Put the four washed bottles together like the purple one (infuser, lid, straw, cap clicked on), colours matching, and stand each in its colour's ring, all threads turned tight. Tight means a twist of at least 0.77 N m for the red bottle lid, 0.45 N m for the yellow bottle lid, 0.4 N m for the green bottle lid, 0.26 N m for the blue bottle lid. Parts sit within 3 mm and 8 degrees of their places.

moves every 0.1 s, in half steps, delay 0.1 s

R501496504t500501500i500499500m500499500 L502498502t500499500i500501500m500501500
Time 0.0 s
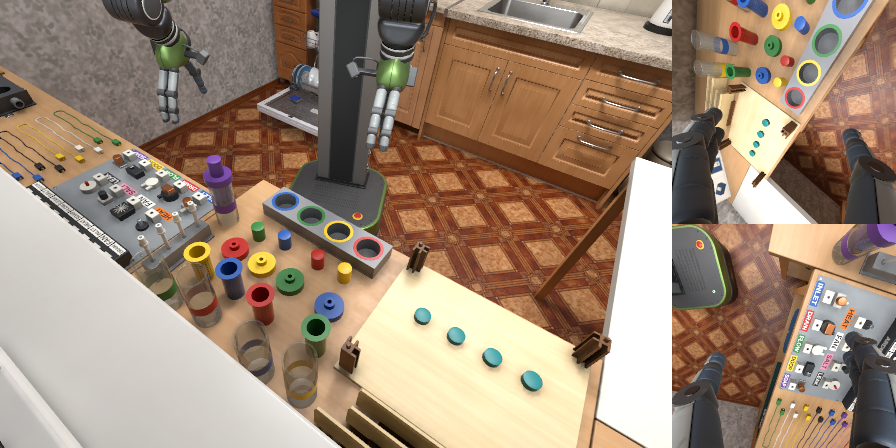C546 R416604445500600500475500403126t500425646i512574647m488574647e436518506 L525593393488588454522548585126t500575645i512426647m488426647e549530488

R499492496496502501500t500509500i500491500m500491500 L501496504497494506500t500491500i500509500m500509500
R495486483488508502500t500512500i500488500m500488500 L501492506494482513500t500488500i500512500m500512500
R488470460475516504500t500511500i500489500m500489500 L501484516488466526500t500489500i500511500m500511500
R482454436461526506500t500510499i500490499m500490499 L504474529484450540500t500489500i500511500m500511500
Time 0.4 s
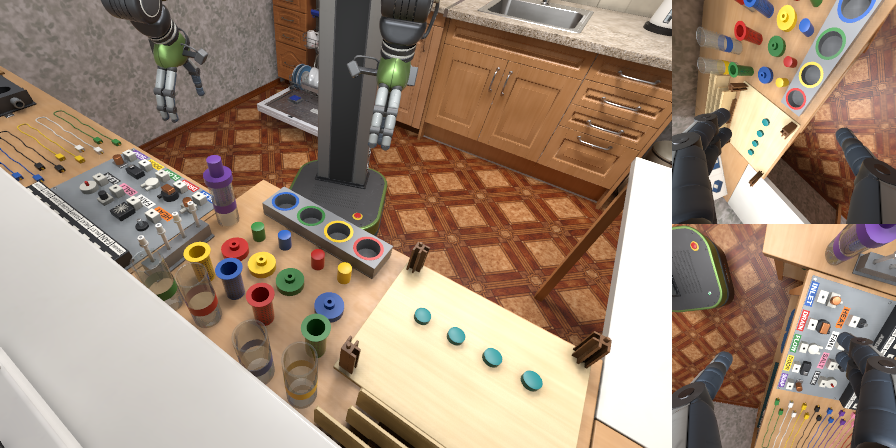C546 R416603442499600496473496404112t500435646i512564647m488564647e436519506 L525592393487586451514550585112t500565646i512436647m488436647e550531490

R478432422449536504500t500511500i500489500m500489500 L506460552482438552500t500489500i500511500m500511500
R478416422439546502500t500511500i500489500m500489500 L509446572482434560500t500489500i500511500m500511500
R481400438432552497500t500512500i500488500m500488500 L508436592488436563500t500489500i500511500m500511500
R488392462431558491500t500511500i500489500m500489500 L509430607492442564500t500489500i500511500m500511500
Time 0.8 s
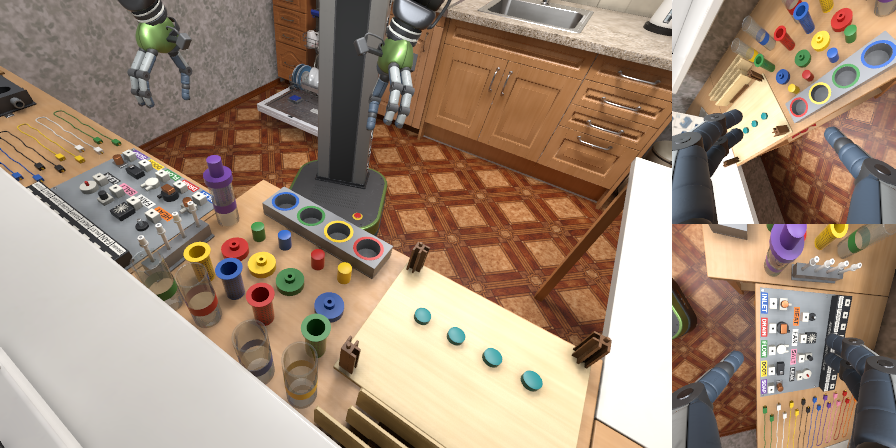C546 R412592428493594467453468418087t500447646i512551647m488551647e436526513 L526585402483576437468556576087t500553646i512449647m488449647e556543505

R502390498432560481500t500502500i500498500m500498500 L508426617499450561500t500498500i500502500m500502500
R519392535435560474500t500511499i500492499m500492499 L510426619501458555500t500490499i500508499m500508499
R535406572443556467500t500502500i500498500m500498500 L510426619504464551500t500500499i500501500m500501500
R547420597453548462500t500512498i500491499m500491499 L511428619507468548500t500490499i500508500m500508500
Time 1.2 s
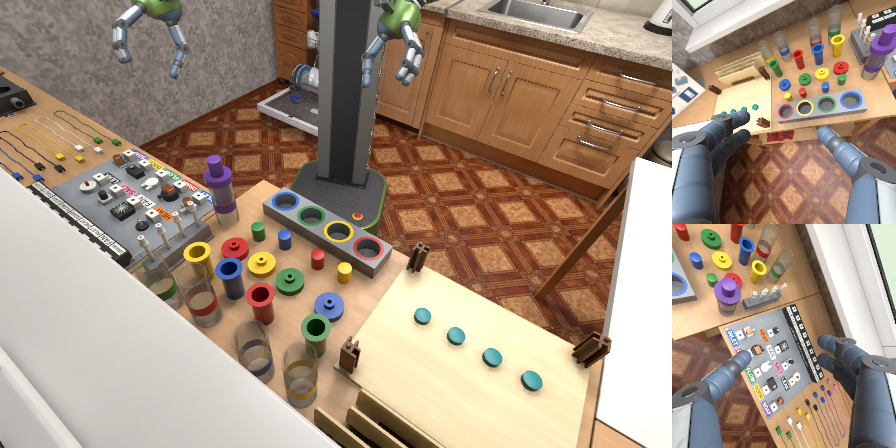C546 R412573427484576437425449458068t500458645i512542646m488542646e439540530 L527572421478568430430538560070t500543646i512457647m488457647e562552529

R557438610464540460500t500499500i500499500m500499500 L510430619509472544500t500498500i500502500m500502500
R563450615472534459500 L510432619510476540500t500500501i500501500m500501500
R567460616480528460500 L509438607509480536500
R569466616486524461500i500502500m500502500 L508446592507484530500t500502500
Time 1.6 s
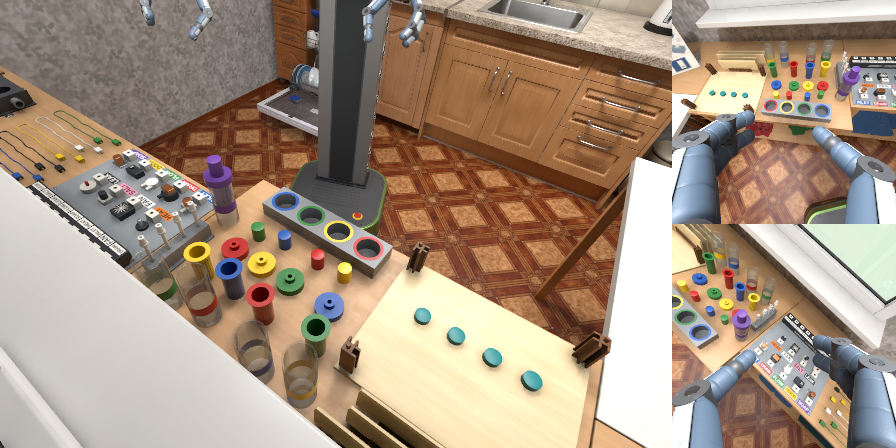C546 R423560448484565425407466491064t500459645i512540646m488540646e450553560 L529559444472565430413512547065t500542646i512460647m488460647e565555554

R571470615490520462500 L505460570506488523500
R571472613492518462500 L504472551506492515500
R565472603495516465500 L503482531505496509500
R559476590497512469500 L502490514501498504500
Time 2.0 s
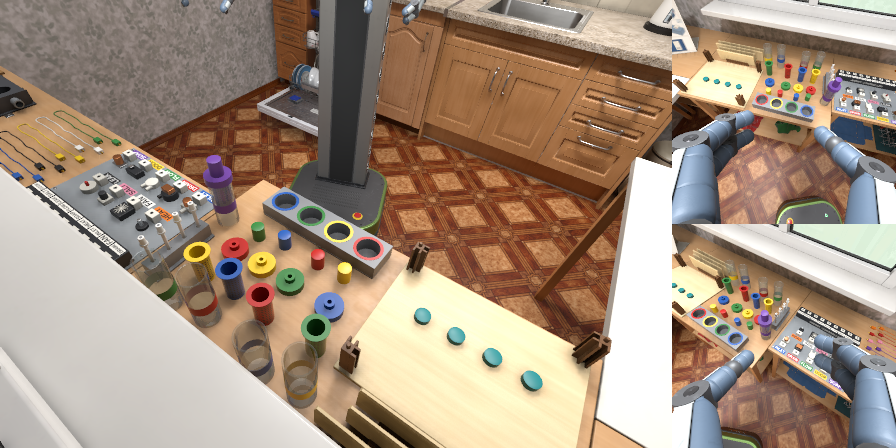C546 R435555468489564424401487503066t500458645i512541646m488541646e459555580 L529553454469565430409501542066t500542645i512459647m488459647e565554563

R546480568500508476500 L501496506
R533488546499506484500
R518492527500504490500
hold
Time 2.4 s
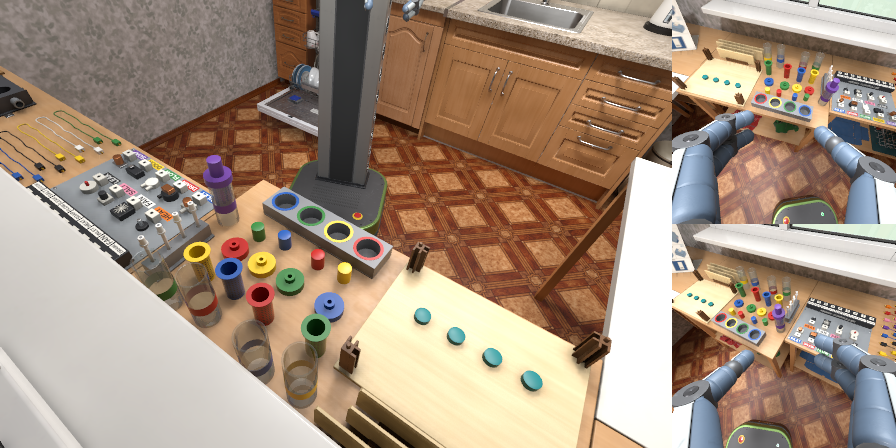C546 R442552477493564424400499508066t500458645i512541646m488541646e465554590 L530552455468564430409500541066t500542645i512459647m488459647e565554564

hold
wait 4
R501498504 L501498504
hold
hold
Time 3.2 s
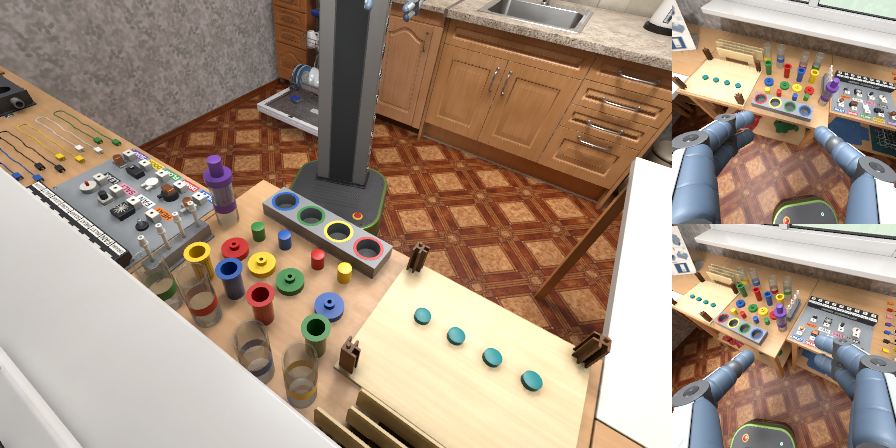C546 R442552478494564424400500508066t500458645i512541646m488541646e465554590 L529552455468564430409500541066t500542645i512459647m488459647e565554564

hold
hold
B503504498
B509510494
B516516489
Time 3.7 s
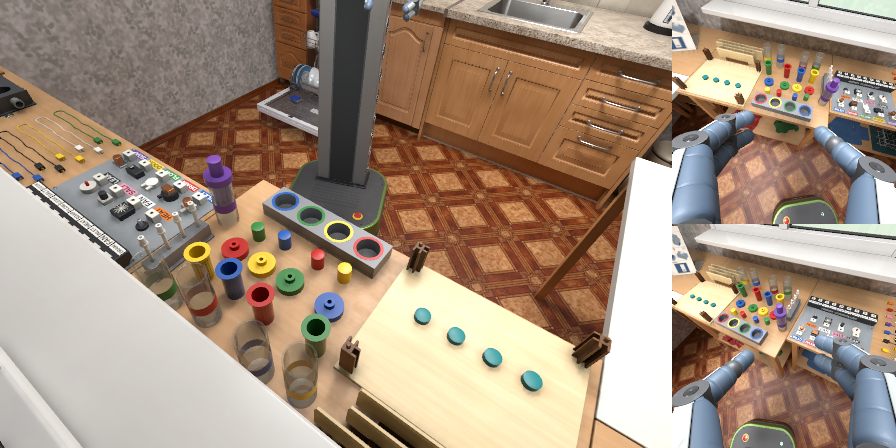C546 R442552478494564424400500508066t500458645i512541646m488541646e465554590 L529552455468564430409500542066t500542645i512459647m488459647e566554564

B522522485
B527528482
B533534479
B537538476
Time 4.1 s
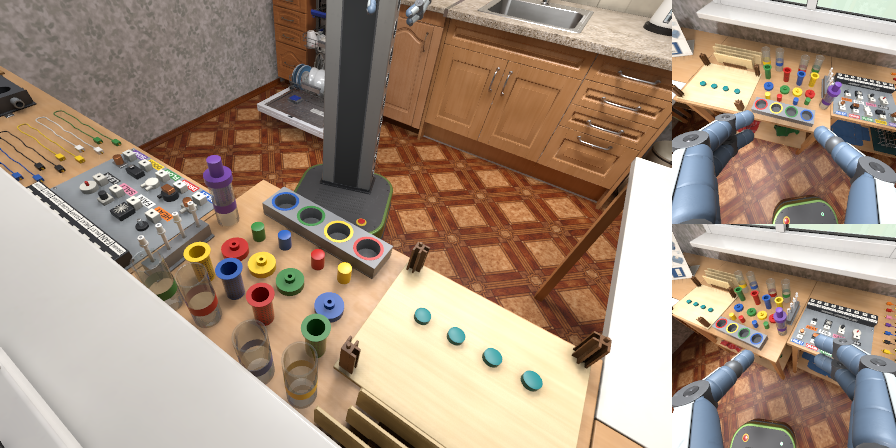C546 R445552469490564424401500513066t500458645i512541646m488541646e475554578 L531552442465564432411501546066t500542645i512459647m488459647e573554546

B541542473
B544545470
B547548468
B549549468
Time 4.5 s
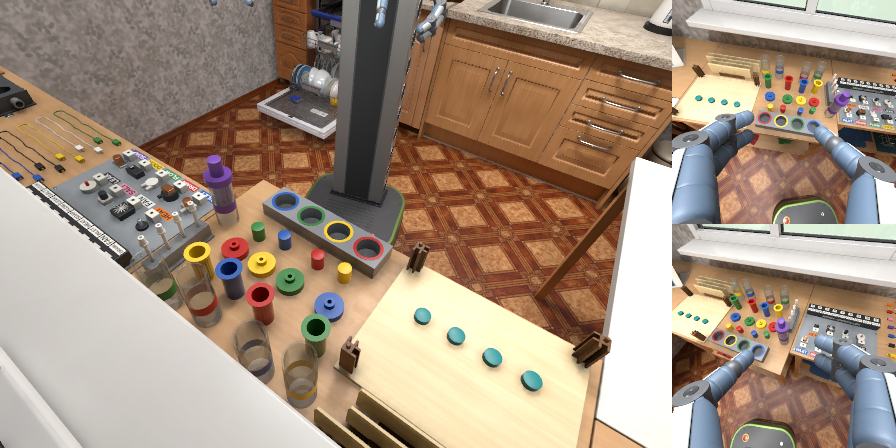C546 R448552455484564425402500520066t500458645i512541646m488541646e485554564 L532552422460564434415500552066t500542645i512459647m488459647e581554526

B550550467
B551551467
B550550467
B548548468
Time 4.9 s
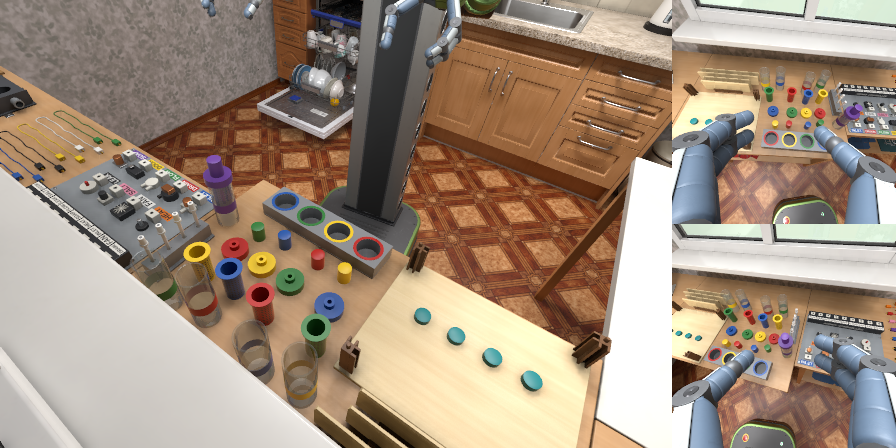C546 R452552433476564427405500531066t500458645i512541646m488541646e501554535 L531552391453564439421500561066t500542645i512459647m488459647e592554485

B545546470
B542544472
B539540474
B535535477
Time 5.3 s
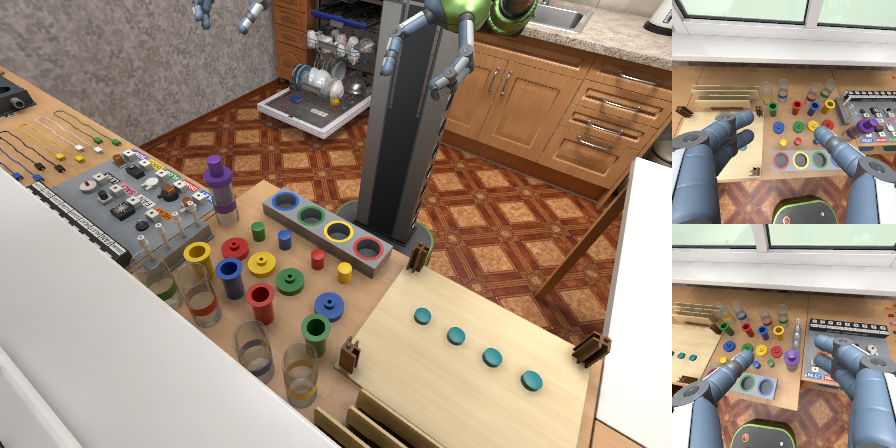C546 R452552417471564429408500538066t500458645i512541646m488541646e508554518 L528553369449564443426500567066t500542645i512459647m488459647e596554463

B529530480
B524524484
B518519488
B512513492
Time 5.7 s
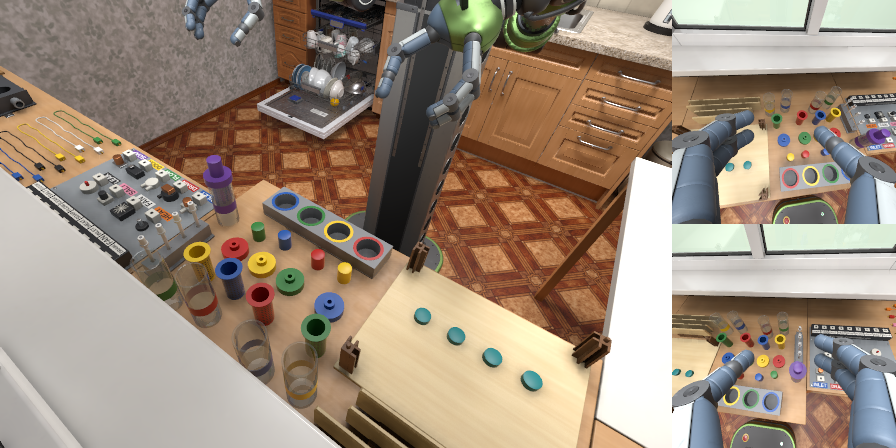C546 R452552404466564432410500544066t500458645i512541646m488541646e515553501 L525553351445564447431500572066t500542645i512459647m488459647e598554440

B505506496
hold
hold
hold
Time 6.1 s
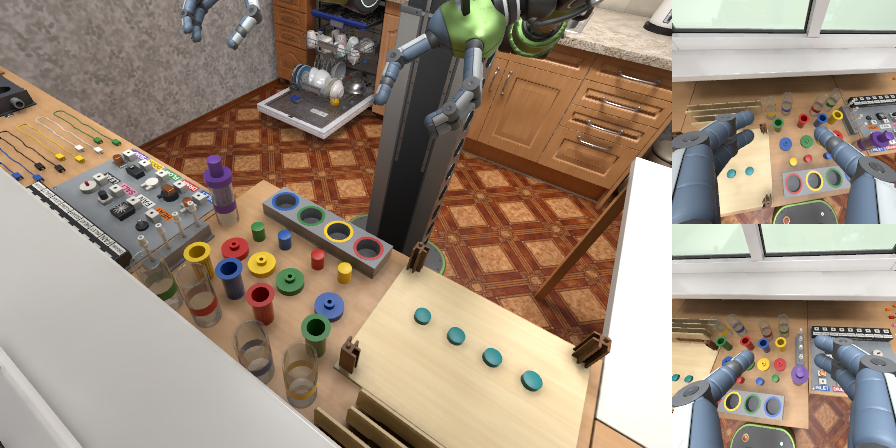C546 R452552403465564432411500545066t500458645i512541646m488541646e516553499 L524553349444564447431500573066t500542645i512459647m488459647e598554437

hold
L501502496
hold
hold
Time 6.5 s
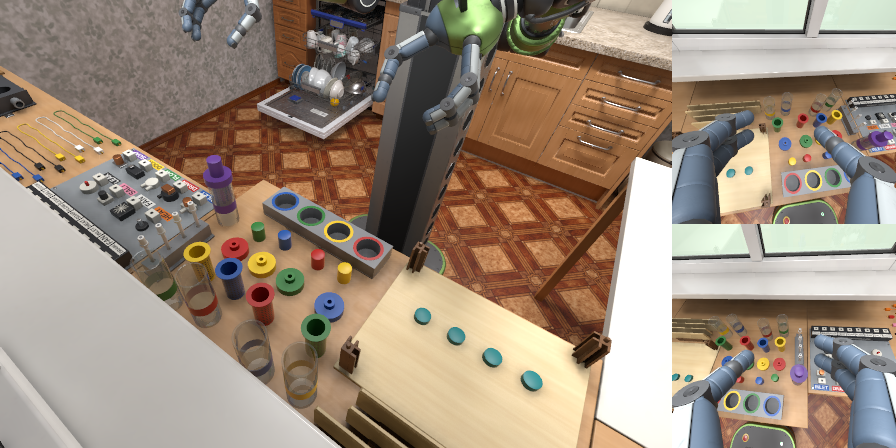C546 R452552403465564432411500545066t500458645i512541646m488541646e515554499 L524552349444564447431500573066t500542645i512459647m488459647e598554437

hold
hold
hold
hold
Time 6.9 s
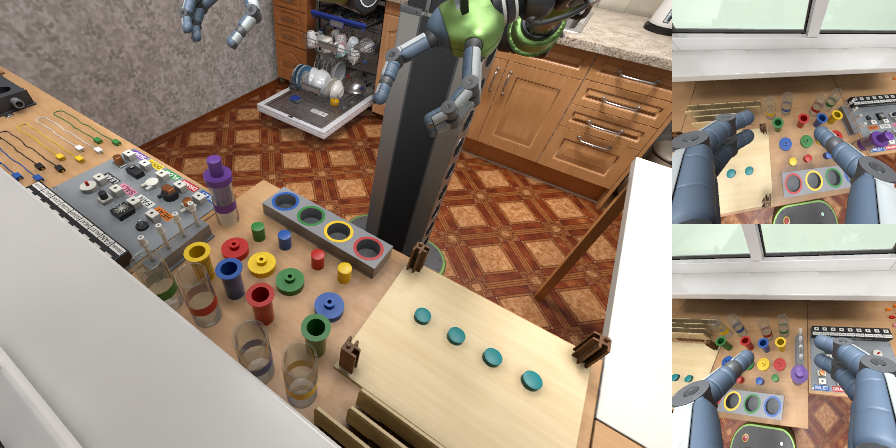C546 R452552403465564432411500545066t500458645i512541646m488541646e515554499 L524552349444564447431500573066t500542645i512459647m488459647e598554437

hold
R502500500 L502500500
R502508502e500508500 L502508502e500508500
R502520502e500520500 L502520502e500520500
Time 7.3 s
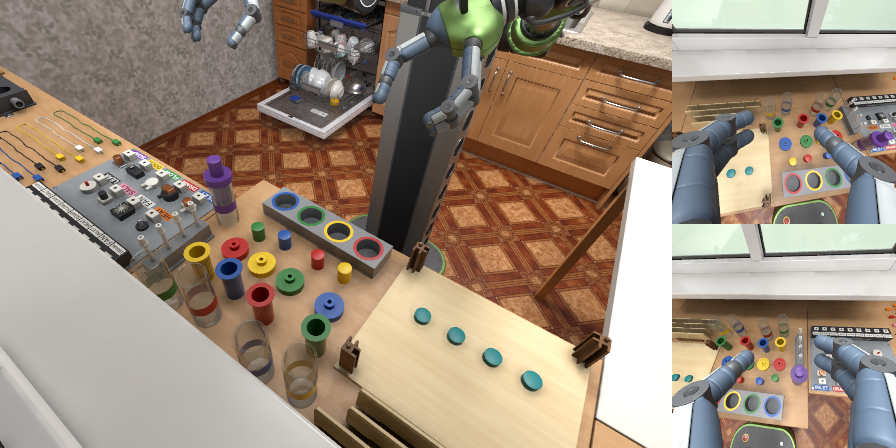C546 R452552403465564432411500545066t500458645i512541646m488541646e515554499 L524553349444564447431500573066t500542645i512459647m488459647e598554437

R502534502e500536500 L502534502e500536500
R502546502e502546500 L502546502e500546502
R502560502e504550503 L502560502e501550504
R502562502e504552503 L502562502e501552504
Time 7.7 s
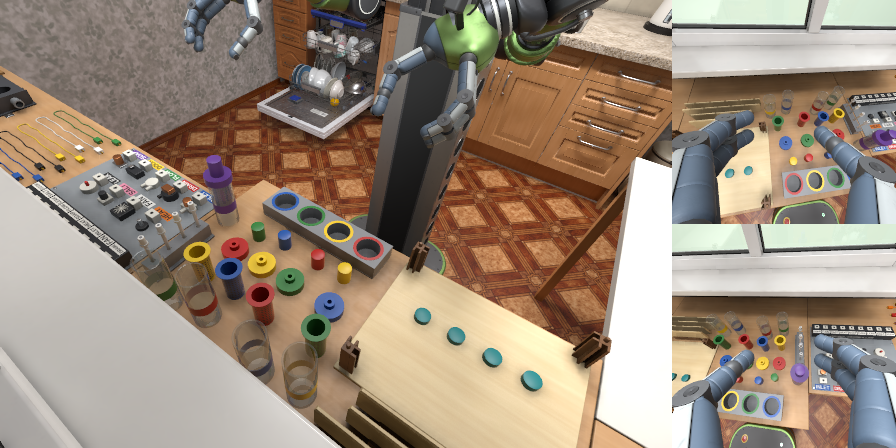C546 R452559403465564432411500545066t500458645i512541646m488541646e516561499 L524559349444564447431500573066t500542645i512459647m488459647e598561438

R502556502e502552502 L502556502e502552502
R502552502e500552500 L502550502e500552500
R500550502e500552500 L502550502e500552500
R500550502e500552500 L500550500e500552500
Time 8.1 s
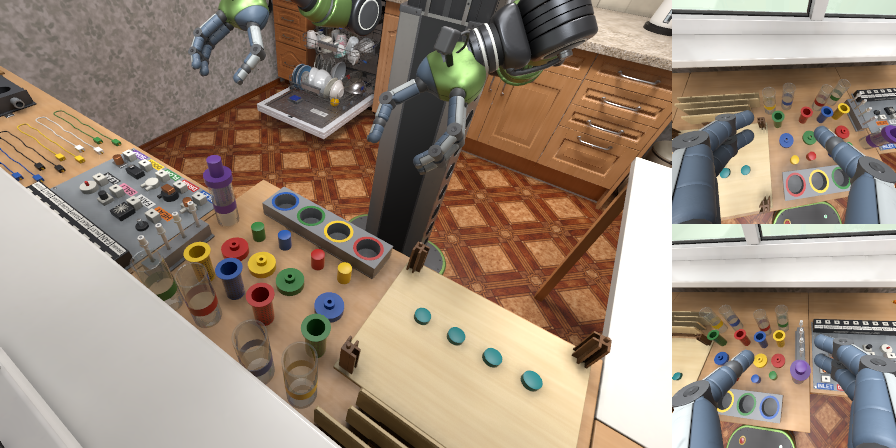C546 R452569403465564432411500545066t500458645i512541646m488541646e516570500 L524569349444564447431500573066t500542645i512459647m488459647e599570438

R500550500e500552500 L500550500e500552500
R502550500e500552500 L500550500e500552500
R502550500e500552500 L502550502e500552500
R502550502e500552500 L502550502e500552500
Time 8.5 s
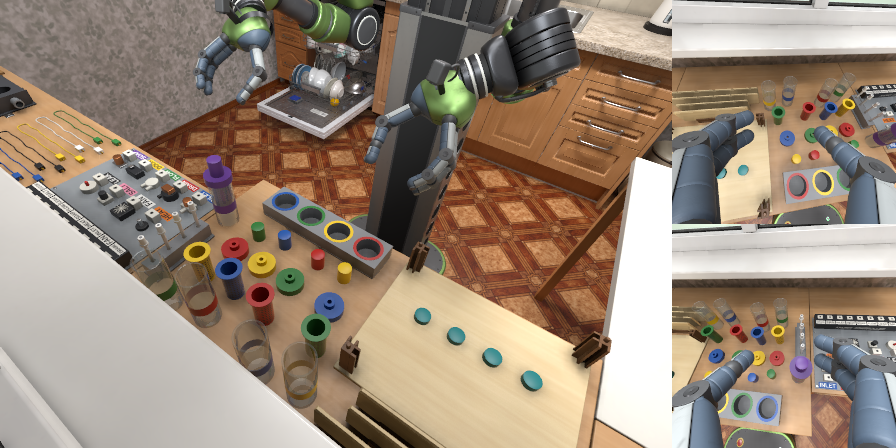C546 R452578403465564432411500545066t500458645i512541646m488541646e516579500 L524579349444564447431500573066t500542645i512459647m488459647e598579438

R502550502e500552500 L502548502e500552500
R502548502e500552500 L502548502e500552500
R502548502e500552500 L502548502e500552500
R502544502e498552498 L502544502e498552498
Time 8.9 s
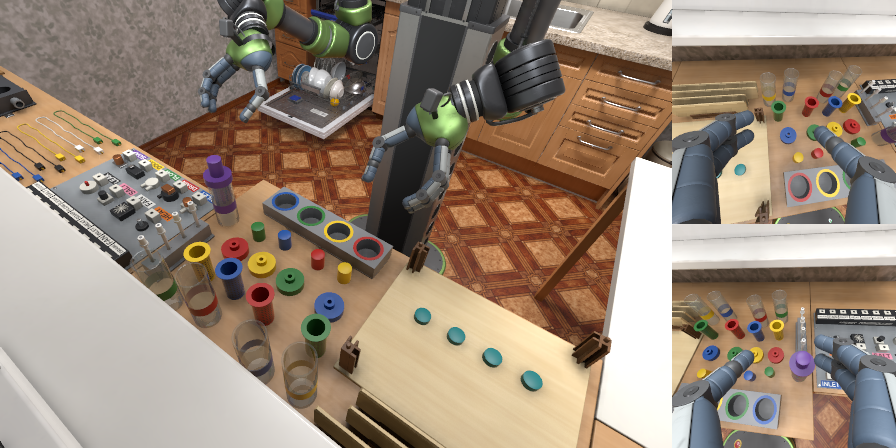C546 R452587403465564432411500545066t500458645i512541646m488541646e516588500 L524587349444564447431500573066t500542645i512459647m488459647e598588438

R502534502e495550495 L502534502e497550493
R500520502e495534495 L502520500e497534493
hold
hold
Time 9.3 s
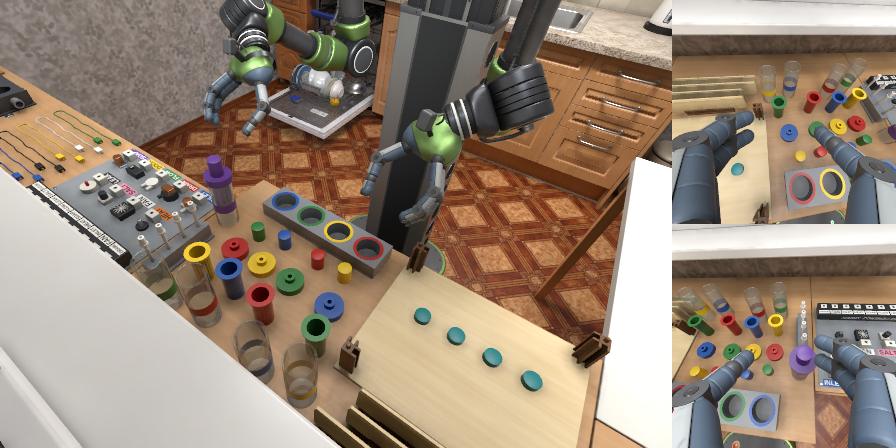C546 R452593403465564432411500545066t500458645i512541646m488541646e515594499 L524593349444564447431500573066t500542645i512459647m488459647e598594437

hold
R495494505500506500500 L485498504502500498500
R484488510502512498500 L465498503505500495500
R465486515503522496500 L431506501507500491500
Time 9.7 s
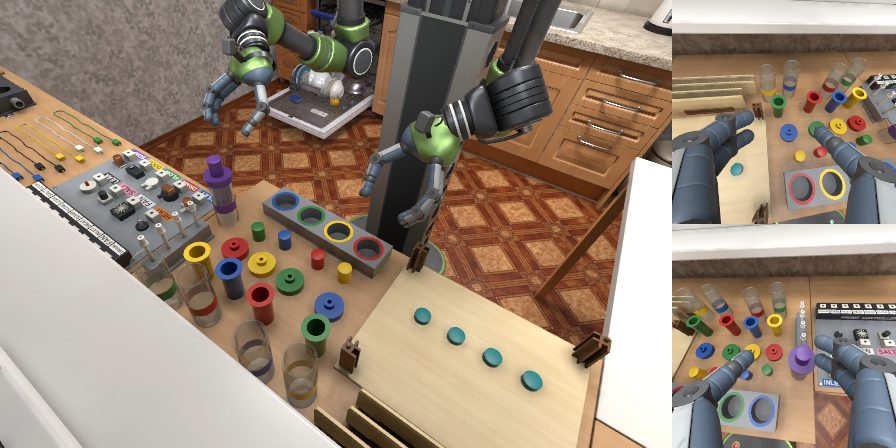C546 R451592404464565433412500548066t500458645i512541646m488541646e515594499 L522593349445566448431500573066t500542645i512459647m488459647e598595435

R448490520505532495500 L405516501510502487500
R435494524505540493500 L385528500514502486500
R429498527507544493500 L378534501514502486500
R429500529507546493500 L376536503514502486500
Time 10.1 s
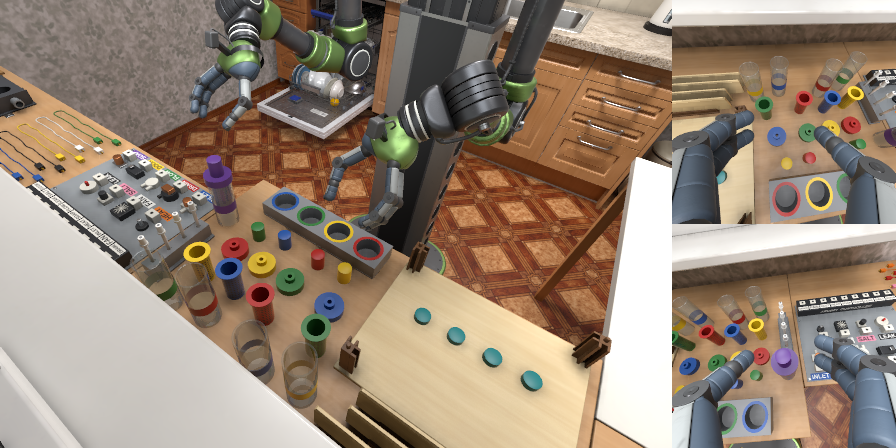C546 R442591407455568442422501563066t500458645i512541646m488541646e513595497 L506597349450572453432501573066t500542645i512459647m488459647e594596426

R429502529507546493500 L376538503515502484500
R431502529505546493500 L376538503515502484500
R429504529505544493500 L376540501515500484500
R433506528507542493500 L380542501514500486500
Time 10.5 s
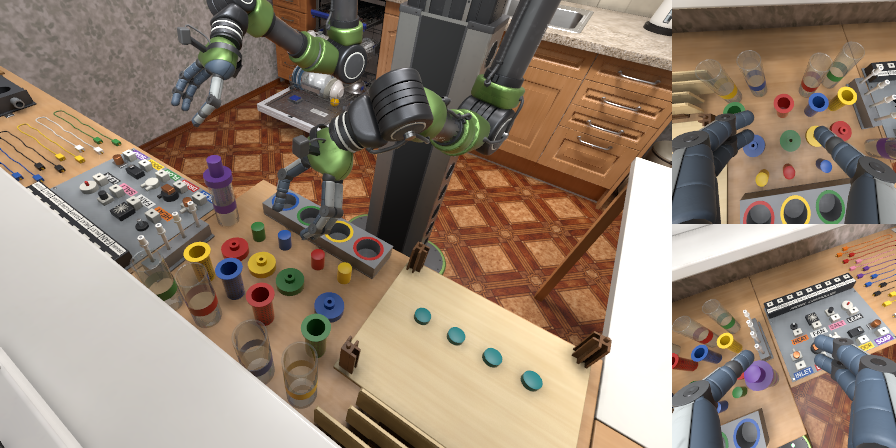C546 R427592413444573461445502583066t500458645i512541646m488541646e509595493 L482605349458582461432501574066t500542645i512459647m488459647e577593410

R437508526507540493500 L388542503514502486500
R448512522505534495500 L407540501512502490500
R461514516503526496500 L427536501509502491500
R476518510502516498500 L457532501
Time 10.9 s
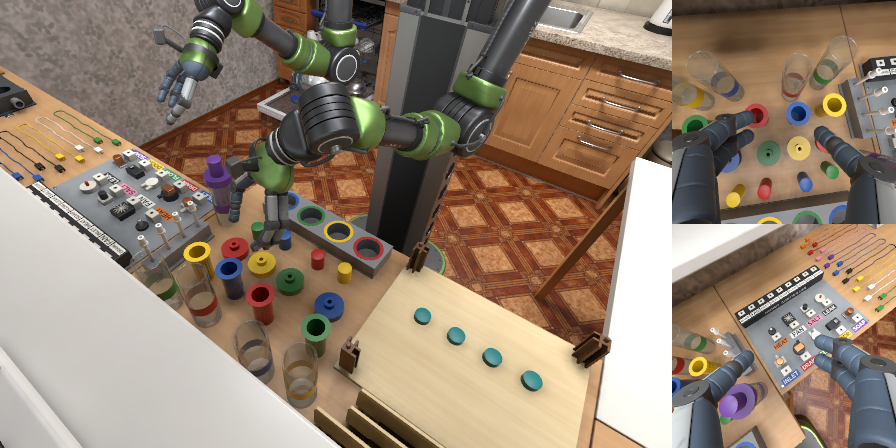C546 R417594417440576476464501593066t500458645i512541646m488541646e505596490 L464612349465588467433501574066t500542645i512459647m488459647e563588403

R489518506502510500500 L479526503
R497514504 L496518501
hold
hold
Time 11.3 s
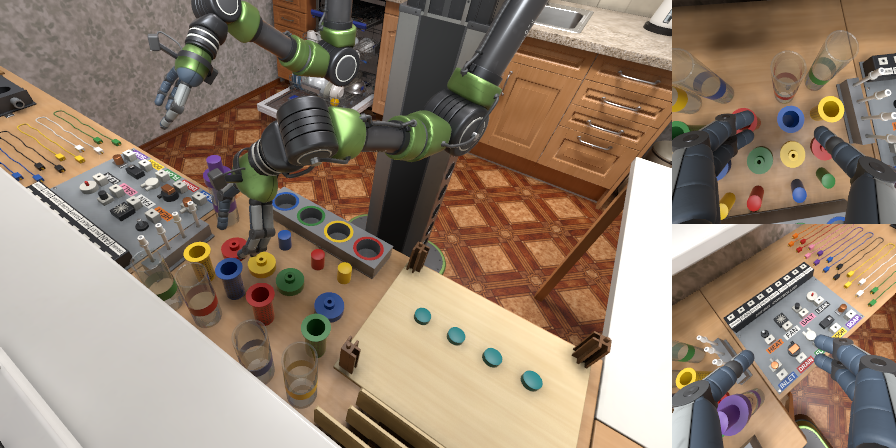C546 R415597418439577480468500595066t500458645i512541646m488541646e505596490 L461616350465588468433500574066t500542645i512459647m488459647e561588402

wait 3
R504498501 L502498500
hold
hold
R502498500 L502498500
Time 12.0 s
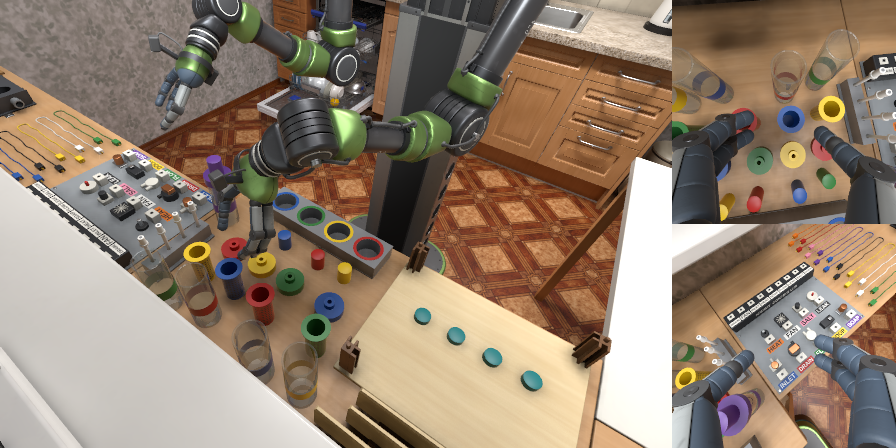C546 R415597418439577479468500595066t500458645i512541646m488541646e505596491 L461616349465588468433500574066t500542645i512459647m488459647e561588402

hold
R502498500
hold
L497502495
L488512486
L475522476
L465534466
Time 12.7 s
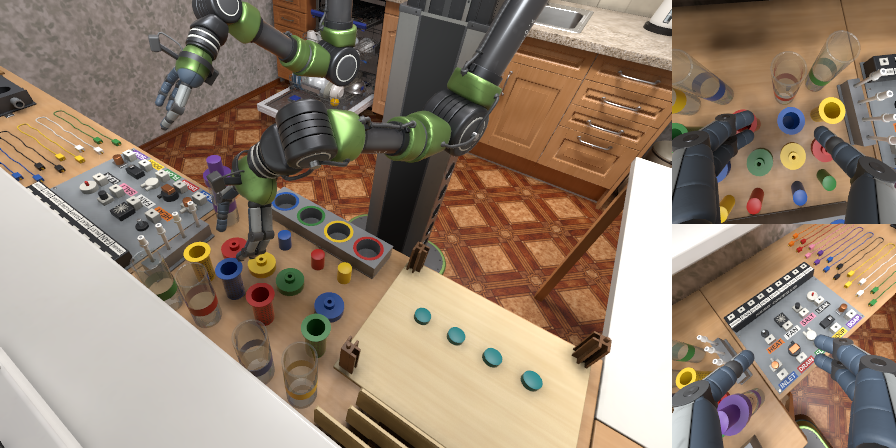C546 R415597418439577479468500595066t500458645i512541646m488541646e505596490 L460617348465588468433500574066t500542645i512459647m488459647e559587401

L456538461
L454542458
L454540458500500500500
L458540461
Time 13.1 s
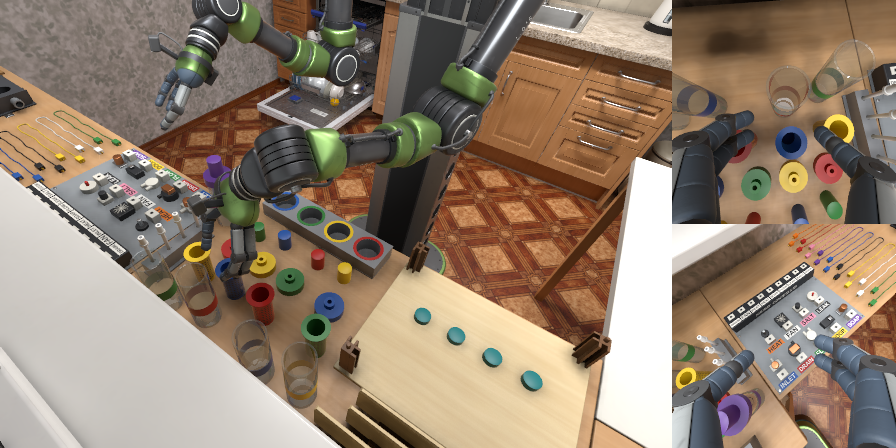C546 R415597418439577479468500595066t500458645i512541646m488541646e505596490 L452624341465588468433500574066t500542645i512459647m488459647e552582395

L463534466
L473524476
L484514485
hold
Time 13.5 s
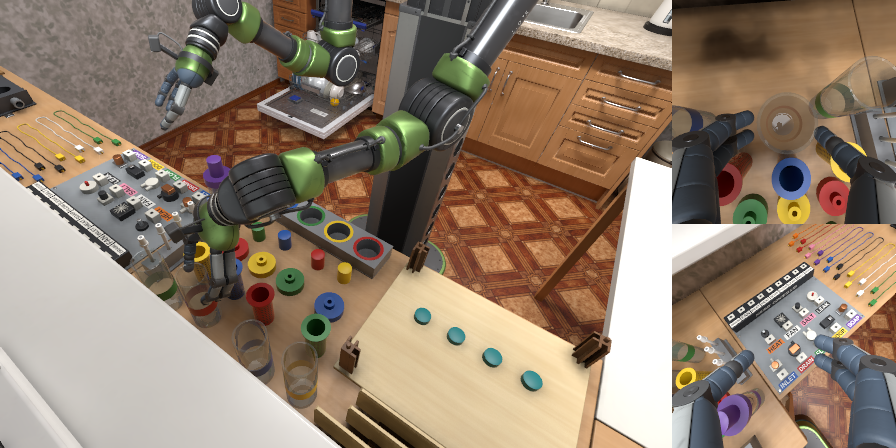C546 R415597418439577479468500595066t500458645i512541646m488541646e505596490 L445630335466588468433500574066t500542645i512459647m488459647e546576390

hold
hold
Lt500495500i500505500m500505500
hold
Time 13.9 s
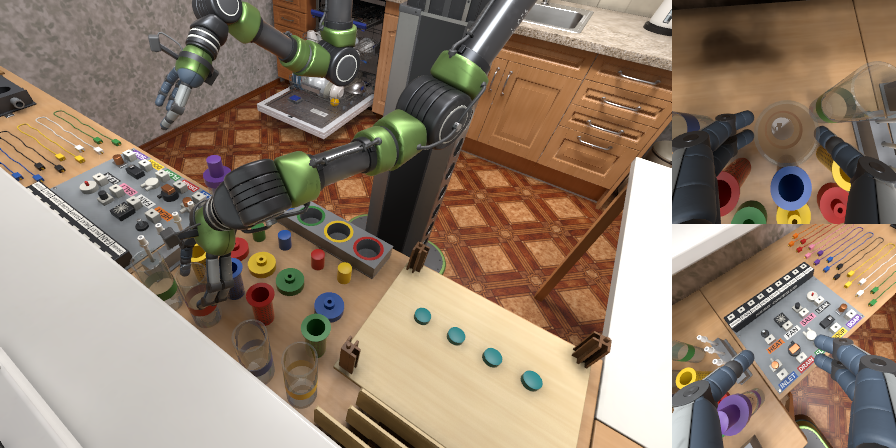C546 R415597418439577479468500595066t500458645i512541646m488541646e505596491 L445631335465588468433500574066t500542645i512459647m488459647e546576390

Lt500495500i500505500m500505500
Lt500495500i500505500m500505500
Lt500495500i500505500m500505500
Lt500495500i500505500m500505500
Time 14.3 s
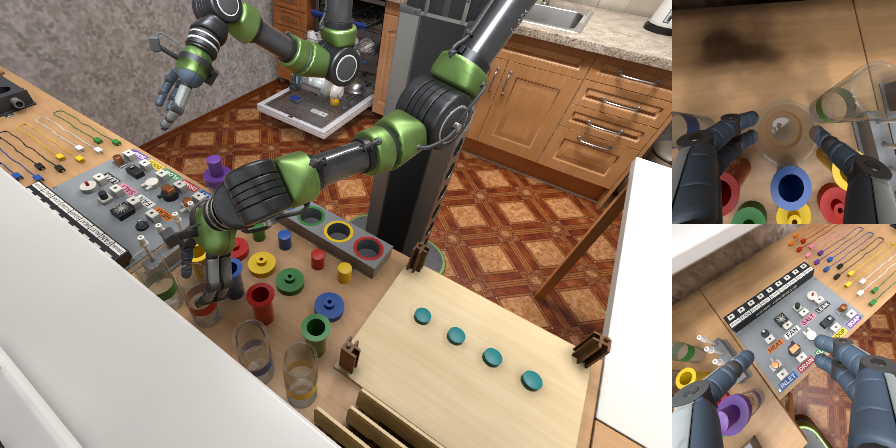C546 R415597418439577479468500595066t500458645i512541646m488541646e505596491 L445631335465588468433500574052t500535645i512466647m488466647e546576390

Lt500495500i500505500m500505500
Lt500495500i500505500m500505500
Lt500499500i500501500m500501500
Lt500494499i500504499m500505499
Lt500488497i500509498m500509498
Lt500483495i500512497m500512497
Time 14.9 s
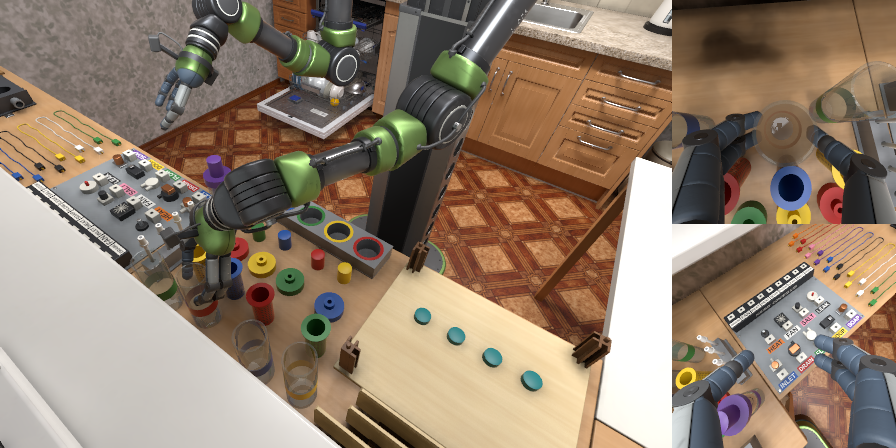C546 R415597418439577479468500595066t500458645i512541646m488541646e505596490 L445631335465588468433500574045t500532645i512470647m488469647e546576390

L502488500
L502468500i500513497m500513497
L504438503
L510406504
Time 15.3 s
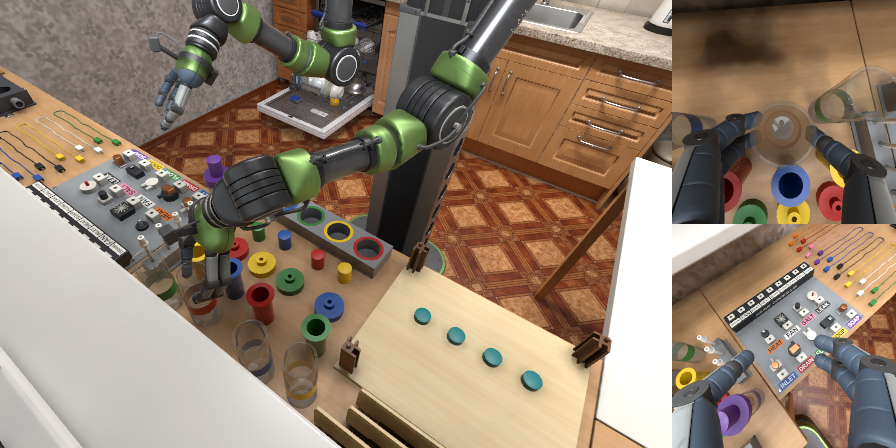C546 R415597418439577479468500595066t500458645i512541646m488541646e505596490 L445626335465588468433500574044t500530645i512470647m488469647e546576390

L517384509
L530374513
L547382522
L570396533502498498500
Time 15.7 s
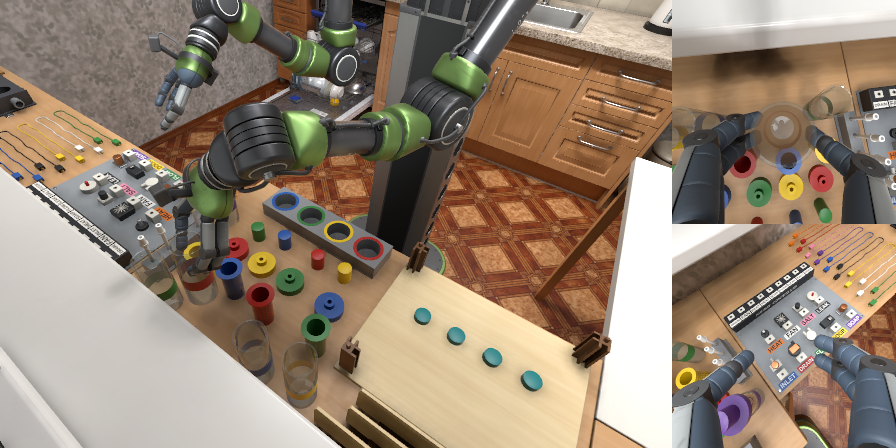C546 R415597418439577479468500595066t500458645i512541646m488541646e505596490 L449606337465588468433500574044t500530645i512470647m488469647e548578391

L590426543
L608460549
L617492555
L620516558
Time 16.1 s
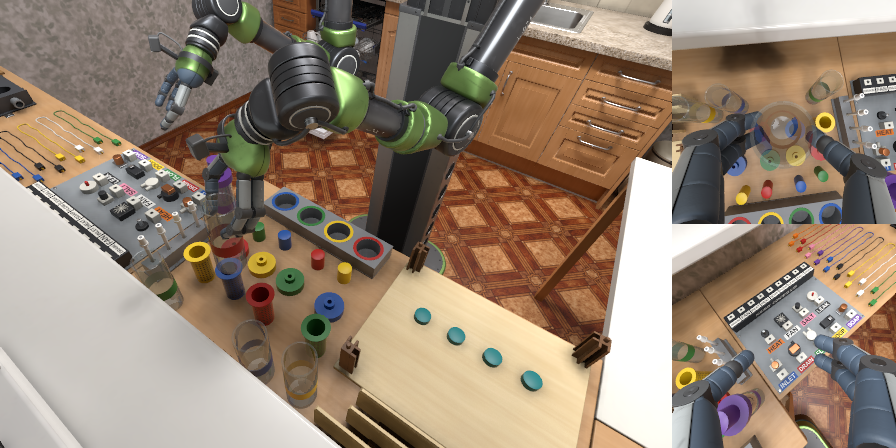C546 R415597418439577479468500595066t500458645i512541646m488541646e505596490 L466597344466588468432500574044t500530645i512470647m488469647e558585397

L619530557
L619536555
L619538555
L619536557500498498500
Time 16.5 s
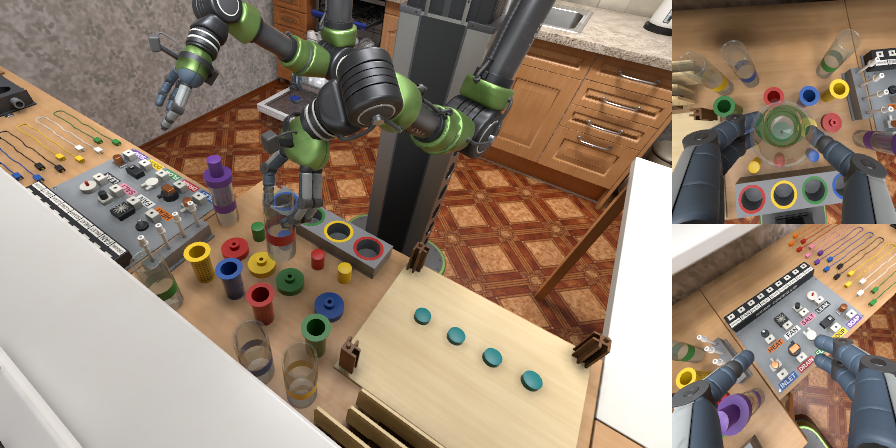C546 R415597418439577479468500595066t500458645i512541646m488541646e505596490 L486602354466589469432500574044t500530645i512470647m488469647e575593409

L619536557
L617536557
L615536555
L613538554
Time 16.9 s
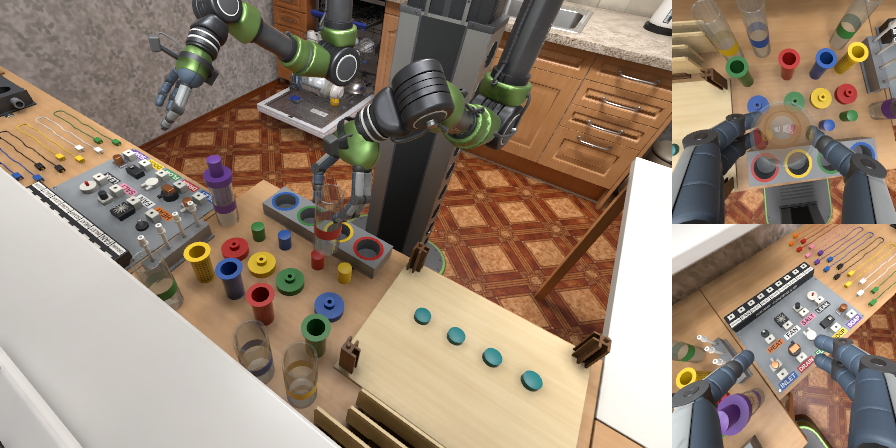C546 R415597418439577479468500595066t500458645i512541646m488541646e505596490 L506609364466589468432500573044t500530645i512470647m488469647e592596424

L605538551
L590538545
L564536532
L538532518
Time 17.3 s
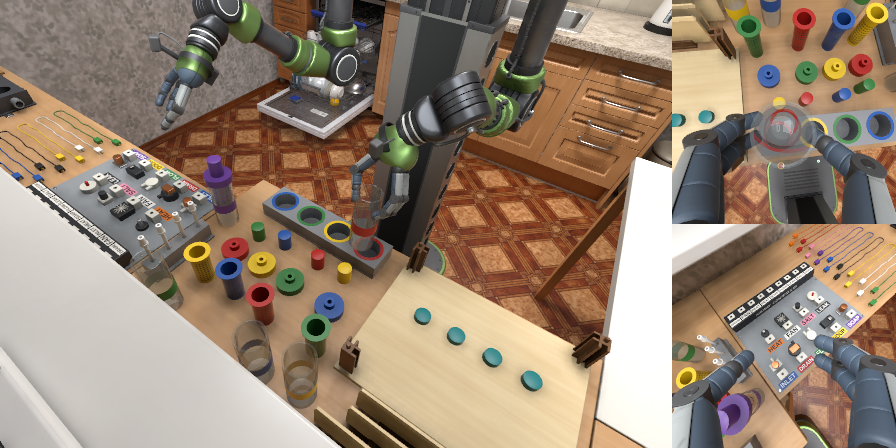C546 R415597418439576479468500595066t500458645i512541646m488541646e505596490 L523615372466589468432500573044t500530645i512470647m488469647e605593439

L517524509
hold
L504506501500498498500
hold
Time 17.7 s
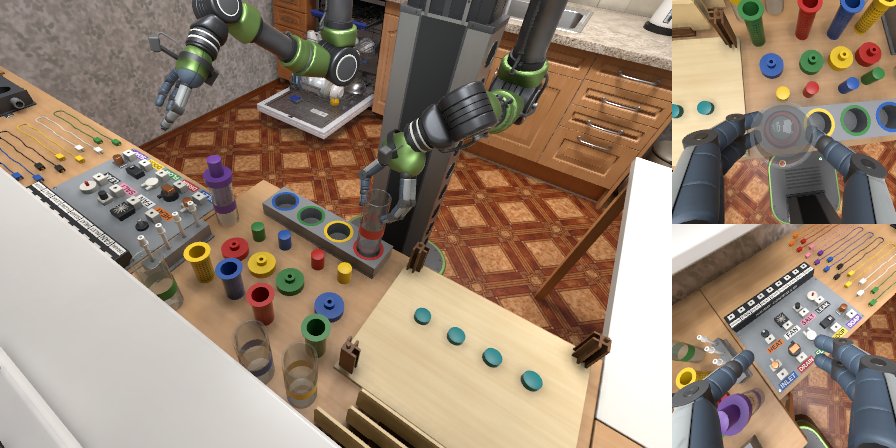C546 R415597418439577480468500595066t500458645i512541646m488541646e505596490 L524619372467589468432500573044t500530645i512470647m488469647e607593442

L502500502
hold
L500504502
L500514500500502498500
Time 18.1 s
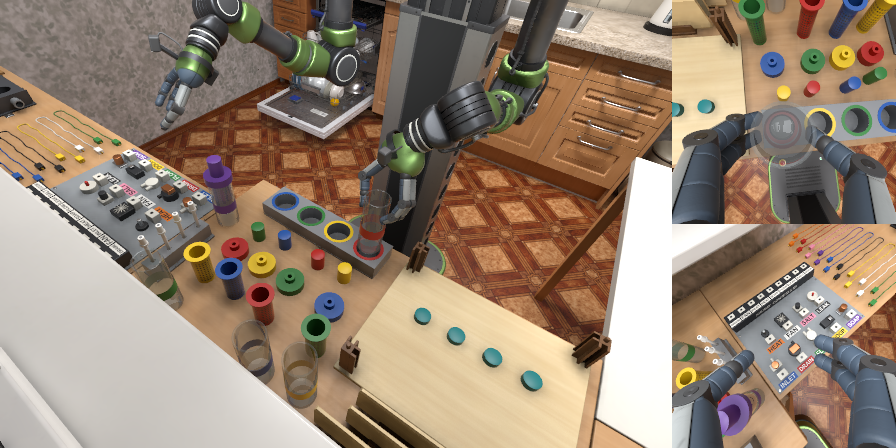C546 R415597418439577479468500595066t500458645i512541646m488541646e505596490 L524619372468589468431501572044t500530645i512470647m488469647e607593442

L502522500
L502526500
L502522502
hold
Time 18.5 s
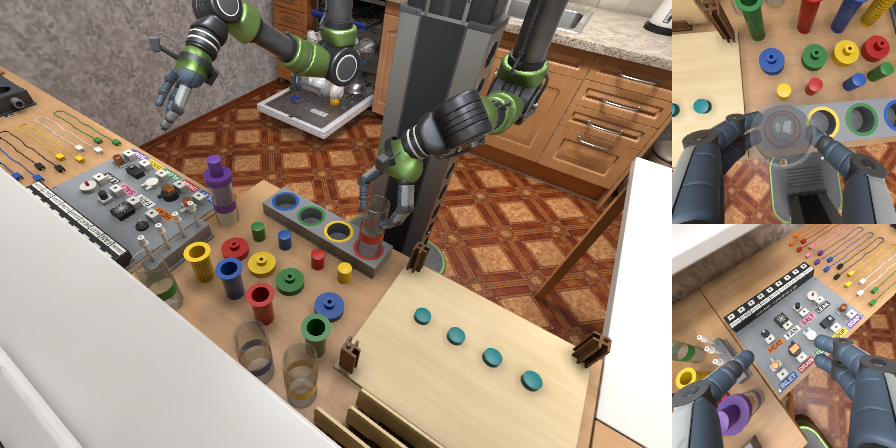C546 R415597418439577480468500595066t500458645i512541646m488541646e505596490 L524623372468590469432501573044t500530645i512470647m488469647e607593442

L502504502
hold
hold
hold
L502512500
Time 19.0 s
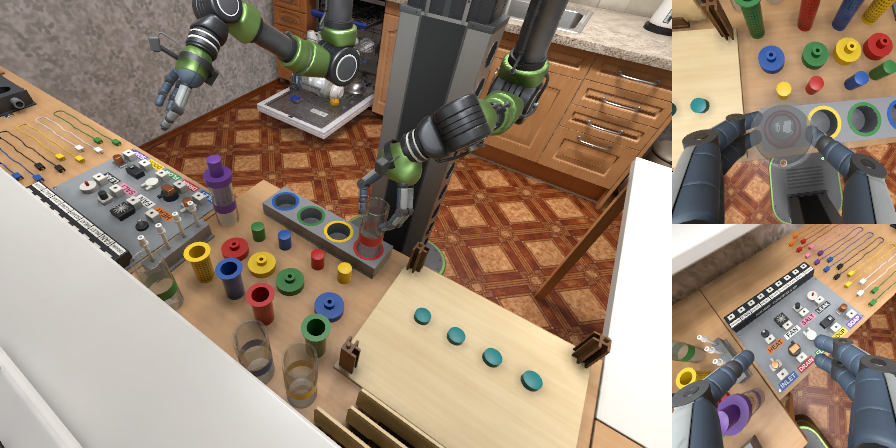C546 R415597418439577479468500595066t500458645i512541646m488541646e505596490 L524624372468590469432501573044t500530645i512470647m488469647e607593442

L502524500
L502530502
L502526502t500489498i500510498m500511498
L502516502t500496499i500504499m500504499
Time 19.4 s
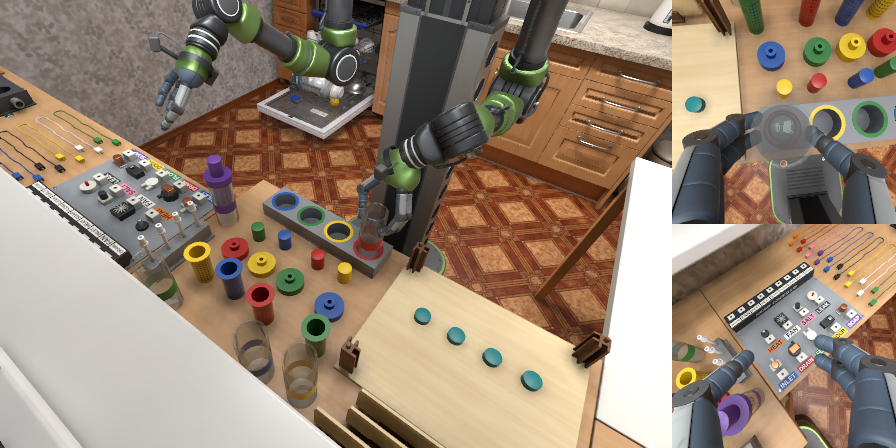C546 R415597418439577479468500595066t500458645i512541646m488541646e505596490 L524629372468590469432501573044t500530645i512470647m488469647e608592443

Lt500501500i500499500m500499500
Lt500502500i500498500m500498500
Lt500503500i500496500m500496500
Lt500503500i500496500m500496500
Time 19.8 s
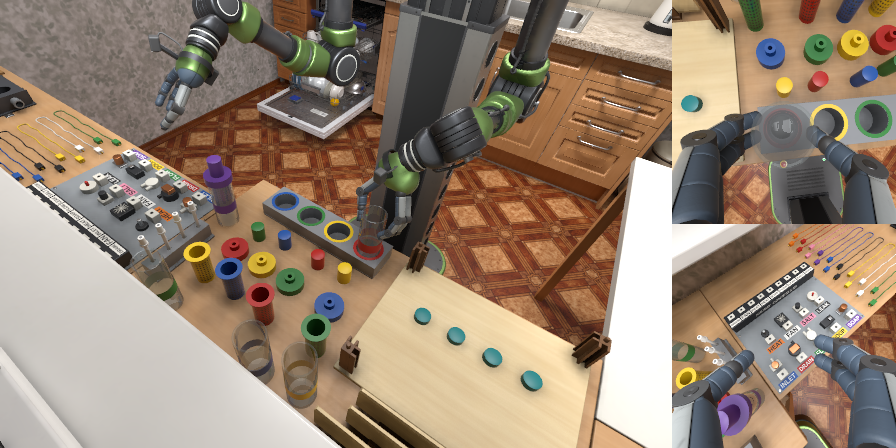C546 R415597418439577479468500595066t500458645i512541646m488541646e505596490 L525629372468590469432501573048t500533645i512468647m488468647e608592443

Lt500503500
hold
Lt500502500
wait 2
L500480500t500503501i500497500m500498500
L500460500
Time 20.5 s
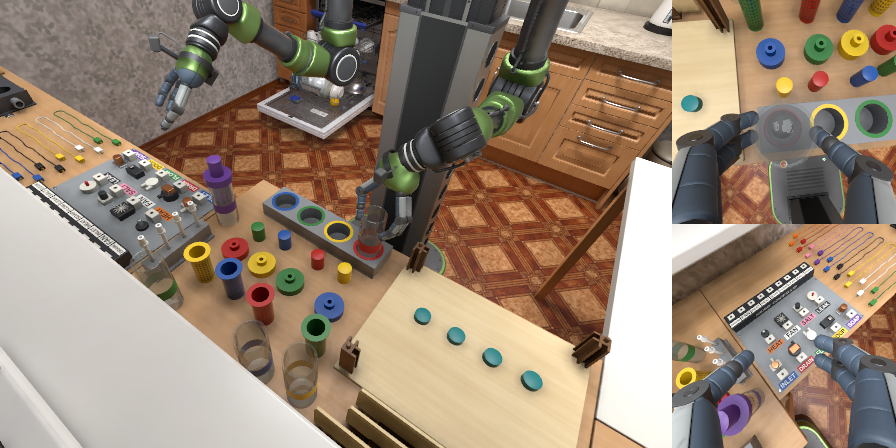C546 R415597418439577479468500595066t500458645i512541646m488541646e505596490 L525629372468590469432501573055t500537645i512465647m488464647e608592443

L498430500i500498500m500498500
L494410497500496500500t500504500i500496500m500496500
L476408484500488500500
L457420467500478500500
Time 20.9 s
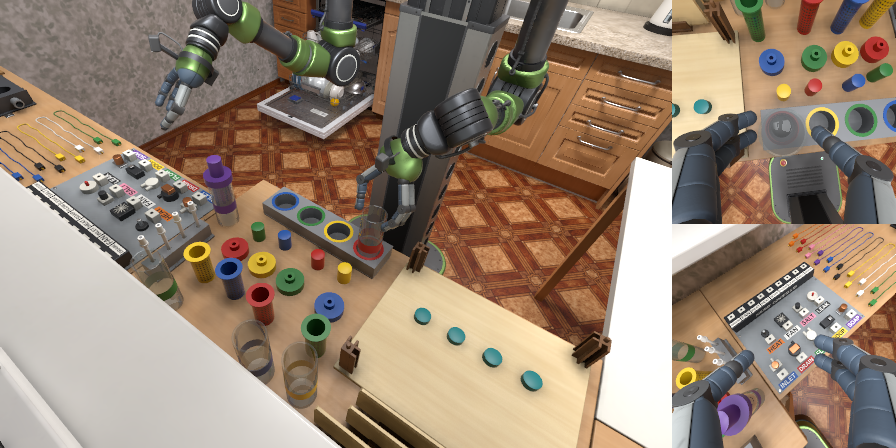C546 R415597418439577479468500595066t500458645i512541646m488541646e505596490 L524617372469589468431501572062t500541646i512461647m488461647e605593439

L435442451500468500500
L421462439498462502500
L411482433498458502500
L409494433498458502500
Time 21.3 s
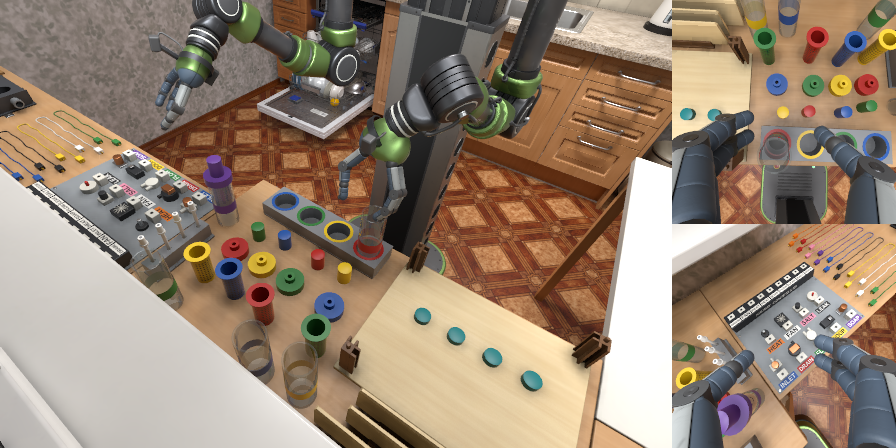C546 R415597418439577480468500595066t500458645i512541646m488541646e505596490 L514608364474589464420502560066t500542646i512459647m488460647e598595429

L409502433500456502500
L409506433497456504500
L410508431497456504500
L410510431497456504500
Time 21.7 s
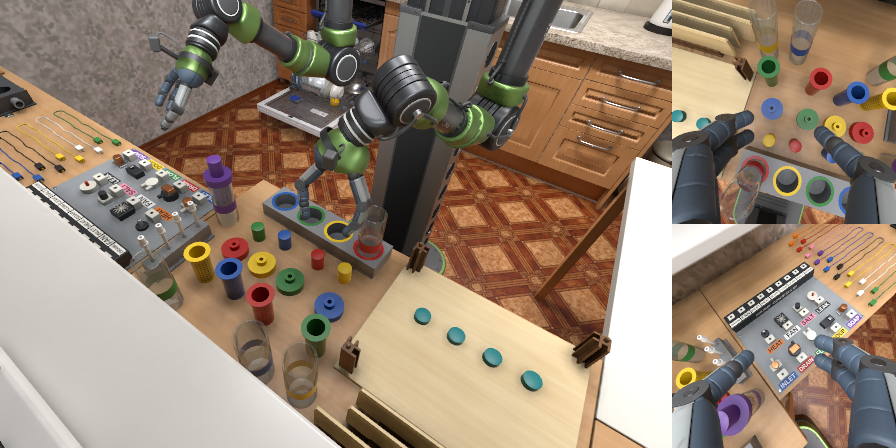C546 R415597418439577480468500595066t500458645i512541646m488541646e505596490 L498608352484589458407501537066t500542646i512459647m488460647e585595418

L412510431498458502500
L413512434498458502500
L423512439498462502500
L432514447498466502500
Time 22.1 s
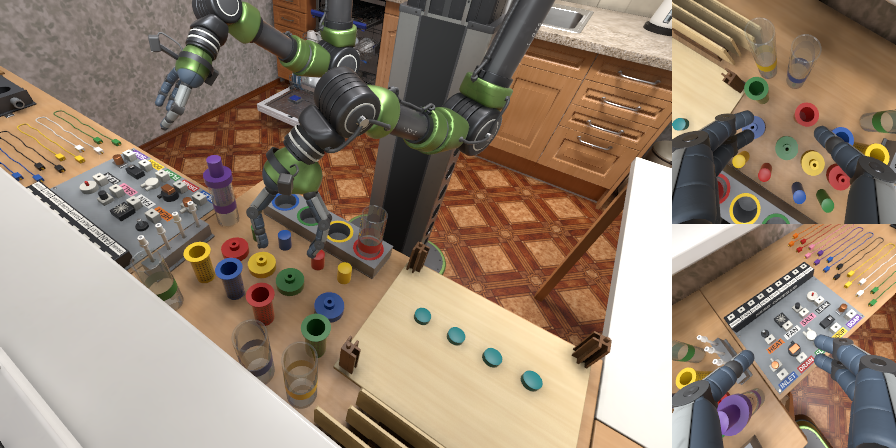C546 R415597418439577480468500595066t500458645i512541646m488541646e505596490 L481610338497589454400501509066t500542646i512459647m488460647e566590407

L446516457498474502500
L461518467498480502500
L477520480
L489520490500494502500
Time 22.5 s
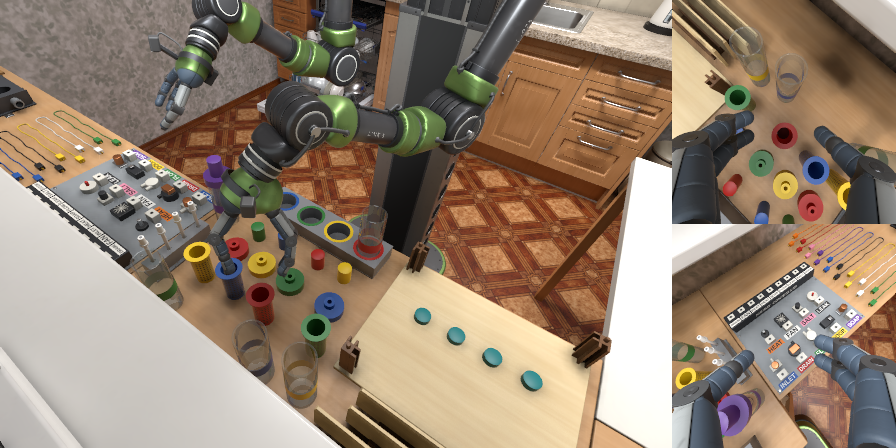C546 R415597418439577479468500595066t500458645i512541646m488541646e505596490 L471613331504588453400500493066t500542646i512459647m488460647e558586402

hold
L502506500
hold
hold
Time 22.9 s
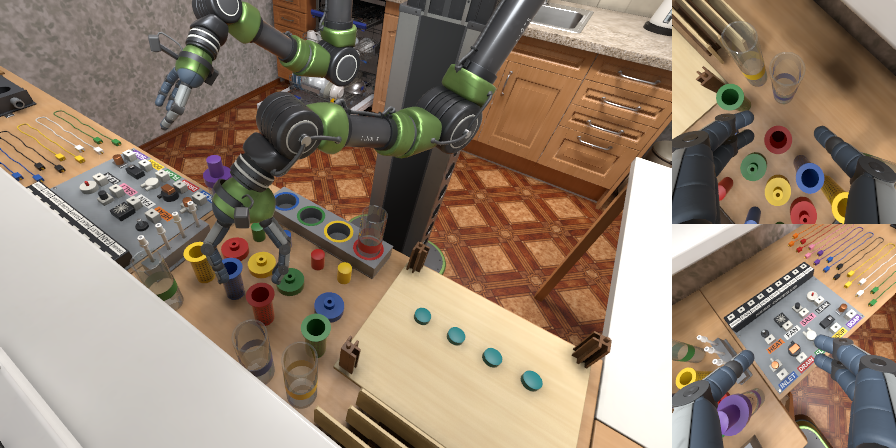C546 R415597418439577479468500595066t500458645i512541646m488541646e505596490 L470616330504588453400500491066t500542646i512459647m488460647e557586402

hold
L504508486
L506518473
L507530455
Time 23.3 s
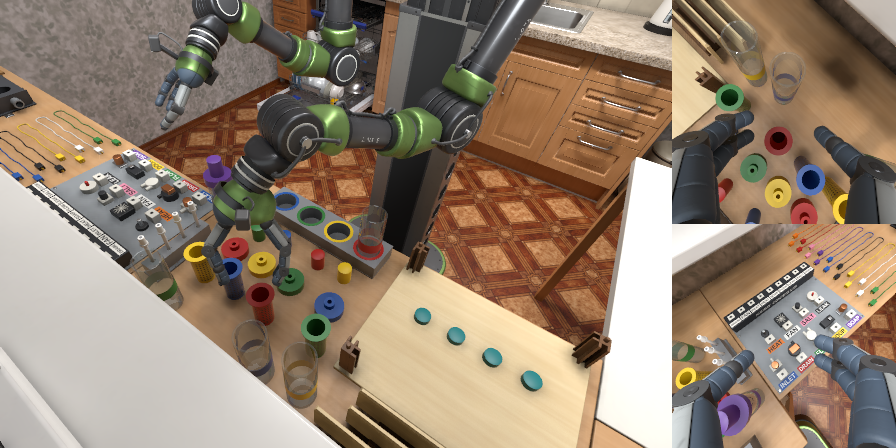C546 R415597418439577479468500595066t500458645i512541646m488541646e505596490 L471617328504588453400500491066t500542646i512459647m488460647e557586401

L507536444
L508540438
L508542438
L510542439
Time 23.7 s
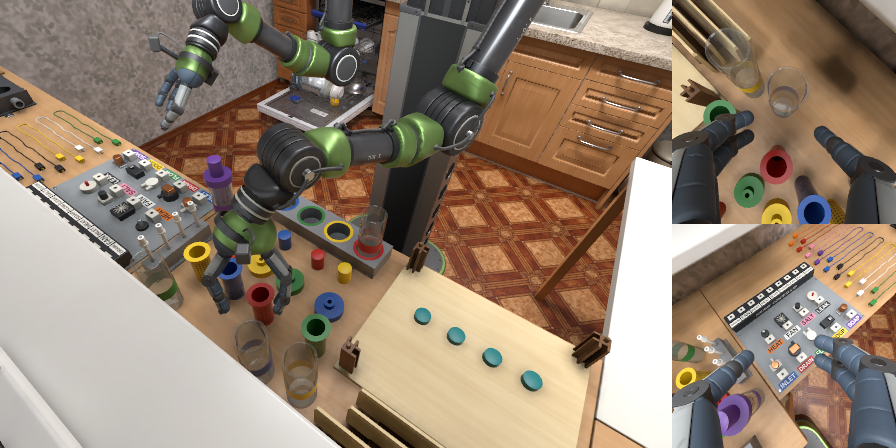C546 R415597418439577479468500595066t500458645i512541646m488541646e505596490 L472624318504588454400500491066t500542646i512459647m488460647e556584397

L509538445498500500500
L509530457
L505518470
L504510485
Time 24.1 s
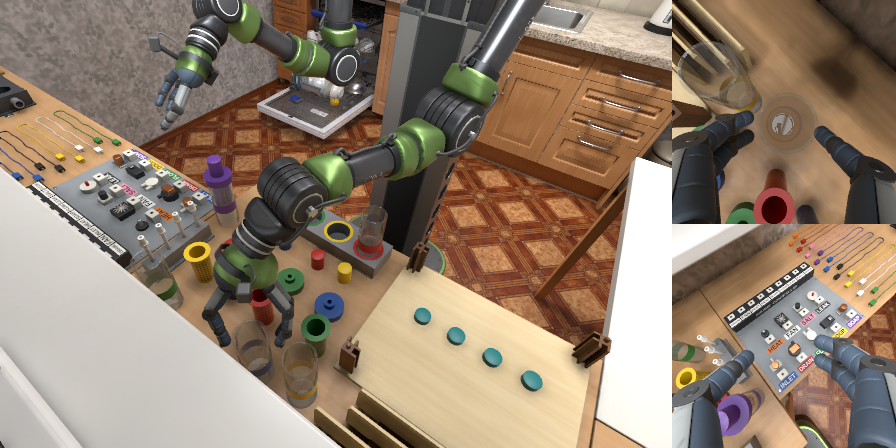C546 R415597418439577479468500595066t500458645i512541646m488541646e505596490 L473630309505588453400500491066t500542646i512459647m488460647e555582393

hold
L502500498
Lt500496500i500504500m500504500
Lt500495500i500505500m500505500
Lt500495500i500505500m500505500
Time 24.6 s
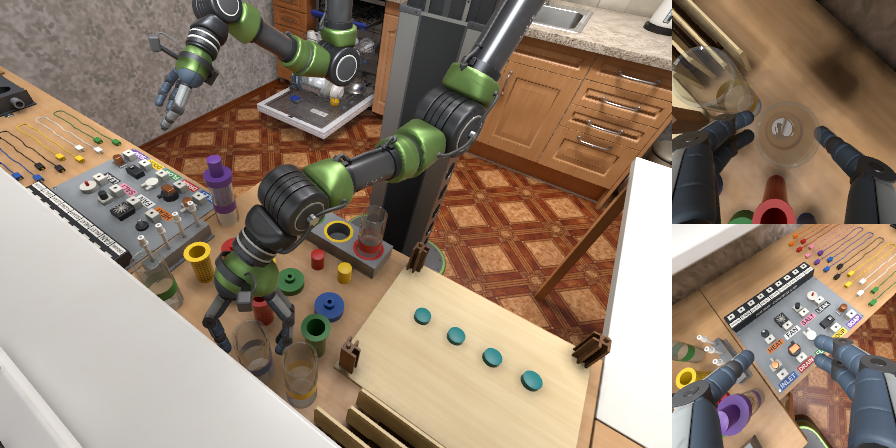C546 R415597418439577479468500595066t500458645i512541646m488541646e505596491 L473631308504588453400500491063t500541646i512461647m488461647e554581392

Lt500495500i500505500m500505500
Lt500495500i500505500m500505500
Lt500495500i500505500m500505500
Lt500495500i500505500m500505500
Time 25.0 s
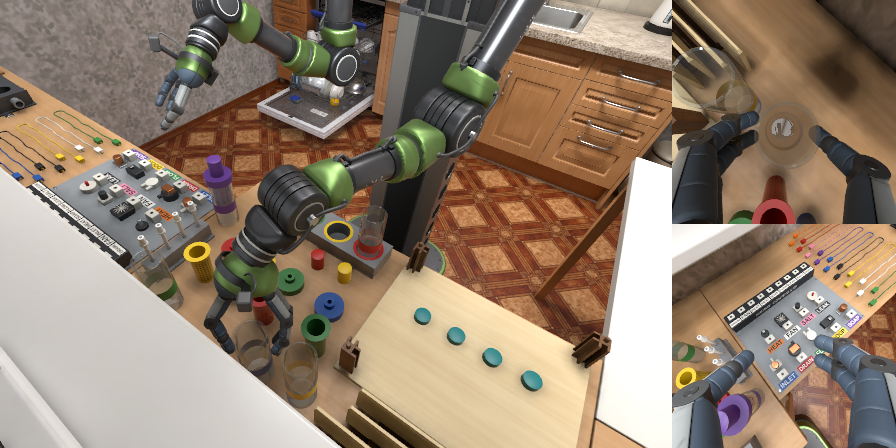C546 R415597418439577479468500595066t500458645i512541646m488541646e505596490 L473631308504588453400500491051t500535646i512466647m488467647e554581392

L502498502t500495500i500505500m500505500
Lt500500499i500505500m500501500
Lt500494498i500504499m500504499
Lt500488497i500507498m500508498
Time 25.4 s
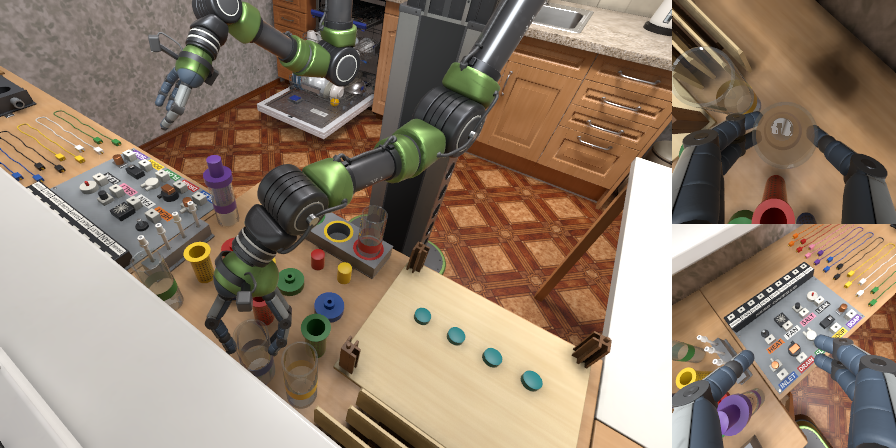C546 R415597418439577479468500595066t500458645i512541646m488541646e505596490 L473631309504588453400500491047t500533645i512470647m488469647e554582392

Lt500482496i500511497m500512497
L502494500t500484496
L502476502i500512497m500513497
L501454504
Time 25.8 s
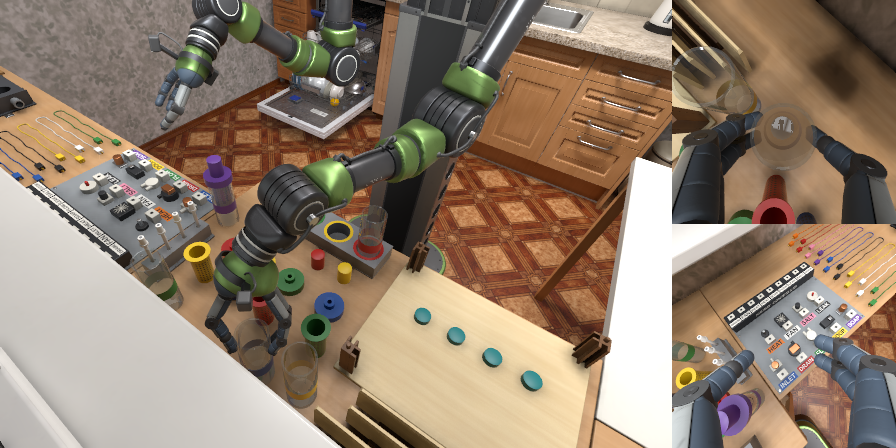C546 R415597418439577479468500595066t500458645i512541646m488541646e505596490 L473630309504588453400500491044t500531645i512470646m488469647e554582392

L502420512
L502394525500502500500
L504384549500506500500
L505394574500508500500
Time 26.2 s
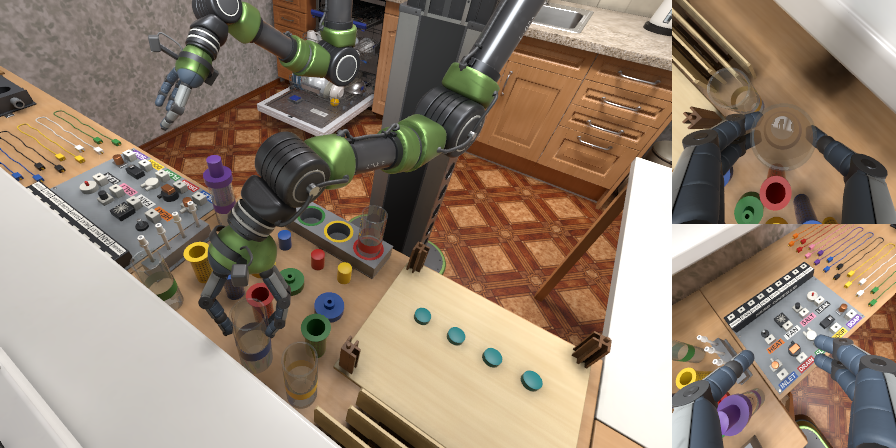C546 R415597418439577480468500595066t500458645i512541646m488541646e505596491 L473614312503588453400500493044t500531645i512470646m488469647e555582393

L506422600502510500500
L506450618502512498500
L505482632502514498500
L507502637500514498500
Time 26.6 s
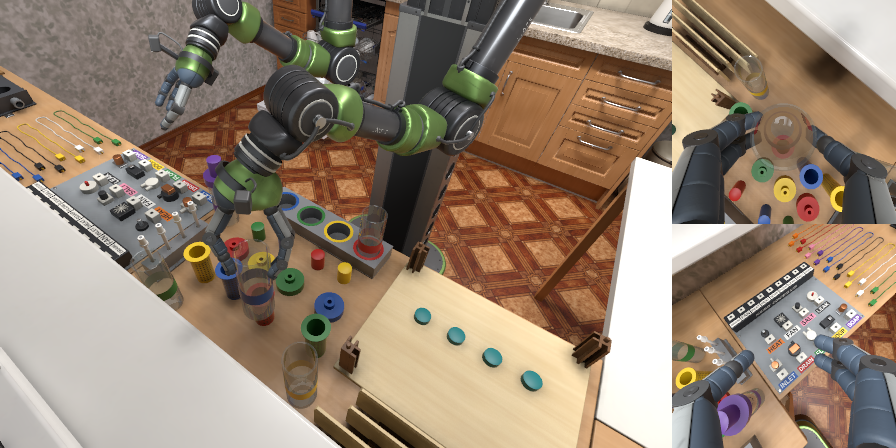C546 R415597418439577479468500595066t500458645i512541646m488541646e505596490 L473604331500588453400500500044t500531645i512470646m488469647e558586401

L507514637500514500500
L507518637500514500500
L507518637502514500500
L507518637502514500500
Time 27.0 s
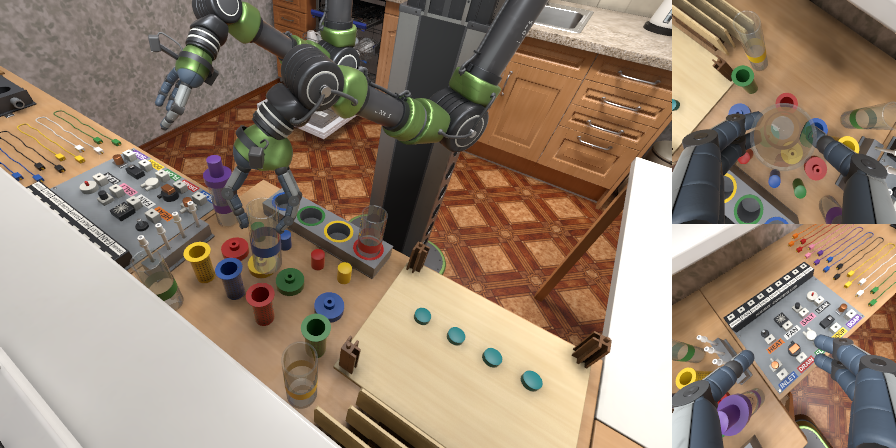C546 R415597418439577479468500595066t500458645i512541646m488541646e505596490 L474606355496588453400500508044t500531645i512470646m488469647e566591412

L507520635502514500500
L507520635502516498500
L507520635502516498500
L507518635502516500500
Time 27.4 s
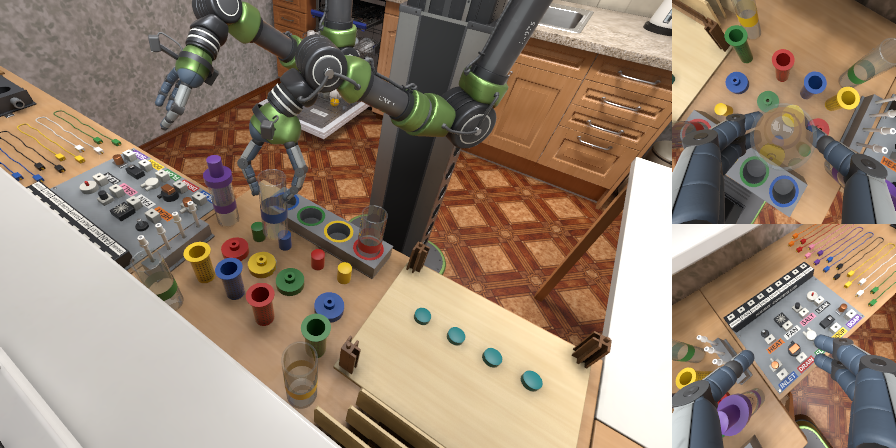C546 R415597418439577479468500595066t500458645i512541646m488541646e505596490 L475610379492589454402501517044t500531645i512470646m488469647e574594420

L505522632502514500500
L506524629500514500500
L506526612500512500500
L506526590502510500500
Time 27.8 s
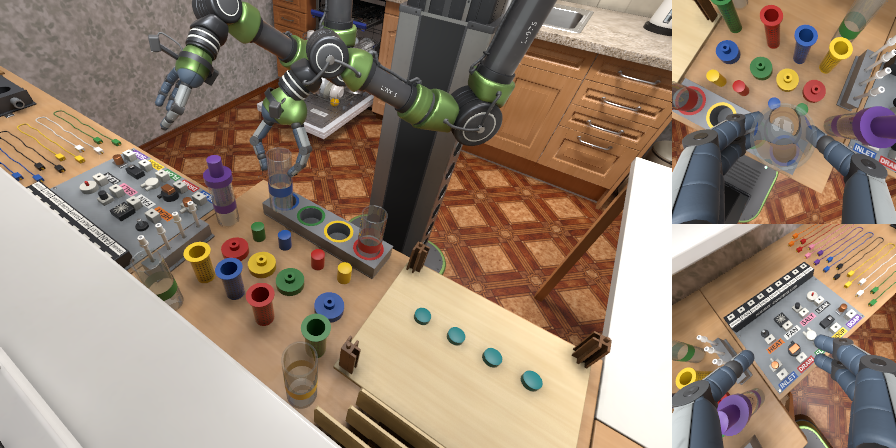C546 R415597418439577479468500595066t500458645i512541646m488541646e505596490 L475614401489588455403501526044t500531645i512470646m488469647e580595424

L505526558
L503524531
L502516512
hold
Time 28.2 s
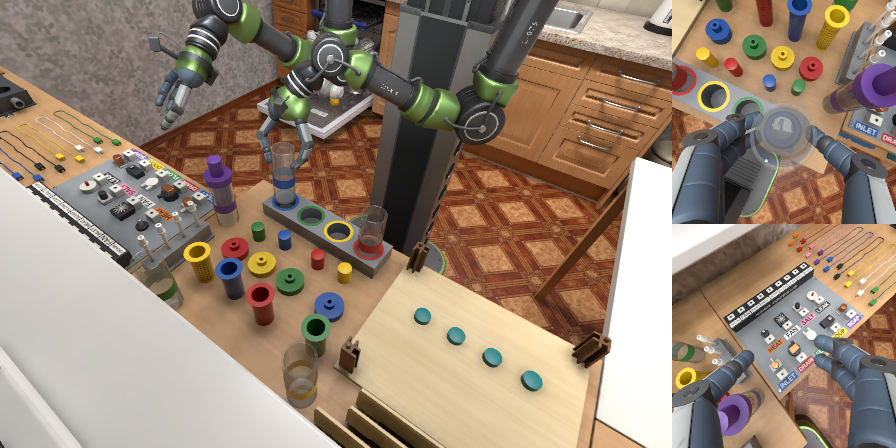C546 R415597418439577479468500595066t500458645i512541646m488541646e505596490 L476618409488589456404500528044t500531645i512470646m488469647e581595424

hold
hold
L500504498502500498500
L498510498503500496500
L498518498
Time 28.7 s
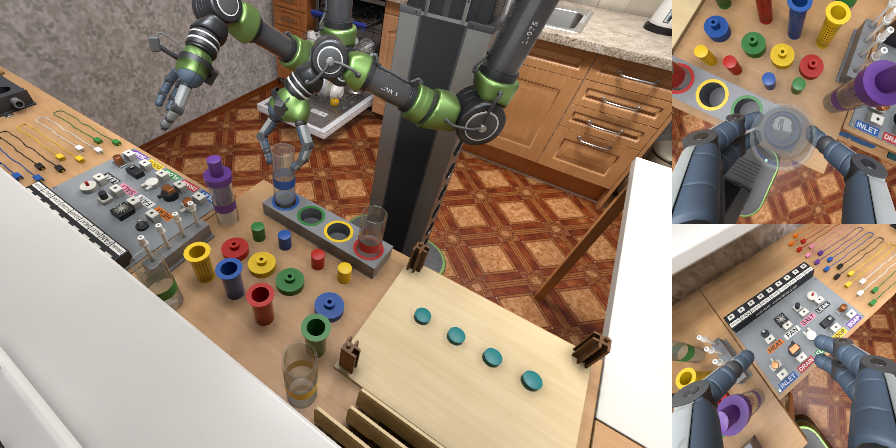C546 R415597418439577479468500595066t500458645i512541646m488541646e505596490 L475619409488589457404501528044t500531645i512470646m488469647e581595424

L500522498
L502522500
L502518500
hold
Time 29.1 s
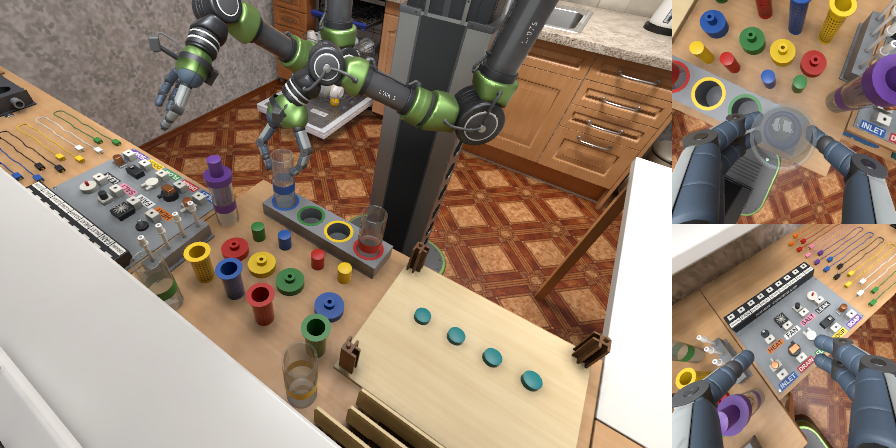C546 R415597418439577479468500595066t500458645i512541646m488541646e505596490 L475623408489590457404502528044t500531645i512470646m488469647e581595424

L502504500
hold
hold
hold
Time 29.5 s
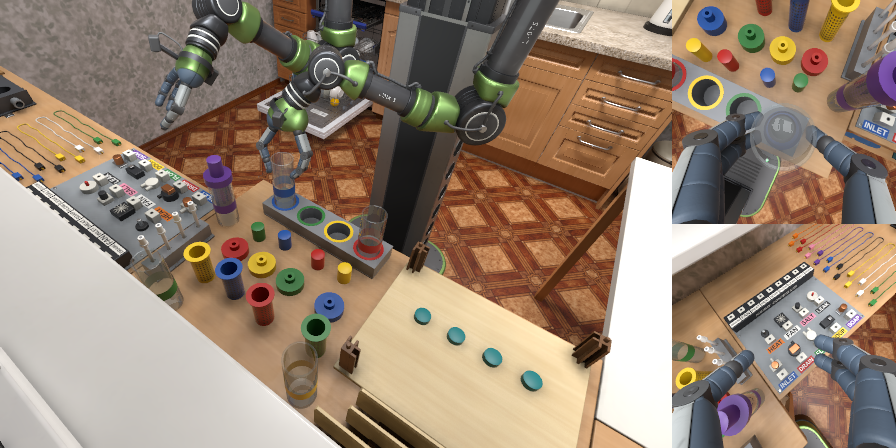C546 R415597418439577479468500595066t500458645i512541646m488541646e505596490 L475624408489590457404502528044t500531645i512470646m488469647e582595424

L502510500
L502524502
L504530501
L504526501t500489498i500509498m500510498
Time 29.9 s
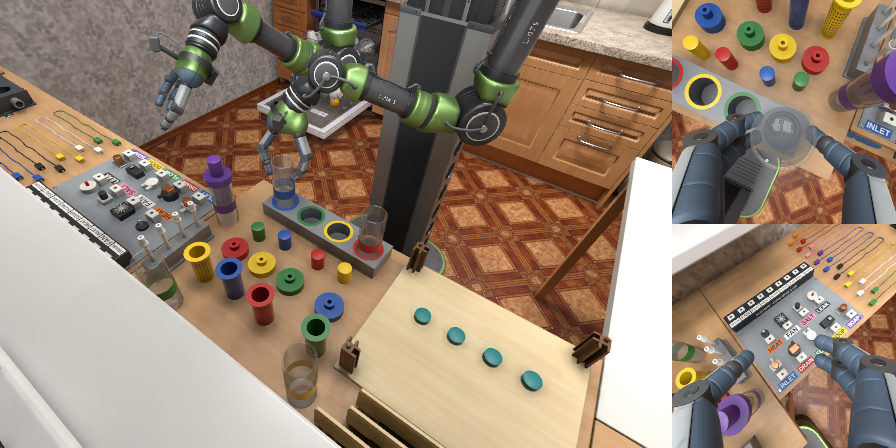C546 R415597418439577479468500595066t500458645i512541646m488541646e505596490 L475627408489590457404502528044t500531645i512470646m488469647e582595424

L504516501t500496499i500503499m500503499
Lt500501500i500499500m500499500
Lt500502500i500498500m500498500
Lt500503500i500497500m500497500
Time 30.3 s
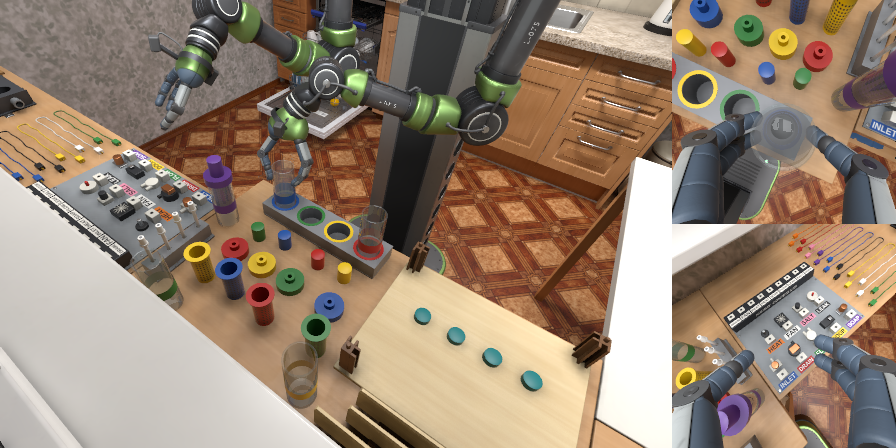C546 R415597418439577479468500595066t500458645i512541646m488541646e505596490 L475630408489590457404502528049t500534645i512468646m488467647e583595424

Lt500503500i500496500m500496500
Lt500503500
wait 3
L502480500t500503500i500497500m500498500
L502460500
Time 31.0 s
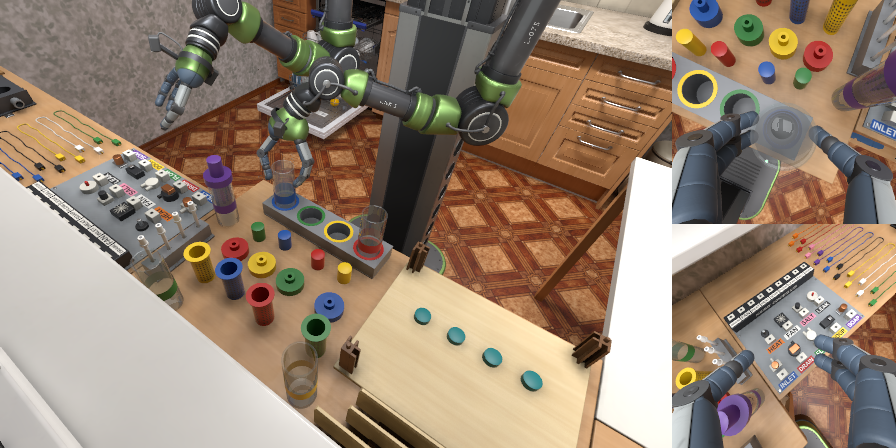C546 R415597418439577479468500595066t500458645i512541646m488541646e505596490 L475630408489590457404502528055t500536645i512465646m488464646e583595424

L500426500m500498500
L499402496500502500500
L489390482500506500500
L475394464500510500500t500503500i500497500m500496500
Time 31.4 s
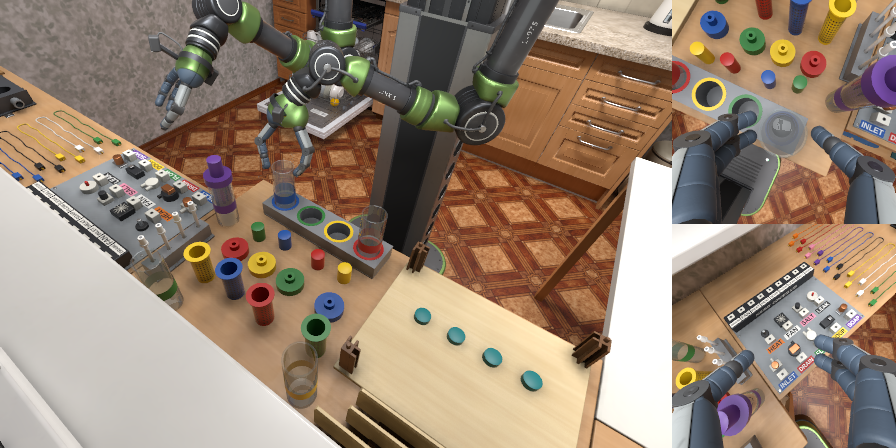C546 R415597418439577479468500595066t500458645i512541646m488541646e505596490 L475617408488590457404501529059t500539645i512462646m488462646e579595424

L459416439500516500500
L444444420498520502500m500497500
L436474407498524502500
L433496400498526502500
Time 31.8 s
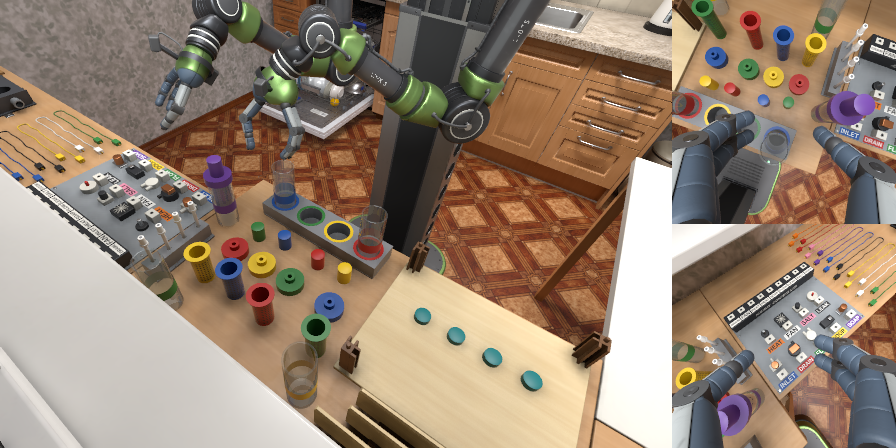C546 R415597418439577479468500595066t500458645i512541646m488541646e505596490 L467604397484590458408501538065t500541645i512460646m488459646e567592421

L433512398498526502500
L433520400499526504500
L433526400499526504500
L432526402499526504500
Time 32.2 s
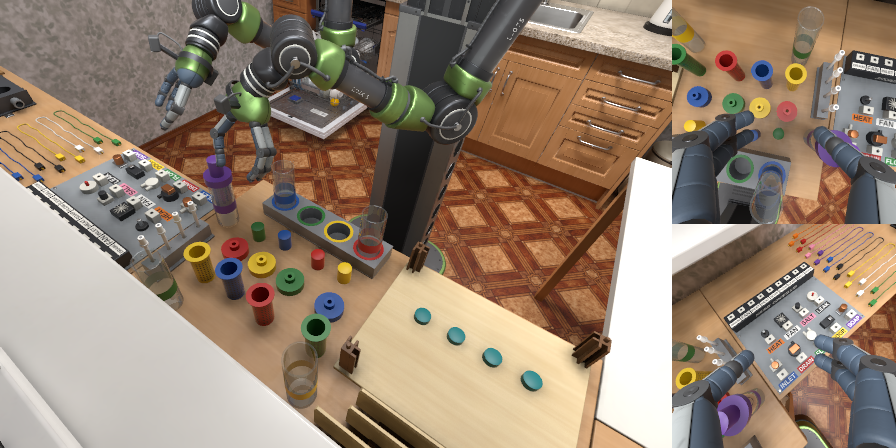C546 R415597418439577479468500595066t500458645i512541646m488541646e505596490 L454606380477589461415501552065t500542645i512460646m488459646e558588413

L438528407497526504500
L442528416498522502500
L454528430498518502500
L466526448500514502500
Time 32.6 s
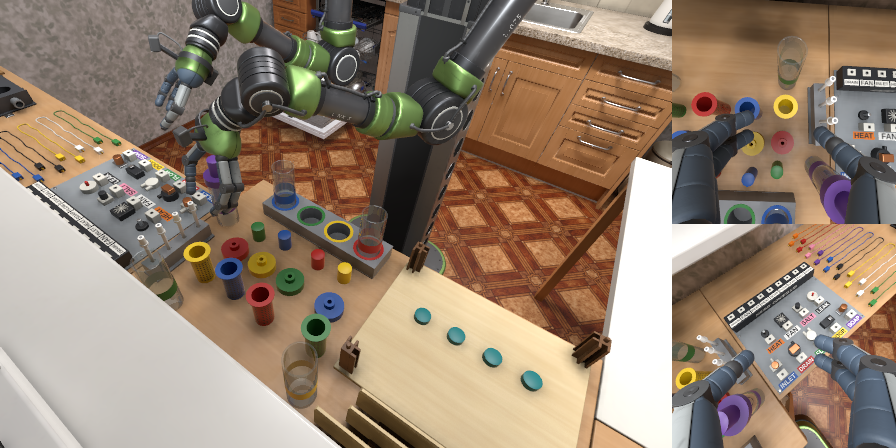C546 R415597418439577479468500595066t500458645i512541646m488541646e505596490 L443611364471589464423501564065t500542645i512460646m488459646e549583405

L481524469500510502500
L492520485
L499512496
L502506500
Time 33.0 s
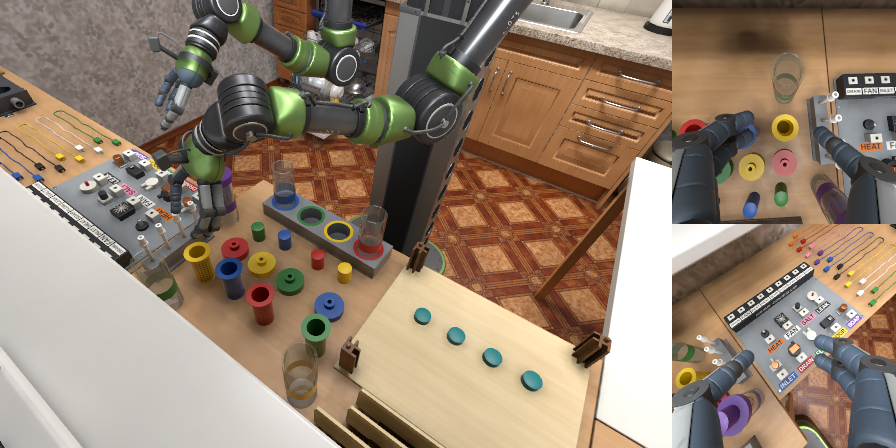C546 R415597418439577479468500595066t500458645i512541646m488541646e505596490 L439615358468588466427500568065t500542645i512460646m488459646e546581402

hold
hold
L493508491
L483518479
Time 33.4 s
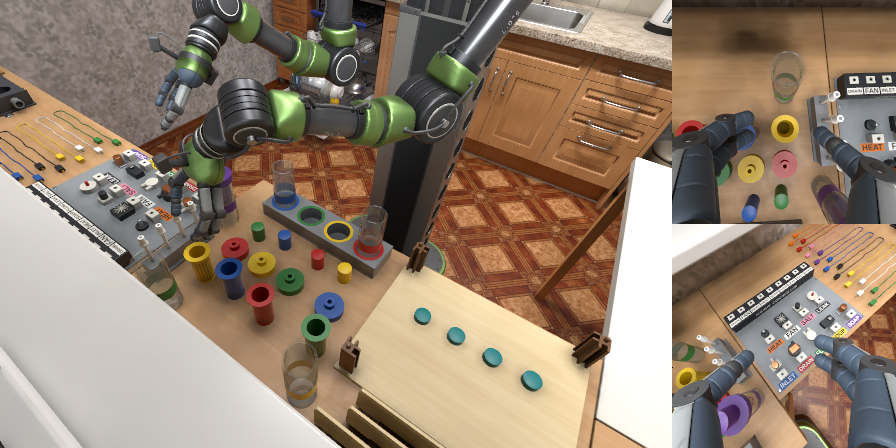C546 R415597418439577479468500595066t500458645i512541646m488541646e505596490 L439616358468588465427500568065t500542645i512460646m488459646e546581402

L471530467
L464538458
L461542455
L459542453
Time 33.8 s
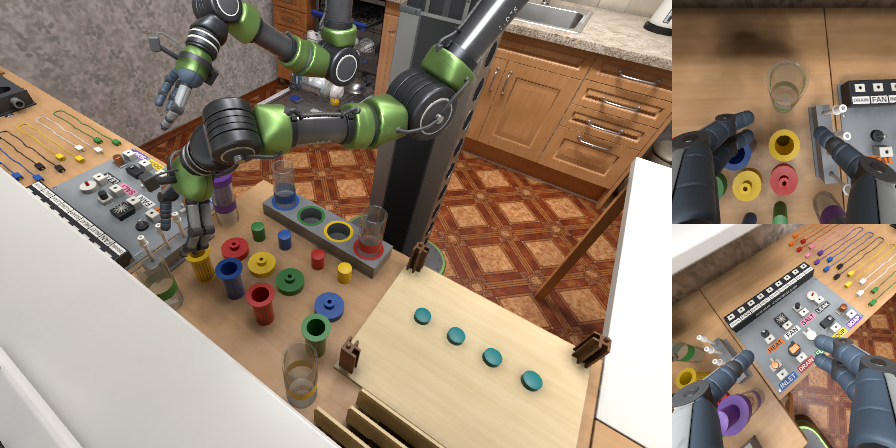C546 R415597418439577479468500595066t500458645i512541646m488541646e505596490 L432623351468588466427500568065t500542645i512460646m488459646e540575397

L461540455
L464536458
L473528467
L481518477
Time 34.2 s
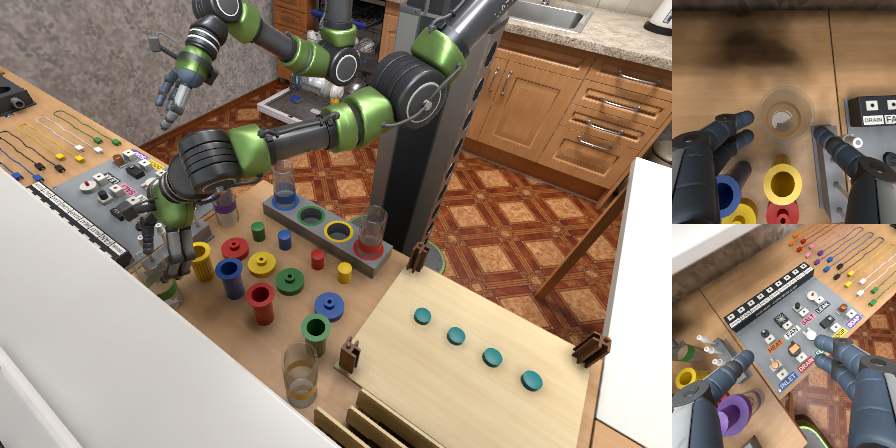C546 R415597418439577479468500595066t500458645i512541646m488541646e505596491 L425630344468588466427500568065t500542645i512460646m488459646e531565391

L492508489
hold
hold
Lt500495500i500504500m500504500
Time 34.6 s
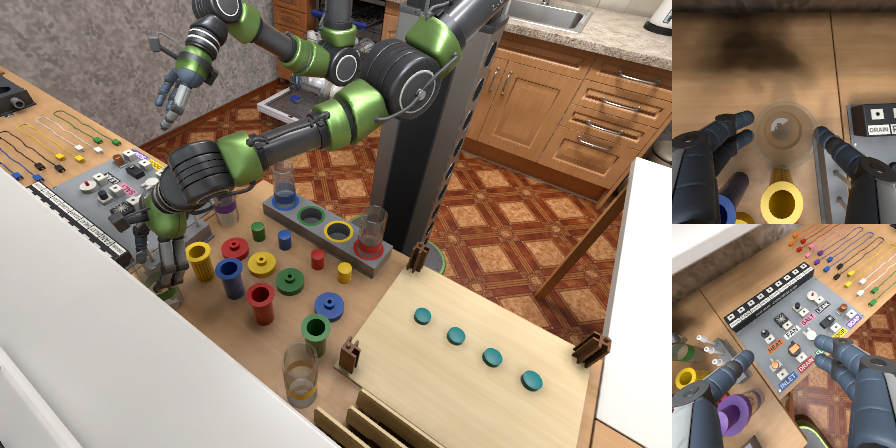C546 R415597418439577479468500595066t500458645i512541646m488541646e505596491 L424631342468588465427500568065t500542645i512460646m488459646e529562389

Li500505500m500505500
Lt500495500m500505500
Lt500495500i500505500m500505500
Lt500495500i500505500m500505500
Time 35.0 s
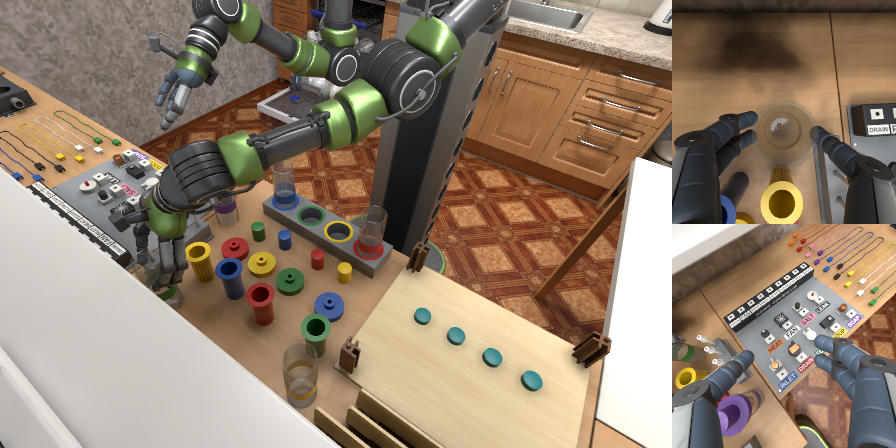C546 R415597418439577479468500595066t500458645i512541646m488541646e505596491 L424631342468588465427500568056t500537645i512464646m488464646e529562389

Li500505500m500505500
Lt500496500i500505500m500505500
Lt500496500i500505500m500505500
Lt500499500i500501500m500501500
Lt500494499i500504499m500504499
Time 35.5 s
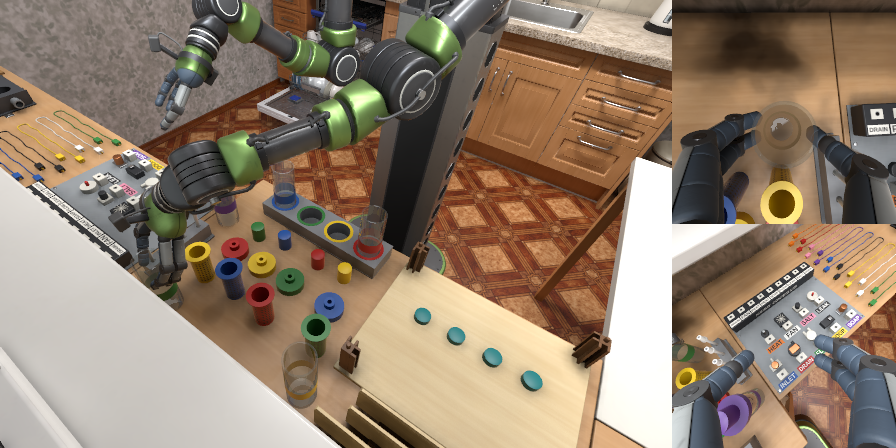C546 R415597418439577479468500595066t500458645i512541646m488541646e505596491 L424631342468588465427500568046t500532645i512469646m488469647e529562389

Lt500488497i500508498m500509498
Lt500484496i500511497m500512497
L502494500i500511498
L504476501i500512498m500512498
L506452503
L513418508500502500500
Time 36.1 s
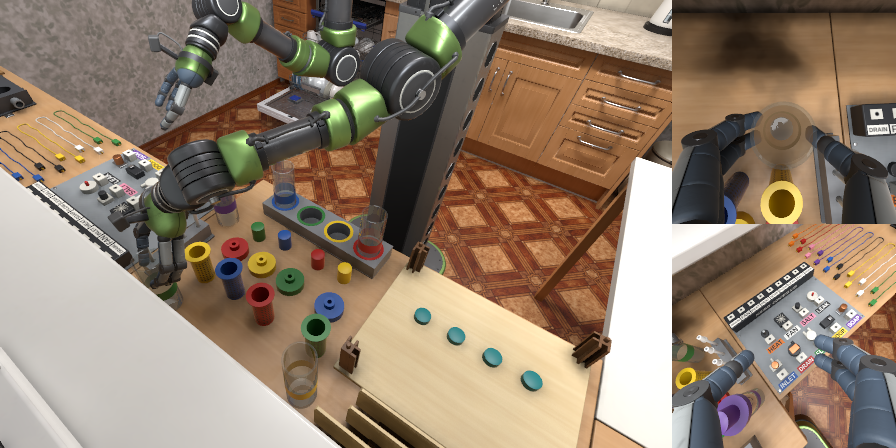C546 R415597418439577479468500595066t500458645i512541646m488541646e505596491 L424629342468588465427500568045t500531645i512470646m488469646e530563390

L522394516500504500500
L540384531500506500500
L560394544500510500500
L581418561500514500500
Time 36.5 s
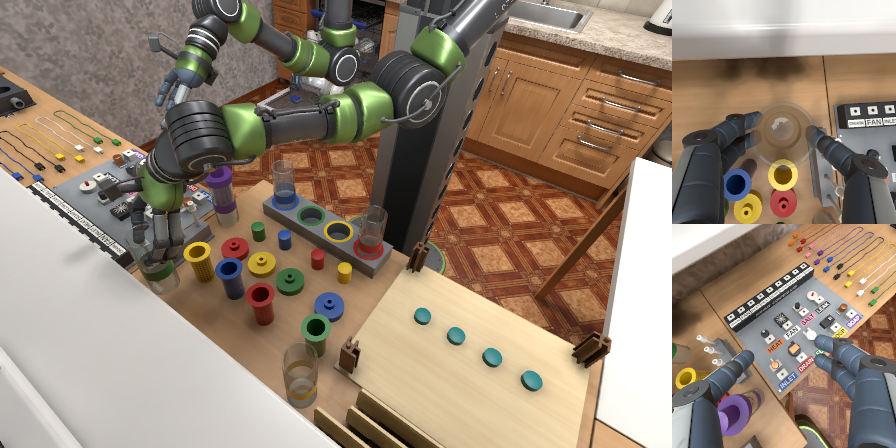C546 R415597418439577479468500595066t500458645i512541646m488541646e505596491 L426614344467588466428500570045t500531645i512470646m488469647e534568392

L596446574500518500500
L607476582502518498500
L610498584502520498500
L610510584500520498500
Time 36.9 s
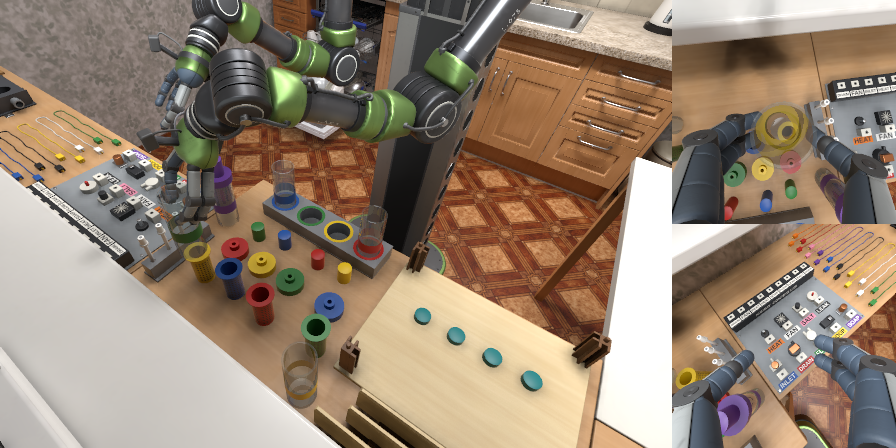C546 R415597418439577479468500595066t500458645i512541646m488541646e505596490 L444603358464588470436500577045t500531645i512470646m488469647e550582401

L610516586500520498500
L610516586500520498500
L610518586502520498500
L610518586502522498500
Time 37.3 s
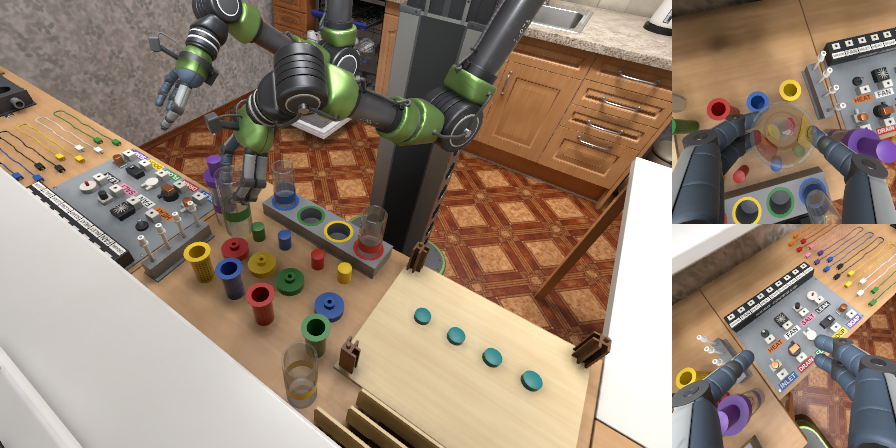C546 R415597418439577479468500595066t500458645i512541646m488541646e505596490 L462605373461588474446501584045t500531645i512470646m488469647e566591410

L608520586502522498500
L606526584500520498500
L601532581500518498500
L588540571500516500500
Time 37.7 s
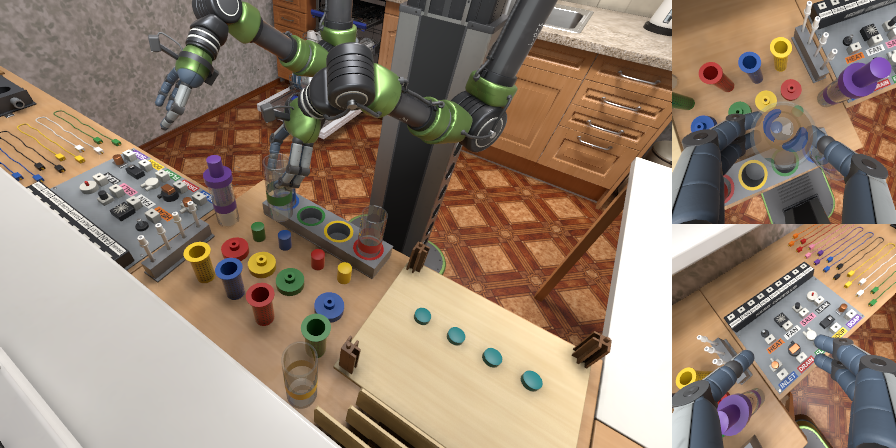C546 R415597418439577479468500595066t500458645i512541646m488541646e505596490 L481609387459589479456501590045t500531645i512470646m488469647e584595420

L568546555502514500500
L543544533
L522536516
L507524505
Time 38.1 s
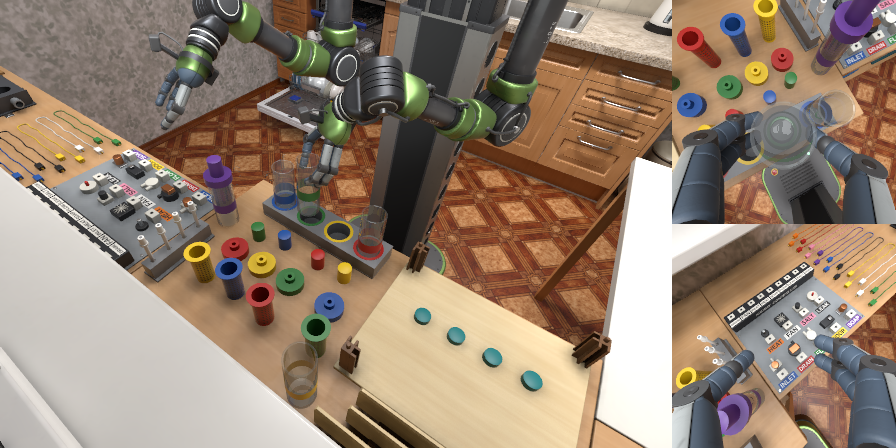C546 R415597418439577479468500595066t500458645i512541646m488541646e505596490 L492617396457589483463500593045t500531645i512470646m488469647e596596425

hold
hold
hold
hold
L502508502498500500500
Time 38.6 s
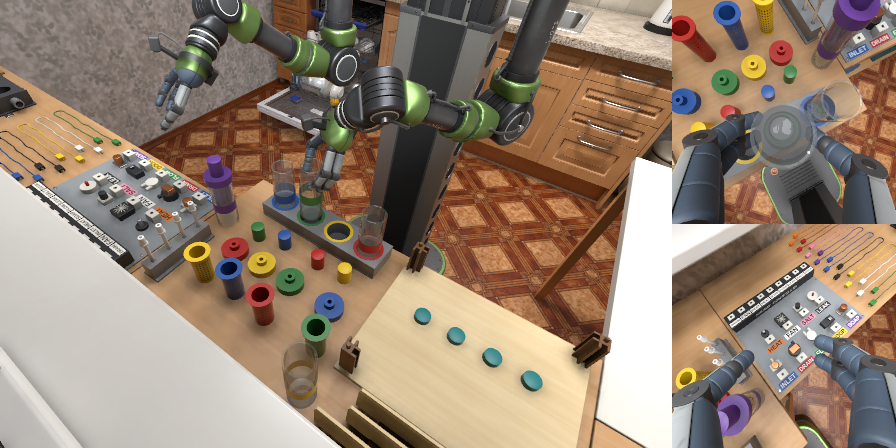C546 R415597418439577479468500595066t500458645i512541646m488541646e505596490 L492619396457589483463500593045t500531645i512470646m488469647e596595426

L502518502496500497500
L502526502
L502526502
L502518500
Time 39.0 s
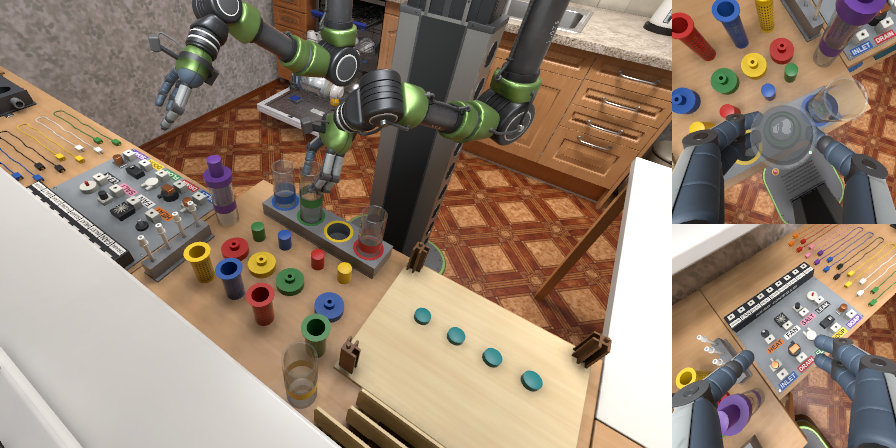C546 R415597418439577479468500595066t500458645i512541646m488541646e505596490 L492622396458589482463501593045t500531645i512470646m488469647e597595426

hold
hold
hold
L504498503500500500500
L504490503
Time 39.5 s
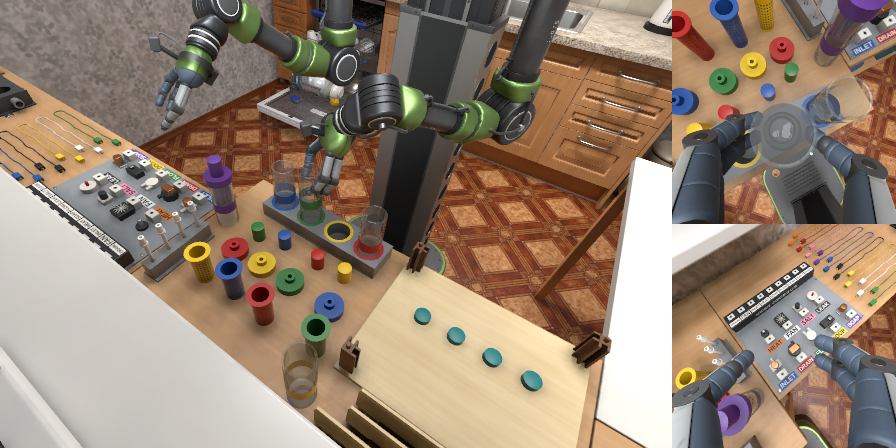C546 R415597418439577479468500595066t500458645i512541646m488541646e505596490 L491623396458589482463502593044t500531645i512470646m488469647e597595426

L504492503498500502500
L502496500
L502506502
L502512502
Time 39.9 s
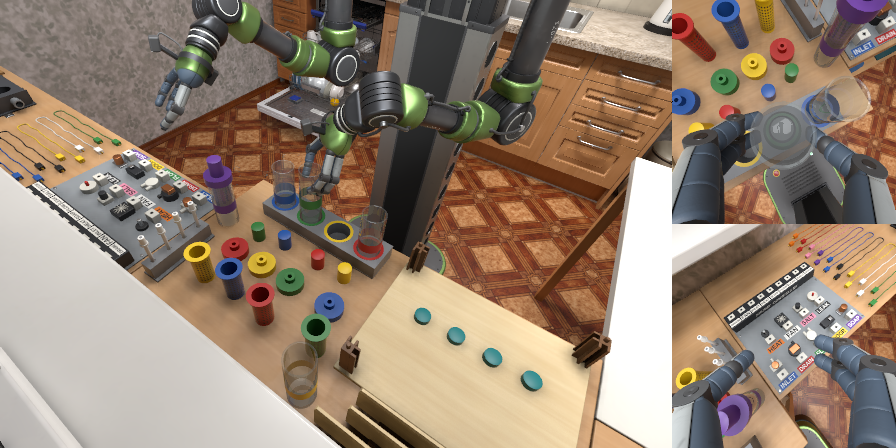C546 R415597418439577479468500595066t500458645i512541646m488541646e505596490 L492622396457588481463502593045t500531645i512470647m488469647e597595426

L502512502
hold
hold
hold
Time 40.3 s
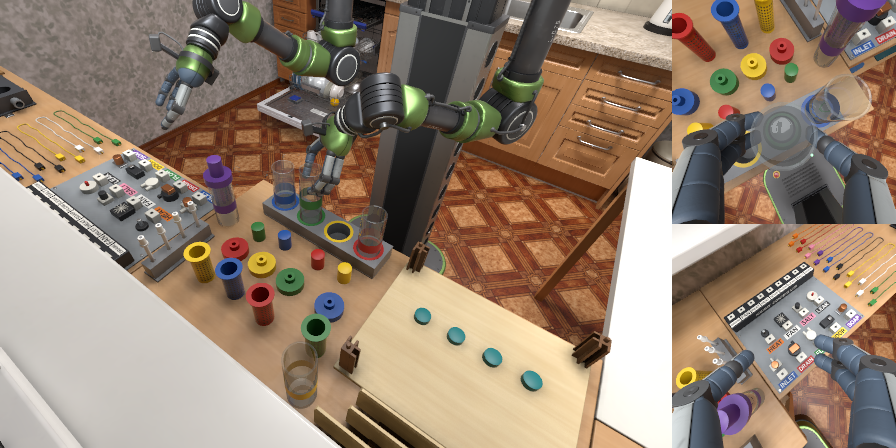C546 R415597418439576479468500595066t500458645i512541646m488541646e505596490 L492623397457588480463503593044t500531645i512470646m488469647e598595426

L502498498
L503490496502500498500
L503492496
L502498498
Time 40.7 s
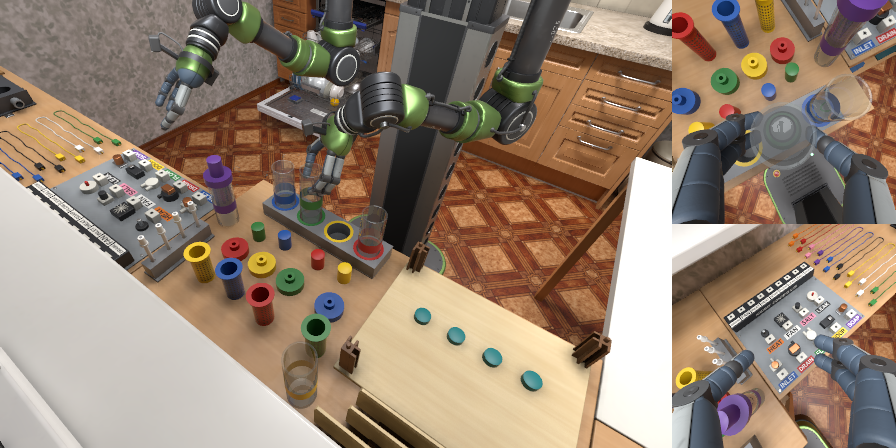C546 R415597418439577479468500595066t500458645i512541646m488541646e505596490 L492622396457588481463502593045t500531645i512470647m488469647e598595426

L504508501502500500500
L504514503
hold
L502506500t500486497i500512497m500513497
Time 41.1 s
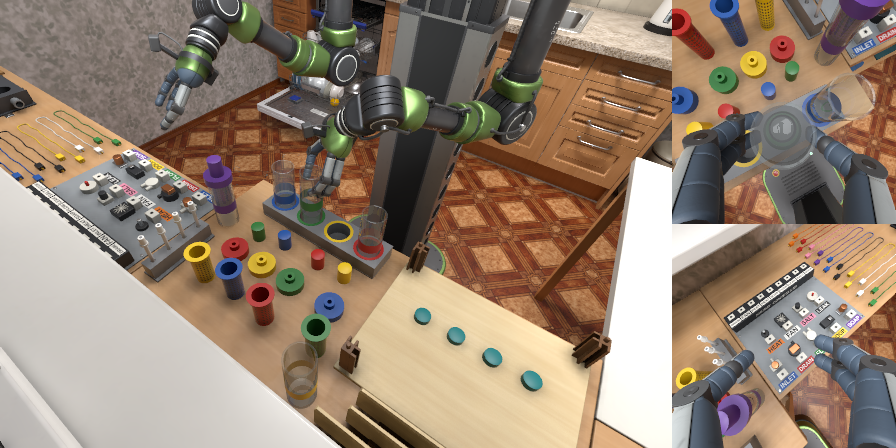C546 R415597418439576479468500595066t500458645i512541646m488541646e505596490 L492624396457589482463501593045t500531645i512470647m488469647e598595426

hold
hold
hold
L502512502
L502524502
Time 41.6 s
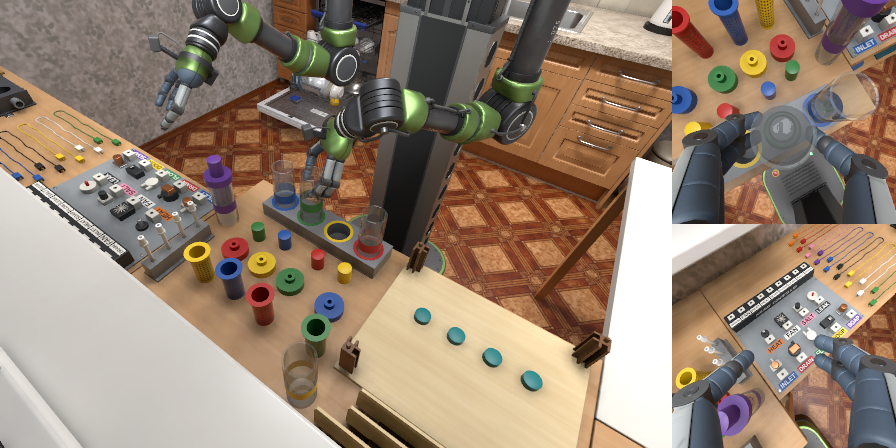C546 R415597418439577479468500595066t500458645i512541646m488541646e505596490 L492624396457589482463501593044t500531645i512470646m488469647e598595426

L502530502
L502526500t500489498i500509498m500510498
L502516500t500496499i500503499m500503499
Lt500501500i500499500m500499500
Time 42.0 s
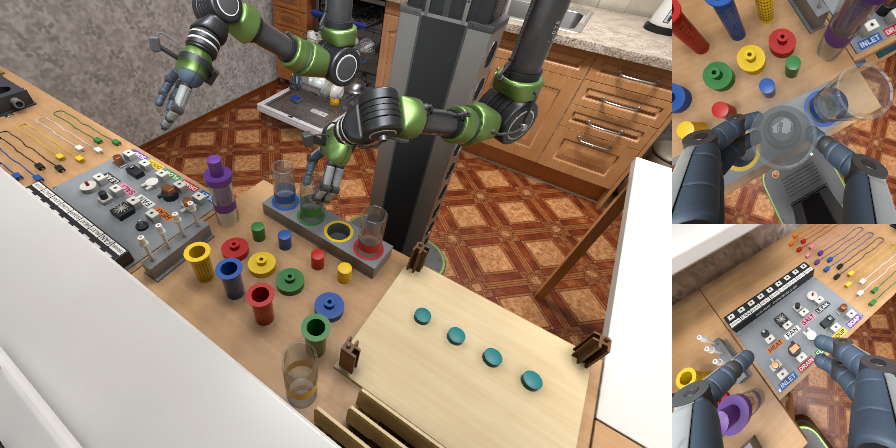C546 R415597418439577479468500595066t500458645i512541646m488541646e505596490 L492629396458589482463501593045t500531645i512470646m488469647e599595427

Lt500502500i500498500m500498500
Lt500503500i500497500m500497500
Lt500503500i500497500m500497500
Lm500497500
Li500498500
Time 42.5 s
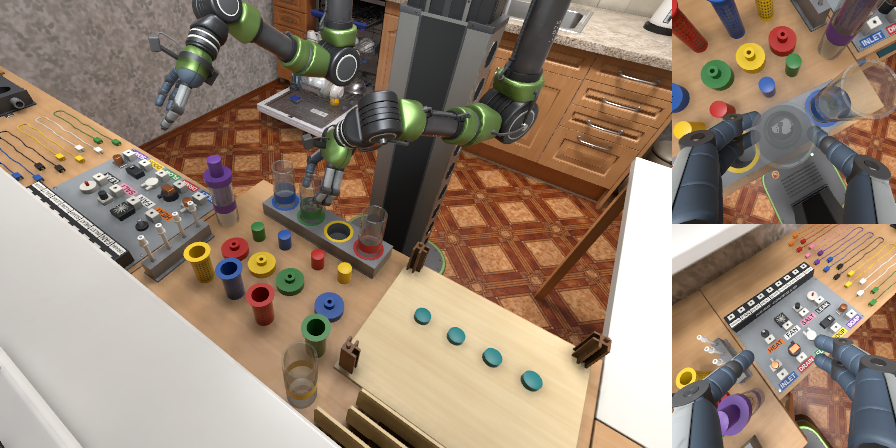C546 R415597418439577479468500595066t500458645i512541646m488541646e505596490 L492629396457589482463501593052t500535645i512466646m488466647e599595427

Lt500501500i500498500
Lt500501501
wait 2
L502480502t500503500i500498500m500498500
L502458500
L500428498t500502500i500498500m500498500
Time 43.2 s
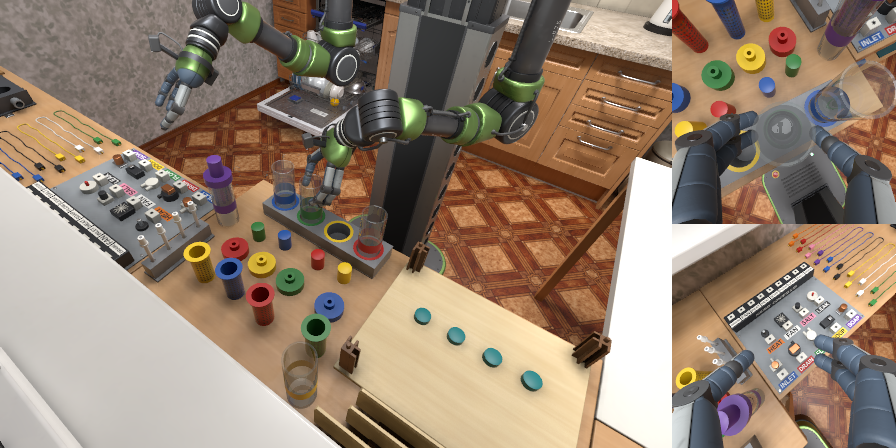C546 R415597418439577479468500595066t500458645i512541646m488541646e505596490 L492627396457589482463501593058t500538646i512463646m488463647e598595427

L501410492500496500500t500503500i500496500m500496500
L501406468502488498500t500503500i500496500m500496500
L501418443507478497500
L499442417509468495500
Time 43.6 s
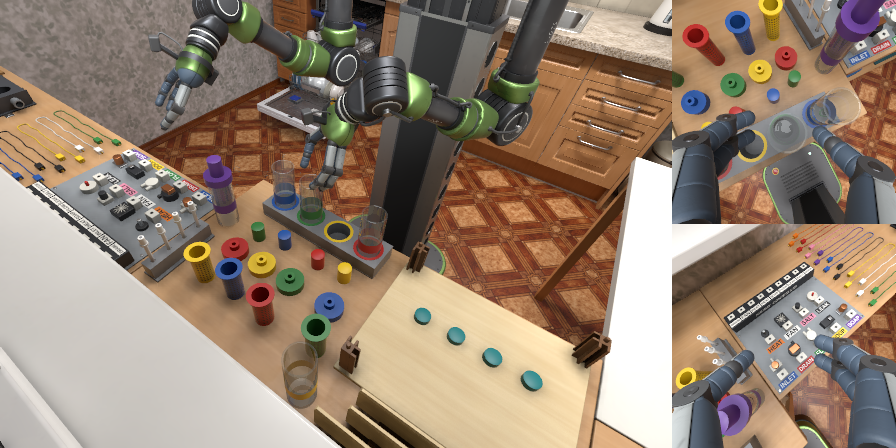C546 R415597418439577479468500595066t500458645i512541646m488541646e505596490 L492612391459589481458500591064t500541645i512460646m488460647e592596424

L500462401511460494500
L501480393511458494500
L499490391511456494500
L499500391509456493500
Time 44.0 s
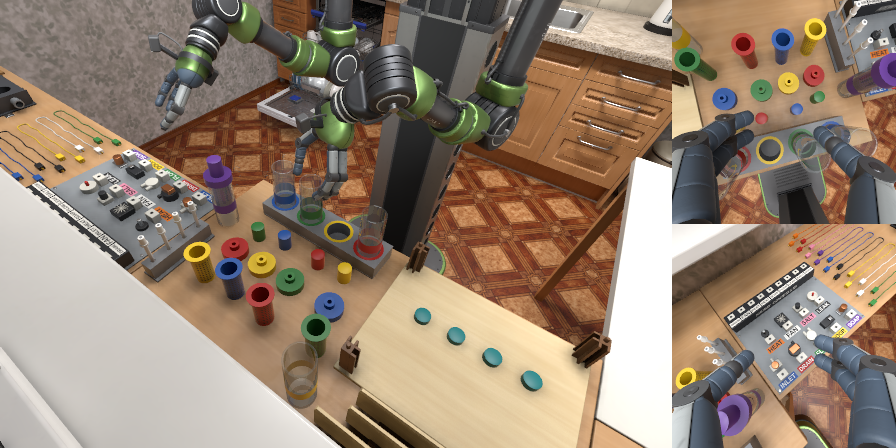C546 R415597418439577479468500595066t500458645i512541646m488541646e505596490 L492607373467592478437496578065t500542645i512459646m488459647e583595417

L499502391509456493500
L501504391509458493500
L501504391511458494500
L501506391509456493500
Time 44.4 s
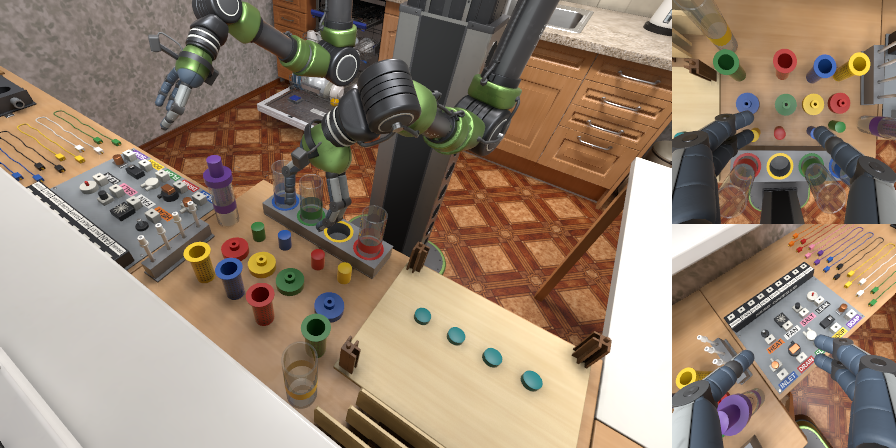C546 R415597418439577479468500595066t500458645i512541646m488541646e505596490 L492608354477595477419495558065t500542645i512459646m488459647e576593409

L501504391509456493500
L499504391509456493500
L499504391509458495500
L499504391509458495500
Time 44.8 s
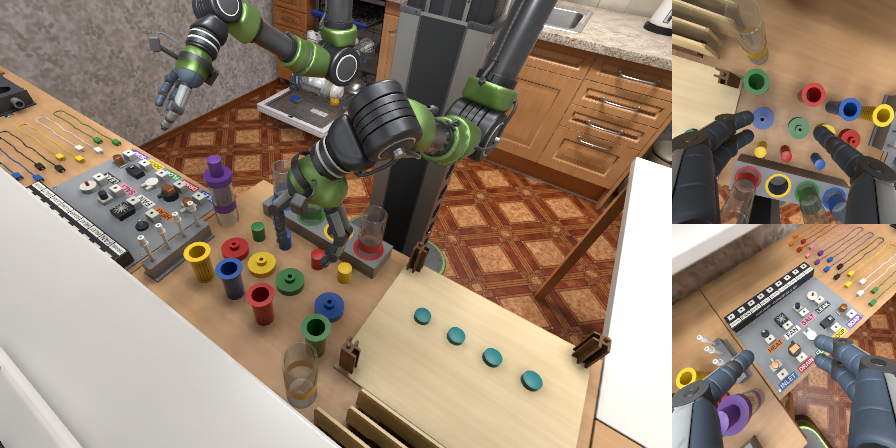C546 R415597418439577479468500595066t500458645i512541646m488541646e505596490 L492609337486597479408495538065t500542645i512459646m488459647e571590401

L501504391509458493500
L501506391511456494500
L501508393509458493500
L500508401509462495500
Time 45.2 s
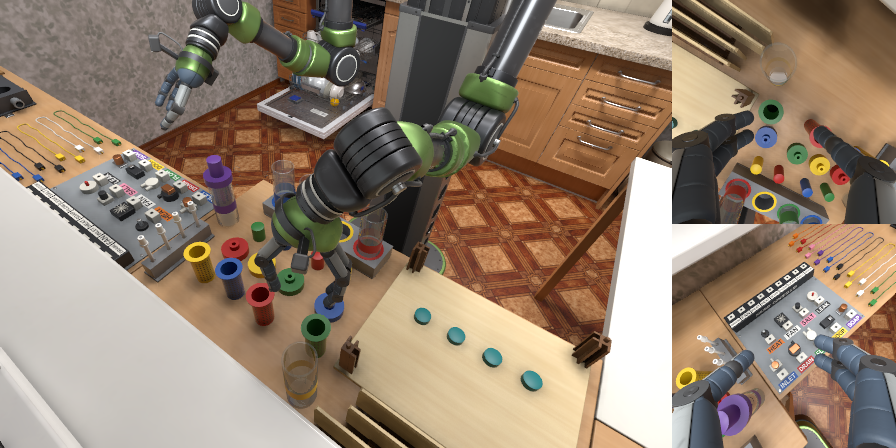C546 R415597418439577479468500595066t500458645i512541646m488541646e505596490 L491610315496599484400497509065t500542645i512459646m488459647e563583387

L500510413507466495500
L501512431505472497500
L502514448504478499500
L503516468502486498500
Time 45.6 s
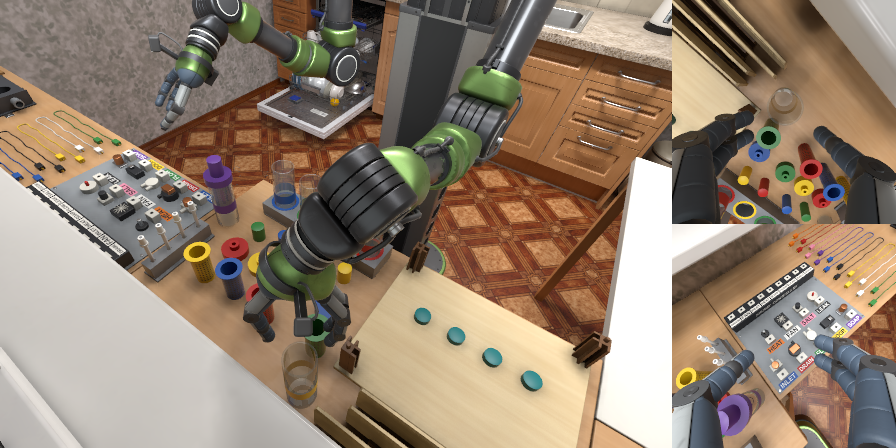C546 R415597418439577479468500595066t500458645i512541646m488541646e505596490 L491613302501599488400500491065t500542645i512459646m488459647e559577378

L503518484
L501512496
hold
hold
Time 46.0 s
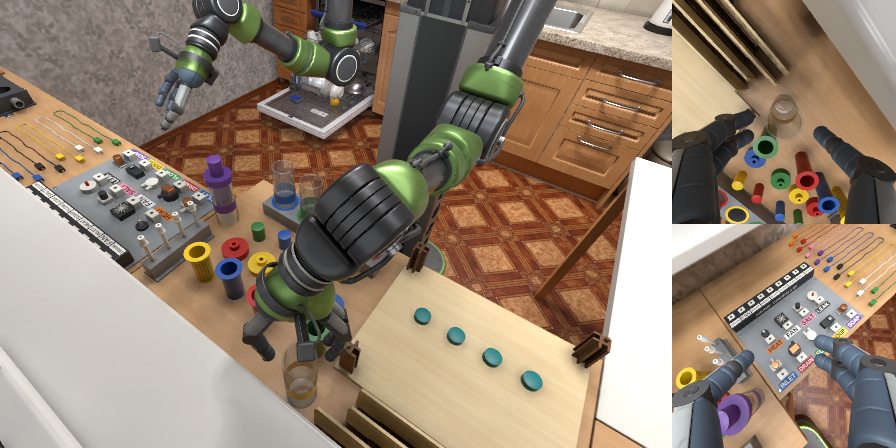C546 R415597418439577479468500595066t500458645i512541646m488541646e505596491 L492615299502599489401501488065t500542645i512459646m488459647e558575377

hold
hold
hold
L499498504
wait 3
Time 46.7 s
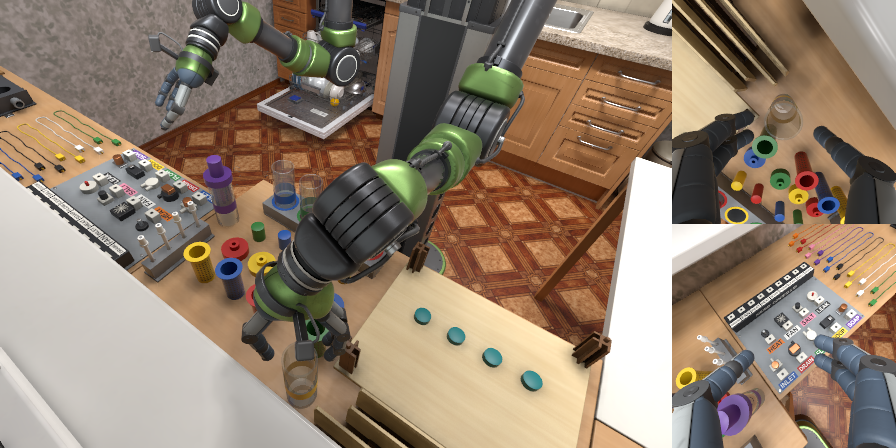C546 R415597418439577479468500595066t500458645i512541646m488541646e505596491 L491615300502599488401501488065t500542645i512459646m488459647e558576377

L502518502
L502540500
L502562500
L502570500498498502500
L502562502
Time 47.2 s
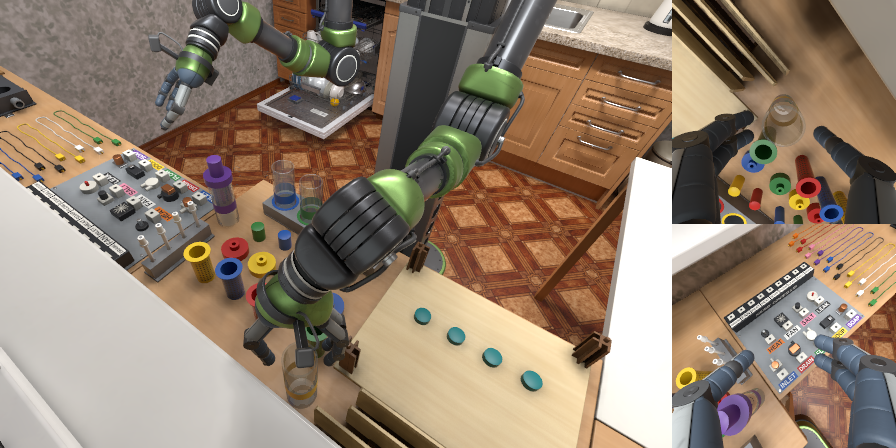C546 R415597418439577479468500595066t500458645i512541646m488541646e505596491 L491623299502599488401501488065t500542645i512459646m488459647e559576378

L502546502
L502524502
hold
hold
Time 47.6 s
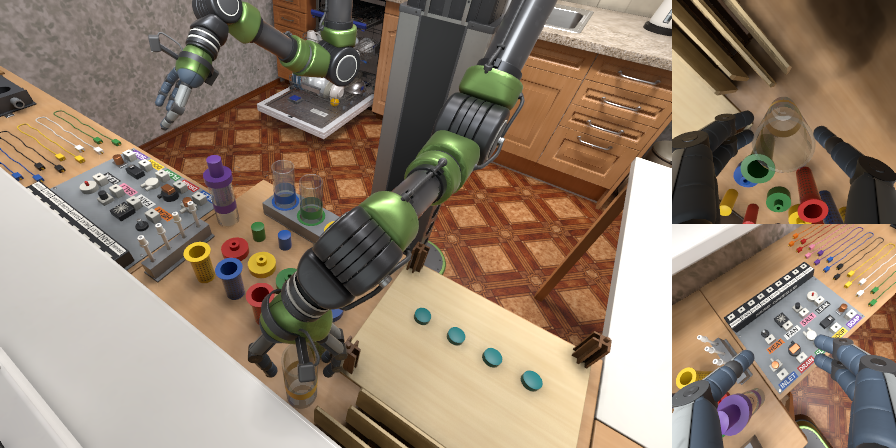C546 R415597418439577479468500595066t500458645i512541646m488541646e505596491 L491631300502599488401500487065t500542645i512459646m488459647e559577379

Lt500496500i500504500m500504500
Lt500495500i500505500m500505500
Lt500495500i500505500m500505500
Lt500495500i500505500m500505500
Lt500495500i500505500m500505500
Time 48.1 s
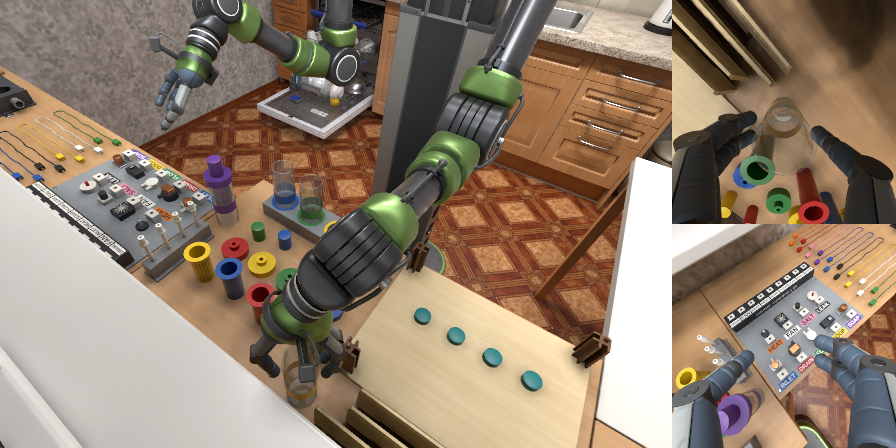C546 R415597418439577479468500595066t500458645i512541646m488541646e505596491 L491631300502599488401500487055t500536646i512464646m488464647e559577379

Lt500495500i500505500m500505500
Lt500495500i500505500m500505500
Lt500495500i500505500m500505500
Lt500500499i500499500m500505500
Lt500496499i500502499m500502499
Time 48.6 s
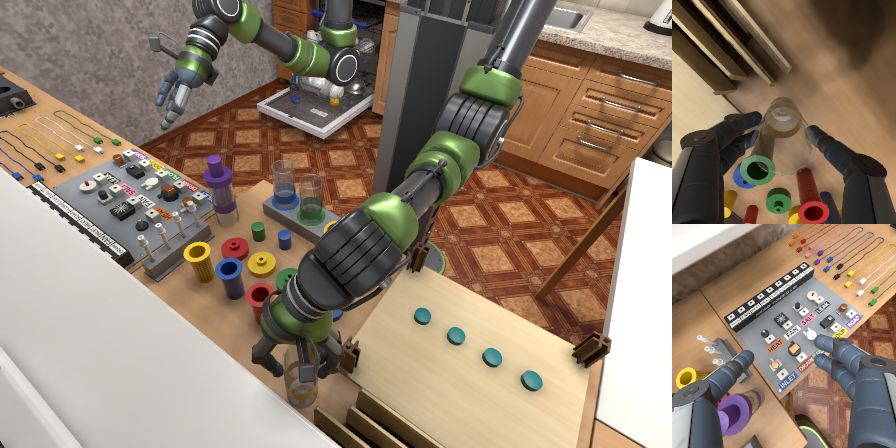C546 R415597418439577479468500595066t500458645i512541646m488541646e505596491 L491631300502599488401500487046t500532646i512469647m488469647e559577379

Lt500490498i500507499m500506499
Lt500484496i500511498m500510497
L502494500t500484496i500512498m500512497
L502478500i500513497m500513497
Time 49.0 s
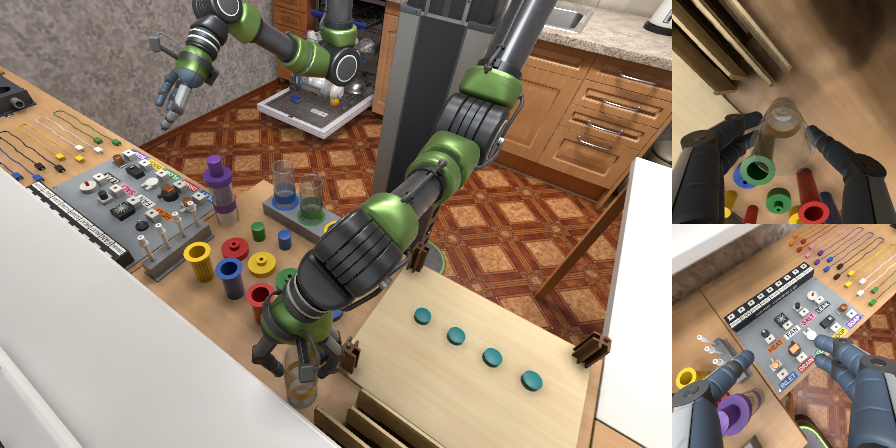C546 R415597418439577479468500595066t500458645i512541646m488541646e505596491 L491631300502599488401500487044t500530645i512469646m488470647e559577379

L502456502
L501424506
L502396512
L504380523
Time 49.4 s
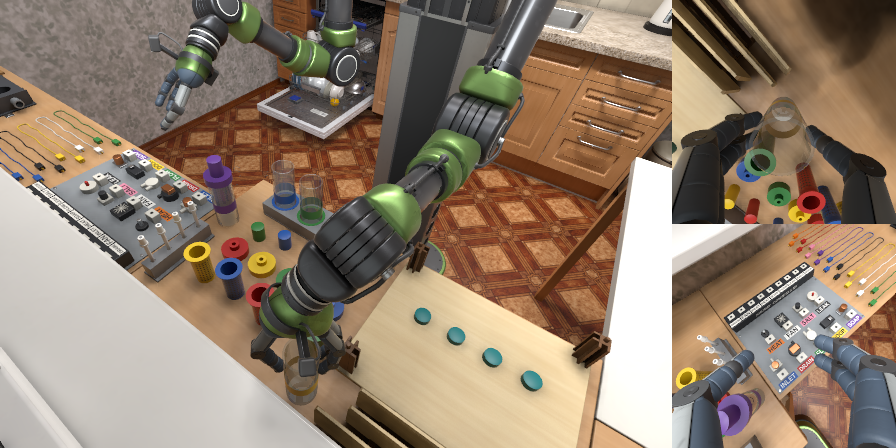C546 R415597418439577480468500595066t500458645i512541646m488541646e505596490 L491622300502599487401500487043t500530645i512469646m488470646e559577379

L509378536
L513390559
L517406582
L522440605502502498500
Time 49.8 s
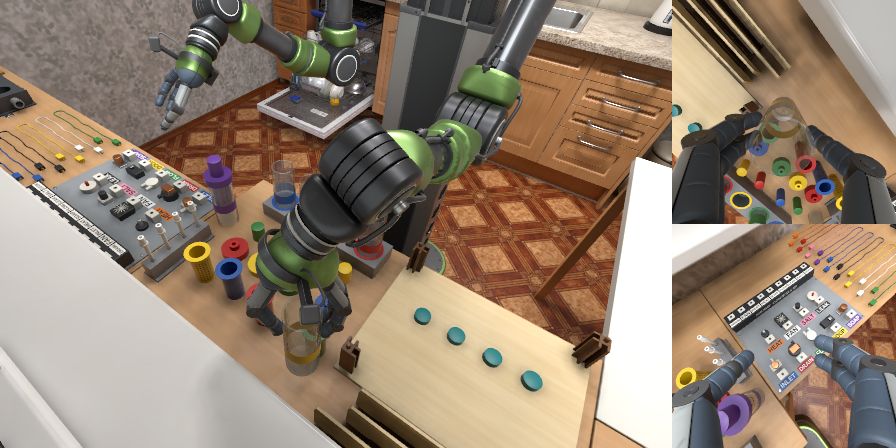C546 R415597418439577480468500595066t500458645i512541646m488541646e505596491 L493602307501599487401500487043t500530645i512469646m488470646e559579381

L524472617
L525504625
L524522627
L527532626
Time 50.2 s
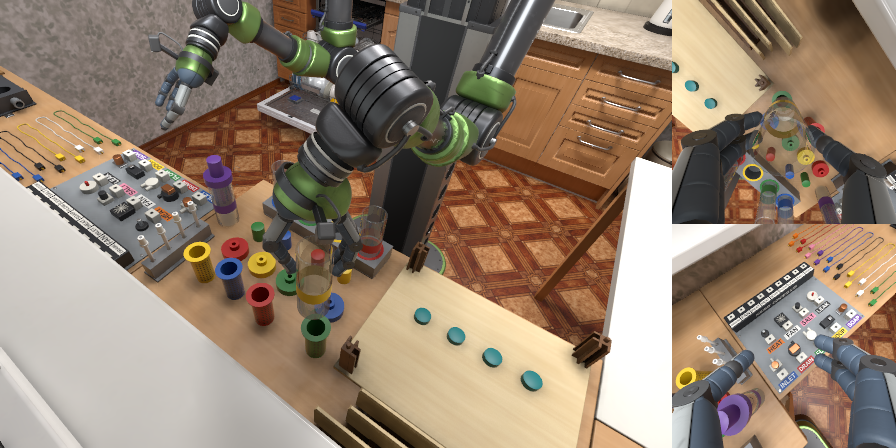C546 R415597418439577480468500595066t500458645i512541646m488541646e505596490 L496598327502599488401500488043t500530645i512469646m488470646e564586394

L527536626
L525536625
L525536625
L525534623502500498500
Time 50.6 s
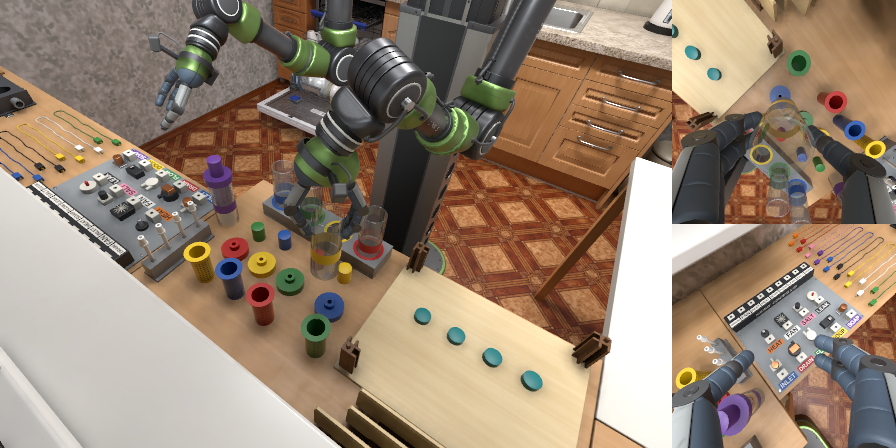C546 R415597418439577480468500595066t500458645i512541646m488541646e505596490 L500603346502599488401500488043t500530645i512469646m488470646e572591405

L525536623
L525538621
L524540617502502500500
L523538601
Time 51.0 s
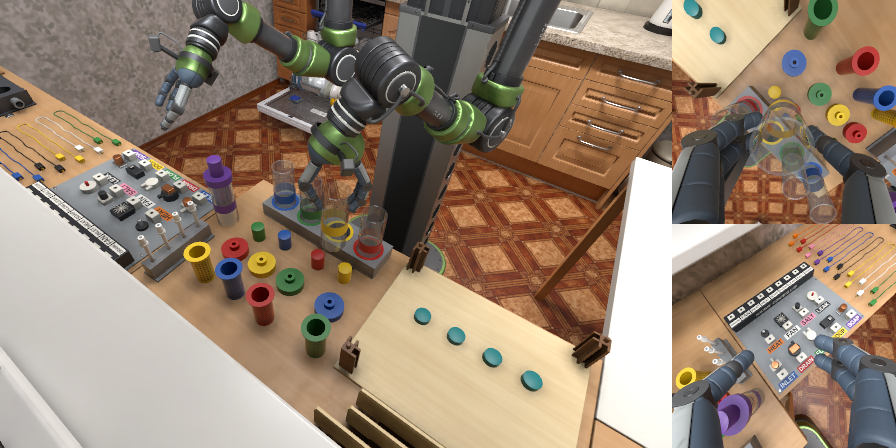C546 R415597418439577480468500595066t500458645i512541646m488541646e505596490 L505610370503599488401501488043t500530645i512469646m488470646e587595421

L517536582
L512532553502500500500
L508528528
L504518511
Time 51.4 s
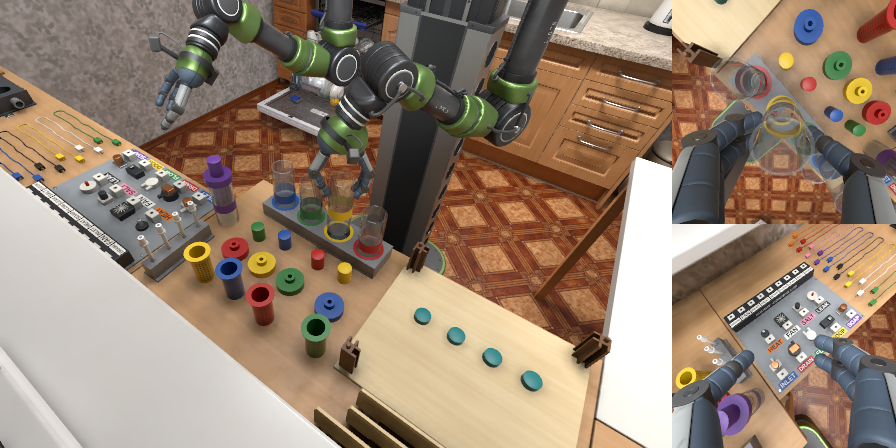C546 R415597418439577479468500595066t500458645i512541646m488541646e505596490 L507617383502599489401501489043t500530645i512469646m488470646e596596425

hold
hold
hold
L500510502
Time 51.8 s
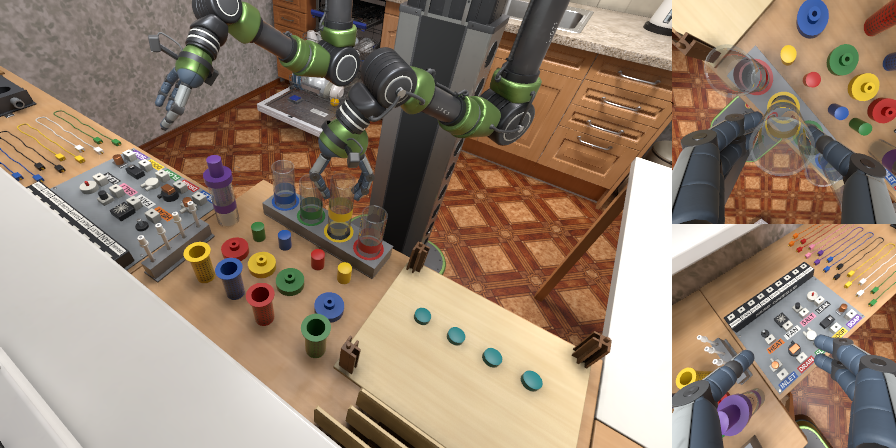C546 R415597418439577479468500595066t500458645i512541646m488541646e505596490 L508618384502599489401501489043t500530645i512469646m488470646e596595426

L500522502
L500530502498500500500
L502528502
L502518502
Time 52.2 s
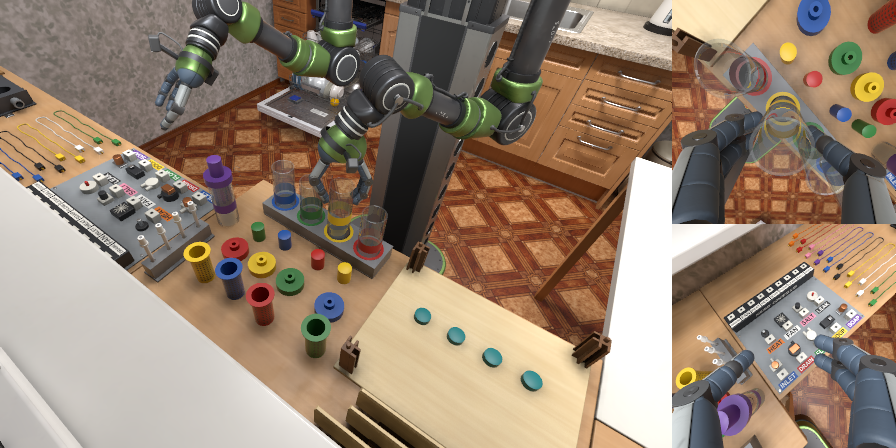C546 R415597418439577479468500595066t500458645i512541646m488541646e505596490 L507622384502599489401501489043t500530645i512469646m488470646e597595426

hold
hold
hold
L502512500
L502524500
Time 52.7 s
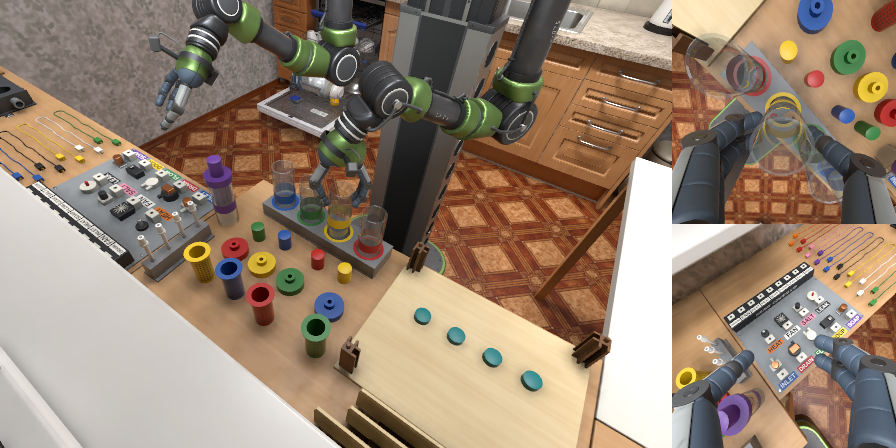C546 R415597418439577479468500595066t500458645i512541646m488541646e505596490 L507624384502599488401501489043t500530645i512469646m488470646e598595427

L502530500
L502526500t500489498i500510498m500510498
L502516500t500496499i500503499m500503499
Lt500501500i500499500m500499500
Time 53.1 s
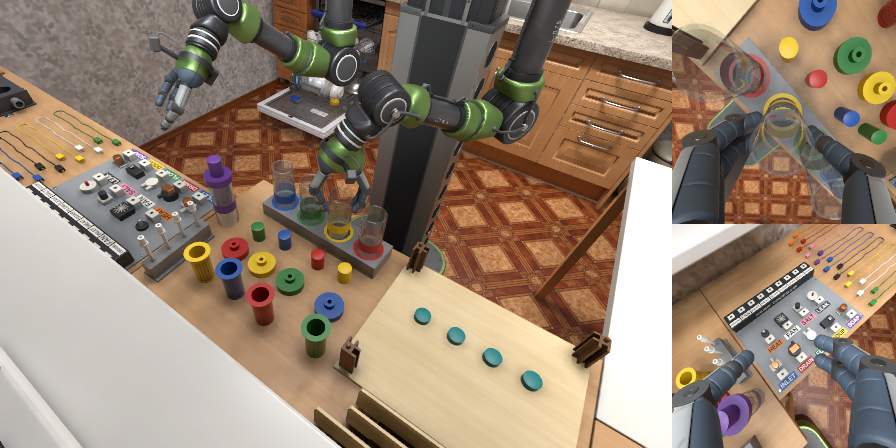C546 R415597418439577479468500595066t500458645i512541646m488541646e505596490 L507629384503599489401501489044t500530645i512469646m488470646e599595427

Lt500502500i500498500m500498500
Lt500503500i500497500m500497500
Lt500504500i500496500m500496500
hold
L502500502t500503500i500498500
hold
Lm500499500
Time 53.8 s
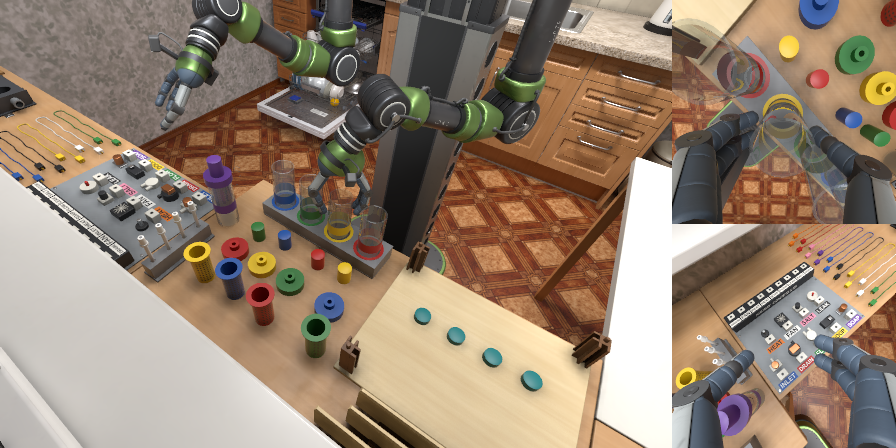C546 R415597418439577479468500595066t500458645i512541646m488541646e505596490 L507630384502599488401501489055t500536645i512464646m488465646e600595427

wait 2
L502482500t500503500i500498500m500498500
L502460500
L500426500m500498500
L497402495
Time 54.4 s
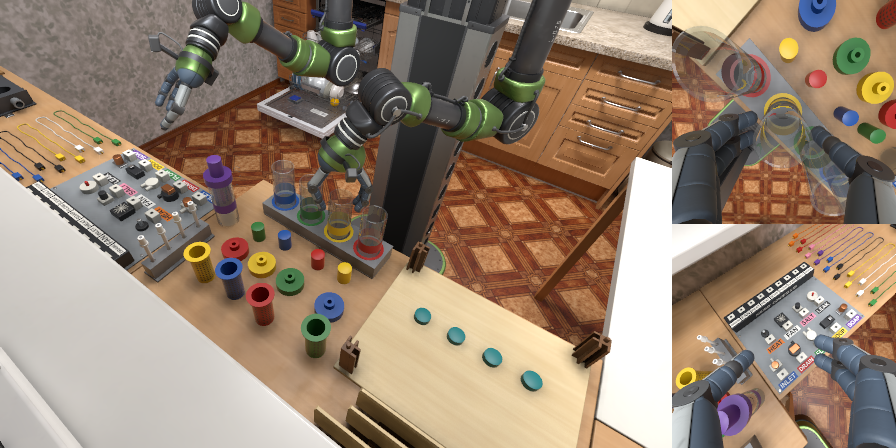C546 R415597418439577479468500595066t500458645i512541646m488541646e505596490 L507626384502599489401501489059t500539645i512463646m488463646e599595427

L487394482502502500500
L475402464t500502500i500498500m500498500
L457432441504502499500
L444466420506502499500
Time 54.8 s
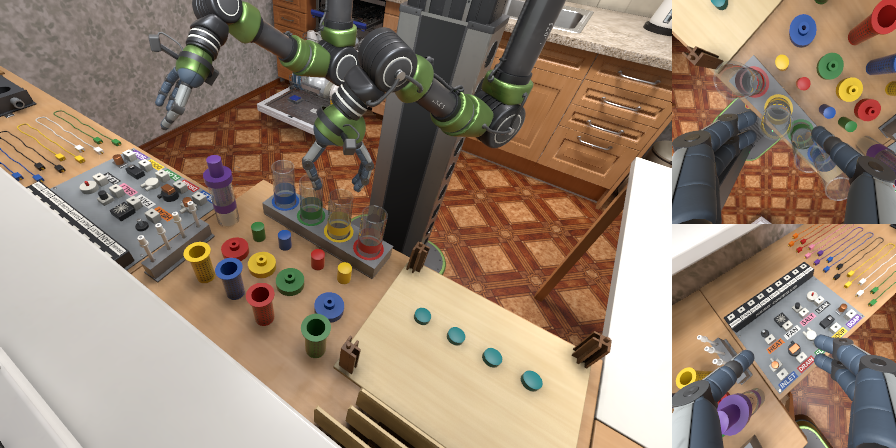C546 R415597418439577479468500595066t500458645i512541646m488541646e505596490 L504608380502599489401501490061t500540645i512462646m488462646e590596423

L435500409506504501500
L434524405506504501500
L434538406506504503500
L434544406506504503500
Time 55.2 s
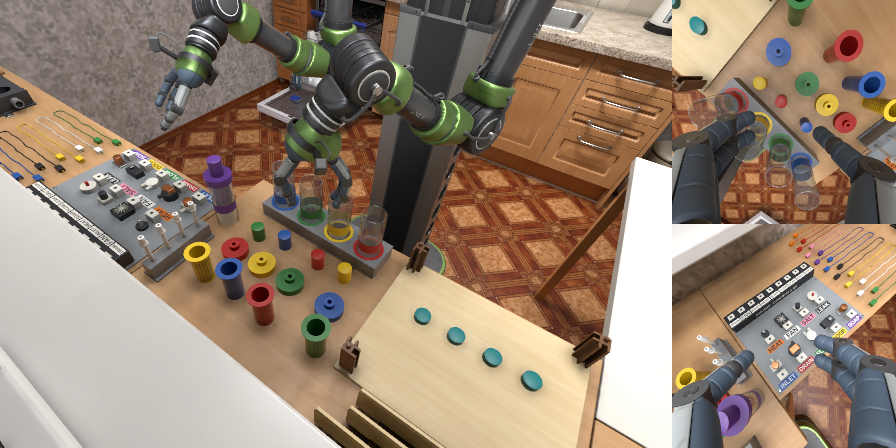C546 R415597418439577479468500595066t500458645i512541646m488541646e505596490 L491610362502600494400502492063t500541645i512461646m488461646e572592410

L434548406506504503500
L435550409506504503500
L437552411
L440554416504502503500
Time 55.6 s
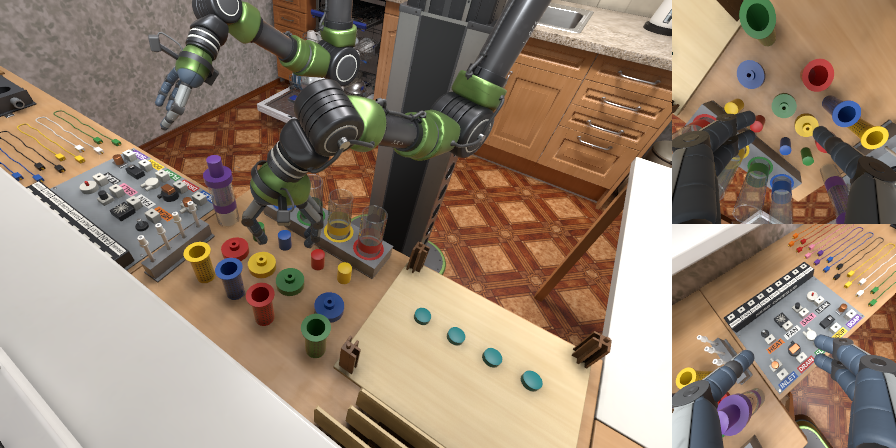C546 R415597418439577479468500595066t500458645i512541646m488541646e505596490 L480618346501600498400501494063t500541645i512461646m488461646e562587400

L449550427504502503500
L458546443
L475538466502502502500
L488530484
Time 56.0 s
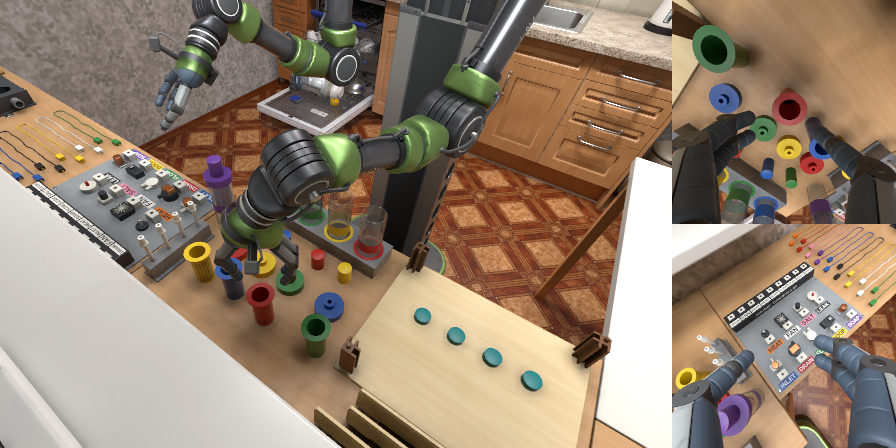C546 R415597418439577479468500595066t500458645i512541646m488541646e505596490 L472626336501600500400501495063t500541645i512461646m488461646e555582393

hold
hold
L502502500
hold
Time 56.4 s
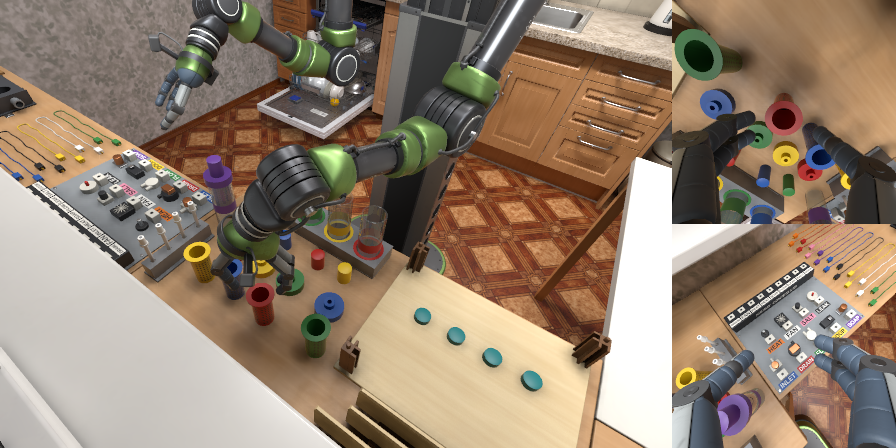C546 R415597418439577479468500595066t500458645i512541646m488541646e505596491 L471629335500600500400500496063t500541645i512461646m488461646e554581391

hold
hold
hold
L502510502
L502524502
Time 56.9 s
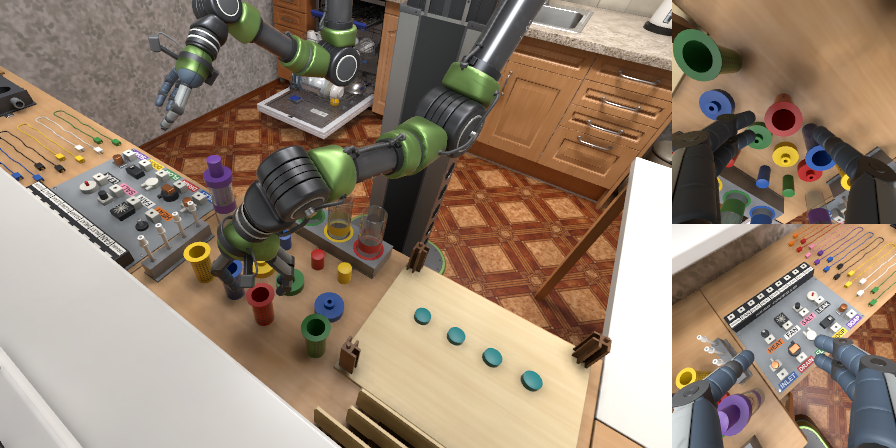C546 R415597418439577479468500595066t500458645i512541646m488541646e505596490 L471630334500600500400500496063t500541645i512461646m488461646e554581391

L502540500498500500500
L502544500
L502540500
L502528500
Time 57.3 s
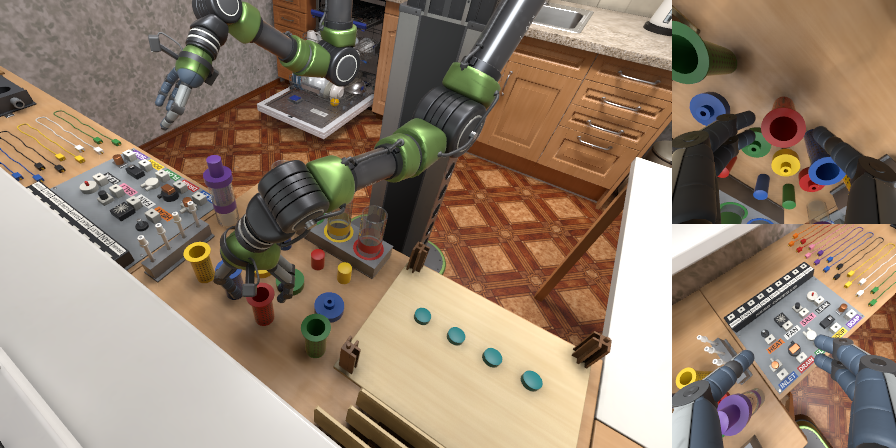C546 R415597418439577479468500595066t500458645i512541646m488541646e505596490 L471637334501600500400501496063t500541645i512461646m488461646e554581391

L502514500
hold
hold
Lt500496500i500504500m500504500
Lt500495500i500505500m500505500
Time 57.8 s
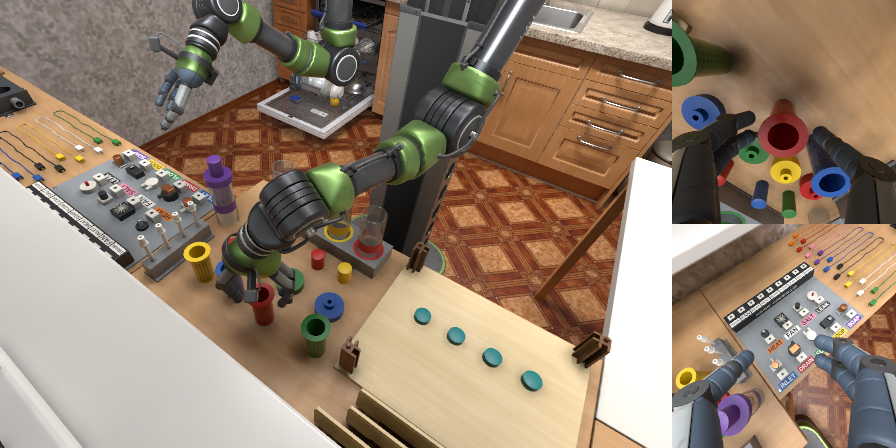C546 R415597418439577479468500595066t500458645i512541646m488541646e505596490 L471639334500600500400500496062t500540645i512461646m488461646e554581391

hold
Lt500495500i500505500m500505500
Lt500495500i500504500m500505500
Li500505500m500505500
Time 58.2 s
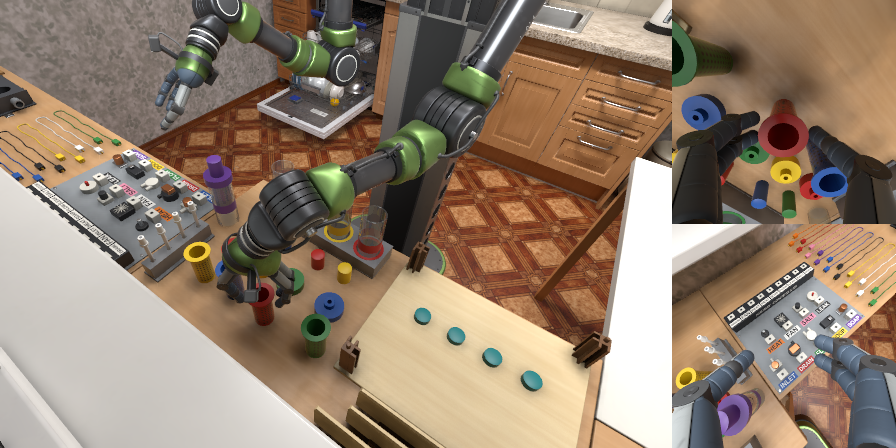C546 R415597418439577479468500595066t500458645i512541646m488541646e505596490 L471639334500600500400500496051t500535645i512467646m488467646e554581391

Lt500496500i500504500m500505500
Lt500496500i500504500m500505500
Lt500496500i500504500m500505500
Lt500496500i500504500m500505500
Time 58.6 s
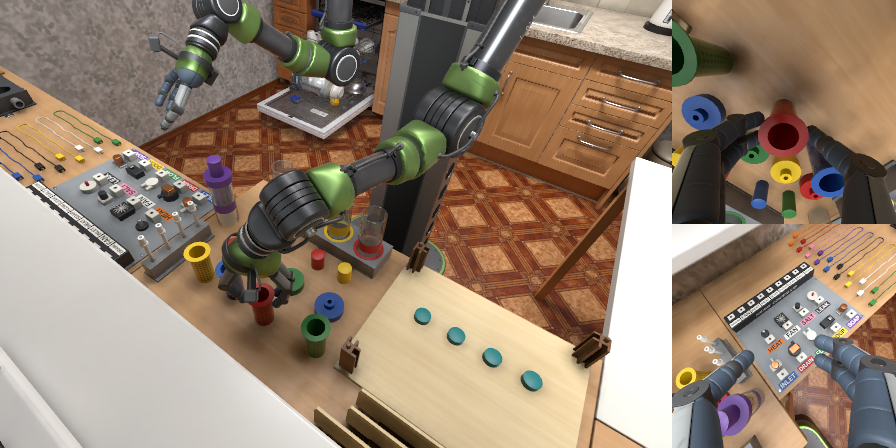C546 R415597418439577479468500595066t500458645i512541646m488541646e505596490 L471639334500600500400500496041t500530645i512471646m488472646e554581391

Lt500496500i500504500m500505500
Lt500496500i500504500m500505500
Lt500501500i500504500m500499500
Li500504500m500499500
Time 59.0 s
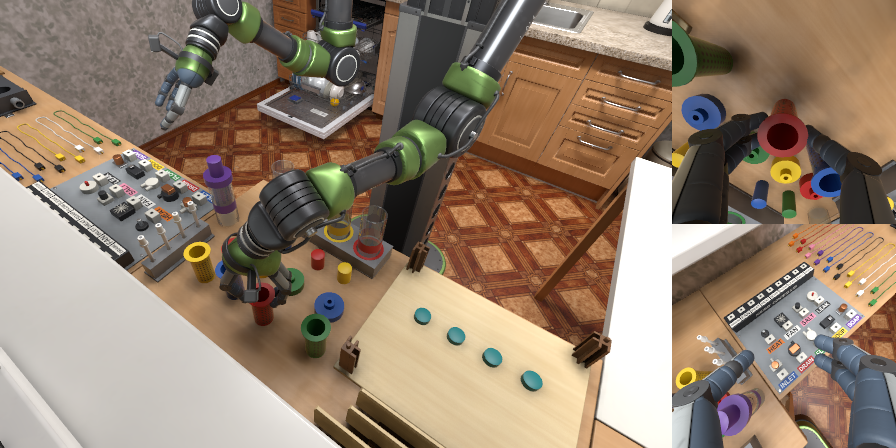C546 R415597418439577479468500595066t500458645i512541646m488541646e505596490 L471639334500600500400500496034t500527645i512476646m488476647e554581391

Li500501500
Lt500494499i500501500m500505499
Lt500491498i500504499m500507498
Lt500493499i500503499m500506499
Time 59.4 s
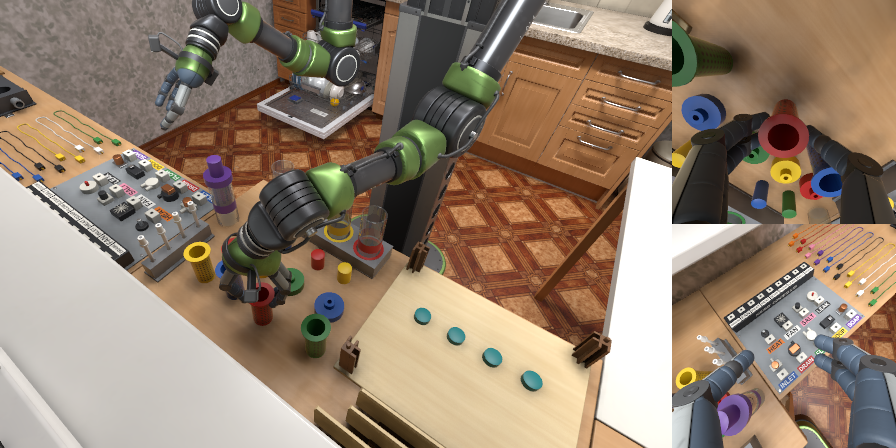C546 R415597418439577479468500595066t500458645i512541646m488541646e505596490 L471639334500600500400500496033t500527645i512477646m488476646e554581391

L504496503t500494499i500505499m500506499
L507480505t500493498i500506498m500507498
L513460510m500508498
L533436523t500492498i500507498
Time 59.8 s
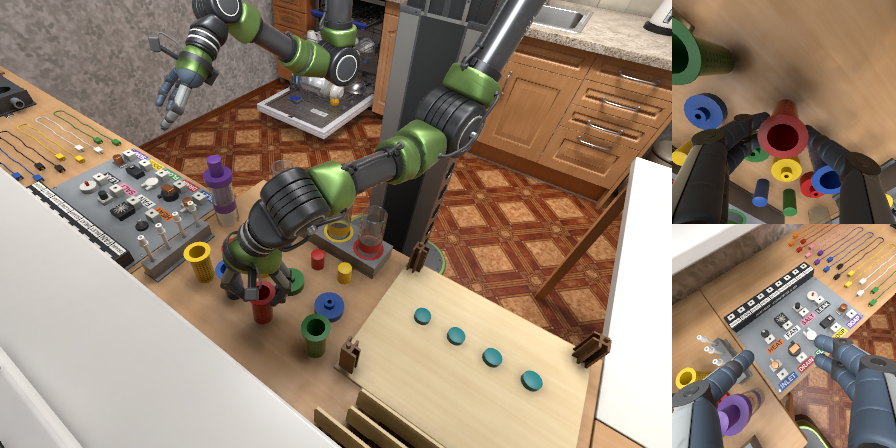C546 R415597418439577479468500595066t500458645i512541646m488541646e505596490 L472636335500600499400500496031t500525645i512478646m488477646e555582392

L555420539
L575414552t500491498m500509498
L586416558t500490497i500508498
L591422563500498498500t500489497i500509498m500510497
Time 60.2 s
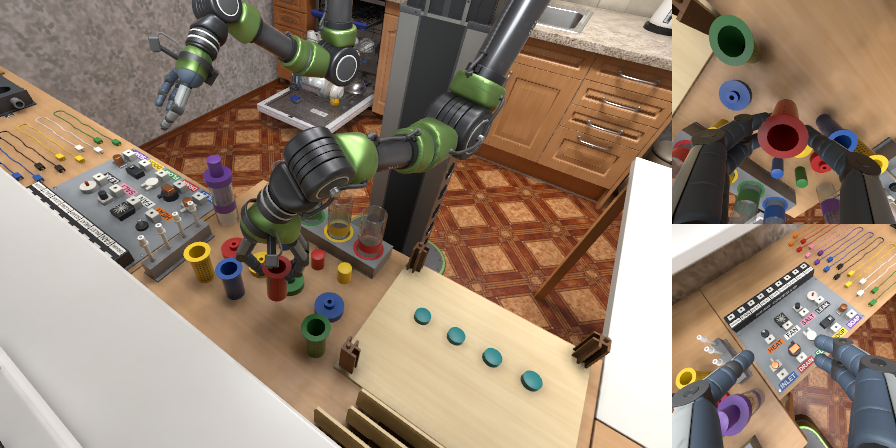C546 R415597418439577479468500595066t500458645i512541646m488541646e505596491 L482622342500600499400500496030t500525645i512478646m488477646e564588399

L593426565t500488497m500511497
L595428568
L595430568
L597430568
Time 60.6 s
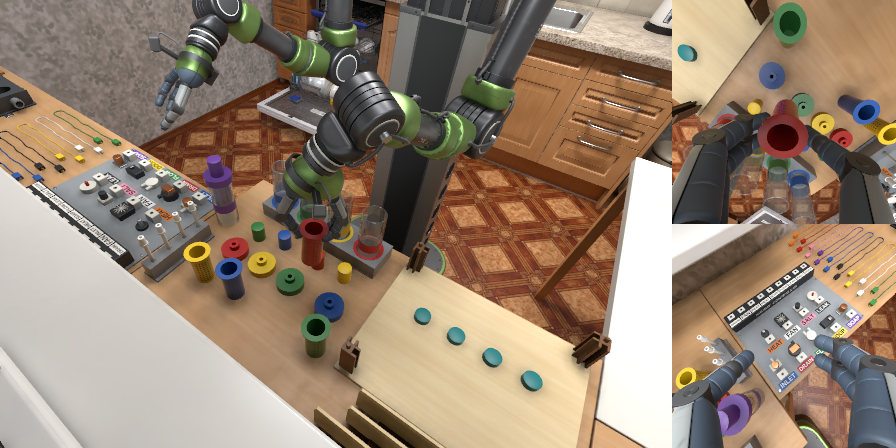C546 R415597418439577479468500595066t500458645i512541646m488541646e505596490 L498610354500600499400500495030t500525645i512478646m488477646e574592407

L597432568502498498500
L595436568
L593446565503498496500
L582466558
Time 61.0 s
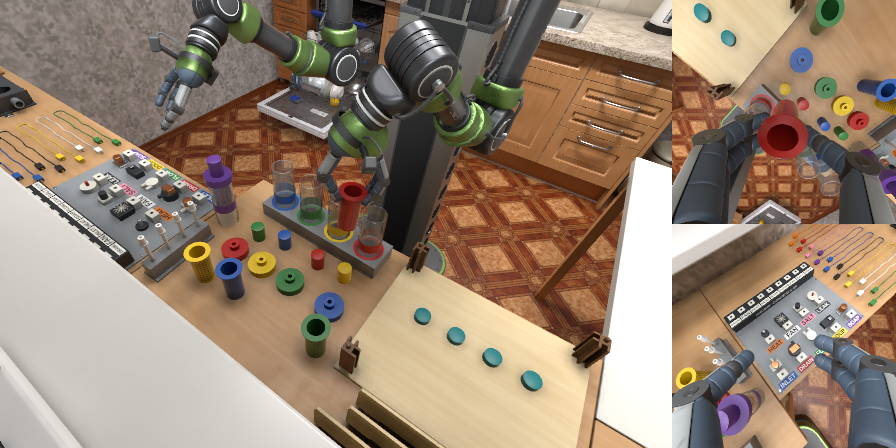C546 R415597418439577479468500595066t500458645i512541646m488541646e505596490 L515599365500600499400500494030t500525645i512478646m488477646e582595414

L567488547
L544508531
L523518518
L509518507
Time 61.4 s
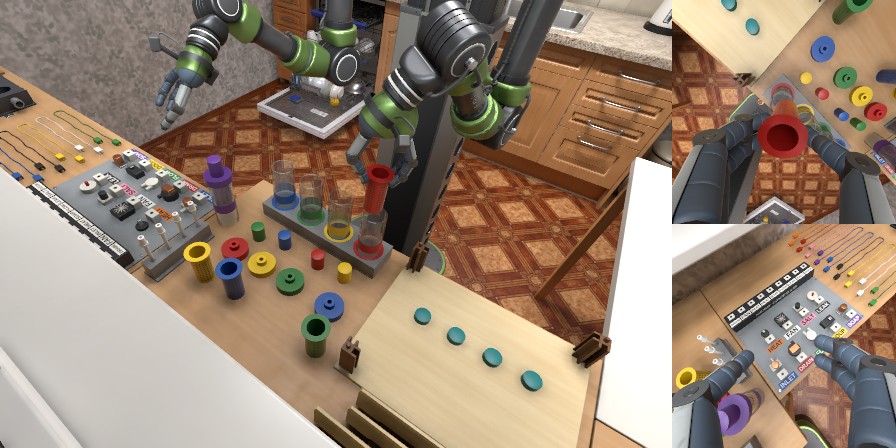C546 R415597418439577479468500595066t500458645i512541646m488541646e505596490 L524598371501600500400501494030t500525645i512478646m488477646e589595420

hold
hold
hold
hold
L502506500501500496500
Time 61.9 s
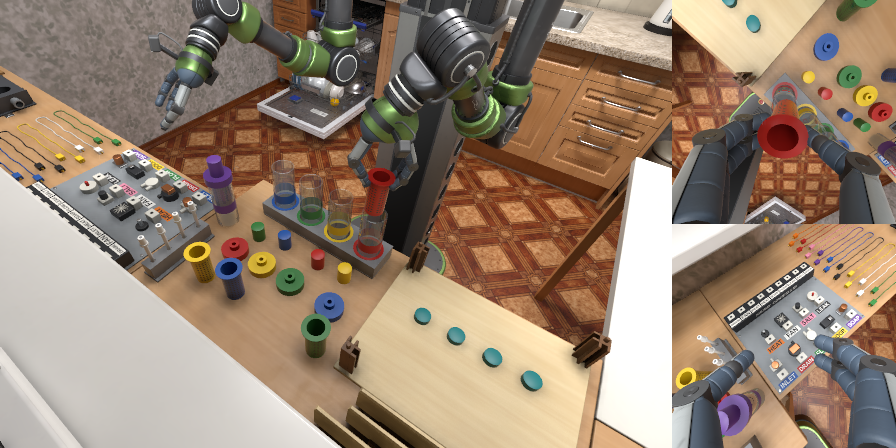C546 R415597418439577479468500595066t500458645i512541646m488541646e505596490 L524600372502600500400502494030t500525645i512478646m488477646e590596421

L500518498501500492500
L500538498501500492500
L500554500
L502570500
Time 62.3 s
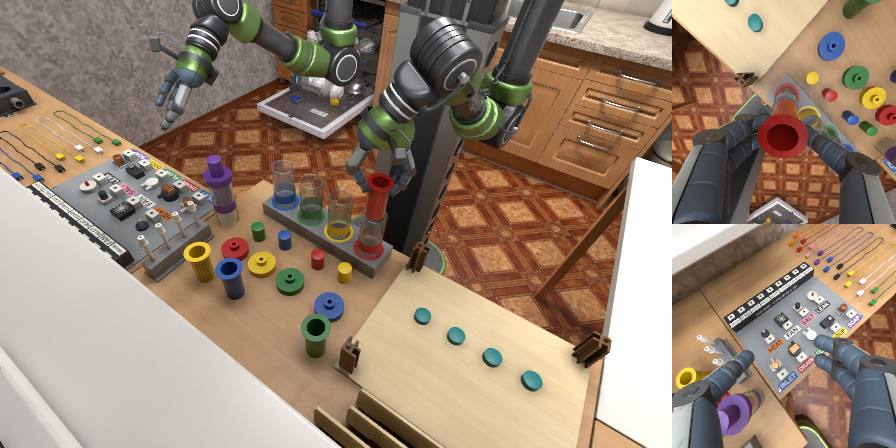C546 R415597418439577479468500595066t500458645i512541646m488541646e505596490 L524604371505600501400506494030t500525645i512478646m488477646e589595421

L504574503
L504564503
L502544500t500492498i500507498m500508498
L502524500t500497499i500502499m500503499
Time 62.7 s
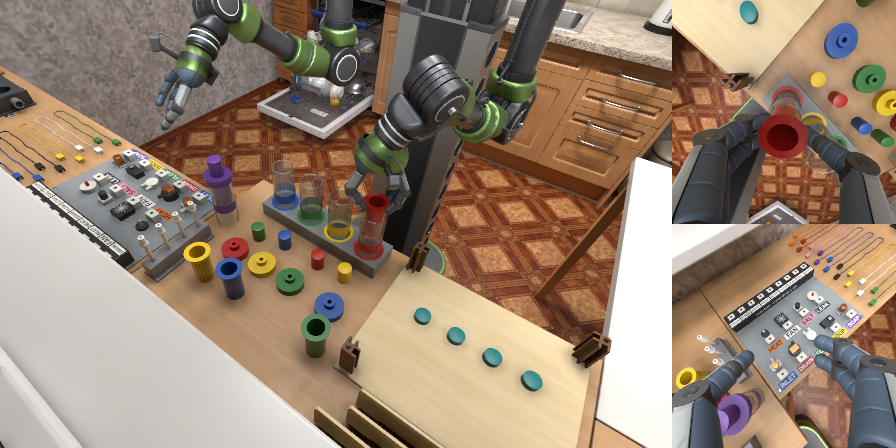C546 R415597418439576479468500595066t500458645i512541646m488541646e505596490 L524617371506600501400506494030t500525645i512478646m488477646e595596426

Lt500501500i500499500m500499500
Lt500502500i500498500m500498500
Lt500503500i500497500m500497500
Lt500504500i500496500m500496500
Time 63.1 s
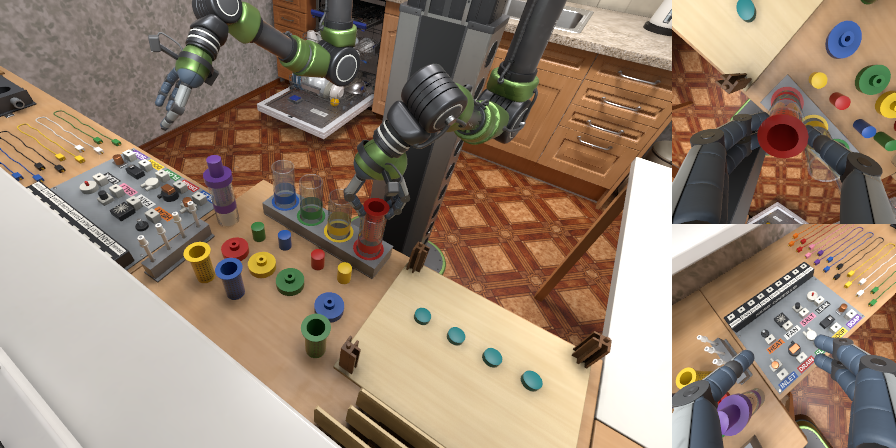C546 R415597418439577479468500595066t500458645i512541646m488541646e505596490 L524618371506600501400506494035t500527645i512476646m488475647e595595427

Lm500497500
hold
Lt500504500i500495500m500495500
L502504502t500504500i500494500m500495500
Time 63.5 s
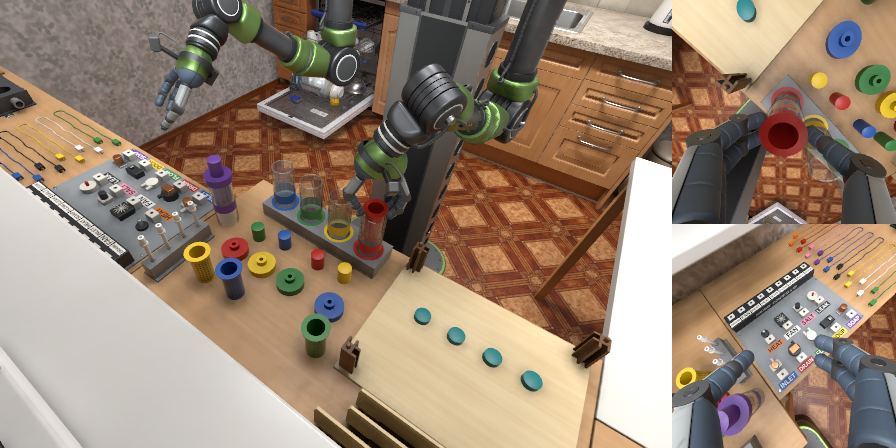C546 R415597418439577479468500595066t500458645i512541646m488541646e505596490 L524618371506600501400506494041t500530645i512473646m488472647e595595427

L502508502t500504500
L502508502t500504501i500496500m500496500
Lt500502501
L502502500
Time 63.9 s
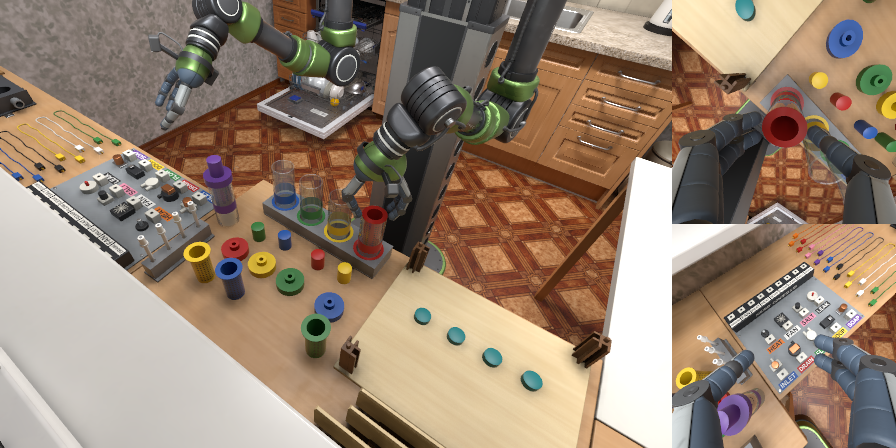C546 R415597418439577479468500595066t500458645i512541646m488541646e505596490 L524619371506600501400506494052t500536646i512467646m488466647e596595427

hold
hold
hold
L500482502
L492466499t500504500i500495500m500496500
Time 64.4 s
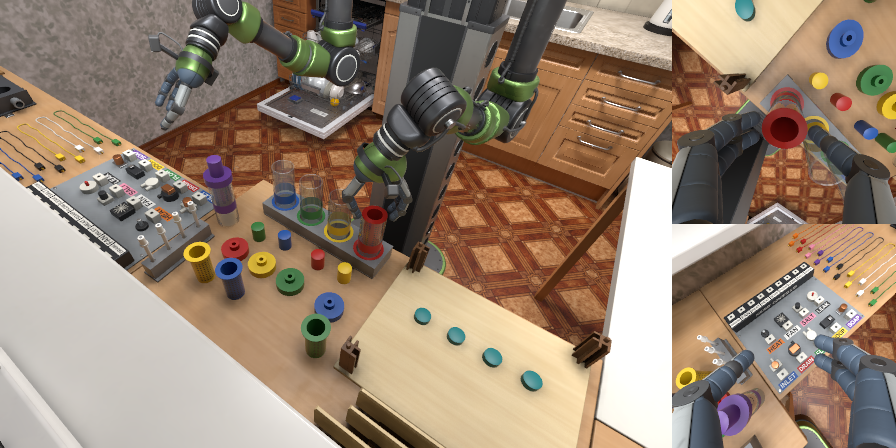C546 R415597418439577479468500595066t500458645i512541646m488541646e505596490 L524619371506600501400506494053t500536646i512466646m488466647e596595427

L463458488500498500500t500505500i500494500m500495500
L433466477500496502500
L402484468500496502500
L386500464499496504500
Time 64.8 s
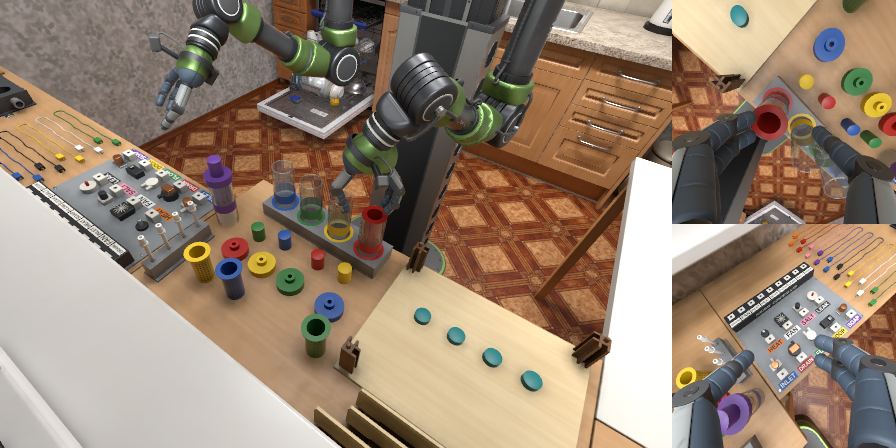C546 R415597418439576479468500595066t500458645i512541646m488541646e505596490 L517613369505600501400505492062t500540646i512461646m488461647e590596422

L378512463499496504500
L378520463499494504500
L376522462497494504500
L379524461497494504500
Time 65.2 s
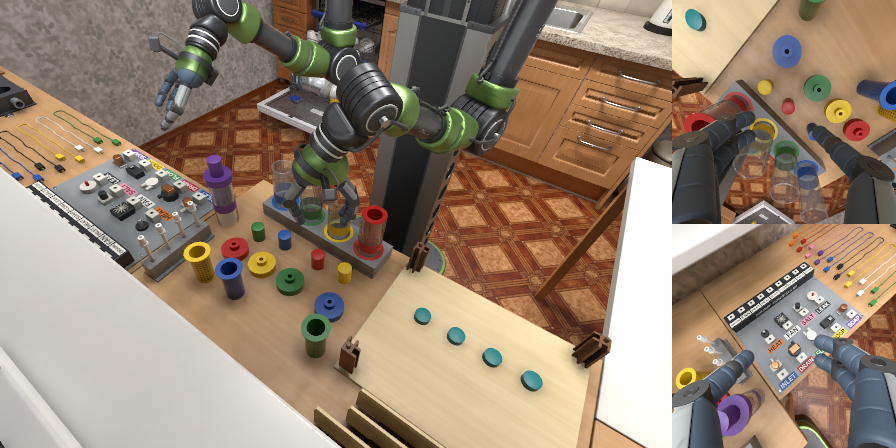C546 R415597418439577480468500595066t500458645i512541646m488541646e505596490 L493616361504600501401504489063t500540646i512461646m488461647e573592410

L377526460499494506500
L379528461499494506500
L381530461
L387530462497496504500
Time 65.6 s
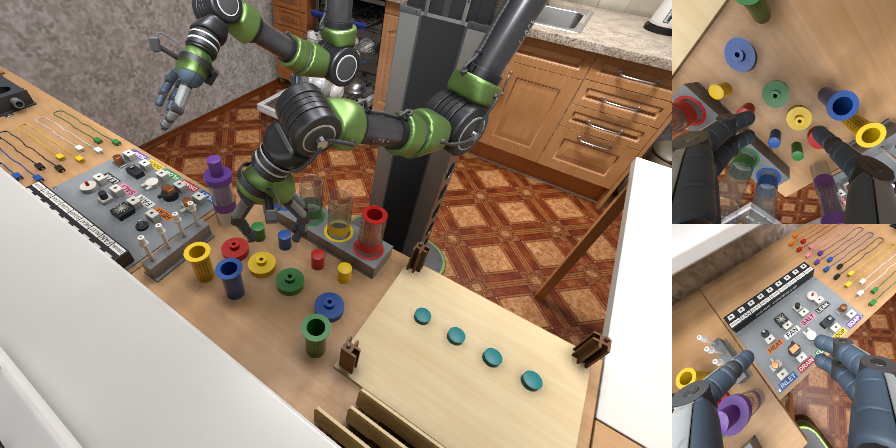C546 R415597418439577480468500595066t500458645i512541646m488541646e505596490 L471621354502600501401502486063t500540646i512461646m488461647e558586402

L400530466497496504500
L419530475499496504500
L450530484499496504500
L475528492
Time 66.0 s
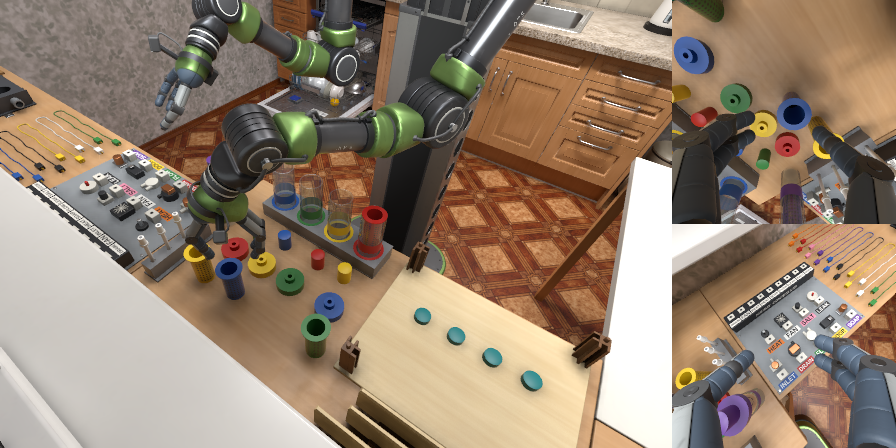C546 R415597418439577480468500595066t500458645i512541646m488541646e505596490 L456626349502600500401502484063t500540646i512461646m488461647e548580397

L494518497
hold
hold
hold
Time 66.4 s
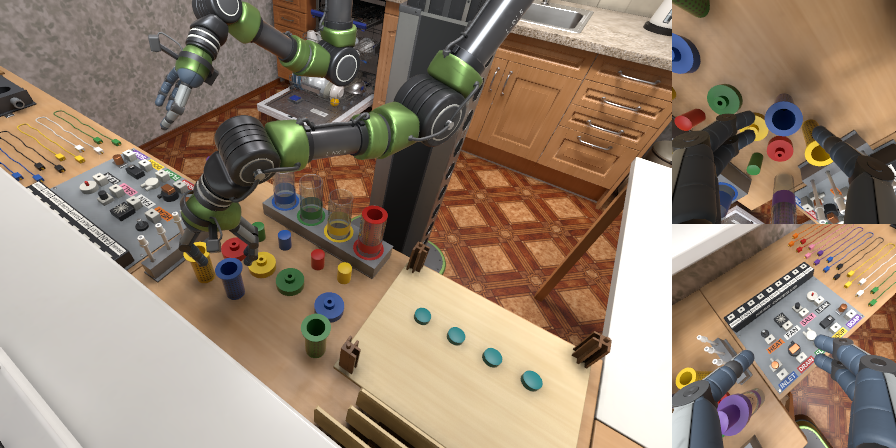C546 R415597418439577479468500595066t500458645i512541646m488541646e505596490 L454629348501600500401501483063t500540646i512461646m488461647e545578396

hold
hold
hold
L502498498
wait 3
L504512501
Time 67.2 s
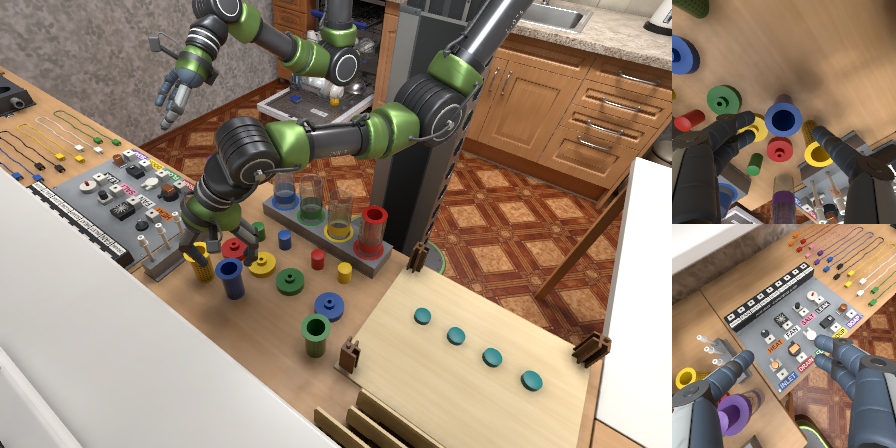C546 R415597418439577479468500595066t500458645i512541646m488541646e505596490 L454629348500600500401500483063t500540646i512461646m488461647e546578396

L504526503
L504542503
L502546502500500502500
L502540500
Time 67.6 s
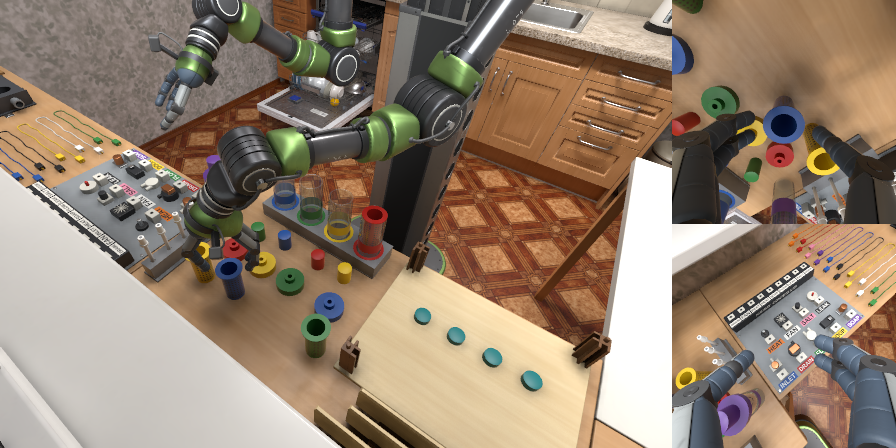C546 R415597418439577479468500595066t500458645i512541646m488541646e505596490 L454635348500600500401500483063t500540646i512461646m488461647e546578396

L504528501
L504516501
hold
hold
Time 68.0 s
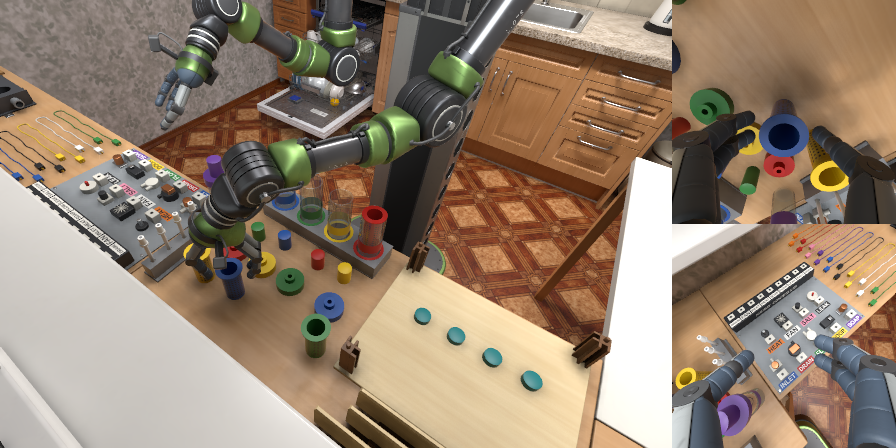C546 R415597418439577479468500595066t500458645i512541646m488541646e505596490 L454639348500600500401500483063t500540646i512461646m488461647e546579396

Lt500496500i500504500m500504500
Lt500495500i500505500m500505500
Lt500495500m500505500
Lt500495500i500505500m500505500
Lt500495500i500505500m500505500
Lt500494500i500505500m500505500
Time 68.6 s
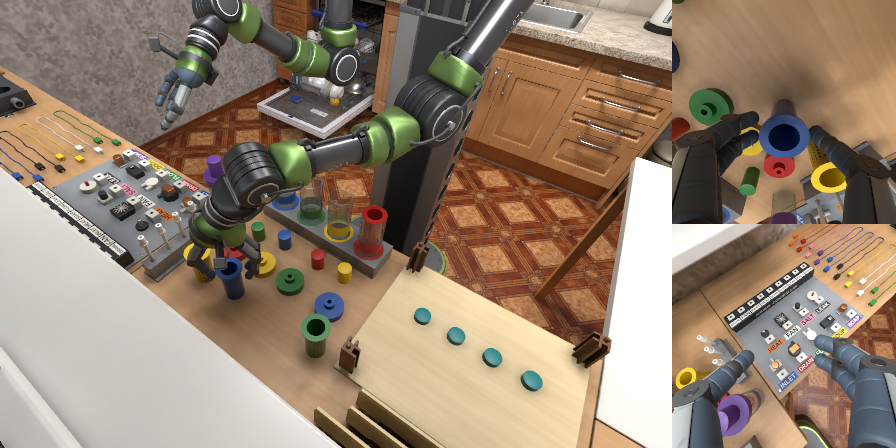C546 R415597418439577479468500595066t500458645i512541646m488541646e505596490 L454639348500600500401500483051t500534646i512466646m488467647e546579396

Lt500494500i500505500m500505500
Lt500494500i500505500m500505500
Lt500494500i500505500m500505500
Lt500494500i500505500m500505500
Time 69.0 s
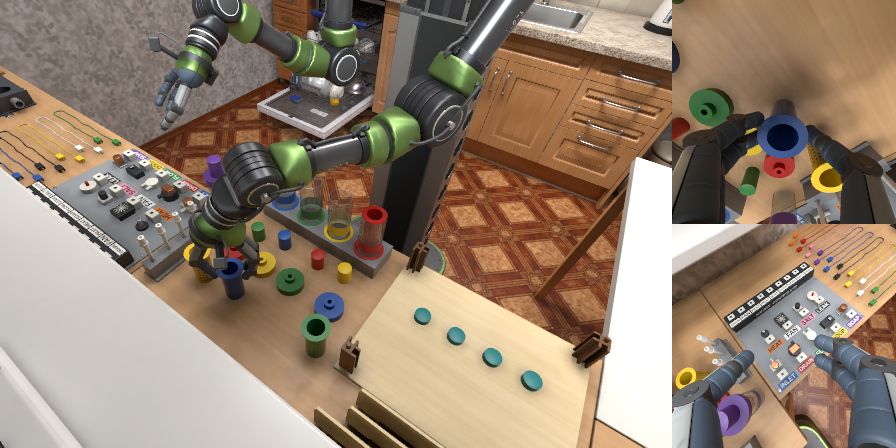C546 R415597418439577479468500595066t500458645i512541646m488541646e505596490 L454639348500600500401500483040t500528646i512471646m488472647e546579396

Lt500494500i500504500m500505500
Lt500499500i500504501m500501500
Lt500497499i500501500m500503499
Lt500492497i500505499m500507498
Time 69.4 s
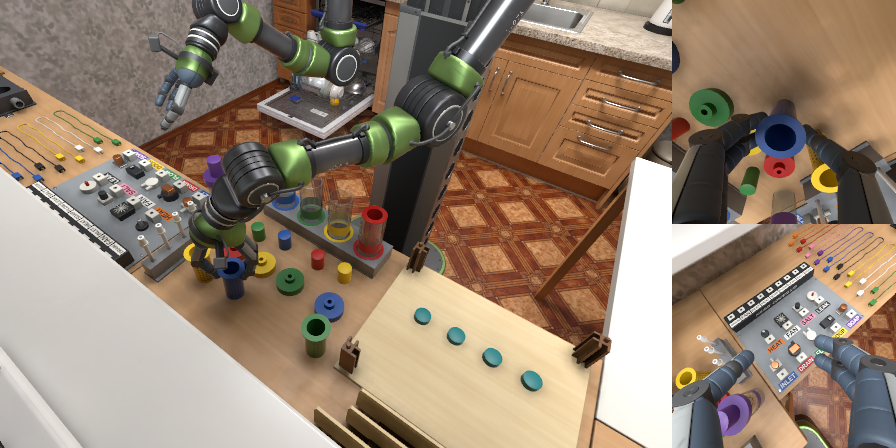C546 R415597418439577479468500595066t500458645i512541646m488541646e505596490 L455639348500600500401500483033t500525646i512475647m488474647e546579396

Lt500486495i500508497m500510497
Lt500486495i500510497m500512497
L502494502
L503480505500502500500
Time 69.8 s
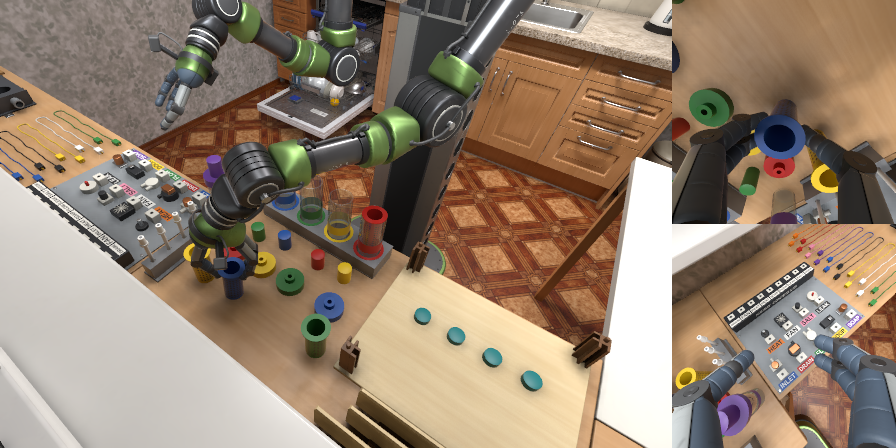C546 R415597418439577479468500595066t500458645i512541646m488541646e505596490 L454639348500600500401500483030t500522645i512476646m488474647e546579396

L506460513500504500500
L514436537500508500500
L523420560500512500500
L531414584500518500500
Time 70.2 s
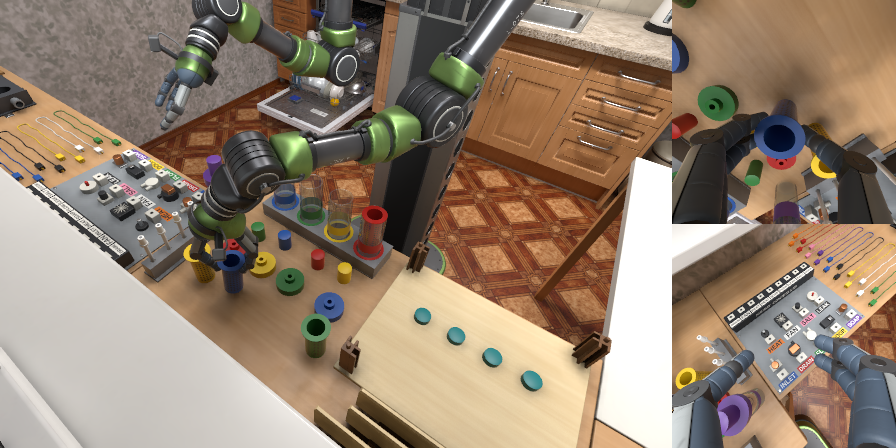C546 R415597418439577479468500595066t500458645i512541646m488541646e505596490 L456632352500600500401500486030t500522645i512476646m488474647e549581399

L536416595500520498500
L539420601500522498500
L538424605500524498500
L538426607500524498500
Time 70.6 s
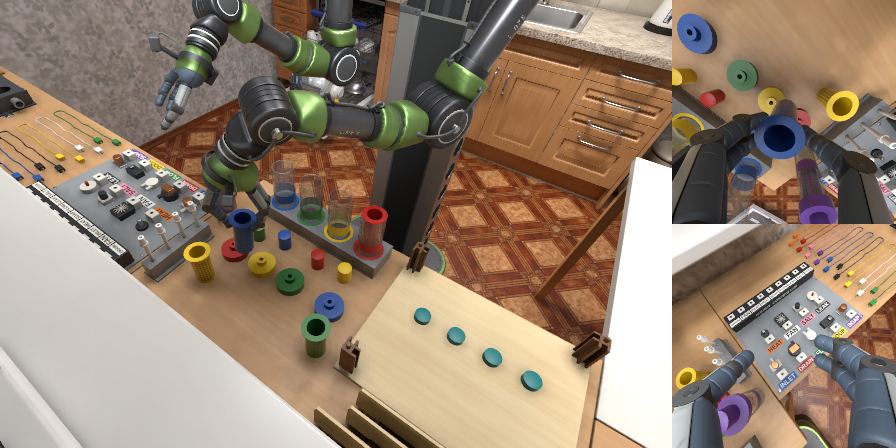C546 R415597418439577479468500595066t500458645i512541646m488541646e505596490 L461618368500600499400500498030t500522645i512476646m488474647e555586406

L538428607500524498500
L540428608502524498500
L539430610502524498500
L540436608502524498500
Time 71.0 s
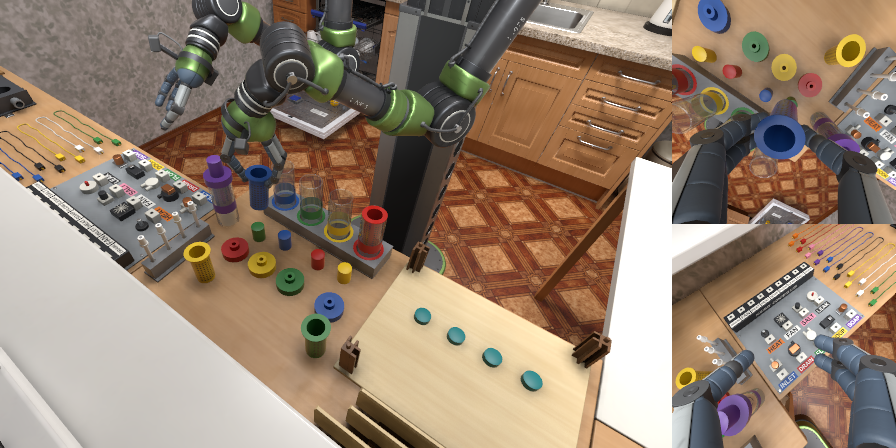C546 R415597418439577479468500595066t500458645i512541646m488541646e505596490 L468605386500600499401500512030t500522645i512476646m488474647e558588412

L538446603500522498500
L533468588500520498500
L525488571500516498500
L517508545
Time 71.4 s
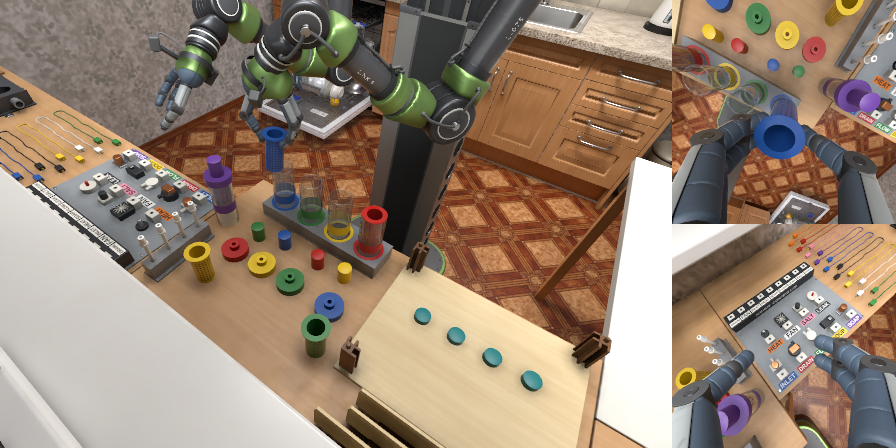C546 R415597418439577479468500595066t500458645i512541646m488541646e505596490 L474597403501600499403501525030t500522645i512476646m488474647e560590417

L510520524
hold
Lt500489497i500510497m500512497
L502502500
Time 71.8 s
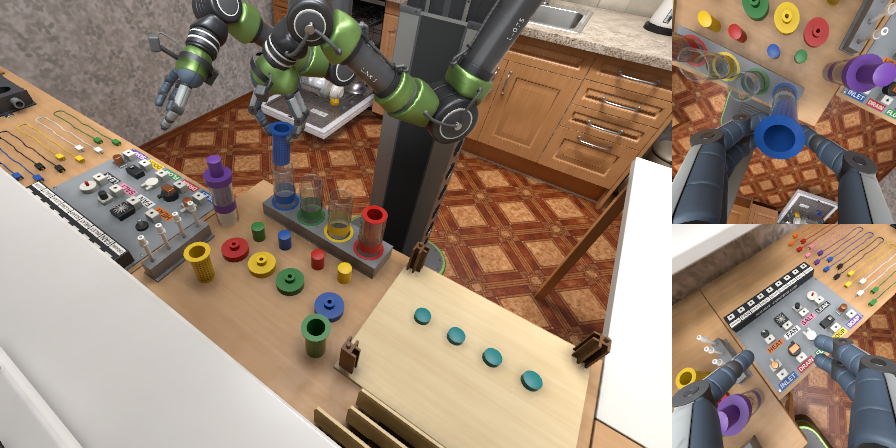C546 R415597418439577479468500595066t500458645i512541646m488541646e505596490 L475600408501600499404501528030t500522645i512476646m488474647e562590418

hold
hold
L500502500501502494500
L498508500502502490500
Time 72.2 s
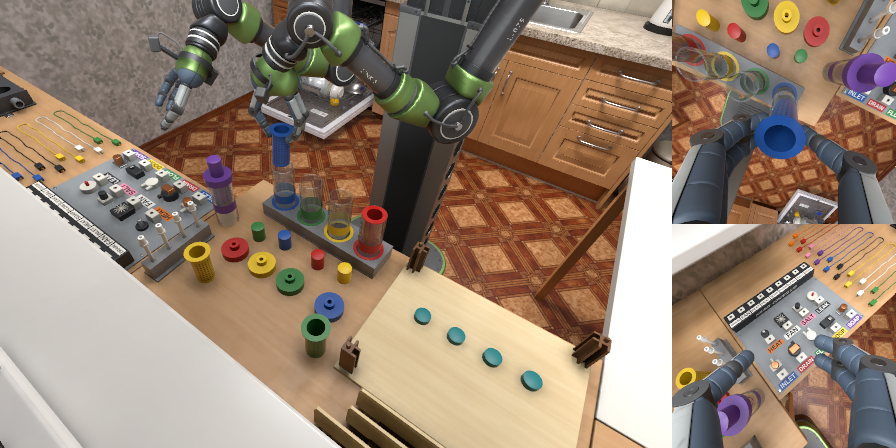C546 R415597418439577479468500595066t500458645i512541646m488541646e505596490 L475600408501600499404502528030t500522645i512476646m488475647e562590418

L496514499500500488500
L496524499500500488500
L500540500
L502556500
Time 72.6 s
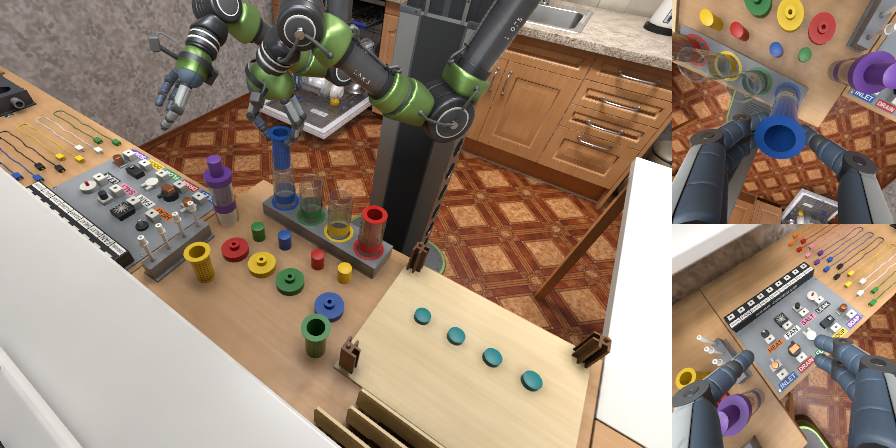C546 R415597418439577479468500595066t500458645i512541646m488541646e505596490 L474603407509600500404509528030t500522645i512476646m488475647e560589417

L504566501
L504566501
L504554501
L504538501t500491498i500507498m500509498
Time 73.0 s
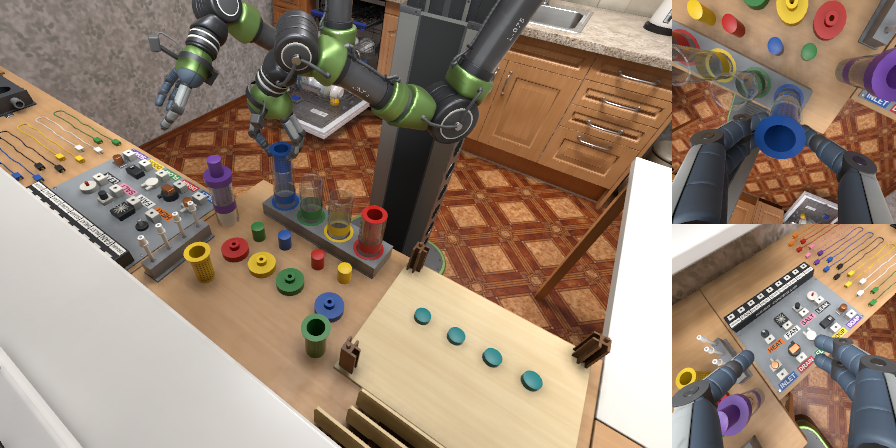C546 R415597418439577479468500595066t500458645i512541646m488541646e505596490 L474614407510600500405509528030t500522645i512476646m488475647e564591418

L502520500t500497499i500503499m500503499
Lt500501500i500499500m500499500
Lt500502500i500498500m500498500
Lt500504500i500497500m500497500
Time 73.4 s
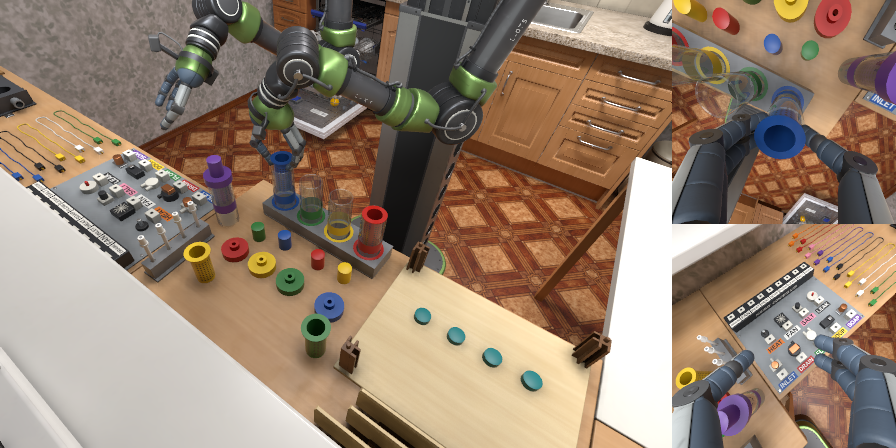C546 R415597418439577479468500595066t500458645i512541646m488541646e505596490 L474618407509600500405509528032t500523645i512475646m488473647e565591418

Lt500505500i500496500m500496500
hold
Lt500505501i500499500
Lt500509501i500497500m500497500
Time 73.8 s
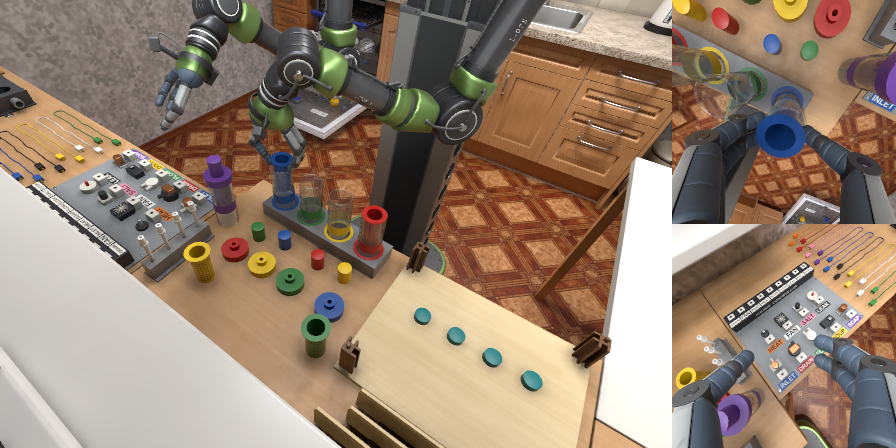C546 R415597418439577479468500595066t500458645i512541646m488541646e505596490 L474618407509600500405508528039t500526644i512471646m488469647e565591418

L504508501t500511501i500496500
L504514501t500511501
Lt500506501i500496500m500498500
Lt500501500
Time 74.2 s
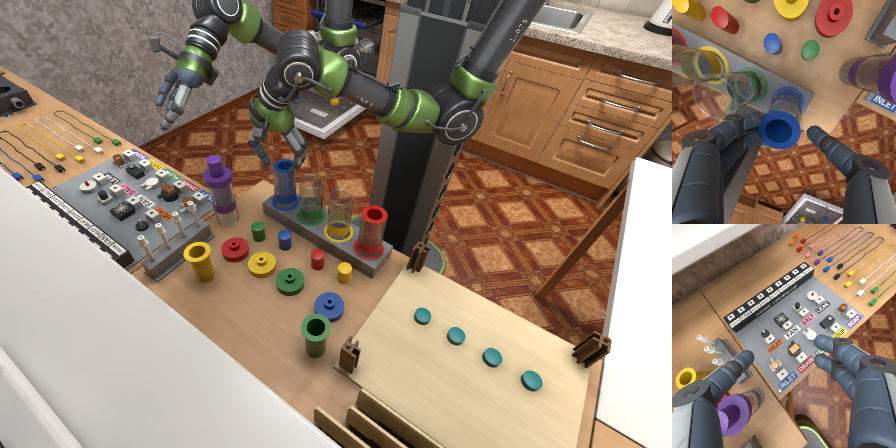C546 R415597418439577479468500595066t500458645i512541646m488541646e505596490 L474619407509600500405509528052t500537645i512468646m488467647e566592418

Lt500498500
hold
hold
L502482500
L503468492t500504500i500496500m500495500
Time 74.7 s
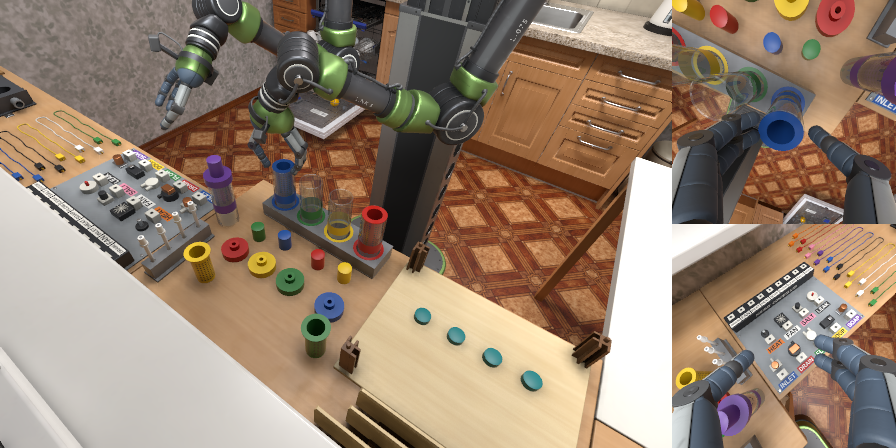C546 R415597418439577479468500595066t500458645i512541646m488541646e505596490 L474619407510600500405509528053t500536645i512466646m488466647e566592419

L511458467500496502500t500505500i500495500
L518464438500490502500m500495500
L527476407500486502500
L530492387499484504500
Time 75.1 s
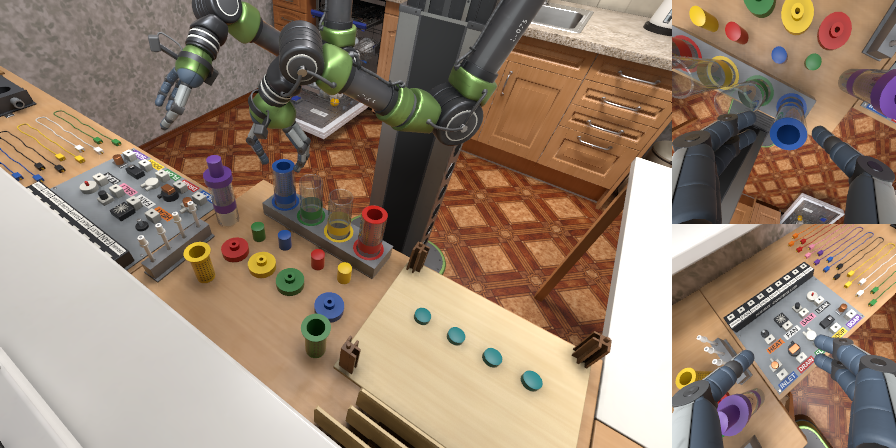C546 R415597418439577479468500595066t500458645i512541646m488541646e505596490 L476613401509600500404508525062t500540645i512462646m488461647e565591417

L534504378499482504500
L534514376499482504500
L536518376497482504500
L534518378497484504500
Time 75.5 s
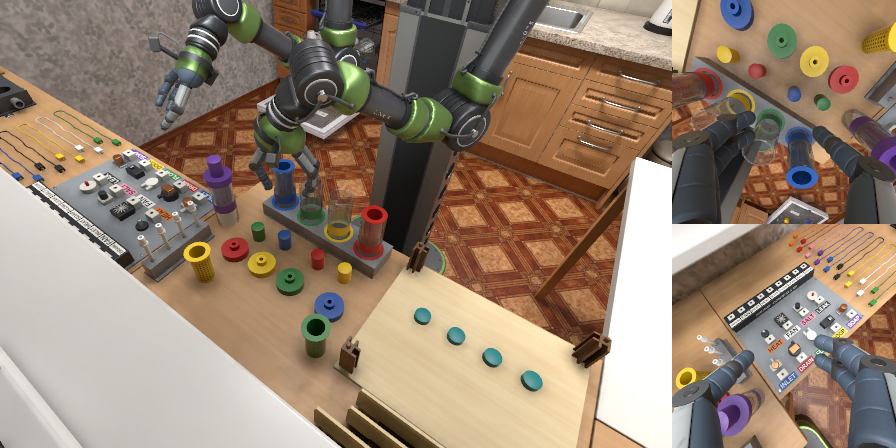C546 R415597418439577479468500595066t500458645i512541646m488541646e505596490 L482615377506600501401506514063t500540645i512461646m488461647e567591411

L534520378497482504500
L534520378497482504500
L536520378497482504500
L534520378497484504500
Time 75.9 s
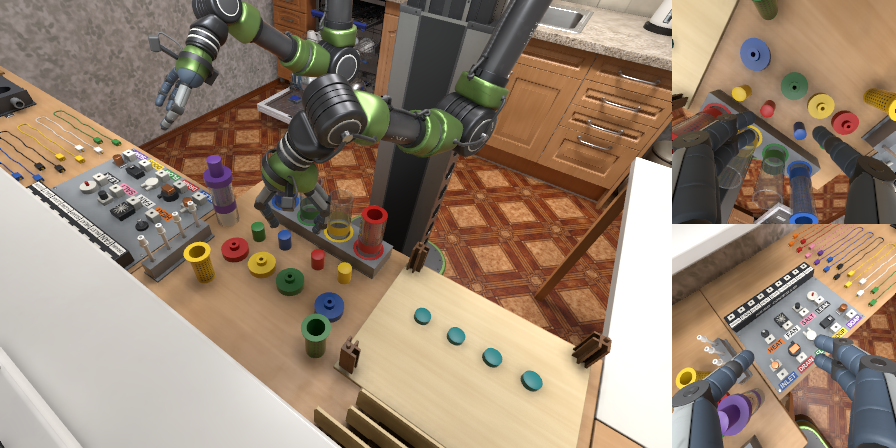C546 R415597418439577479468500595066t500458645i512541646m488541646e505596490 L487618358504600501400504504063t500540645i512461646m488461647e567590406

L534520378499484504500
L533520380499482504500
L533522382497482504500
L530524389497484504500
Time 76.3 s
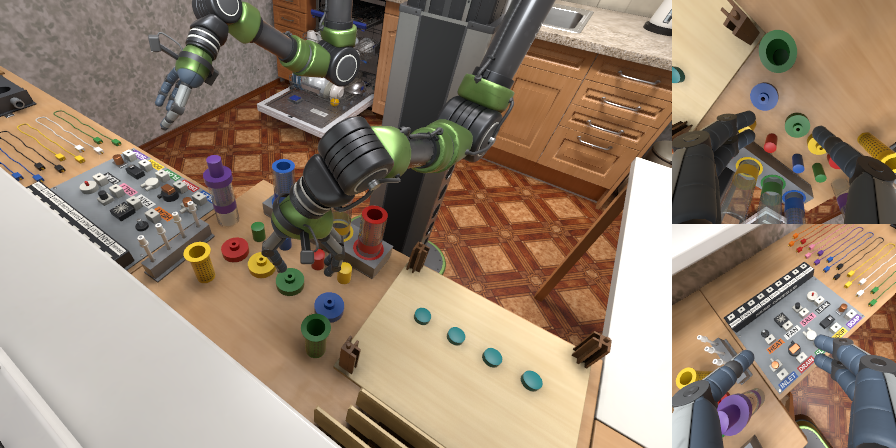C546 R415597418439577479468500595066t500458645i512541646m488541646e505596490 L493622334502600501400502493063t500540645i512461646m488461647e567588396

L527524407498486502500
L522524427498490502500
L513524456
L508522477498496502500
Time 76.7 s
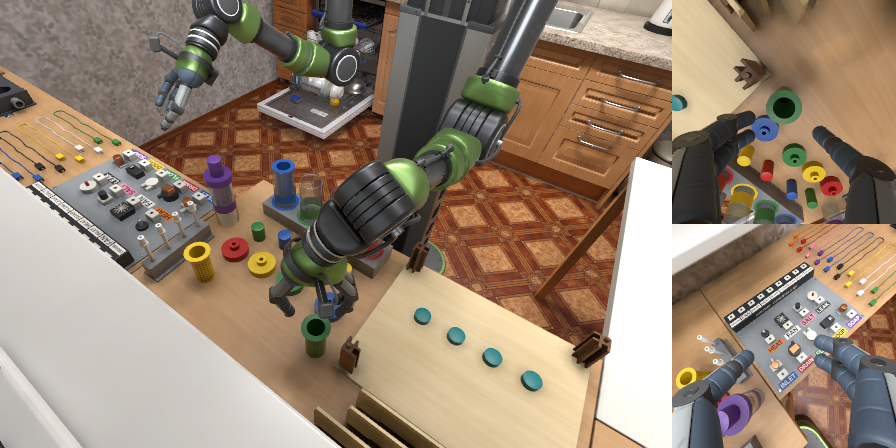C546 R415597418439577479468500595066t500458645i512541646m488541646e505596490 L496627319500600501401501486063t500540645i512461646m488461647e566585389

L503516494
hold
hold
hold
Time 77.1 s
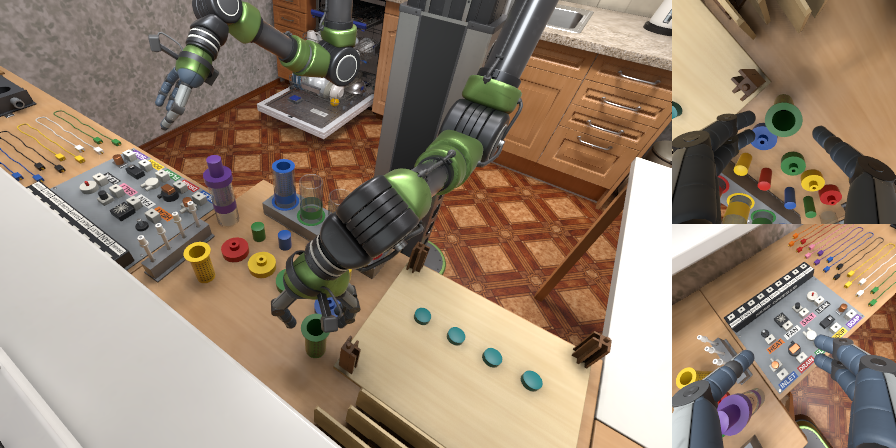C546 R415597418439577479468500595066t500458645i512541646m488541646e505596490 L497629318500600500401500485063t500540645i512461646m488461647e566585389

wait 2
L502512502
L502526502
L502540502
L502546502
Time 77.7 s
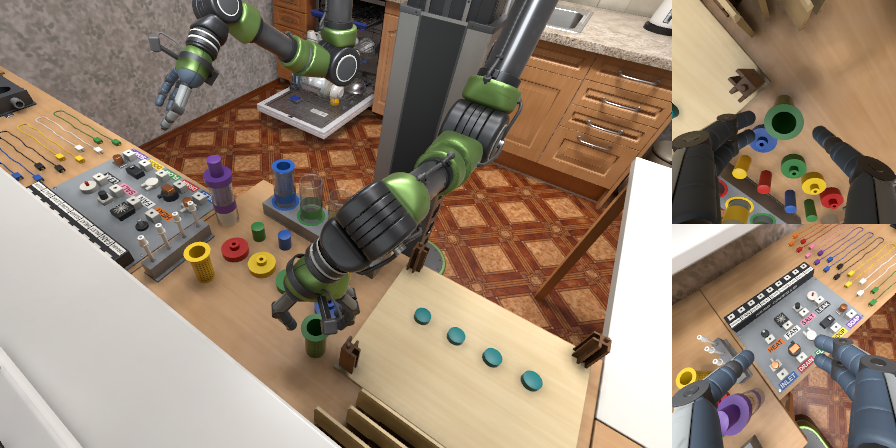C546 R415597418439577479468500595066t500458645i512541646m488541646e505596490 L497632319500600500401500485063t500540645i512461646m488461647e566585390

L502540502
L502528502
L502514502
hold
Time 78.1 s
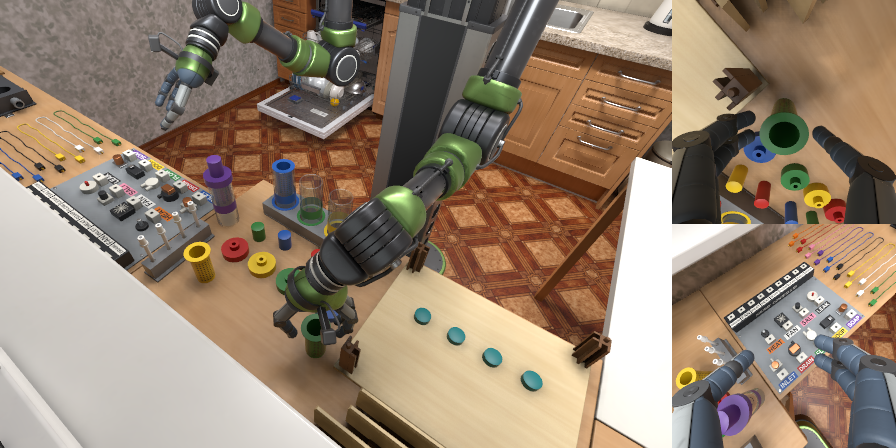C546 R415597418439577479468500595066t500458645i512541646m488541646e505596490 L497639319500600500401500485063t500540645i512461646m488461647e567586390

hold
Lt500496500i500504500m500504500
Lt500495500i500505500m500505500
Lt500495500m500505500
Lt500495500i500505500m500505500
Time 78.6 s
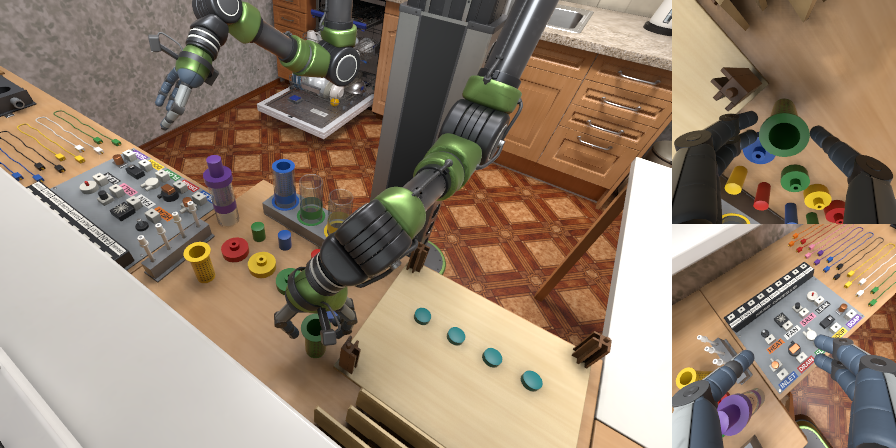C546 R415597418439577479468500595066t500458645i512541646m488541646e505596490 L497639319500600500401500485056t500537645i512464646m488464647e567586390

Lt500495500i500505500m500505500
Lt500495500i500505500m500505500
Lt500495500i500505500m500506500
Lt500495500i500505500m500506500
Lt500495500i500505500m500506500
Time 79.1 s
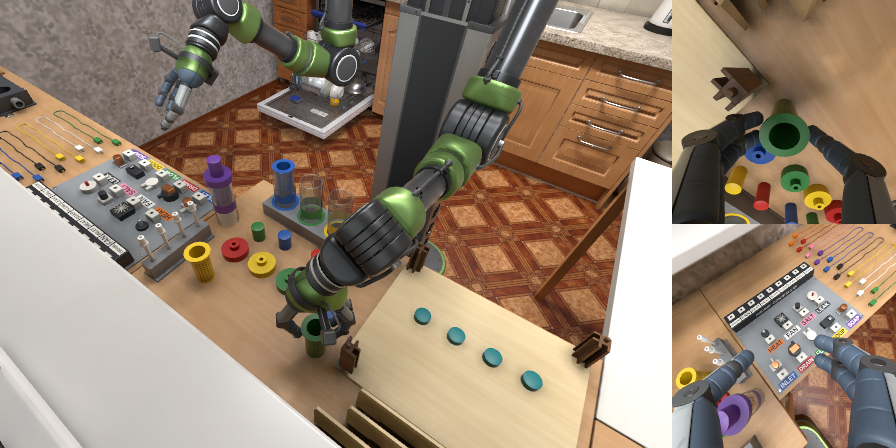C546 R415597418439577479468500595066t500458645i512541646m488541646e505596490 L497639319500600500401500485042t500530646i512471646m488471647e567586390

Lt500495500i500505500m500506500
Lt500495500i500505500m500506500
Lt500499500i500505500m500506500
Lt500497499i500501500m500503499
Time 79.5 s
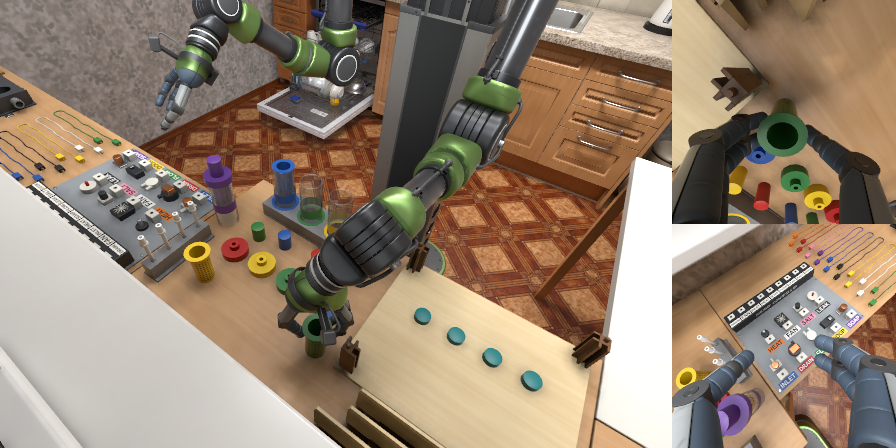C546 R415597418439577479468500595066t500458645i512541646m488541646e505596490 L497639319500600500401500485033t500526646i512476647m488476647e567586390

Lt500492498i500504499m500506498
Lt500486496i500507498m500508497
Lt500486495i500509497m500510496
L502496502t500486496i500510497m500512497
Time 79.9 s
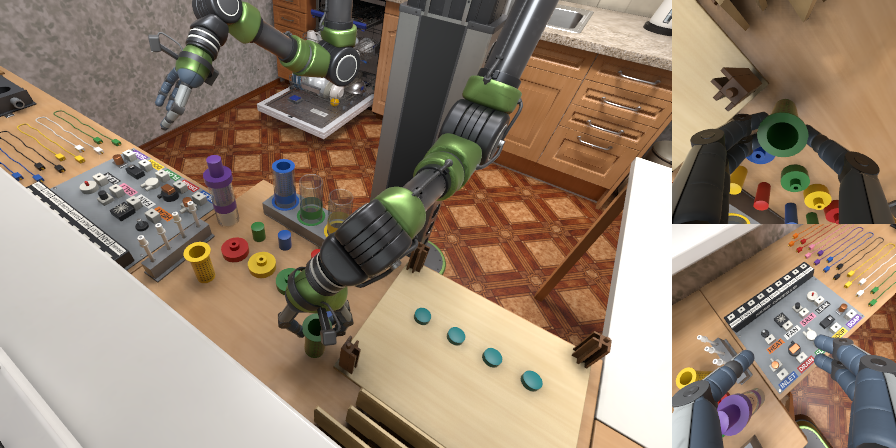C546 R415597418439577479468500595066t500458645i512541646m488541646e505596490 L497639319500600500401500485031t500525645i512476647m488477647e567586390

L501480506t500488496i500511497m500512497
L500460514500502500500
L498438540500506500500
L497426568500508500500
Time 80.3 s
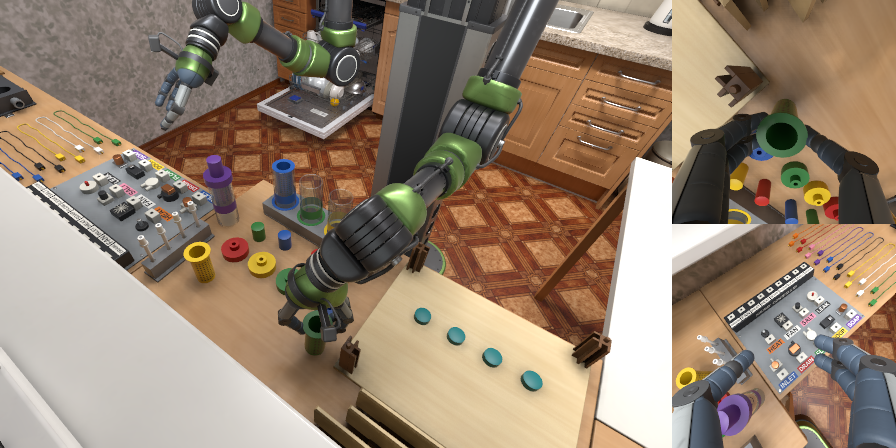C546 R415597418439577480468500595066t500458645i512541646m488541646e505596490 L497635320500600500401500485030t500524645i512476646m488477647e567586392

L495422594500510498500
L495424607500512498500
L494430614502512498500
L494436616502512500500
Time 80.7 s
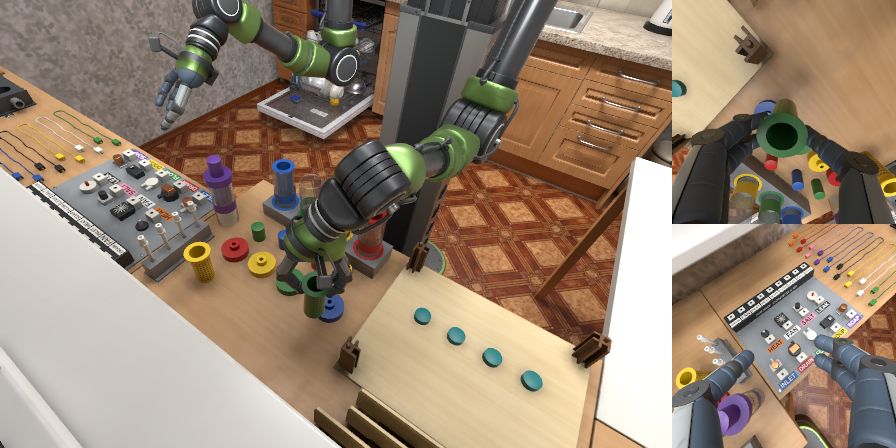C546 R415597418439577480468500595066t500458645i512541646m488541646e505596490 L496622336501600499400501492030t500524645i512477646m488477647e570590400

L491438618502514500500
L493438618500514498500
L493438620500514498500
L493438618502514498500
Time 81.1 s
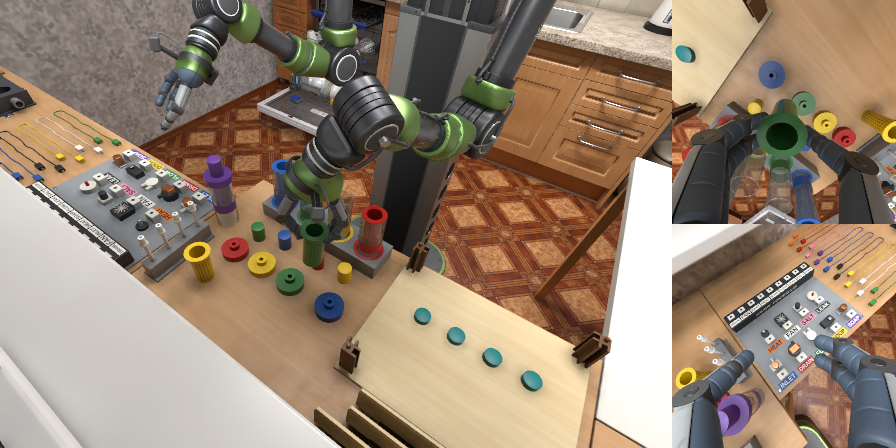C546 R415597418439577480468500595066t500458645i512541646m488541646e505596490 L494611356501600499400501500030t500524645i512477646m488477647e572592407

L493440620502514498500
L493442618502512498500
L493448618502512500500
L494456614502512500500
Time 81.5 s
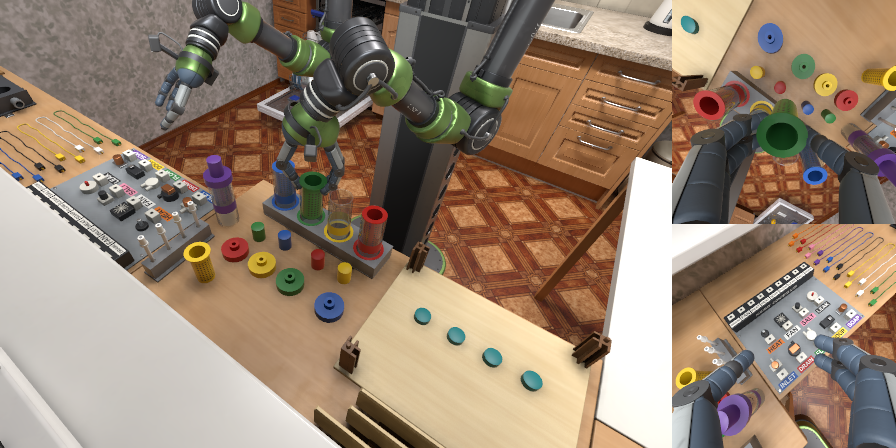C546 R415597418439577480468500595066t500458645i512541646m488541646e505596490 L493602374502600499400502507030t500524645i512477646m488477647e572592411

L496474601502512500500
L497494583500510498500
L500512553
L500520526
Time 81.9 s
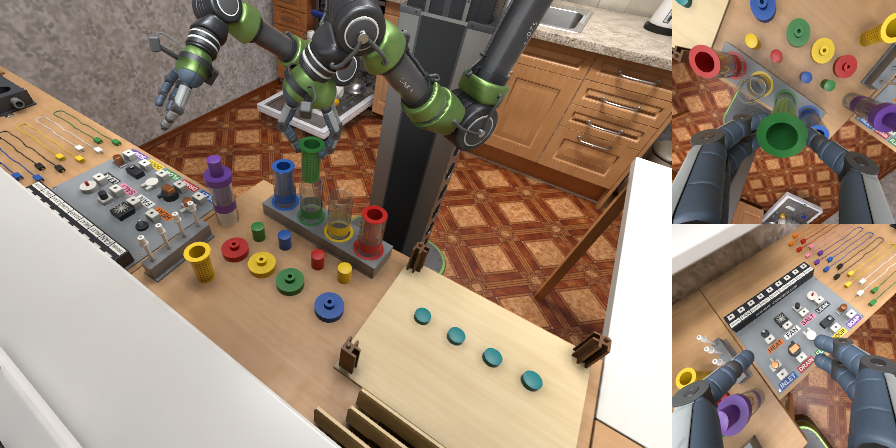C546 R415597418439577479468500595066t500458645i512541646m488541646e505596490 L492597394502600499401502514030t500524645i512477646m488477647e572593416

L501518508
hold
L502502500
hold
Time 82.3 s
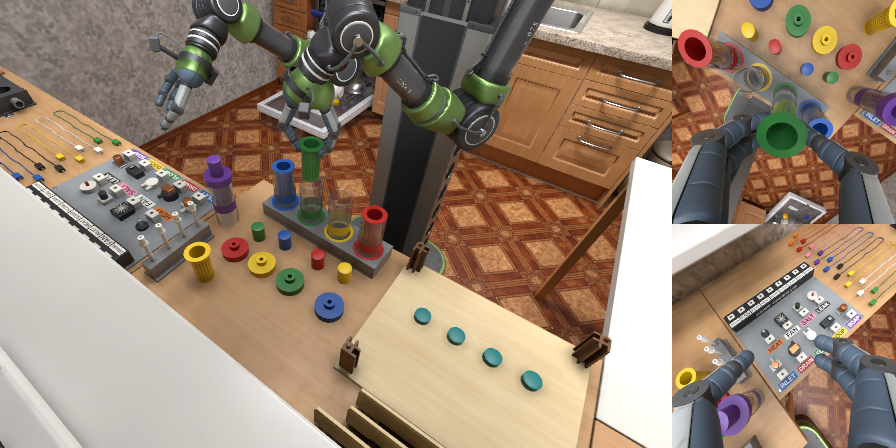C546 R415597418439577479468500595066t500458645i512541646m488541646e505596490 L491600396502600500401502515030t500524645i512477646m488477647e574593417

hold
L502508500500500498500
L500520500499500496500
L500542500499500496500
L502558500
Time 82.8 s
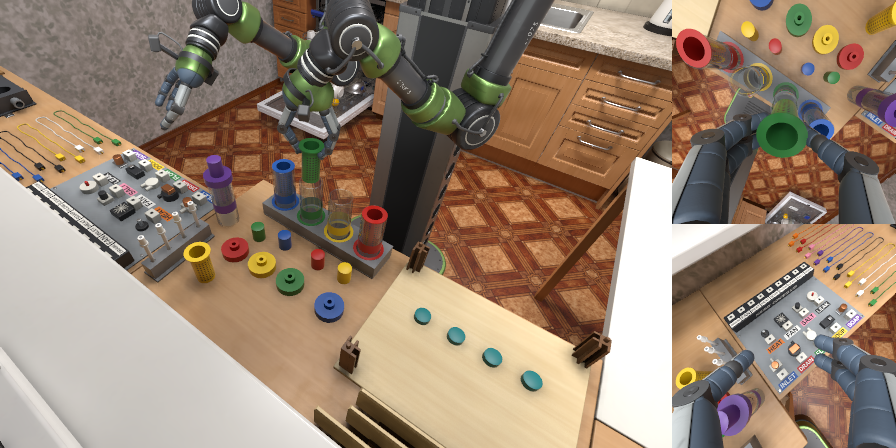C546 R415597418439577479468500595066t500458645i512541646m488541646e505596490 L491601396503600500401504515030t500524645i512477646m488477647e574594417

L502570500
L504570503500500500500
L504558503
L504540501t500491498i500508498m500509498
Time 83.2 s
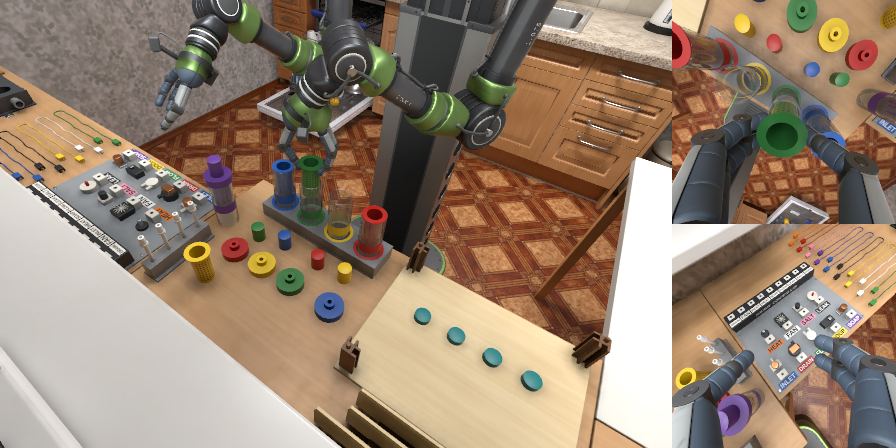C546 R415597418439577479468500595066t500458645i512541646m488541646e505596490 L491614396505600499401505515030t500524645i512477646m488477647e580595419

L502520500t500497499i500503499m500503499
Lt500501500i500499500m500499500
Lt500502500i500498500m500498500
Lt500503500i500497500m500497500
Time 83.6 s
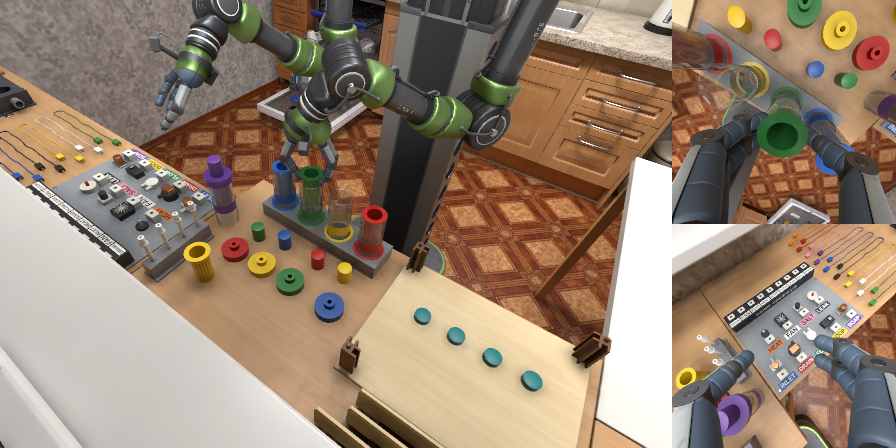C546 R415597418439577479468500595066t500458645i512541646m488541646e505596490 L491618395505600499401505515032t500525645i512476646m488476647e581595420

Lt500504500i500496500m500496500
hold
L502500500
hold
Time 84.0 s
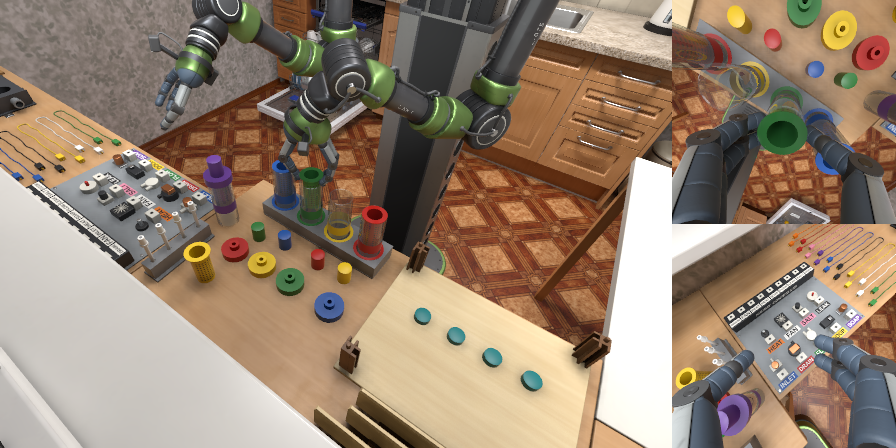C546 R415597418439577479468500595066t500458645i512541646m488541646e505596490 L491618396505600499401505515040t500529645i512472647m488472647e581595420

hold
Lt500503500i500496500m500495500
L502504502t500504500
L502508502t500504500
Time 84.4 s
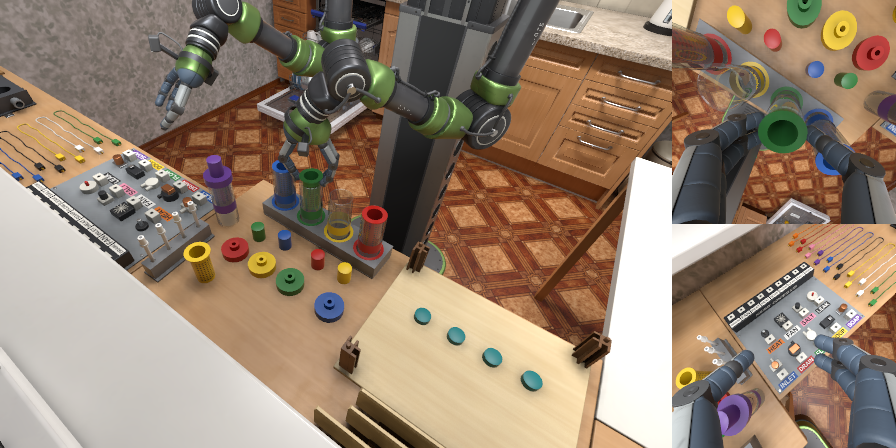C546 R415597418439577479468500595066t500458645i512541646m488541646e505596490 L491618395505600499401505515044t500531645i512470647m488470647e581595420

L502508500t500504500i500497500m500497499
L502504500
hold
Lm500499500
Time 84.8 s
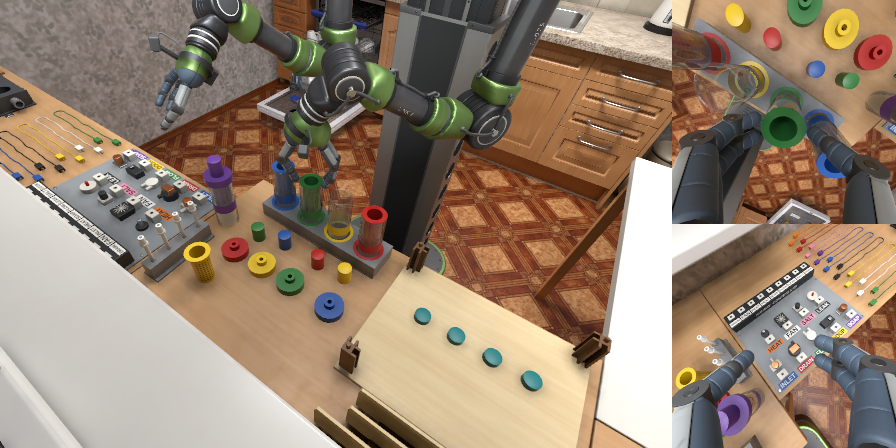C546 R415597418439577479468500595066t500458645i512541646m488541646e505596490 L491619395505600499401505515051t500535645i512467647m488466646e582595420

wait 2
L500484500
L496468497t500504500i500495500m500496500
L477460482500498500500t500505500i500494500m500495500
L453466466500496500500i500495500
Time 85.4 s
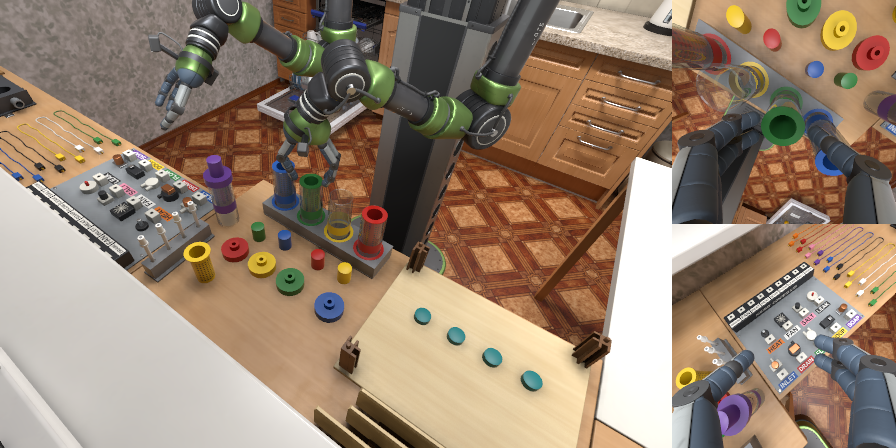C546 R415597418439577479468500595066t500458645i512541646m488541646e505596490 L491617395505600499401505515054t500536645i512465647m488465646e581595420

L427482448500494502500
L411498437500494502500
L403512432499494504500
L401520432501494504500
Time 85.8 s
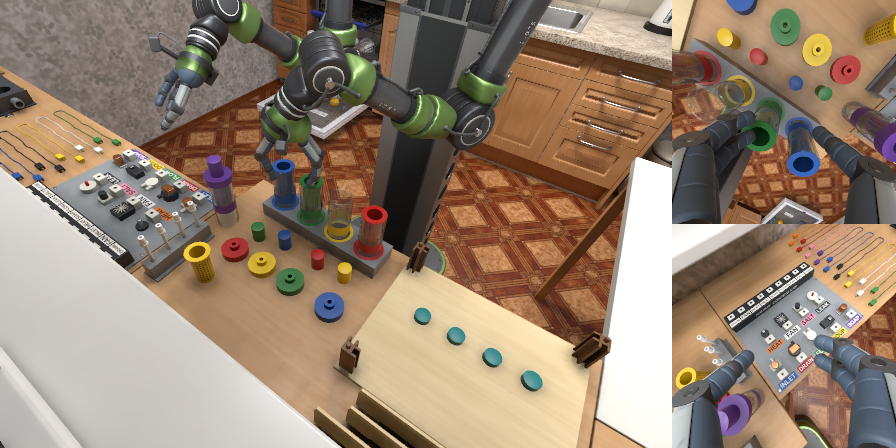C546 R415597418439577479468500595066t500458645i512541646m488541646e505596490 L478614386504600500401504511062t500540645i512461647m488461646e565591413

L403524432499494504500
L403526432499494504500
L403526432499492506500
L403528432499492506500
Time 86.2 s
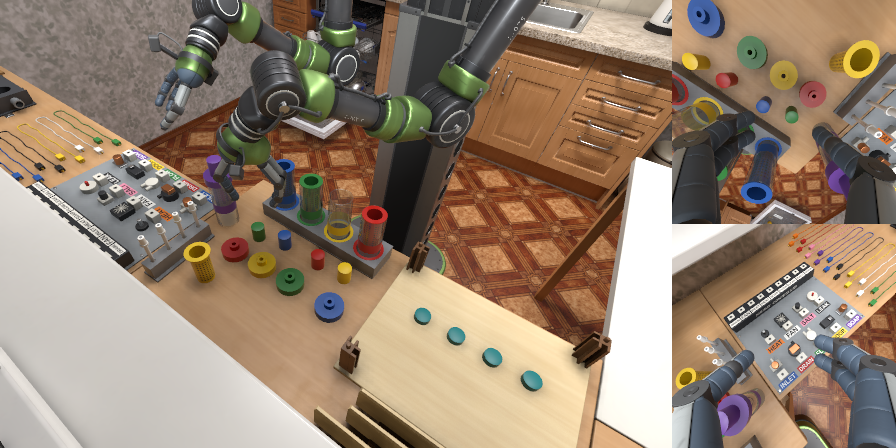C546 R415597418439577479468500595066t500458645i512541646m488541646e505596490 L460618374503600500400503508062t500540645i512461647m488461646e551584405

L407530433
L411532437499494504500
L423532447499494504500
L440530458
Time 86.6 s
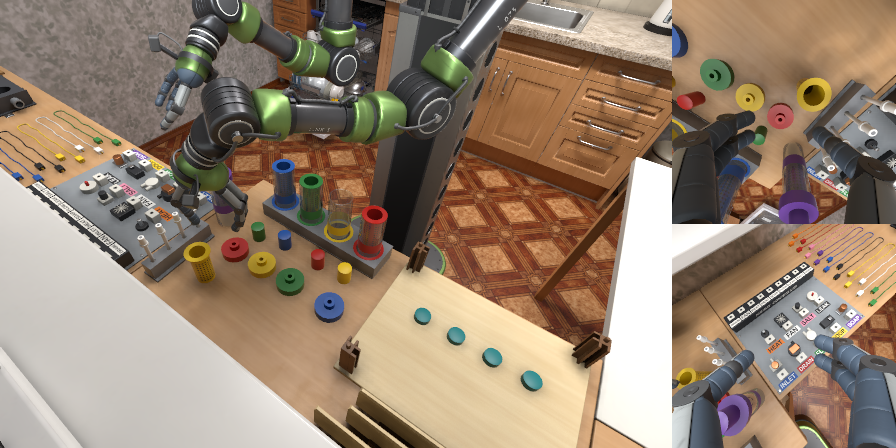C546 R415597418439577479468500595066t500458645i512541646m488541646e505596490 L445623364502600501400502504062t500540645i512461647m488461646e540576399

L466528474
L484524487
L498516498
hold
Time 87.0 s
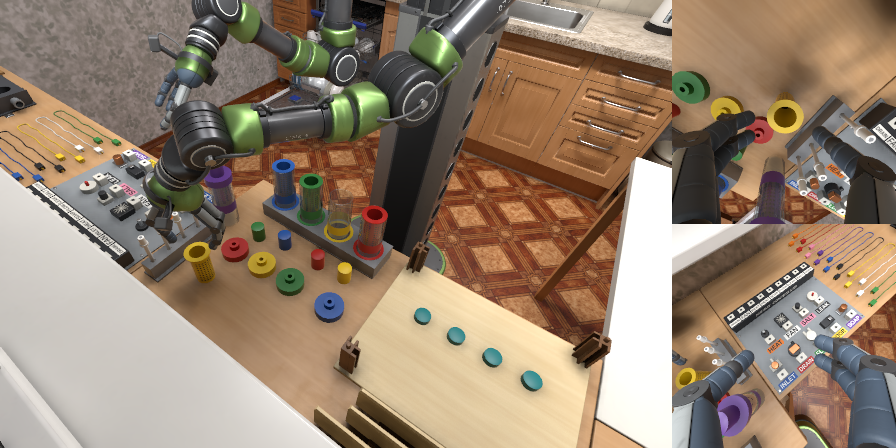C546 R415597418439577479468500595066t500458645i512541646m488541646e505596491 L437628358501600501400501502062t500540645i512461647m488461646e532568395

hold
L502498500500500502500
hold
L502500500
L502512500
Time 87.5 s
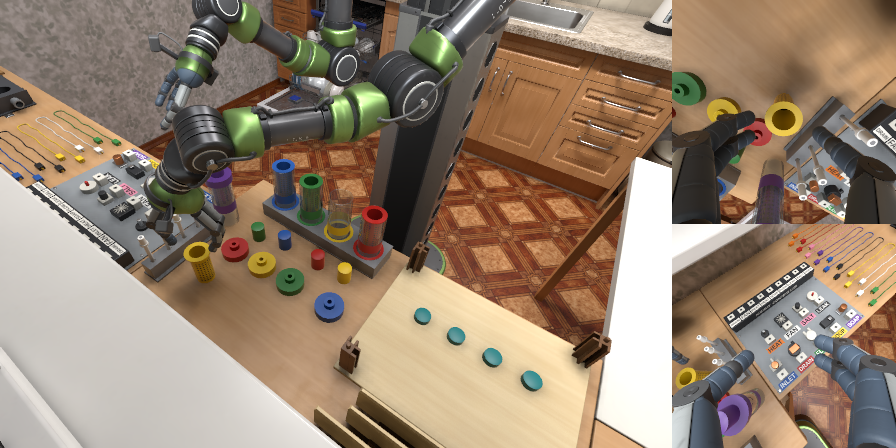C546 R415597418439577479468500595066t500458645i512541646m488541646e505596491 L437629358500600500400500502062t500540645i512461647m488461646e533568395

L504526501
L504538501500498500500
L504544501
L502540500
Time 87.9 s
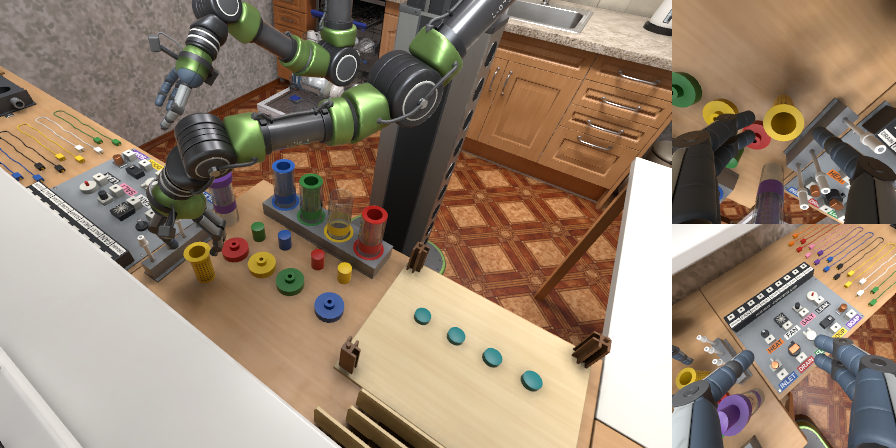C546 R415597418439577479468500595066t500458645i512541646m488541646e505596491 L437633358500600500400500502062t500540645i512461647m488461646e532568395

L502530500
hold
hold
hold
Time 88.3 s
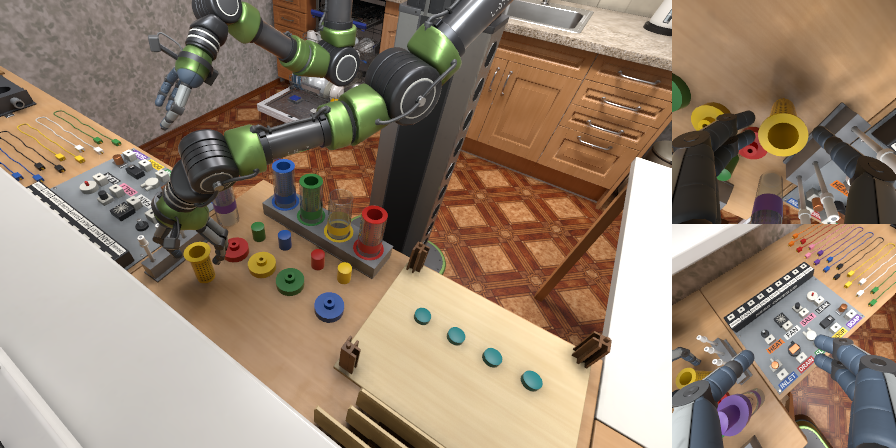C546 R415597418439577479468500595066t500458645i512541646m488541646e505596491 L437639358500600500400500502062t500540645i512461647m488461646e531567394

L504498501t500496500i500504500m500504500
Lt500495500i500505500m500505500
Lt500495500i500505500
Lt500495500i500505500m500505500
Lt500495500i500505500m500505500
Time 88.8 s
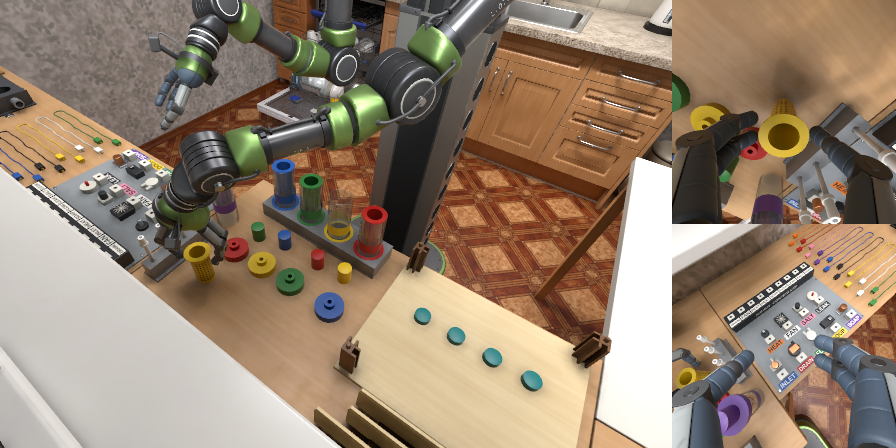C546 R415597418439577479468500595066t500458645i512541646m488541646e505596491 L437639358500600500400500502054t500536645i512465647m488465646e531567395

Lt500495500i500505500m500505500
Lt500495500i500505500m500505500
Lt500495500i500505500m500505500
Lt500496500i500505500m500505500
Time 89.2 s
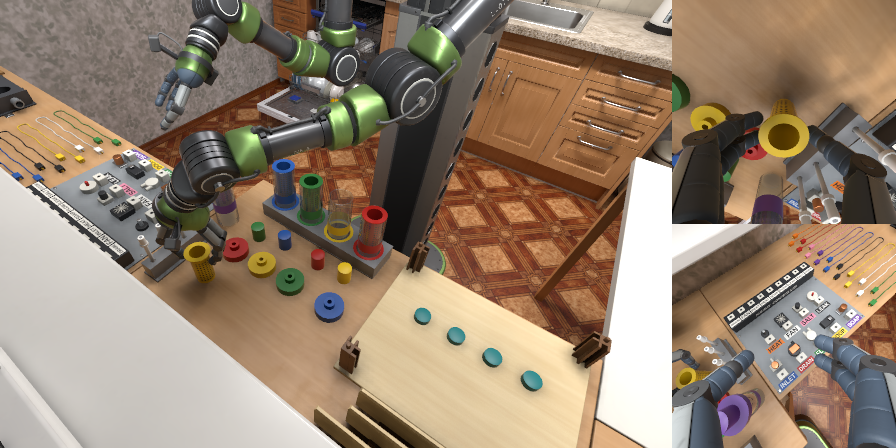C546 R415597418439577479468500595066t500458645i512541646m488541646e505596491 L437639358500600500400500502044t500531645i512470647m488470646e531567395

Lt500495500i500505500m500505500
Lt500496500i500505500m500505500
Lt500496500i500505500m500505500
Lt500501500i500502500m500499500
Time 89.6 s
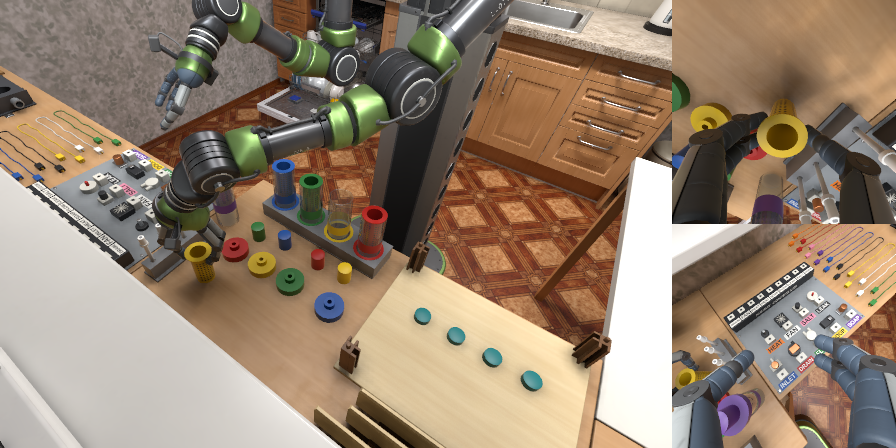C546 R415597418439577479468500595066t500458645i512541646m488541646e505596491 L437639358500600500400500502034t500526645i512476647m488475647e531567395

Lt500495499i500503499m500503499
Lt500490497i500506498m500507498
Lt500488496i500508497m500509497
L504494501t500491497i500506498m500507498
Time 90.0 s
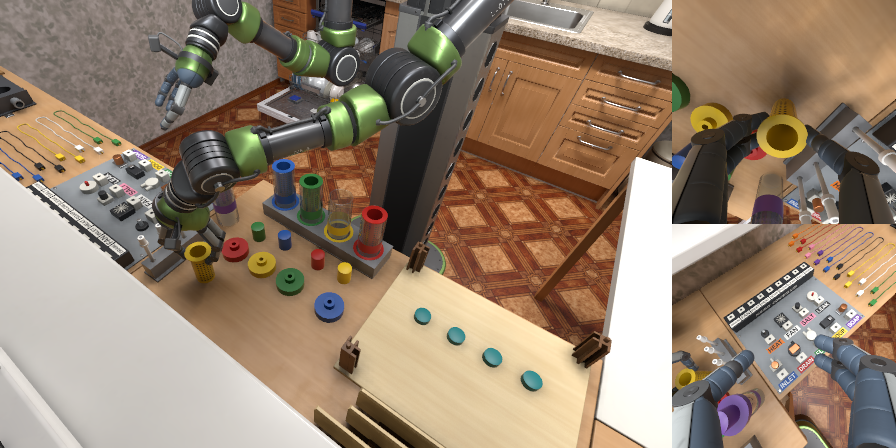C546 R415597418439577479468500595066t500458645i512541646m488541646e505596491 L437639358500600500400500502031t500524645i512477646m488475646e531567395

L508480503i500507498m500508498
L515462504t500492498
L538440514
L563424522
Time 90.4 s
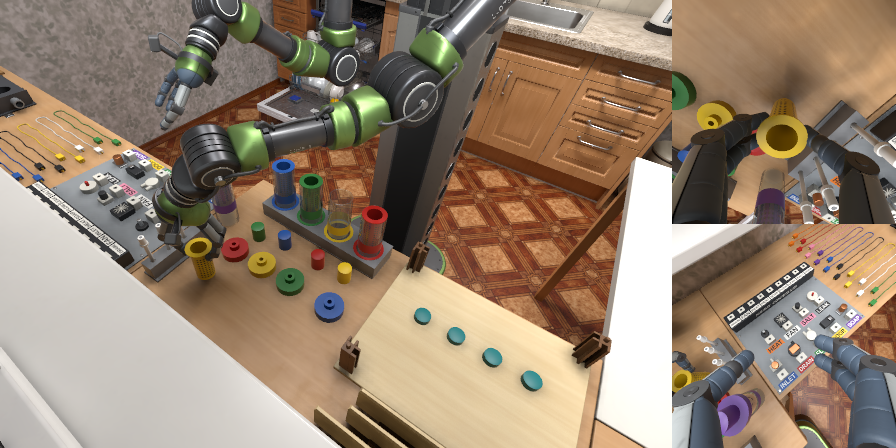C546 R415597418439577479468500595066t500458645i512541646m488541646e505596491 L439634359500600500400500502031t500524645i512477646m488476646e535571396

L588422532500498500500t500491497
L600424536t500489497i500509498m500509498
L607430537500498498500t500488497m500511498
L609434540500498498500i500510498
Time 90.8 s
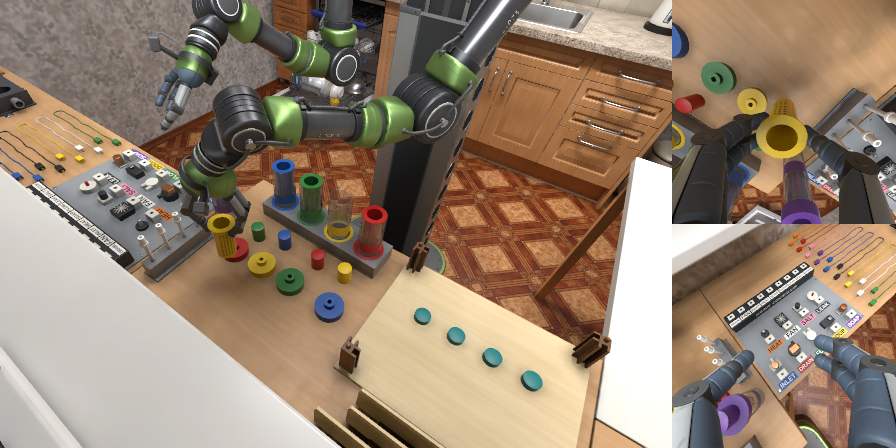C546 R415597418439577479468500595066t500458645i512541646m488541646e505596490 L455621364499600500400499501030t500524645i512477646m488476646e549582402

L611436540m500511497
L611438540500498498500
L611438540501498496500
L611440540501498496500
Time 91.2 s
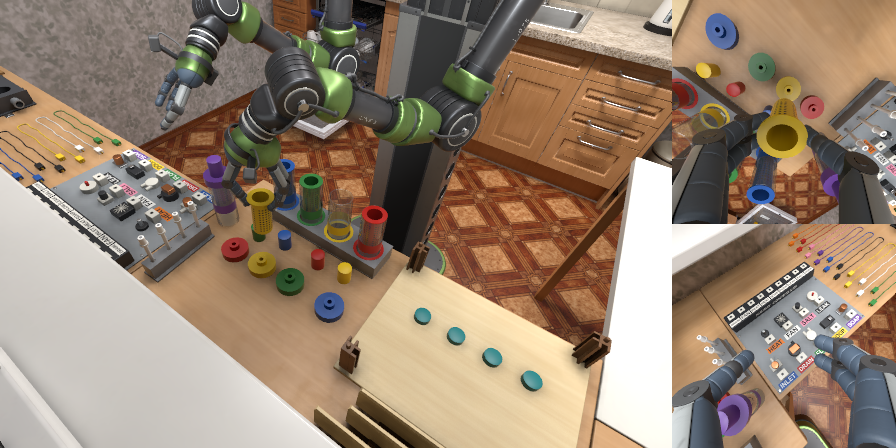C546 R415597418439577479468500595066t500458645i512541646m488541646e505596490 L471611370499600500400499500030t500524645i512478647m488476646e559588407

L611440540
L611442540500498498500
L611446540
L607456539501498496500
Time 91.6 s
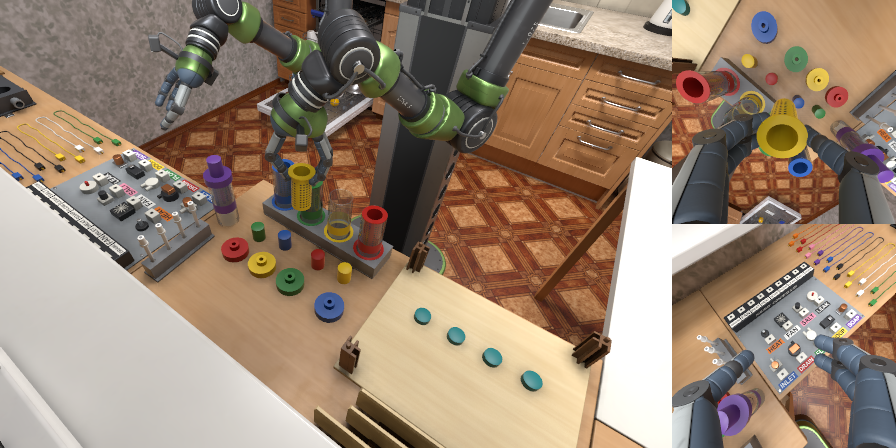C546 R415597418439577479468500595066t500458645i512541646m488541646e505596490 L492600378500600499400500498030t500524645i512478647m488476646e573593413

L596474535
L577494528
L550512518
L525522510
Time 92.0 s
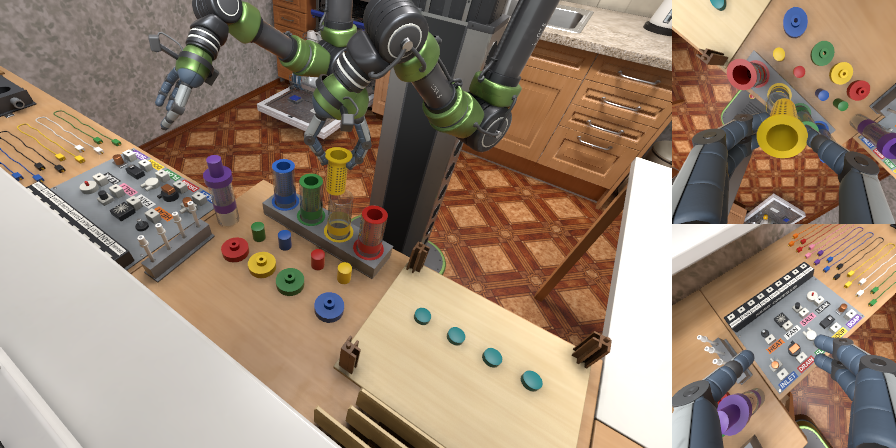C546 R415597418439577479468500595066t500458645i512541646m488541646e505596490 L507597383501600499400501498030t500524645i512478647m488476646e582595418

L510518504
hold
hold
hold
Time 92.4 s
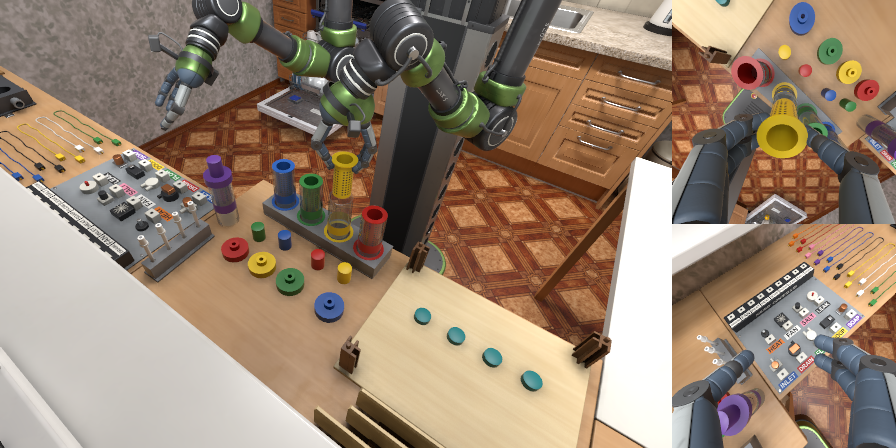C546 R415597418439577479468500595066t500458645i512541646m488541646e505596490 L507600383502600500400502498030t500524645i512478647m488476646e584595419

L500510502502498498500
L500524500504498499500
L500546500
L502562500504500501500
L504570503502500500500
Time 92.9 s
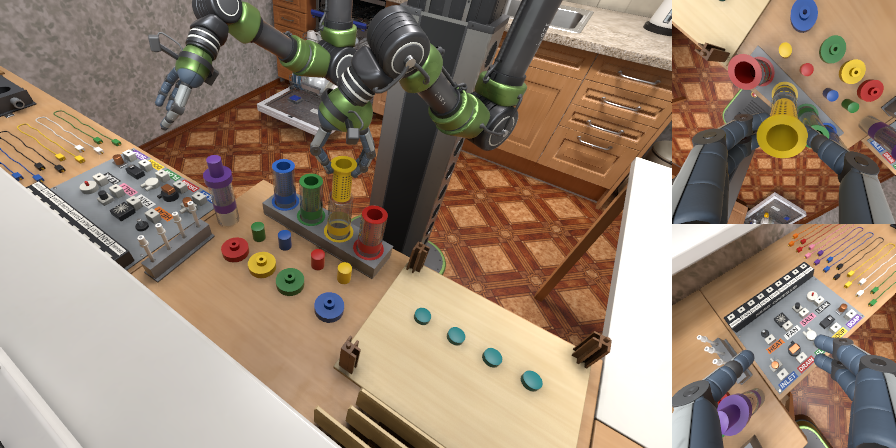C546 R415597418439577479468500595066t500458645i512541646m488541646e505596490 L507605383502600502400502497030t500524645i512478647m488476646e587595420

L504570503
L504556501
L502540500t500491497i500507498m500508498
L502520500t500497499i500502499m500503499
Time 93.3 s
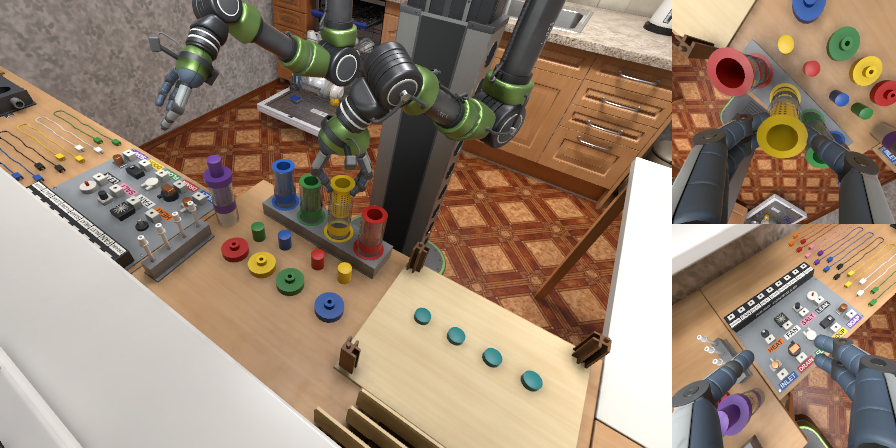C546 R415597418439577479468500595066t500458645i512541646m488541646e505596490 L508616383503600503400503497030t500524645i512478647m488476646e591596423

Lt500501500i500499500m500499500
Lt500502500i500498500m500498500
Lt500503500i500497500m500497500
Lt500504500i500496500m500496500
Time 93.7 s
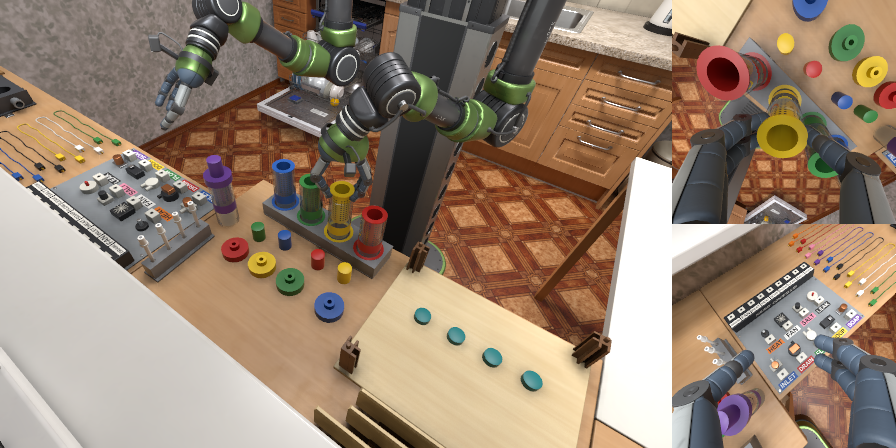C546 R415597418439577479468500595066t500458645i512541646m488541646e505596490 L507618383502600503400502497034t500526645i512476646m488474647e592596424

Li500496500
Li500496500
Lt500503500i500493500m500496500
L502504500t500504500i500491500m500496500
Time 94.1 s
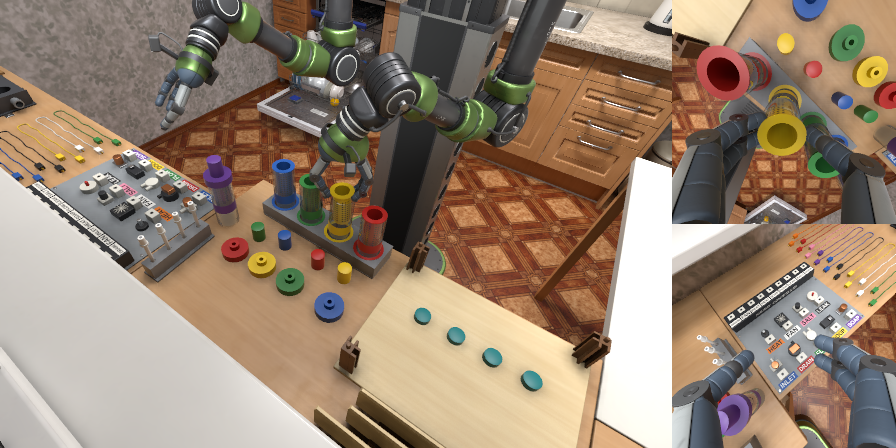C546 R415597418439577479468500595066t500458645i512541646m488541646e505596490 L508618383502600503400502497041t500530645i512472646m488471647e592596424

L502510500t500504500m500496500
Lt500504500i500497500m500497500
hold
hold
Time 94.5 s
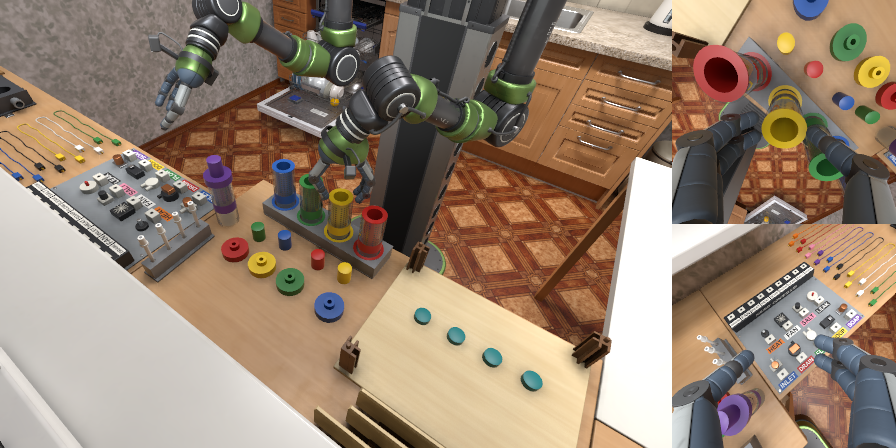C546 R415597418439577479468500595066t500458645i512541646m488541646e505596490 L508619383502600503400503497051t500534645i512465646m488467647e592596424

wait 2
L502488502
L502476502
L502470502
L502474500
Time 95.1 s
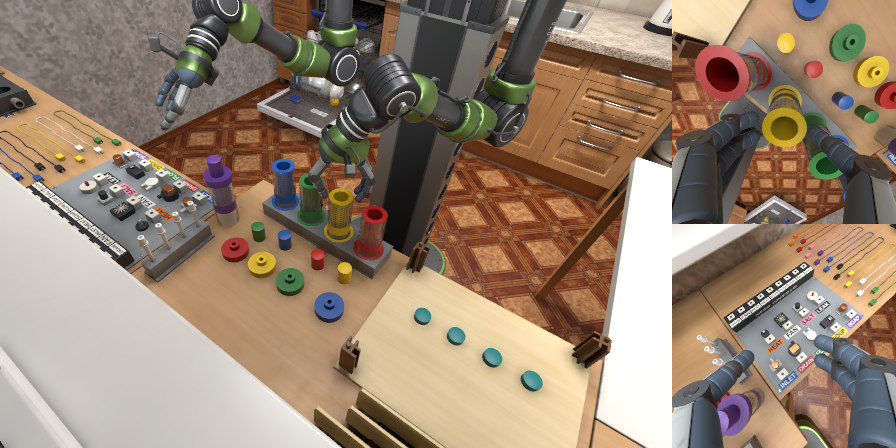C546 R415597418439577479468500595066t500458645i512541646m488541646e505596490 L508618383502600503400502497053t500535645i512465646m488466647e592596424

L502484500
hold
hold
hold
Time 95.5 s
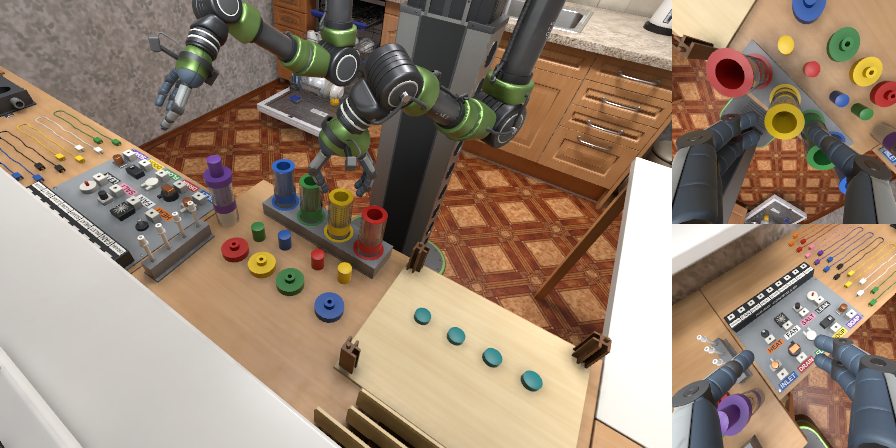C546 R415597418439577479468500595066t500458645i512541646m488541646e505596490 L508615383502600502400502497053t500535645i512465646m488466647e591596423

L502498502
R502488500e498490500 L502490502e498490500
R502474500e498476500 L502474502e498476500
R502454500e496460497 L500456500e498460498
R502440502e494452497 L502440500e494452497
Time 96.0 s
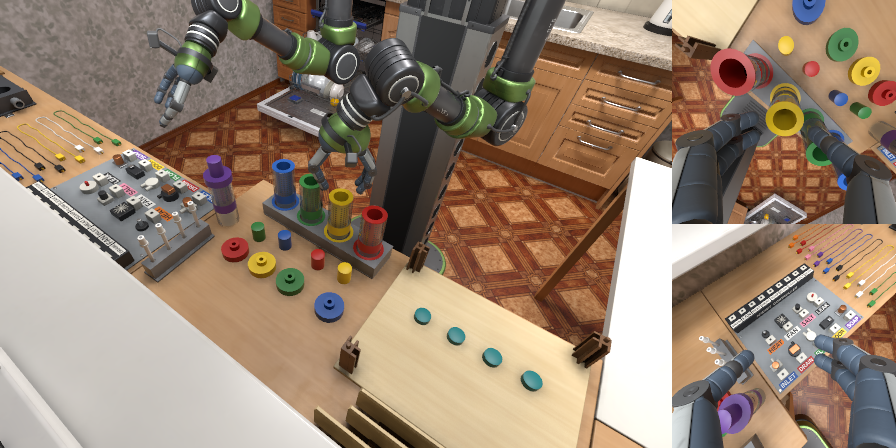C546 R415593418439577479468500595066t500458645i512541646m488541646e505592490 L508611383502600503400502497053t500535645i512465646m488466647e590592423

R502438502e494448497 L502440500e496448497
R502440502e496448497 L502440502e496448497
R502446500e498448500 L502448502e498448500
R502448500e500448500 L502448502e500448500
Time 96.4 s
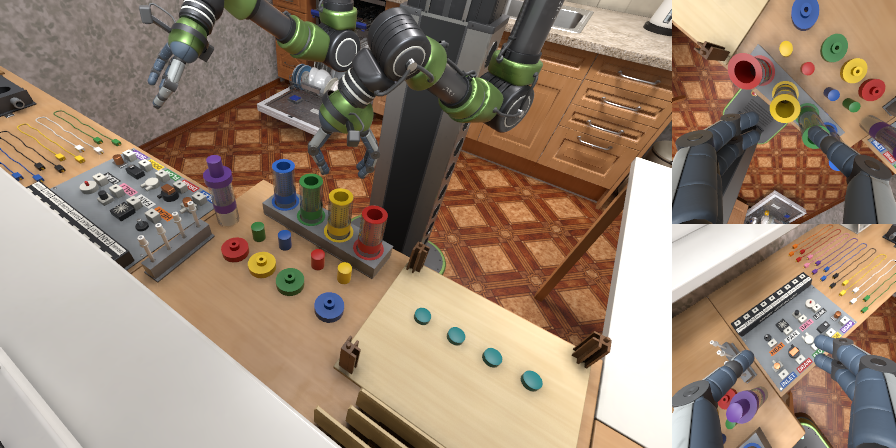C546 R415583418439577479468500595066t500458645i512541646m488541646e504583490 L507600383502600503400502497053t500535645i512465646m488466647e590583422

R502454500e502448502 L502454500e502448500
R502464502e505452505 L502464500e506452503
hold
hold
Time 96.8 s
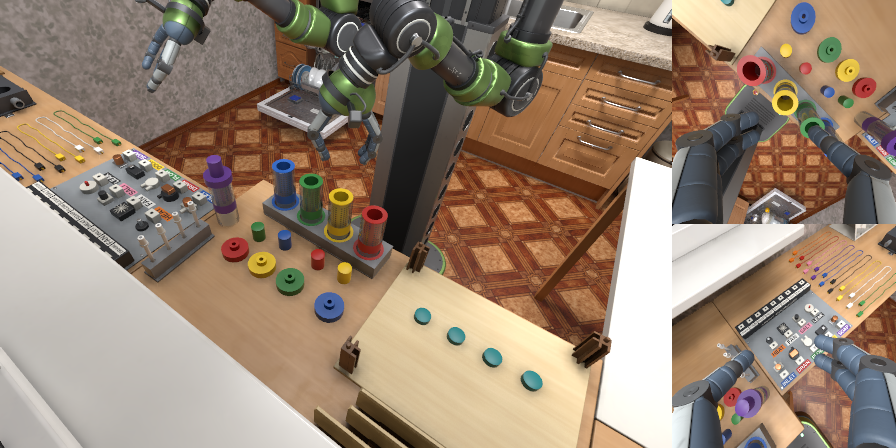C546 R415576418439577479468500595066t500458645i512541646m488541646e504577490 L507594383502600503400502497053t500535645i512465646m488466647e590577423

hold
hold
hold
R507504495502494498500t500497500i500503500m500503500 L502496502495500505500t500503500i500498500m500497500
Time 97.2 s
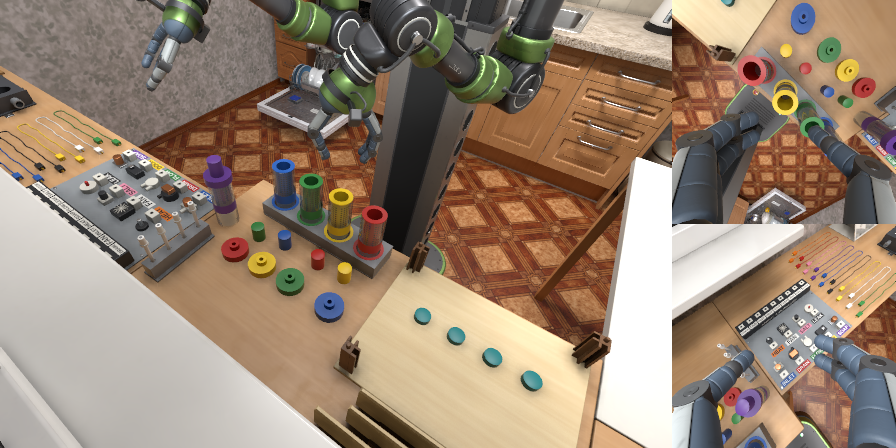C546 R415576418439577480468500595066t500458645i512541646m488541646e505575490 L507594383502600503400502497053t500535645i512465646m488466647e591575423

R514514488505488497500 L504492503488502510500
R522528477509478493500 L507492505479502517500
R529538468511470492500 L511492508472504522500
R535548461514464490500 L515496508468506525500
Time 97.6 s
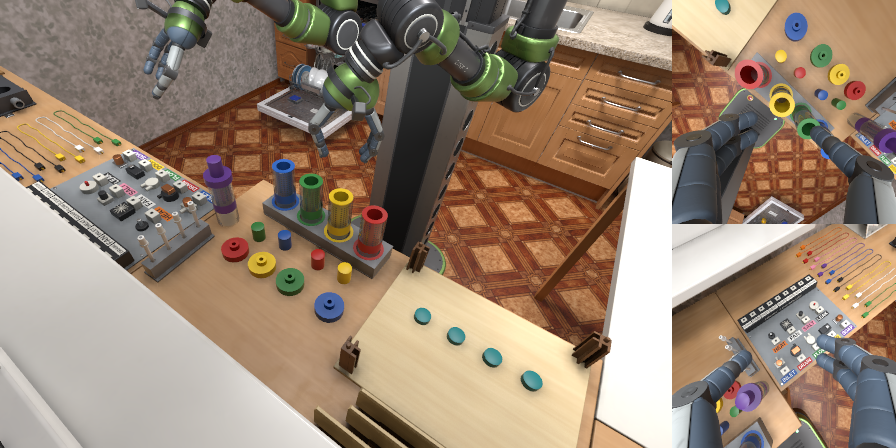C546 R417580415443579477460497592071t500455645i512543646m488543646e504575490 L508593383496600495400496498057t500538645i512463646m488464647e594575425

R537552455516460488500 L521500509464508525500
R540556454516460488500 L525510510462508522500
R538556453516460488500 L530518513460510520500
R539556456516460488500 L534528514459512516500
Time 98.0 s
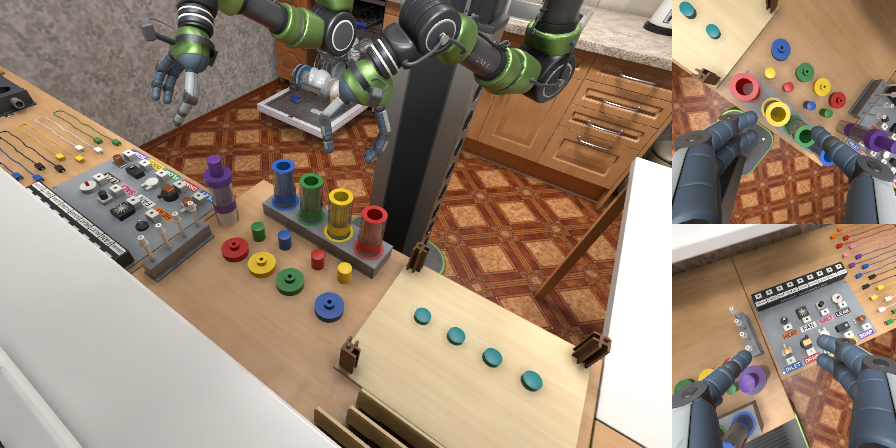C546 R425591406455585473437492577071t500455645i512544646m488544646e500575486 L511594385480594471402481506058t500538645i512463646m488463647e614572434

R537554455518458489500 L538536516457516513500
R537554455518458489500 L540544514458518510500
R538554453518458489500 L542550515458520508500
R538556453516460486500 L543554513459520506500
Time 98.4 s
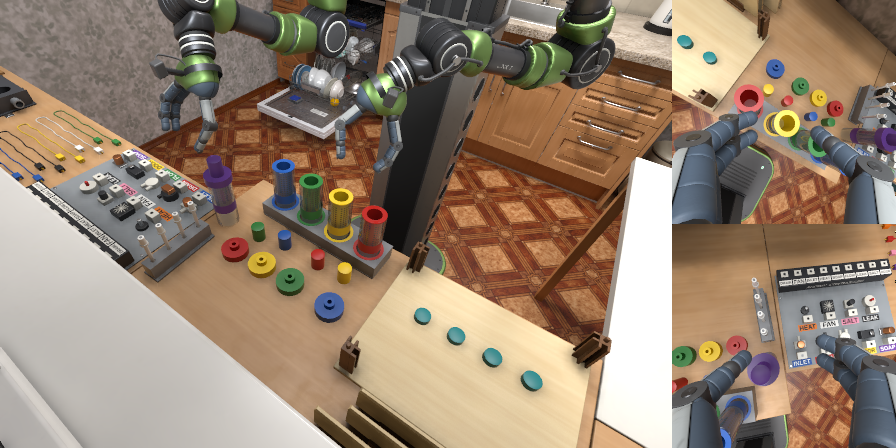C546 R430599399466590472421489561071t500455645i512544646m488544646e496574482 L517600386471584454404478519058t500538645i512463646m488463647e628567437

R538556453516460486500 L544556513459520506500
R537556455516460486500 L544560513459520504500
R537554455516458488500 L543562513461522504500
R538556453516460488500 L539566510461522506500
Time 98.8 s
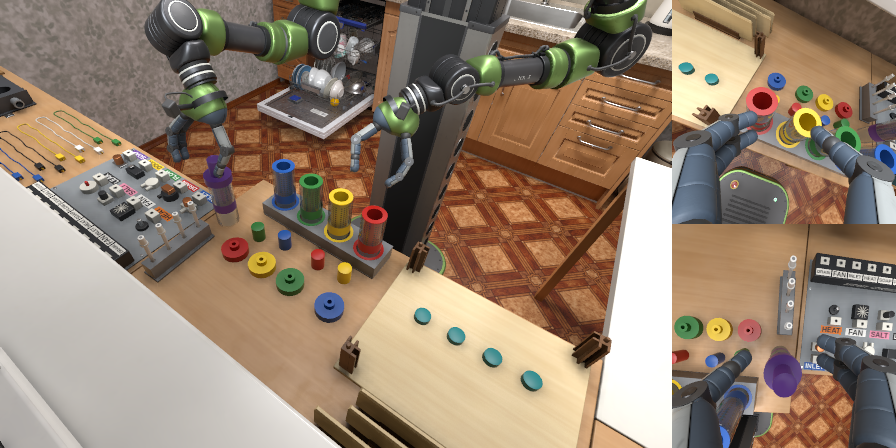C546 R438611390482595476407491536071t500455645i512544646m488544646e488572473 L525611388461568437409483538058t500538645i512463646m488463647e644558437

R538556453516460488500 L540568506461520506500
R538562453518460489500 L538570506458520508500
R537568455516460488500 L534570503458518508500
R535580457516462490500 L529570498458516512500
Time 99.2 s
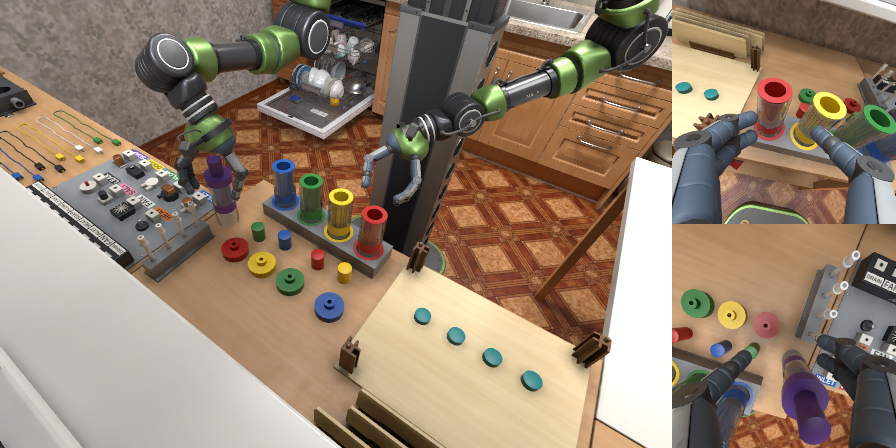C546 R445622381493598483401495511071t500455645i512544646m488544646e483568462 L531623388450549428415491552058t500538645i512463646m488463647e647556437

R530586464514468490500 L523570494459512514500
R522586473509476493500 L516566490459508516500
R515580484505484495500 L510560487461506516500
R509564493 L500548486465504517500
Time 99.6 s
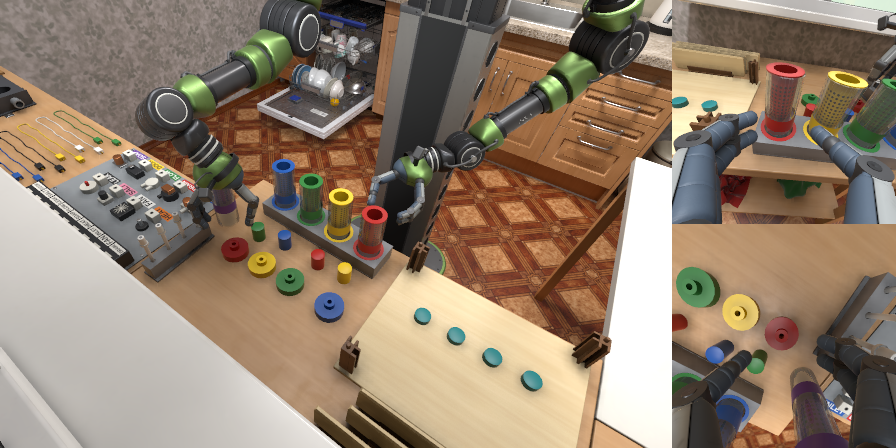C546 R449637375500599489400500495071t500455645i512544646m488544646e478563451 L534634386443526422419497559058t500538645i512463646m488463647e639561440

R504544501 L496536485472502514500
R502522502500498500500 L492524489480500511500
L493514491487500508500
hold
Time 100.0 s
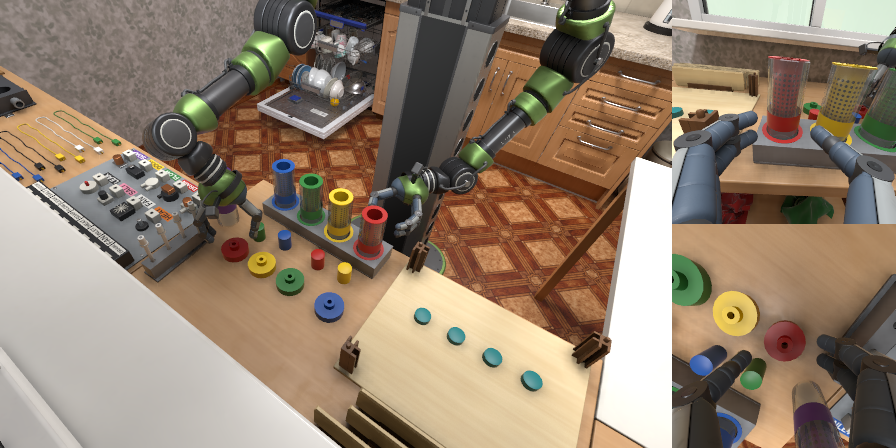C546 R450643375501599490400500493071t500455645i512544646m488544646e477561449 L533639384441510420420500560058t500538645i512463646m488463647e628566441

R502500502 L498502498
hold
hold
hold
hold
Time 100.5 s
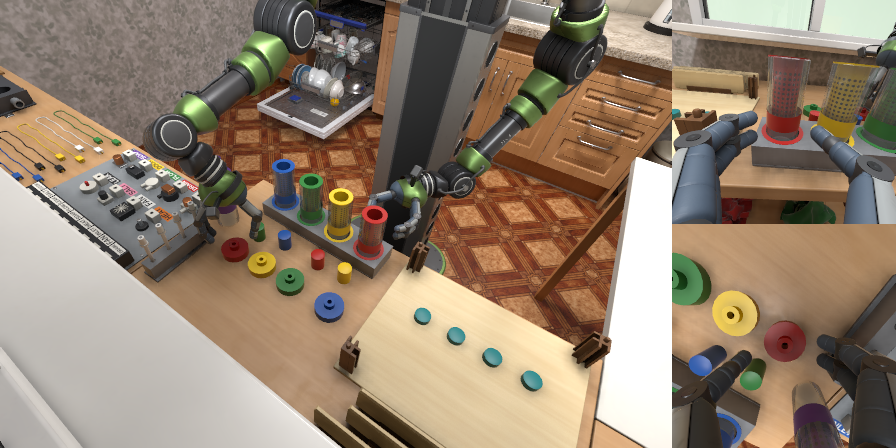C546 R450643375501599490400500493071t500455645i512544646m488544646e477561449 L532640383441509420420500560058t500538645i512463646m488463647e627567441

hold
R500498502
R498498502 L500500502
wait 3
R502512500 L489500490
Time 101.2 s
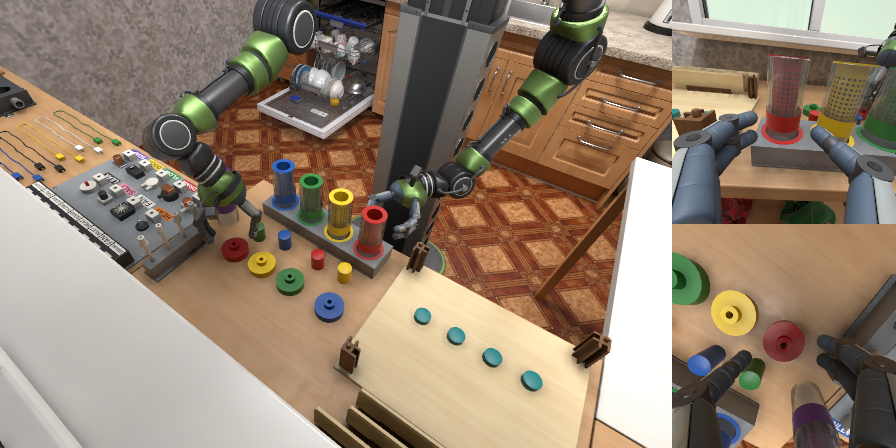C546 R449643375501599490400500493071t500455645i512544646m488544646e476561449 L532640383441509420420500560058t500538645i512463646m488463647e627567441

R502528500 L479500476
R500544500500502502500 L468500460
R498550500 L463500454
R500544500 L468500458
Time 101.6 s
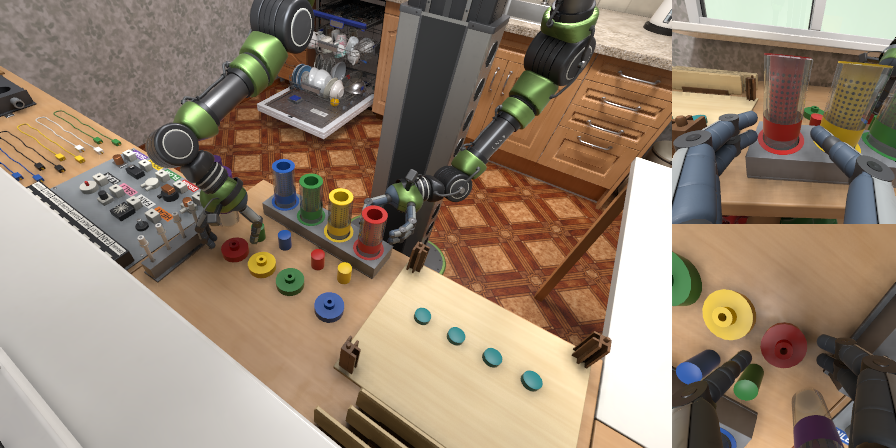C546 R449650375501599490400500493071t500455645i512544646m488544646e475559446 L528640377441508420420500560058t500538645i512463646m488463647e620569443

R502530500 L479500468
R502516502 L490500484
L497498493
R502500502 L500498500
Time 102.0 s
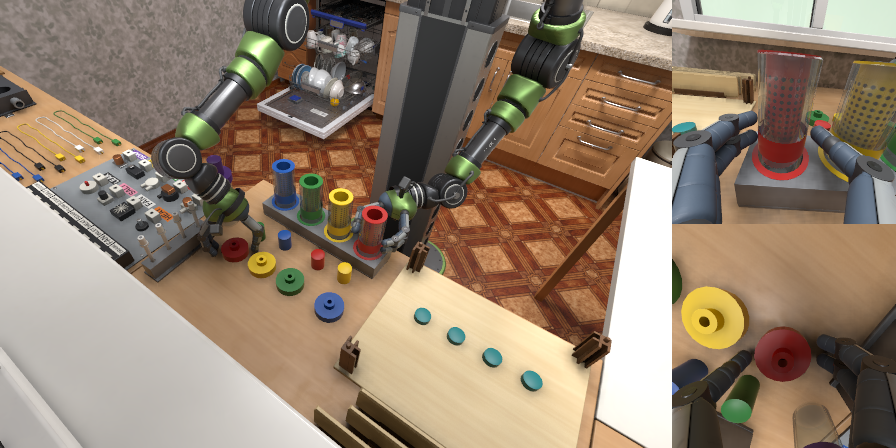C546 R449654375500599490400500494071t500455645i512544646m488544646e473557443 L525640373441509420420500560058t500538645i512463646m488463647e616570443

Rt500504500i500496500m500495500 Lt500496500i500504500m500504500
Rt500505500i500495500 Lt500490500i500510500m500505500
Rt500505500i500495500m500495500 Lt500495500i500505500m500505500
Rt500505500i500495500m500495500 Lt500495500i500505500m500505500
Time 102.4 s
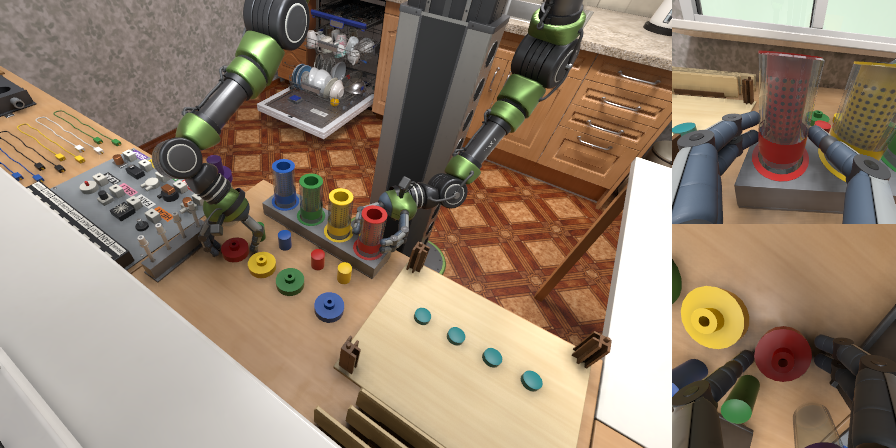C546 R449654375500599490400500494065t500459645i512540646m488540646e473557443 L525640373441509420420500560049t500533645i512468646m488466647e616570443

Rt500505500i500495500m500495500 Lm500503500
Rt500505500i500495500m500495500 Lt500487497i500510498m500509498
Rt500503500i500498500m500498500 Lt500478493i500517496m500516496
Rt500511498i500492499m500492499 Lt500476492i500519495m500518495
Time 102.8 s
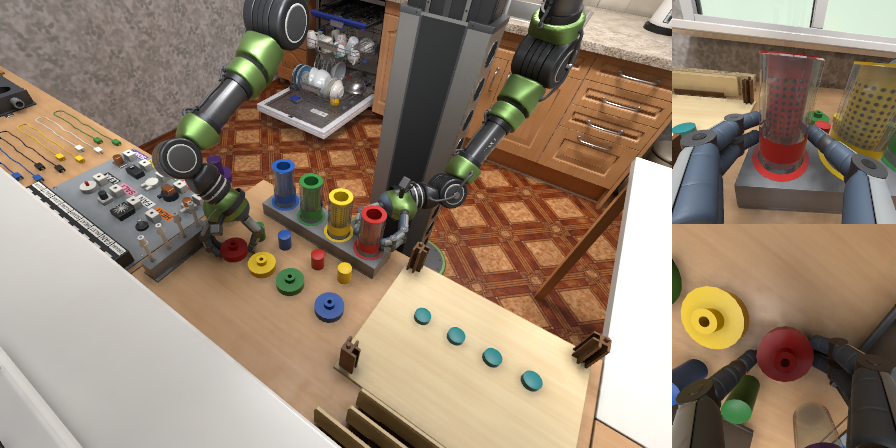C546 R449654375500599490400499494056t500464645i512536646m488537646e473557443 L525640373441509420420500560046t500531645i512468646m488468646e616570443

R502496502t500519496i500486498m500485498 Lt500476492i500520495m500519495
R502480500t500519495i500485497m500484497 Lt500477493
R502460500t500517496
R508428499t500514497i500488498m500488498
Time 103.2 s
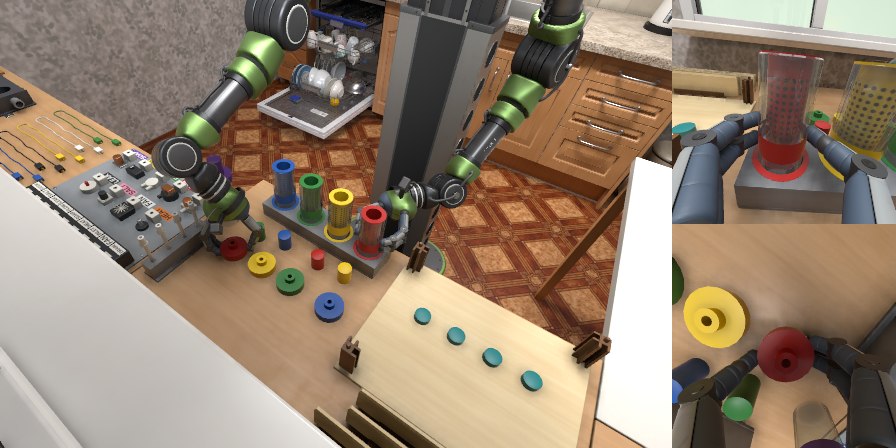C546 R449651375500599490400500494052t500466645i512535646m488536646e474559445 L525640373441509420420500560045t500530644i512468646m488468646e616570443

R518402503t500511498i500490499m500489499
R532386503t500510498i500491499m500490499
R548386504t500509499
R568396503500498500500m500491499
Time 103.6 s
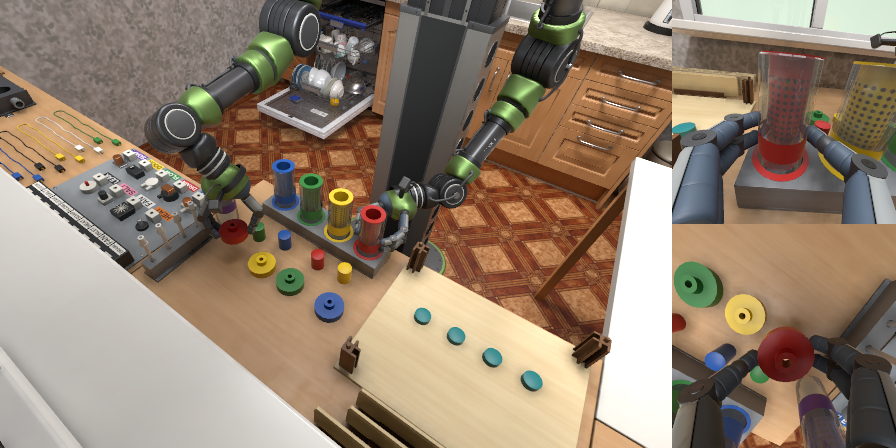C546 R453636375500599489400499494053t500466645i512535647m488536646e479563451 L525640373441509420420500560045t500530644i512468646m488468646e616570443

R585408501t500508499i500491499
R601426502i500492499m500492499
R613442502500498498500i500493499
R621458501500496500500t500508499m500493499
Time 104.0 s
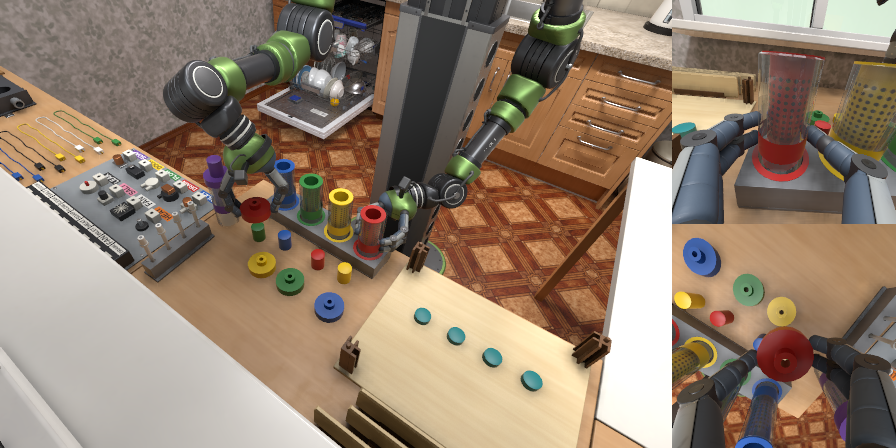C546 R470620375500599489400499493053t500465645i512535647m488535647e489568458 L525640373441509420420500560045t500530644i512468646m488468646e616570443

R623468501
R625474502500496500500
R625476502
R625476502500498498500
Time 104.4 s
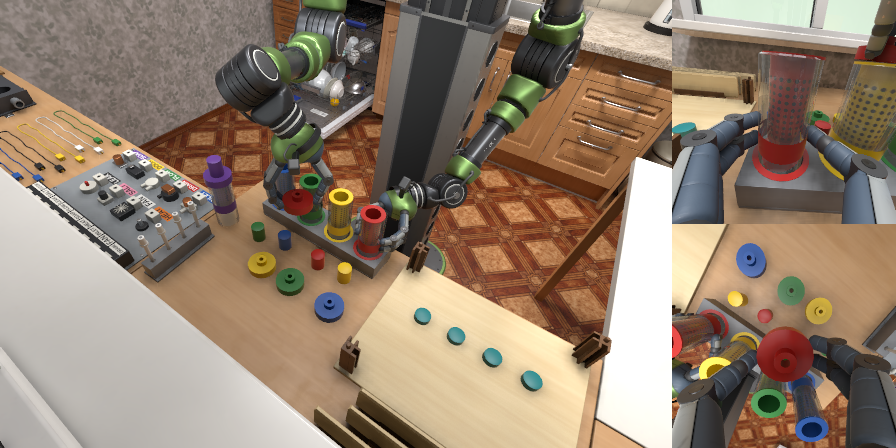C546 R492615375499599489400498490053t500465645i512535647m488535647e496571462 L525640373441509420420500560045t500530644i512468646m488468646e616570443

R625476504500498498500
R621480503
R615484504500496500500
R599490502
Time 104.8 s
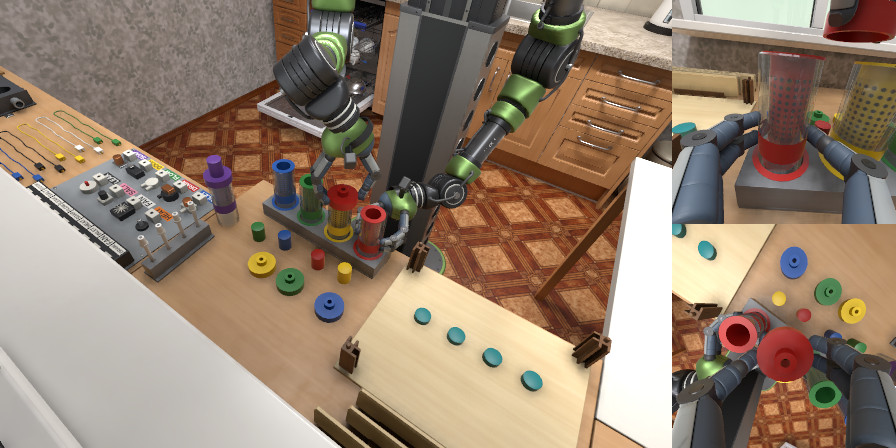C546 R511612375500599490401499490053t500465645i512535647m488535647e500571463 L525640373441509420420500560045t500530644i512468646m488468646e616570443

R579498502
R550508502
R526514502
R510512504
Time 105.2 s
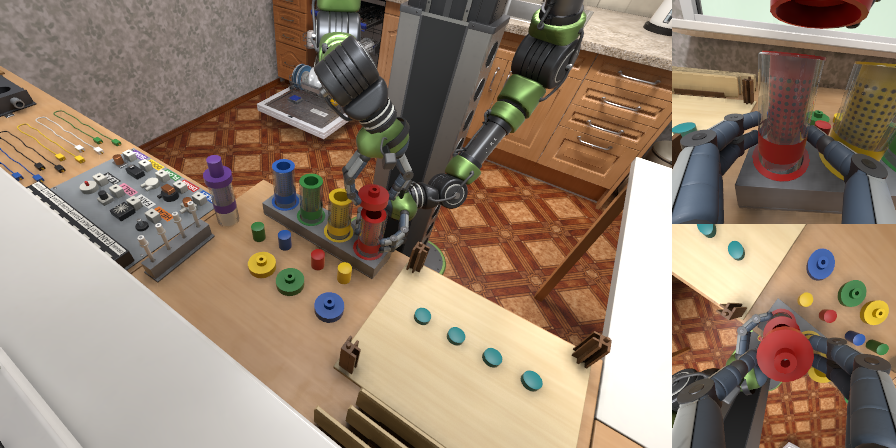C546 R524612375499599490401498488053t500465645i512535647m488535647e504571464 L525640373441509420420500560045t500530644i512468646m488468646e616570443

R502506502
hold
hold
hold
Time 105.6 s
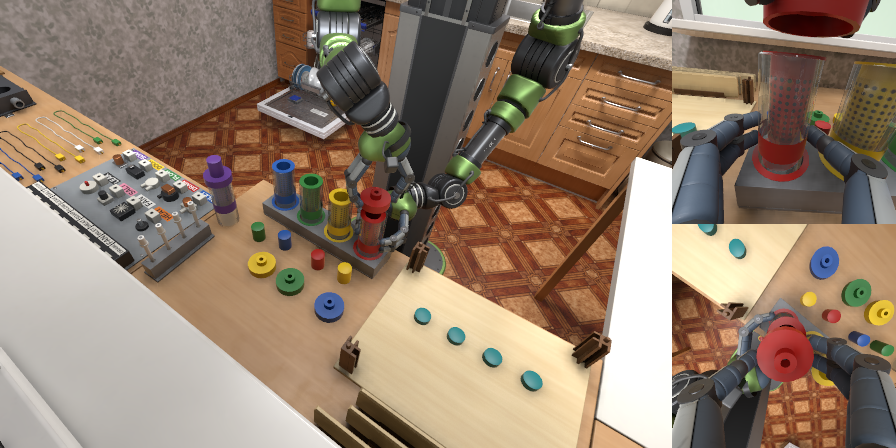C546 R524613375500599490401499488053t500465645i512535647m488535647e504571464 L525640373441509420420500560045t500530644i512468646m488468646e616570443

R498500498501500496500
R497502495501500492500
R494506489502498486500
R492510485501498482500
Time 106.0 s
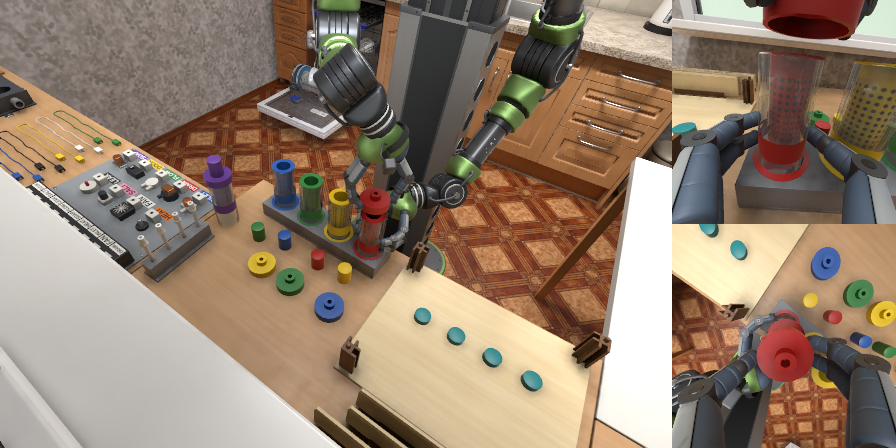C546 R524613374503599490401501488053t500465645i512535647m488535647e504571463 L525640373441509420420500560045t500530644i512468646m488468646e616570443

R492514485501498484500
R494516489500500488500
R497514495
R500510500501500496500
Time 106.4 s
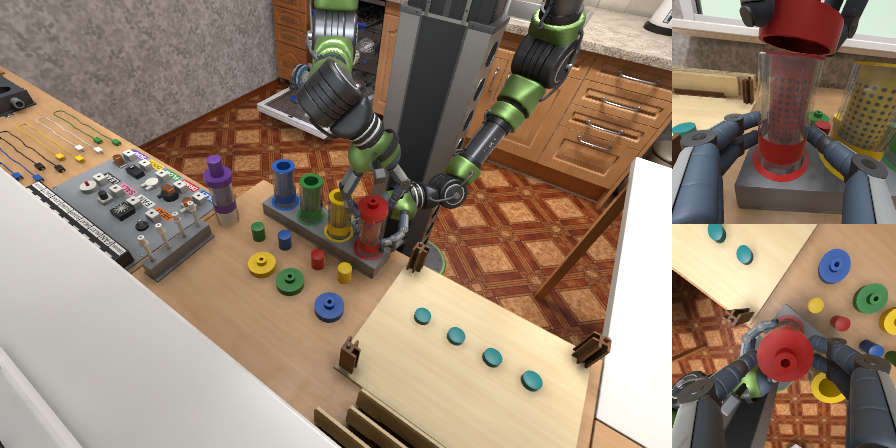C546 R523616371512599491401510487053t500465645i512535647m488535647e502570460 L525640373441509420420500560045t500530644i512468646m488468646e616570443

R503506505
R507502505
R509502506500500502500
R512502504499500504500
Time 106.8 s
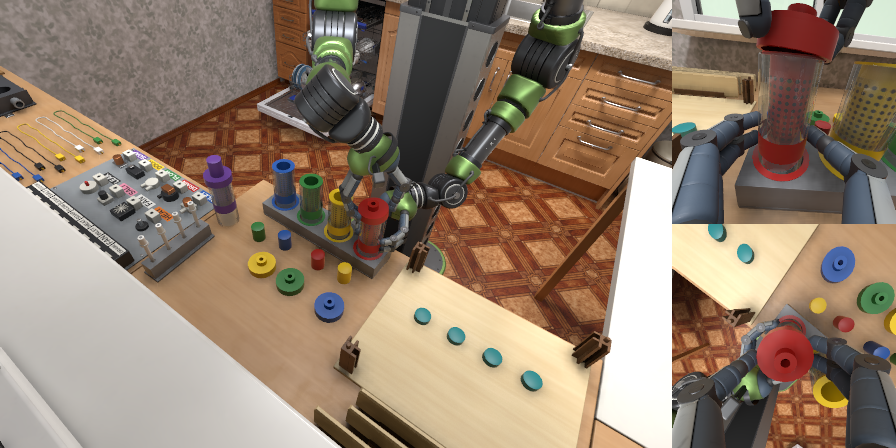C546 R524617372513599491401511487053t500465645i512535647m488535647e502570460 L525640373441509420420500560045t500530644i512468646m488468646e616570443

R510502504499500508500
R508504503498500514500
R504504503499500518500
R504506503499500518500
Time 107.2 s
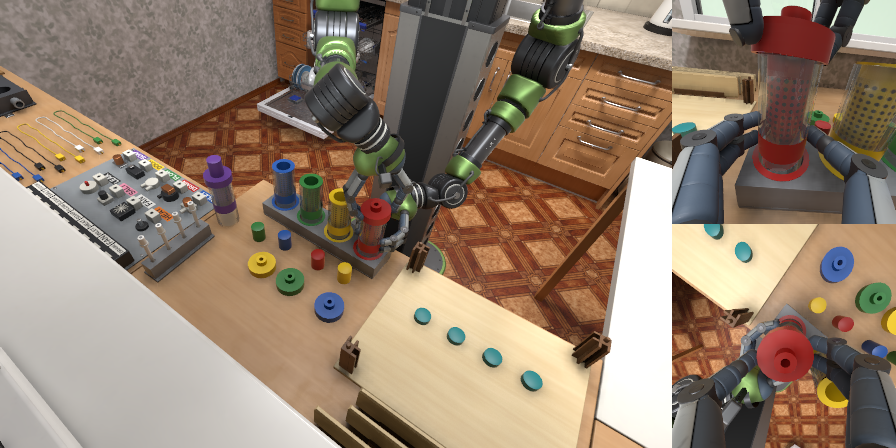C546 R525618372507599491401506487053t500465645i512535647m488535647e503570461 L525640373441509420420500560045t500530644i512468646m488468646e616570443

R502504502498500514500
hold
R500500502500500502500
hold
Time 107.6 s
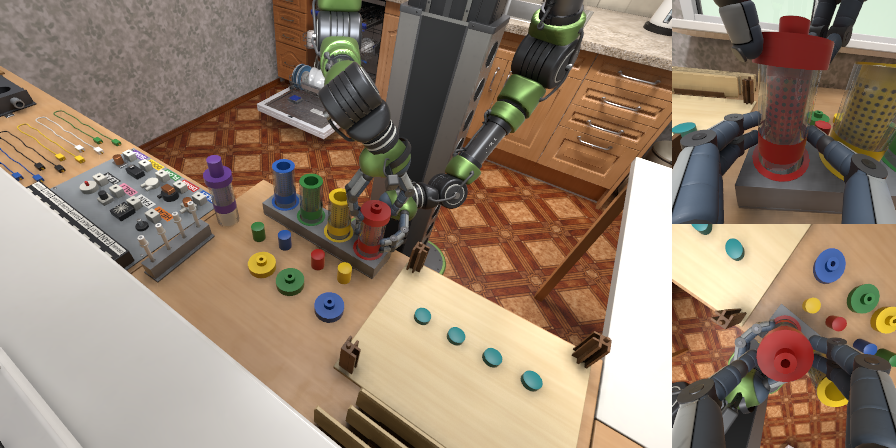C546 R525619372499600490401498487053t500465645i512535647m488535647e505571461 L525640373441509420420500560045t500530644i512468646m488468646e616570443

hold
hold
R500500502500508500500
R500500502500548500500
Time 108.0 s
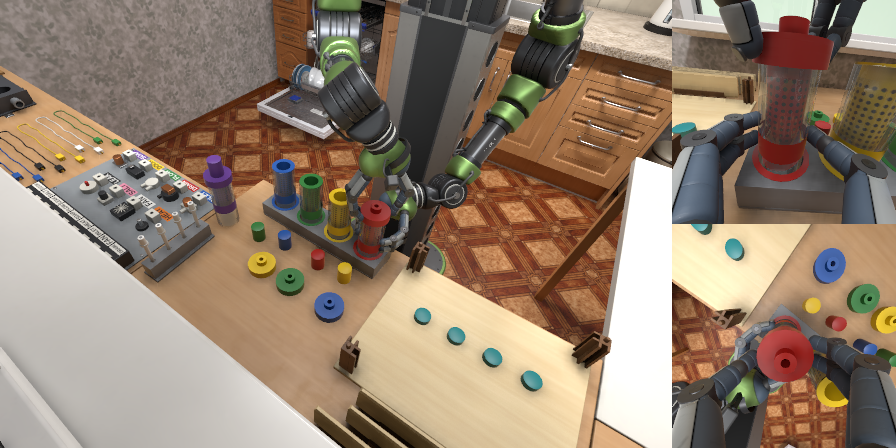C546 R525619372500600491401499488053t500465645i512535647m488535647e504571461 L525640373441509420420500560045t500530644i512468646m488468646e616570443

R500500500500594502500
R500500502500628502500
R500500502498642500500
R500500502498642500500
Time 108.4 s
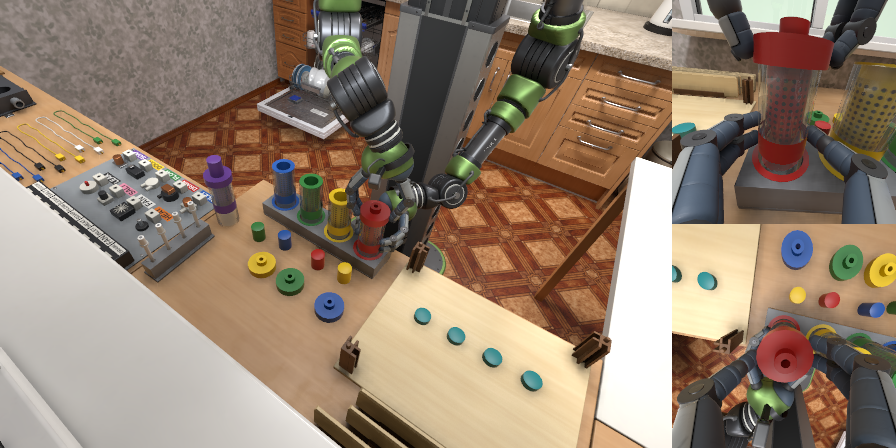C546 R524619371493600494414497551053t500465645i512534647m488535647e505573469 L525640373440509420420500560045t500531644i512468646m488468646e616570443

R500500500496636499500
R502500498496596499500
R502500500496552499500
hold
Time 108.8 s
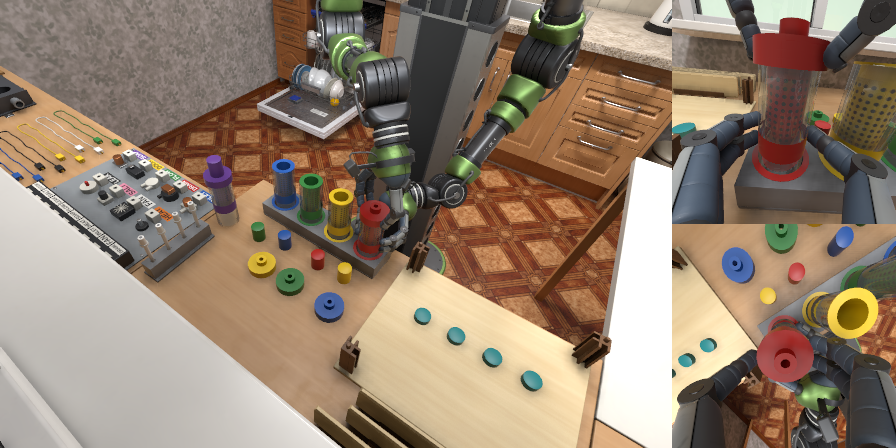C546 R524619371491600498460499592053t500465645i512535647m488535647e507574473 L525640373441509420420500560045t500530644i512468646m488468646e616570443

hold
hold
R500496502t500506499i500495499m500494499
R500494502500492500500t500502500i500498500m500498500
R500492502498454502500t500499500i500501500m500501500
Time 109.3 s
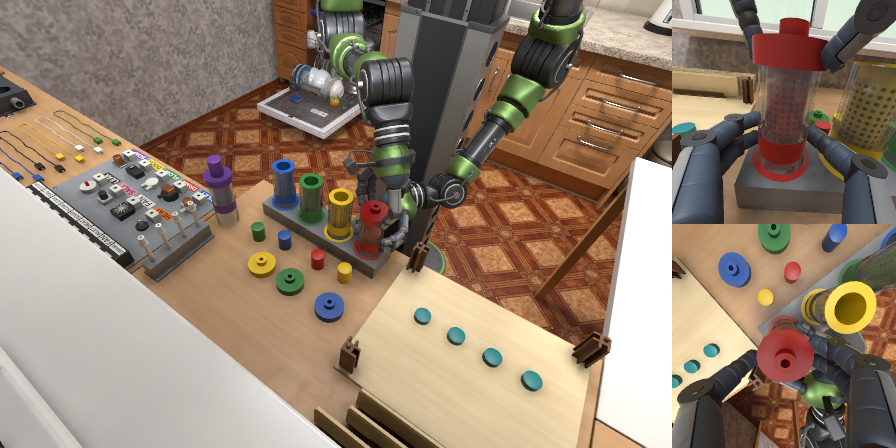C546 R524619371491600498462499592054t500465645i512535647m488536647e507574473 L525640373440509420420500560045t500530644i512468646m488468646e616570443

R499490504493410503500t500498500i500502500m500502500
R499492506489378502500t500497500i500503500m500503500
R499494506490364500500i500503500m500503500
R499498504488362500500t500498500m500502500
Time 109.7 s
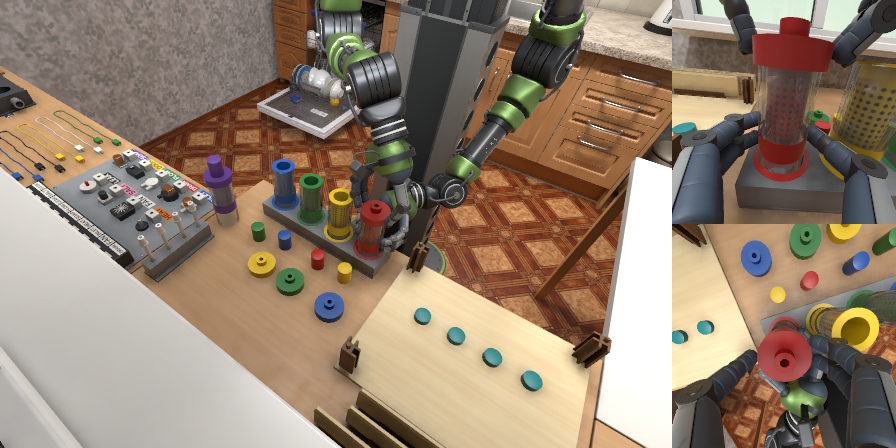C546 R524618372492599490421500561059t500462646i512537647m488538647e505574473 L525640373441509420420500560045t500531644i512469646m488468646e616570443

R500498502488360500500
R500500502488360500500
R500502502490368500500t500504500i500496500m500496500
R500504502494408499500t500505500i500495500m500495500
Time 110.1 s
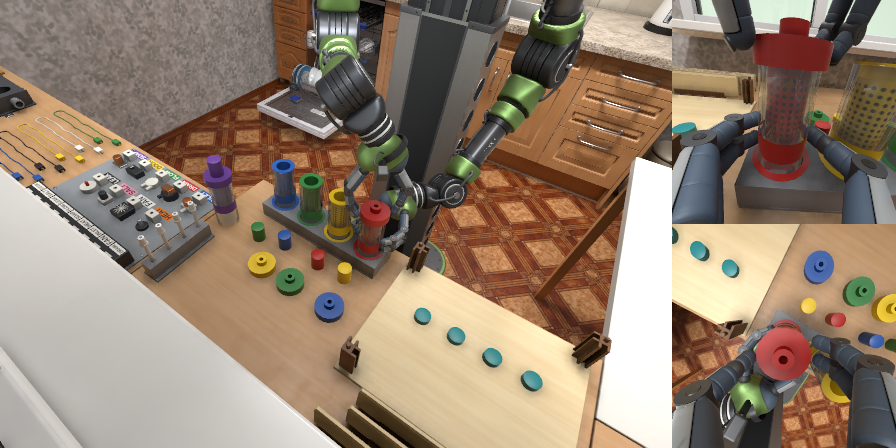C546 R524618372502598482400501492061t500460645i512538647m488539647e504572467 L525640373441509420420500560045t500531644i512468646m488468646e616570443

R500504502498452500500m500495500
Rt500505499i500496499m500496499
R501500504500504502500t500511498i500492499m500492499
R501502504500546502500t500515496i500489498m500489498
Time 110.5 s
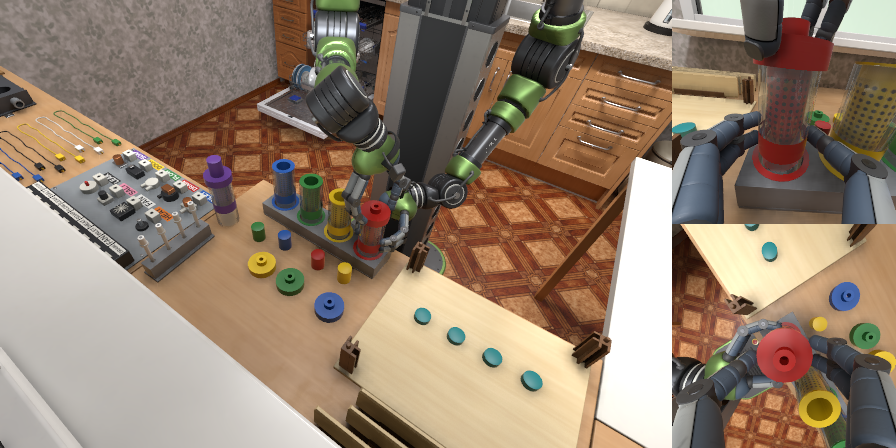C546 R524619372510598481412501453054t500464645i512535646m488535646e503570460 L525640373441509420420500560045t500531644i512469646m488468646e616570443

R504502503500592502500t500514497i500491498m500490498
R504502503500624500500i500490499m500489499
R504500503500636498500t500511499i500491499m500490499
R504500501498640498500t500510499
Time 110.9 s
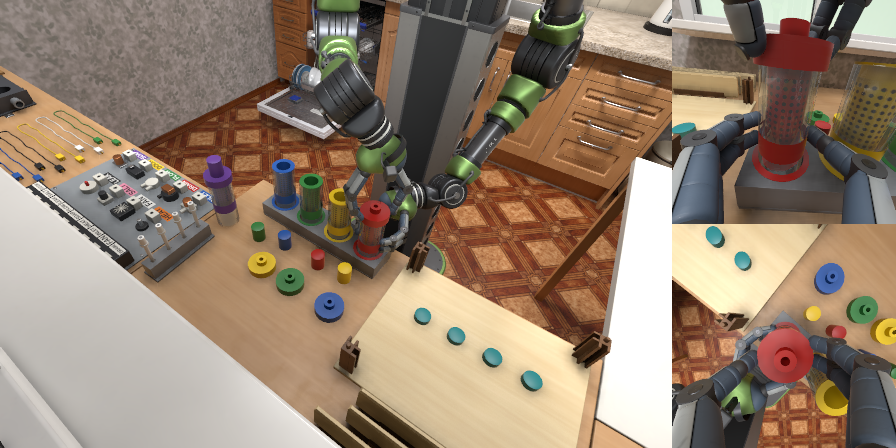C546 R524619372501598480400499493052t500465645i512534646m488535646e504573468 L525640373441509420420500560045t500531644i512469646m488468646e616570443

R504500499498640500500t500509499i500492499m500491499
R504502499496638499500i500493499m500492499 Lt500478494i500521494
R503500496496630501500t500507499i500495499m500494499
R503498496496594499500t500503500i500498500m500498500
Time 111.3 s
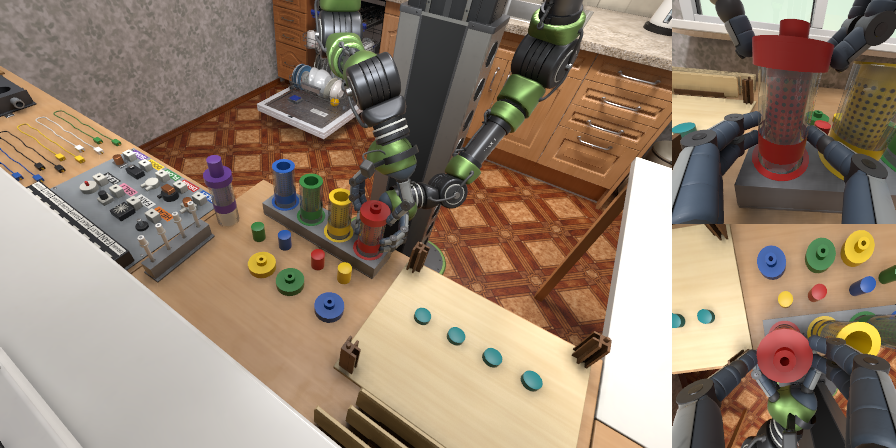C546 R524619372485598487428499569053t500465645i512534646m488535647e506574476 L525640373441509420420500560045t500531645i512469646m488468646e616570443

R502496498496546499500t500499500i500501500m500501500
R500494502498478500500t500498500i500502500m500502500
R499492504498422502500t500497500i500503500m500503500
R497492506500384500500t500497500
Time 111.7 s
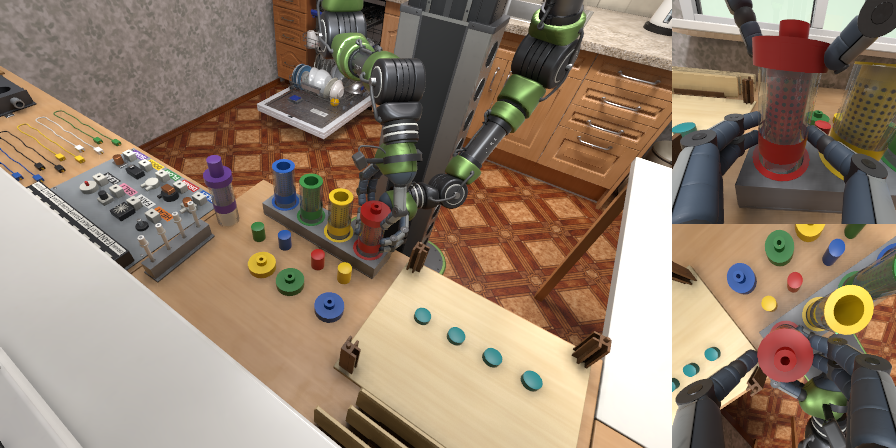C546 R525619372481598491456500590056t500463645i512536647m488537647e507574476 L525640373441509420420500560045t500531645i512469646m488468646e616570443

R497494504498368500500
R498496502498362498500i500502500
R498498500498360498500
R498500500500360498500
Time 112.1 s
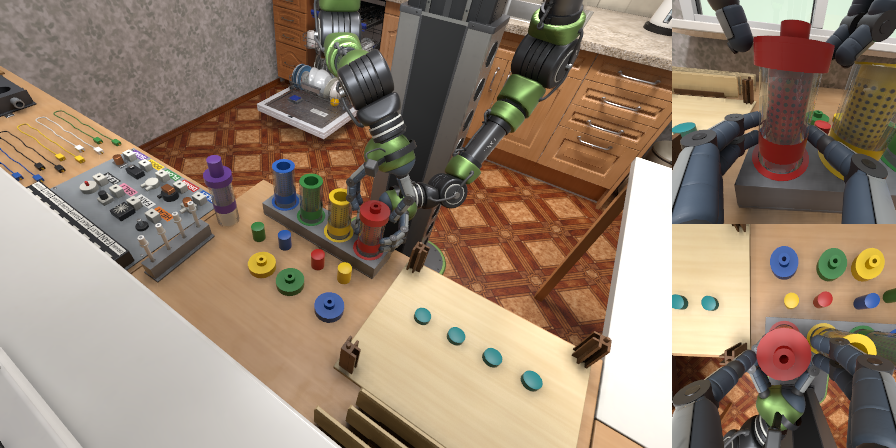C546 R524618372491598481407499537061t500461645i512538647m488539647e505574475 L525640373441509420420500560045t500531645i512469646m488468646e616570443

R498502502500364498500t500503500i500497500m500497500
R498504502500398498500t500505500i500495500m500495500
R500504502500444498500
Rt500505500i500496500m500496500
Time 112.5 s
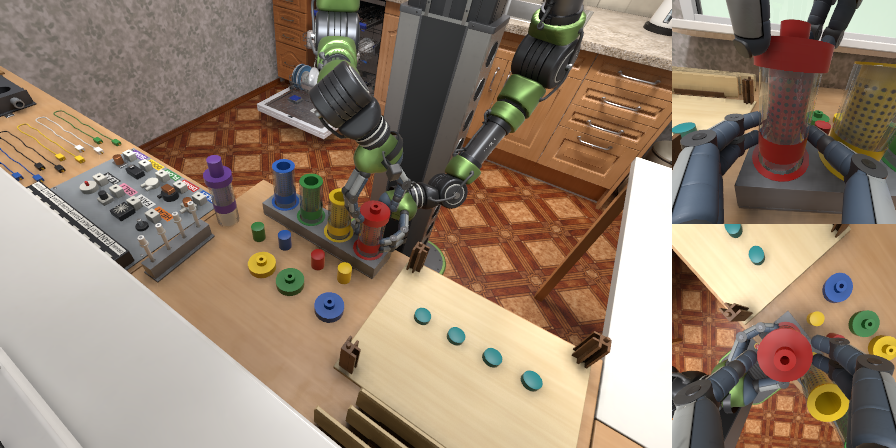C546 R524619372509598481410500457056t500463645i512536647m488537647e503571461 L525640373441509420420500560045t500531645i512469646m488469646e616570443

R501500504502498500500t500512498i500491499m500490499
R501502504502536502500t500519495i500486497m500485497
R502502502500582502500t500516497i500488498m500487498
R504502503500620500500t500514497m500488498
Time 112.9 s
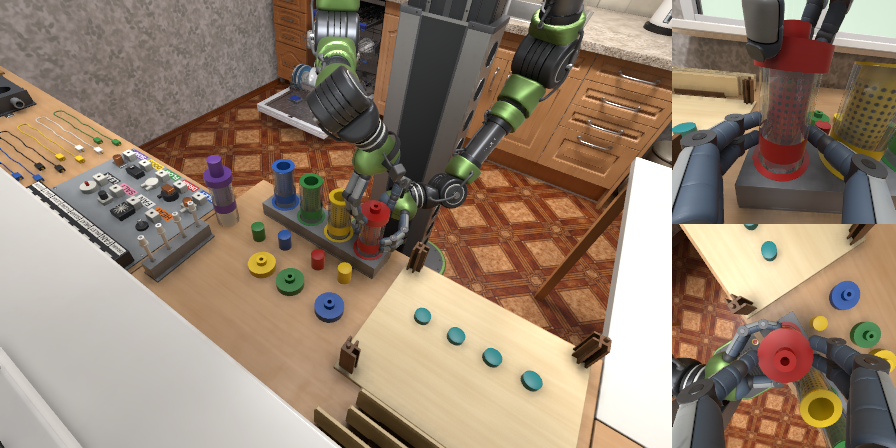C546 R524619372508598481407500463052t500466645i512534646m488536647e504571464 L525640373441509420420500560045t500531645i512469646m488469646e616570443

R504502503498636500500t500511498i500491498m500490498
R504502501498640500500t500509499i500492499m500491499
R502500500498640500500t500508499i500493499m500492499
R502500498498638500500
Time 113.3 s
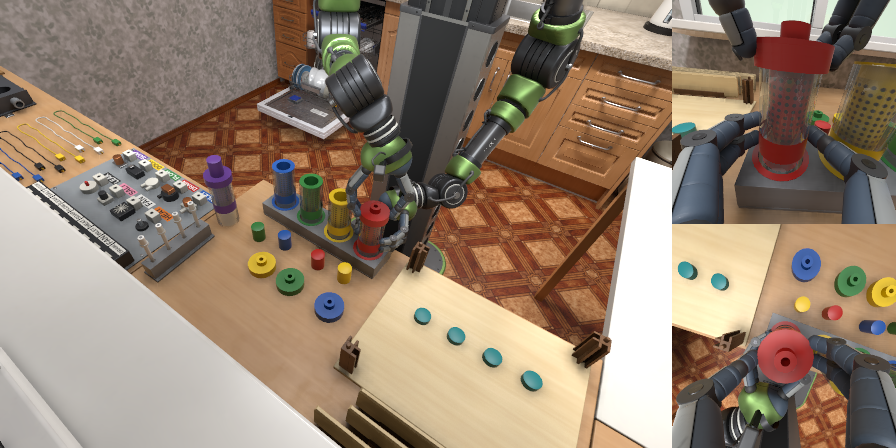C546 R524619372491598482408499540053t500465645i512534646m488536647e505574475 L525640373441509420420500560045t500531645i512469646m488469646e616570443

R505502497496634499500t500507499i500494499m500493499
R505498497496604499500t500503500i500497500m500497500
R504496499t500499500i500501500m500501500
R500494500498492500500t500498500i500502500m500502500
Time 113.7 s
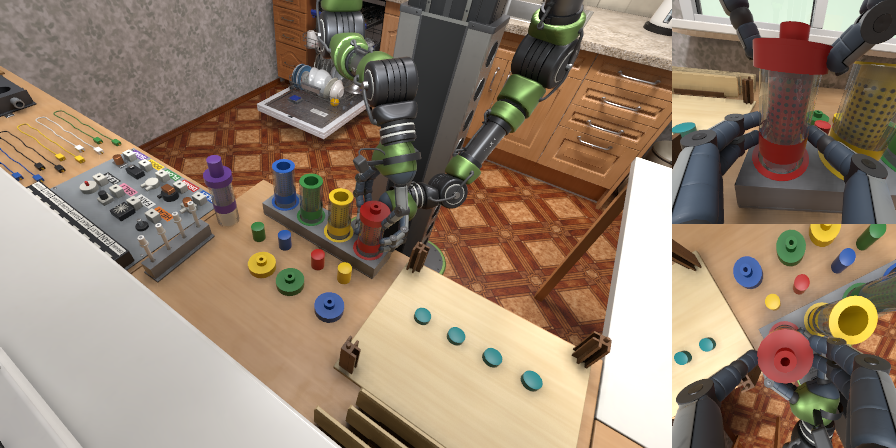C546 R524619372481598492457499590054t500465645i512535647m488536647e507574475 L525640373440509420420500560045t500531645i512469646m488469646e616570443

R499494504498432500500t500497500i500503500m500503500
R497494506498390500500t500497500
R497494506498370500500i500502500m500501500
R497496504498362500500t500498500
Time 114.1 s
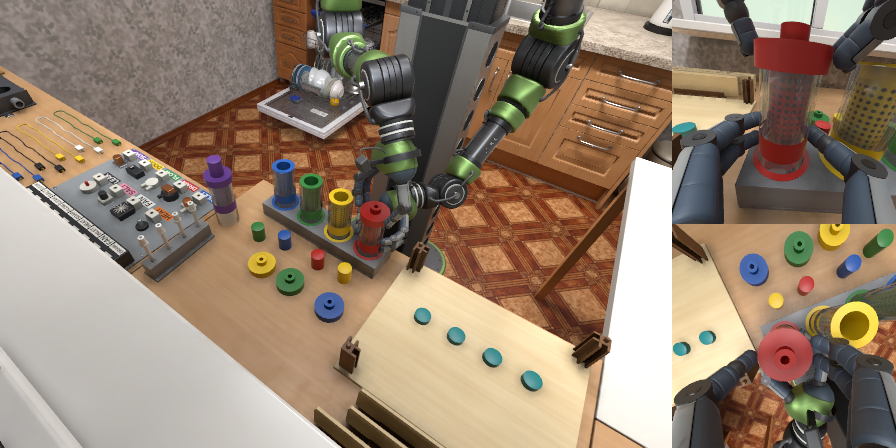C546 R524619372484598487433499574059t500462645i512537647m488539647e506574477 L525640373441509420420500560045t500531645i512469646m488469646e616570443

R498496500498360498500
R498500500498360498500
R498502500500362498500t500501501i500499500m500499500
R498504502500390498500t500505501i500495500m500495500
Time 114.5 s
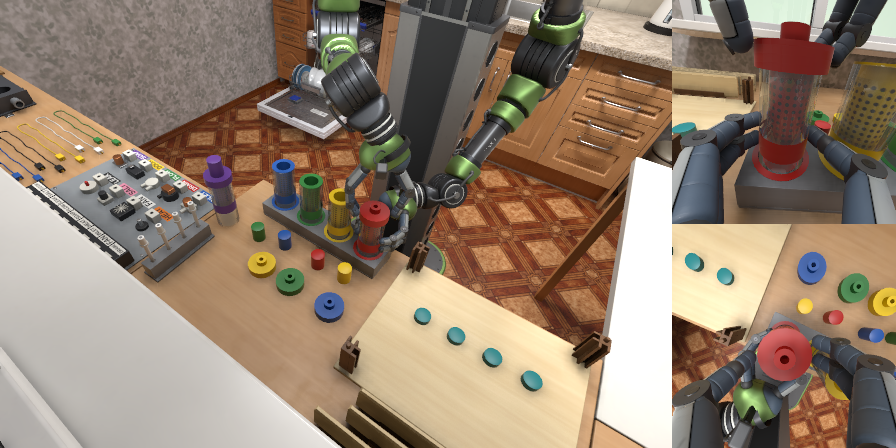C546 R524619372502598479400499490061t500460645i512538647m488539647e504572466 L525640373441509420420500560045t500531645i512469646m488469646e616570443

R500502502502434498500
R500502502t500503500i500497500m500497500
Rt500509498i500493499m500493499
R501502504500528502500t500515496i500489498m500488498
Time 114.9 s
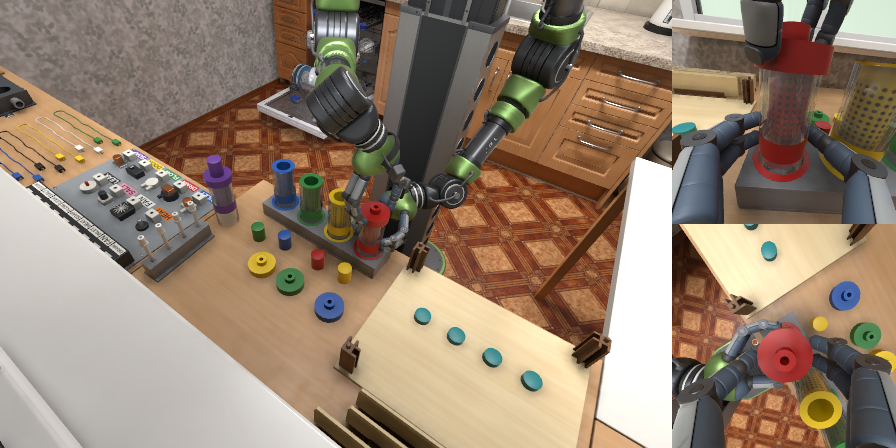C546 R524619372511598482412501453055t500464646i512535647m488536647e503570460 L525640373441509420420500560045t500531645i512469646m488469646e616570443

R502502502500574502500m500489498
R504502503500614500500t500513497m500488498
R504502503500634500500t500510499i500491499m500490499
R504500503498640500500t500509499m500491499
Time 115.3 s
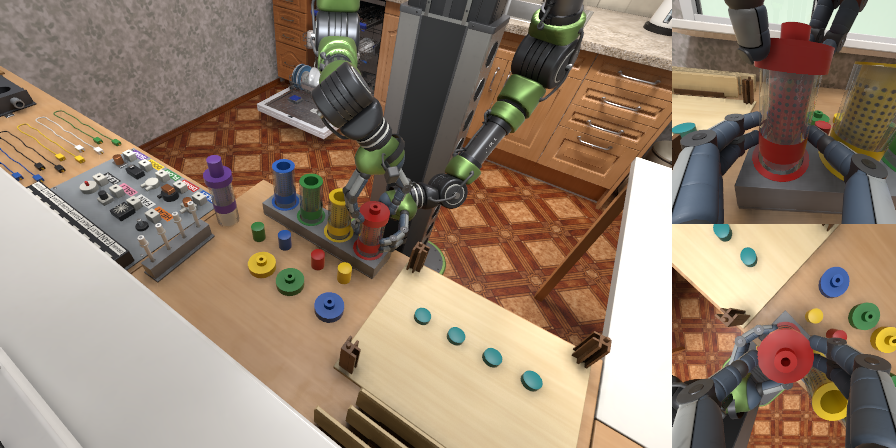C546 R524620372500598480400499495052t500466645i512534646m488536647e504573470 L525640373441509420420500560045t500531645i512469646m488469646e616570443

R504500501498640500500t500508499i500492499
R504500499496638499500i500493499m500492499
R503502496496636499500t500508499i500494499m500493499
R503500496494612499500
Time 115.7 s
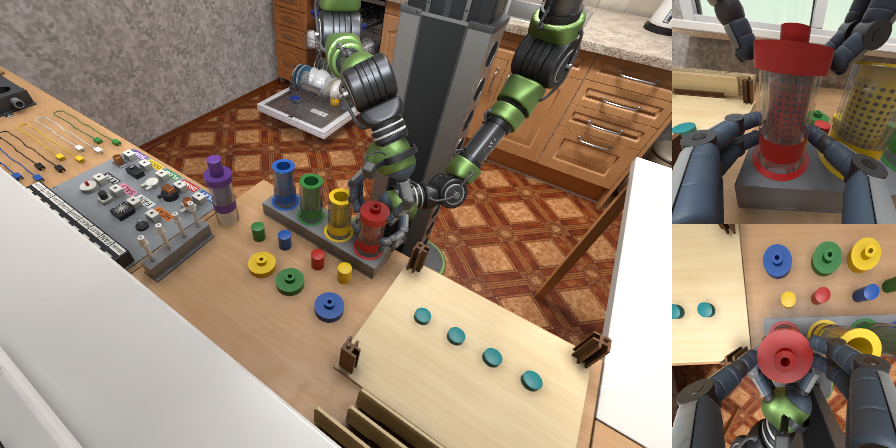C546 R524620372485598487429498570053t500465645i512534646m488535647e506574476 L525640373440509420420500560045t500531645i512469646m488469646e616570443

R503500496494568499500
R502498498496530499500t500507499
hold
hold
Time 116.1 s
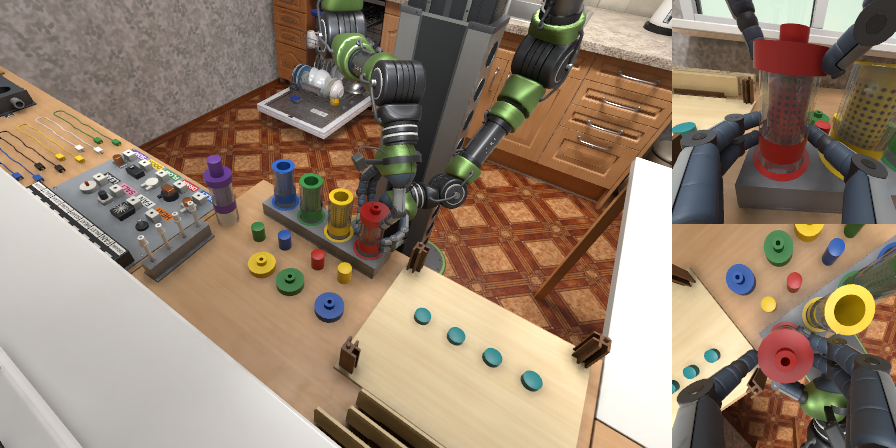C546 R524620371481598492462500592053t500465645i512535646m488536647e507574476 L525640373441509420420500560045t500531645i512469646m488469646e616570443

R502500500
hold
R502498500t500504500i500496500m500496500
R500496500t500499500i500499500m500499500
R500494502500476500500t500498500i500501500m500501500
R499492504500436500500t500497500i500503500m500503500
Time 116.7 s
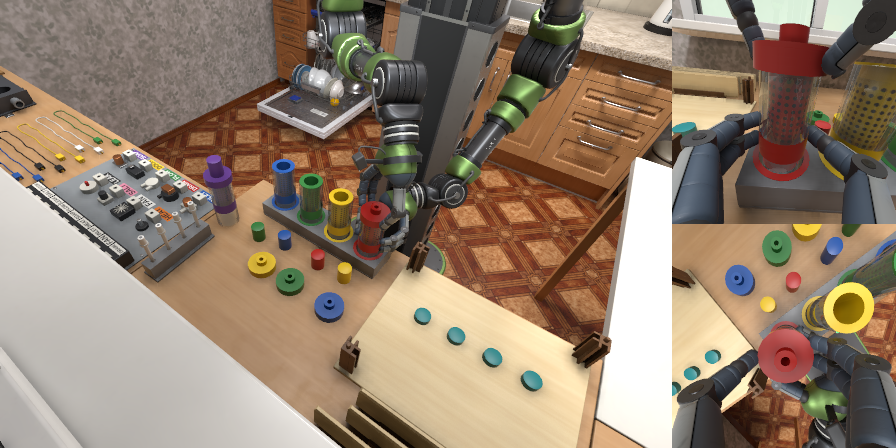C546 R525619371481598492462500592054t500465645i512535647m488537647e507574475 L525640373441509420420500560045t500531645i512469646m488469646e616570443

R497492506500396500500t500497500i500503500m500503500
R497494506500372500500
R497494504498362498500t500498500m500501500
R498494502498356498500
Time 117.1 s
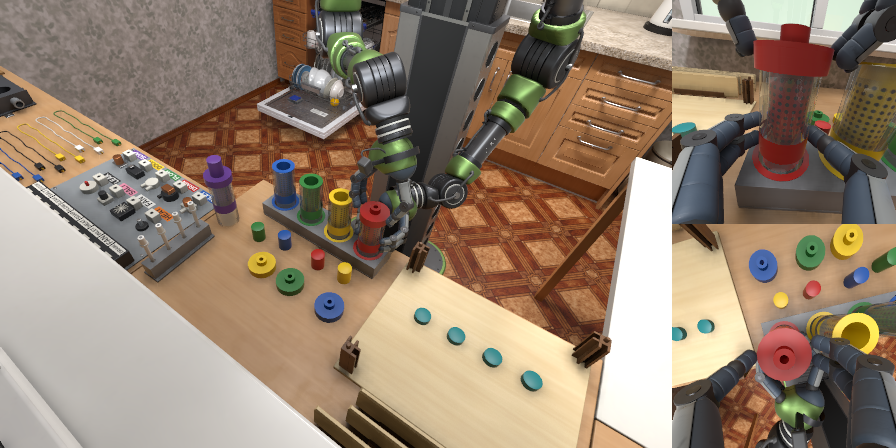C546 R524619372486598485422499563060t500461645i512538647m488539647e505574477 L525640373441509420420500560045t500531645i512469646m488469646e616570443

R498496500498356498500
R498500500500354498500
R500502502500374498500t500505500i500495500m500495500
R500502502502418498500
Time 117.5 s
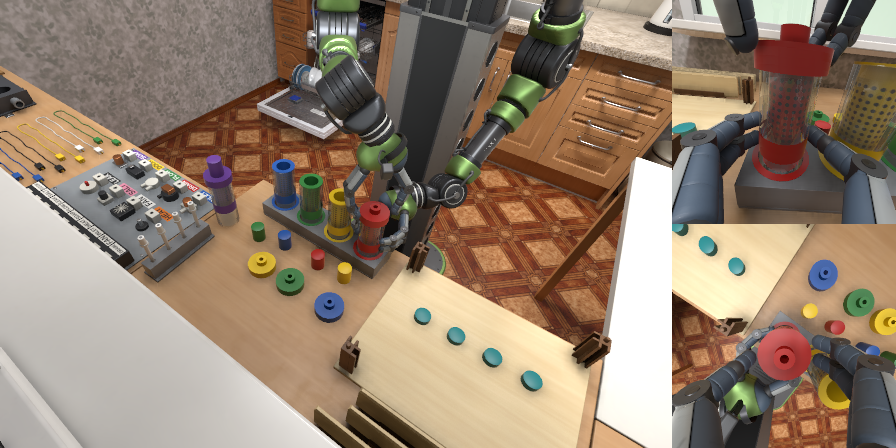C546 R524618372505598479404499471061t500460645i512538647m488539647e504571463 L525640373441509420420500560045t500531645i512469646m488469646e616570443

R500502502m500495500
R500502502t500504500
R501502504500516500500t500510498i500493499m500492498
R502502502500560500500t500516497i500489498m500489498
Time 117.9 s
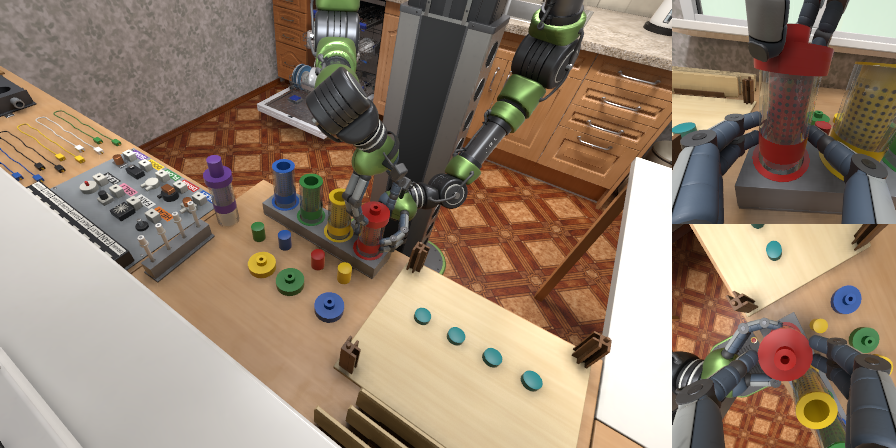C546 R524619372511598482414500448055t500464645i512535647m488536647e503570459 L525640373441509420420500560045t500531645i512469646m488469646e616570443

R504502503500606500500t500513497i500490498m500490498
R504502503500634500500m500489499
R504502503500642500500t500510498i500492499m500491498
R504502503498644500500t500509499i500494500m500492499
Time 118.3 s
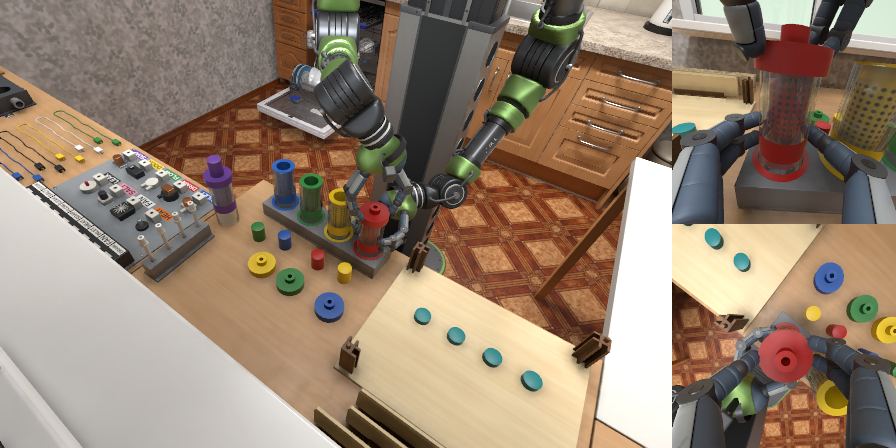C546 R524619372500598479400499496052t500466645i512533646m488536647e504573468 L525640373441509420420500560045t500531645i512469646m488469646e616570443

R504502501498644500500t500508499
R504502499496640499500
R505500497496624499500t500505499i500496499m500495499
R503498496496584499500t500502500i500499500m500498500
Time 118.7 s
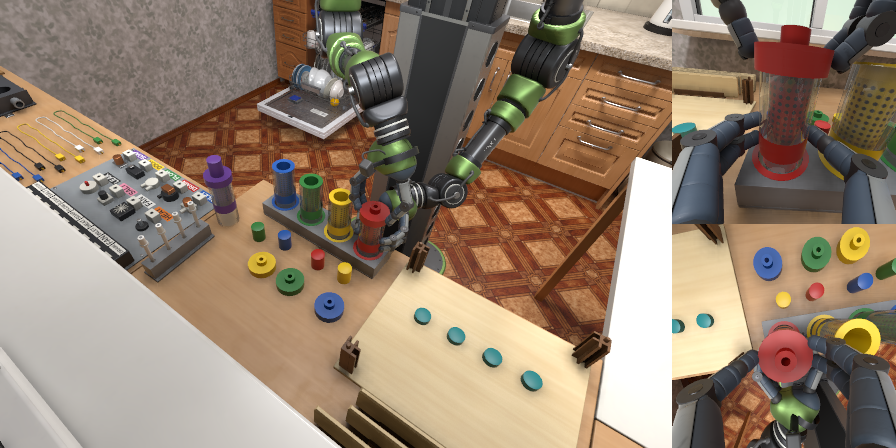C546 R524619372483598488438498579053t500465645i512534647m488536647e506574476 L525640373440509420420500560045t500531645i512469646m488469646e616570443

R502496498496534499500t500499500i500501500m500501500
R500494502498468500500t500498500i500502500m500502500
R499492506500414500500t500497500i500503500m500503500
R497494506500378500500t500497500
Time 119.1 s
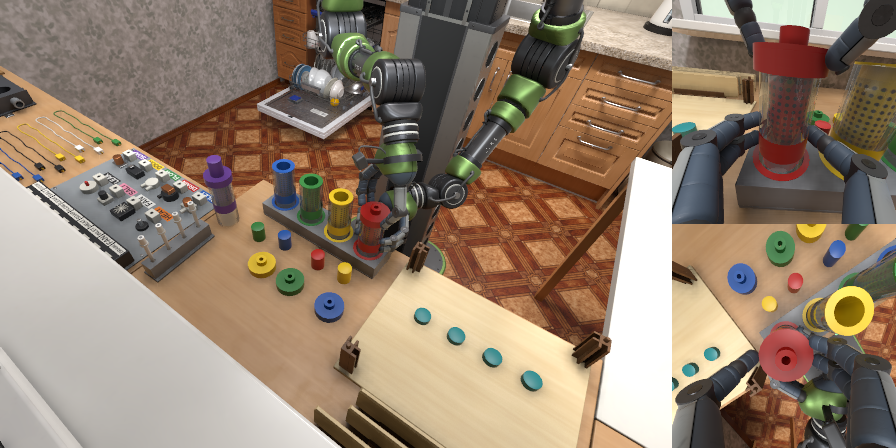C546 R524619372482598490449499586056t500463645i512536646m488538647e506574476 L525640373441509420420500560045t500531645i512469646m488469646e616570443

R497496504498364498500i500503500m500501500
R498496502498358498500
R498496500498356498500
R498500500500356498500t500499501
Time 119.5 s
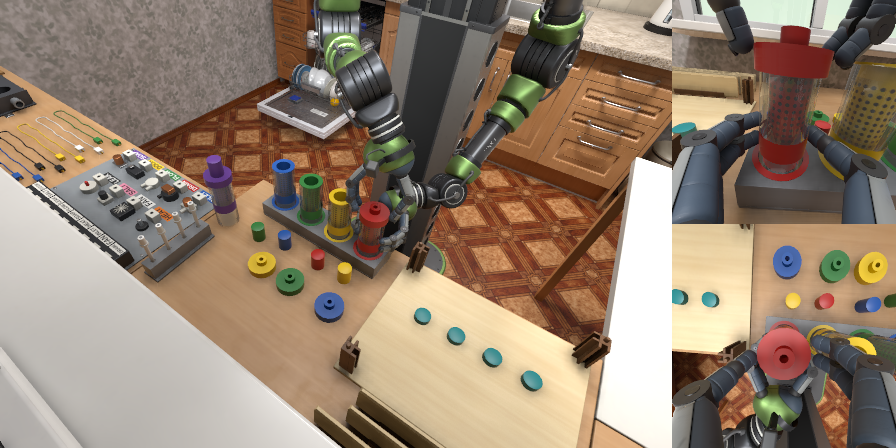C546 R524618372492598481406499533061t500461645i512538646m488539647e505574474 L525640373441509420420500560045t500531645i512469646m488469646e616570443

R498502500500362498500t500503501i500497500m500497500
R500504502500400498500t500505500i500495500m500495500
R499502504502446498500m500495500
R499502504t500504499
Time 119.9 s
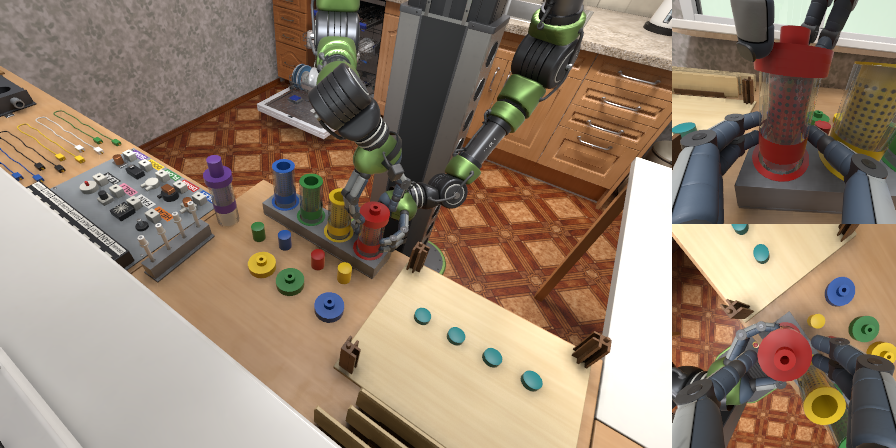C546 R524619372510598481412500452056t500463645i512536646m488537647e503570460 L525640373441509420420500560045t500531645i512469646m488469646e616570443

R499502504502500500500t500510498i500493499m500492499
R502502502500542500500t500515497i500489498m500489498
R504502503500590502500t500513497i500491498m500490498
R504502503500626500500t500512498i500491499m500489498
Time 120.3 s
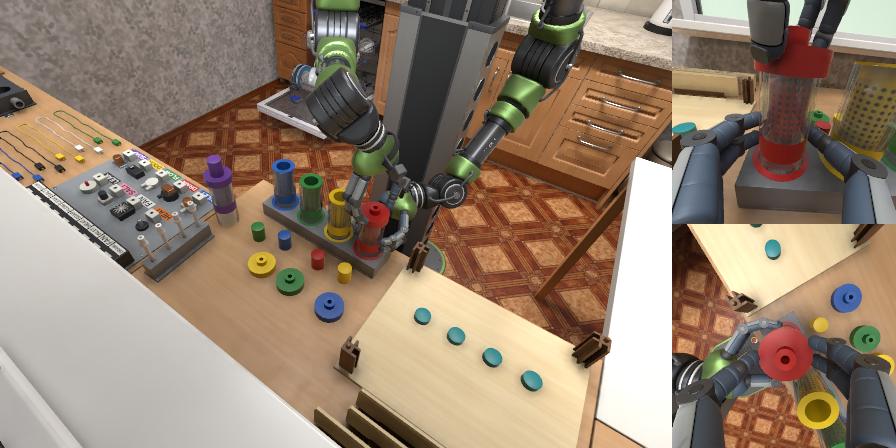C546 R524619372509598481409500460052t500466645i512534646m488535646e504571463 L525640373441509420420500560045t500531645i512469646m488469646e616570443

R504502503500640500500t500510499i500492499m500491499
R504502501498644500500t500508499i500493499m500492499
R504502499498644500500t500508499i500494499m500493499
R504502499496642499500t500507499
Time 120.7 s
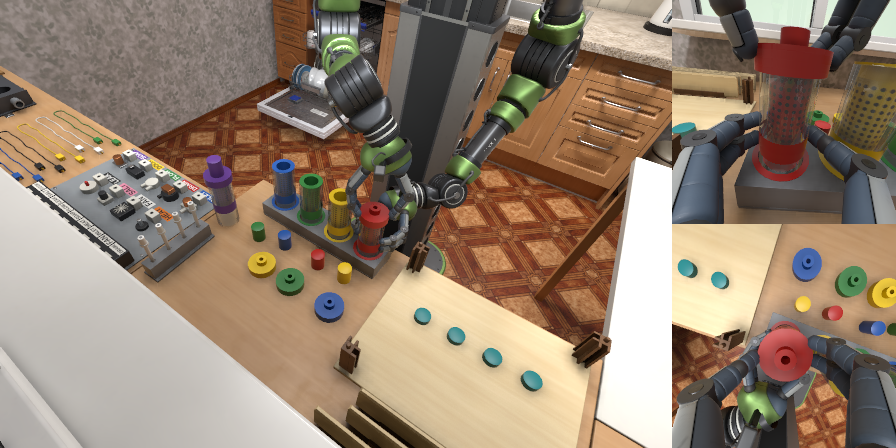C546 R524619372493598481404499529052t500465645i512534646m488535646e505574473 L525640373441509420420500560045t500531645i512469646m488469646e616570443

R503500496496636499500t500506500i500496500m500494500
R503498496496602499500t500503500i500498500m500497500
R503496496496558499500t500500499i500501500m500501500
R500494500498492500500t500498500i500502500m500502500
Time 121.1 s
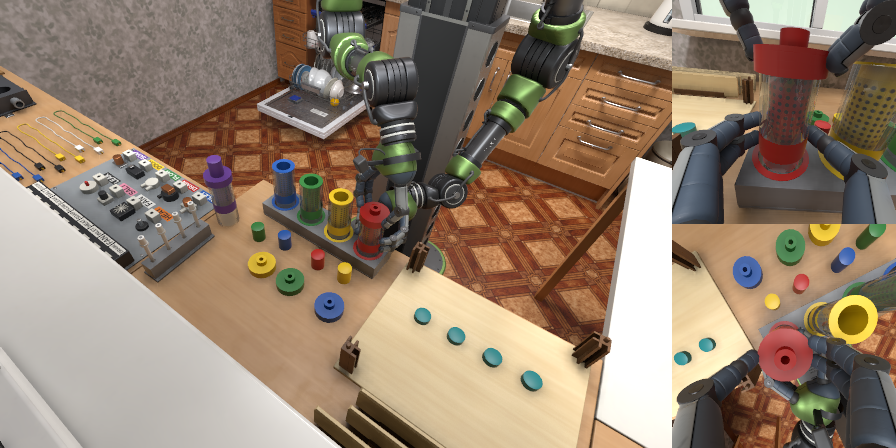C546 R524619372481598492457499590053t500465645i512534646m488536647e507574475 L525640373440509420420500560045t500531645i512469646m488469646e616570443

R499494504498432500500t500497500i500503500m500503500
R497494506498390500500t500497500i500503500m500503500
R497496506498370500500
R497496504498360500500t500498500m500501500
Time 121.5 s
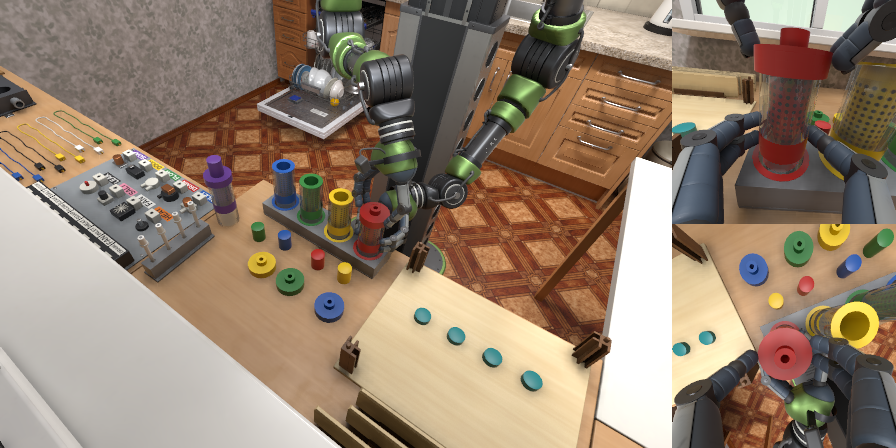C546 R524619372486598486426499567059t500462645i512537646m488539647e505574476 L525640373441509420420500560045t500531645i512469646m488469646e616570443

R498496502498356498500
R498498500498356498500i500501500
R498502500500356498500
R498504502500382498500t500505501i500495500m500495500
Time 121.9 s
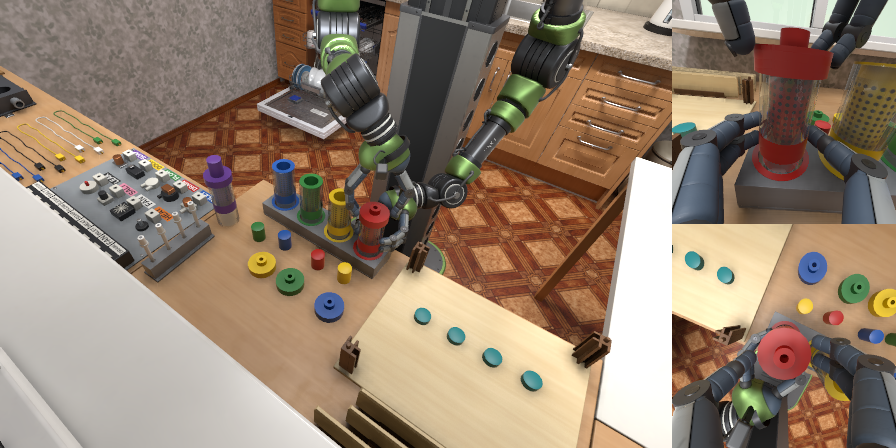C546 R524619372502598479401499488061t500461645i512538646m488539647e504572466 L525640373441509420420500560045t500531645i512469646m488469646e616570443

R500502502502426498500
R500502502m500495500
Rt500505499i500496500m500496499
R502502502500526502500t500511498i500492499m500492499
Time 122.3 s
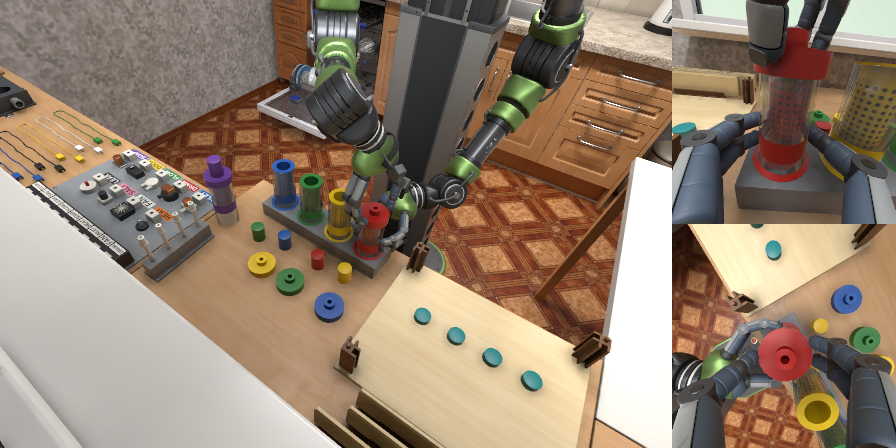C546 R524619372511598482414501448055t500464646i512535646m488536647e503570459 L525640373441509420420500560045t500531645i512469646m488469646e616570443

R502502502500572502500t500514496i500490498m500490498
R504502503500614500500t500511498i500492499m500491499
R504502503500636500500
R504502503498644500500t500508499i500494499m500492499
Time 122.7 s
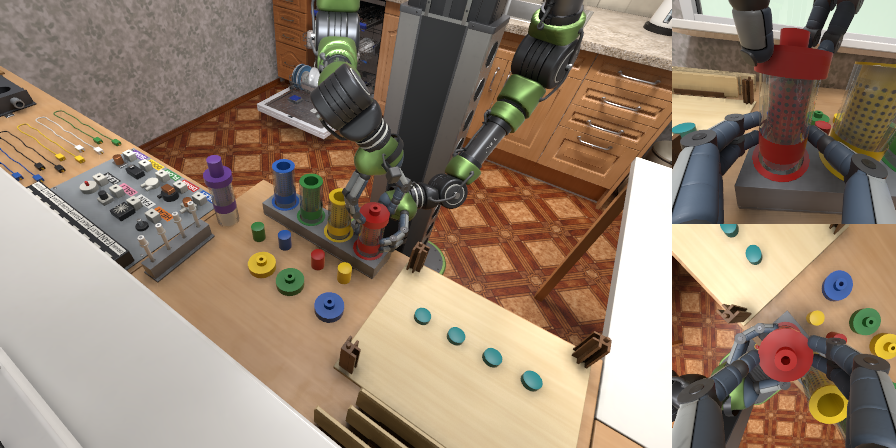C546 R524620372502598480401499489052t500466645i512534646m488536647e504573469 L525640373440509420420500560045t500531645i512469646m488469646e616570443

R504502501498646500500t500507499
R504502501498644498500t500506499i500498500m500493499
R506502501496640497500t500505500i500503501m500494499
R504500499494620499500t500503500i500503501m500495499
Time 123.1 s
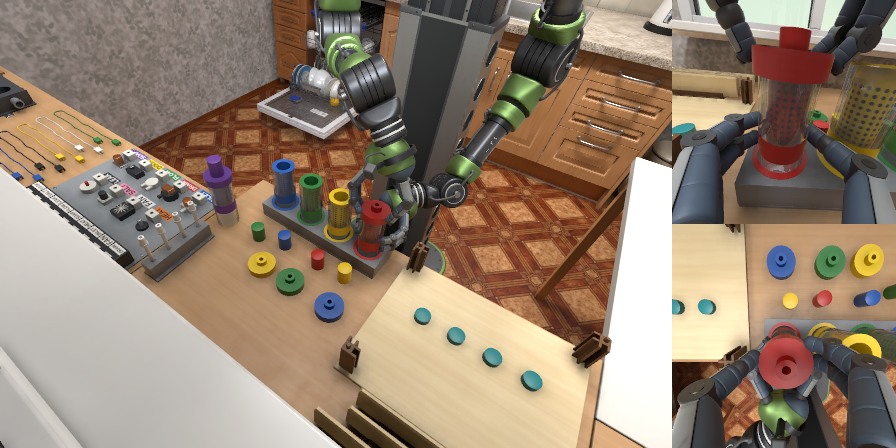C546 R524620372485598486426498567050t500467645i512530646m488537647e506574476 L525640374440508421420500560045t500531645i512469646m488468646e616570443

R507498497494578499500t500501500
Ri500499500
Rt500504499i500496499m500491499
Rt500507499i500494499m500488499
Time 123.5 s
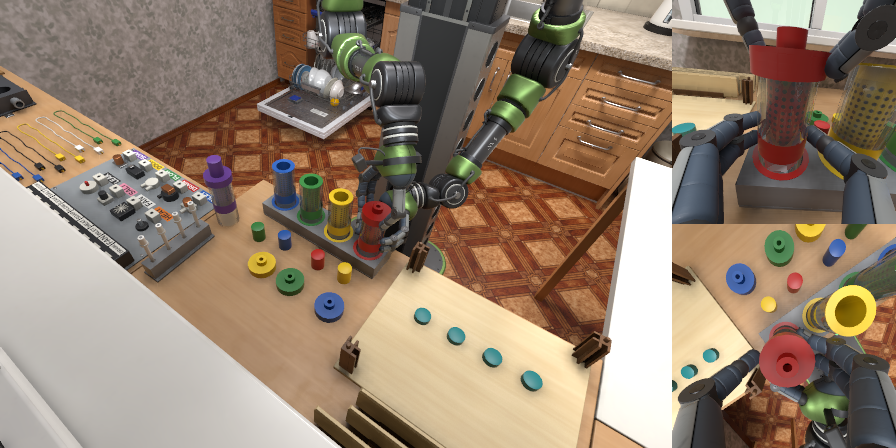C546 R524620371480598492461500592054t500466645i512534647m488538647e507574476 L525640373440508420420500560045t500530645i512468646m488468646e616570443

Rt500508499i500494499
Rt500505499i500497499m500493499
R502494500t500501500i500499500m500499500
R502492502500486500500t500498500i500502500m500502500
R499492504500446500500t500497500i500503500m500503500
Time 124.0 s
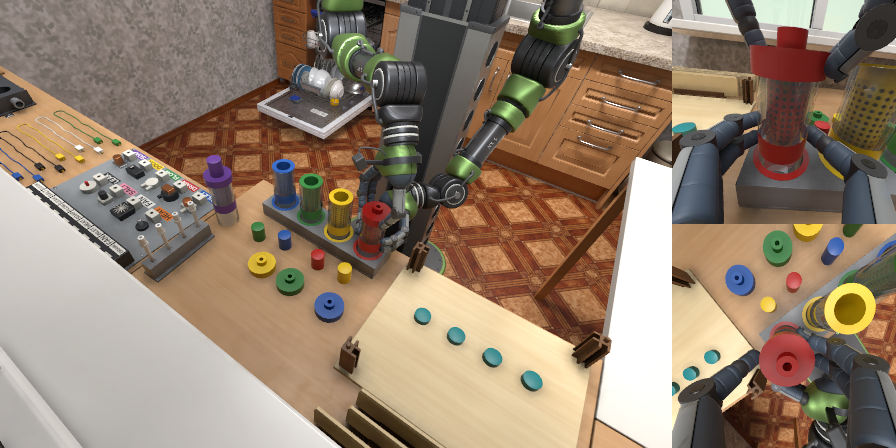C546 R525620371480598492461500592054t500466645i512534647m488539647e507574476 L525640373440508420420499560045t500530645i512468646m488468646e616570443

R497492506500404500500t500496500i500504500m500503500
R497494506500376498500m500502500
R497496504500362498500m500499500
R498496502498358498500m500498500
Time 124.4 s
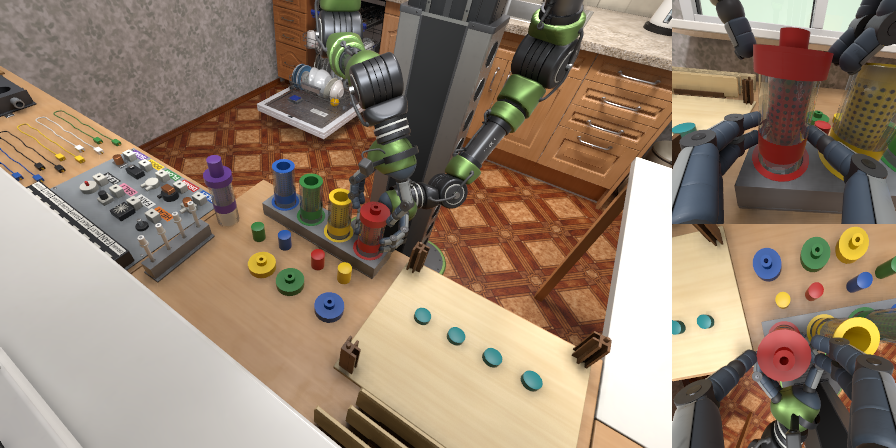C546 R524619372489598483413499549061t500462645i512538647m488541647e505574476 L525640373441509420420500560045t500531645i512469646m488468646e616570443

R498498500498356498500
R498500500500356498500t500499500
R498502500500366498500t500500501i500495500m500495500
R500504502500408498500t500500501
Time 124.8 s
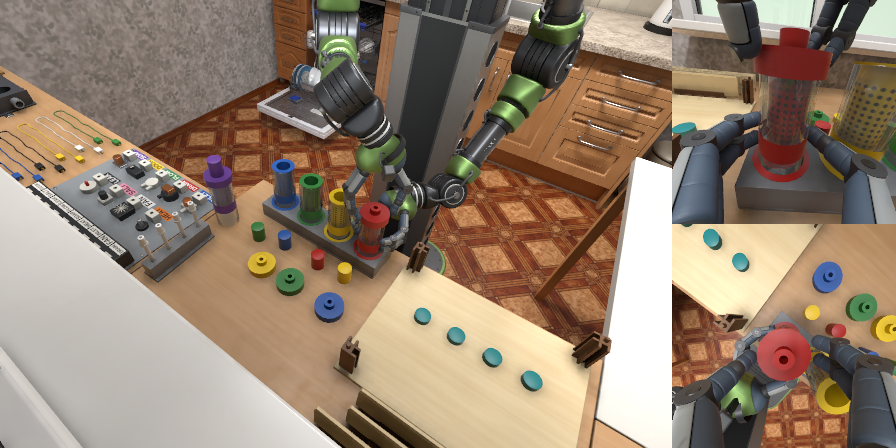C546 R524619372507598480406499466061t500461645i512538647m488539647e504571463 L525640373441509420420500560045t500531645i512469646m488468646e616570443

Rt500501500m500495500
R501502504502486500500t500504499m500498499
R501502504502508500500t500512498i500493499m500493499
R502502502500552500500t500517497i500488498m500489498
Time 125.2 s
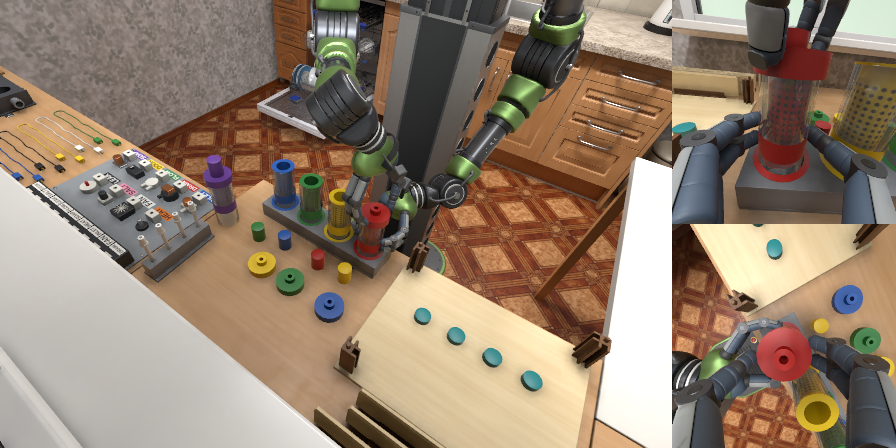C546 R524620372511598482414500449054t500464645i512534647m488535646e503570459 L525640373441509420420500560045t500531645i512469646m488468646e616570443

R502502500500598502500t500515497m500489498
R504500501500630500500m500488498
R504500501500644500500t500510498i500491498m500491499
R502500500498648500500t500508499i500493499m500493499
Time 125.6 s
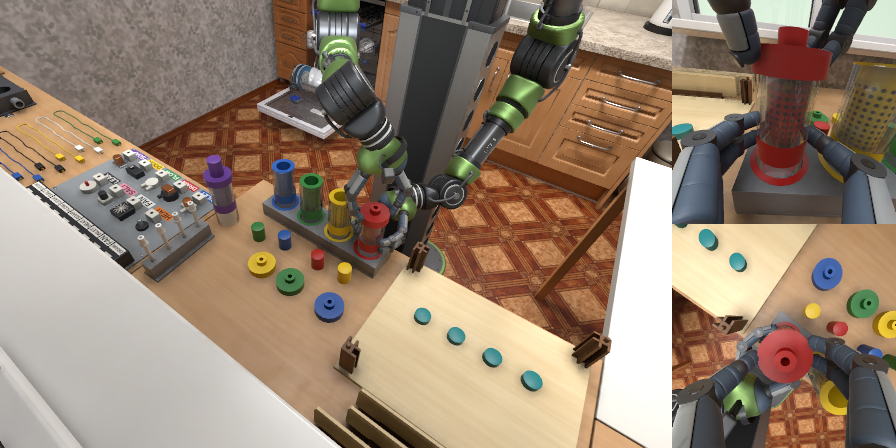C546 R524620372497598480401499511051t500465645i512531646m488535646e504573471 L524640373439508421421500561044t500529644i512469647m488467647e615570443

R504502501498648500500t500507499i500498499m500493499
R504502501496644499500t500504500i500504501m500495500 Lm500521495
R506500499496634499500t500502500m500496500
R507496497494594499500t500501500i500501500m500498500
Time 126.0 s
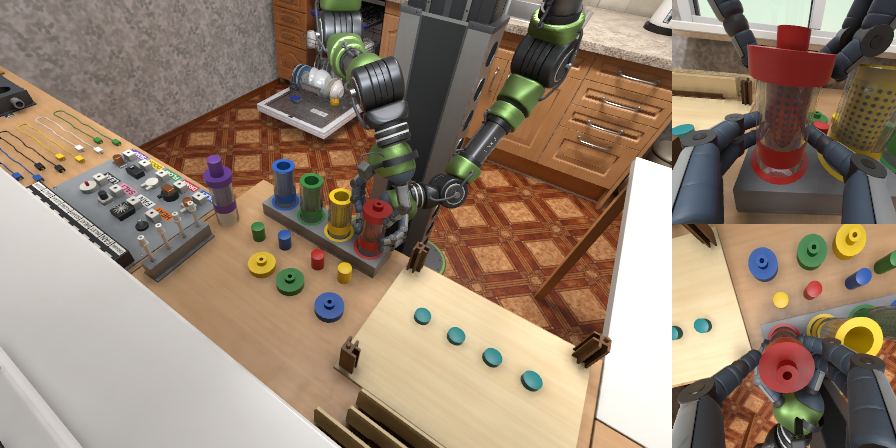C546 R524620372483598488435498576050t500467645i512530646m488538647e506574476 L524640373440508421420500560044t500529644i512469646m488467647e615570443

R505492497494546499500t500499500i500497500m500499500
R504490501496480499500t500497500i500498499m500500499
R503490505500426500500t500495500i500500499m500500499
R501492504500386500500t500494500i500502499m500502499
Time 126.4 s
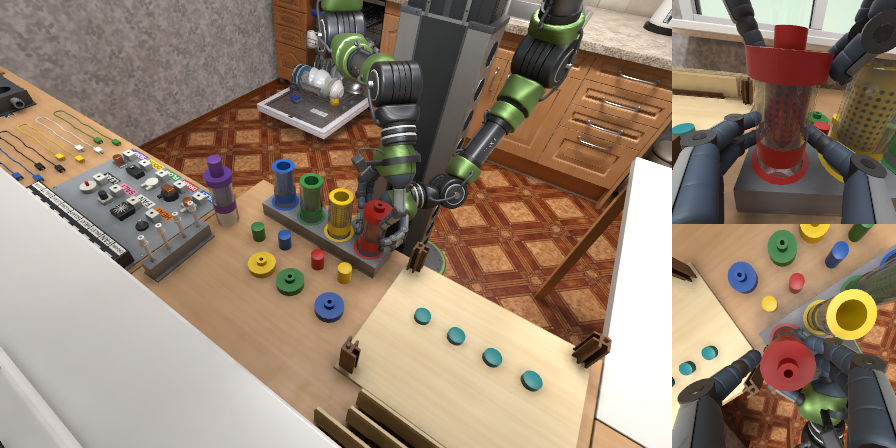C546 R524620372482598489444499583054t500465645i512532646m488539647e506574477 L525640373440508420420499560044t500529644i512469646m488468647e615570443

R498494502498366498500t500496500i500502499
R498496500498358498500t500498500m500500501
R498496500498356498500i500506500m500498500
R498498498498356498500i500505501
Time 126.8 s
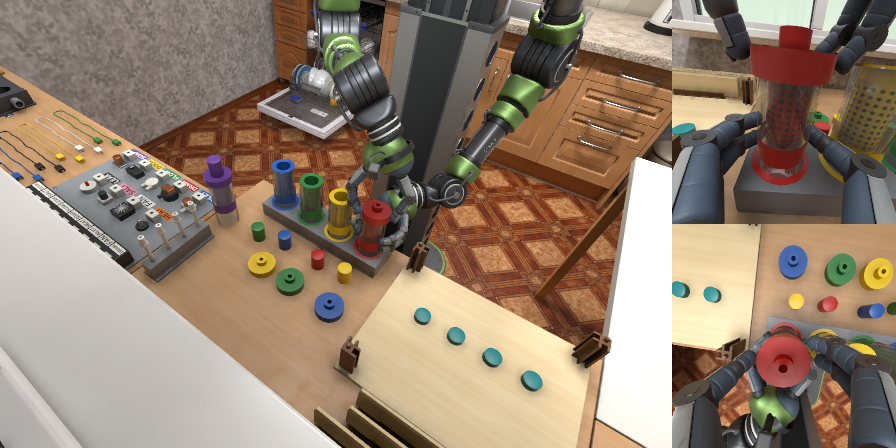C546 R524619372494598480404499527059t500461645i512533645m488541647e505574474 L525640373440508420420500560044t500530645i512469646m488468647e616570443

R498502500500358498500t500500501i500499501
R500504500500390498500i500496501m500495500
R500504502502438498500
Rt500501500i500496500m500495500 L501502504
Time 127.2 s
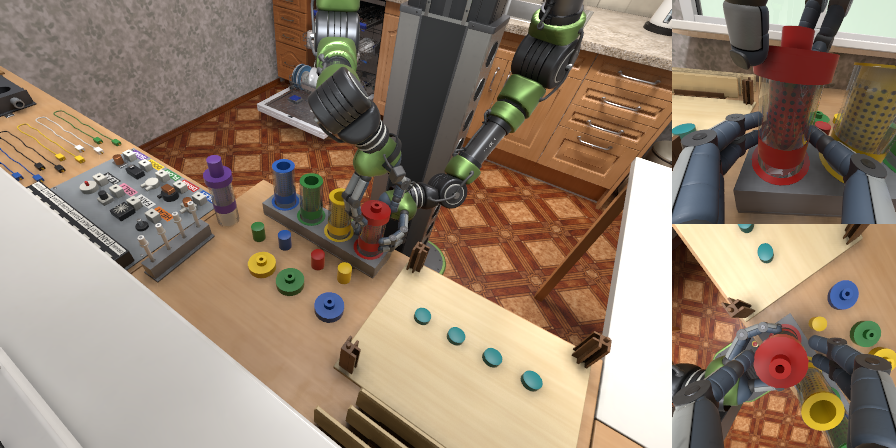C546 R525620371510598481412500453059t500460646i512534646m488537646e504571461 L525640373441508420420500560044t500531645i512470646m488469647e616570443

R499502504m500495500 L501504504
R499502504500524502500i500499500m500499500
R502506502500560502500t500508499i500495499m500496499
R502506502500590500500t500518497i500488498m500489498
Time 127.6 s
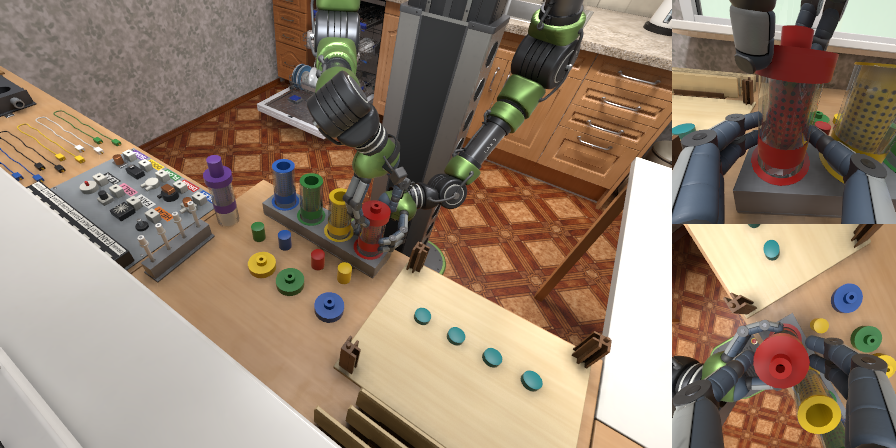C546 R524621371508598481408500460055t500461646i512531646m488534646e504571461 L524640373441508420420500560044t500531645i512470646m488469647e615570443

R502502502500602500500t500525494i500482496m500482496
R501500504498606500500i500485496m500480496
R501500504498606500500t500522494i500486496m500477494 L504504503
R501502504498582498500t500517496i500492498m500481496
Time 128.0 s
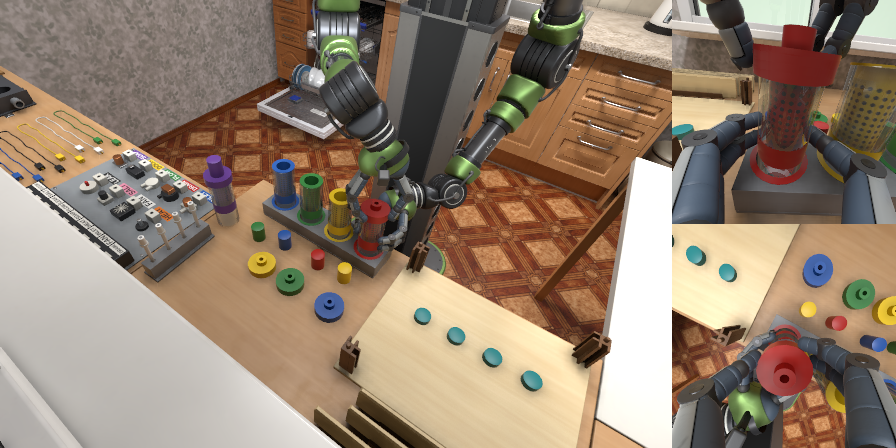C546 R524621371497598479401499512043t500468644i512522645m488534646e504573469 L524640373440508421420500561044t500530645i512470646m488469647e615570443

R503502507498548498500t500512498i500498500m500484497
R503502509500520498500t500503500i500506502m500487498
R505504509t500498501i500505502m500490499
Rt500496501i500505501m500492499
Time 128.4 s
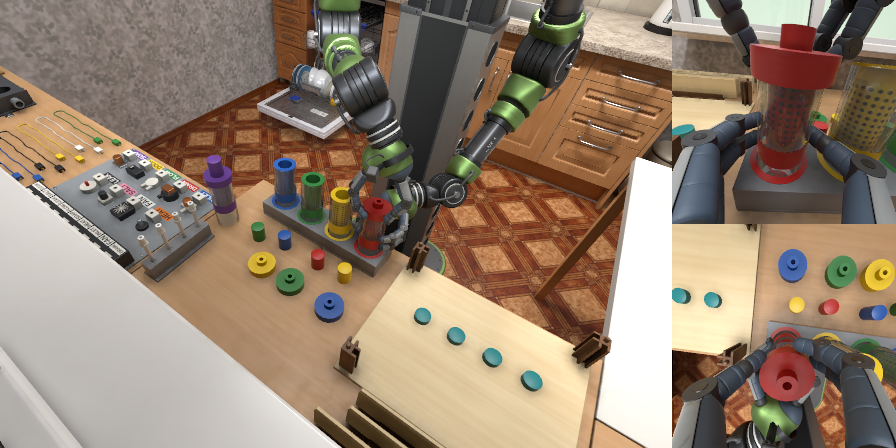C546 R524620371491598480408500539040t500471644i512521645m488534646e505574474 L525640374440508421420501561044t500530645i512470646m488469647e616570443

Rt500496501i500504501m500494499
Rt500496501i500504501
Ri500504501m500495500
Ri500502500m500494499
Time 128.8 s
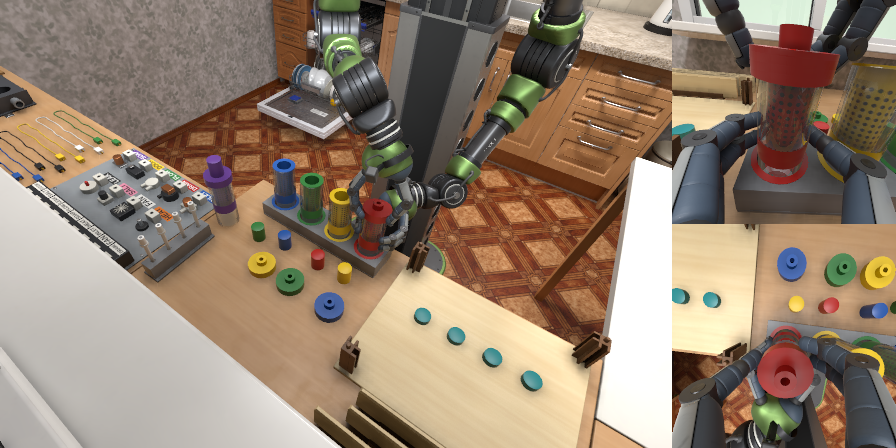C546 R524621371491598480408500540047t500466645i512525646m488535647e505574475 L525640373440508420420500560044t500530645i512470646m488469647e616570443

Rt500503499i500499499m500489498
Ri500498499m500491498
Rt500501500i500499500m500497500
Rt500498500i500502500m500501500
R503500505t500497500i500503500m500503500
Rt500496500i500504500m500503500
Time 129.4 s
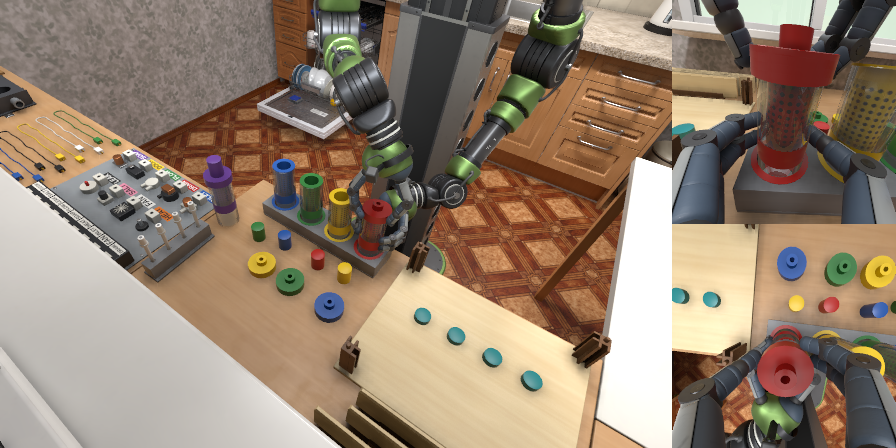C546 R524621371492598480408500540049t500466645i512526646m488537647e505574475 L525640373440508420420500560044t500530645i512470646m488469647e616570443

Rt500495500i500505500m500504500
Ri500513501m500504500
Ri500513501m500503500
Rm500499500
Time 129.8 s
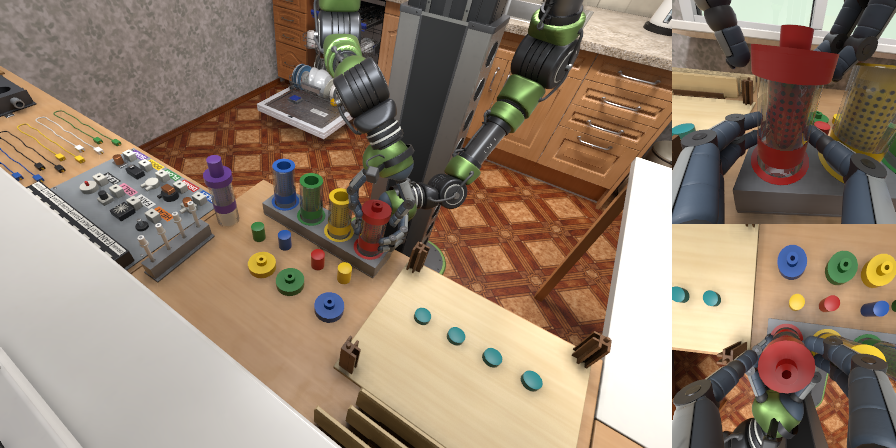C546 R524621371492598481408500540058t500461645i512532646m488540647e505574475 L524640373440508420420500560044t500530645i512470646m488469647e615570443

Ri500502500
R500498502500492500500
R499492504500454500500i500498500
R497488506500412500500m500499500
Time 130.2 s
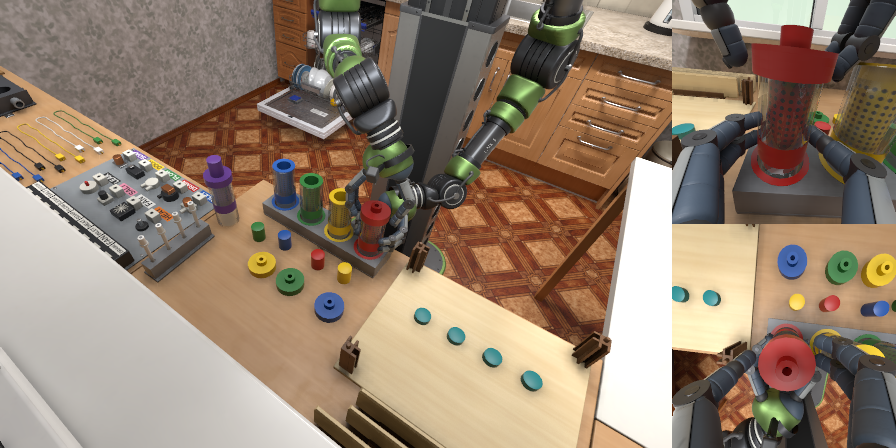C546 R524621371492598481407500537063t500460645i512540647m488540647e505574474 L524640373440508420420500560044t500530645i512470646m488469647e615570443

R497488506500380500500
R497492504500374500500t500504501i500496500m500496500
R498498502500410498500t500505501i500495500m500495500 Li500518495m500519494
R500500502500452498500t500500501i500495500m500495500
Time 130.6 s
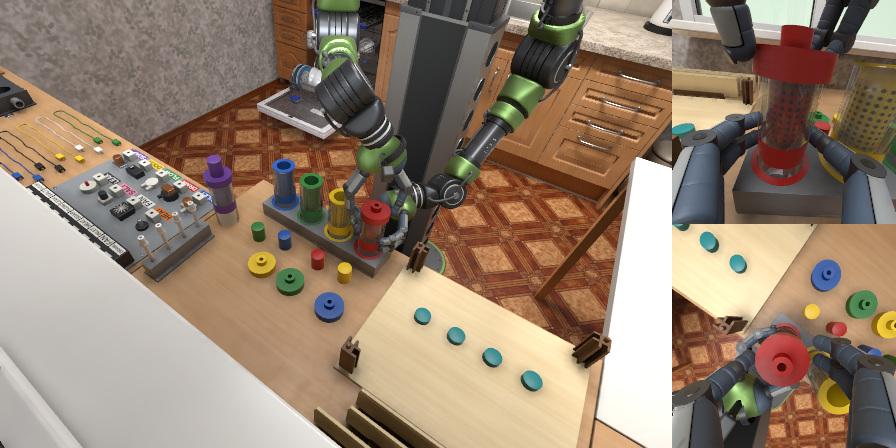C546 R524619372505598479404499472060t500461646i512538647m488538647e504571464 L524640373441508420420500560044t500530645i512470646m488469647e615570443

Rt500503499i500499499m500499499
R499502504502504500500t500510498i500495499m500495499
R501502504502544500500t500517496i500491498m500490498
R502502502500588500500t500517496i500490498m500489498
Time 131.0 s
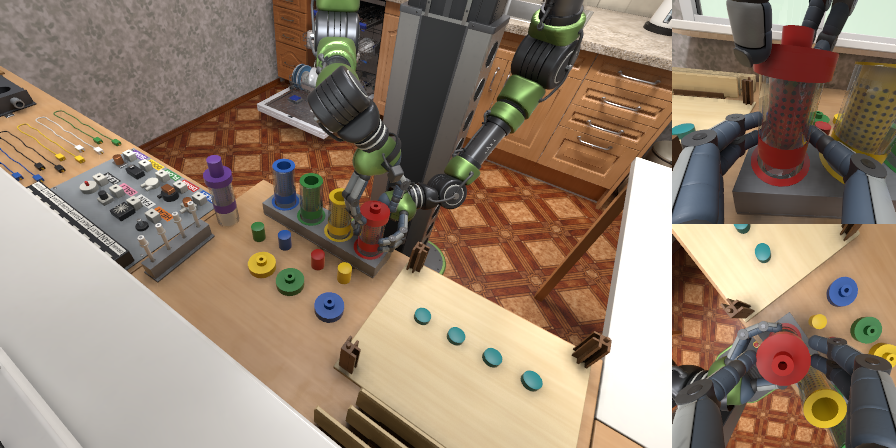C546 R524620372508598481407500463054t500464645i512533646m488535646e504571463 L524640373441508420420500560044t500531645i512470646m488469646e615570442

R502500502500618502500t500516497i500490499m500486498
R504500503500632500500t500513498i500493499m500488498
R504500503498634500500t500509499i500499500m500490499
R504502503498636498500t500504500i500505501m500492499
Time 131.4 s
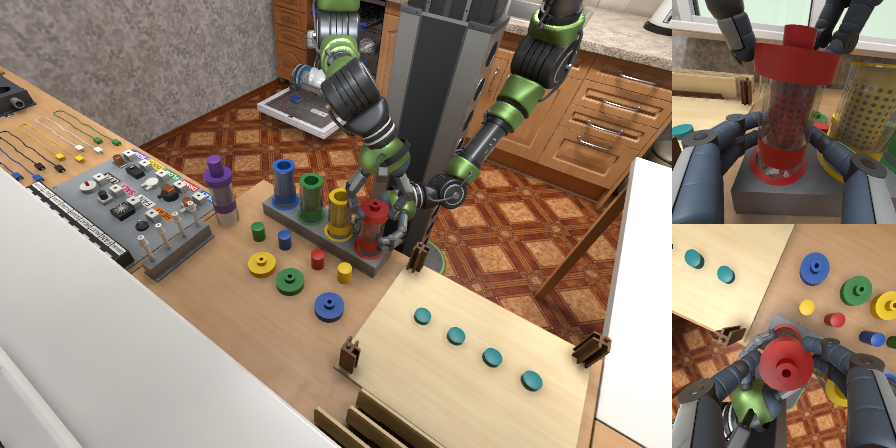C546 R524620371493598481404499528045t500469644i512525645m488536646e505574474 L524640373440508421420501561044t500530645i512471646m488469646e616570443

R506502503498636498500t500501500i500508501m500494499
R508500499496628499500t500499500i500503500m500495499
R509496497494592499500t500501500i500497500m500497500
R507490497494542499500i500496499m500499500
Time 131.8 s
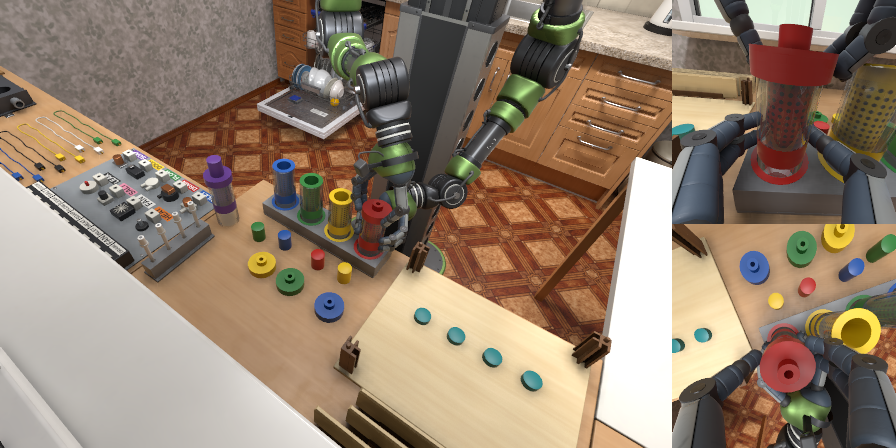C546 R524620372482598490443498582050t500468645i512531646m488538647e506574476 L524640373440508420420500560044t500530645i512469646m488468646e615570443

R504490501496474497500t500500499i500498500m500501500
R503490505500420498500t500498500i500500499m500501500
R501490504500384500500t500496500i500501500m500502500
R500492502498372500500t500493501i500507500m500503500
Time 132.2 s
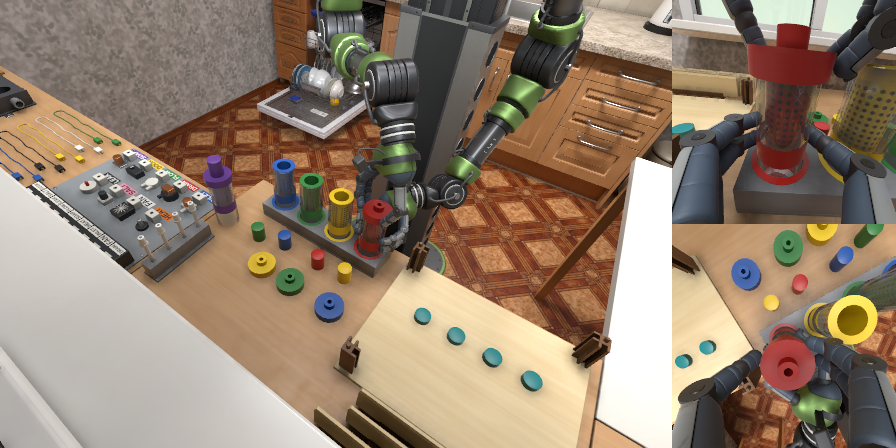C546 R524619372483598488436499577053t500466645i512532646m488540647e506574477 L524640373440508420420499560044t500529644i512469646m488468646e615570443

R500496502498368498500t500493501i500508501m500500499
R498498500498368498500t500493501m500498500
R498502500500368498500t500498500m500497500
R498504500500374498500t500505500i500496500m500496500
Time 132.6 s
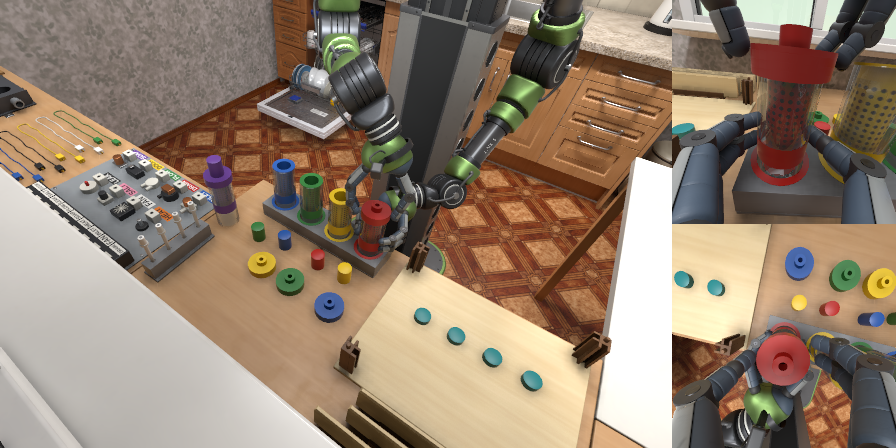C546 R524619372497598479400499509064t500458646i512538647m488541647e504573469 L524640373440508420420500560044t500530645i512469645m488468646e615570443

R500504502500412498500t500505500i500495500m500495500
R500502502500454498500t500499500m500495500
R499502504t500502500i500499500m500499500
R499502504500504500500t500510498i500495499m500494499
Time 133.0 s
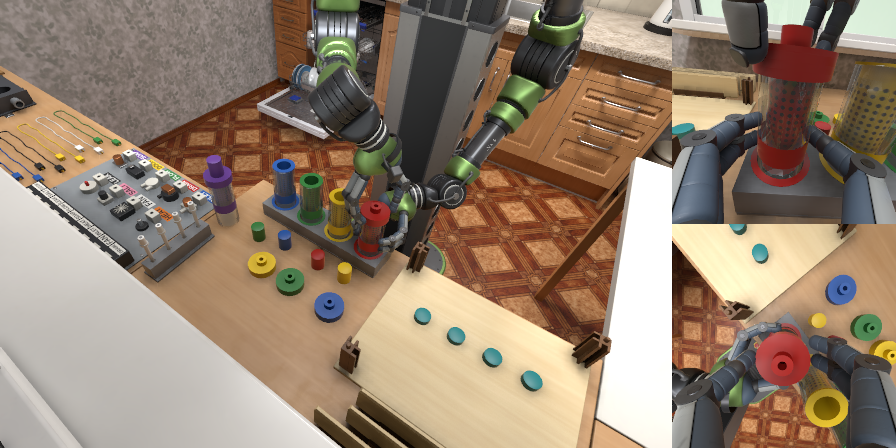C546 R524620372509598480408500461058t500460646i512534647m488536647e503571462 L524640373441508420420500560044t500530645i512470645m488469646e615570442

R502502502500544500500t500519496i500488498m500489498
R502502502500588500500t500523494i500485497m500485497
R502500500500618500500t500514497i500492498m500489498
R504500503500630500500t500507499i500497499m500494499
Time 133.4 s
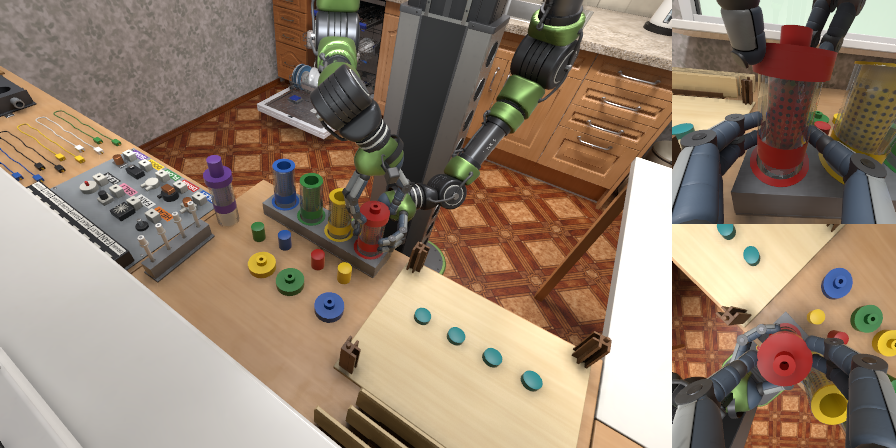C546 R524620372502598479401500489050t500466644i512529646m488536646e504573469 L524640373440508421420500560044t500530645i512470646m488468646e615570443

R504500503500634500500t500503500i500503500m500495499
R504500503498636500500t500500501i500507502m500497500
R506500501498636500500t500498501i500507501m500498500
R507498497496628499500i500503501m500498500
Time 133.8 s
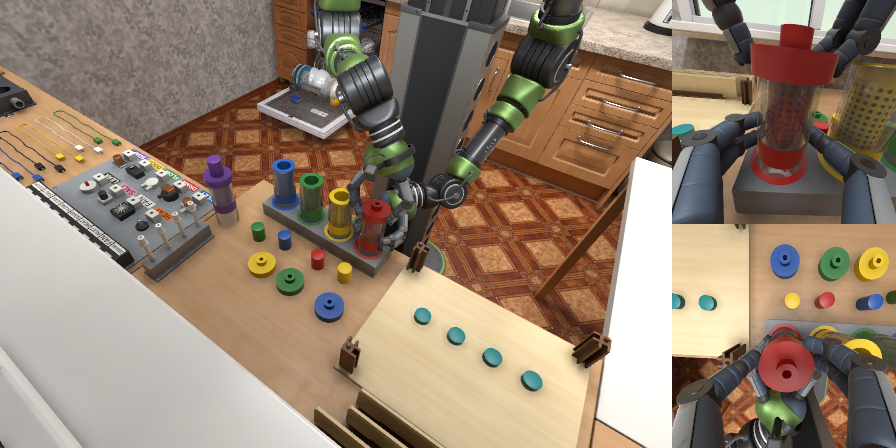C546 R524620372486598485422498563052t500466645i512532646m488537647e506574476 L524640373440508420420500560044t500530645i512470646m488468646e615570443

R505494495494590499500t500501500i500498500m500499500
R505492497494540499500t500501499i500496499m500500499
R502490500496472499500t500499499i500498499m500501500
R501490504500418500500t500497500i500500499m500501500
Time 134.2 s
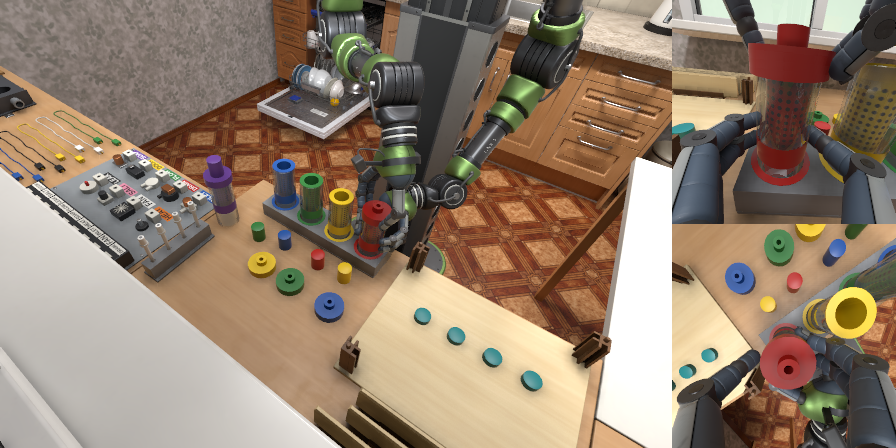C546 R524620372481598492460500591054t500465645i512533647m488540647e507574476 L525640373440508420420500560044t500529645i512469646m488468646e615570443

R499490504500382500500t500496500i500501499m500502500
R500494502500366500500m500501500
R498496500498360498500m500498500
R500498498498356498500t500499500i500504500
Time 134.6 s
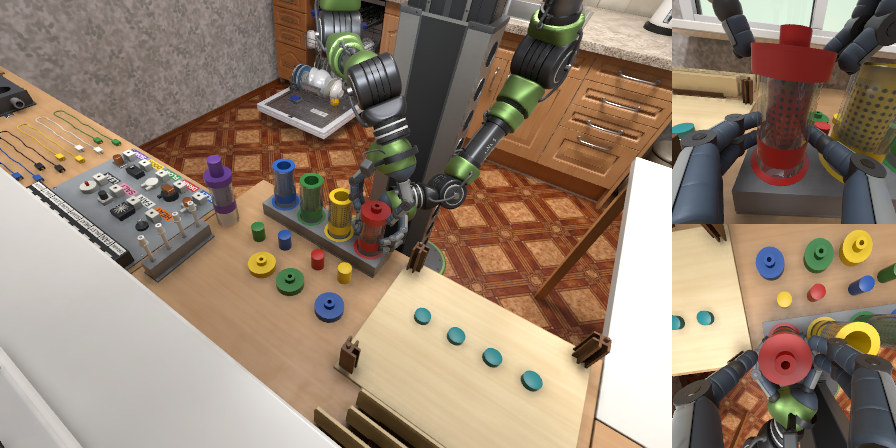C546 R524619372488598483416498554059t500462645i512534646m488541647e505574476 L524640373440508420420500560044t500530645i512469646m488468646e615570443

R498500498498356498500t500499501i500504501m500498500
R498504500500358498500i500498501m500498500
R498504502500394498500i500496501m500495500
R500504502502442498500
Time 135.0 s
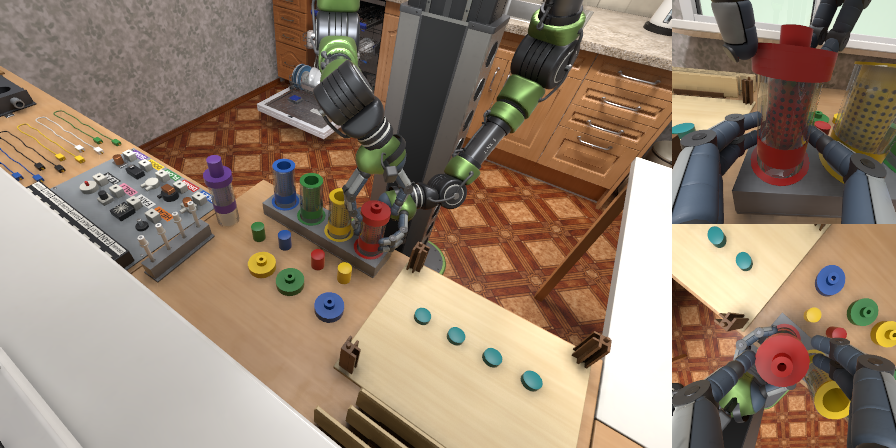C546 R524619371505598479404499472061t500460645i512537646m488539647e504572464 L524640373441508420420500560044t500530645i512470646m488469646e615570443

Ri500496500m500495500
R501502504502498500500m500495500
R501502504500530500500t500503500m500499500
R502506502500566500500t500510499i500494499m500494499
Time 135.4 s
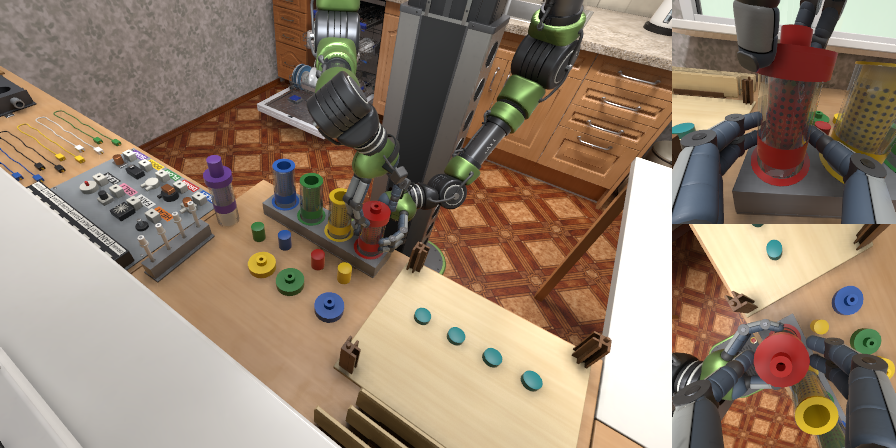C546 R525620372511598482414500449056t500460645i512531647m488533647e503570460 L524640373441508420420500560044t500530645i512470646m488469646e615570442

R500506502500594500500t500519496i500487497m500488497
R502502500500604500500t500524494i500483496m500481496
R502500502500580500500i500486496m500480495
R501500504498546500500t500522495i500487497m500477495
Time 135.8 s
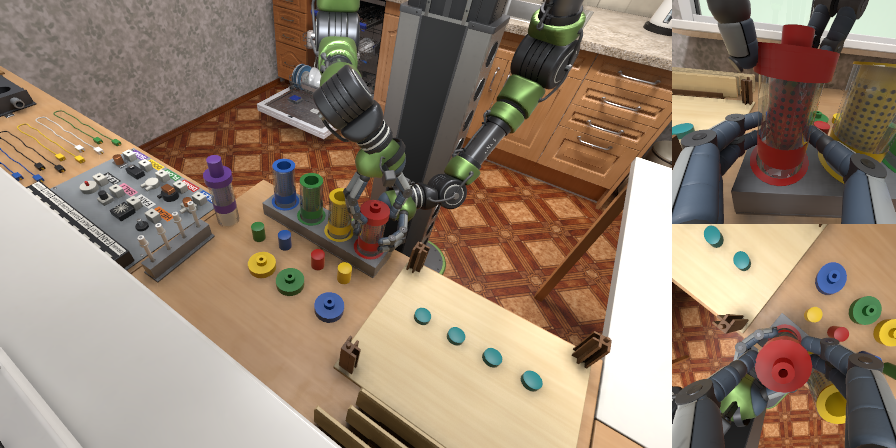C546 R524621371500598479400500499047t500466644i512525645m488534646e504573469 L524640373440508421420500560044t500530645i512470646m488468646e615570443

Rt500517496i500492498m500482496
Rt500512498i500497500m500484497
Rt500509499i500500501m500487498
Rt500506499m500490498 Lt500482495i500516496m500517495
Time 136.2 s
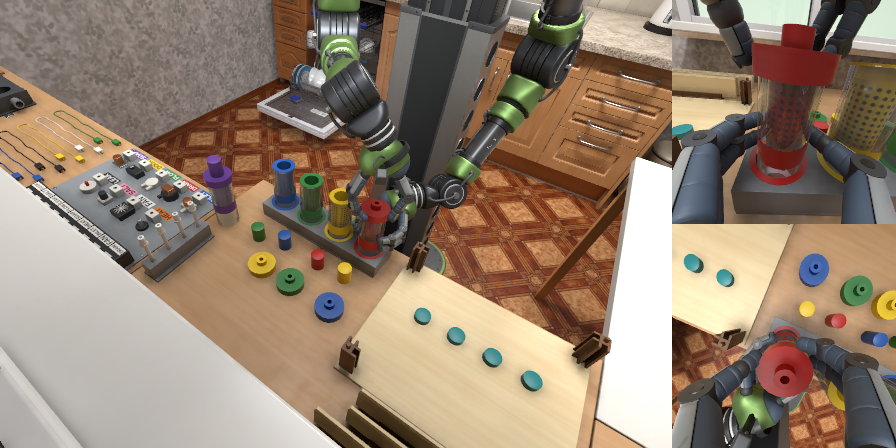C546 R524620371497598478401500510044t500468644i512523646m488534647e504573471 L524640373439508421421500561044t500530645i512470646m488468646e615570443

Rt500503500m500495500 Lt500492499i500507499m500507499
Rt500500499i500499499m500500499 Lt500501500i500499500m500499500
R501502506502502498500t500498500i500501499m500501500 Lt500502500i500498500m500498500
Rt500497500i500503500m500502500 Lt500502500i500497500m500497500
Rt500497500i500504500m500503500 Lt500503500i500496500m500496500
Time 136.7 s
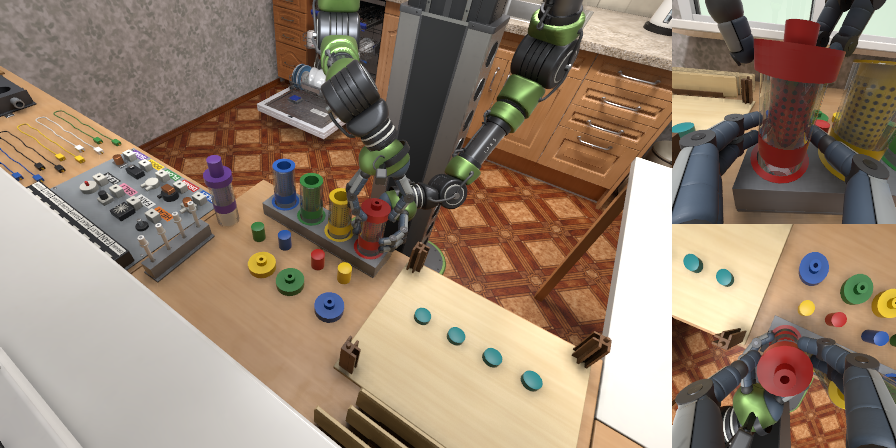C546 R524621371498598479401500511047t500466644i512523645m488536647e504573471 L525641373440509420420500560049t500533645i512469646m488467646e615570443

Rt500492501i500516501m500507500 Lt500504500i500496500
Ri500518501m500505500 Lt500505500i500496500
Rt500496501i500513501m500501500 Lt500503500
Ri500505500
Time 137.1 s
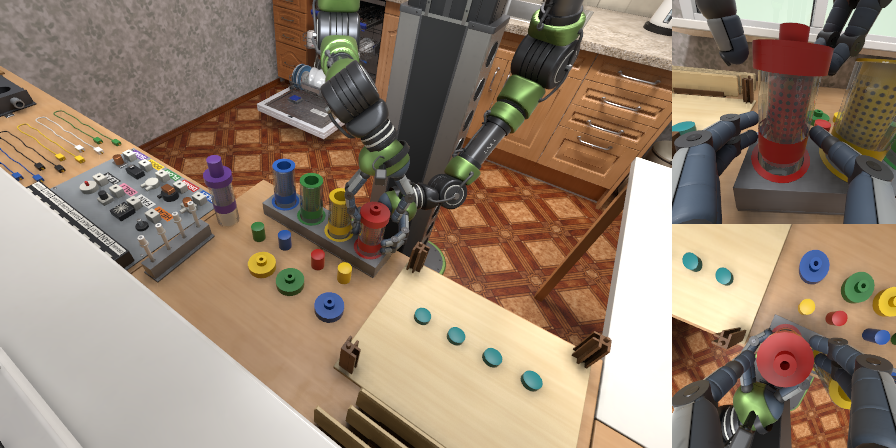C546 R524621371498598479401500512066t500458645i512540646m488542647e504573471 L525641373441509420420500560057t500538645i512464646m488464646e615570443

Li500499501
R500488502 L500498502
R500474502 L500496502
R500468502
R502470502500496500500 L502496502
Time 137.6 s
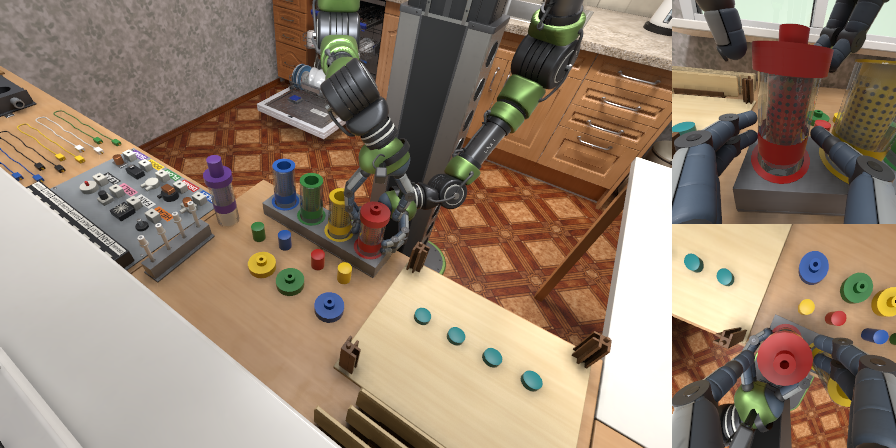C546 R524618371498598479401500511065t500459645i512540646m488540647e504573471 L525640373441509420420500560058t500538645i512463647m488463646e616570443

R501476504500488500500
R501482506500476500500
R501486506500468500500
R501488506500464500500
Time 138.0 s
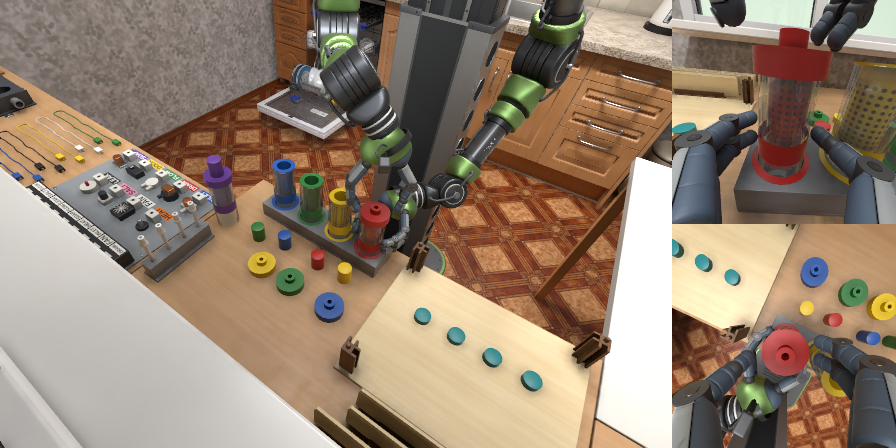C546 R525615372499598479400500505065t500459645i512540646m488540647e504573470 L525640373441509420420500560058t500538645i512463647m488463646e616570443

R501490506500464500500
R501492506500468500500
R501494504500476500500
R501496504500484500500
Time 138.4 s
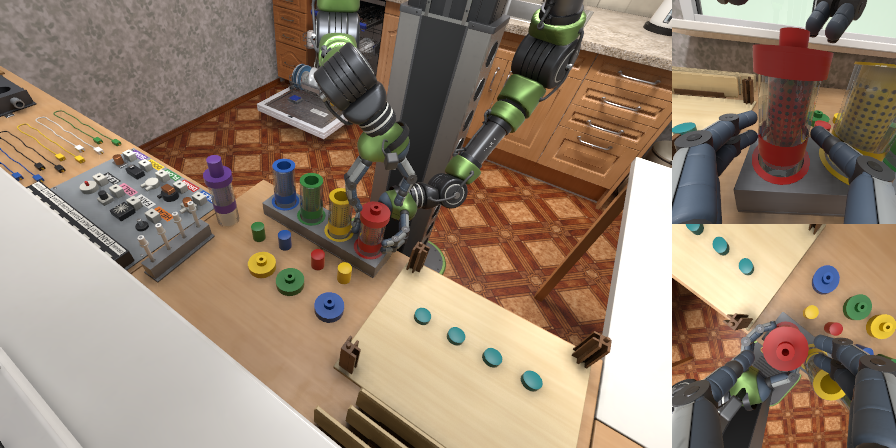C546 R525613373504598479401500484065t500459645i512540646m488540647e504572467 L525640373441509420420500560058t500538645i512463647m488463646e616570443

hold
hold
hold
hold
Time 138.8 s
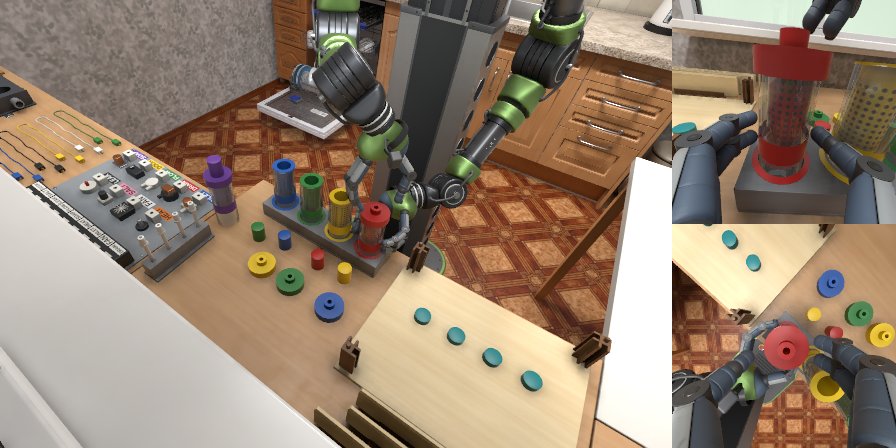C546 R525613373505598480403500477065t500459645i512540646m488540647e504572465 L525640373441509420420500560058t500538645i512463647m488463646e616570443

hold
R500516500t500502500i500499500m500499500 L499500504t500499500i500501500m500501500
R500530498t500505500i500496500m500496500 L501500506t500494500i500505500m500504500
R500538500t500502500i500498500m500498500 Lt500497501i500503500m500503501
R500534500t500506499i500495500m500495499 Lt500495501i500505500m500505501
R500522502t500505500i500495500m500495500 Lt500495500i500505500m500505500
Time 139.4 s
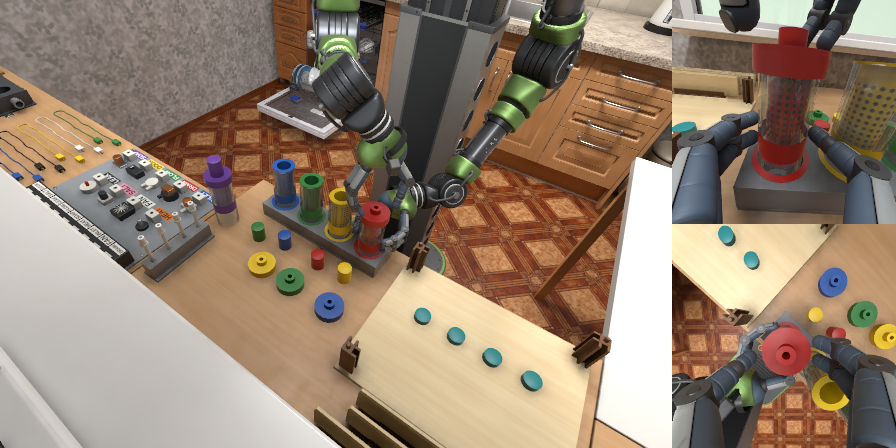C546 R525617372505598480403500477060t500462645i512538646m488538647e504572465 L525640373441509420420500560052t500535645i512466647m488466647e616570443

R500512502t500505500m500499500 Lt500495500i500505500m500502500
Rt500499500i500495500m500501500 L500500502t500495499i500504499m500504499
R500504502500504502500t500504500i500497500m500496500 L500502502t500487496i500511497m500512497
R502506502500528502500t500514498i500491499m500488499 Lt500478493i500518495m500519495
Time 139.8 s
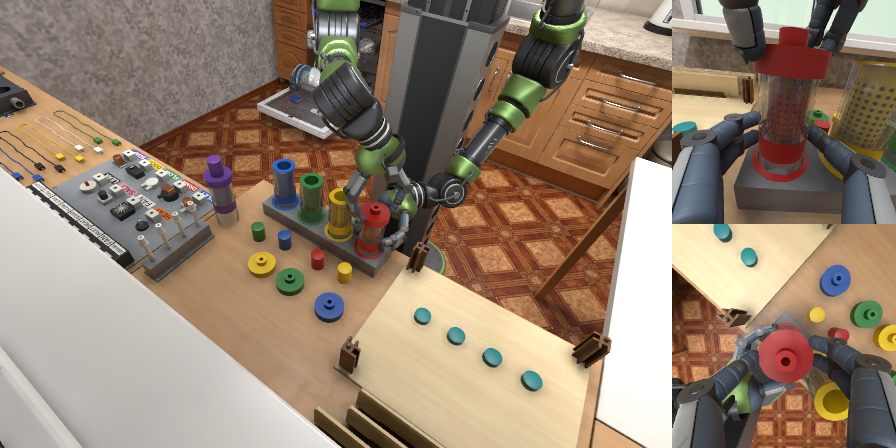C546 R525620372505598480403500477054t500465645i512535646m488538646e504572466 L525640374441509420420500560048t500532646i512467647m488467647e616570443

R502508502500552500500t500523494i500485497m500482497 Lt500477492i500519495m500520495
R502508502500548500500t500525492i500482496m500481496 Lt500477493i500520495m500521495
R499506504500530500500t500525493i500481496m500479496
Rt500524493 Lt500480494i500522494m500523494
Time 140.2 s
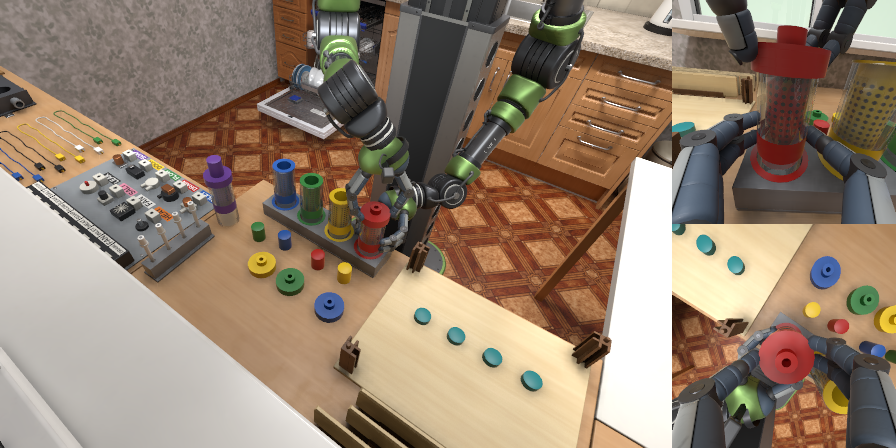C546 R525620372500598479400499499051t500467644i512534646m488537646e504573470 L524640374440508421420500560045t500528644i512467647m488467647e615570443

Lm500524493
hold
R499506504500508498500
R499506504500522498500
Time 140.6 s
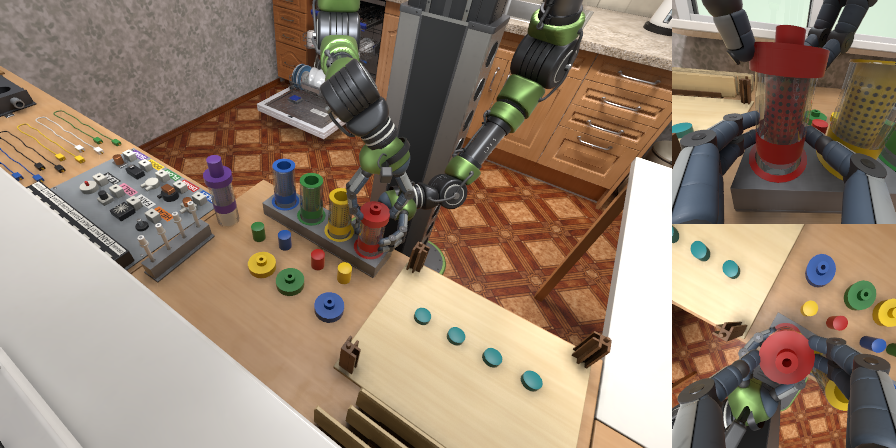C546 R525620372499598479400499501051t500467644i512534646m488536646e504573470 L524640374439508421421500561044t500528644i512467647m488466648e615570443

R500506502500536498500
R500506502500534498500
R499506504500524498500
R499506504
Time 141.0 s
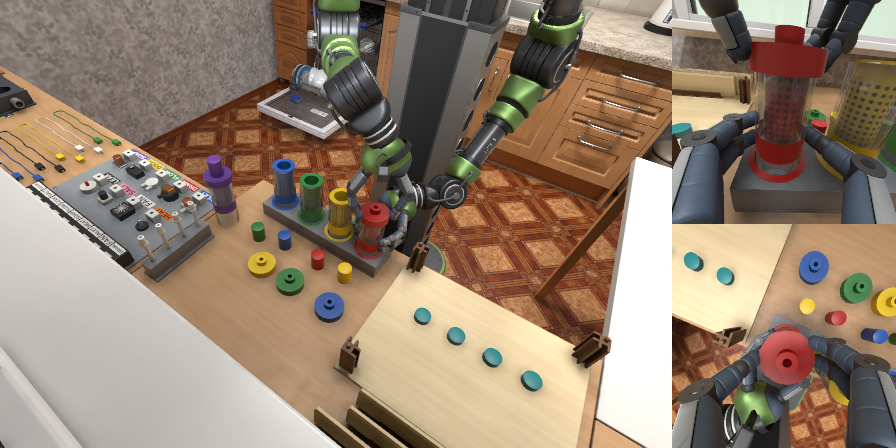C546 R525620372496598479401499514051t500467644i512533646m488537647e505573472 L524640374439508421421500561044t500528643i512466647m488466648e615570443

hold
hold
R499506504502512498500
R501504504502518498500 Lt500482496i500524493
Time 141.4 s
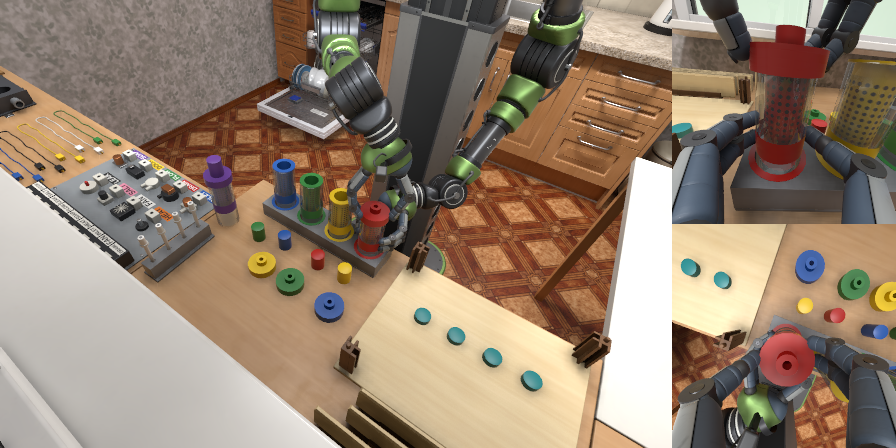C546 R525620372496598479401499517050t500468644i512533646m488537647e505573472 L524640374439508421421501561044t500528643i512466647m488466648e615570443

R501502504500524498500
R501502506500524498500
R499502504500520498500t500522494i500484496m500477495
hold
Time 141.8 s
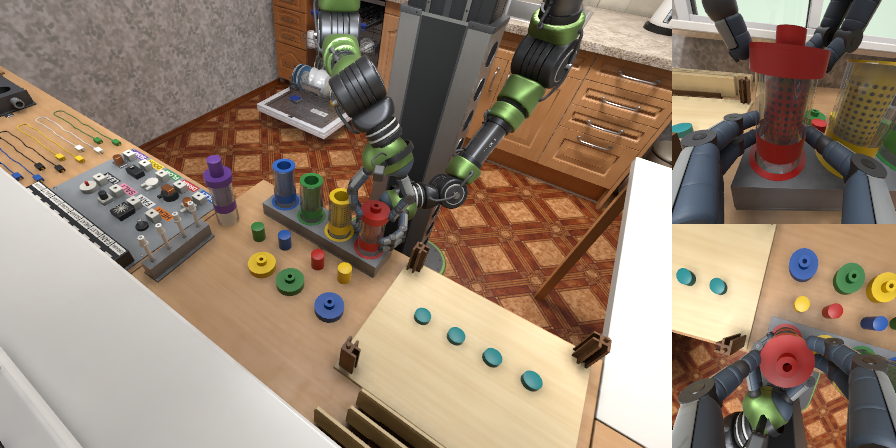C546 R525620372493598479404499527049t500468644i512531646m488537647e505574474 L524640374439508421421501562044t500528644i512467647m488466648e616570443

hold
hold
R501504506t500517496i500489498m500483497
Rt500506499i500496499m500494499
Rt500499500i500501500m500501500
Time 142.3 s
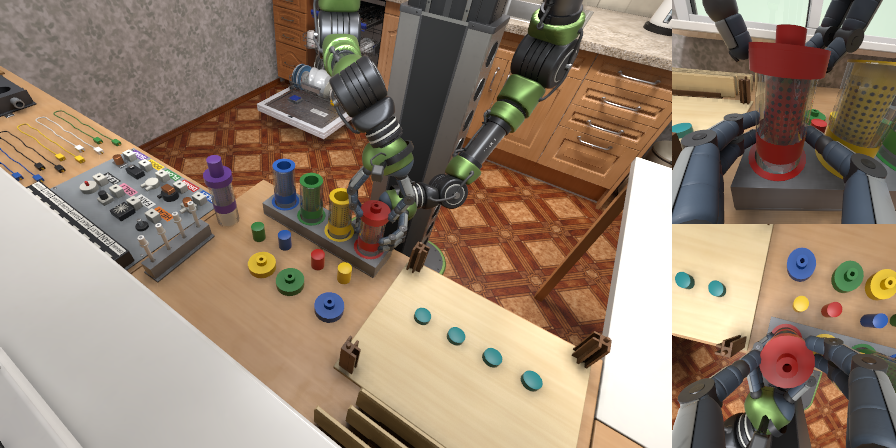C546 R525620372493598479404499528049t500468644i512531646m488537647e505574474 L524640374439508421421501562045t500528644i512467647m488466648e616570443

Rt500498500i500502500m500502500
Rt500497500i500504500m500503500
Rt500496500i500505500m500504500 Lt500480495i500521494
Rt500494501i500507501m500503500
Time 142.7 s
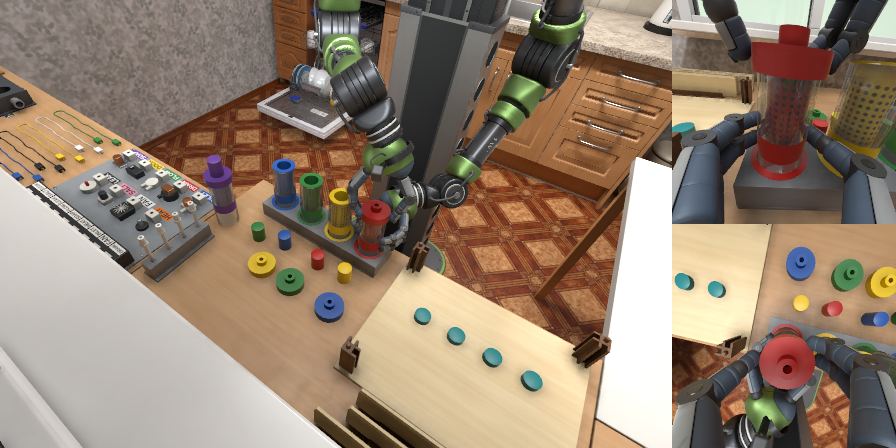C546 R525620372493598480405500530056t500465644i512534646m488540647e505574474 L525640374440508421420500560045t500530644i512468647m488468647e616570443

Ri500506501m500499500
R500496502502496500500
R500492502508474499500i500501500 Lt500478494m500521494
R498488502516448499500
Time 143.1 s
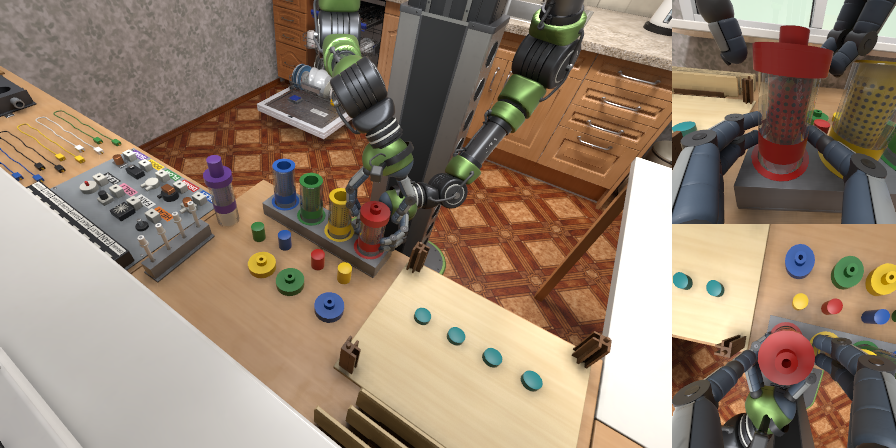C546 R525620372494598481404499529064t500459645i512540647m488541647e505574473 L525640374440508420420500560045t500530645i512469646m488469647e616570443

R498490500523434498500i500499500
R498496500523434498500
R500500500518450499500
R500504502510470500500
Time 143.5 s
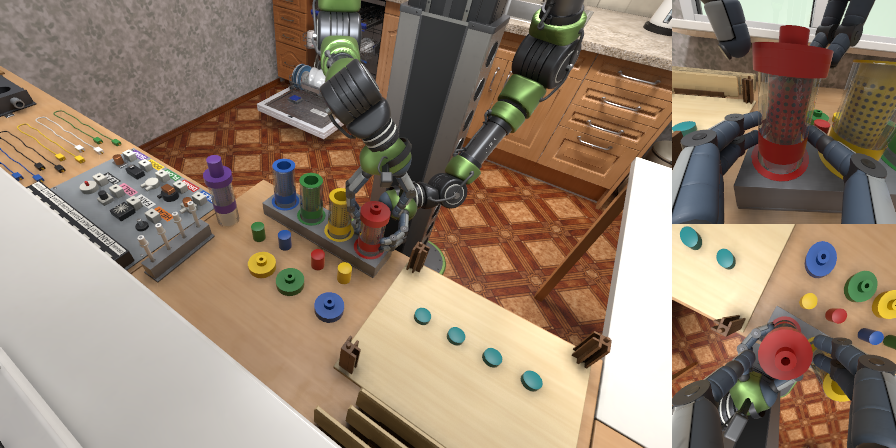C546 R525619372500600491400499492064t500459645i512540647m488540647e504571461 L525640374441509420420500560045t500531645i512469646m488469646e616570443

R500502502504486499500
R499502504
hold
hold
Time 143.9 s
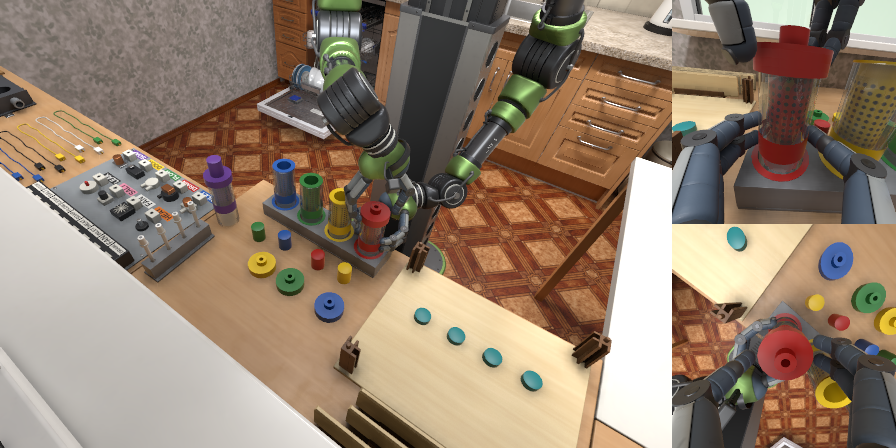C546 R525620373501600494402500483064t500459645i512540647m488540647e504570459 L525640374441509420420500560045t500531645i512469646m488469646e616570443

R499502504
R499506508t500505500i500496500m500496500
R499506508t500503500i500497500m500497500
Rt500505500i500495500m500494500
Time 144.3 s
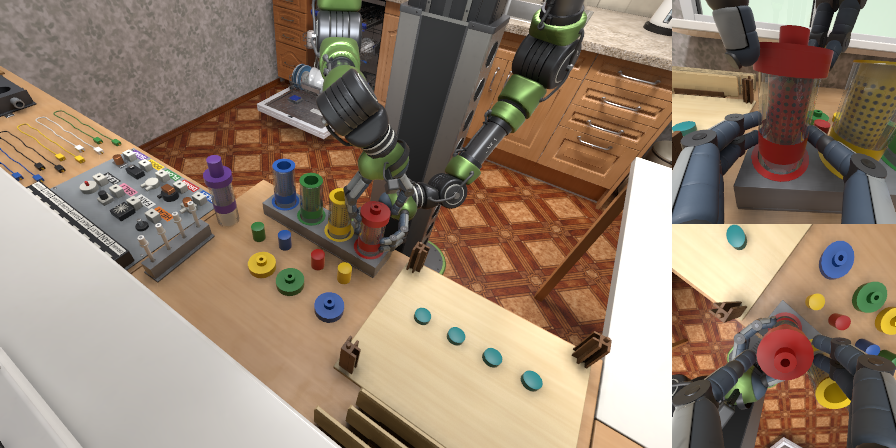C546 R525621373501600494401500483060t500461645i512538647m488539647e504570459 L525640374441509420420500560045t500531645i512469646m488469646e616570443

Rt500505500i500495500m500495500
Rt500505500i500495500m500495500
Rt500501500i500499500m500499500
Rt500510498i500492499m500493499
Rt500519495i500485497m500485497
Rt500525492i500480495m500481495
Rt500524493
R502500502500504500500i500479495m500480495
R502500502500528500500
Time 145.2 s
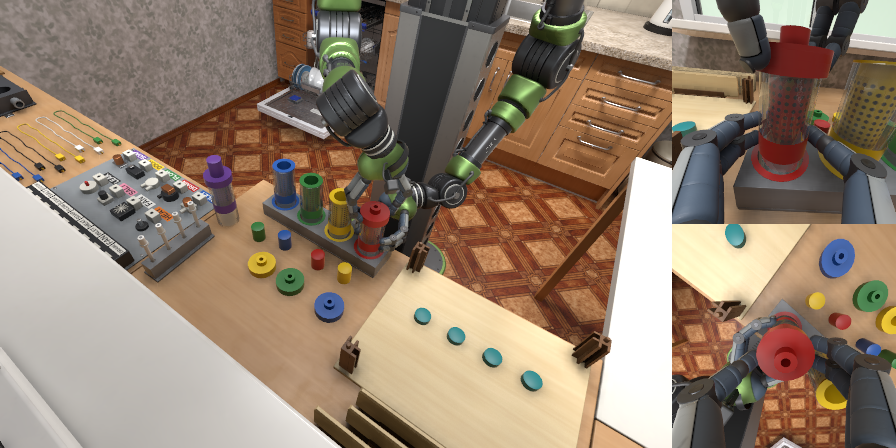C546 R525621373501600494401500483051t500466645i512535647m488534646e504570460 L525640374441508420420500560045t500531645i512469646m488469646e616570443

R502500502500552500500
R502500502500560500500
R502500502500554500500
R500500502500538500500
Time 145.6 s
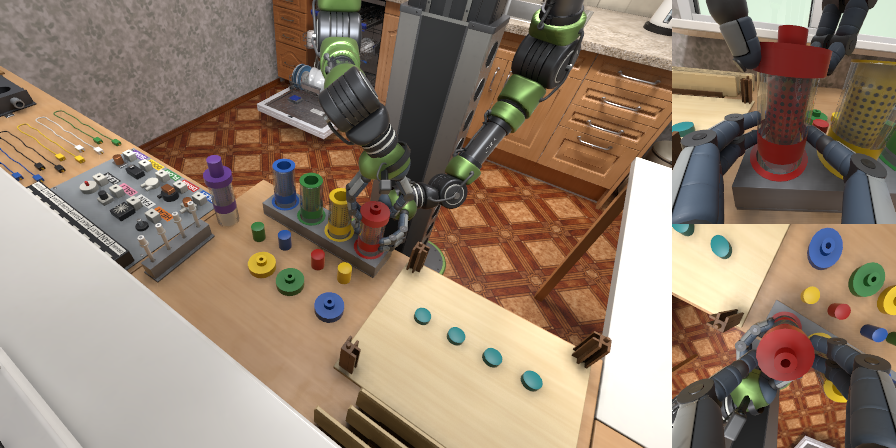C546 R525621373499600495400500508051t500466645i512535646m488534646e505572464 L524640374439508421421500561045t500529644i512467647m488467647e615570443

Lt500481496i500523493m500524493
R500500500
hold
hold
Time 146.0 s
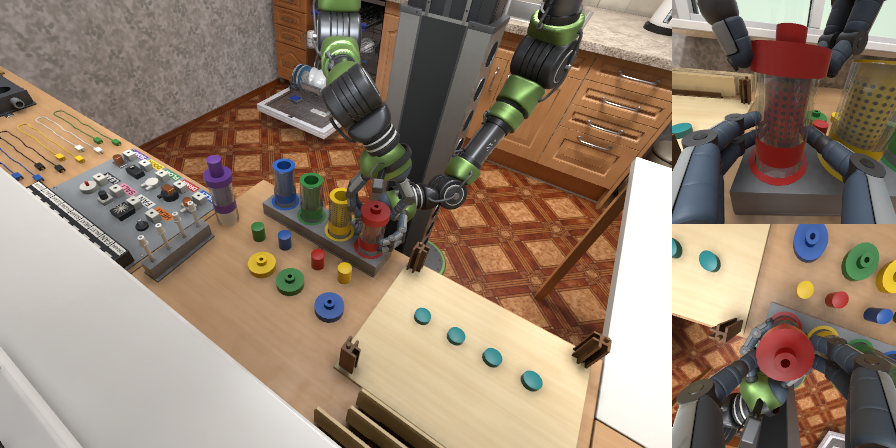C546 R525621373499600495402500519051t500466645i512535646m488534646e505572466 L524640373439508421421500561043t500528644i512468647m488468647e615570443

Lt500487497i500516495m500517495
Lt500495499i500505499m500506499
Lt500501500i500499500m500499500
Lt500502500i500498500m500498500
Lt500503500i500497500m500497500
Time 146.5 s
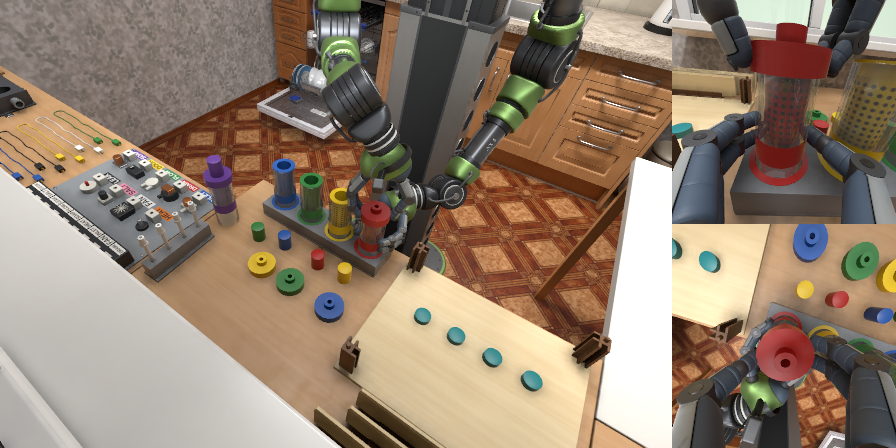C546 R525621373499600495402500520051t500466645i512535646m488534646e505572466 L524641373440509421420500560047t500530645i512467647m488466648e615570443

Lt500503500i500497500m500497500
Li500497500
Lt500502500i500499500
Lt500501500
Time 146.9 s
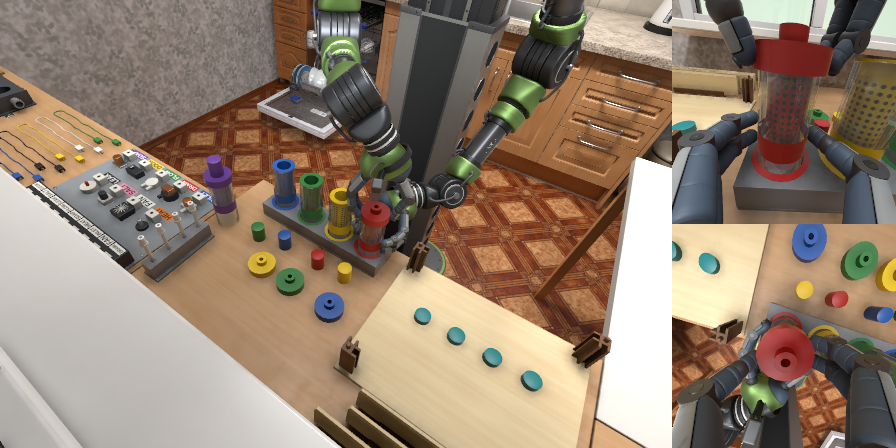C546 R525621373499600495402500521051t500466645i512535646m488533646e505572466 L525641374441509420420500560053t500533645i512464647m488463648e616570443

L501496504t500502500m500500499
L503496507t500497501i500505499m500506499
L503496507t500496501i500506499
hold
Lt500499500i500501500m500501500
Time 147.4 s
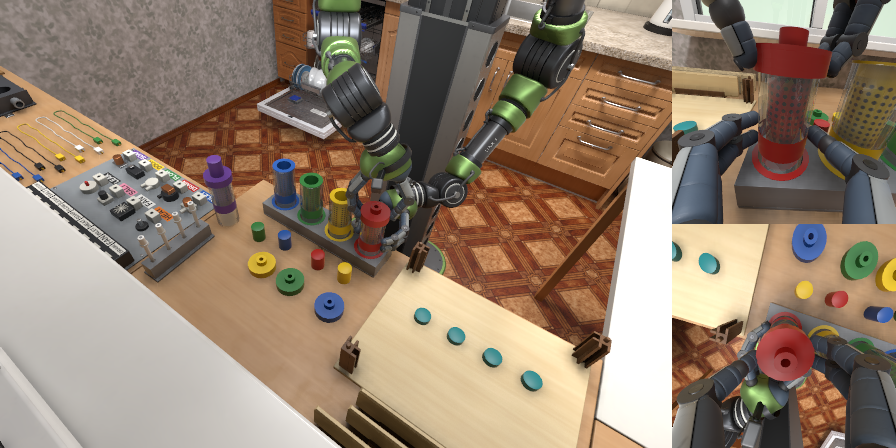C546 R525621373499600495402500521051t500466645i512535646m488534646e505572466 L525640374441509420420500560049t500532646i512466647m488466647e617570443

Lt500491498i500507499m500508499
Lt500482495i500515497m500515497
Lt500476492i500520495m500520495
R502502502 L502500502
R502504502500504500500 L502502502t500476492i500520495m500520495
R502504502500526500500 L501504504
R500504502500548500500
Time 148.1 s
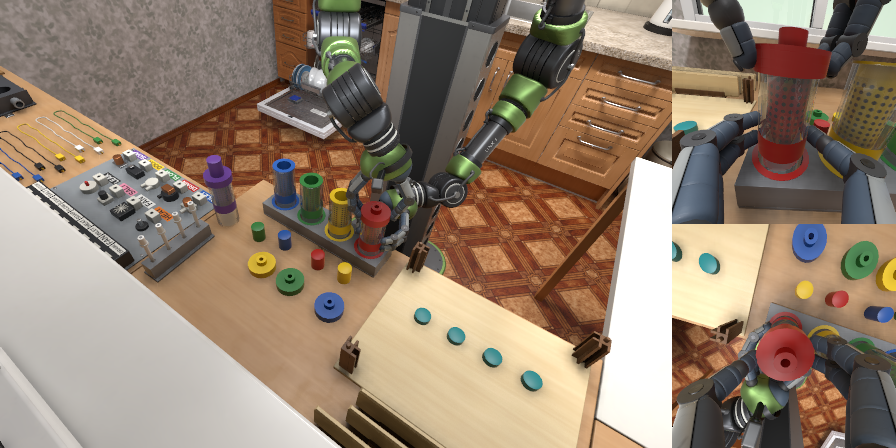C546 R525621373499600495403500523051t500466645i512535646m488533646e505572466 L525640374441508420420500560045t500530645i512468647m488468647e616570443

R500504502500554500500
R500504502498546500500 Lt500478493i500522494m500522494
R500504502498530500500 L504502501t500480494m500524493
hold
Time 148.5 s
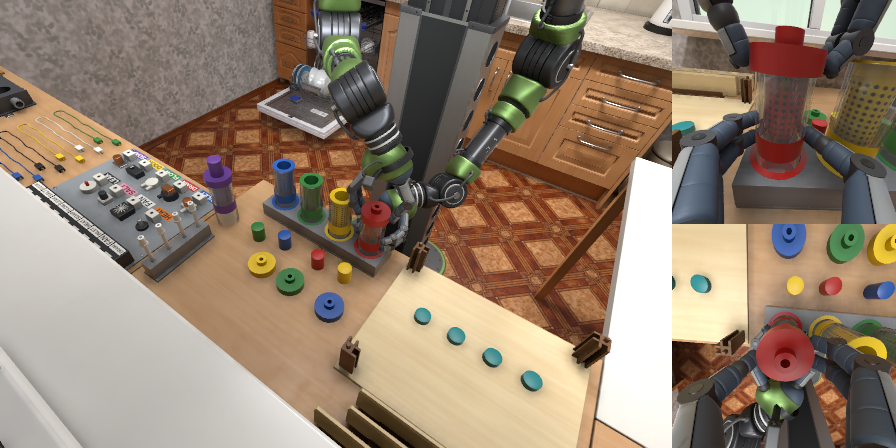C546 R525621373497600495412500547051t500466645i512535646m488534646e505573470 L525640375439508421421500561044t500527643i512466648m488465648e616570443

Lt500482496i500525493
hold
hold
Rt500512498i500489499m500490499 Lt500491498i500513497m500513497
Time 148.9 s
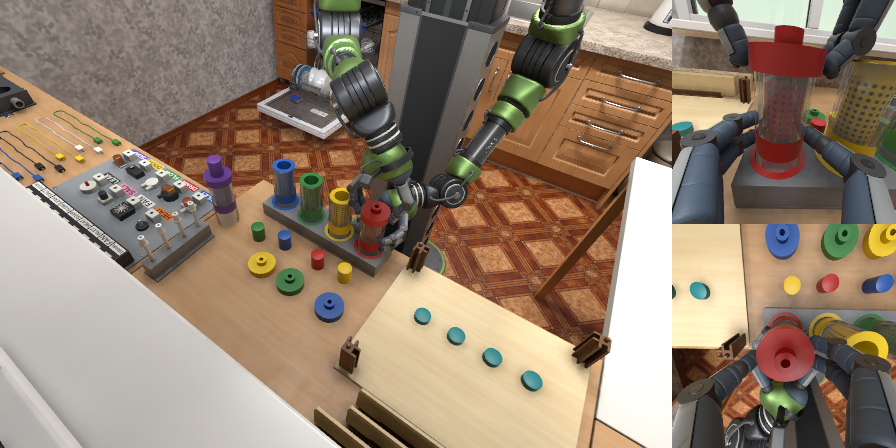C546 R525621373497600495413500549051t500466644i512535646m488534646e505573470 L525640375439508421421500562044t500527643i512466648m488466648e616570443

Rt500499500i500499500m500499500 Lt500499500i500499500m500499500
Rt500498500i500501500m500501500 Lt500501500i500498500m500498500
Rt500498500i500503500m500502500 Lt500502500i500497500m500497500
Rt500498500i500503500m500503500 Lt500503500i500496500m500496500
Lm500497500
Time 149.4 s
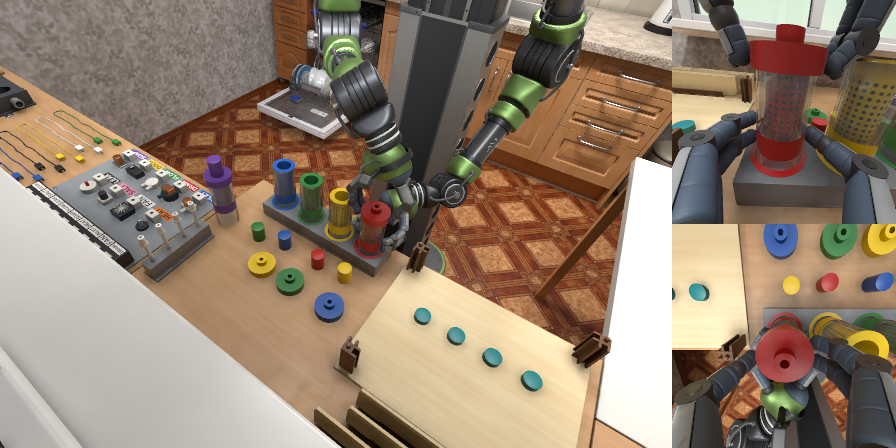C546 R525622373497600495414500551056t500463645i512537647m488536646e505573471 L525641375440509420420500560050t500531644i512463648m488463648e616570443

Lt500502500i500499500
hold
R500488502t500499500 L507498509
R500468502t500498501m500501500 L518498525
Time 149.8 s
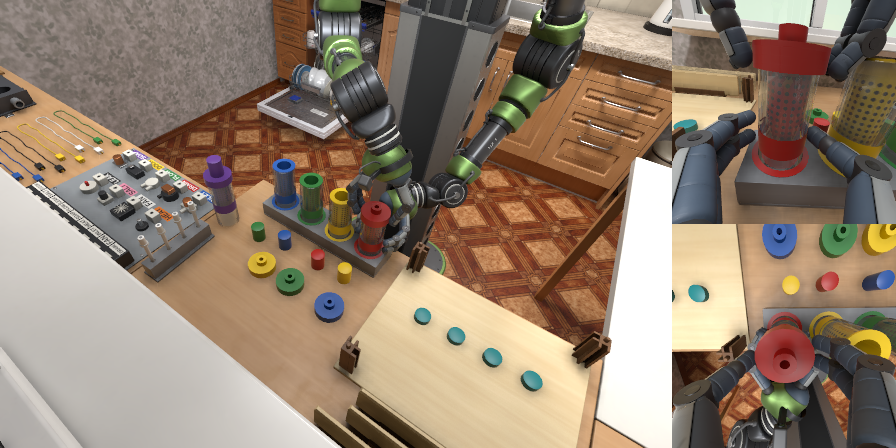C546 R525622373497600495414500552059t500462645i512538647m488538646e505573471 L525641374441509420420500560055t500533644i512461648m488461648e617570443

R494452501500498500500 L527498545t500499500
R484444499500496500500 L532498556t500503501m500501500
R472446498500492500500t500498500i500502500m500503500 L529498561t500504501i500501499m500502499
R458462495500488500500t500495500i500505500m500505500 L512498554t500504501
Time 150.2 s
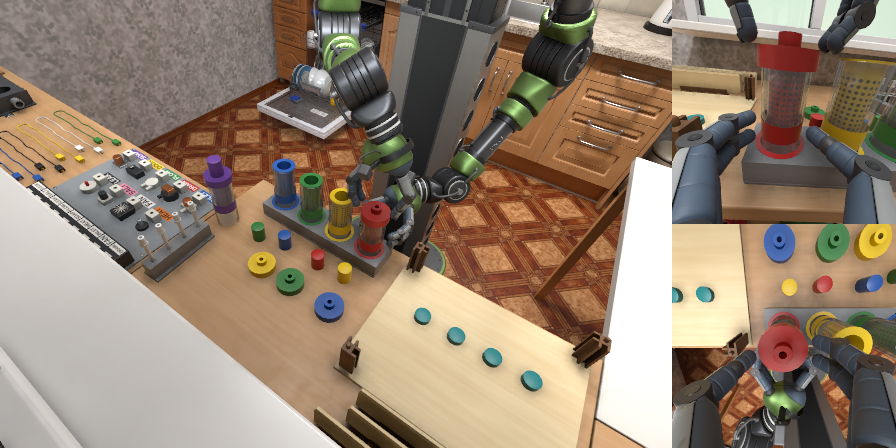C546 R524615373497600495414500551061t500460645i512538647m488538646e505573470 L529641380441509420420500560055t500533644i512461648m488461648e623568442

R444484493500484500500 L487500546t500503501i500501499
R436502494500482500500 L465500541500498500500
R428512493498480502500m500502500 L455500541
R412526490498476502500 L444500546
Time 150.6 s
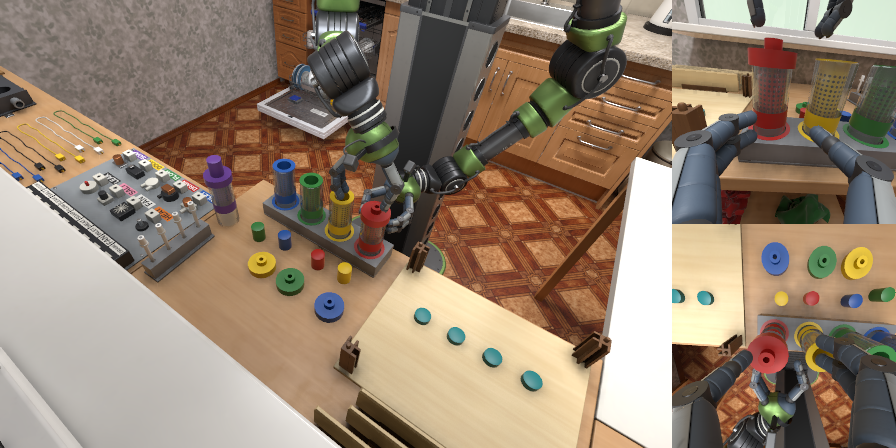C546 R514611372498600495409500542070t500456645i512543647m488543646e502572467 L527640390440508420420500560058t500538645i512463647m488463647e627568422

R394542489498470502500 L440498547500498498500
R383554487498468502500 L446498534
R381560487496466499500 L461500516
R383562487496466501500 L479500503
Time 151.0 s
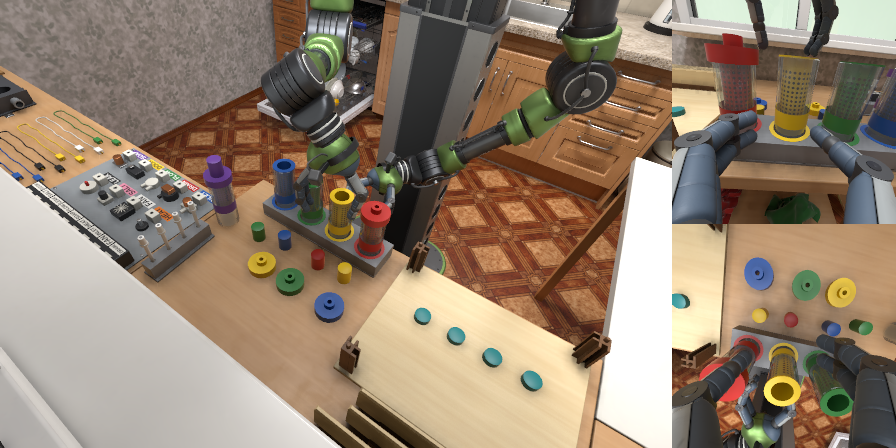C546 R496619369498600493403500525071t500456645i512543647m488543646e497570461 L518640396441509420419500559058t500538645i512463647m488463647e619571417

R384564488496468501500
R391568487498470502500
R401570488498472502500
R420570491498476502500
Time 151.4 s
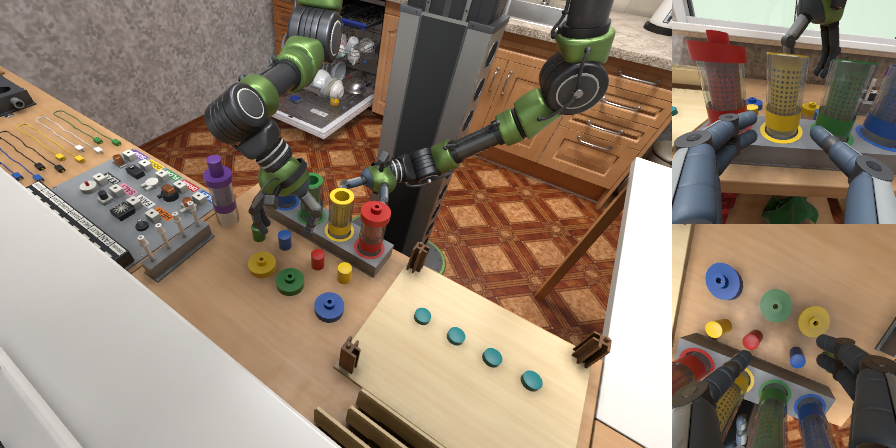C546 R476631366500600491400501506071t500456645i512543647m488543646e488566452 L516640396441509419419500559058t500538645i512463647m488463647e619571417

R440564495498482502500
R466552499
R486536500
R496520501
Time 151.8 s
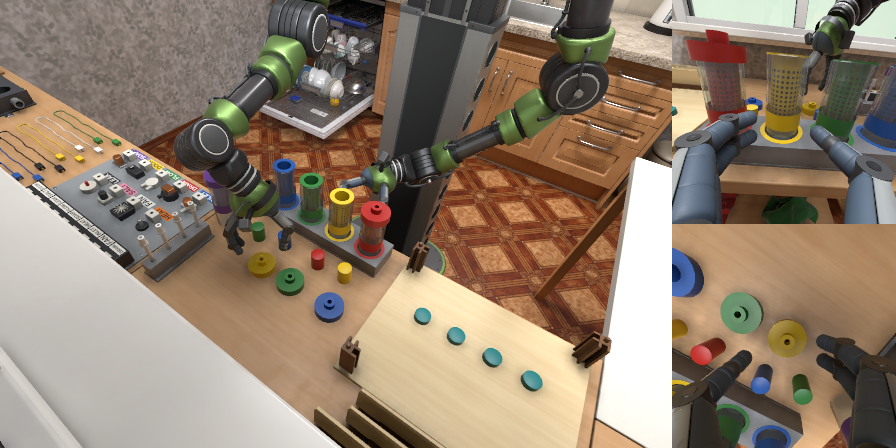C546 R466642365501599490400500496071t500456645i512543647m488543646e483561445 L516640396441509420419500559058t500538645i512463647m488463647e619571417

hold
hold
hold
R502512500 L490498488
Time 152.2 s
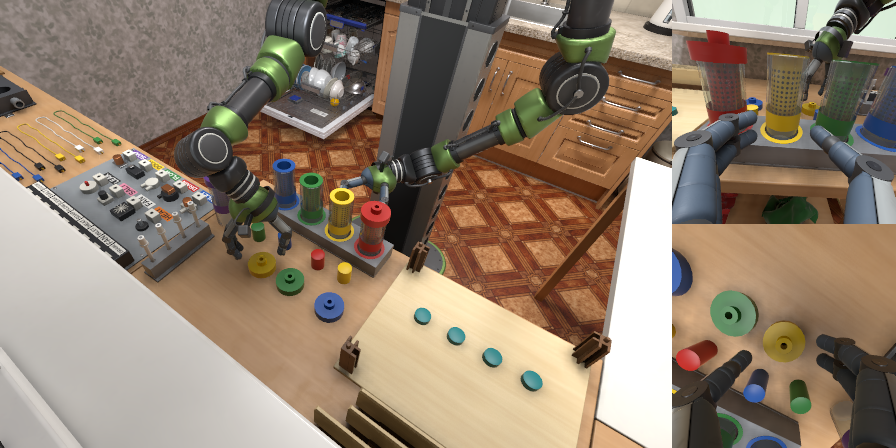C546 R466644365500599490400500496071t500456645i512543647m488543646e483561445 L516640396441509420419500559058t500538645i512463647m488463647e619571417

R502526500 L480498475
R502542500500498500500 L470498461
R500548500 L467500454
R500544502 L470500459
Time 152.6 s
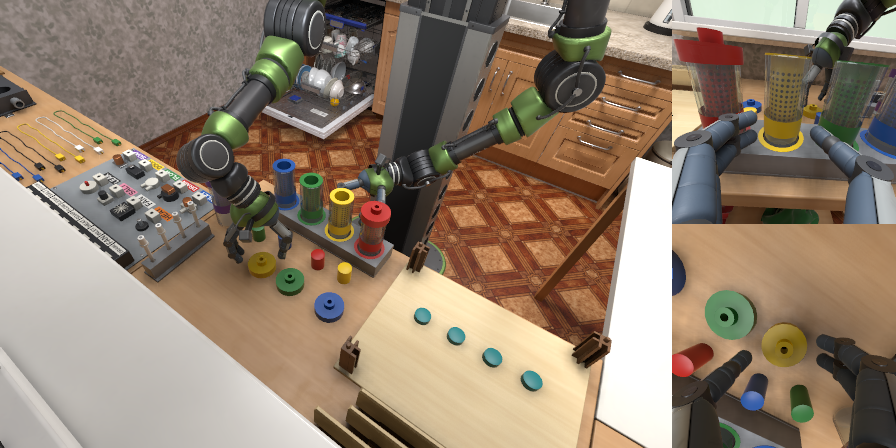C546 R466649365500599490400500496071t500456645i512543647m488543646e481559441 L512640391441509420419500559058t500538645i512463647m488463647e617572423

R500530502 L479500468
R502516502
L497498495
R502500502
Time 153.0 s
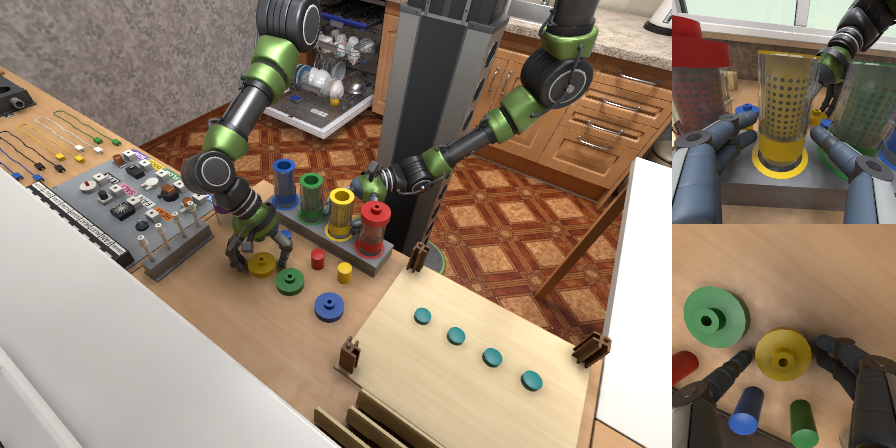C546 R466654365500599490400500495071t500456645i512543647m488544646e480556438 L509640386441509419419500559058t500538645i512463647m488463647e615572426

Rt500504500i500496500m500495500 Lt500496500i500504500m500504500
Rt500505500i500495500m500490500 Lt500495500i500510500m500505500
Rt500505500i500495500m500494500 Lt500495500i500505500m500505500
Rt500505500i500495500m500495500 Lt500495500i500505500m500505500
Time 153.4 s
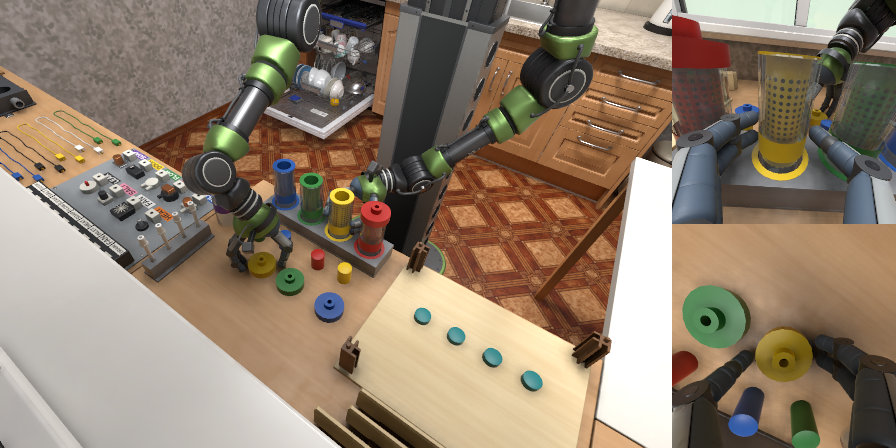C546 R466654365500599490400500495064t500459645i512540647m488539646e480556438 L509640386441509420419500559051t500534645i512468647m488466647e615572426

Rt500505500i500495500m500495500 Lt500500501i500499500m500506500
Rt500502500i500498500m500498500 Lt500496499i500504499m500504499
Rt500510498i500493499m500492499 Lt500486496i500512497m500510497
Rt500517496i500487498m500486498 Lt500477493i500518496m500517496
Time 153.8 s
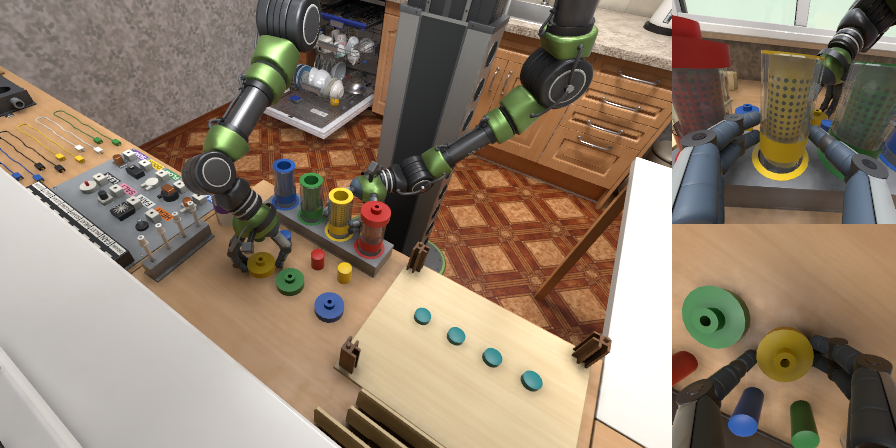C546 R466654365500599490400500495056t500463646i512536647m488537646e480556438 L509640386441509419419500559048t500533645i512468647m488468647e615572426

R502496502t500520495i500484497m500484497 Lt500476492i500519495m500518495
R502482502t500515497i500486498m500486498 Li500520495m500519495
R502460502t500514498i500487498 Lt500477493
R505430505t500512498i500490498m500488498
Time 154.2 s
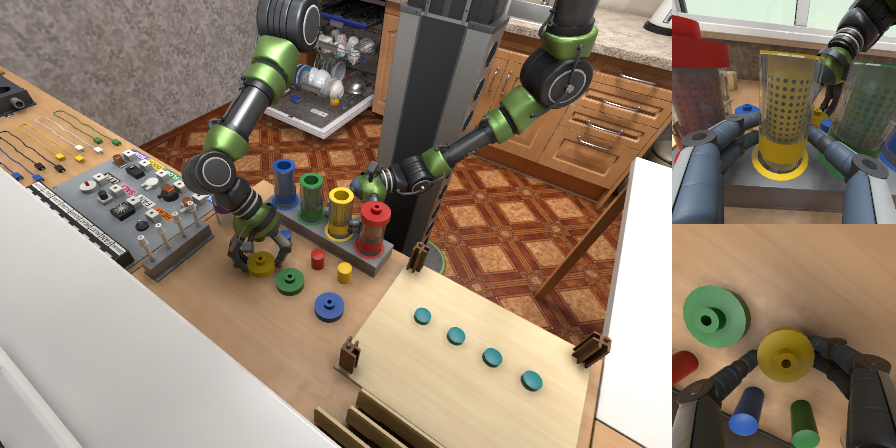C546 R466653365500599490400500495052t500466645i512535646m488535646e481558440 L509640386441509420419500559045t500531644i512469646m488469646e615572426

R513402508t500510499i500491499m500490499
R524388516500502500500t500509499i500492499m500491500
R537384522i500493499m500492499
R552392529500504500500t500508499m500493499
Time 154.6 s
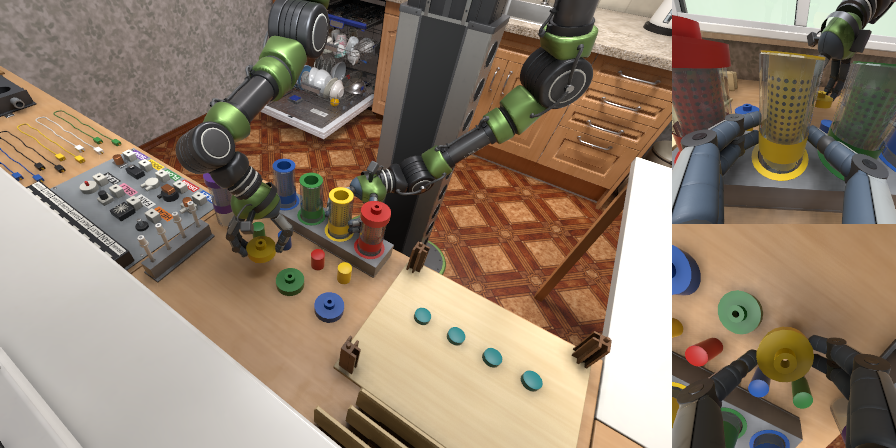C546 R468636366500599489400500496053t500465645i512534646m488535647e486565450 L509640386441509420419500559045t500531644i512469646m488469646e615572426

R567402535500504500500i500494499
R580418545500506500500t500507499m500494499
R593430551500506500500
R600446556500508500500i500495499
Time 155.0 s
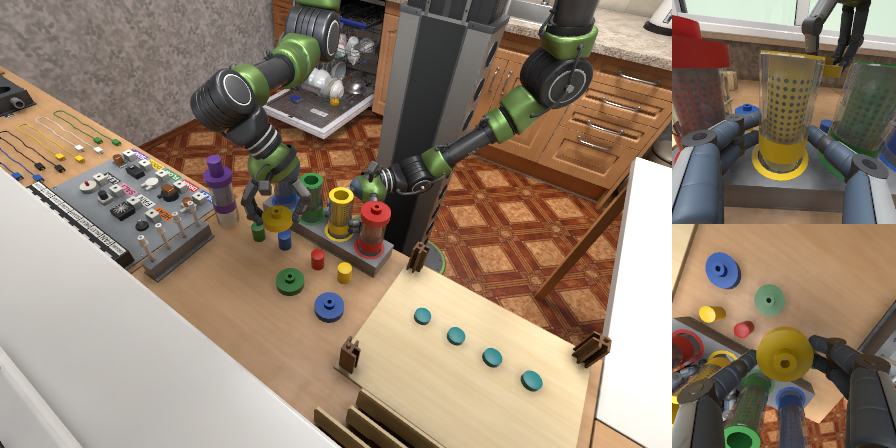C546 R480620372499599489400499499053t500465645i512534646m488535647e493570461 L509640386441509420419500559045t500531644i512469646m488469646e615572426

R604456557
R602466557500506500500
R597474554500506500500
R584484546500506498500
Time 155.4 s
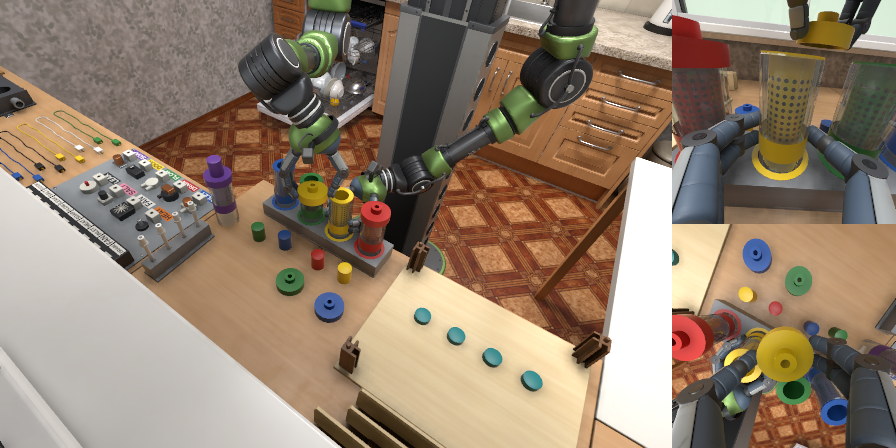C546 R498613382498599489400498503053t500465645i512535646m488535647e500573473 L509640386441509420419500559045t500531644i512469646m488469646e615572426

R565494537500506498500
R541504523
R520512511
R507512505
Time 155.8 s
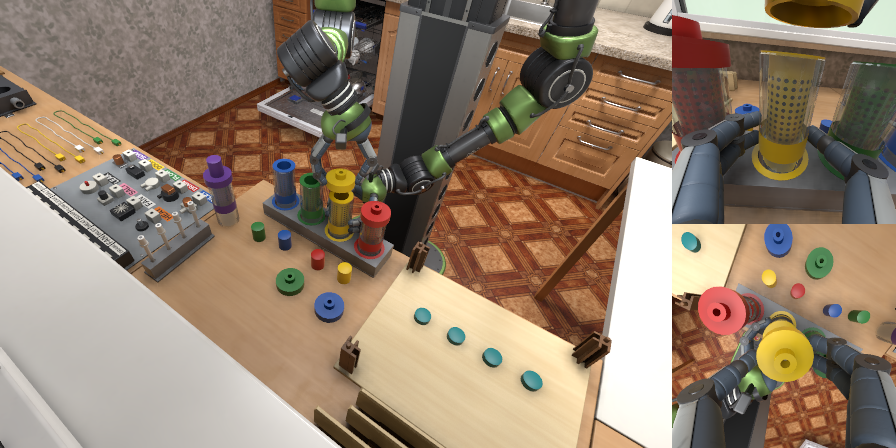C546 R508611387498599489400499506053t500465645i512535646m488535647e502574478 L509640386441509420419500559045t500531644i512469646m488469646e615572426

hold
hold
hold
R498500500503500496500
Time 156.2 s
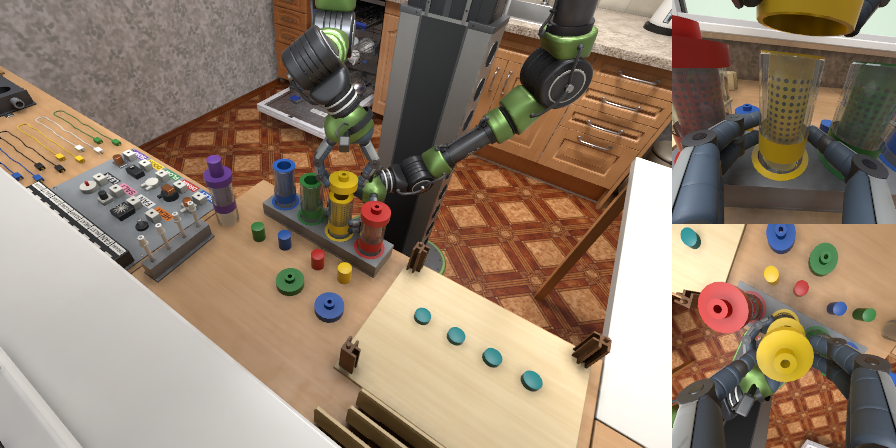C546 R509613388499599489400499506053t500465645i512535646m488535647e502574479 L509640386441509419419500559045t500531644i512469646m488469646e615572426

R497502495505500493500
R492506487508500487500
R491510482511500483500
R490514484509500483500
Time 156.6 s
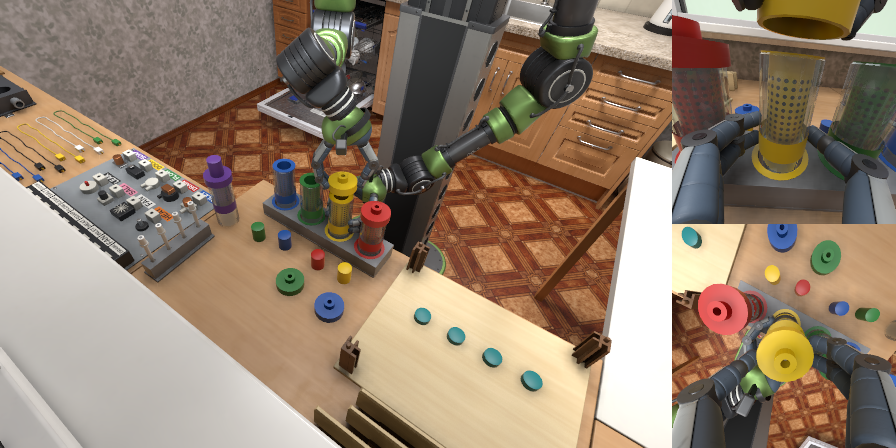C546 R508614386504600493400504506053t500465645i512535646m488535647e501574474 L509640386441509419419500559045t500531644i512469646m488469646e615572426

R494514489506500487500
R497514495
R500512500
R504508503
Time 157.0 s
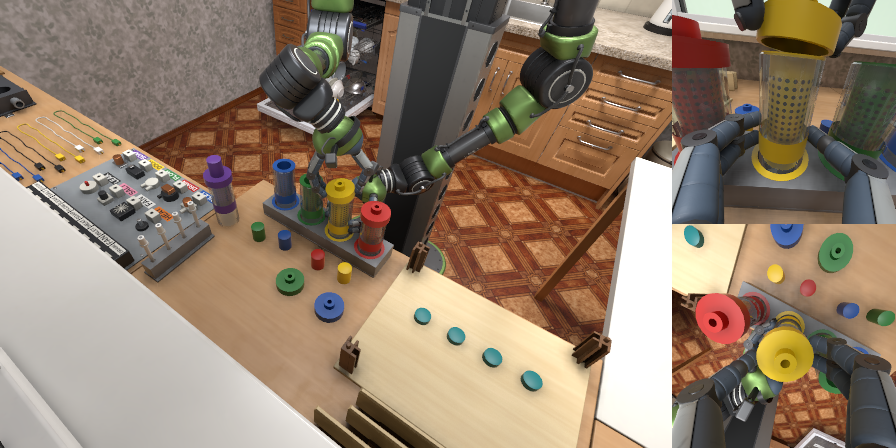C546 R507617384511599496401511506053t500465645i512535646m488535647e500573471 L509640386441509419419500559045t500531644i512469646m488469646e615572426

R505504505
R507500505500500502500
R507500505499500504500
R507502505499500508500
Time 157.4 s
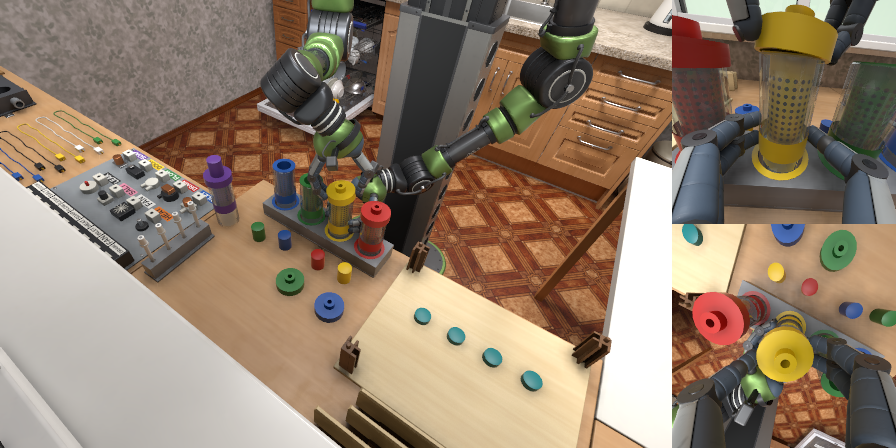C546 R508618384510599496401511506053t500465645i512535646m488535647e500573472 L509640386441509420419500559045t500531644i512469646m488469646e615572426

R506504503496500514500
R506506503495500517500
R504506503495500517500
R502504502496500514500
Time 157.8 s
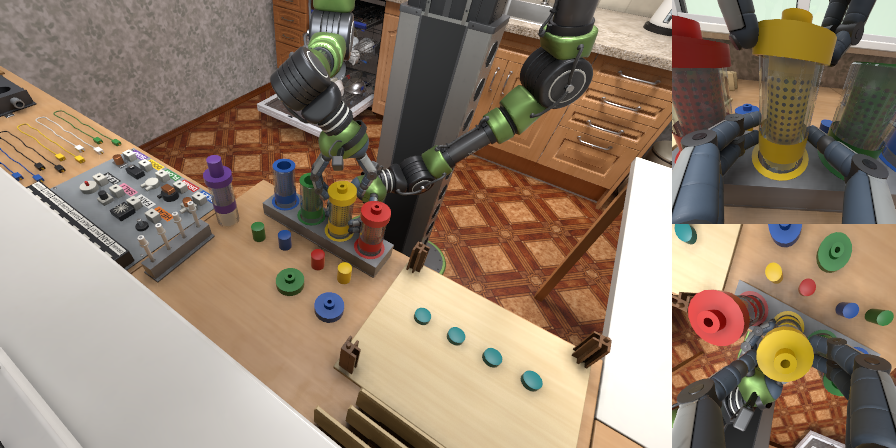C546 R508618385502600494400503506053t500465645i512535646m488535647e502574474 L509640386441509419419500559045t500531644i512469646m488469646e615572426

hold
hold
Rt500508499i500493499m500492499
hold
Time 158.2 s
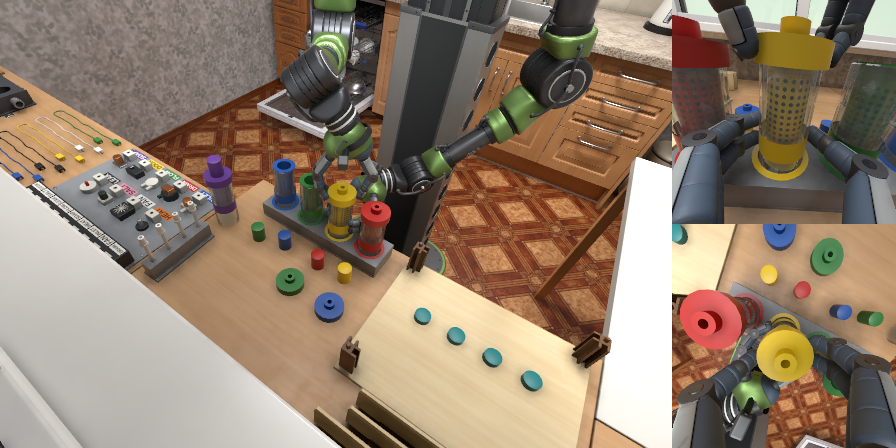C546 R508619385498600493400498506053t500465645i512535646m488535647e502574475 L509640386441509419419500559045t500531644i512469646m488469646e615572426

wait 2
R500500502500508500500
R500502502500546500500
R500502500500590500500
R502502502500624500500
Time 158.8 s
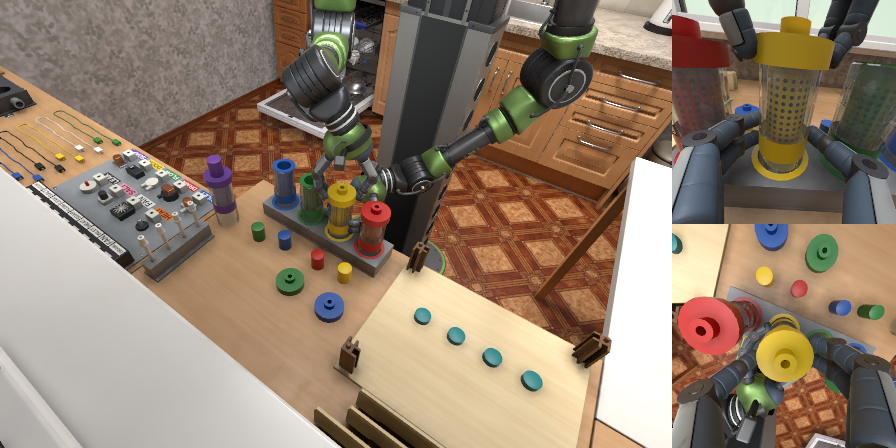C546 R508619384496600494404498529053t500465645i512534646m488535647e502574478 L509640386441509420419500559045t500531644i512469646m488469646e615572426

R502502502498636500500t500507499i500495500m500493499
R500502502498640502500
R500500500498632502500
R500500498496594501500
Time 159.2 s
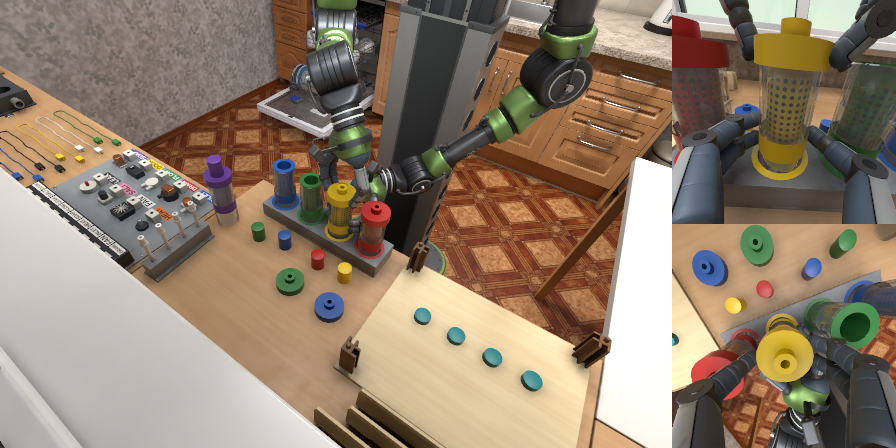C546 R508619385493600499455497589053t500465645i512534647m488535647e504575486 L509640386441509420419500559045t500531644i512469646m488469646e615572426

hold
R500500500498516500500
hold
Ri500495499
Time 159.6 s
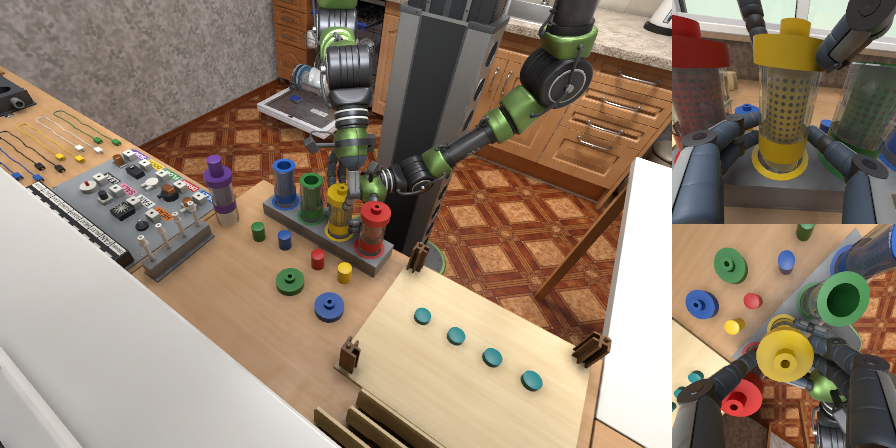C546 R508619384493600500475499597053t500465645i512534647m488535647e504575487 L509640386441509420419500559045t500531644i512469646m488469646e615572426

Rt500505499i500496499m500495499
R502498502t500502500i500499500m500498500
R502496502500494502500t500499500i500501500m500501500
R501494504496456501500t500498500i500502500m500502500
R501492506493412503500t500497500i500503500m500503500
R499492506489380504500t500497500i500503500m500503500
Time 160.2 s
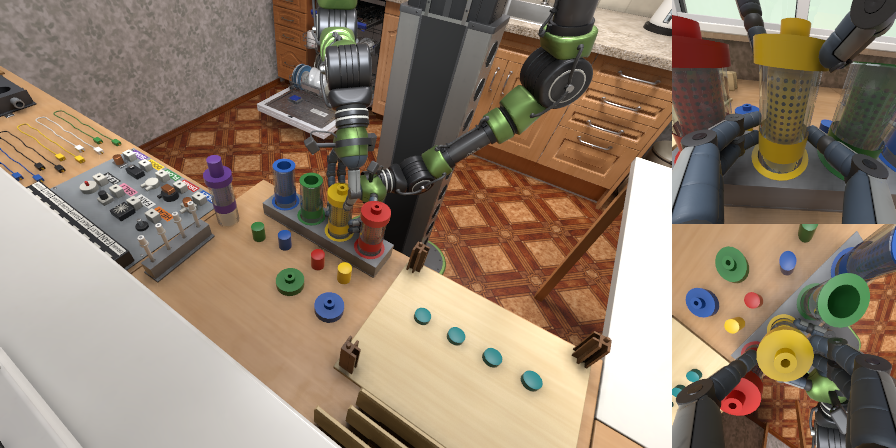C546 R508619384492600499468499595056t500463645i512536647m488537647e504575487 L509640386441509420419500559045t500531644i512469646m488469646e615572426

R501494504487368504500m500502500
R502496502487366504500
R502498502487366504500
R500500502487364504500
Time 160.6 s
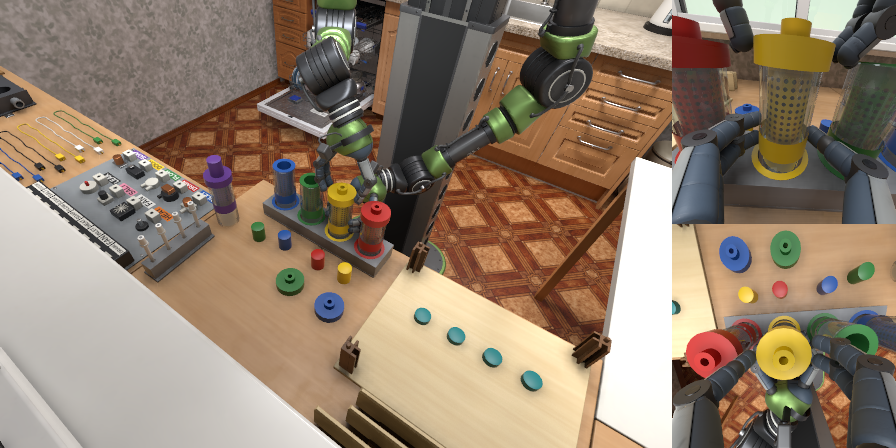C546 R508618385495599486408501539061t500461645i512539647m488539647e503575484 L509640386441509419419500559045t500531644i512469646m488469646e615572426

R500502502489372502500t500504500i500496500m500496500
R500502502494410501500t500505500i500495500m500495500
R502502502498454502500m500495500
R502502502t500505499i500496499m500496499
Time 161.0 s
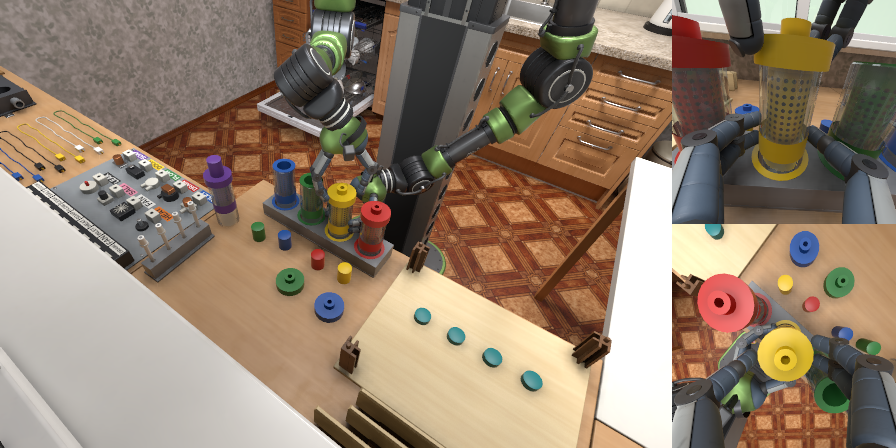C546 R508619385506598480404500473056t500464645i512536647m488536647e501574476 L509640386441509419419500559045t500531644i512469646m488469646e615572426

R502502502500504500500t500511498i500492499m500492499
R502502502500544500500t500515497i500488498m500488498
R502502502500586500500t500513497i500489498m500489498
R504502501500616500500t500513498
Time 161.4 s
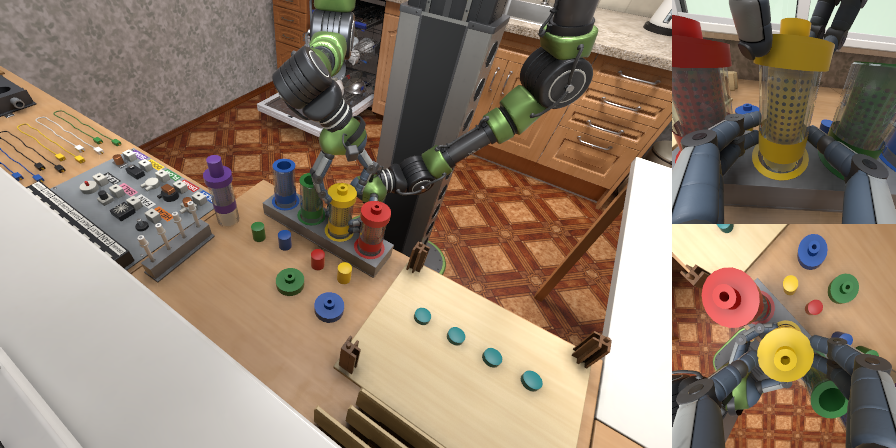C546 R508619385503598480401500483052t500466645i512535646m488535646e502574480 L509640386441509419419500559045t500531644i512469646m488469646e615572426

R504502501498628500500t500511499m500490499
R504500501498632500500t500510499i500491499m500491499
R502500498498632500500t500509499i500492499m500492499
R502502498498632500500t500509499i500493499m500493499
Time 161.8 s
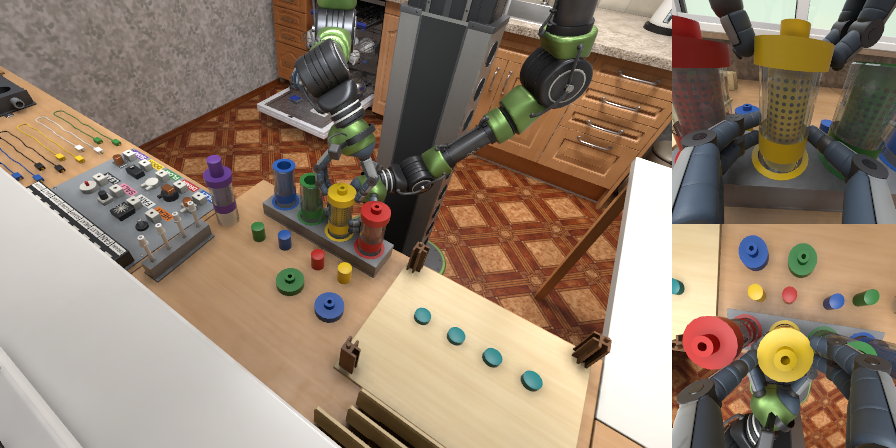C546 R508619385490598483411499546052t500465645i512535646m488535646e503575488 L509640386441509420419500559045t500531644i512469646m488469646e615572426

R503500496496624501500t500506499i500495499m500495499
R503498496496588501500t500502500i500498500m500498500
R502496498496540501500t500499500i500501500m500501500
R500494502498472500500t500498500i500502500m500502500
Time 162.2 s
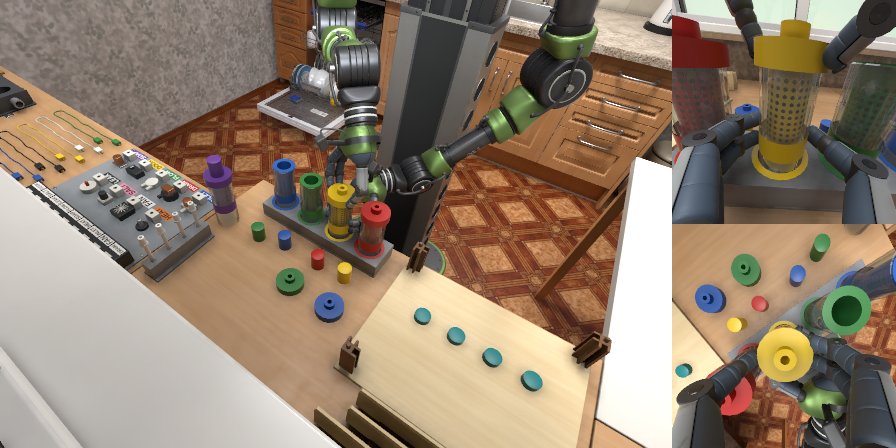C546 R508619384481598494467499594054t500465645i512535647m488536646e504575490 L509640386441509420419500559045t500531644i512469646m488469646e615572426

R499492506500418500500t500497500i500503500m500503500
R499494506500384500500t500497500
R499494504498372500500
R500496502498370500500
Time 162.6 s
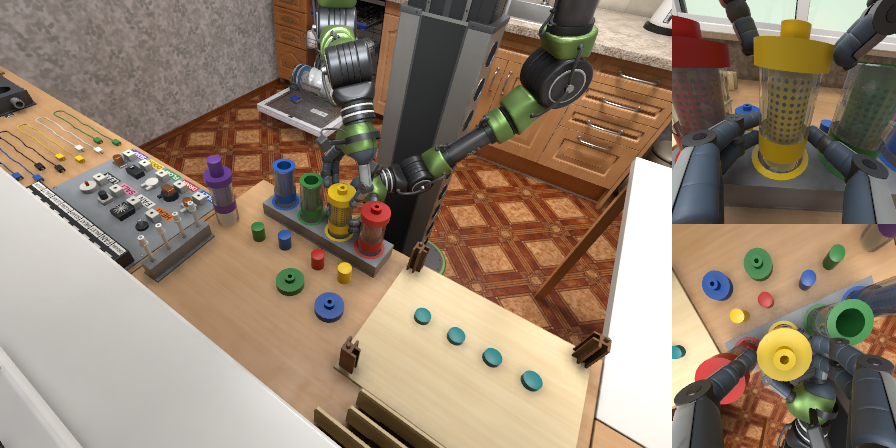C546 R508618385484598488435499576059t500462645i512538647m488538646e504575491 L509640386441509420419500559045t500531644i512469646m488469646e615572426

R498498500498370498500t500499500
R498502502500370498500
R498504502500376498500t500504500i500496500m500496500
R500504502500412498500t500504500i500497500m500497500
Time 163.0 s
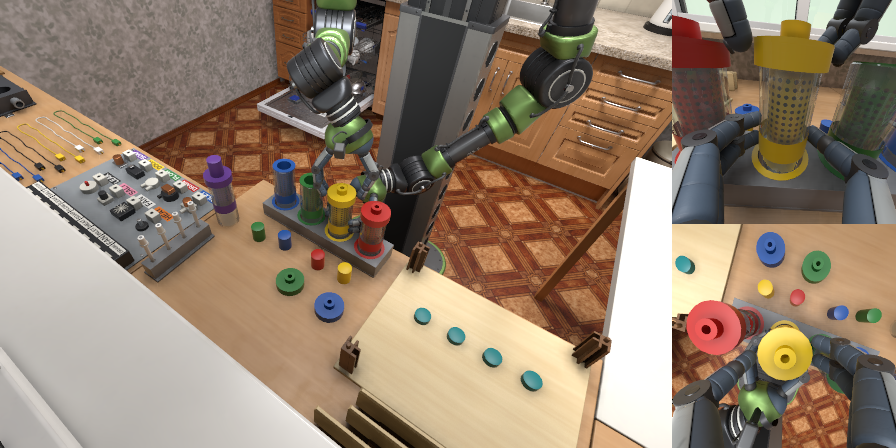C546 R508618385500598479400499499061t500461645i512538647m488539646e502574480 L509640386441509419419500559045t500531644i512469646m488469646e615572426

R502502502500454500500t500511498i500492499m500492499
R502502502t500502500i500499500m500499500
R502502502500504500500t500508499i500492499m500493499
R502502502500544500500t500515497i500487498m500487498
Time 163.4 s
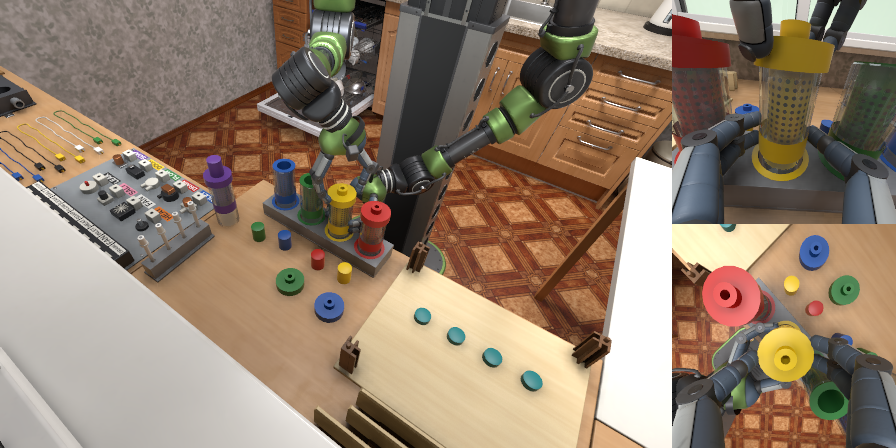C546 R508619385506598480405500470054t500465645i512536646m488536646e501574476 L509640386441509419419500559045t500531644i512469646m488469646e615572426

R502502500500586500500t500516497i500486498
R504500501500616500500t500515497
R504500501500628500500t500512498i500489499m500489499
R504500501498632500500t500511499i500491499m500491499
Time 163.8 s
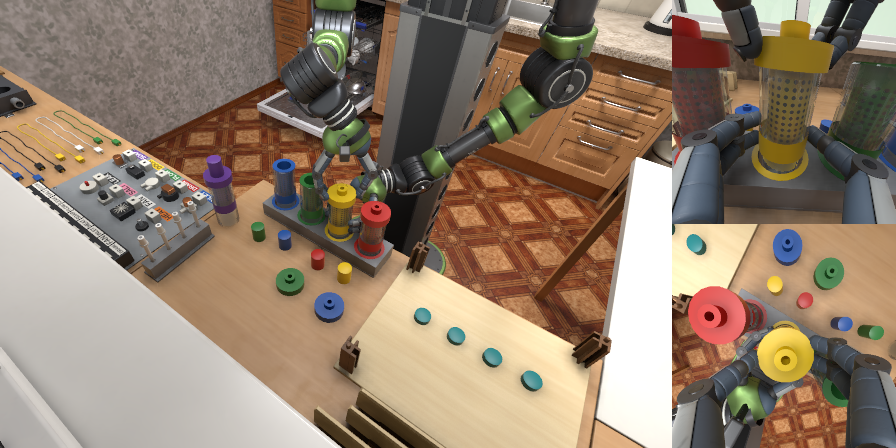C546 R508619385495598480402499518052t500466645i512535646m488535646e503575486 L509640386441509420419500559045t500531644i512469646m488469646e615572426

R502500498498632500500t500509499m500492499
R502502498498632500500i500492499
R503500496496624499500t500506499i500495499m500495499
R503498496496588501500t500502500i500498500m500498500
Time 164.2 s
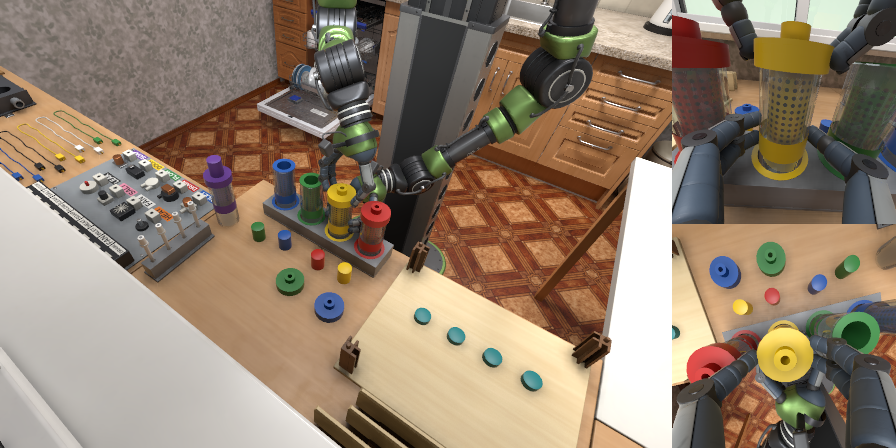C546 R508619385483598490444498583053t500465645i512535647m488535646e504575490 L509640386441509420419500559045t500531644i512469646m488469646e615572426

R502496498496538501500t500499500i500501500m500501500
R500494502500472502500t500498500i500502500m500502500
R499492506500418500500t500497500i500503500m500503500
R499494506500386500500t500497500i500503500m500503500
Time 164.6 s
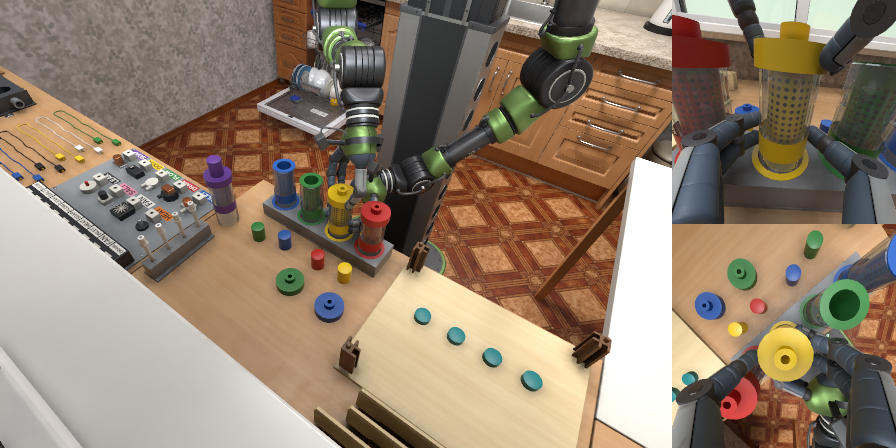C546 R508619385481598492457499590057t500463645i512537647m488537647e503575490 L509640386441509420419500559045t500531644i512469646m488469646e615572426

R499494504498374498500i500502500m500502500
R498496502498370500500
R498498500498368498500t500499500
R500502502498368498500
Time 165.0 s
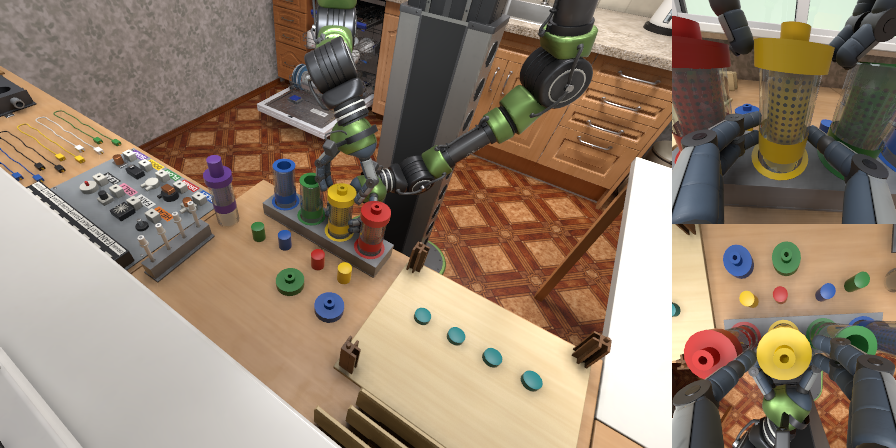C546 R508618385491598482407499537061t500461645i512539647m488539647e503575486 L509640386441509419419500559045t500531644i512469646m488469646e615572426

R500502502500376498500t500504500i500496500m500496500
R500504502500412498500i500495500m500495500
Rt500501500i500499500m500499500
Rt500506499i500496499m500496499
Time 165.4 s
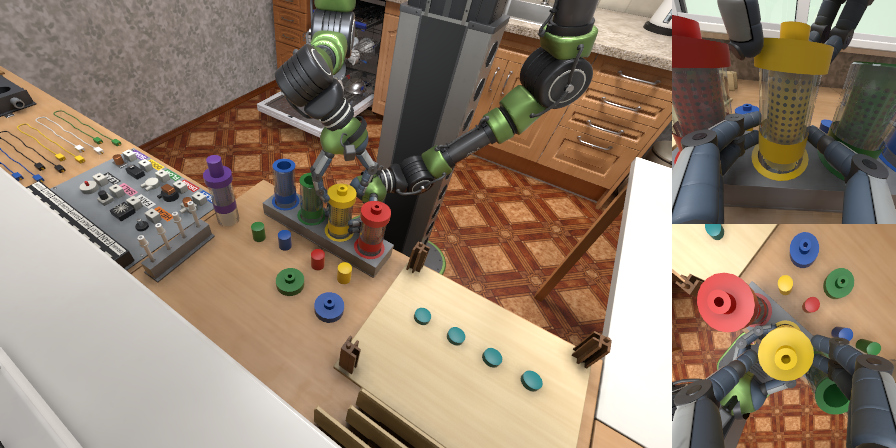C546 R508619385506598480404500473056t500463645i512537647m488536647e501574476 L509640386441509419419500559045t500531644i512469646m488469646e615572426

R502502502500504500500t500512498i500490499m500491499
R502502502500544502500t500518496i500485498m500486498
R502502500500586502500t500515497i500487498m500487498
R504502501500616500500i500487498m500487498
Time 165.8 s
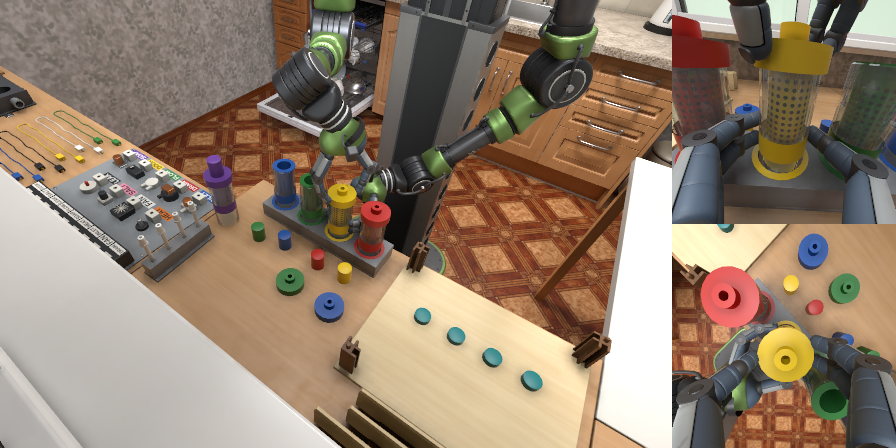C546 R508619385503598480401500483052t500466645i512535647m488535646e502574480 L509640386441509420419500559045t500531644i512469646m488469646e615572426

R504500501500628500500t500512498i500489498m500489498
R504500501498632500500t500510499i500490499m500491499
R502500498498632500500t500509499i500491499
R502502498498632500500t500509499i500492499m500492499
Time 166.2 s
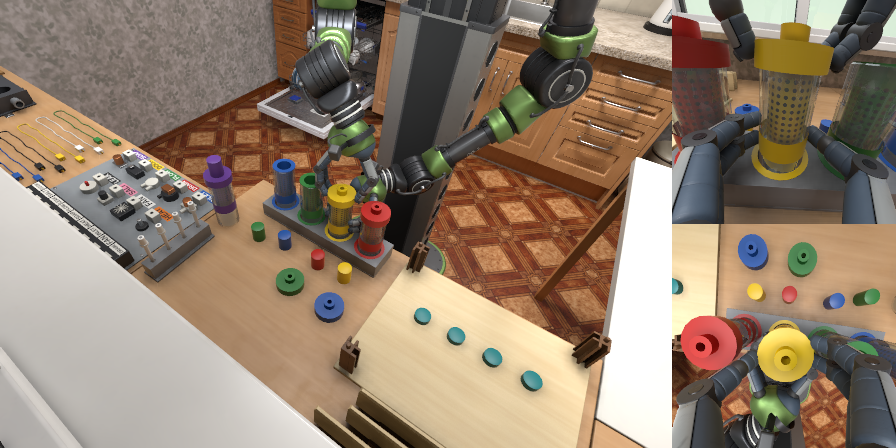C546 R508620385488598484417499555053t500466645i512535647m488535646e504575490 L509640386441509420419500559045t500531644i512469646m488469646e615572426

R503502496496624501500t500509499i500493499m500493499
R503500496496588501500t500508499m500494499
Ri500494499
Lt500478494i500521495m500520495
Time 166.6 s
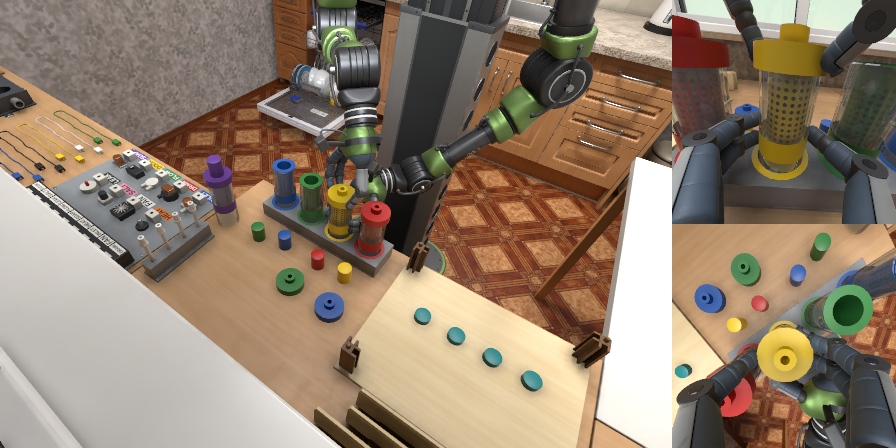C546 R509620384481598494467499594053t500465645i512535647m488535646e504575490 L509640386441509420419500559045t500531644i512469646m488469646e615572426

hold
hold
R502498502t500506499i500494499m500495499
R502496502500494500500t500502500i500498500m500498500
R499494504500458500500t500499500i500501500m500501500
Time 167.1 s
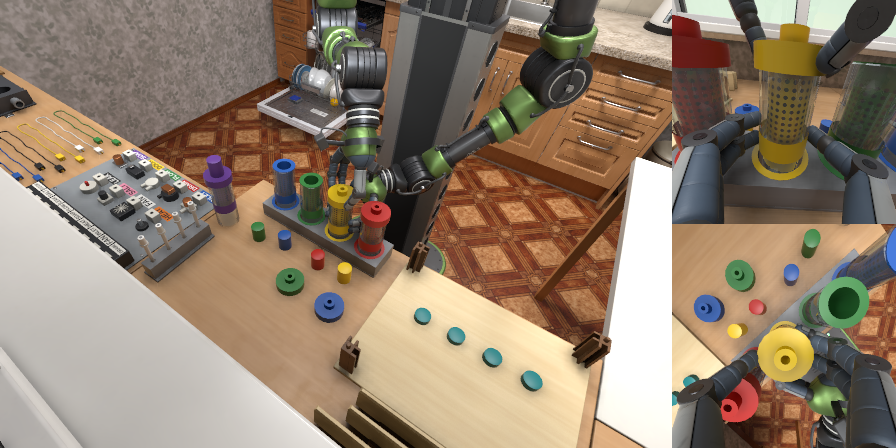C546 R509620384480598494469500595053t500465645i512536647m488535646e504575490 L509640386441509420419500559045t500531644i512469646m488469646e615572426

R497492506500416500500t500498500i500502500m500502500
R497494506500384500500t500497500i500503500m500503500
R499494504498372500500m500503500
R500496502498370498500t500498500m500502500
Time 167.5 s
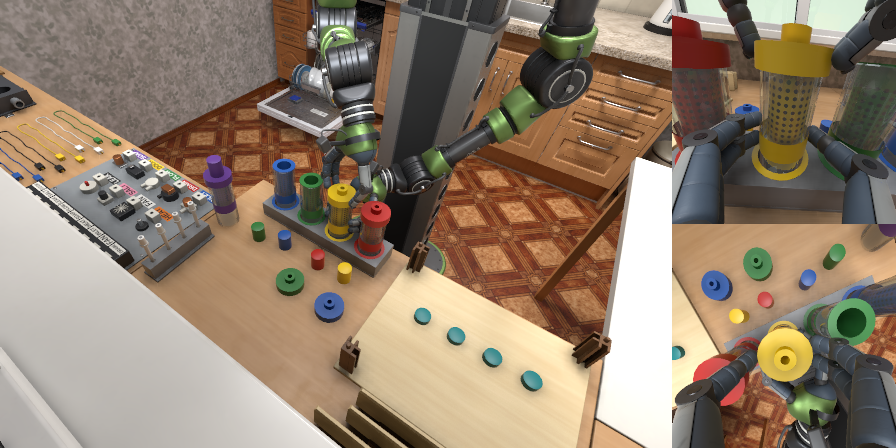C546 R508619385485598486428499570059t500462645i512538647m488538646e504575490 L509640386441509419419500559045t500532645i512470646m488469646e615572426

R500498500498370498500t500499500
R498502502500368498500t500499500
R498502502500376500500t500504500i500496500m500496500
R500502502500412498500i500495500m500495500
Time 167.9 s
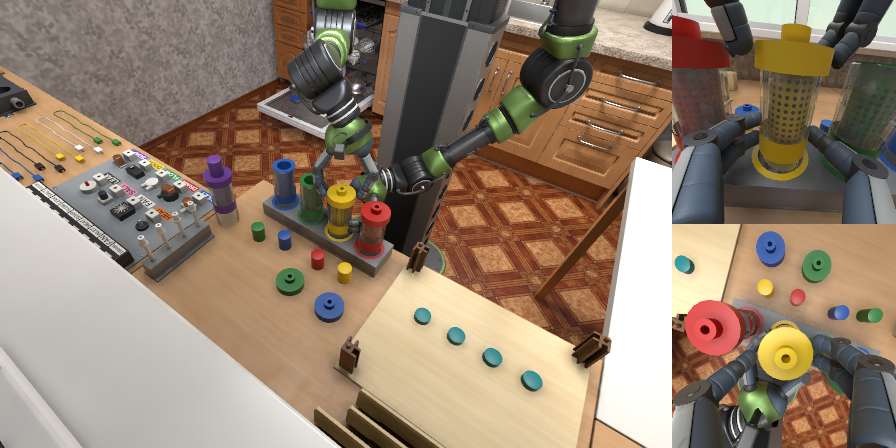C546 R508619385500598479400499498061t500461645i512539647m488539646e502574480 L509640386441509419419500559045t500532645i512470646m488469646e615572426

R502504502i500495500
Rt500505499i500496499m500496499
R502502502500504500500t500513498i500490499m500490499
R502502500500542502500t500519496i500486497m500486498
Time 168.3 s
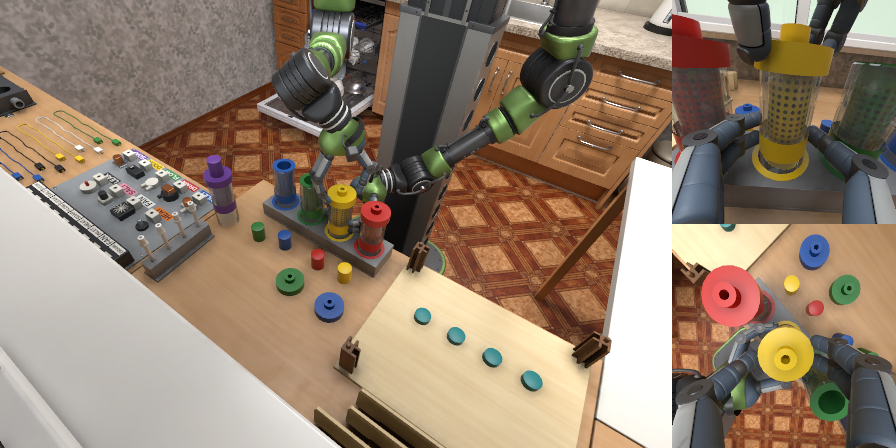C546 R508619385506598480405500470055t500464645i512536647m488536646e501574476 L509640386441509419419500559045t500532645i512469646m488469646e615572426

R502502500500586502500t500516497i500487498m500487499
R504502501500616500500i500487498m500486498
R504502501500628500500t500513497i500488498m500488498
R504502501498632500500t500511498i500490498m500489498
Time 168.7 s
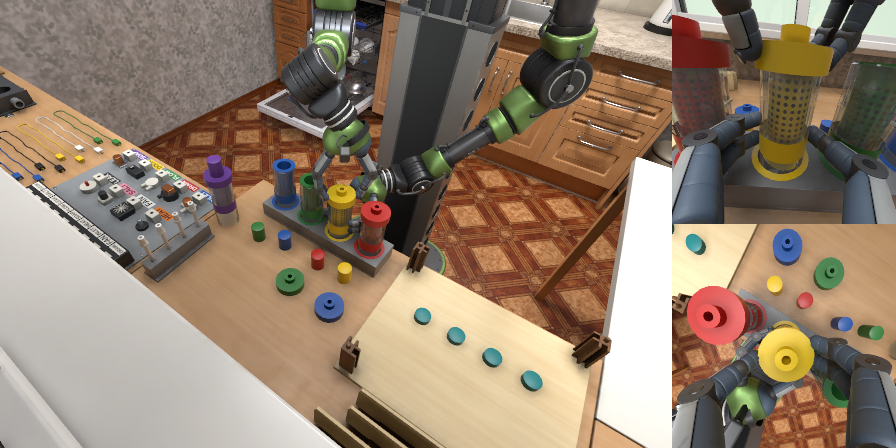C546 R508620385495598480402499518053t500466645i512535646m488536646e503575486 L509640386441509420419500559045t500532645i512469646m488469646e615572426

R502502498498632500500t500510499i500491499m500490499
R502502498496632499500m500491499
R502502498496624499500t500508499i500494499m500493499
R502498498496588501500t500503500i500498500m500498500
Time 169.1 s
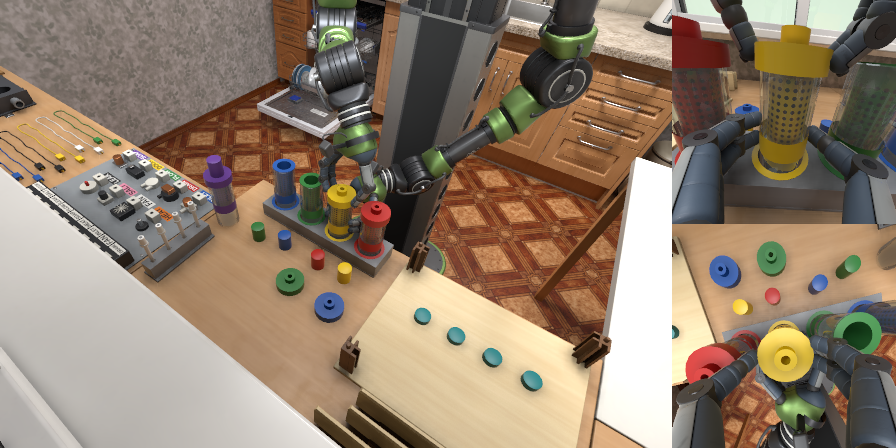C546 R508620385484598489436498577053t500465645i512535646m488535646e504575490 L509640386441509420419500559045t500532645i512469646m488469646e615572426

R502496498498540502500t500500499i500501500m500501500
R500494502500474500500t500498500i500502500m500502500
R499494504500420500500t500497500i500503500m500503500
R499494506498386500500
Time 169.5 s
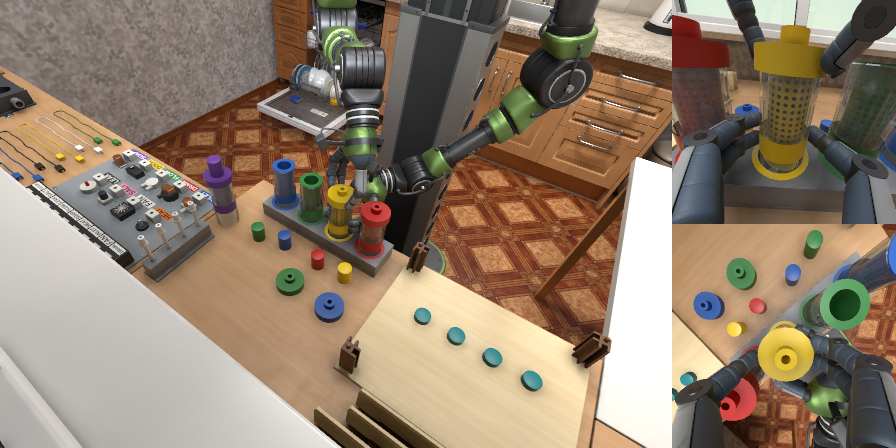C546 R509619385481598493457499590057t500463645i512537647m488537647e503575490 L509640386441509420419500559045t500532645i512470646m488469646e615572426

R499494504498372500500m500501500
R498496502498370498500
R498496500498368498500t500499500
R498502502498368498500t500498500
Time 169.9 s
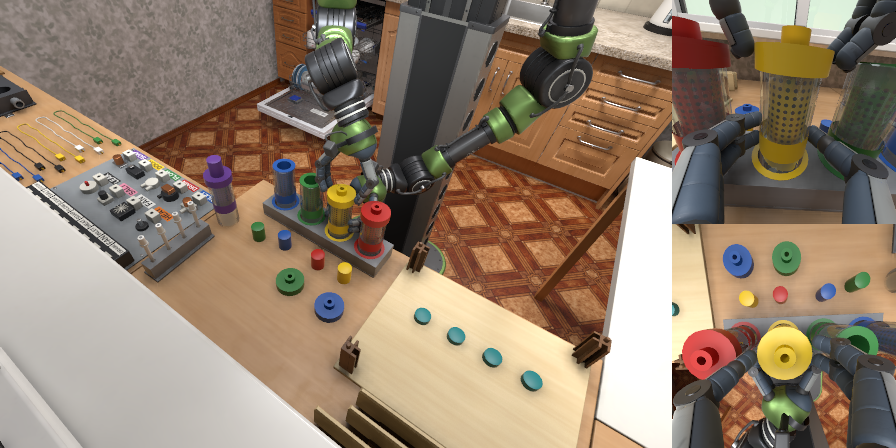C546 R508619385489598483411499546060t500462645i512539647m488539647e503575488 L509640386441509419419500559045t500532645i512470646m488469646e615572426

R498504502500376498500t500504500i500496500m500496500
R500504502500414498500t500504500i500497500m500497500
R502502502500456500500t500512499i500492499m500492499
R502502502500486500500t500502500i500498500m500498500
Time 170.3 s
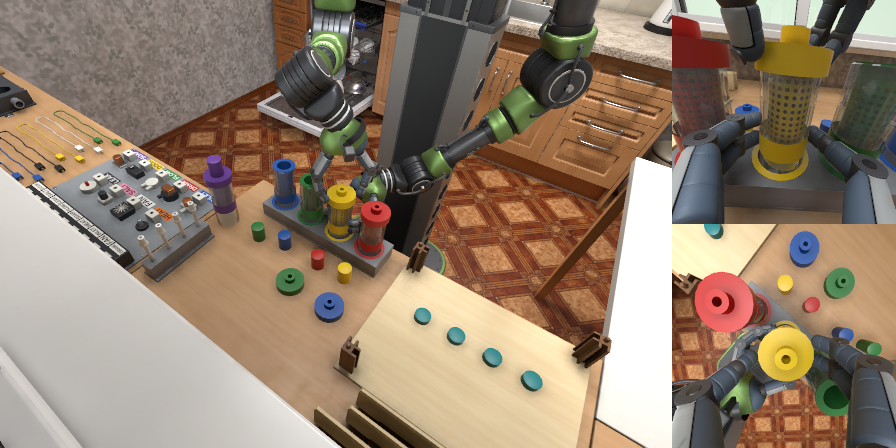C546 R508620385505598480403500476057t500464645i512537647m488537647e502574477 L509640386441509419419500559045t500532645i512469646m488469646e615572426

R502502502500504500500t500508499i500492499m500492499
R502502500502542500500t500514497i500487498m500487498
R502502500502586500500i500488498m500488498
R504502501500616500500m500488498
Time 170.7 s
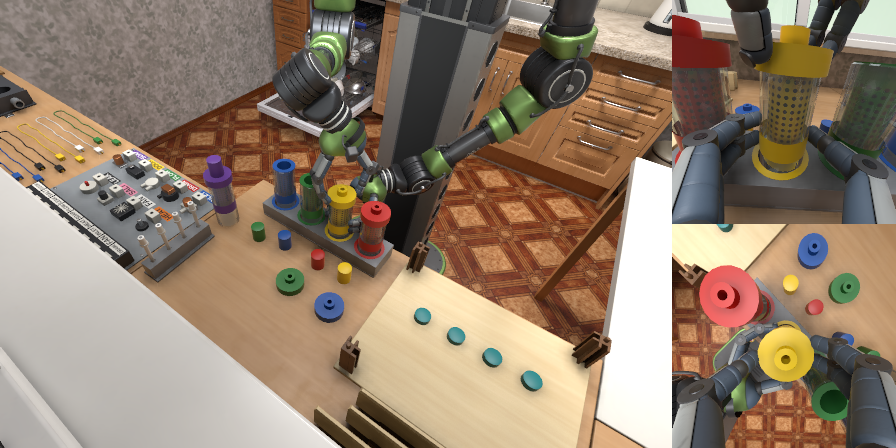C546 R508620385503598480401500483052t500466645i512535646m488536646e502574479 L509640386441509419419500559045t500531645i512469647m488469646e615572426

R504502501498628500500t500511498i500490499m500489499
R504502501498632500500t500510499i500491499m500490499
R504502499498632500500t500509499m500491499
R502502498498630500500i500492499m500492499
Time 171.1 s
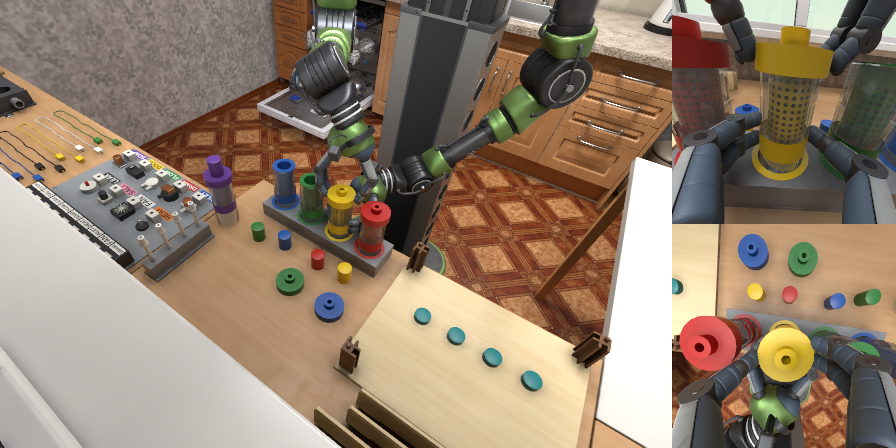C546 R508620385490598483411499546052t500466645i512535646m488535646e503575488 L509640386441509420419500559045t500532645i512469647m488469646e615572426

R503502496498622502500t500507499i500494499m500494499
R503498496496588501500t500503500i500498500m500498500
R502496498496544501500t500499500i500501500m500501500
R499494504498478500500t500498500i500502500m500502500
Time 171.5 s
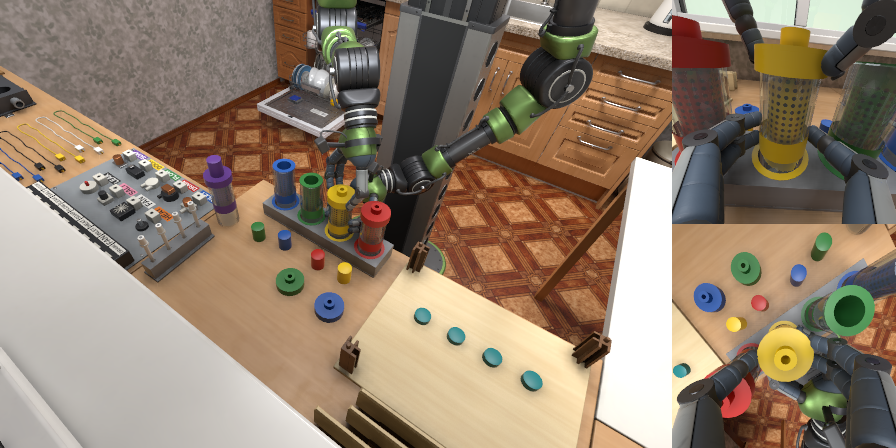C546 R509620384481598494466499594054t500465645i512536647m488536647e504575490 L509640386441509420419500559045t500532645i512469647m488469646e615572426

R499494506500424500500t500497500i500503500m500503500
R497496506500388500500t500497500
R499498504498374500500m500501500
R498498502498370498500
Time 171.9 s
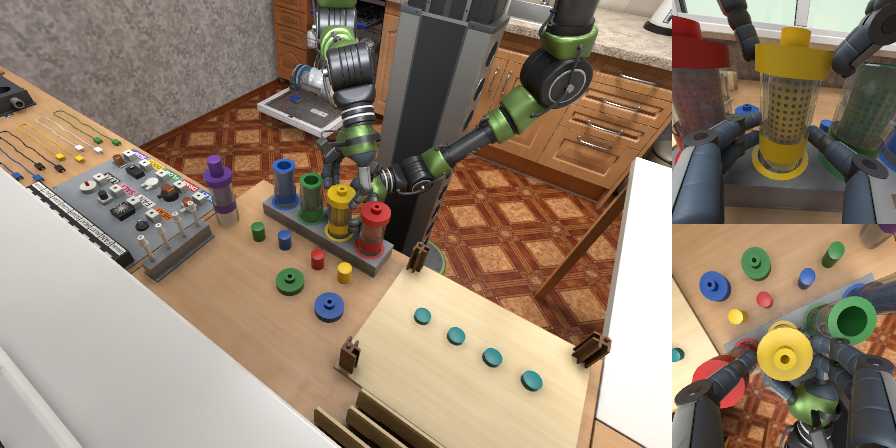C546 R508620385483598489437498578059t500462645i512538647m488539647e503575491 L509640386441509420419500559045t500532645i512470646m488469646e615572426

R500498502498368498500
R498502502498368498500t500499500
R498504502498372498500t500503500i500497500m500497500
R500506502500408498500t500505500i500495500m500495500
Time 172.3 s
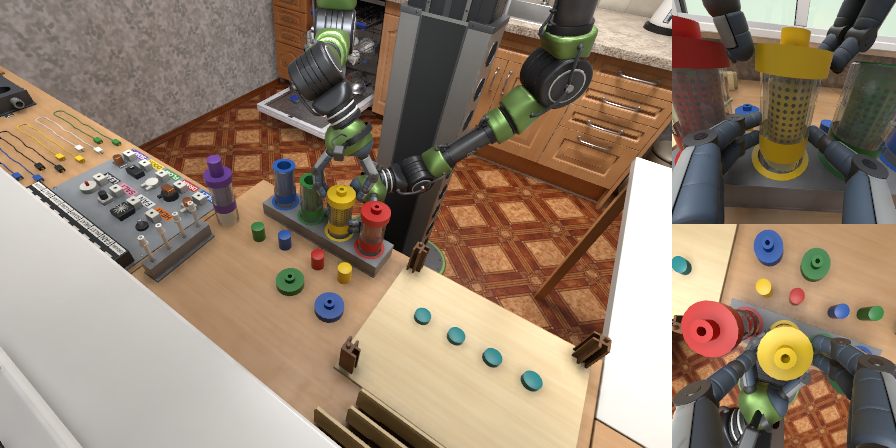C546 R508620385499598479400499500061t500461645i512539647m488539647e502575480 L509640386441509419419500559045t500532645i512470646m488469646e615572426

Rm500495500
R502502502502484500500t500505500i500495500m500495500 L500502502
R502502502500502502500i500497500m500497500
R502504502500540502500t500513497i500490498m500490498 L500502502
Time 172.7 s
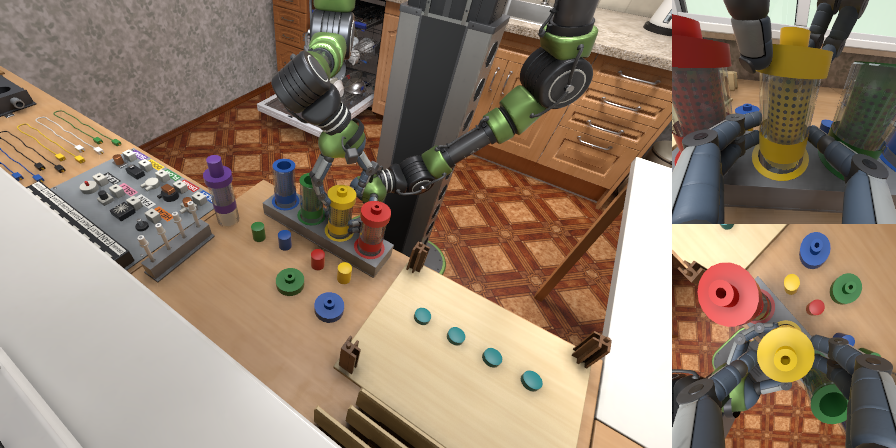C546 R508620385506598480405500470054t500465645i512536647m488536647e501574476 L509640386441509419419500559045t500531645i512469646m488469646e614572426

R504508501500584500500t500521494i500482496m500482496
R504508501500618500500t500523493i500480496m500480496
R504506501500632500500t500523493i500480496m500479496
R504504501498638500500
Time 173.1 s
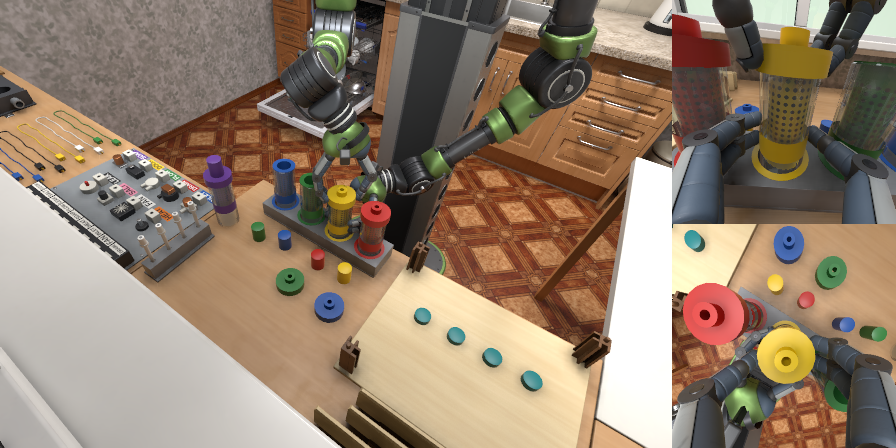C546 R509621385495598480402499518051t500467644i512535646m488535646e503575486 L509640386441509419419500559045t500532645i512469647m488469646e614572426

R504504499498634500500t500523494
R504504499496596497500i500480496m500480496
R502504500496552497500
L500502500500498500500
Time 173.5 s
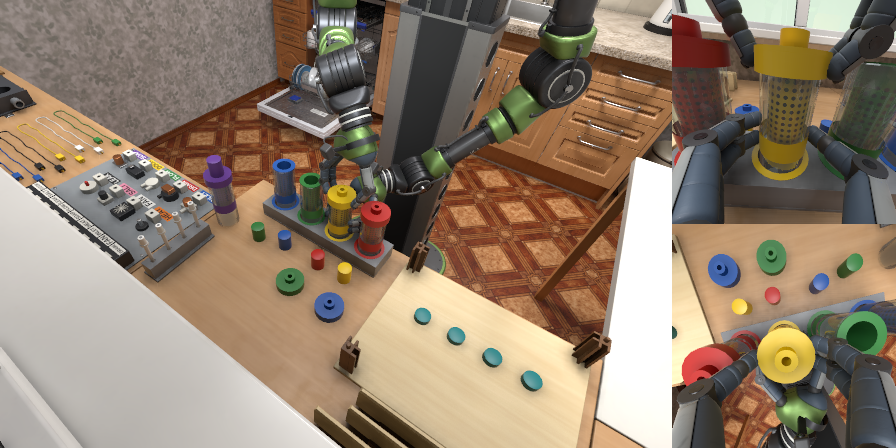C546 R509621385484598488435499576051t500467644i512535646m488535646e504575491 L509640386441509420419500559045t500531645i512469647m488469647e614572426

hold
R502504502
hold
R502504502498506500500
R502504502500526500500
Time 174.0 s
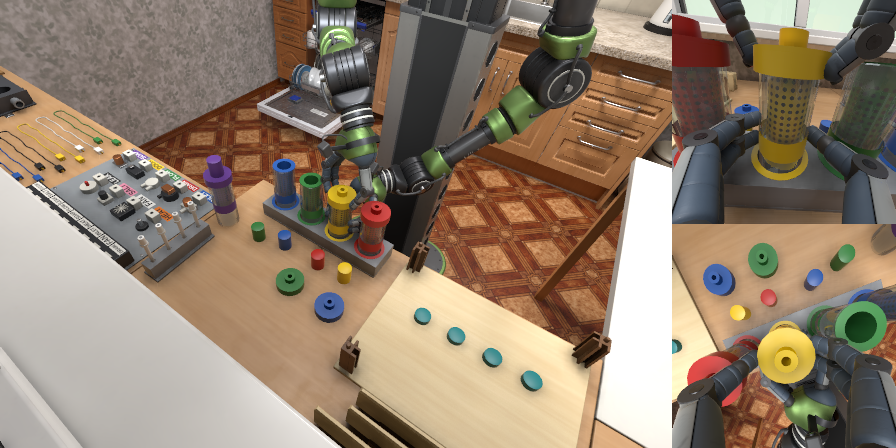C546 R509621385483598488438499578051t500467644i512535646m488535646e503575491 L509640386441508420419500559045t500531644i512469647m488468647e614572426

R502504500500548500500
R502504500498546500500
R500504500498532500500 Lt500479495i500522493m500521494
R500504502
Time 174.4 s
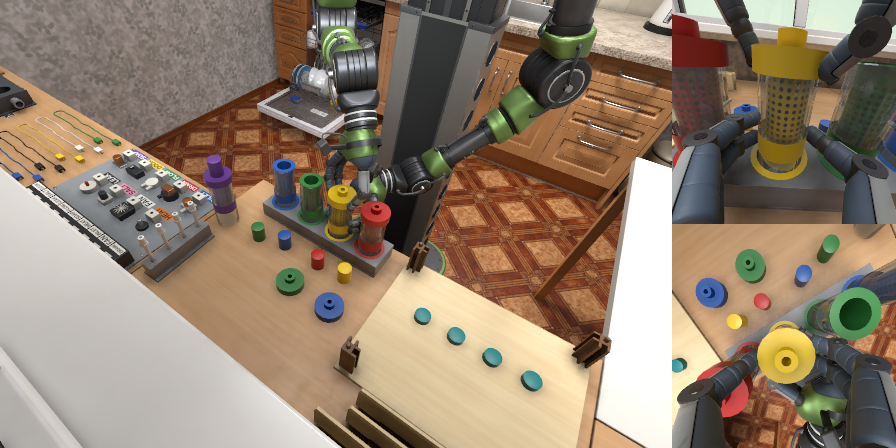C546 R509621385481598491455499589051t500467644i512535646m488535646e503575491 L508640386441508420420500560045t500530644i512468648m488467647e614572426

hold
R500504502498506498500
hold
hold
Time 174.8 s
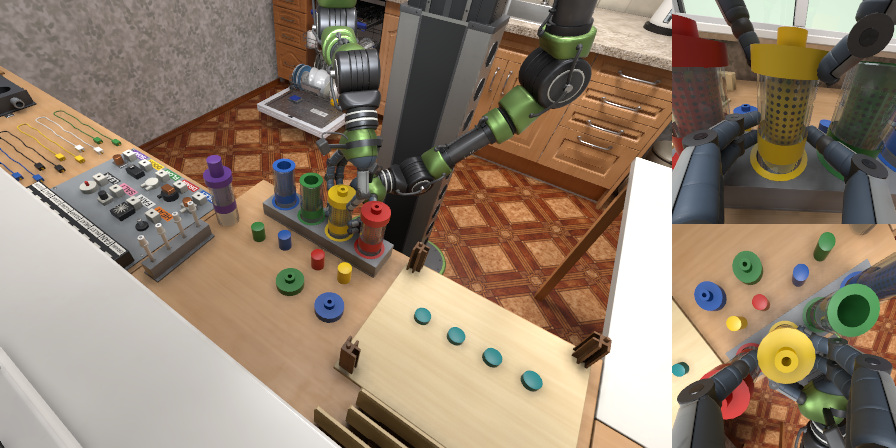C546 R509621385481598491456499590051t500467644i512535646m488535646e503575491 L508640386441508420420500560045t500530644i512468647m488467647e614572426

R500504500500520500500
R500504500500530500500
R500504500498528500500
R500504500 L504502501
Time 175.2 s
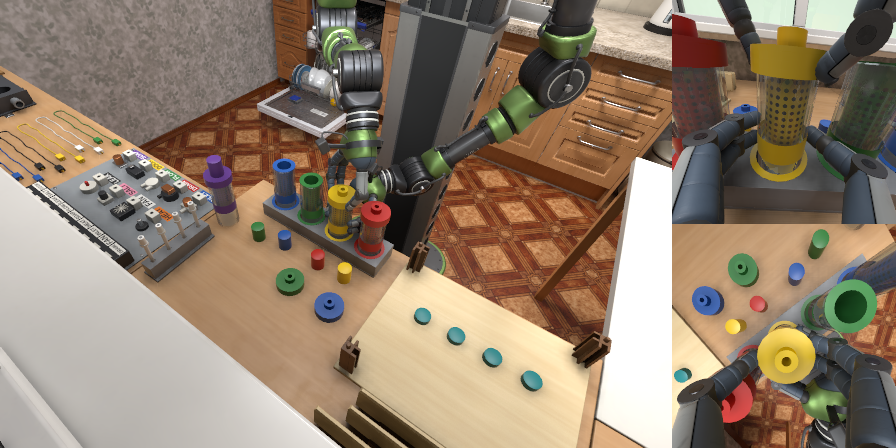C546 R509621384480598494465499594051t500467644i512535646m488535646e503575490 L508640386440508420420500560045t500529644i512468648m488467647e614572426

R500504502498512500500 Lt500481495i500524492m500522493
hold
hold
hold
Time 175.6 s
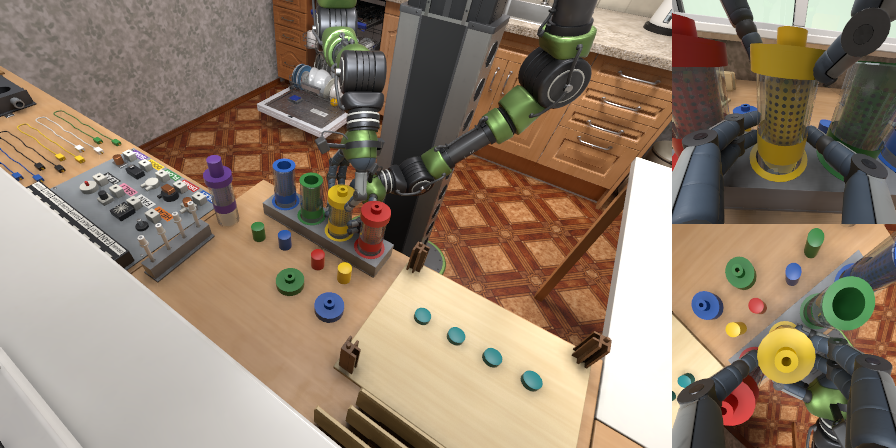C546 R509621384480598494466499594051t500467644i512535646m488535646e503575490 L508640386440509420420500560045t500530644i512468648m488468647e614572426

R502504500498516498500
R500504500498524498500
R502504500498524498500
R500504502
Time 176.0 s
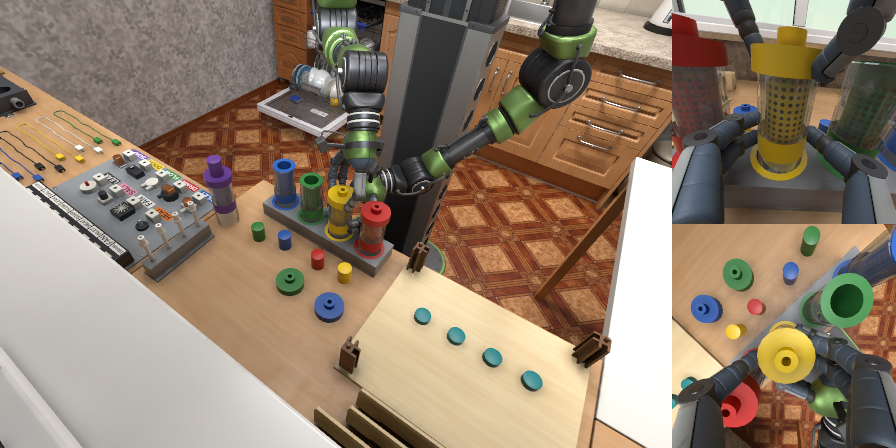C546 R509621384480598495472499596051t500467644i512535646m488535646e504575489 L508640386440509420420500560045t500529644i512468647m488468647e614572426

hold
hold
Rt500517496i500485497m500484497 Lt500486497i500518494m500517495
R502504502t500506499i500495499m500495499 Lt500495500i500506499m500506499
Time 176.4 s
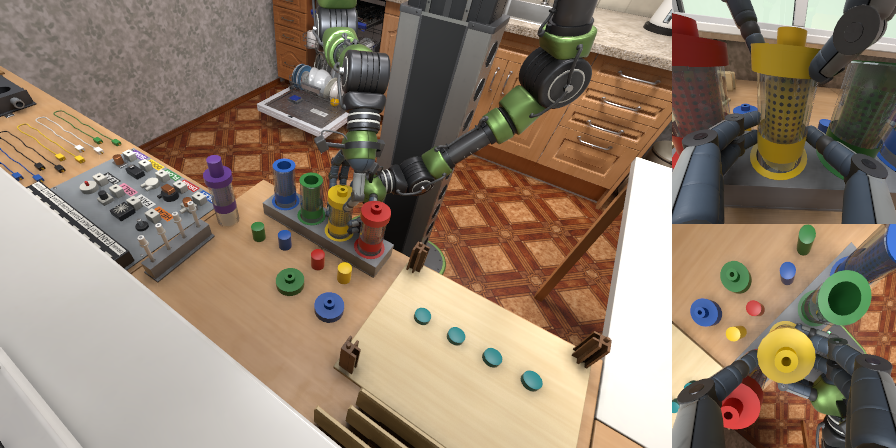C546 R509621384480598495475499597051t500467644i512535646m488535646e504575489 L508640386440508420420500560045t500529644i512468647m488468647e614572426

Rt500499500i500501500m500501500 Lt500501500i500499500m500499500
Rt500498500i500502500m500502500 Lt500502500i500498500m500498500
Rt500497500i500503500m500503500 Lt500503500i500497500m500497500
Lt500503500i500496500m500496500
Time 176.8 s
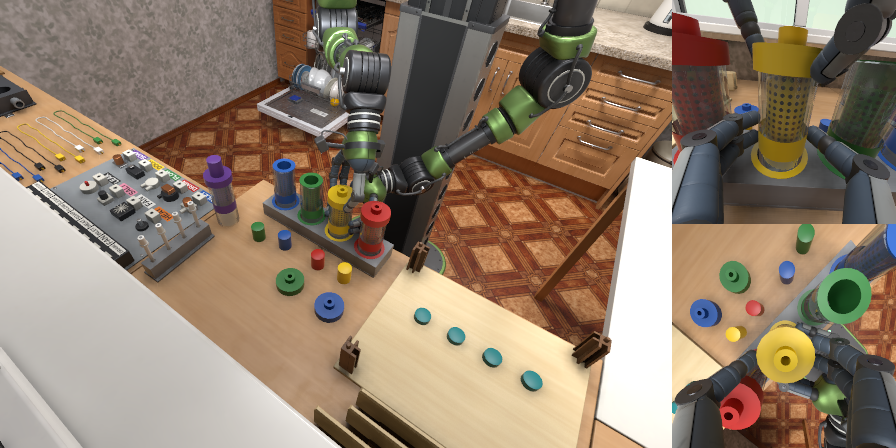C546 R509622384480598495477500597057t500464644i512538646m488537646e504575489 L509641386441509419419500559050t500533644i512466648m488465647e614572426

Rm500501500 Lt500505501
Ri500499500 Lt500505501i500498499m500498499
Rt500498500i500499500
Rt500498500
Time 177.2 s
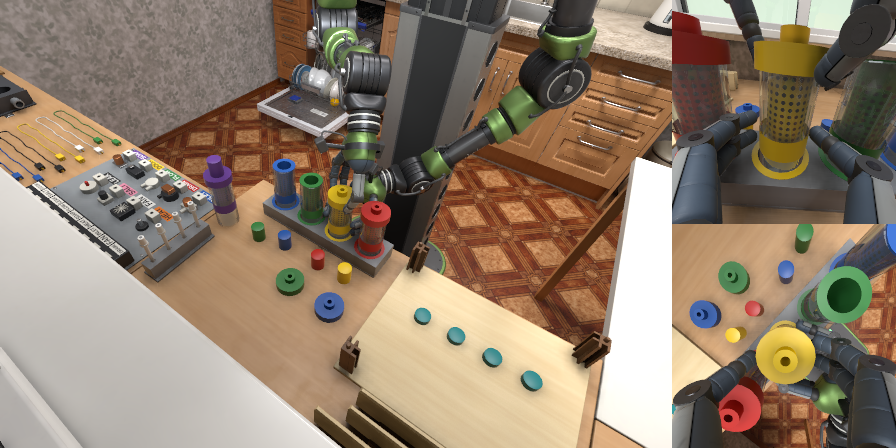C546 R509622384480598495478500597058t500463644i512538646m488538646e504575489 L509641386442509419419500558057t500537645i512463647m488463647e614573426

R500498502500498500500t500498501i500500501 L501500504
R500490502500484500500 L511500518
R500480502500472500500t500499501 L525500536
R500466502500474500500 L535498560
R498454500 L535498572
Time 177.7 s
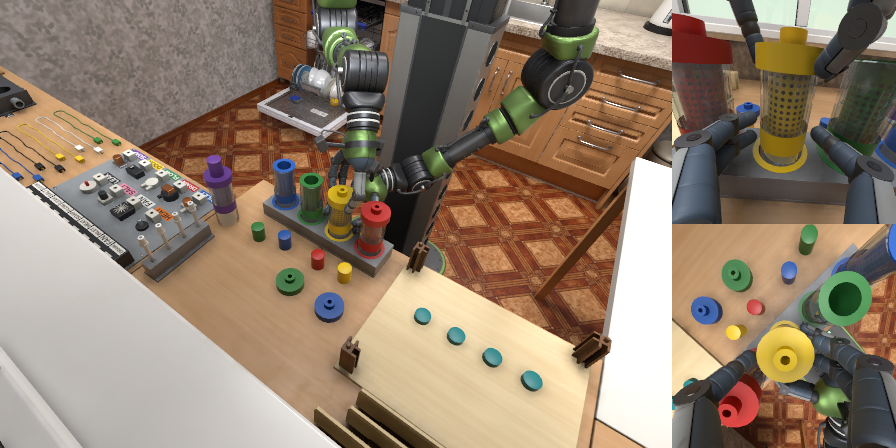C546 R509620384481598494468500595061t500461645i512538647m488538646e503575490 L511641390442509419419500558059t500538645i512463647m488463646e617572422

R490446488500494498500 L504498578
R476448472503496496500t500496500i500504499m500504500 L466500574
R453474450506492491500t500495500i500505499m500505500 L435498567
R438508433506490487500i500505500 L426498557
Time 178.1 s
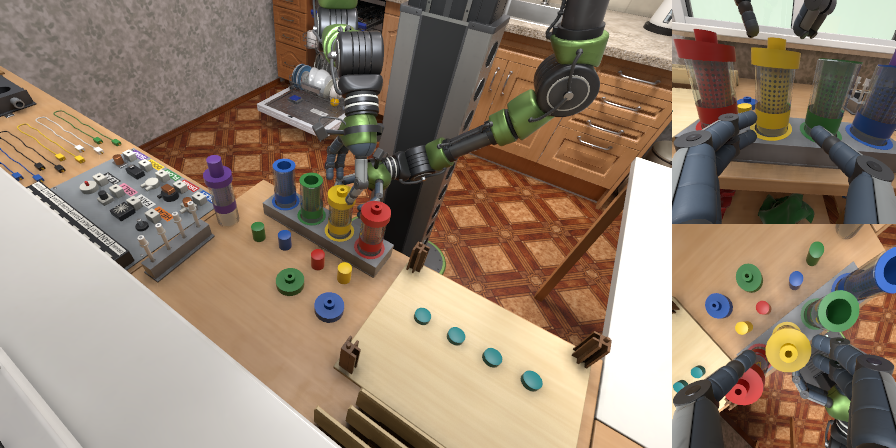C546 R506611381482598493463500593064t500459645i512540647m488540646e504575484 L511640402442508419419500559059t500538645i512463647m488462646e610573417

R427538424506488485500 L439498537
R428556420506488487500i500501500 L457498515
R431568422506488487500
R435576425506488487500 L492500499
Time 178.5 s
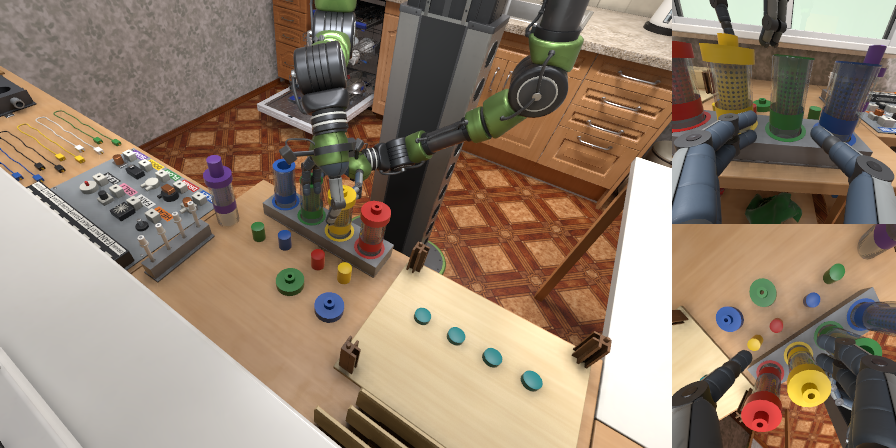C546 R494618368491600497456499590071t500456645i512544647m488543646e501573469 L500640408442508419419500558059t500538645i512463647m488462646e603574419

R442584434504490488500
R448588443502492490500
R462588462501494494500
R475578476501496496500
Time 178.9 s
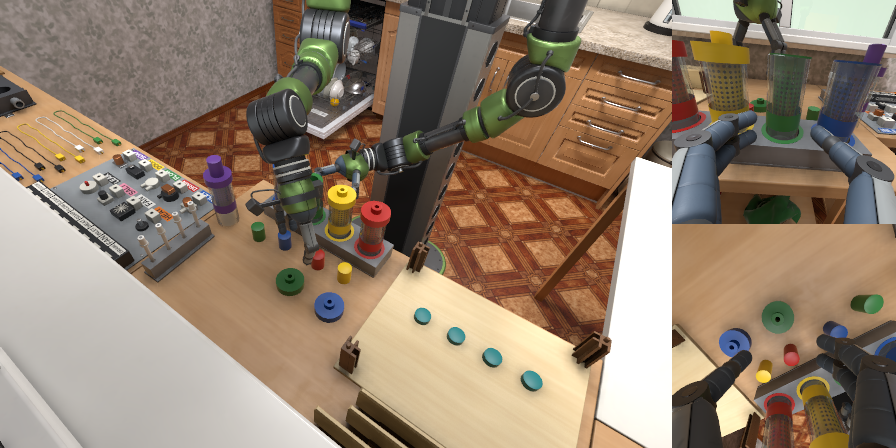C546 R485631357498600500451499587071t500456645i512543646m488543646e496569457 L500640408442509419419500558059t500538645i512463647m488462646e603574419

R489560490
R496540497
R500522500
hold
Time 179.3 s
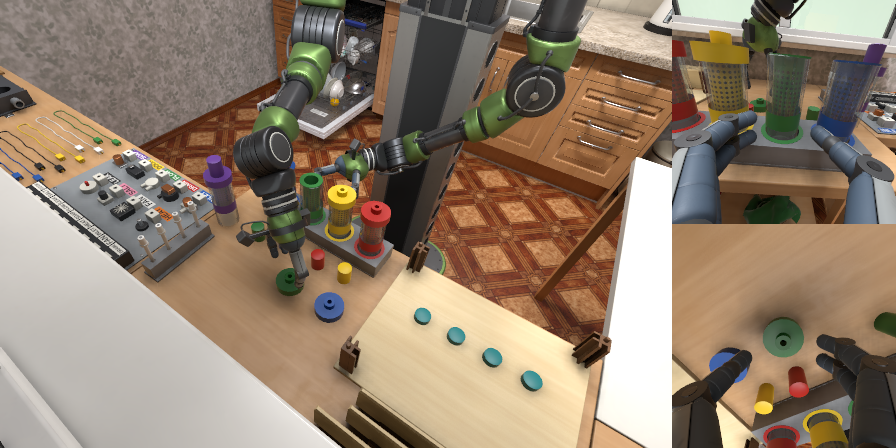C546 R482643354500600501450499586071t500456645i512543646m488543646e494566450 L500640408442509419419500558059t500538645i512463647m488462646e603574419

R502502502
hold
hold
R500512502 L492498489
R500526502 L482498475
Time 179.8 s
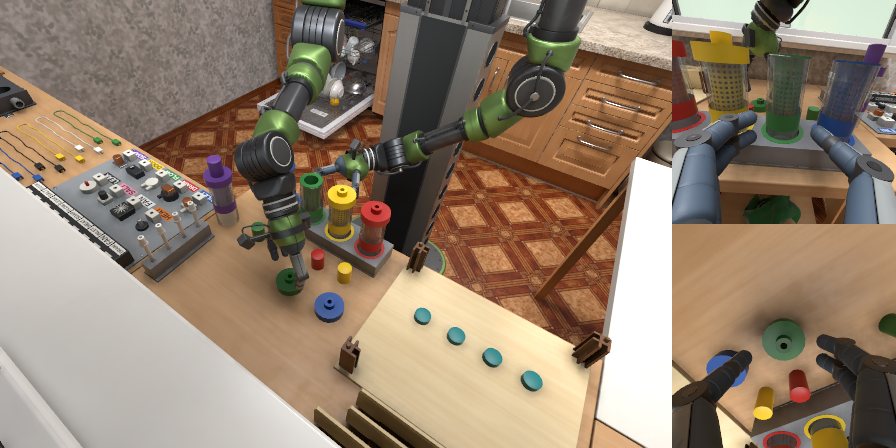C546 R482644354500600500450500587071t500456645i512543646m488543646e494566450 L500640408442509419419500558059t500538645i512463647m488462646e603574420

R500542502 L470498459
R500548502 L465500452
R502542500 L470500459
R502530500 L478500470
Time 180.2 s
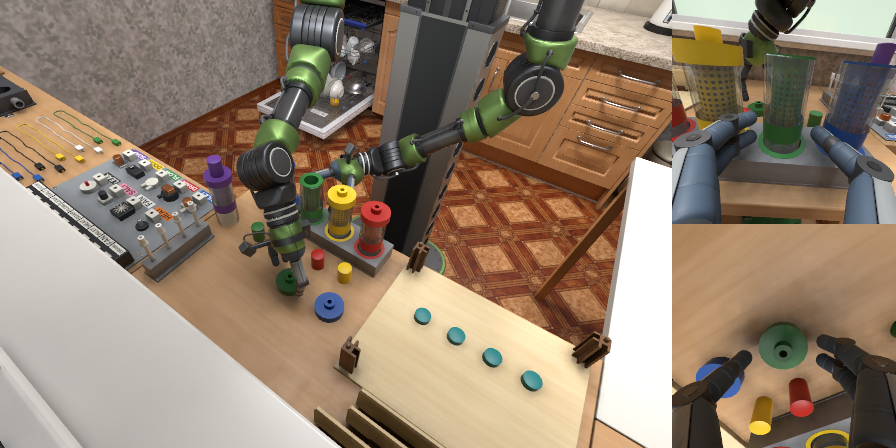C546 R482650354500600500450500586071t500456645i512543646m488543646e493565448 L496640402442508419419500558059t500538645i512463647m488462646e602575421

R502516502 L488500484
hold
hold
R500500502500500498500t500504500i500496500m500496500 Lt500496500i500504500m500504500
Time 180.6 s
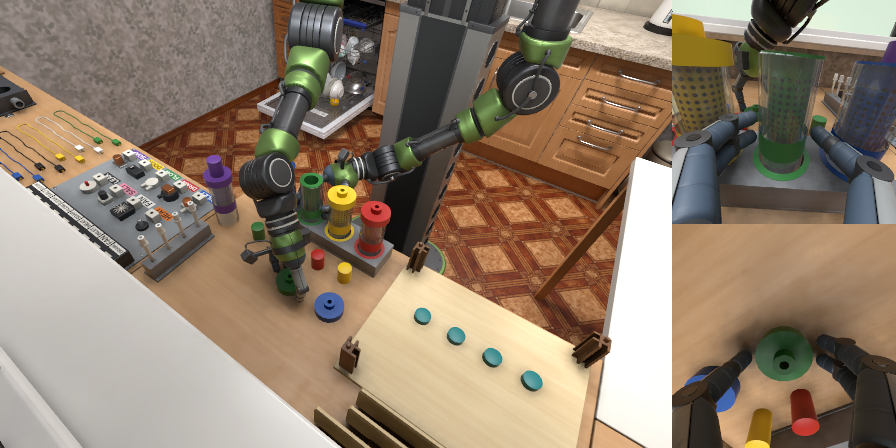C546 R482654354500600500450500587071t500456645i512543646m488543646e493564446 L493640397442509419419500558059t500538645i512463647m488462646e600575423

Rt500505500i500495500m500495500 Lt500493500i500506500m500507500
Rt500505500m500495500 Lm500505500
Rt500505500i500495500m500495500 Lt500485497i500511498m500511498
Rt500505500i500495500m500495500 Lt500478493i500518496m500517496
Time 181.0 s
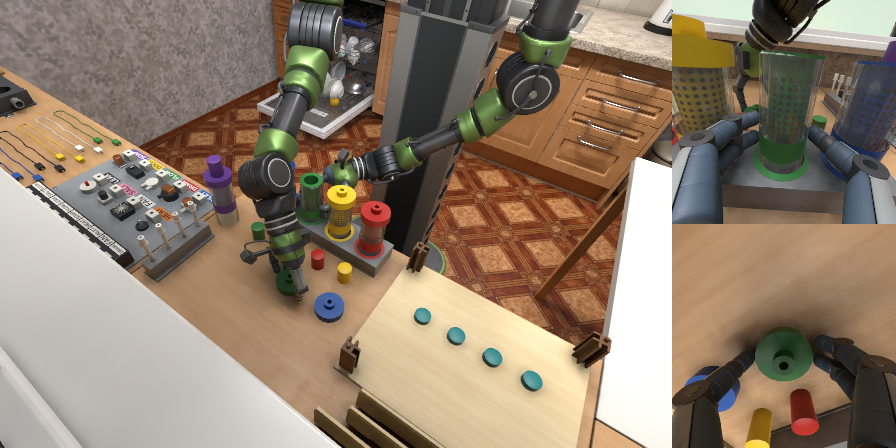C546 R482654354500600500450500587063t500460645i512541646m488539646e492563446 L493640397442509419419500558049t500533645i512467647m488467646e600575423

R502500502t500505500i500495500 Lt500477493i500519496m500518496
Ri500495500m500497500 Lt500477493i500520495m500520495
Rt500505499i500497500m500497500 Lt500478493
Rt500513497i500492499m500490498
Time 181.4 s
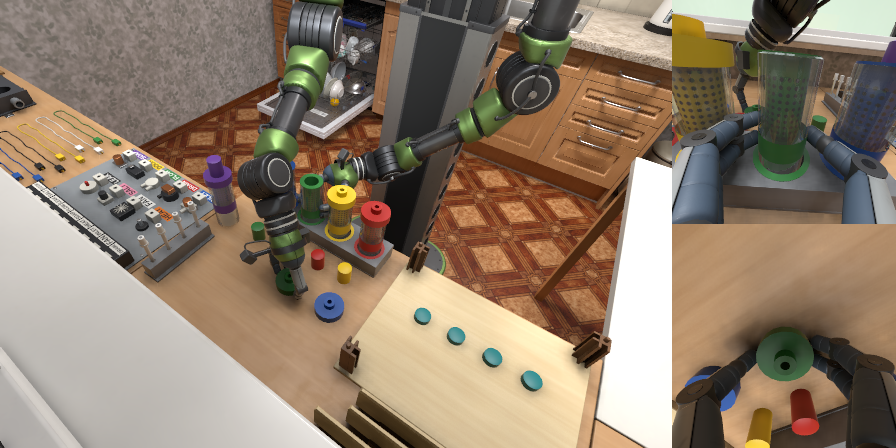C546 R482654354501600500450500587056t500463646i512537646m488536646e492563446 L493640397442509419419500558045t500530644i512468646m488468646e600575423

Rt500521495i500486498m500483497 Li500520495
R502496502t500518496m500484497
R502482502t500516497
R502460502t500513497i500488498m500487498
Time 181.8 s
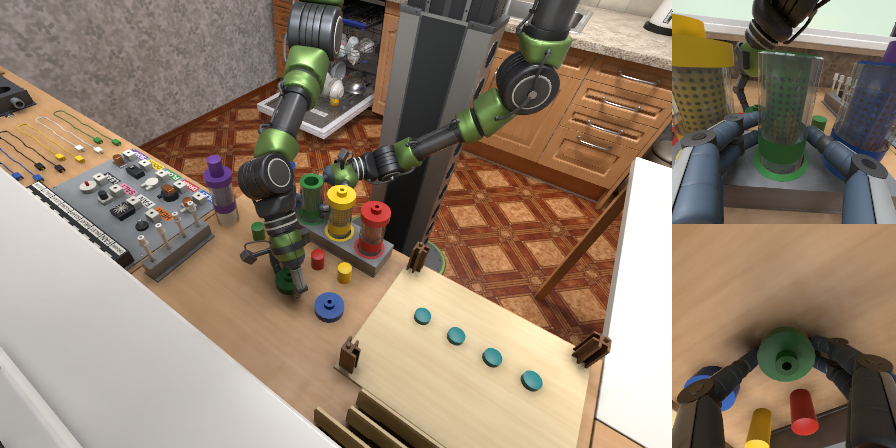C546 R482654354501600501450500586052t500466645i512536646m488535646e493564446 L493640397442509419419500558045t500530644i512468646m488468646e600575423

R501428506t500512498i500490498m500488498
R504404513500498500500t500511499i500491499
R506388525500496500500t500510499
R510384536500494500500i500492499m500489498
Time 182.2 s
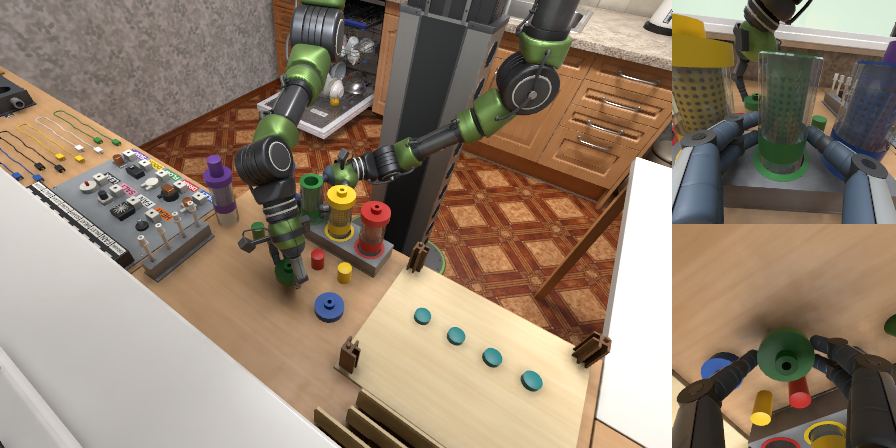C546 R482642355500600500449500586053t500465645i512535646m488535646e494567453 L493640397442509419419500558045t500530644i512468646m488468646e600575423

R516388551500492500500t500510498i500493499m500490499
R520396566500490500500t500509498m500491499
R524410581502488500500i500494499
R526422593502486500500
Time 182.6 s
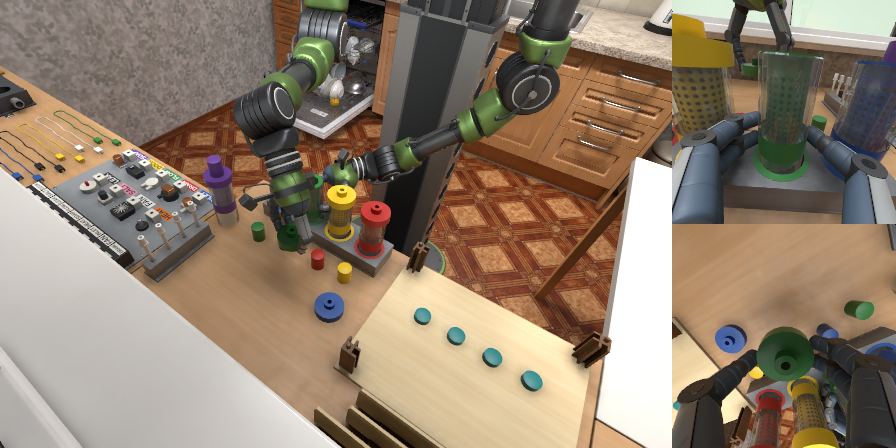C546 R485625362500600500446501584053t500465645i512535646m488535646e496570461 L493640397442509419419500558045t500530644i512468646m488468646e600575423

R530438602502484500500
R531448608502482500500t500509499
R533460611502482500500
R532470606502482500500
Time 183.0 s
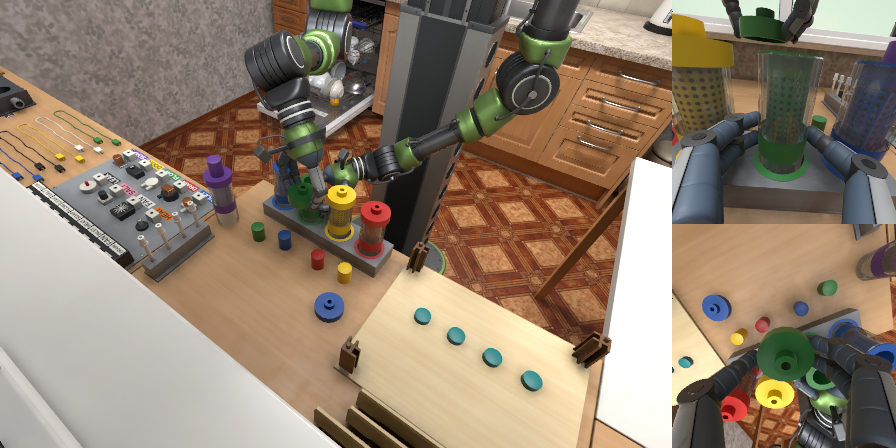C546 R490612381500600500437500578053t500465645i512535646m488535646e501574479 L493640397442509419419500558045t500530644i512468646m488468646e600575423

R528492592502486500500
R521508570502488500500
R513522543
R507524521
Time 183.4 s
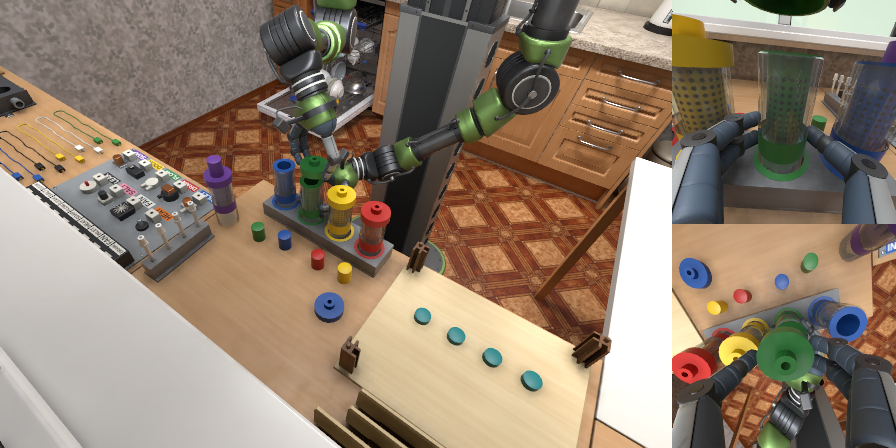C546 R494610396499600500431499572053t500465645i512535646m488535646e504575491 L493640398442509419419500558045t500530644i512468646m488468646e600575423

R503518509
hold
hold
hold
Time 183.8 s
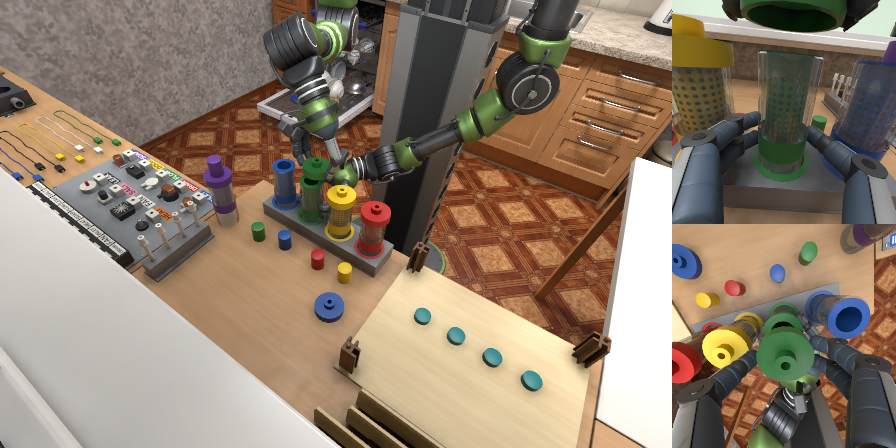C546 R495613398499600501431499572053t500465645i512535646m488535646e504575492 L493640397442509419419500558045t500530644i512468646m488468646e600575423

R498500498505500497500
R493504493507500495500
R488506484513500492500
R485510481518500491500
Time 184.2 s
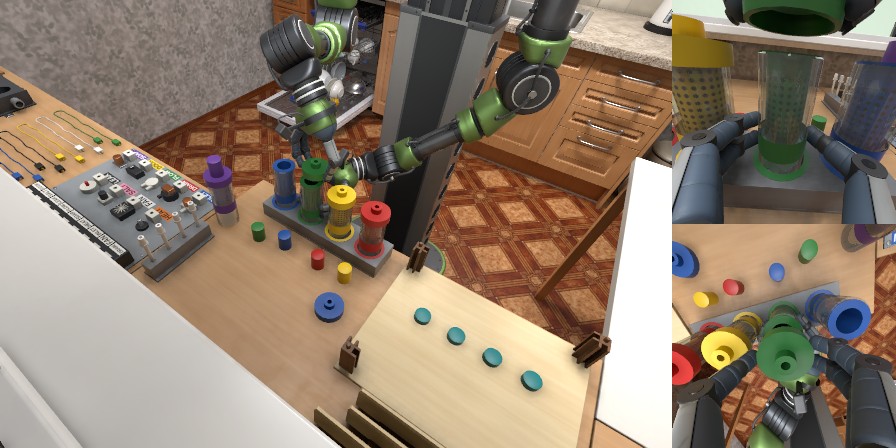C546 R494614397502600505431498572053t500465645i512535646m488535646e503575489 L493640398442509419419500558045t500530644i512468646m488468646e600575423

R487514482515500492500
R490516488511500494500
R495514493507500497500
R498510500
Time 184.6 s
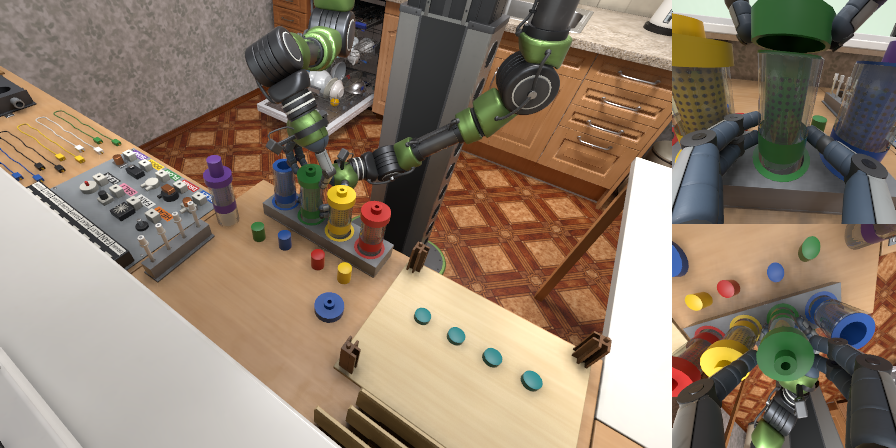C546 R492617394506599513430495572053t500465645i512535646m488535646e501575481 L492640397442509419419500558045t500530644i512468646m488468646e600575423

R501506504
R503504509
R505502509
R507502509498500502500
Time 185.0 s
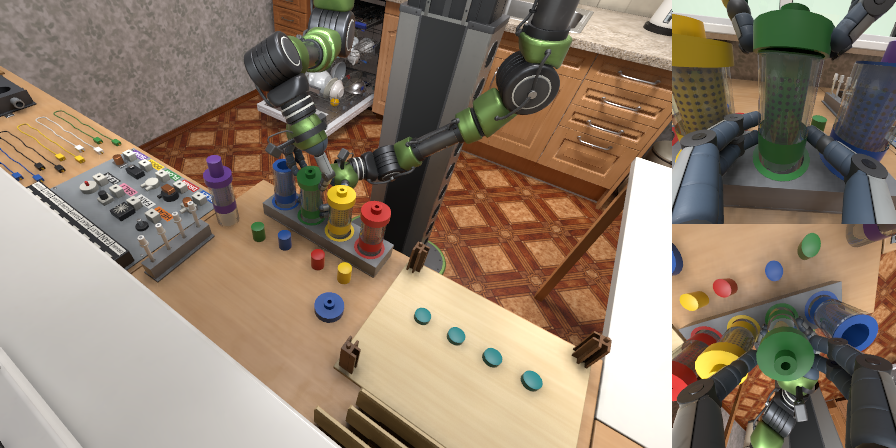C546 R492618395506599513430495572053t500465645i512535646m488535646e501575482 L493640398442509419419500558045t500530644i512468646m488468646e600575423

R505502509491500505500
R505504507487500506500
R503506505483500507500
R501506504483500507500
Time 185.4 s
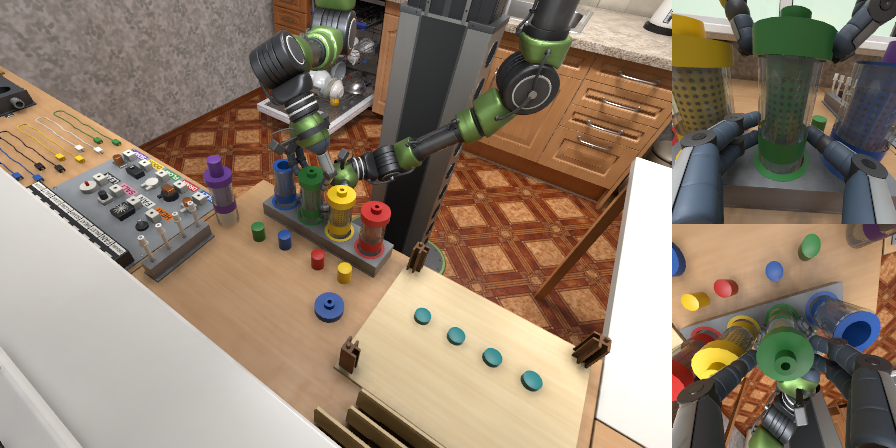C546 R492619396503600507431497572053t500465645i512535646m488535646e503575487 L493640398442509419419500558045t500530644i512468646m488468646e600575423

R501504504487500506500
Lt500479494
hold
hold
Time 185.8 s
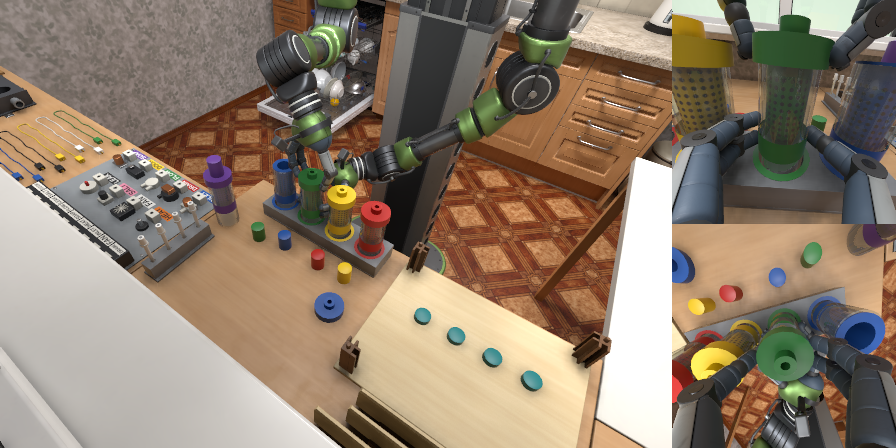C546 R492619396501600501431500572053t500465645i512535646m488535646e504575490 L493640398442509419419500558045t500530644i512468646m488468646e600575423

R500500500
R500502500500506500500
R500502500500540500500
R500502502500580500500
R499502504500610500500
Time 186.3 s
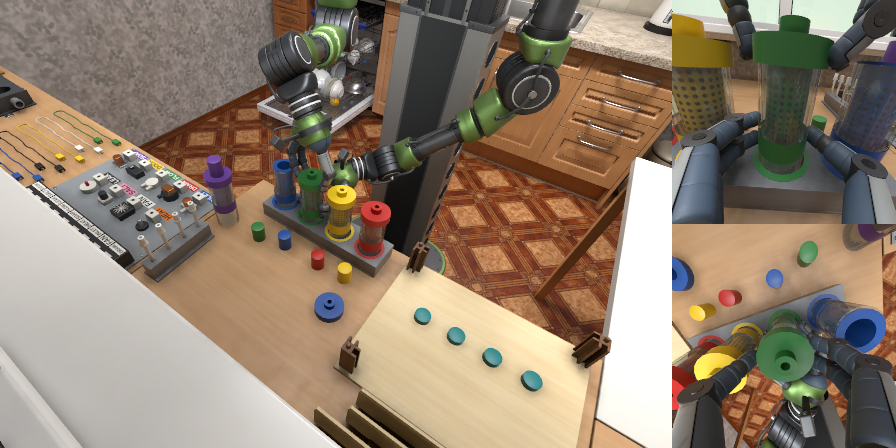C546 R492620396501600502446499584053t500465645i512535646m488535646e504575492 L492640397442509419419500558045t500530644i512468646m488468646e600575423

R500502502498614500500
R500500500498582502500
R500500500
hold
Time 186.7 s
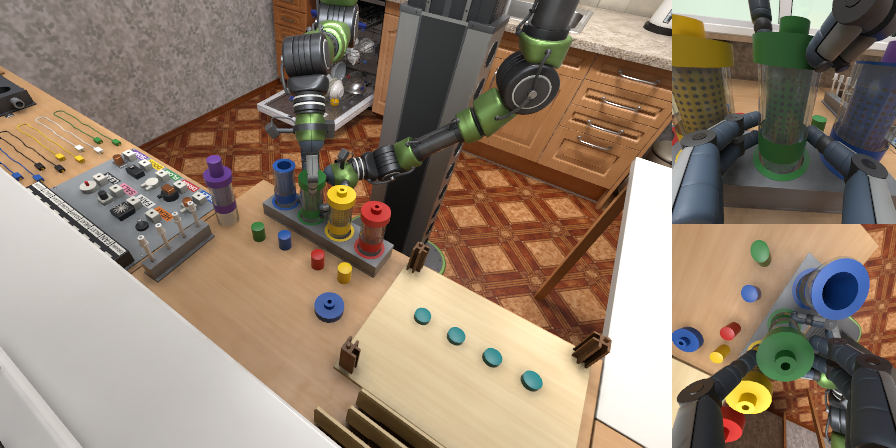C546 R492620396502600501495499600053t500465645i512535646m488535646e505575497 L493640398442509419419500558045t500530644i512468646m488468646e600575423

hold
hold
R502498502t500507499i500496500m500494499
R502496502500494500500t500502500i500499500m500498500
R502494502500462500500t500499500i500501500m500501500
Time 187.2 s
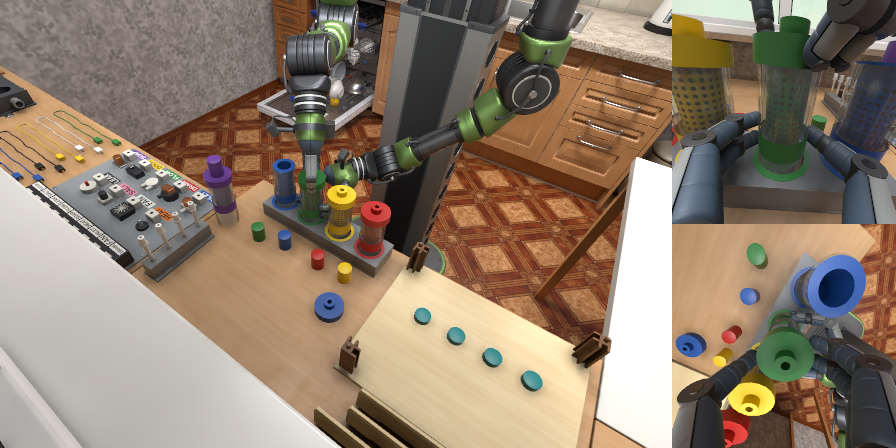C546 R492619396501600501495499600054t500464645i512536646m488535646e505575498 L492640398442509419419500559045t500530644i512468646m488468646e600575423

R502492500500424500500t500498500i500502500m500502500 L502498502500500500500
R504494501498398500500t500497500i500503500m500503500
R504498499498392500500t500501500i500497500m500499500
R502502500496422499500t500508499i500494500m500494500
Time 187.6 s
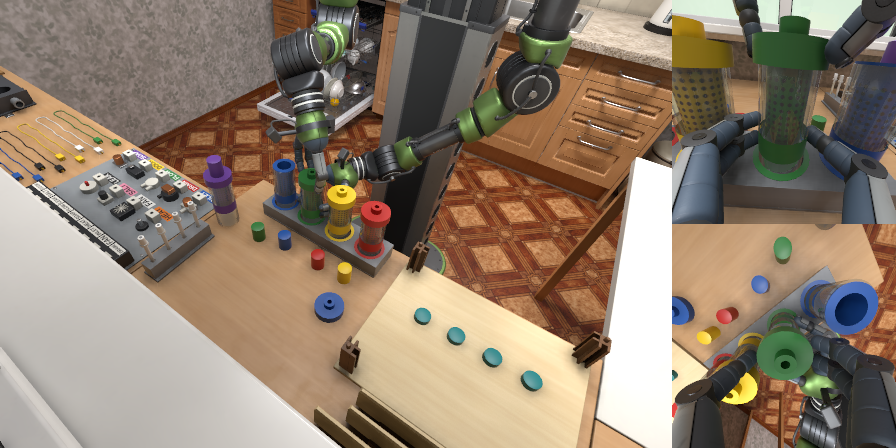C546 R492619396501600501447499585058t500462645i512537646m488537647e505575493 L493640398442509419419500559045t500530644i512468646m488468646e600575423

R502504500t500517497i500487498m500487498
Rt500523494i500482497m500482497
R502502502500504500500t500518495i500485497m500485497
R500502502500538500500t500513497i500489498m500488498
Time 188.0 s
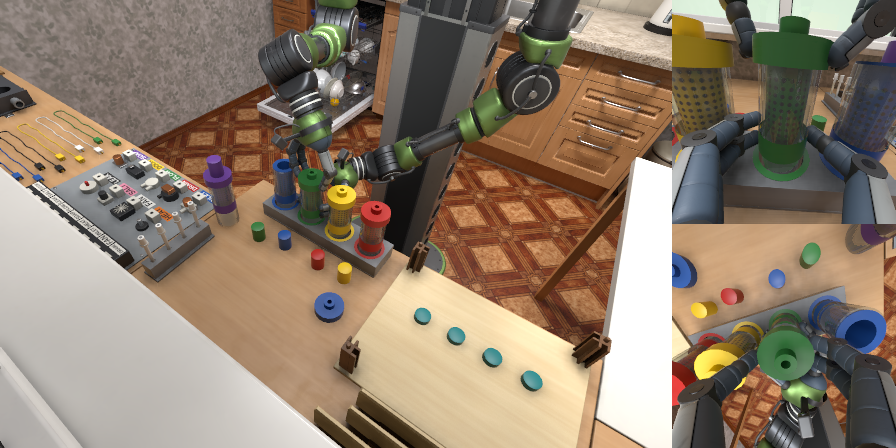C546 R492619396501600500433501574052t500466645i512535646m488535646e504575491 L493640398442509419419500558045t500530644i512468646m488468646e600575423

R500502500500576500500t500510499i500491499m500491499
R500502500500604500500t500508499i500493499m500492499
R500500500500608500500t500506499i500495499m500495499
R500498500498578502500t500502500i500498500m500498500
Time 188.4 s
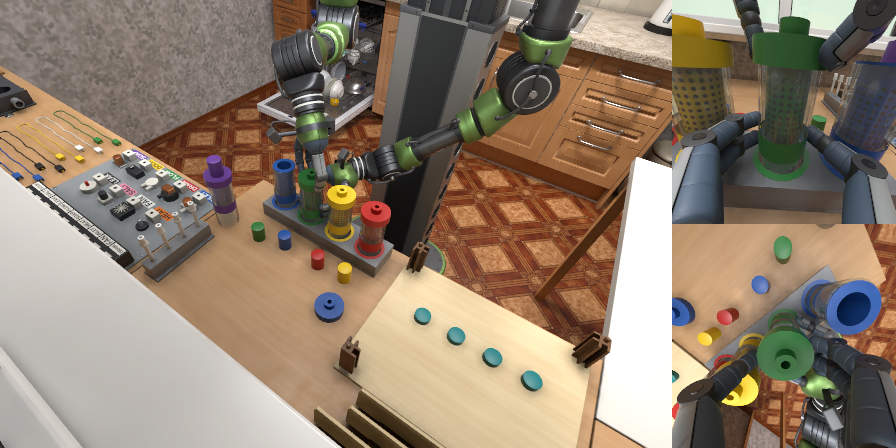C546 R492619396501600501478499598053t500465645i512535646m488535646e505575496 L493640398442509419419500559045t500530644i512468646m488469646e600575423

R500496500498536502500t500500499i500501500m500501500
R502494502498476502500t500498500i500502500m500502500
R502494502500428500500t500497500i500503500m500503500
R502496500500396500500i500503500 L502500500
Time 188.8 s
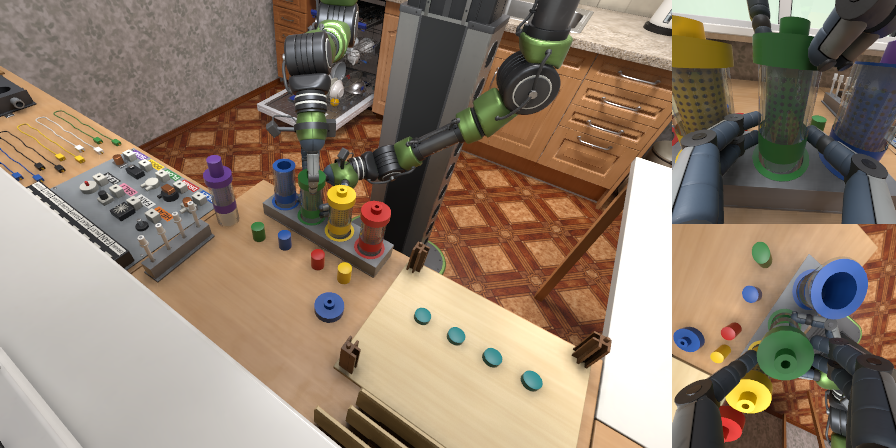C546 R492619396500600500478500597057t500463645i512537646m488537647e505575497 L493640398442509419419500559045t500530644i512468646m488468646e600575423

R502500500500392500500t500500501i500496500m500496500
R502502498498422500500t500508499i500493499m500493499
R502504500t500518497i500486498m500487498
Rt500524494i500483497m500483497
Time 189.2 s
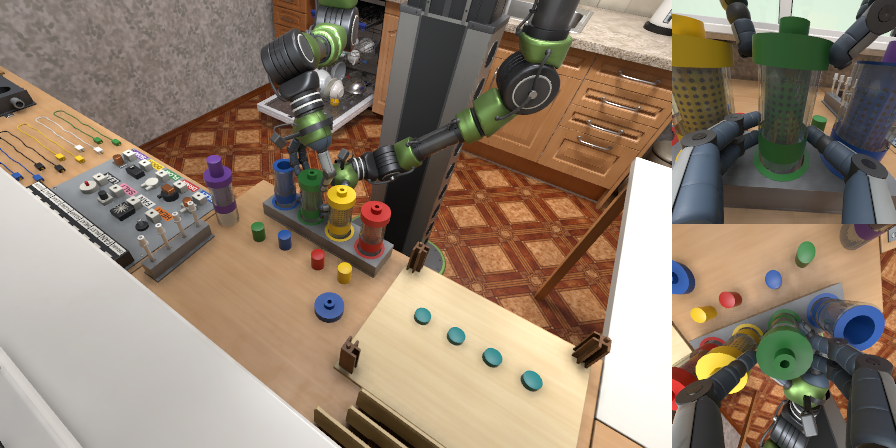C546 R492619396500600500434500575053t500465645i512535646m488535646e504575491 L493640397442509419419500558045t500530644i512468646m488469646e600575423

R502502502500504500500t500520495i500485497m500485497
R500502502500538500500t500517497i500485498m500486498
R500502500500576500500t500514497i500488498m500488498
R500502502500604500500t500512498i500489499m500490499
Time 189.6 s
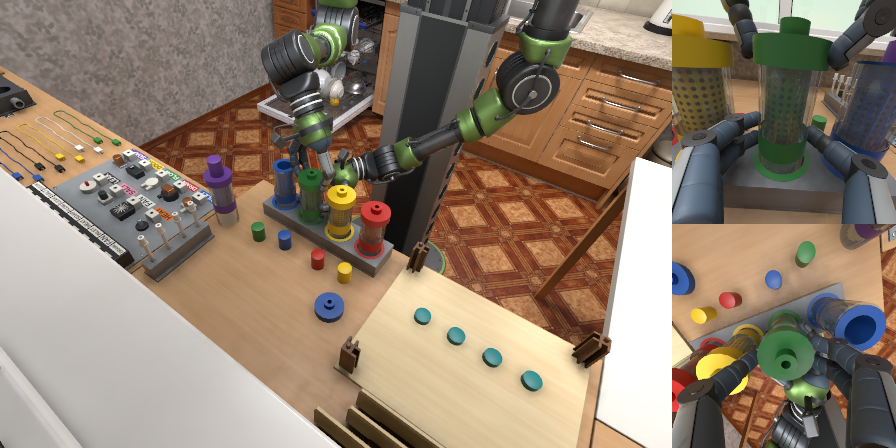C546 R492619396500600501448500586052t500466645i512535646m488535646e505575493 L492640397442509419419500559045t500530644i512468646m488469646e600575423

R500502502498608500500t500509498i500492499m500493499
R500500500498578500500t500503500i500497500m500497500
R500496500498536500500t500499500i500501500m500501500
R502494500500476500500t500498500i500502500m500502500
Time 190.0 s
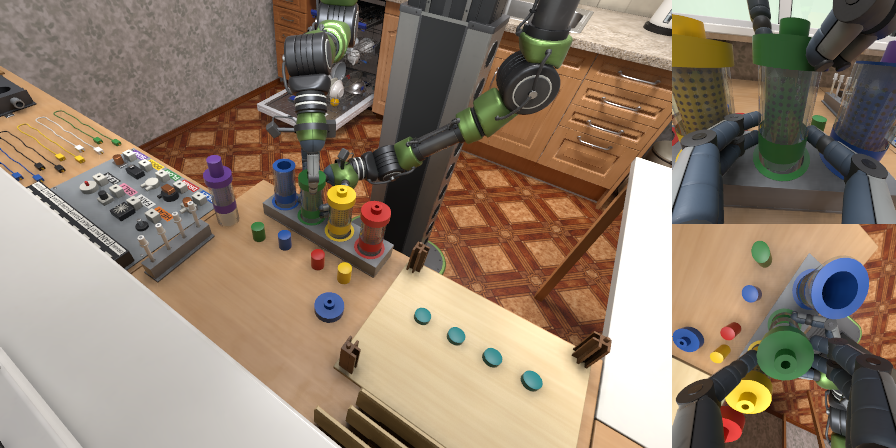C546 R492619396501600500493500600054t500465645i512536646m488535646e505575497 L493640398442509419419500559045t500530644i512468646m488469646e600575423

R502494502500428502500t500497500i500503500m500503500
R502498500500396500500
R502502500498392500500t500503500i500496500m500497500
R502502498498422500500t500509499i500493499m500493499
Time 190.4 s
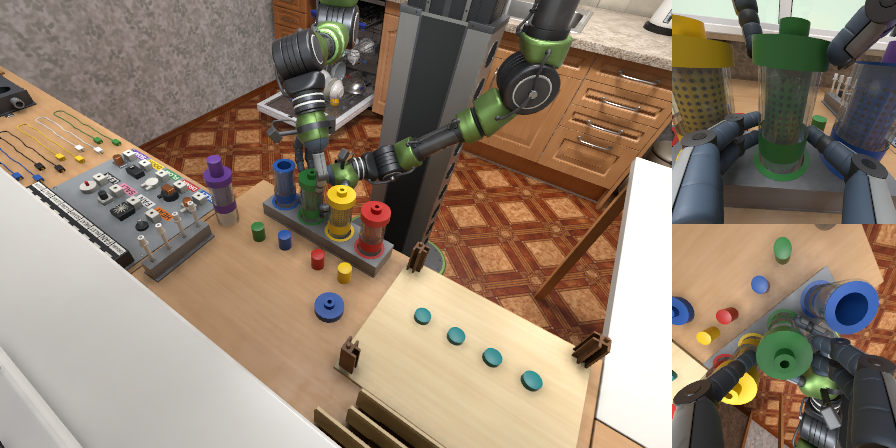C546 R492619396500600501447499585059t500462645i512538646m488538646e505575493 L493640398442509419419500559045t500530644i512468646m488469646e600575423

R502502500498460500500t500518497i500487498m500486498
Rt500523494i500483497m500482497
R500502502500504500500t500518496i500485498m500485498
R500502502500538500500t500516497i500486498m500486498
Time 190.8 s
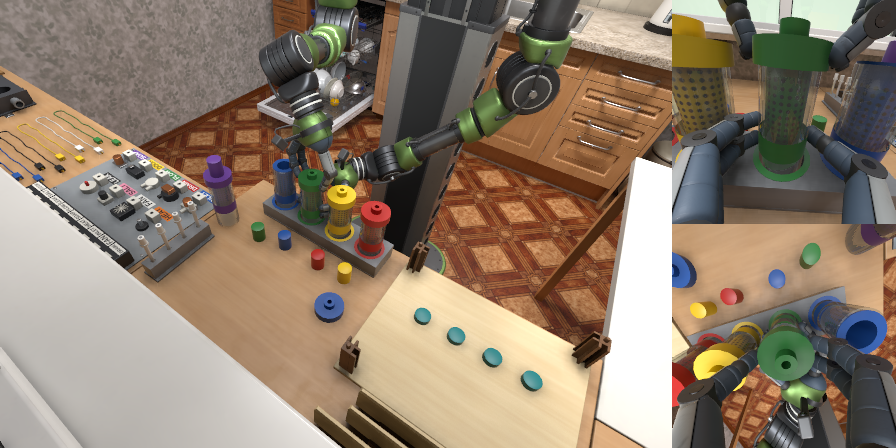C546 R492620396500600500433500575052t500466645i512535646m488535646e504575491 L493640397442509419419500558045t500530644i512468646m488469646e600575423

R500502502500576500500t500513498i500489499m500488499
R500502502500604500500t500511498i500491499m500490499 Li500521494m500520495
R500502502498608500500t500510498i500492499m500491499
R500502500498578500500t500509499i500493499m500492499
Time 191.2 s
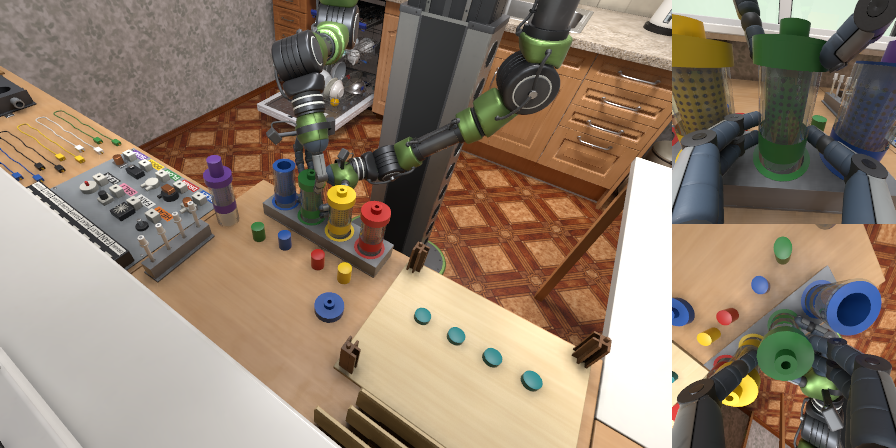C546 R492620396501600501478499598052t500466645i512535646m488535647e505575496 L493640398442509419419500559045t500530644i512469646m488469646e600575423

R502500500498542502500t500508499
Ri500494499m500493499
Rt500508499
R500502500498502500500
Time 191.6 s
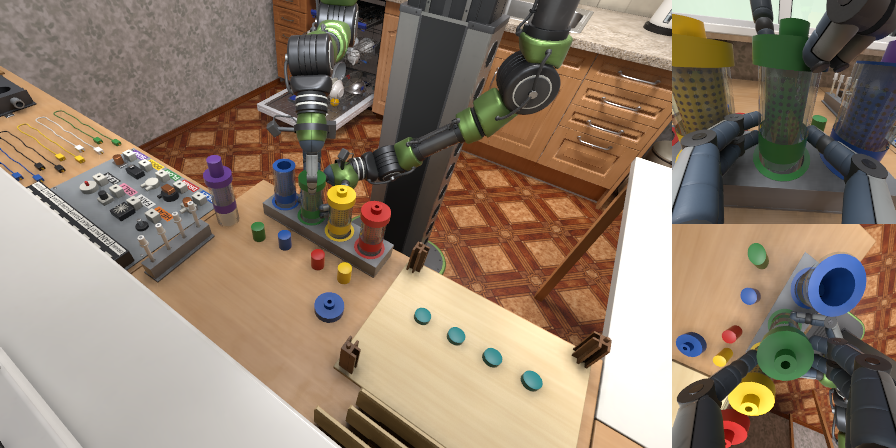C546 R492620396500600500496500600053t500465645i512535646m488535647e505575498 L493640397442509419419500559045t500530644i512469646m488469646e600575423

Rt500507499
hold
R502500502t500506500i500495500m500494500
R502498502t500502500i500498500m500498500
R502496502500494500500t500499500i500501500m500501500
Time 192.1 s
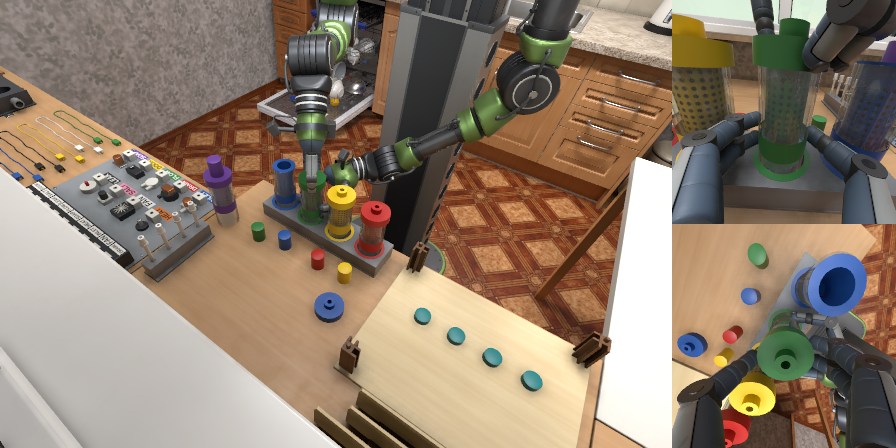C546 R492619396501600500496500600054t500465645i512535646m488536647e505575498 L493640397442509419419500559045t500530644i512469646m488469646e600575423

R502496502500462500500t500498500i500502500m500502500
R502494502500424500500t500497500i500504500m500503500
R502496500500396500500i500503500m500503500
R502500498500392500500t500501500i500496500m500496500
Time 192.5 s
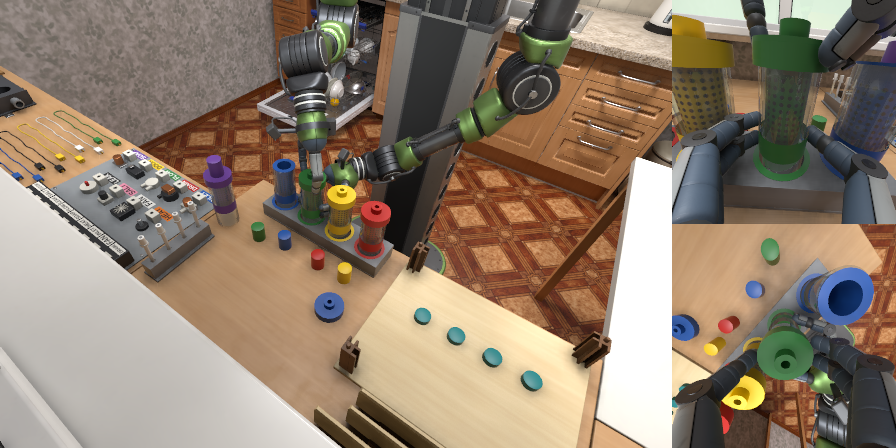C546 R492619396500600501462499592059t500462645i512538646m488538647e505575495 L493640398442509419419500559045t500531644i512469646m488469646e600575423

R500502498498422500500t500509499i500493500m500493499
R500504500t500518496i500486498m500486498
Rt500502500i500498500m500498500
R502502502500504500500t500509499i500491499m500492499
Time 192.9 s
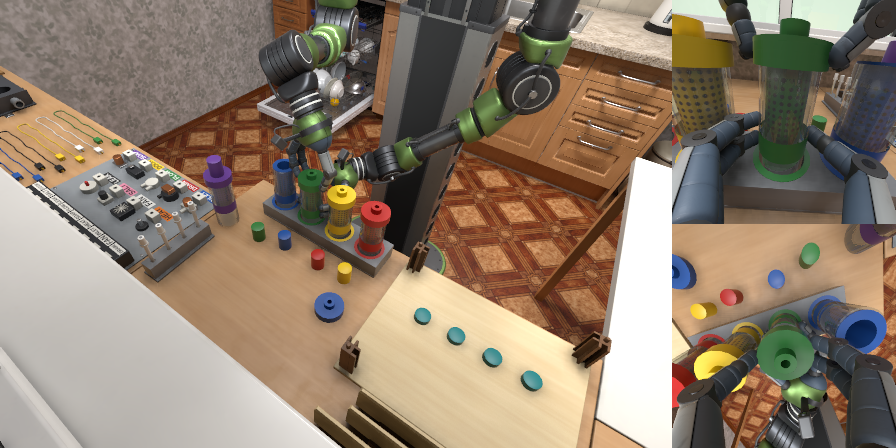C546 R492620396500600500433500574053t500466645i512536646m488535646e504575491 L492640397442509419419500558045t500531644i512469646m488469646e600575423

R502502502500538500500t500516497i500486498m500487498
R500502500500576500500t500515497i500487498m500488498
R500502502500604500500t500514497
R500502500500608500500t500509498i500492499m500492499
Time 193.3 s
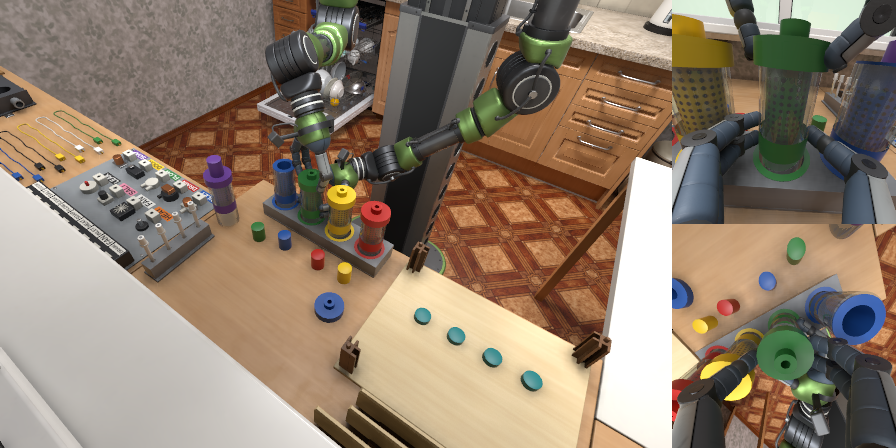C546 R492620396500600501463499593052t500466645i512535646m488535646e505575495 L493640397442509419419500559045t500531644i512469646m488469646e600575423

R500500500498578500500t500503500i500497500m500497500
R500496500498536502500t500499500i500501500m500501500
R500494500498476502500t500498500i500502500m500502500
R502494502500428502500t500497500i500503500m500503500
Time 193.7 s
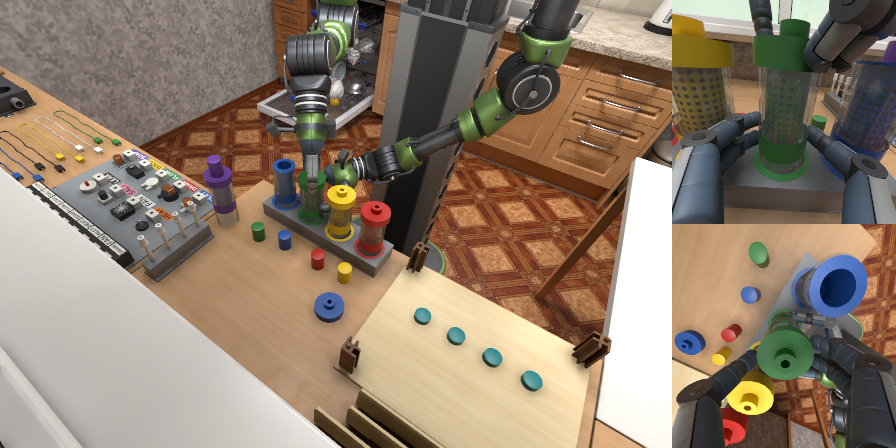C546 R492619396500600500490500599056t500463645i512537646m488536647e505575498 L493640397442509419419500559045t500531644i512469646m488469646e600575423

R502496500500398500500i500503500m500503500
R502500500498394500500t500503500i500496500m500497500
R502502498498422498500t500509499i500493499m500493499
R502504500t500517497i500486498m500486498
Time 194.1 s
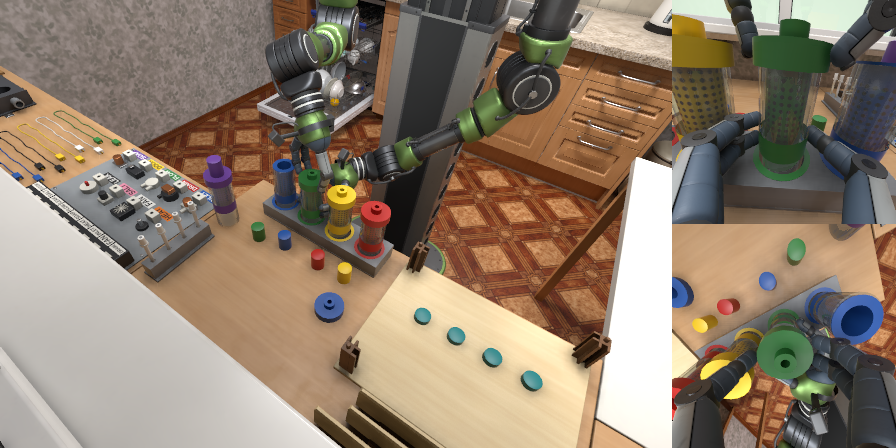C546 R492619396500600500437500578055t500464645i512536646m488536646e504575492 L493640397442509419419500559045t500531644i512469646m488469646e600575423

R502502500500486500500t500523494i500483497m500482497
R500502502500504500500t500518496i500486498m500485498
R500502502500538500500t500516497i500487498m500486498
R500502502500576500500t500512498i500489499m500488499
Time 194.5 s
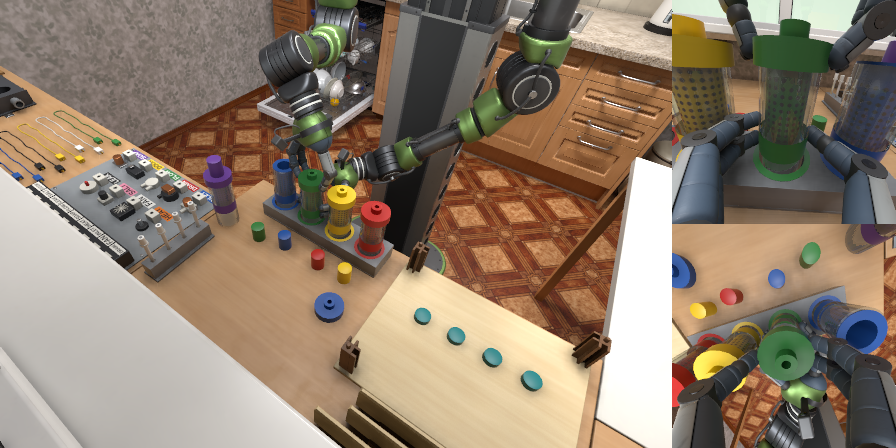C546 R492620396501600500437500578052t500466645i512535646m488535646e504575492 L493640397442509419419500558045t500531644i512469646m488469646e600575423

R500502502500604500500t500510498i500491499m500490499
R500502502498608502500t500508499i500494499m500493499
R500500500498580502500t500503500i500498500m500498500
R502496500498536502500t500499500i500501500m500501500
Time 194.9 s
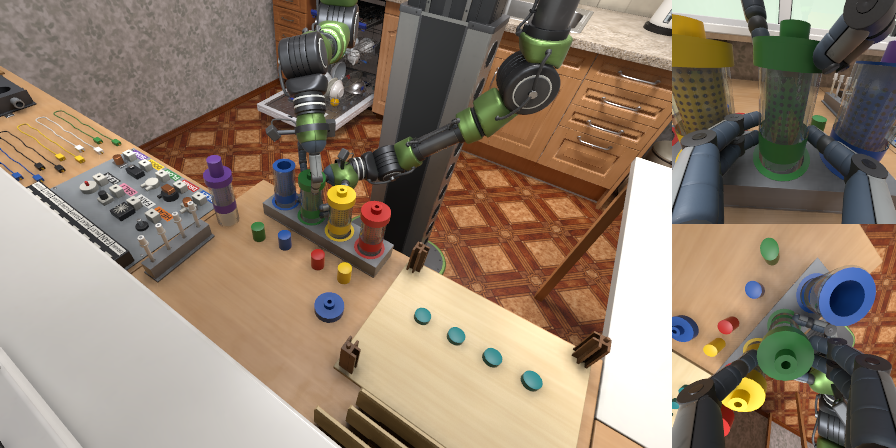C546 R492620396500600500490500599053t500465645i512535646m488536647e505575497 L493640398442509419419500559045t500531644i512469646m488469646e600575423

R502496500498476500500t500498500i500502500m500502500
R502494502500428500500t500497500i500503500m500503500
R502498502500398500500i500503500
R502500500498392500500t500500501i500496500m500496500
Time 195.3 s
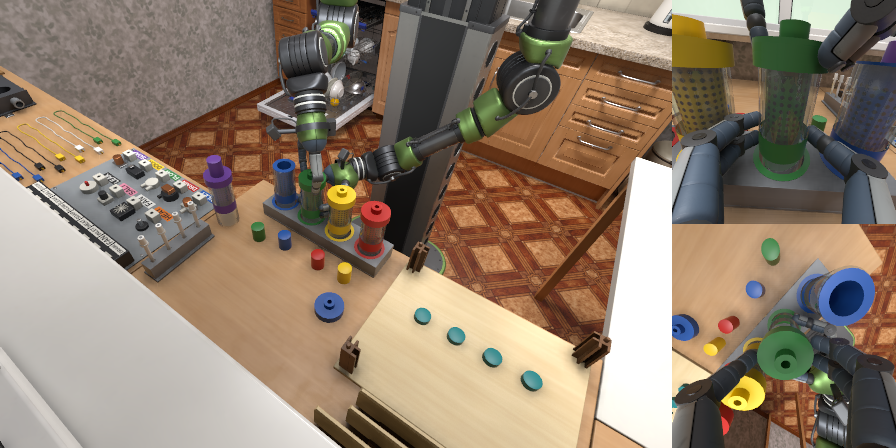C546 R492619396500600501462499592059t500462645i512538646m488538647e505575495 L493640398442509419419500559045t500531644i512469646m488469646e600575423

R502502498498422500500t500508499i500493499m500493499
R500502498t500518497i500486498m500486498
R500502500500488500500t500524493i500482496m500483496
R500502502500504500500t500519495i500484497m500486497
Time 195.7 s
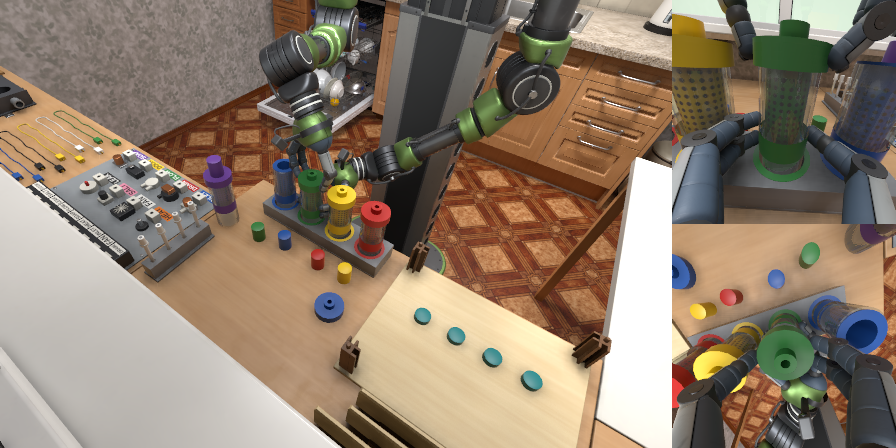C546 R492620396500600500433500574052t500466645i512536646m488535646e504575491 L493640397442509419419500558045t500531644i512469646m488469646e600575423

R502502502500538500500t500516497i500486498m500487498
R500502502500576500500t500513498i500488499m500489499
R500502502500604500500t500511498i500489499m500490499
R500502502498608500500t500510499i500490499m500491499
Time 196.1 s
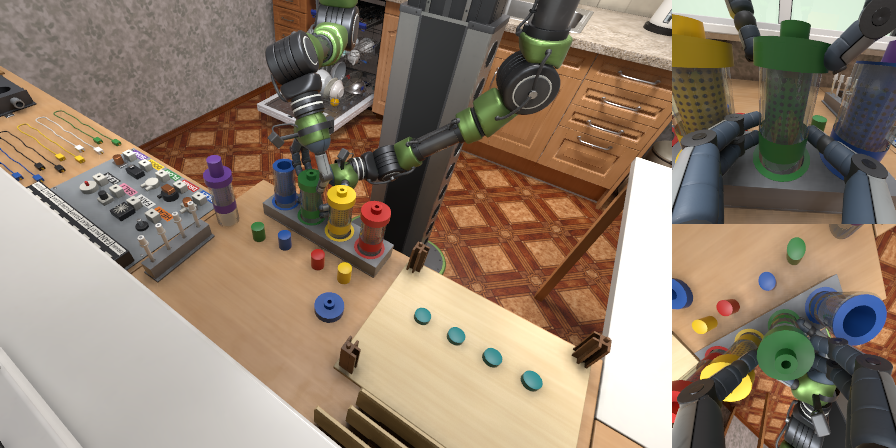C546 R492620396500600501463499593053t500466645i512536646m488535646e505575495 L493640397442509419419500559045t500531644i512469646m488469646e600575423

R500502500498578500500
R500500500498542502500t500509499i500491499m500492499
hold
Rt500508499i500492499m500493499
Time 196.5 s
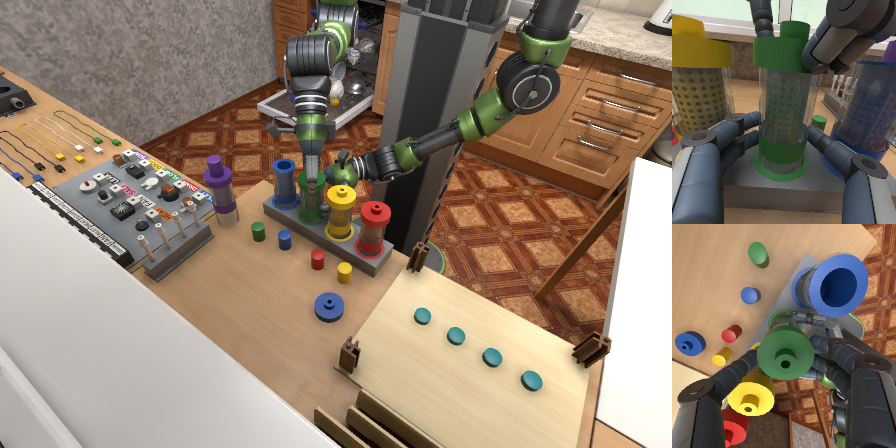C546 R492620396500600500496500600053t500465645i512536646m488535646e505575498 L493640397442509419419500559045t500531644i512469646m488469646e600575423

hold
Rt500506499i500494499m500495499
R502500502t500502500i500498500m500498500
R502496502500494500500t500499500i500501500m500501500
R502494502500462500500t500498500i500502500m500502500
R502494502500424500500t500497500i500503500m500503500
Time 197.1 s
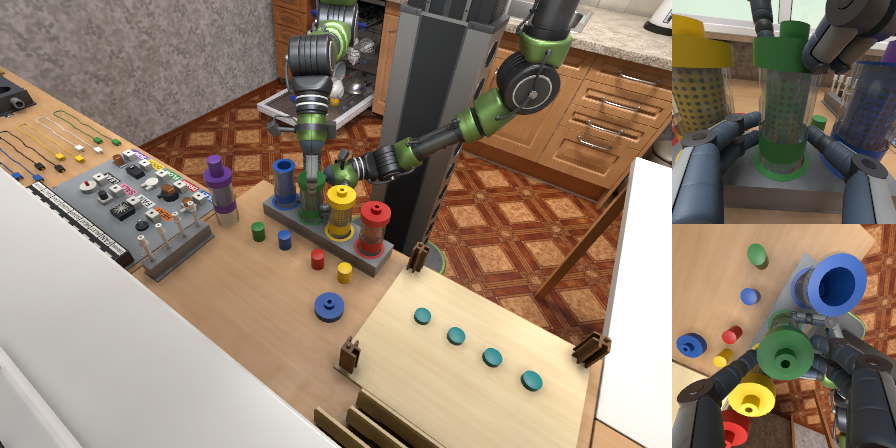C546 R492620396500600500494500600056t500464645i512537647m488536647e505575498 L493640397442509419419500559045t500531644i512469646m488469646e600575423

R502498500500396500500i500503500m500503500
R502502500498392498500t500503500i500496500m500497500
R500502498498422498500t500509499i500493500m500493500
R500502498t500518496i500486498m500486498
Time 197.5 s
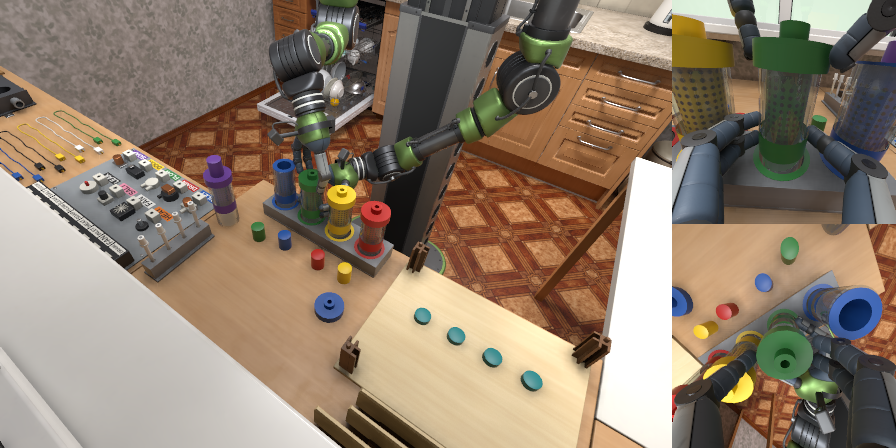C546 R492620396500600500441500581057t500463645i512537647m488537647e504575492 L493640398442509419419500559045t500531644i512469646m488469646e600575423

R502502500t500523493i500483496m500482496
R502502502500504500500t500518495i500486497m500485497
R502502502500538500500t500515497i500487498m500486498
R500502502500576500500t500512498i500489498m500488498
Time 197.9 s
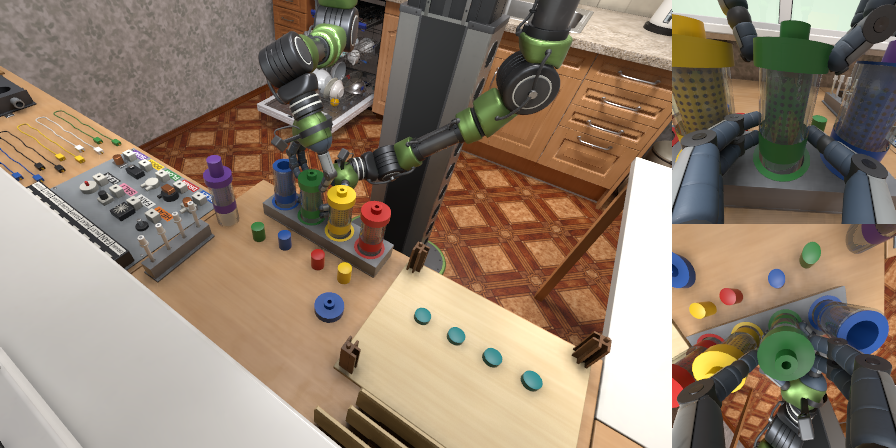C546 R492620396501600500433500575052t500467644i512535646m488535646e504575491 L493640397442509419419500558045t500531644i512469646m488469646e600575423

R500502502500604500500t500510499i500491499m500490499 Lt500479495
R500500502498608502500t500508499i500494499m500493499
R500498500498578502500t500503500i500498500m500498500
R502496500498534502500t500500499i500501500m500501500
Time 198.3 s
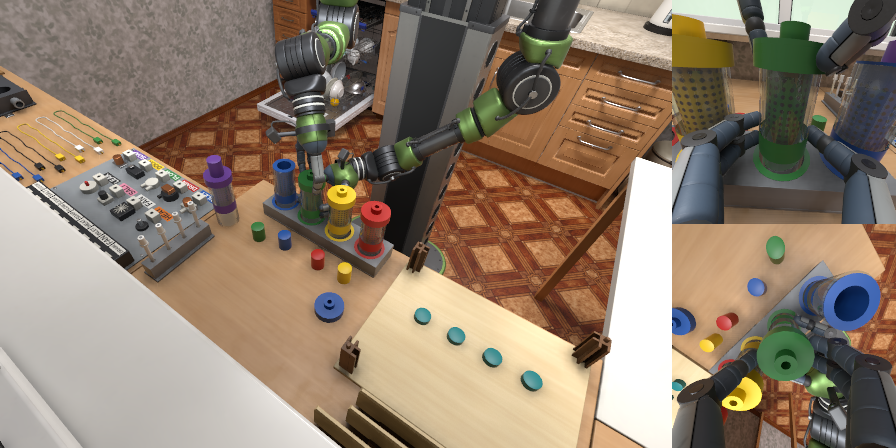C546 R492620396500600501486499599053t500466645i512535646m488535646e505575498 L493640398442509419419500559045t500531645i512469646m488469646e600575423

R502494500498476500500t500498500i500502500m500502500
R502494502500428500500t500497500i500503500m500503500
R502496500500398500500
R502500500500392500500t500500501i500496500m500496500
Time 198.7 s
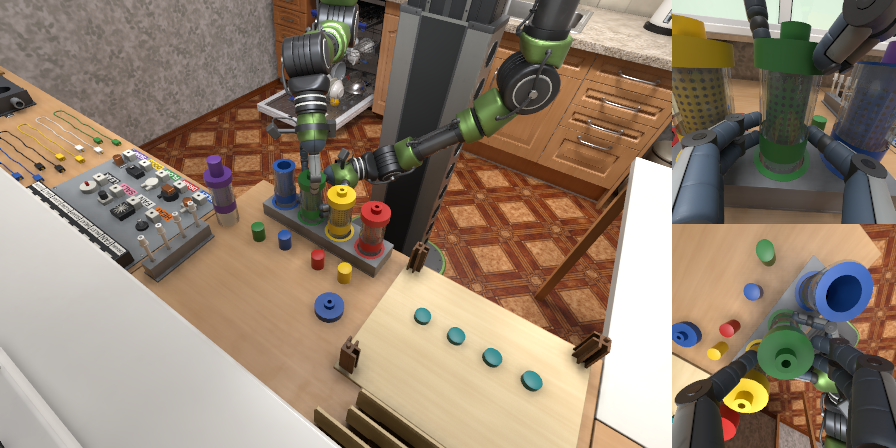C546 R492620396500600501470499595058t500463645i512538646m488538647e505575495 L493640397442509419419500559045t500531645i512469646m488469646e600575423

R502502498498422500500t500509499i500493499m500493499
R500504500t500518497i500487498m500486498
Rt500524494i500482497m500483497
R502502502500504500500t500518495i500484497m500486497
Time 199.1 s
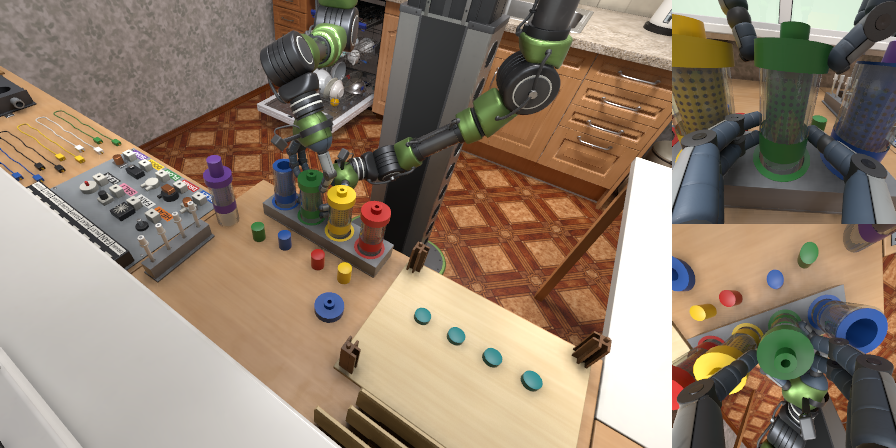C546 R492620396500600500434500575053t500466645i512536646m488535646e504575491 L493640397442509419419500558045t500531645i512469646m488469646e600575423

R500502502500538500500t500516496i500486498m500487498
R500502500500576500500t500512498i500488499m500489499
R500502502500604500500t500510498i500489499m500491499
R500502500498608500500t500507499i500492499m500493499
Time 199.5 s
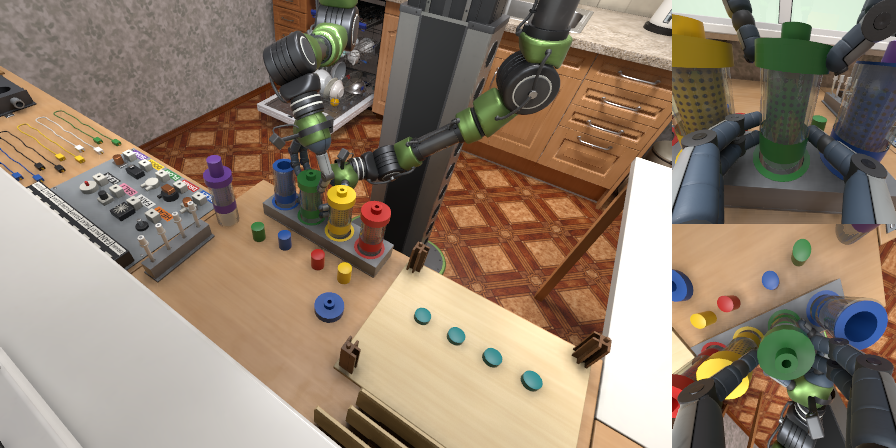C546 R492620396500600501448499585052t500467645i512536646m488535646e505575493 L492640397442509419419500559045t500532645i512470646m488469646e600575423

R500500500498578500500t500503500i500497500m500498500
R500496500498536500500t500500499i500501500m500501500
R500494500498476500500t500499500i500502500m500502500
R502494502500428502500t500497500i500503500m500503500
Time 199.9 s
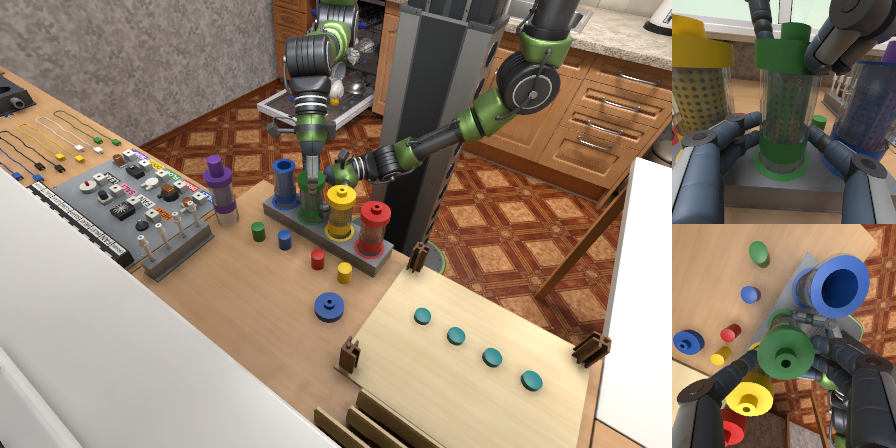C546 R492620396501600500493500600055t500465645i512537646m488536647e505575497 L493640397442509419419500559045t500532645i512469646m488470646e600575423

R502496500500398500500i500503500
R504500501498392500500t500500501i500496500m500496500
R502502498498422500500t500505500m500496500
R502504500498458500500t500514498i500489499m500489499
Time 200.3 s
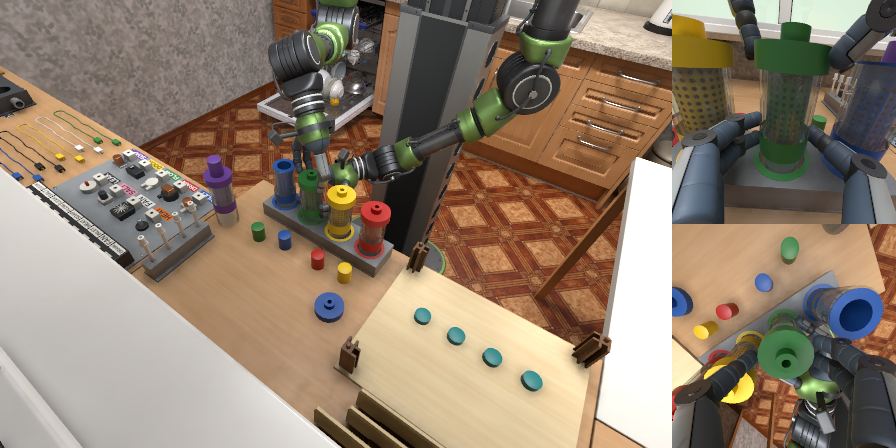C546 R492620396500600501441500581057t500463645i512538646m488537647e504575492 L493640397442509419419500559045t500532645i512469646m488470646e600575423

Rt500522494i500484497m500484497
R500502502500504500500t500519495
R500502502500540500500t500516496
R500502502500578500500t500513497i500488498m500488498
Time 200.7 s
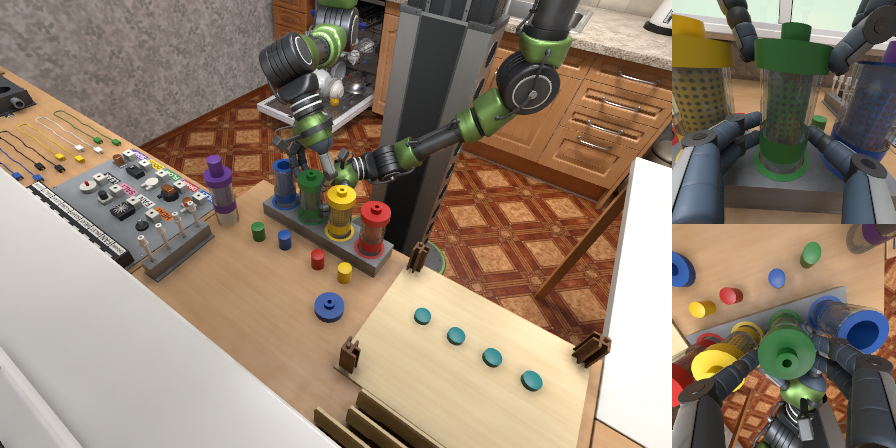C546 R492620396500600500434500575052t500467645i512536646m488535646e504575492 L493640397442509419419500558045t500532645i512470646m488470646e600575423

R500502502500604500500t500510499i500490499m500490499
R500502500498608500500t500509499i500491499m500491499
R500502500498578500500
Rt500509499i500492499m500492499
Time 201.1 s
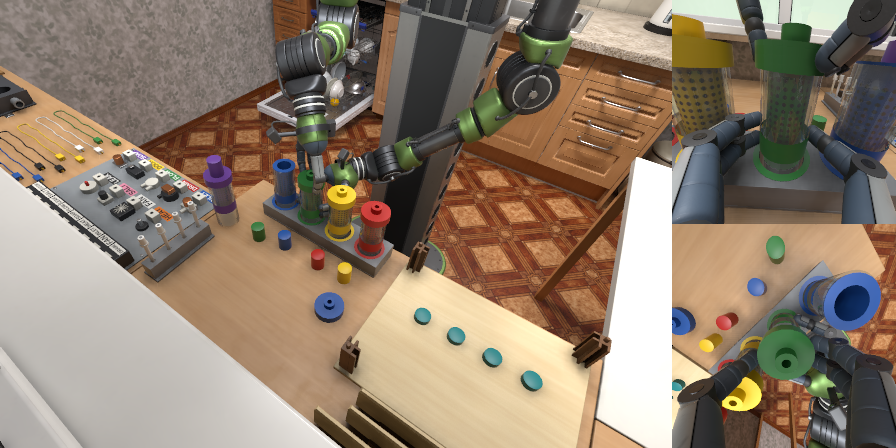C546 R492620396501600501478499598052t500466645i512536646m488535646e505575497 L493640398442509419419500559045t500532645i512470646m488470646e600575423

R500500500498514502500i500493499
Rm500493499
Rt500508499
Rt500506499i500495499m500495499
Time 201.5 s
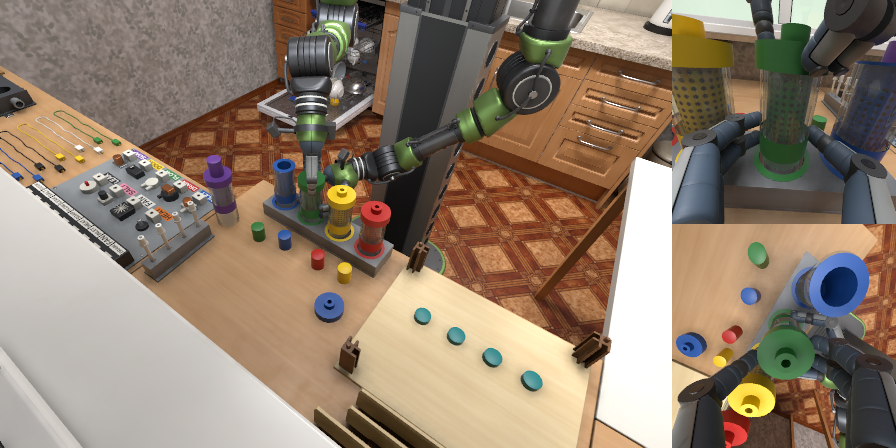C546 R492620396500600500496500600053t500466645i512536646m488535646e505575498 L493640397442509419419500559045t500532645i512470646m488470646e600575423

Rt500502500i500498500m500498500
R500496502500494500500t500499500i500501500m500501500
R502494502500462500500t500498500i500502500m500502500
R502494502500426500500t500497500i500503500m500503500
R502498502500398500500t500497500
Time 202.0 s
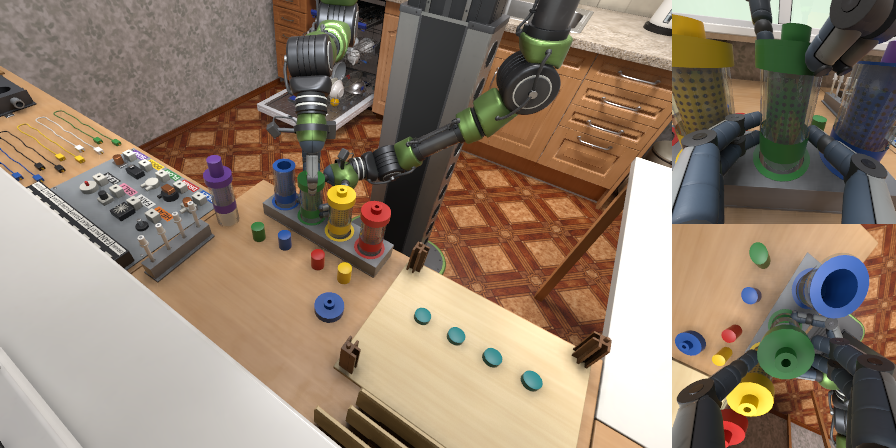C546 R492620396500600500484500599057t500464645i512538646m488537646e505575497 L493640398442509419419500559045t500532645i512470646m488470646e600575423

R502502500500392500500t500502500i500496500m500496500
R502502498498422500500t500505500m500496500
Rt500515498i500489499m500489499
R500502500500486500500t500502500i500498500m500498500
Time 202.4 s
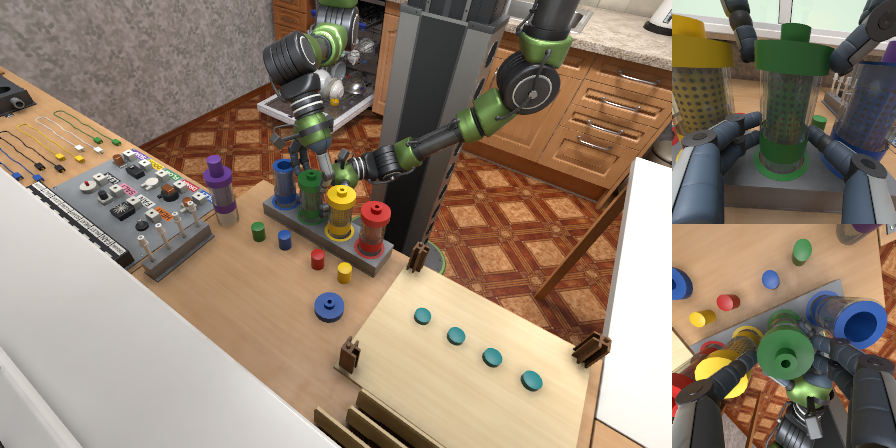C546 R492620396500600500435500576055t500465645i512537646m488536646e504575492 L493640397442509419419500558045t500532645i512469646m488470646e600575423

R500502502500504500500t500509498i500491499m500491499
R500502502500538500500t500516496i500485498m500486498 Lt500477494i500519495
R500502502500576500500t500514497i500487498m500488498
R500502502500604500500
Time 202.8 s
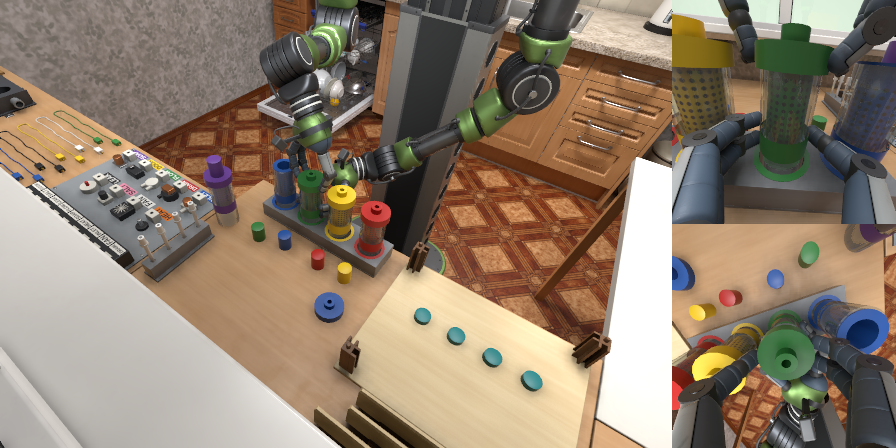C546 R492620396500600500442500581052t500467645i512536646m488535646e505575494 L493640397442509419419500558045t500532645i512470646m488470646e600575423

R500500500498608500500t500509498i500492499m500492499
R500498500498580500500t500503500i500497500m500497500
R500496500498536500500t500499500i500501500m500501500
R502494500500476502500t500498500i500502500m500502500
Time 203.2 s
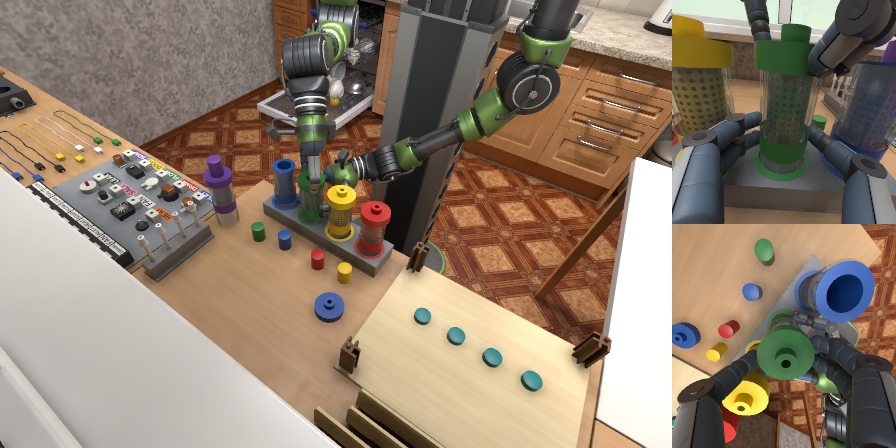C546 R492620396501600500493500600054t500465645i512537646m488535647e505575498 L493640398442509419419500559045t500532645i512470646m488470646e600575423

R502494502500428502500t500497500i500503500m500503500
R502496500500398500500i500503500m500503500
R502500500498392500500t500502500i500496500m500497500
R502502498498422498500t500505500
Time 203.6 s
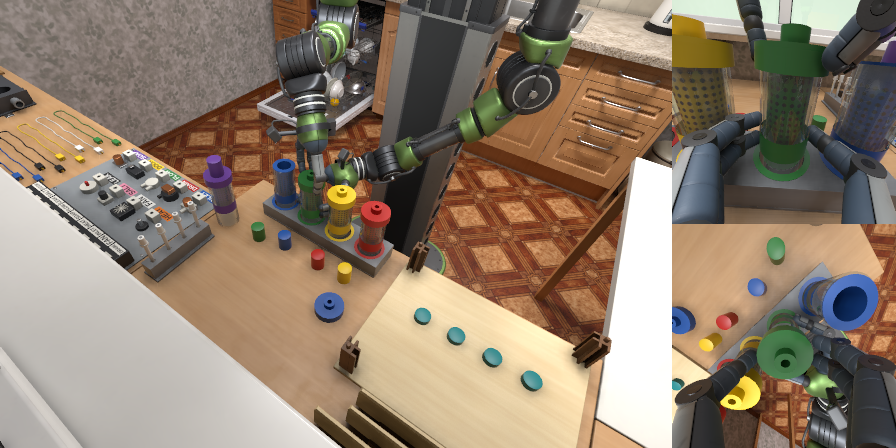C546 R492620396500600501454499589059t500462645i512539646m488538647e505575493 L493640398442509419419500559045t500532645i512469646m488470646e600575423

R502504500t500514498i500489499m500489499
R500502500500488500500t500522494i500484497m500483496
R500502502500504500500t500519495m500483497
R500502502500538500500t500516496m500485497
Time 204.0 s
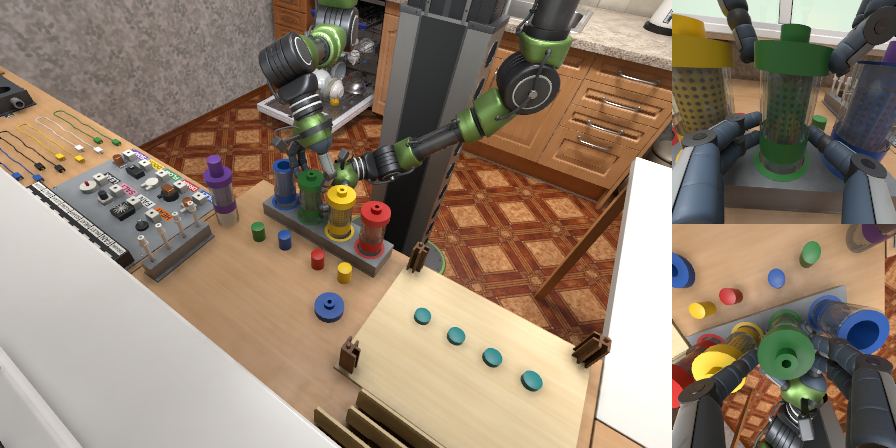C546 R492620396500600500433500574052t500467645i512536646m488536646e504575491 L493640397442509419419500558045t500532645i512470646m488470646e600575423

R500502502500576500500t500513497i500488498m500488498
R500502502500604500500t500511498i500490499m500489499
R500502500498608502500t500508499i500493499m500493499
R502500500498578502500t500503500i500498500m500498500
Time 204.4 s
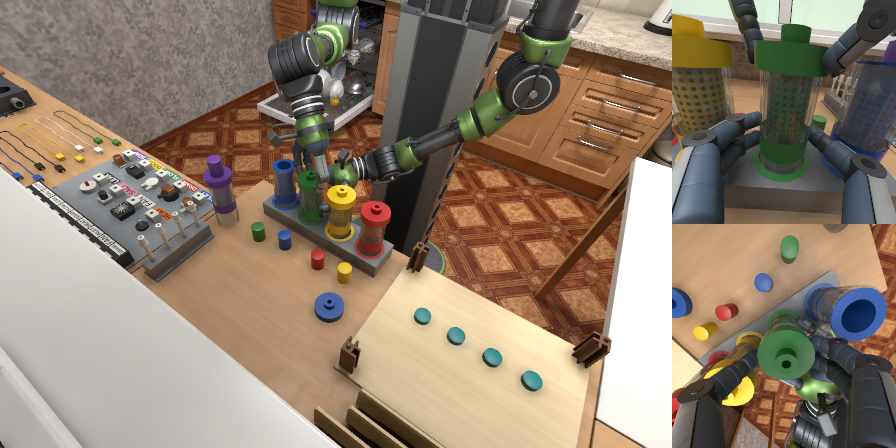C546 R492620396501600501471499596052t500466645i512536646m488535646e505575497 L493640397442509419419500559045t500532645i512470646m488470646e600575423

R502496500498536502500t500499500i500501500m500501500
R502494502498476500500t500498500i500502500m500502500
R502494502500428500500t500497500i500503500m500503500
R502496500500398500500i500503500
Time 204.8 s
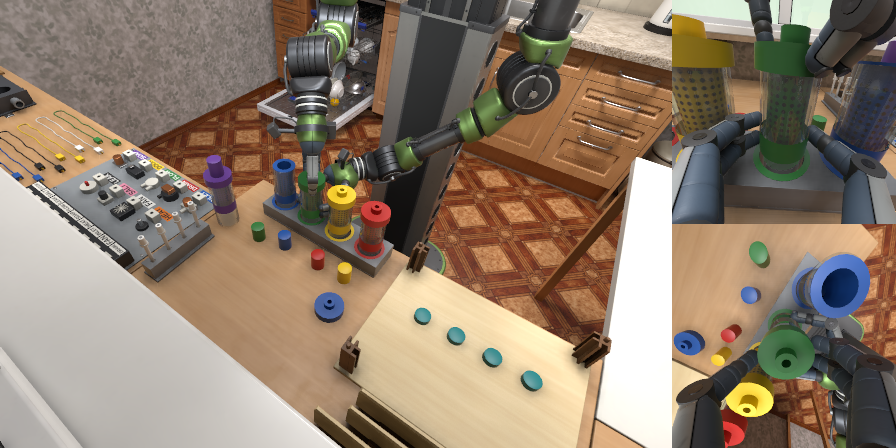C546 R492620396501600500484500599057t500464645i512538646m488537647e505575497 L493640398442509419419500559045t500532645i512469646m488470646e600575423

R502500500498392500500t500500501i500496500m500496500
R500502498498422500500t500508499i500493499m500493499
R500504500t500518496i500486498m500486498
R502502500500486500500t500502500i500498500m500498500
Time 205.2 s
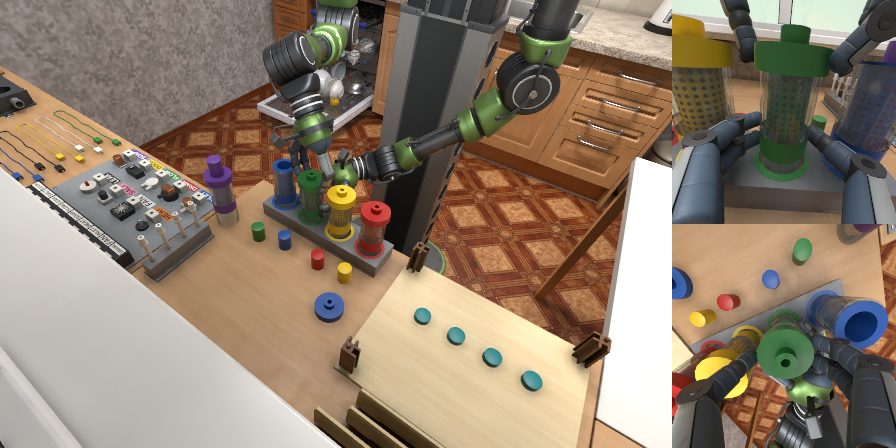C546 R492620396500600500435500576054t500465645i512537646m488535646e504575491 L493640397442509419419500558045t500531645i512469646m488470646e600575423

R502502502500504500500t500509498i500491499m500492499
R500502502500538500500t500515497i500485498m500486498
R500502500500578500500t500515497i500486498m500487498
R500502500500604500500t500514497
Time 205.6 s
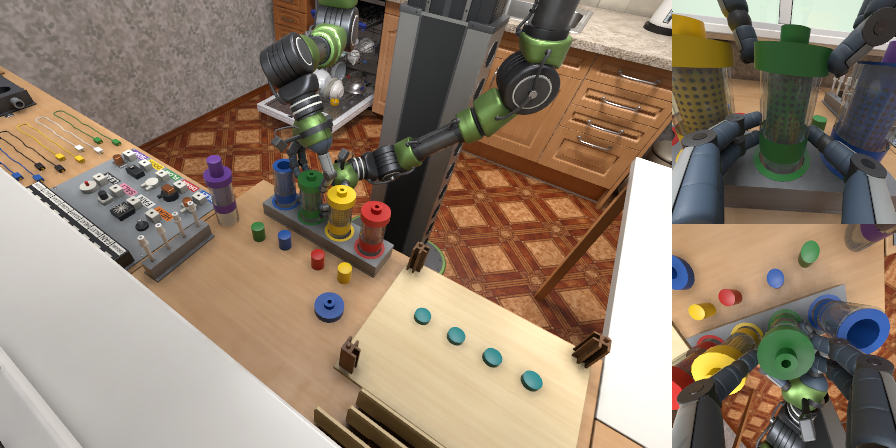C546 R492620396500600501442500581052t500466645i512536646m488535646e505575493 L493640397442509419419500558045t500531645i512469646m488470646e600575423

R500502500498608500500t500512498i500489499m500490499
R500502500498578502500t500510499i500491499m500491499
R500500500498542502500t500509499m500492499
hold
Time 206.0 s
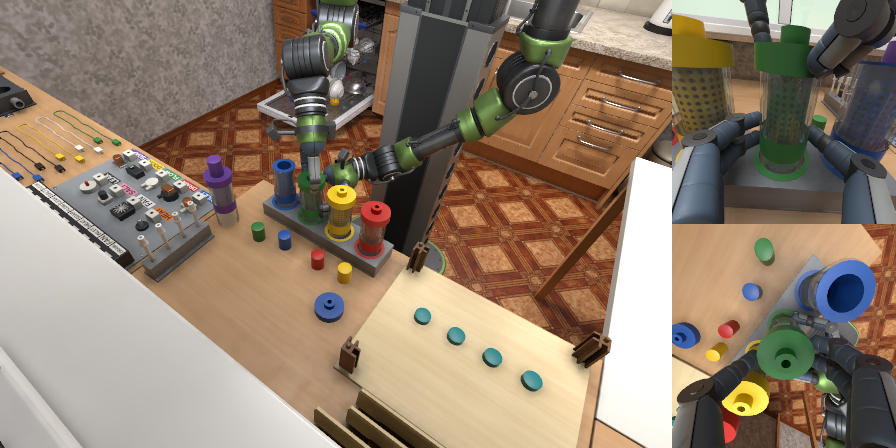C546 R492620396501600501493500600053t500466645i512536646m488535646e505575498 L493640398442509419419500559045t500531645i512469646m488470646e600575423

Rt500508499i500492499m500493499
R502502500498502500500
hold
hold
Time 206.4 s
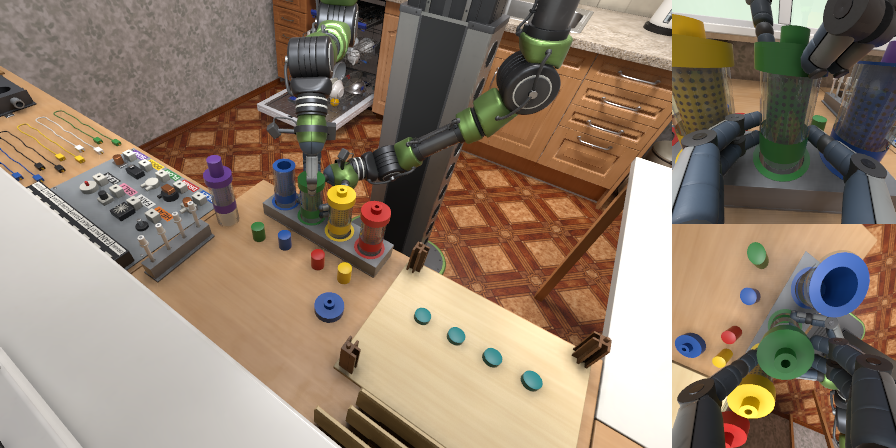C546 R492620396500600500496500600053t500466645i512536646m488535646e505575498 L493640397442509419419500559045t500531645i512469646m488470646e600575423

R500498502t500506499i500494499m500495499
R500496502500494500500t500502500i500498500m500498500
R500494502500462500500t500499500i500501500m500501500
R502494502500424500500t500498500i500502500m500502500
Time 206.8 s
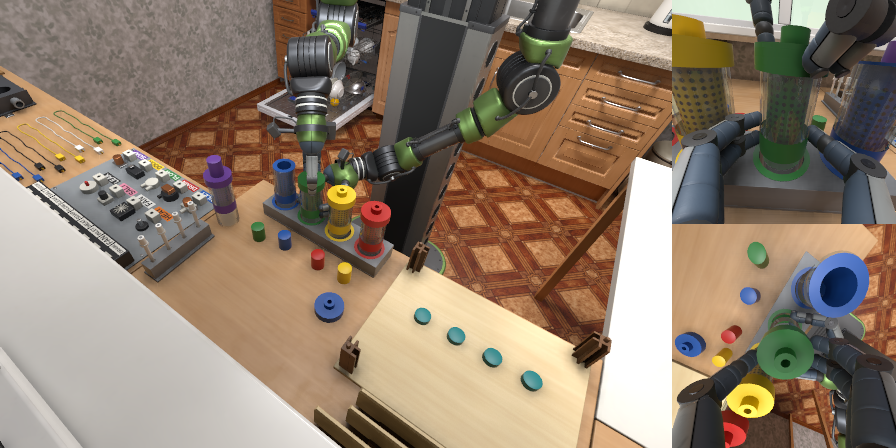C546 R492620396501600500490500599055t500464645i512537646m488535647e505575498 L493640397442509419419500559045t500531645i512469646m488470646e600575423

R502498500500398500500t500497500i500503500m500504500
R502500500498392500500t500500501i500496500m500499500
R502502498498422500500t500507500i500495500m500494500
R502504500t500516497i500488499m500487499
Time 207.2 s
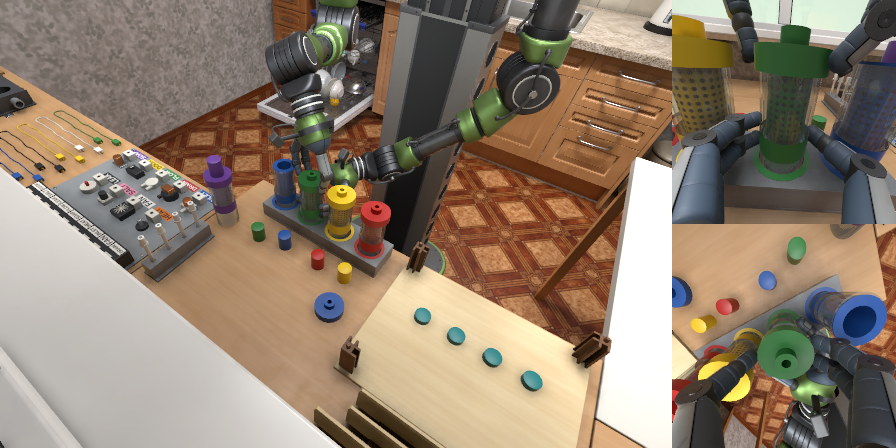C546 R492620396500600500437500578055t500464646i512536646m488536647e504575492 L493640397442509419419500558045t500531645i512469646m488470646e600575423

Rt500523493i500483496m500482496
R500502502500504500500t500518495i500485497m500485497
R500502500500538500500t500512497i500489498m500488498
R500502500500576500500t500509498i500492499m500491498
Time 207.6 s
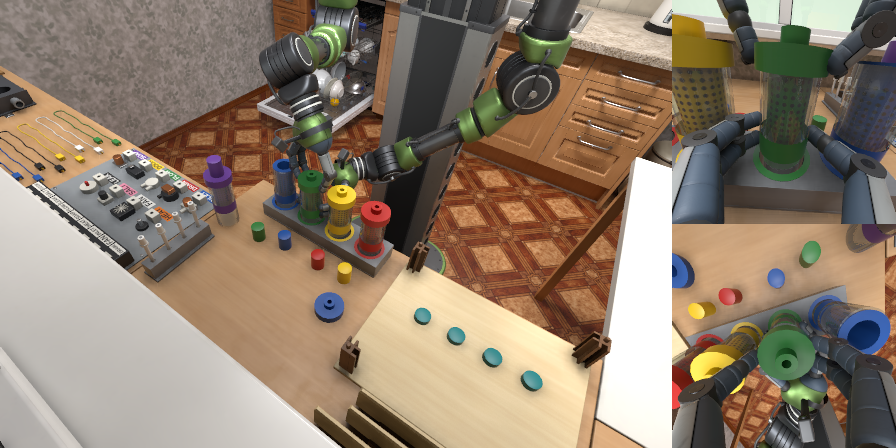C546 R492621396500600500435500576052t500467645i512536646m488535646e504575491 L493640397442509419419500558045t500531645i512469646m488470646e600575423

R500502502500604500500t500508499i500493499m500492499
R500500502498608500500t500506499i500495499m500495499
R500498500498578502500t500502500i500498500m500498500
R500496500498536502500t500500499i500501500m500501500
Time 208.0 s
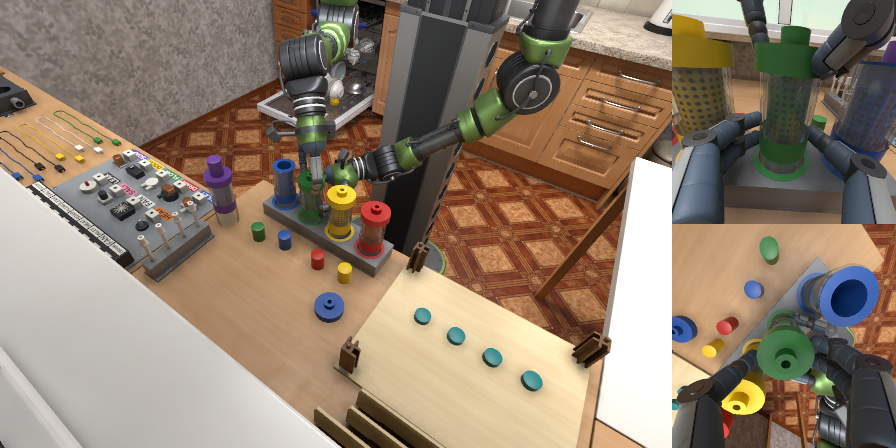C546 R492621396501600501485499599053t500465645i512536646m488535646e505575497 L493640398442509419419500559045t500531645i512469646m488470646e600575423

R502494500498476502500t500499500i500502500m500502500
R502494502500428500500t500497500i500503500m500503500
R502496500500398500500i500503500m500503500
R502500500500392500500t500500501i500496500m500496500
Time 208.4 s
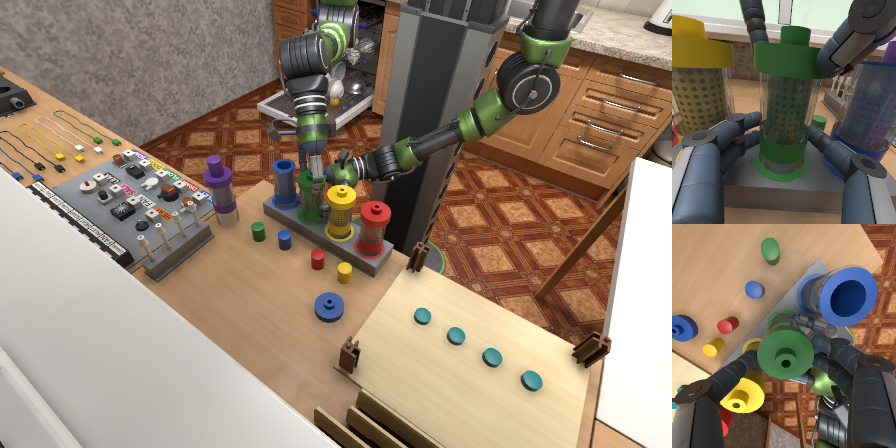C546 R492620396500600501462499592059t500463645i512539646m488538646e505575495 L493640398442509419419500559045t500531645i512469646m488470646e600575423

R502502498498422500500t500509500i500493500m500493500
R502504500t500518496i500486498m500486498
Rt500502500i500498500m500498500
R502502502500504498500t500508498i500491499m500492499
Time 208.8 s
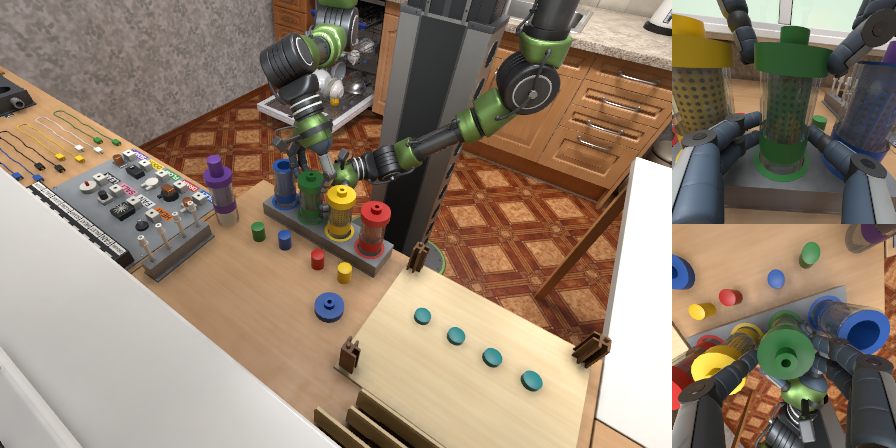C546 R492621396500600500433500574053t500466645i512537646m488535646e504575491 L493640397442509419419500558045t500531645i512469646m488470646e600575423

R500502502500538500500t500515497i500485498m500486498
R498502500500576500500t500514497i500487498m500488498
R500502500500604500500
R500502500498608500500t500509499i500491499m500492499
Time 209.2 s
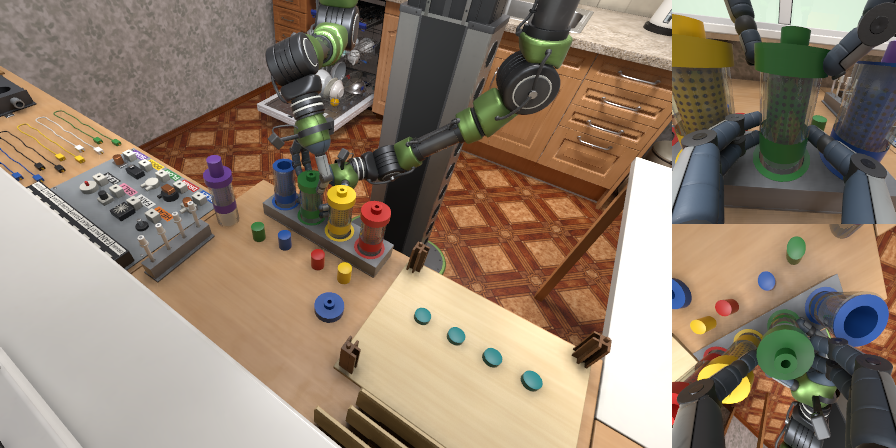C546 R492621396500600501455499589052t500466645i512536646m488535646e505575494 L493640397442509419419500559045t500531645i512469646m488470646e600575423

R500500500498578500500t500503500i500497500m500497500
R500496500498536502500t500499500i500501500m500501500
R502496500498476502500t500498500i500502500m500502500
R502496502500426502500t500497500i500503500m500503500
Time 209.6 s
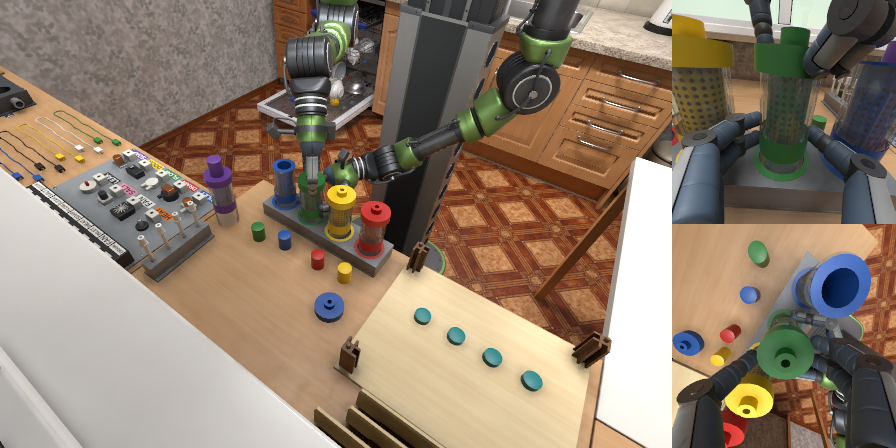C546 R492620396500600500489500599056t500464645i512537646m488536647e505575498 L493640397442509419419500559045t500531645i512469646m488470646e600575423

R502500502500394500500m500503500
R502504500498388498500t500504500i500496500m500496500
R502506498498418498500
Ri500495500 Lt500477493i500518495m500518495
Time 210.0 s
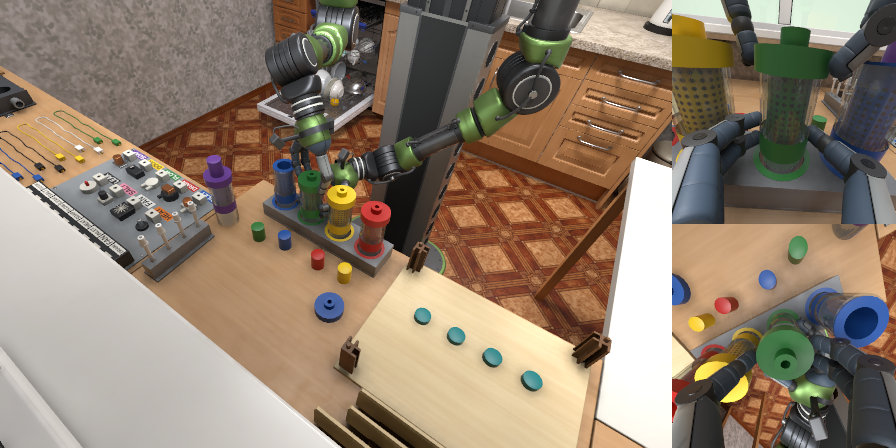C546 R492621396500600500435500576055t500464645i512537646m488536647e504575492 L493640397442509419419500559045t500531645i512469646m488470646e600575423

R502502500t500503500i500497500 L502500502
R502502502500504500500t500512498i500490499m500490499 L501502504
R502506502500546500500t500521495i500483497m500483497
R500508500500582500500t500524493i500480496m500480496
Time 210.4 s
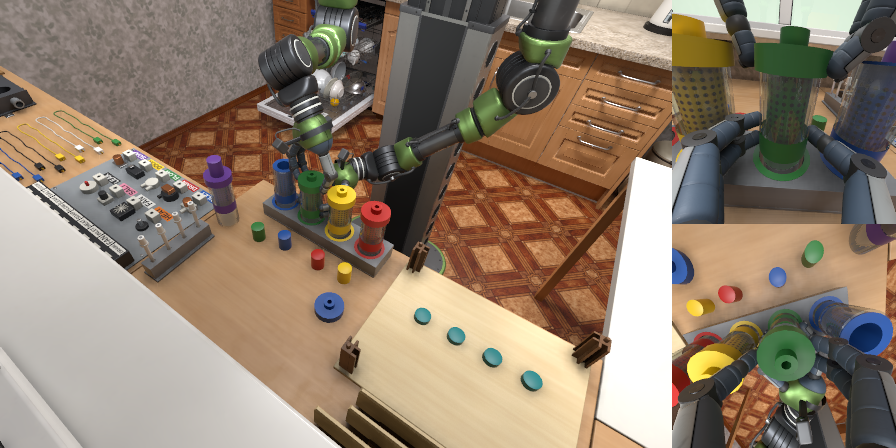C546 R492621396501600501432500574053t500466645i512536646m488535647e504575491 L493640398442509419419500558045t500531645i512469646m488469646e600575423

R500506500498576500500t500524493i500479496m500479495
R500506500498546500500
hold
hold
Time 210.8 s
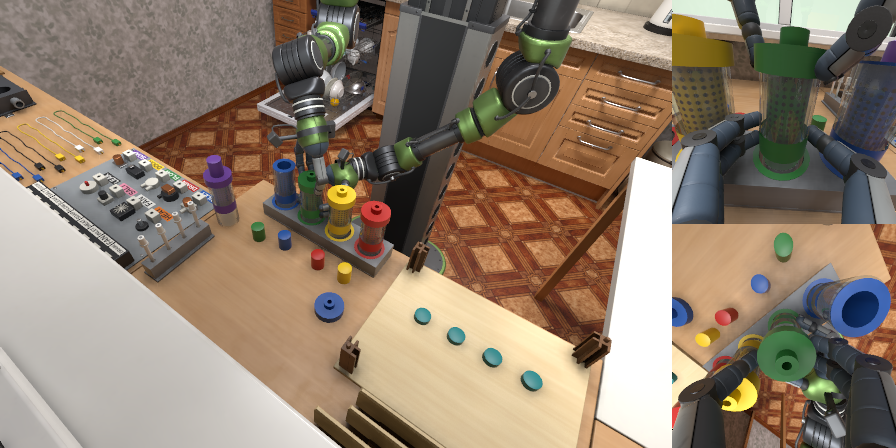C546 R492622396501600500464500593051t500467645i512536646m488535646e505575496 L493640398442508419419500559045t500531645i512469646m488469646e600575423

hold
R502506502500530502500
R500504502500554502500
R500504500498552500500
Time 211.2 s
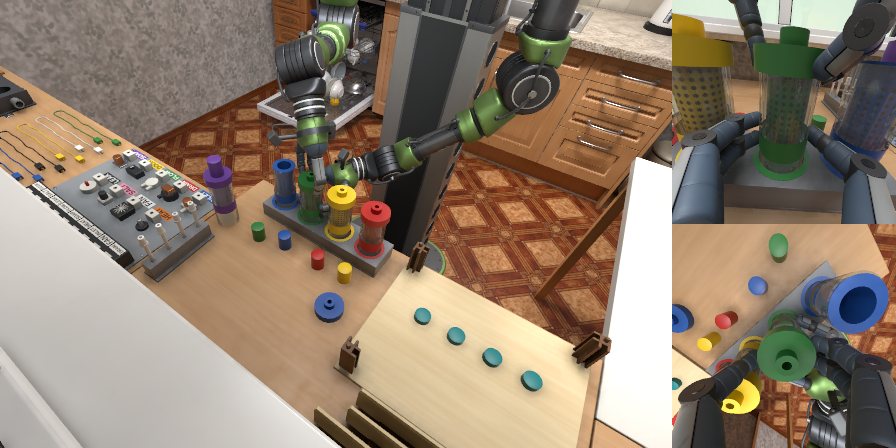C546 R492622396500600501477499597051t500467645i512536646m488535646e505575497 L493640398442508419419500559045t500531645i512469646m488469646e600575423

hold
R500504500498512500500
hold
L502502500
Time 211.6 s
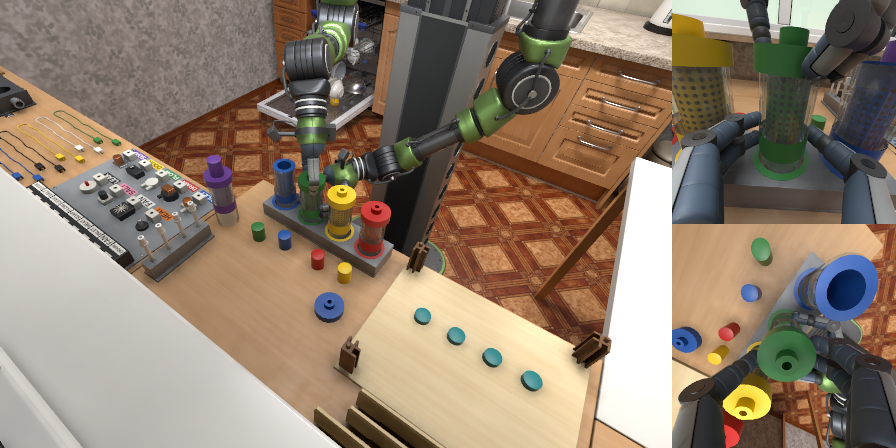C546 R492622396501600500489500599051t500467645i512536646m488535646e505575498 L493640398441509419419500559045t500531645i512469646m488469646e600575423

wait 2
Rt500517495i500484497m500484497
Rt500506499i500495500m500494500
Rt500499500i500501500m500501500
Rt500498500i500502500m500502500
Rt500497500i500503500m500503500
R502504502t500497500i500503500m500503500
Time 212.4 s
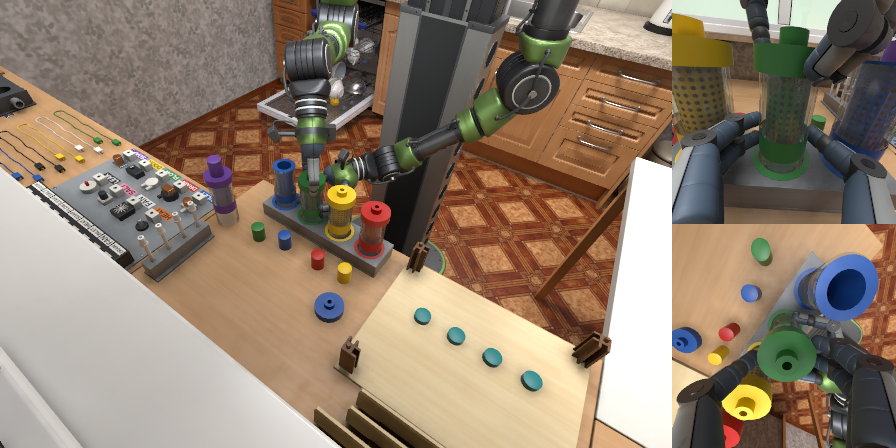C546 R492622396501600500490500599056t500465645i512538646m488537646e505575498 L493640398441508419419500559045t500531645i512469646m488469646e600575423

hold
Rt500497500i500501500m500501500
R500498500500494500500i500499500
R502492502500464500500t500498501
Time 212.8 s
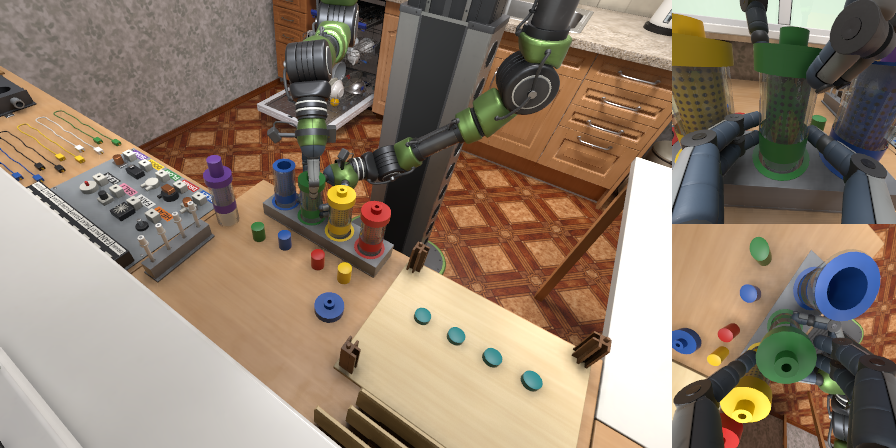C546 R492622396501600500490500600061t500462645i512540646m488540646e505575498 L493640398442508419419500559045t500531645i512469646m488469646e600575423

R502488502500428500500t500498501
R502490502500402500500
R500496500498396500500t500504500i500496500m500496500
R500500498498424500500t500505500i500495500m500495500
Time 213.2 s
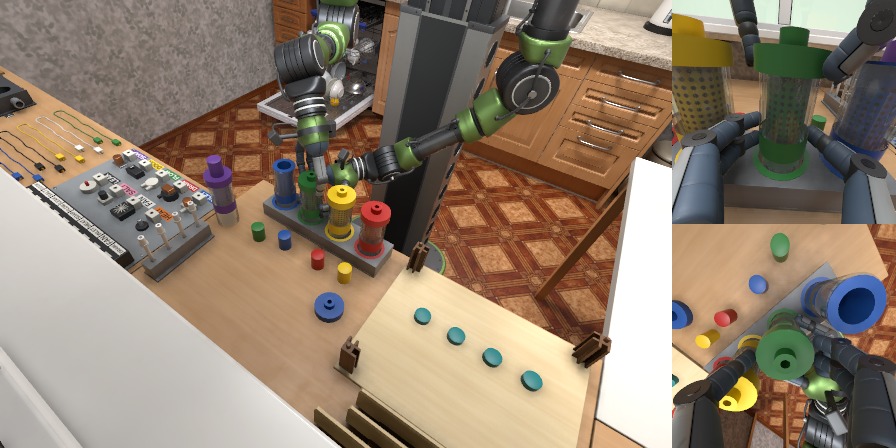C546 R492621396500600501451500587063t500460646i512539646m488539646e505575493 L493640398442508419419500559045t500531645i512469646m488469646e600575423

R500502500t500505500i500495500m500495500
Rt500505500i500500501m500495500
R502502500500504500500i500497500m500497500
R502504500500530500500t500513497i500489498m500490498
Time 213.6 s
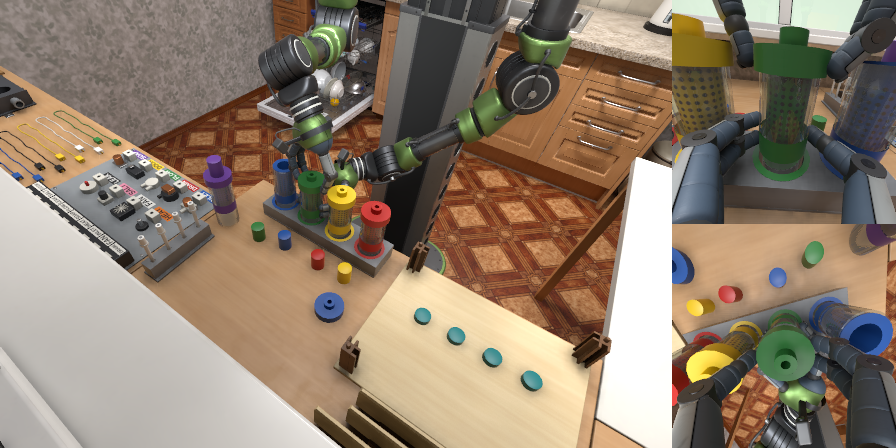C546 R492621396500600500431500572055t500464646i512537647m488536647e504575491 L492640398442508419419500558045t500531645i512469646m488469646e600575423

R500506500500552500500t500521494i500481496m500483497
R500506500500548500500t500523493i500480496m500481496
Rt500524493i500479496m500479496
hold
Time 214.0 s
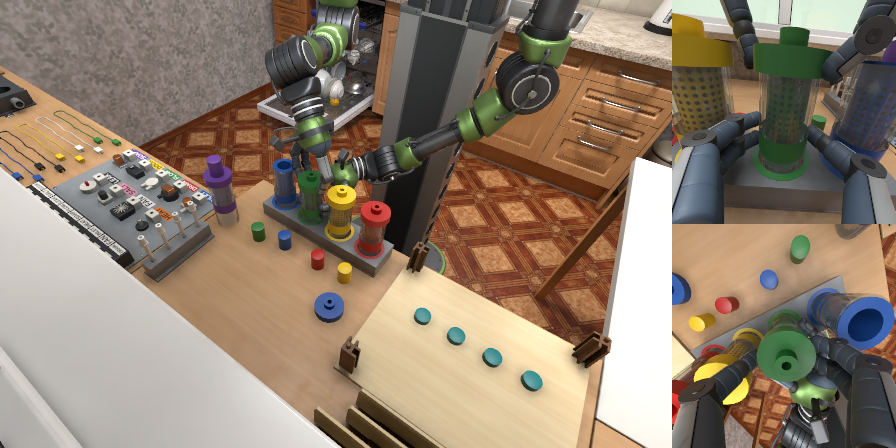C546 R492622396500600500449500586052t500467645i512536646m488535646e505575494 L492640398442508419419500559045t500531645i512469646m488469646e600575423

hold
hold
R500504502500526500500
R500504502500544500500
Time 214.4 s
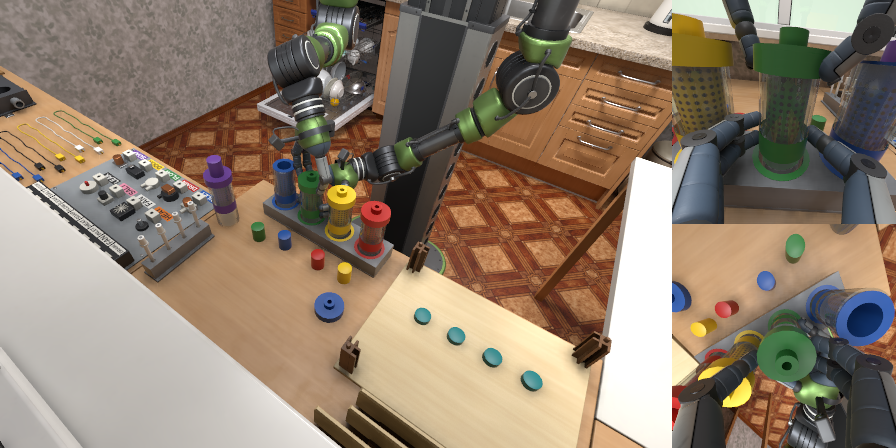C546 R492622396500600500451500587051t500467645i512536646m488535646e505575494 L492640398441508419419500559045t500531645i512469646m488469646e600575423

R500504500498542500500
hold
Lt500479494i500520495m500521494
hold
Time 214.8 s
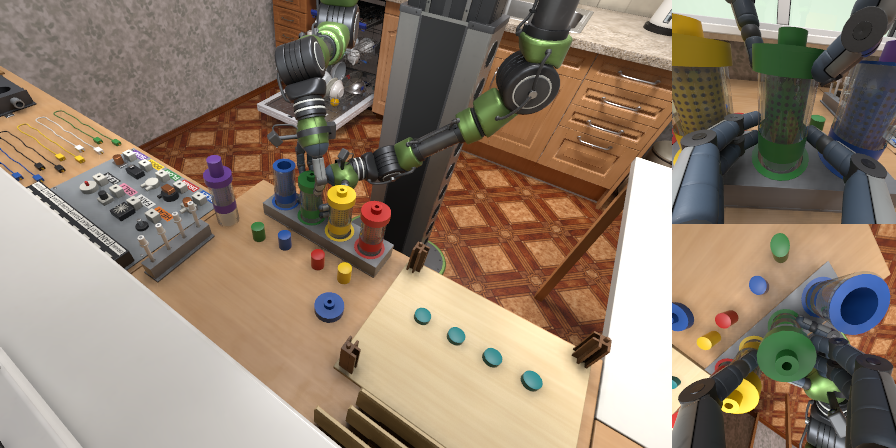C546 R492622396500600500467500595052t500467645i512536646m488535646e505575496 L492640398441508420420500559045t500530644i512468647m488468647e600575423

hold
Rt500512498i500489499m500489499 Lt500490498i500511498m500511498
Rt500499500i500499500m500499500 Lt500499500i500500499m500500501
Rt500498500i500501500m500501500 Lt500502500i500499500m500499500
R500504502t500498500i500503500m500503500 Lt500503500i500497500m500498500
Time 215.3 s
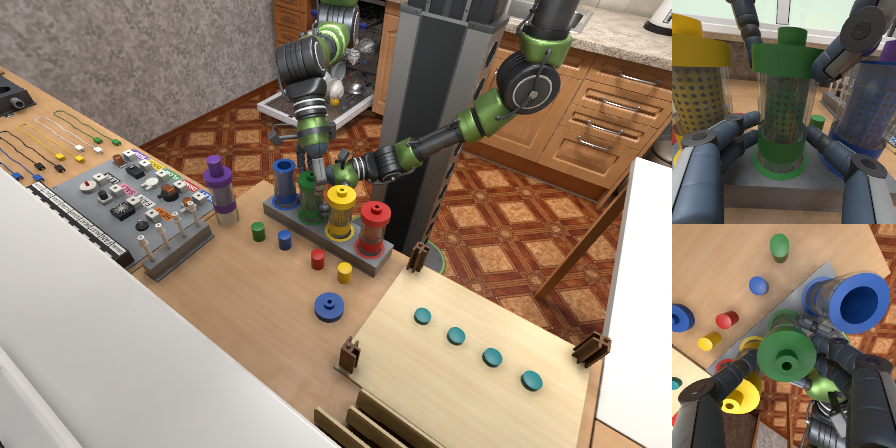C546 R492622396500600500468500595053t500466645i512537646m488536647e505575496 L492640398441508420420500560046t500530644i512467647m488467647e600575423

Rt500498500i500503500m500503500 Lt500503500i500497500m500497499
Lt500505500i500496499m500496499
Ri500501500m500501500 Lt500505501i500498500m500498500
Ri500499500 Li500499500m500499500
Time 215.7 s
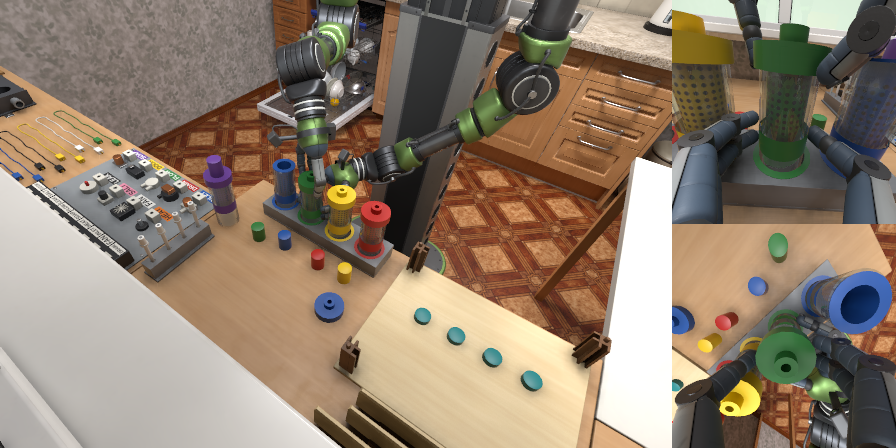C546 R492622396500600500469500595059t500463645i512540646m488539646e505575497 L493641398442509419419500559055t500535644i512464647m488463647e600575423

R502486502 L506498511
R502466502 L518498527
R503440494 L533498548
R505414483500498500500 L542500567
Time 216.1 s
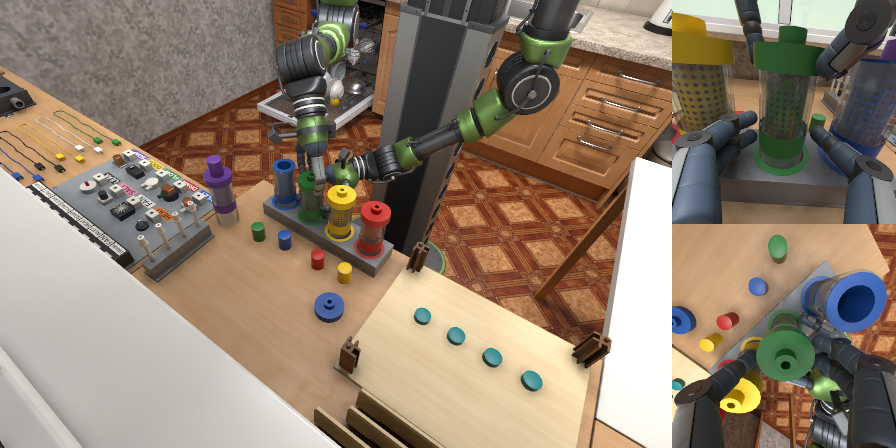C546 R492620396500600499470501595059t500463645i512539646m488539646e505575497 L494641399442509419419500558058t500538645i512463647m488463647e600575422

R511416457500492502500t500493500i500505500m500505500 L522500576
R516444428499486504500 L482498578
R520488402499480506500 L446498572
R522528388497478506500t500497500 L427496565
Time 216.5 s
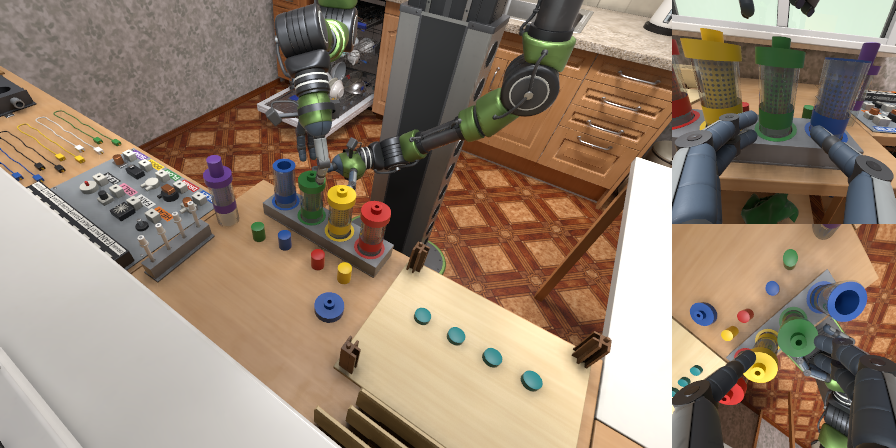C546 R494607389499600499466501594066t500459645i512542647m488542647e503575488 L497640411442508419419500559058t500538645i512463647m488463647e599575421

R522554384497478506500 L432498548
R522568386495478503500 L447498526
R524574388495478505500 L468498507
R526578389495478505500
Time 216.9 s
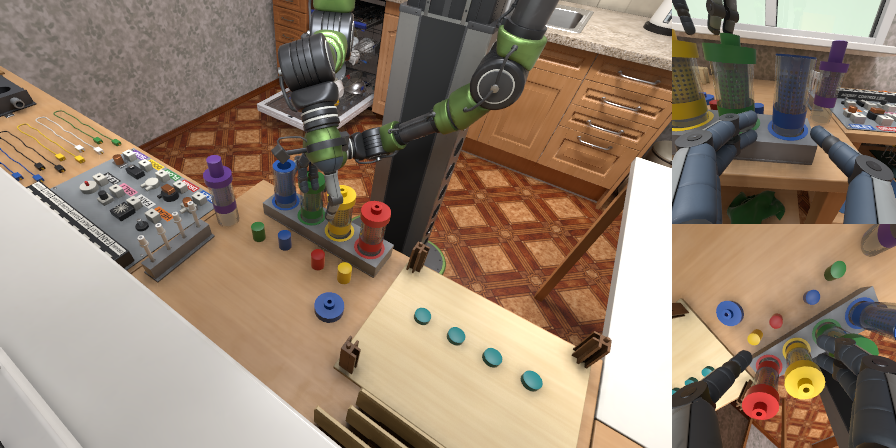C546 R497614369496600498454500589071t500456645i512543646m488543646e501573471 L485640420442508419419500558058t500538645i512463647m488463647e587575427

R525580391495480505500
R523584396495480505500
R518586410495482503500
R515582430495486503500
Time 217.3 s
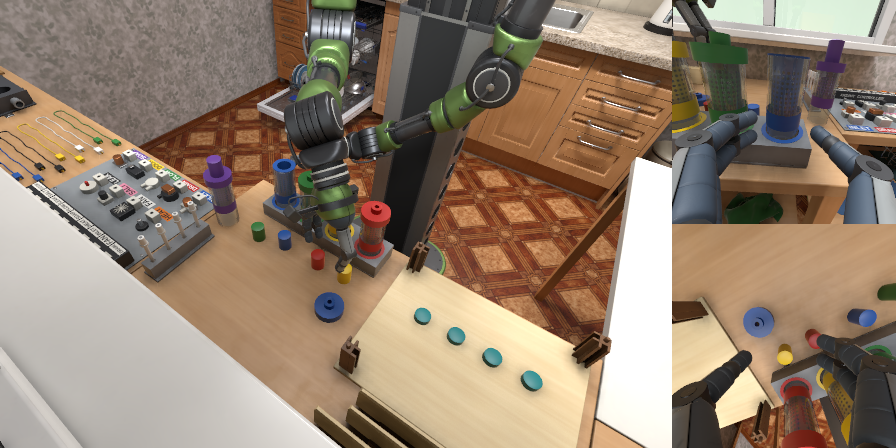C546 R501630348493600496442500581071t500456645i512543646m488543646e501566448 L484640420442509419419500558058t500538645i512463647m488463647e585575427

R510570451496492501500
R504554474498496502500
R501536492
hold
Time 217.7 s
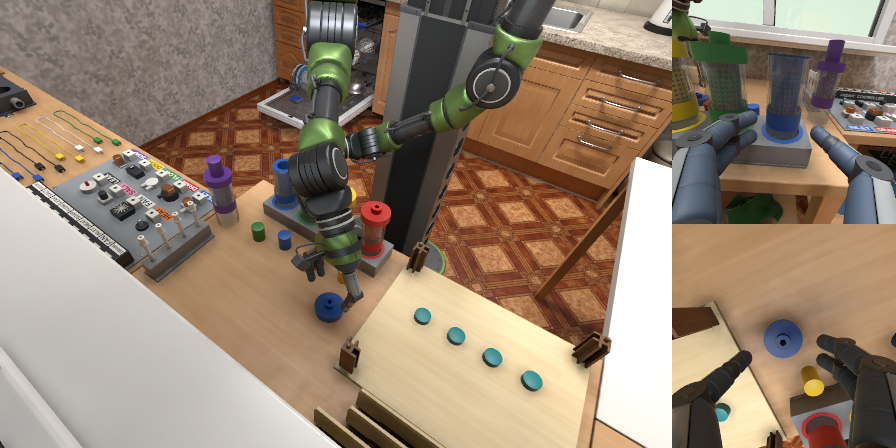C546 R503642339492600494438500578071t500456645i512543646m488543646e501560438 L484640420442509419419500559058t500538645i512463647m488463647e585575427

hold
hold
R500514502 L490500488
R500528502 L480500475
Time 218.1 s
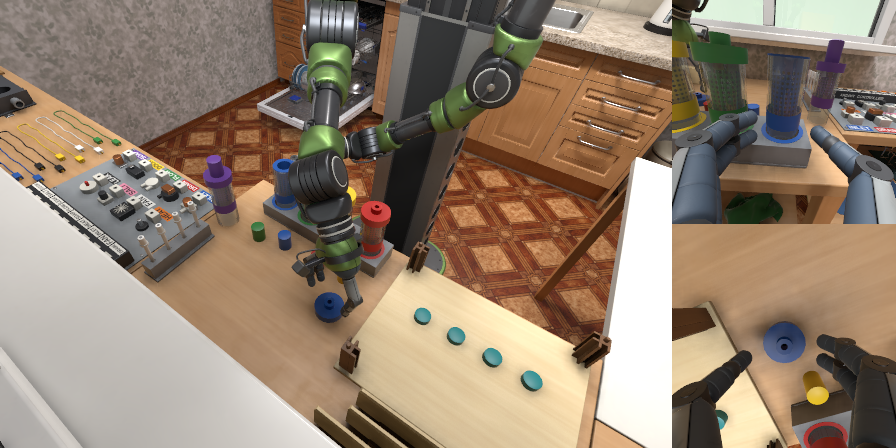C546 R503644339492599494438500578071t500456645i512543646m488543646e501560438 L484640420442509419419500559058t500538645i512463647m488463647e585575427

R500544502498498500500 L468500458
R500548500 L465500452
R500544502 L468500457
R500530502 L478500470
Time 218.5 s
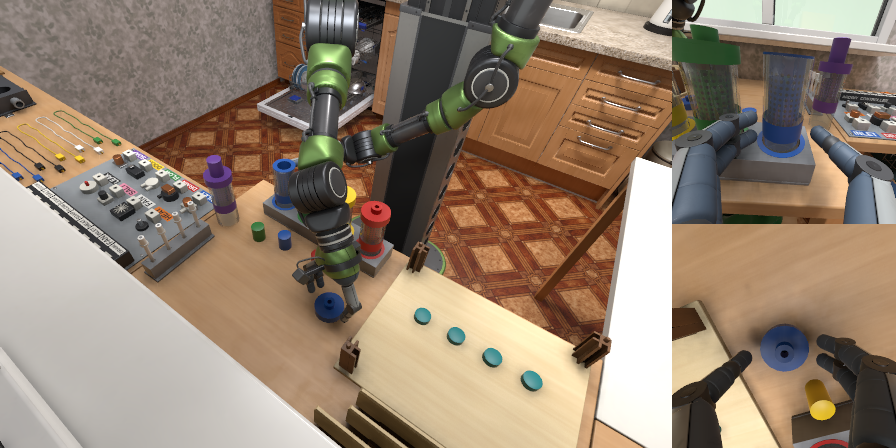C546 R503651339492599493437500578071t500456645i512543646m488543646e500556433 L478640413442509419419500559058t500538645i512463647m488463647e582574427

R501516504 L488498484
hold
R501502504
Rt500505500i500496500m500495500 Lt500496500i500504500m500504500
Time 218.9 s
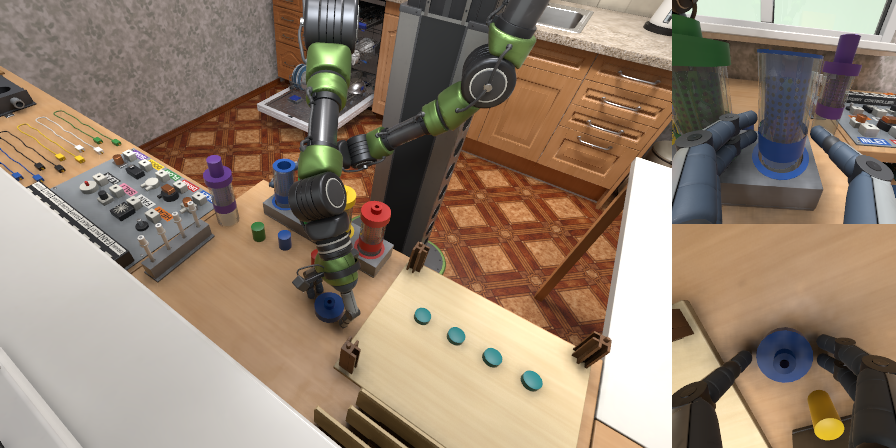C546 R503654339492599493437500578071t500456645i512543646m488544646e500555431 L476640410442509419419500559058t500538645i512463647m488463647e581574427

Ri500495500m500490500 Lt500490500i500505500m500505500
Rt500505500i500495500m500495500 Lt500495500i500505500m500505500
Rt500505500i500495500m500495500 Lt500495500i500505500m500505500
Rt500505500i500495500m500495500 Lt500496499i500504499m500504499
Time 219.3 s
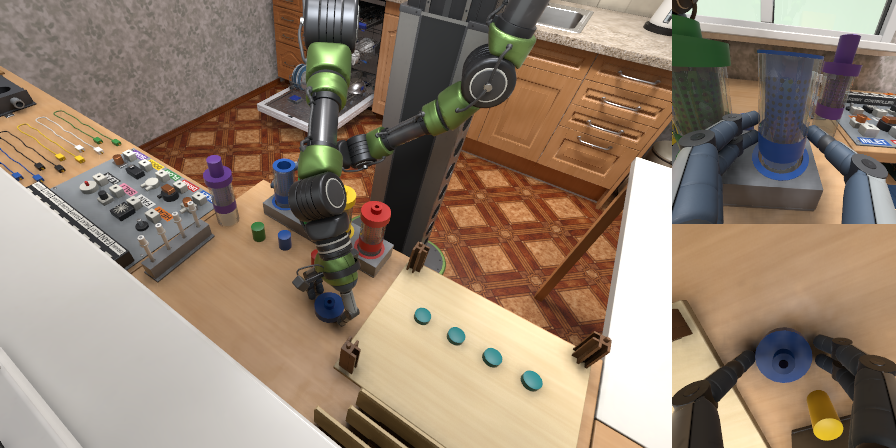C546 R503654339492599493437500578063t500460645i512540646m488541646e500554431 L476640410442509419419500559049t500532646i512466647m488466647e581574427

Ri500495500 Lt500486497i500510498m500510498
Lt500477493i500516496m500516496
Rt500500501i500499500m500495501 Lt500475491i500518495m500518495
Lt500475492i500519495m500520495
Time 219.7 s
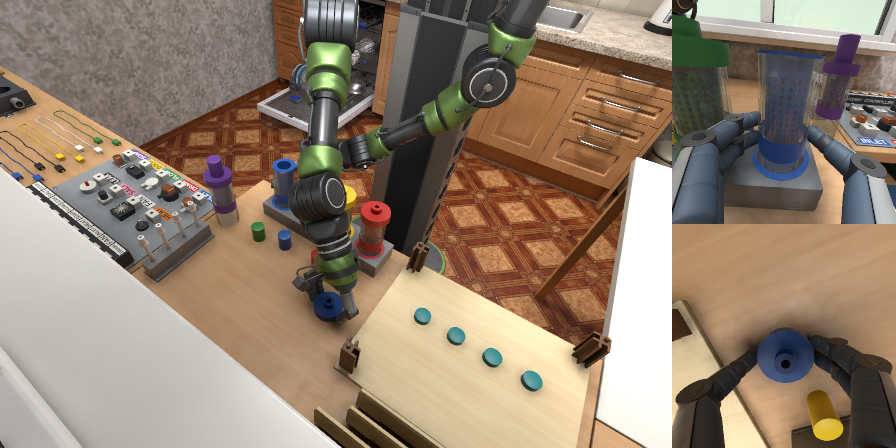C546 R503654339492599493437500578057t500464645i512536647m488541646e500554431 L476640410442509419419500559046t500531645i512468647m488468647e581574427

Lt500476492i500520495
Rt500505499i500497500m500496500
Rt500514497i500490499m500489499
Rt500522494i500483497m500482498
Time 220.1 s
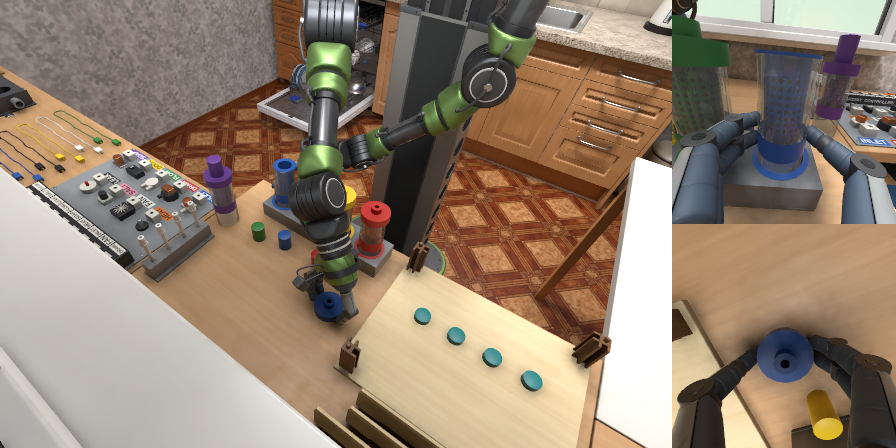C546 R503654339492599493437500578057t500464646i512536647m488541646e500554431 L476640410442509419419500559045t500530645i512468646m488468647e581574427

Ri500481496m500483498
R502498502t500516496i500483497m500486498
R502482502t500512498i500485498m500489499
R501460504t500510498i500487498m500491499
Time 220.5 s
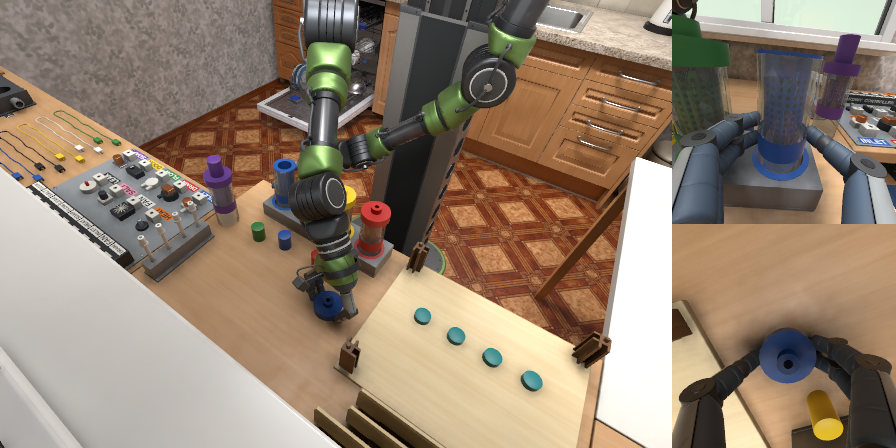C546 R503654339492599493437500578052t500468645i512536647m488538646e500555432 L476640410442509419419500559045t500530645i512468646m488468647e581574427

R498426510t500508499i500489499m500493500
R495398519500498500500t500508499i500490499m500494500
R490382535500494500500t500507499i500491499m500495500
R484382550500492500500t500507499
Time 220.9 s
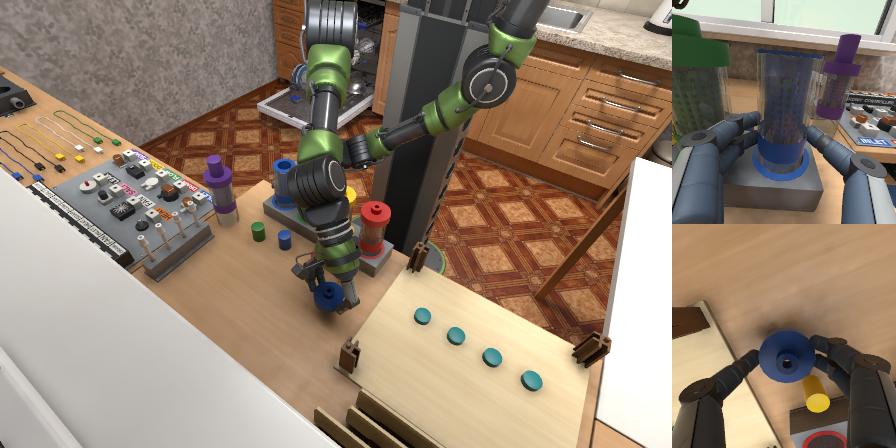C546 R503644340492599493437501577053t500467645i512535647m488537646e501561440 L476640410442509419419500559045t500530645i512468646m488468647e581574427

R477392567500488500500m500496500
R471404582502486500500t500506499
R466422598502482502500
R462438609502480500500
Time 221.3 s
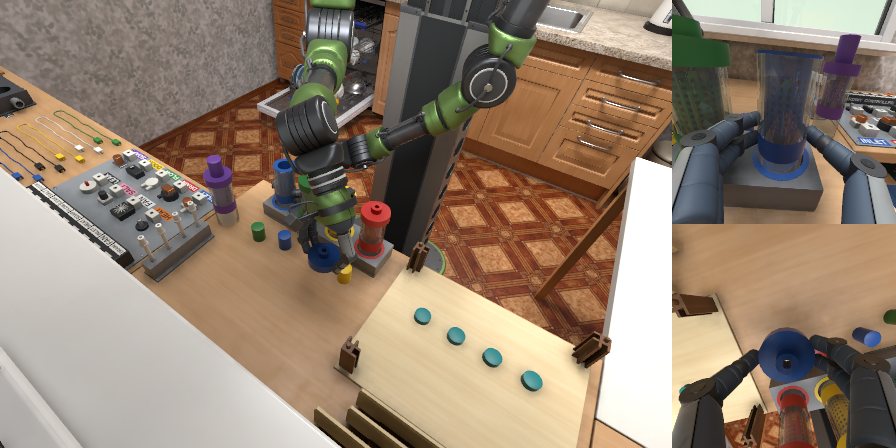C546 R498623352493599492431501572053t500466645i512535647m488537647e500569458 L476640410442509419419500559045t500530645i512468646m488468647e581574427

R461454617502478500500
R459464619502478500500
R459468621502478500500
R459470621502478500500
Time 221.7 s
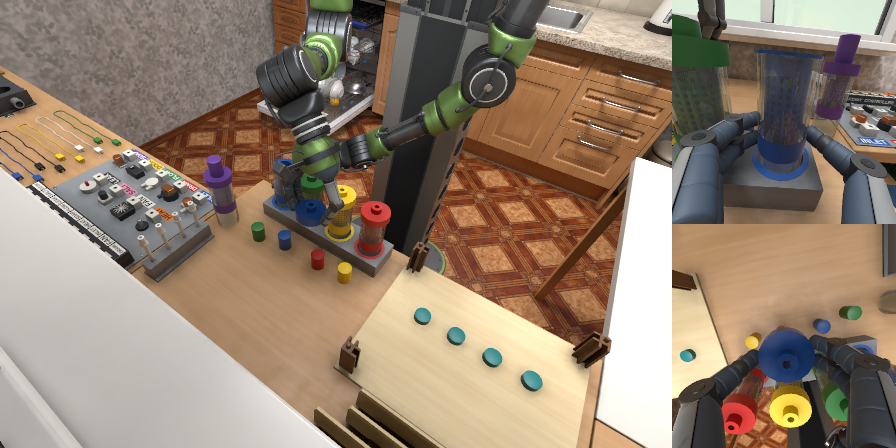C546 R492615370493599491423501564053t500466645i512535647m488537647e499573470 L476640410442509419419500559045t500530645i512468646m488468647e581574427

R459470621502478500500
R459472621502478500500
R459478619502478500500
R461486615502478500500
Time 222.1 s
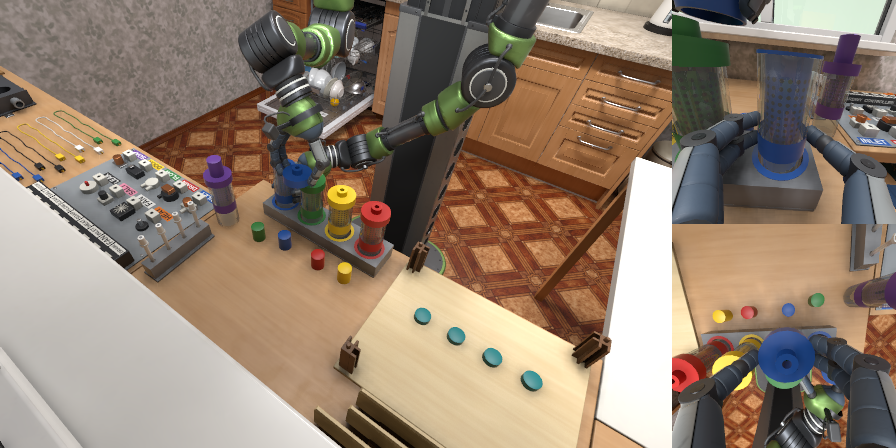C546 R484609393495599490415501552053t500466645i512535647m488537647e503575487 L476640410442509419419500559045t500530645i512468646m488468647e581574427

R468502598502480502500
R475518579502484502500
R484528548
R492528525502496500500
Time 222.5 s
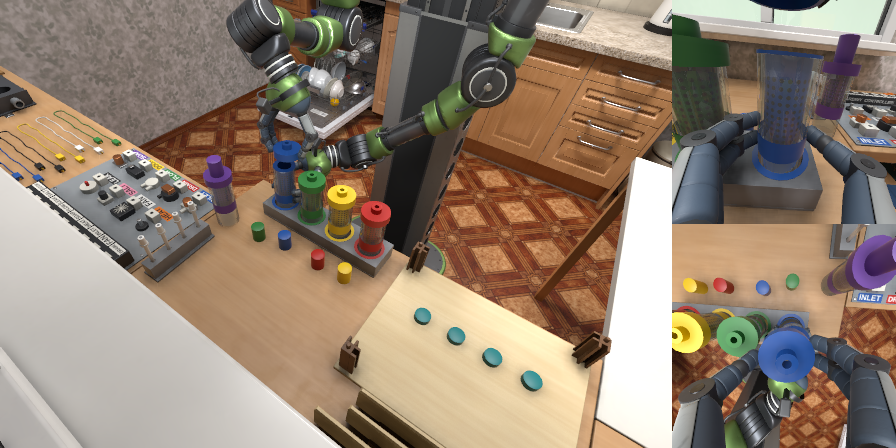C546 R478610410495599490410500543053t500466645i512535647m488537647e507575496 L476640410442509419419500559045t500530645i512468646m488468647e581574427

R499520508
hold
hold
hold
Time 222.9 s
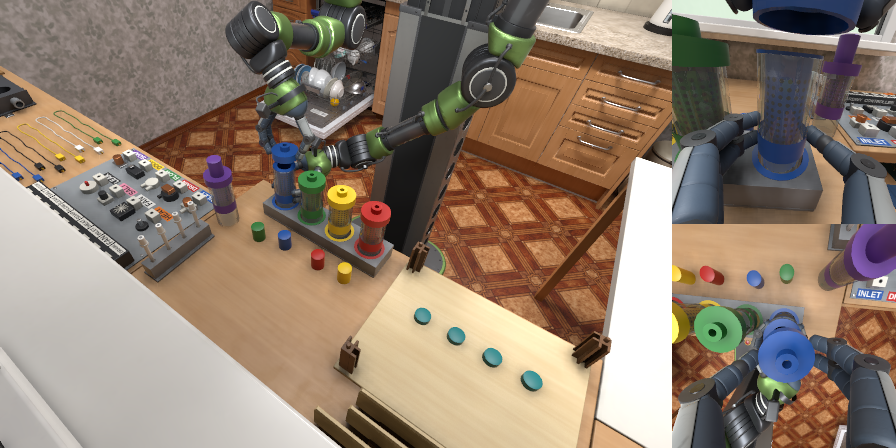C546 R477613411495599491409500542053t500466645i512535647m488537647e508575496 L476640410442509419419500559045t500530645i512468646m488468647e581574427

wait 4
R504498501
hold
hold
hold
R503502494497500506500
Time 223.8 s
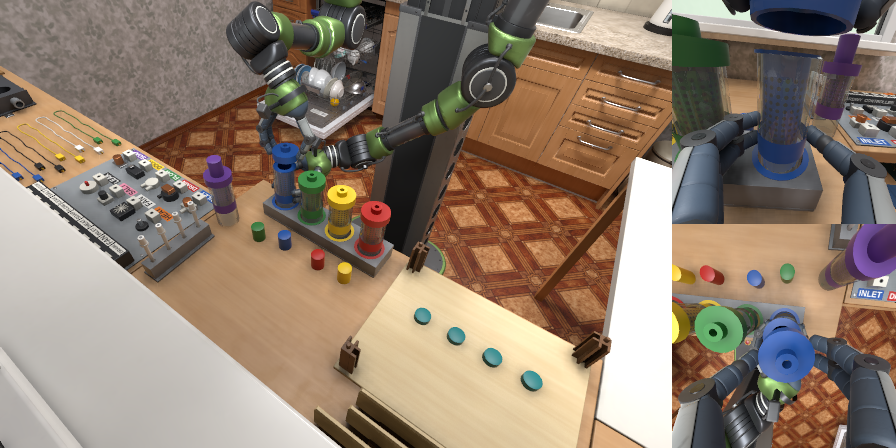C546 R477613411495599491409499542053t500466645i512535647m488537647e508575496 L476640410442509419419500559045t500530645i512468646m488468647e581574427

R504508488494500511500
R506514485493500517500
R506518487493500517500
R506516491496500514500
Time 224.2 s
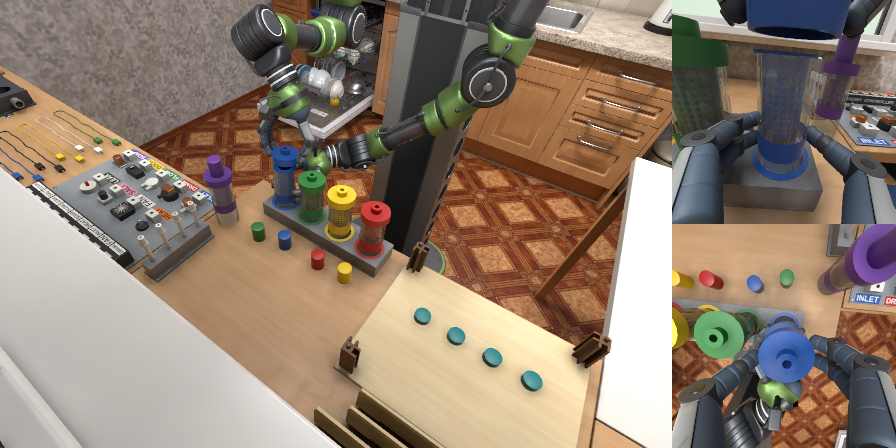C546 R478615409488599488409495542053t500466645i512535647m488537647e508574499 L476640410442509419419500559045t500530645i512468646m488468647e581574427

R503514496
R498508498
R496504499
R494500497
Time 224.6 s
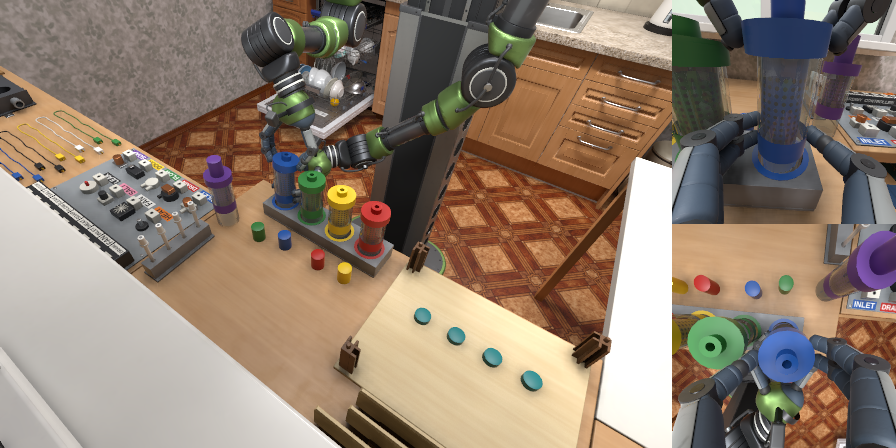C546 R477618408484598487410491542053t500466645i512535647m488537647e508574499 L476640410442509419419500559045t500530645i512468646m488468647e581574427

R494500497500500498500
R494502497503500492500
R496504497506500487500
R498506498509500483500
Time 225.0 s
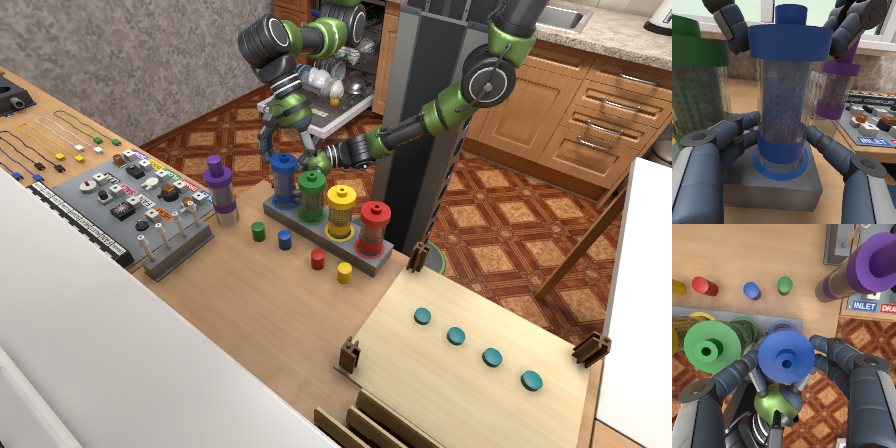C546 R476618407487598488410493542053t500466645i512535647m488537647e507575497 L476640410442509419419500559045t500530645i512468646m488468647e581574427

R500506500511500483500
Lt500477493
hold
hold
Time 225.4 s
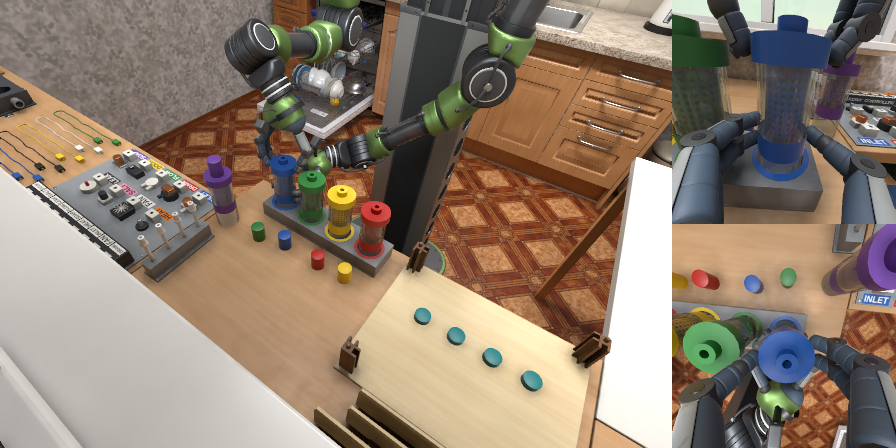C546 R476619407495600493409499542053t500466645i512535647m488537647e505575493 L476640410442509419419500559045t500530645i512468646m488468647e581574427

R502500500
R502502500500508500500
R500502498500546500500
R500502500500590500500
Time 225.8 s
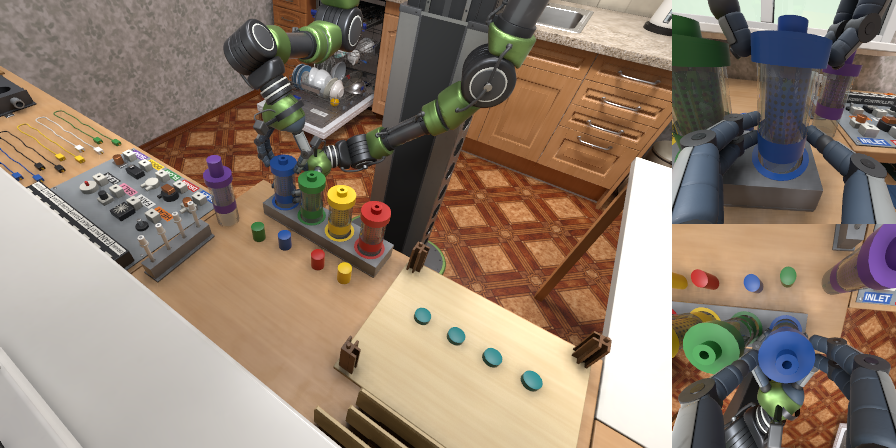C546 R476619407495600494413498549053t500466645i512535647m488537647e506575494 L476640410442509419419500559045t500530645i512468646m488468647e581574427

R500502500500624500500
R500502502498636500500
R500502502498638502500
R500500500496630501500
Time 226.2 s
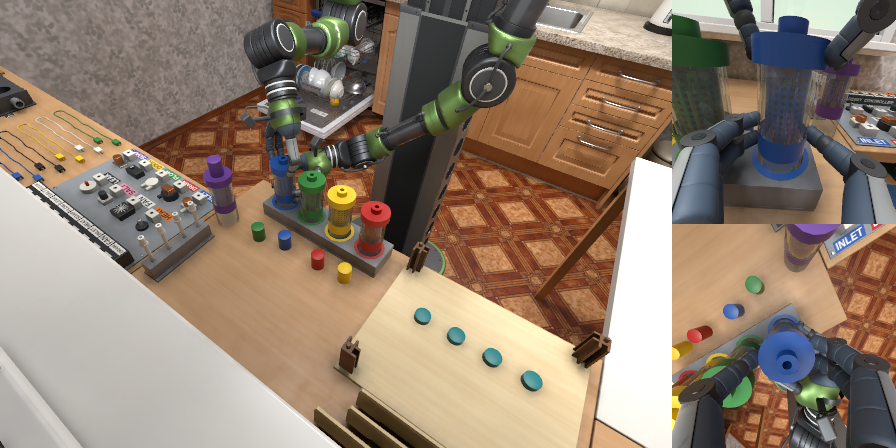C546 R475619408492600500470497595053t500466645i512535647m488537647e509574503 L476640410442509419419500559045t500530645i512468646m488468647e581574427

R500500498496594501500
R500500498496552501500
R502500498
hold
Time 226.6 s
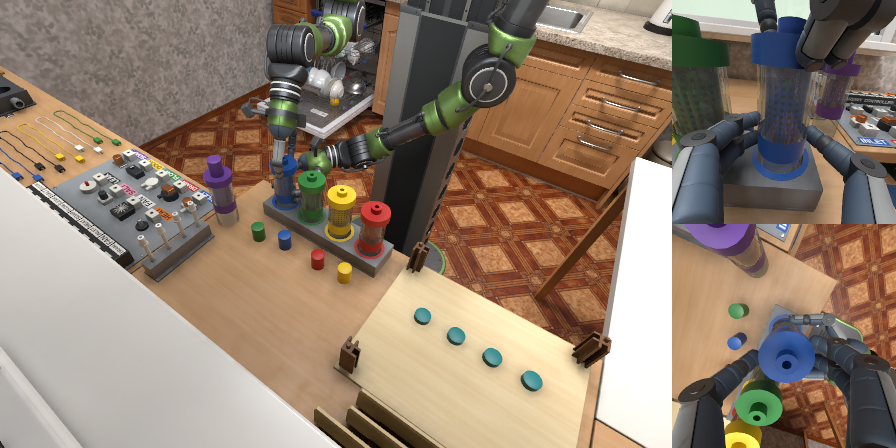C546 R475619407492600502511499599053t500466645i512535647m488537647e509574505 L476640410442509419419500559045t500530645i512468646m488468647e581574427

hold
R502498500t500505500i500493499m500497499
R502496500500492500500t500502500i500497500m500499500
R502494502497458504500t500499500i500501500m500501500
R503492505495420505500t500498500i500502500m500502500
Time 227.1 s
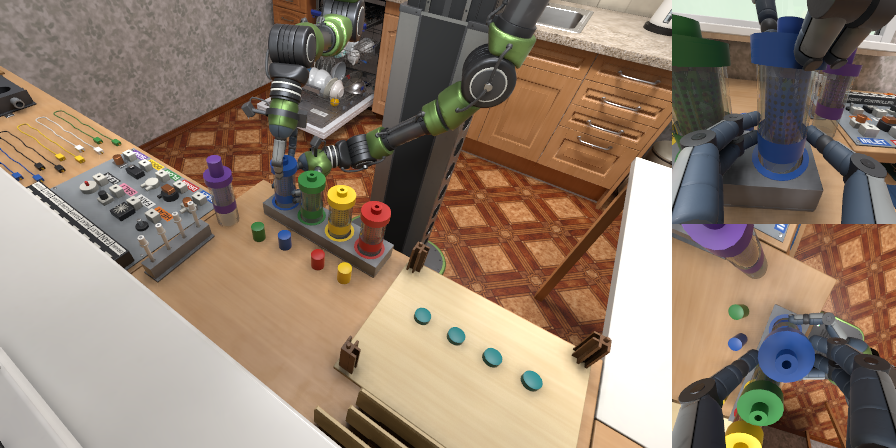C546 R475619407492600502509499600054t500466646i512536647m488538647e509574505 L476640410442509419419500559045t500530645i512468646m488468647e581574427

R503492507493390507500t500497500i500503500m500503500
R505494505491380509500t500497500i500503500m500503500
R503496505491376509500m500501500
R504498503491376509500m500499500
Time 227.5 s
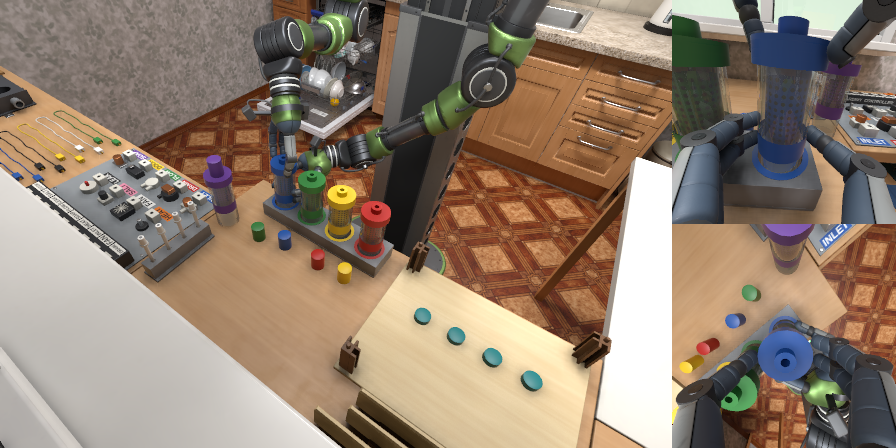C546 R476618408489599492449501586060t500462645i512539647m488540647e511574504 L476640410442509419419500559045t500530645i512468646m488468647e581574427

R502500502493376509500t500498500
R502502502493382507500t500503500i500496500m500496500
R502502502495418505500t500504500i500495500m500495500
R502504500498456502500m500495500
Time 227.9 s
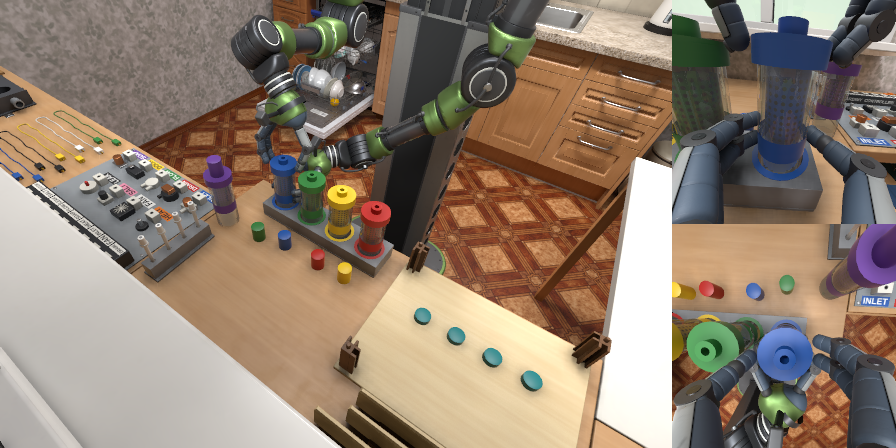C546 R476618408494598481405500530059t500462645i512538647m488538647e508575496 L476640410442509419419500559045t500530645i512468646m488468647e581574427

Rm500498500
R502502500500504500500t500509498i500494498m500494499
R504502501500540500500t500515497i500489498m500489498
R504502501500580500500t500515497i500489498m500489498
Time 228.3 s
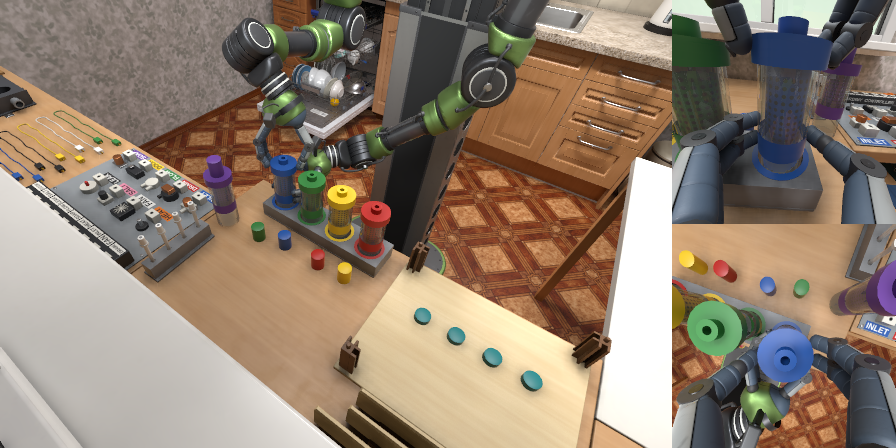C546 R476619408496598480402500522054t500465645i512535647m488536647e508575496 L476640410442509419419500558045t500530645i512468646m488468647e581574427

R504500501500606500500i500489498m500488498
R504500499500618500500t500512498m500490499
R504500499500620500500t500511498i500491499
R503500496498620502500t500510498m500491499
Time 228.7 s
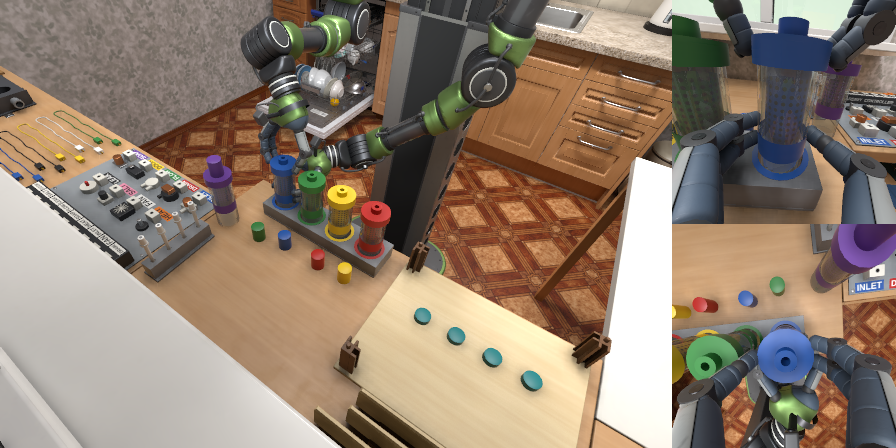C546 R476619408486598486426499567053t500466645i512535646m488536646e511574504 L476640410442509419419500559045t500530645i512468646m488468647e581574427

R503500496498620502500t500510499i500492499m500492499
R501500496498614502500t500507499i500494499m500494499
R503498496496580501500t500502500i500498500m500498500
R502496498498536502500t500499500i500501500m500501500
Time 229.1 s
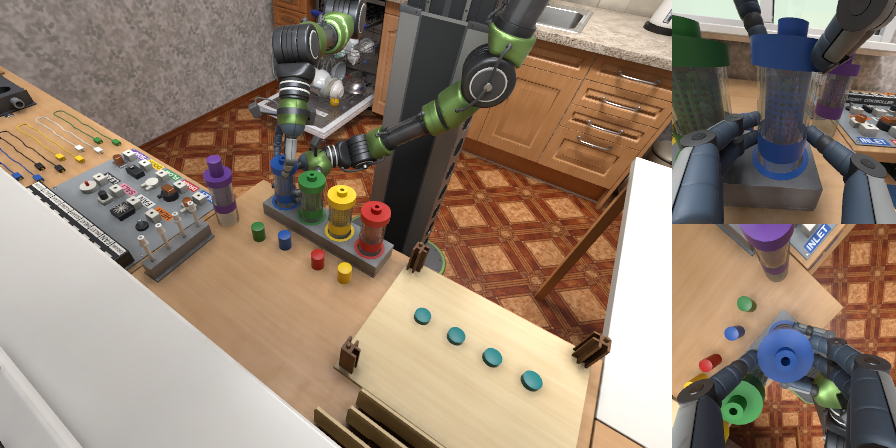C546 R476619408480598500496499600053t500465645i512535647m488536647e508573508 L476640410442509419419500559045t500530645i512468646m488468647e581574427

R502494502500474502500t500498500i500502500m500502500
R501492504500424500500t500497500i500503500m500503500
R501492504500394500500i500503500m500503500
R502494502498384500500i500502500m500501500
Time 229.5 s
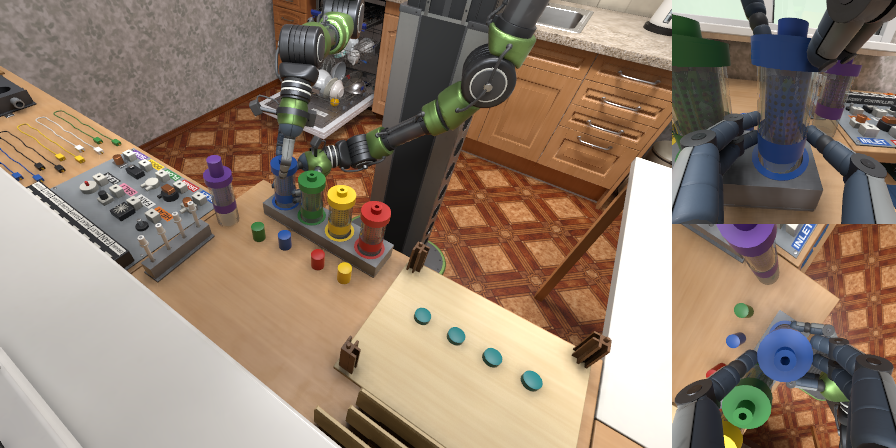C546 R476619408480598497479499598059t500462645i512537647m488538647e510573509 L476640410442509419419500559045t500530645i512468646m488468647e581574427

R502496500498380500500
R500498500498380500500
R500500500498380500500t500499500
R500504502498386500500t500504500i500496500m500496500
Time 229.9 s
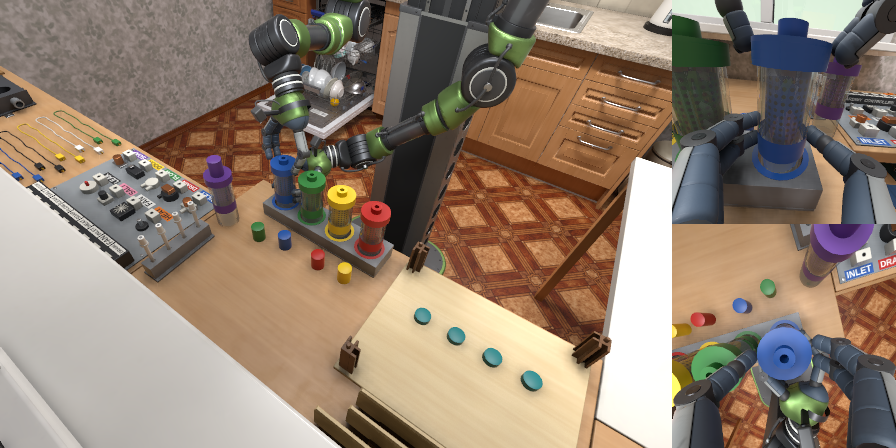C546 R476618408486598485426499567061t500461645i512539647m488539647e511574504 L476640410442509419419500559045t500530645i512468646m488468647e581574427

R500504502500420498500i500495500m500495500
R502504500500458498500m500495500
R502502500t500505499i500496499m500496499
R504502501500504500500t500513497i500490498m500491498
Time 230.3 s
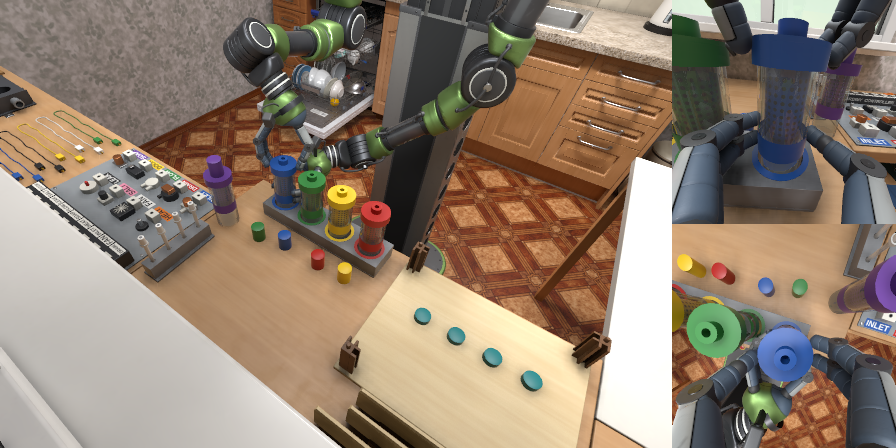C546 R476619408496598479402500520055t500464645i512536647m488536647e507575495 L476640410442509419419500558045t500530645i512468646m488468647e581574427

R504502501500540500500t500518496i500487498m500487498 L502500502500502500500
R504502499500578500500t500515497i500489498m500489498
R504502499500606500500i500488499m500488499
R504500499500618500500t500512499i500489499m500489499
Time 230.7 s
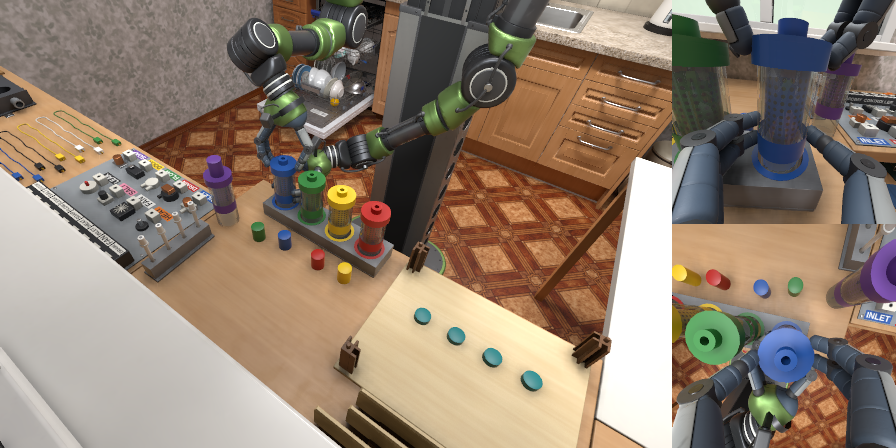C546 R476619408491598482411500546052t500466644i512535646m488535646e510574501 L476640410441509420419500559045t500530645i512468646m488468647e582574427

R502500498500620500500t500511499i500490499m500490499
R502502498498620502500t500510499
R501502496498620502500t500509499i500492499m500492499
R503500496498614502500t500507499i500494499m500494499
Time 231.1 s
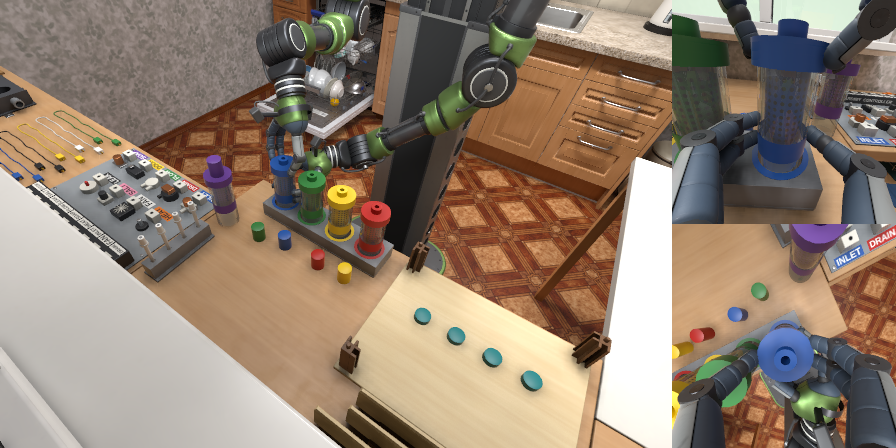C546 R476619408482598492454499589052t500466645i512535647m488535647e511573508 L476640410441509420419500559045t500530645i512468646m488468647e582574427

R503498496498582502500t500502500i500498500m500498500
R502496498498536502500t500499500i500501500m500501500
R502494500498474502500t500498500i500502500m500502500
R501494504500426500500t500497500i500503500m500503500
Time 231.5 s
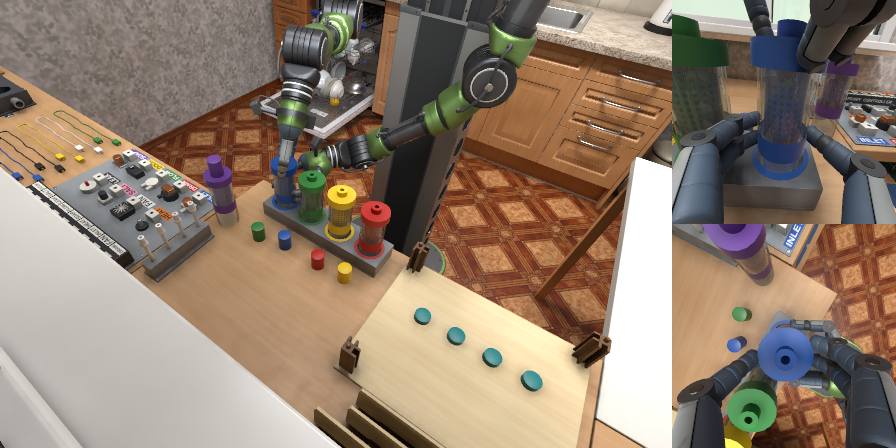C546 R476619408480598501503500600055t500464645i512536647m488536647e508573509 L476640410441509420419500559045t500530645i512468646m488468647e582574427

R501494504500396500500t500497500i500503500m500503500
R499494504498384500500i500502500m500502500
R500496502498380500500
R500498500498380500500t500499500
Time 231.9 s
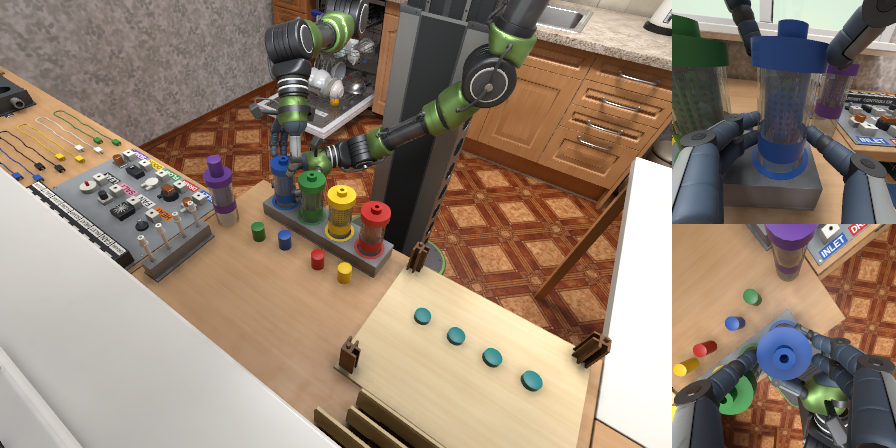C546 R476619409482598492454499589060t500461645i512539647m488539647e511573508 L476640410441509420419500559045t500530645i512468646m488468647e582574427

R500502500498380500500t500499500
R500502500498386500500t500504500i500496500m500496500
R500504500500420498500i500495500m500495500
R502504500500458498500i500495500m500495500
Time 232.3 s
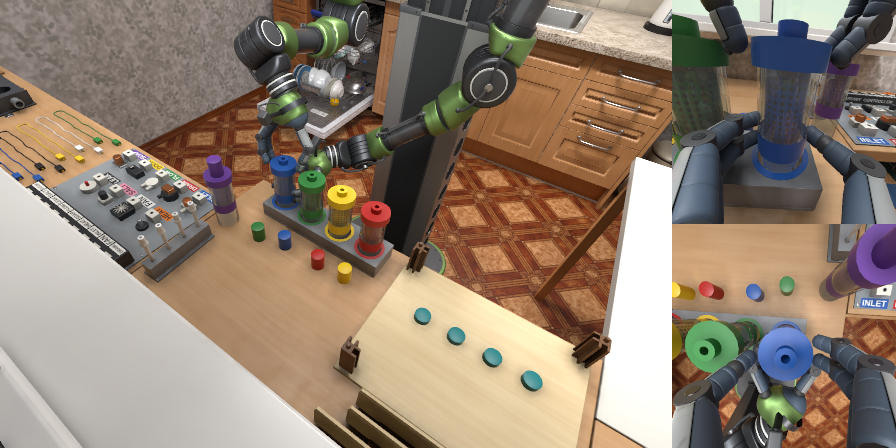C546 R476619408493598480405500530058t500462645i512538647m488538647e508575497 L476640410441509420419500559045t500530645i512468646m488468647e582574427

Rt500504499
R502502500500504500500t500511498i500492499m500492499
R502502500502540500500t500516497i500488498m500487498
R504502499502578500500t500514497m500488498
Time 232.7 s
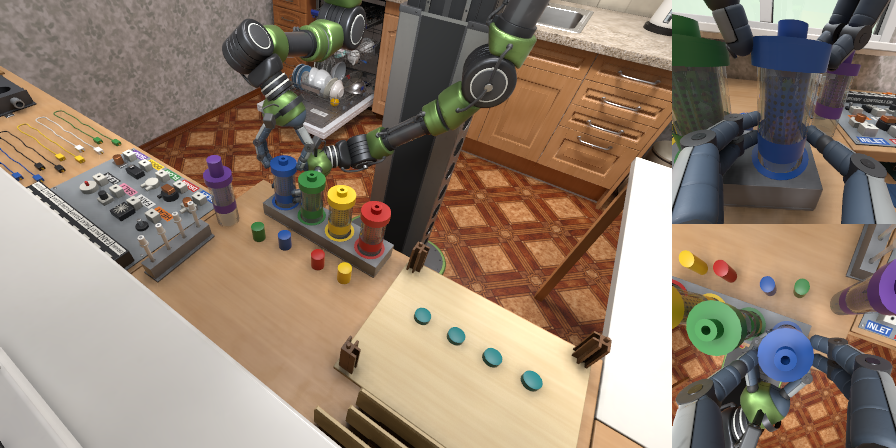C546 R476619408496598479402501520054t500465645i512536647m488536647e508575496 L476640410441509420419500559045t500530645i512468646m488468647e582574427

R504502499500606500500i500488498m500487498
R504502499500618502500t500512498i500490498m500488498
R502502498498622502500t500510499m500489499
R503500496498622502500i500491499m500490499
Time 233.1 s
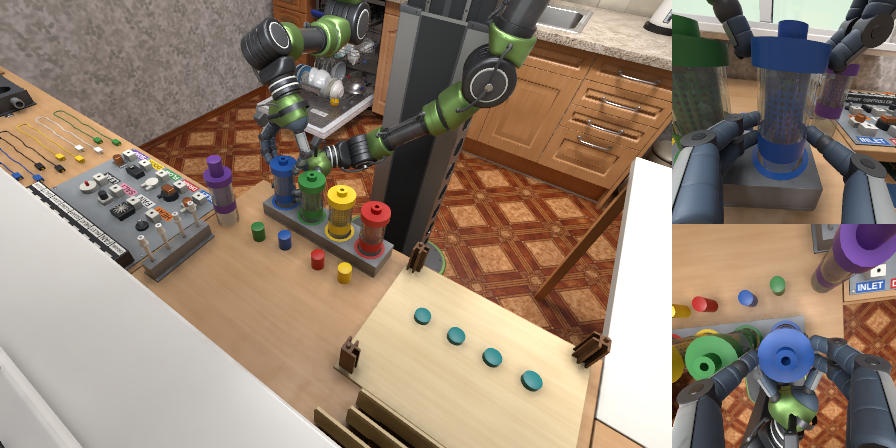C546 R476619408485598487432499574053t500466645i512535646m488536647e511573506 L476640410441509420419500559045t500530645i512468646m488468647e582574427

R503500496498620502500t500509499i500492499
R503502496496614501500i500493499m500492499
R503500496496580501500t500509499
R503500496496544501500t500508499i500494499m500493499
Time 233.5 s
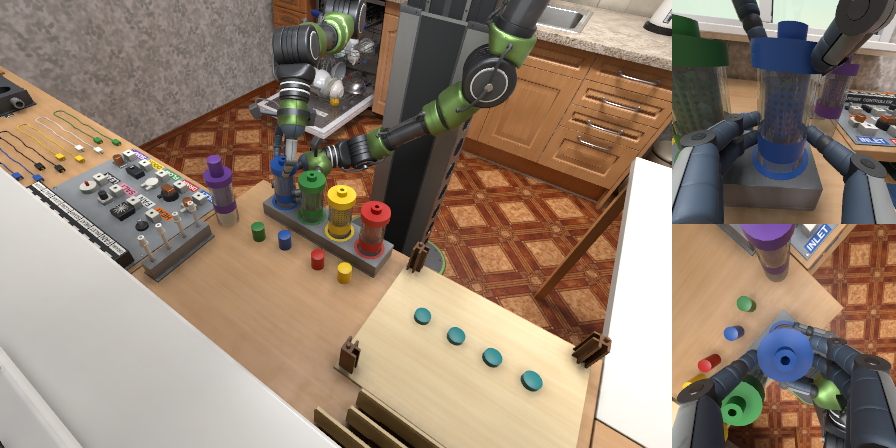C546 R476620408480598499488499599053t500465645i512535646m488535647e509573509 L476640410441509420419500559045t500530645i512468646m488468647e582574427

hold
hold
Rm500492499 Lt500478493i500521494m500521494
Rt500506499i500495499m500494499
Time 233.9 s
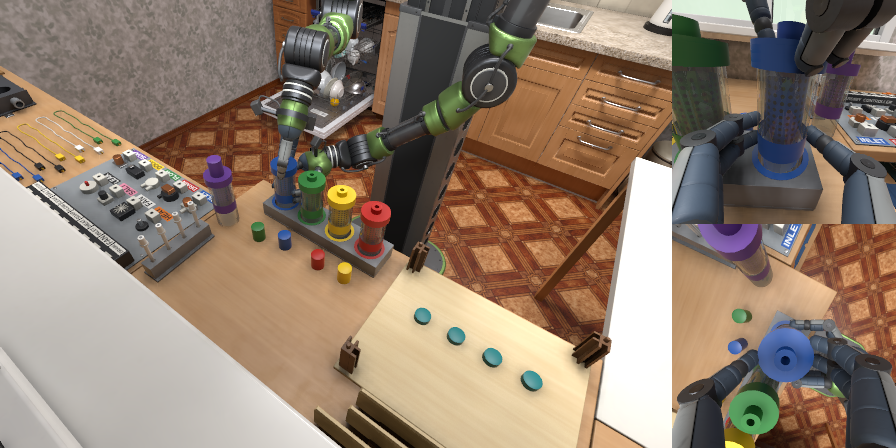C546 R476620408479598501507500600053t500465645i512535646m488536647e508573508 L476640410441509420419500559045t500530645i512468646m488468646e582574427

R502498500500500500500t500502500i500498500m500498500
R502496500500492500500t500499500i500501500m500501500
R502494502500460500500t500498500i500502500m500502500
R501494504500422500500t500496500i500503500m500503500
R501494506500394500500t500497500
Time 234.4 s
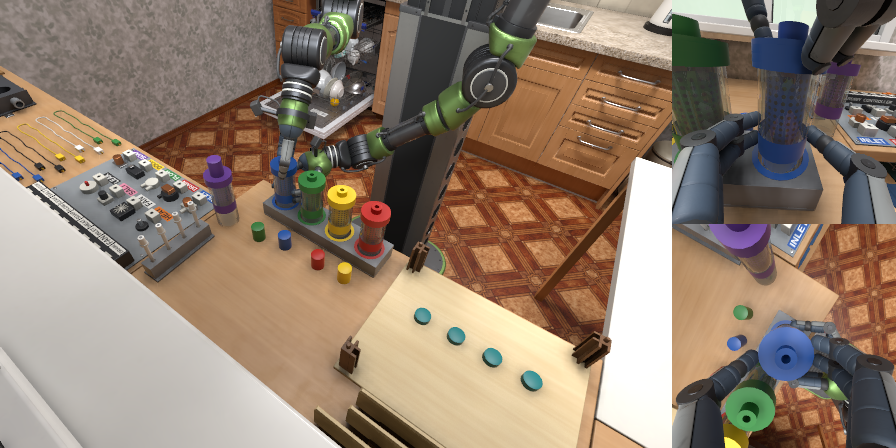C546 R476619408479598499494500600057t500464645i512538647m488538647e508573509 L476640410441509420419500559045t500530645i512468646m488468646e582574427

R499496504500384500500i500501500m500501500
R500496502498380500500t500498500
R500498500498380500500
R500500500498380498500
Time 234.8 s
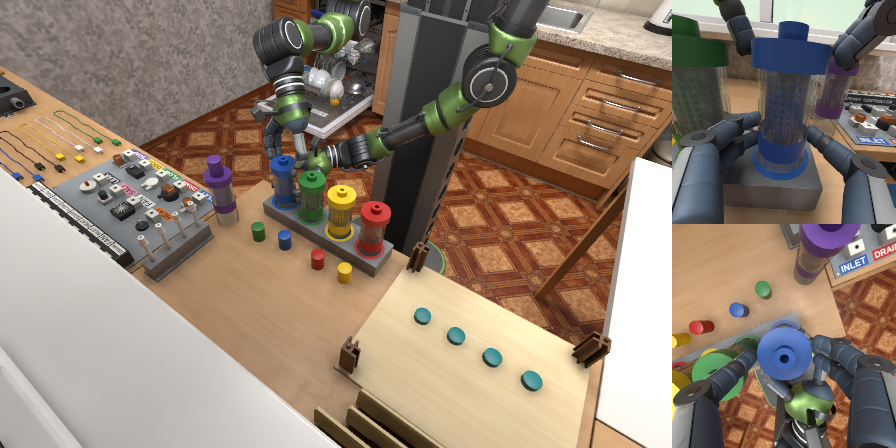C546 R476619409484598487432499573061t500461645i512539647m488539647e512573506 L476640410441509420419500559045t500530645i512468646m488468646e582574427

R500502500498386498500t500504500i500496500m500496500
R500504500500420498500t500505500i500495500m500495500
R500504500500458500500m500495500
Rt500502500i500498500m500498500
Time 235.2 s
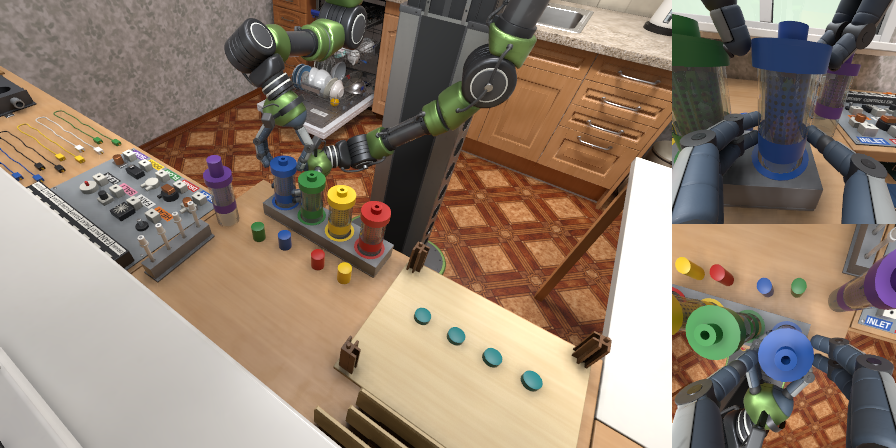C546 R476619408496598479402500521055t500464645i512536647m488536647e508575496 L476640410441509420419500559045t500530645i512468646m488468646e582574427

R504502501500504500500t500508499i500493499m500493499
R504502501500540500500t500515497i500488498m500488498
R504502499500578500500
R504502499500606500500t500514497i500487498m500487498
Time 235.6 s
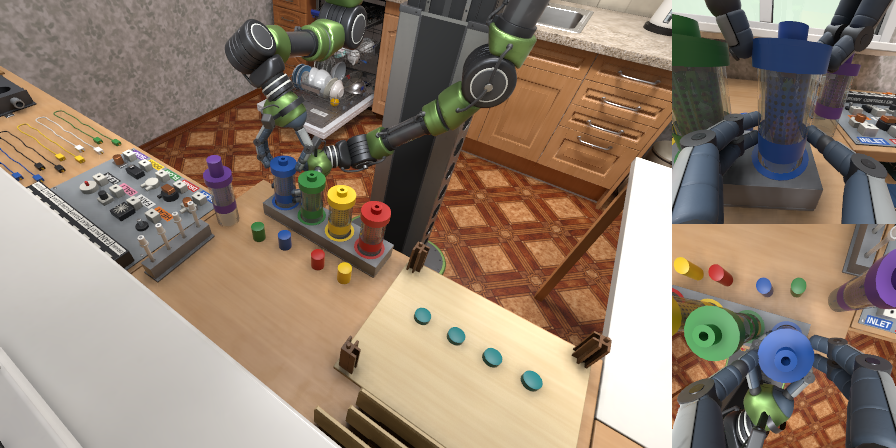C546 R476620408492598481408500538052t500466645i512535646m488536647e509574499 L476640410441509420419500559045t500530645i512468646m488468646e582574427

R504502499500618500500t500511498i500488498m500488498
R504502499500622500500t500510499i500490499m500490499
R503500496498622500500t500509499i500491499m500491499
R503500496498620502500t500508499
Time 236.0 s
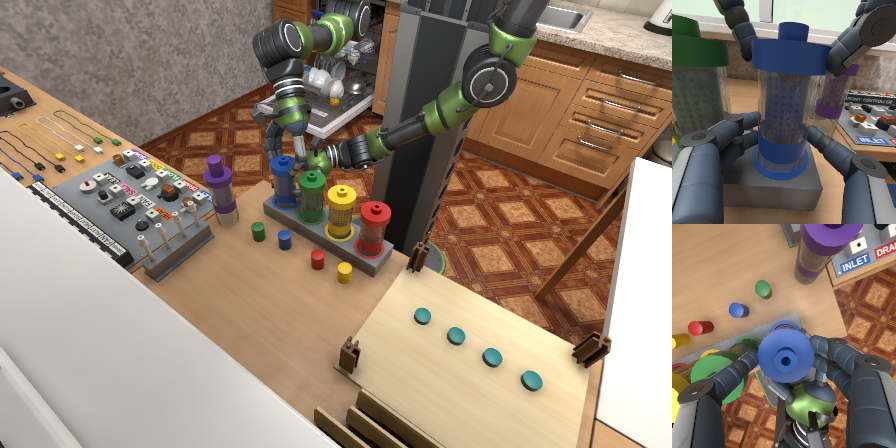C546 R476620408482598492455499589053t500466645i512535646m488535647e511573508 L476640410441509420419500559045t500530645i512468646m488468646e582574427

R503500496498614502500t500506499i500494499m500494499
R503498496496580501500t500502500i500498500m500498500
R503496496496536501500t500499500i500501500m500501500
R502494500498474502500t500498500i500502500m500502500
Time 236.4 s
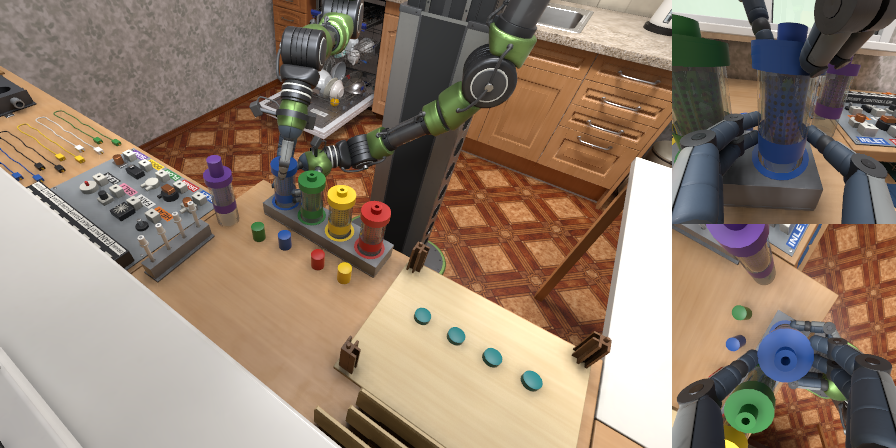C546 R476620408480598501504500600055t500465645i512536647m488537647e508573509 L476640410441509420419500559045t500530645i512468646m488468646e582574427

R501494504500426500500t500497500i500503500m500503500
R501494506500396500500
R501496504500384500500t500498500
R500496500498380500500
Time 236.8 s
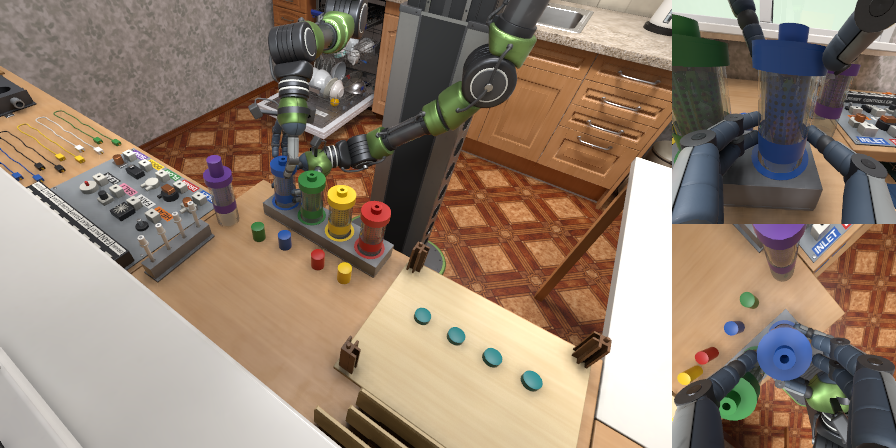C546 R476619409481598493462499593060t500462645i512538647m488539647e511573509 L476640410441509420419500559045t500530645i512468646m488468646e582574427

R500498500498380500500t500498500
R500500500498380500500
R500502500498386500500t500504500i500496500m500496500
R500504500500420498500i500495500m500495500
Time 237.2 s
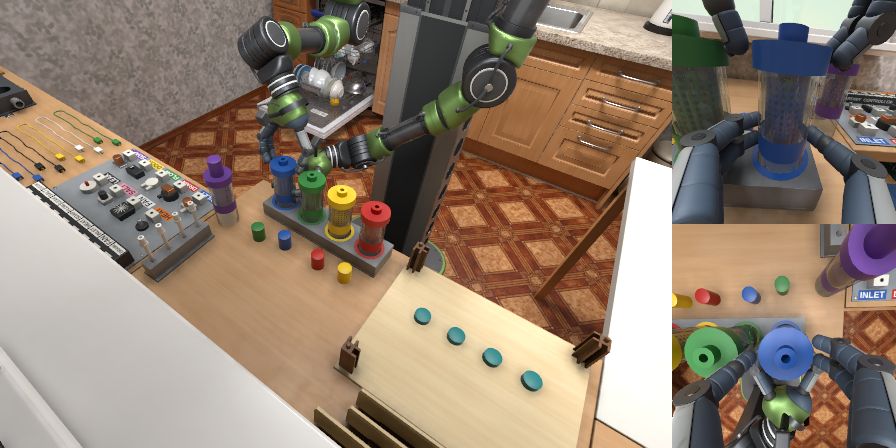C546 R476619408492598480407500537061t500461645i512538647m488539647e509574499 L476640410441509420419500559045t500530645i512468646m488468646e582574427

R500504500500458498500m500495500
Rt500504500
R504502501500504500500t500510498i500492499m500492499
R504502501500540500500t500515497i500488498m500488498
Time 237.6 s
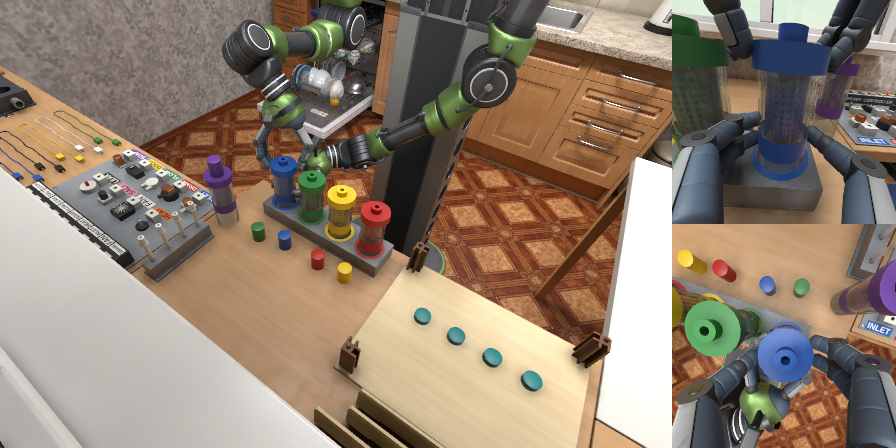C546 R476620408496598479402501519055t500465645i512536647m488537647e507575495 L476640410441509420419500559045t500530645i512468646m488468646e582574427

R504502499502578500500t500513497i500489498
R504502499500606500500t500513498i500488498m500487498
R504502499500618500500t500511498i500489498m500488498
R504502499498620502500t500510499i500490499m500489499
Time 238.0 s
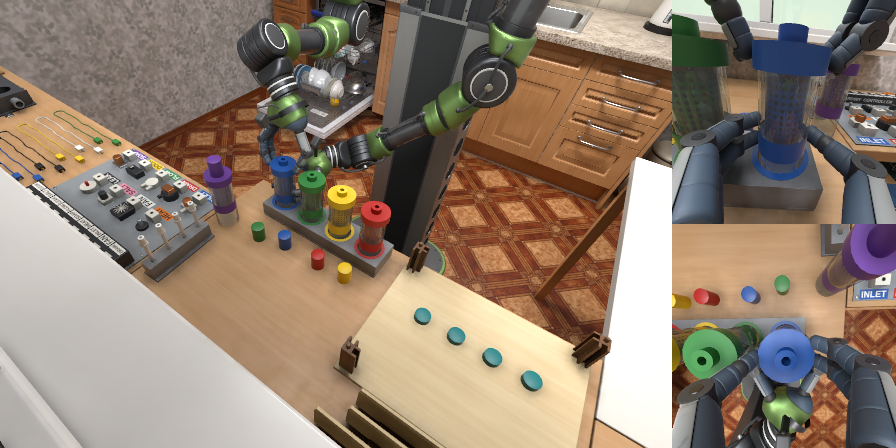C546 R476620408486598486426500567053t500466645i512535646m488536647e511574504 L476640410441509420419500559045t500530645i512468646m488468646e582574427

R503502496498622502500t500509499i500491499m500490499
R503502496498620502500i500492499m500491499
R503500496498614502500t500507499i500494499m500493499
R503498496496580501500t500502500i500498500m500498500
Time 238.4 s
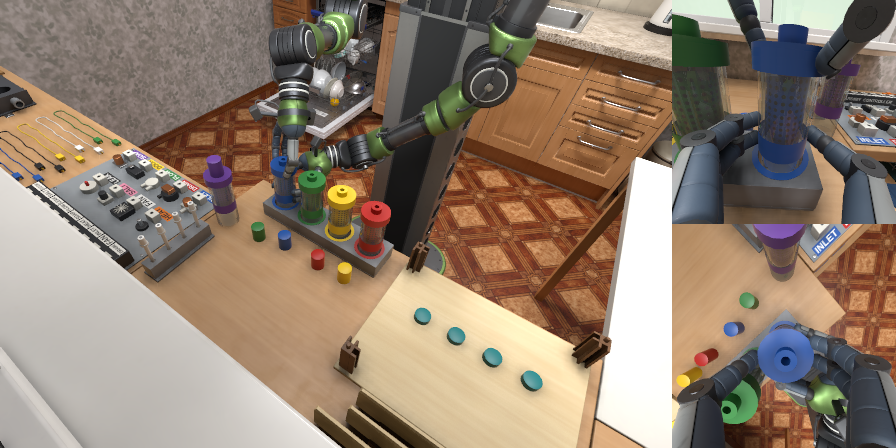C546 R476620408480598499488499599053t500466645i512535646m488536647e509573509 L476640410441509420419500559045t500530645i512468646m488468646e582574427

R503496496496536501500t500499500i500501500m500501500
R502494500498476500500t500498500i500502500m500502500
R501494504500426500500t500497500i500503500m500503500
R501494506500396500500
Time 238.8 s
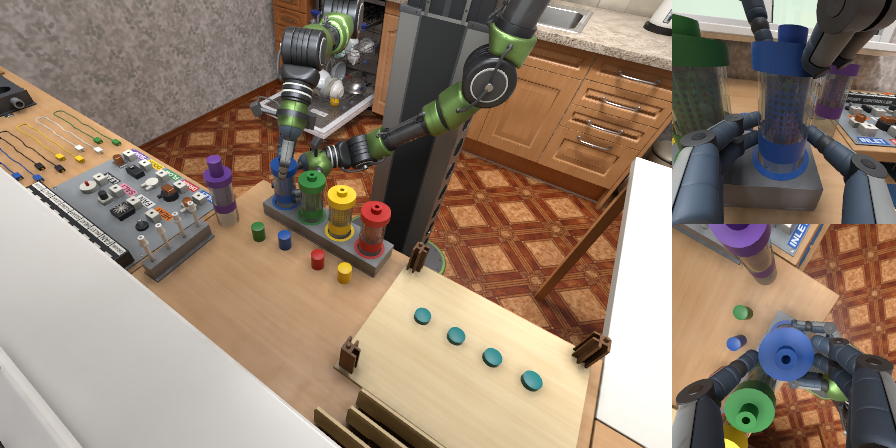C546 R476620408480598499494500600057t500464645i512537647m488538647e508573509 L476640410441509420419500559045t500531645i512468646m488468646e582574427

R501496504500384500500t500498500m500501500
R500496500498380500500
R500498500498380500500
R500500500498380500500t500499500
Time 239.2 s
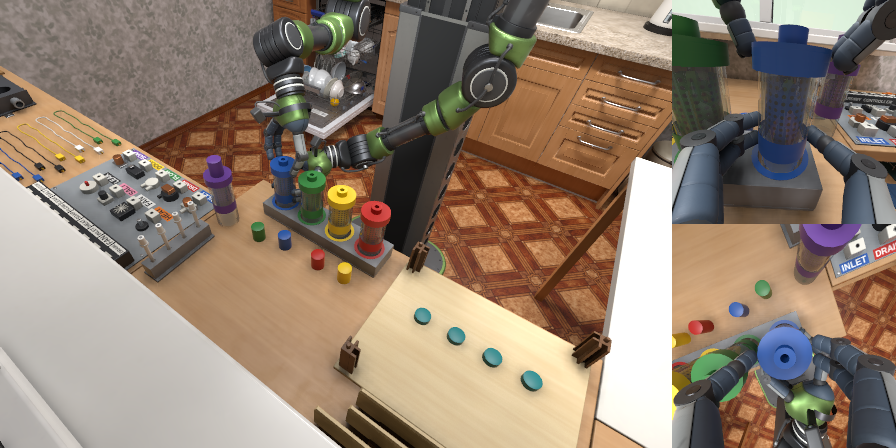C546 R476619409486598485426499567061t500462645i512539647m488539647e511574504 L476640410441509420419500559045t500531645i512468646m488468646e582574427

R500502500498386500500t500504500i500496500m500496500
R500504500500420498500i500495500m500495500
R500504500500458498500m500495500
Ri500498500m500498500
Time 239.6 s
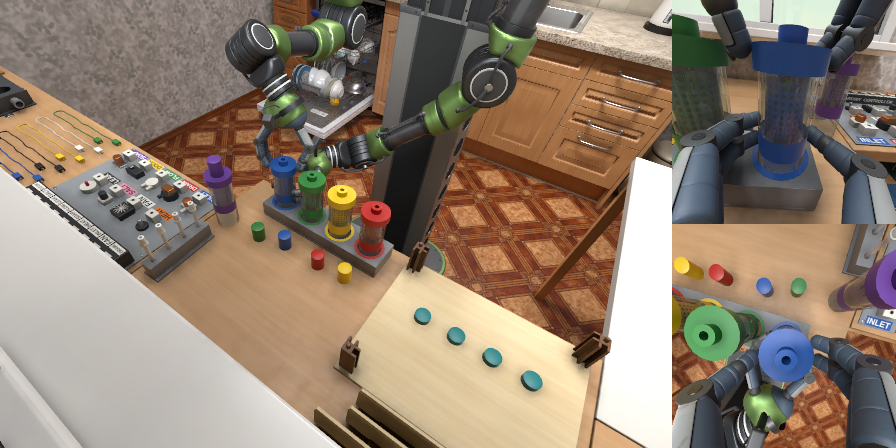C546 R476620408495598479403500522056t500464645i512537647m488537647e508575497 L476640410441509420419500559045t500530645i512468646m488468646e582574427

R504502503500504500500t500508499i500494499m500494499
R504502501500540500500t500514497i500489498m500489498
R504502499502578500500t500514497i500489498
R504502499500606500500t500514497i500488498m500488498
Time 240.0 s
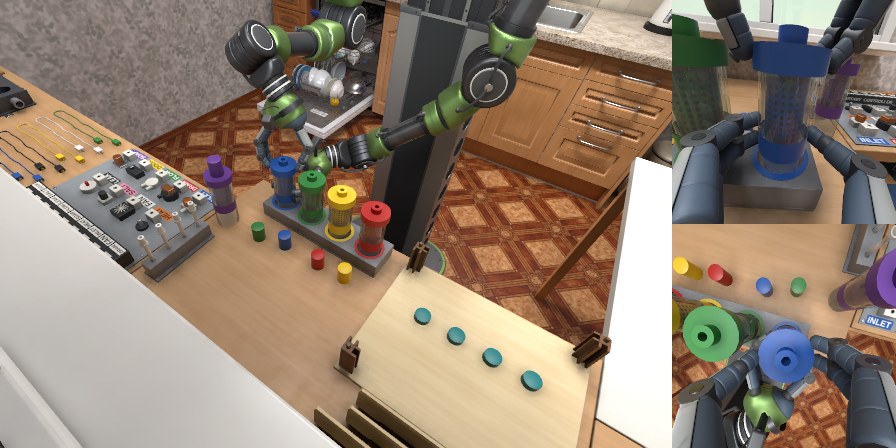C546 R476620408494598480405500531053t500466645i512535646m488536647e508575497 L476640410441509420419500559045t500531645i512468646m488468646e582574427

R504502499500618500500t500512498i500489498m500489498
R504502499498620502500t500511499i500490499m500490499
R502502498498622502500t500510499i500491499m500491499
R503502496498620502500t500509499
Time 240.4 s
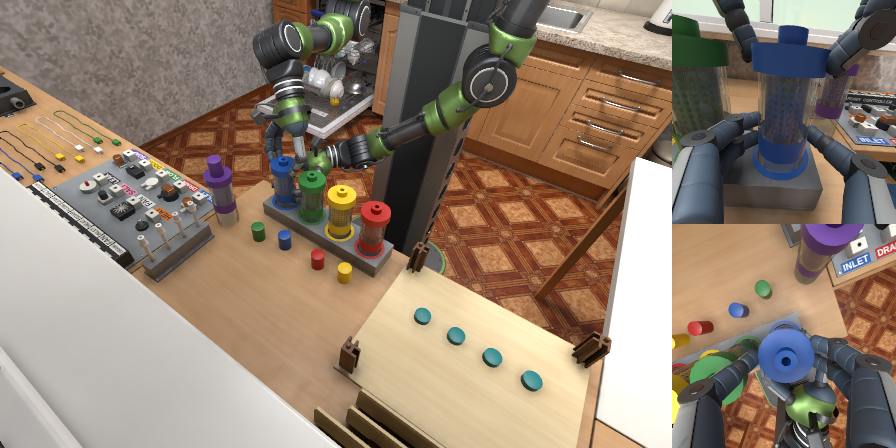C546 R476620408481598492455499589053t500466645i512535646m488536647e511573508 L476640410441509420419500559045t500531645i512468646m488468646e582574427

R503502496498614502500i500492499m500492499
R503500496496580501500t500509499i500493499m500493499
R503500496496542501500
Rt500508499
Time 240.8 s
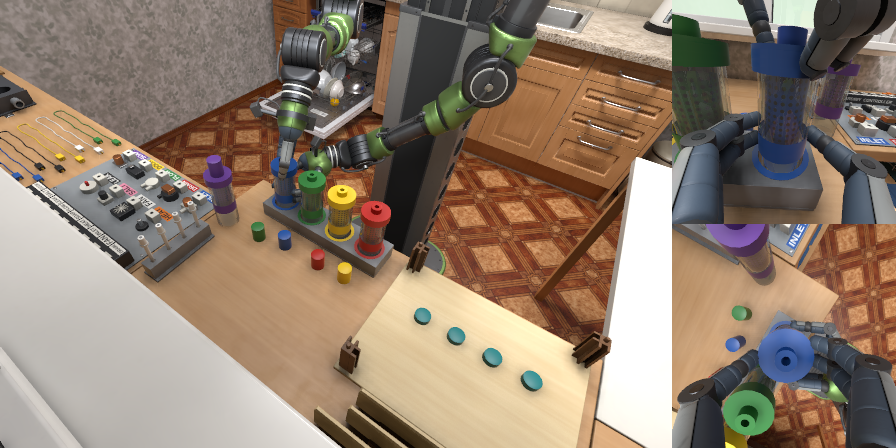C546 R476620408479598501505500600053t500466645i512535646m488536647e508573509 L476640410441509420419500559045t500530645i512468646m488468646e582574427

hold
R502500500500502500500
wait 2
Rt500506499i500495499m500495499
R502496500500494500500t500502500i500498500m500498500
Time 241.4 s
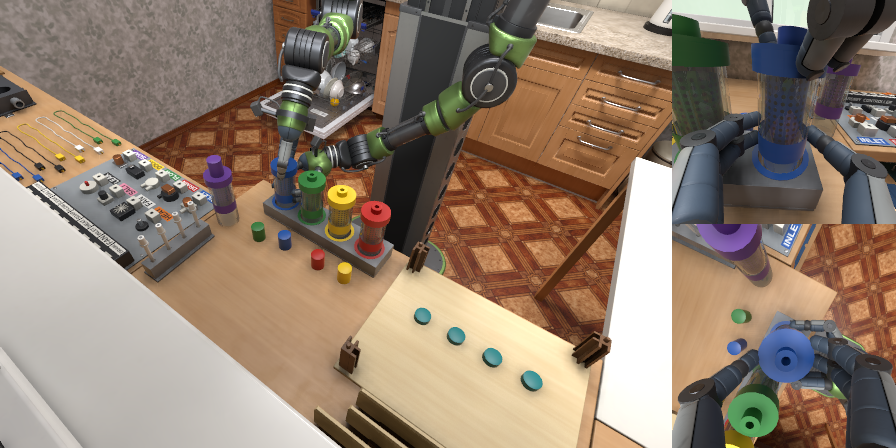C546 R476620408479598501506500600053t500466645i512536646m488536647e508573509 L476640410441509420419500559045t500530645i512468646m488468646e582574427

R504494503500462500500t500499500i500501500m500501500
R503494505500426500500t500498500i500502500m500502500
R501496504500396500500t500497500i500503500m500503500
R499498504500382500500m500503500
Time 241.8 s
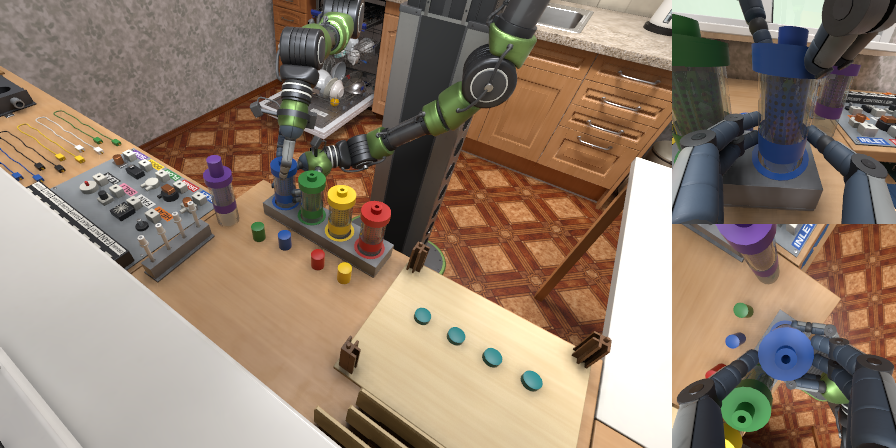C546 R476620408480598496480499598057t500464645i512537646m488538647e510573509 L476640410441509420419500559045t500531645i512469646m488468646e582574427

R500498502498374500500t500498500i500501500m500501500
R500500502498372500500
R500502500498372498500
R500504500498376498500t500502500i500498500m500497500
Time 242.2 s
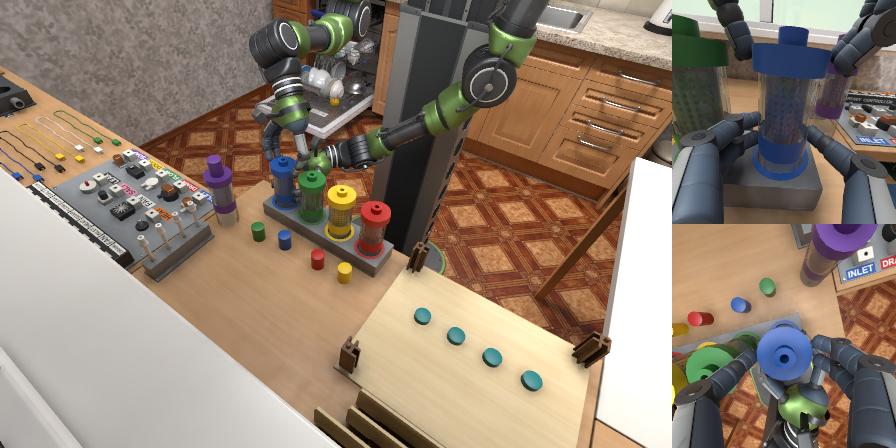C546 R476620409487598483419499558061t500462645i512539646m488539647e511574501 L476640410441509420419500559045t500531645i512469646m488468646e582574427

R500504500500408498500t500505500i500495500m500495500
R502504502500450500500m500495500
R502504502502482500500t500505500i500495500m500500499
R502502500502498500500t500506499m500495499 L502502502
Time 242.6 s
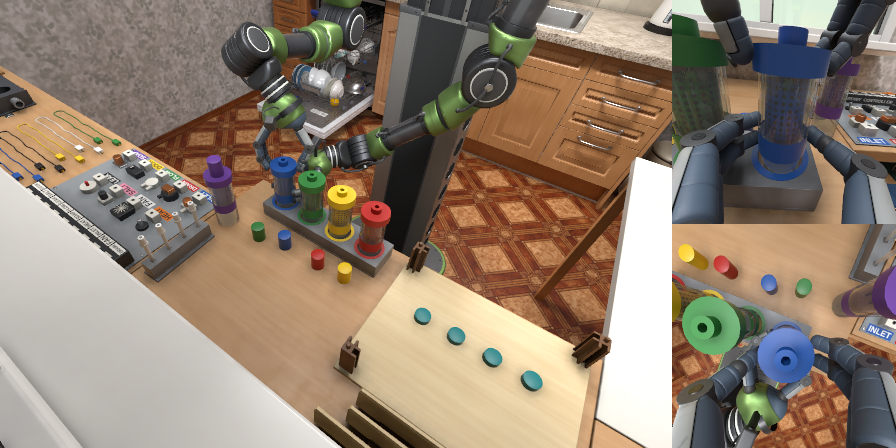C546 R476621409498598479401500513055t500465645i512537647m488537647e507575495 L476640410441509420419500559045t500531645i512469646m488468646e582574427

R502504500500528500500t500515496i500488498m500488498
R504506499500566500500t500523493i500481496m500480496
R504506499500596500500t500523493i500481496 L502502500
R504506499500606500500t500523494i500480496m500479496
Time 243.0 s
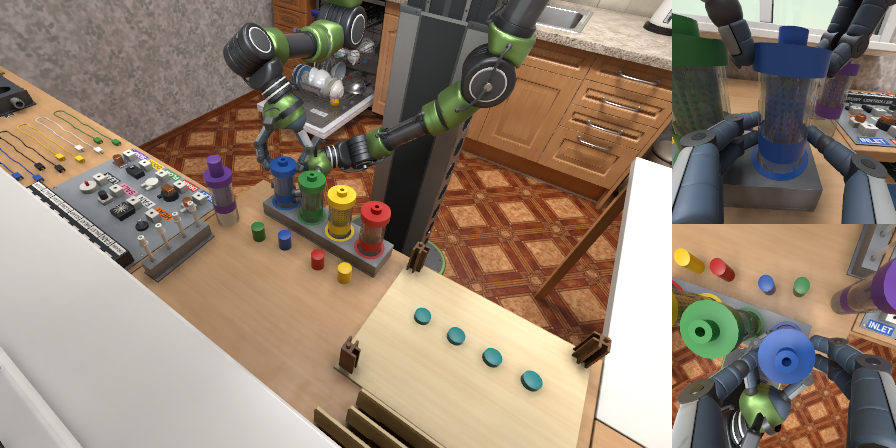C546 R476621408493598480406500533052t500467644i512536646m488537646e510574499 L476640410441509420419500559045t500531645i512468646m488468646e581574427

R504504499498580500500
R504504501498546500500
Rt500522494
hold
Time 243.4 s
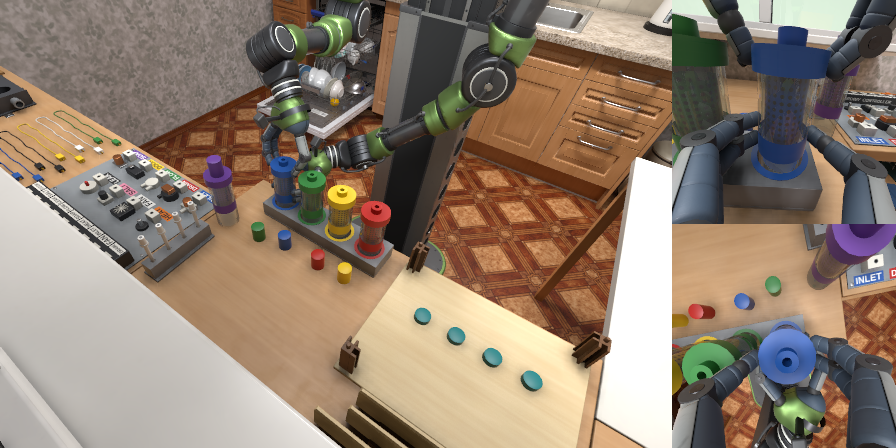C546 R476621408485598485427500569051t500468644i512535646m488537646e512573505 L476640410441509420420500560045t500530645i512468646m488468646e581574427

hold
R504504501500522498500
R504504501500536498500
R502504500500536498500
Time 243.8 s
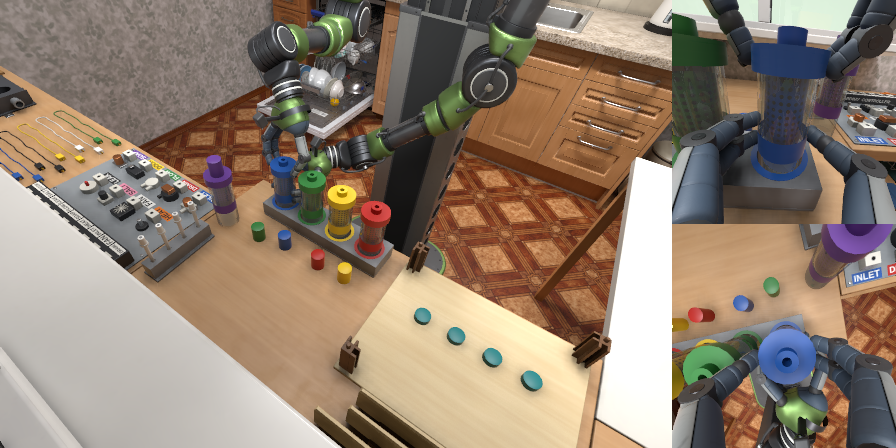C546 R476621408485598486431500572051t500468644i512535646m488537646e512573506 L476640410440509420420500560045t500530644i512468646m488468646e582574427

hold
R502504500498512500500 Lt500479495
hold
hold
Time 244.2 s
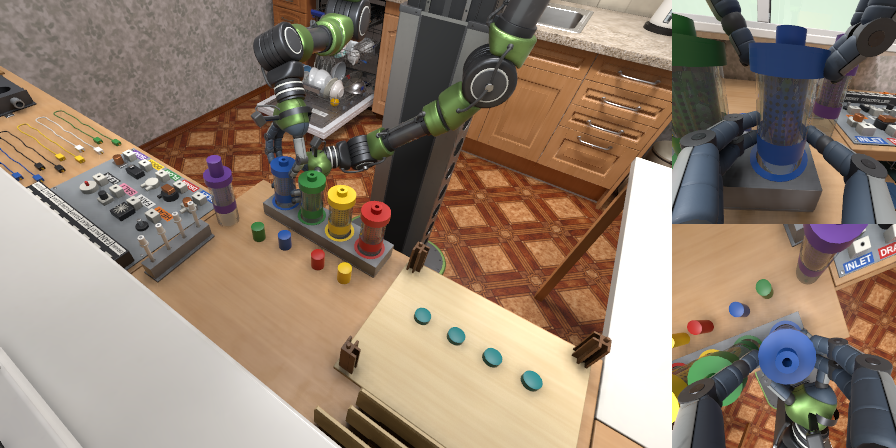C546 R476621408483598487439500579051t500468644i512535646m488537646e512573507 L476640410440509421420500560045t500529644i512468647m488467647e582574427

Rt500517496i500484497m500484497 Lt500484497i500516496m500516496
Rt500506499i500495499m500494499 Lt500495499i500506499m500506499
Rt500499500i500501500m500501500 Lt500501500i500499500m500499500
Rt500498500i500502500m500502500 Lt500502500i500498500m500498500
Rt500497500i500503500m500502500 Lt500503500i500497500m500497500
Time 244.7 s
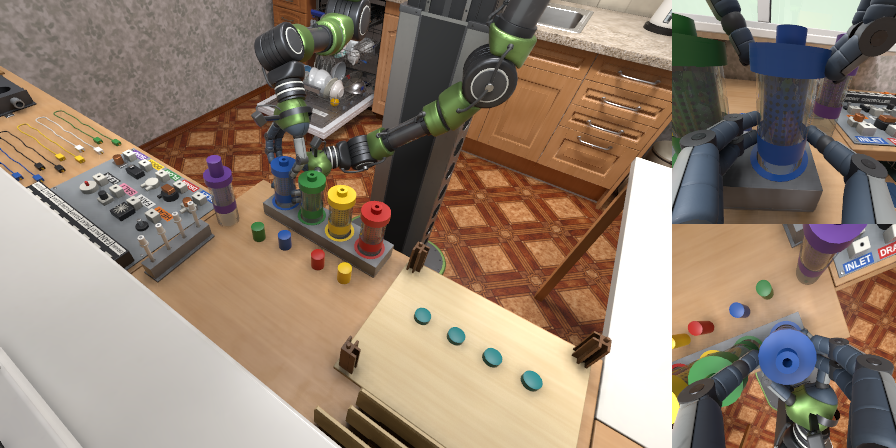C546 R476621408483598487439500579054t500467644i512537646m488538646e512573507 L476640410440509420420500560047t500531644i512467647m488466647e582574427

Lt500503500i500496500m500496500
Lm500497500
Rm500499500 Li500498500m500499500
R502496500m500498500 L502498502t500502500
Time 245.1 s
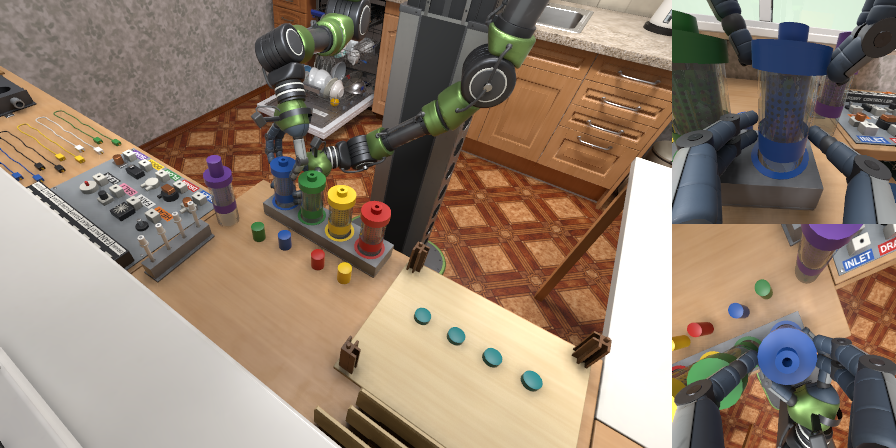C546 R476622408483598487441500580058t500464644i512539646m488540646e512573507 L476641410441509420419500559055t500534645i512463647m488463647e581574427

R502480500 L509498509t500503501
R498458500 L517500521
R485428492502502498500i500499500 L530500539
R466410483503504496500t500503501i500496500m500496500 L540500553t500501500
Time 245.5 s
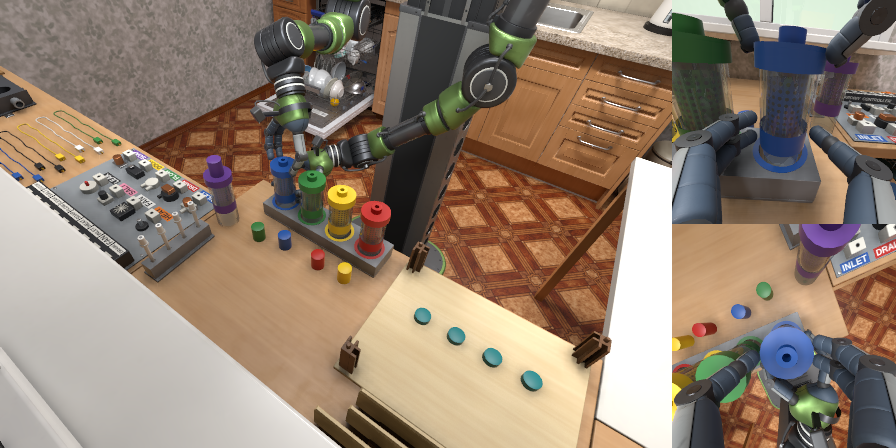C546 R476616408484598488441500581058t500464644i512539646m488538646e511573506 L478641413441509420419500559058t500537645i512463647m488463647e583574427

R438410468505506493500t500511501i500488500m500488500 L542500555
R415422458506506491500t500511501i500488501m500488501 L536498544
R397440449508508489500t500511500i500488500m500489500 L531486523506502503500
R389456444508508489500t500505500i500488500m500489500 L532472501511506506500
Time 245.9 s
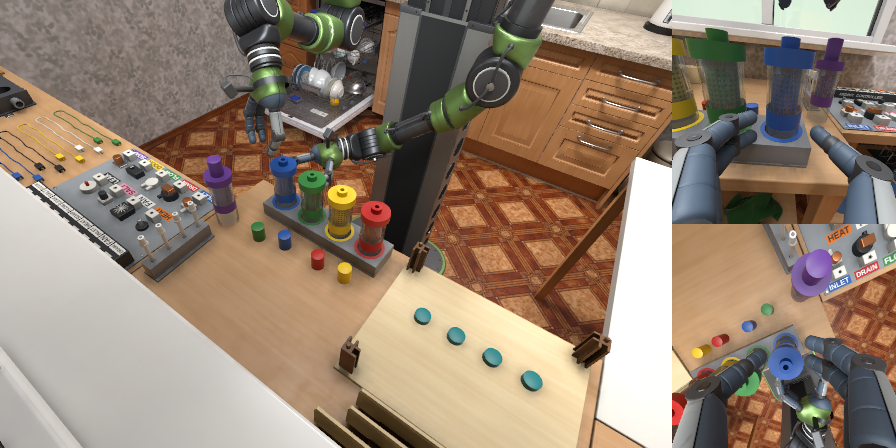C546 R463602401488599491444501583035t500475645i512528647m488527647e503575489 L485640421441509420420500559058t500538645i512463647m488463647e586575427

R386472441508510489500t500505500i500495500m500495500 L543454485517512507500
R386486441508510489500i500495500m500496500 L552440476521514507500
R389510444508510489500t500502500i500499500m500499500 L566426466523516508500
R397534449508508489500t500508497i500493498m500493498 L575414459523516506500
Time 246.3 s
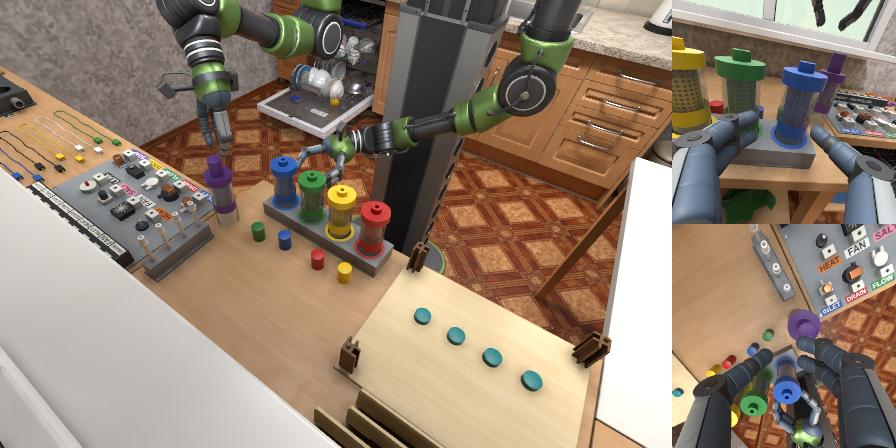C546 R445599392495600496448501586025t500479645i512521647m488521646e492573475 L491633418436515425424491564058t500538645i512463647m488463647e600575420

R415568458505508493500t500502500i500498500m500499500 L581408450522514501500
R436592470503506494500t500508498i500494499m500494499 L582404444519512497500
R462600482t500499501i500500501m500500501 L581408438517504493500
R481592491500502500500t500497501i500501501 L581412434516498490500
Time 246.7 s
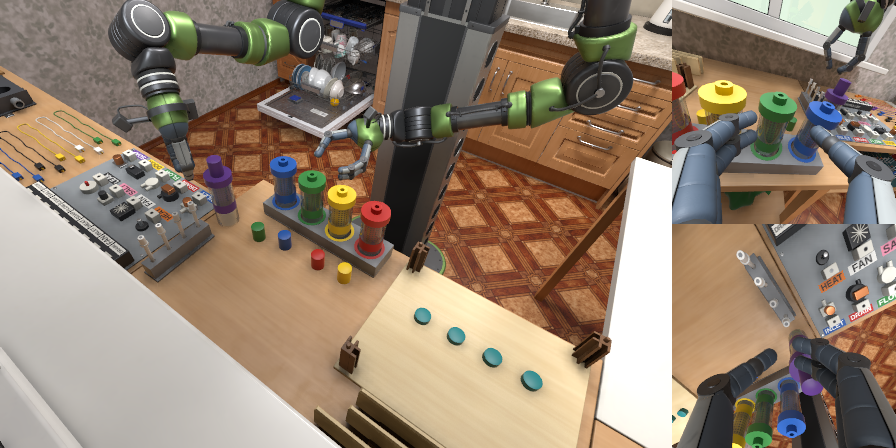C546 R430611385500600500452500588015t500485644i512517646m488517646e480569464 L504618409430526433429482568058t500538645i512463647m488463647e626568412

R494572499m500502501 L578416429516490490500
R500548502 L575422425516484490500
R502526502 L570428418516476488500
R502510502 L567434411514472488500
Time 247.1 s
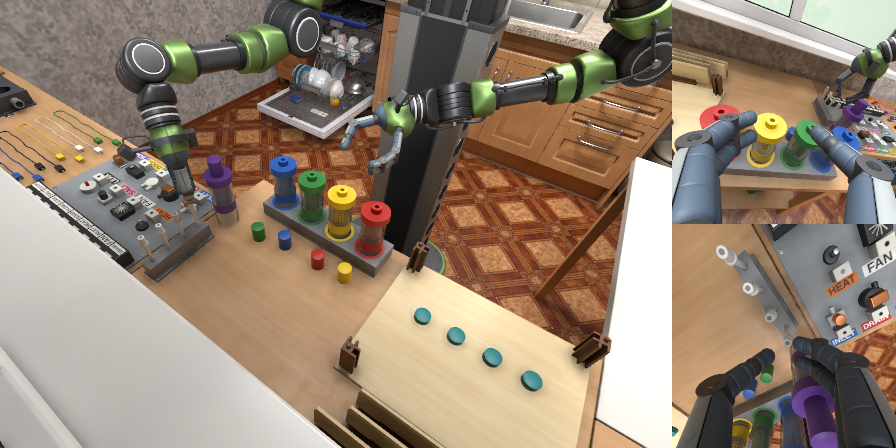C546 R429622384500600500453500588020t500481645i512518647m488518646e479568463 L518604396436537433424480561058t500538645i512463647m488463647e647558422

L564438405514466488500
L562444401514464490500
L560454392514460490500
L556460387514460490500
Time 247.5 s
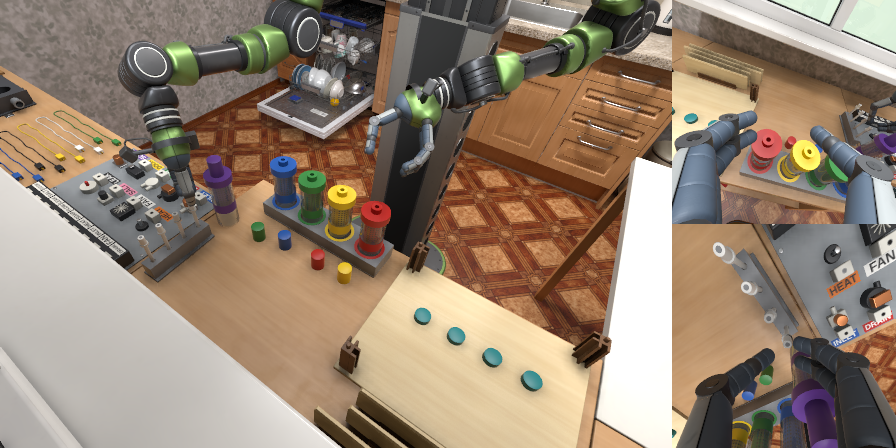C546 R429623384500600500453500588020t500481645i512518647m488518647e479568463 L529594379453547426412481544058t500538645i512463647m488463647e648553448

L553468383512462490500
L552476379512466490500
L548484376512470490500
L544490373514474488500
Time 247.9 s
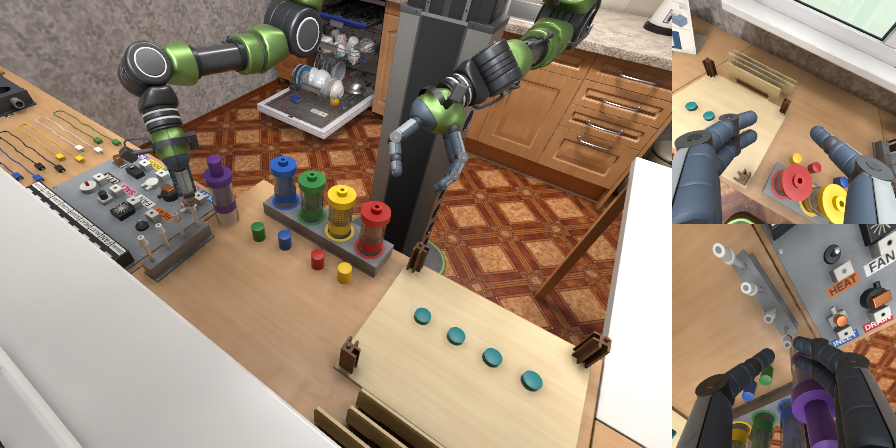C546 R429623384500600500453500588020t500481645i512518647m488518647e479568463 L538589359473556422404484522058t500538645i512463647m488463647e630557464

L540498373516478486500
L538506372517482484500
L532516377519486485500
L526524387521490483500
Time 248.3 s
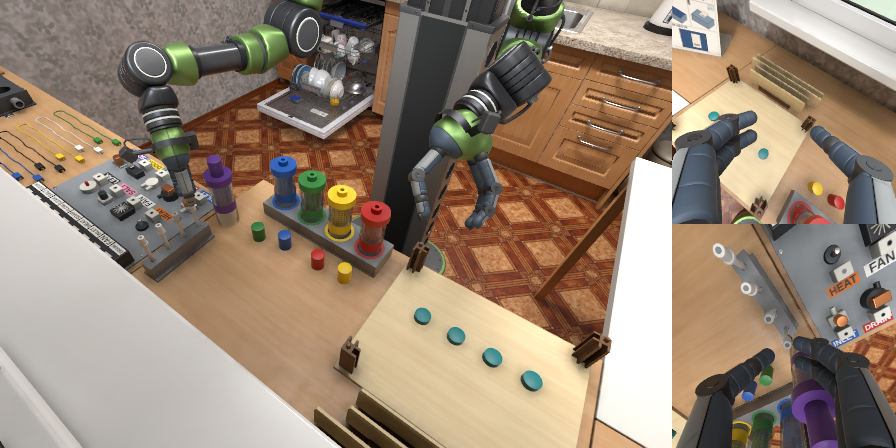C546 R429623384500600500453500588020t500481645i512518647m488518647e479568463 L546589334489566426401491507058t500538645i512463647m488463647e605570451

L519528408523494485500
L513528431520496487500
L507526459516498490500
L503520478511500494500
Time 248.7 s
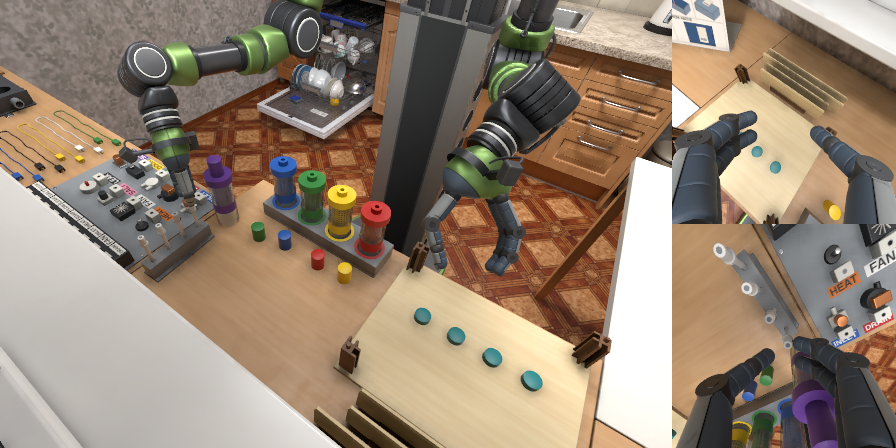C546 R429623384500600500453500588020t500481645i512518647m488518647e479568463 L549595320496575434400499504058t500538645i512463647m488463647e596574435

L501512492
hold
hold
L502500502
hold
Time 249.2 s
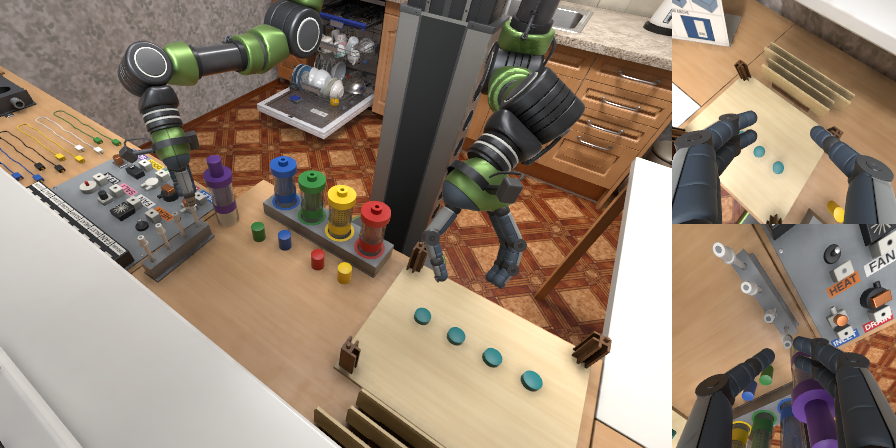C546 R429623384500600500453500588020t500481645i512518647m488518647e479568463 L549597319497577436400500504058t500538645i512463647m488463647e596575433

R500502502
R500516502
R500532502
R500540502
R500536502
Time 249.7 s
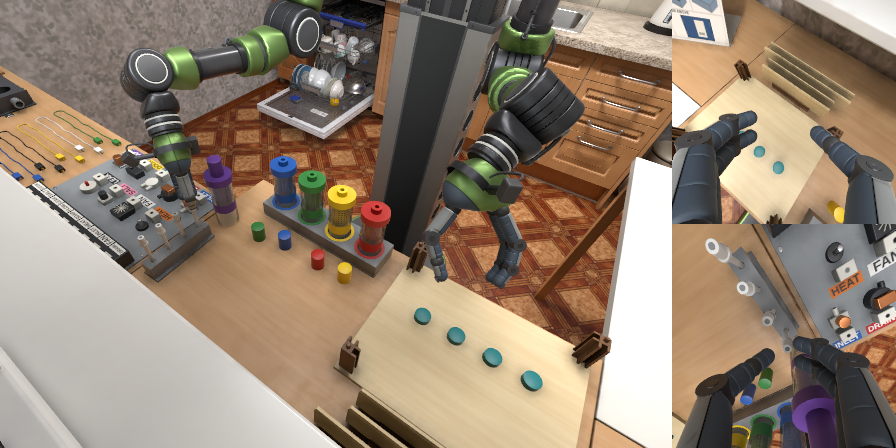C546 R429628384500600500453500588020t500481645i512518647m488518647e479568463 L549597319497577436400500504058t500538645i512463647m488463647e596575433

R500522502500500500500
hold
hold
Rt500503500i500495500m500496500
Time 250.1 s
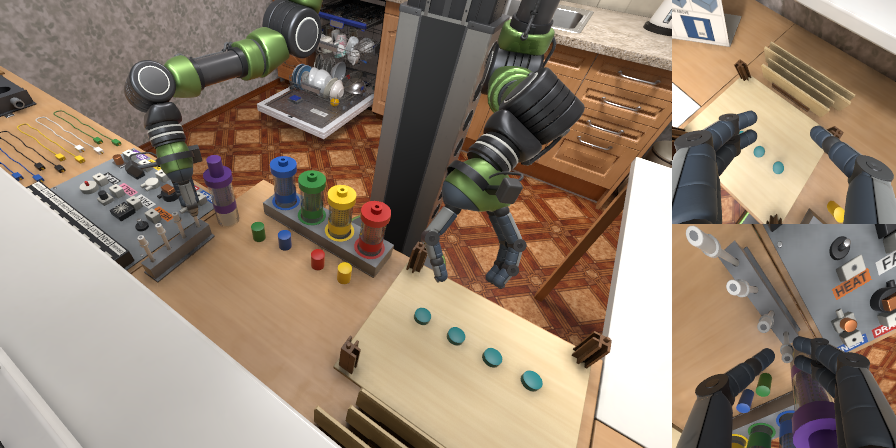C546 R428631384500600500453500588020t500481645i512518647m488518647e479568463 L549597319497577436400500504058t500538645i512463647m488463647e596574433

Rt500504500m500495500
Rt500504500i500494500m500495500
Rt500504500i500494500m500495500
Rt500504500i500494500m500495500
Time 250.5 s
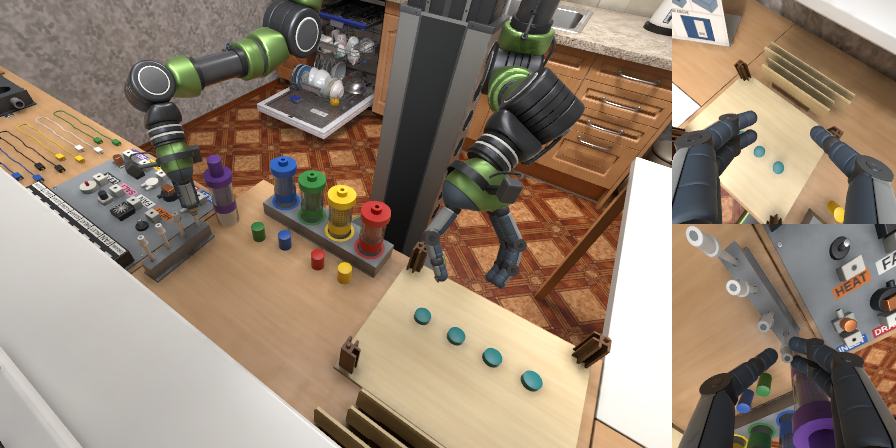C546 R429631384500600500453500588012t500485645i512513647m488514647e479568463 L549597319497577436400500504058t500538645i512463647m488463647e596574433

Rt500504500i500494500m500495500
Rt500504500i500494499m500495500
Rt500504500m500495500
Rt500501499i500498499m500499499
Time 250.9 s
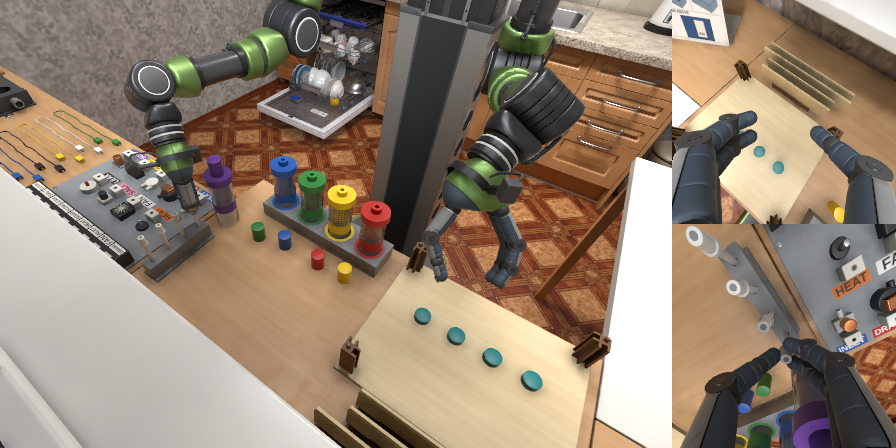C546 R429631384500600500453500588002t500489646i512507647m488509647e479568463 L549597319497577436400500504058t500538645i512463647m488463647e596574433

Rt500504498i500497499m500497498
R502496502t500505497i500496498m500496497
R502482502m500495498
R502464500
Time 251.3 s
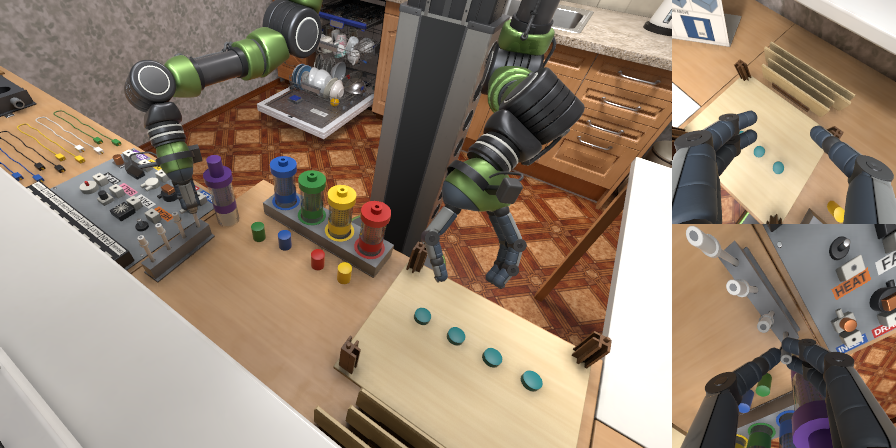C546 R429630384500600500453500588001t500489645i512506646m488509646e479568463 L549597319497577436400500504058t500538645i512463647m488463647e596575433

R502446500t500504499i500497499
R502432500
R506414503
R511396506
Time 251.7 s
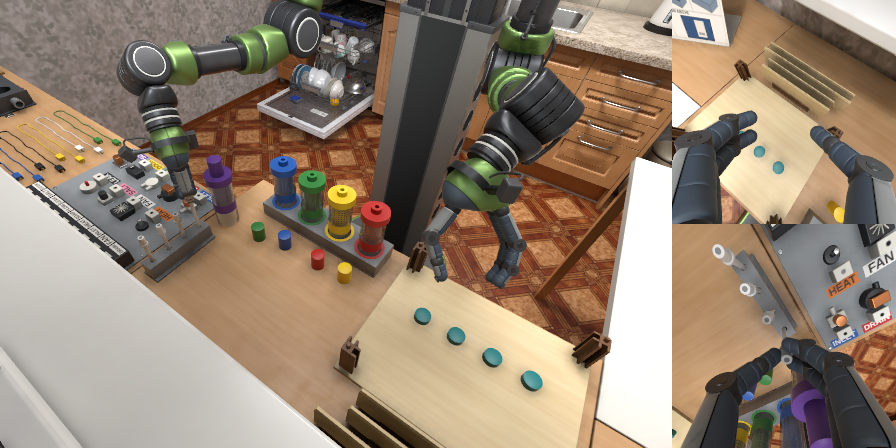C546 R429621384500600500453500588001t500490645i512506646m488509647e479568463 L549597319497577436400500504058t500538645i512463647m488463647e596574433

R522384514
R537382520502500500500
R558392529504502501500
R575406538
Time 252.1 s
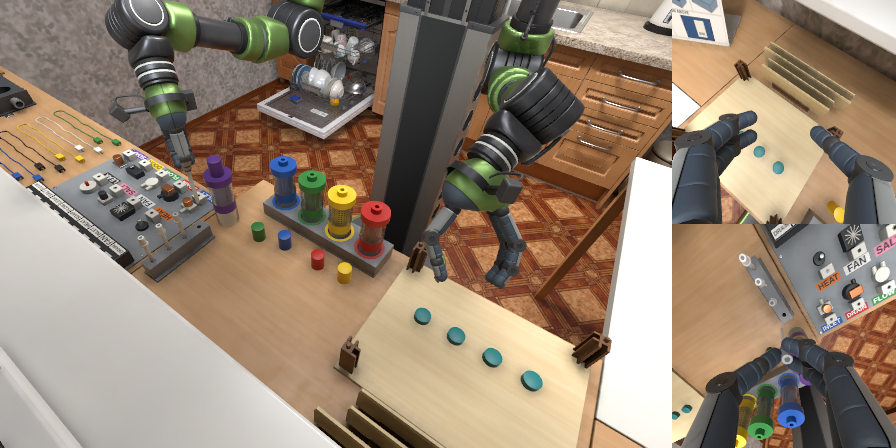C546 R434600387499600500453499588001t500490645i512506646m488509647e481569464 L549597319497577436400500504058t500538645i512463647m488463647e596574433

R592426545504504501500
R603446553
R611464556504504501500
R614476559504504501500
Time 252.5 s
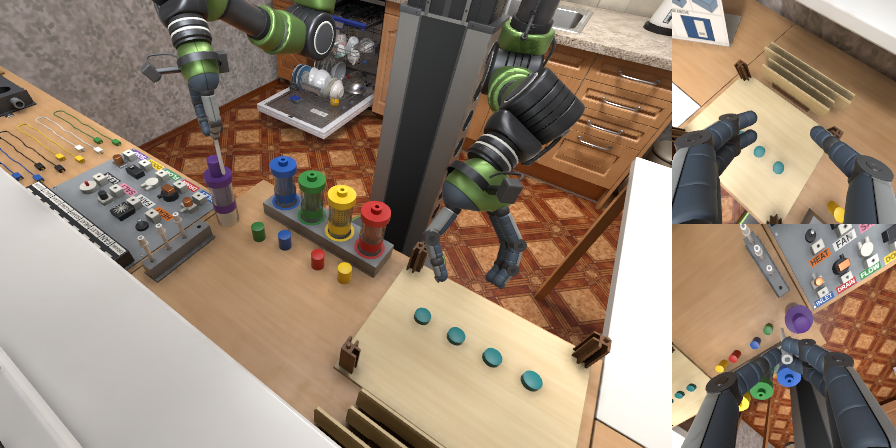C546 R449589394499600502454498589001t500490645i512506646m488509647e487571469 L549597319497577436400500504058t500538645i512463647m488463647e596575433

R613486556504504501500
R609490554504502501500
R594498547504502501500
R575504538
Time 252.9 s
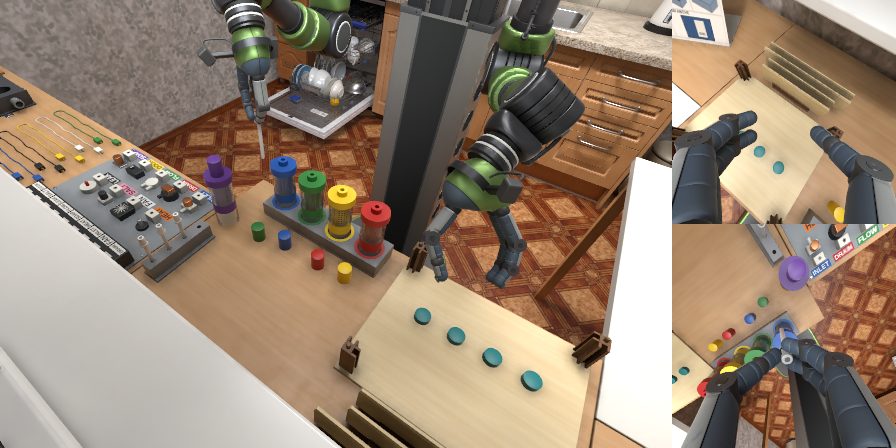C546 R470587405497600504456495590001t500490645i512506646m488509647e500575483 L549597319497577436400500504058t500538645i512463647m488463647e596575433

R547512526502502498500
R524516514
R509514506
hold
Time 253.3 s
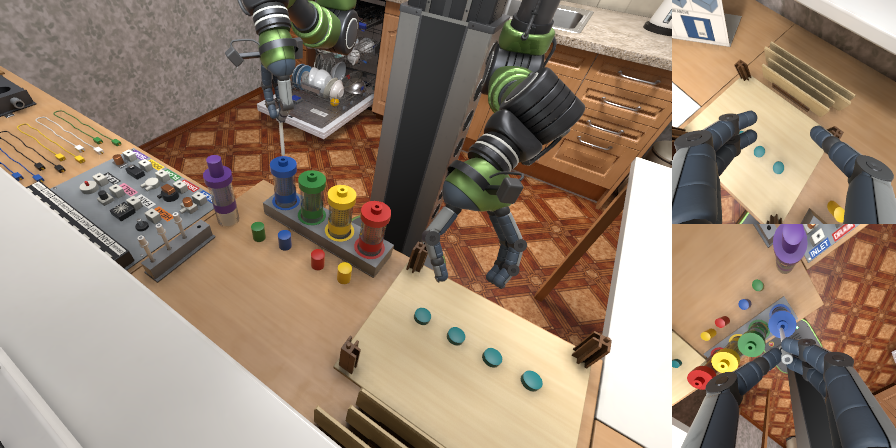C546 R476589408498600505457494590001t500490645i512506646m488509647e503575488 L549597319497577436400500504058t500538645i512463647m488463647e595575433

hold
hold
R500502502502500500500
R500504502504500503500
R498506502
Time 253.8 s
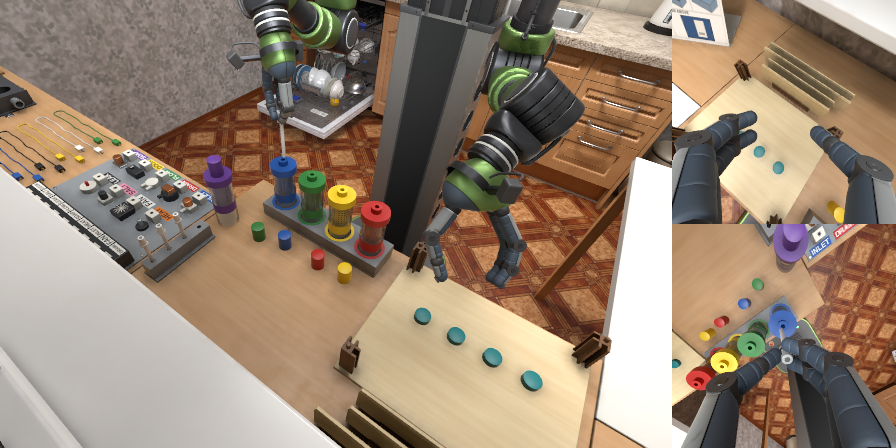C546 R476590408498600506457494590001t500490645i512506646m488509647e503575488 L549597319497577436400500504058t500538645i512463647m488463647e595575433

R498506502504500503500
hold
R500504502
R502506502
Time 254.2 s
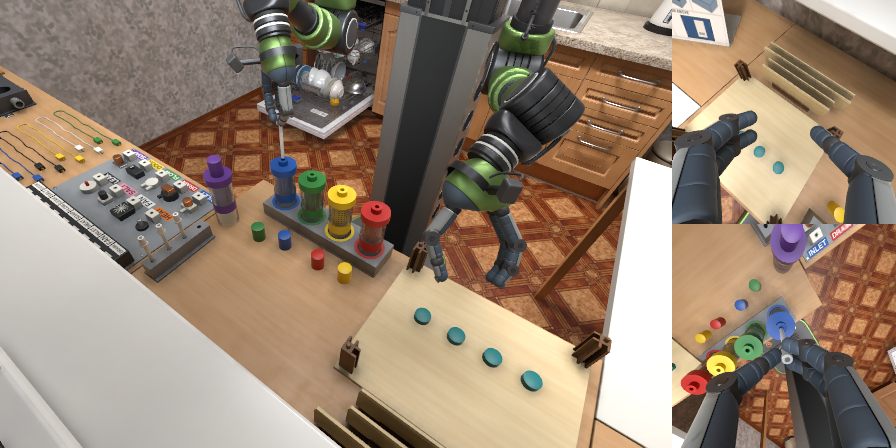C546 R476591408497600508457491590001t500490645i512506646m488509647e503575488 L549597319497577436400500504058t500538645i512463647m488463647e595575433

R502508502
R502508502
R502510502
hold
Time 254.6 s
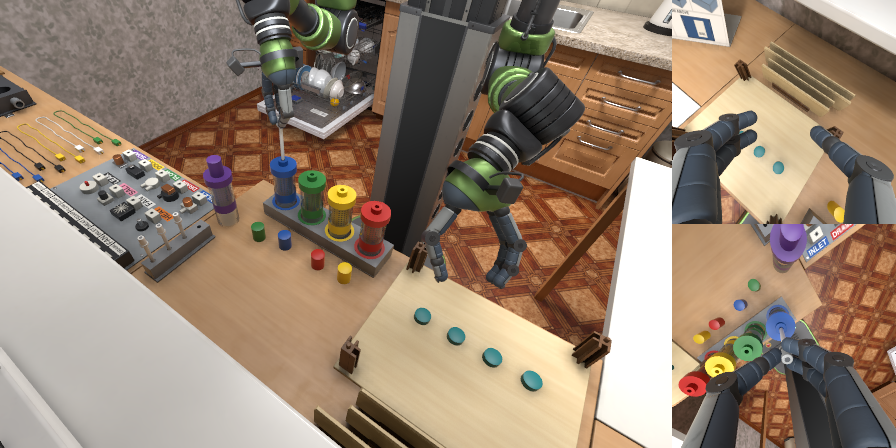C546 R476592408497600508457491590001t500490645i512506646m488509647e503575488 L549597319497577436400500504058t500538645i512463647m488463647e595575433

R500504502
hold
hold
hold
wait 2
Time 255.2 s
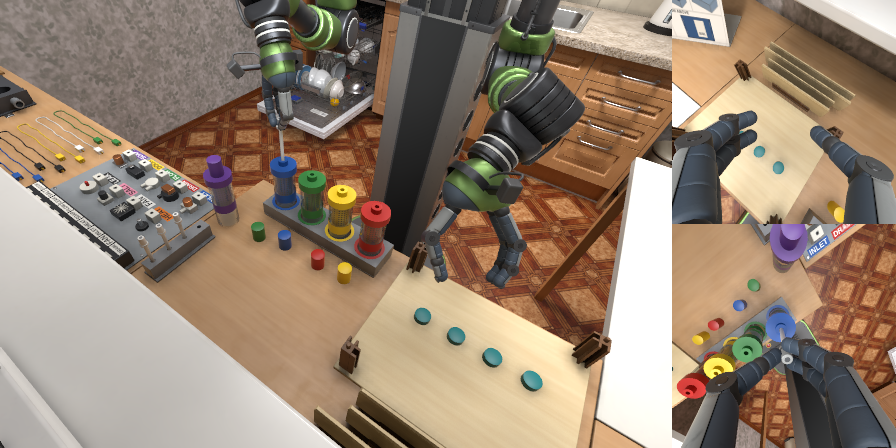C546 R476593408497600508457491590001t500490645i512506646m488509647e503575489 L549597319497577436400500504058t500538645i512463647m488463647e595575433

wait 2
R501516504
R501534504
R499556504
R500568502
R500574502
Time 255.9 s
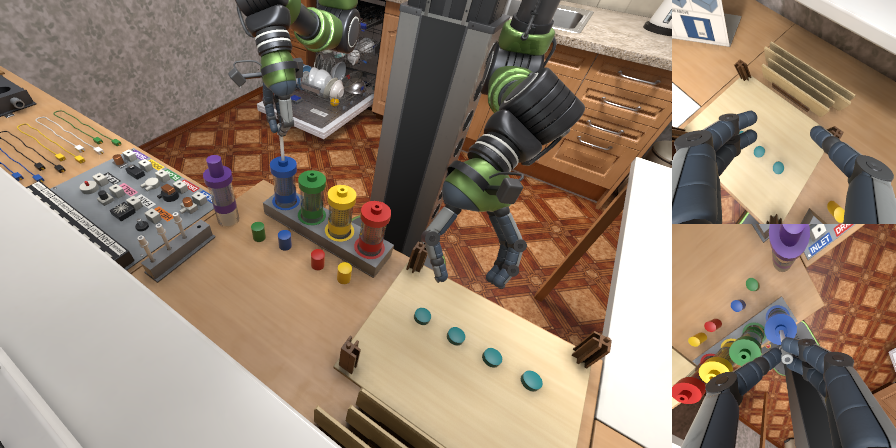C546 R476598408497600508457491590001t500490645i512506646m488509647e504575491 L549597319497577436400500504058t500538645i512463647m488463647e595575433

R502572502
R502556502
R502538502t500503499i500498500
R502520502t500501500i500499500m500498500
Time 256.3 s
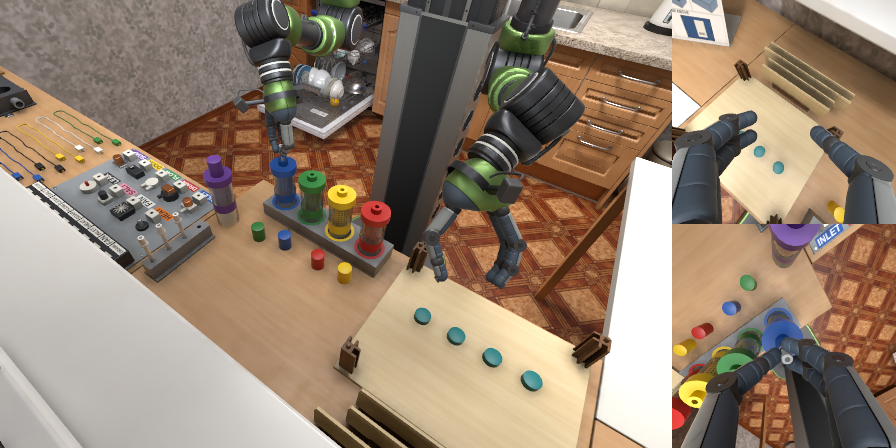C546 R475611408497600508457491590001t500490645i512506647m488509647e506575495 L549597319497577436400500504058t500538645i512463647m488463647e595575433

Rt500499500i500501500m500501500
Rt500498500i500502500m500502500
Rt500496500i500504500m500504500
Rt500495500i500505500m500505500
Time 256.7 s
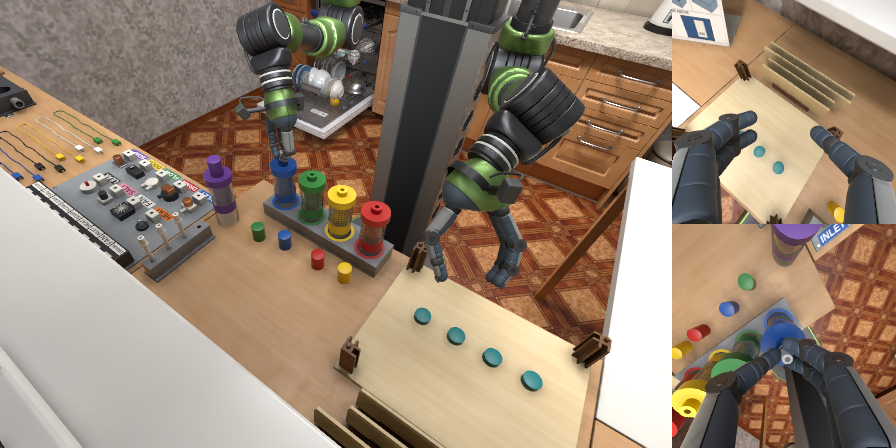C546 R476613408497600508457491590004t500488645i512507647m488510647e506575496 L549597319497577436400500504058t500538645i512463647m488463647e596575433

Rt500495500i500511500m500507500
Ri500508500m500505500
Ri500505500m500502500
hold
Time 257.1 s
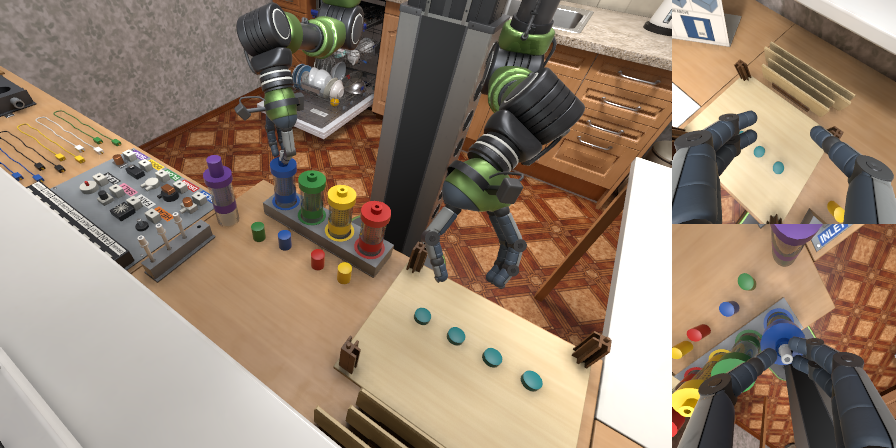C546 R476613408497600508457491590016t500483645i512516647m488517647e506575496 L549597319497577436400500504058t500538645i512463647m488463647e596575433

hold
hold
hold
R500480500
R496462499t500498501i500502500m500502500
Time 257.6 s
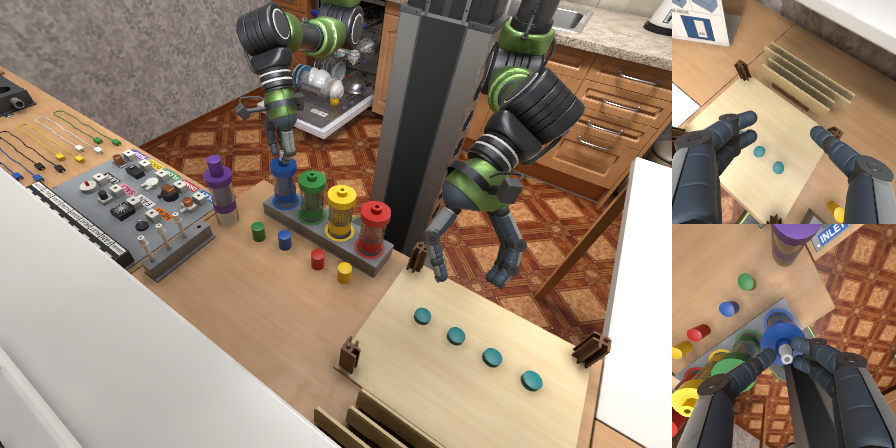C546 R476612408497600508457491590017t500483645i512516647m488516647e506575495 L549597319497577436400500504058t500538645i512463647m488463647e596575433

R476448486498500500500
R453448474498502500500t500498500
R424456456496502499500
R404470444496502497500
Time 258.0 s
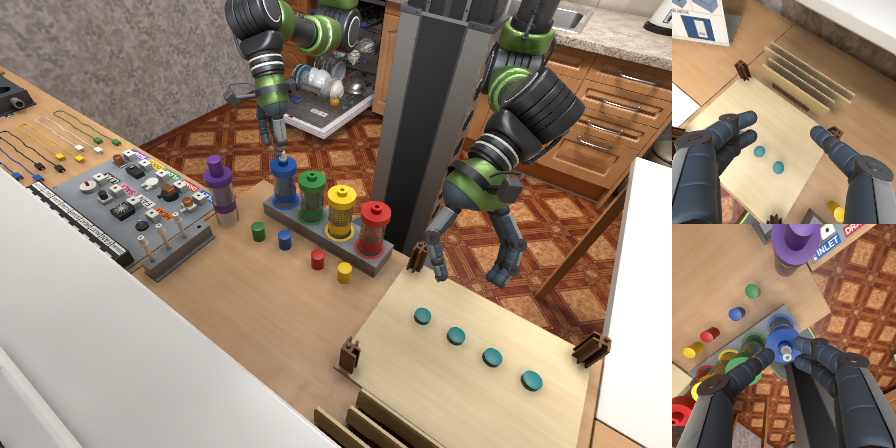C546 R469604404497600507458493590021t500481646i512518647m488518647e502575487 L549597319497577436400500504058t500538645i512463647m488463647e595575433

R393484436496502497500
R389492436496502499500
R389498436494502499500
R389502436494502499500
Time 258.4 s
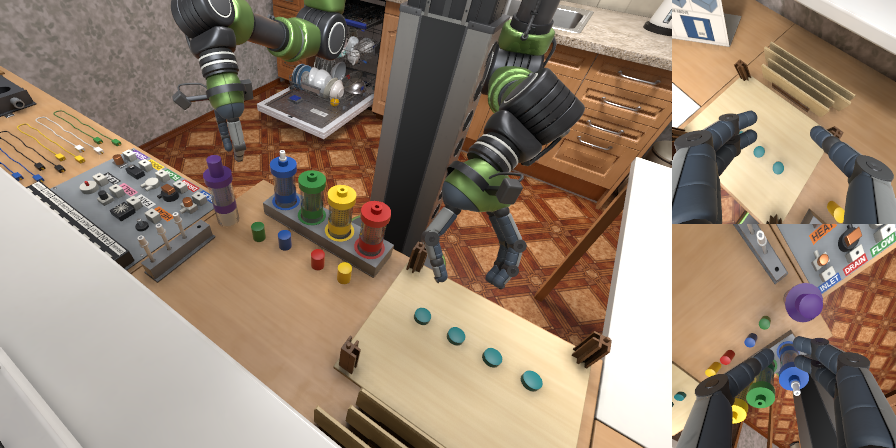C546 R450602392499600505459495591021t500481645i512518647m488518647e491573472 L549597319497577436400500504058t500538645i512463647m488463647e595575433

R391512436494502499500
R394526439494502499500
R406550445
R420570455496502501500
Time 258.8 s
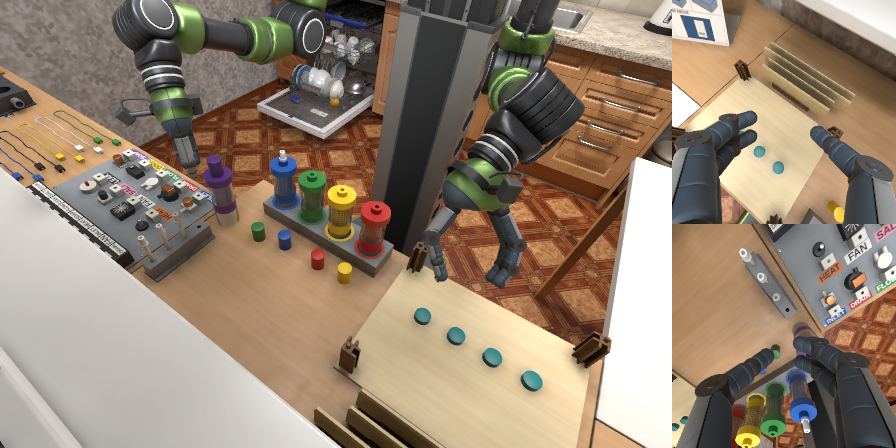C546 R433605382500600502460498592021t500480645i512518647m488518647e482569463 L549597319497577436400500504058t500538645i512463647m488463647e596575433

R444582469
R466582483
R487564494498500502500 L502498502
R498546500
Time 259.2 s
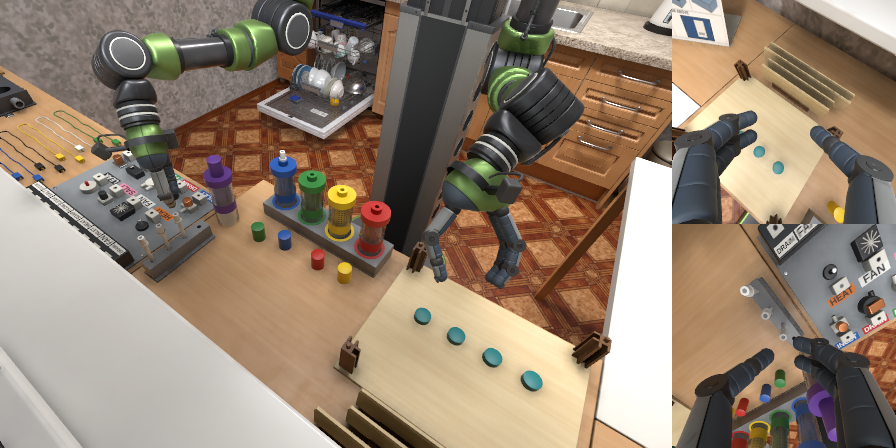C546 R423620376500600501460499592021t500480645i512518647m488518647e474564457 L549597319497577436400500504058t500538645i512463647m488463647e596574433

R502522500
hold
R502502500
hold
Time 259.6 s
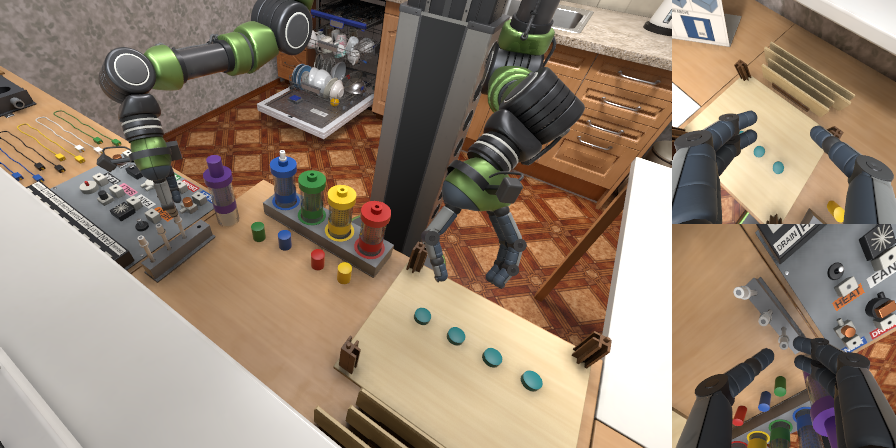C546 R423623376500600500460500592021t500480645i512518647m488518647e474564457 L549597319497577436400500504058t500538645i512463647m488463647e596574433

hold
R502516498
R505532497498500498500
R505540497
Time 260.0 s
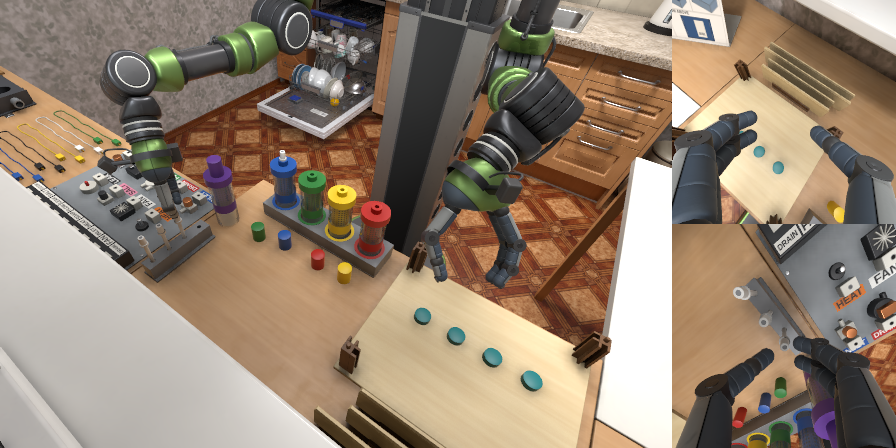C546 R423626376500600500460500592021t500480645i512518647m488518647e474564456 L549597319497577436400500504058t500538645i512463647m488463647e596575433

R504534499
R502520500
hold
hold
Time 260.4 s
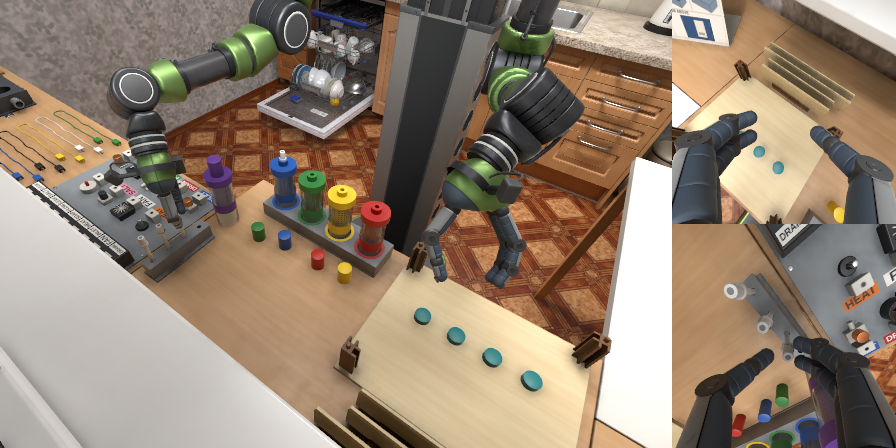C546 R423631375501600500460500592021t500480645i512518647m488518647e473563456 L549597319497577436400500504058t500538645i512463647m488463647e596575433

Rt500504500i500495500m500495500
Ri500494500m500494500
Rt500505500
Rt500505500i500494499m500494499
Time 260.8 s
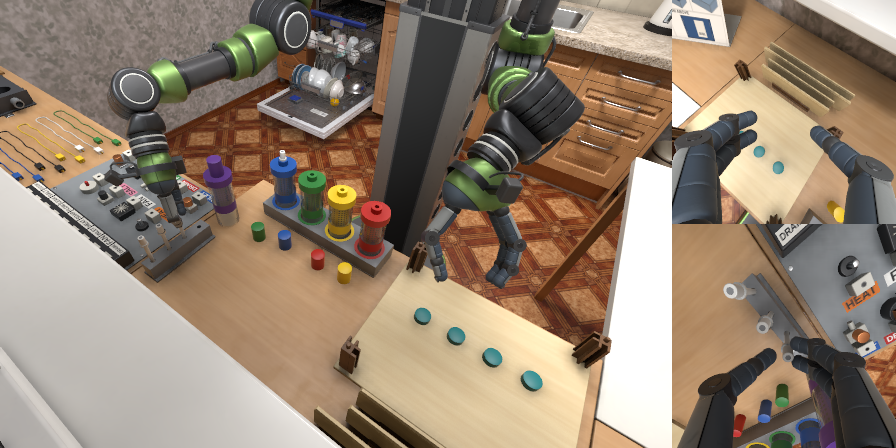C546 R424631375501600500460501592012t500484645i512514647m488514647e473563456 L549597319497577436400500504058t500538645i512463647m488463647e596574433

Rt500505500i500494500m500494500
Rt500505500i500495500m500495500
Rt500505500i500495500m500495500
Rt500501499i500499499m500499499
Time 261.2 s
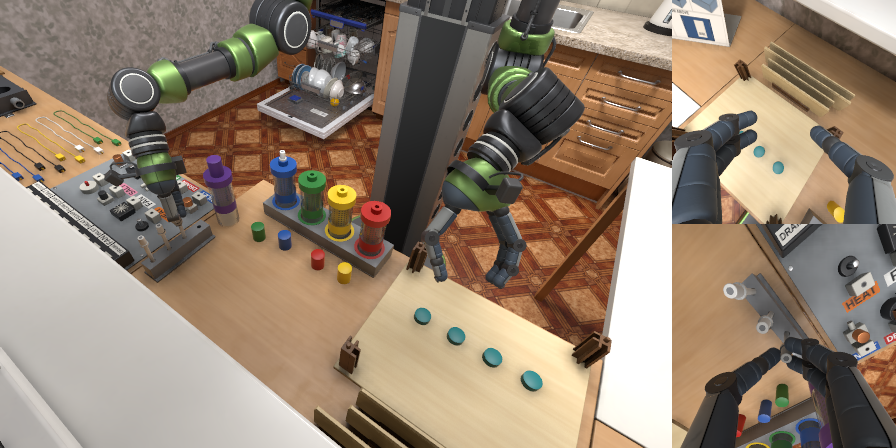C546 R423631375501600500460501592003t500489646i512509647m488509647e473563456 L549597319497577436400500504058t500538645i512463647m488463647e596574433

Rt500503498i500497498m500497498
Rt500505498i500496498m500496498
R502496502t500505498
R502480502
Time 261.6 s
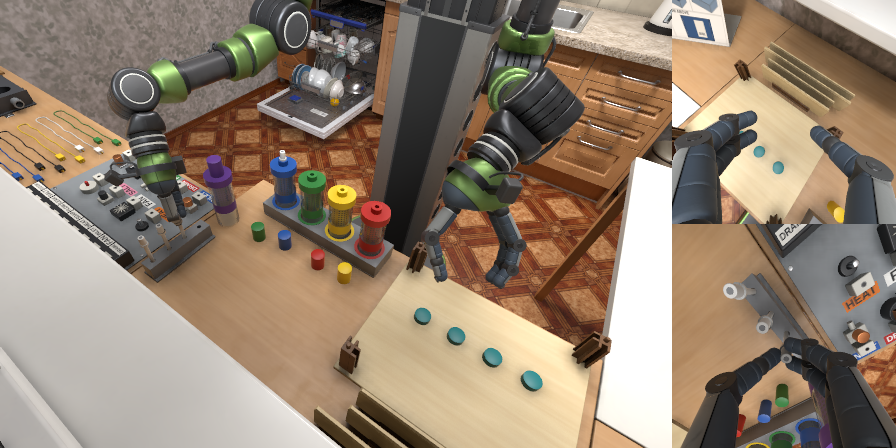C546 R423631375501600500460501592002t500490645i512509647m488508646e473564456 L549597319497577436400500504058t500538645i512463647m488463647e596575433

R502460502i500495498
R502440500
R510428504
R537420510
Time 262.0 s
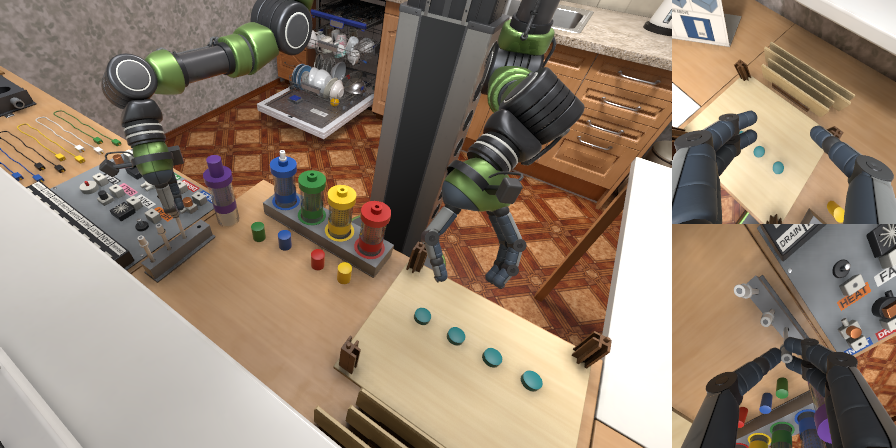C546 R424624375501600500460501592002t500490645i512509647m488508646e474564456 L549597319497577436400500504058t500538645i512463647m488463647e596575433

R568416521502502500500
R597422529
R612428534504502501500
R622438537
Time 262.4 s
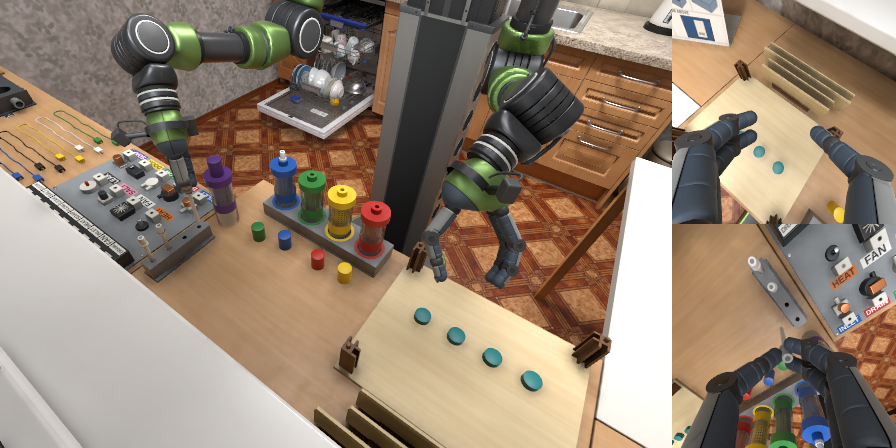C546 R435610379500600500461500592001t500490645i512508646m488508646e480567461 L549597319497577436400500504058t500538645i512463647m488463647e596575433

R624442536504500501500
R624446536504500501500
R624448536
R624448538504502501500
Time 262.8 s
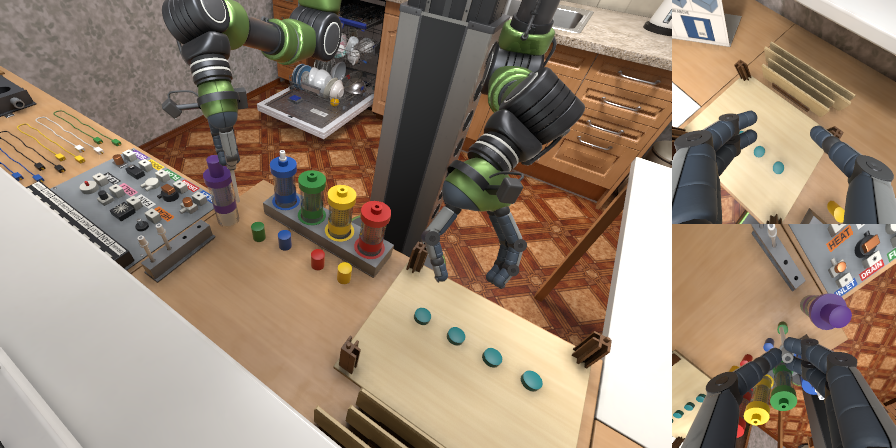C546 R459599386499600502461497592001t500490645i512508646m488508646e493573471 L549597319497577436400500504058t500538645i512463647m488463647e596575433

R624448538
R624450536
R618456535502500500500
R604468531
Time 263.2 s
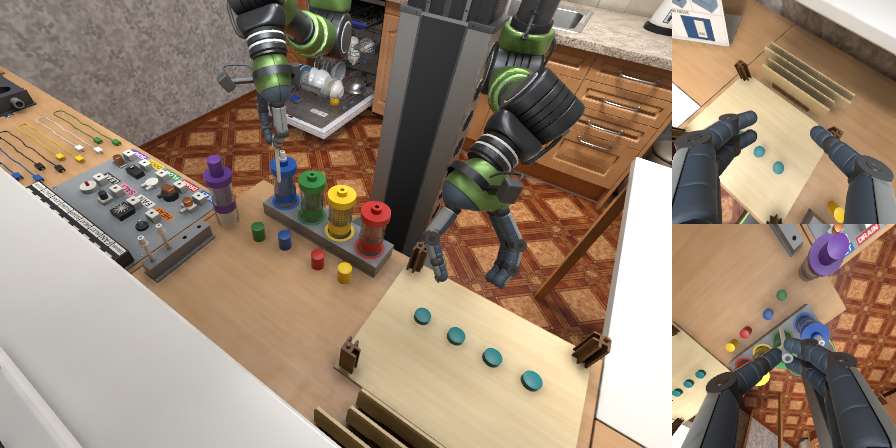C546 R478591391498600503462496592001t500490645i512508646m488508646e499574477 L549597319497577436400500504058t500538645i512463647m488463647e596575433

R583480525502500498500
R554496517502502498500
R529508511
R511510506
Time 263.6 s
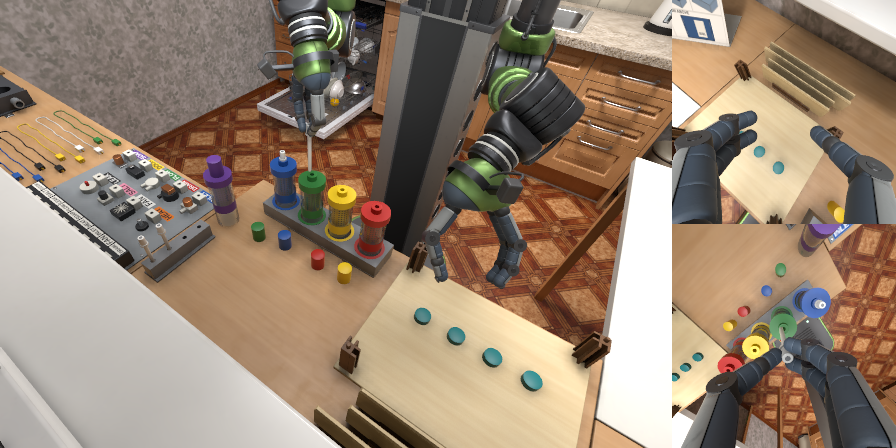C546 R492588395498600505463495593001t500490645i512508646m488508646e502575482 L549597319497577436400500504058t500538645i512463647m488463647e595575433

hold
R502502502
hold
hold
R499502504502498500500
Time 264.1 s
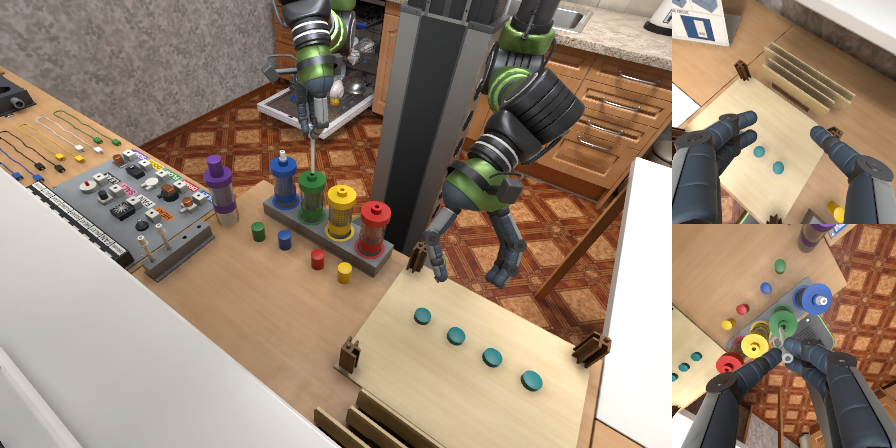C546 R493589395498600505463495593001t500490645i512508646m488508646e502575483 L549597319497577436400500504058t500538645i512463647m488463647e595575433

R499504504506498501500
R499506504
R500506502506500501500
R500506502
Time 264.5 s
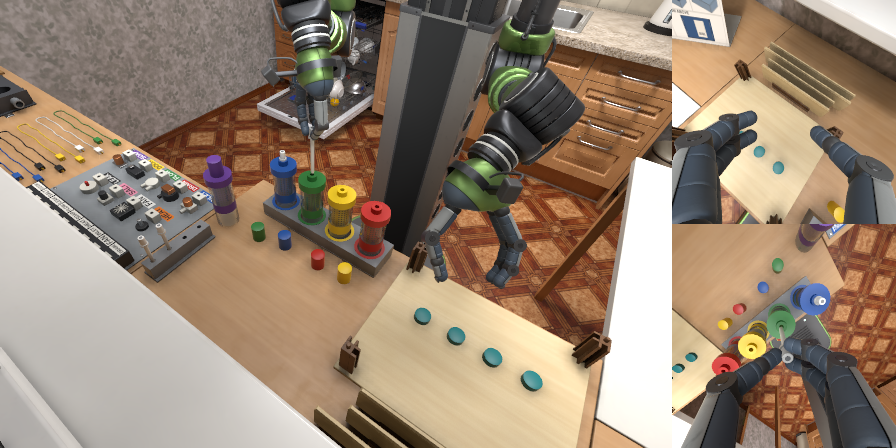C546 R493591395498600508462492592001t500490645i512508646m488508646e502575482 L549597319497577436400500504058t500538645i512463647m488463647e595575433

R502504502
R502506502
R502506502
R500508502
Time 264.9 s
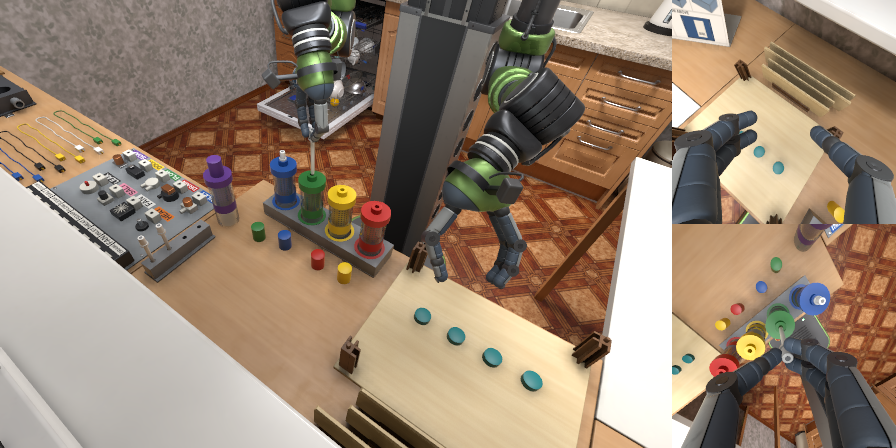C546 R493592395498600509462491592001t500490645i512508646m488508646e502575482 L549597319497577436400500504058t500538645i512463647m488463647e595575433

R500510502
R500508502
hold
hold
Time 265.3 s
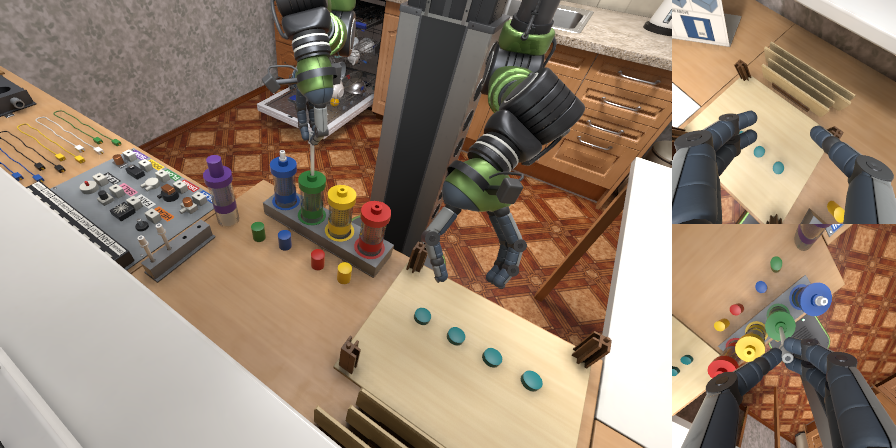C546 R493593395498600509462491592001t500490645i512508646m488508646e502575482 L549597319497577436400500504058t500538645i512463647m488463647e595575433

hold
R502516502
R502534502
R501556504
R499570504
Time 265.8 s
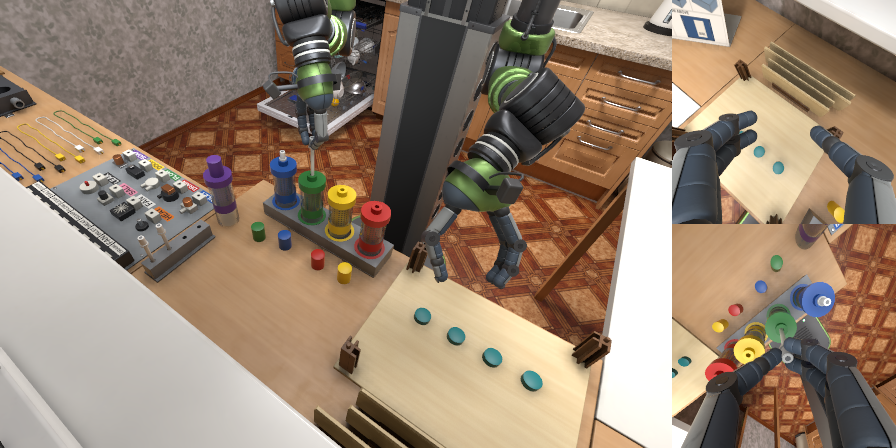C546 R493597395498600509462491592001t500490645i512508646m488508646e502575483 L549597319497577436400500504058t500538645i512463647m488463647e595575433

R500574502
R500570502
R502554502
R502538502t500502499i500496498m500497499
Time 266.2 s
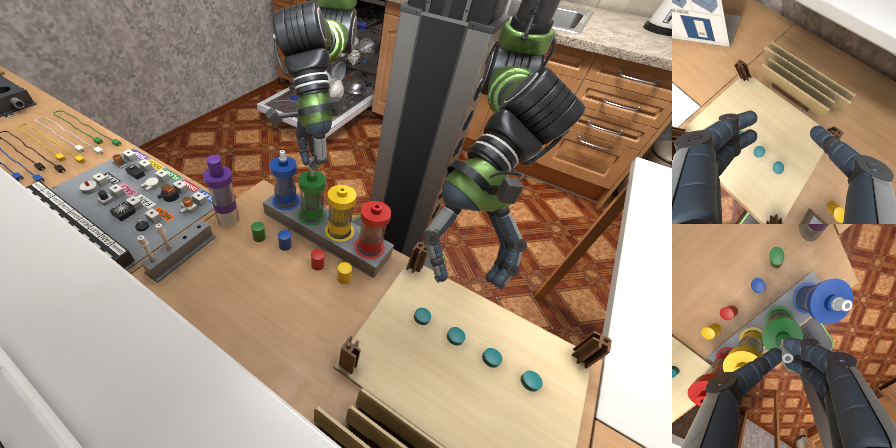C546 R493610395498600509462491592001t500490645i512508646m488508646e503575489 L549597319497577436400500504058t500538645i512463647m488463647e595575433

R502520502t500501500i500499500m500499500
R500508502t500499500i500501500m500501500
Rt500498500i500503500m500502500
Rt500497500i500504500m500504500
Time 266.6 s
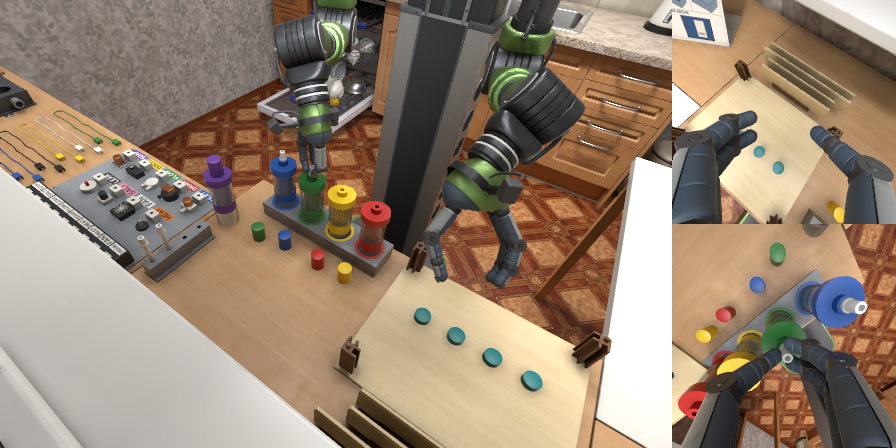C546 R493613395498600509462491592003t500489645i512510647m488509647e504575489 L549597319497577436400500504058t500538645i512463647m488463647e595575433

Rt500495500i500505500m500505500
Rt500495500i500507500m500508500
hold
Ri500503500m500504500
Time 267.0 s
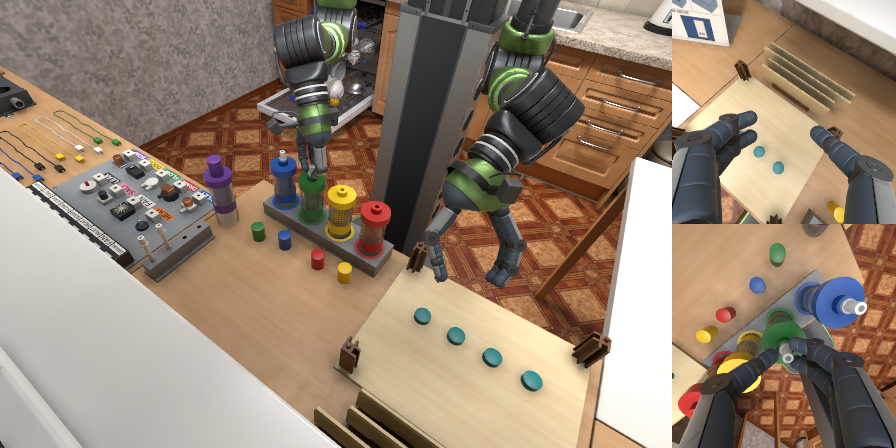C546 R492613395498600509462491592015t500484645i512516647m488516647e504575489 L549597319497577436400500504058t500538645i512463647m488463647e595575433

Rt500499501m500501500
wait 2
R502482502
R496464501
R477454492
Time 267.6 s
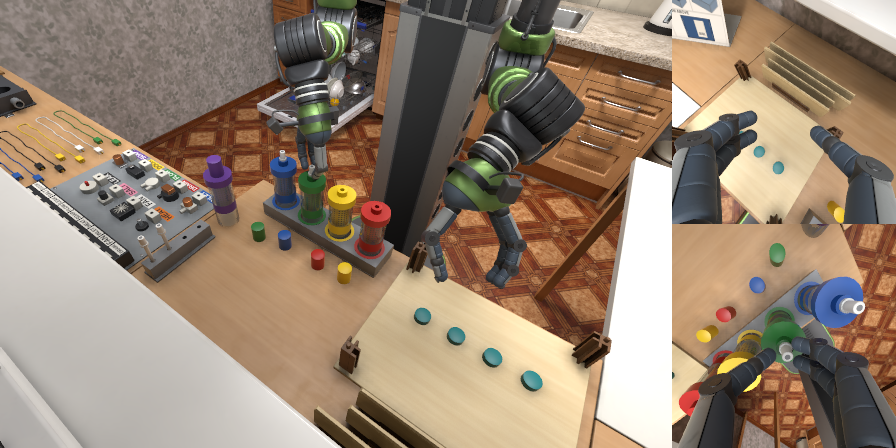C546 R492611395498600509462491592017t500483646i512517647m488517647e503575489 L549597319497577436400500504058t500538645i512463647m488463647e595575433

R450458482498498500500t500498500i500502500m500502500
R420474471
R396492463496498499500
R385508459496500499500
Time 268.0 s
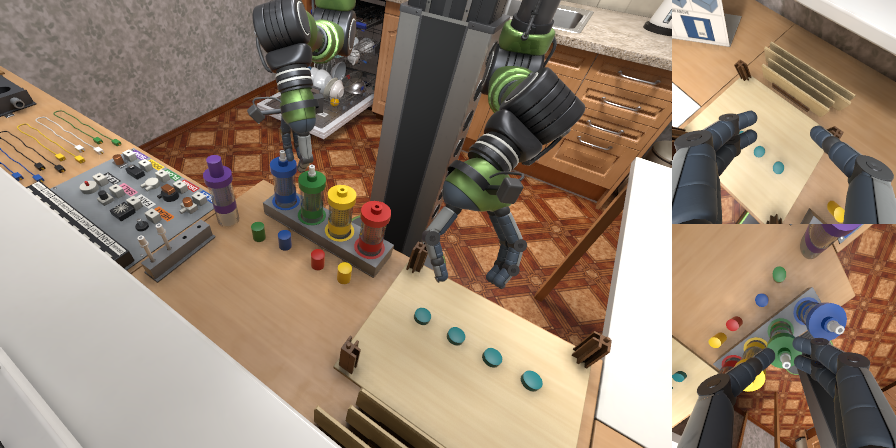C546 R483605392498600508461492592020t500481646i512518647m488518647e502575484 L549597319497577436400500504058t500538645i512463647m488463647e595575433

R381516457494500499500
R381522457
R381524459496498501500
R381526459496498501500
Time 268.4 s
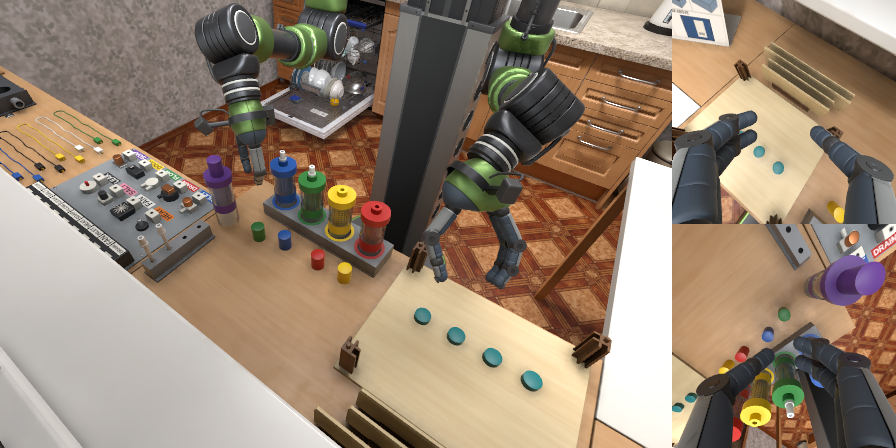C546 R460609383499600505461495592021t500481646i512519647m488519647e493572470 L549597319497577436400500504058t500538645i512463647m488463647e595575433

R381526459494498499500
R381526457
R381526457494500499500
R383528459
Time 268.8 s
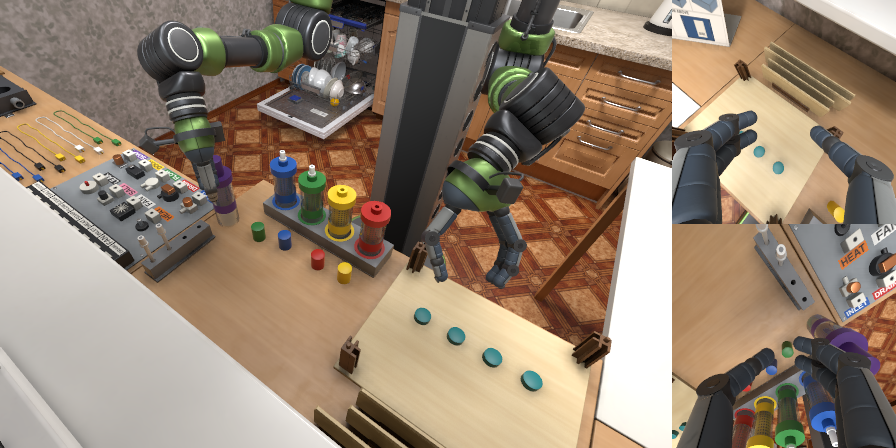C546 R439614375500600503460497592021t500481646i512519647m488519647e482567460 L549597319497577436400500504058t500538645i512463647m488463647e596575433

R389530460496498501500
R404530467496498501500
R425530474
R452528484
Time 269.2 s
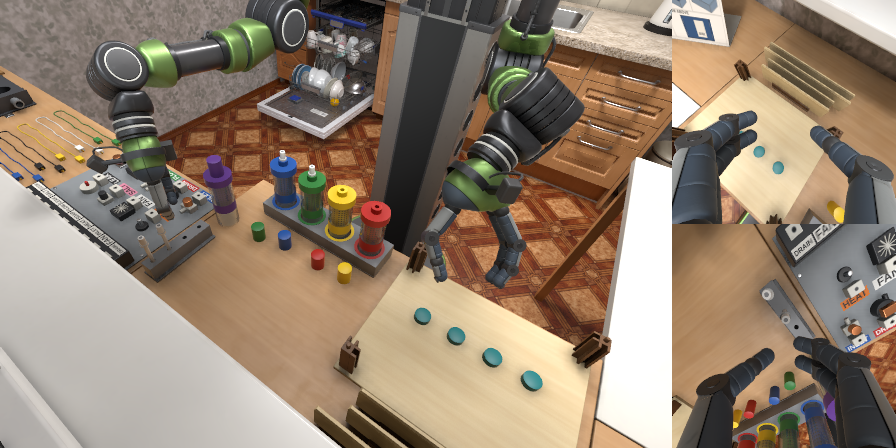C546 R423619369500600501460499591021t500481646i512519647m488519647e472561452 L549597319497577436400500504058t500538645i512463647m488463647e596574433

R477524492
R492516499
hold
R502500502498500500500
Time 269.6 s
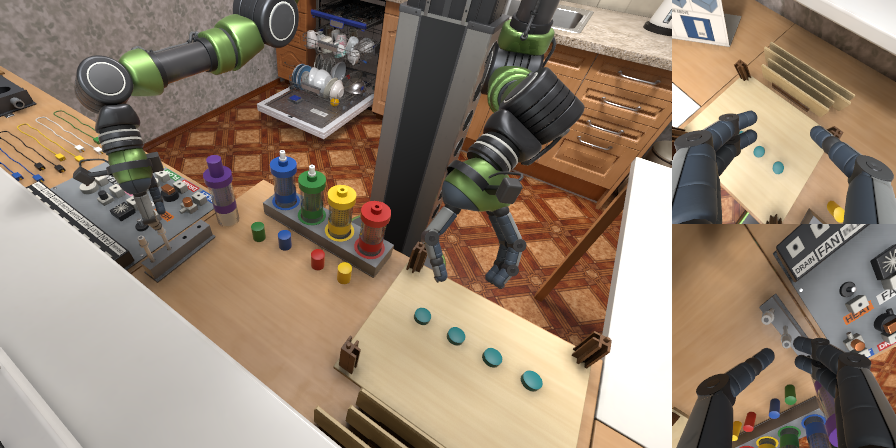C546 R418623367500600501460499591021t500481646i512519647m488519647e467557448 L549597319497577436400500504058t500538645i512463647m488463647e596574433

hold
hold
R500516500
R500532500
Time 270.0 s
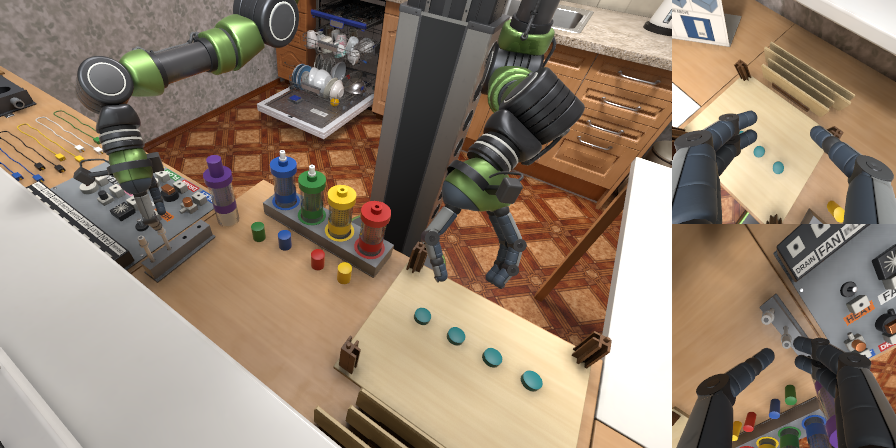C546 R418623367500600500460500591021t500481646i512519647m488519647e467557448 L549597319497577436400500504058t500538645i512463647m488463647e596574433

R500540500
R502536502
R502522502
hold
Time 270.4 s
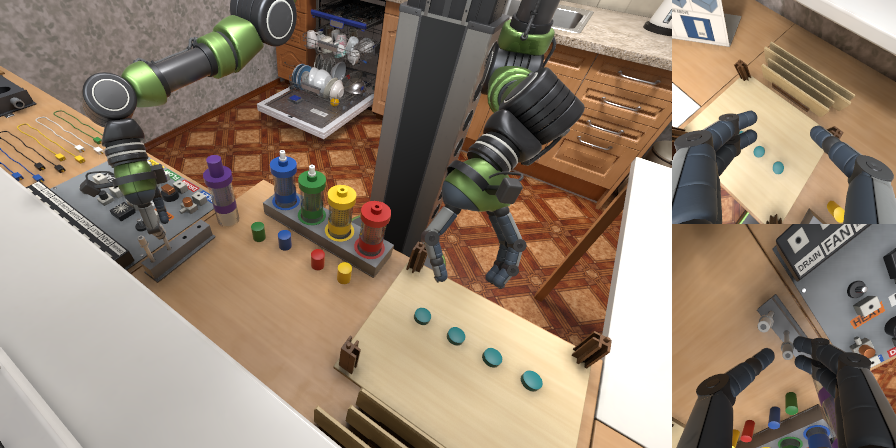C546 R418631367500600500460500591021t500481646i512519647m488519647e466556447 L549597319497577436400500504058t500538645i512463647m488463647e596575433

hold
Rt500505500i500496500m500496500
Rt500506500i500495500m500495500
Rt500506500i500495500m500495500
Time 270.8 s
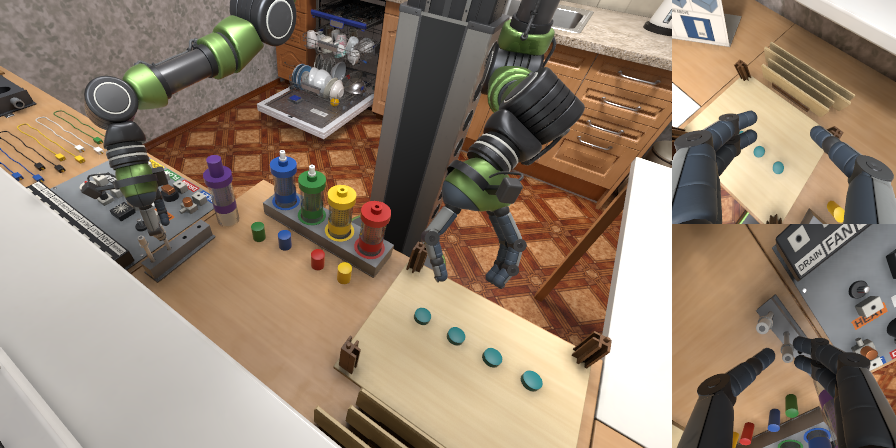C546 R418631367500600500460500591015t500484646i512516647m488516647e466556447 L549597319497577436400500504058t500538645i512463647m488463647e596574433

Rt500506500i500495500m500495500
Rt500506500i500495500m500495500
Rt500506500i500495500m500495500
Rt500506500i500495500m500495500
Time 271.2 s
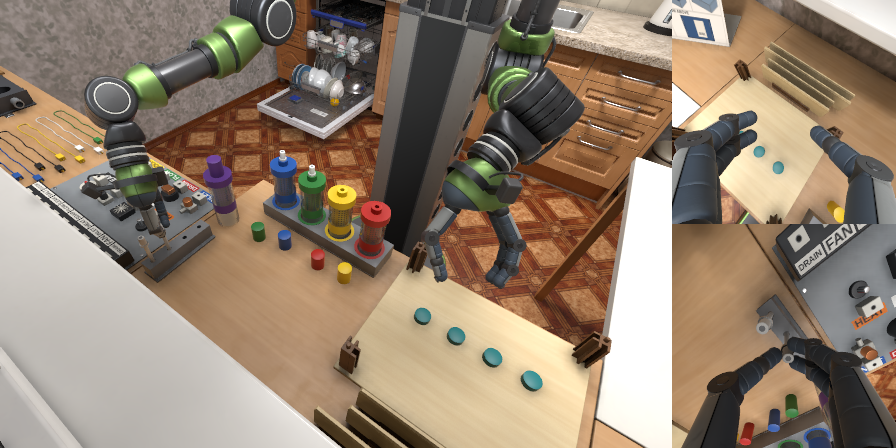C546 R418631367500600500460500591004t500491646i512511647m488511647e466556447 L549597319497577436400500504058t500538645i512463647m488463647e596574433

Rt500502499i500499499m500499499
Rt500504497i500497498m500497498
Rt500506497i500496498m500496498
R502496502t500506497
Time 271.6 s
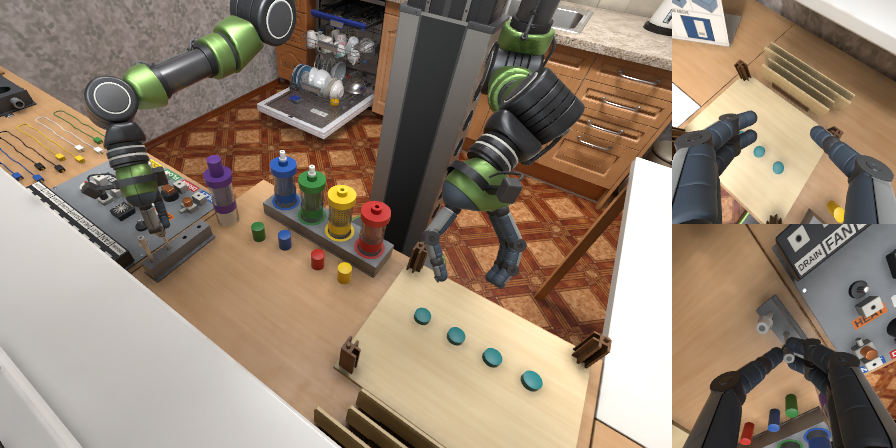C546 R418631367500600500460500591002t500492645i512511646m488510646e466556447 L549597319497577436400500504058t500538645i512463647m488463647e596574433

R502480502
R502462502i500495498m500495498
R502448500
R508442503
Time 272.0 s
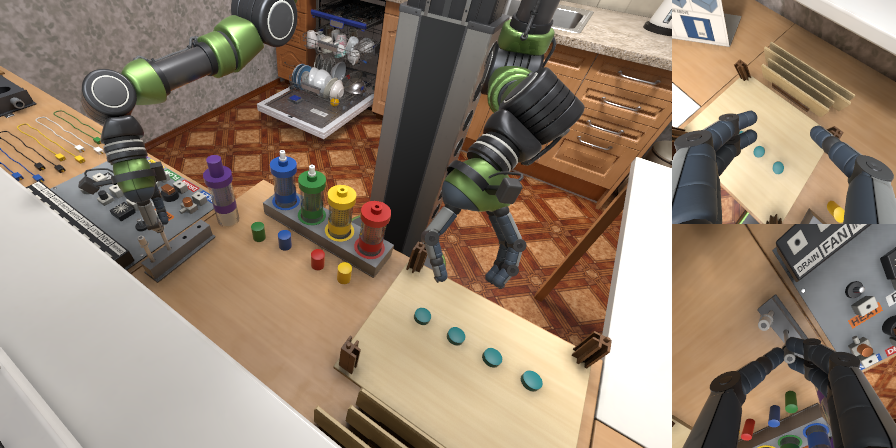C546 R418626367500600500460500591001t500493645i512511647m488511647e467557448 L549597319497577436400500504058t500538645i512463647m488463647e596574433

R529442507
R557444511
R589448516502500500500
R612448520502498502500
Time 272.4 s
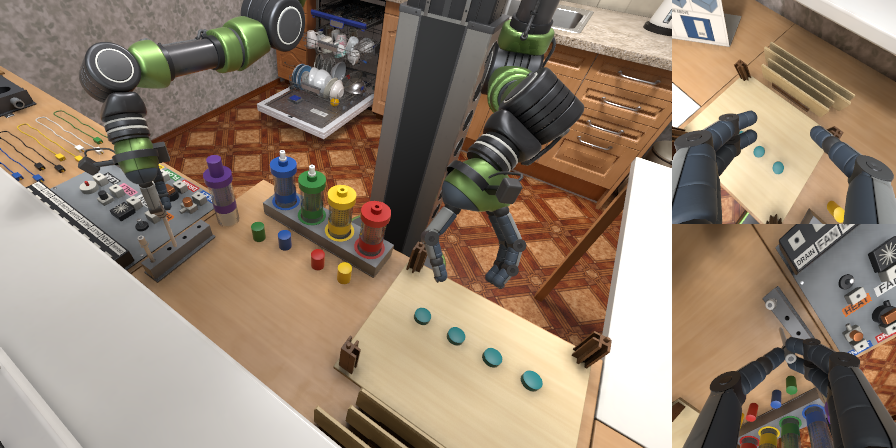C546 R423617368500600500460500591000t500493645i512510646m488511647e471560451 L549597319497577436400500504058t500538645i512463647m488463647e596574433

R624448524
R628450524502498500500
R626452524504498501500
R626452524
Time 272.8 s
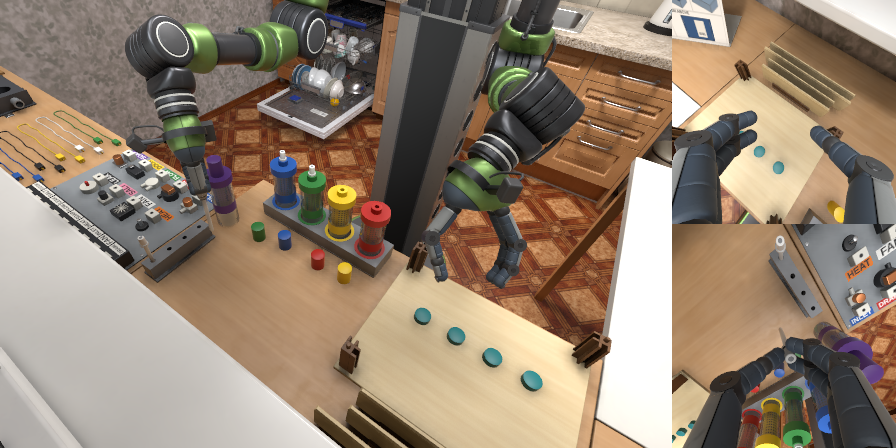C546 R447608372499600501459498591000t500493645i512510646m488511647e485568460 L549597319497577436400500504058t500538645i512463647m488463647e596575433

R626452524
R628452524502498498500
R628454524
R628454524502498500500
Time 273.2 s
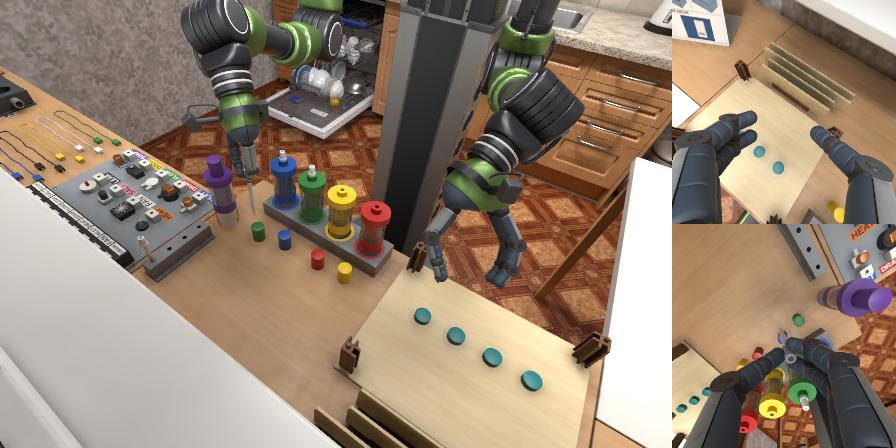C546 R467600376498600502458497591000t500493645i512510646m488511647e492571465 L549597319497577436400500504058t500538645i512463647m488463647e596575433

R628454524502498500500t500504499
R626454524504498501500
R624456524
R620460525502498498500
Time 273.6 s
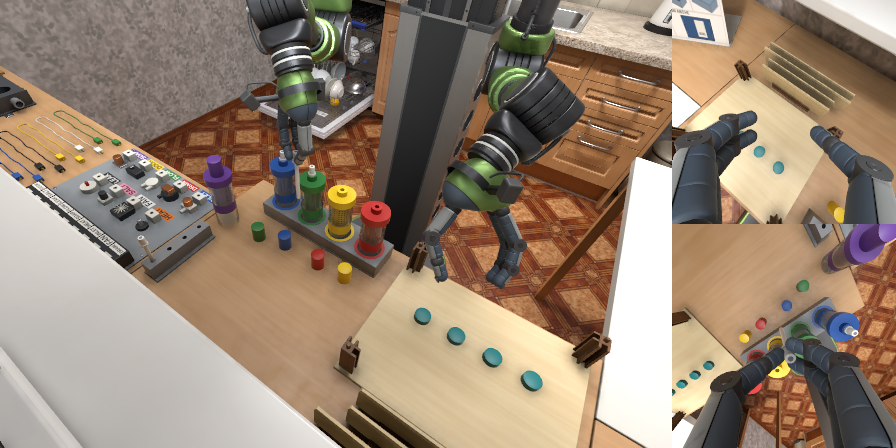C546 R489592380497600504457495590000t500493645i512510646m488511647e499573470 L549597319497577436400500504058t500538645i512463647m488463647e596575433

R604470521502498498500
R584482517
R555498513502498500500
R529510509
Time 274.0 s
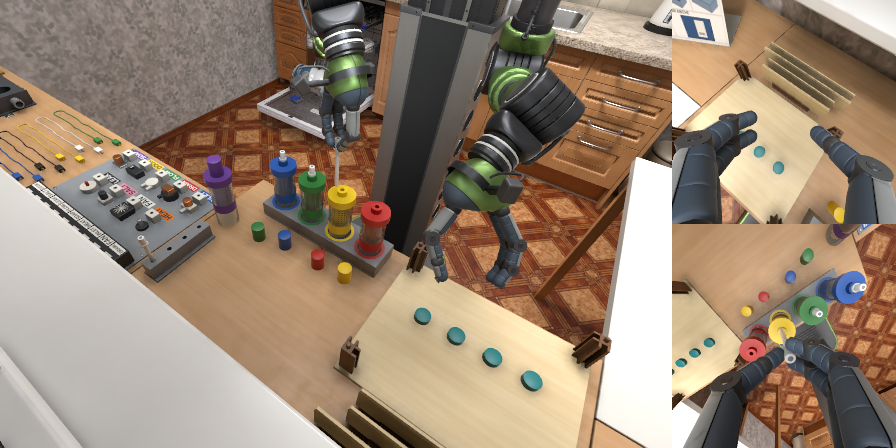C546 R507588383497600505456494589000t500493645i512510646m488511647e503573471 L549597319497577436400500504058t500538645i512463647m488463647e596575433

R512512504
hold
hold
hold
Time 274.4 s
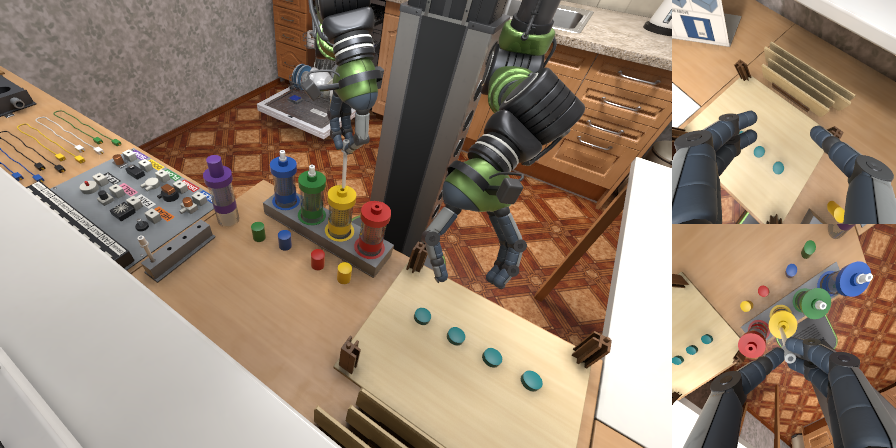C546 R509590383497600505455494589000t500493645i512510646m488511647e503573472 L549597319497577436400500504058t500538645i512463647m488463647e595575433

R500502502502500500500
R500504502506500501500
R500506500508500501500
R502504500508500503500
R502504500
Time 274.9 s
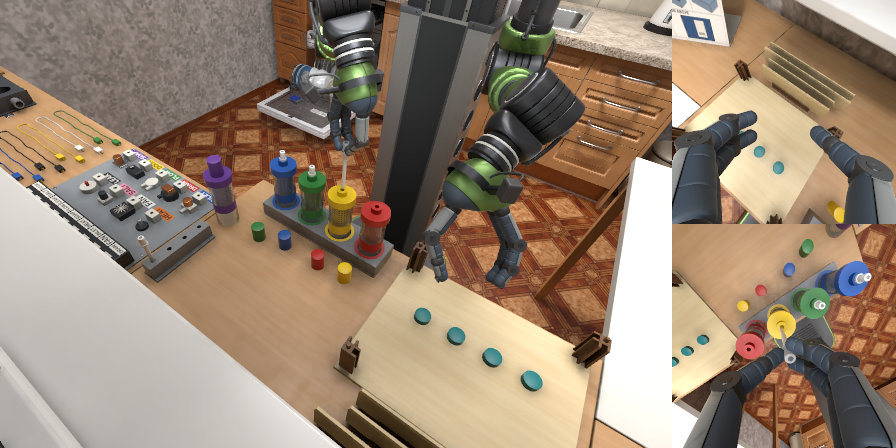C546 R509590383497600509455491589000t500493645i512510646m488511647e503573471 L549597319497577436400500504058t500538645i512463647m488463647e596575433

R502506502
R500506502
R500506502
R500508502
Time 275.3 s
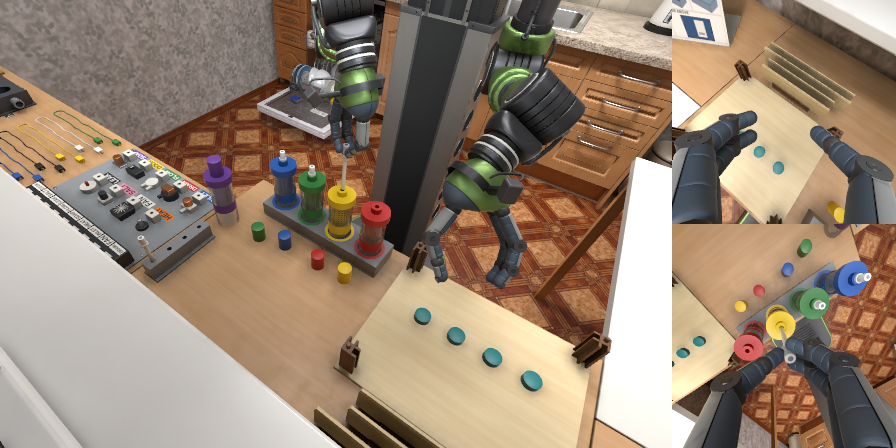C546 R509592383495599510455489589000t500493645i512510646m488511647e504573470 L549597319497577436400500504058t500538645i512463647m488463647e596575433

R500510502
hold
hold
hold
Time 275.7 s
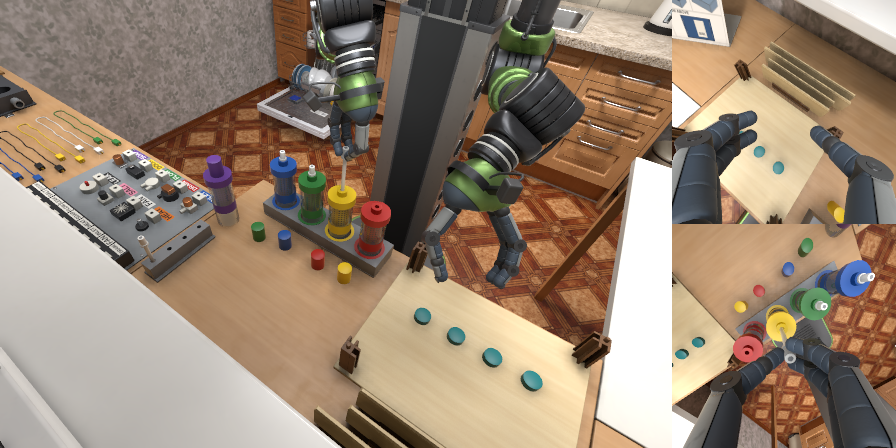C546 R509593383495599510455489589000t500493645i512510646m488511647e504573471 L549597319497577436400500504058t500538645i512463647m488463647e596575433

R499516504
R499534504
R499558504
R500570502
R502574502
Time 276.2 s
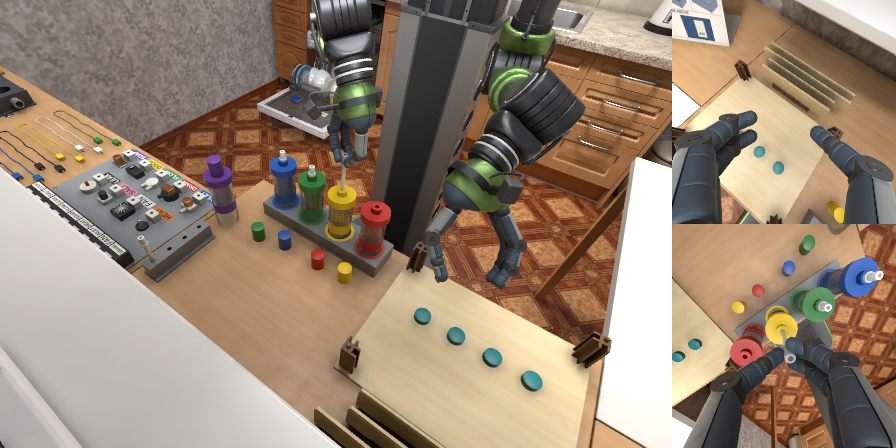C546 R509600383496599510456489589000t500493645i512510646m488511647e504574474 L549597319497577436400500504058t500538645i512463647m488463647e596575433

R502570502
R502554502
R500538502t500503499i500496499m500496498
R500520502t500501500i500499500m500499500
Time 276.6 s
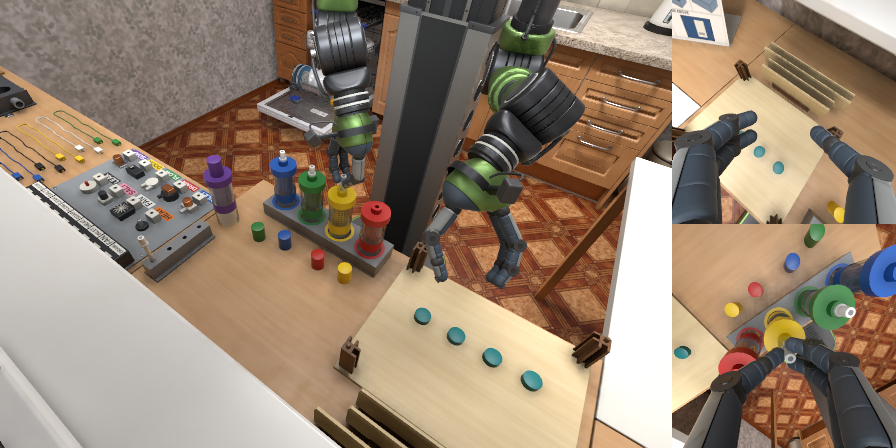C546 R509611383496599510456489589000t500493645i512510646m488511647e504574477 L549597319497577436400500504058t500538645i512463647m488463647e595575433

Rt500499500i500501500m500501500
Rt500498500i500502500m500502500
Rt500496500i500504500m500504500
Rt500495500i500505500m500505500
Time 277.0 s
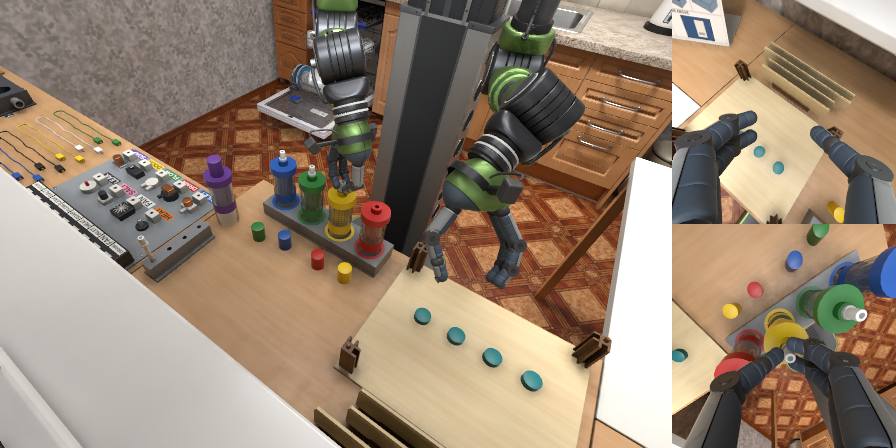C546 R509613383496599510455489589004t500491646i512512647m488512647e504574477 L549597319497577436400500504058t500538645i512463647m488463647e595575433

Rt500492500i500508500m500507500
Ri500507500m500507500
Ri500503500m500502500
Ri500499500m500499500
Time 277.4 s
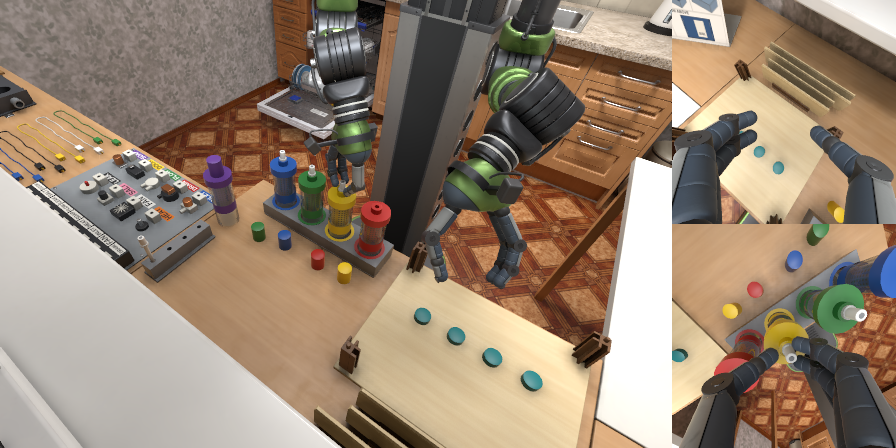C546 R509613383496599510456489589019t500484646i512519647m488519647e504574477 L549597319497577436400500504058t500538645i512463647m488463647e595575433

Ri500497500m500497500
hold
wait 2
R500482502
R496464501
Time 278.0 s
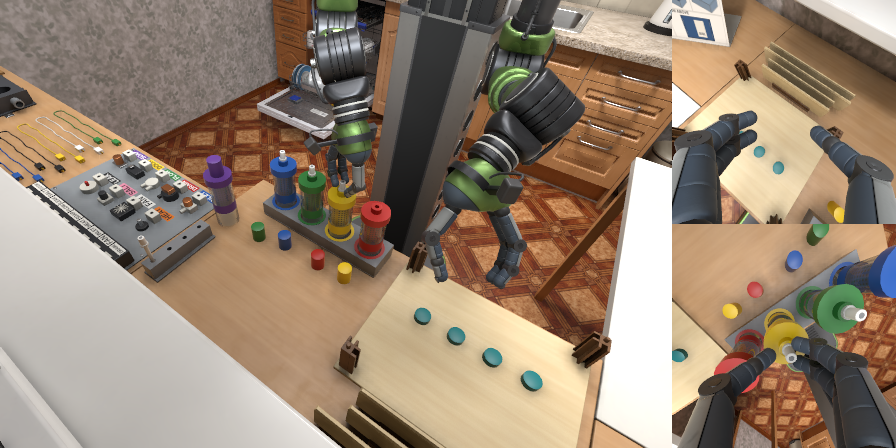C546 R509613383496599510455489589017t500483646i512517647m488517647e504574477 L549597319497577436400500504058t500538645i512463647m488463647e595575433

R476452496498502500500
R453454491498504500500t500498500i500502500m500502500
R420470483498508500500
R396486477498510500500
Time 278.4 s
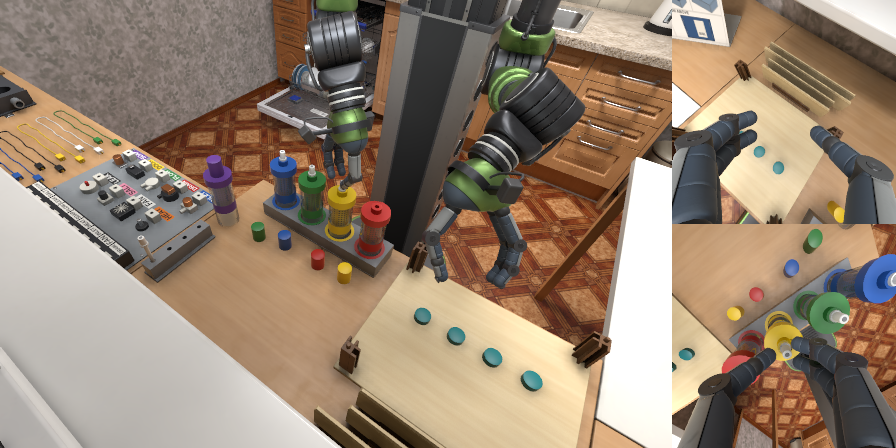C546 R504606382496599509457490590018t500482646i512517647m488517647e502574474 L549597319497577436400500504058t500538645i512463647m488463647e595575433

R381502473496512499500
R377512472496512499500
R377516472496512499500
R379518473496510499500
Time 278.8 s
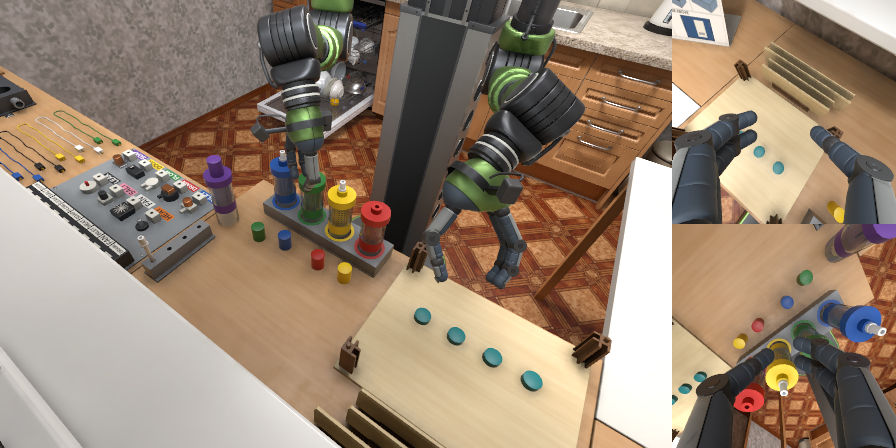C546 R483606377498600508463492593021t500481646i512518647m488518647e498572469 L549597319497577436400500504058t500538645i512463647m488463647e596575433

R379520473494510499500
R379520473494512499500
R377520472494512501500
R379520473496512501500
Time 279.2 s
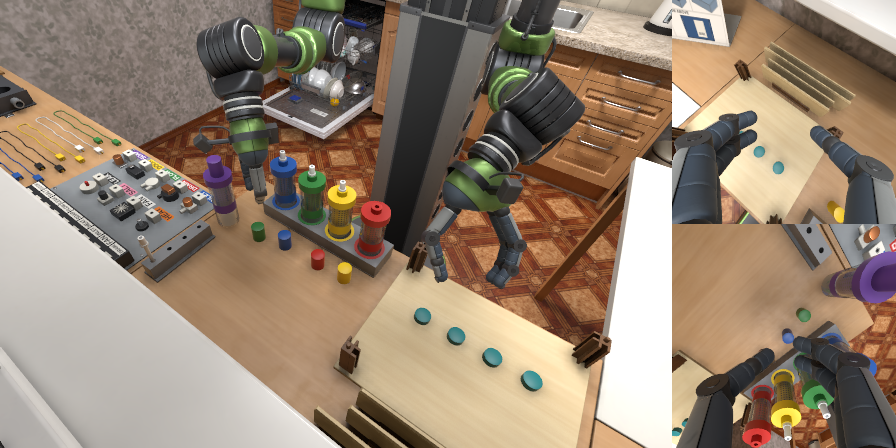C546 R462610371499600505469495595021t500481646i512518647m488518647e491570462 L549597319497577436400500504058t500538645i512463647m488463647e596575433

R379520473496512501500
R379520473496512499500
R379520473496512499500
R379522473494510501500
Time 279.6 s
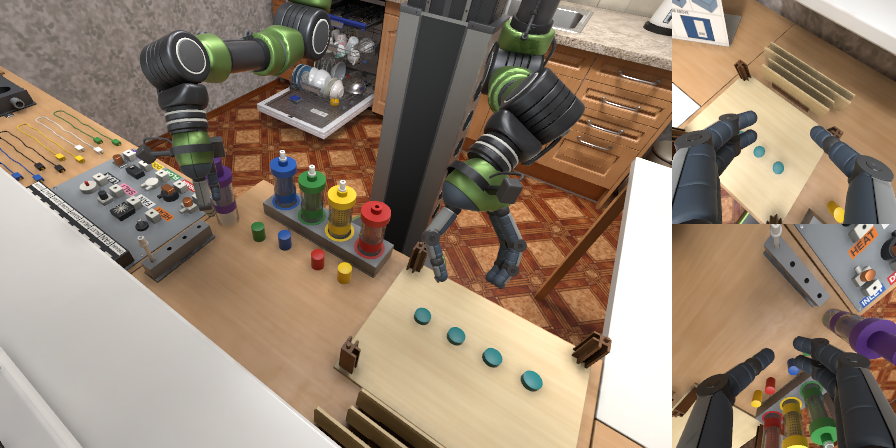C546 R441614366500600503476497597021t500481646i512518647m488518647e480565454 L549597319497577436400500504058t500538645i512463647m488463647e596575433

R380522475494510501500
R388524476494510501500
R404524479496510499500
R426526484
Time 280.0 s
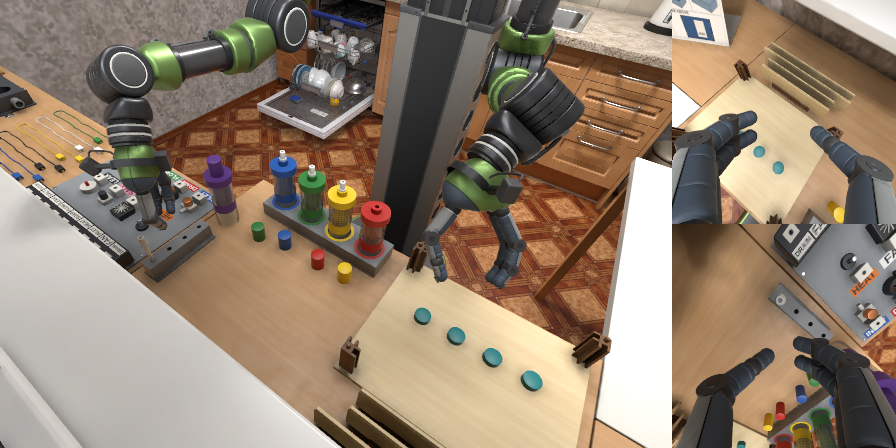C546 R420618361501600501482500598021t500481646i512518647m488518647e469557446 L549597319497577436400500504058t500538645i512463647m488463647e596574433

R453524491498504502500
R476522496
R494514501
hold
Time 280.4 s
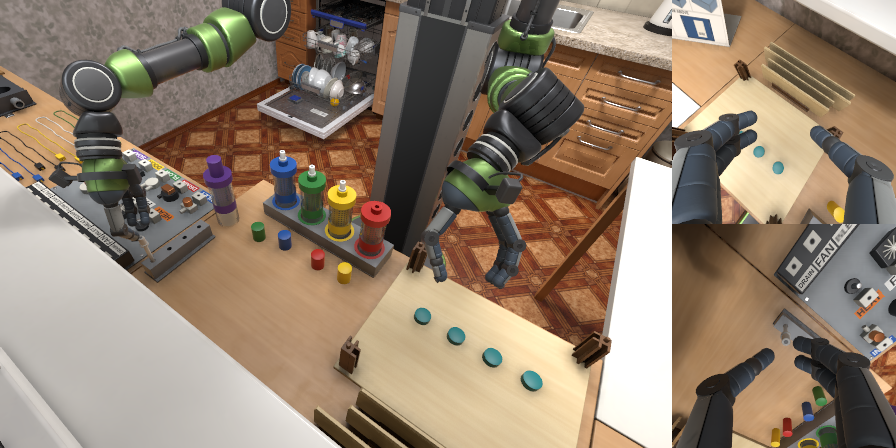C546 R412623359501600500485500599021t500481646i512518647m488518647e464552442 L549597319497577436400500504058t500538645i512463647m488463647e596574433

hold
hold
hold
R502516500
R502534500
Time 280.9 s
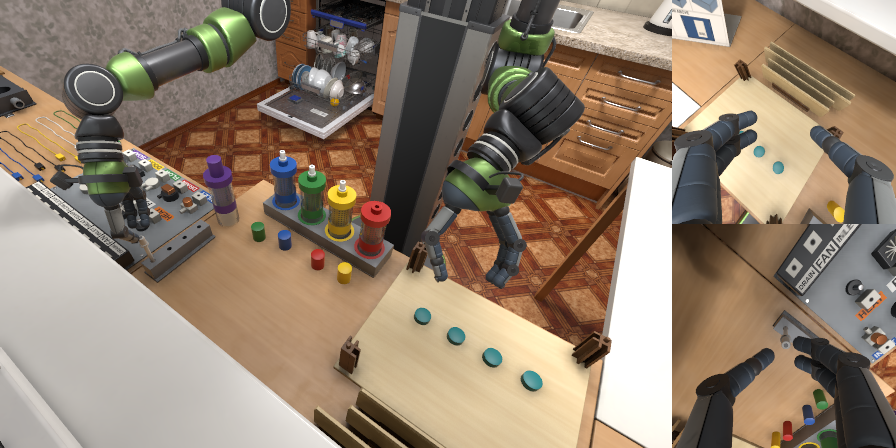C546 R412623359500600499485501599021t500481646i512518647m488518647e464552442 L549597319497577436400500504058t500538645i512463647m488463647e596574433

R504542501
R504536501502502500500
R502522500
hold
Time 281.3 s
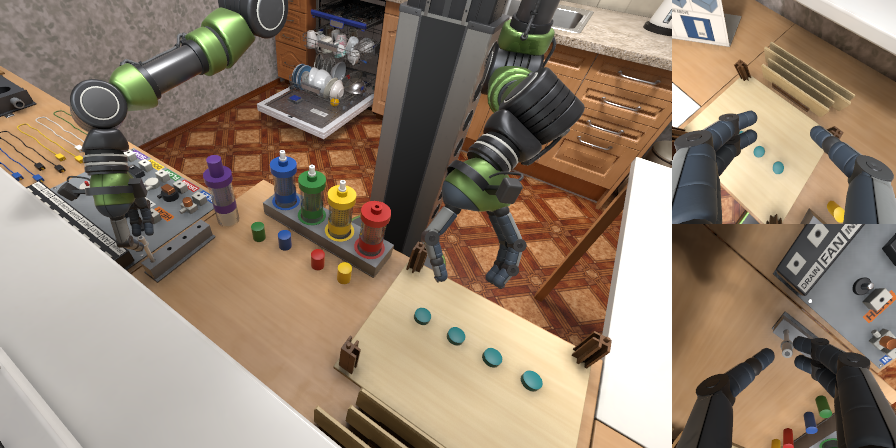C546 R412630359500600500485500599021t500481646i512518647m488518647e463550440 L549597319497577436400500504058t500538645i512463647m488463647e596574433

hold
Rt500505500i500495500m500496500
Rm500495500
Rt500505500i500495500m500495500
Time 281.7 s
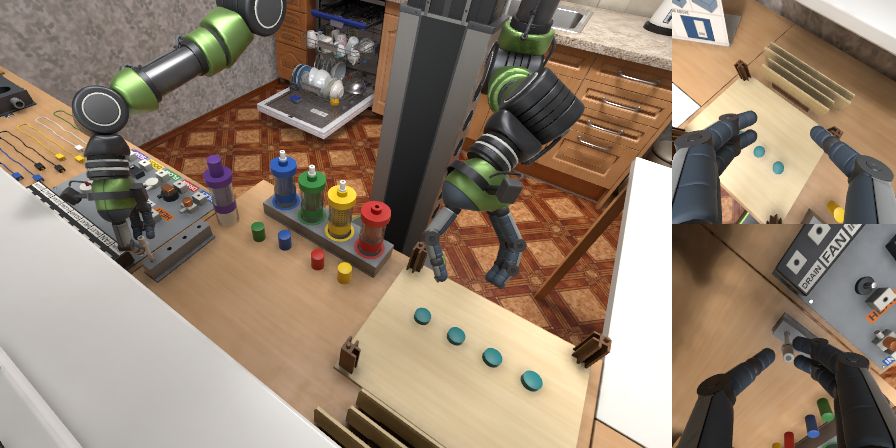C546 R412631359500600501486500599017t500483646i512517647m488517647e462549440 L549597319497577436400500504058t500538645i512463647m488463647e596574433

Rt500506500i500494500m500495500
Rt500505500i500495500m500495500
Rt500506500i500494500m500495500
Rt500506500i500494500m500494500
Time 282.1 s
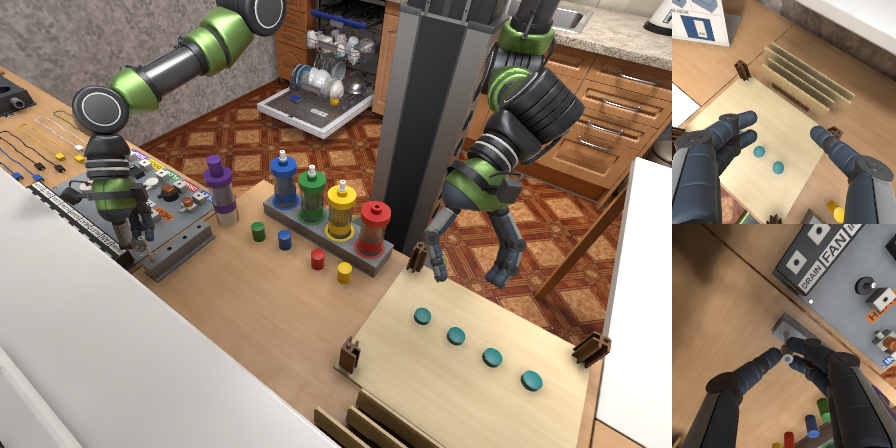C546 R412631359500600501486500599004t500490646i512510647m488511647e462549440 L549597319497577436400500504058t500538645i512463647m488463647e596574433

Rt500501500i500497500m500499500
Rt500504498i500497498m500497498
Rt500506496i500496497m500495497
R502496502t500506497
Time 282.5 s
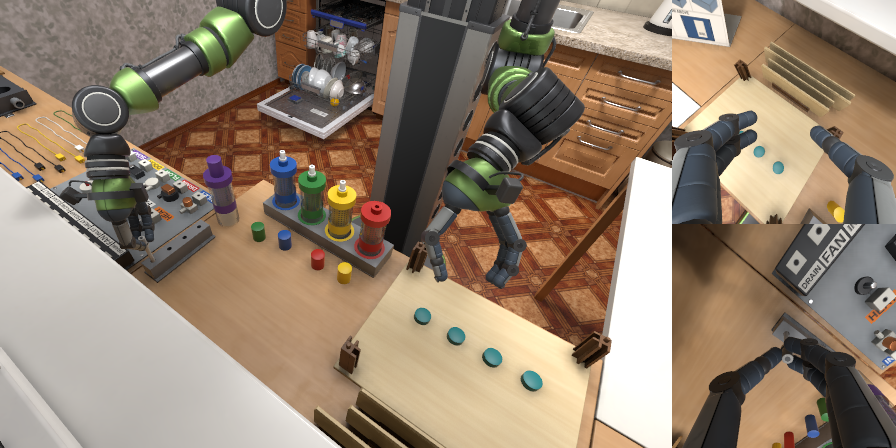C546 R412631359500600501486499599002t500491646i512509647m488510647e462549440 L549597319497577436400500504058t500538645i512463647m488463647e596574433

R502480502t500506498i500494498m500494498
R504462503
R504444503
R510432504498498500500
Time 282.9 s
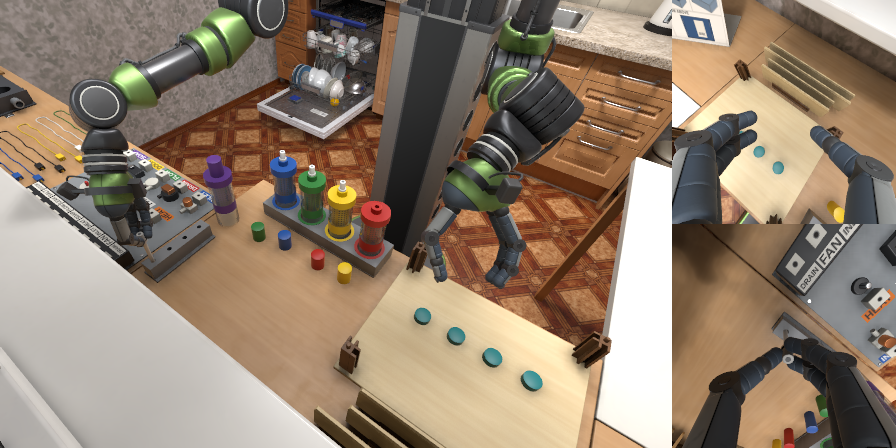C546 R412627359500600500486500599001t500491646i512509647m488510647e463551441 L549597319497577436400500504058t500538645i512463647m488463647e596574433

R534426505500496500500
R564426508500492500500
R595434513502490500500
R613444516502488500500
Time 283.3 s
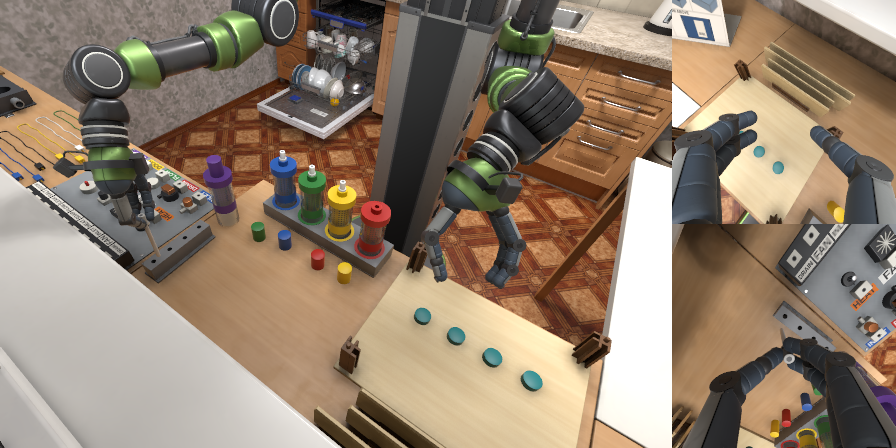C546 R421614360500600500482500598000t500492646i512508647m488510647e471558446 L549597319497577436400500504058t500538645i512463647m488463647e596574433

R623454515502486500500
R627460516502486500500
R629464514502486500500
R627466516502486498500
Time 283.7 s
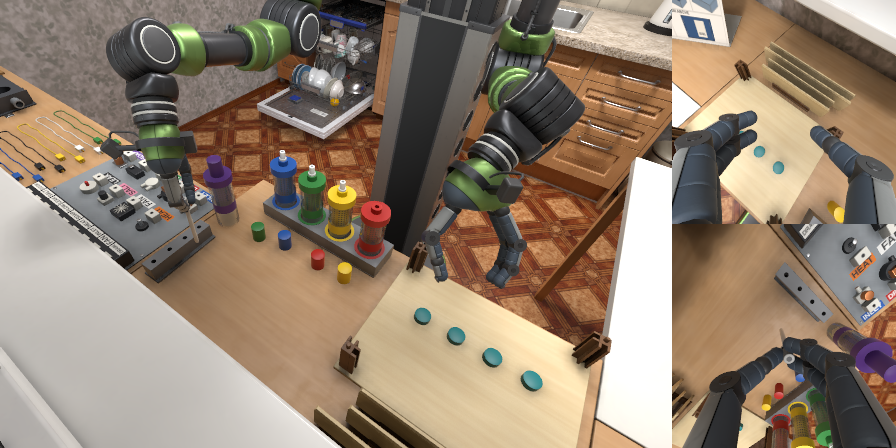C546 R443606362499600501474499597000t500492646i512508647m488510647e482565453 L549597319497577436400500504058t500538645i512463647m488463647e596574433

R627468516502484498500
R627468516502484498500
R629466516502486500500
R629466516502486500500
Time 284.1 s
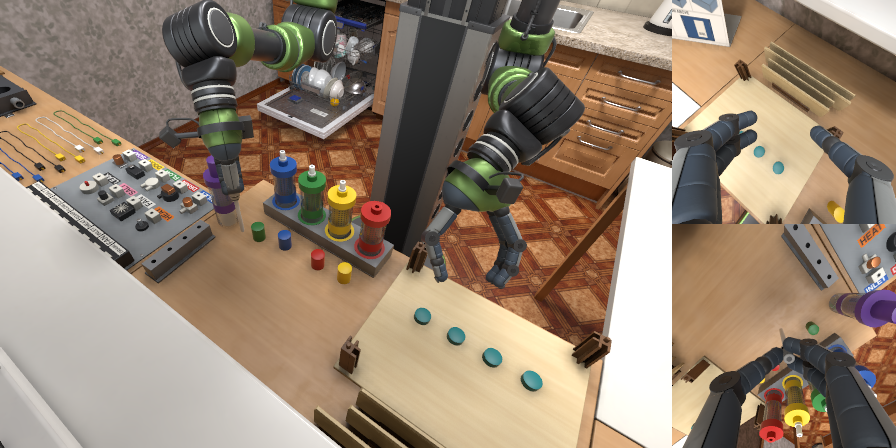C546 R462601364499600502466498594000t500492646i512508647m488510647e489568456 L549597319497577436400500504058t500538645i512463647m488463647e596575433

R629466516502486500500
R627466516502486498500
R627468516502486498500
R627468516502486500500
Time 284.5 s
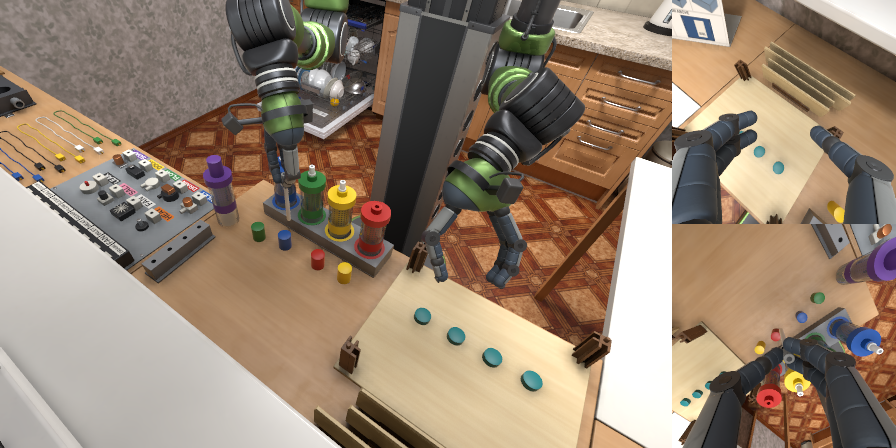C546 R487595367498600503457496590000t500492646i512508647m488510647e497570460 L549597319497577436400500504058t500538645i512463647m488463647e596575433

R627468518502484500500
R627468518502484500500
R625470518502486498500
R617474515502488498500
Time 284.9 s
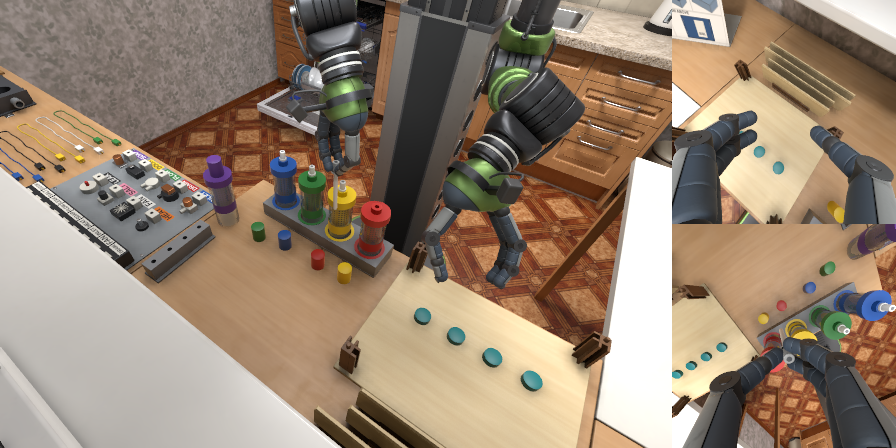C546 R507590370497600504450495587000t500492646i512508647m488510647e502571461 L549597319497577436400500504058t500538645i512463647m488463647e596575433

R601482512502488498500
R579494511502490500500
R551506508
R525514506
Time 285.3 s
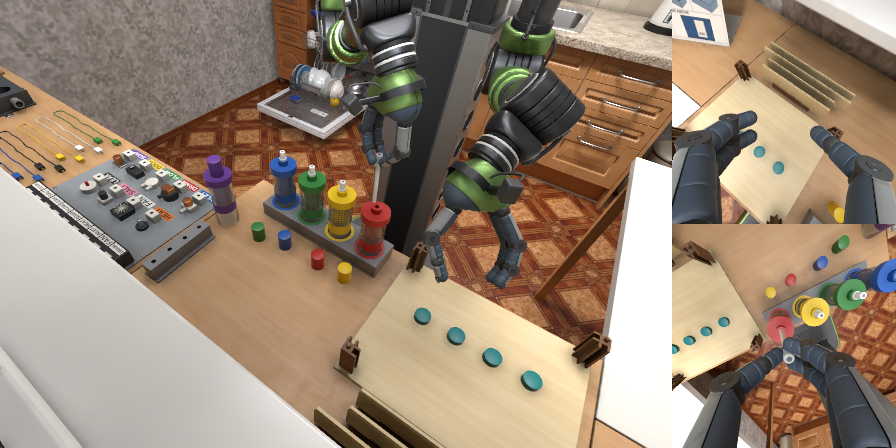C546 R525588371496600505444494583000t500492646i512508647m488510647e507570460 L549597319497577436400500504058t500538645i512463647m488463647e596575433

R509512506
R501506504
hold
hold
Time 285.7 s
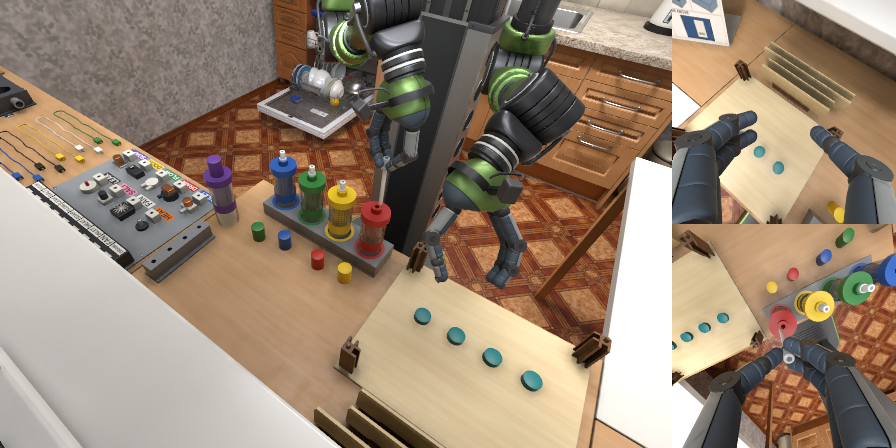C546 R526590372497600505444494583000t500492646i512508647m488510647e507570461 L549597319497577436400500504058t500538645i512463647m488463647e596575433

R498502502502498502500
R498504502503498505500
R498504502505498505500
R499504504505500505500
R499504504
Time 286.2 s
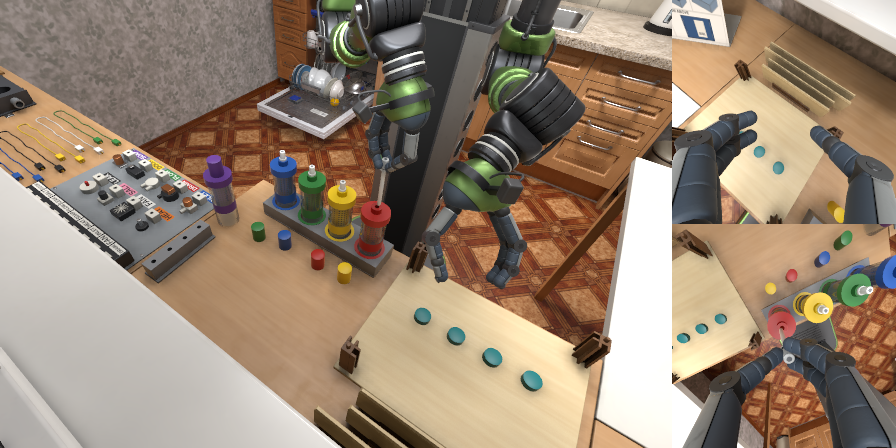C546 R525590372495600507444491582000t500492646i512508647m488510647e508570460 L549597319497577436400500504058t500538645i512463647m488463647e596575433

R500506502
R500506502
R500506502
R499508504
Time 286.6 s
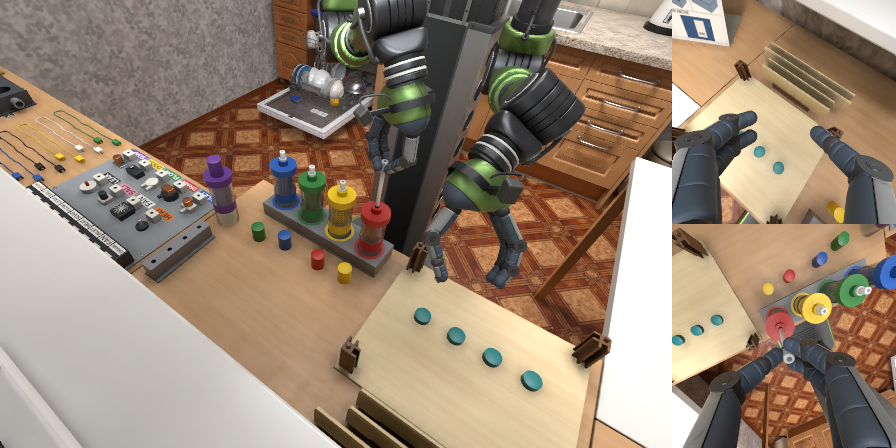C546 R525592372493599508444489582000t500492646i512508647m488510647e508570459 L549597319497577436400500504058t500538645i512463647m488463647e595575433

R499510504
hold
hold
hold
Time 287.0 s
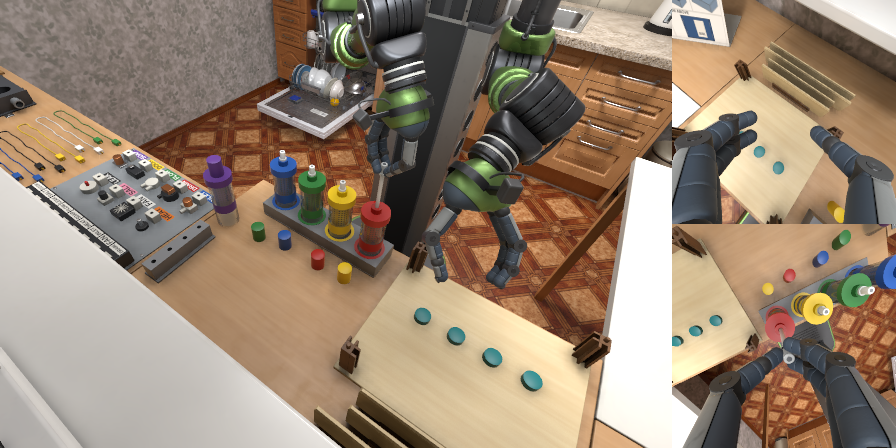C546 R525593372493599508444489582000t500492646i512508647m488510647e508570460 L549597319497577436400500504058t500538645i512463647m488463647e595575433

hold
R500516502
R500534502
R500556502i500496499m500493497
R499568504
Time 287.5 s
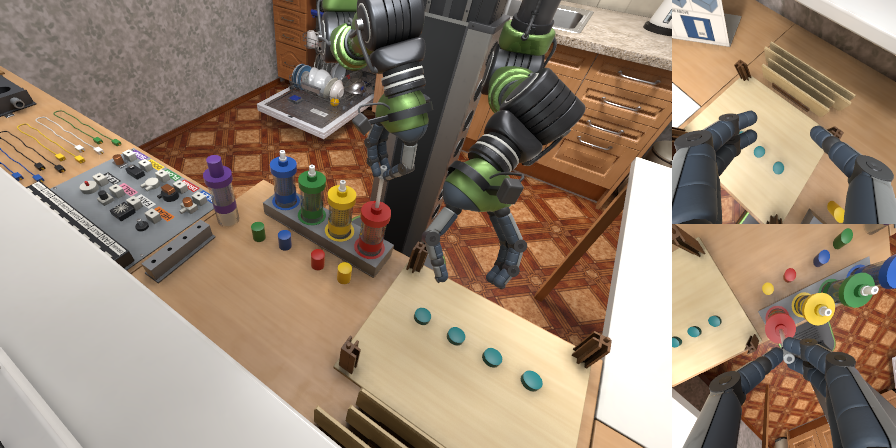C546 R525597372493599509444489582000t500492646i512508647m488510647e508571462 L549597319497577436400500504058t500538645i512463647m488463647e595575433

R499574504
R499572504
R500556502
R502538502t500504498i500497498m500495498
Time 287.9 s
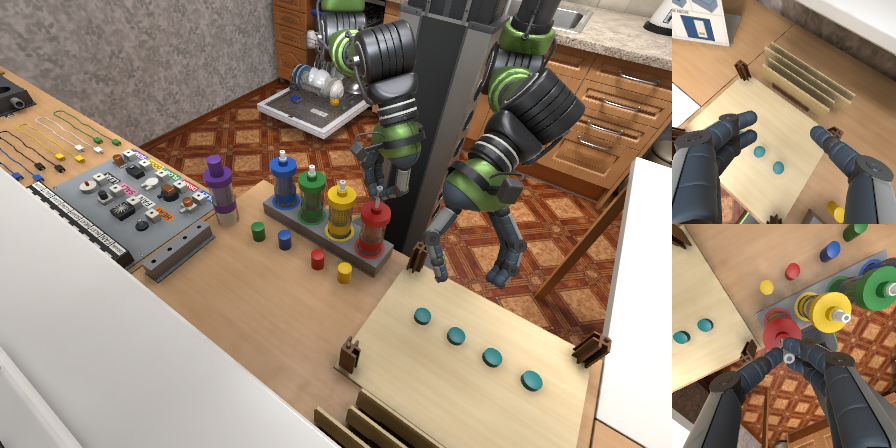C546 R525609372493599509444489582000t500492646i512508647m488510647e507572465 L549597319497577436400500504058t500538645i512463647m488463647e596575433

Rt500501499i500499499m500498499
R501508504t500499500i500501500m500501500
Rt500498500i500502500m500502500
Rt500497500i500504500m500504500
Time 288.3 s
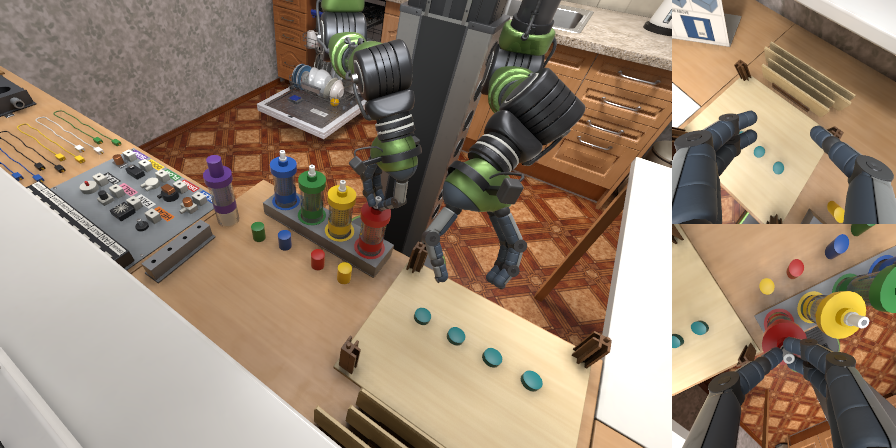C546 R525613372493599508444489582002t500491646i512508647m488511647e507572466 L549597319497577436400500504058t500538645i512463647m488463647e596575433

R500498502t500495500i500505500m500505500
Rt500493500i500510500m500508500
Ri500509500m500507500
Ri500504500m500502500
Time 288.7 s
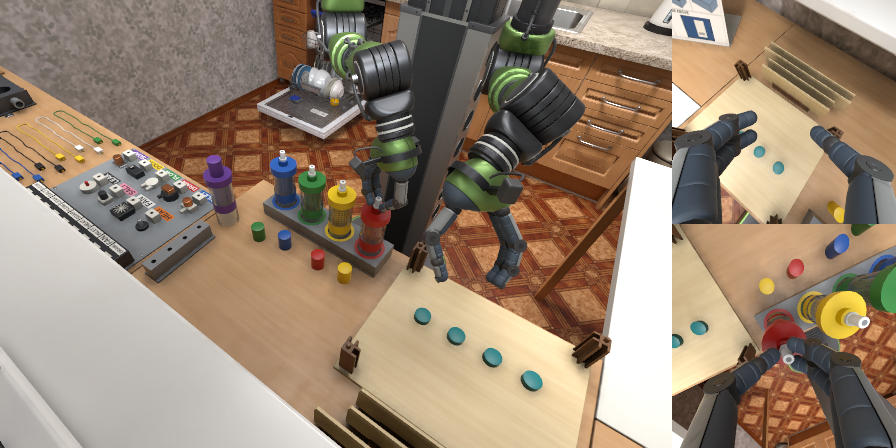C546 R525613372493599508444489582011t500486646i512513647m488515647e507572466 L549597319497577436400500504058t500538645i512463647m488463647e596575433

Rm500499500
hold
Ri500499500
hold
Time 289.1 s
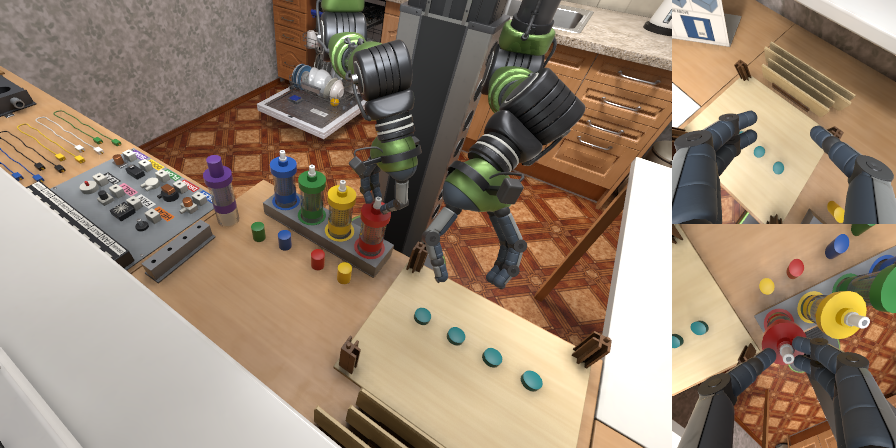C546 R525613372493599508444489582018t500483646i512517647m488517647e507572466 L549597319497577436400500504058t500538645i512463647m488463647e596575433

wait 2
R500484502
R498472502
R486466500500500498500
R470472497499500494500t500496500i500503500m500503500
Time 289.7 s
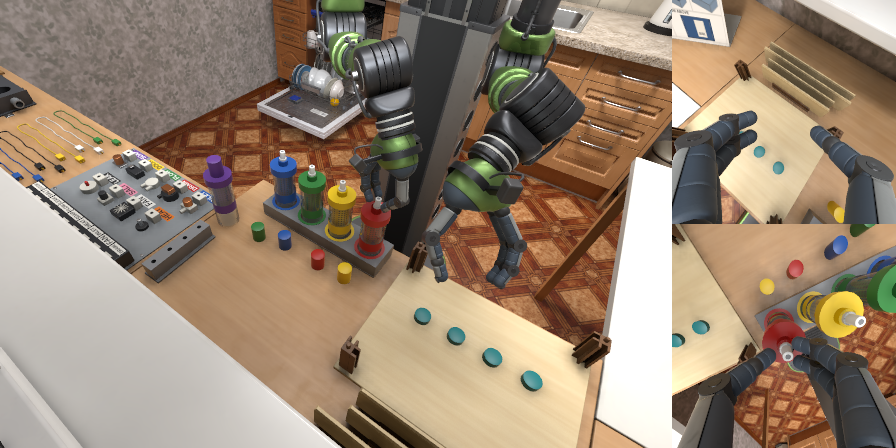C546 R525610372493599508444489582017t500483646i512517647m488517647e507572465 L549597319497577436400500504058t500538645i512463647m488463647e596575433

R438484492500498490500t500488500i500512500m500512500
R413498488499498484500t500487500i500512500m500512500
R395518485499498482500t500491500
R393538487499498482500
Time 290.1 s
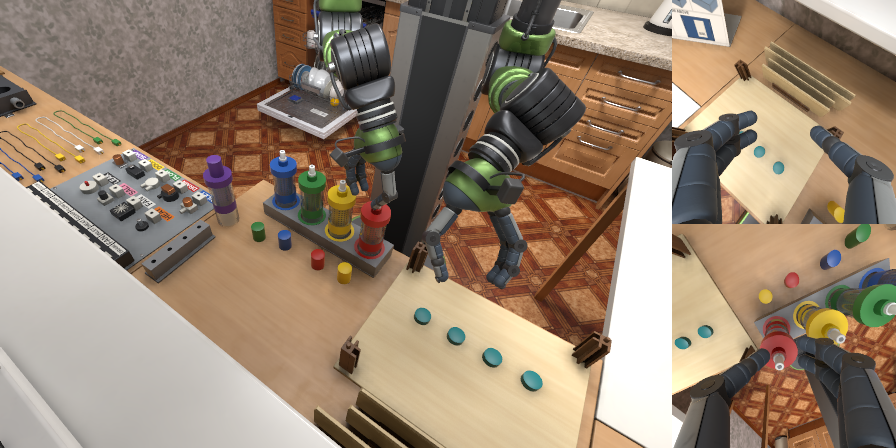C546 R515608370500600508442494582038t500472646i512527647m488527647e503571464 L549597319497577436400500504058t500538645i512463647m488463647e595575433

R407564489501498484500
R426588492500500488500
R452604494499500492500
R470608497499500496500
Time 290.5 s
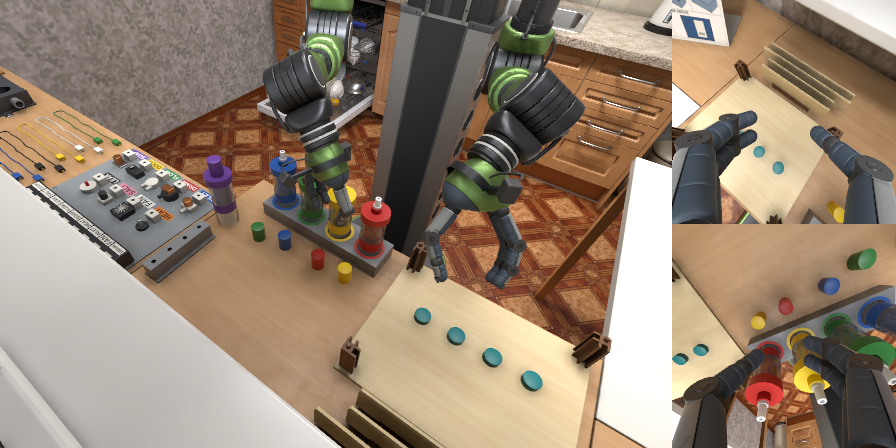C546 R499620368510599508442499581043t500470646i512529647m488529647e498571462 L549597319497577436400500504058t500538645i512463647m488463647e596575433

R484598499
R492584501
R496560501
R497540504
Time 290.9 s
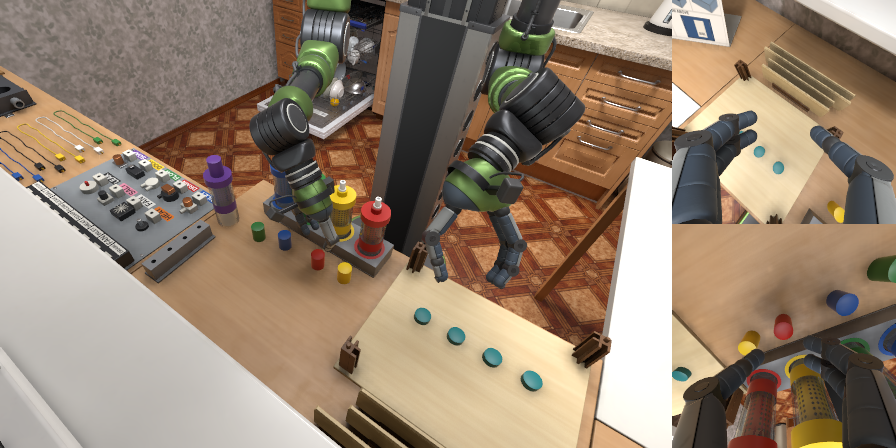C546 R496637367511599508441500581043t500470646i512529647m488529647e497570460 L549597319497577436400500504058t500538645i512463647m488463647e596575433

R499520504
hold
hold
hold
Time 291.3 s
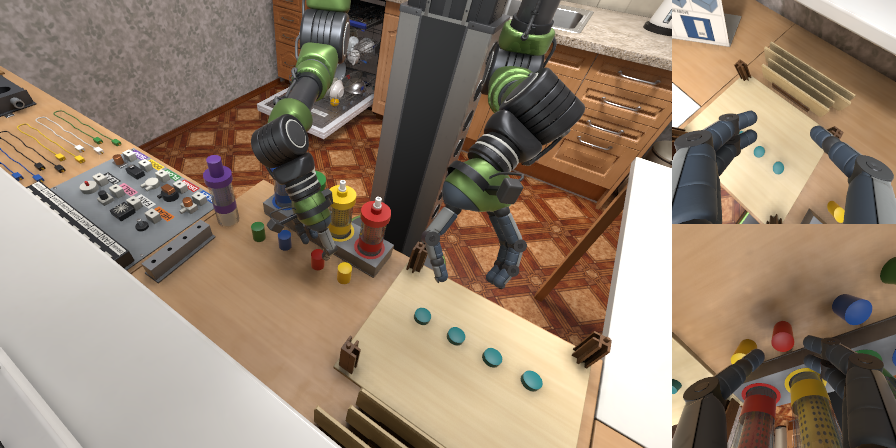C546 R496641367511599508441500581043t500470646i512529647m488529647e497570460 L549597319497577436400500504058t500538645i512463647m488463647e596575433

R500512502
R500526500
R500540500500500498500
R502542500
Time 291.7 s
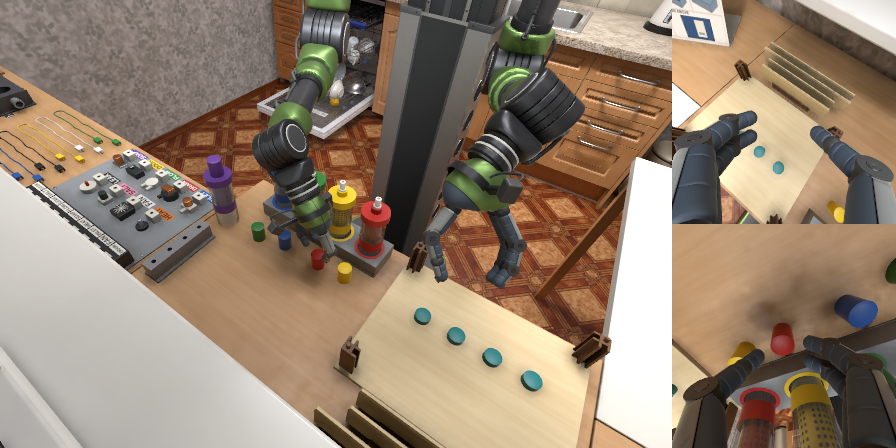C546 R496645367511599508441500581043t500470646i512529647m488529647e497570459 L549597319497577436400500504058t500538645i512463647m488463647e596575433

R502538502
R500528502
hold
hold
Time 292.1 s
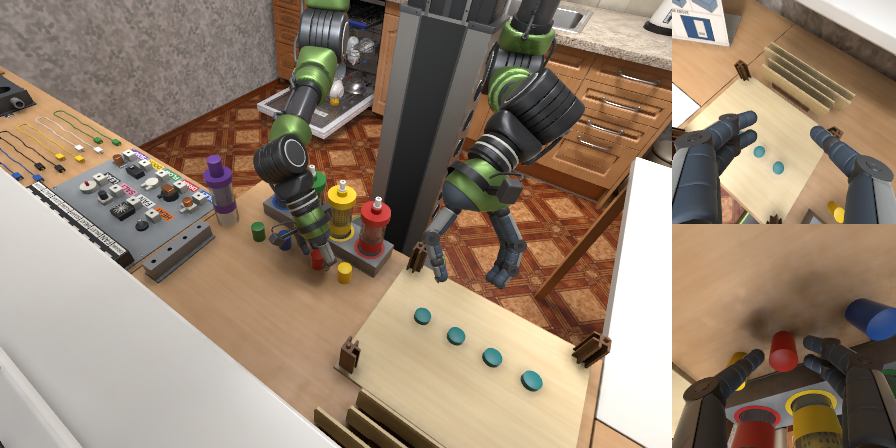C546 R496650367512599508441500581043t500470646i512529647m488529647e497569458 L549597319497577436400500504058t500538645i512463647m488463647e596575433

hold
Rt500505500i500495500m500495500
Ri500494500m500494500
Rt500506500
Rt500506500i500494500m500494500
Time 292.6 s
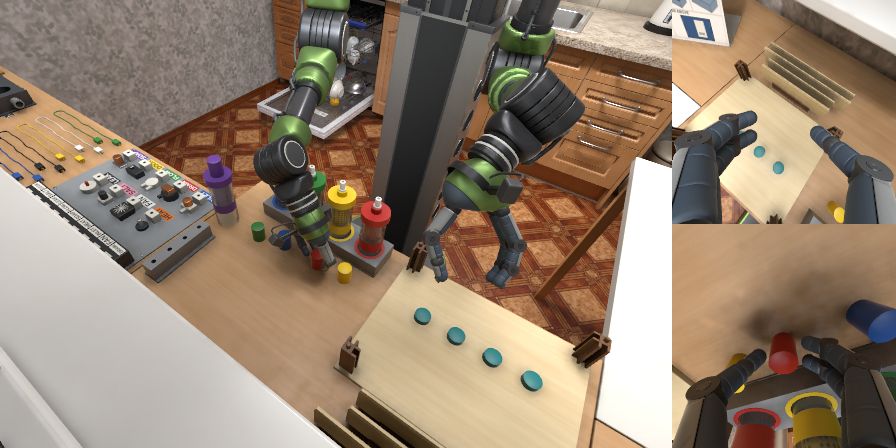C546 R496650367512599508441501581036t500473646i512526647m488526647e497569457 L549597319497577436400500504058t500538645i512463647m488463647e596575433

Rt500506500i500494500m500494500
Rt500506500i500494500m500494500
Rt500506500i500494500m500494500
Rt500502499i500498499m500498499
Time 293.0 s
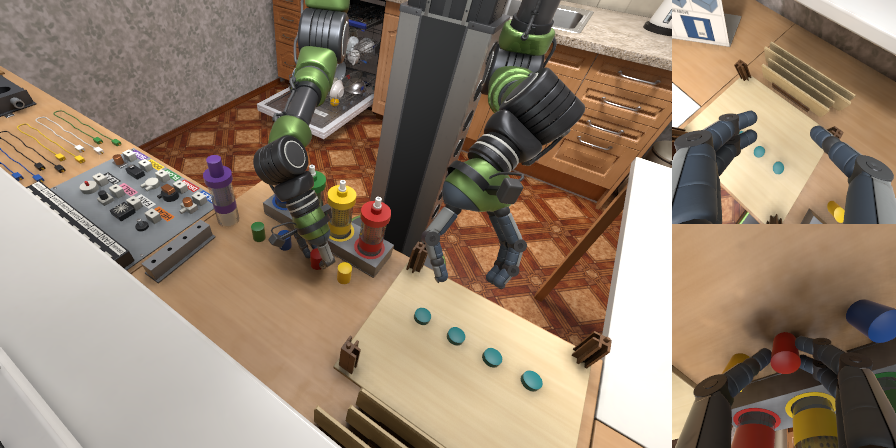C546 R496650367512599508441501581023t500479646i512520647m488520647e497569457 L549597319497577436400500504058t500538645i512463647m488463647e596575433

Rt500510496i500492497m500492497
Rt500518491i500486494m500486494
R502496502t500524489i500482493m500482493
R502480502t500522490i500482493m500482493
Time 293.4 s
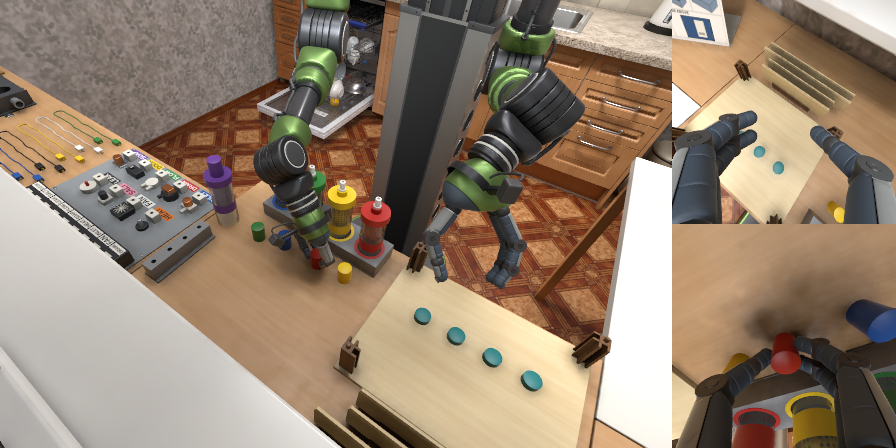C546 R496651367512599508441501581021t500481645i512519647m488518647e497569457 L549597319497577436400500504058t500538645i512463647m488463647e596575433

R502458502i500481493m500481493
R502426500
R506398503
R510380504
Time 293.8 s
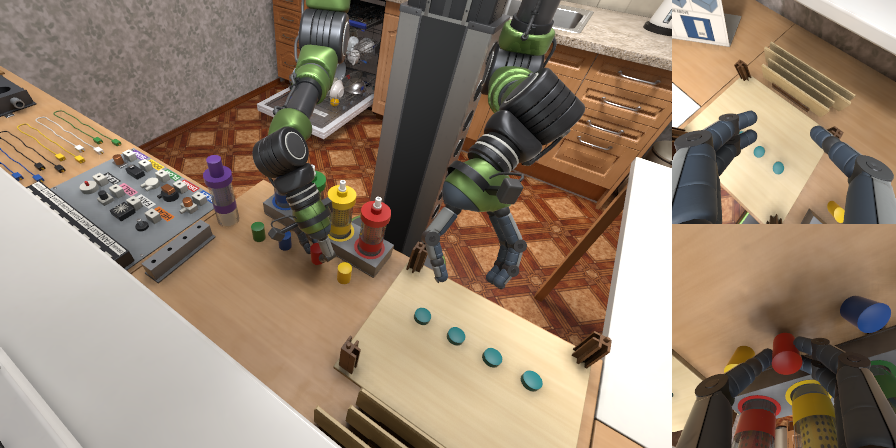C546 R496642367512599508441501581020t500482644i512519647m488518647e497570460 L549597319497577436400500504058t500538645i512463647m488463647e596575433

R515374506502502502500
R525372506
R535374508
R553384510502500502500
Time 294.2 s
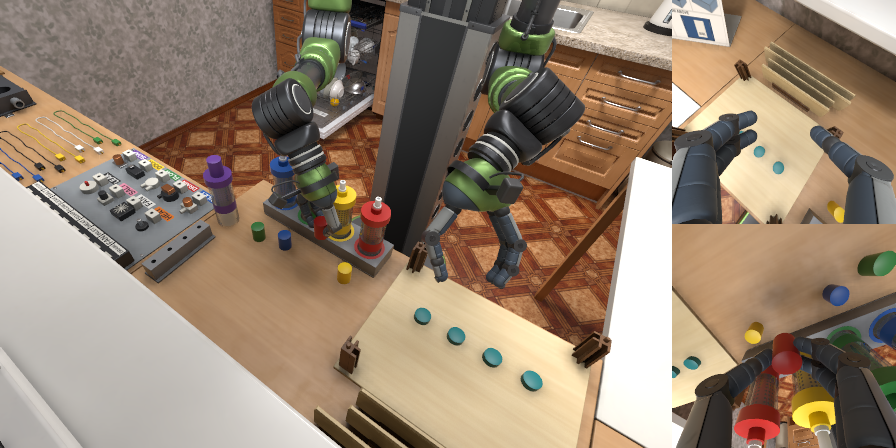C546 R499620367511599508442500582020t500482644i512519647m488518647e499571462 L549597319497577436400500504058t500538645i512463647m488463647e596575433

R570398515504502503500
R588420518504502503500
R600442520504502503500
R594466519503502505500
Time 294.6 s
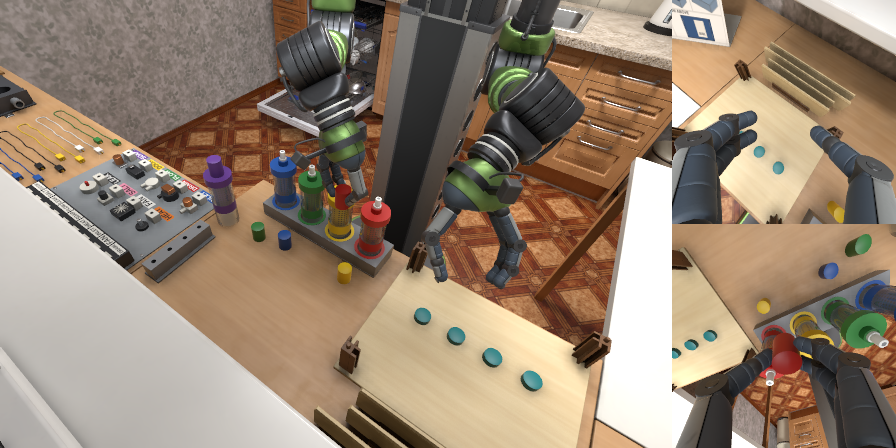C546 R512604370509599509443498582020t500482644i512519647m488518647e502571462 L549597319497577436400500504058t500538645i512463647m488463647e596575433

R578484516
R549502512
R525512508
R509514506
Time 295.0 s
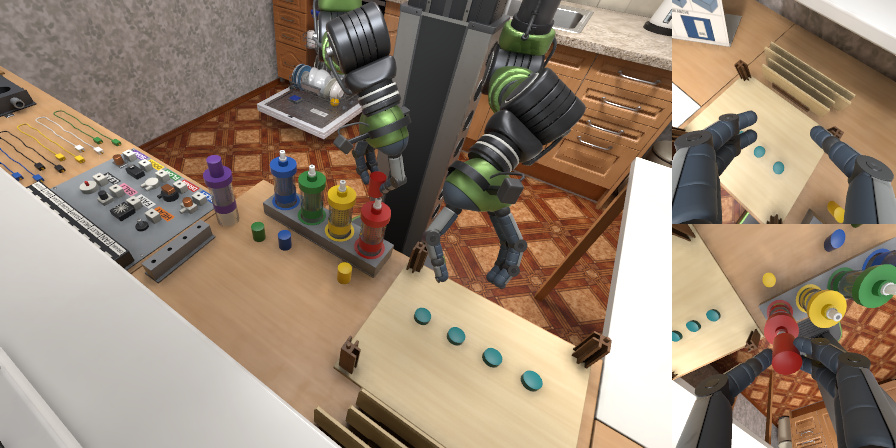C546 R524601372507599510444495582020t500482644i512519647m488518647e505571463 L549597319497577436400500504058t500538645i512463647m488463647e596575433

R502506502
hold
hold
hold
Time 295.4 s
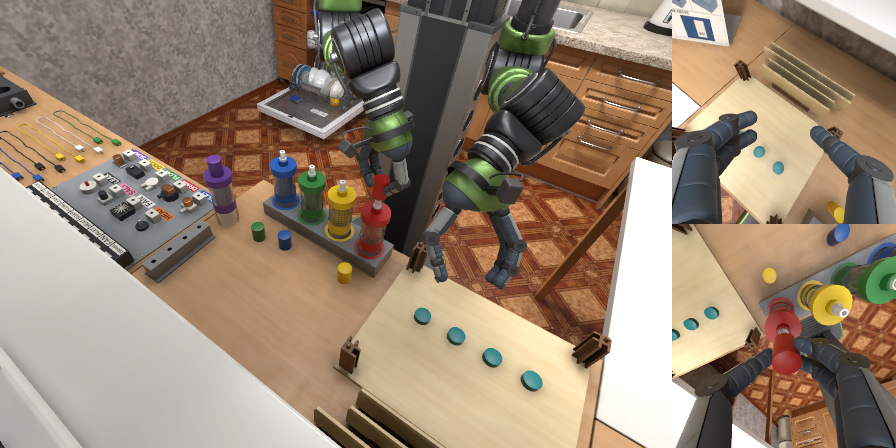C546 R525603372508599511444496582020t500482644i512519647m488518647e505571463 L549597319497577436400500504058t500538645i512463647m488463647e595575433

R500516502
R500530502
R500540502
R500538502
R500530502
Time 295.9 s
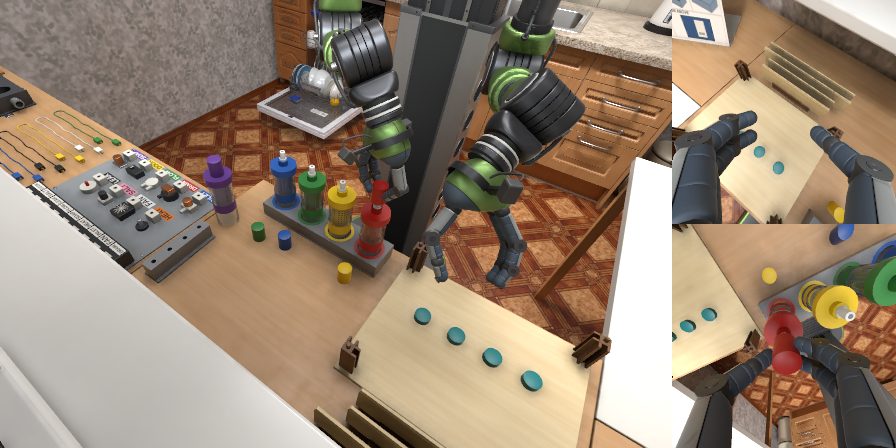C546 R525608372508599511444495582020t500482644i512519647m488518647e505572465 L549597319497577436400500504058t500538645i512463647m488463647e595575433

R500524502
hold
Rt500520491i500481492m500481492
hold
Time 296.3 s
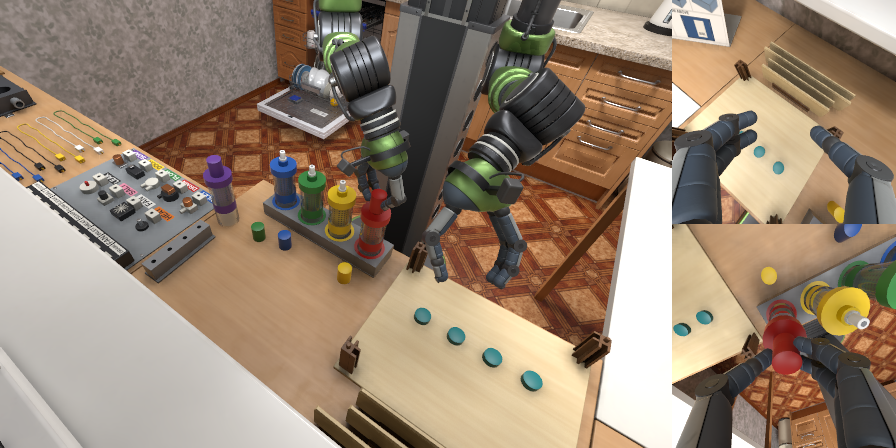C546 R525612372508599511444496582020t500482644i512519647m488518647e505572465 L549597319497577436400500504058t500538645i512463647m488463647e595575433

hold
R500508502
R500516502
R499522504
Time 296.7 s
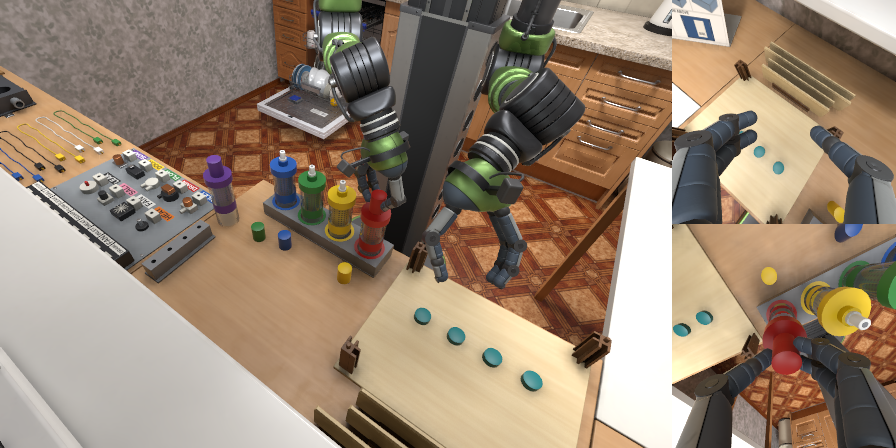C546 R525612372508599510444496582020t500482644i512518646m488518646e505572465 L549597319497577436400500504058t500538645i512463647m488463647e595575433

R499522504
R499528504
R499532504t500521491i500482494m500482494
hold
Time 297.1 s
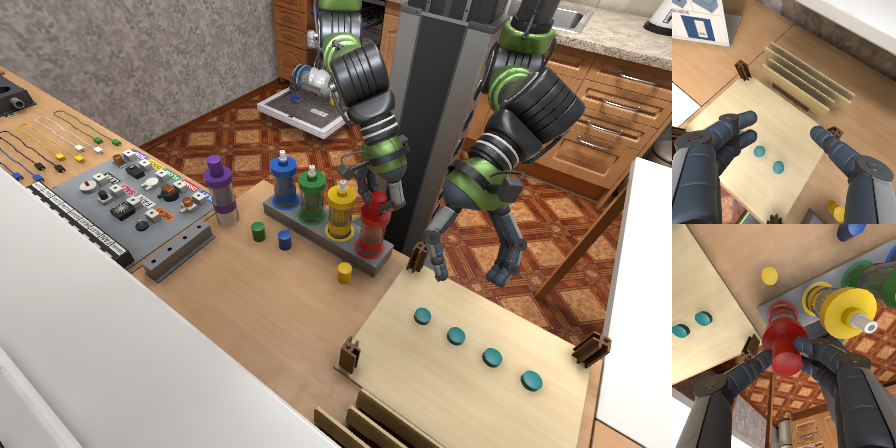C546 R525614372508599510444496582019t500482644i512518646m488518646e505572465 L549597319497577436400500504058t500538645i512463647m488463647e596574433

hold
R497516504
R497506504
R499496504
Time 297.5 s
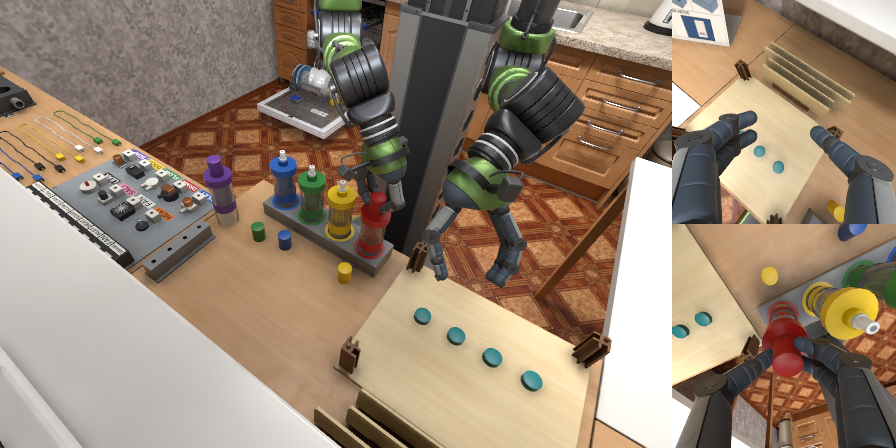C546 R525614372508599510444496582019t500483643i512519646m488519646e505572465 L549597319497577436400500504058t500538645i512463647m488463647e595575433

R499490504
R499486504
R499484504
hold
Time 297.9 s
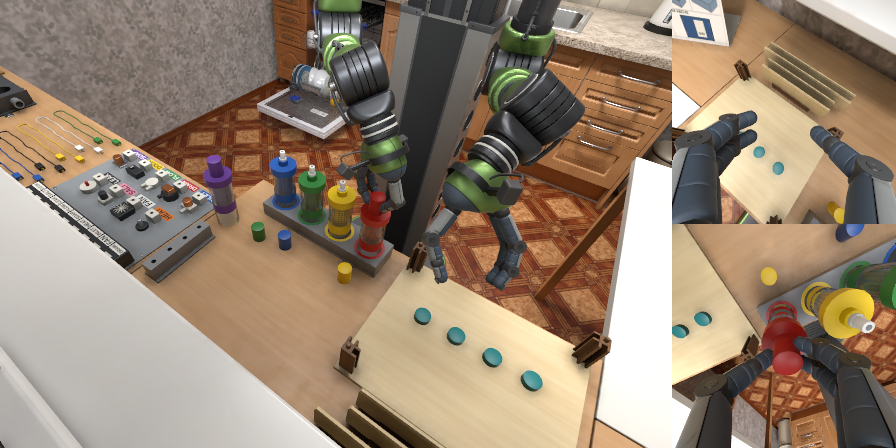C546 R525612372508599511444495582020t500482644i512519647m488519647e505572465 L549597318497577436400500504058t500538645i512463647m488463647e595575433

hold
hold
hold
R500506502
R500514502t500516494i500486495m500486495
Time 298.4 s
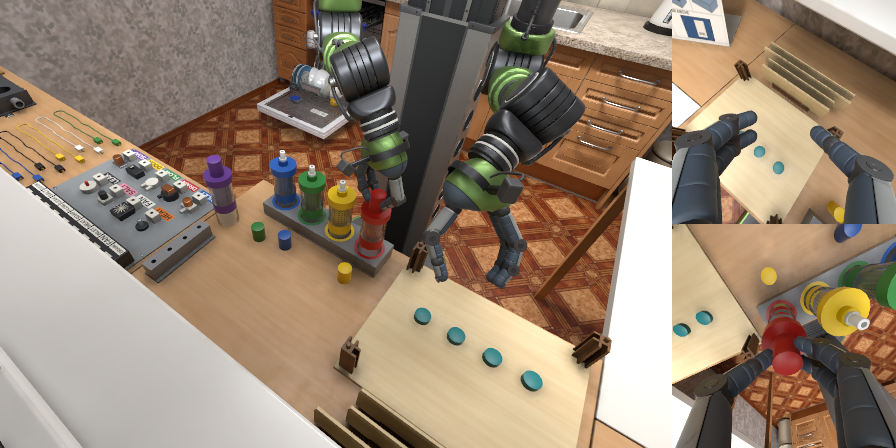C546 R525612372508599511444496582020t500482644i512519647m488519647e505572465 L549597319497577436400500504058t500538645i512463647m488463647e596575433

Rt500506499i500495499m500495499
Rt500499500i500501500m500501500
Rt500498500i500502500m500502500
Rt500497500i500503500m500503500
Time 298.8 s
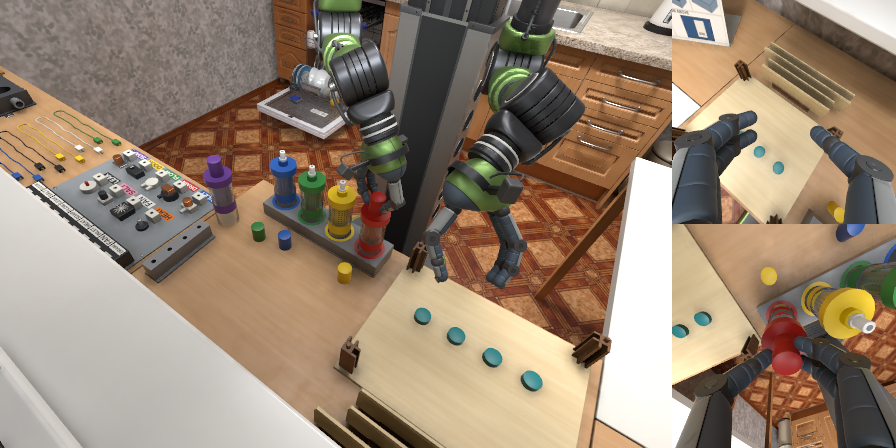C546 R525613372508599510444496582022t500481645i512520647m488520647e505572466 L549597319497577436400500504058t500538645i512463647m488463647e596574433

R500502502t500496500i500504500m500504500
Rt500493501i500507500m500507500
Ri500505500
Rm500503500
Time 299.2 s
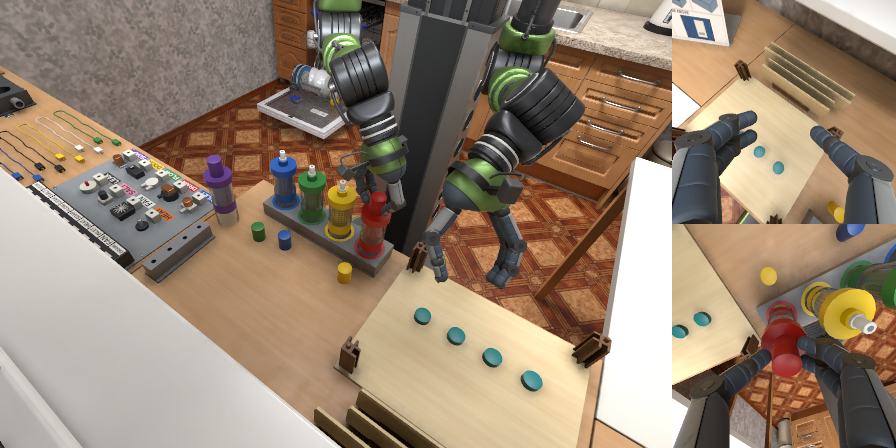C546 R525614372508599511444496582033t500475645i512525647m488525647e505572466 L549597319497577436400500504058t500538645i512463647m488463647e595575433

hold
Rt500499500
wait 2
R500480502
R500460502
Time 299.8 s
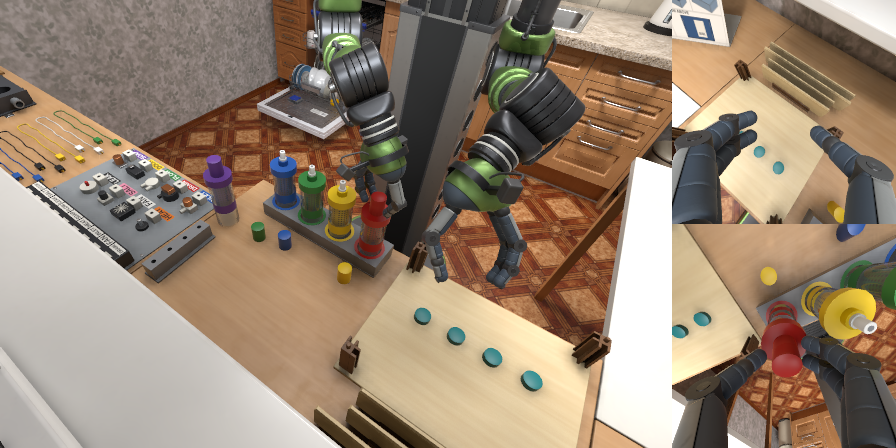C546 R525613372508599511444496582038t500472645i512527647m488527647e505572466 L549597319497577436400500504058t500538645i512463647m488463647e595575433

R498436500
R493430495500496500500t500497500i500502499m500502499
R480450485500492498500
R468484473498486498500i500502500
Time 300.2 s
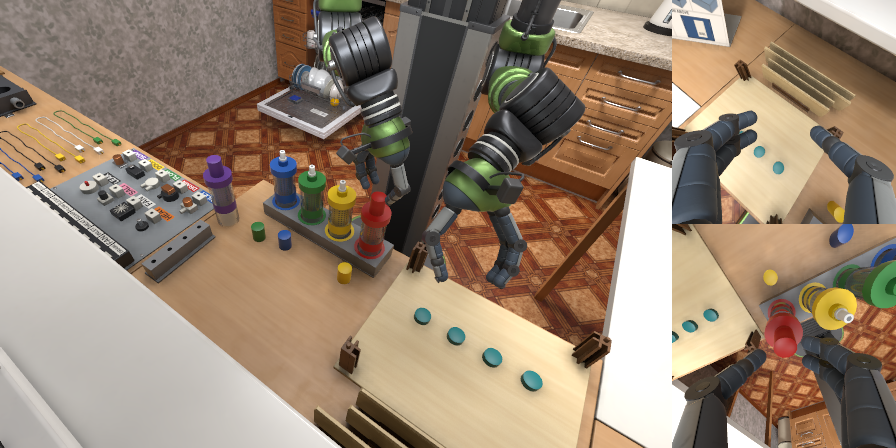C546 R524602370508599510442496581041t500470645i512528646m488528646e505571462 L549597319497577436400500504058t500538645i512463647m488463647e595575433

R457532463499482496500
R451566454497478495500
R450592456499478496500
R456604461496480497500
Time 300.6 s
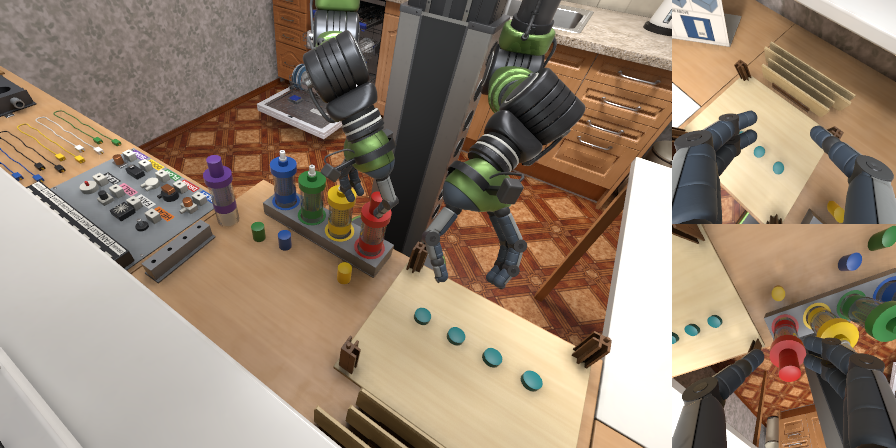C546 R516612363509599511433498574043t500469645i512529647m488529646e502569456 L549597319497577436400500504058t500538645i512463647m488463647e596575433

R466612470496486497500
R477616480496490497500
R487606490498494500500
R492590497
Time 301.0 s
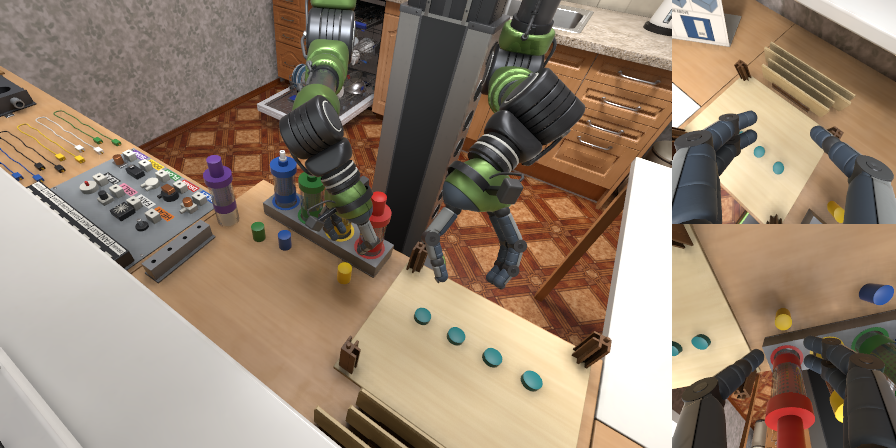C546 R511631358510599511427500569043t500469645i512529647m488529646e500566450 L549597319497577436400500504058t500538645i512463647m488463647e596575433

R496564499
R498542502
R499522504
hold
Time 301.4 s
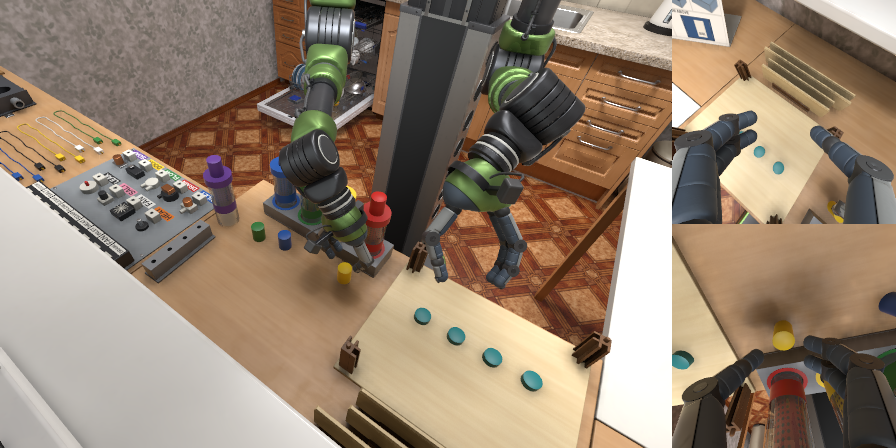C546 R510641358509599510427500568043t500469645i512529647m488529646e500565448 L549597319497577436400500504058t500538645i512463647m488463647e596575433

hold
hold
hold
R502510502
R502524502
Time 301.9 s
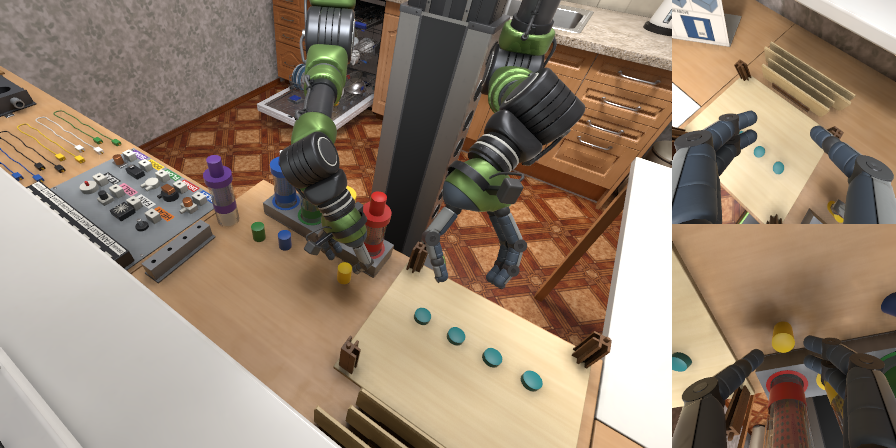C546 R510641358509599510427500568043t500469645i512529647m488529646e500565448 L549597319497577436400500504058t500538645i512463647m488463647e596575433

R500538502500498498500
R500544500
R500538502
R500528502
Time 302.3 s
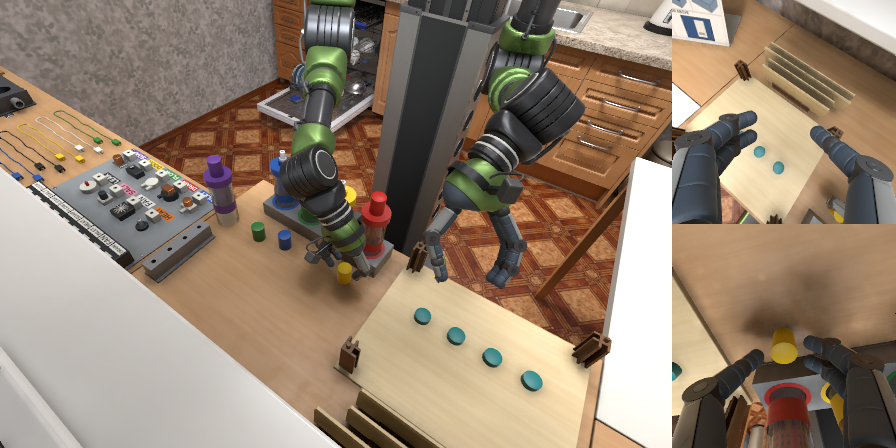C546 R511649358510599511426500568043t500469645i512529647m488529646e499564445 L549597319497577436400500504058t500538645i512463647m488463647e596575433

R500512502
hold
hold
Rt500504500i500496500m500497500
Rt500505500i500495500m500496500
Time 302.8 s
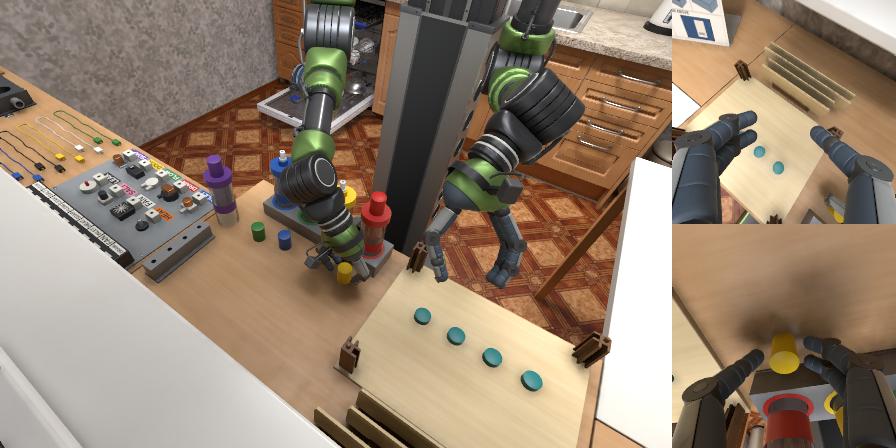C546 R511650358510599510426500568042t500470645i512529647m488529646e499563444 L549597319497577436400500504058t500538645i512463647m488463647e596575433

Ri500495500
Rt500505500i500495500m500496500
Rt500505500i500495500m500496500
Ri500495500m500496500
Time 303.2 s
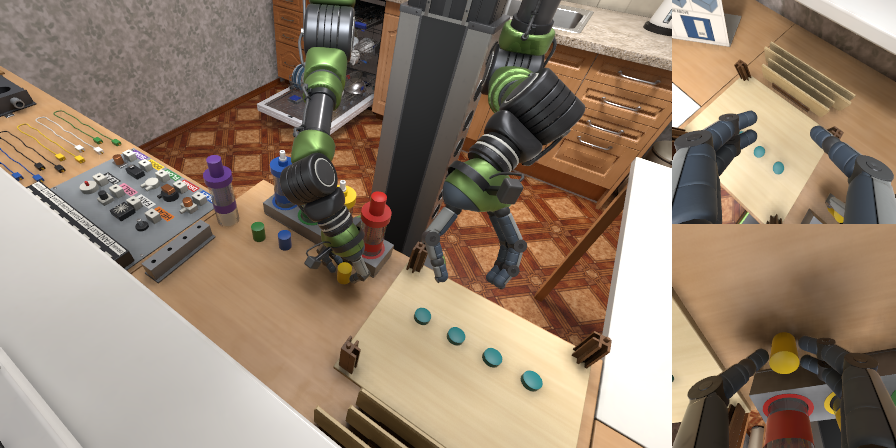C546 R511650358510599510426500568030t500476645i512523647m488524646e499563444 L549597319497577436400500504058t500538645i512463647m488463647e596575433

Rt500505500i500495500m500496500
Rt500505500i500495500m500496500
Rt500502500i500495500m500496500
Rt500499500i500500499m500496501
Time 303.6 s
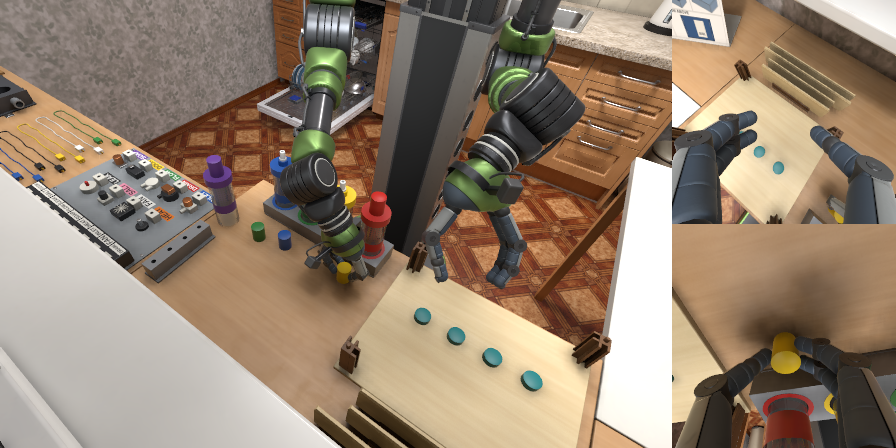C546 R511650358510599510426500568023t500480646i512519647m488520646e499563444 L549597319497577436400500504058t500538645i512463647m488463647e596575433

Rt500506498i500495498m500498499
Rt500515494i500489496m500492497
Rt500522491i500484495m500487495
Rt500516494i500487496m500489496
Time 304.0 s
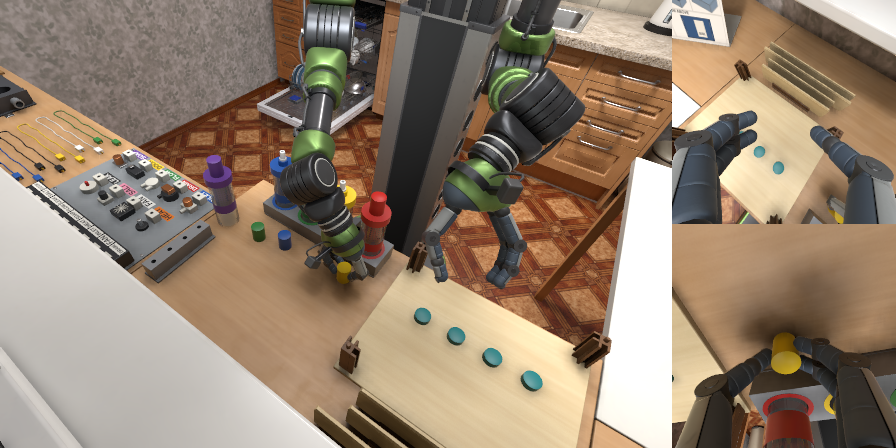C546 R511650358510599511426500568020t500482644i512519647m488519646e499563444 L549597319497577436400500504058t500538645i512463647m488463647e596575433

R500496502i500486495
R500482502m500488496
R499460504
R499426504
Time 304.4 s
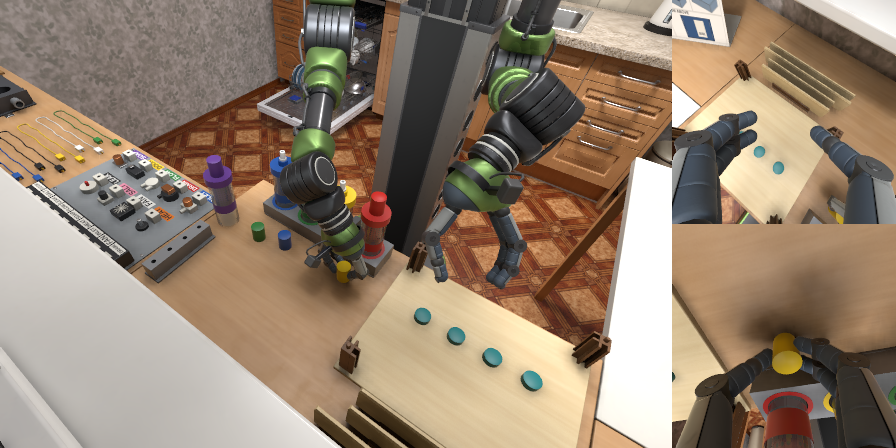C546 R511648358510599511426500568020t500482644i512519647m488519646e500564446 L549597319497577436400500504058t500538645i512463647m488463647e596575433

R499400506
R500382510t500515494m500487495
R499376516500502500500t500518493i500483494m500486495
R498374524t500520492i500482493m500484494
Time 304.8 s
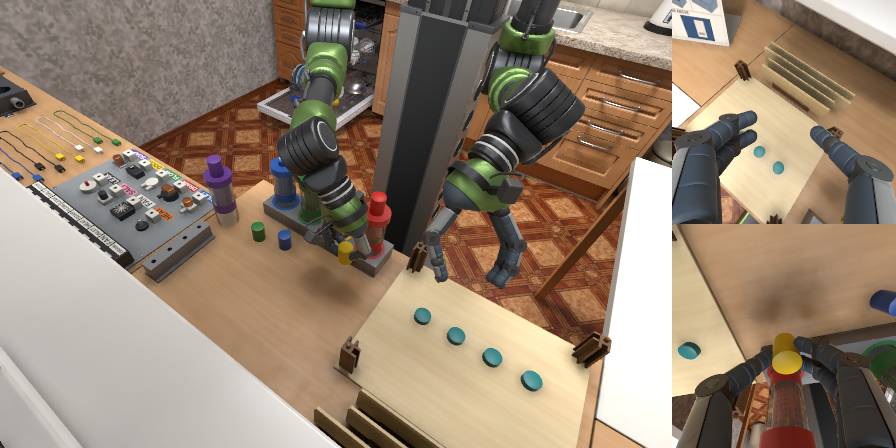C546 R511629359510599510427501568020t500482644i512519647m488519646e500567452 L549597319497577436400500504058t500538645i512463647m488463647e596575433

R497376532502504502500t500521491i500481492m500483493
R496384548502506502500
R496396564503508505500
R493418584503508505500
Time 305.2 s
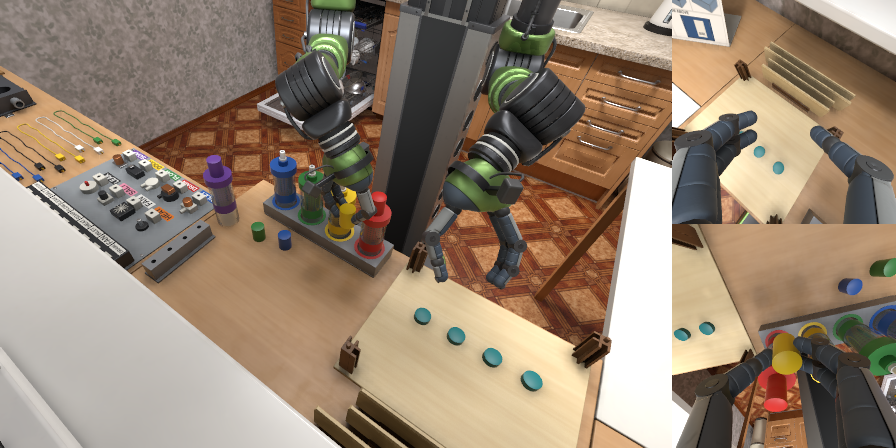C546 R510609366509599510429499570020t500482644i512518646m488519646e501570458 L549597318497577436400500504058t500538645i512463647m488463647e596575433

R493440594503510505500
R492464590503508505500
R494482574503508505500
R496500548
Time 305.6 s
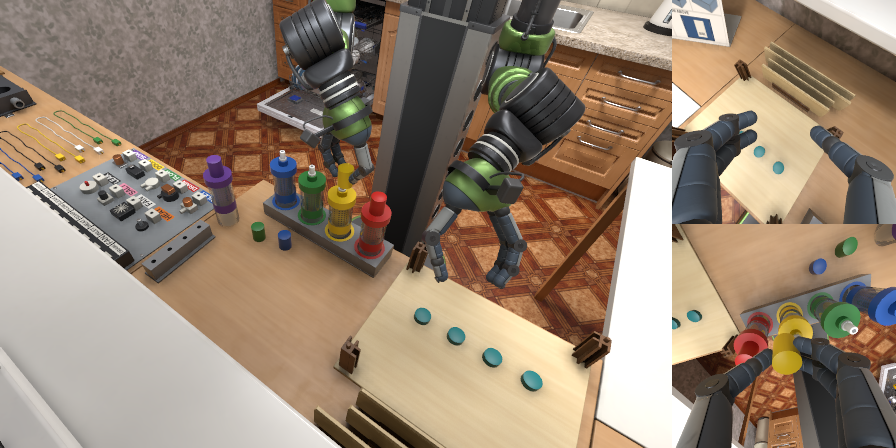C546 R509601380507599510432497574020t500482644i512518646m488519646e501572467 L549597319497577436400500504058t500538645i512463647m488463647e596575433

R498512526
R501514508
hold
hold
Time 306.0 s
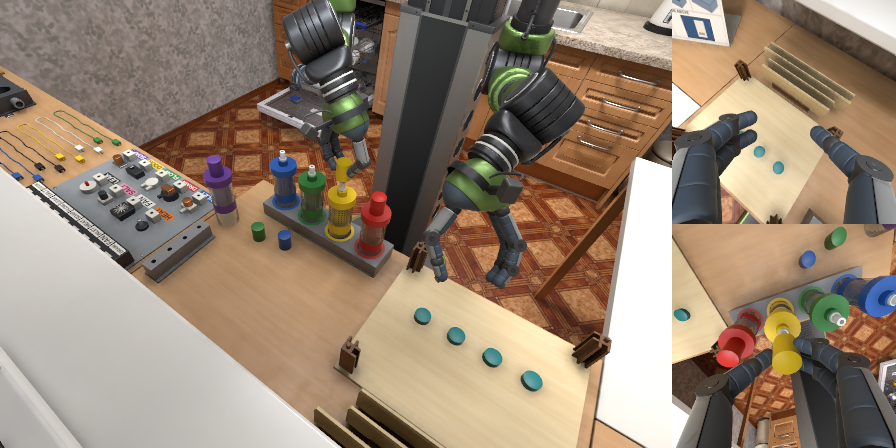C546 R508603384506599511434495575020t500482644i512518646m488519646e502573472 L549597319497577436400500504058t500538645i512463647m488463647e595575433

hold
hold
R500514502498500500500
R500530502
R500540502
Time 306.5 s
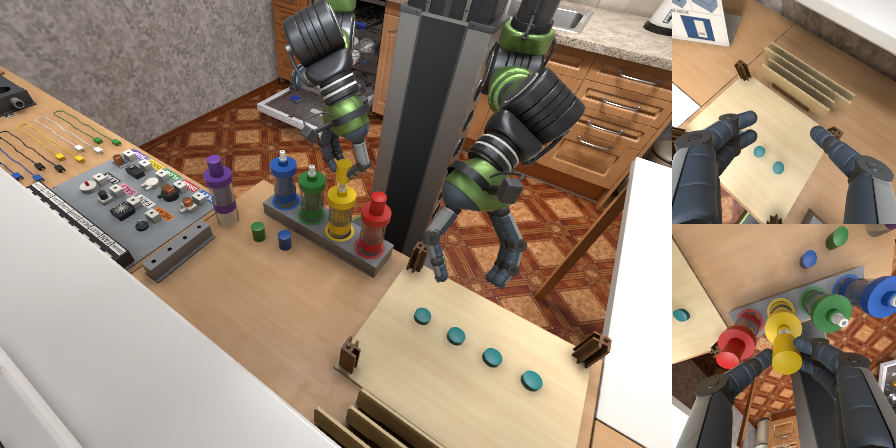C546 R508605384506599511433496575020t500482644i512518646m488519646e502574473 L549597319497577436400500504058t500538645i512463647m488463647e595575433

R500538502
R500530502
R502522502
R502512502498502500500
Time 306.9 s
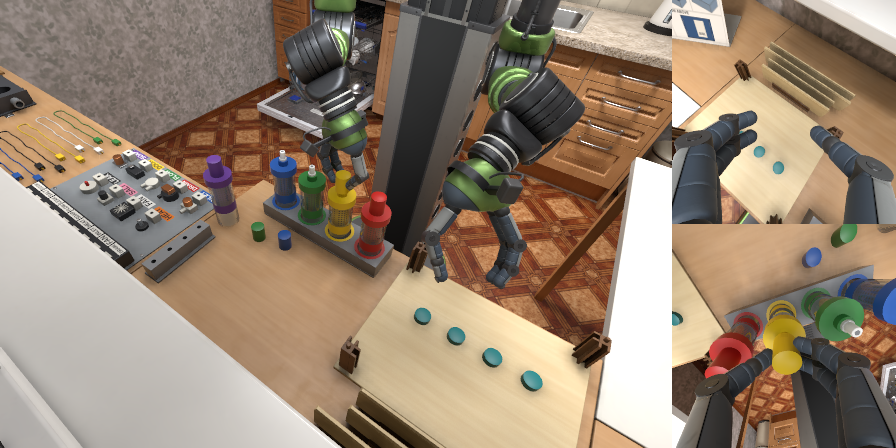C546 R508610384506599511434496575020t500482644i512518646m488519646e502574475 L549597319497577436400500504058t500538645i512463647m488463647e596575433

hold
hold
R500500502
hold
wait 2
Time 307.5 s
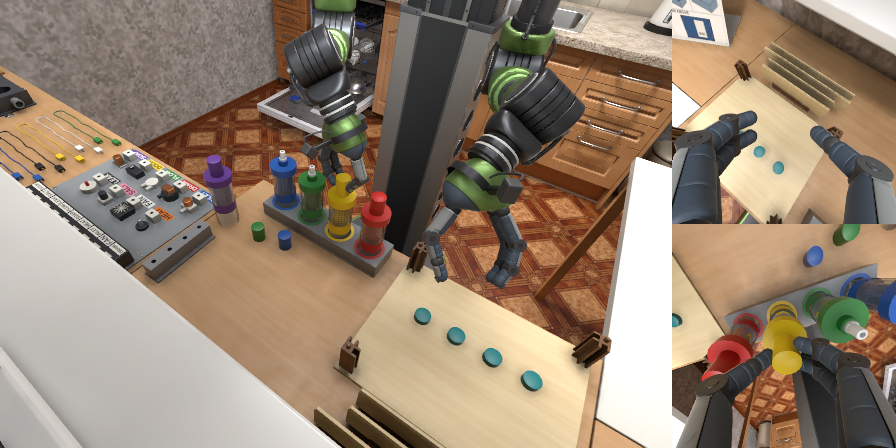C546 R508612384506599510434496575020t500482644i512518646m488519646e502574475 L549597319497577436400500504058t500538645i512463647m488463647e596575433

R500506502
R500514502
R500522502
R502524502
R501528504
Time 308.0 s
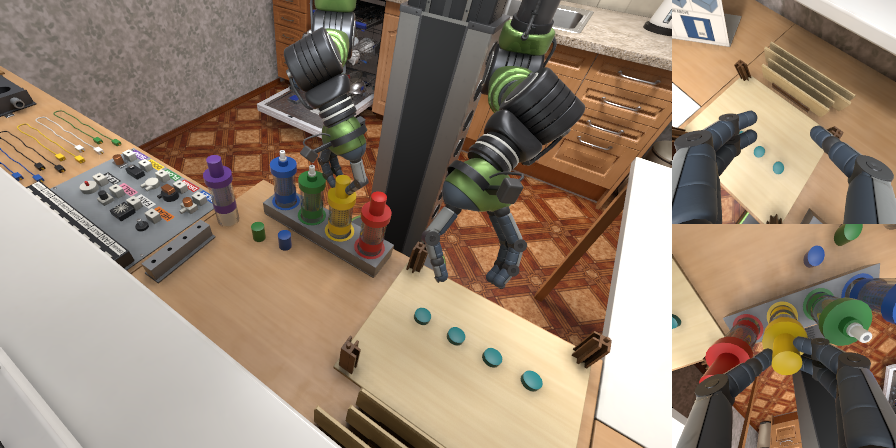C546 R508613383506599510434497575019t500482644i512518646m488519645e502574476 L549597319497577436400500504058t500538645i512463647m488463647e596574433

R499532504
Rt500520491i500481494m500484495
R499526504
R499516504
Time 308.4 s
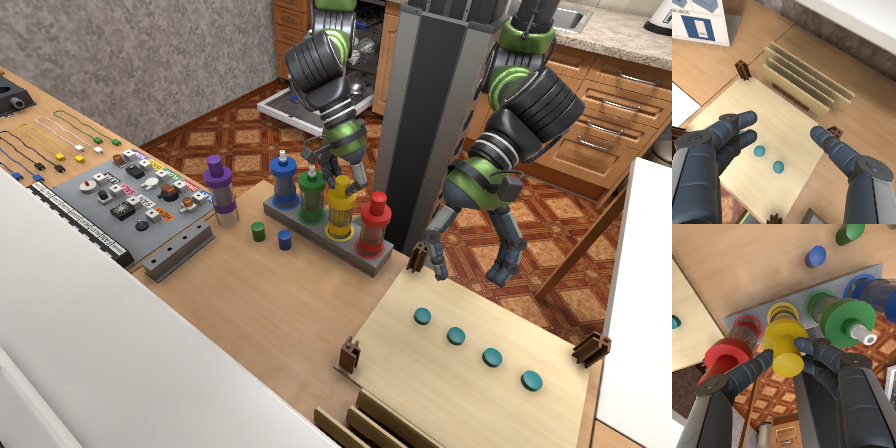C546 R508614383506599509434497575019t500483643i512519645m488520645e502574476 L549597319497577436400500504058t500538645i512463647m488463647e595574433

R499504504
R499496504
R499488504
R499484504
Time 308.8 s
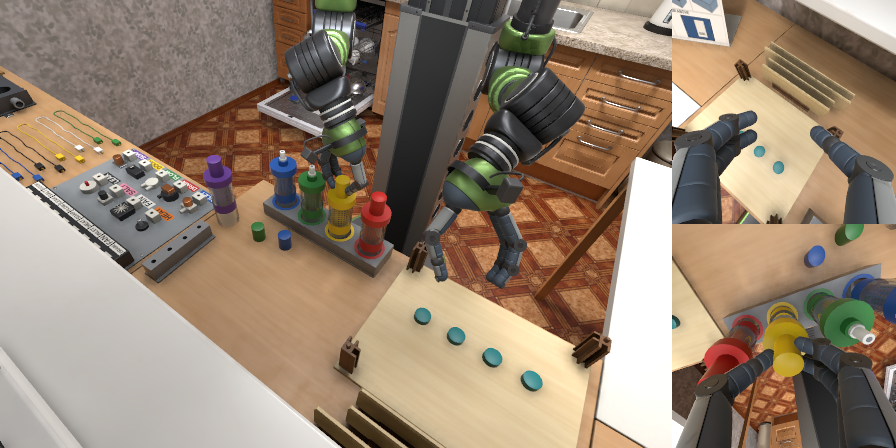C546 R508613384506599510434496575019t500483643i512519646m488520645e502574476 L549597319497577436400500504058t500538645i512463647m488463647e595575433

R501484504
hold
R502494502
hold
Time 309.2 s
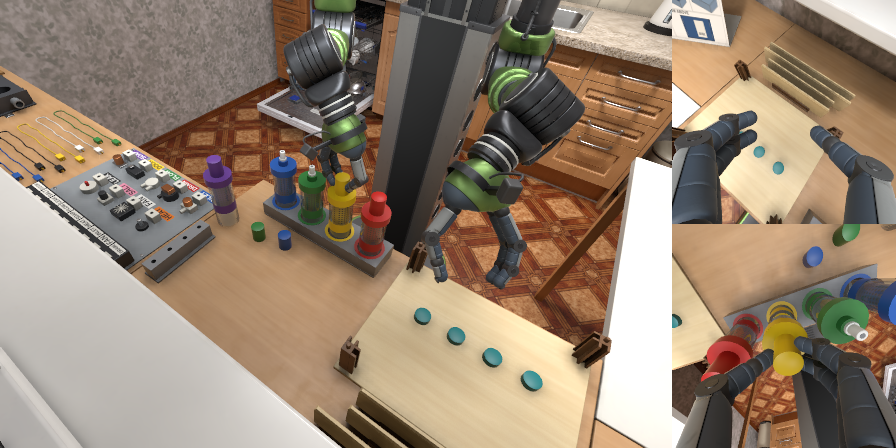C546 R508612384506599510434496575020t500483644i512519647m488520646e502574476 L549597319497577436400500504058t500538645i512463647m488463647e596575433

hold
hold
R500506502
R502512502t500515494i500485495m500487496
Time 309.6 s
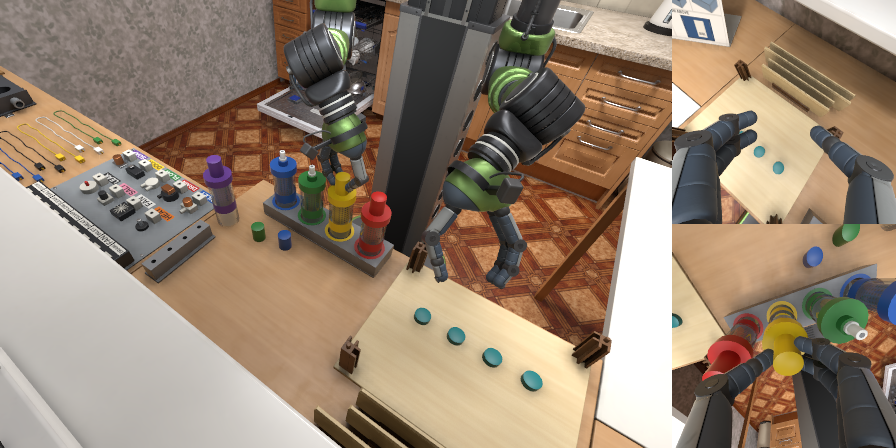C546 R508611384506599510434496575020t500483644i512519647m488520646e502574475 L549597319497577436400500504058t500538645i512463647m488463647e595575433

R501512504t500505499i500495499m500495499
Rt500499500i500501500m500501500
Rt500498500i500502500m500502500
R500500502t500497500i500503500m500503500
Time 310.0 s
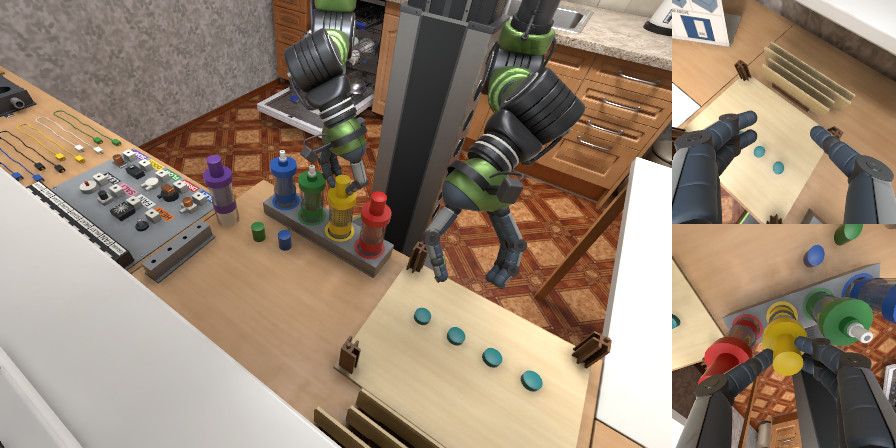C546 R508613384506599510434496575024t500480644i512521647m488522646e502574476 L549597319497577436400500504058t500538645i512463647m488463647e596575433

Rt500497500i500504500m500504500
Rt500493501i500506500m500506500
Rm500503500
Rt500495501m500502500
hold
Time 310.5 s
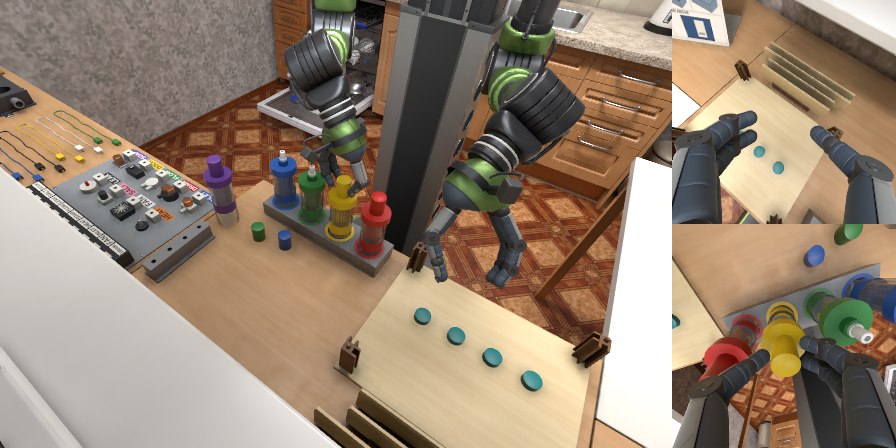C546 R508613384506599510434496575036t500474645i512527647m488527646e502574476 L549597319497577436400500504058t500538645i512463647m488463647e595575433

hold
Rt500499500
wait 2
R500480502
R498460502
R488438502500502502500
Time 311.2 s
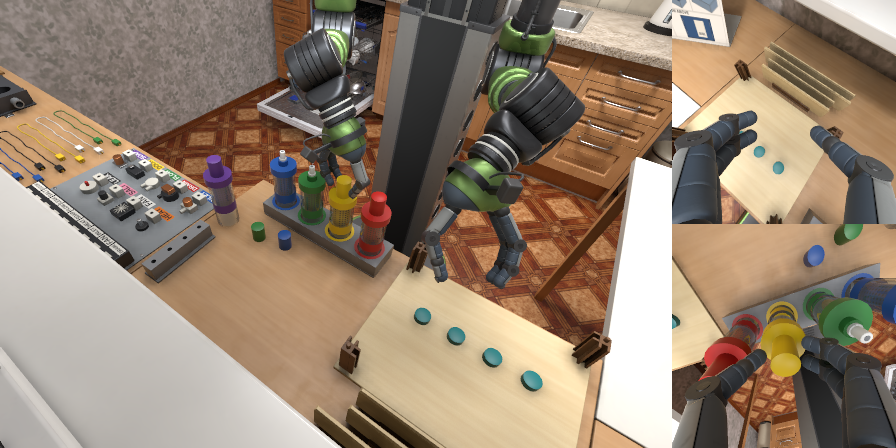C546 R508612384506599510434496575038t500472645i512527647m488527646e502574475 L549597319497577436400500504058t500538645i512463647m488463647e596575433

R471434504498506502500t500497500i500502499m500503500
R440452507497516504500
R412482508495524503500i500502500
R393516511495528505500
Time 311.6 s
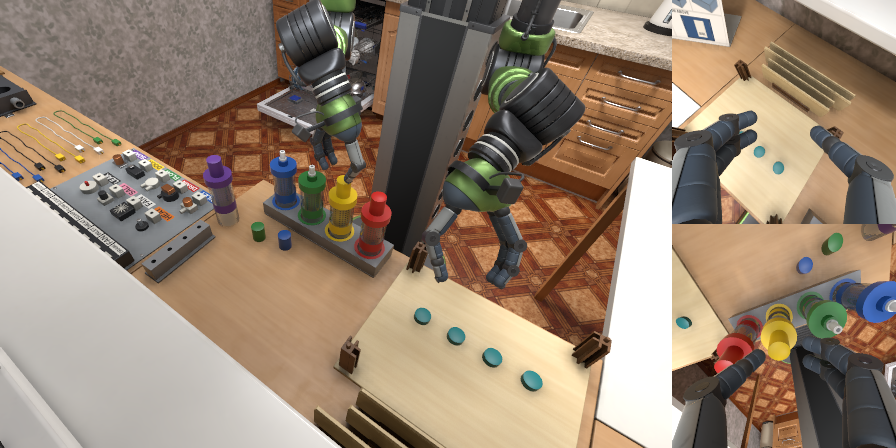C546 R502602384505600508438497579042t500470645i512529646m488529646e501574474 L549597319497577436400500504058t500538645i512463647m488463647e596575433

R385538510493530505500
R385554510495530507500
R389564511495530507500
R397574510495528507500
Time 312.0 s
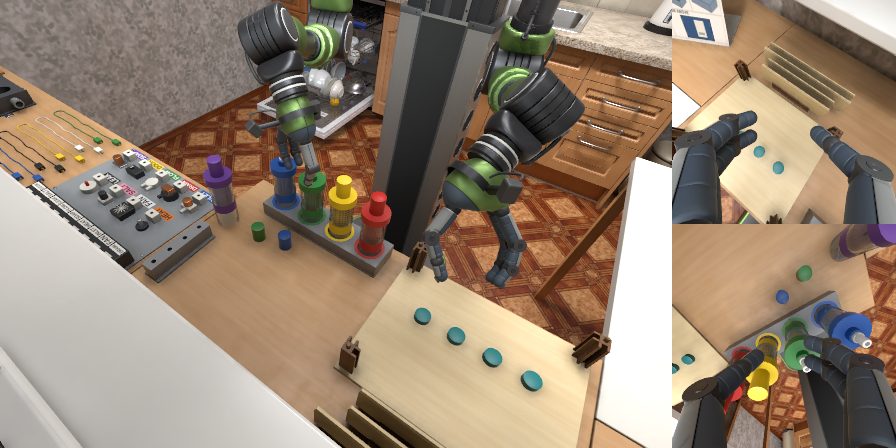C546 R482609385504600504454498589044t500469645i512530647m488530646e499574478 L549597319497577436400500504058t500538645i512463647m488463647e595575433

R407584510493524507500
R422596508495520505500
R436604506495516505500
R457600505497512504500
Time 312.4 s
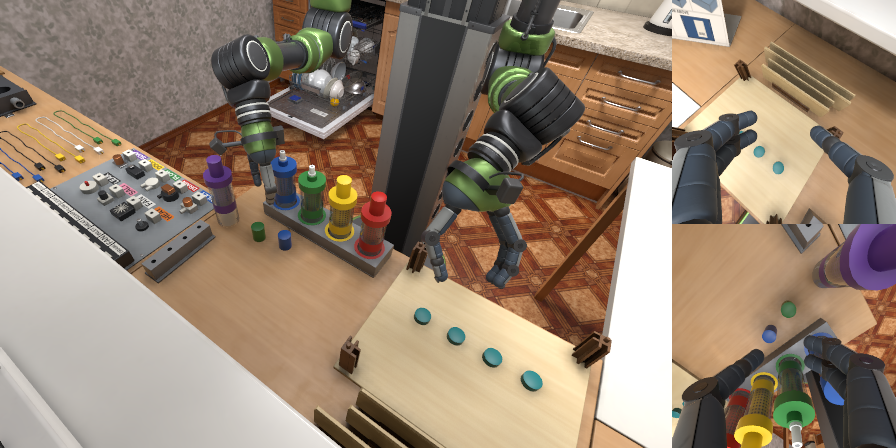C546 R466624386502600501467499594044t500469645i512530647m488530646e498574479 L549597319497577436400500504058t500538645i512463647m488463647e595575433

R473588504497508504500
R488566502
R496544501
R502522502
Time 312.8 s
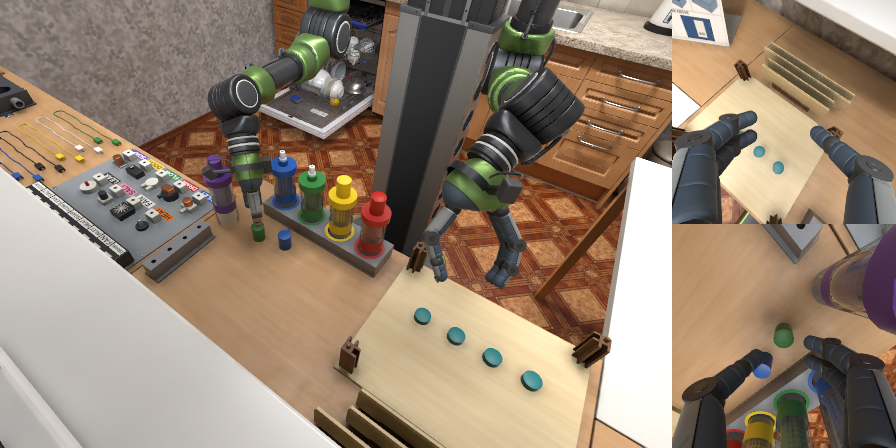C546 R461639386500600500471500596044t500469645i512530647m488530646e497574479 L549597319497577436400500504058t500538645i512463647m488463647e595575433

R502508502
R502502502
hold
hold
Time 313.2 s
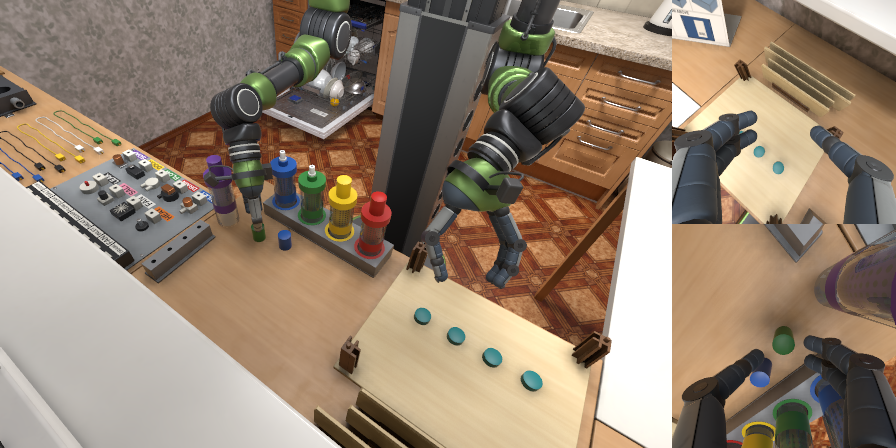C546 R461641387500600500471500596044t500469645i512530647m488530646e498574479 L549597319497577436400500504058t500538645i512463647m488463647e595575433

R502512502
R502524500
R502538500
R500542500
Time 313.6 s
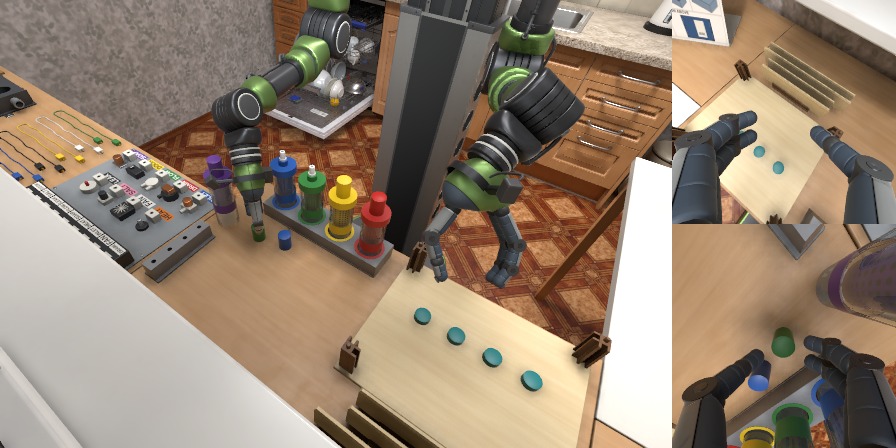C546 R461644386500600500471500596044t500469645i512530647m488530646e497574478 L549597319497577436400500504058t500538645i512463647m488463647e595575433

R502538502
R500528502
hold
R500506500
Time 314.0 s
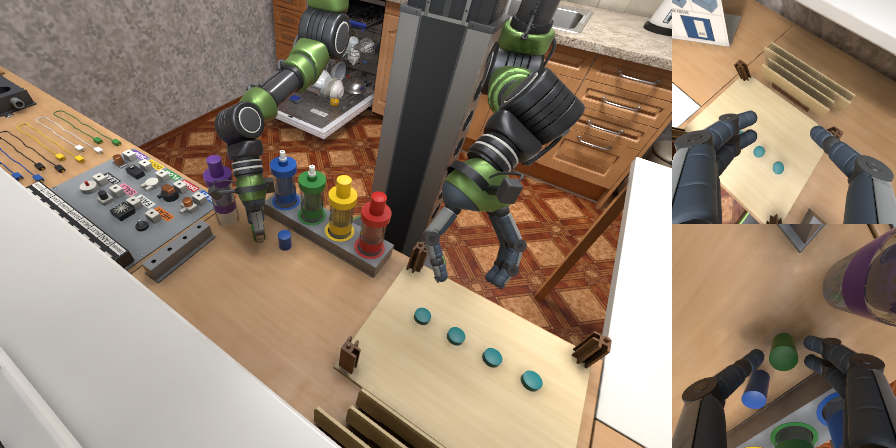C546 R461650386500600500471500596044t500469645i512530647m488530646e497574477 L549597319497577436400500504058t500538645i512463647m488463647e595575433

hold
Rt500504500i500496500m500496500
Rt500505500i500495500
Ri500495500m500496500
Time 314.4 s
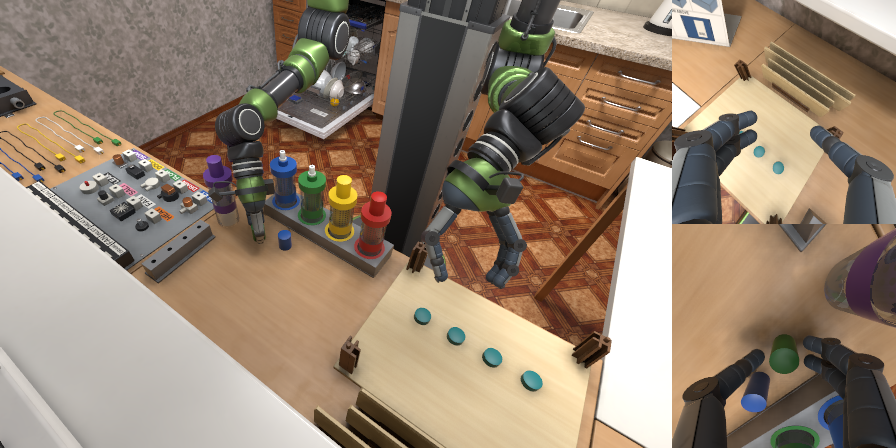C546 R461650386500600500471500596040t500471645i512528647m488528646e497574477 L549597319497577436400500504058t500538645i512463647m488463647e595575433

Rt500505500i500495500m500496500
Rt500505500i500495500m500496500
Rt500505500i500495500m500496500
Rt500505500i500495500m500496500
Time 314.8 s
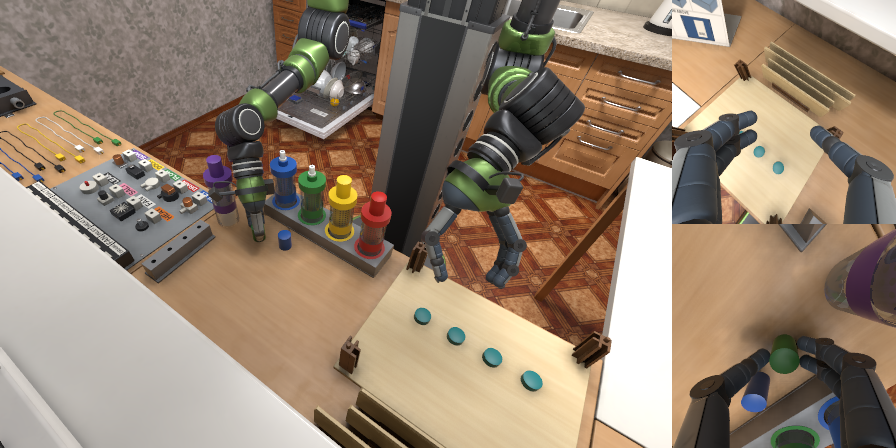C546 R461650386500600500471500596028t500478645i512521647m488523646e497574477 L549597319497577436400500504058t500538645i512463647m488463647e595575433

Rt500505500i500495500m500496500
Rt500502500i500495500m500496500
Rt500499500i500500499m500496500
Rt500509497i500493498m500495499
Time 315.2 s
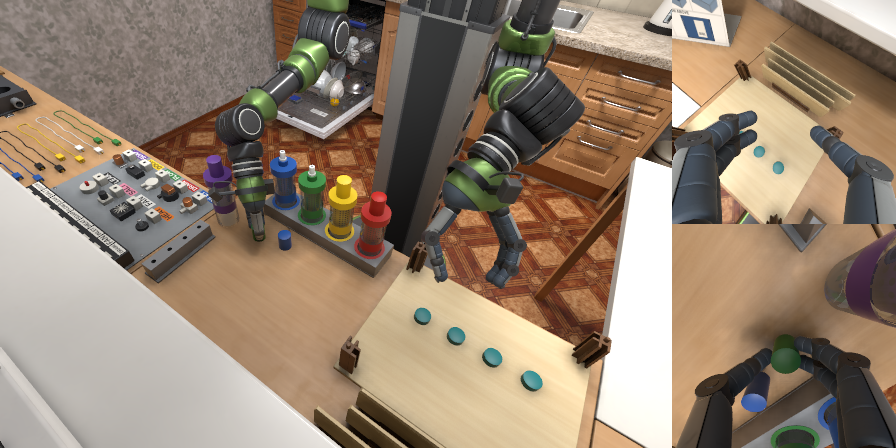C546 R461650386500600500471500596023t500479646i512519647m488520647e497574477 L549597319497577436400500504058t500538645i512463647m488463647e595575433

Rt500518493i500487495m500489496
R502496502t500522491i500484495m500487495
R502478502t500516494i500487496m500489496
R502456502i500487495
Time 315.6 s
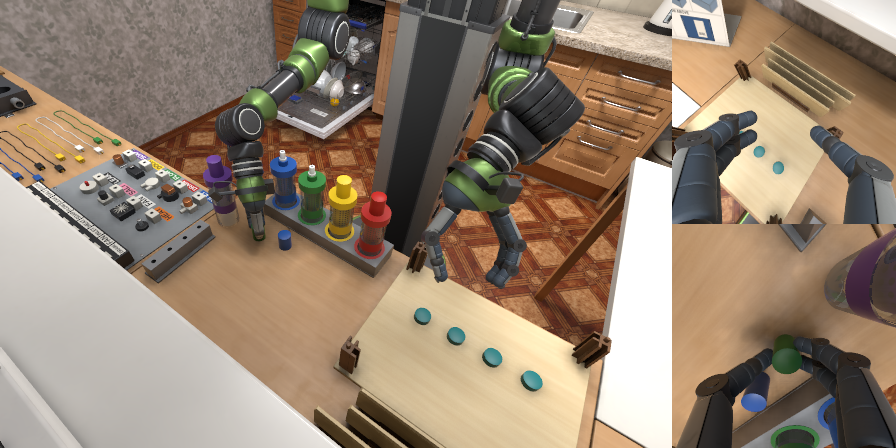C546 R461650386500600500471500596020t500482645i512519647m488519646e497574477 L549597319497577436400500504058t500538645i512463647m488463647e595575433

R504422503i500486495
R506396503
R511376506
R519370507t500517493i500484494m500486495
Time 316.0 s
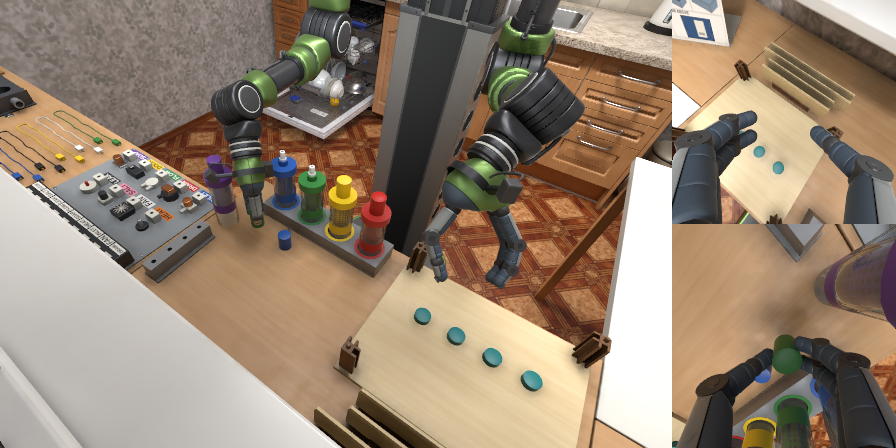C546 R462634387500600499471500596020t500482645i512519647m488520646e498574480 L549597319497577436400500504058t500538645i512463647m488463647e595575433

R529370511502500498500t500519492i500483493m500485494
R541376512t500521490i500481492m500483493
R560388520504500501500
R579402525504500501500
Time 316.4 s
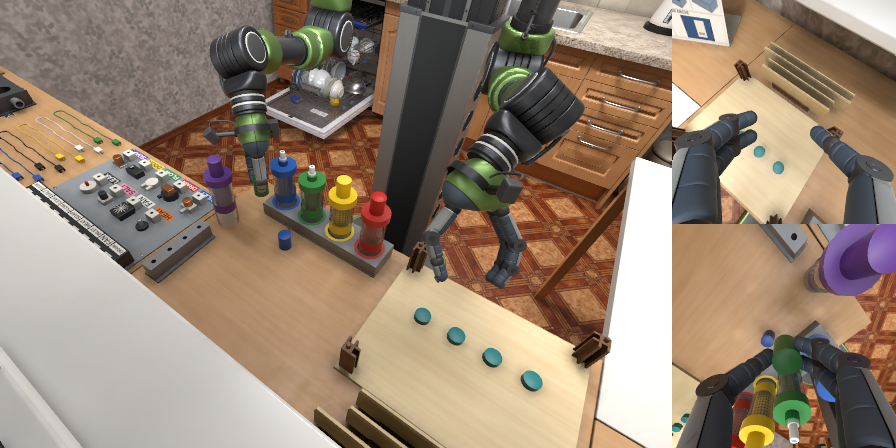C546 R468612388500600500471500596019t500483644i512518646m488519646e500575482 L549597319497577436400500504058t500538645i512463647m488463647e595575433

R597424529506498501500t500520491
R604446531506498501500
R597468529
R581484525504500501500
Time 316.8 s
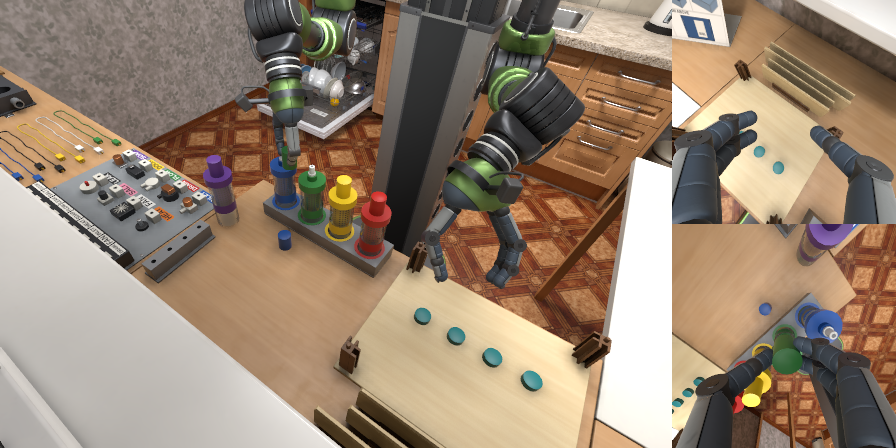C546 R483601393499600503471497596019t500483644i512518646m488519646e502575485 L549597319497577436400500504058t500538645i512463647m488463647e596575433

R552502518
R529514511
hold
R504508503
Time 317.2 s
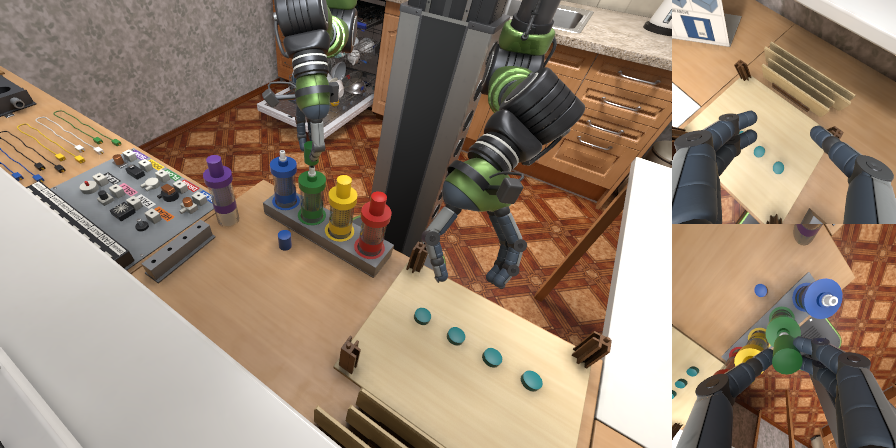C546 R492602396498600505471495596019t500483644i512518646m488519646e504575490 L549597319497577436400500504058t500538645i512463647m488463647e595575433

hold
hold
hold
R500514500
R500530500498500500500
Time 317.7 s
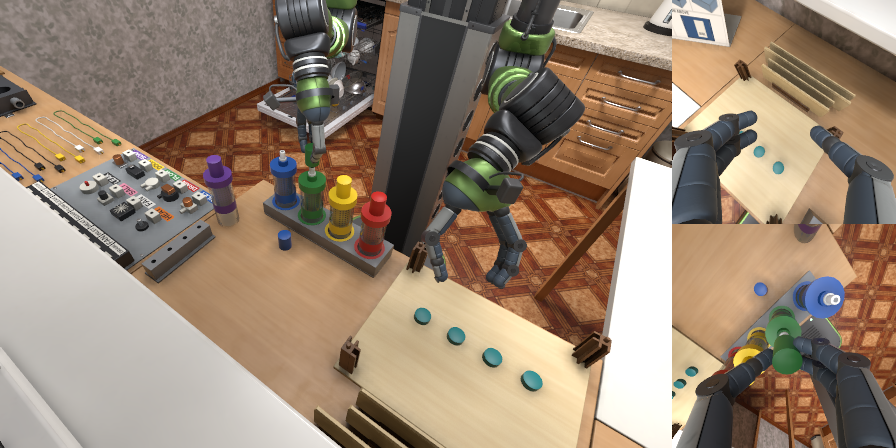C546 R492602396499600504471495595019t500483644i512518646m488519646e504575490 L549597319497577436400500504058t500538645i512463647m488463647e595575433

R500540500
R500538502
R500530502
R500524502
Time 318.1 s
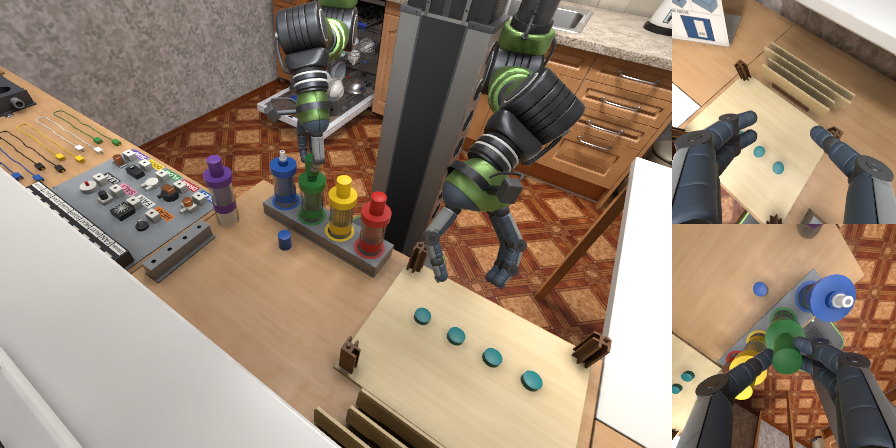C546 R492610395499600504471496596019t500483644i512518646m488519646e504575492 L549597319497577436400500504058t500538645i512463647m488463647e595575433

hold
hold
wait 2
R502506502
R502516502
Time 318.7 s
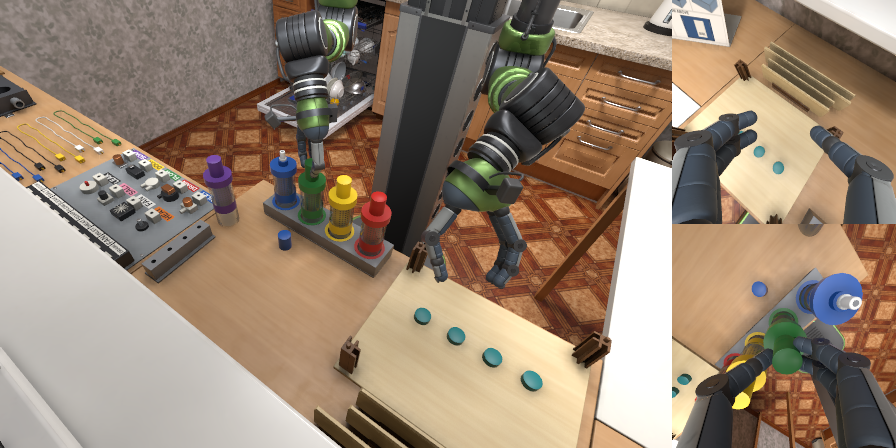C546 R492611395499600504471496596019t500483644i512518646m488519646e504575492 L549597319497577436400500504058t500538645i512463647m488463647e595575433

R502522502
R500524502
R499528504
R499532504
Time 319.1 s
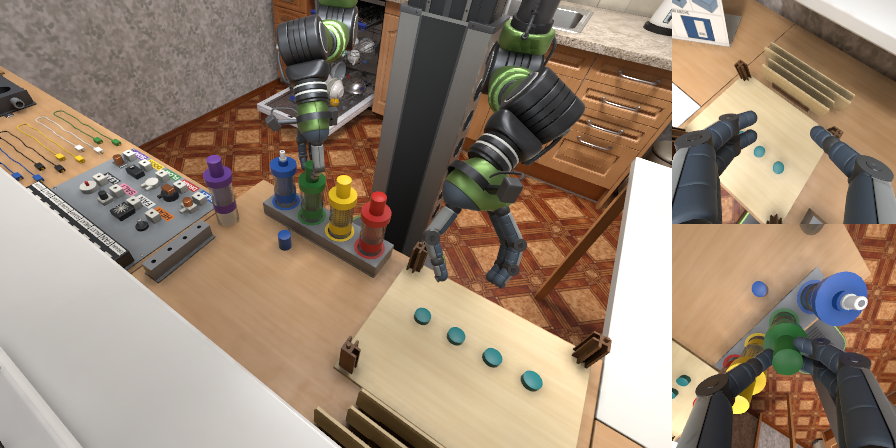C546 R492613395499600503471497596019t500483644i512519646m488520645e504575493 L549597319497577436400500504058t500538645i512463647m488463647e595574433

hold
R499526504
R499516504
R499504504
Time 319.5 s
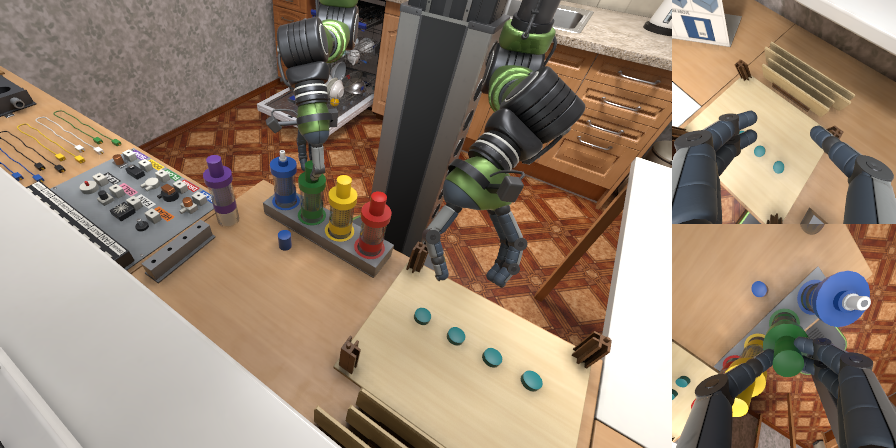C546 R492614395498600503471497596019t500484643i512519645m488520645e504575493 L549597319497577436400500504058t500538645i512463647m488463647e595574433

R499496504
R500488502
R500486502
R502484502
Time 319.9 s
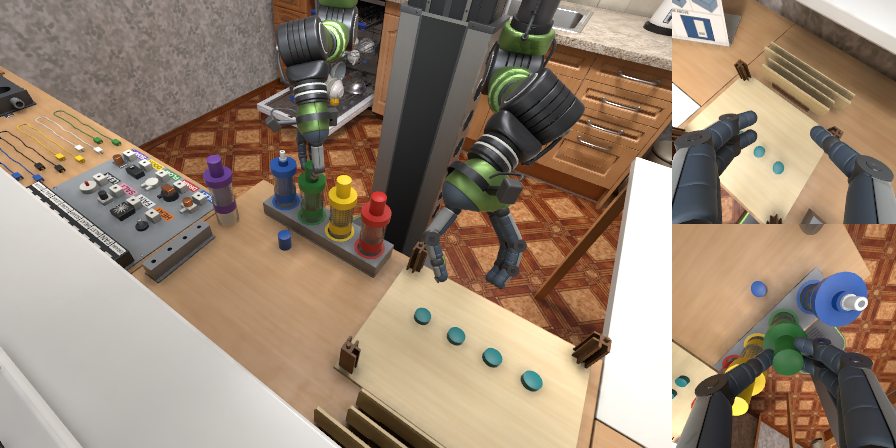C546 R492613395499600504471496596019t500483644i512519646m488520645e504575493 L549597318497577436400500504058t500538645i512463647m488463647e595575433

hold
R502492502
hold
hold
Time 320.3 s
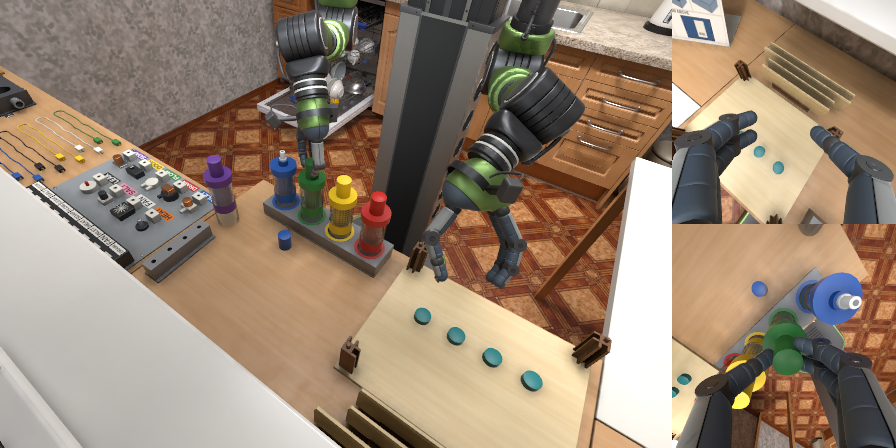C546 R492611395499600504471496596019t500483644i512519646m488520646e504575492 L549597319497577436400500504058t500538645i512463647m488463647e595575433

hold
R500504502
R502510502
R501514504
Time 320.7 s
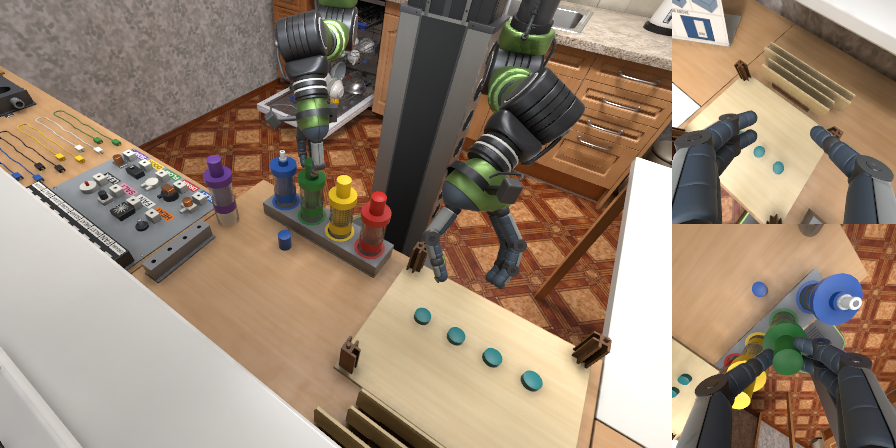C546 R492612395499600504471496596019t500483644i512519646m488520646e504575493 L549597319497577436400500504058t500538645i512463647m488463647e595575433

R502512502t500516494i500486496m500487496
Rt500505498i500495499m500496499
Rt500499500i500501500m500501500
Rt500498500i500502500m500502500
Rt500497500i500503500m500503500
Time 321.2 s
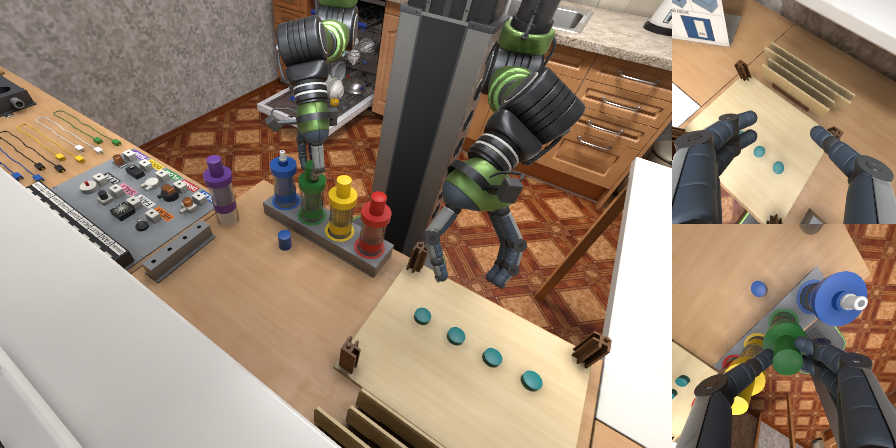C546 R492613395499600504471496596023t500481644i512520646m488521646e504575493 L549597319497577436400500504058t500538645i512463647m488463647e595575433

R500502502t500496500i500504500m500504500
Rt500493501i500505500m500506500
Rt500494501
Rt500495501m500502500
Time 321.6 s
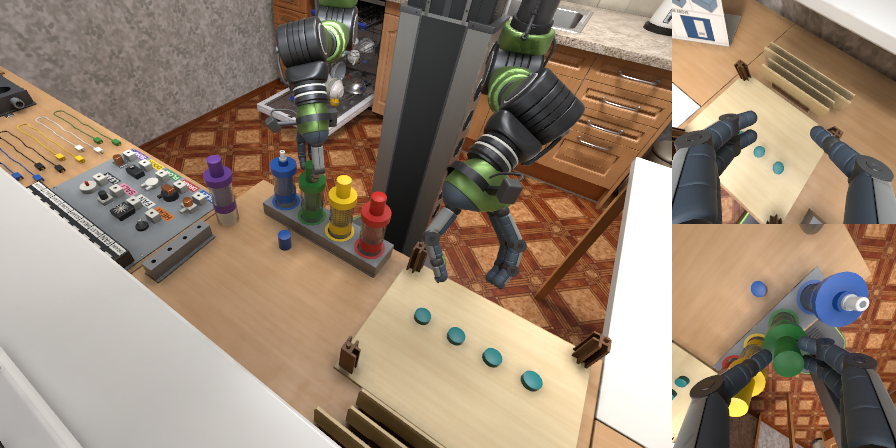C546 R492614395499600504471496596030t500477644i512524646m488525646e504575493 L549597319497577436400500504058t500538645i512463647m488463647e595575433

Rm500500501
hold
hold
R500480502
R500458502
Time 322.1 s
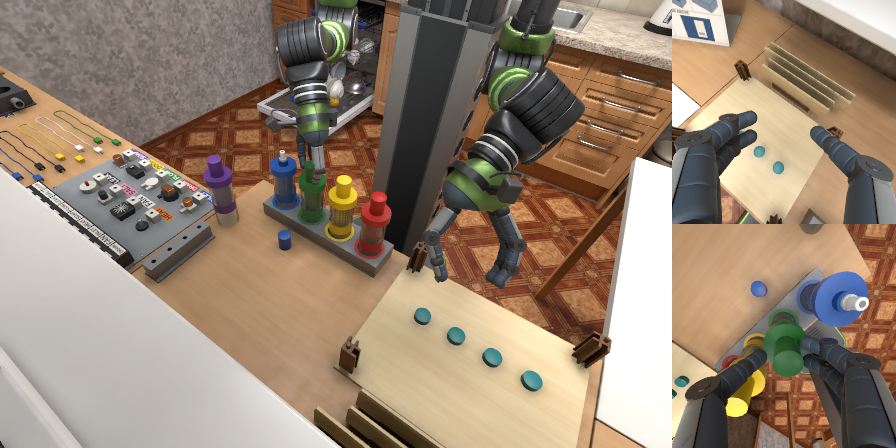C546 R492613395499600504471496596037t500473645i512526646m488527647e504575493 L549597319497577436400500504058t500538645i512463647m488463647e595575433

R494434497500496500500
R487426490500490500500t500497500i500503500m500502500
R473444476498478498500
R462478462496468497500
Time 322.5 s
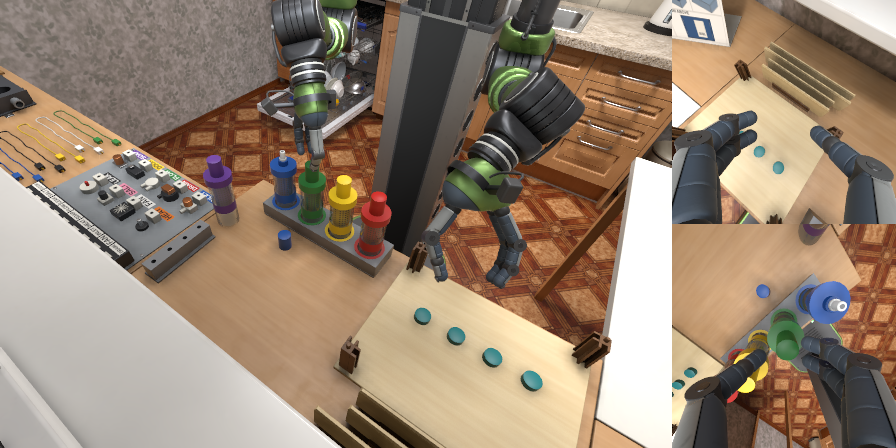C546 R490602393499600503465497594041t500471645i512528646m488528647e503575487 L549597319497577436400500504058t500538645i512463647m488463647e595575433

R449522451496462497500
R445556449496460497500
R452586456496462497500
R461606465496468499500
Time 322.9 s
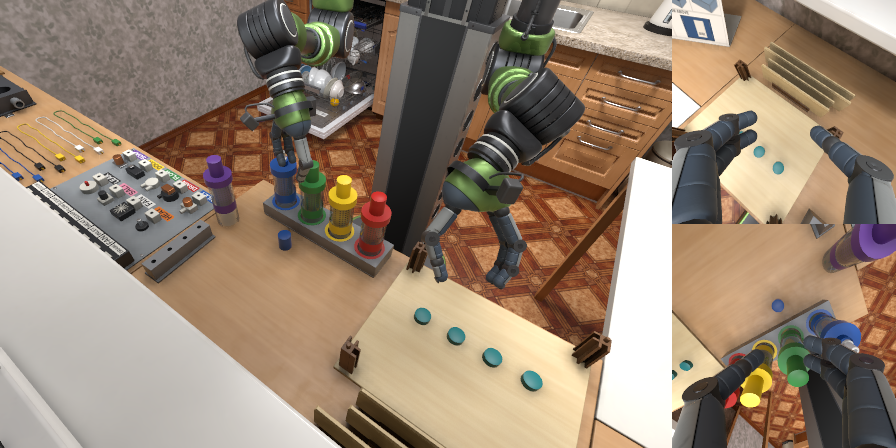C546 R481609384500600501445499583043t500470645i512529647m488529647e499574478 L549597319497577436400500504058t500538645i512463647m488463647e595575433

R473620476498478500500
R482622485498486500500
R491612493498492500500
R494596497
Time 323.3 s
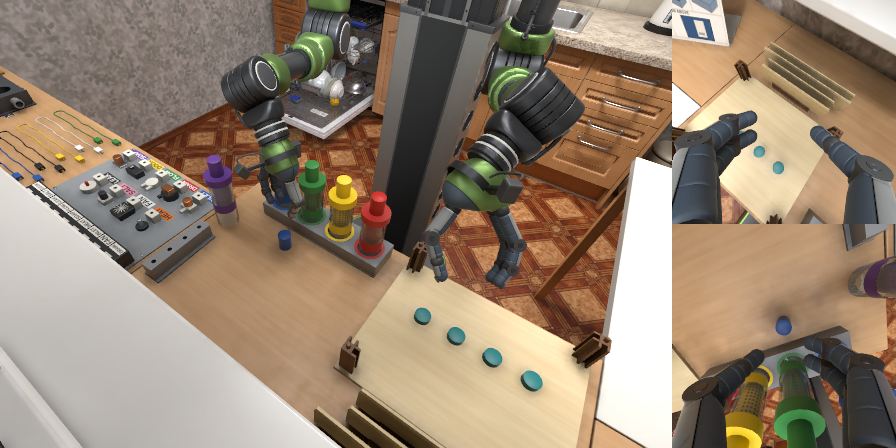C546 R477630381501600501436500577043t500470645i512529647m488529647e497574474 L549597319497577436400500504058t500538645i512463647m488463647e596575433

R498570500
R500548502
hold
R502510502
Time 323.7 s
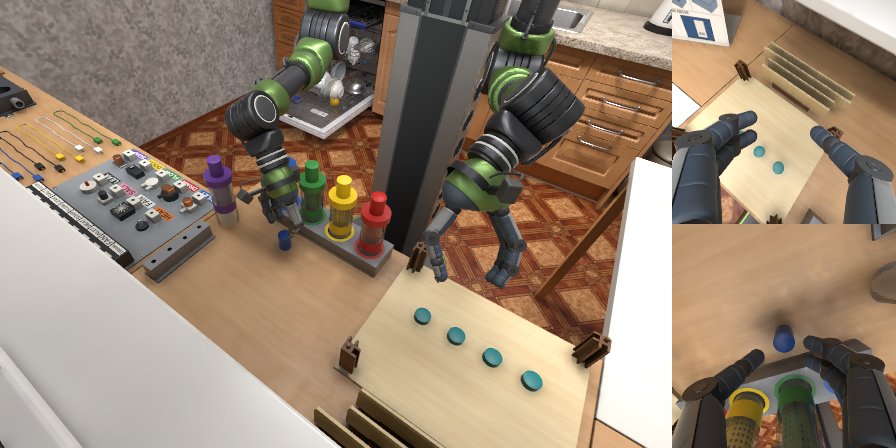C546 R477640380501600500435500576043t500470645i512529647m488529647e497573473 L549597319497577436400500504058t500538645i512463647m488463647e596575433

hold
hold
R500498502
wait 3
R500498500
hold
hold
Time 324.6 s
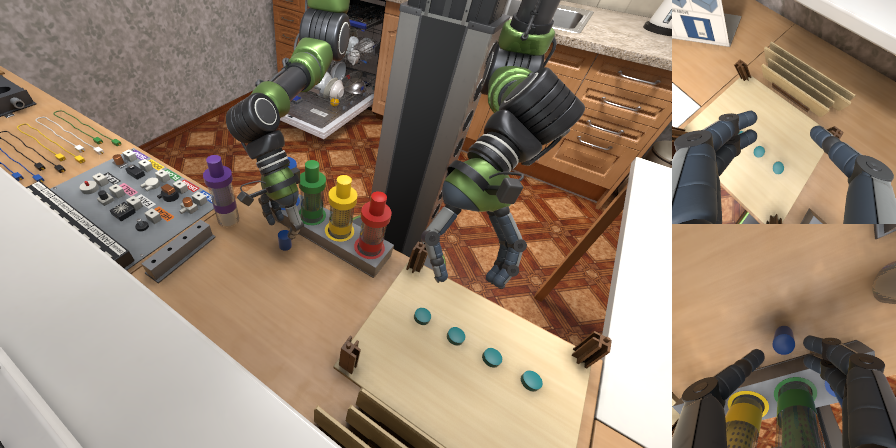C546 R477641380501600500435500576043t500470645i512529647m488529647e497573473 L549597319497577436400500504058t500538645i512463647m488463647e595575433

R500498502
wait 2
R502512502
R502526502
R502540502
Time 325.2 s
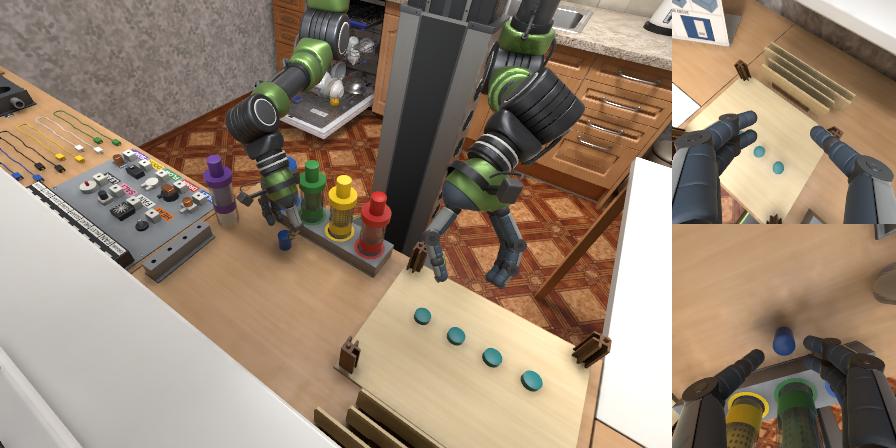C546 R477642380501600500435500576043t500470645i512529647m488529647e497573473 L549597319497577436400500504058t500538645i512463647m488463647e595575433

R500544502500500502500
R502538502
R502528502
hold
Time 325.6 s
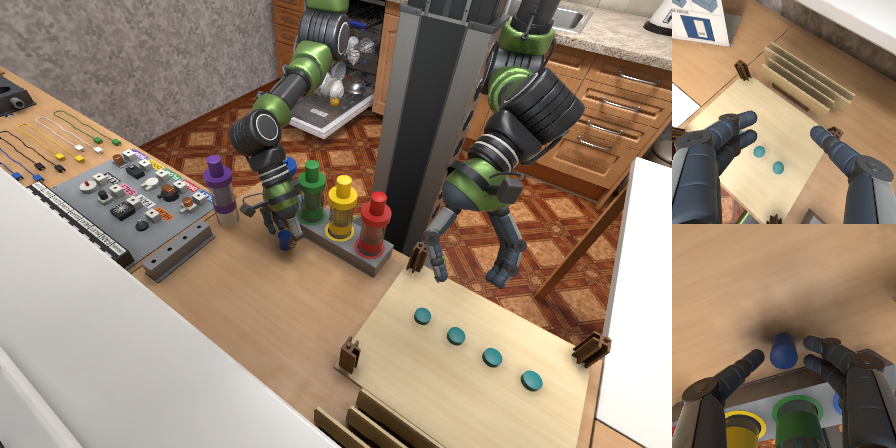C546 R477649380500600500435500576043t500470645i512529647m488529647e497573472 L549597319497577436400500504058t500538645i512463647m488463647e595575433

hold
hold
Rt500504500i500496500m500495500
Ri500495500m500494500
Rt500504500
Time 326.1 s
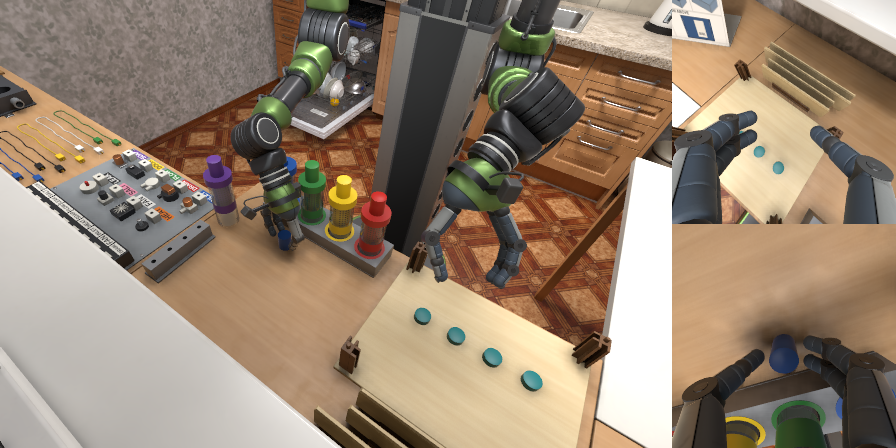C546 R477650380500600500435500576039t500471645i512528646m488527647e497573472 L549597319497577436400500504058t500538645i512463647m488463647e596575433

Rt500504500i500495500m500494500
Rt500504500i500495500m500494500
Rt500504500i500495500m500494500
Rt500504500i500495500m500494499
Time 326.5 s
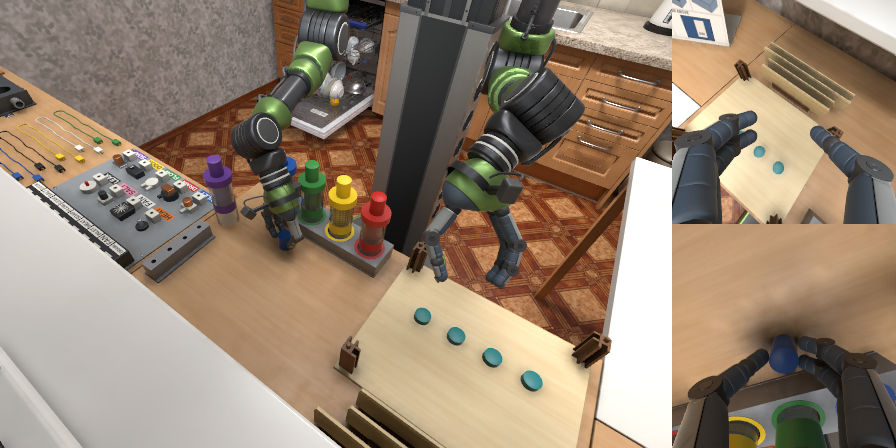C546 R477650380500600500435500576028t500476645i512522646m488520647e497573472 L549597319497577436400500504058t500538645i512463647m488463647e596575433

Rt500504500i500495500m500494499
Rt500499500i500495500m500499500
Ri500495500
Rt500505499i500497499m500496499
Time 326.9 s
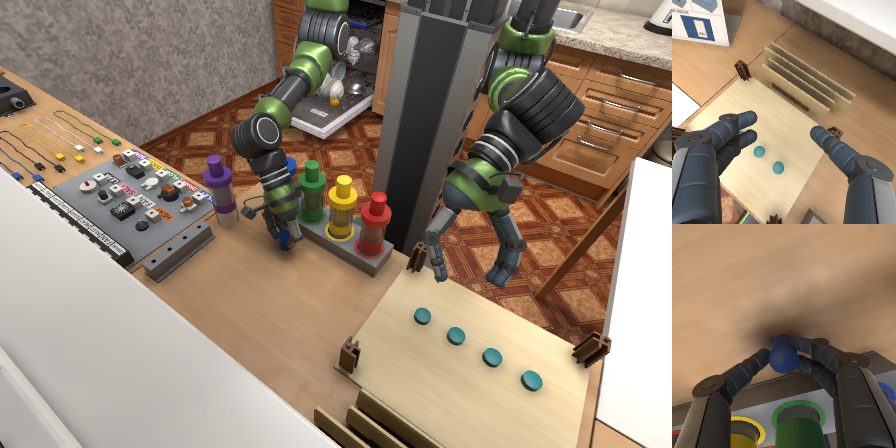C546 R477650380500600500435500576024t500477646i512517647m488518647e497573472 L549597319497577436400500504058t500538645i512463647m488463647e595575433

Rt500515495i500493497m500489496
R500496502t500516495i500493497
R500480502t500516494i500490496m500488495
R499458504i500488496m500486495
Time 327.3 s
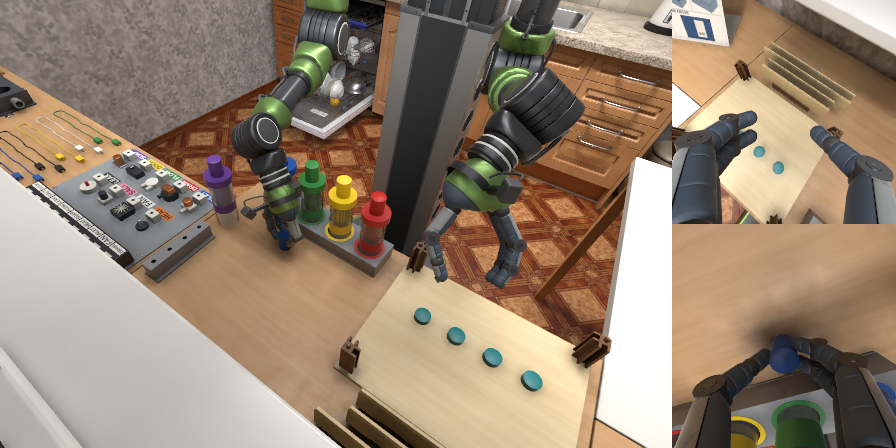C546 R477650380500600500435500576021t500480645i512517647m488517647e497573472 L549597319497577436400500504058t500538645i512463647m488463647e595575433

R501426508
R500400514
R500382524
R499378534502500500500t500517494i500487495m500485494
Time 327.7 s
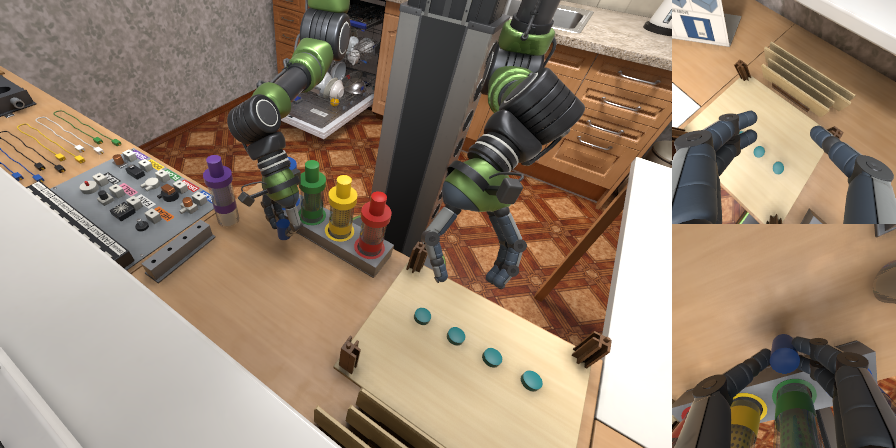C546 R477637382500600500435500576020t500480645i512517646m488517647e498574476 L549597319497577436400500504058t500538645i512463647m488463647e596575433

R500382551t500519492i500485494m500483493
R498386562504500503500t500521491i500483493m500481492
R498392575
R498398579504500503500
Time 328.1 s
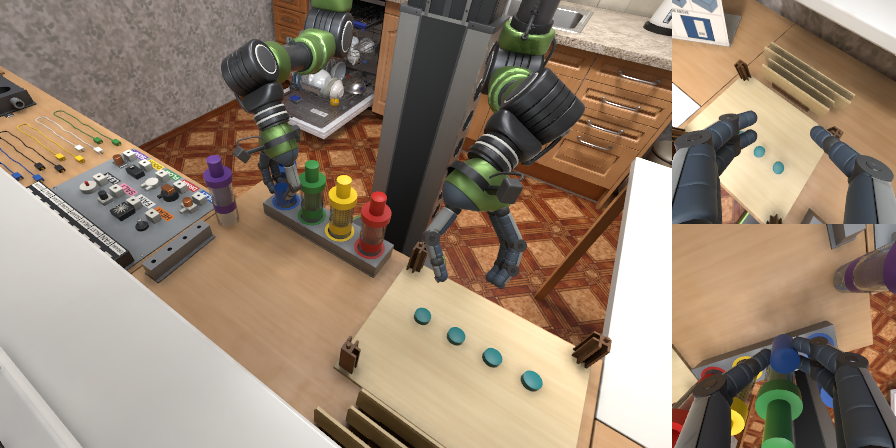C546 R477619389499600500435499576020t500480644i512517646m488517647e500575481 L549597319497577436400500504058t500538645i512463647m488463647e595575433

R498408579504500503500
R499424573506500503500
R499452561
R498482548
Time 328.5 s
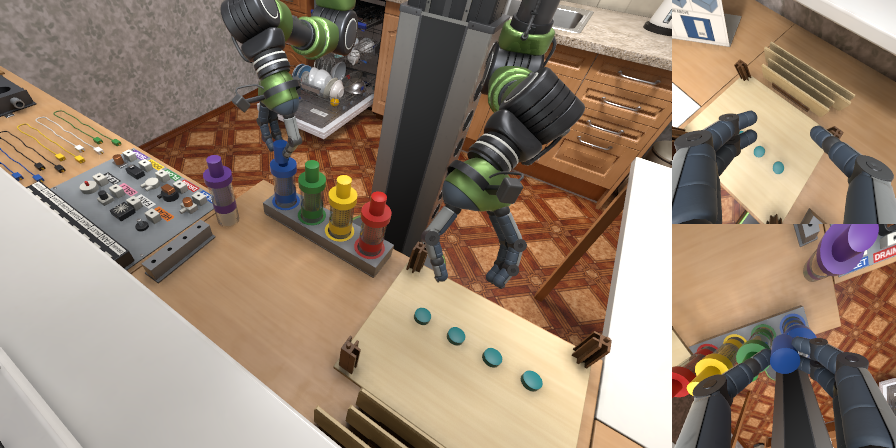C546 R476601403497600502435496576020t500480644i512517646m488517647e503575488 L549597319497577436400500504058t500538645i512463647m488463647e595575433

R499506530
R499518516
R501516506
hold
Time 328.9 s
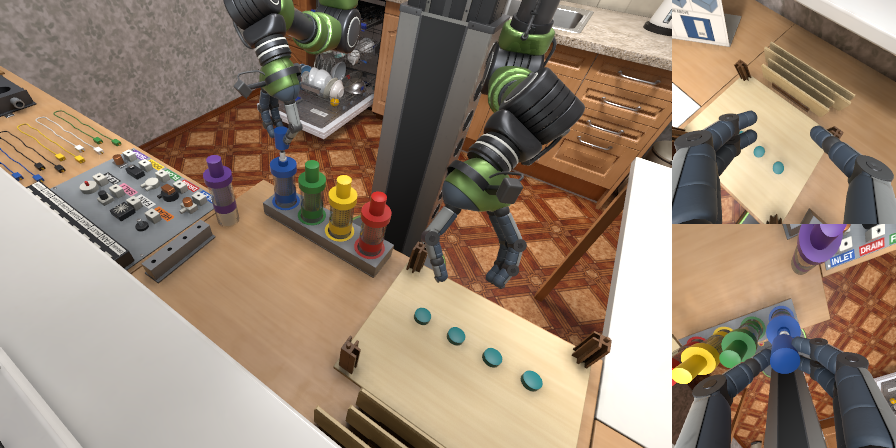C546 R476601408497600503435496576020t500480644i512517646m488517647e504575491 L549597319497577436400500504058t500538645i512463647m488463647e595575433

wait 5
R502500502
hold
hold
R500516502500502500500
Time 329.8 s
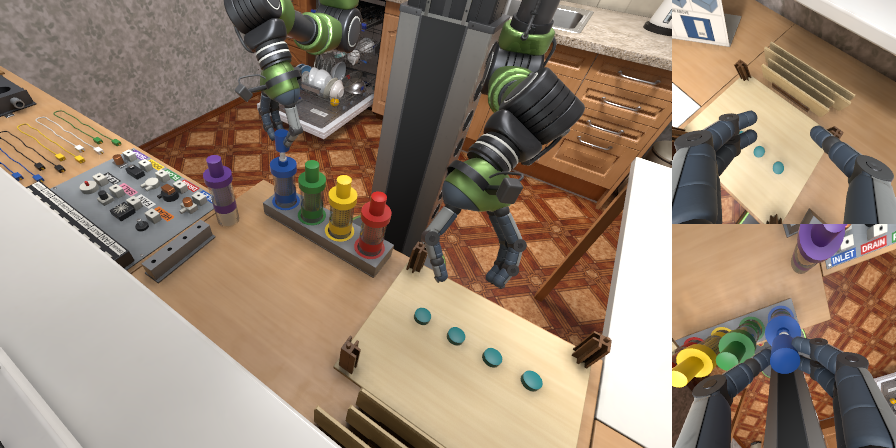C546 R476602408497600503435495576020t500480644i512517646m488517647e505575492 L549597319497577436400500504058t500538645i512463647m488463647e595575433

R499532504
R499540504
R500536502
R500530502
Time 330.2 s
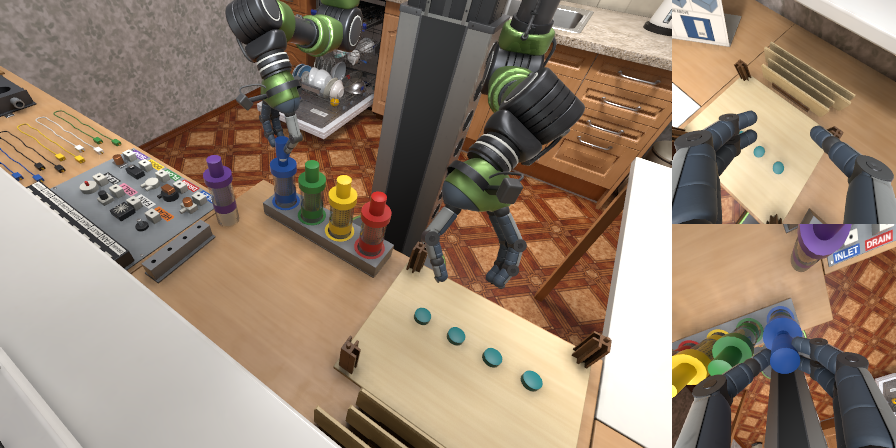C546 R476608409497600504436495577020t500480644i512517646m488517647e506575493 L549597319497577436400500504058t500538645i512463647m488463647e595575433

R500522502
R500514502
hold
hold
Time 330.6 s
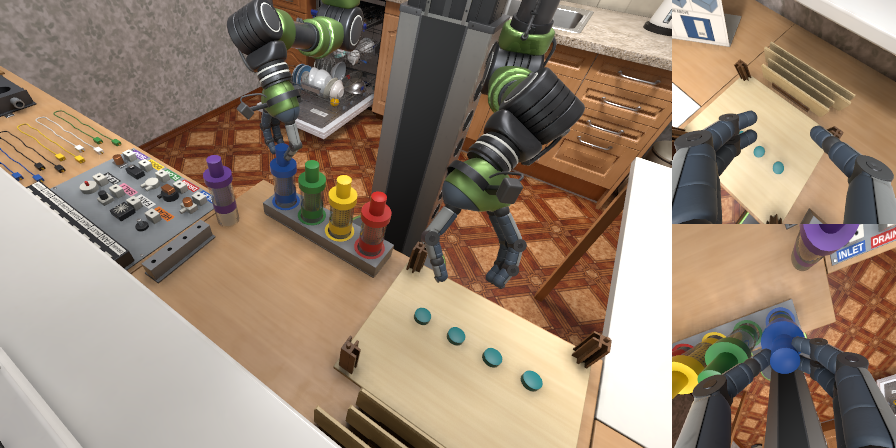C546 R475611408497600504436495577020t500480644i512517646m488517647e506575494 L549597319497577436400500504058t500538645i512463647m488463647e595575433

hold
R502506502
R502514502
R502522502
R502524502
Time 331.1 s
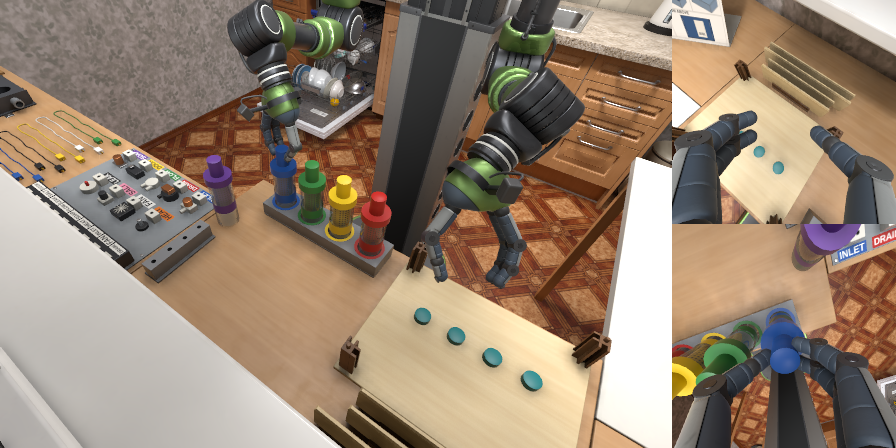C546 R476612408497600503436495577019t500480644i512517646m488517647e506575494 L549597319497577436400500504058t500538645i512463647m488463647e595575433

R502530502
R502532502
R499532504
R499528504
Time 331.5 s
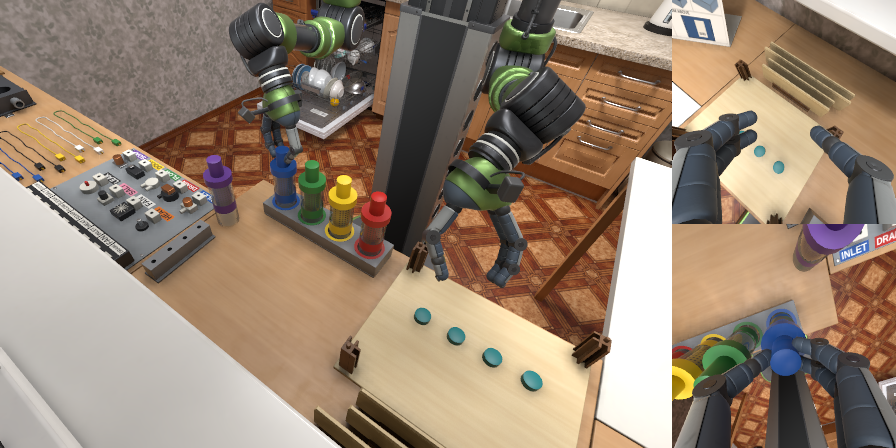C546 R476614408496600503436496577019t500481643i512517646m488517646e506575494 L549597319497577436400500504058t500538645i512463647m488463647e595574433

R499516504
R501504504
R501494504
R499488504
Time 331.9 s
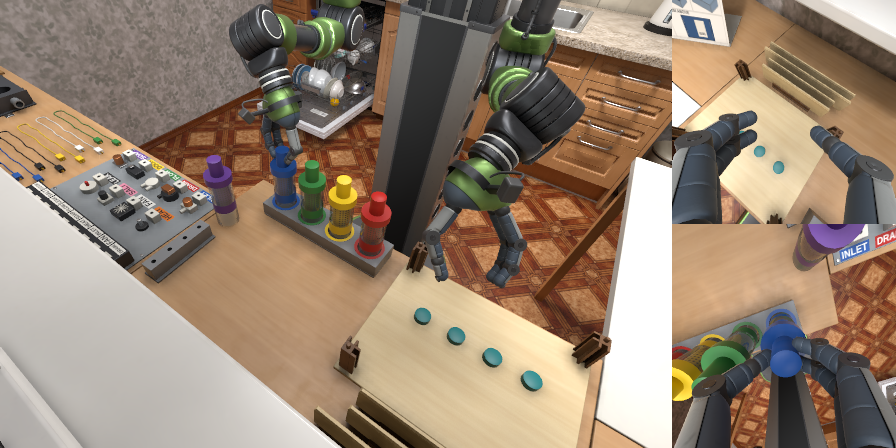C546 R476614408497600503436495577019t500481644i512517646m488517646e506575494 L549597319497577436400500504058t500538645i512463647m488463647e595575433

R500484502
R502482502t500518493i500485495m500483494
Rt500514495i500488496m500487495
hold
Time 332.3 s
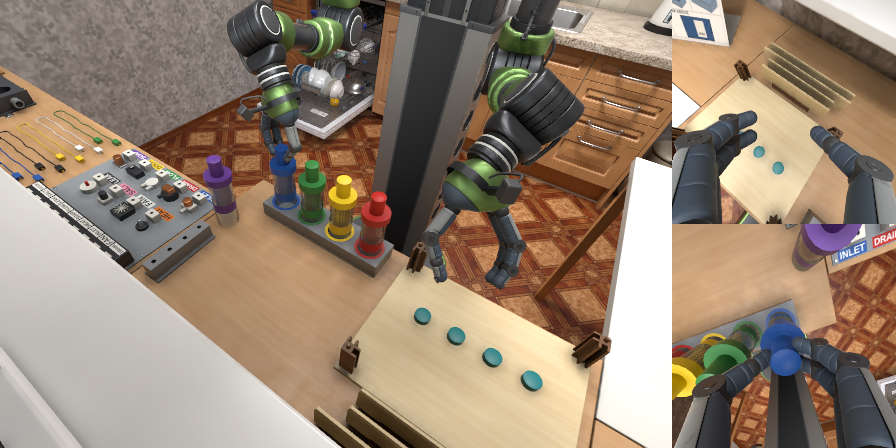C546 R476612408497600504436495577020t500481644i512517646m488517646e506575494 L549597319497577436400500504058t500538645i512463647m488463647e595575433

hold
hold
R500504500
R500510502
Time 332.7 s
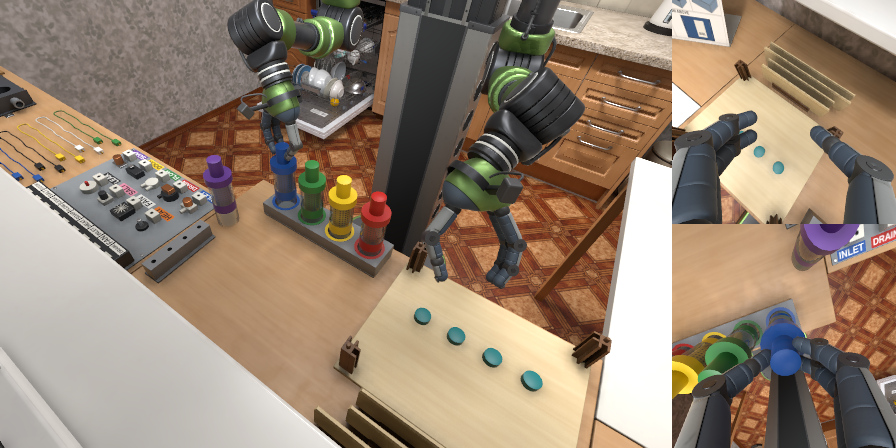C546 R476611408497600504436495577020t500480644i512517646m488517646e506575494 L549597319497577436400500504058t500538645i512463647m488463647e595575433

R500514502
R502514502t500511497i500491497m500490497
Rt500504499i500497499m500496499
R502504502t500499500i500501500m500501500
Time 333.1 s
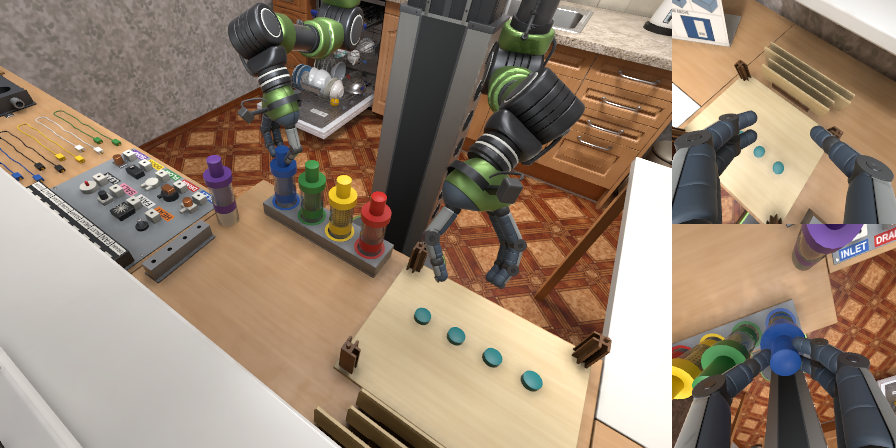C546 R476613408497600503436495577020t500480644i512517646m488517646e506575494 L549597319497577436400500504058t500538645i512463647m488463647e595575433

Rt500498500i500502500m500502500
Rt500497500i500503500m500503500
Rt500496500i500504500m500504500
Rt500493500i500507500m500508500
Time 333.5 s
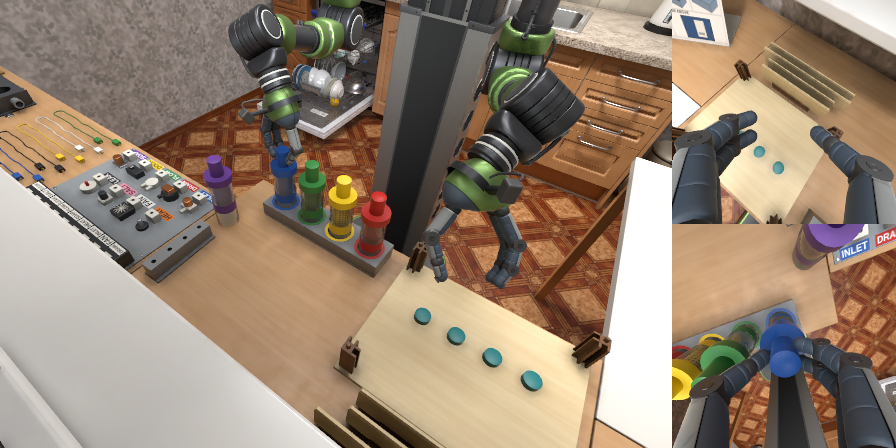C546 R476614408497600504436495577027t500476644i512520646m488521647e506575494 L549597319497577436400500504058t500538645i512463647m488463647e595575433

Rt500495501
Rt500498501i500505500
Rm500502500
hold
hold
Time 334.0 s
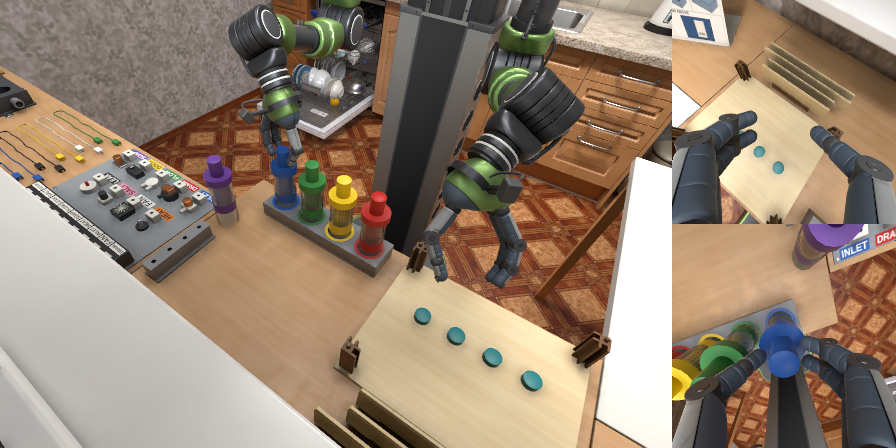C546 R476614409497600504436495577038t500472645i512527646m488527647e506575495 L549597319497577436400500504058t500538645i512463647m488463647e595575433

R500482502
R501462504
R500438514
R499424532t500495500i500504500m500504500
R498428562t500494500i500506500m500506500
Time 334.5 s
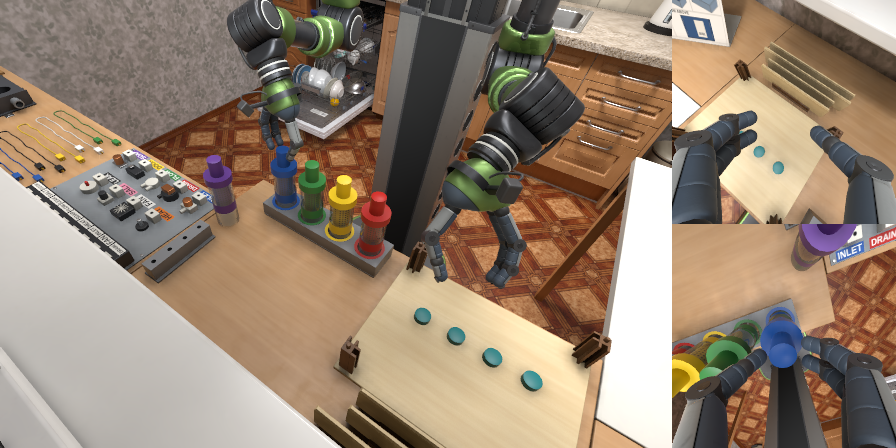C546 R476609409497600503436496577038t500472645i512527646m488527647e506575494 L549597319497577436400500504058t500538645i512463647m488463647e595575433

R498444591t500494500
R497466609
R496480613
R496488603
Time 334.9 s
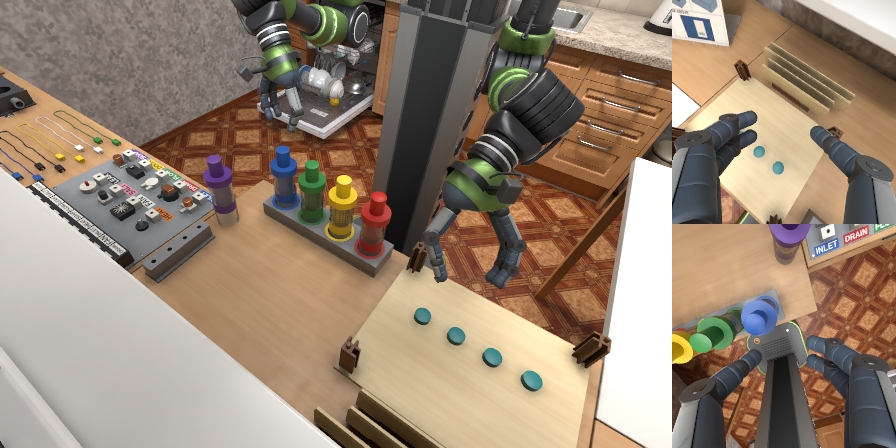C546 R475598425497600503436496577050t500466645i512533646m488533647e514574503 L549597319497577436400500504058t500538645i512463647m488463647e595575433

R497492585
R499494561
R500496540
R501498522
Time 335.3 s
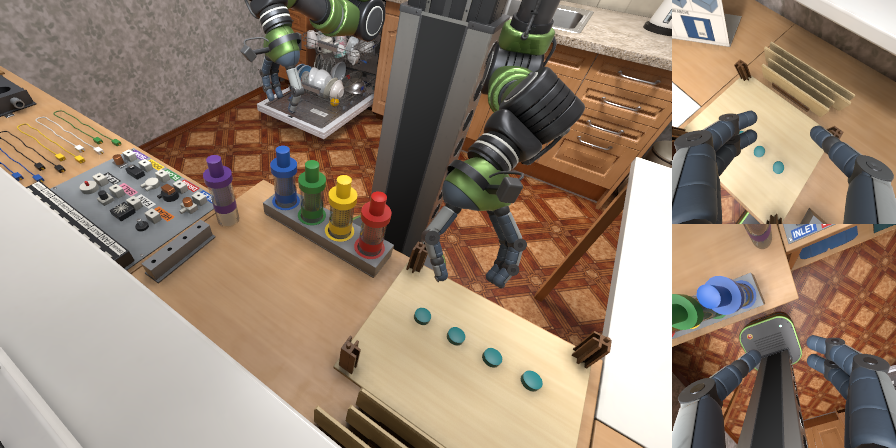C546 R474597438497600503436496577050t500466645i512533646m488533647e521572507 L549597319497577436400500504058t500538645i512463647m488463647e595575433

hold
hold
hold
hold
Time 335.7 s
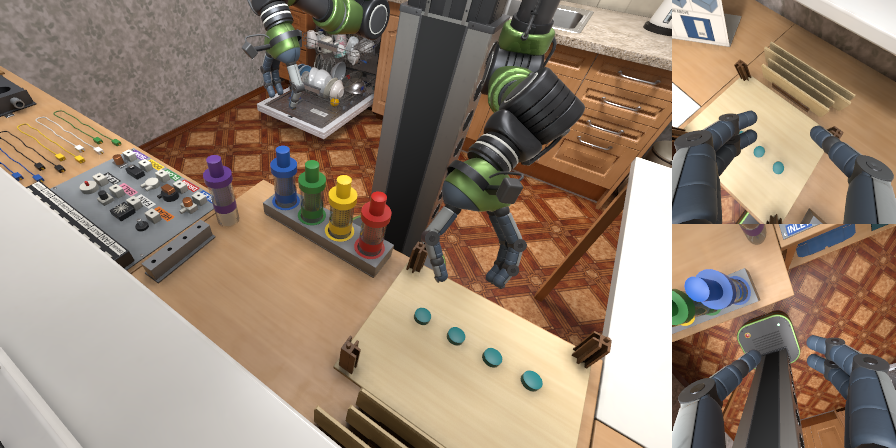C546 R474596440497600503436496577050t500466645i512533646m488533647e523571508 L549597319497577436400500504058t500538645i512463647m488463647e595575433

hold
hold
hold
hold
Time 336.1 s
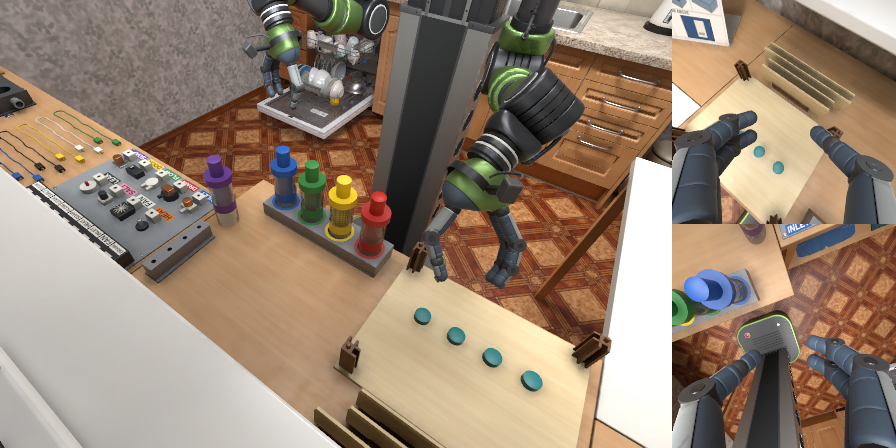C546 R474596440497600504436495577050t500466645i512533646m488533647e523571508 L549597319497577436400500504058t500538645i512463647m488463647e595575433

hold
hold
hold
hold
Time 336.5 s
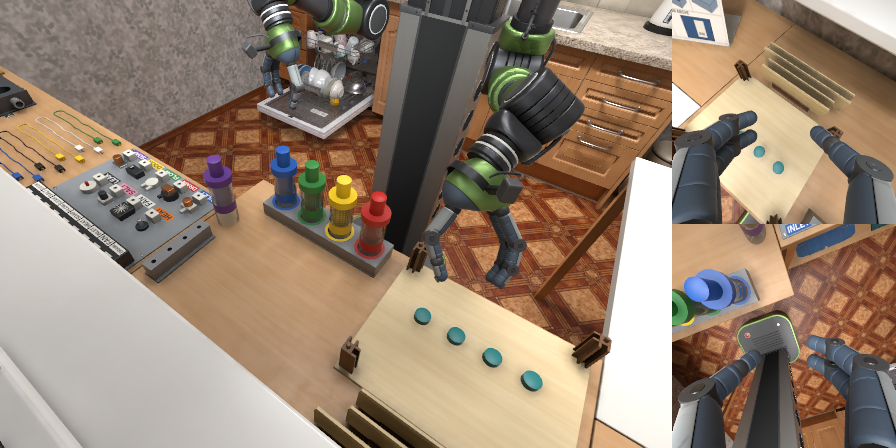C546 R474596440497600504436495577050t500466645i512533646m488533647e523571508 L549597319497577436400500504058t500538645i512463647m488463647e595575433

done
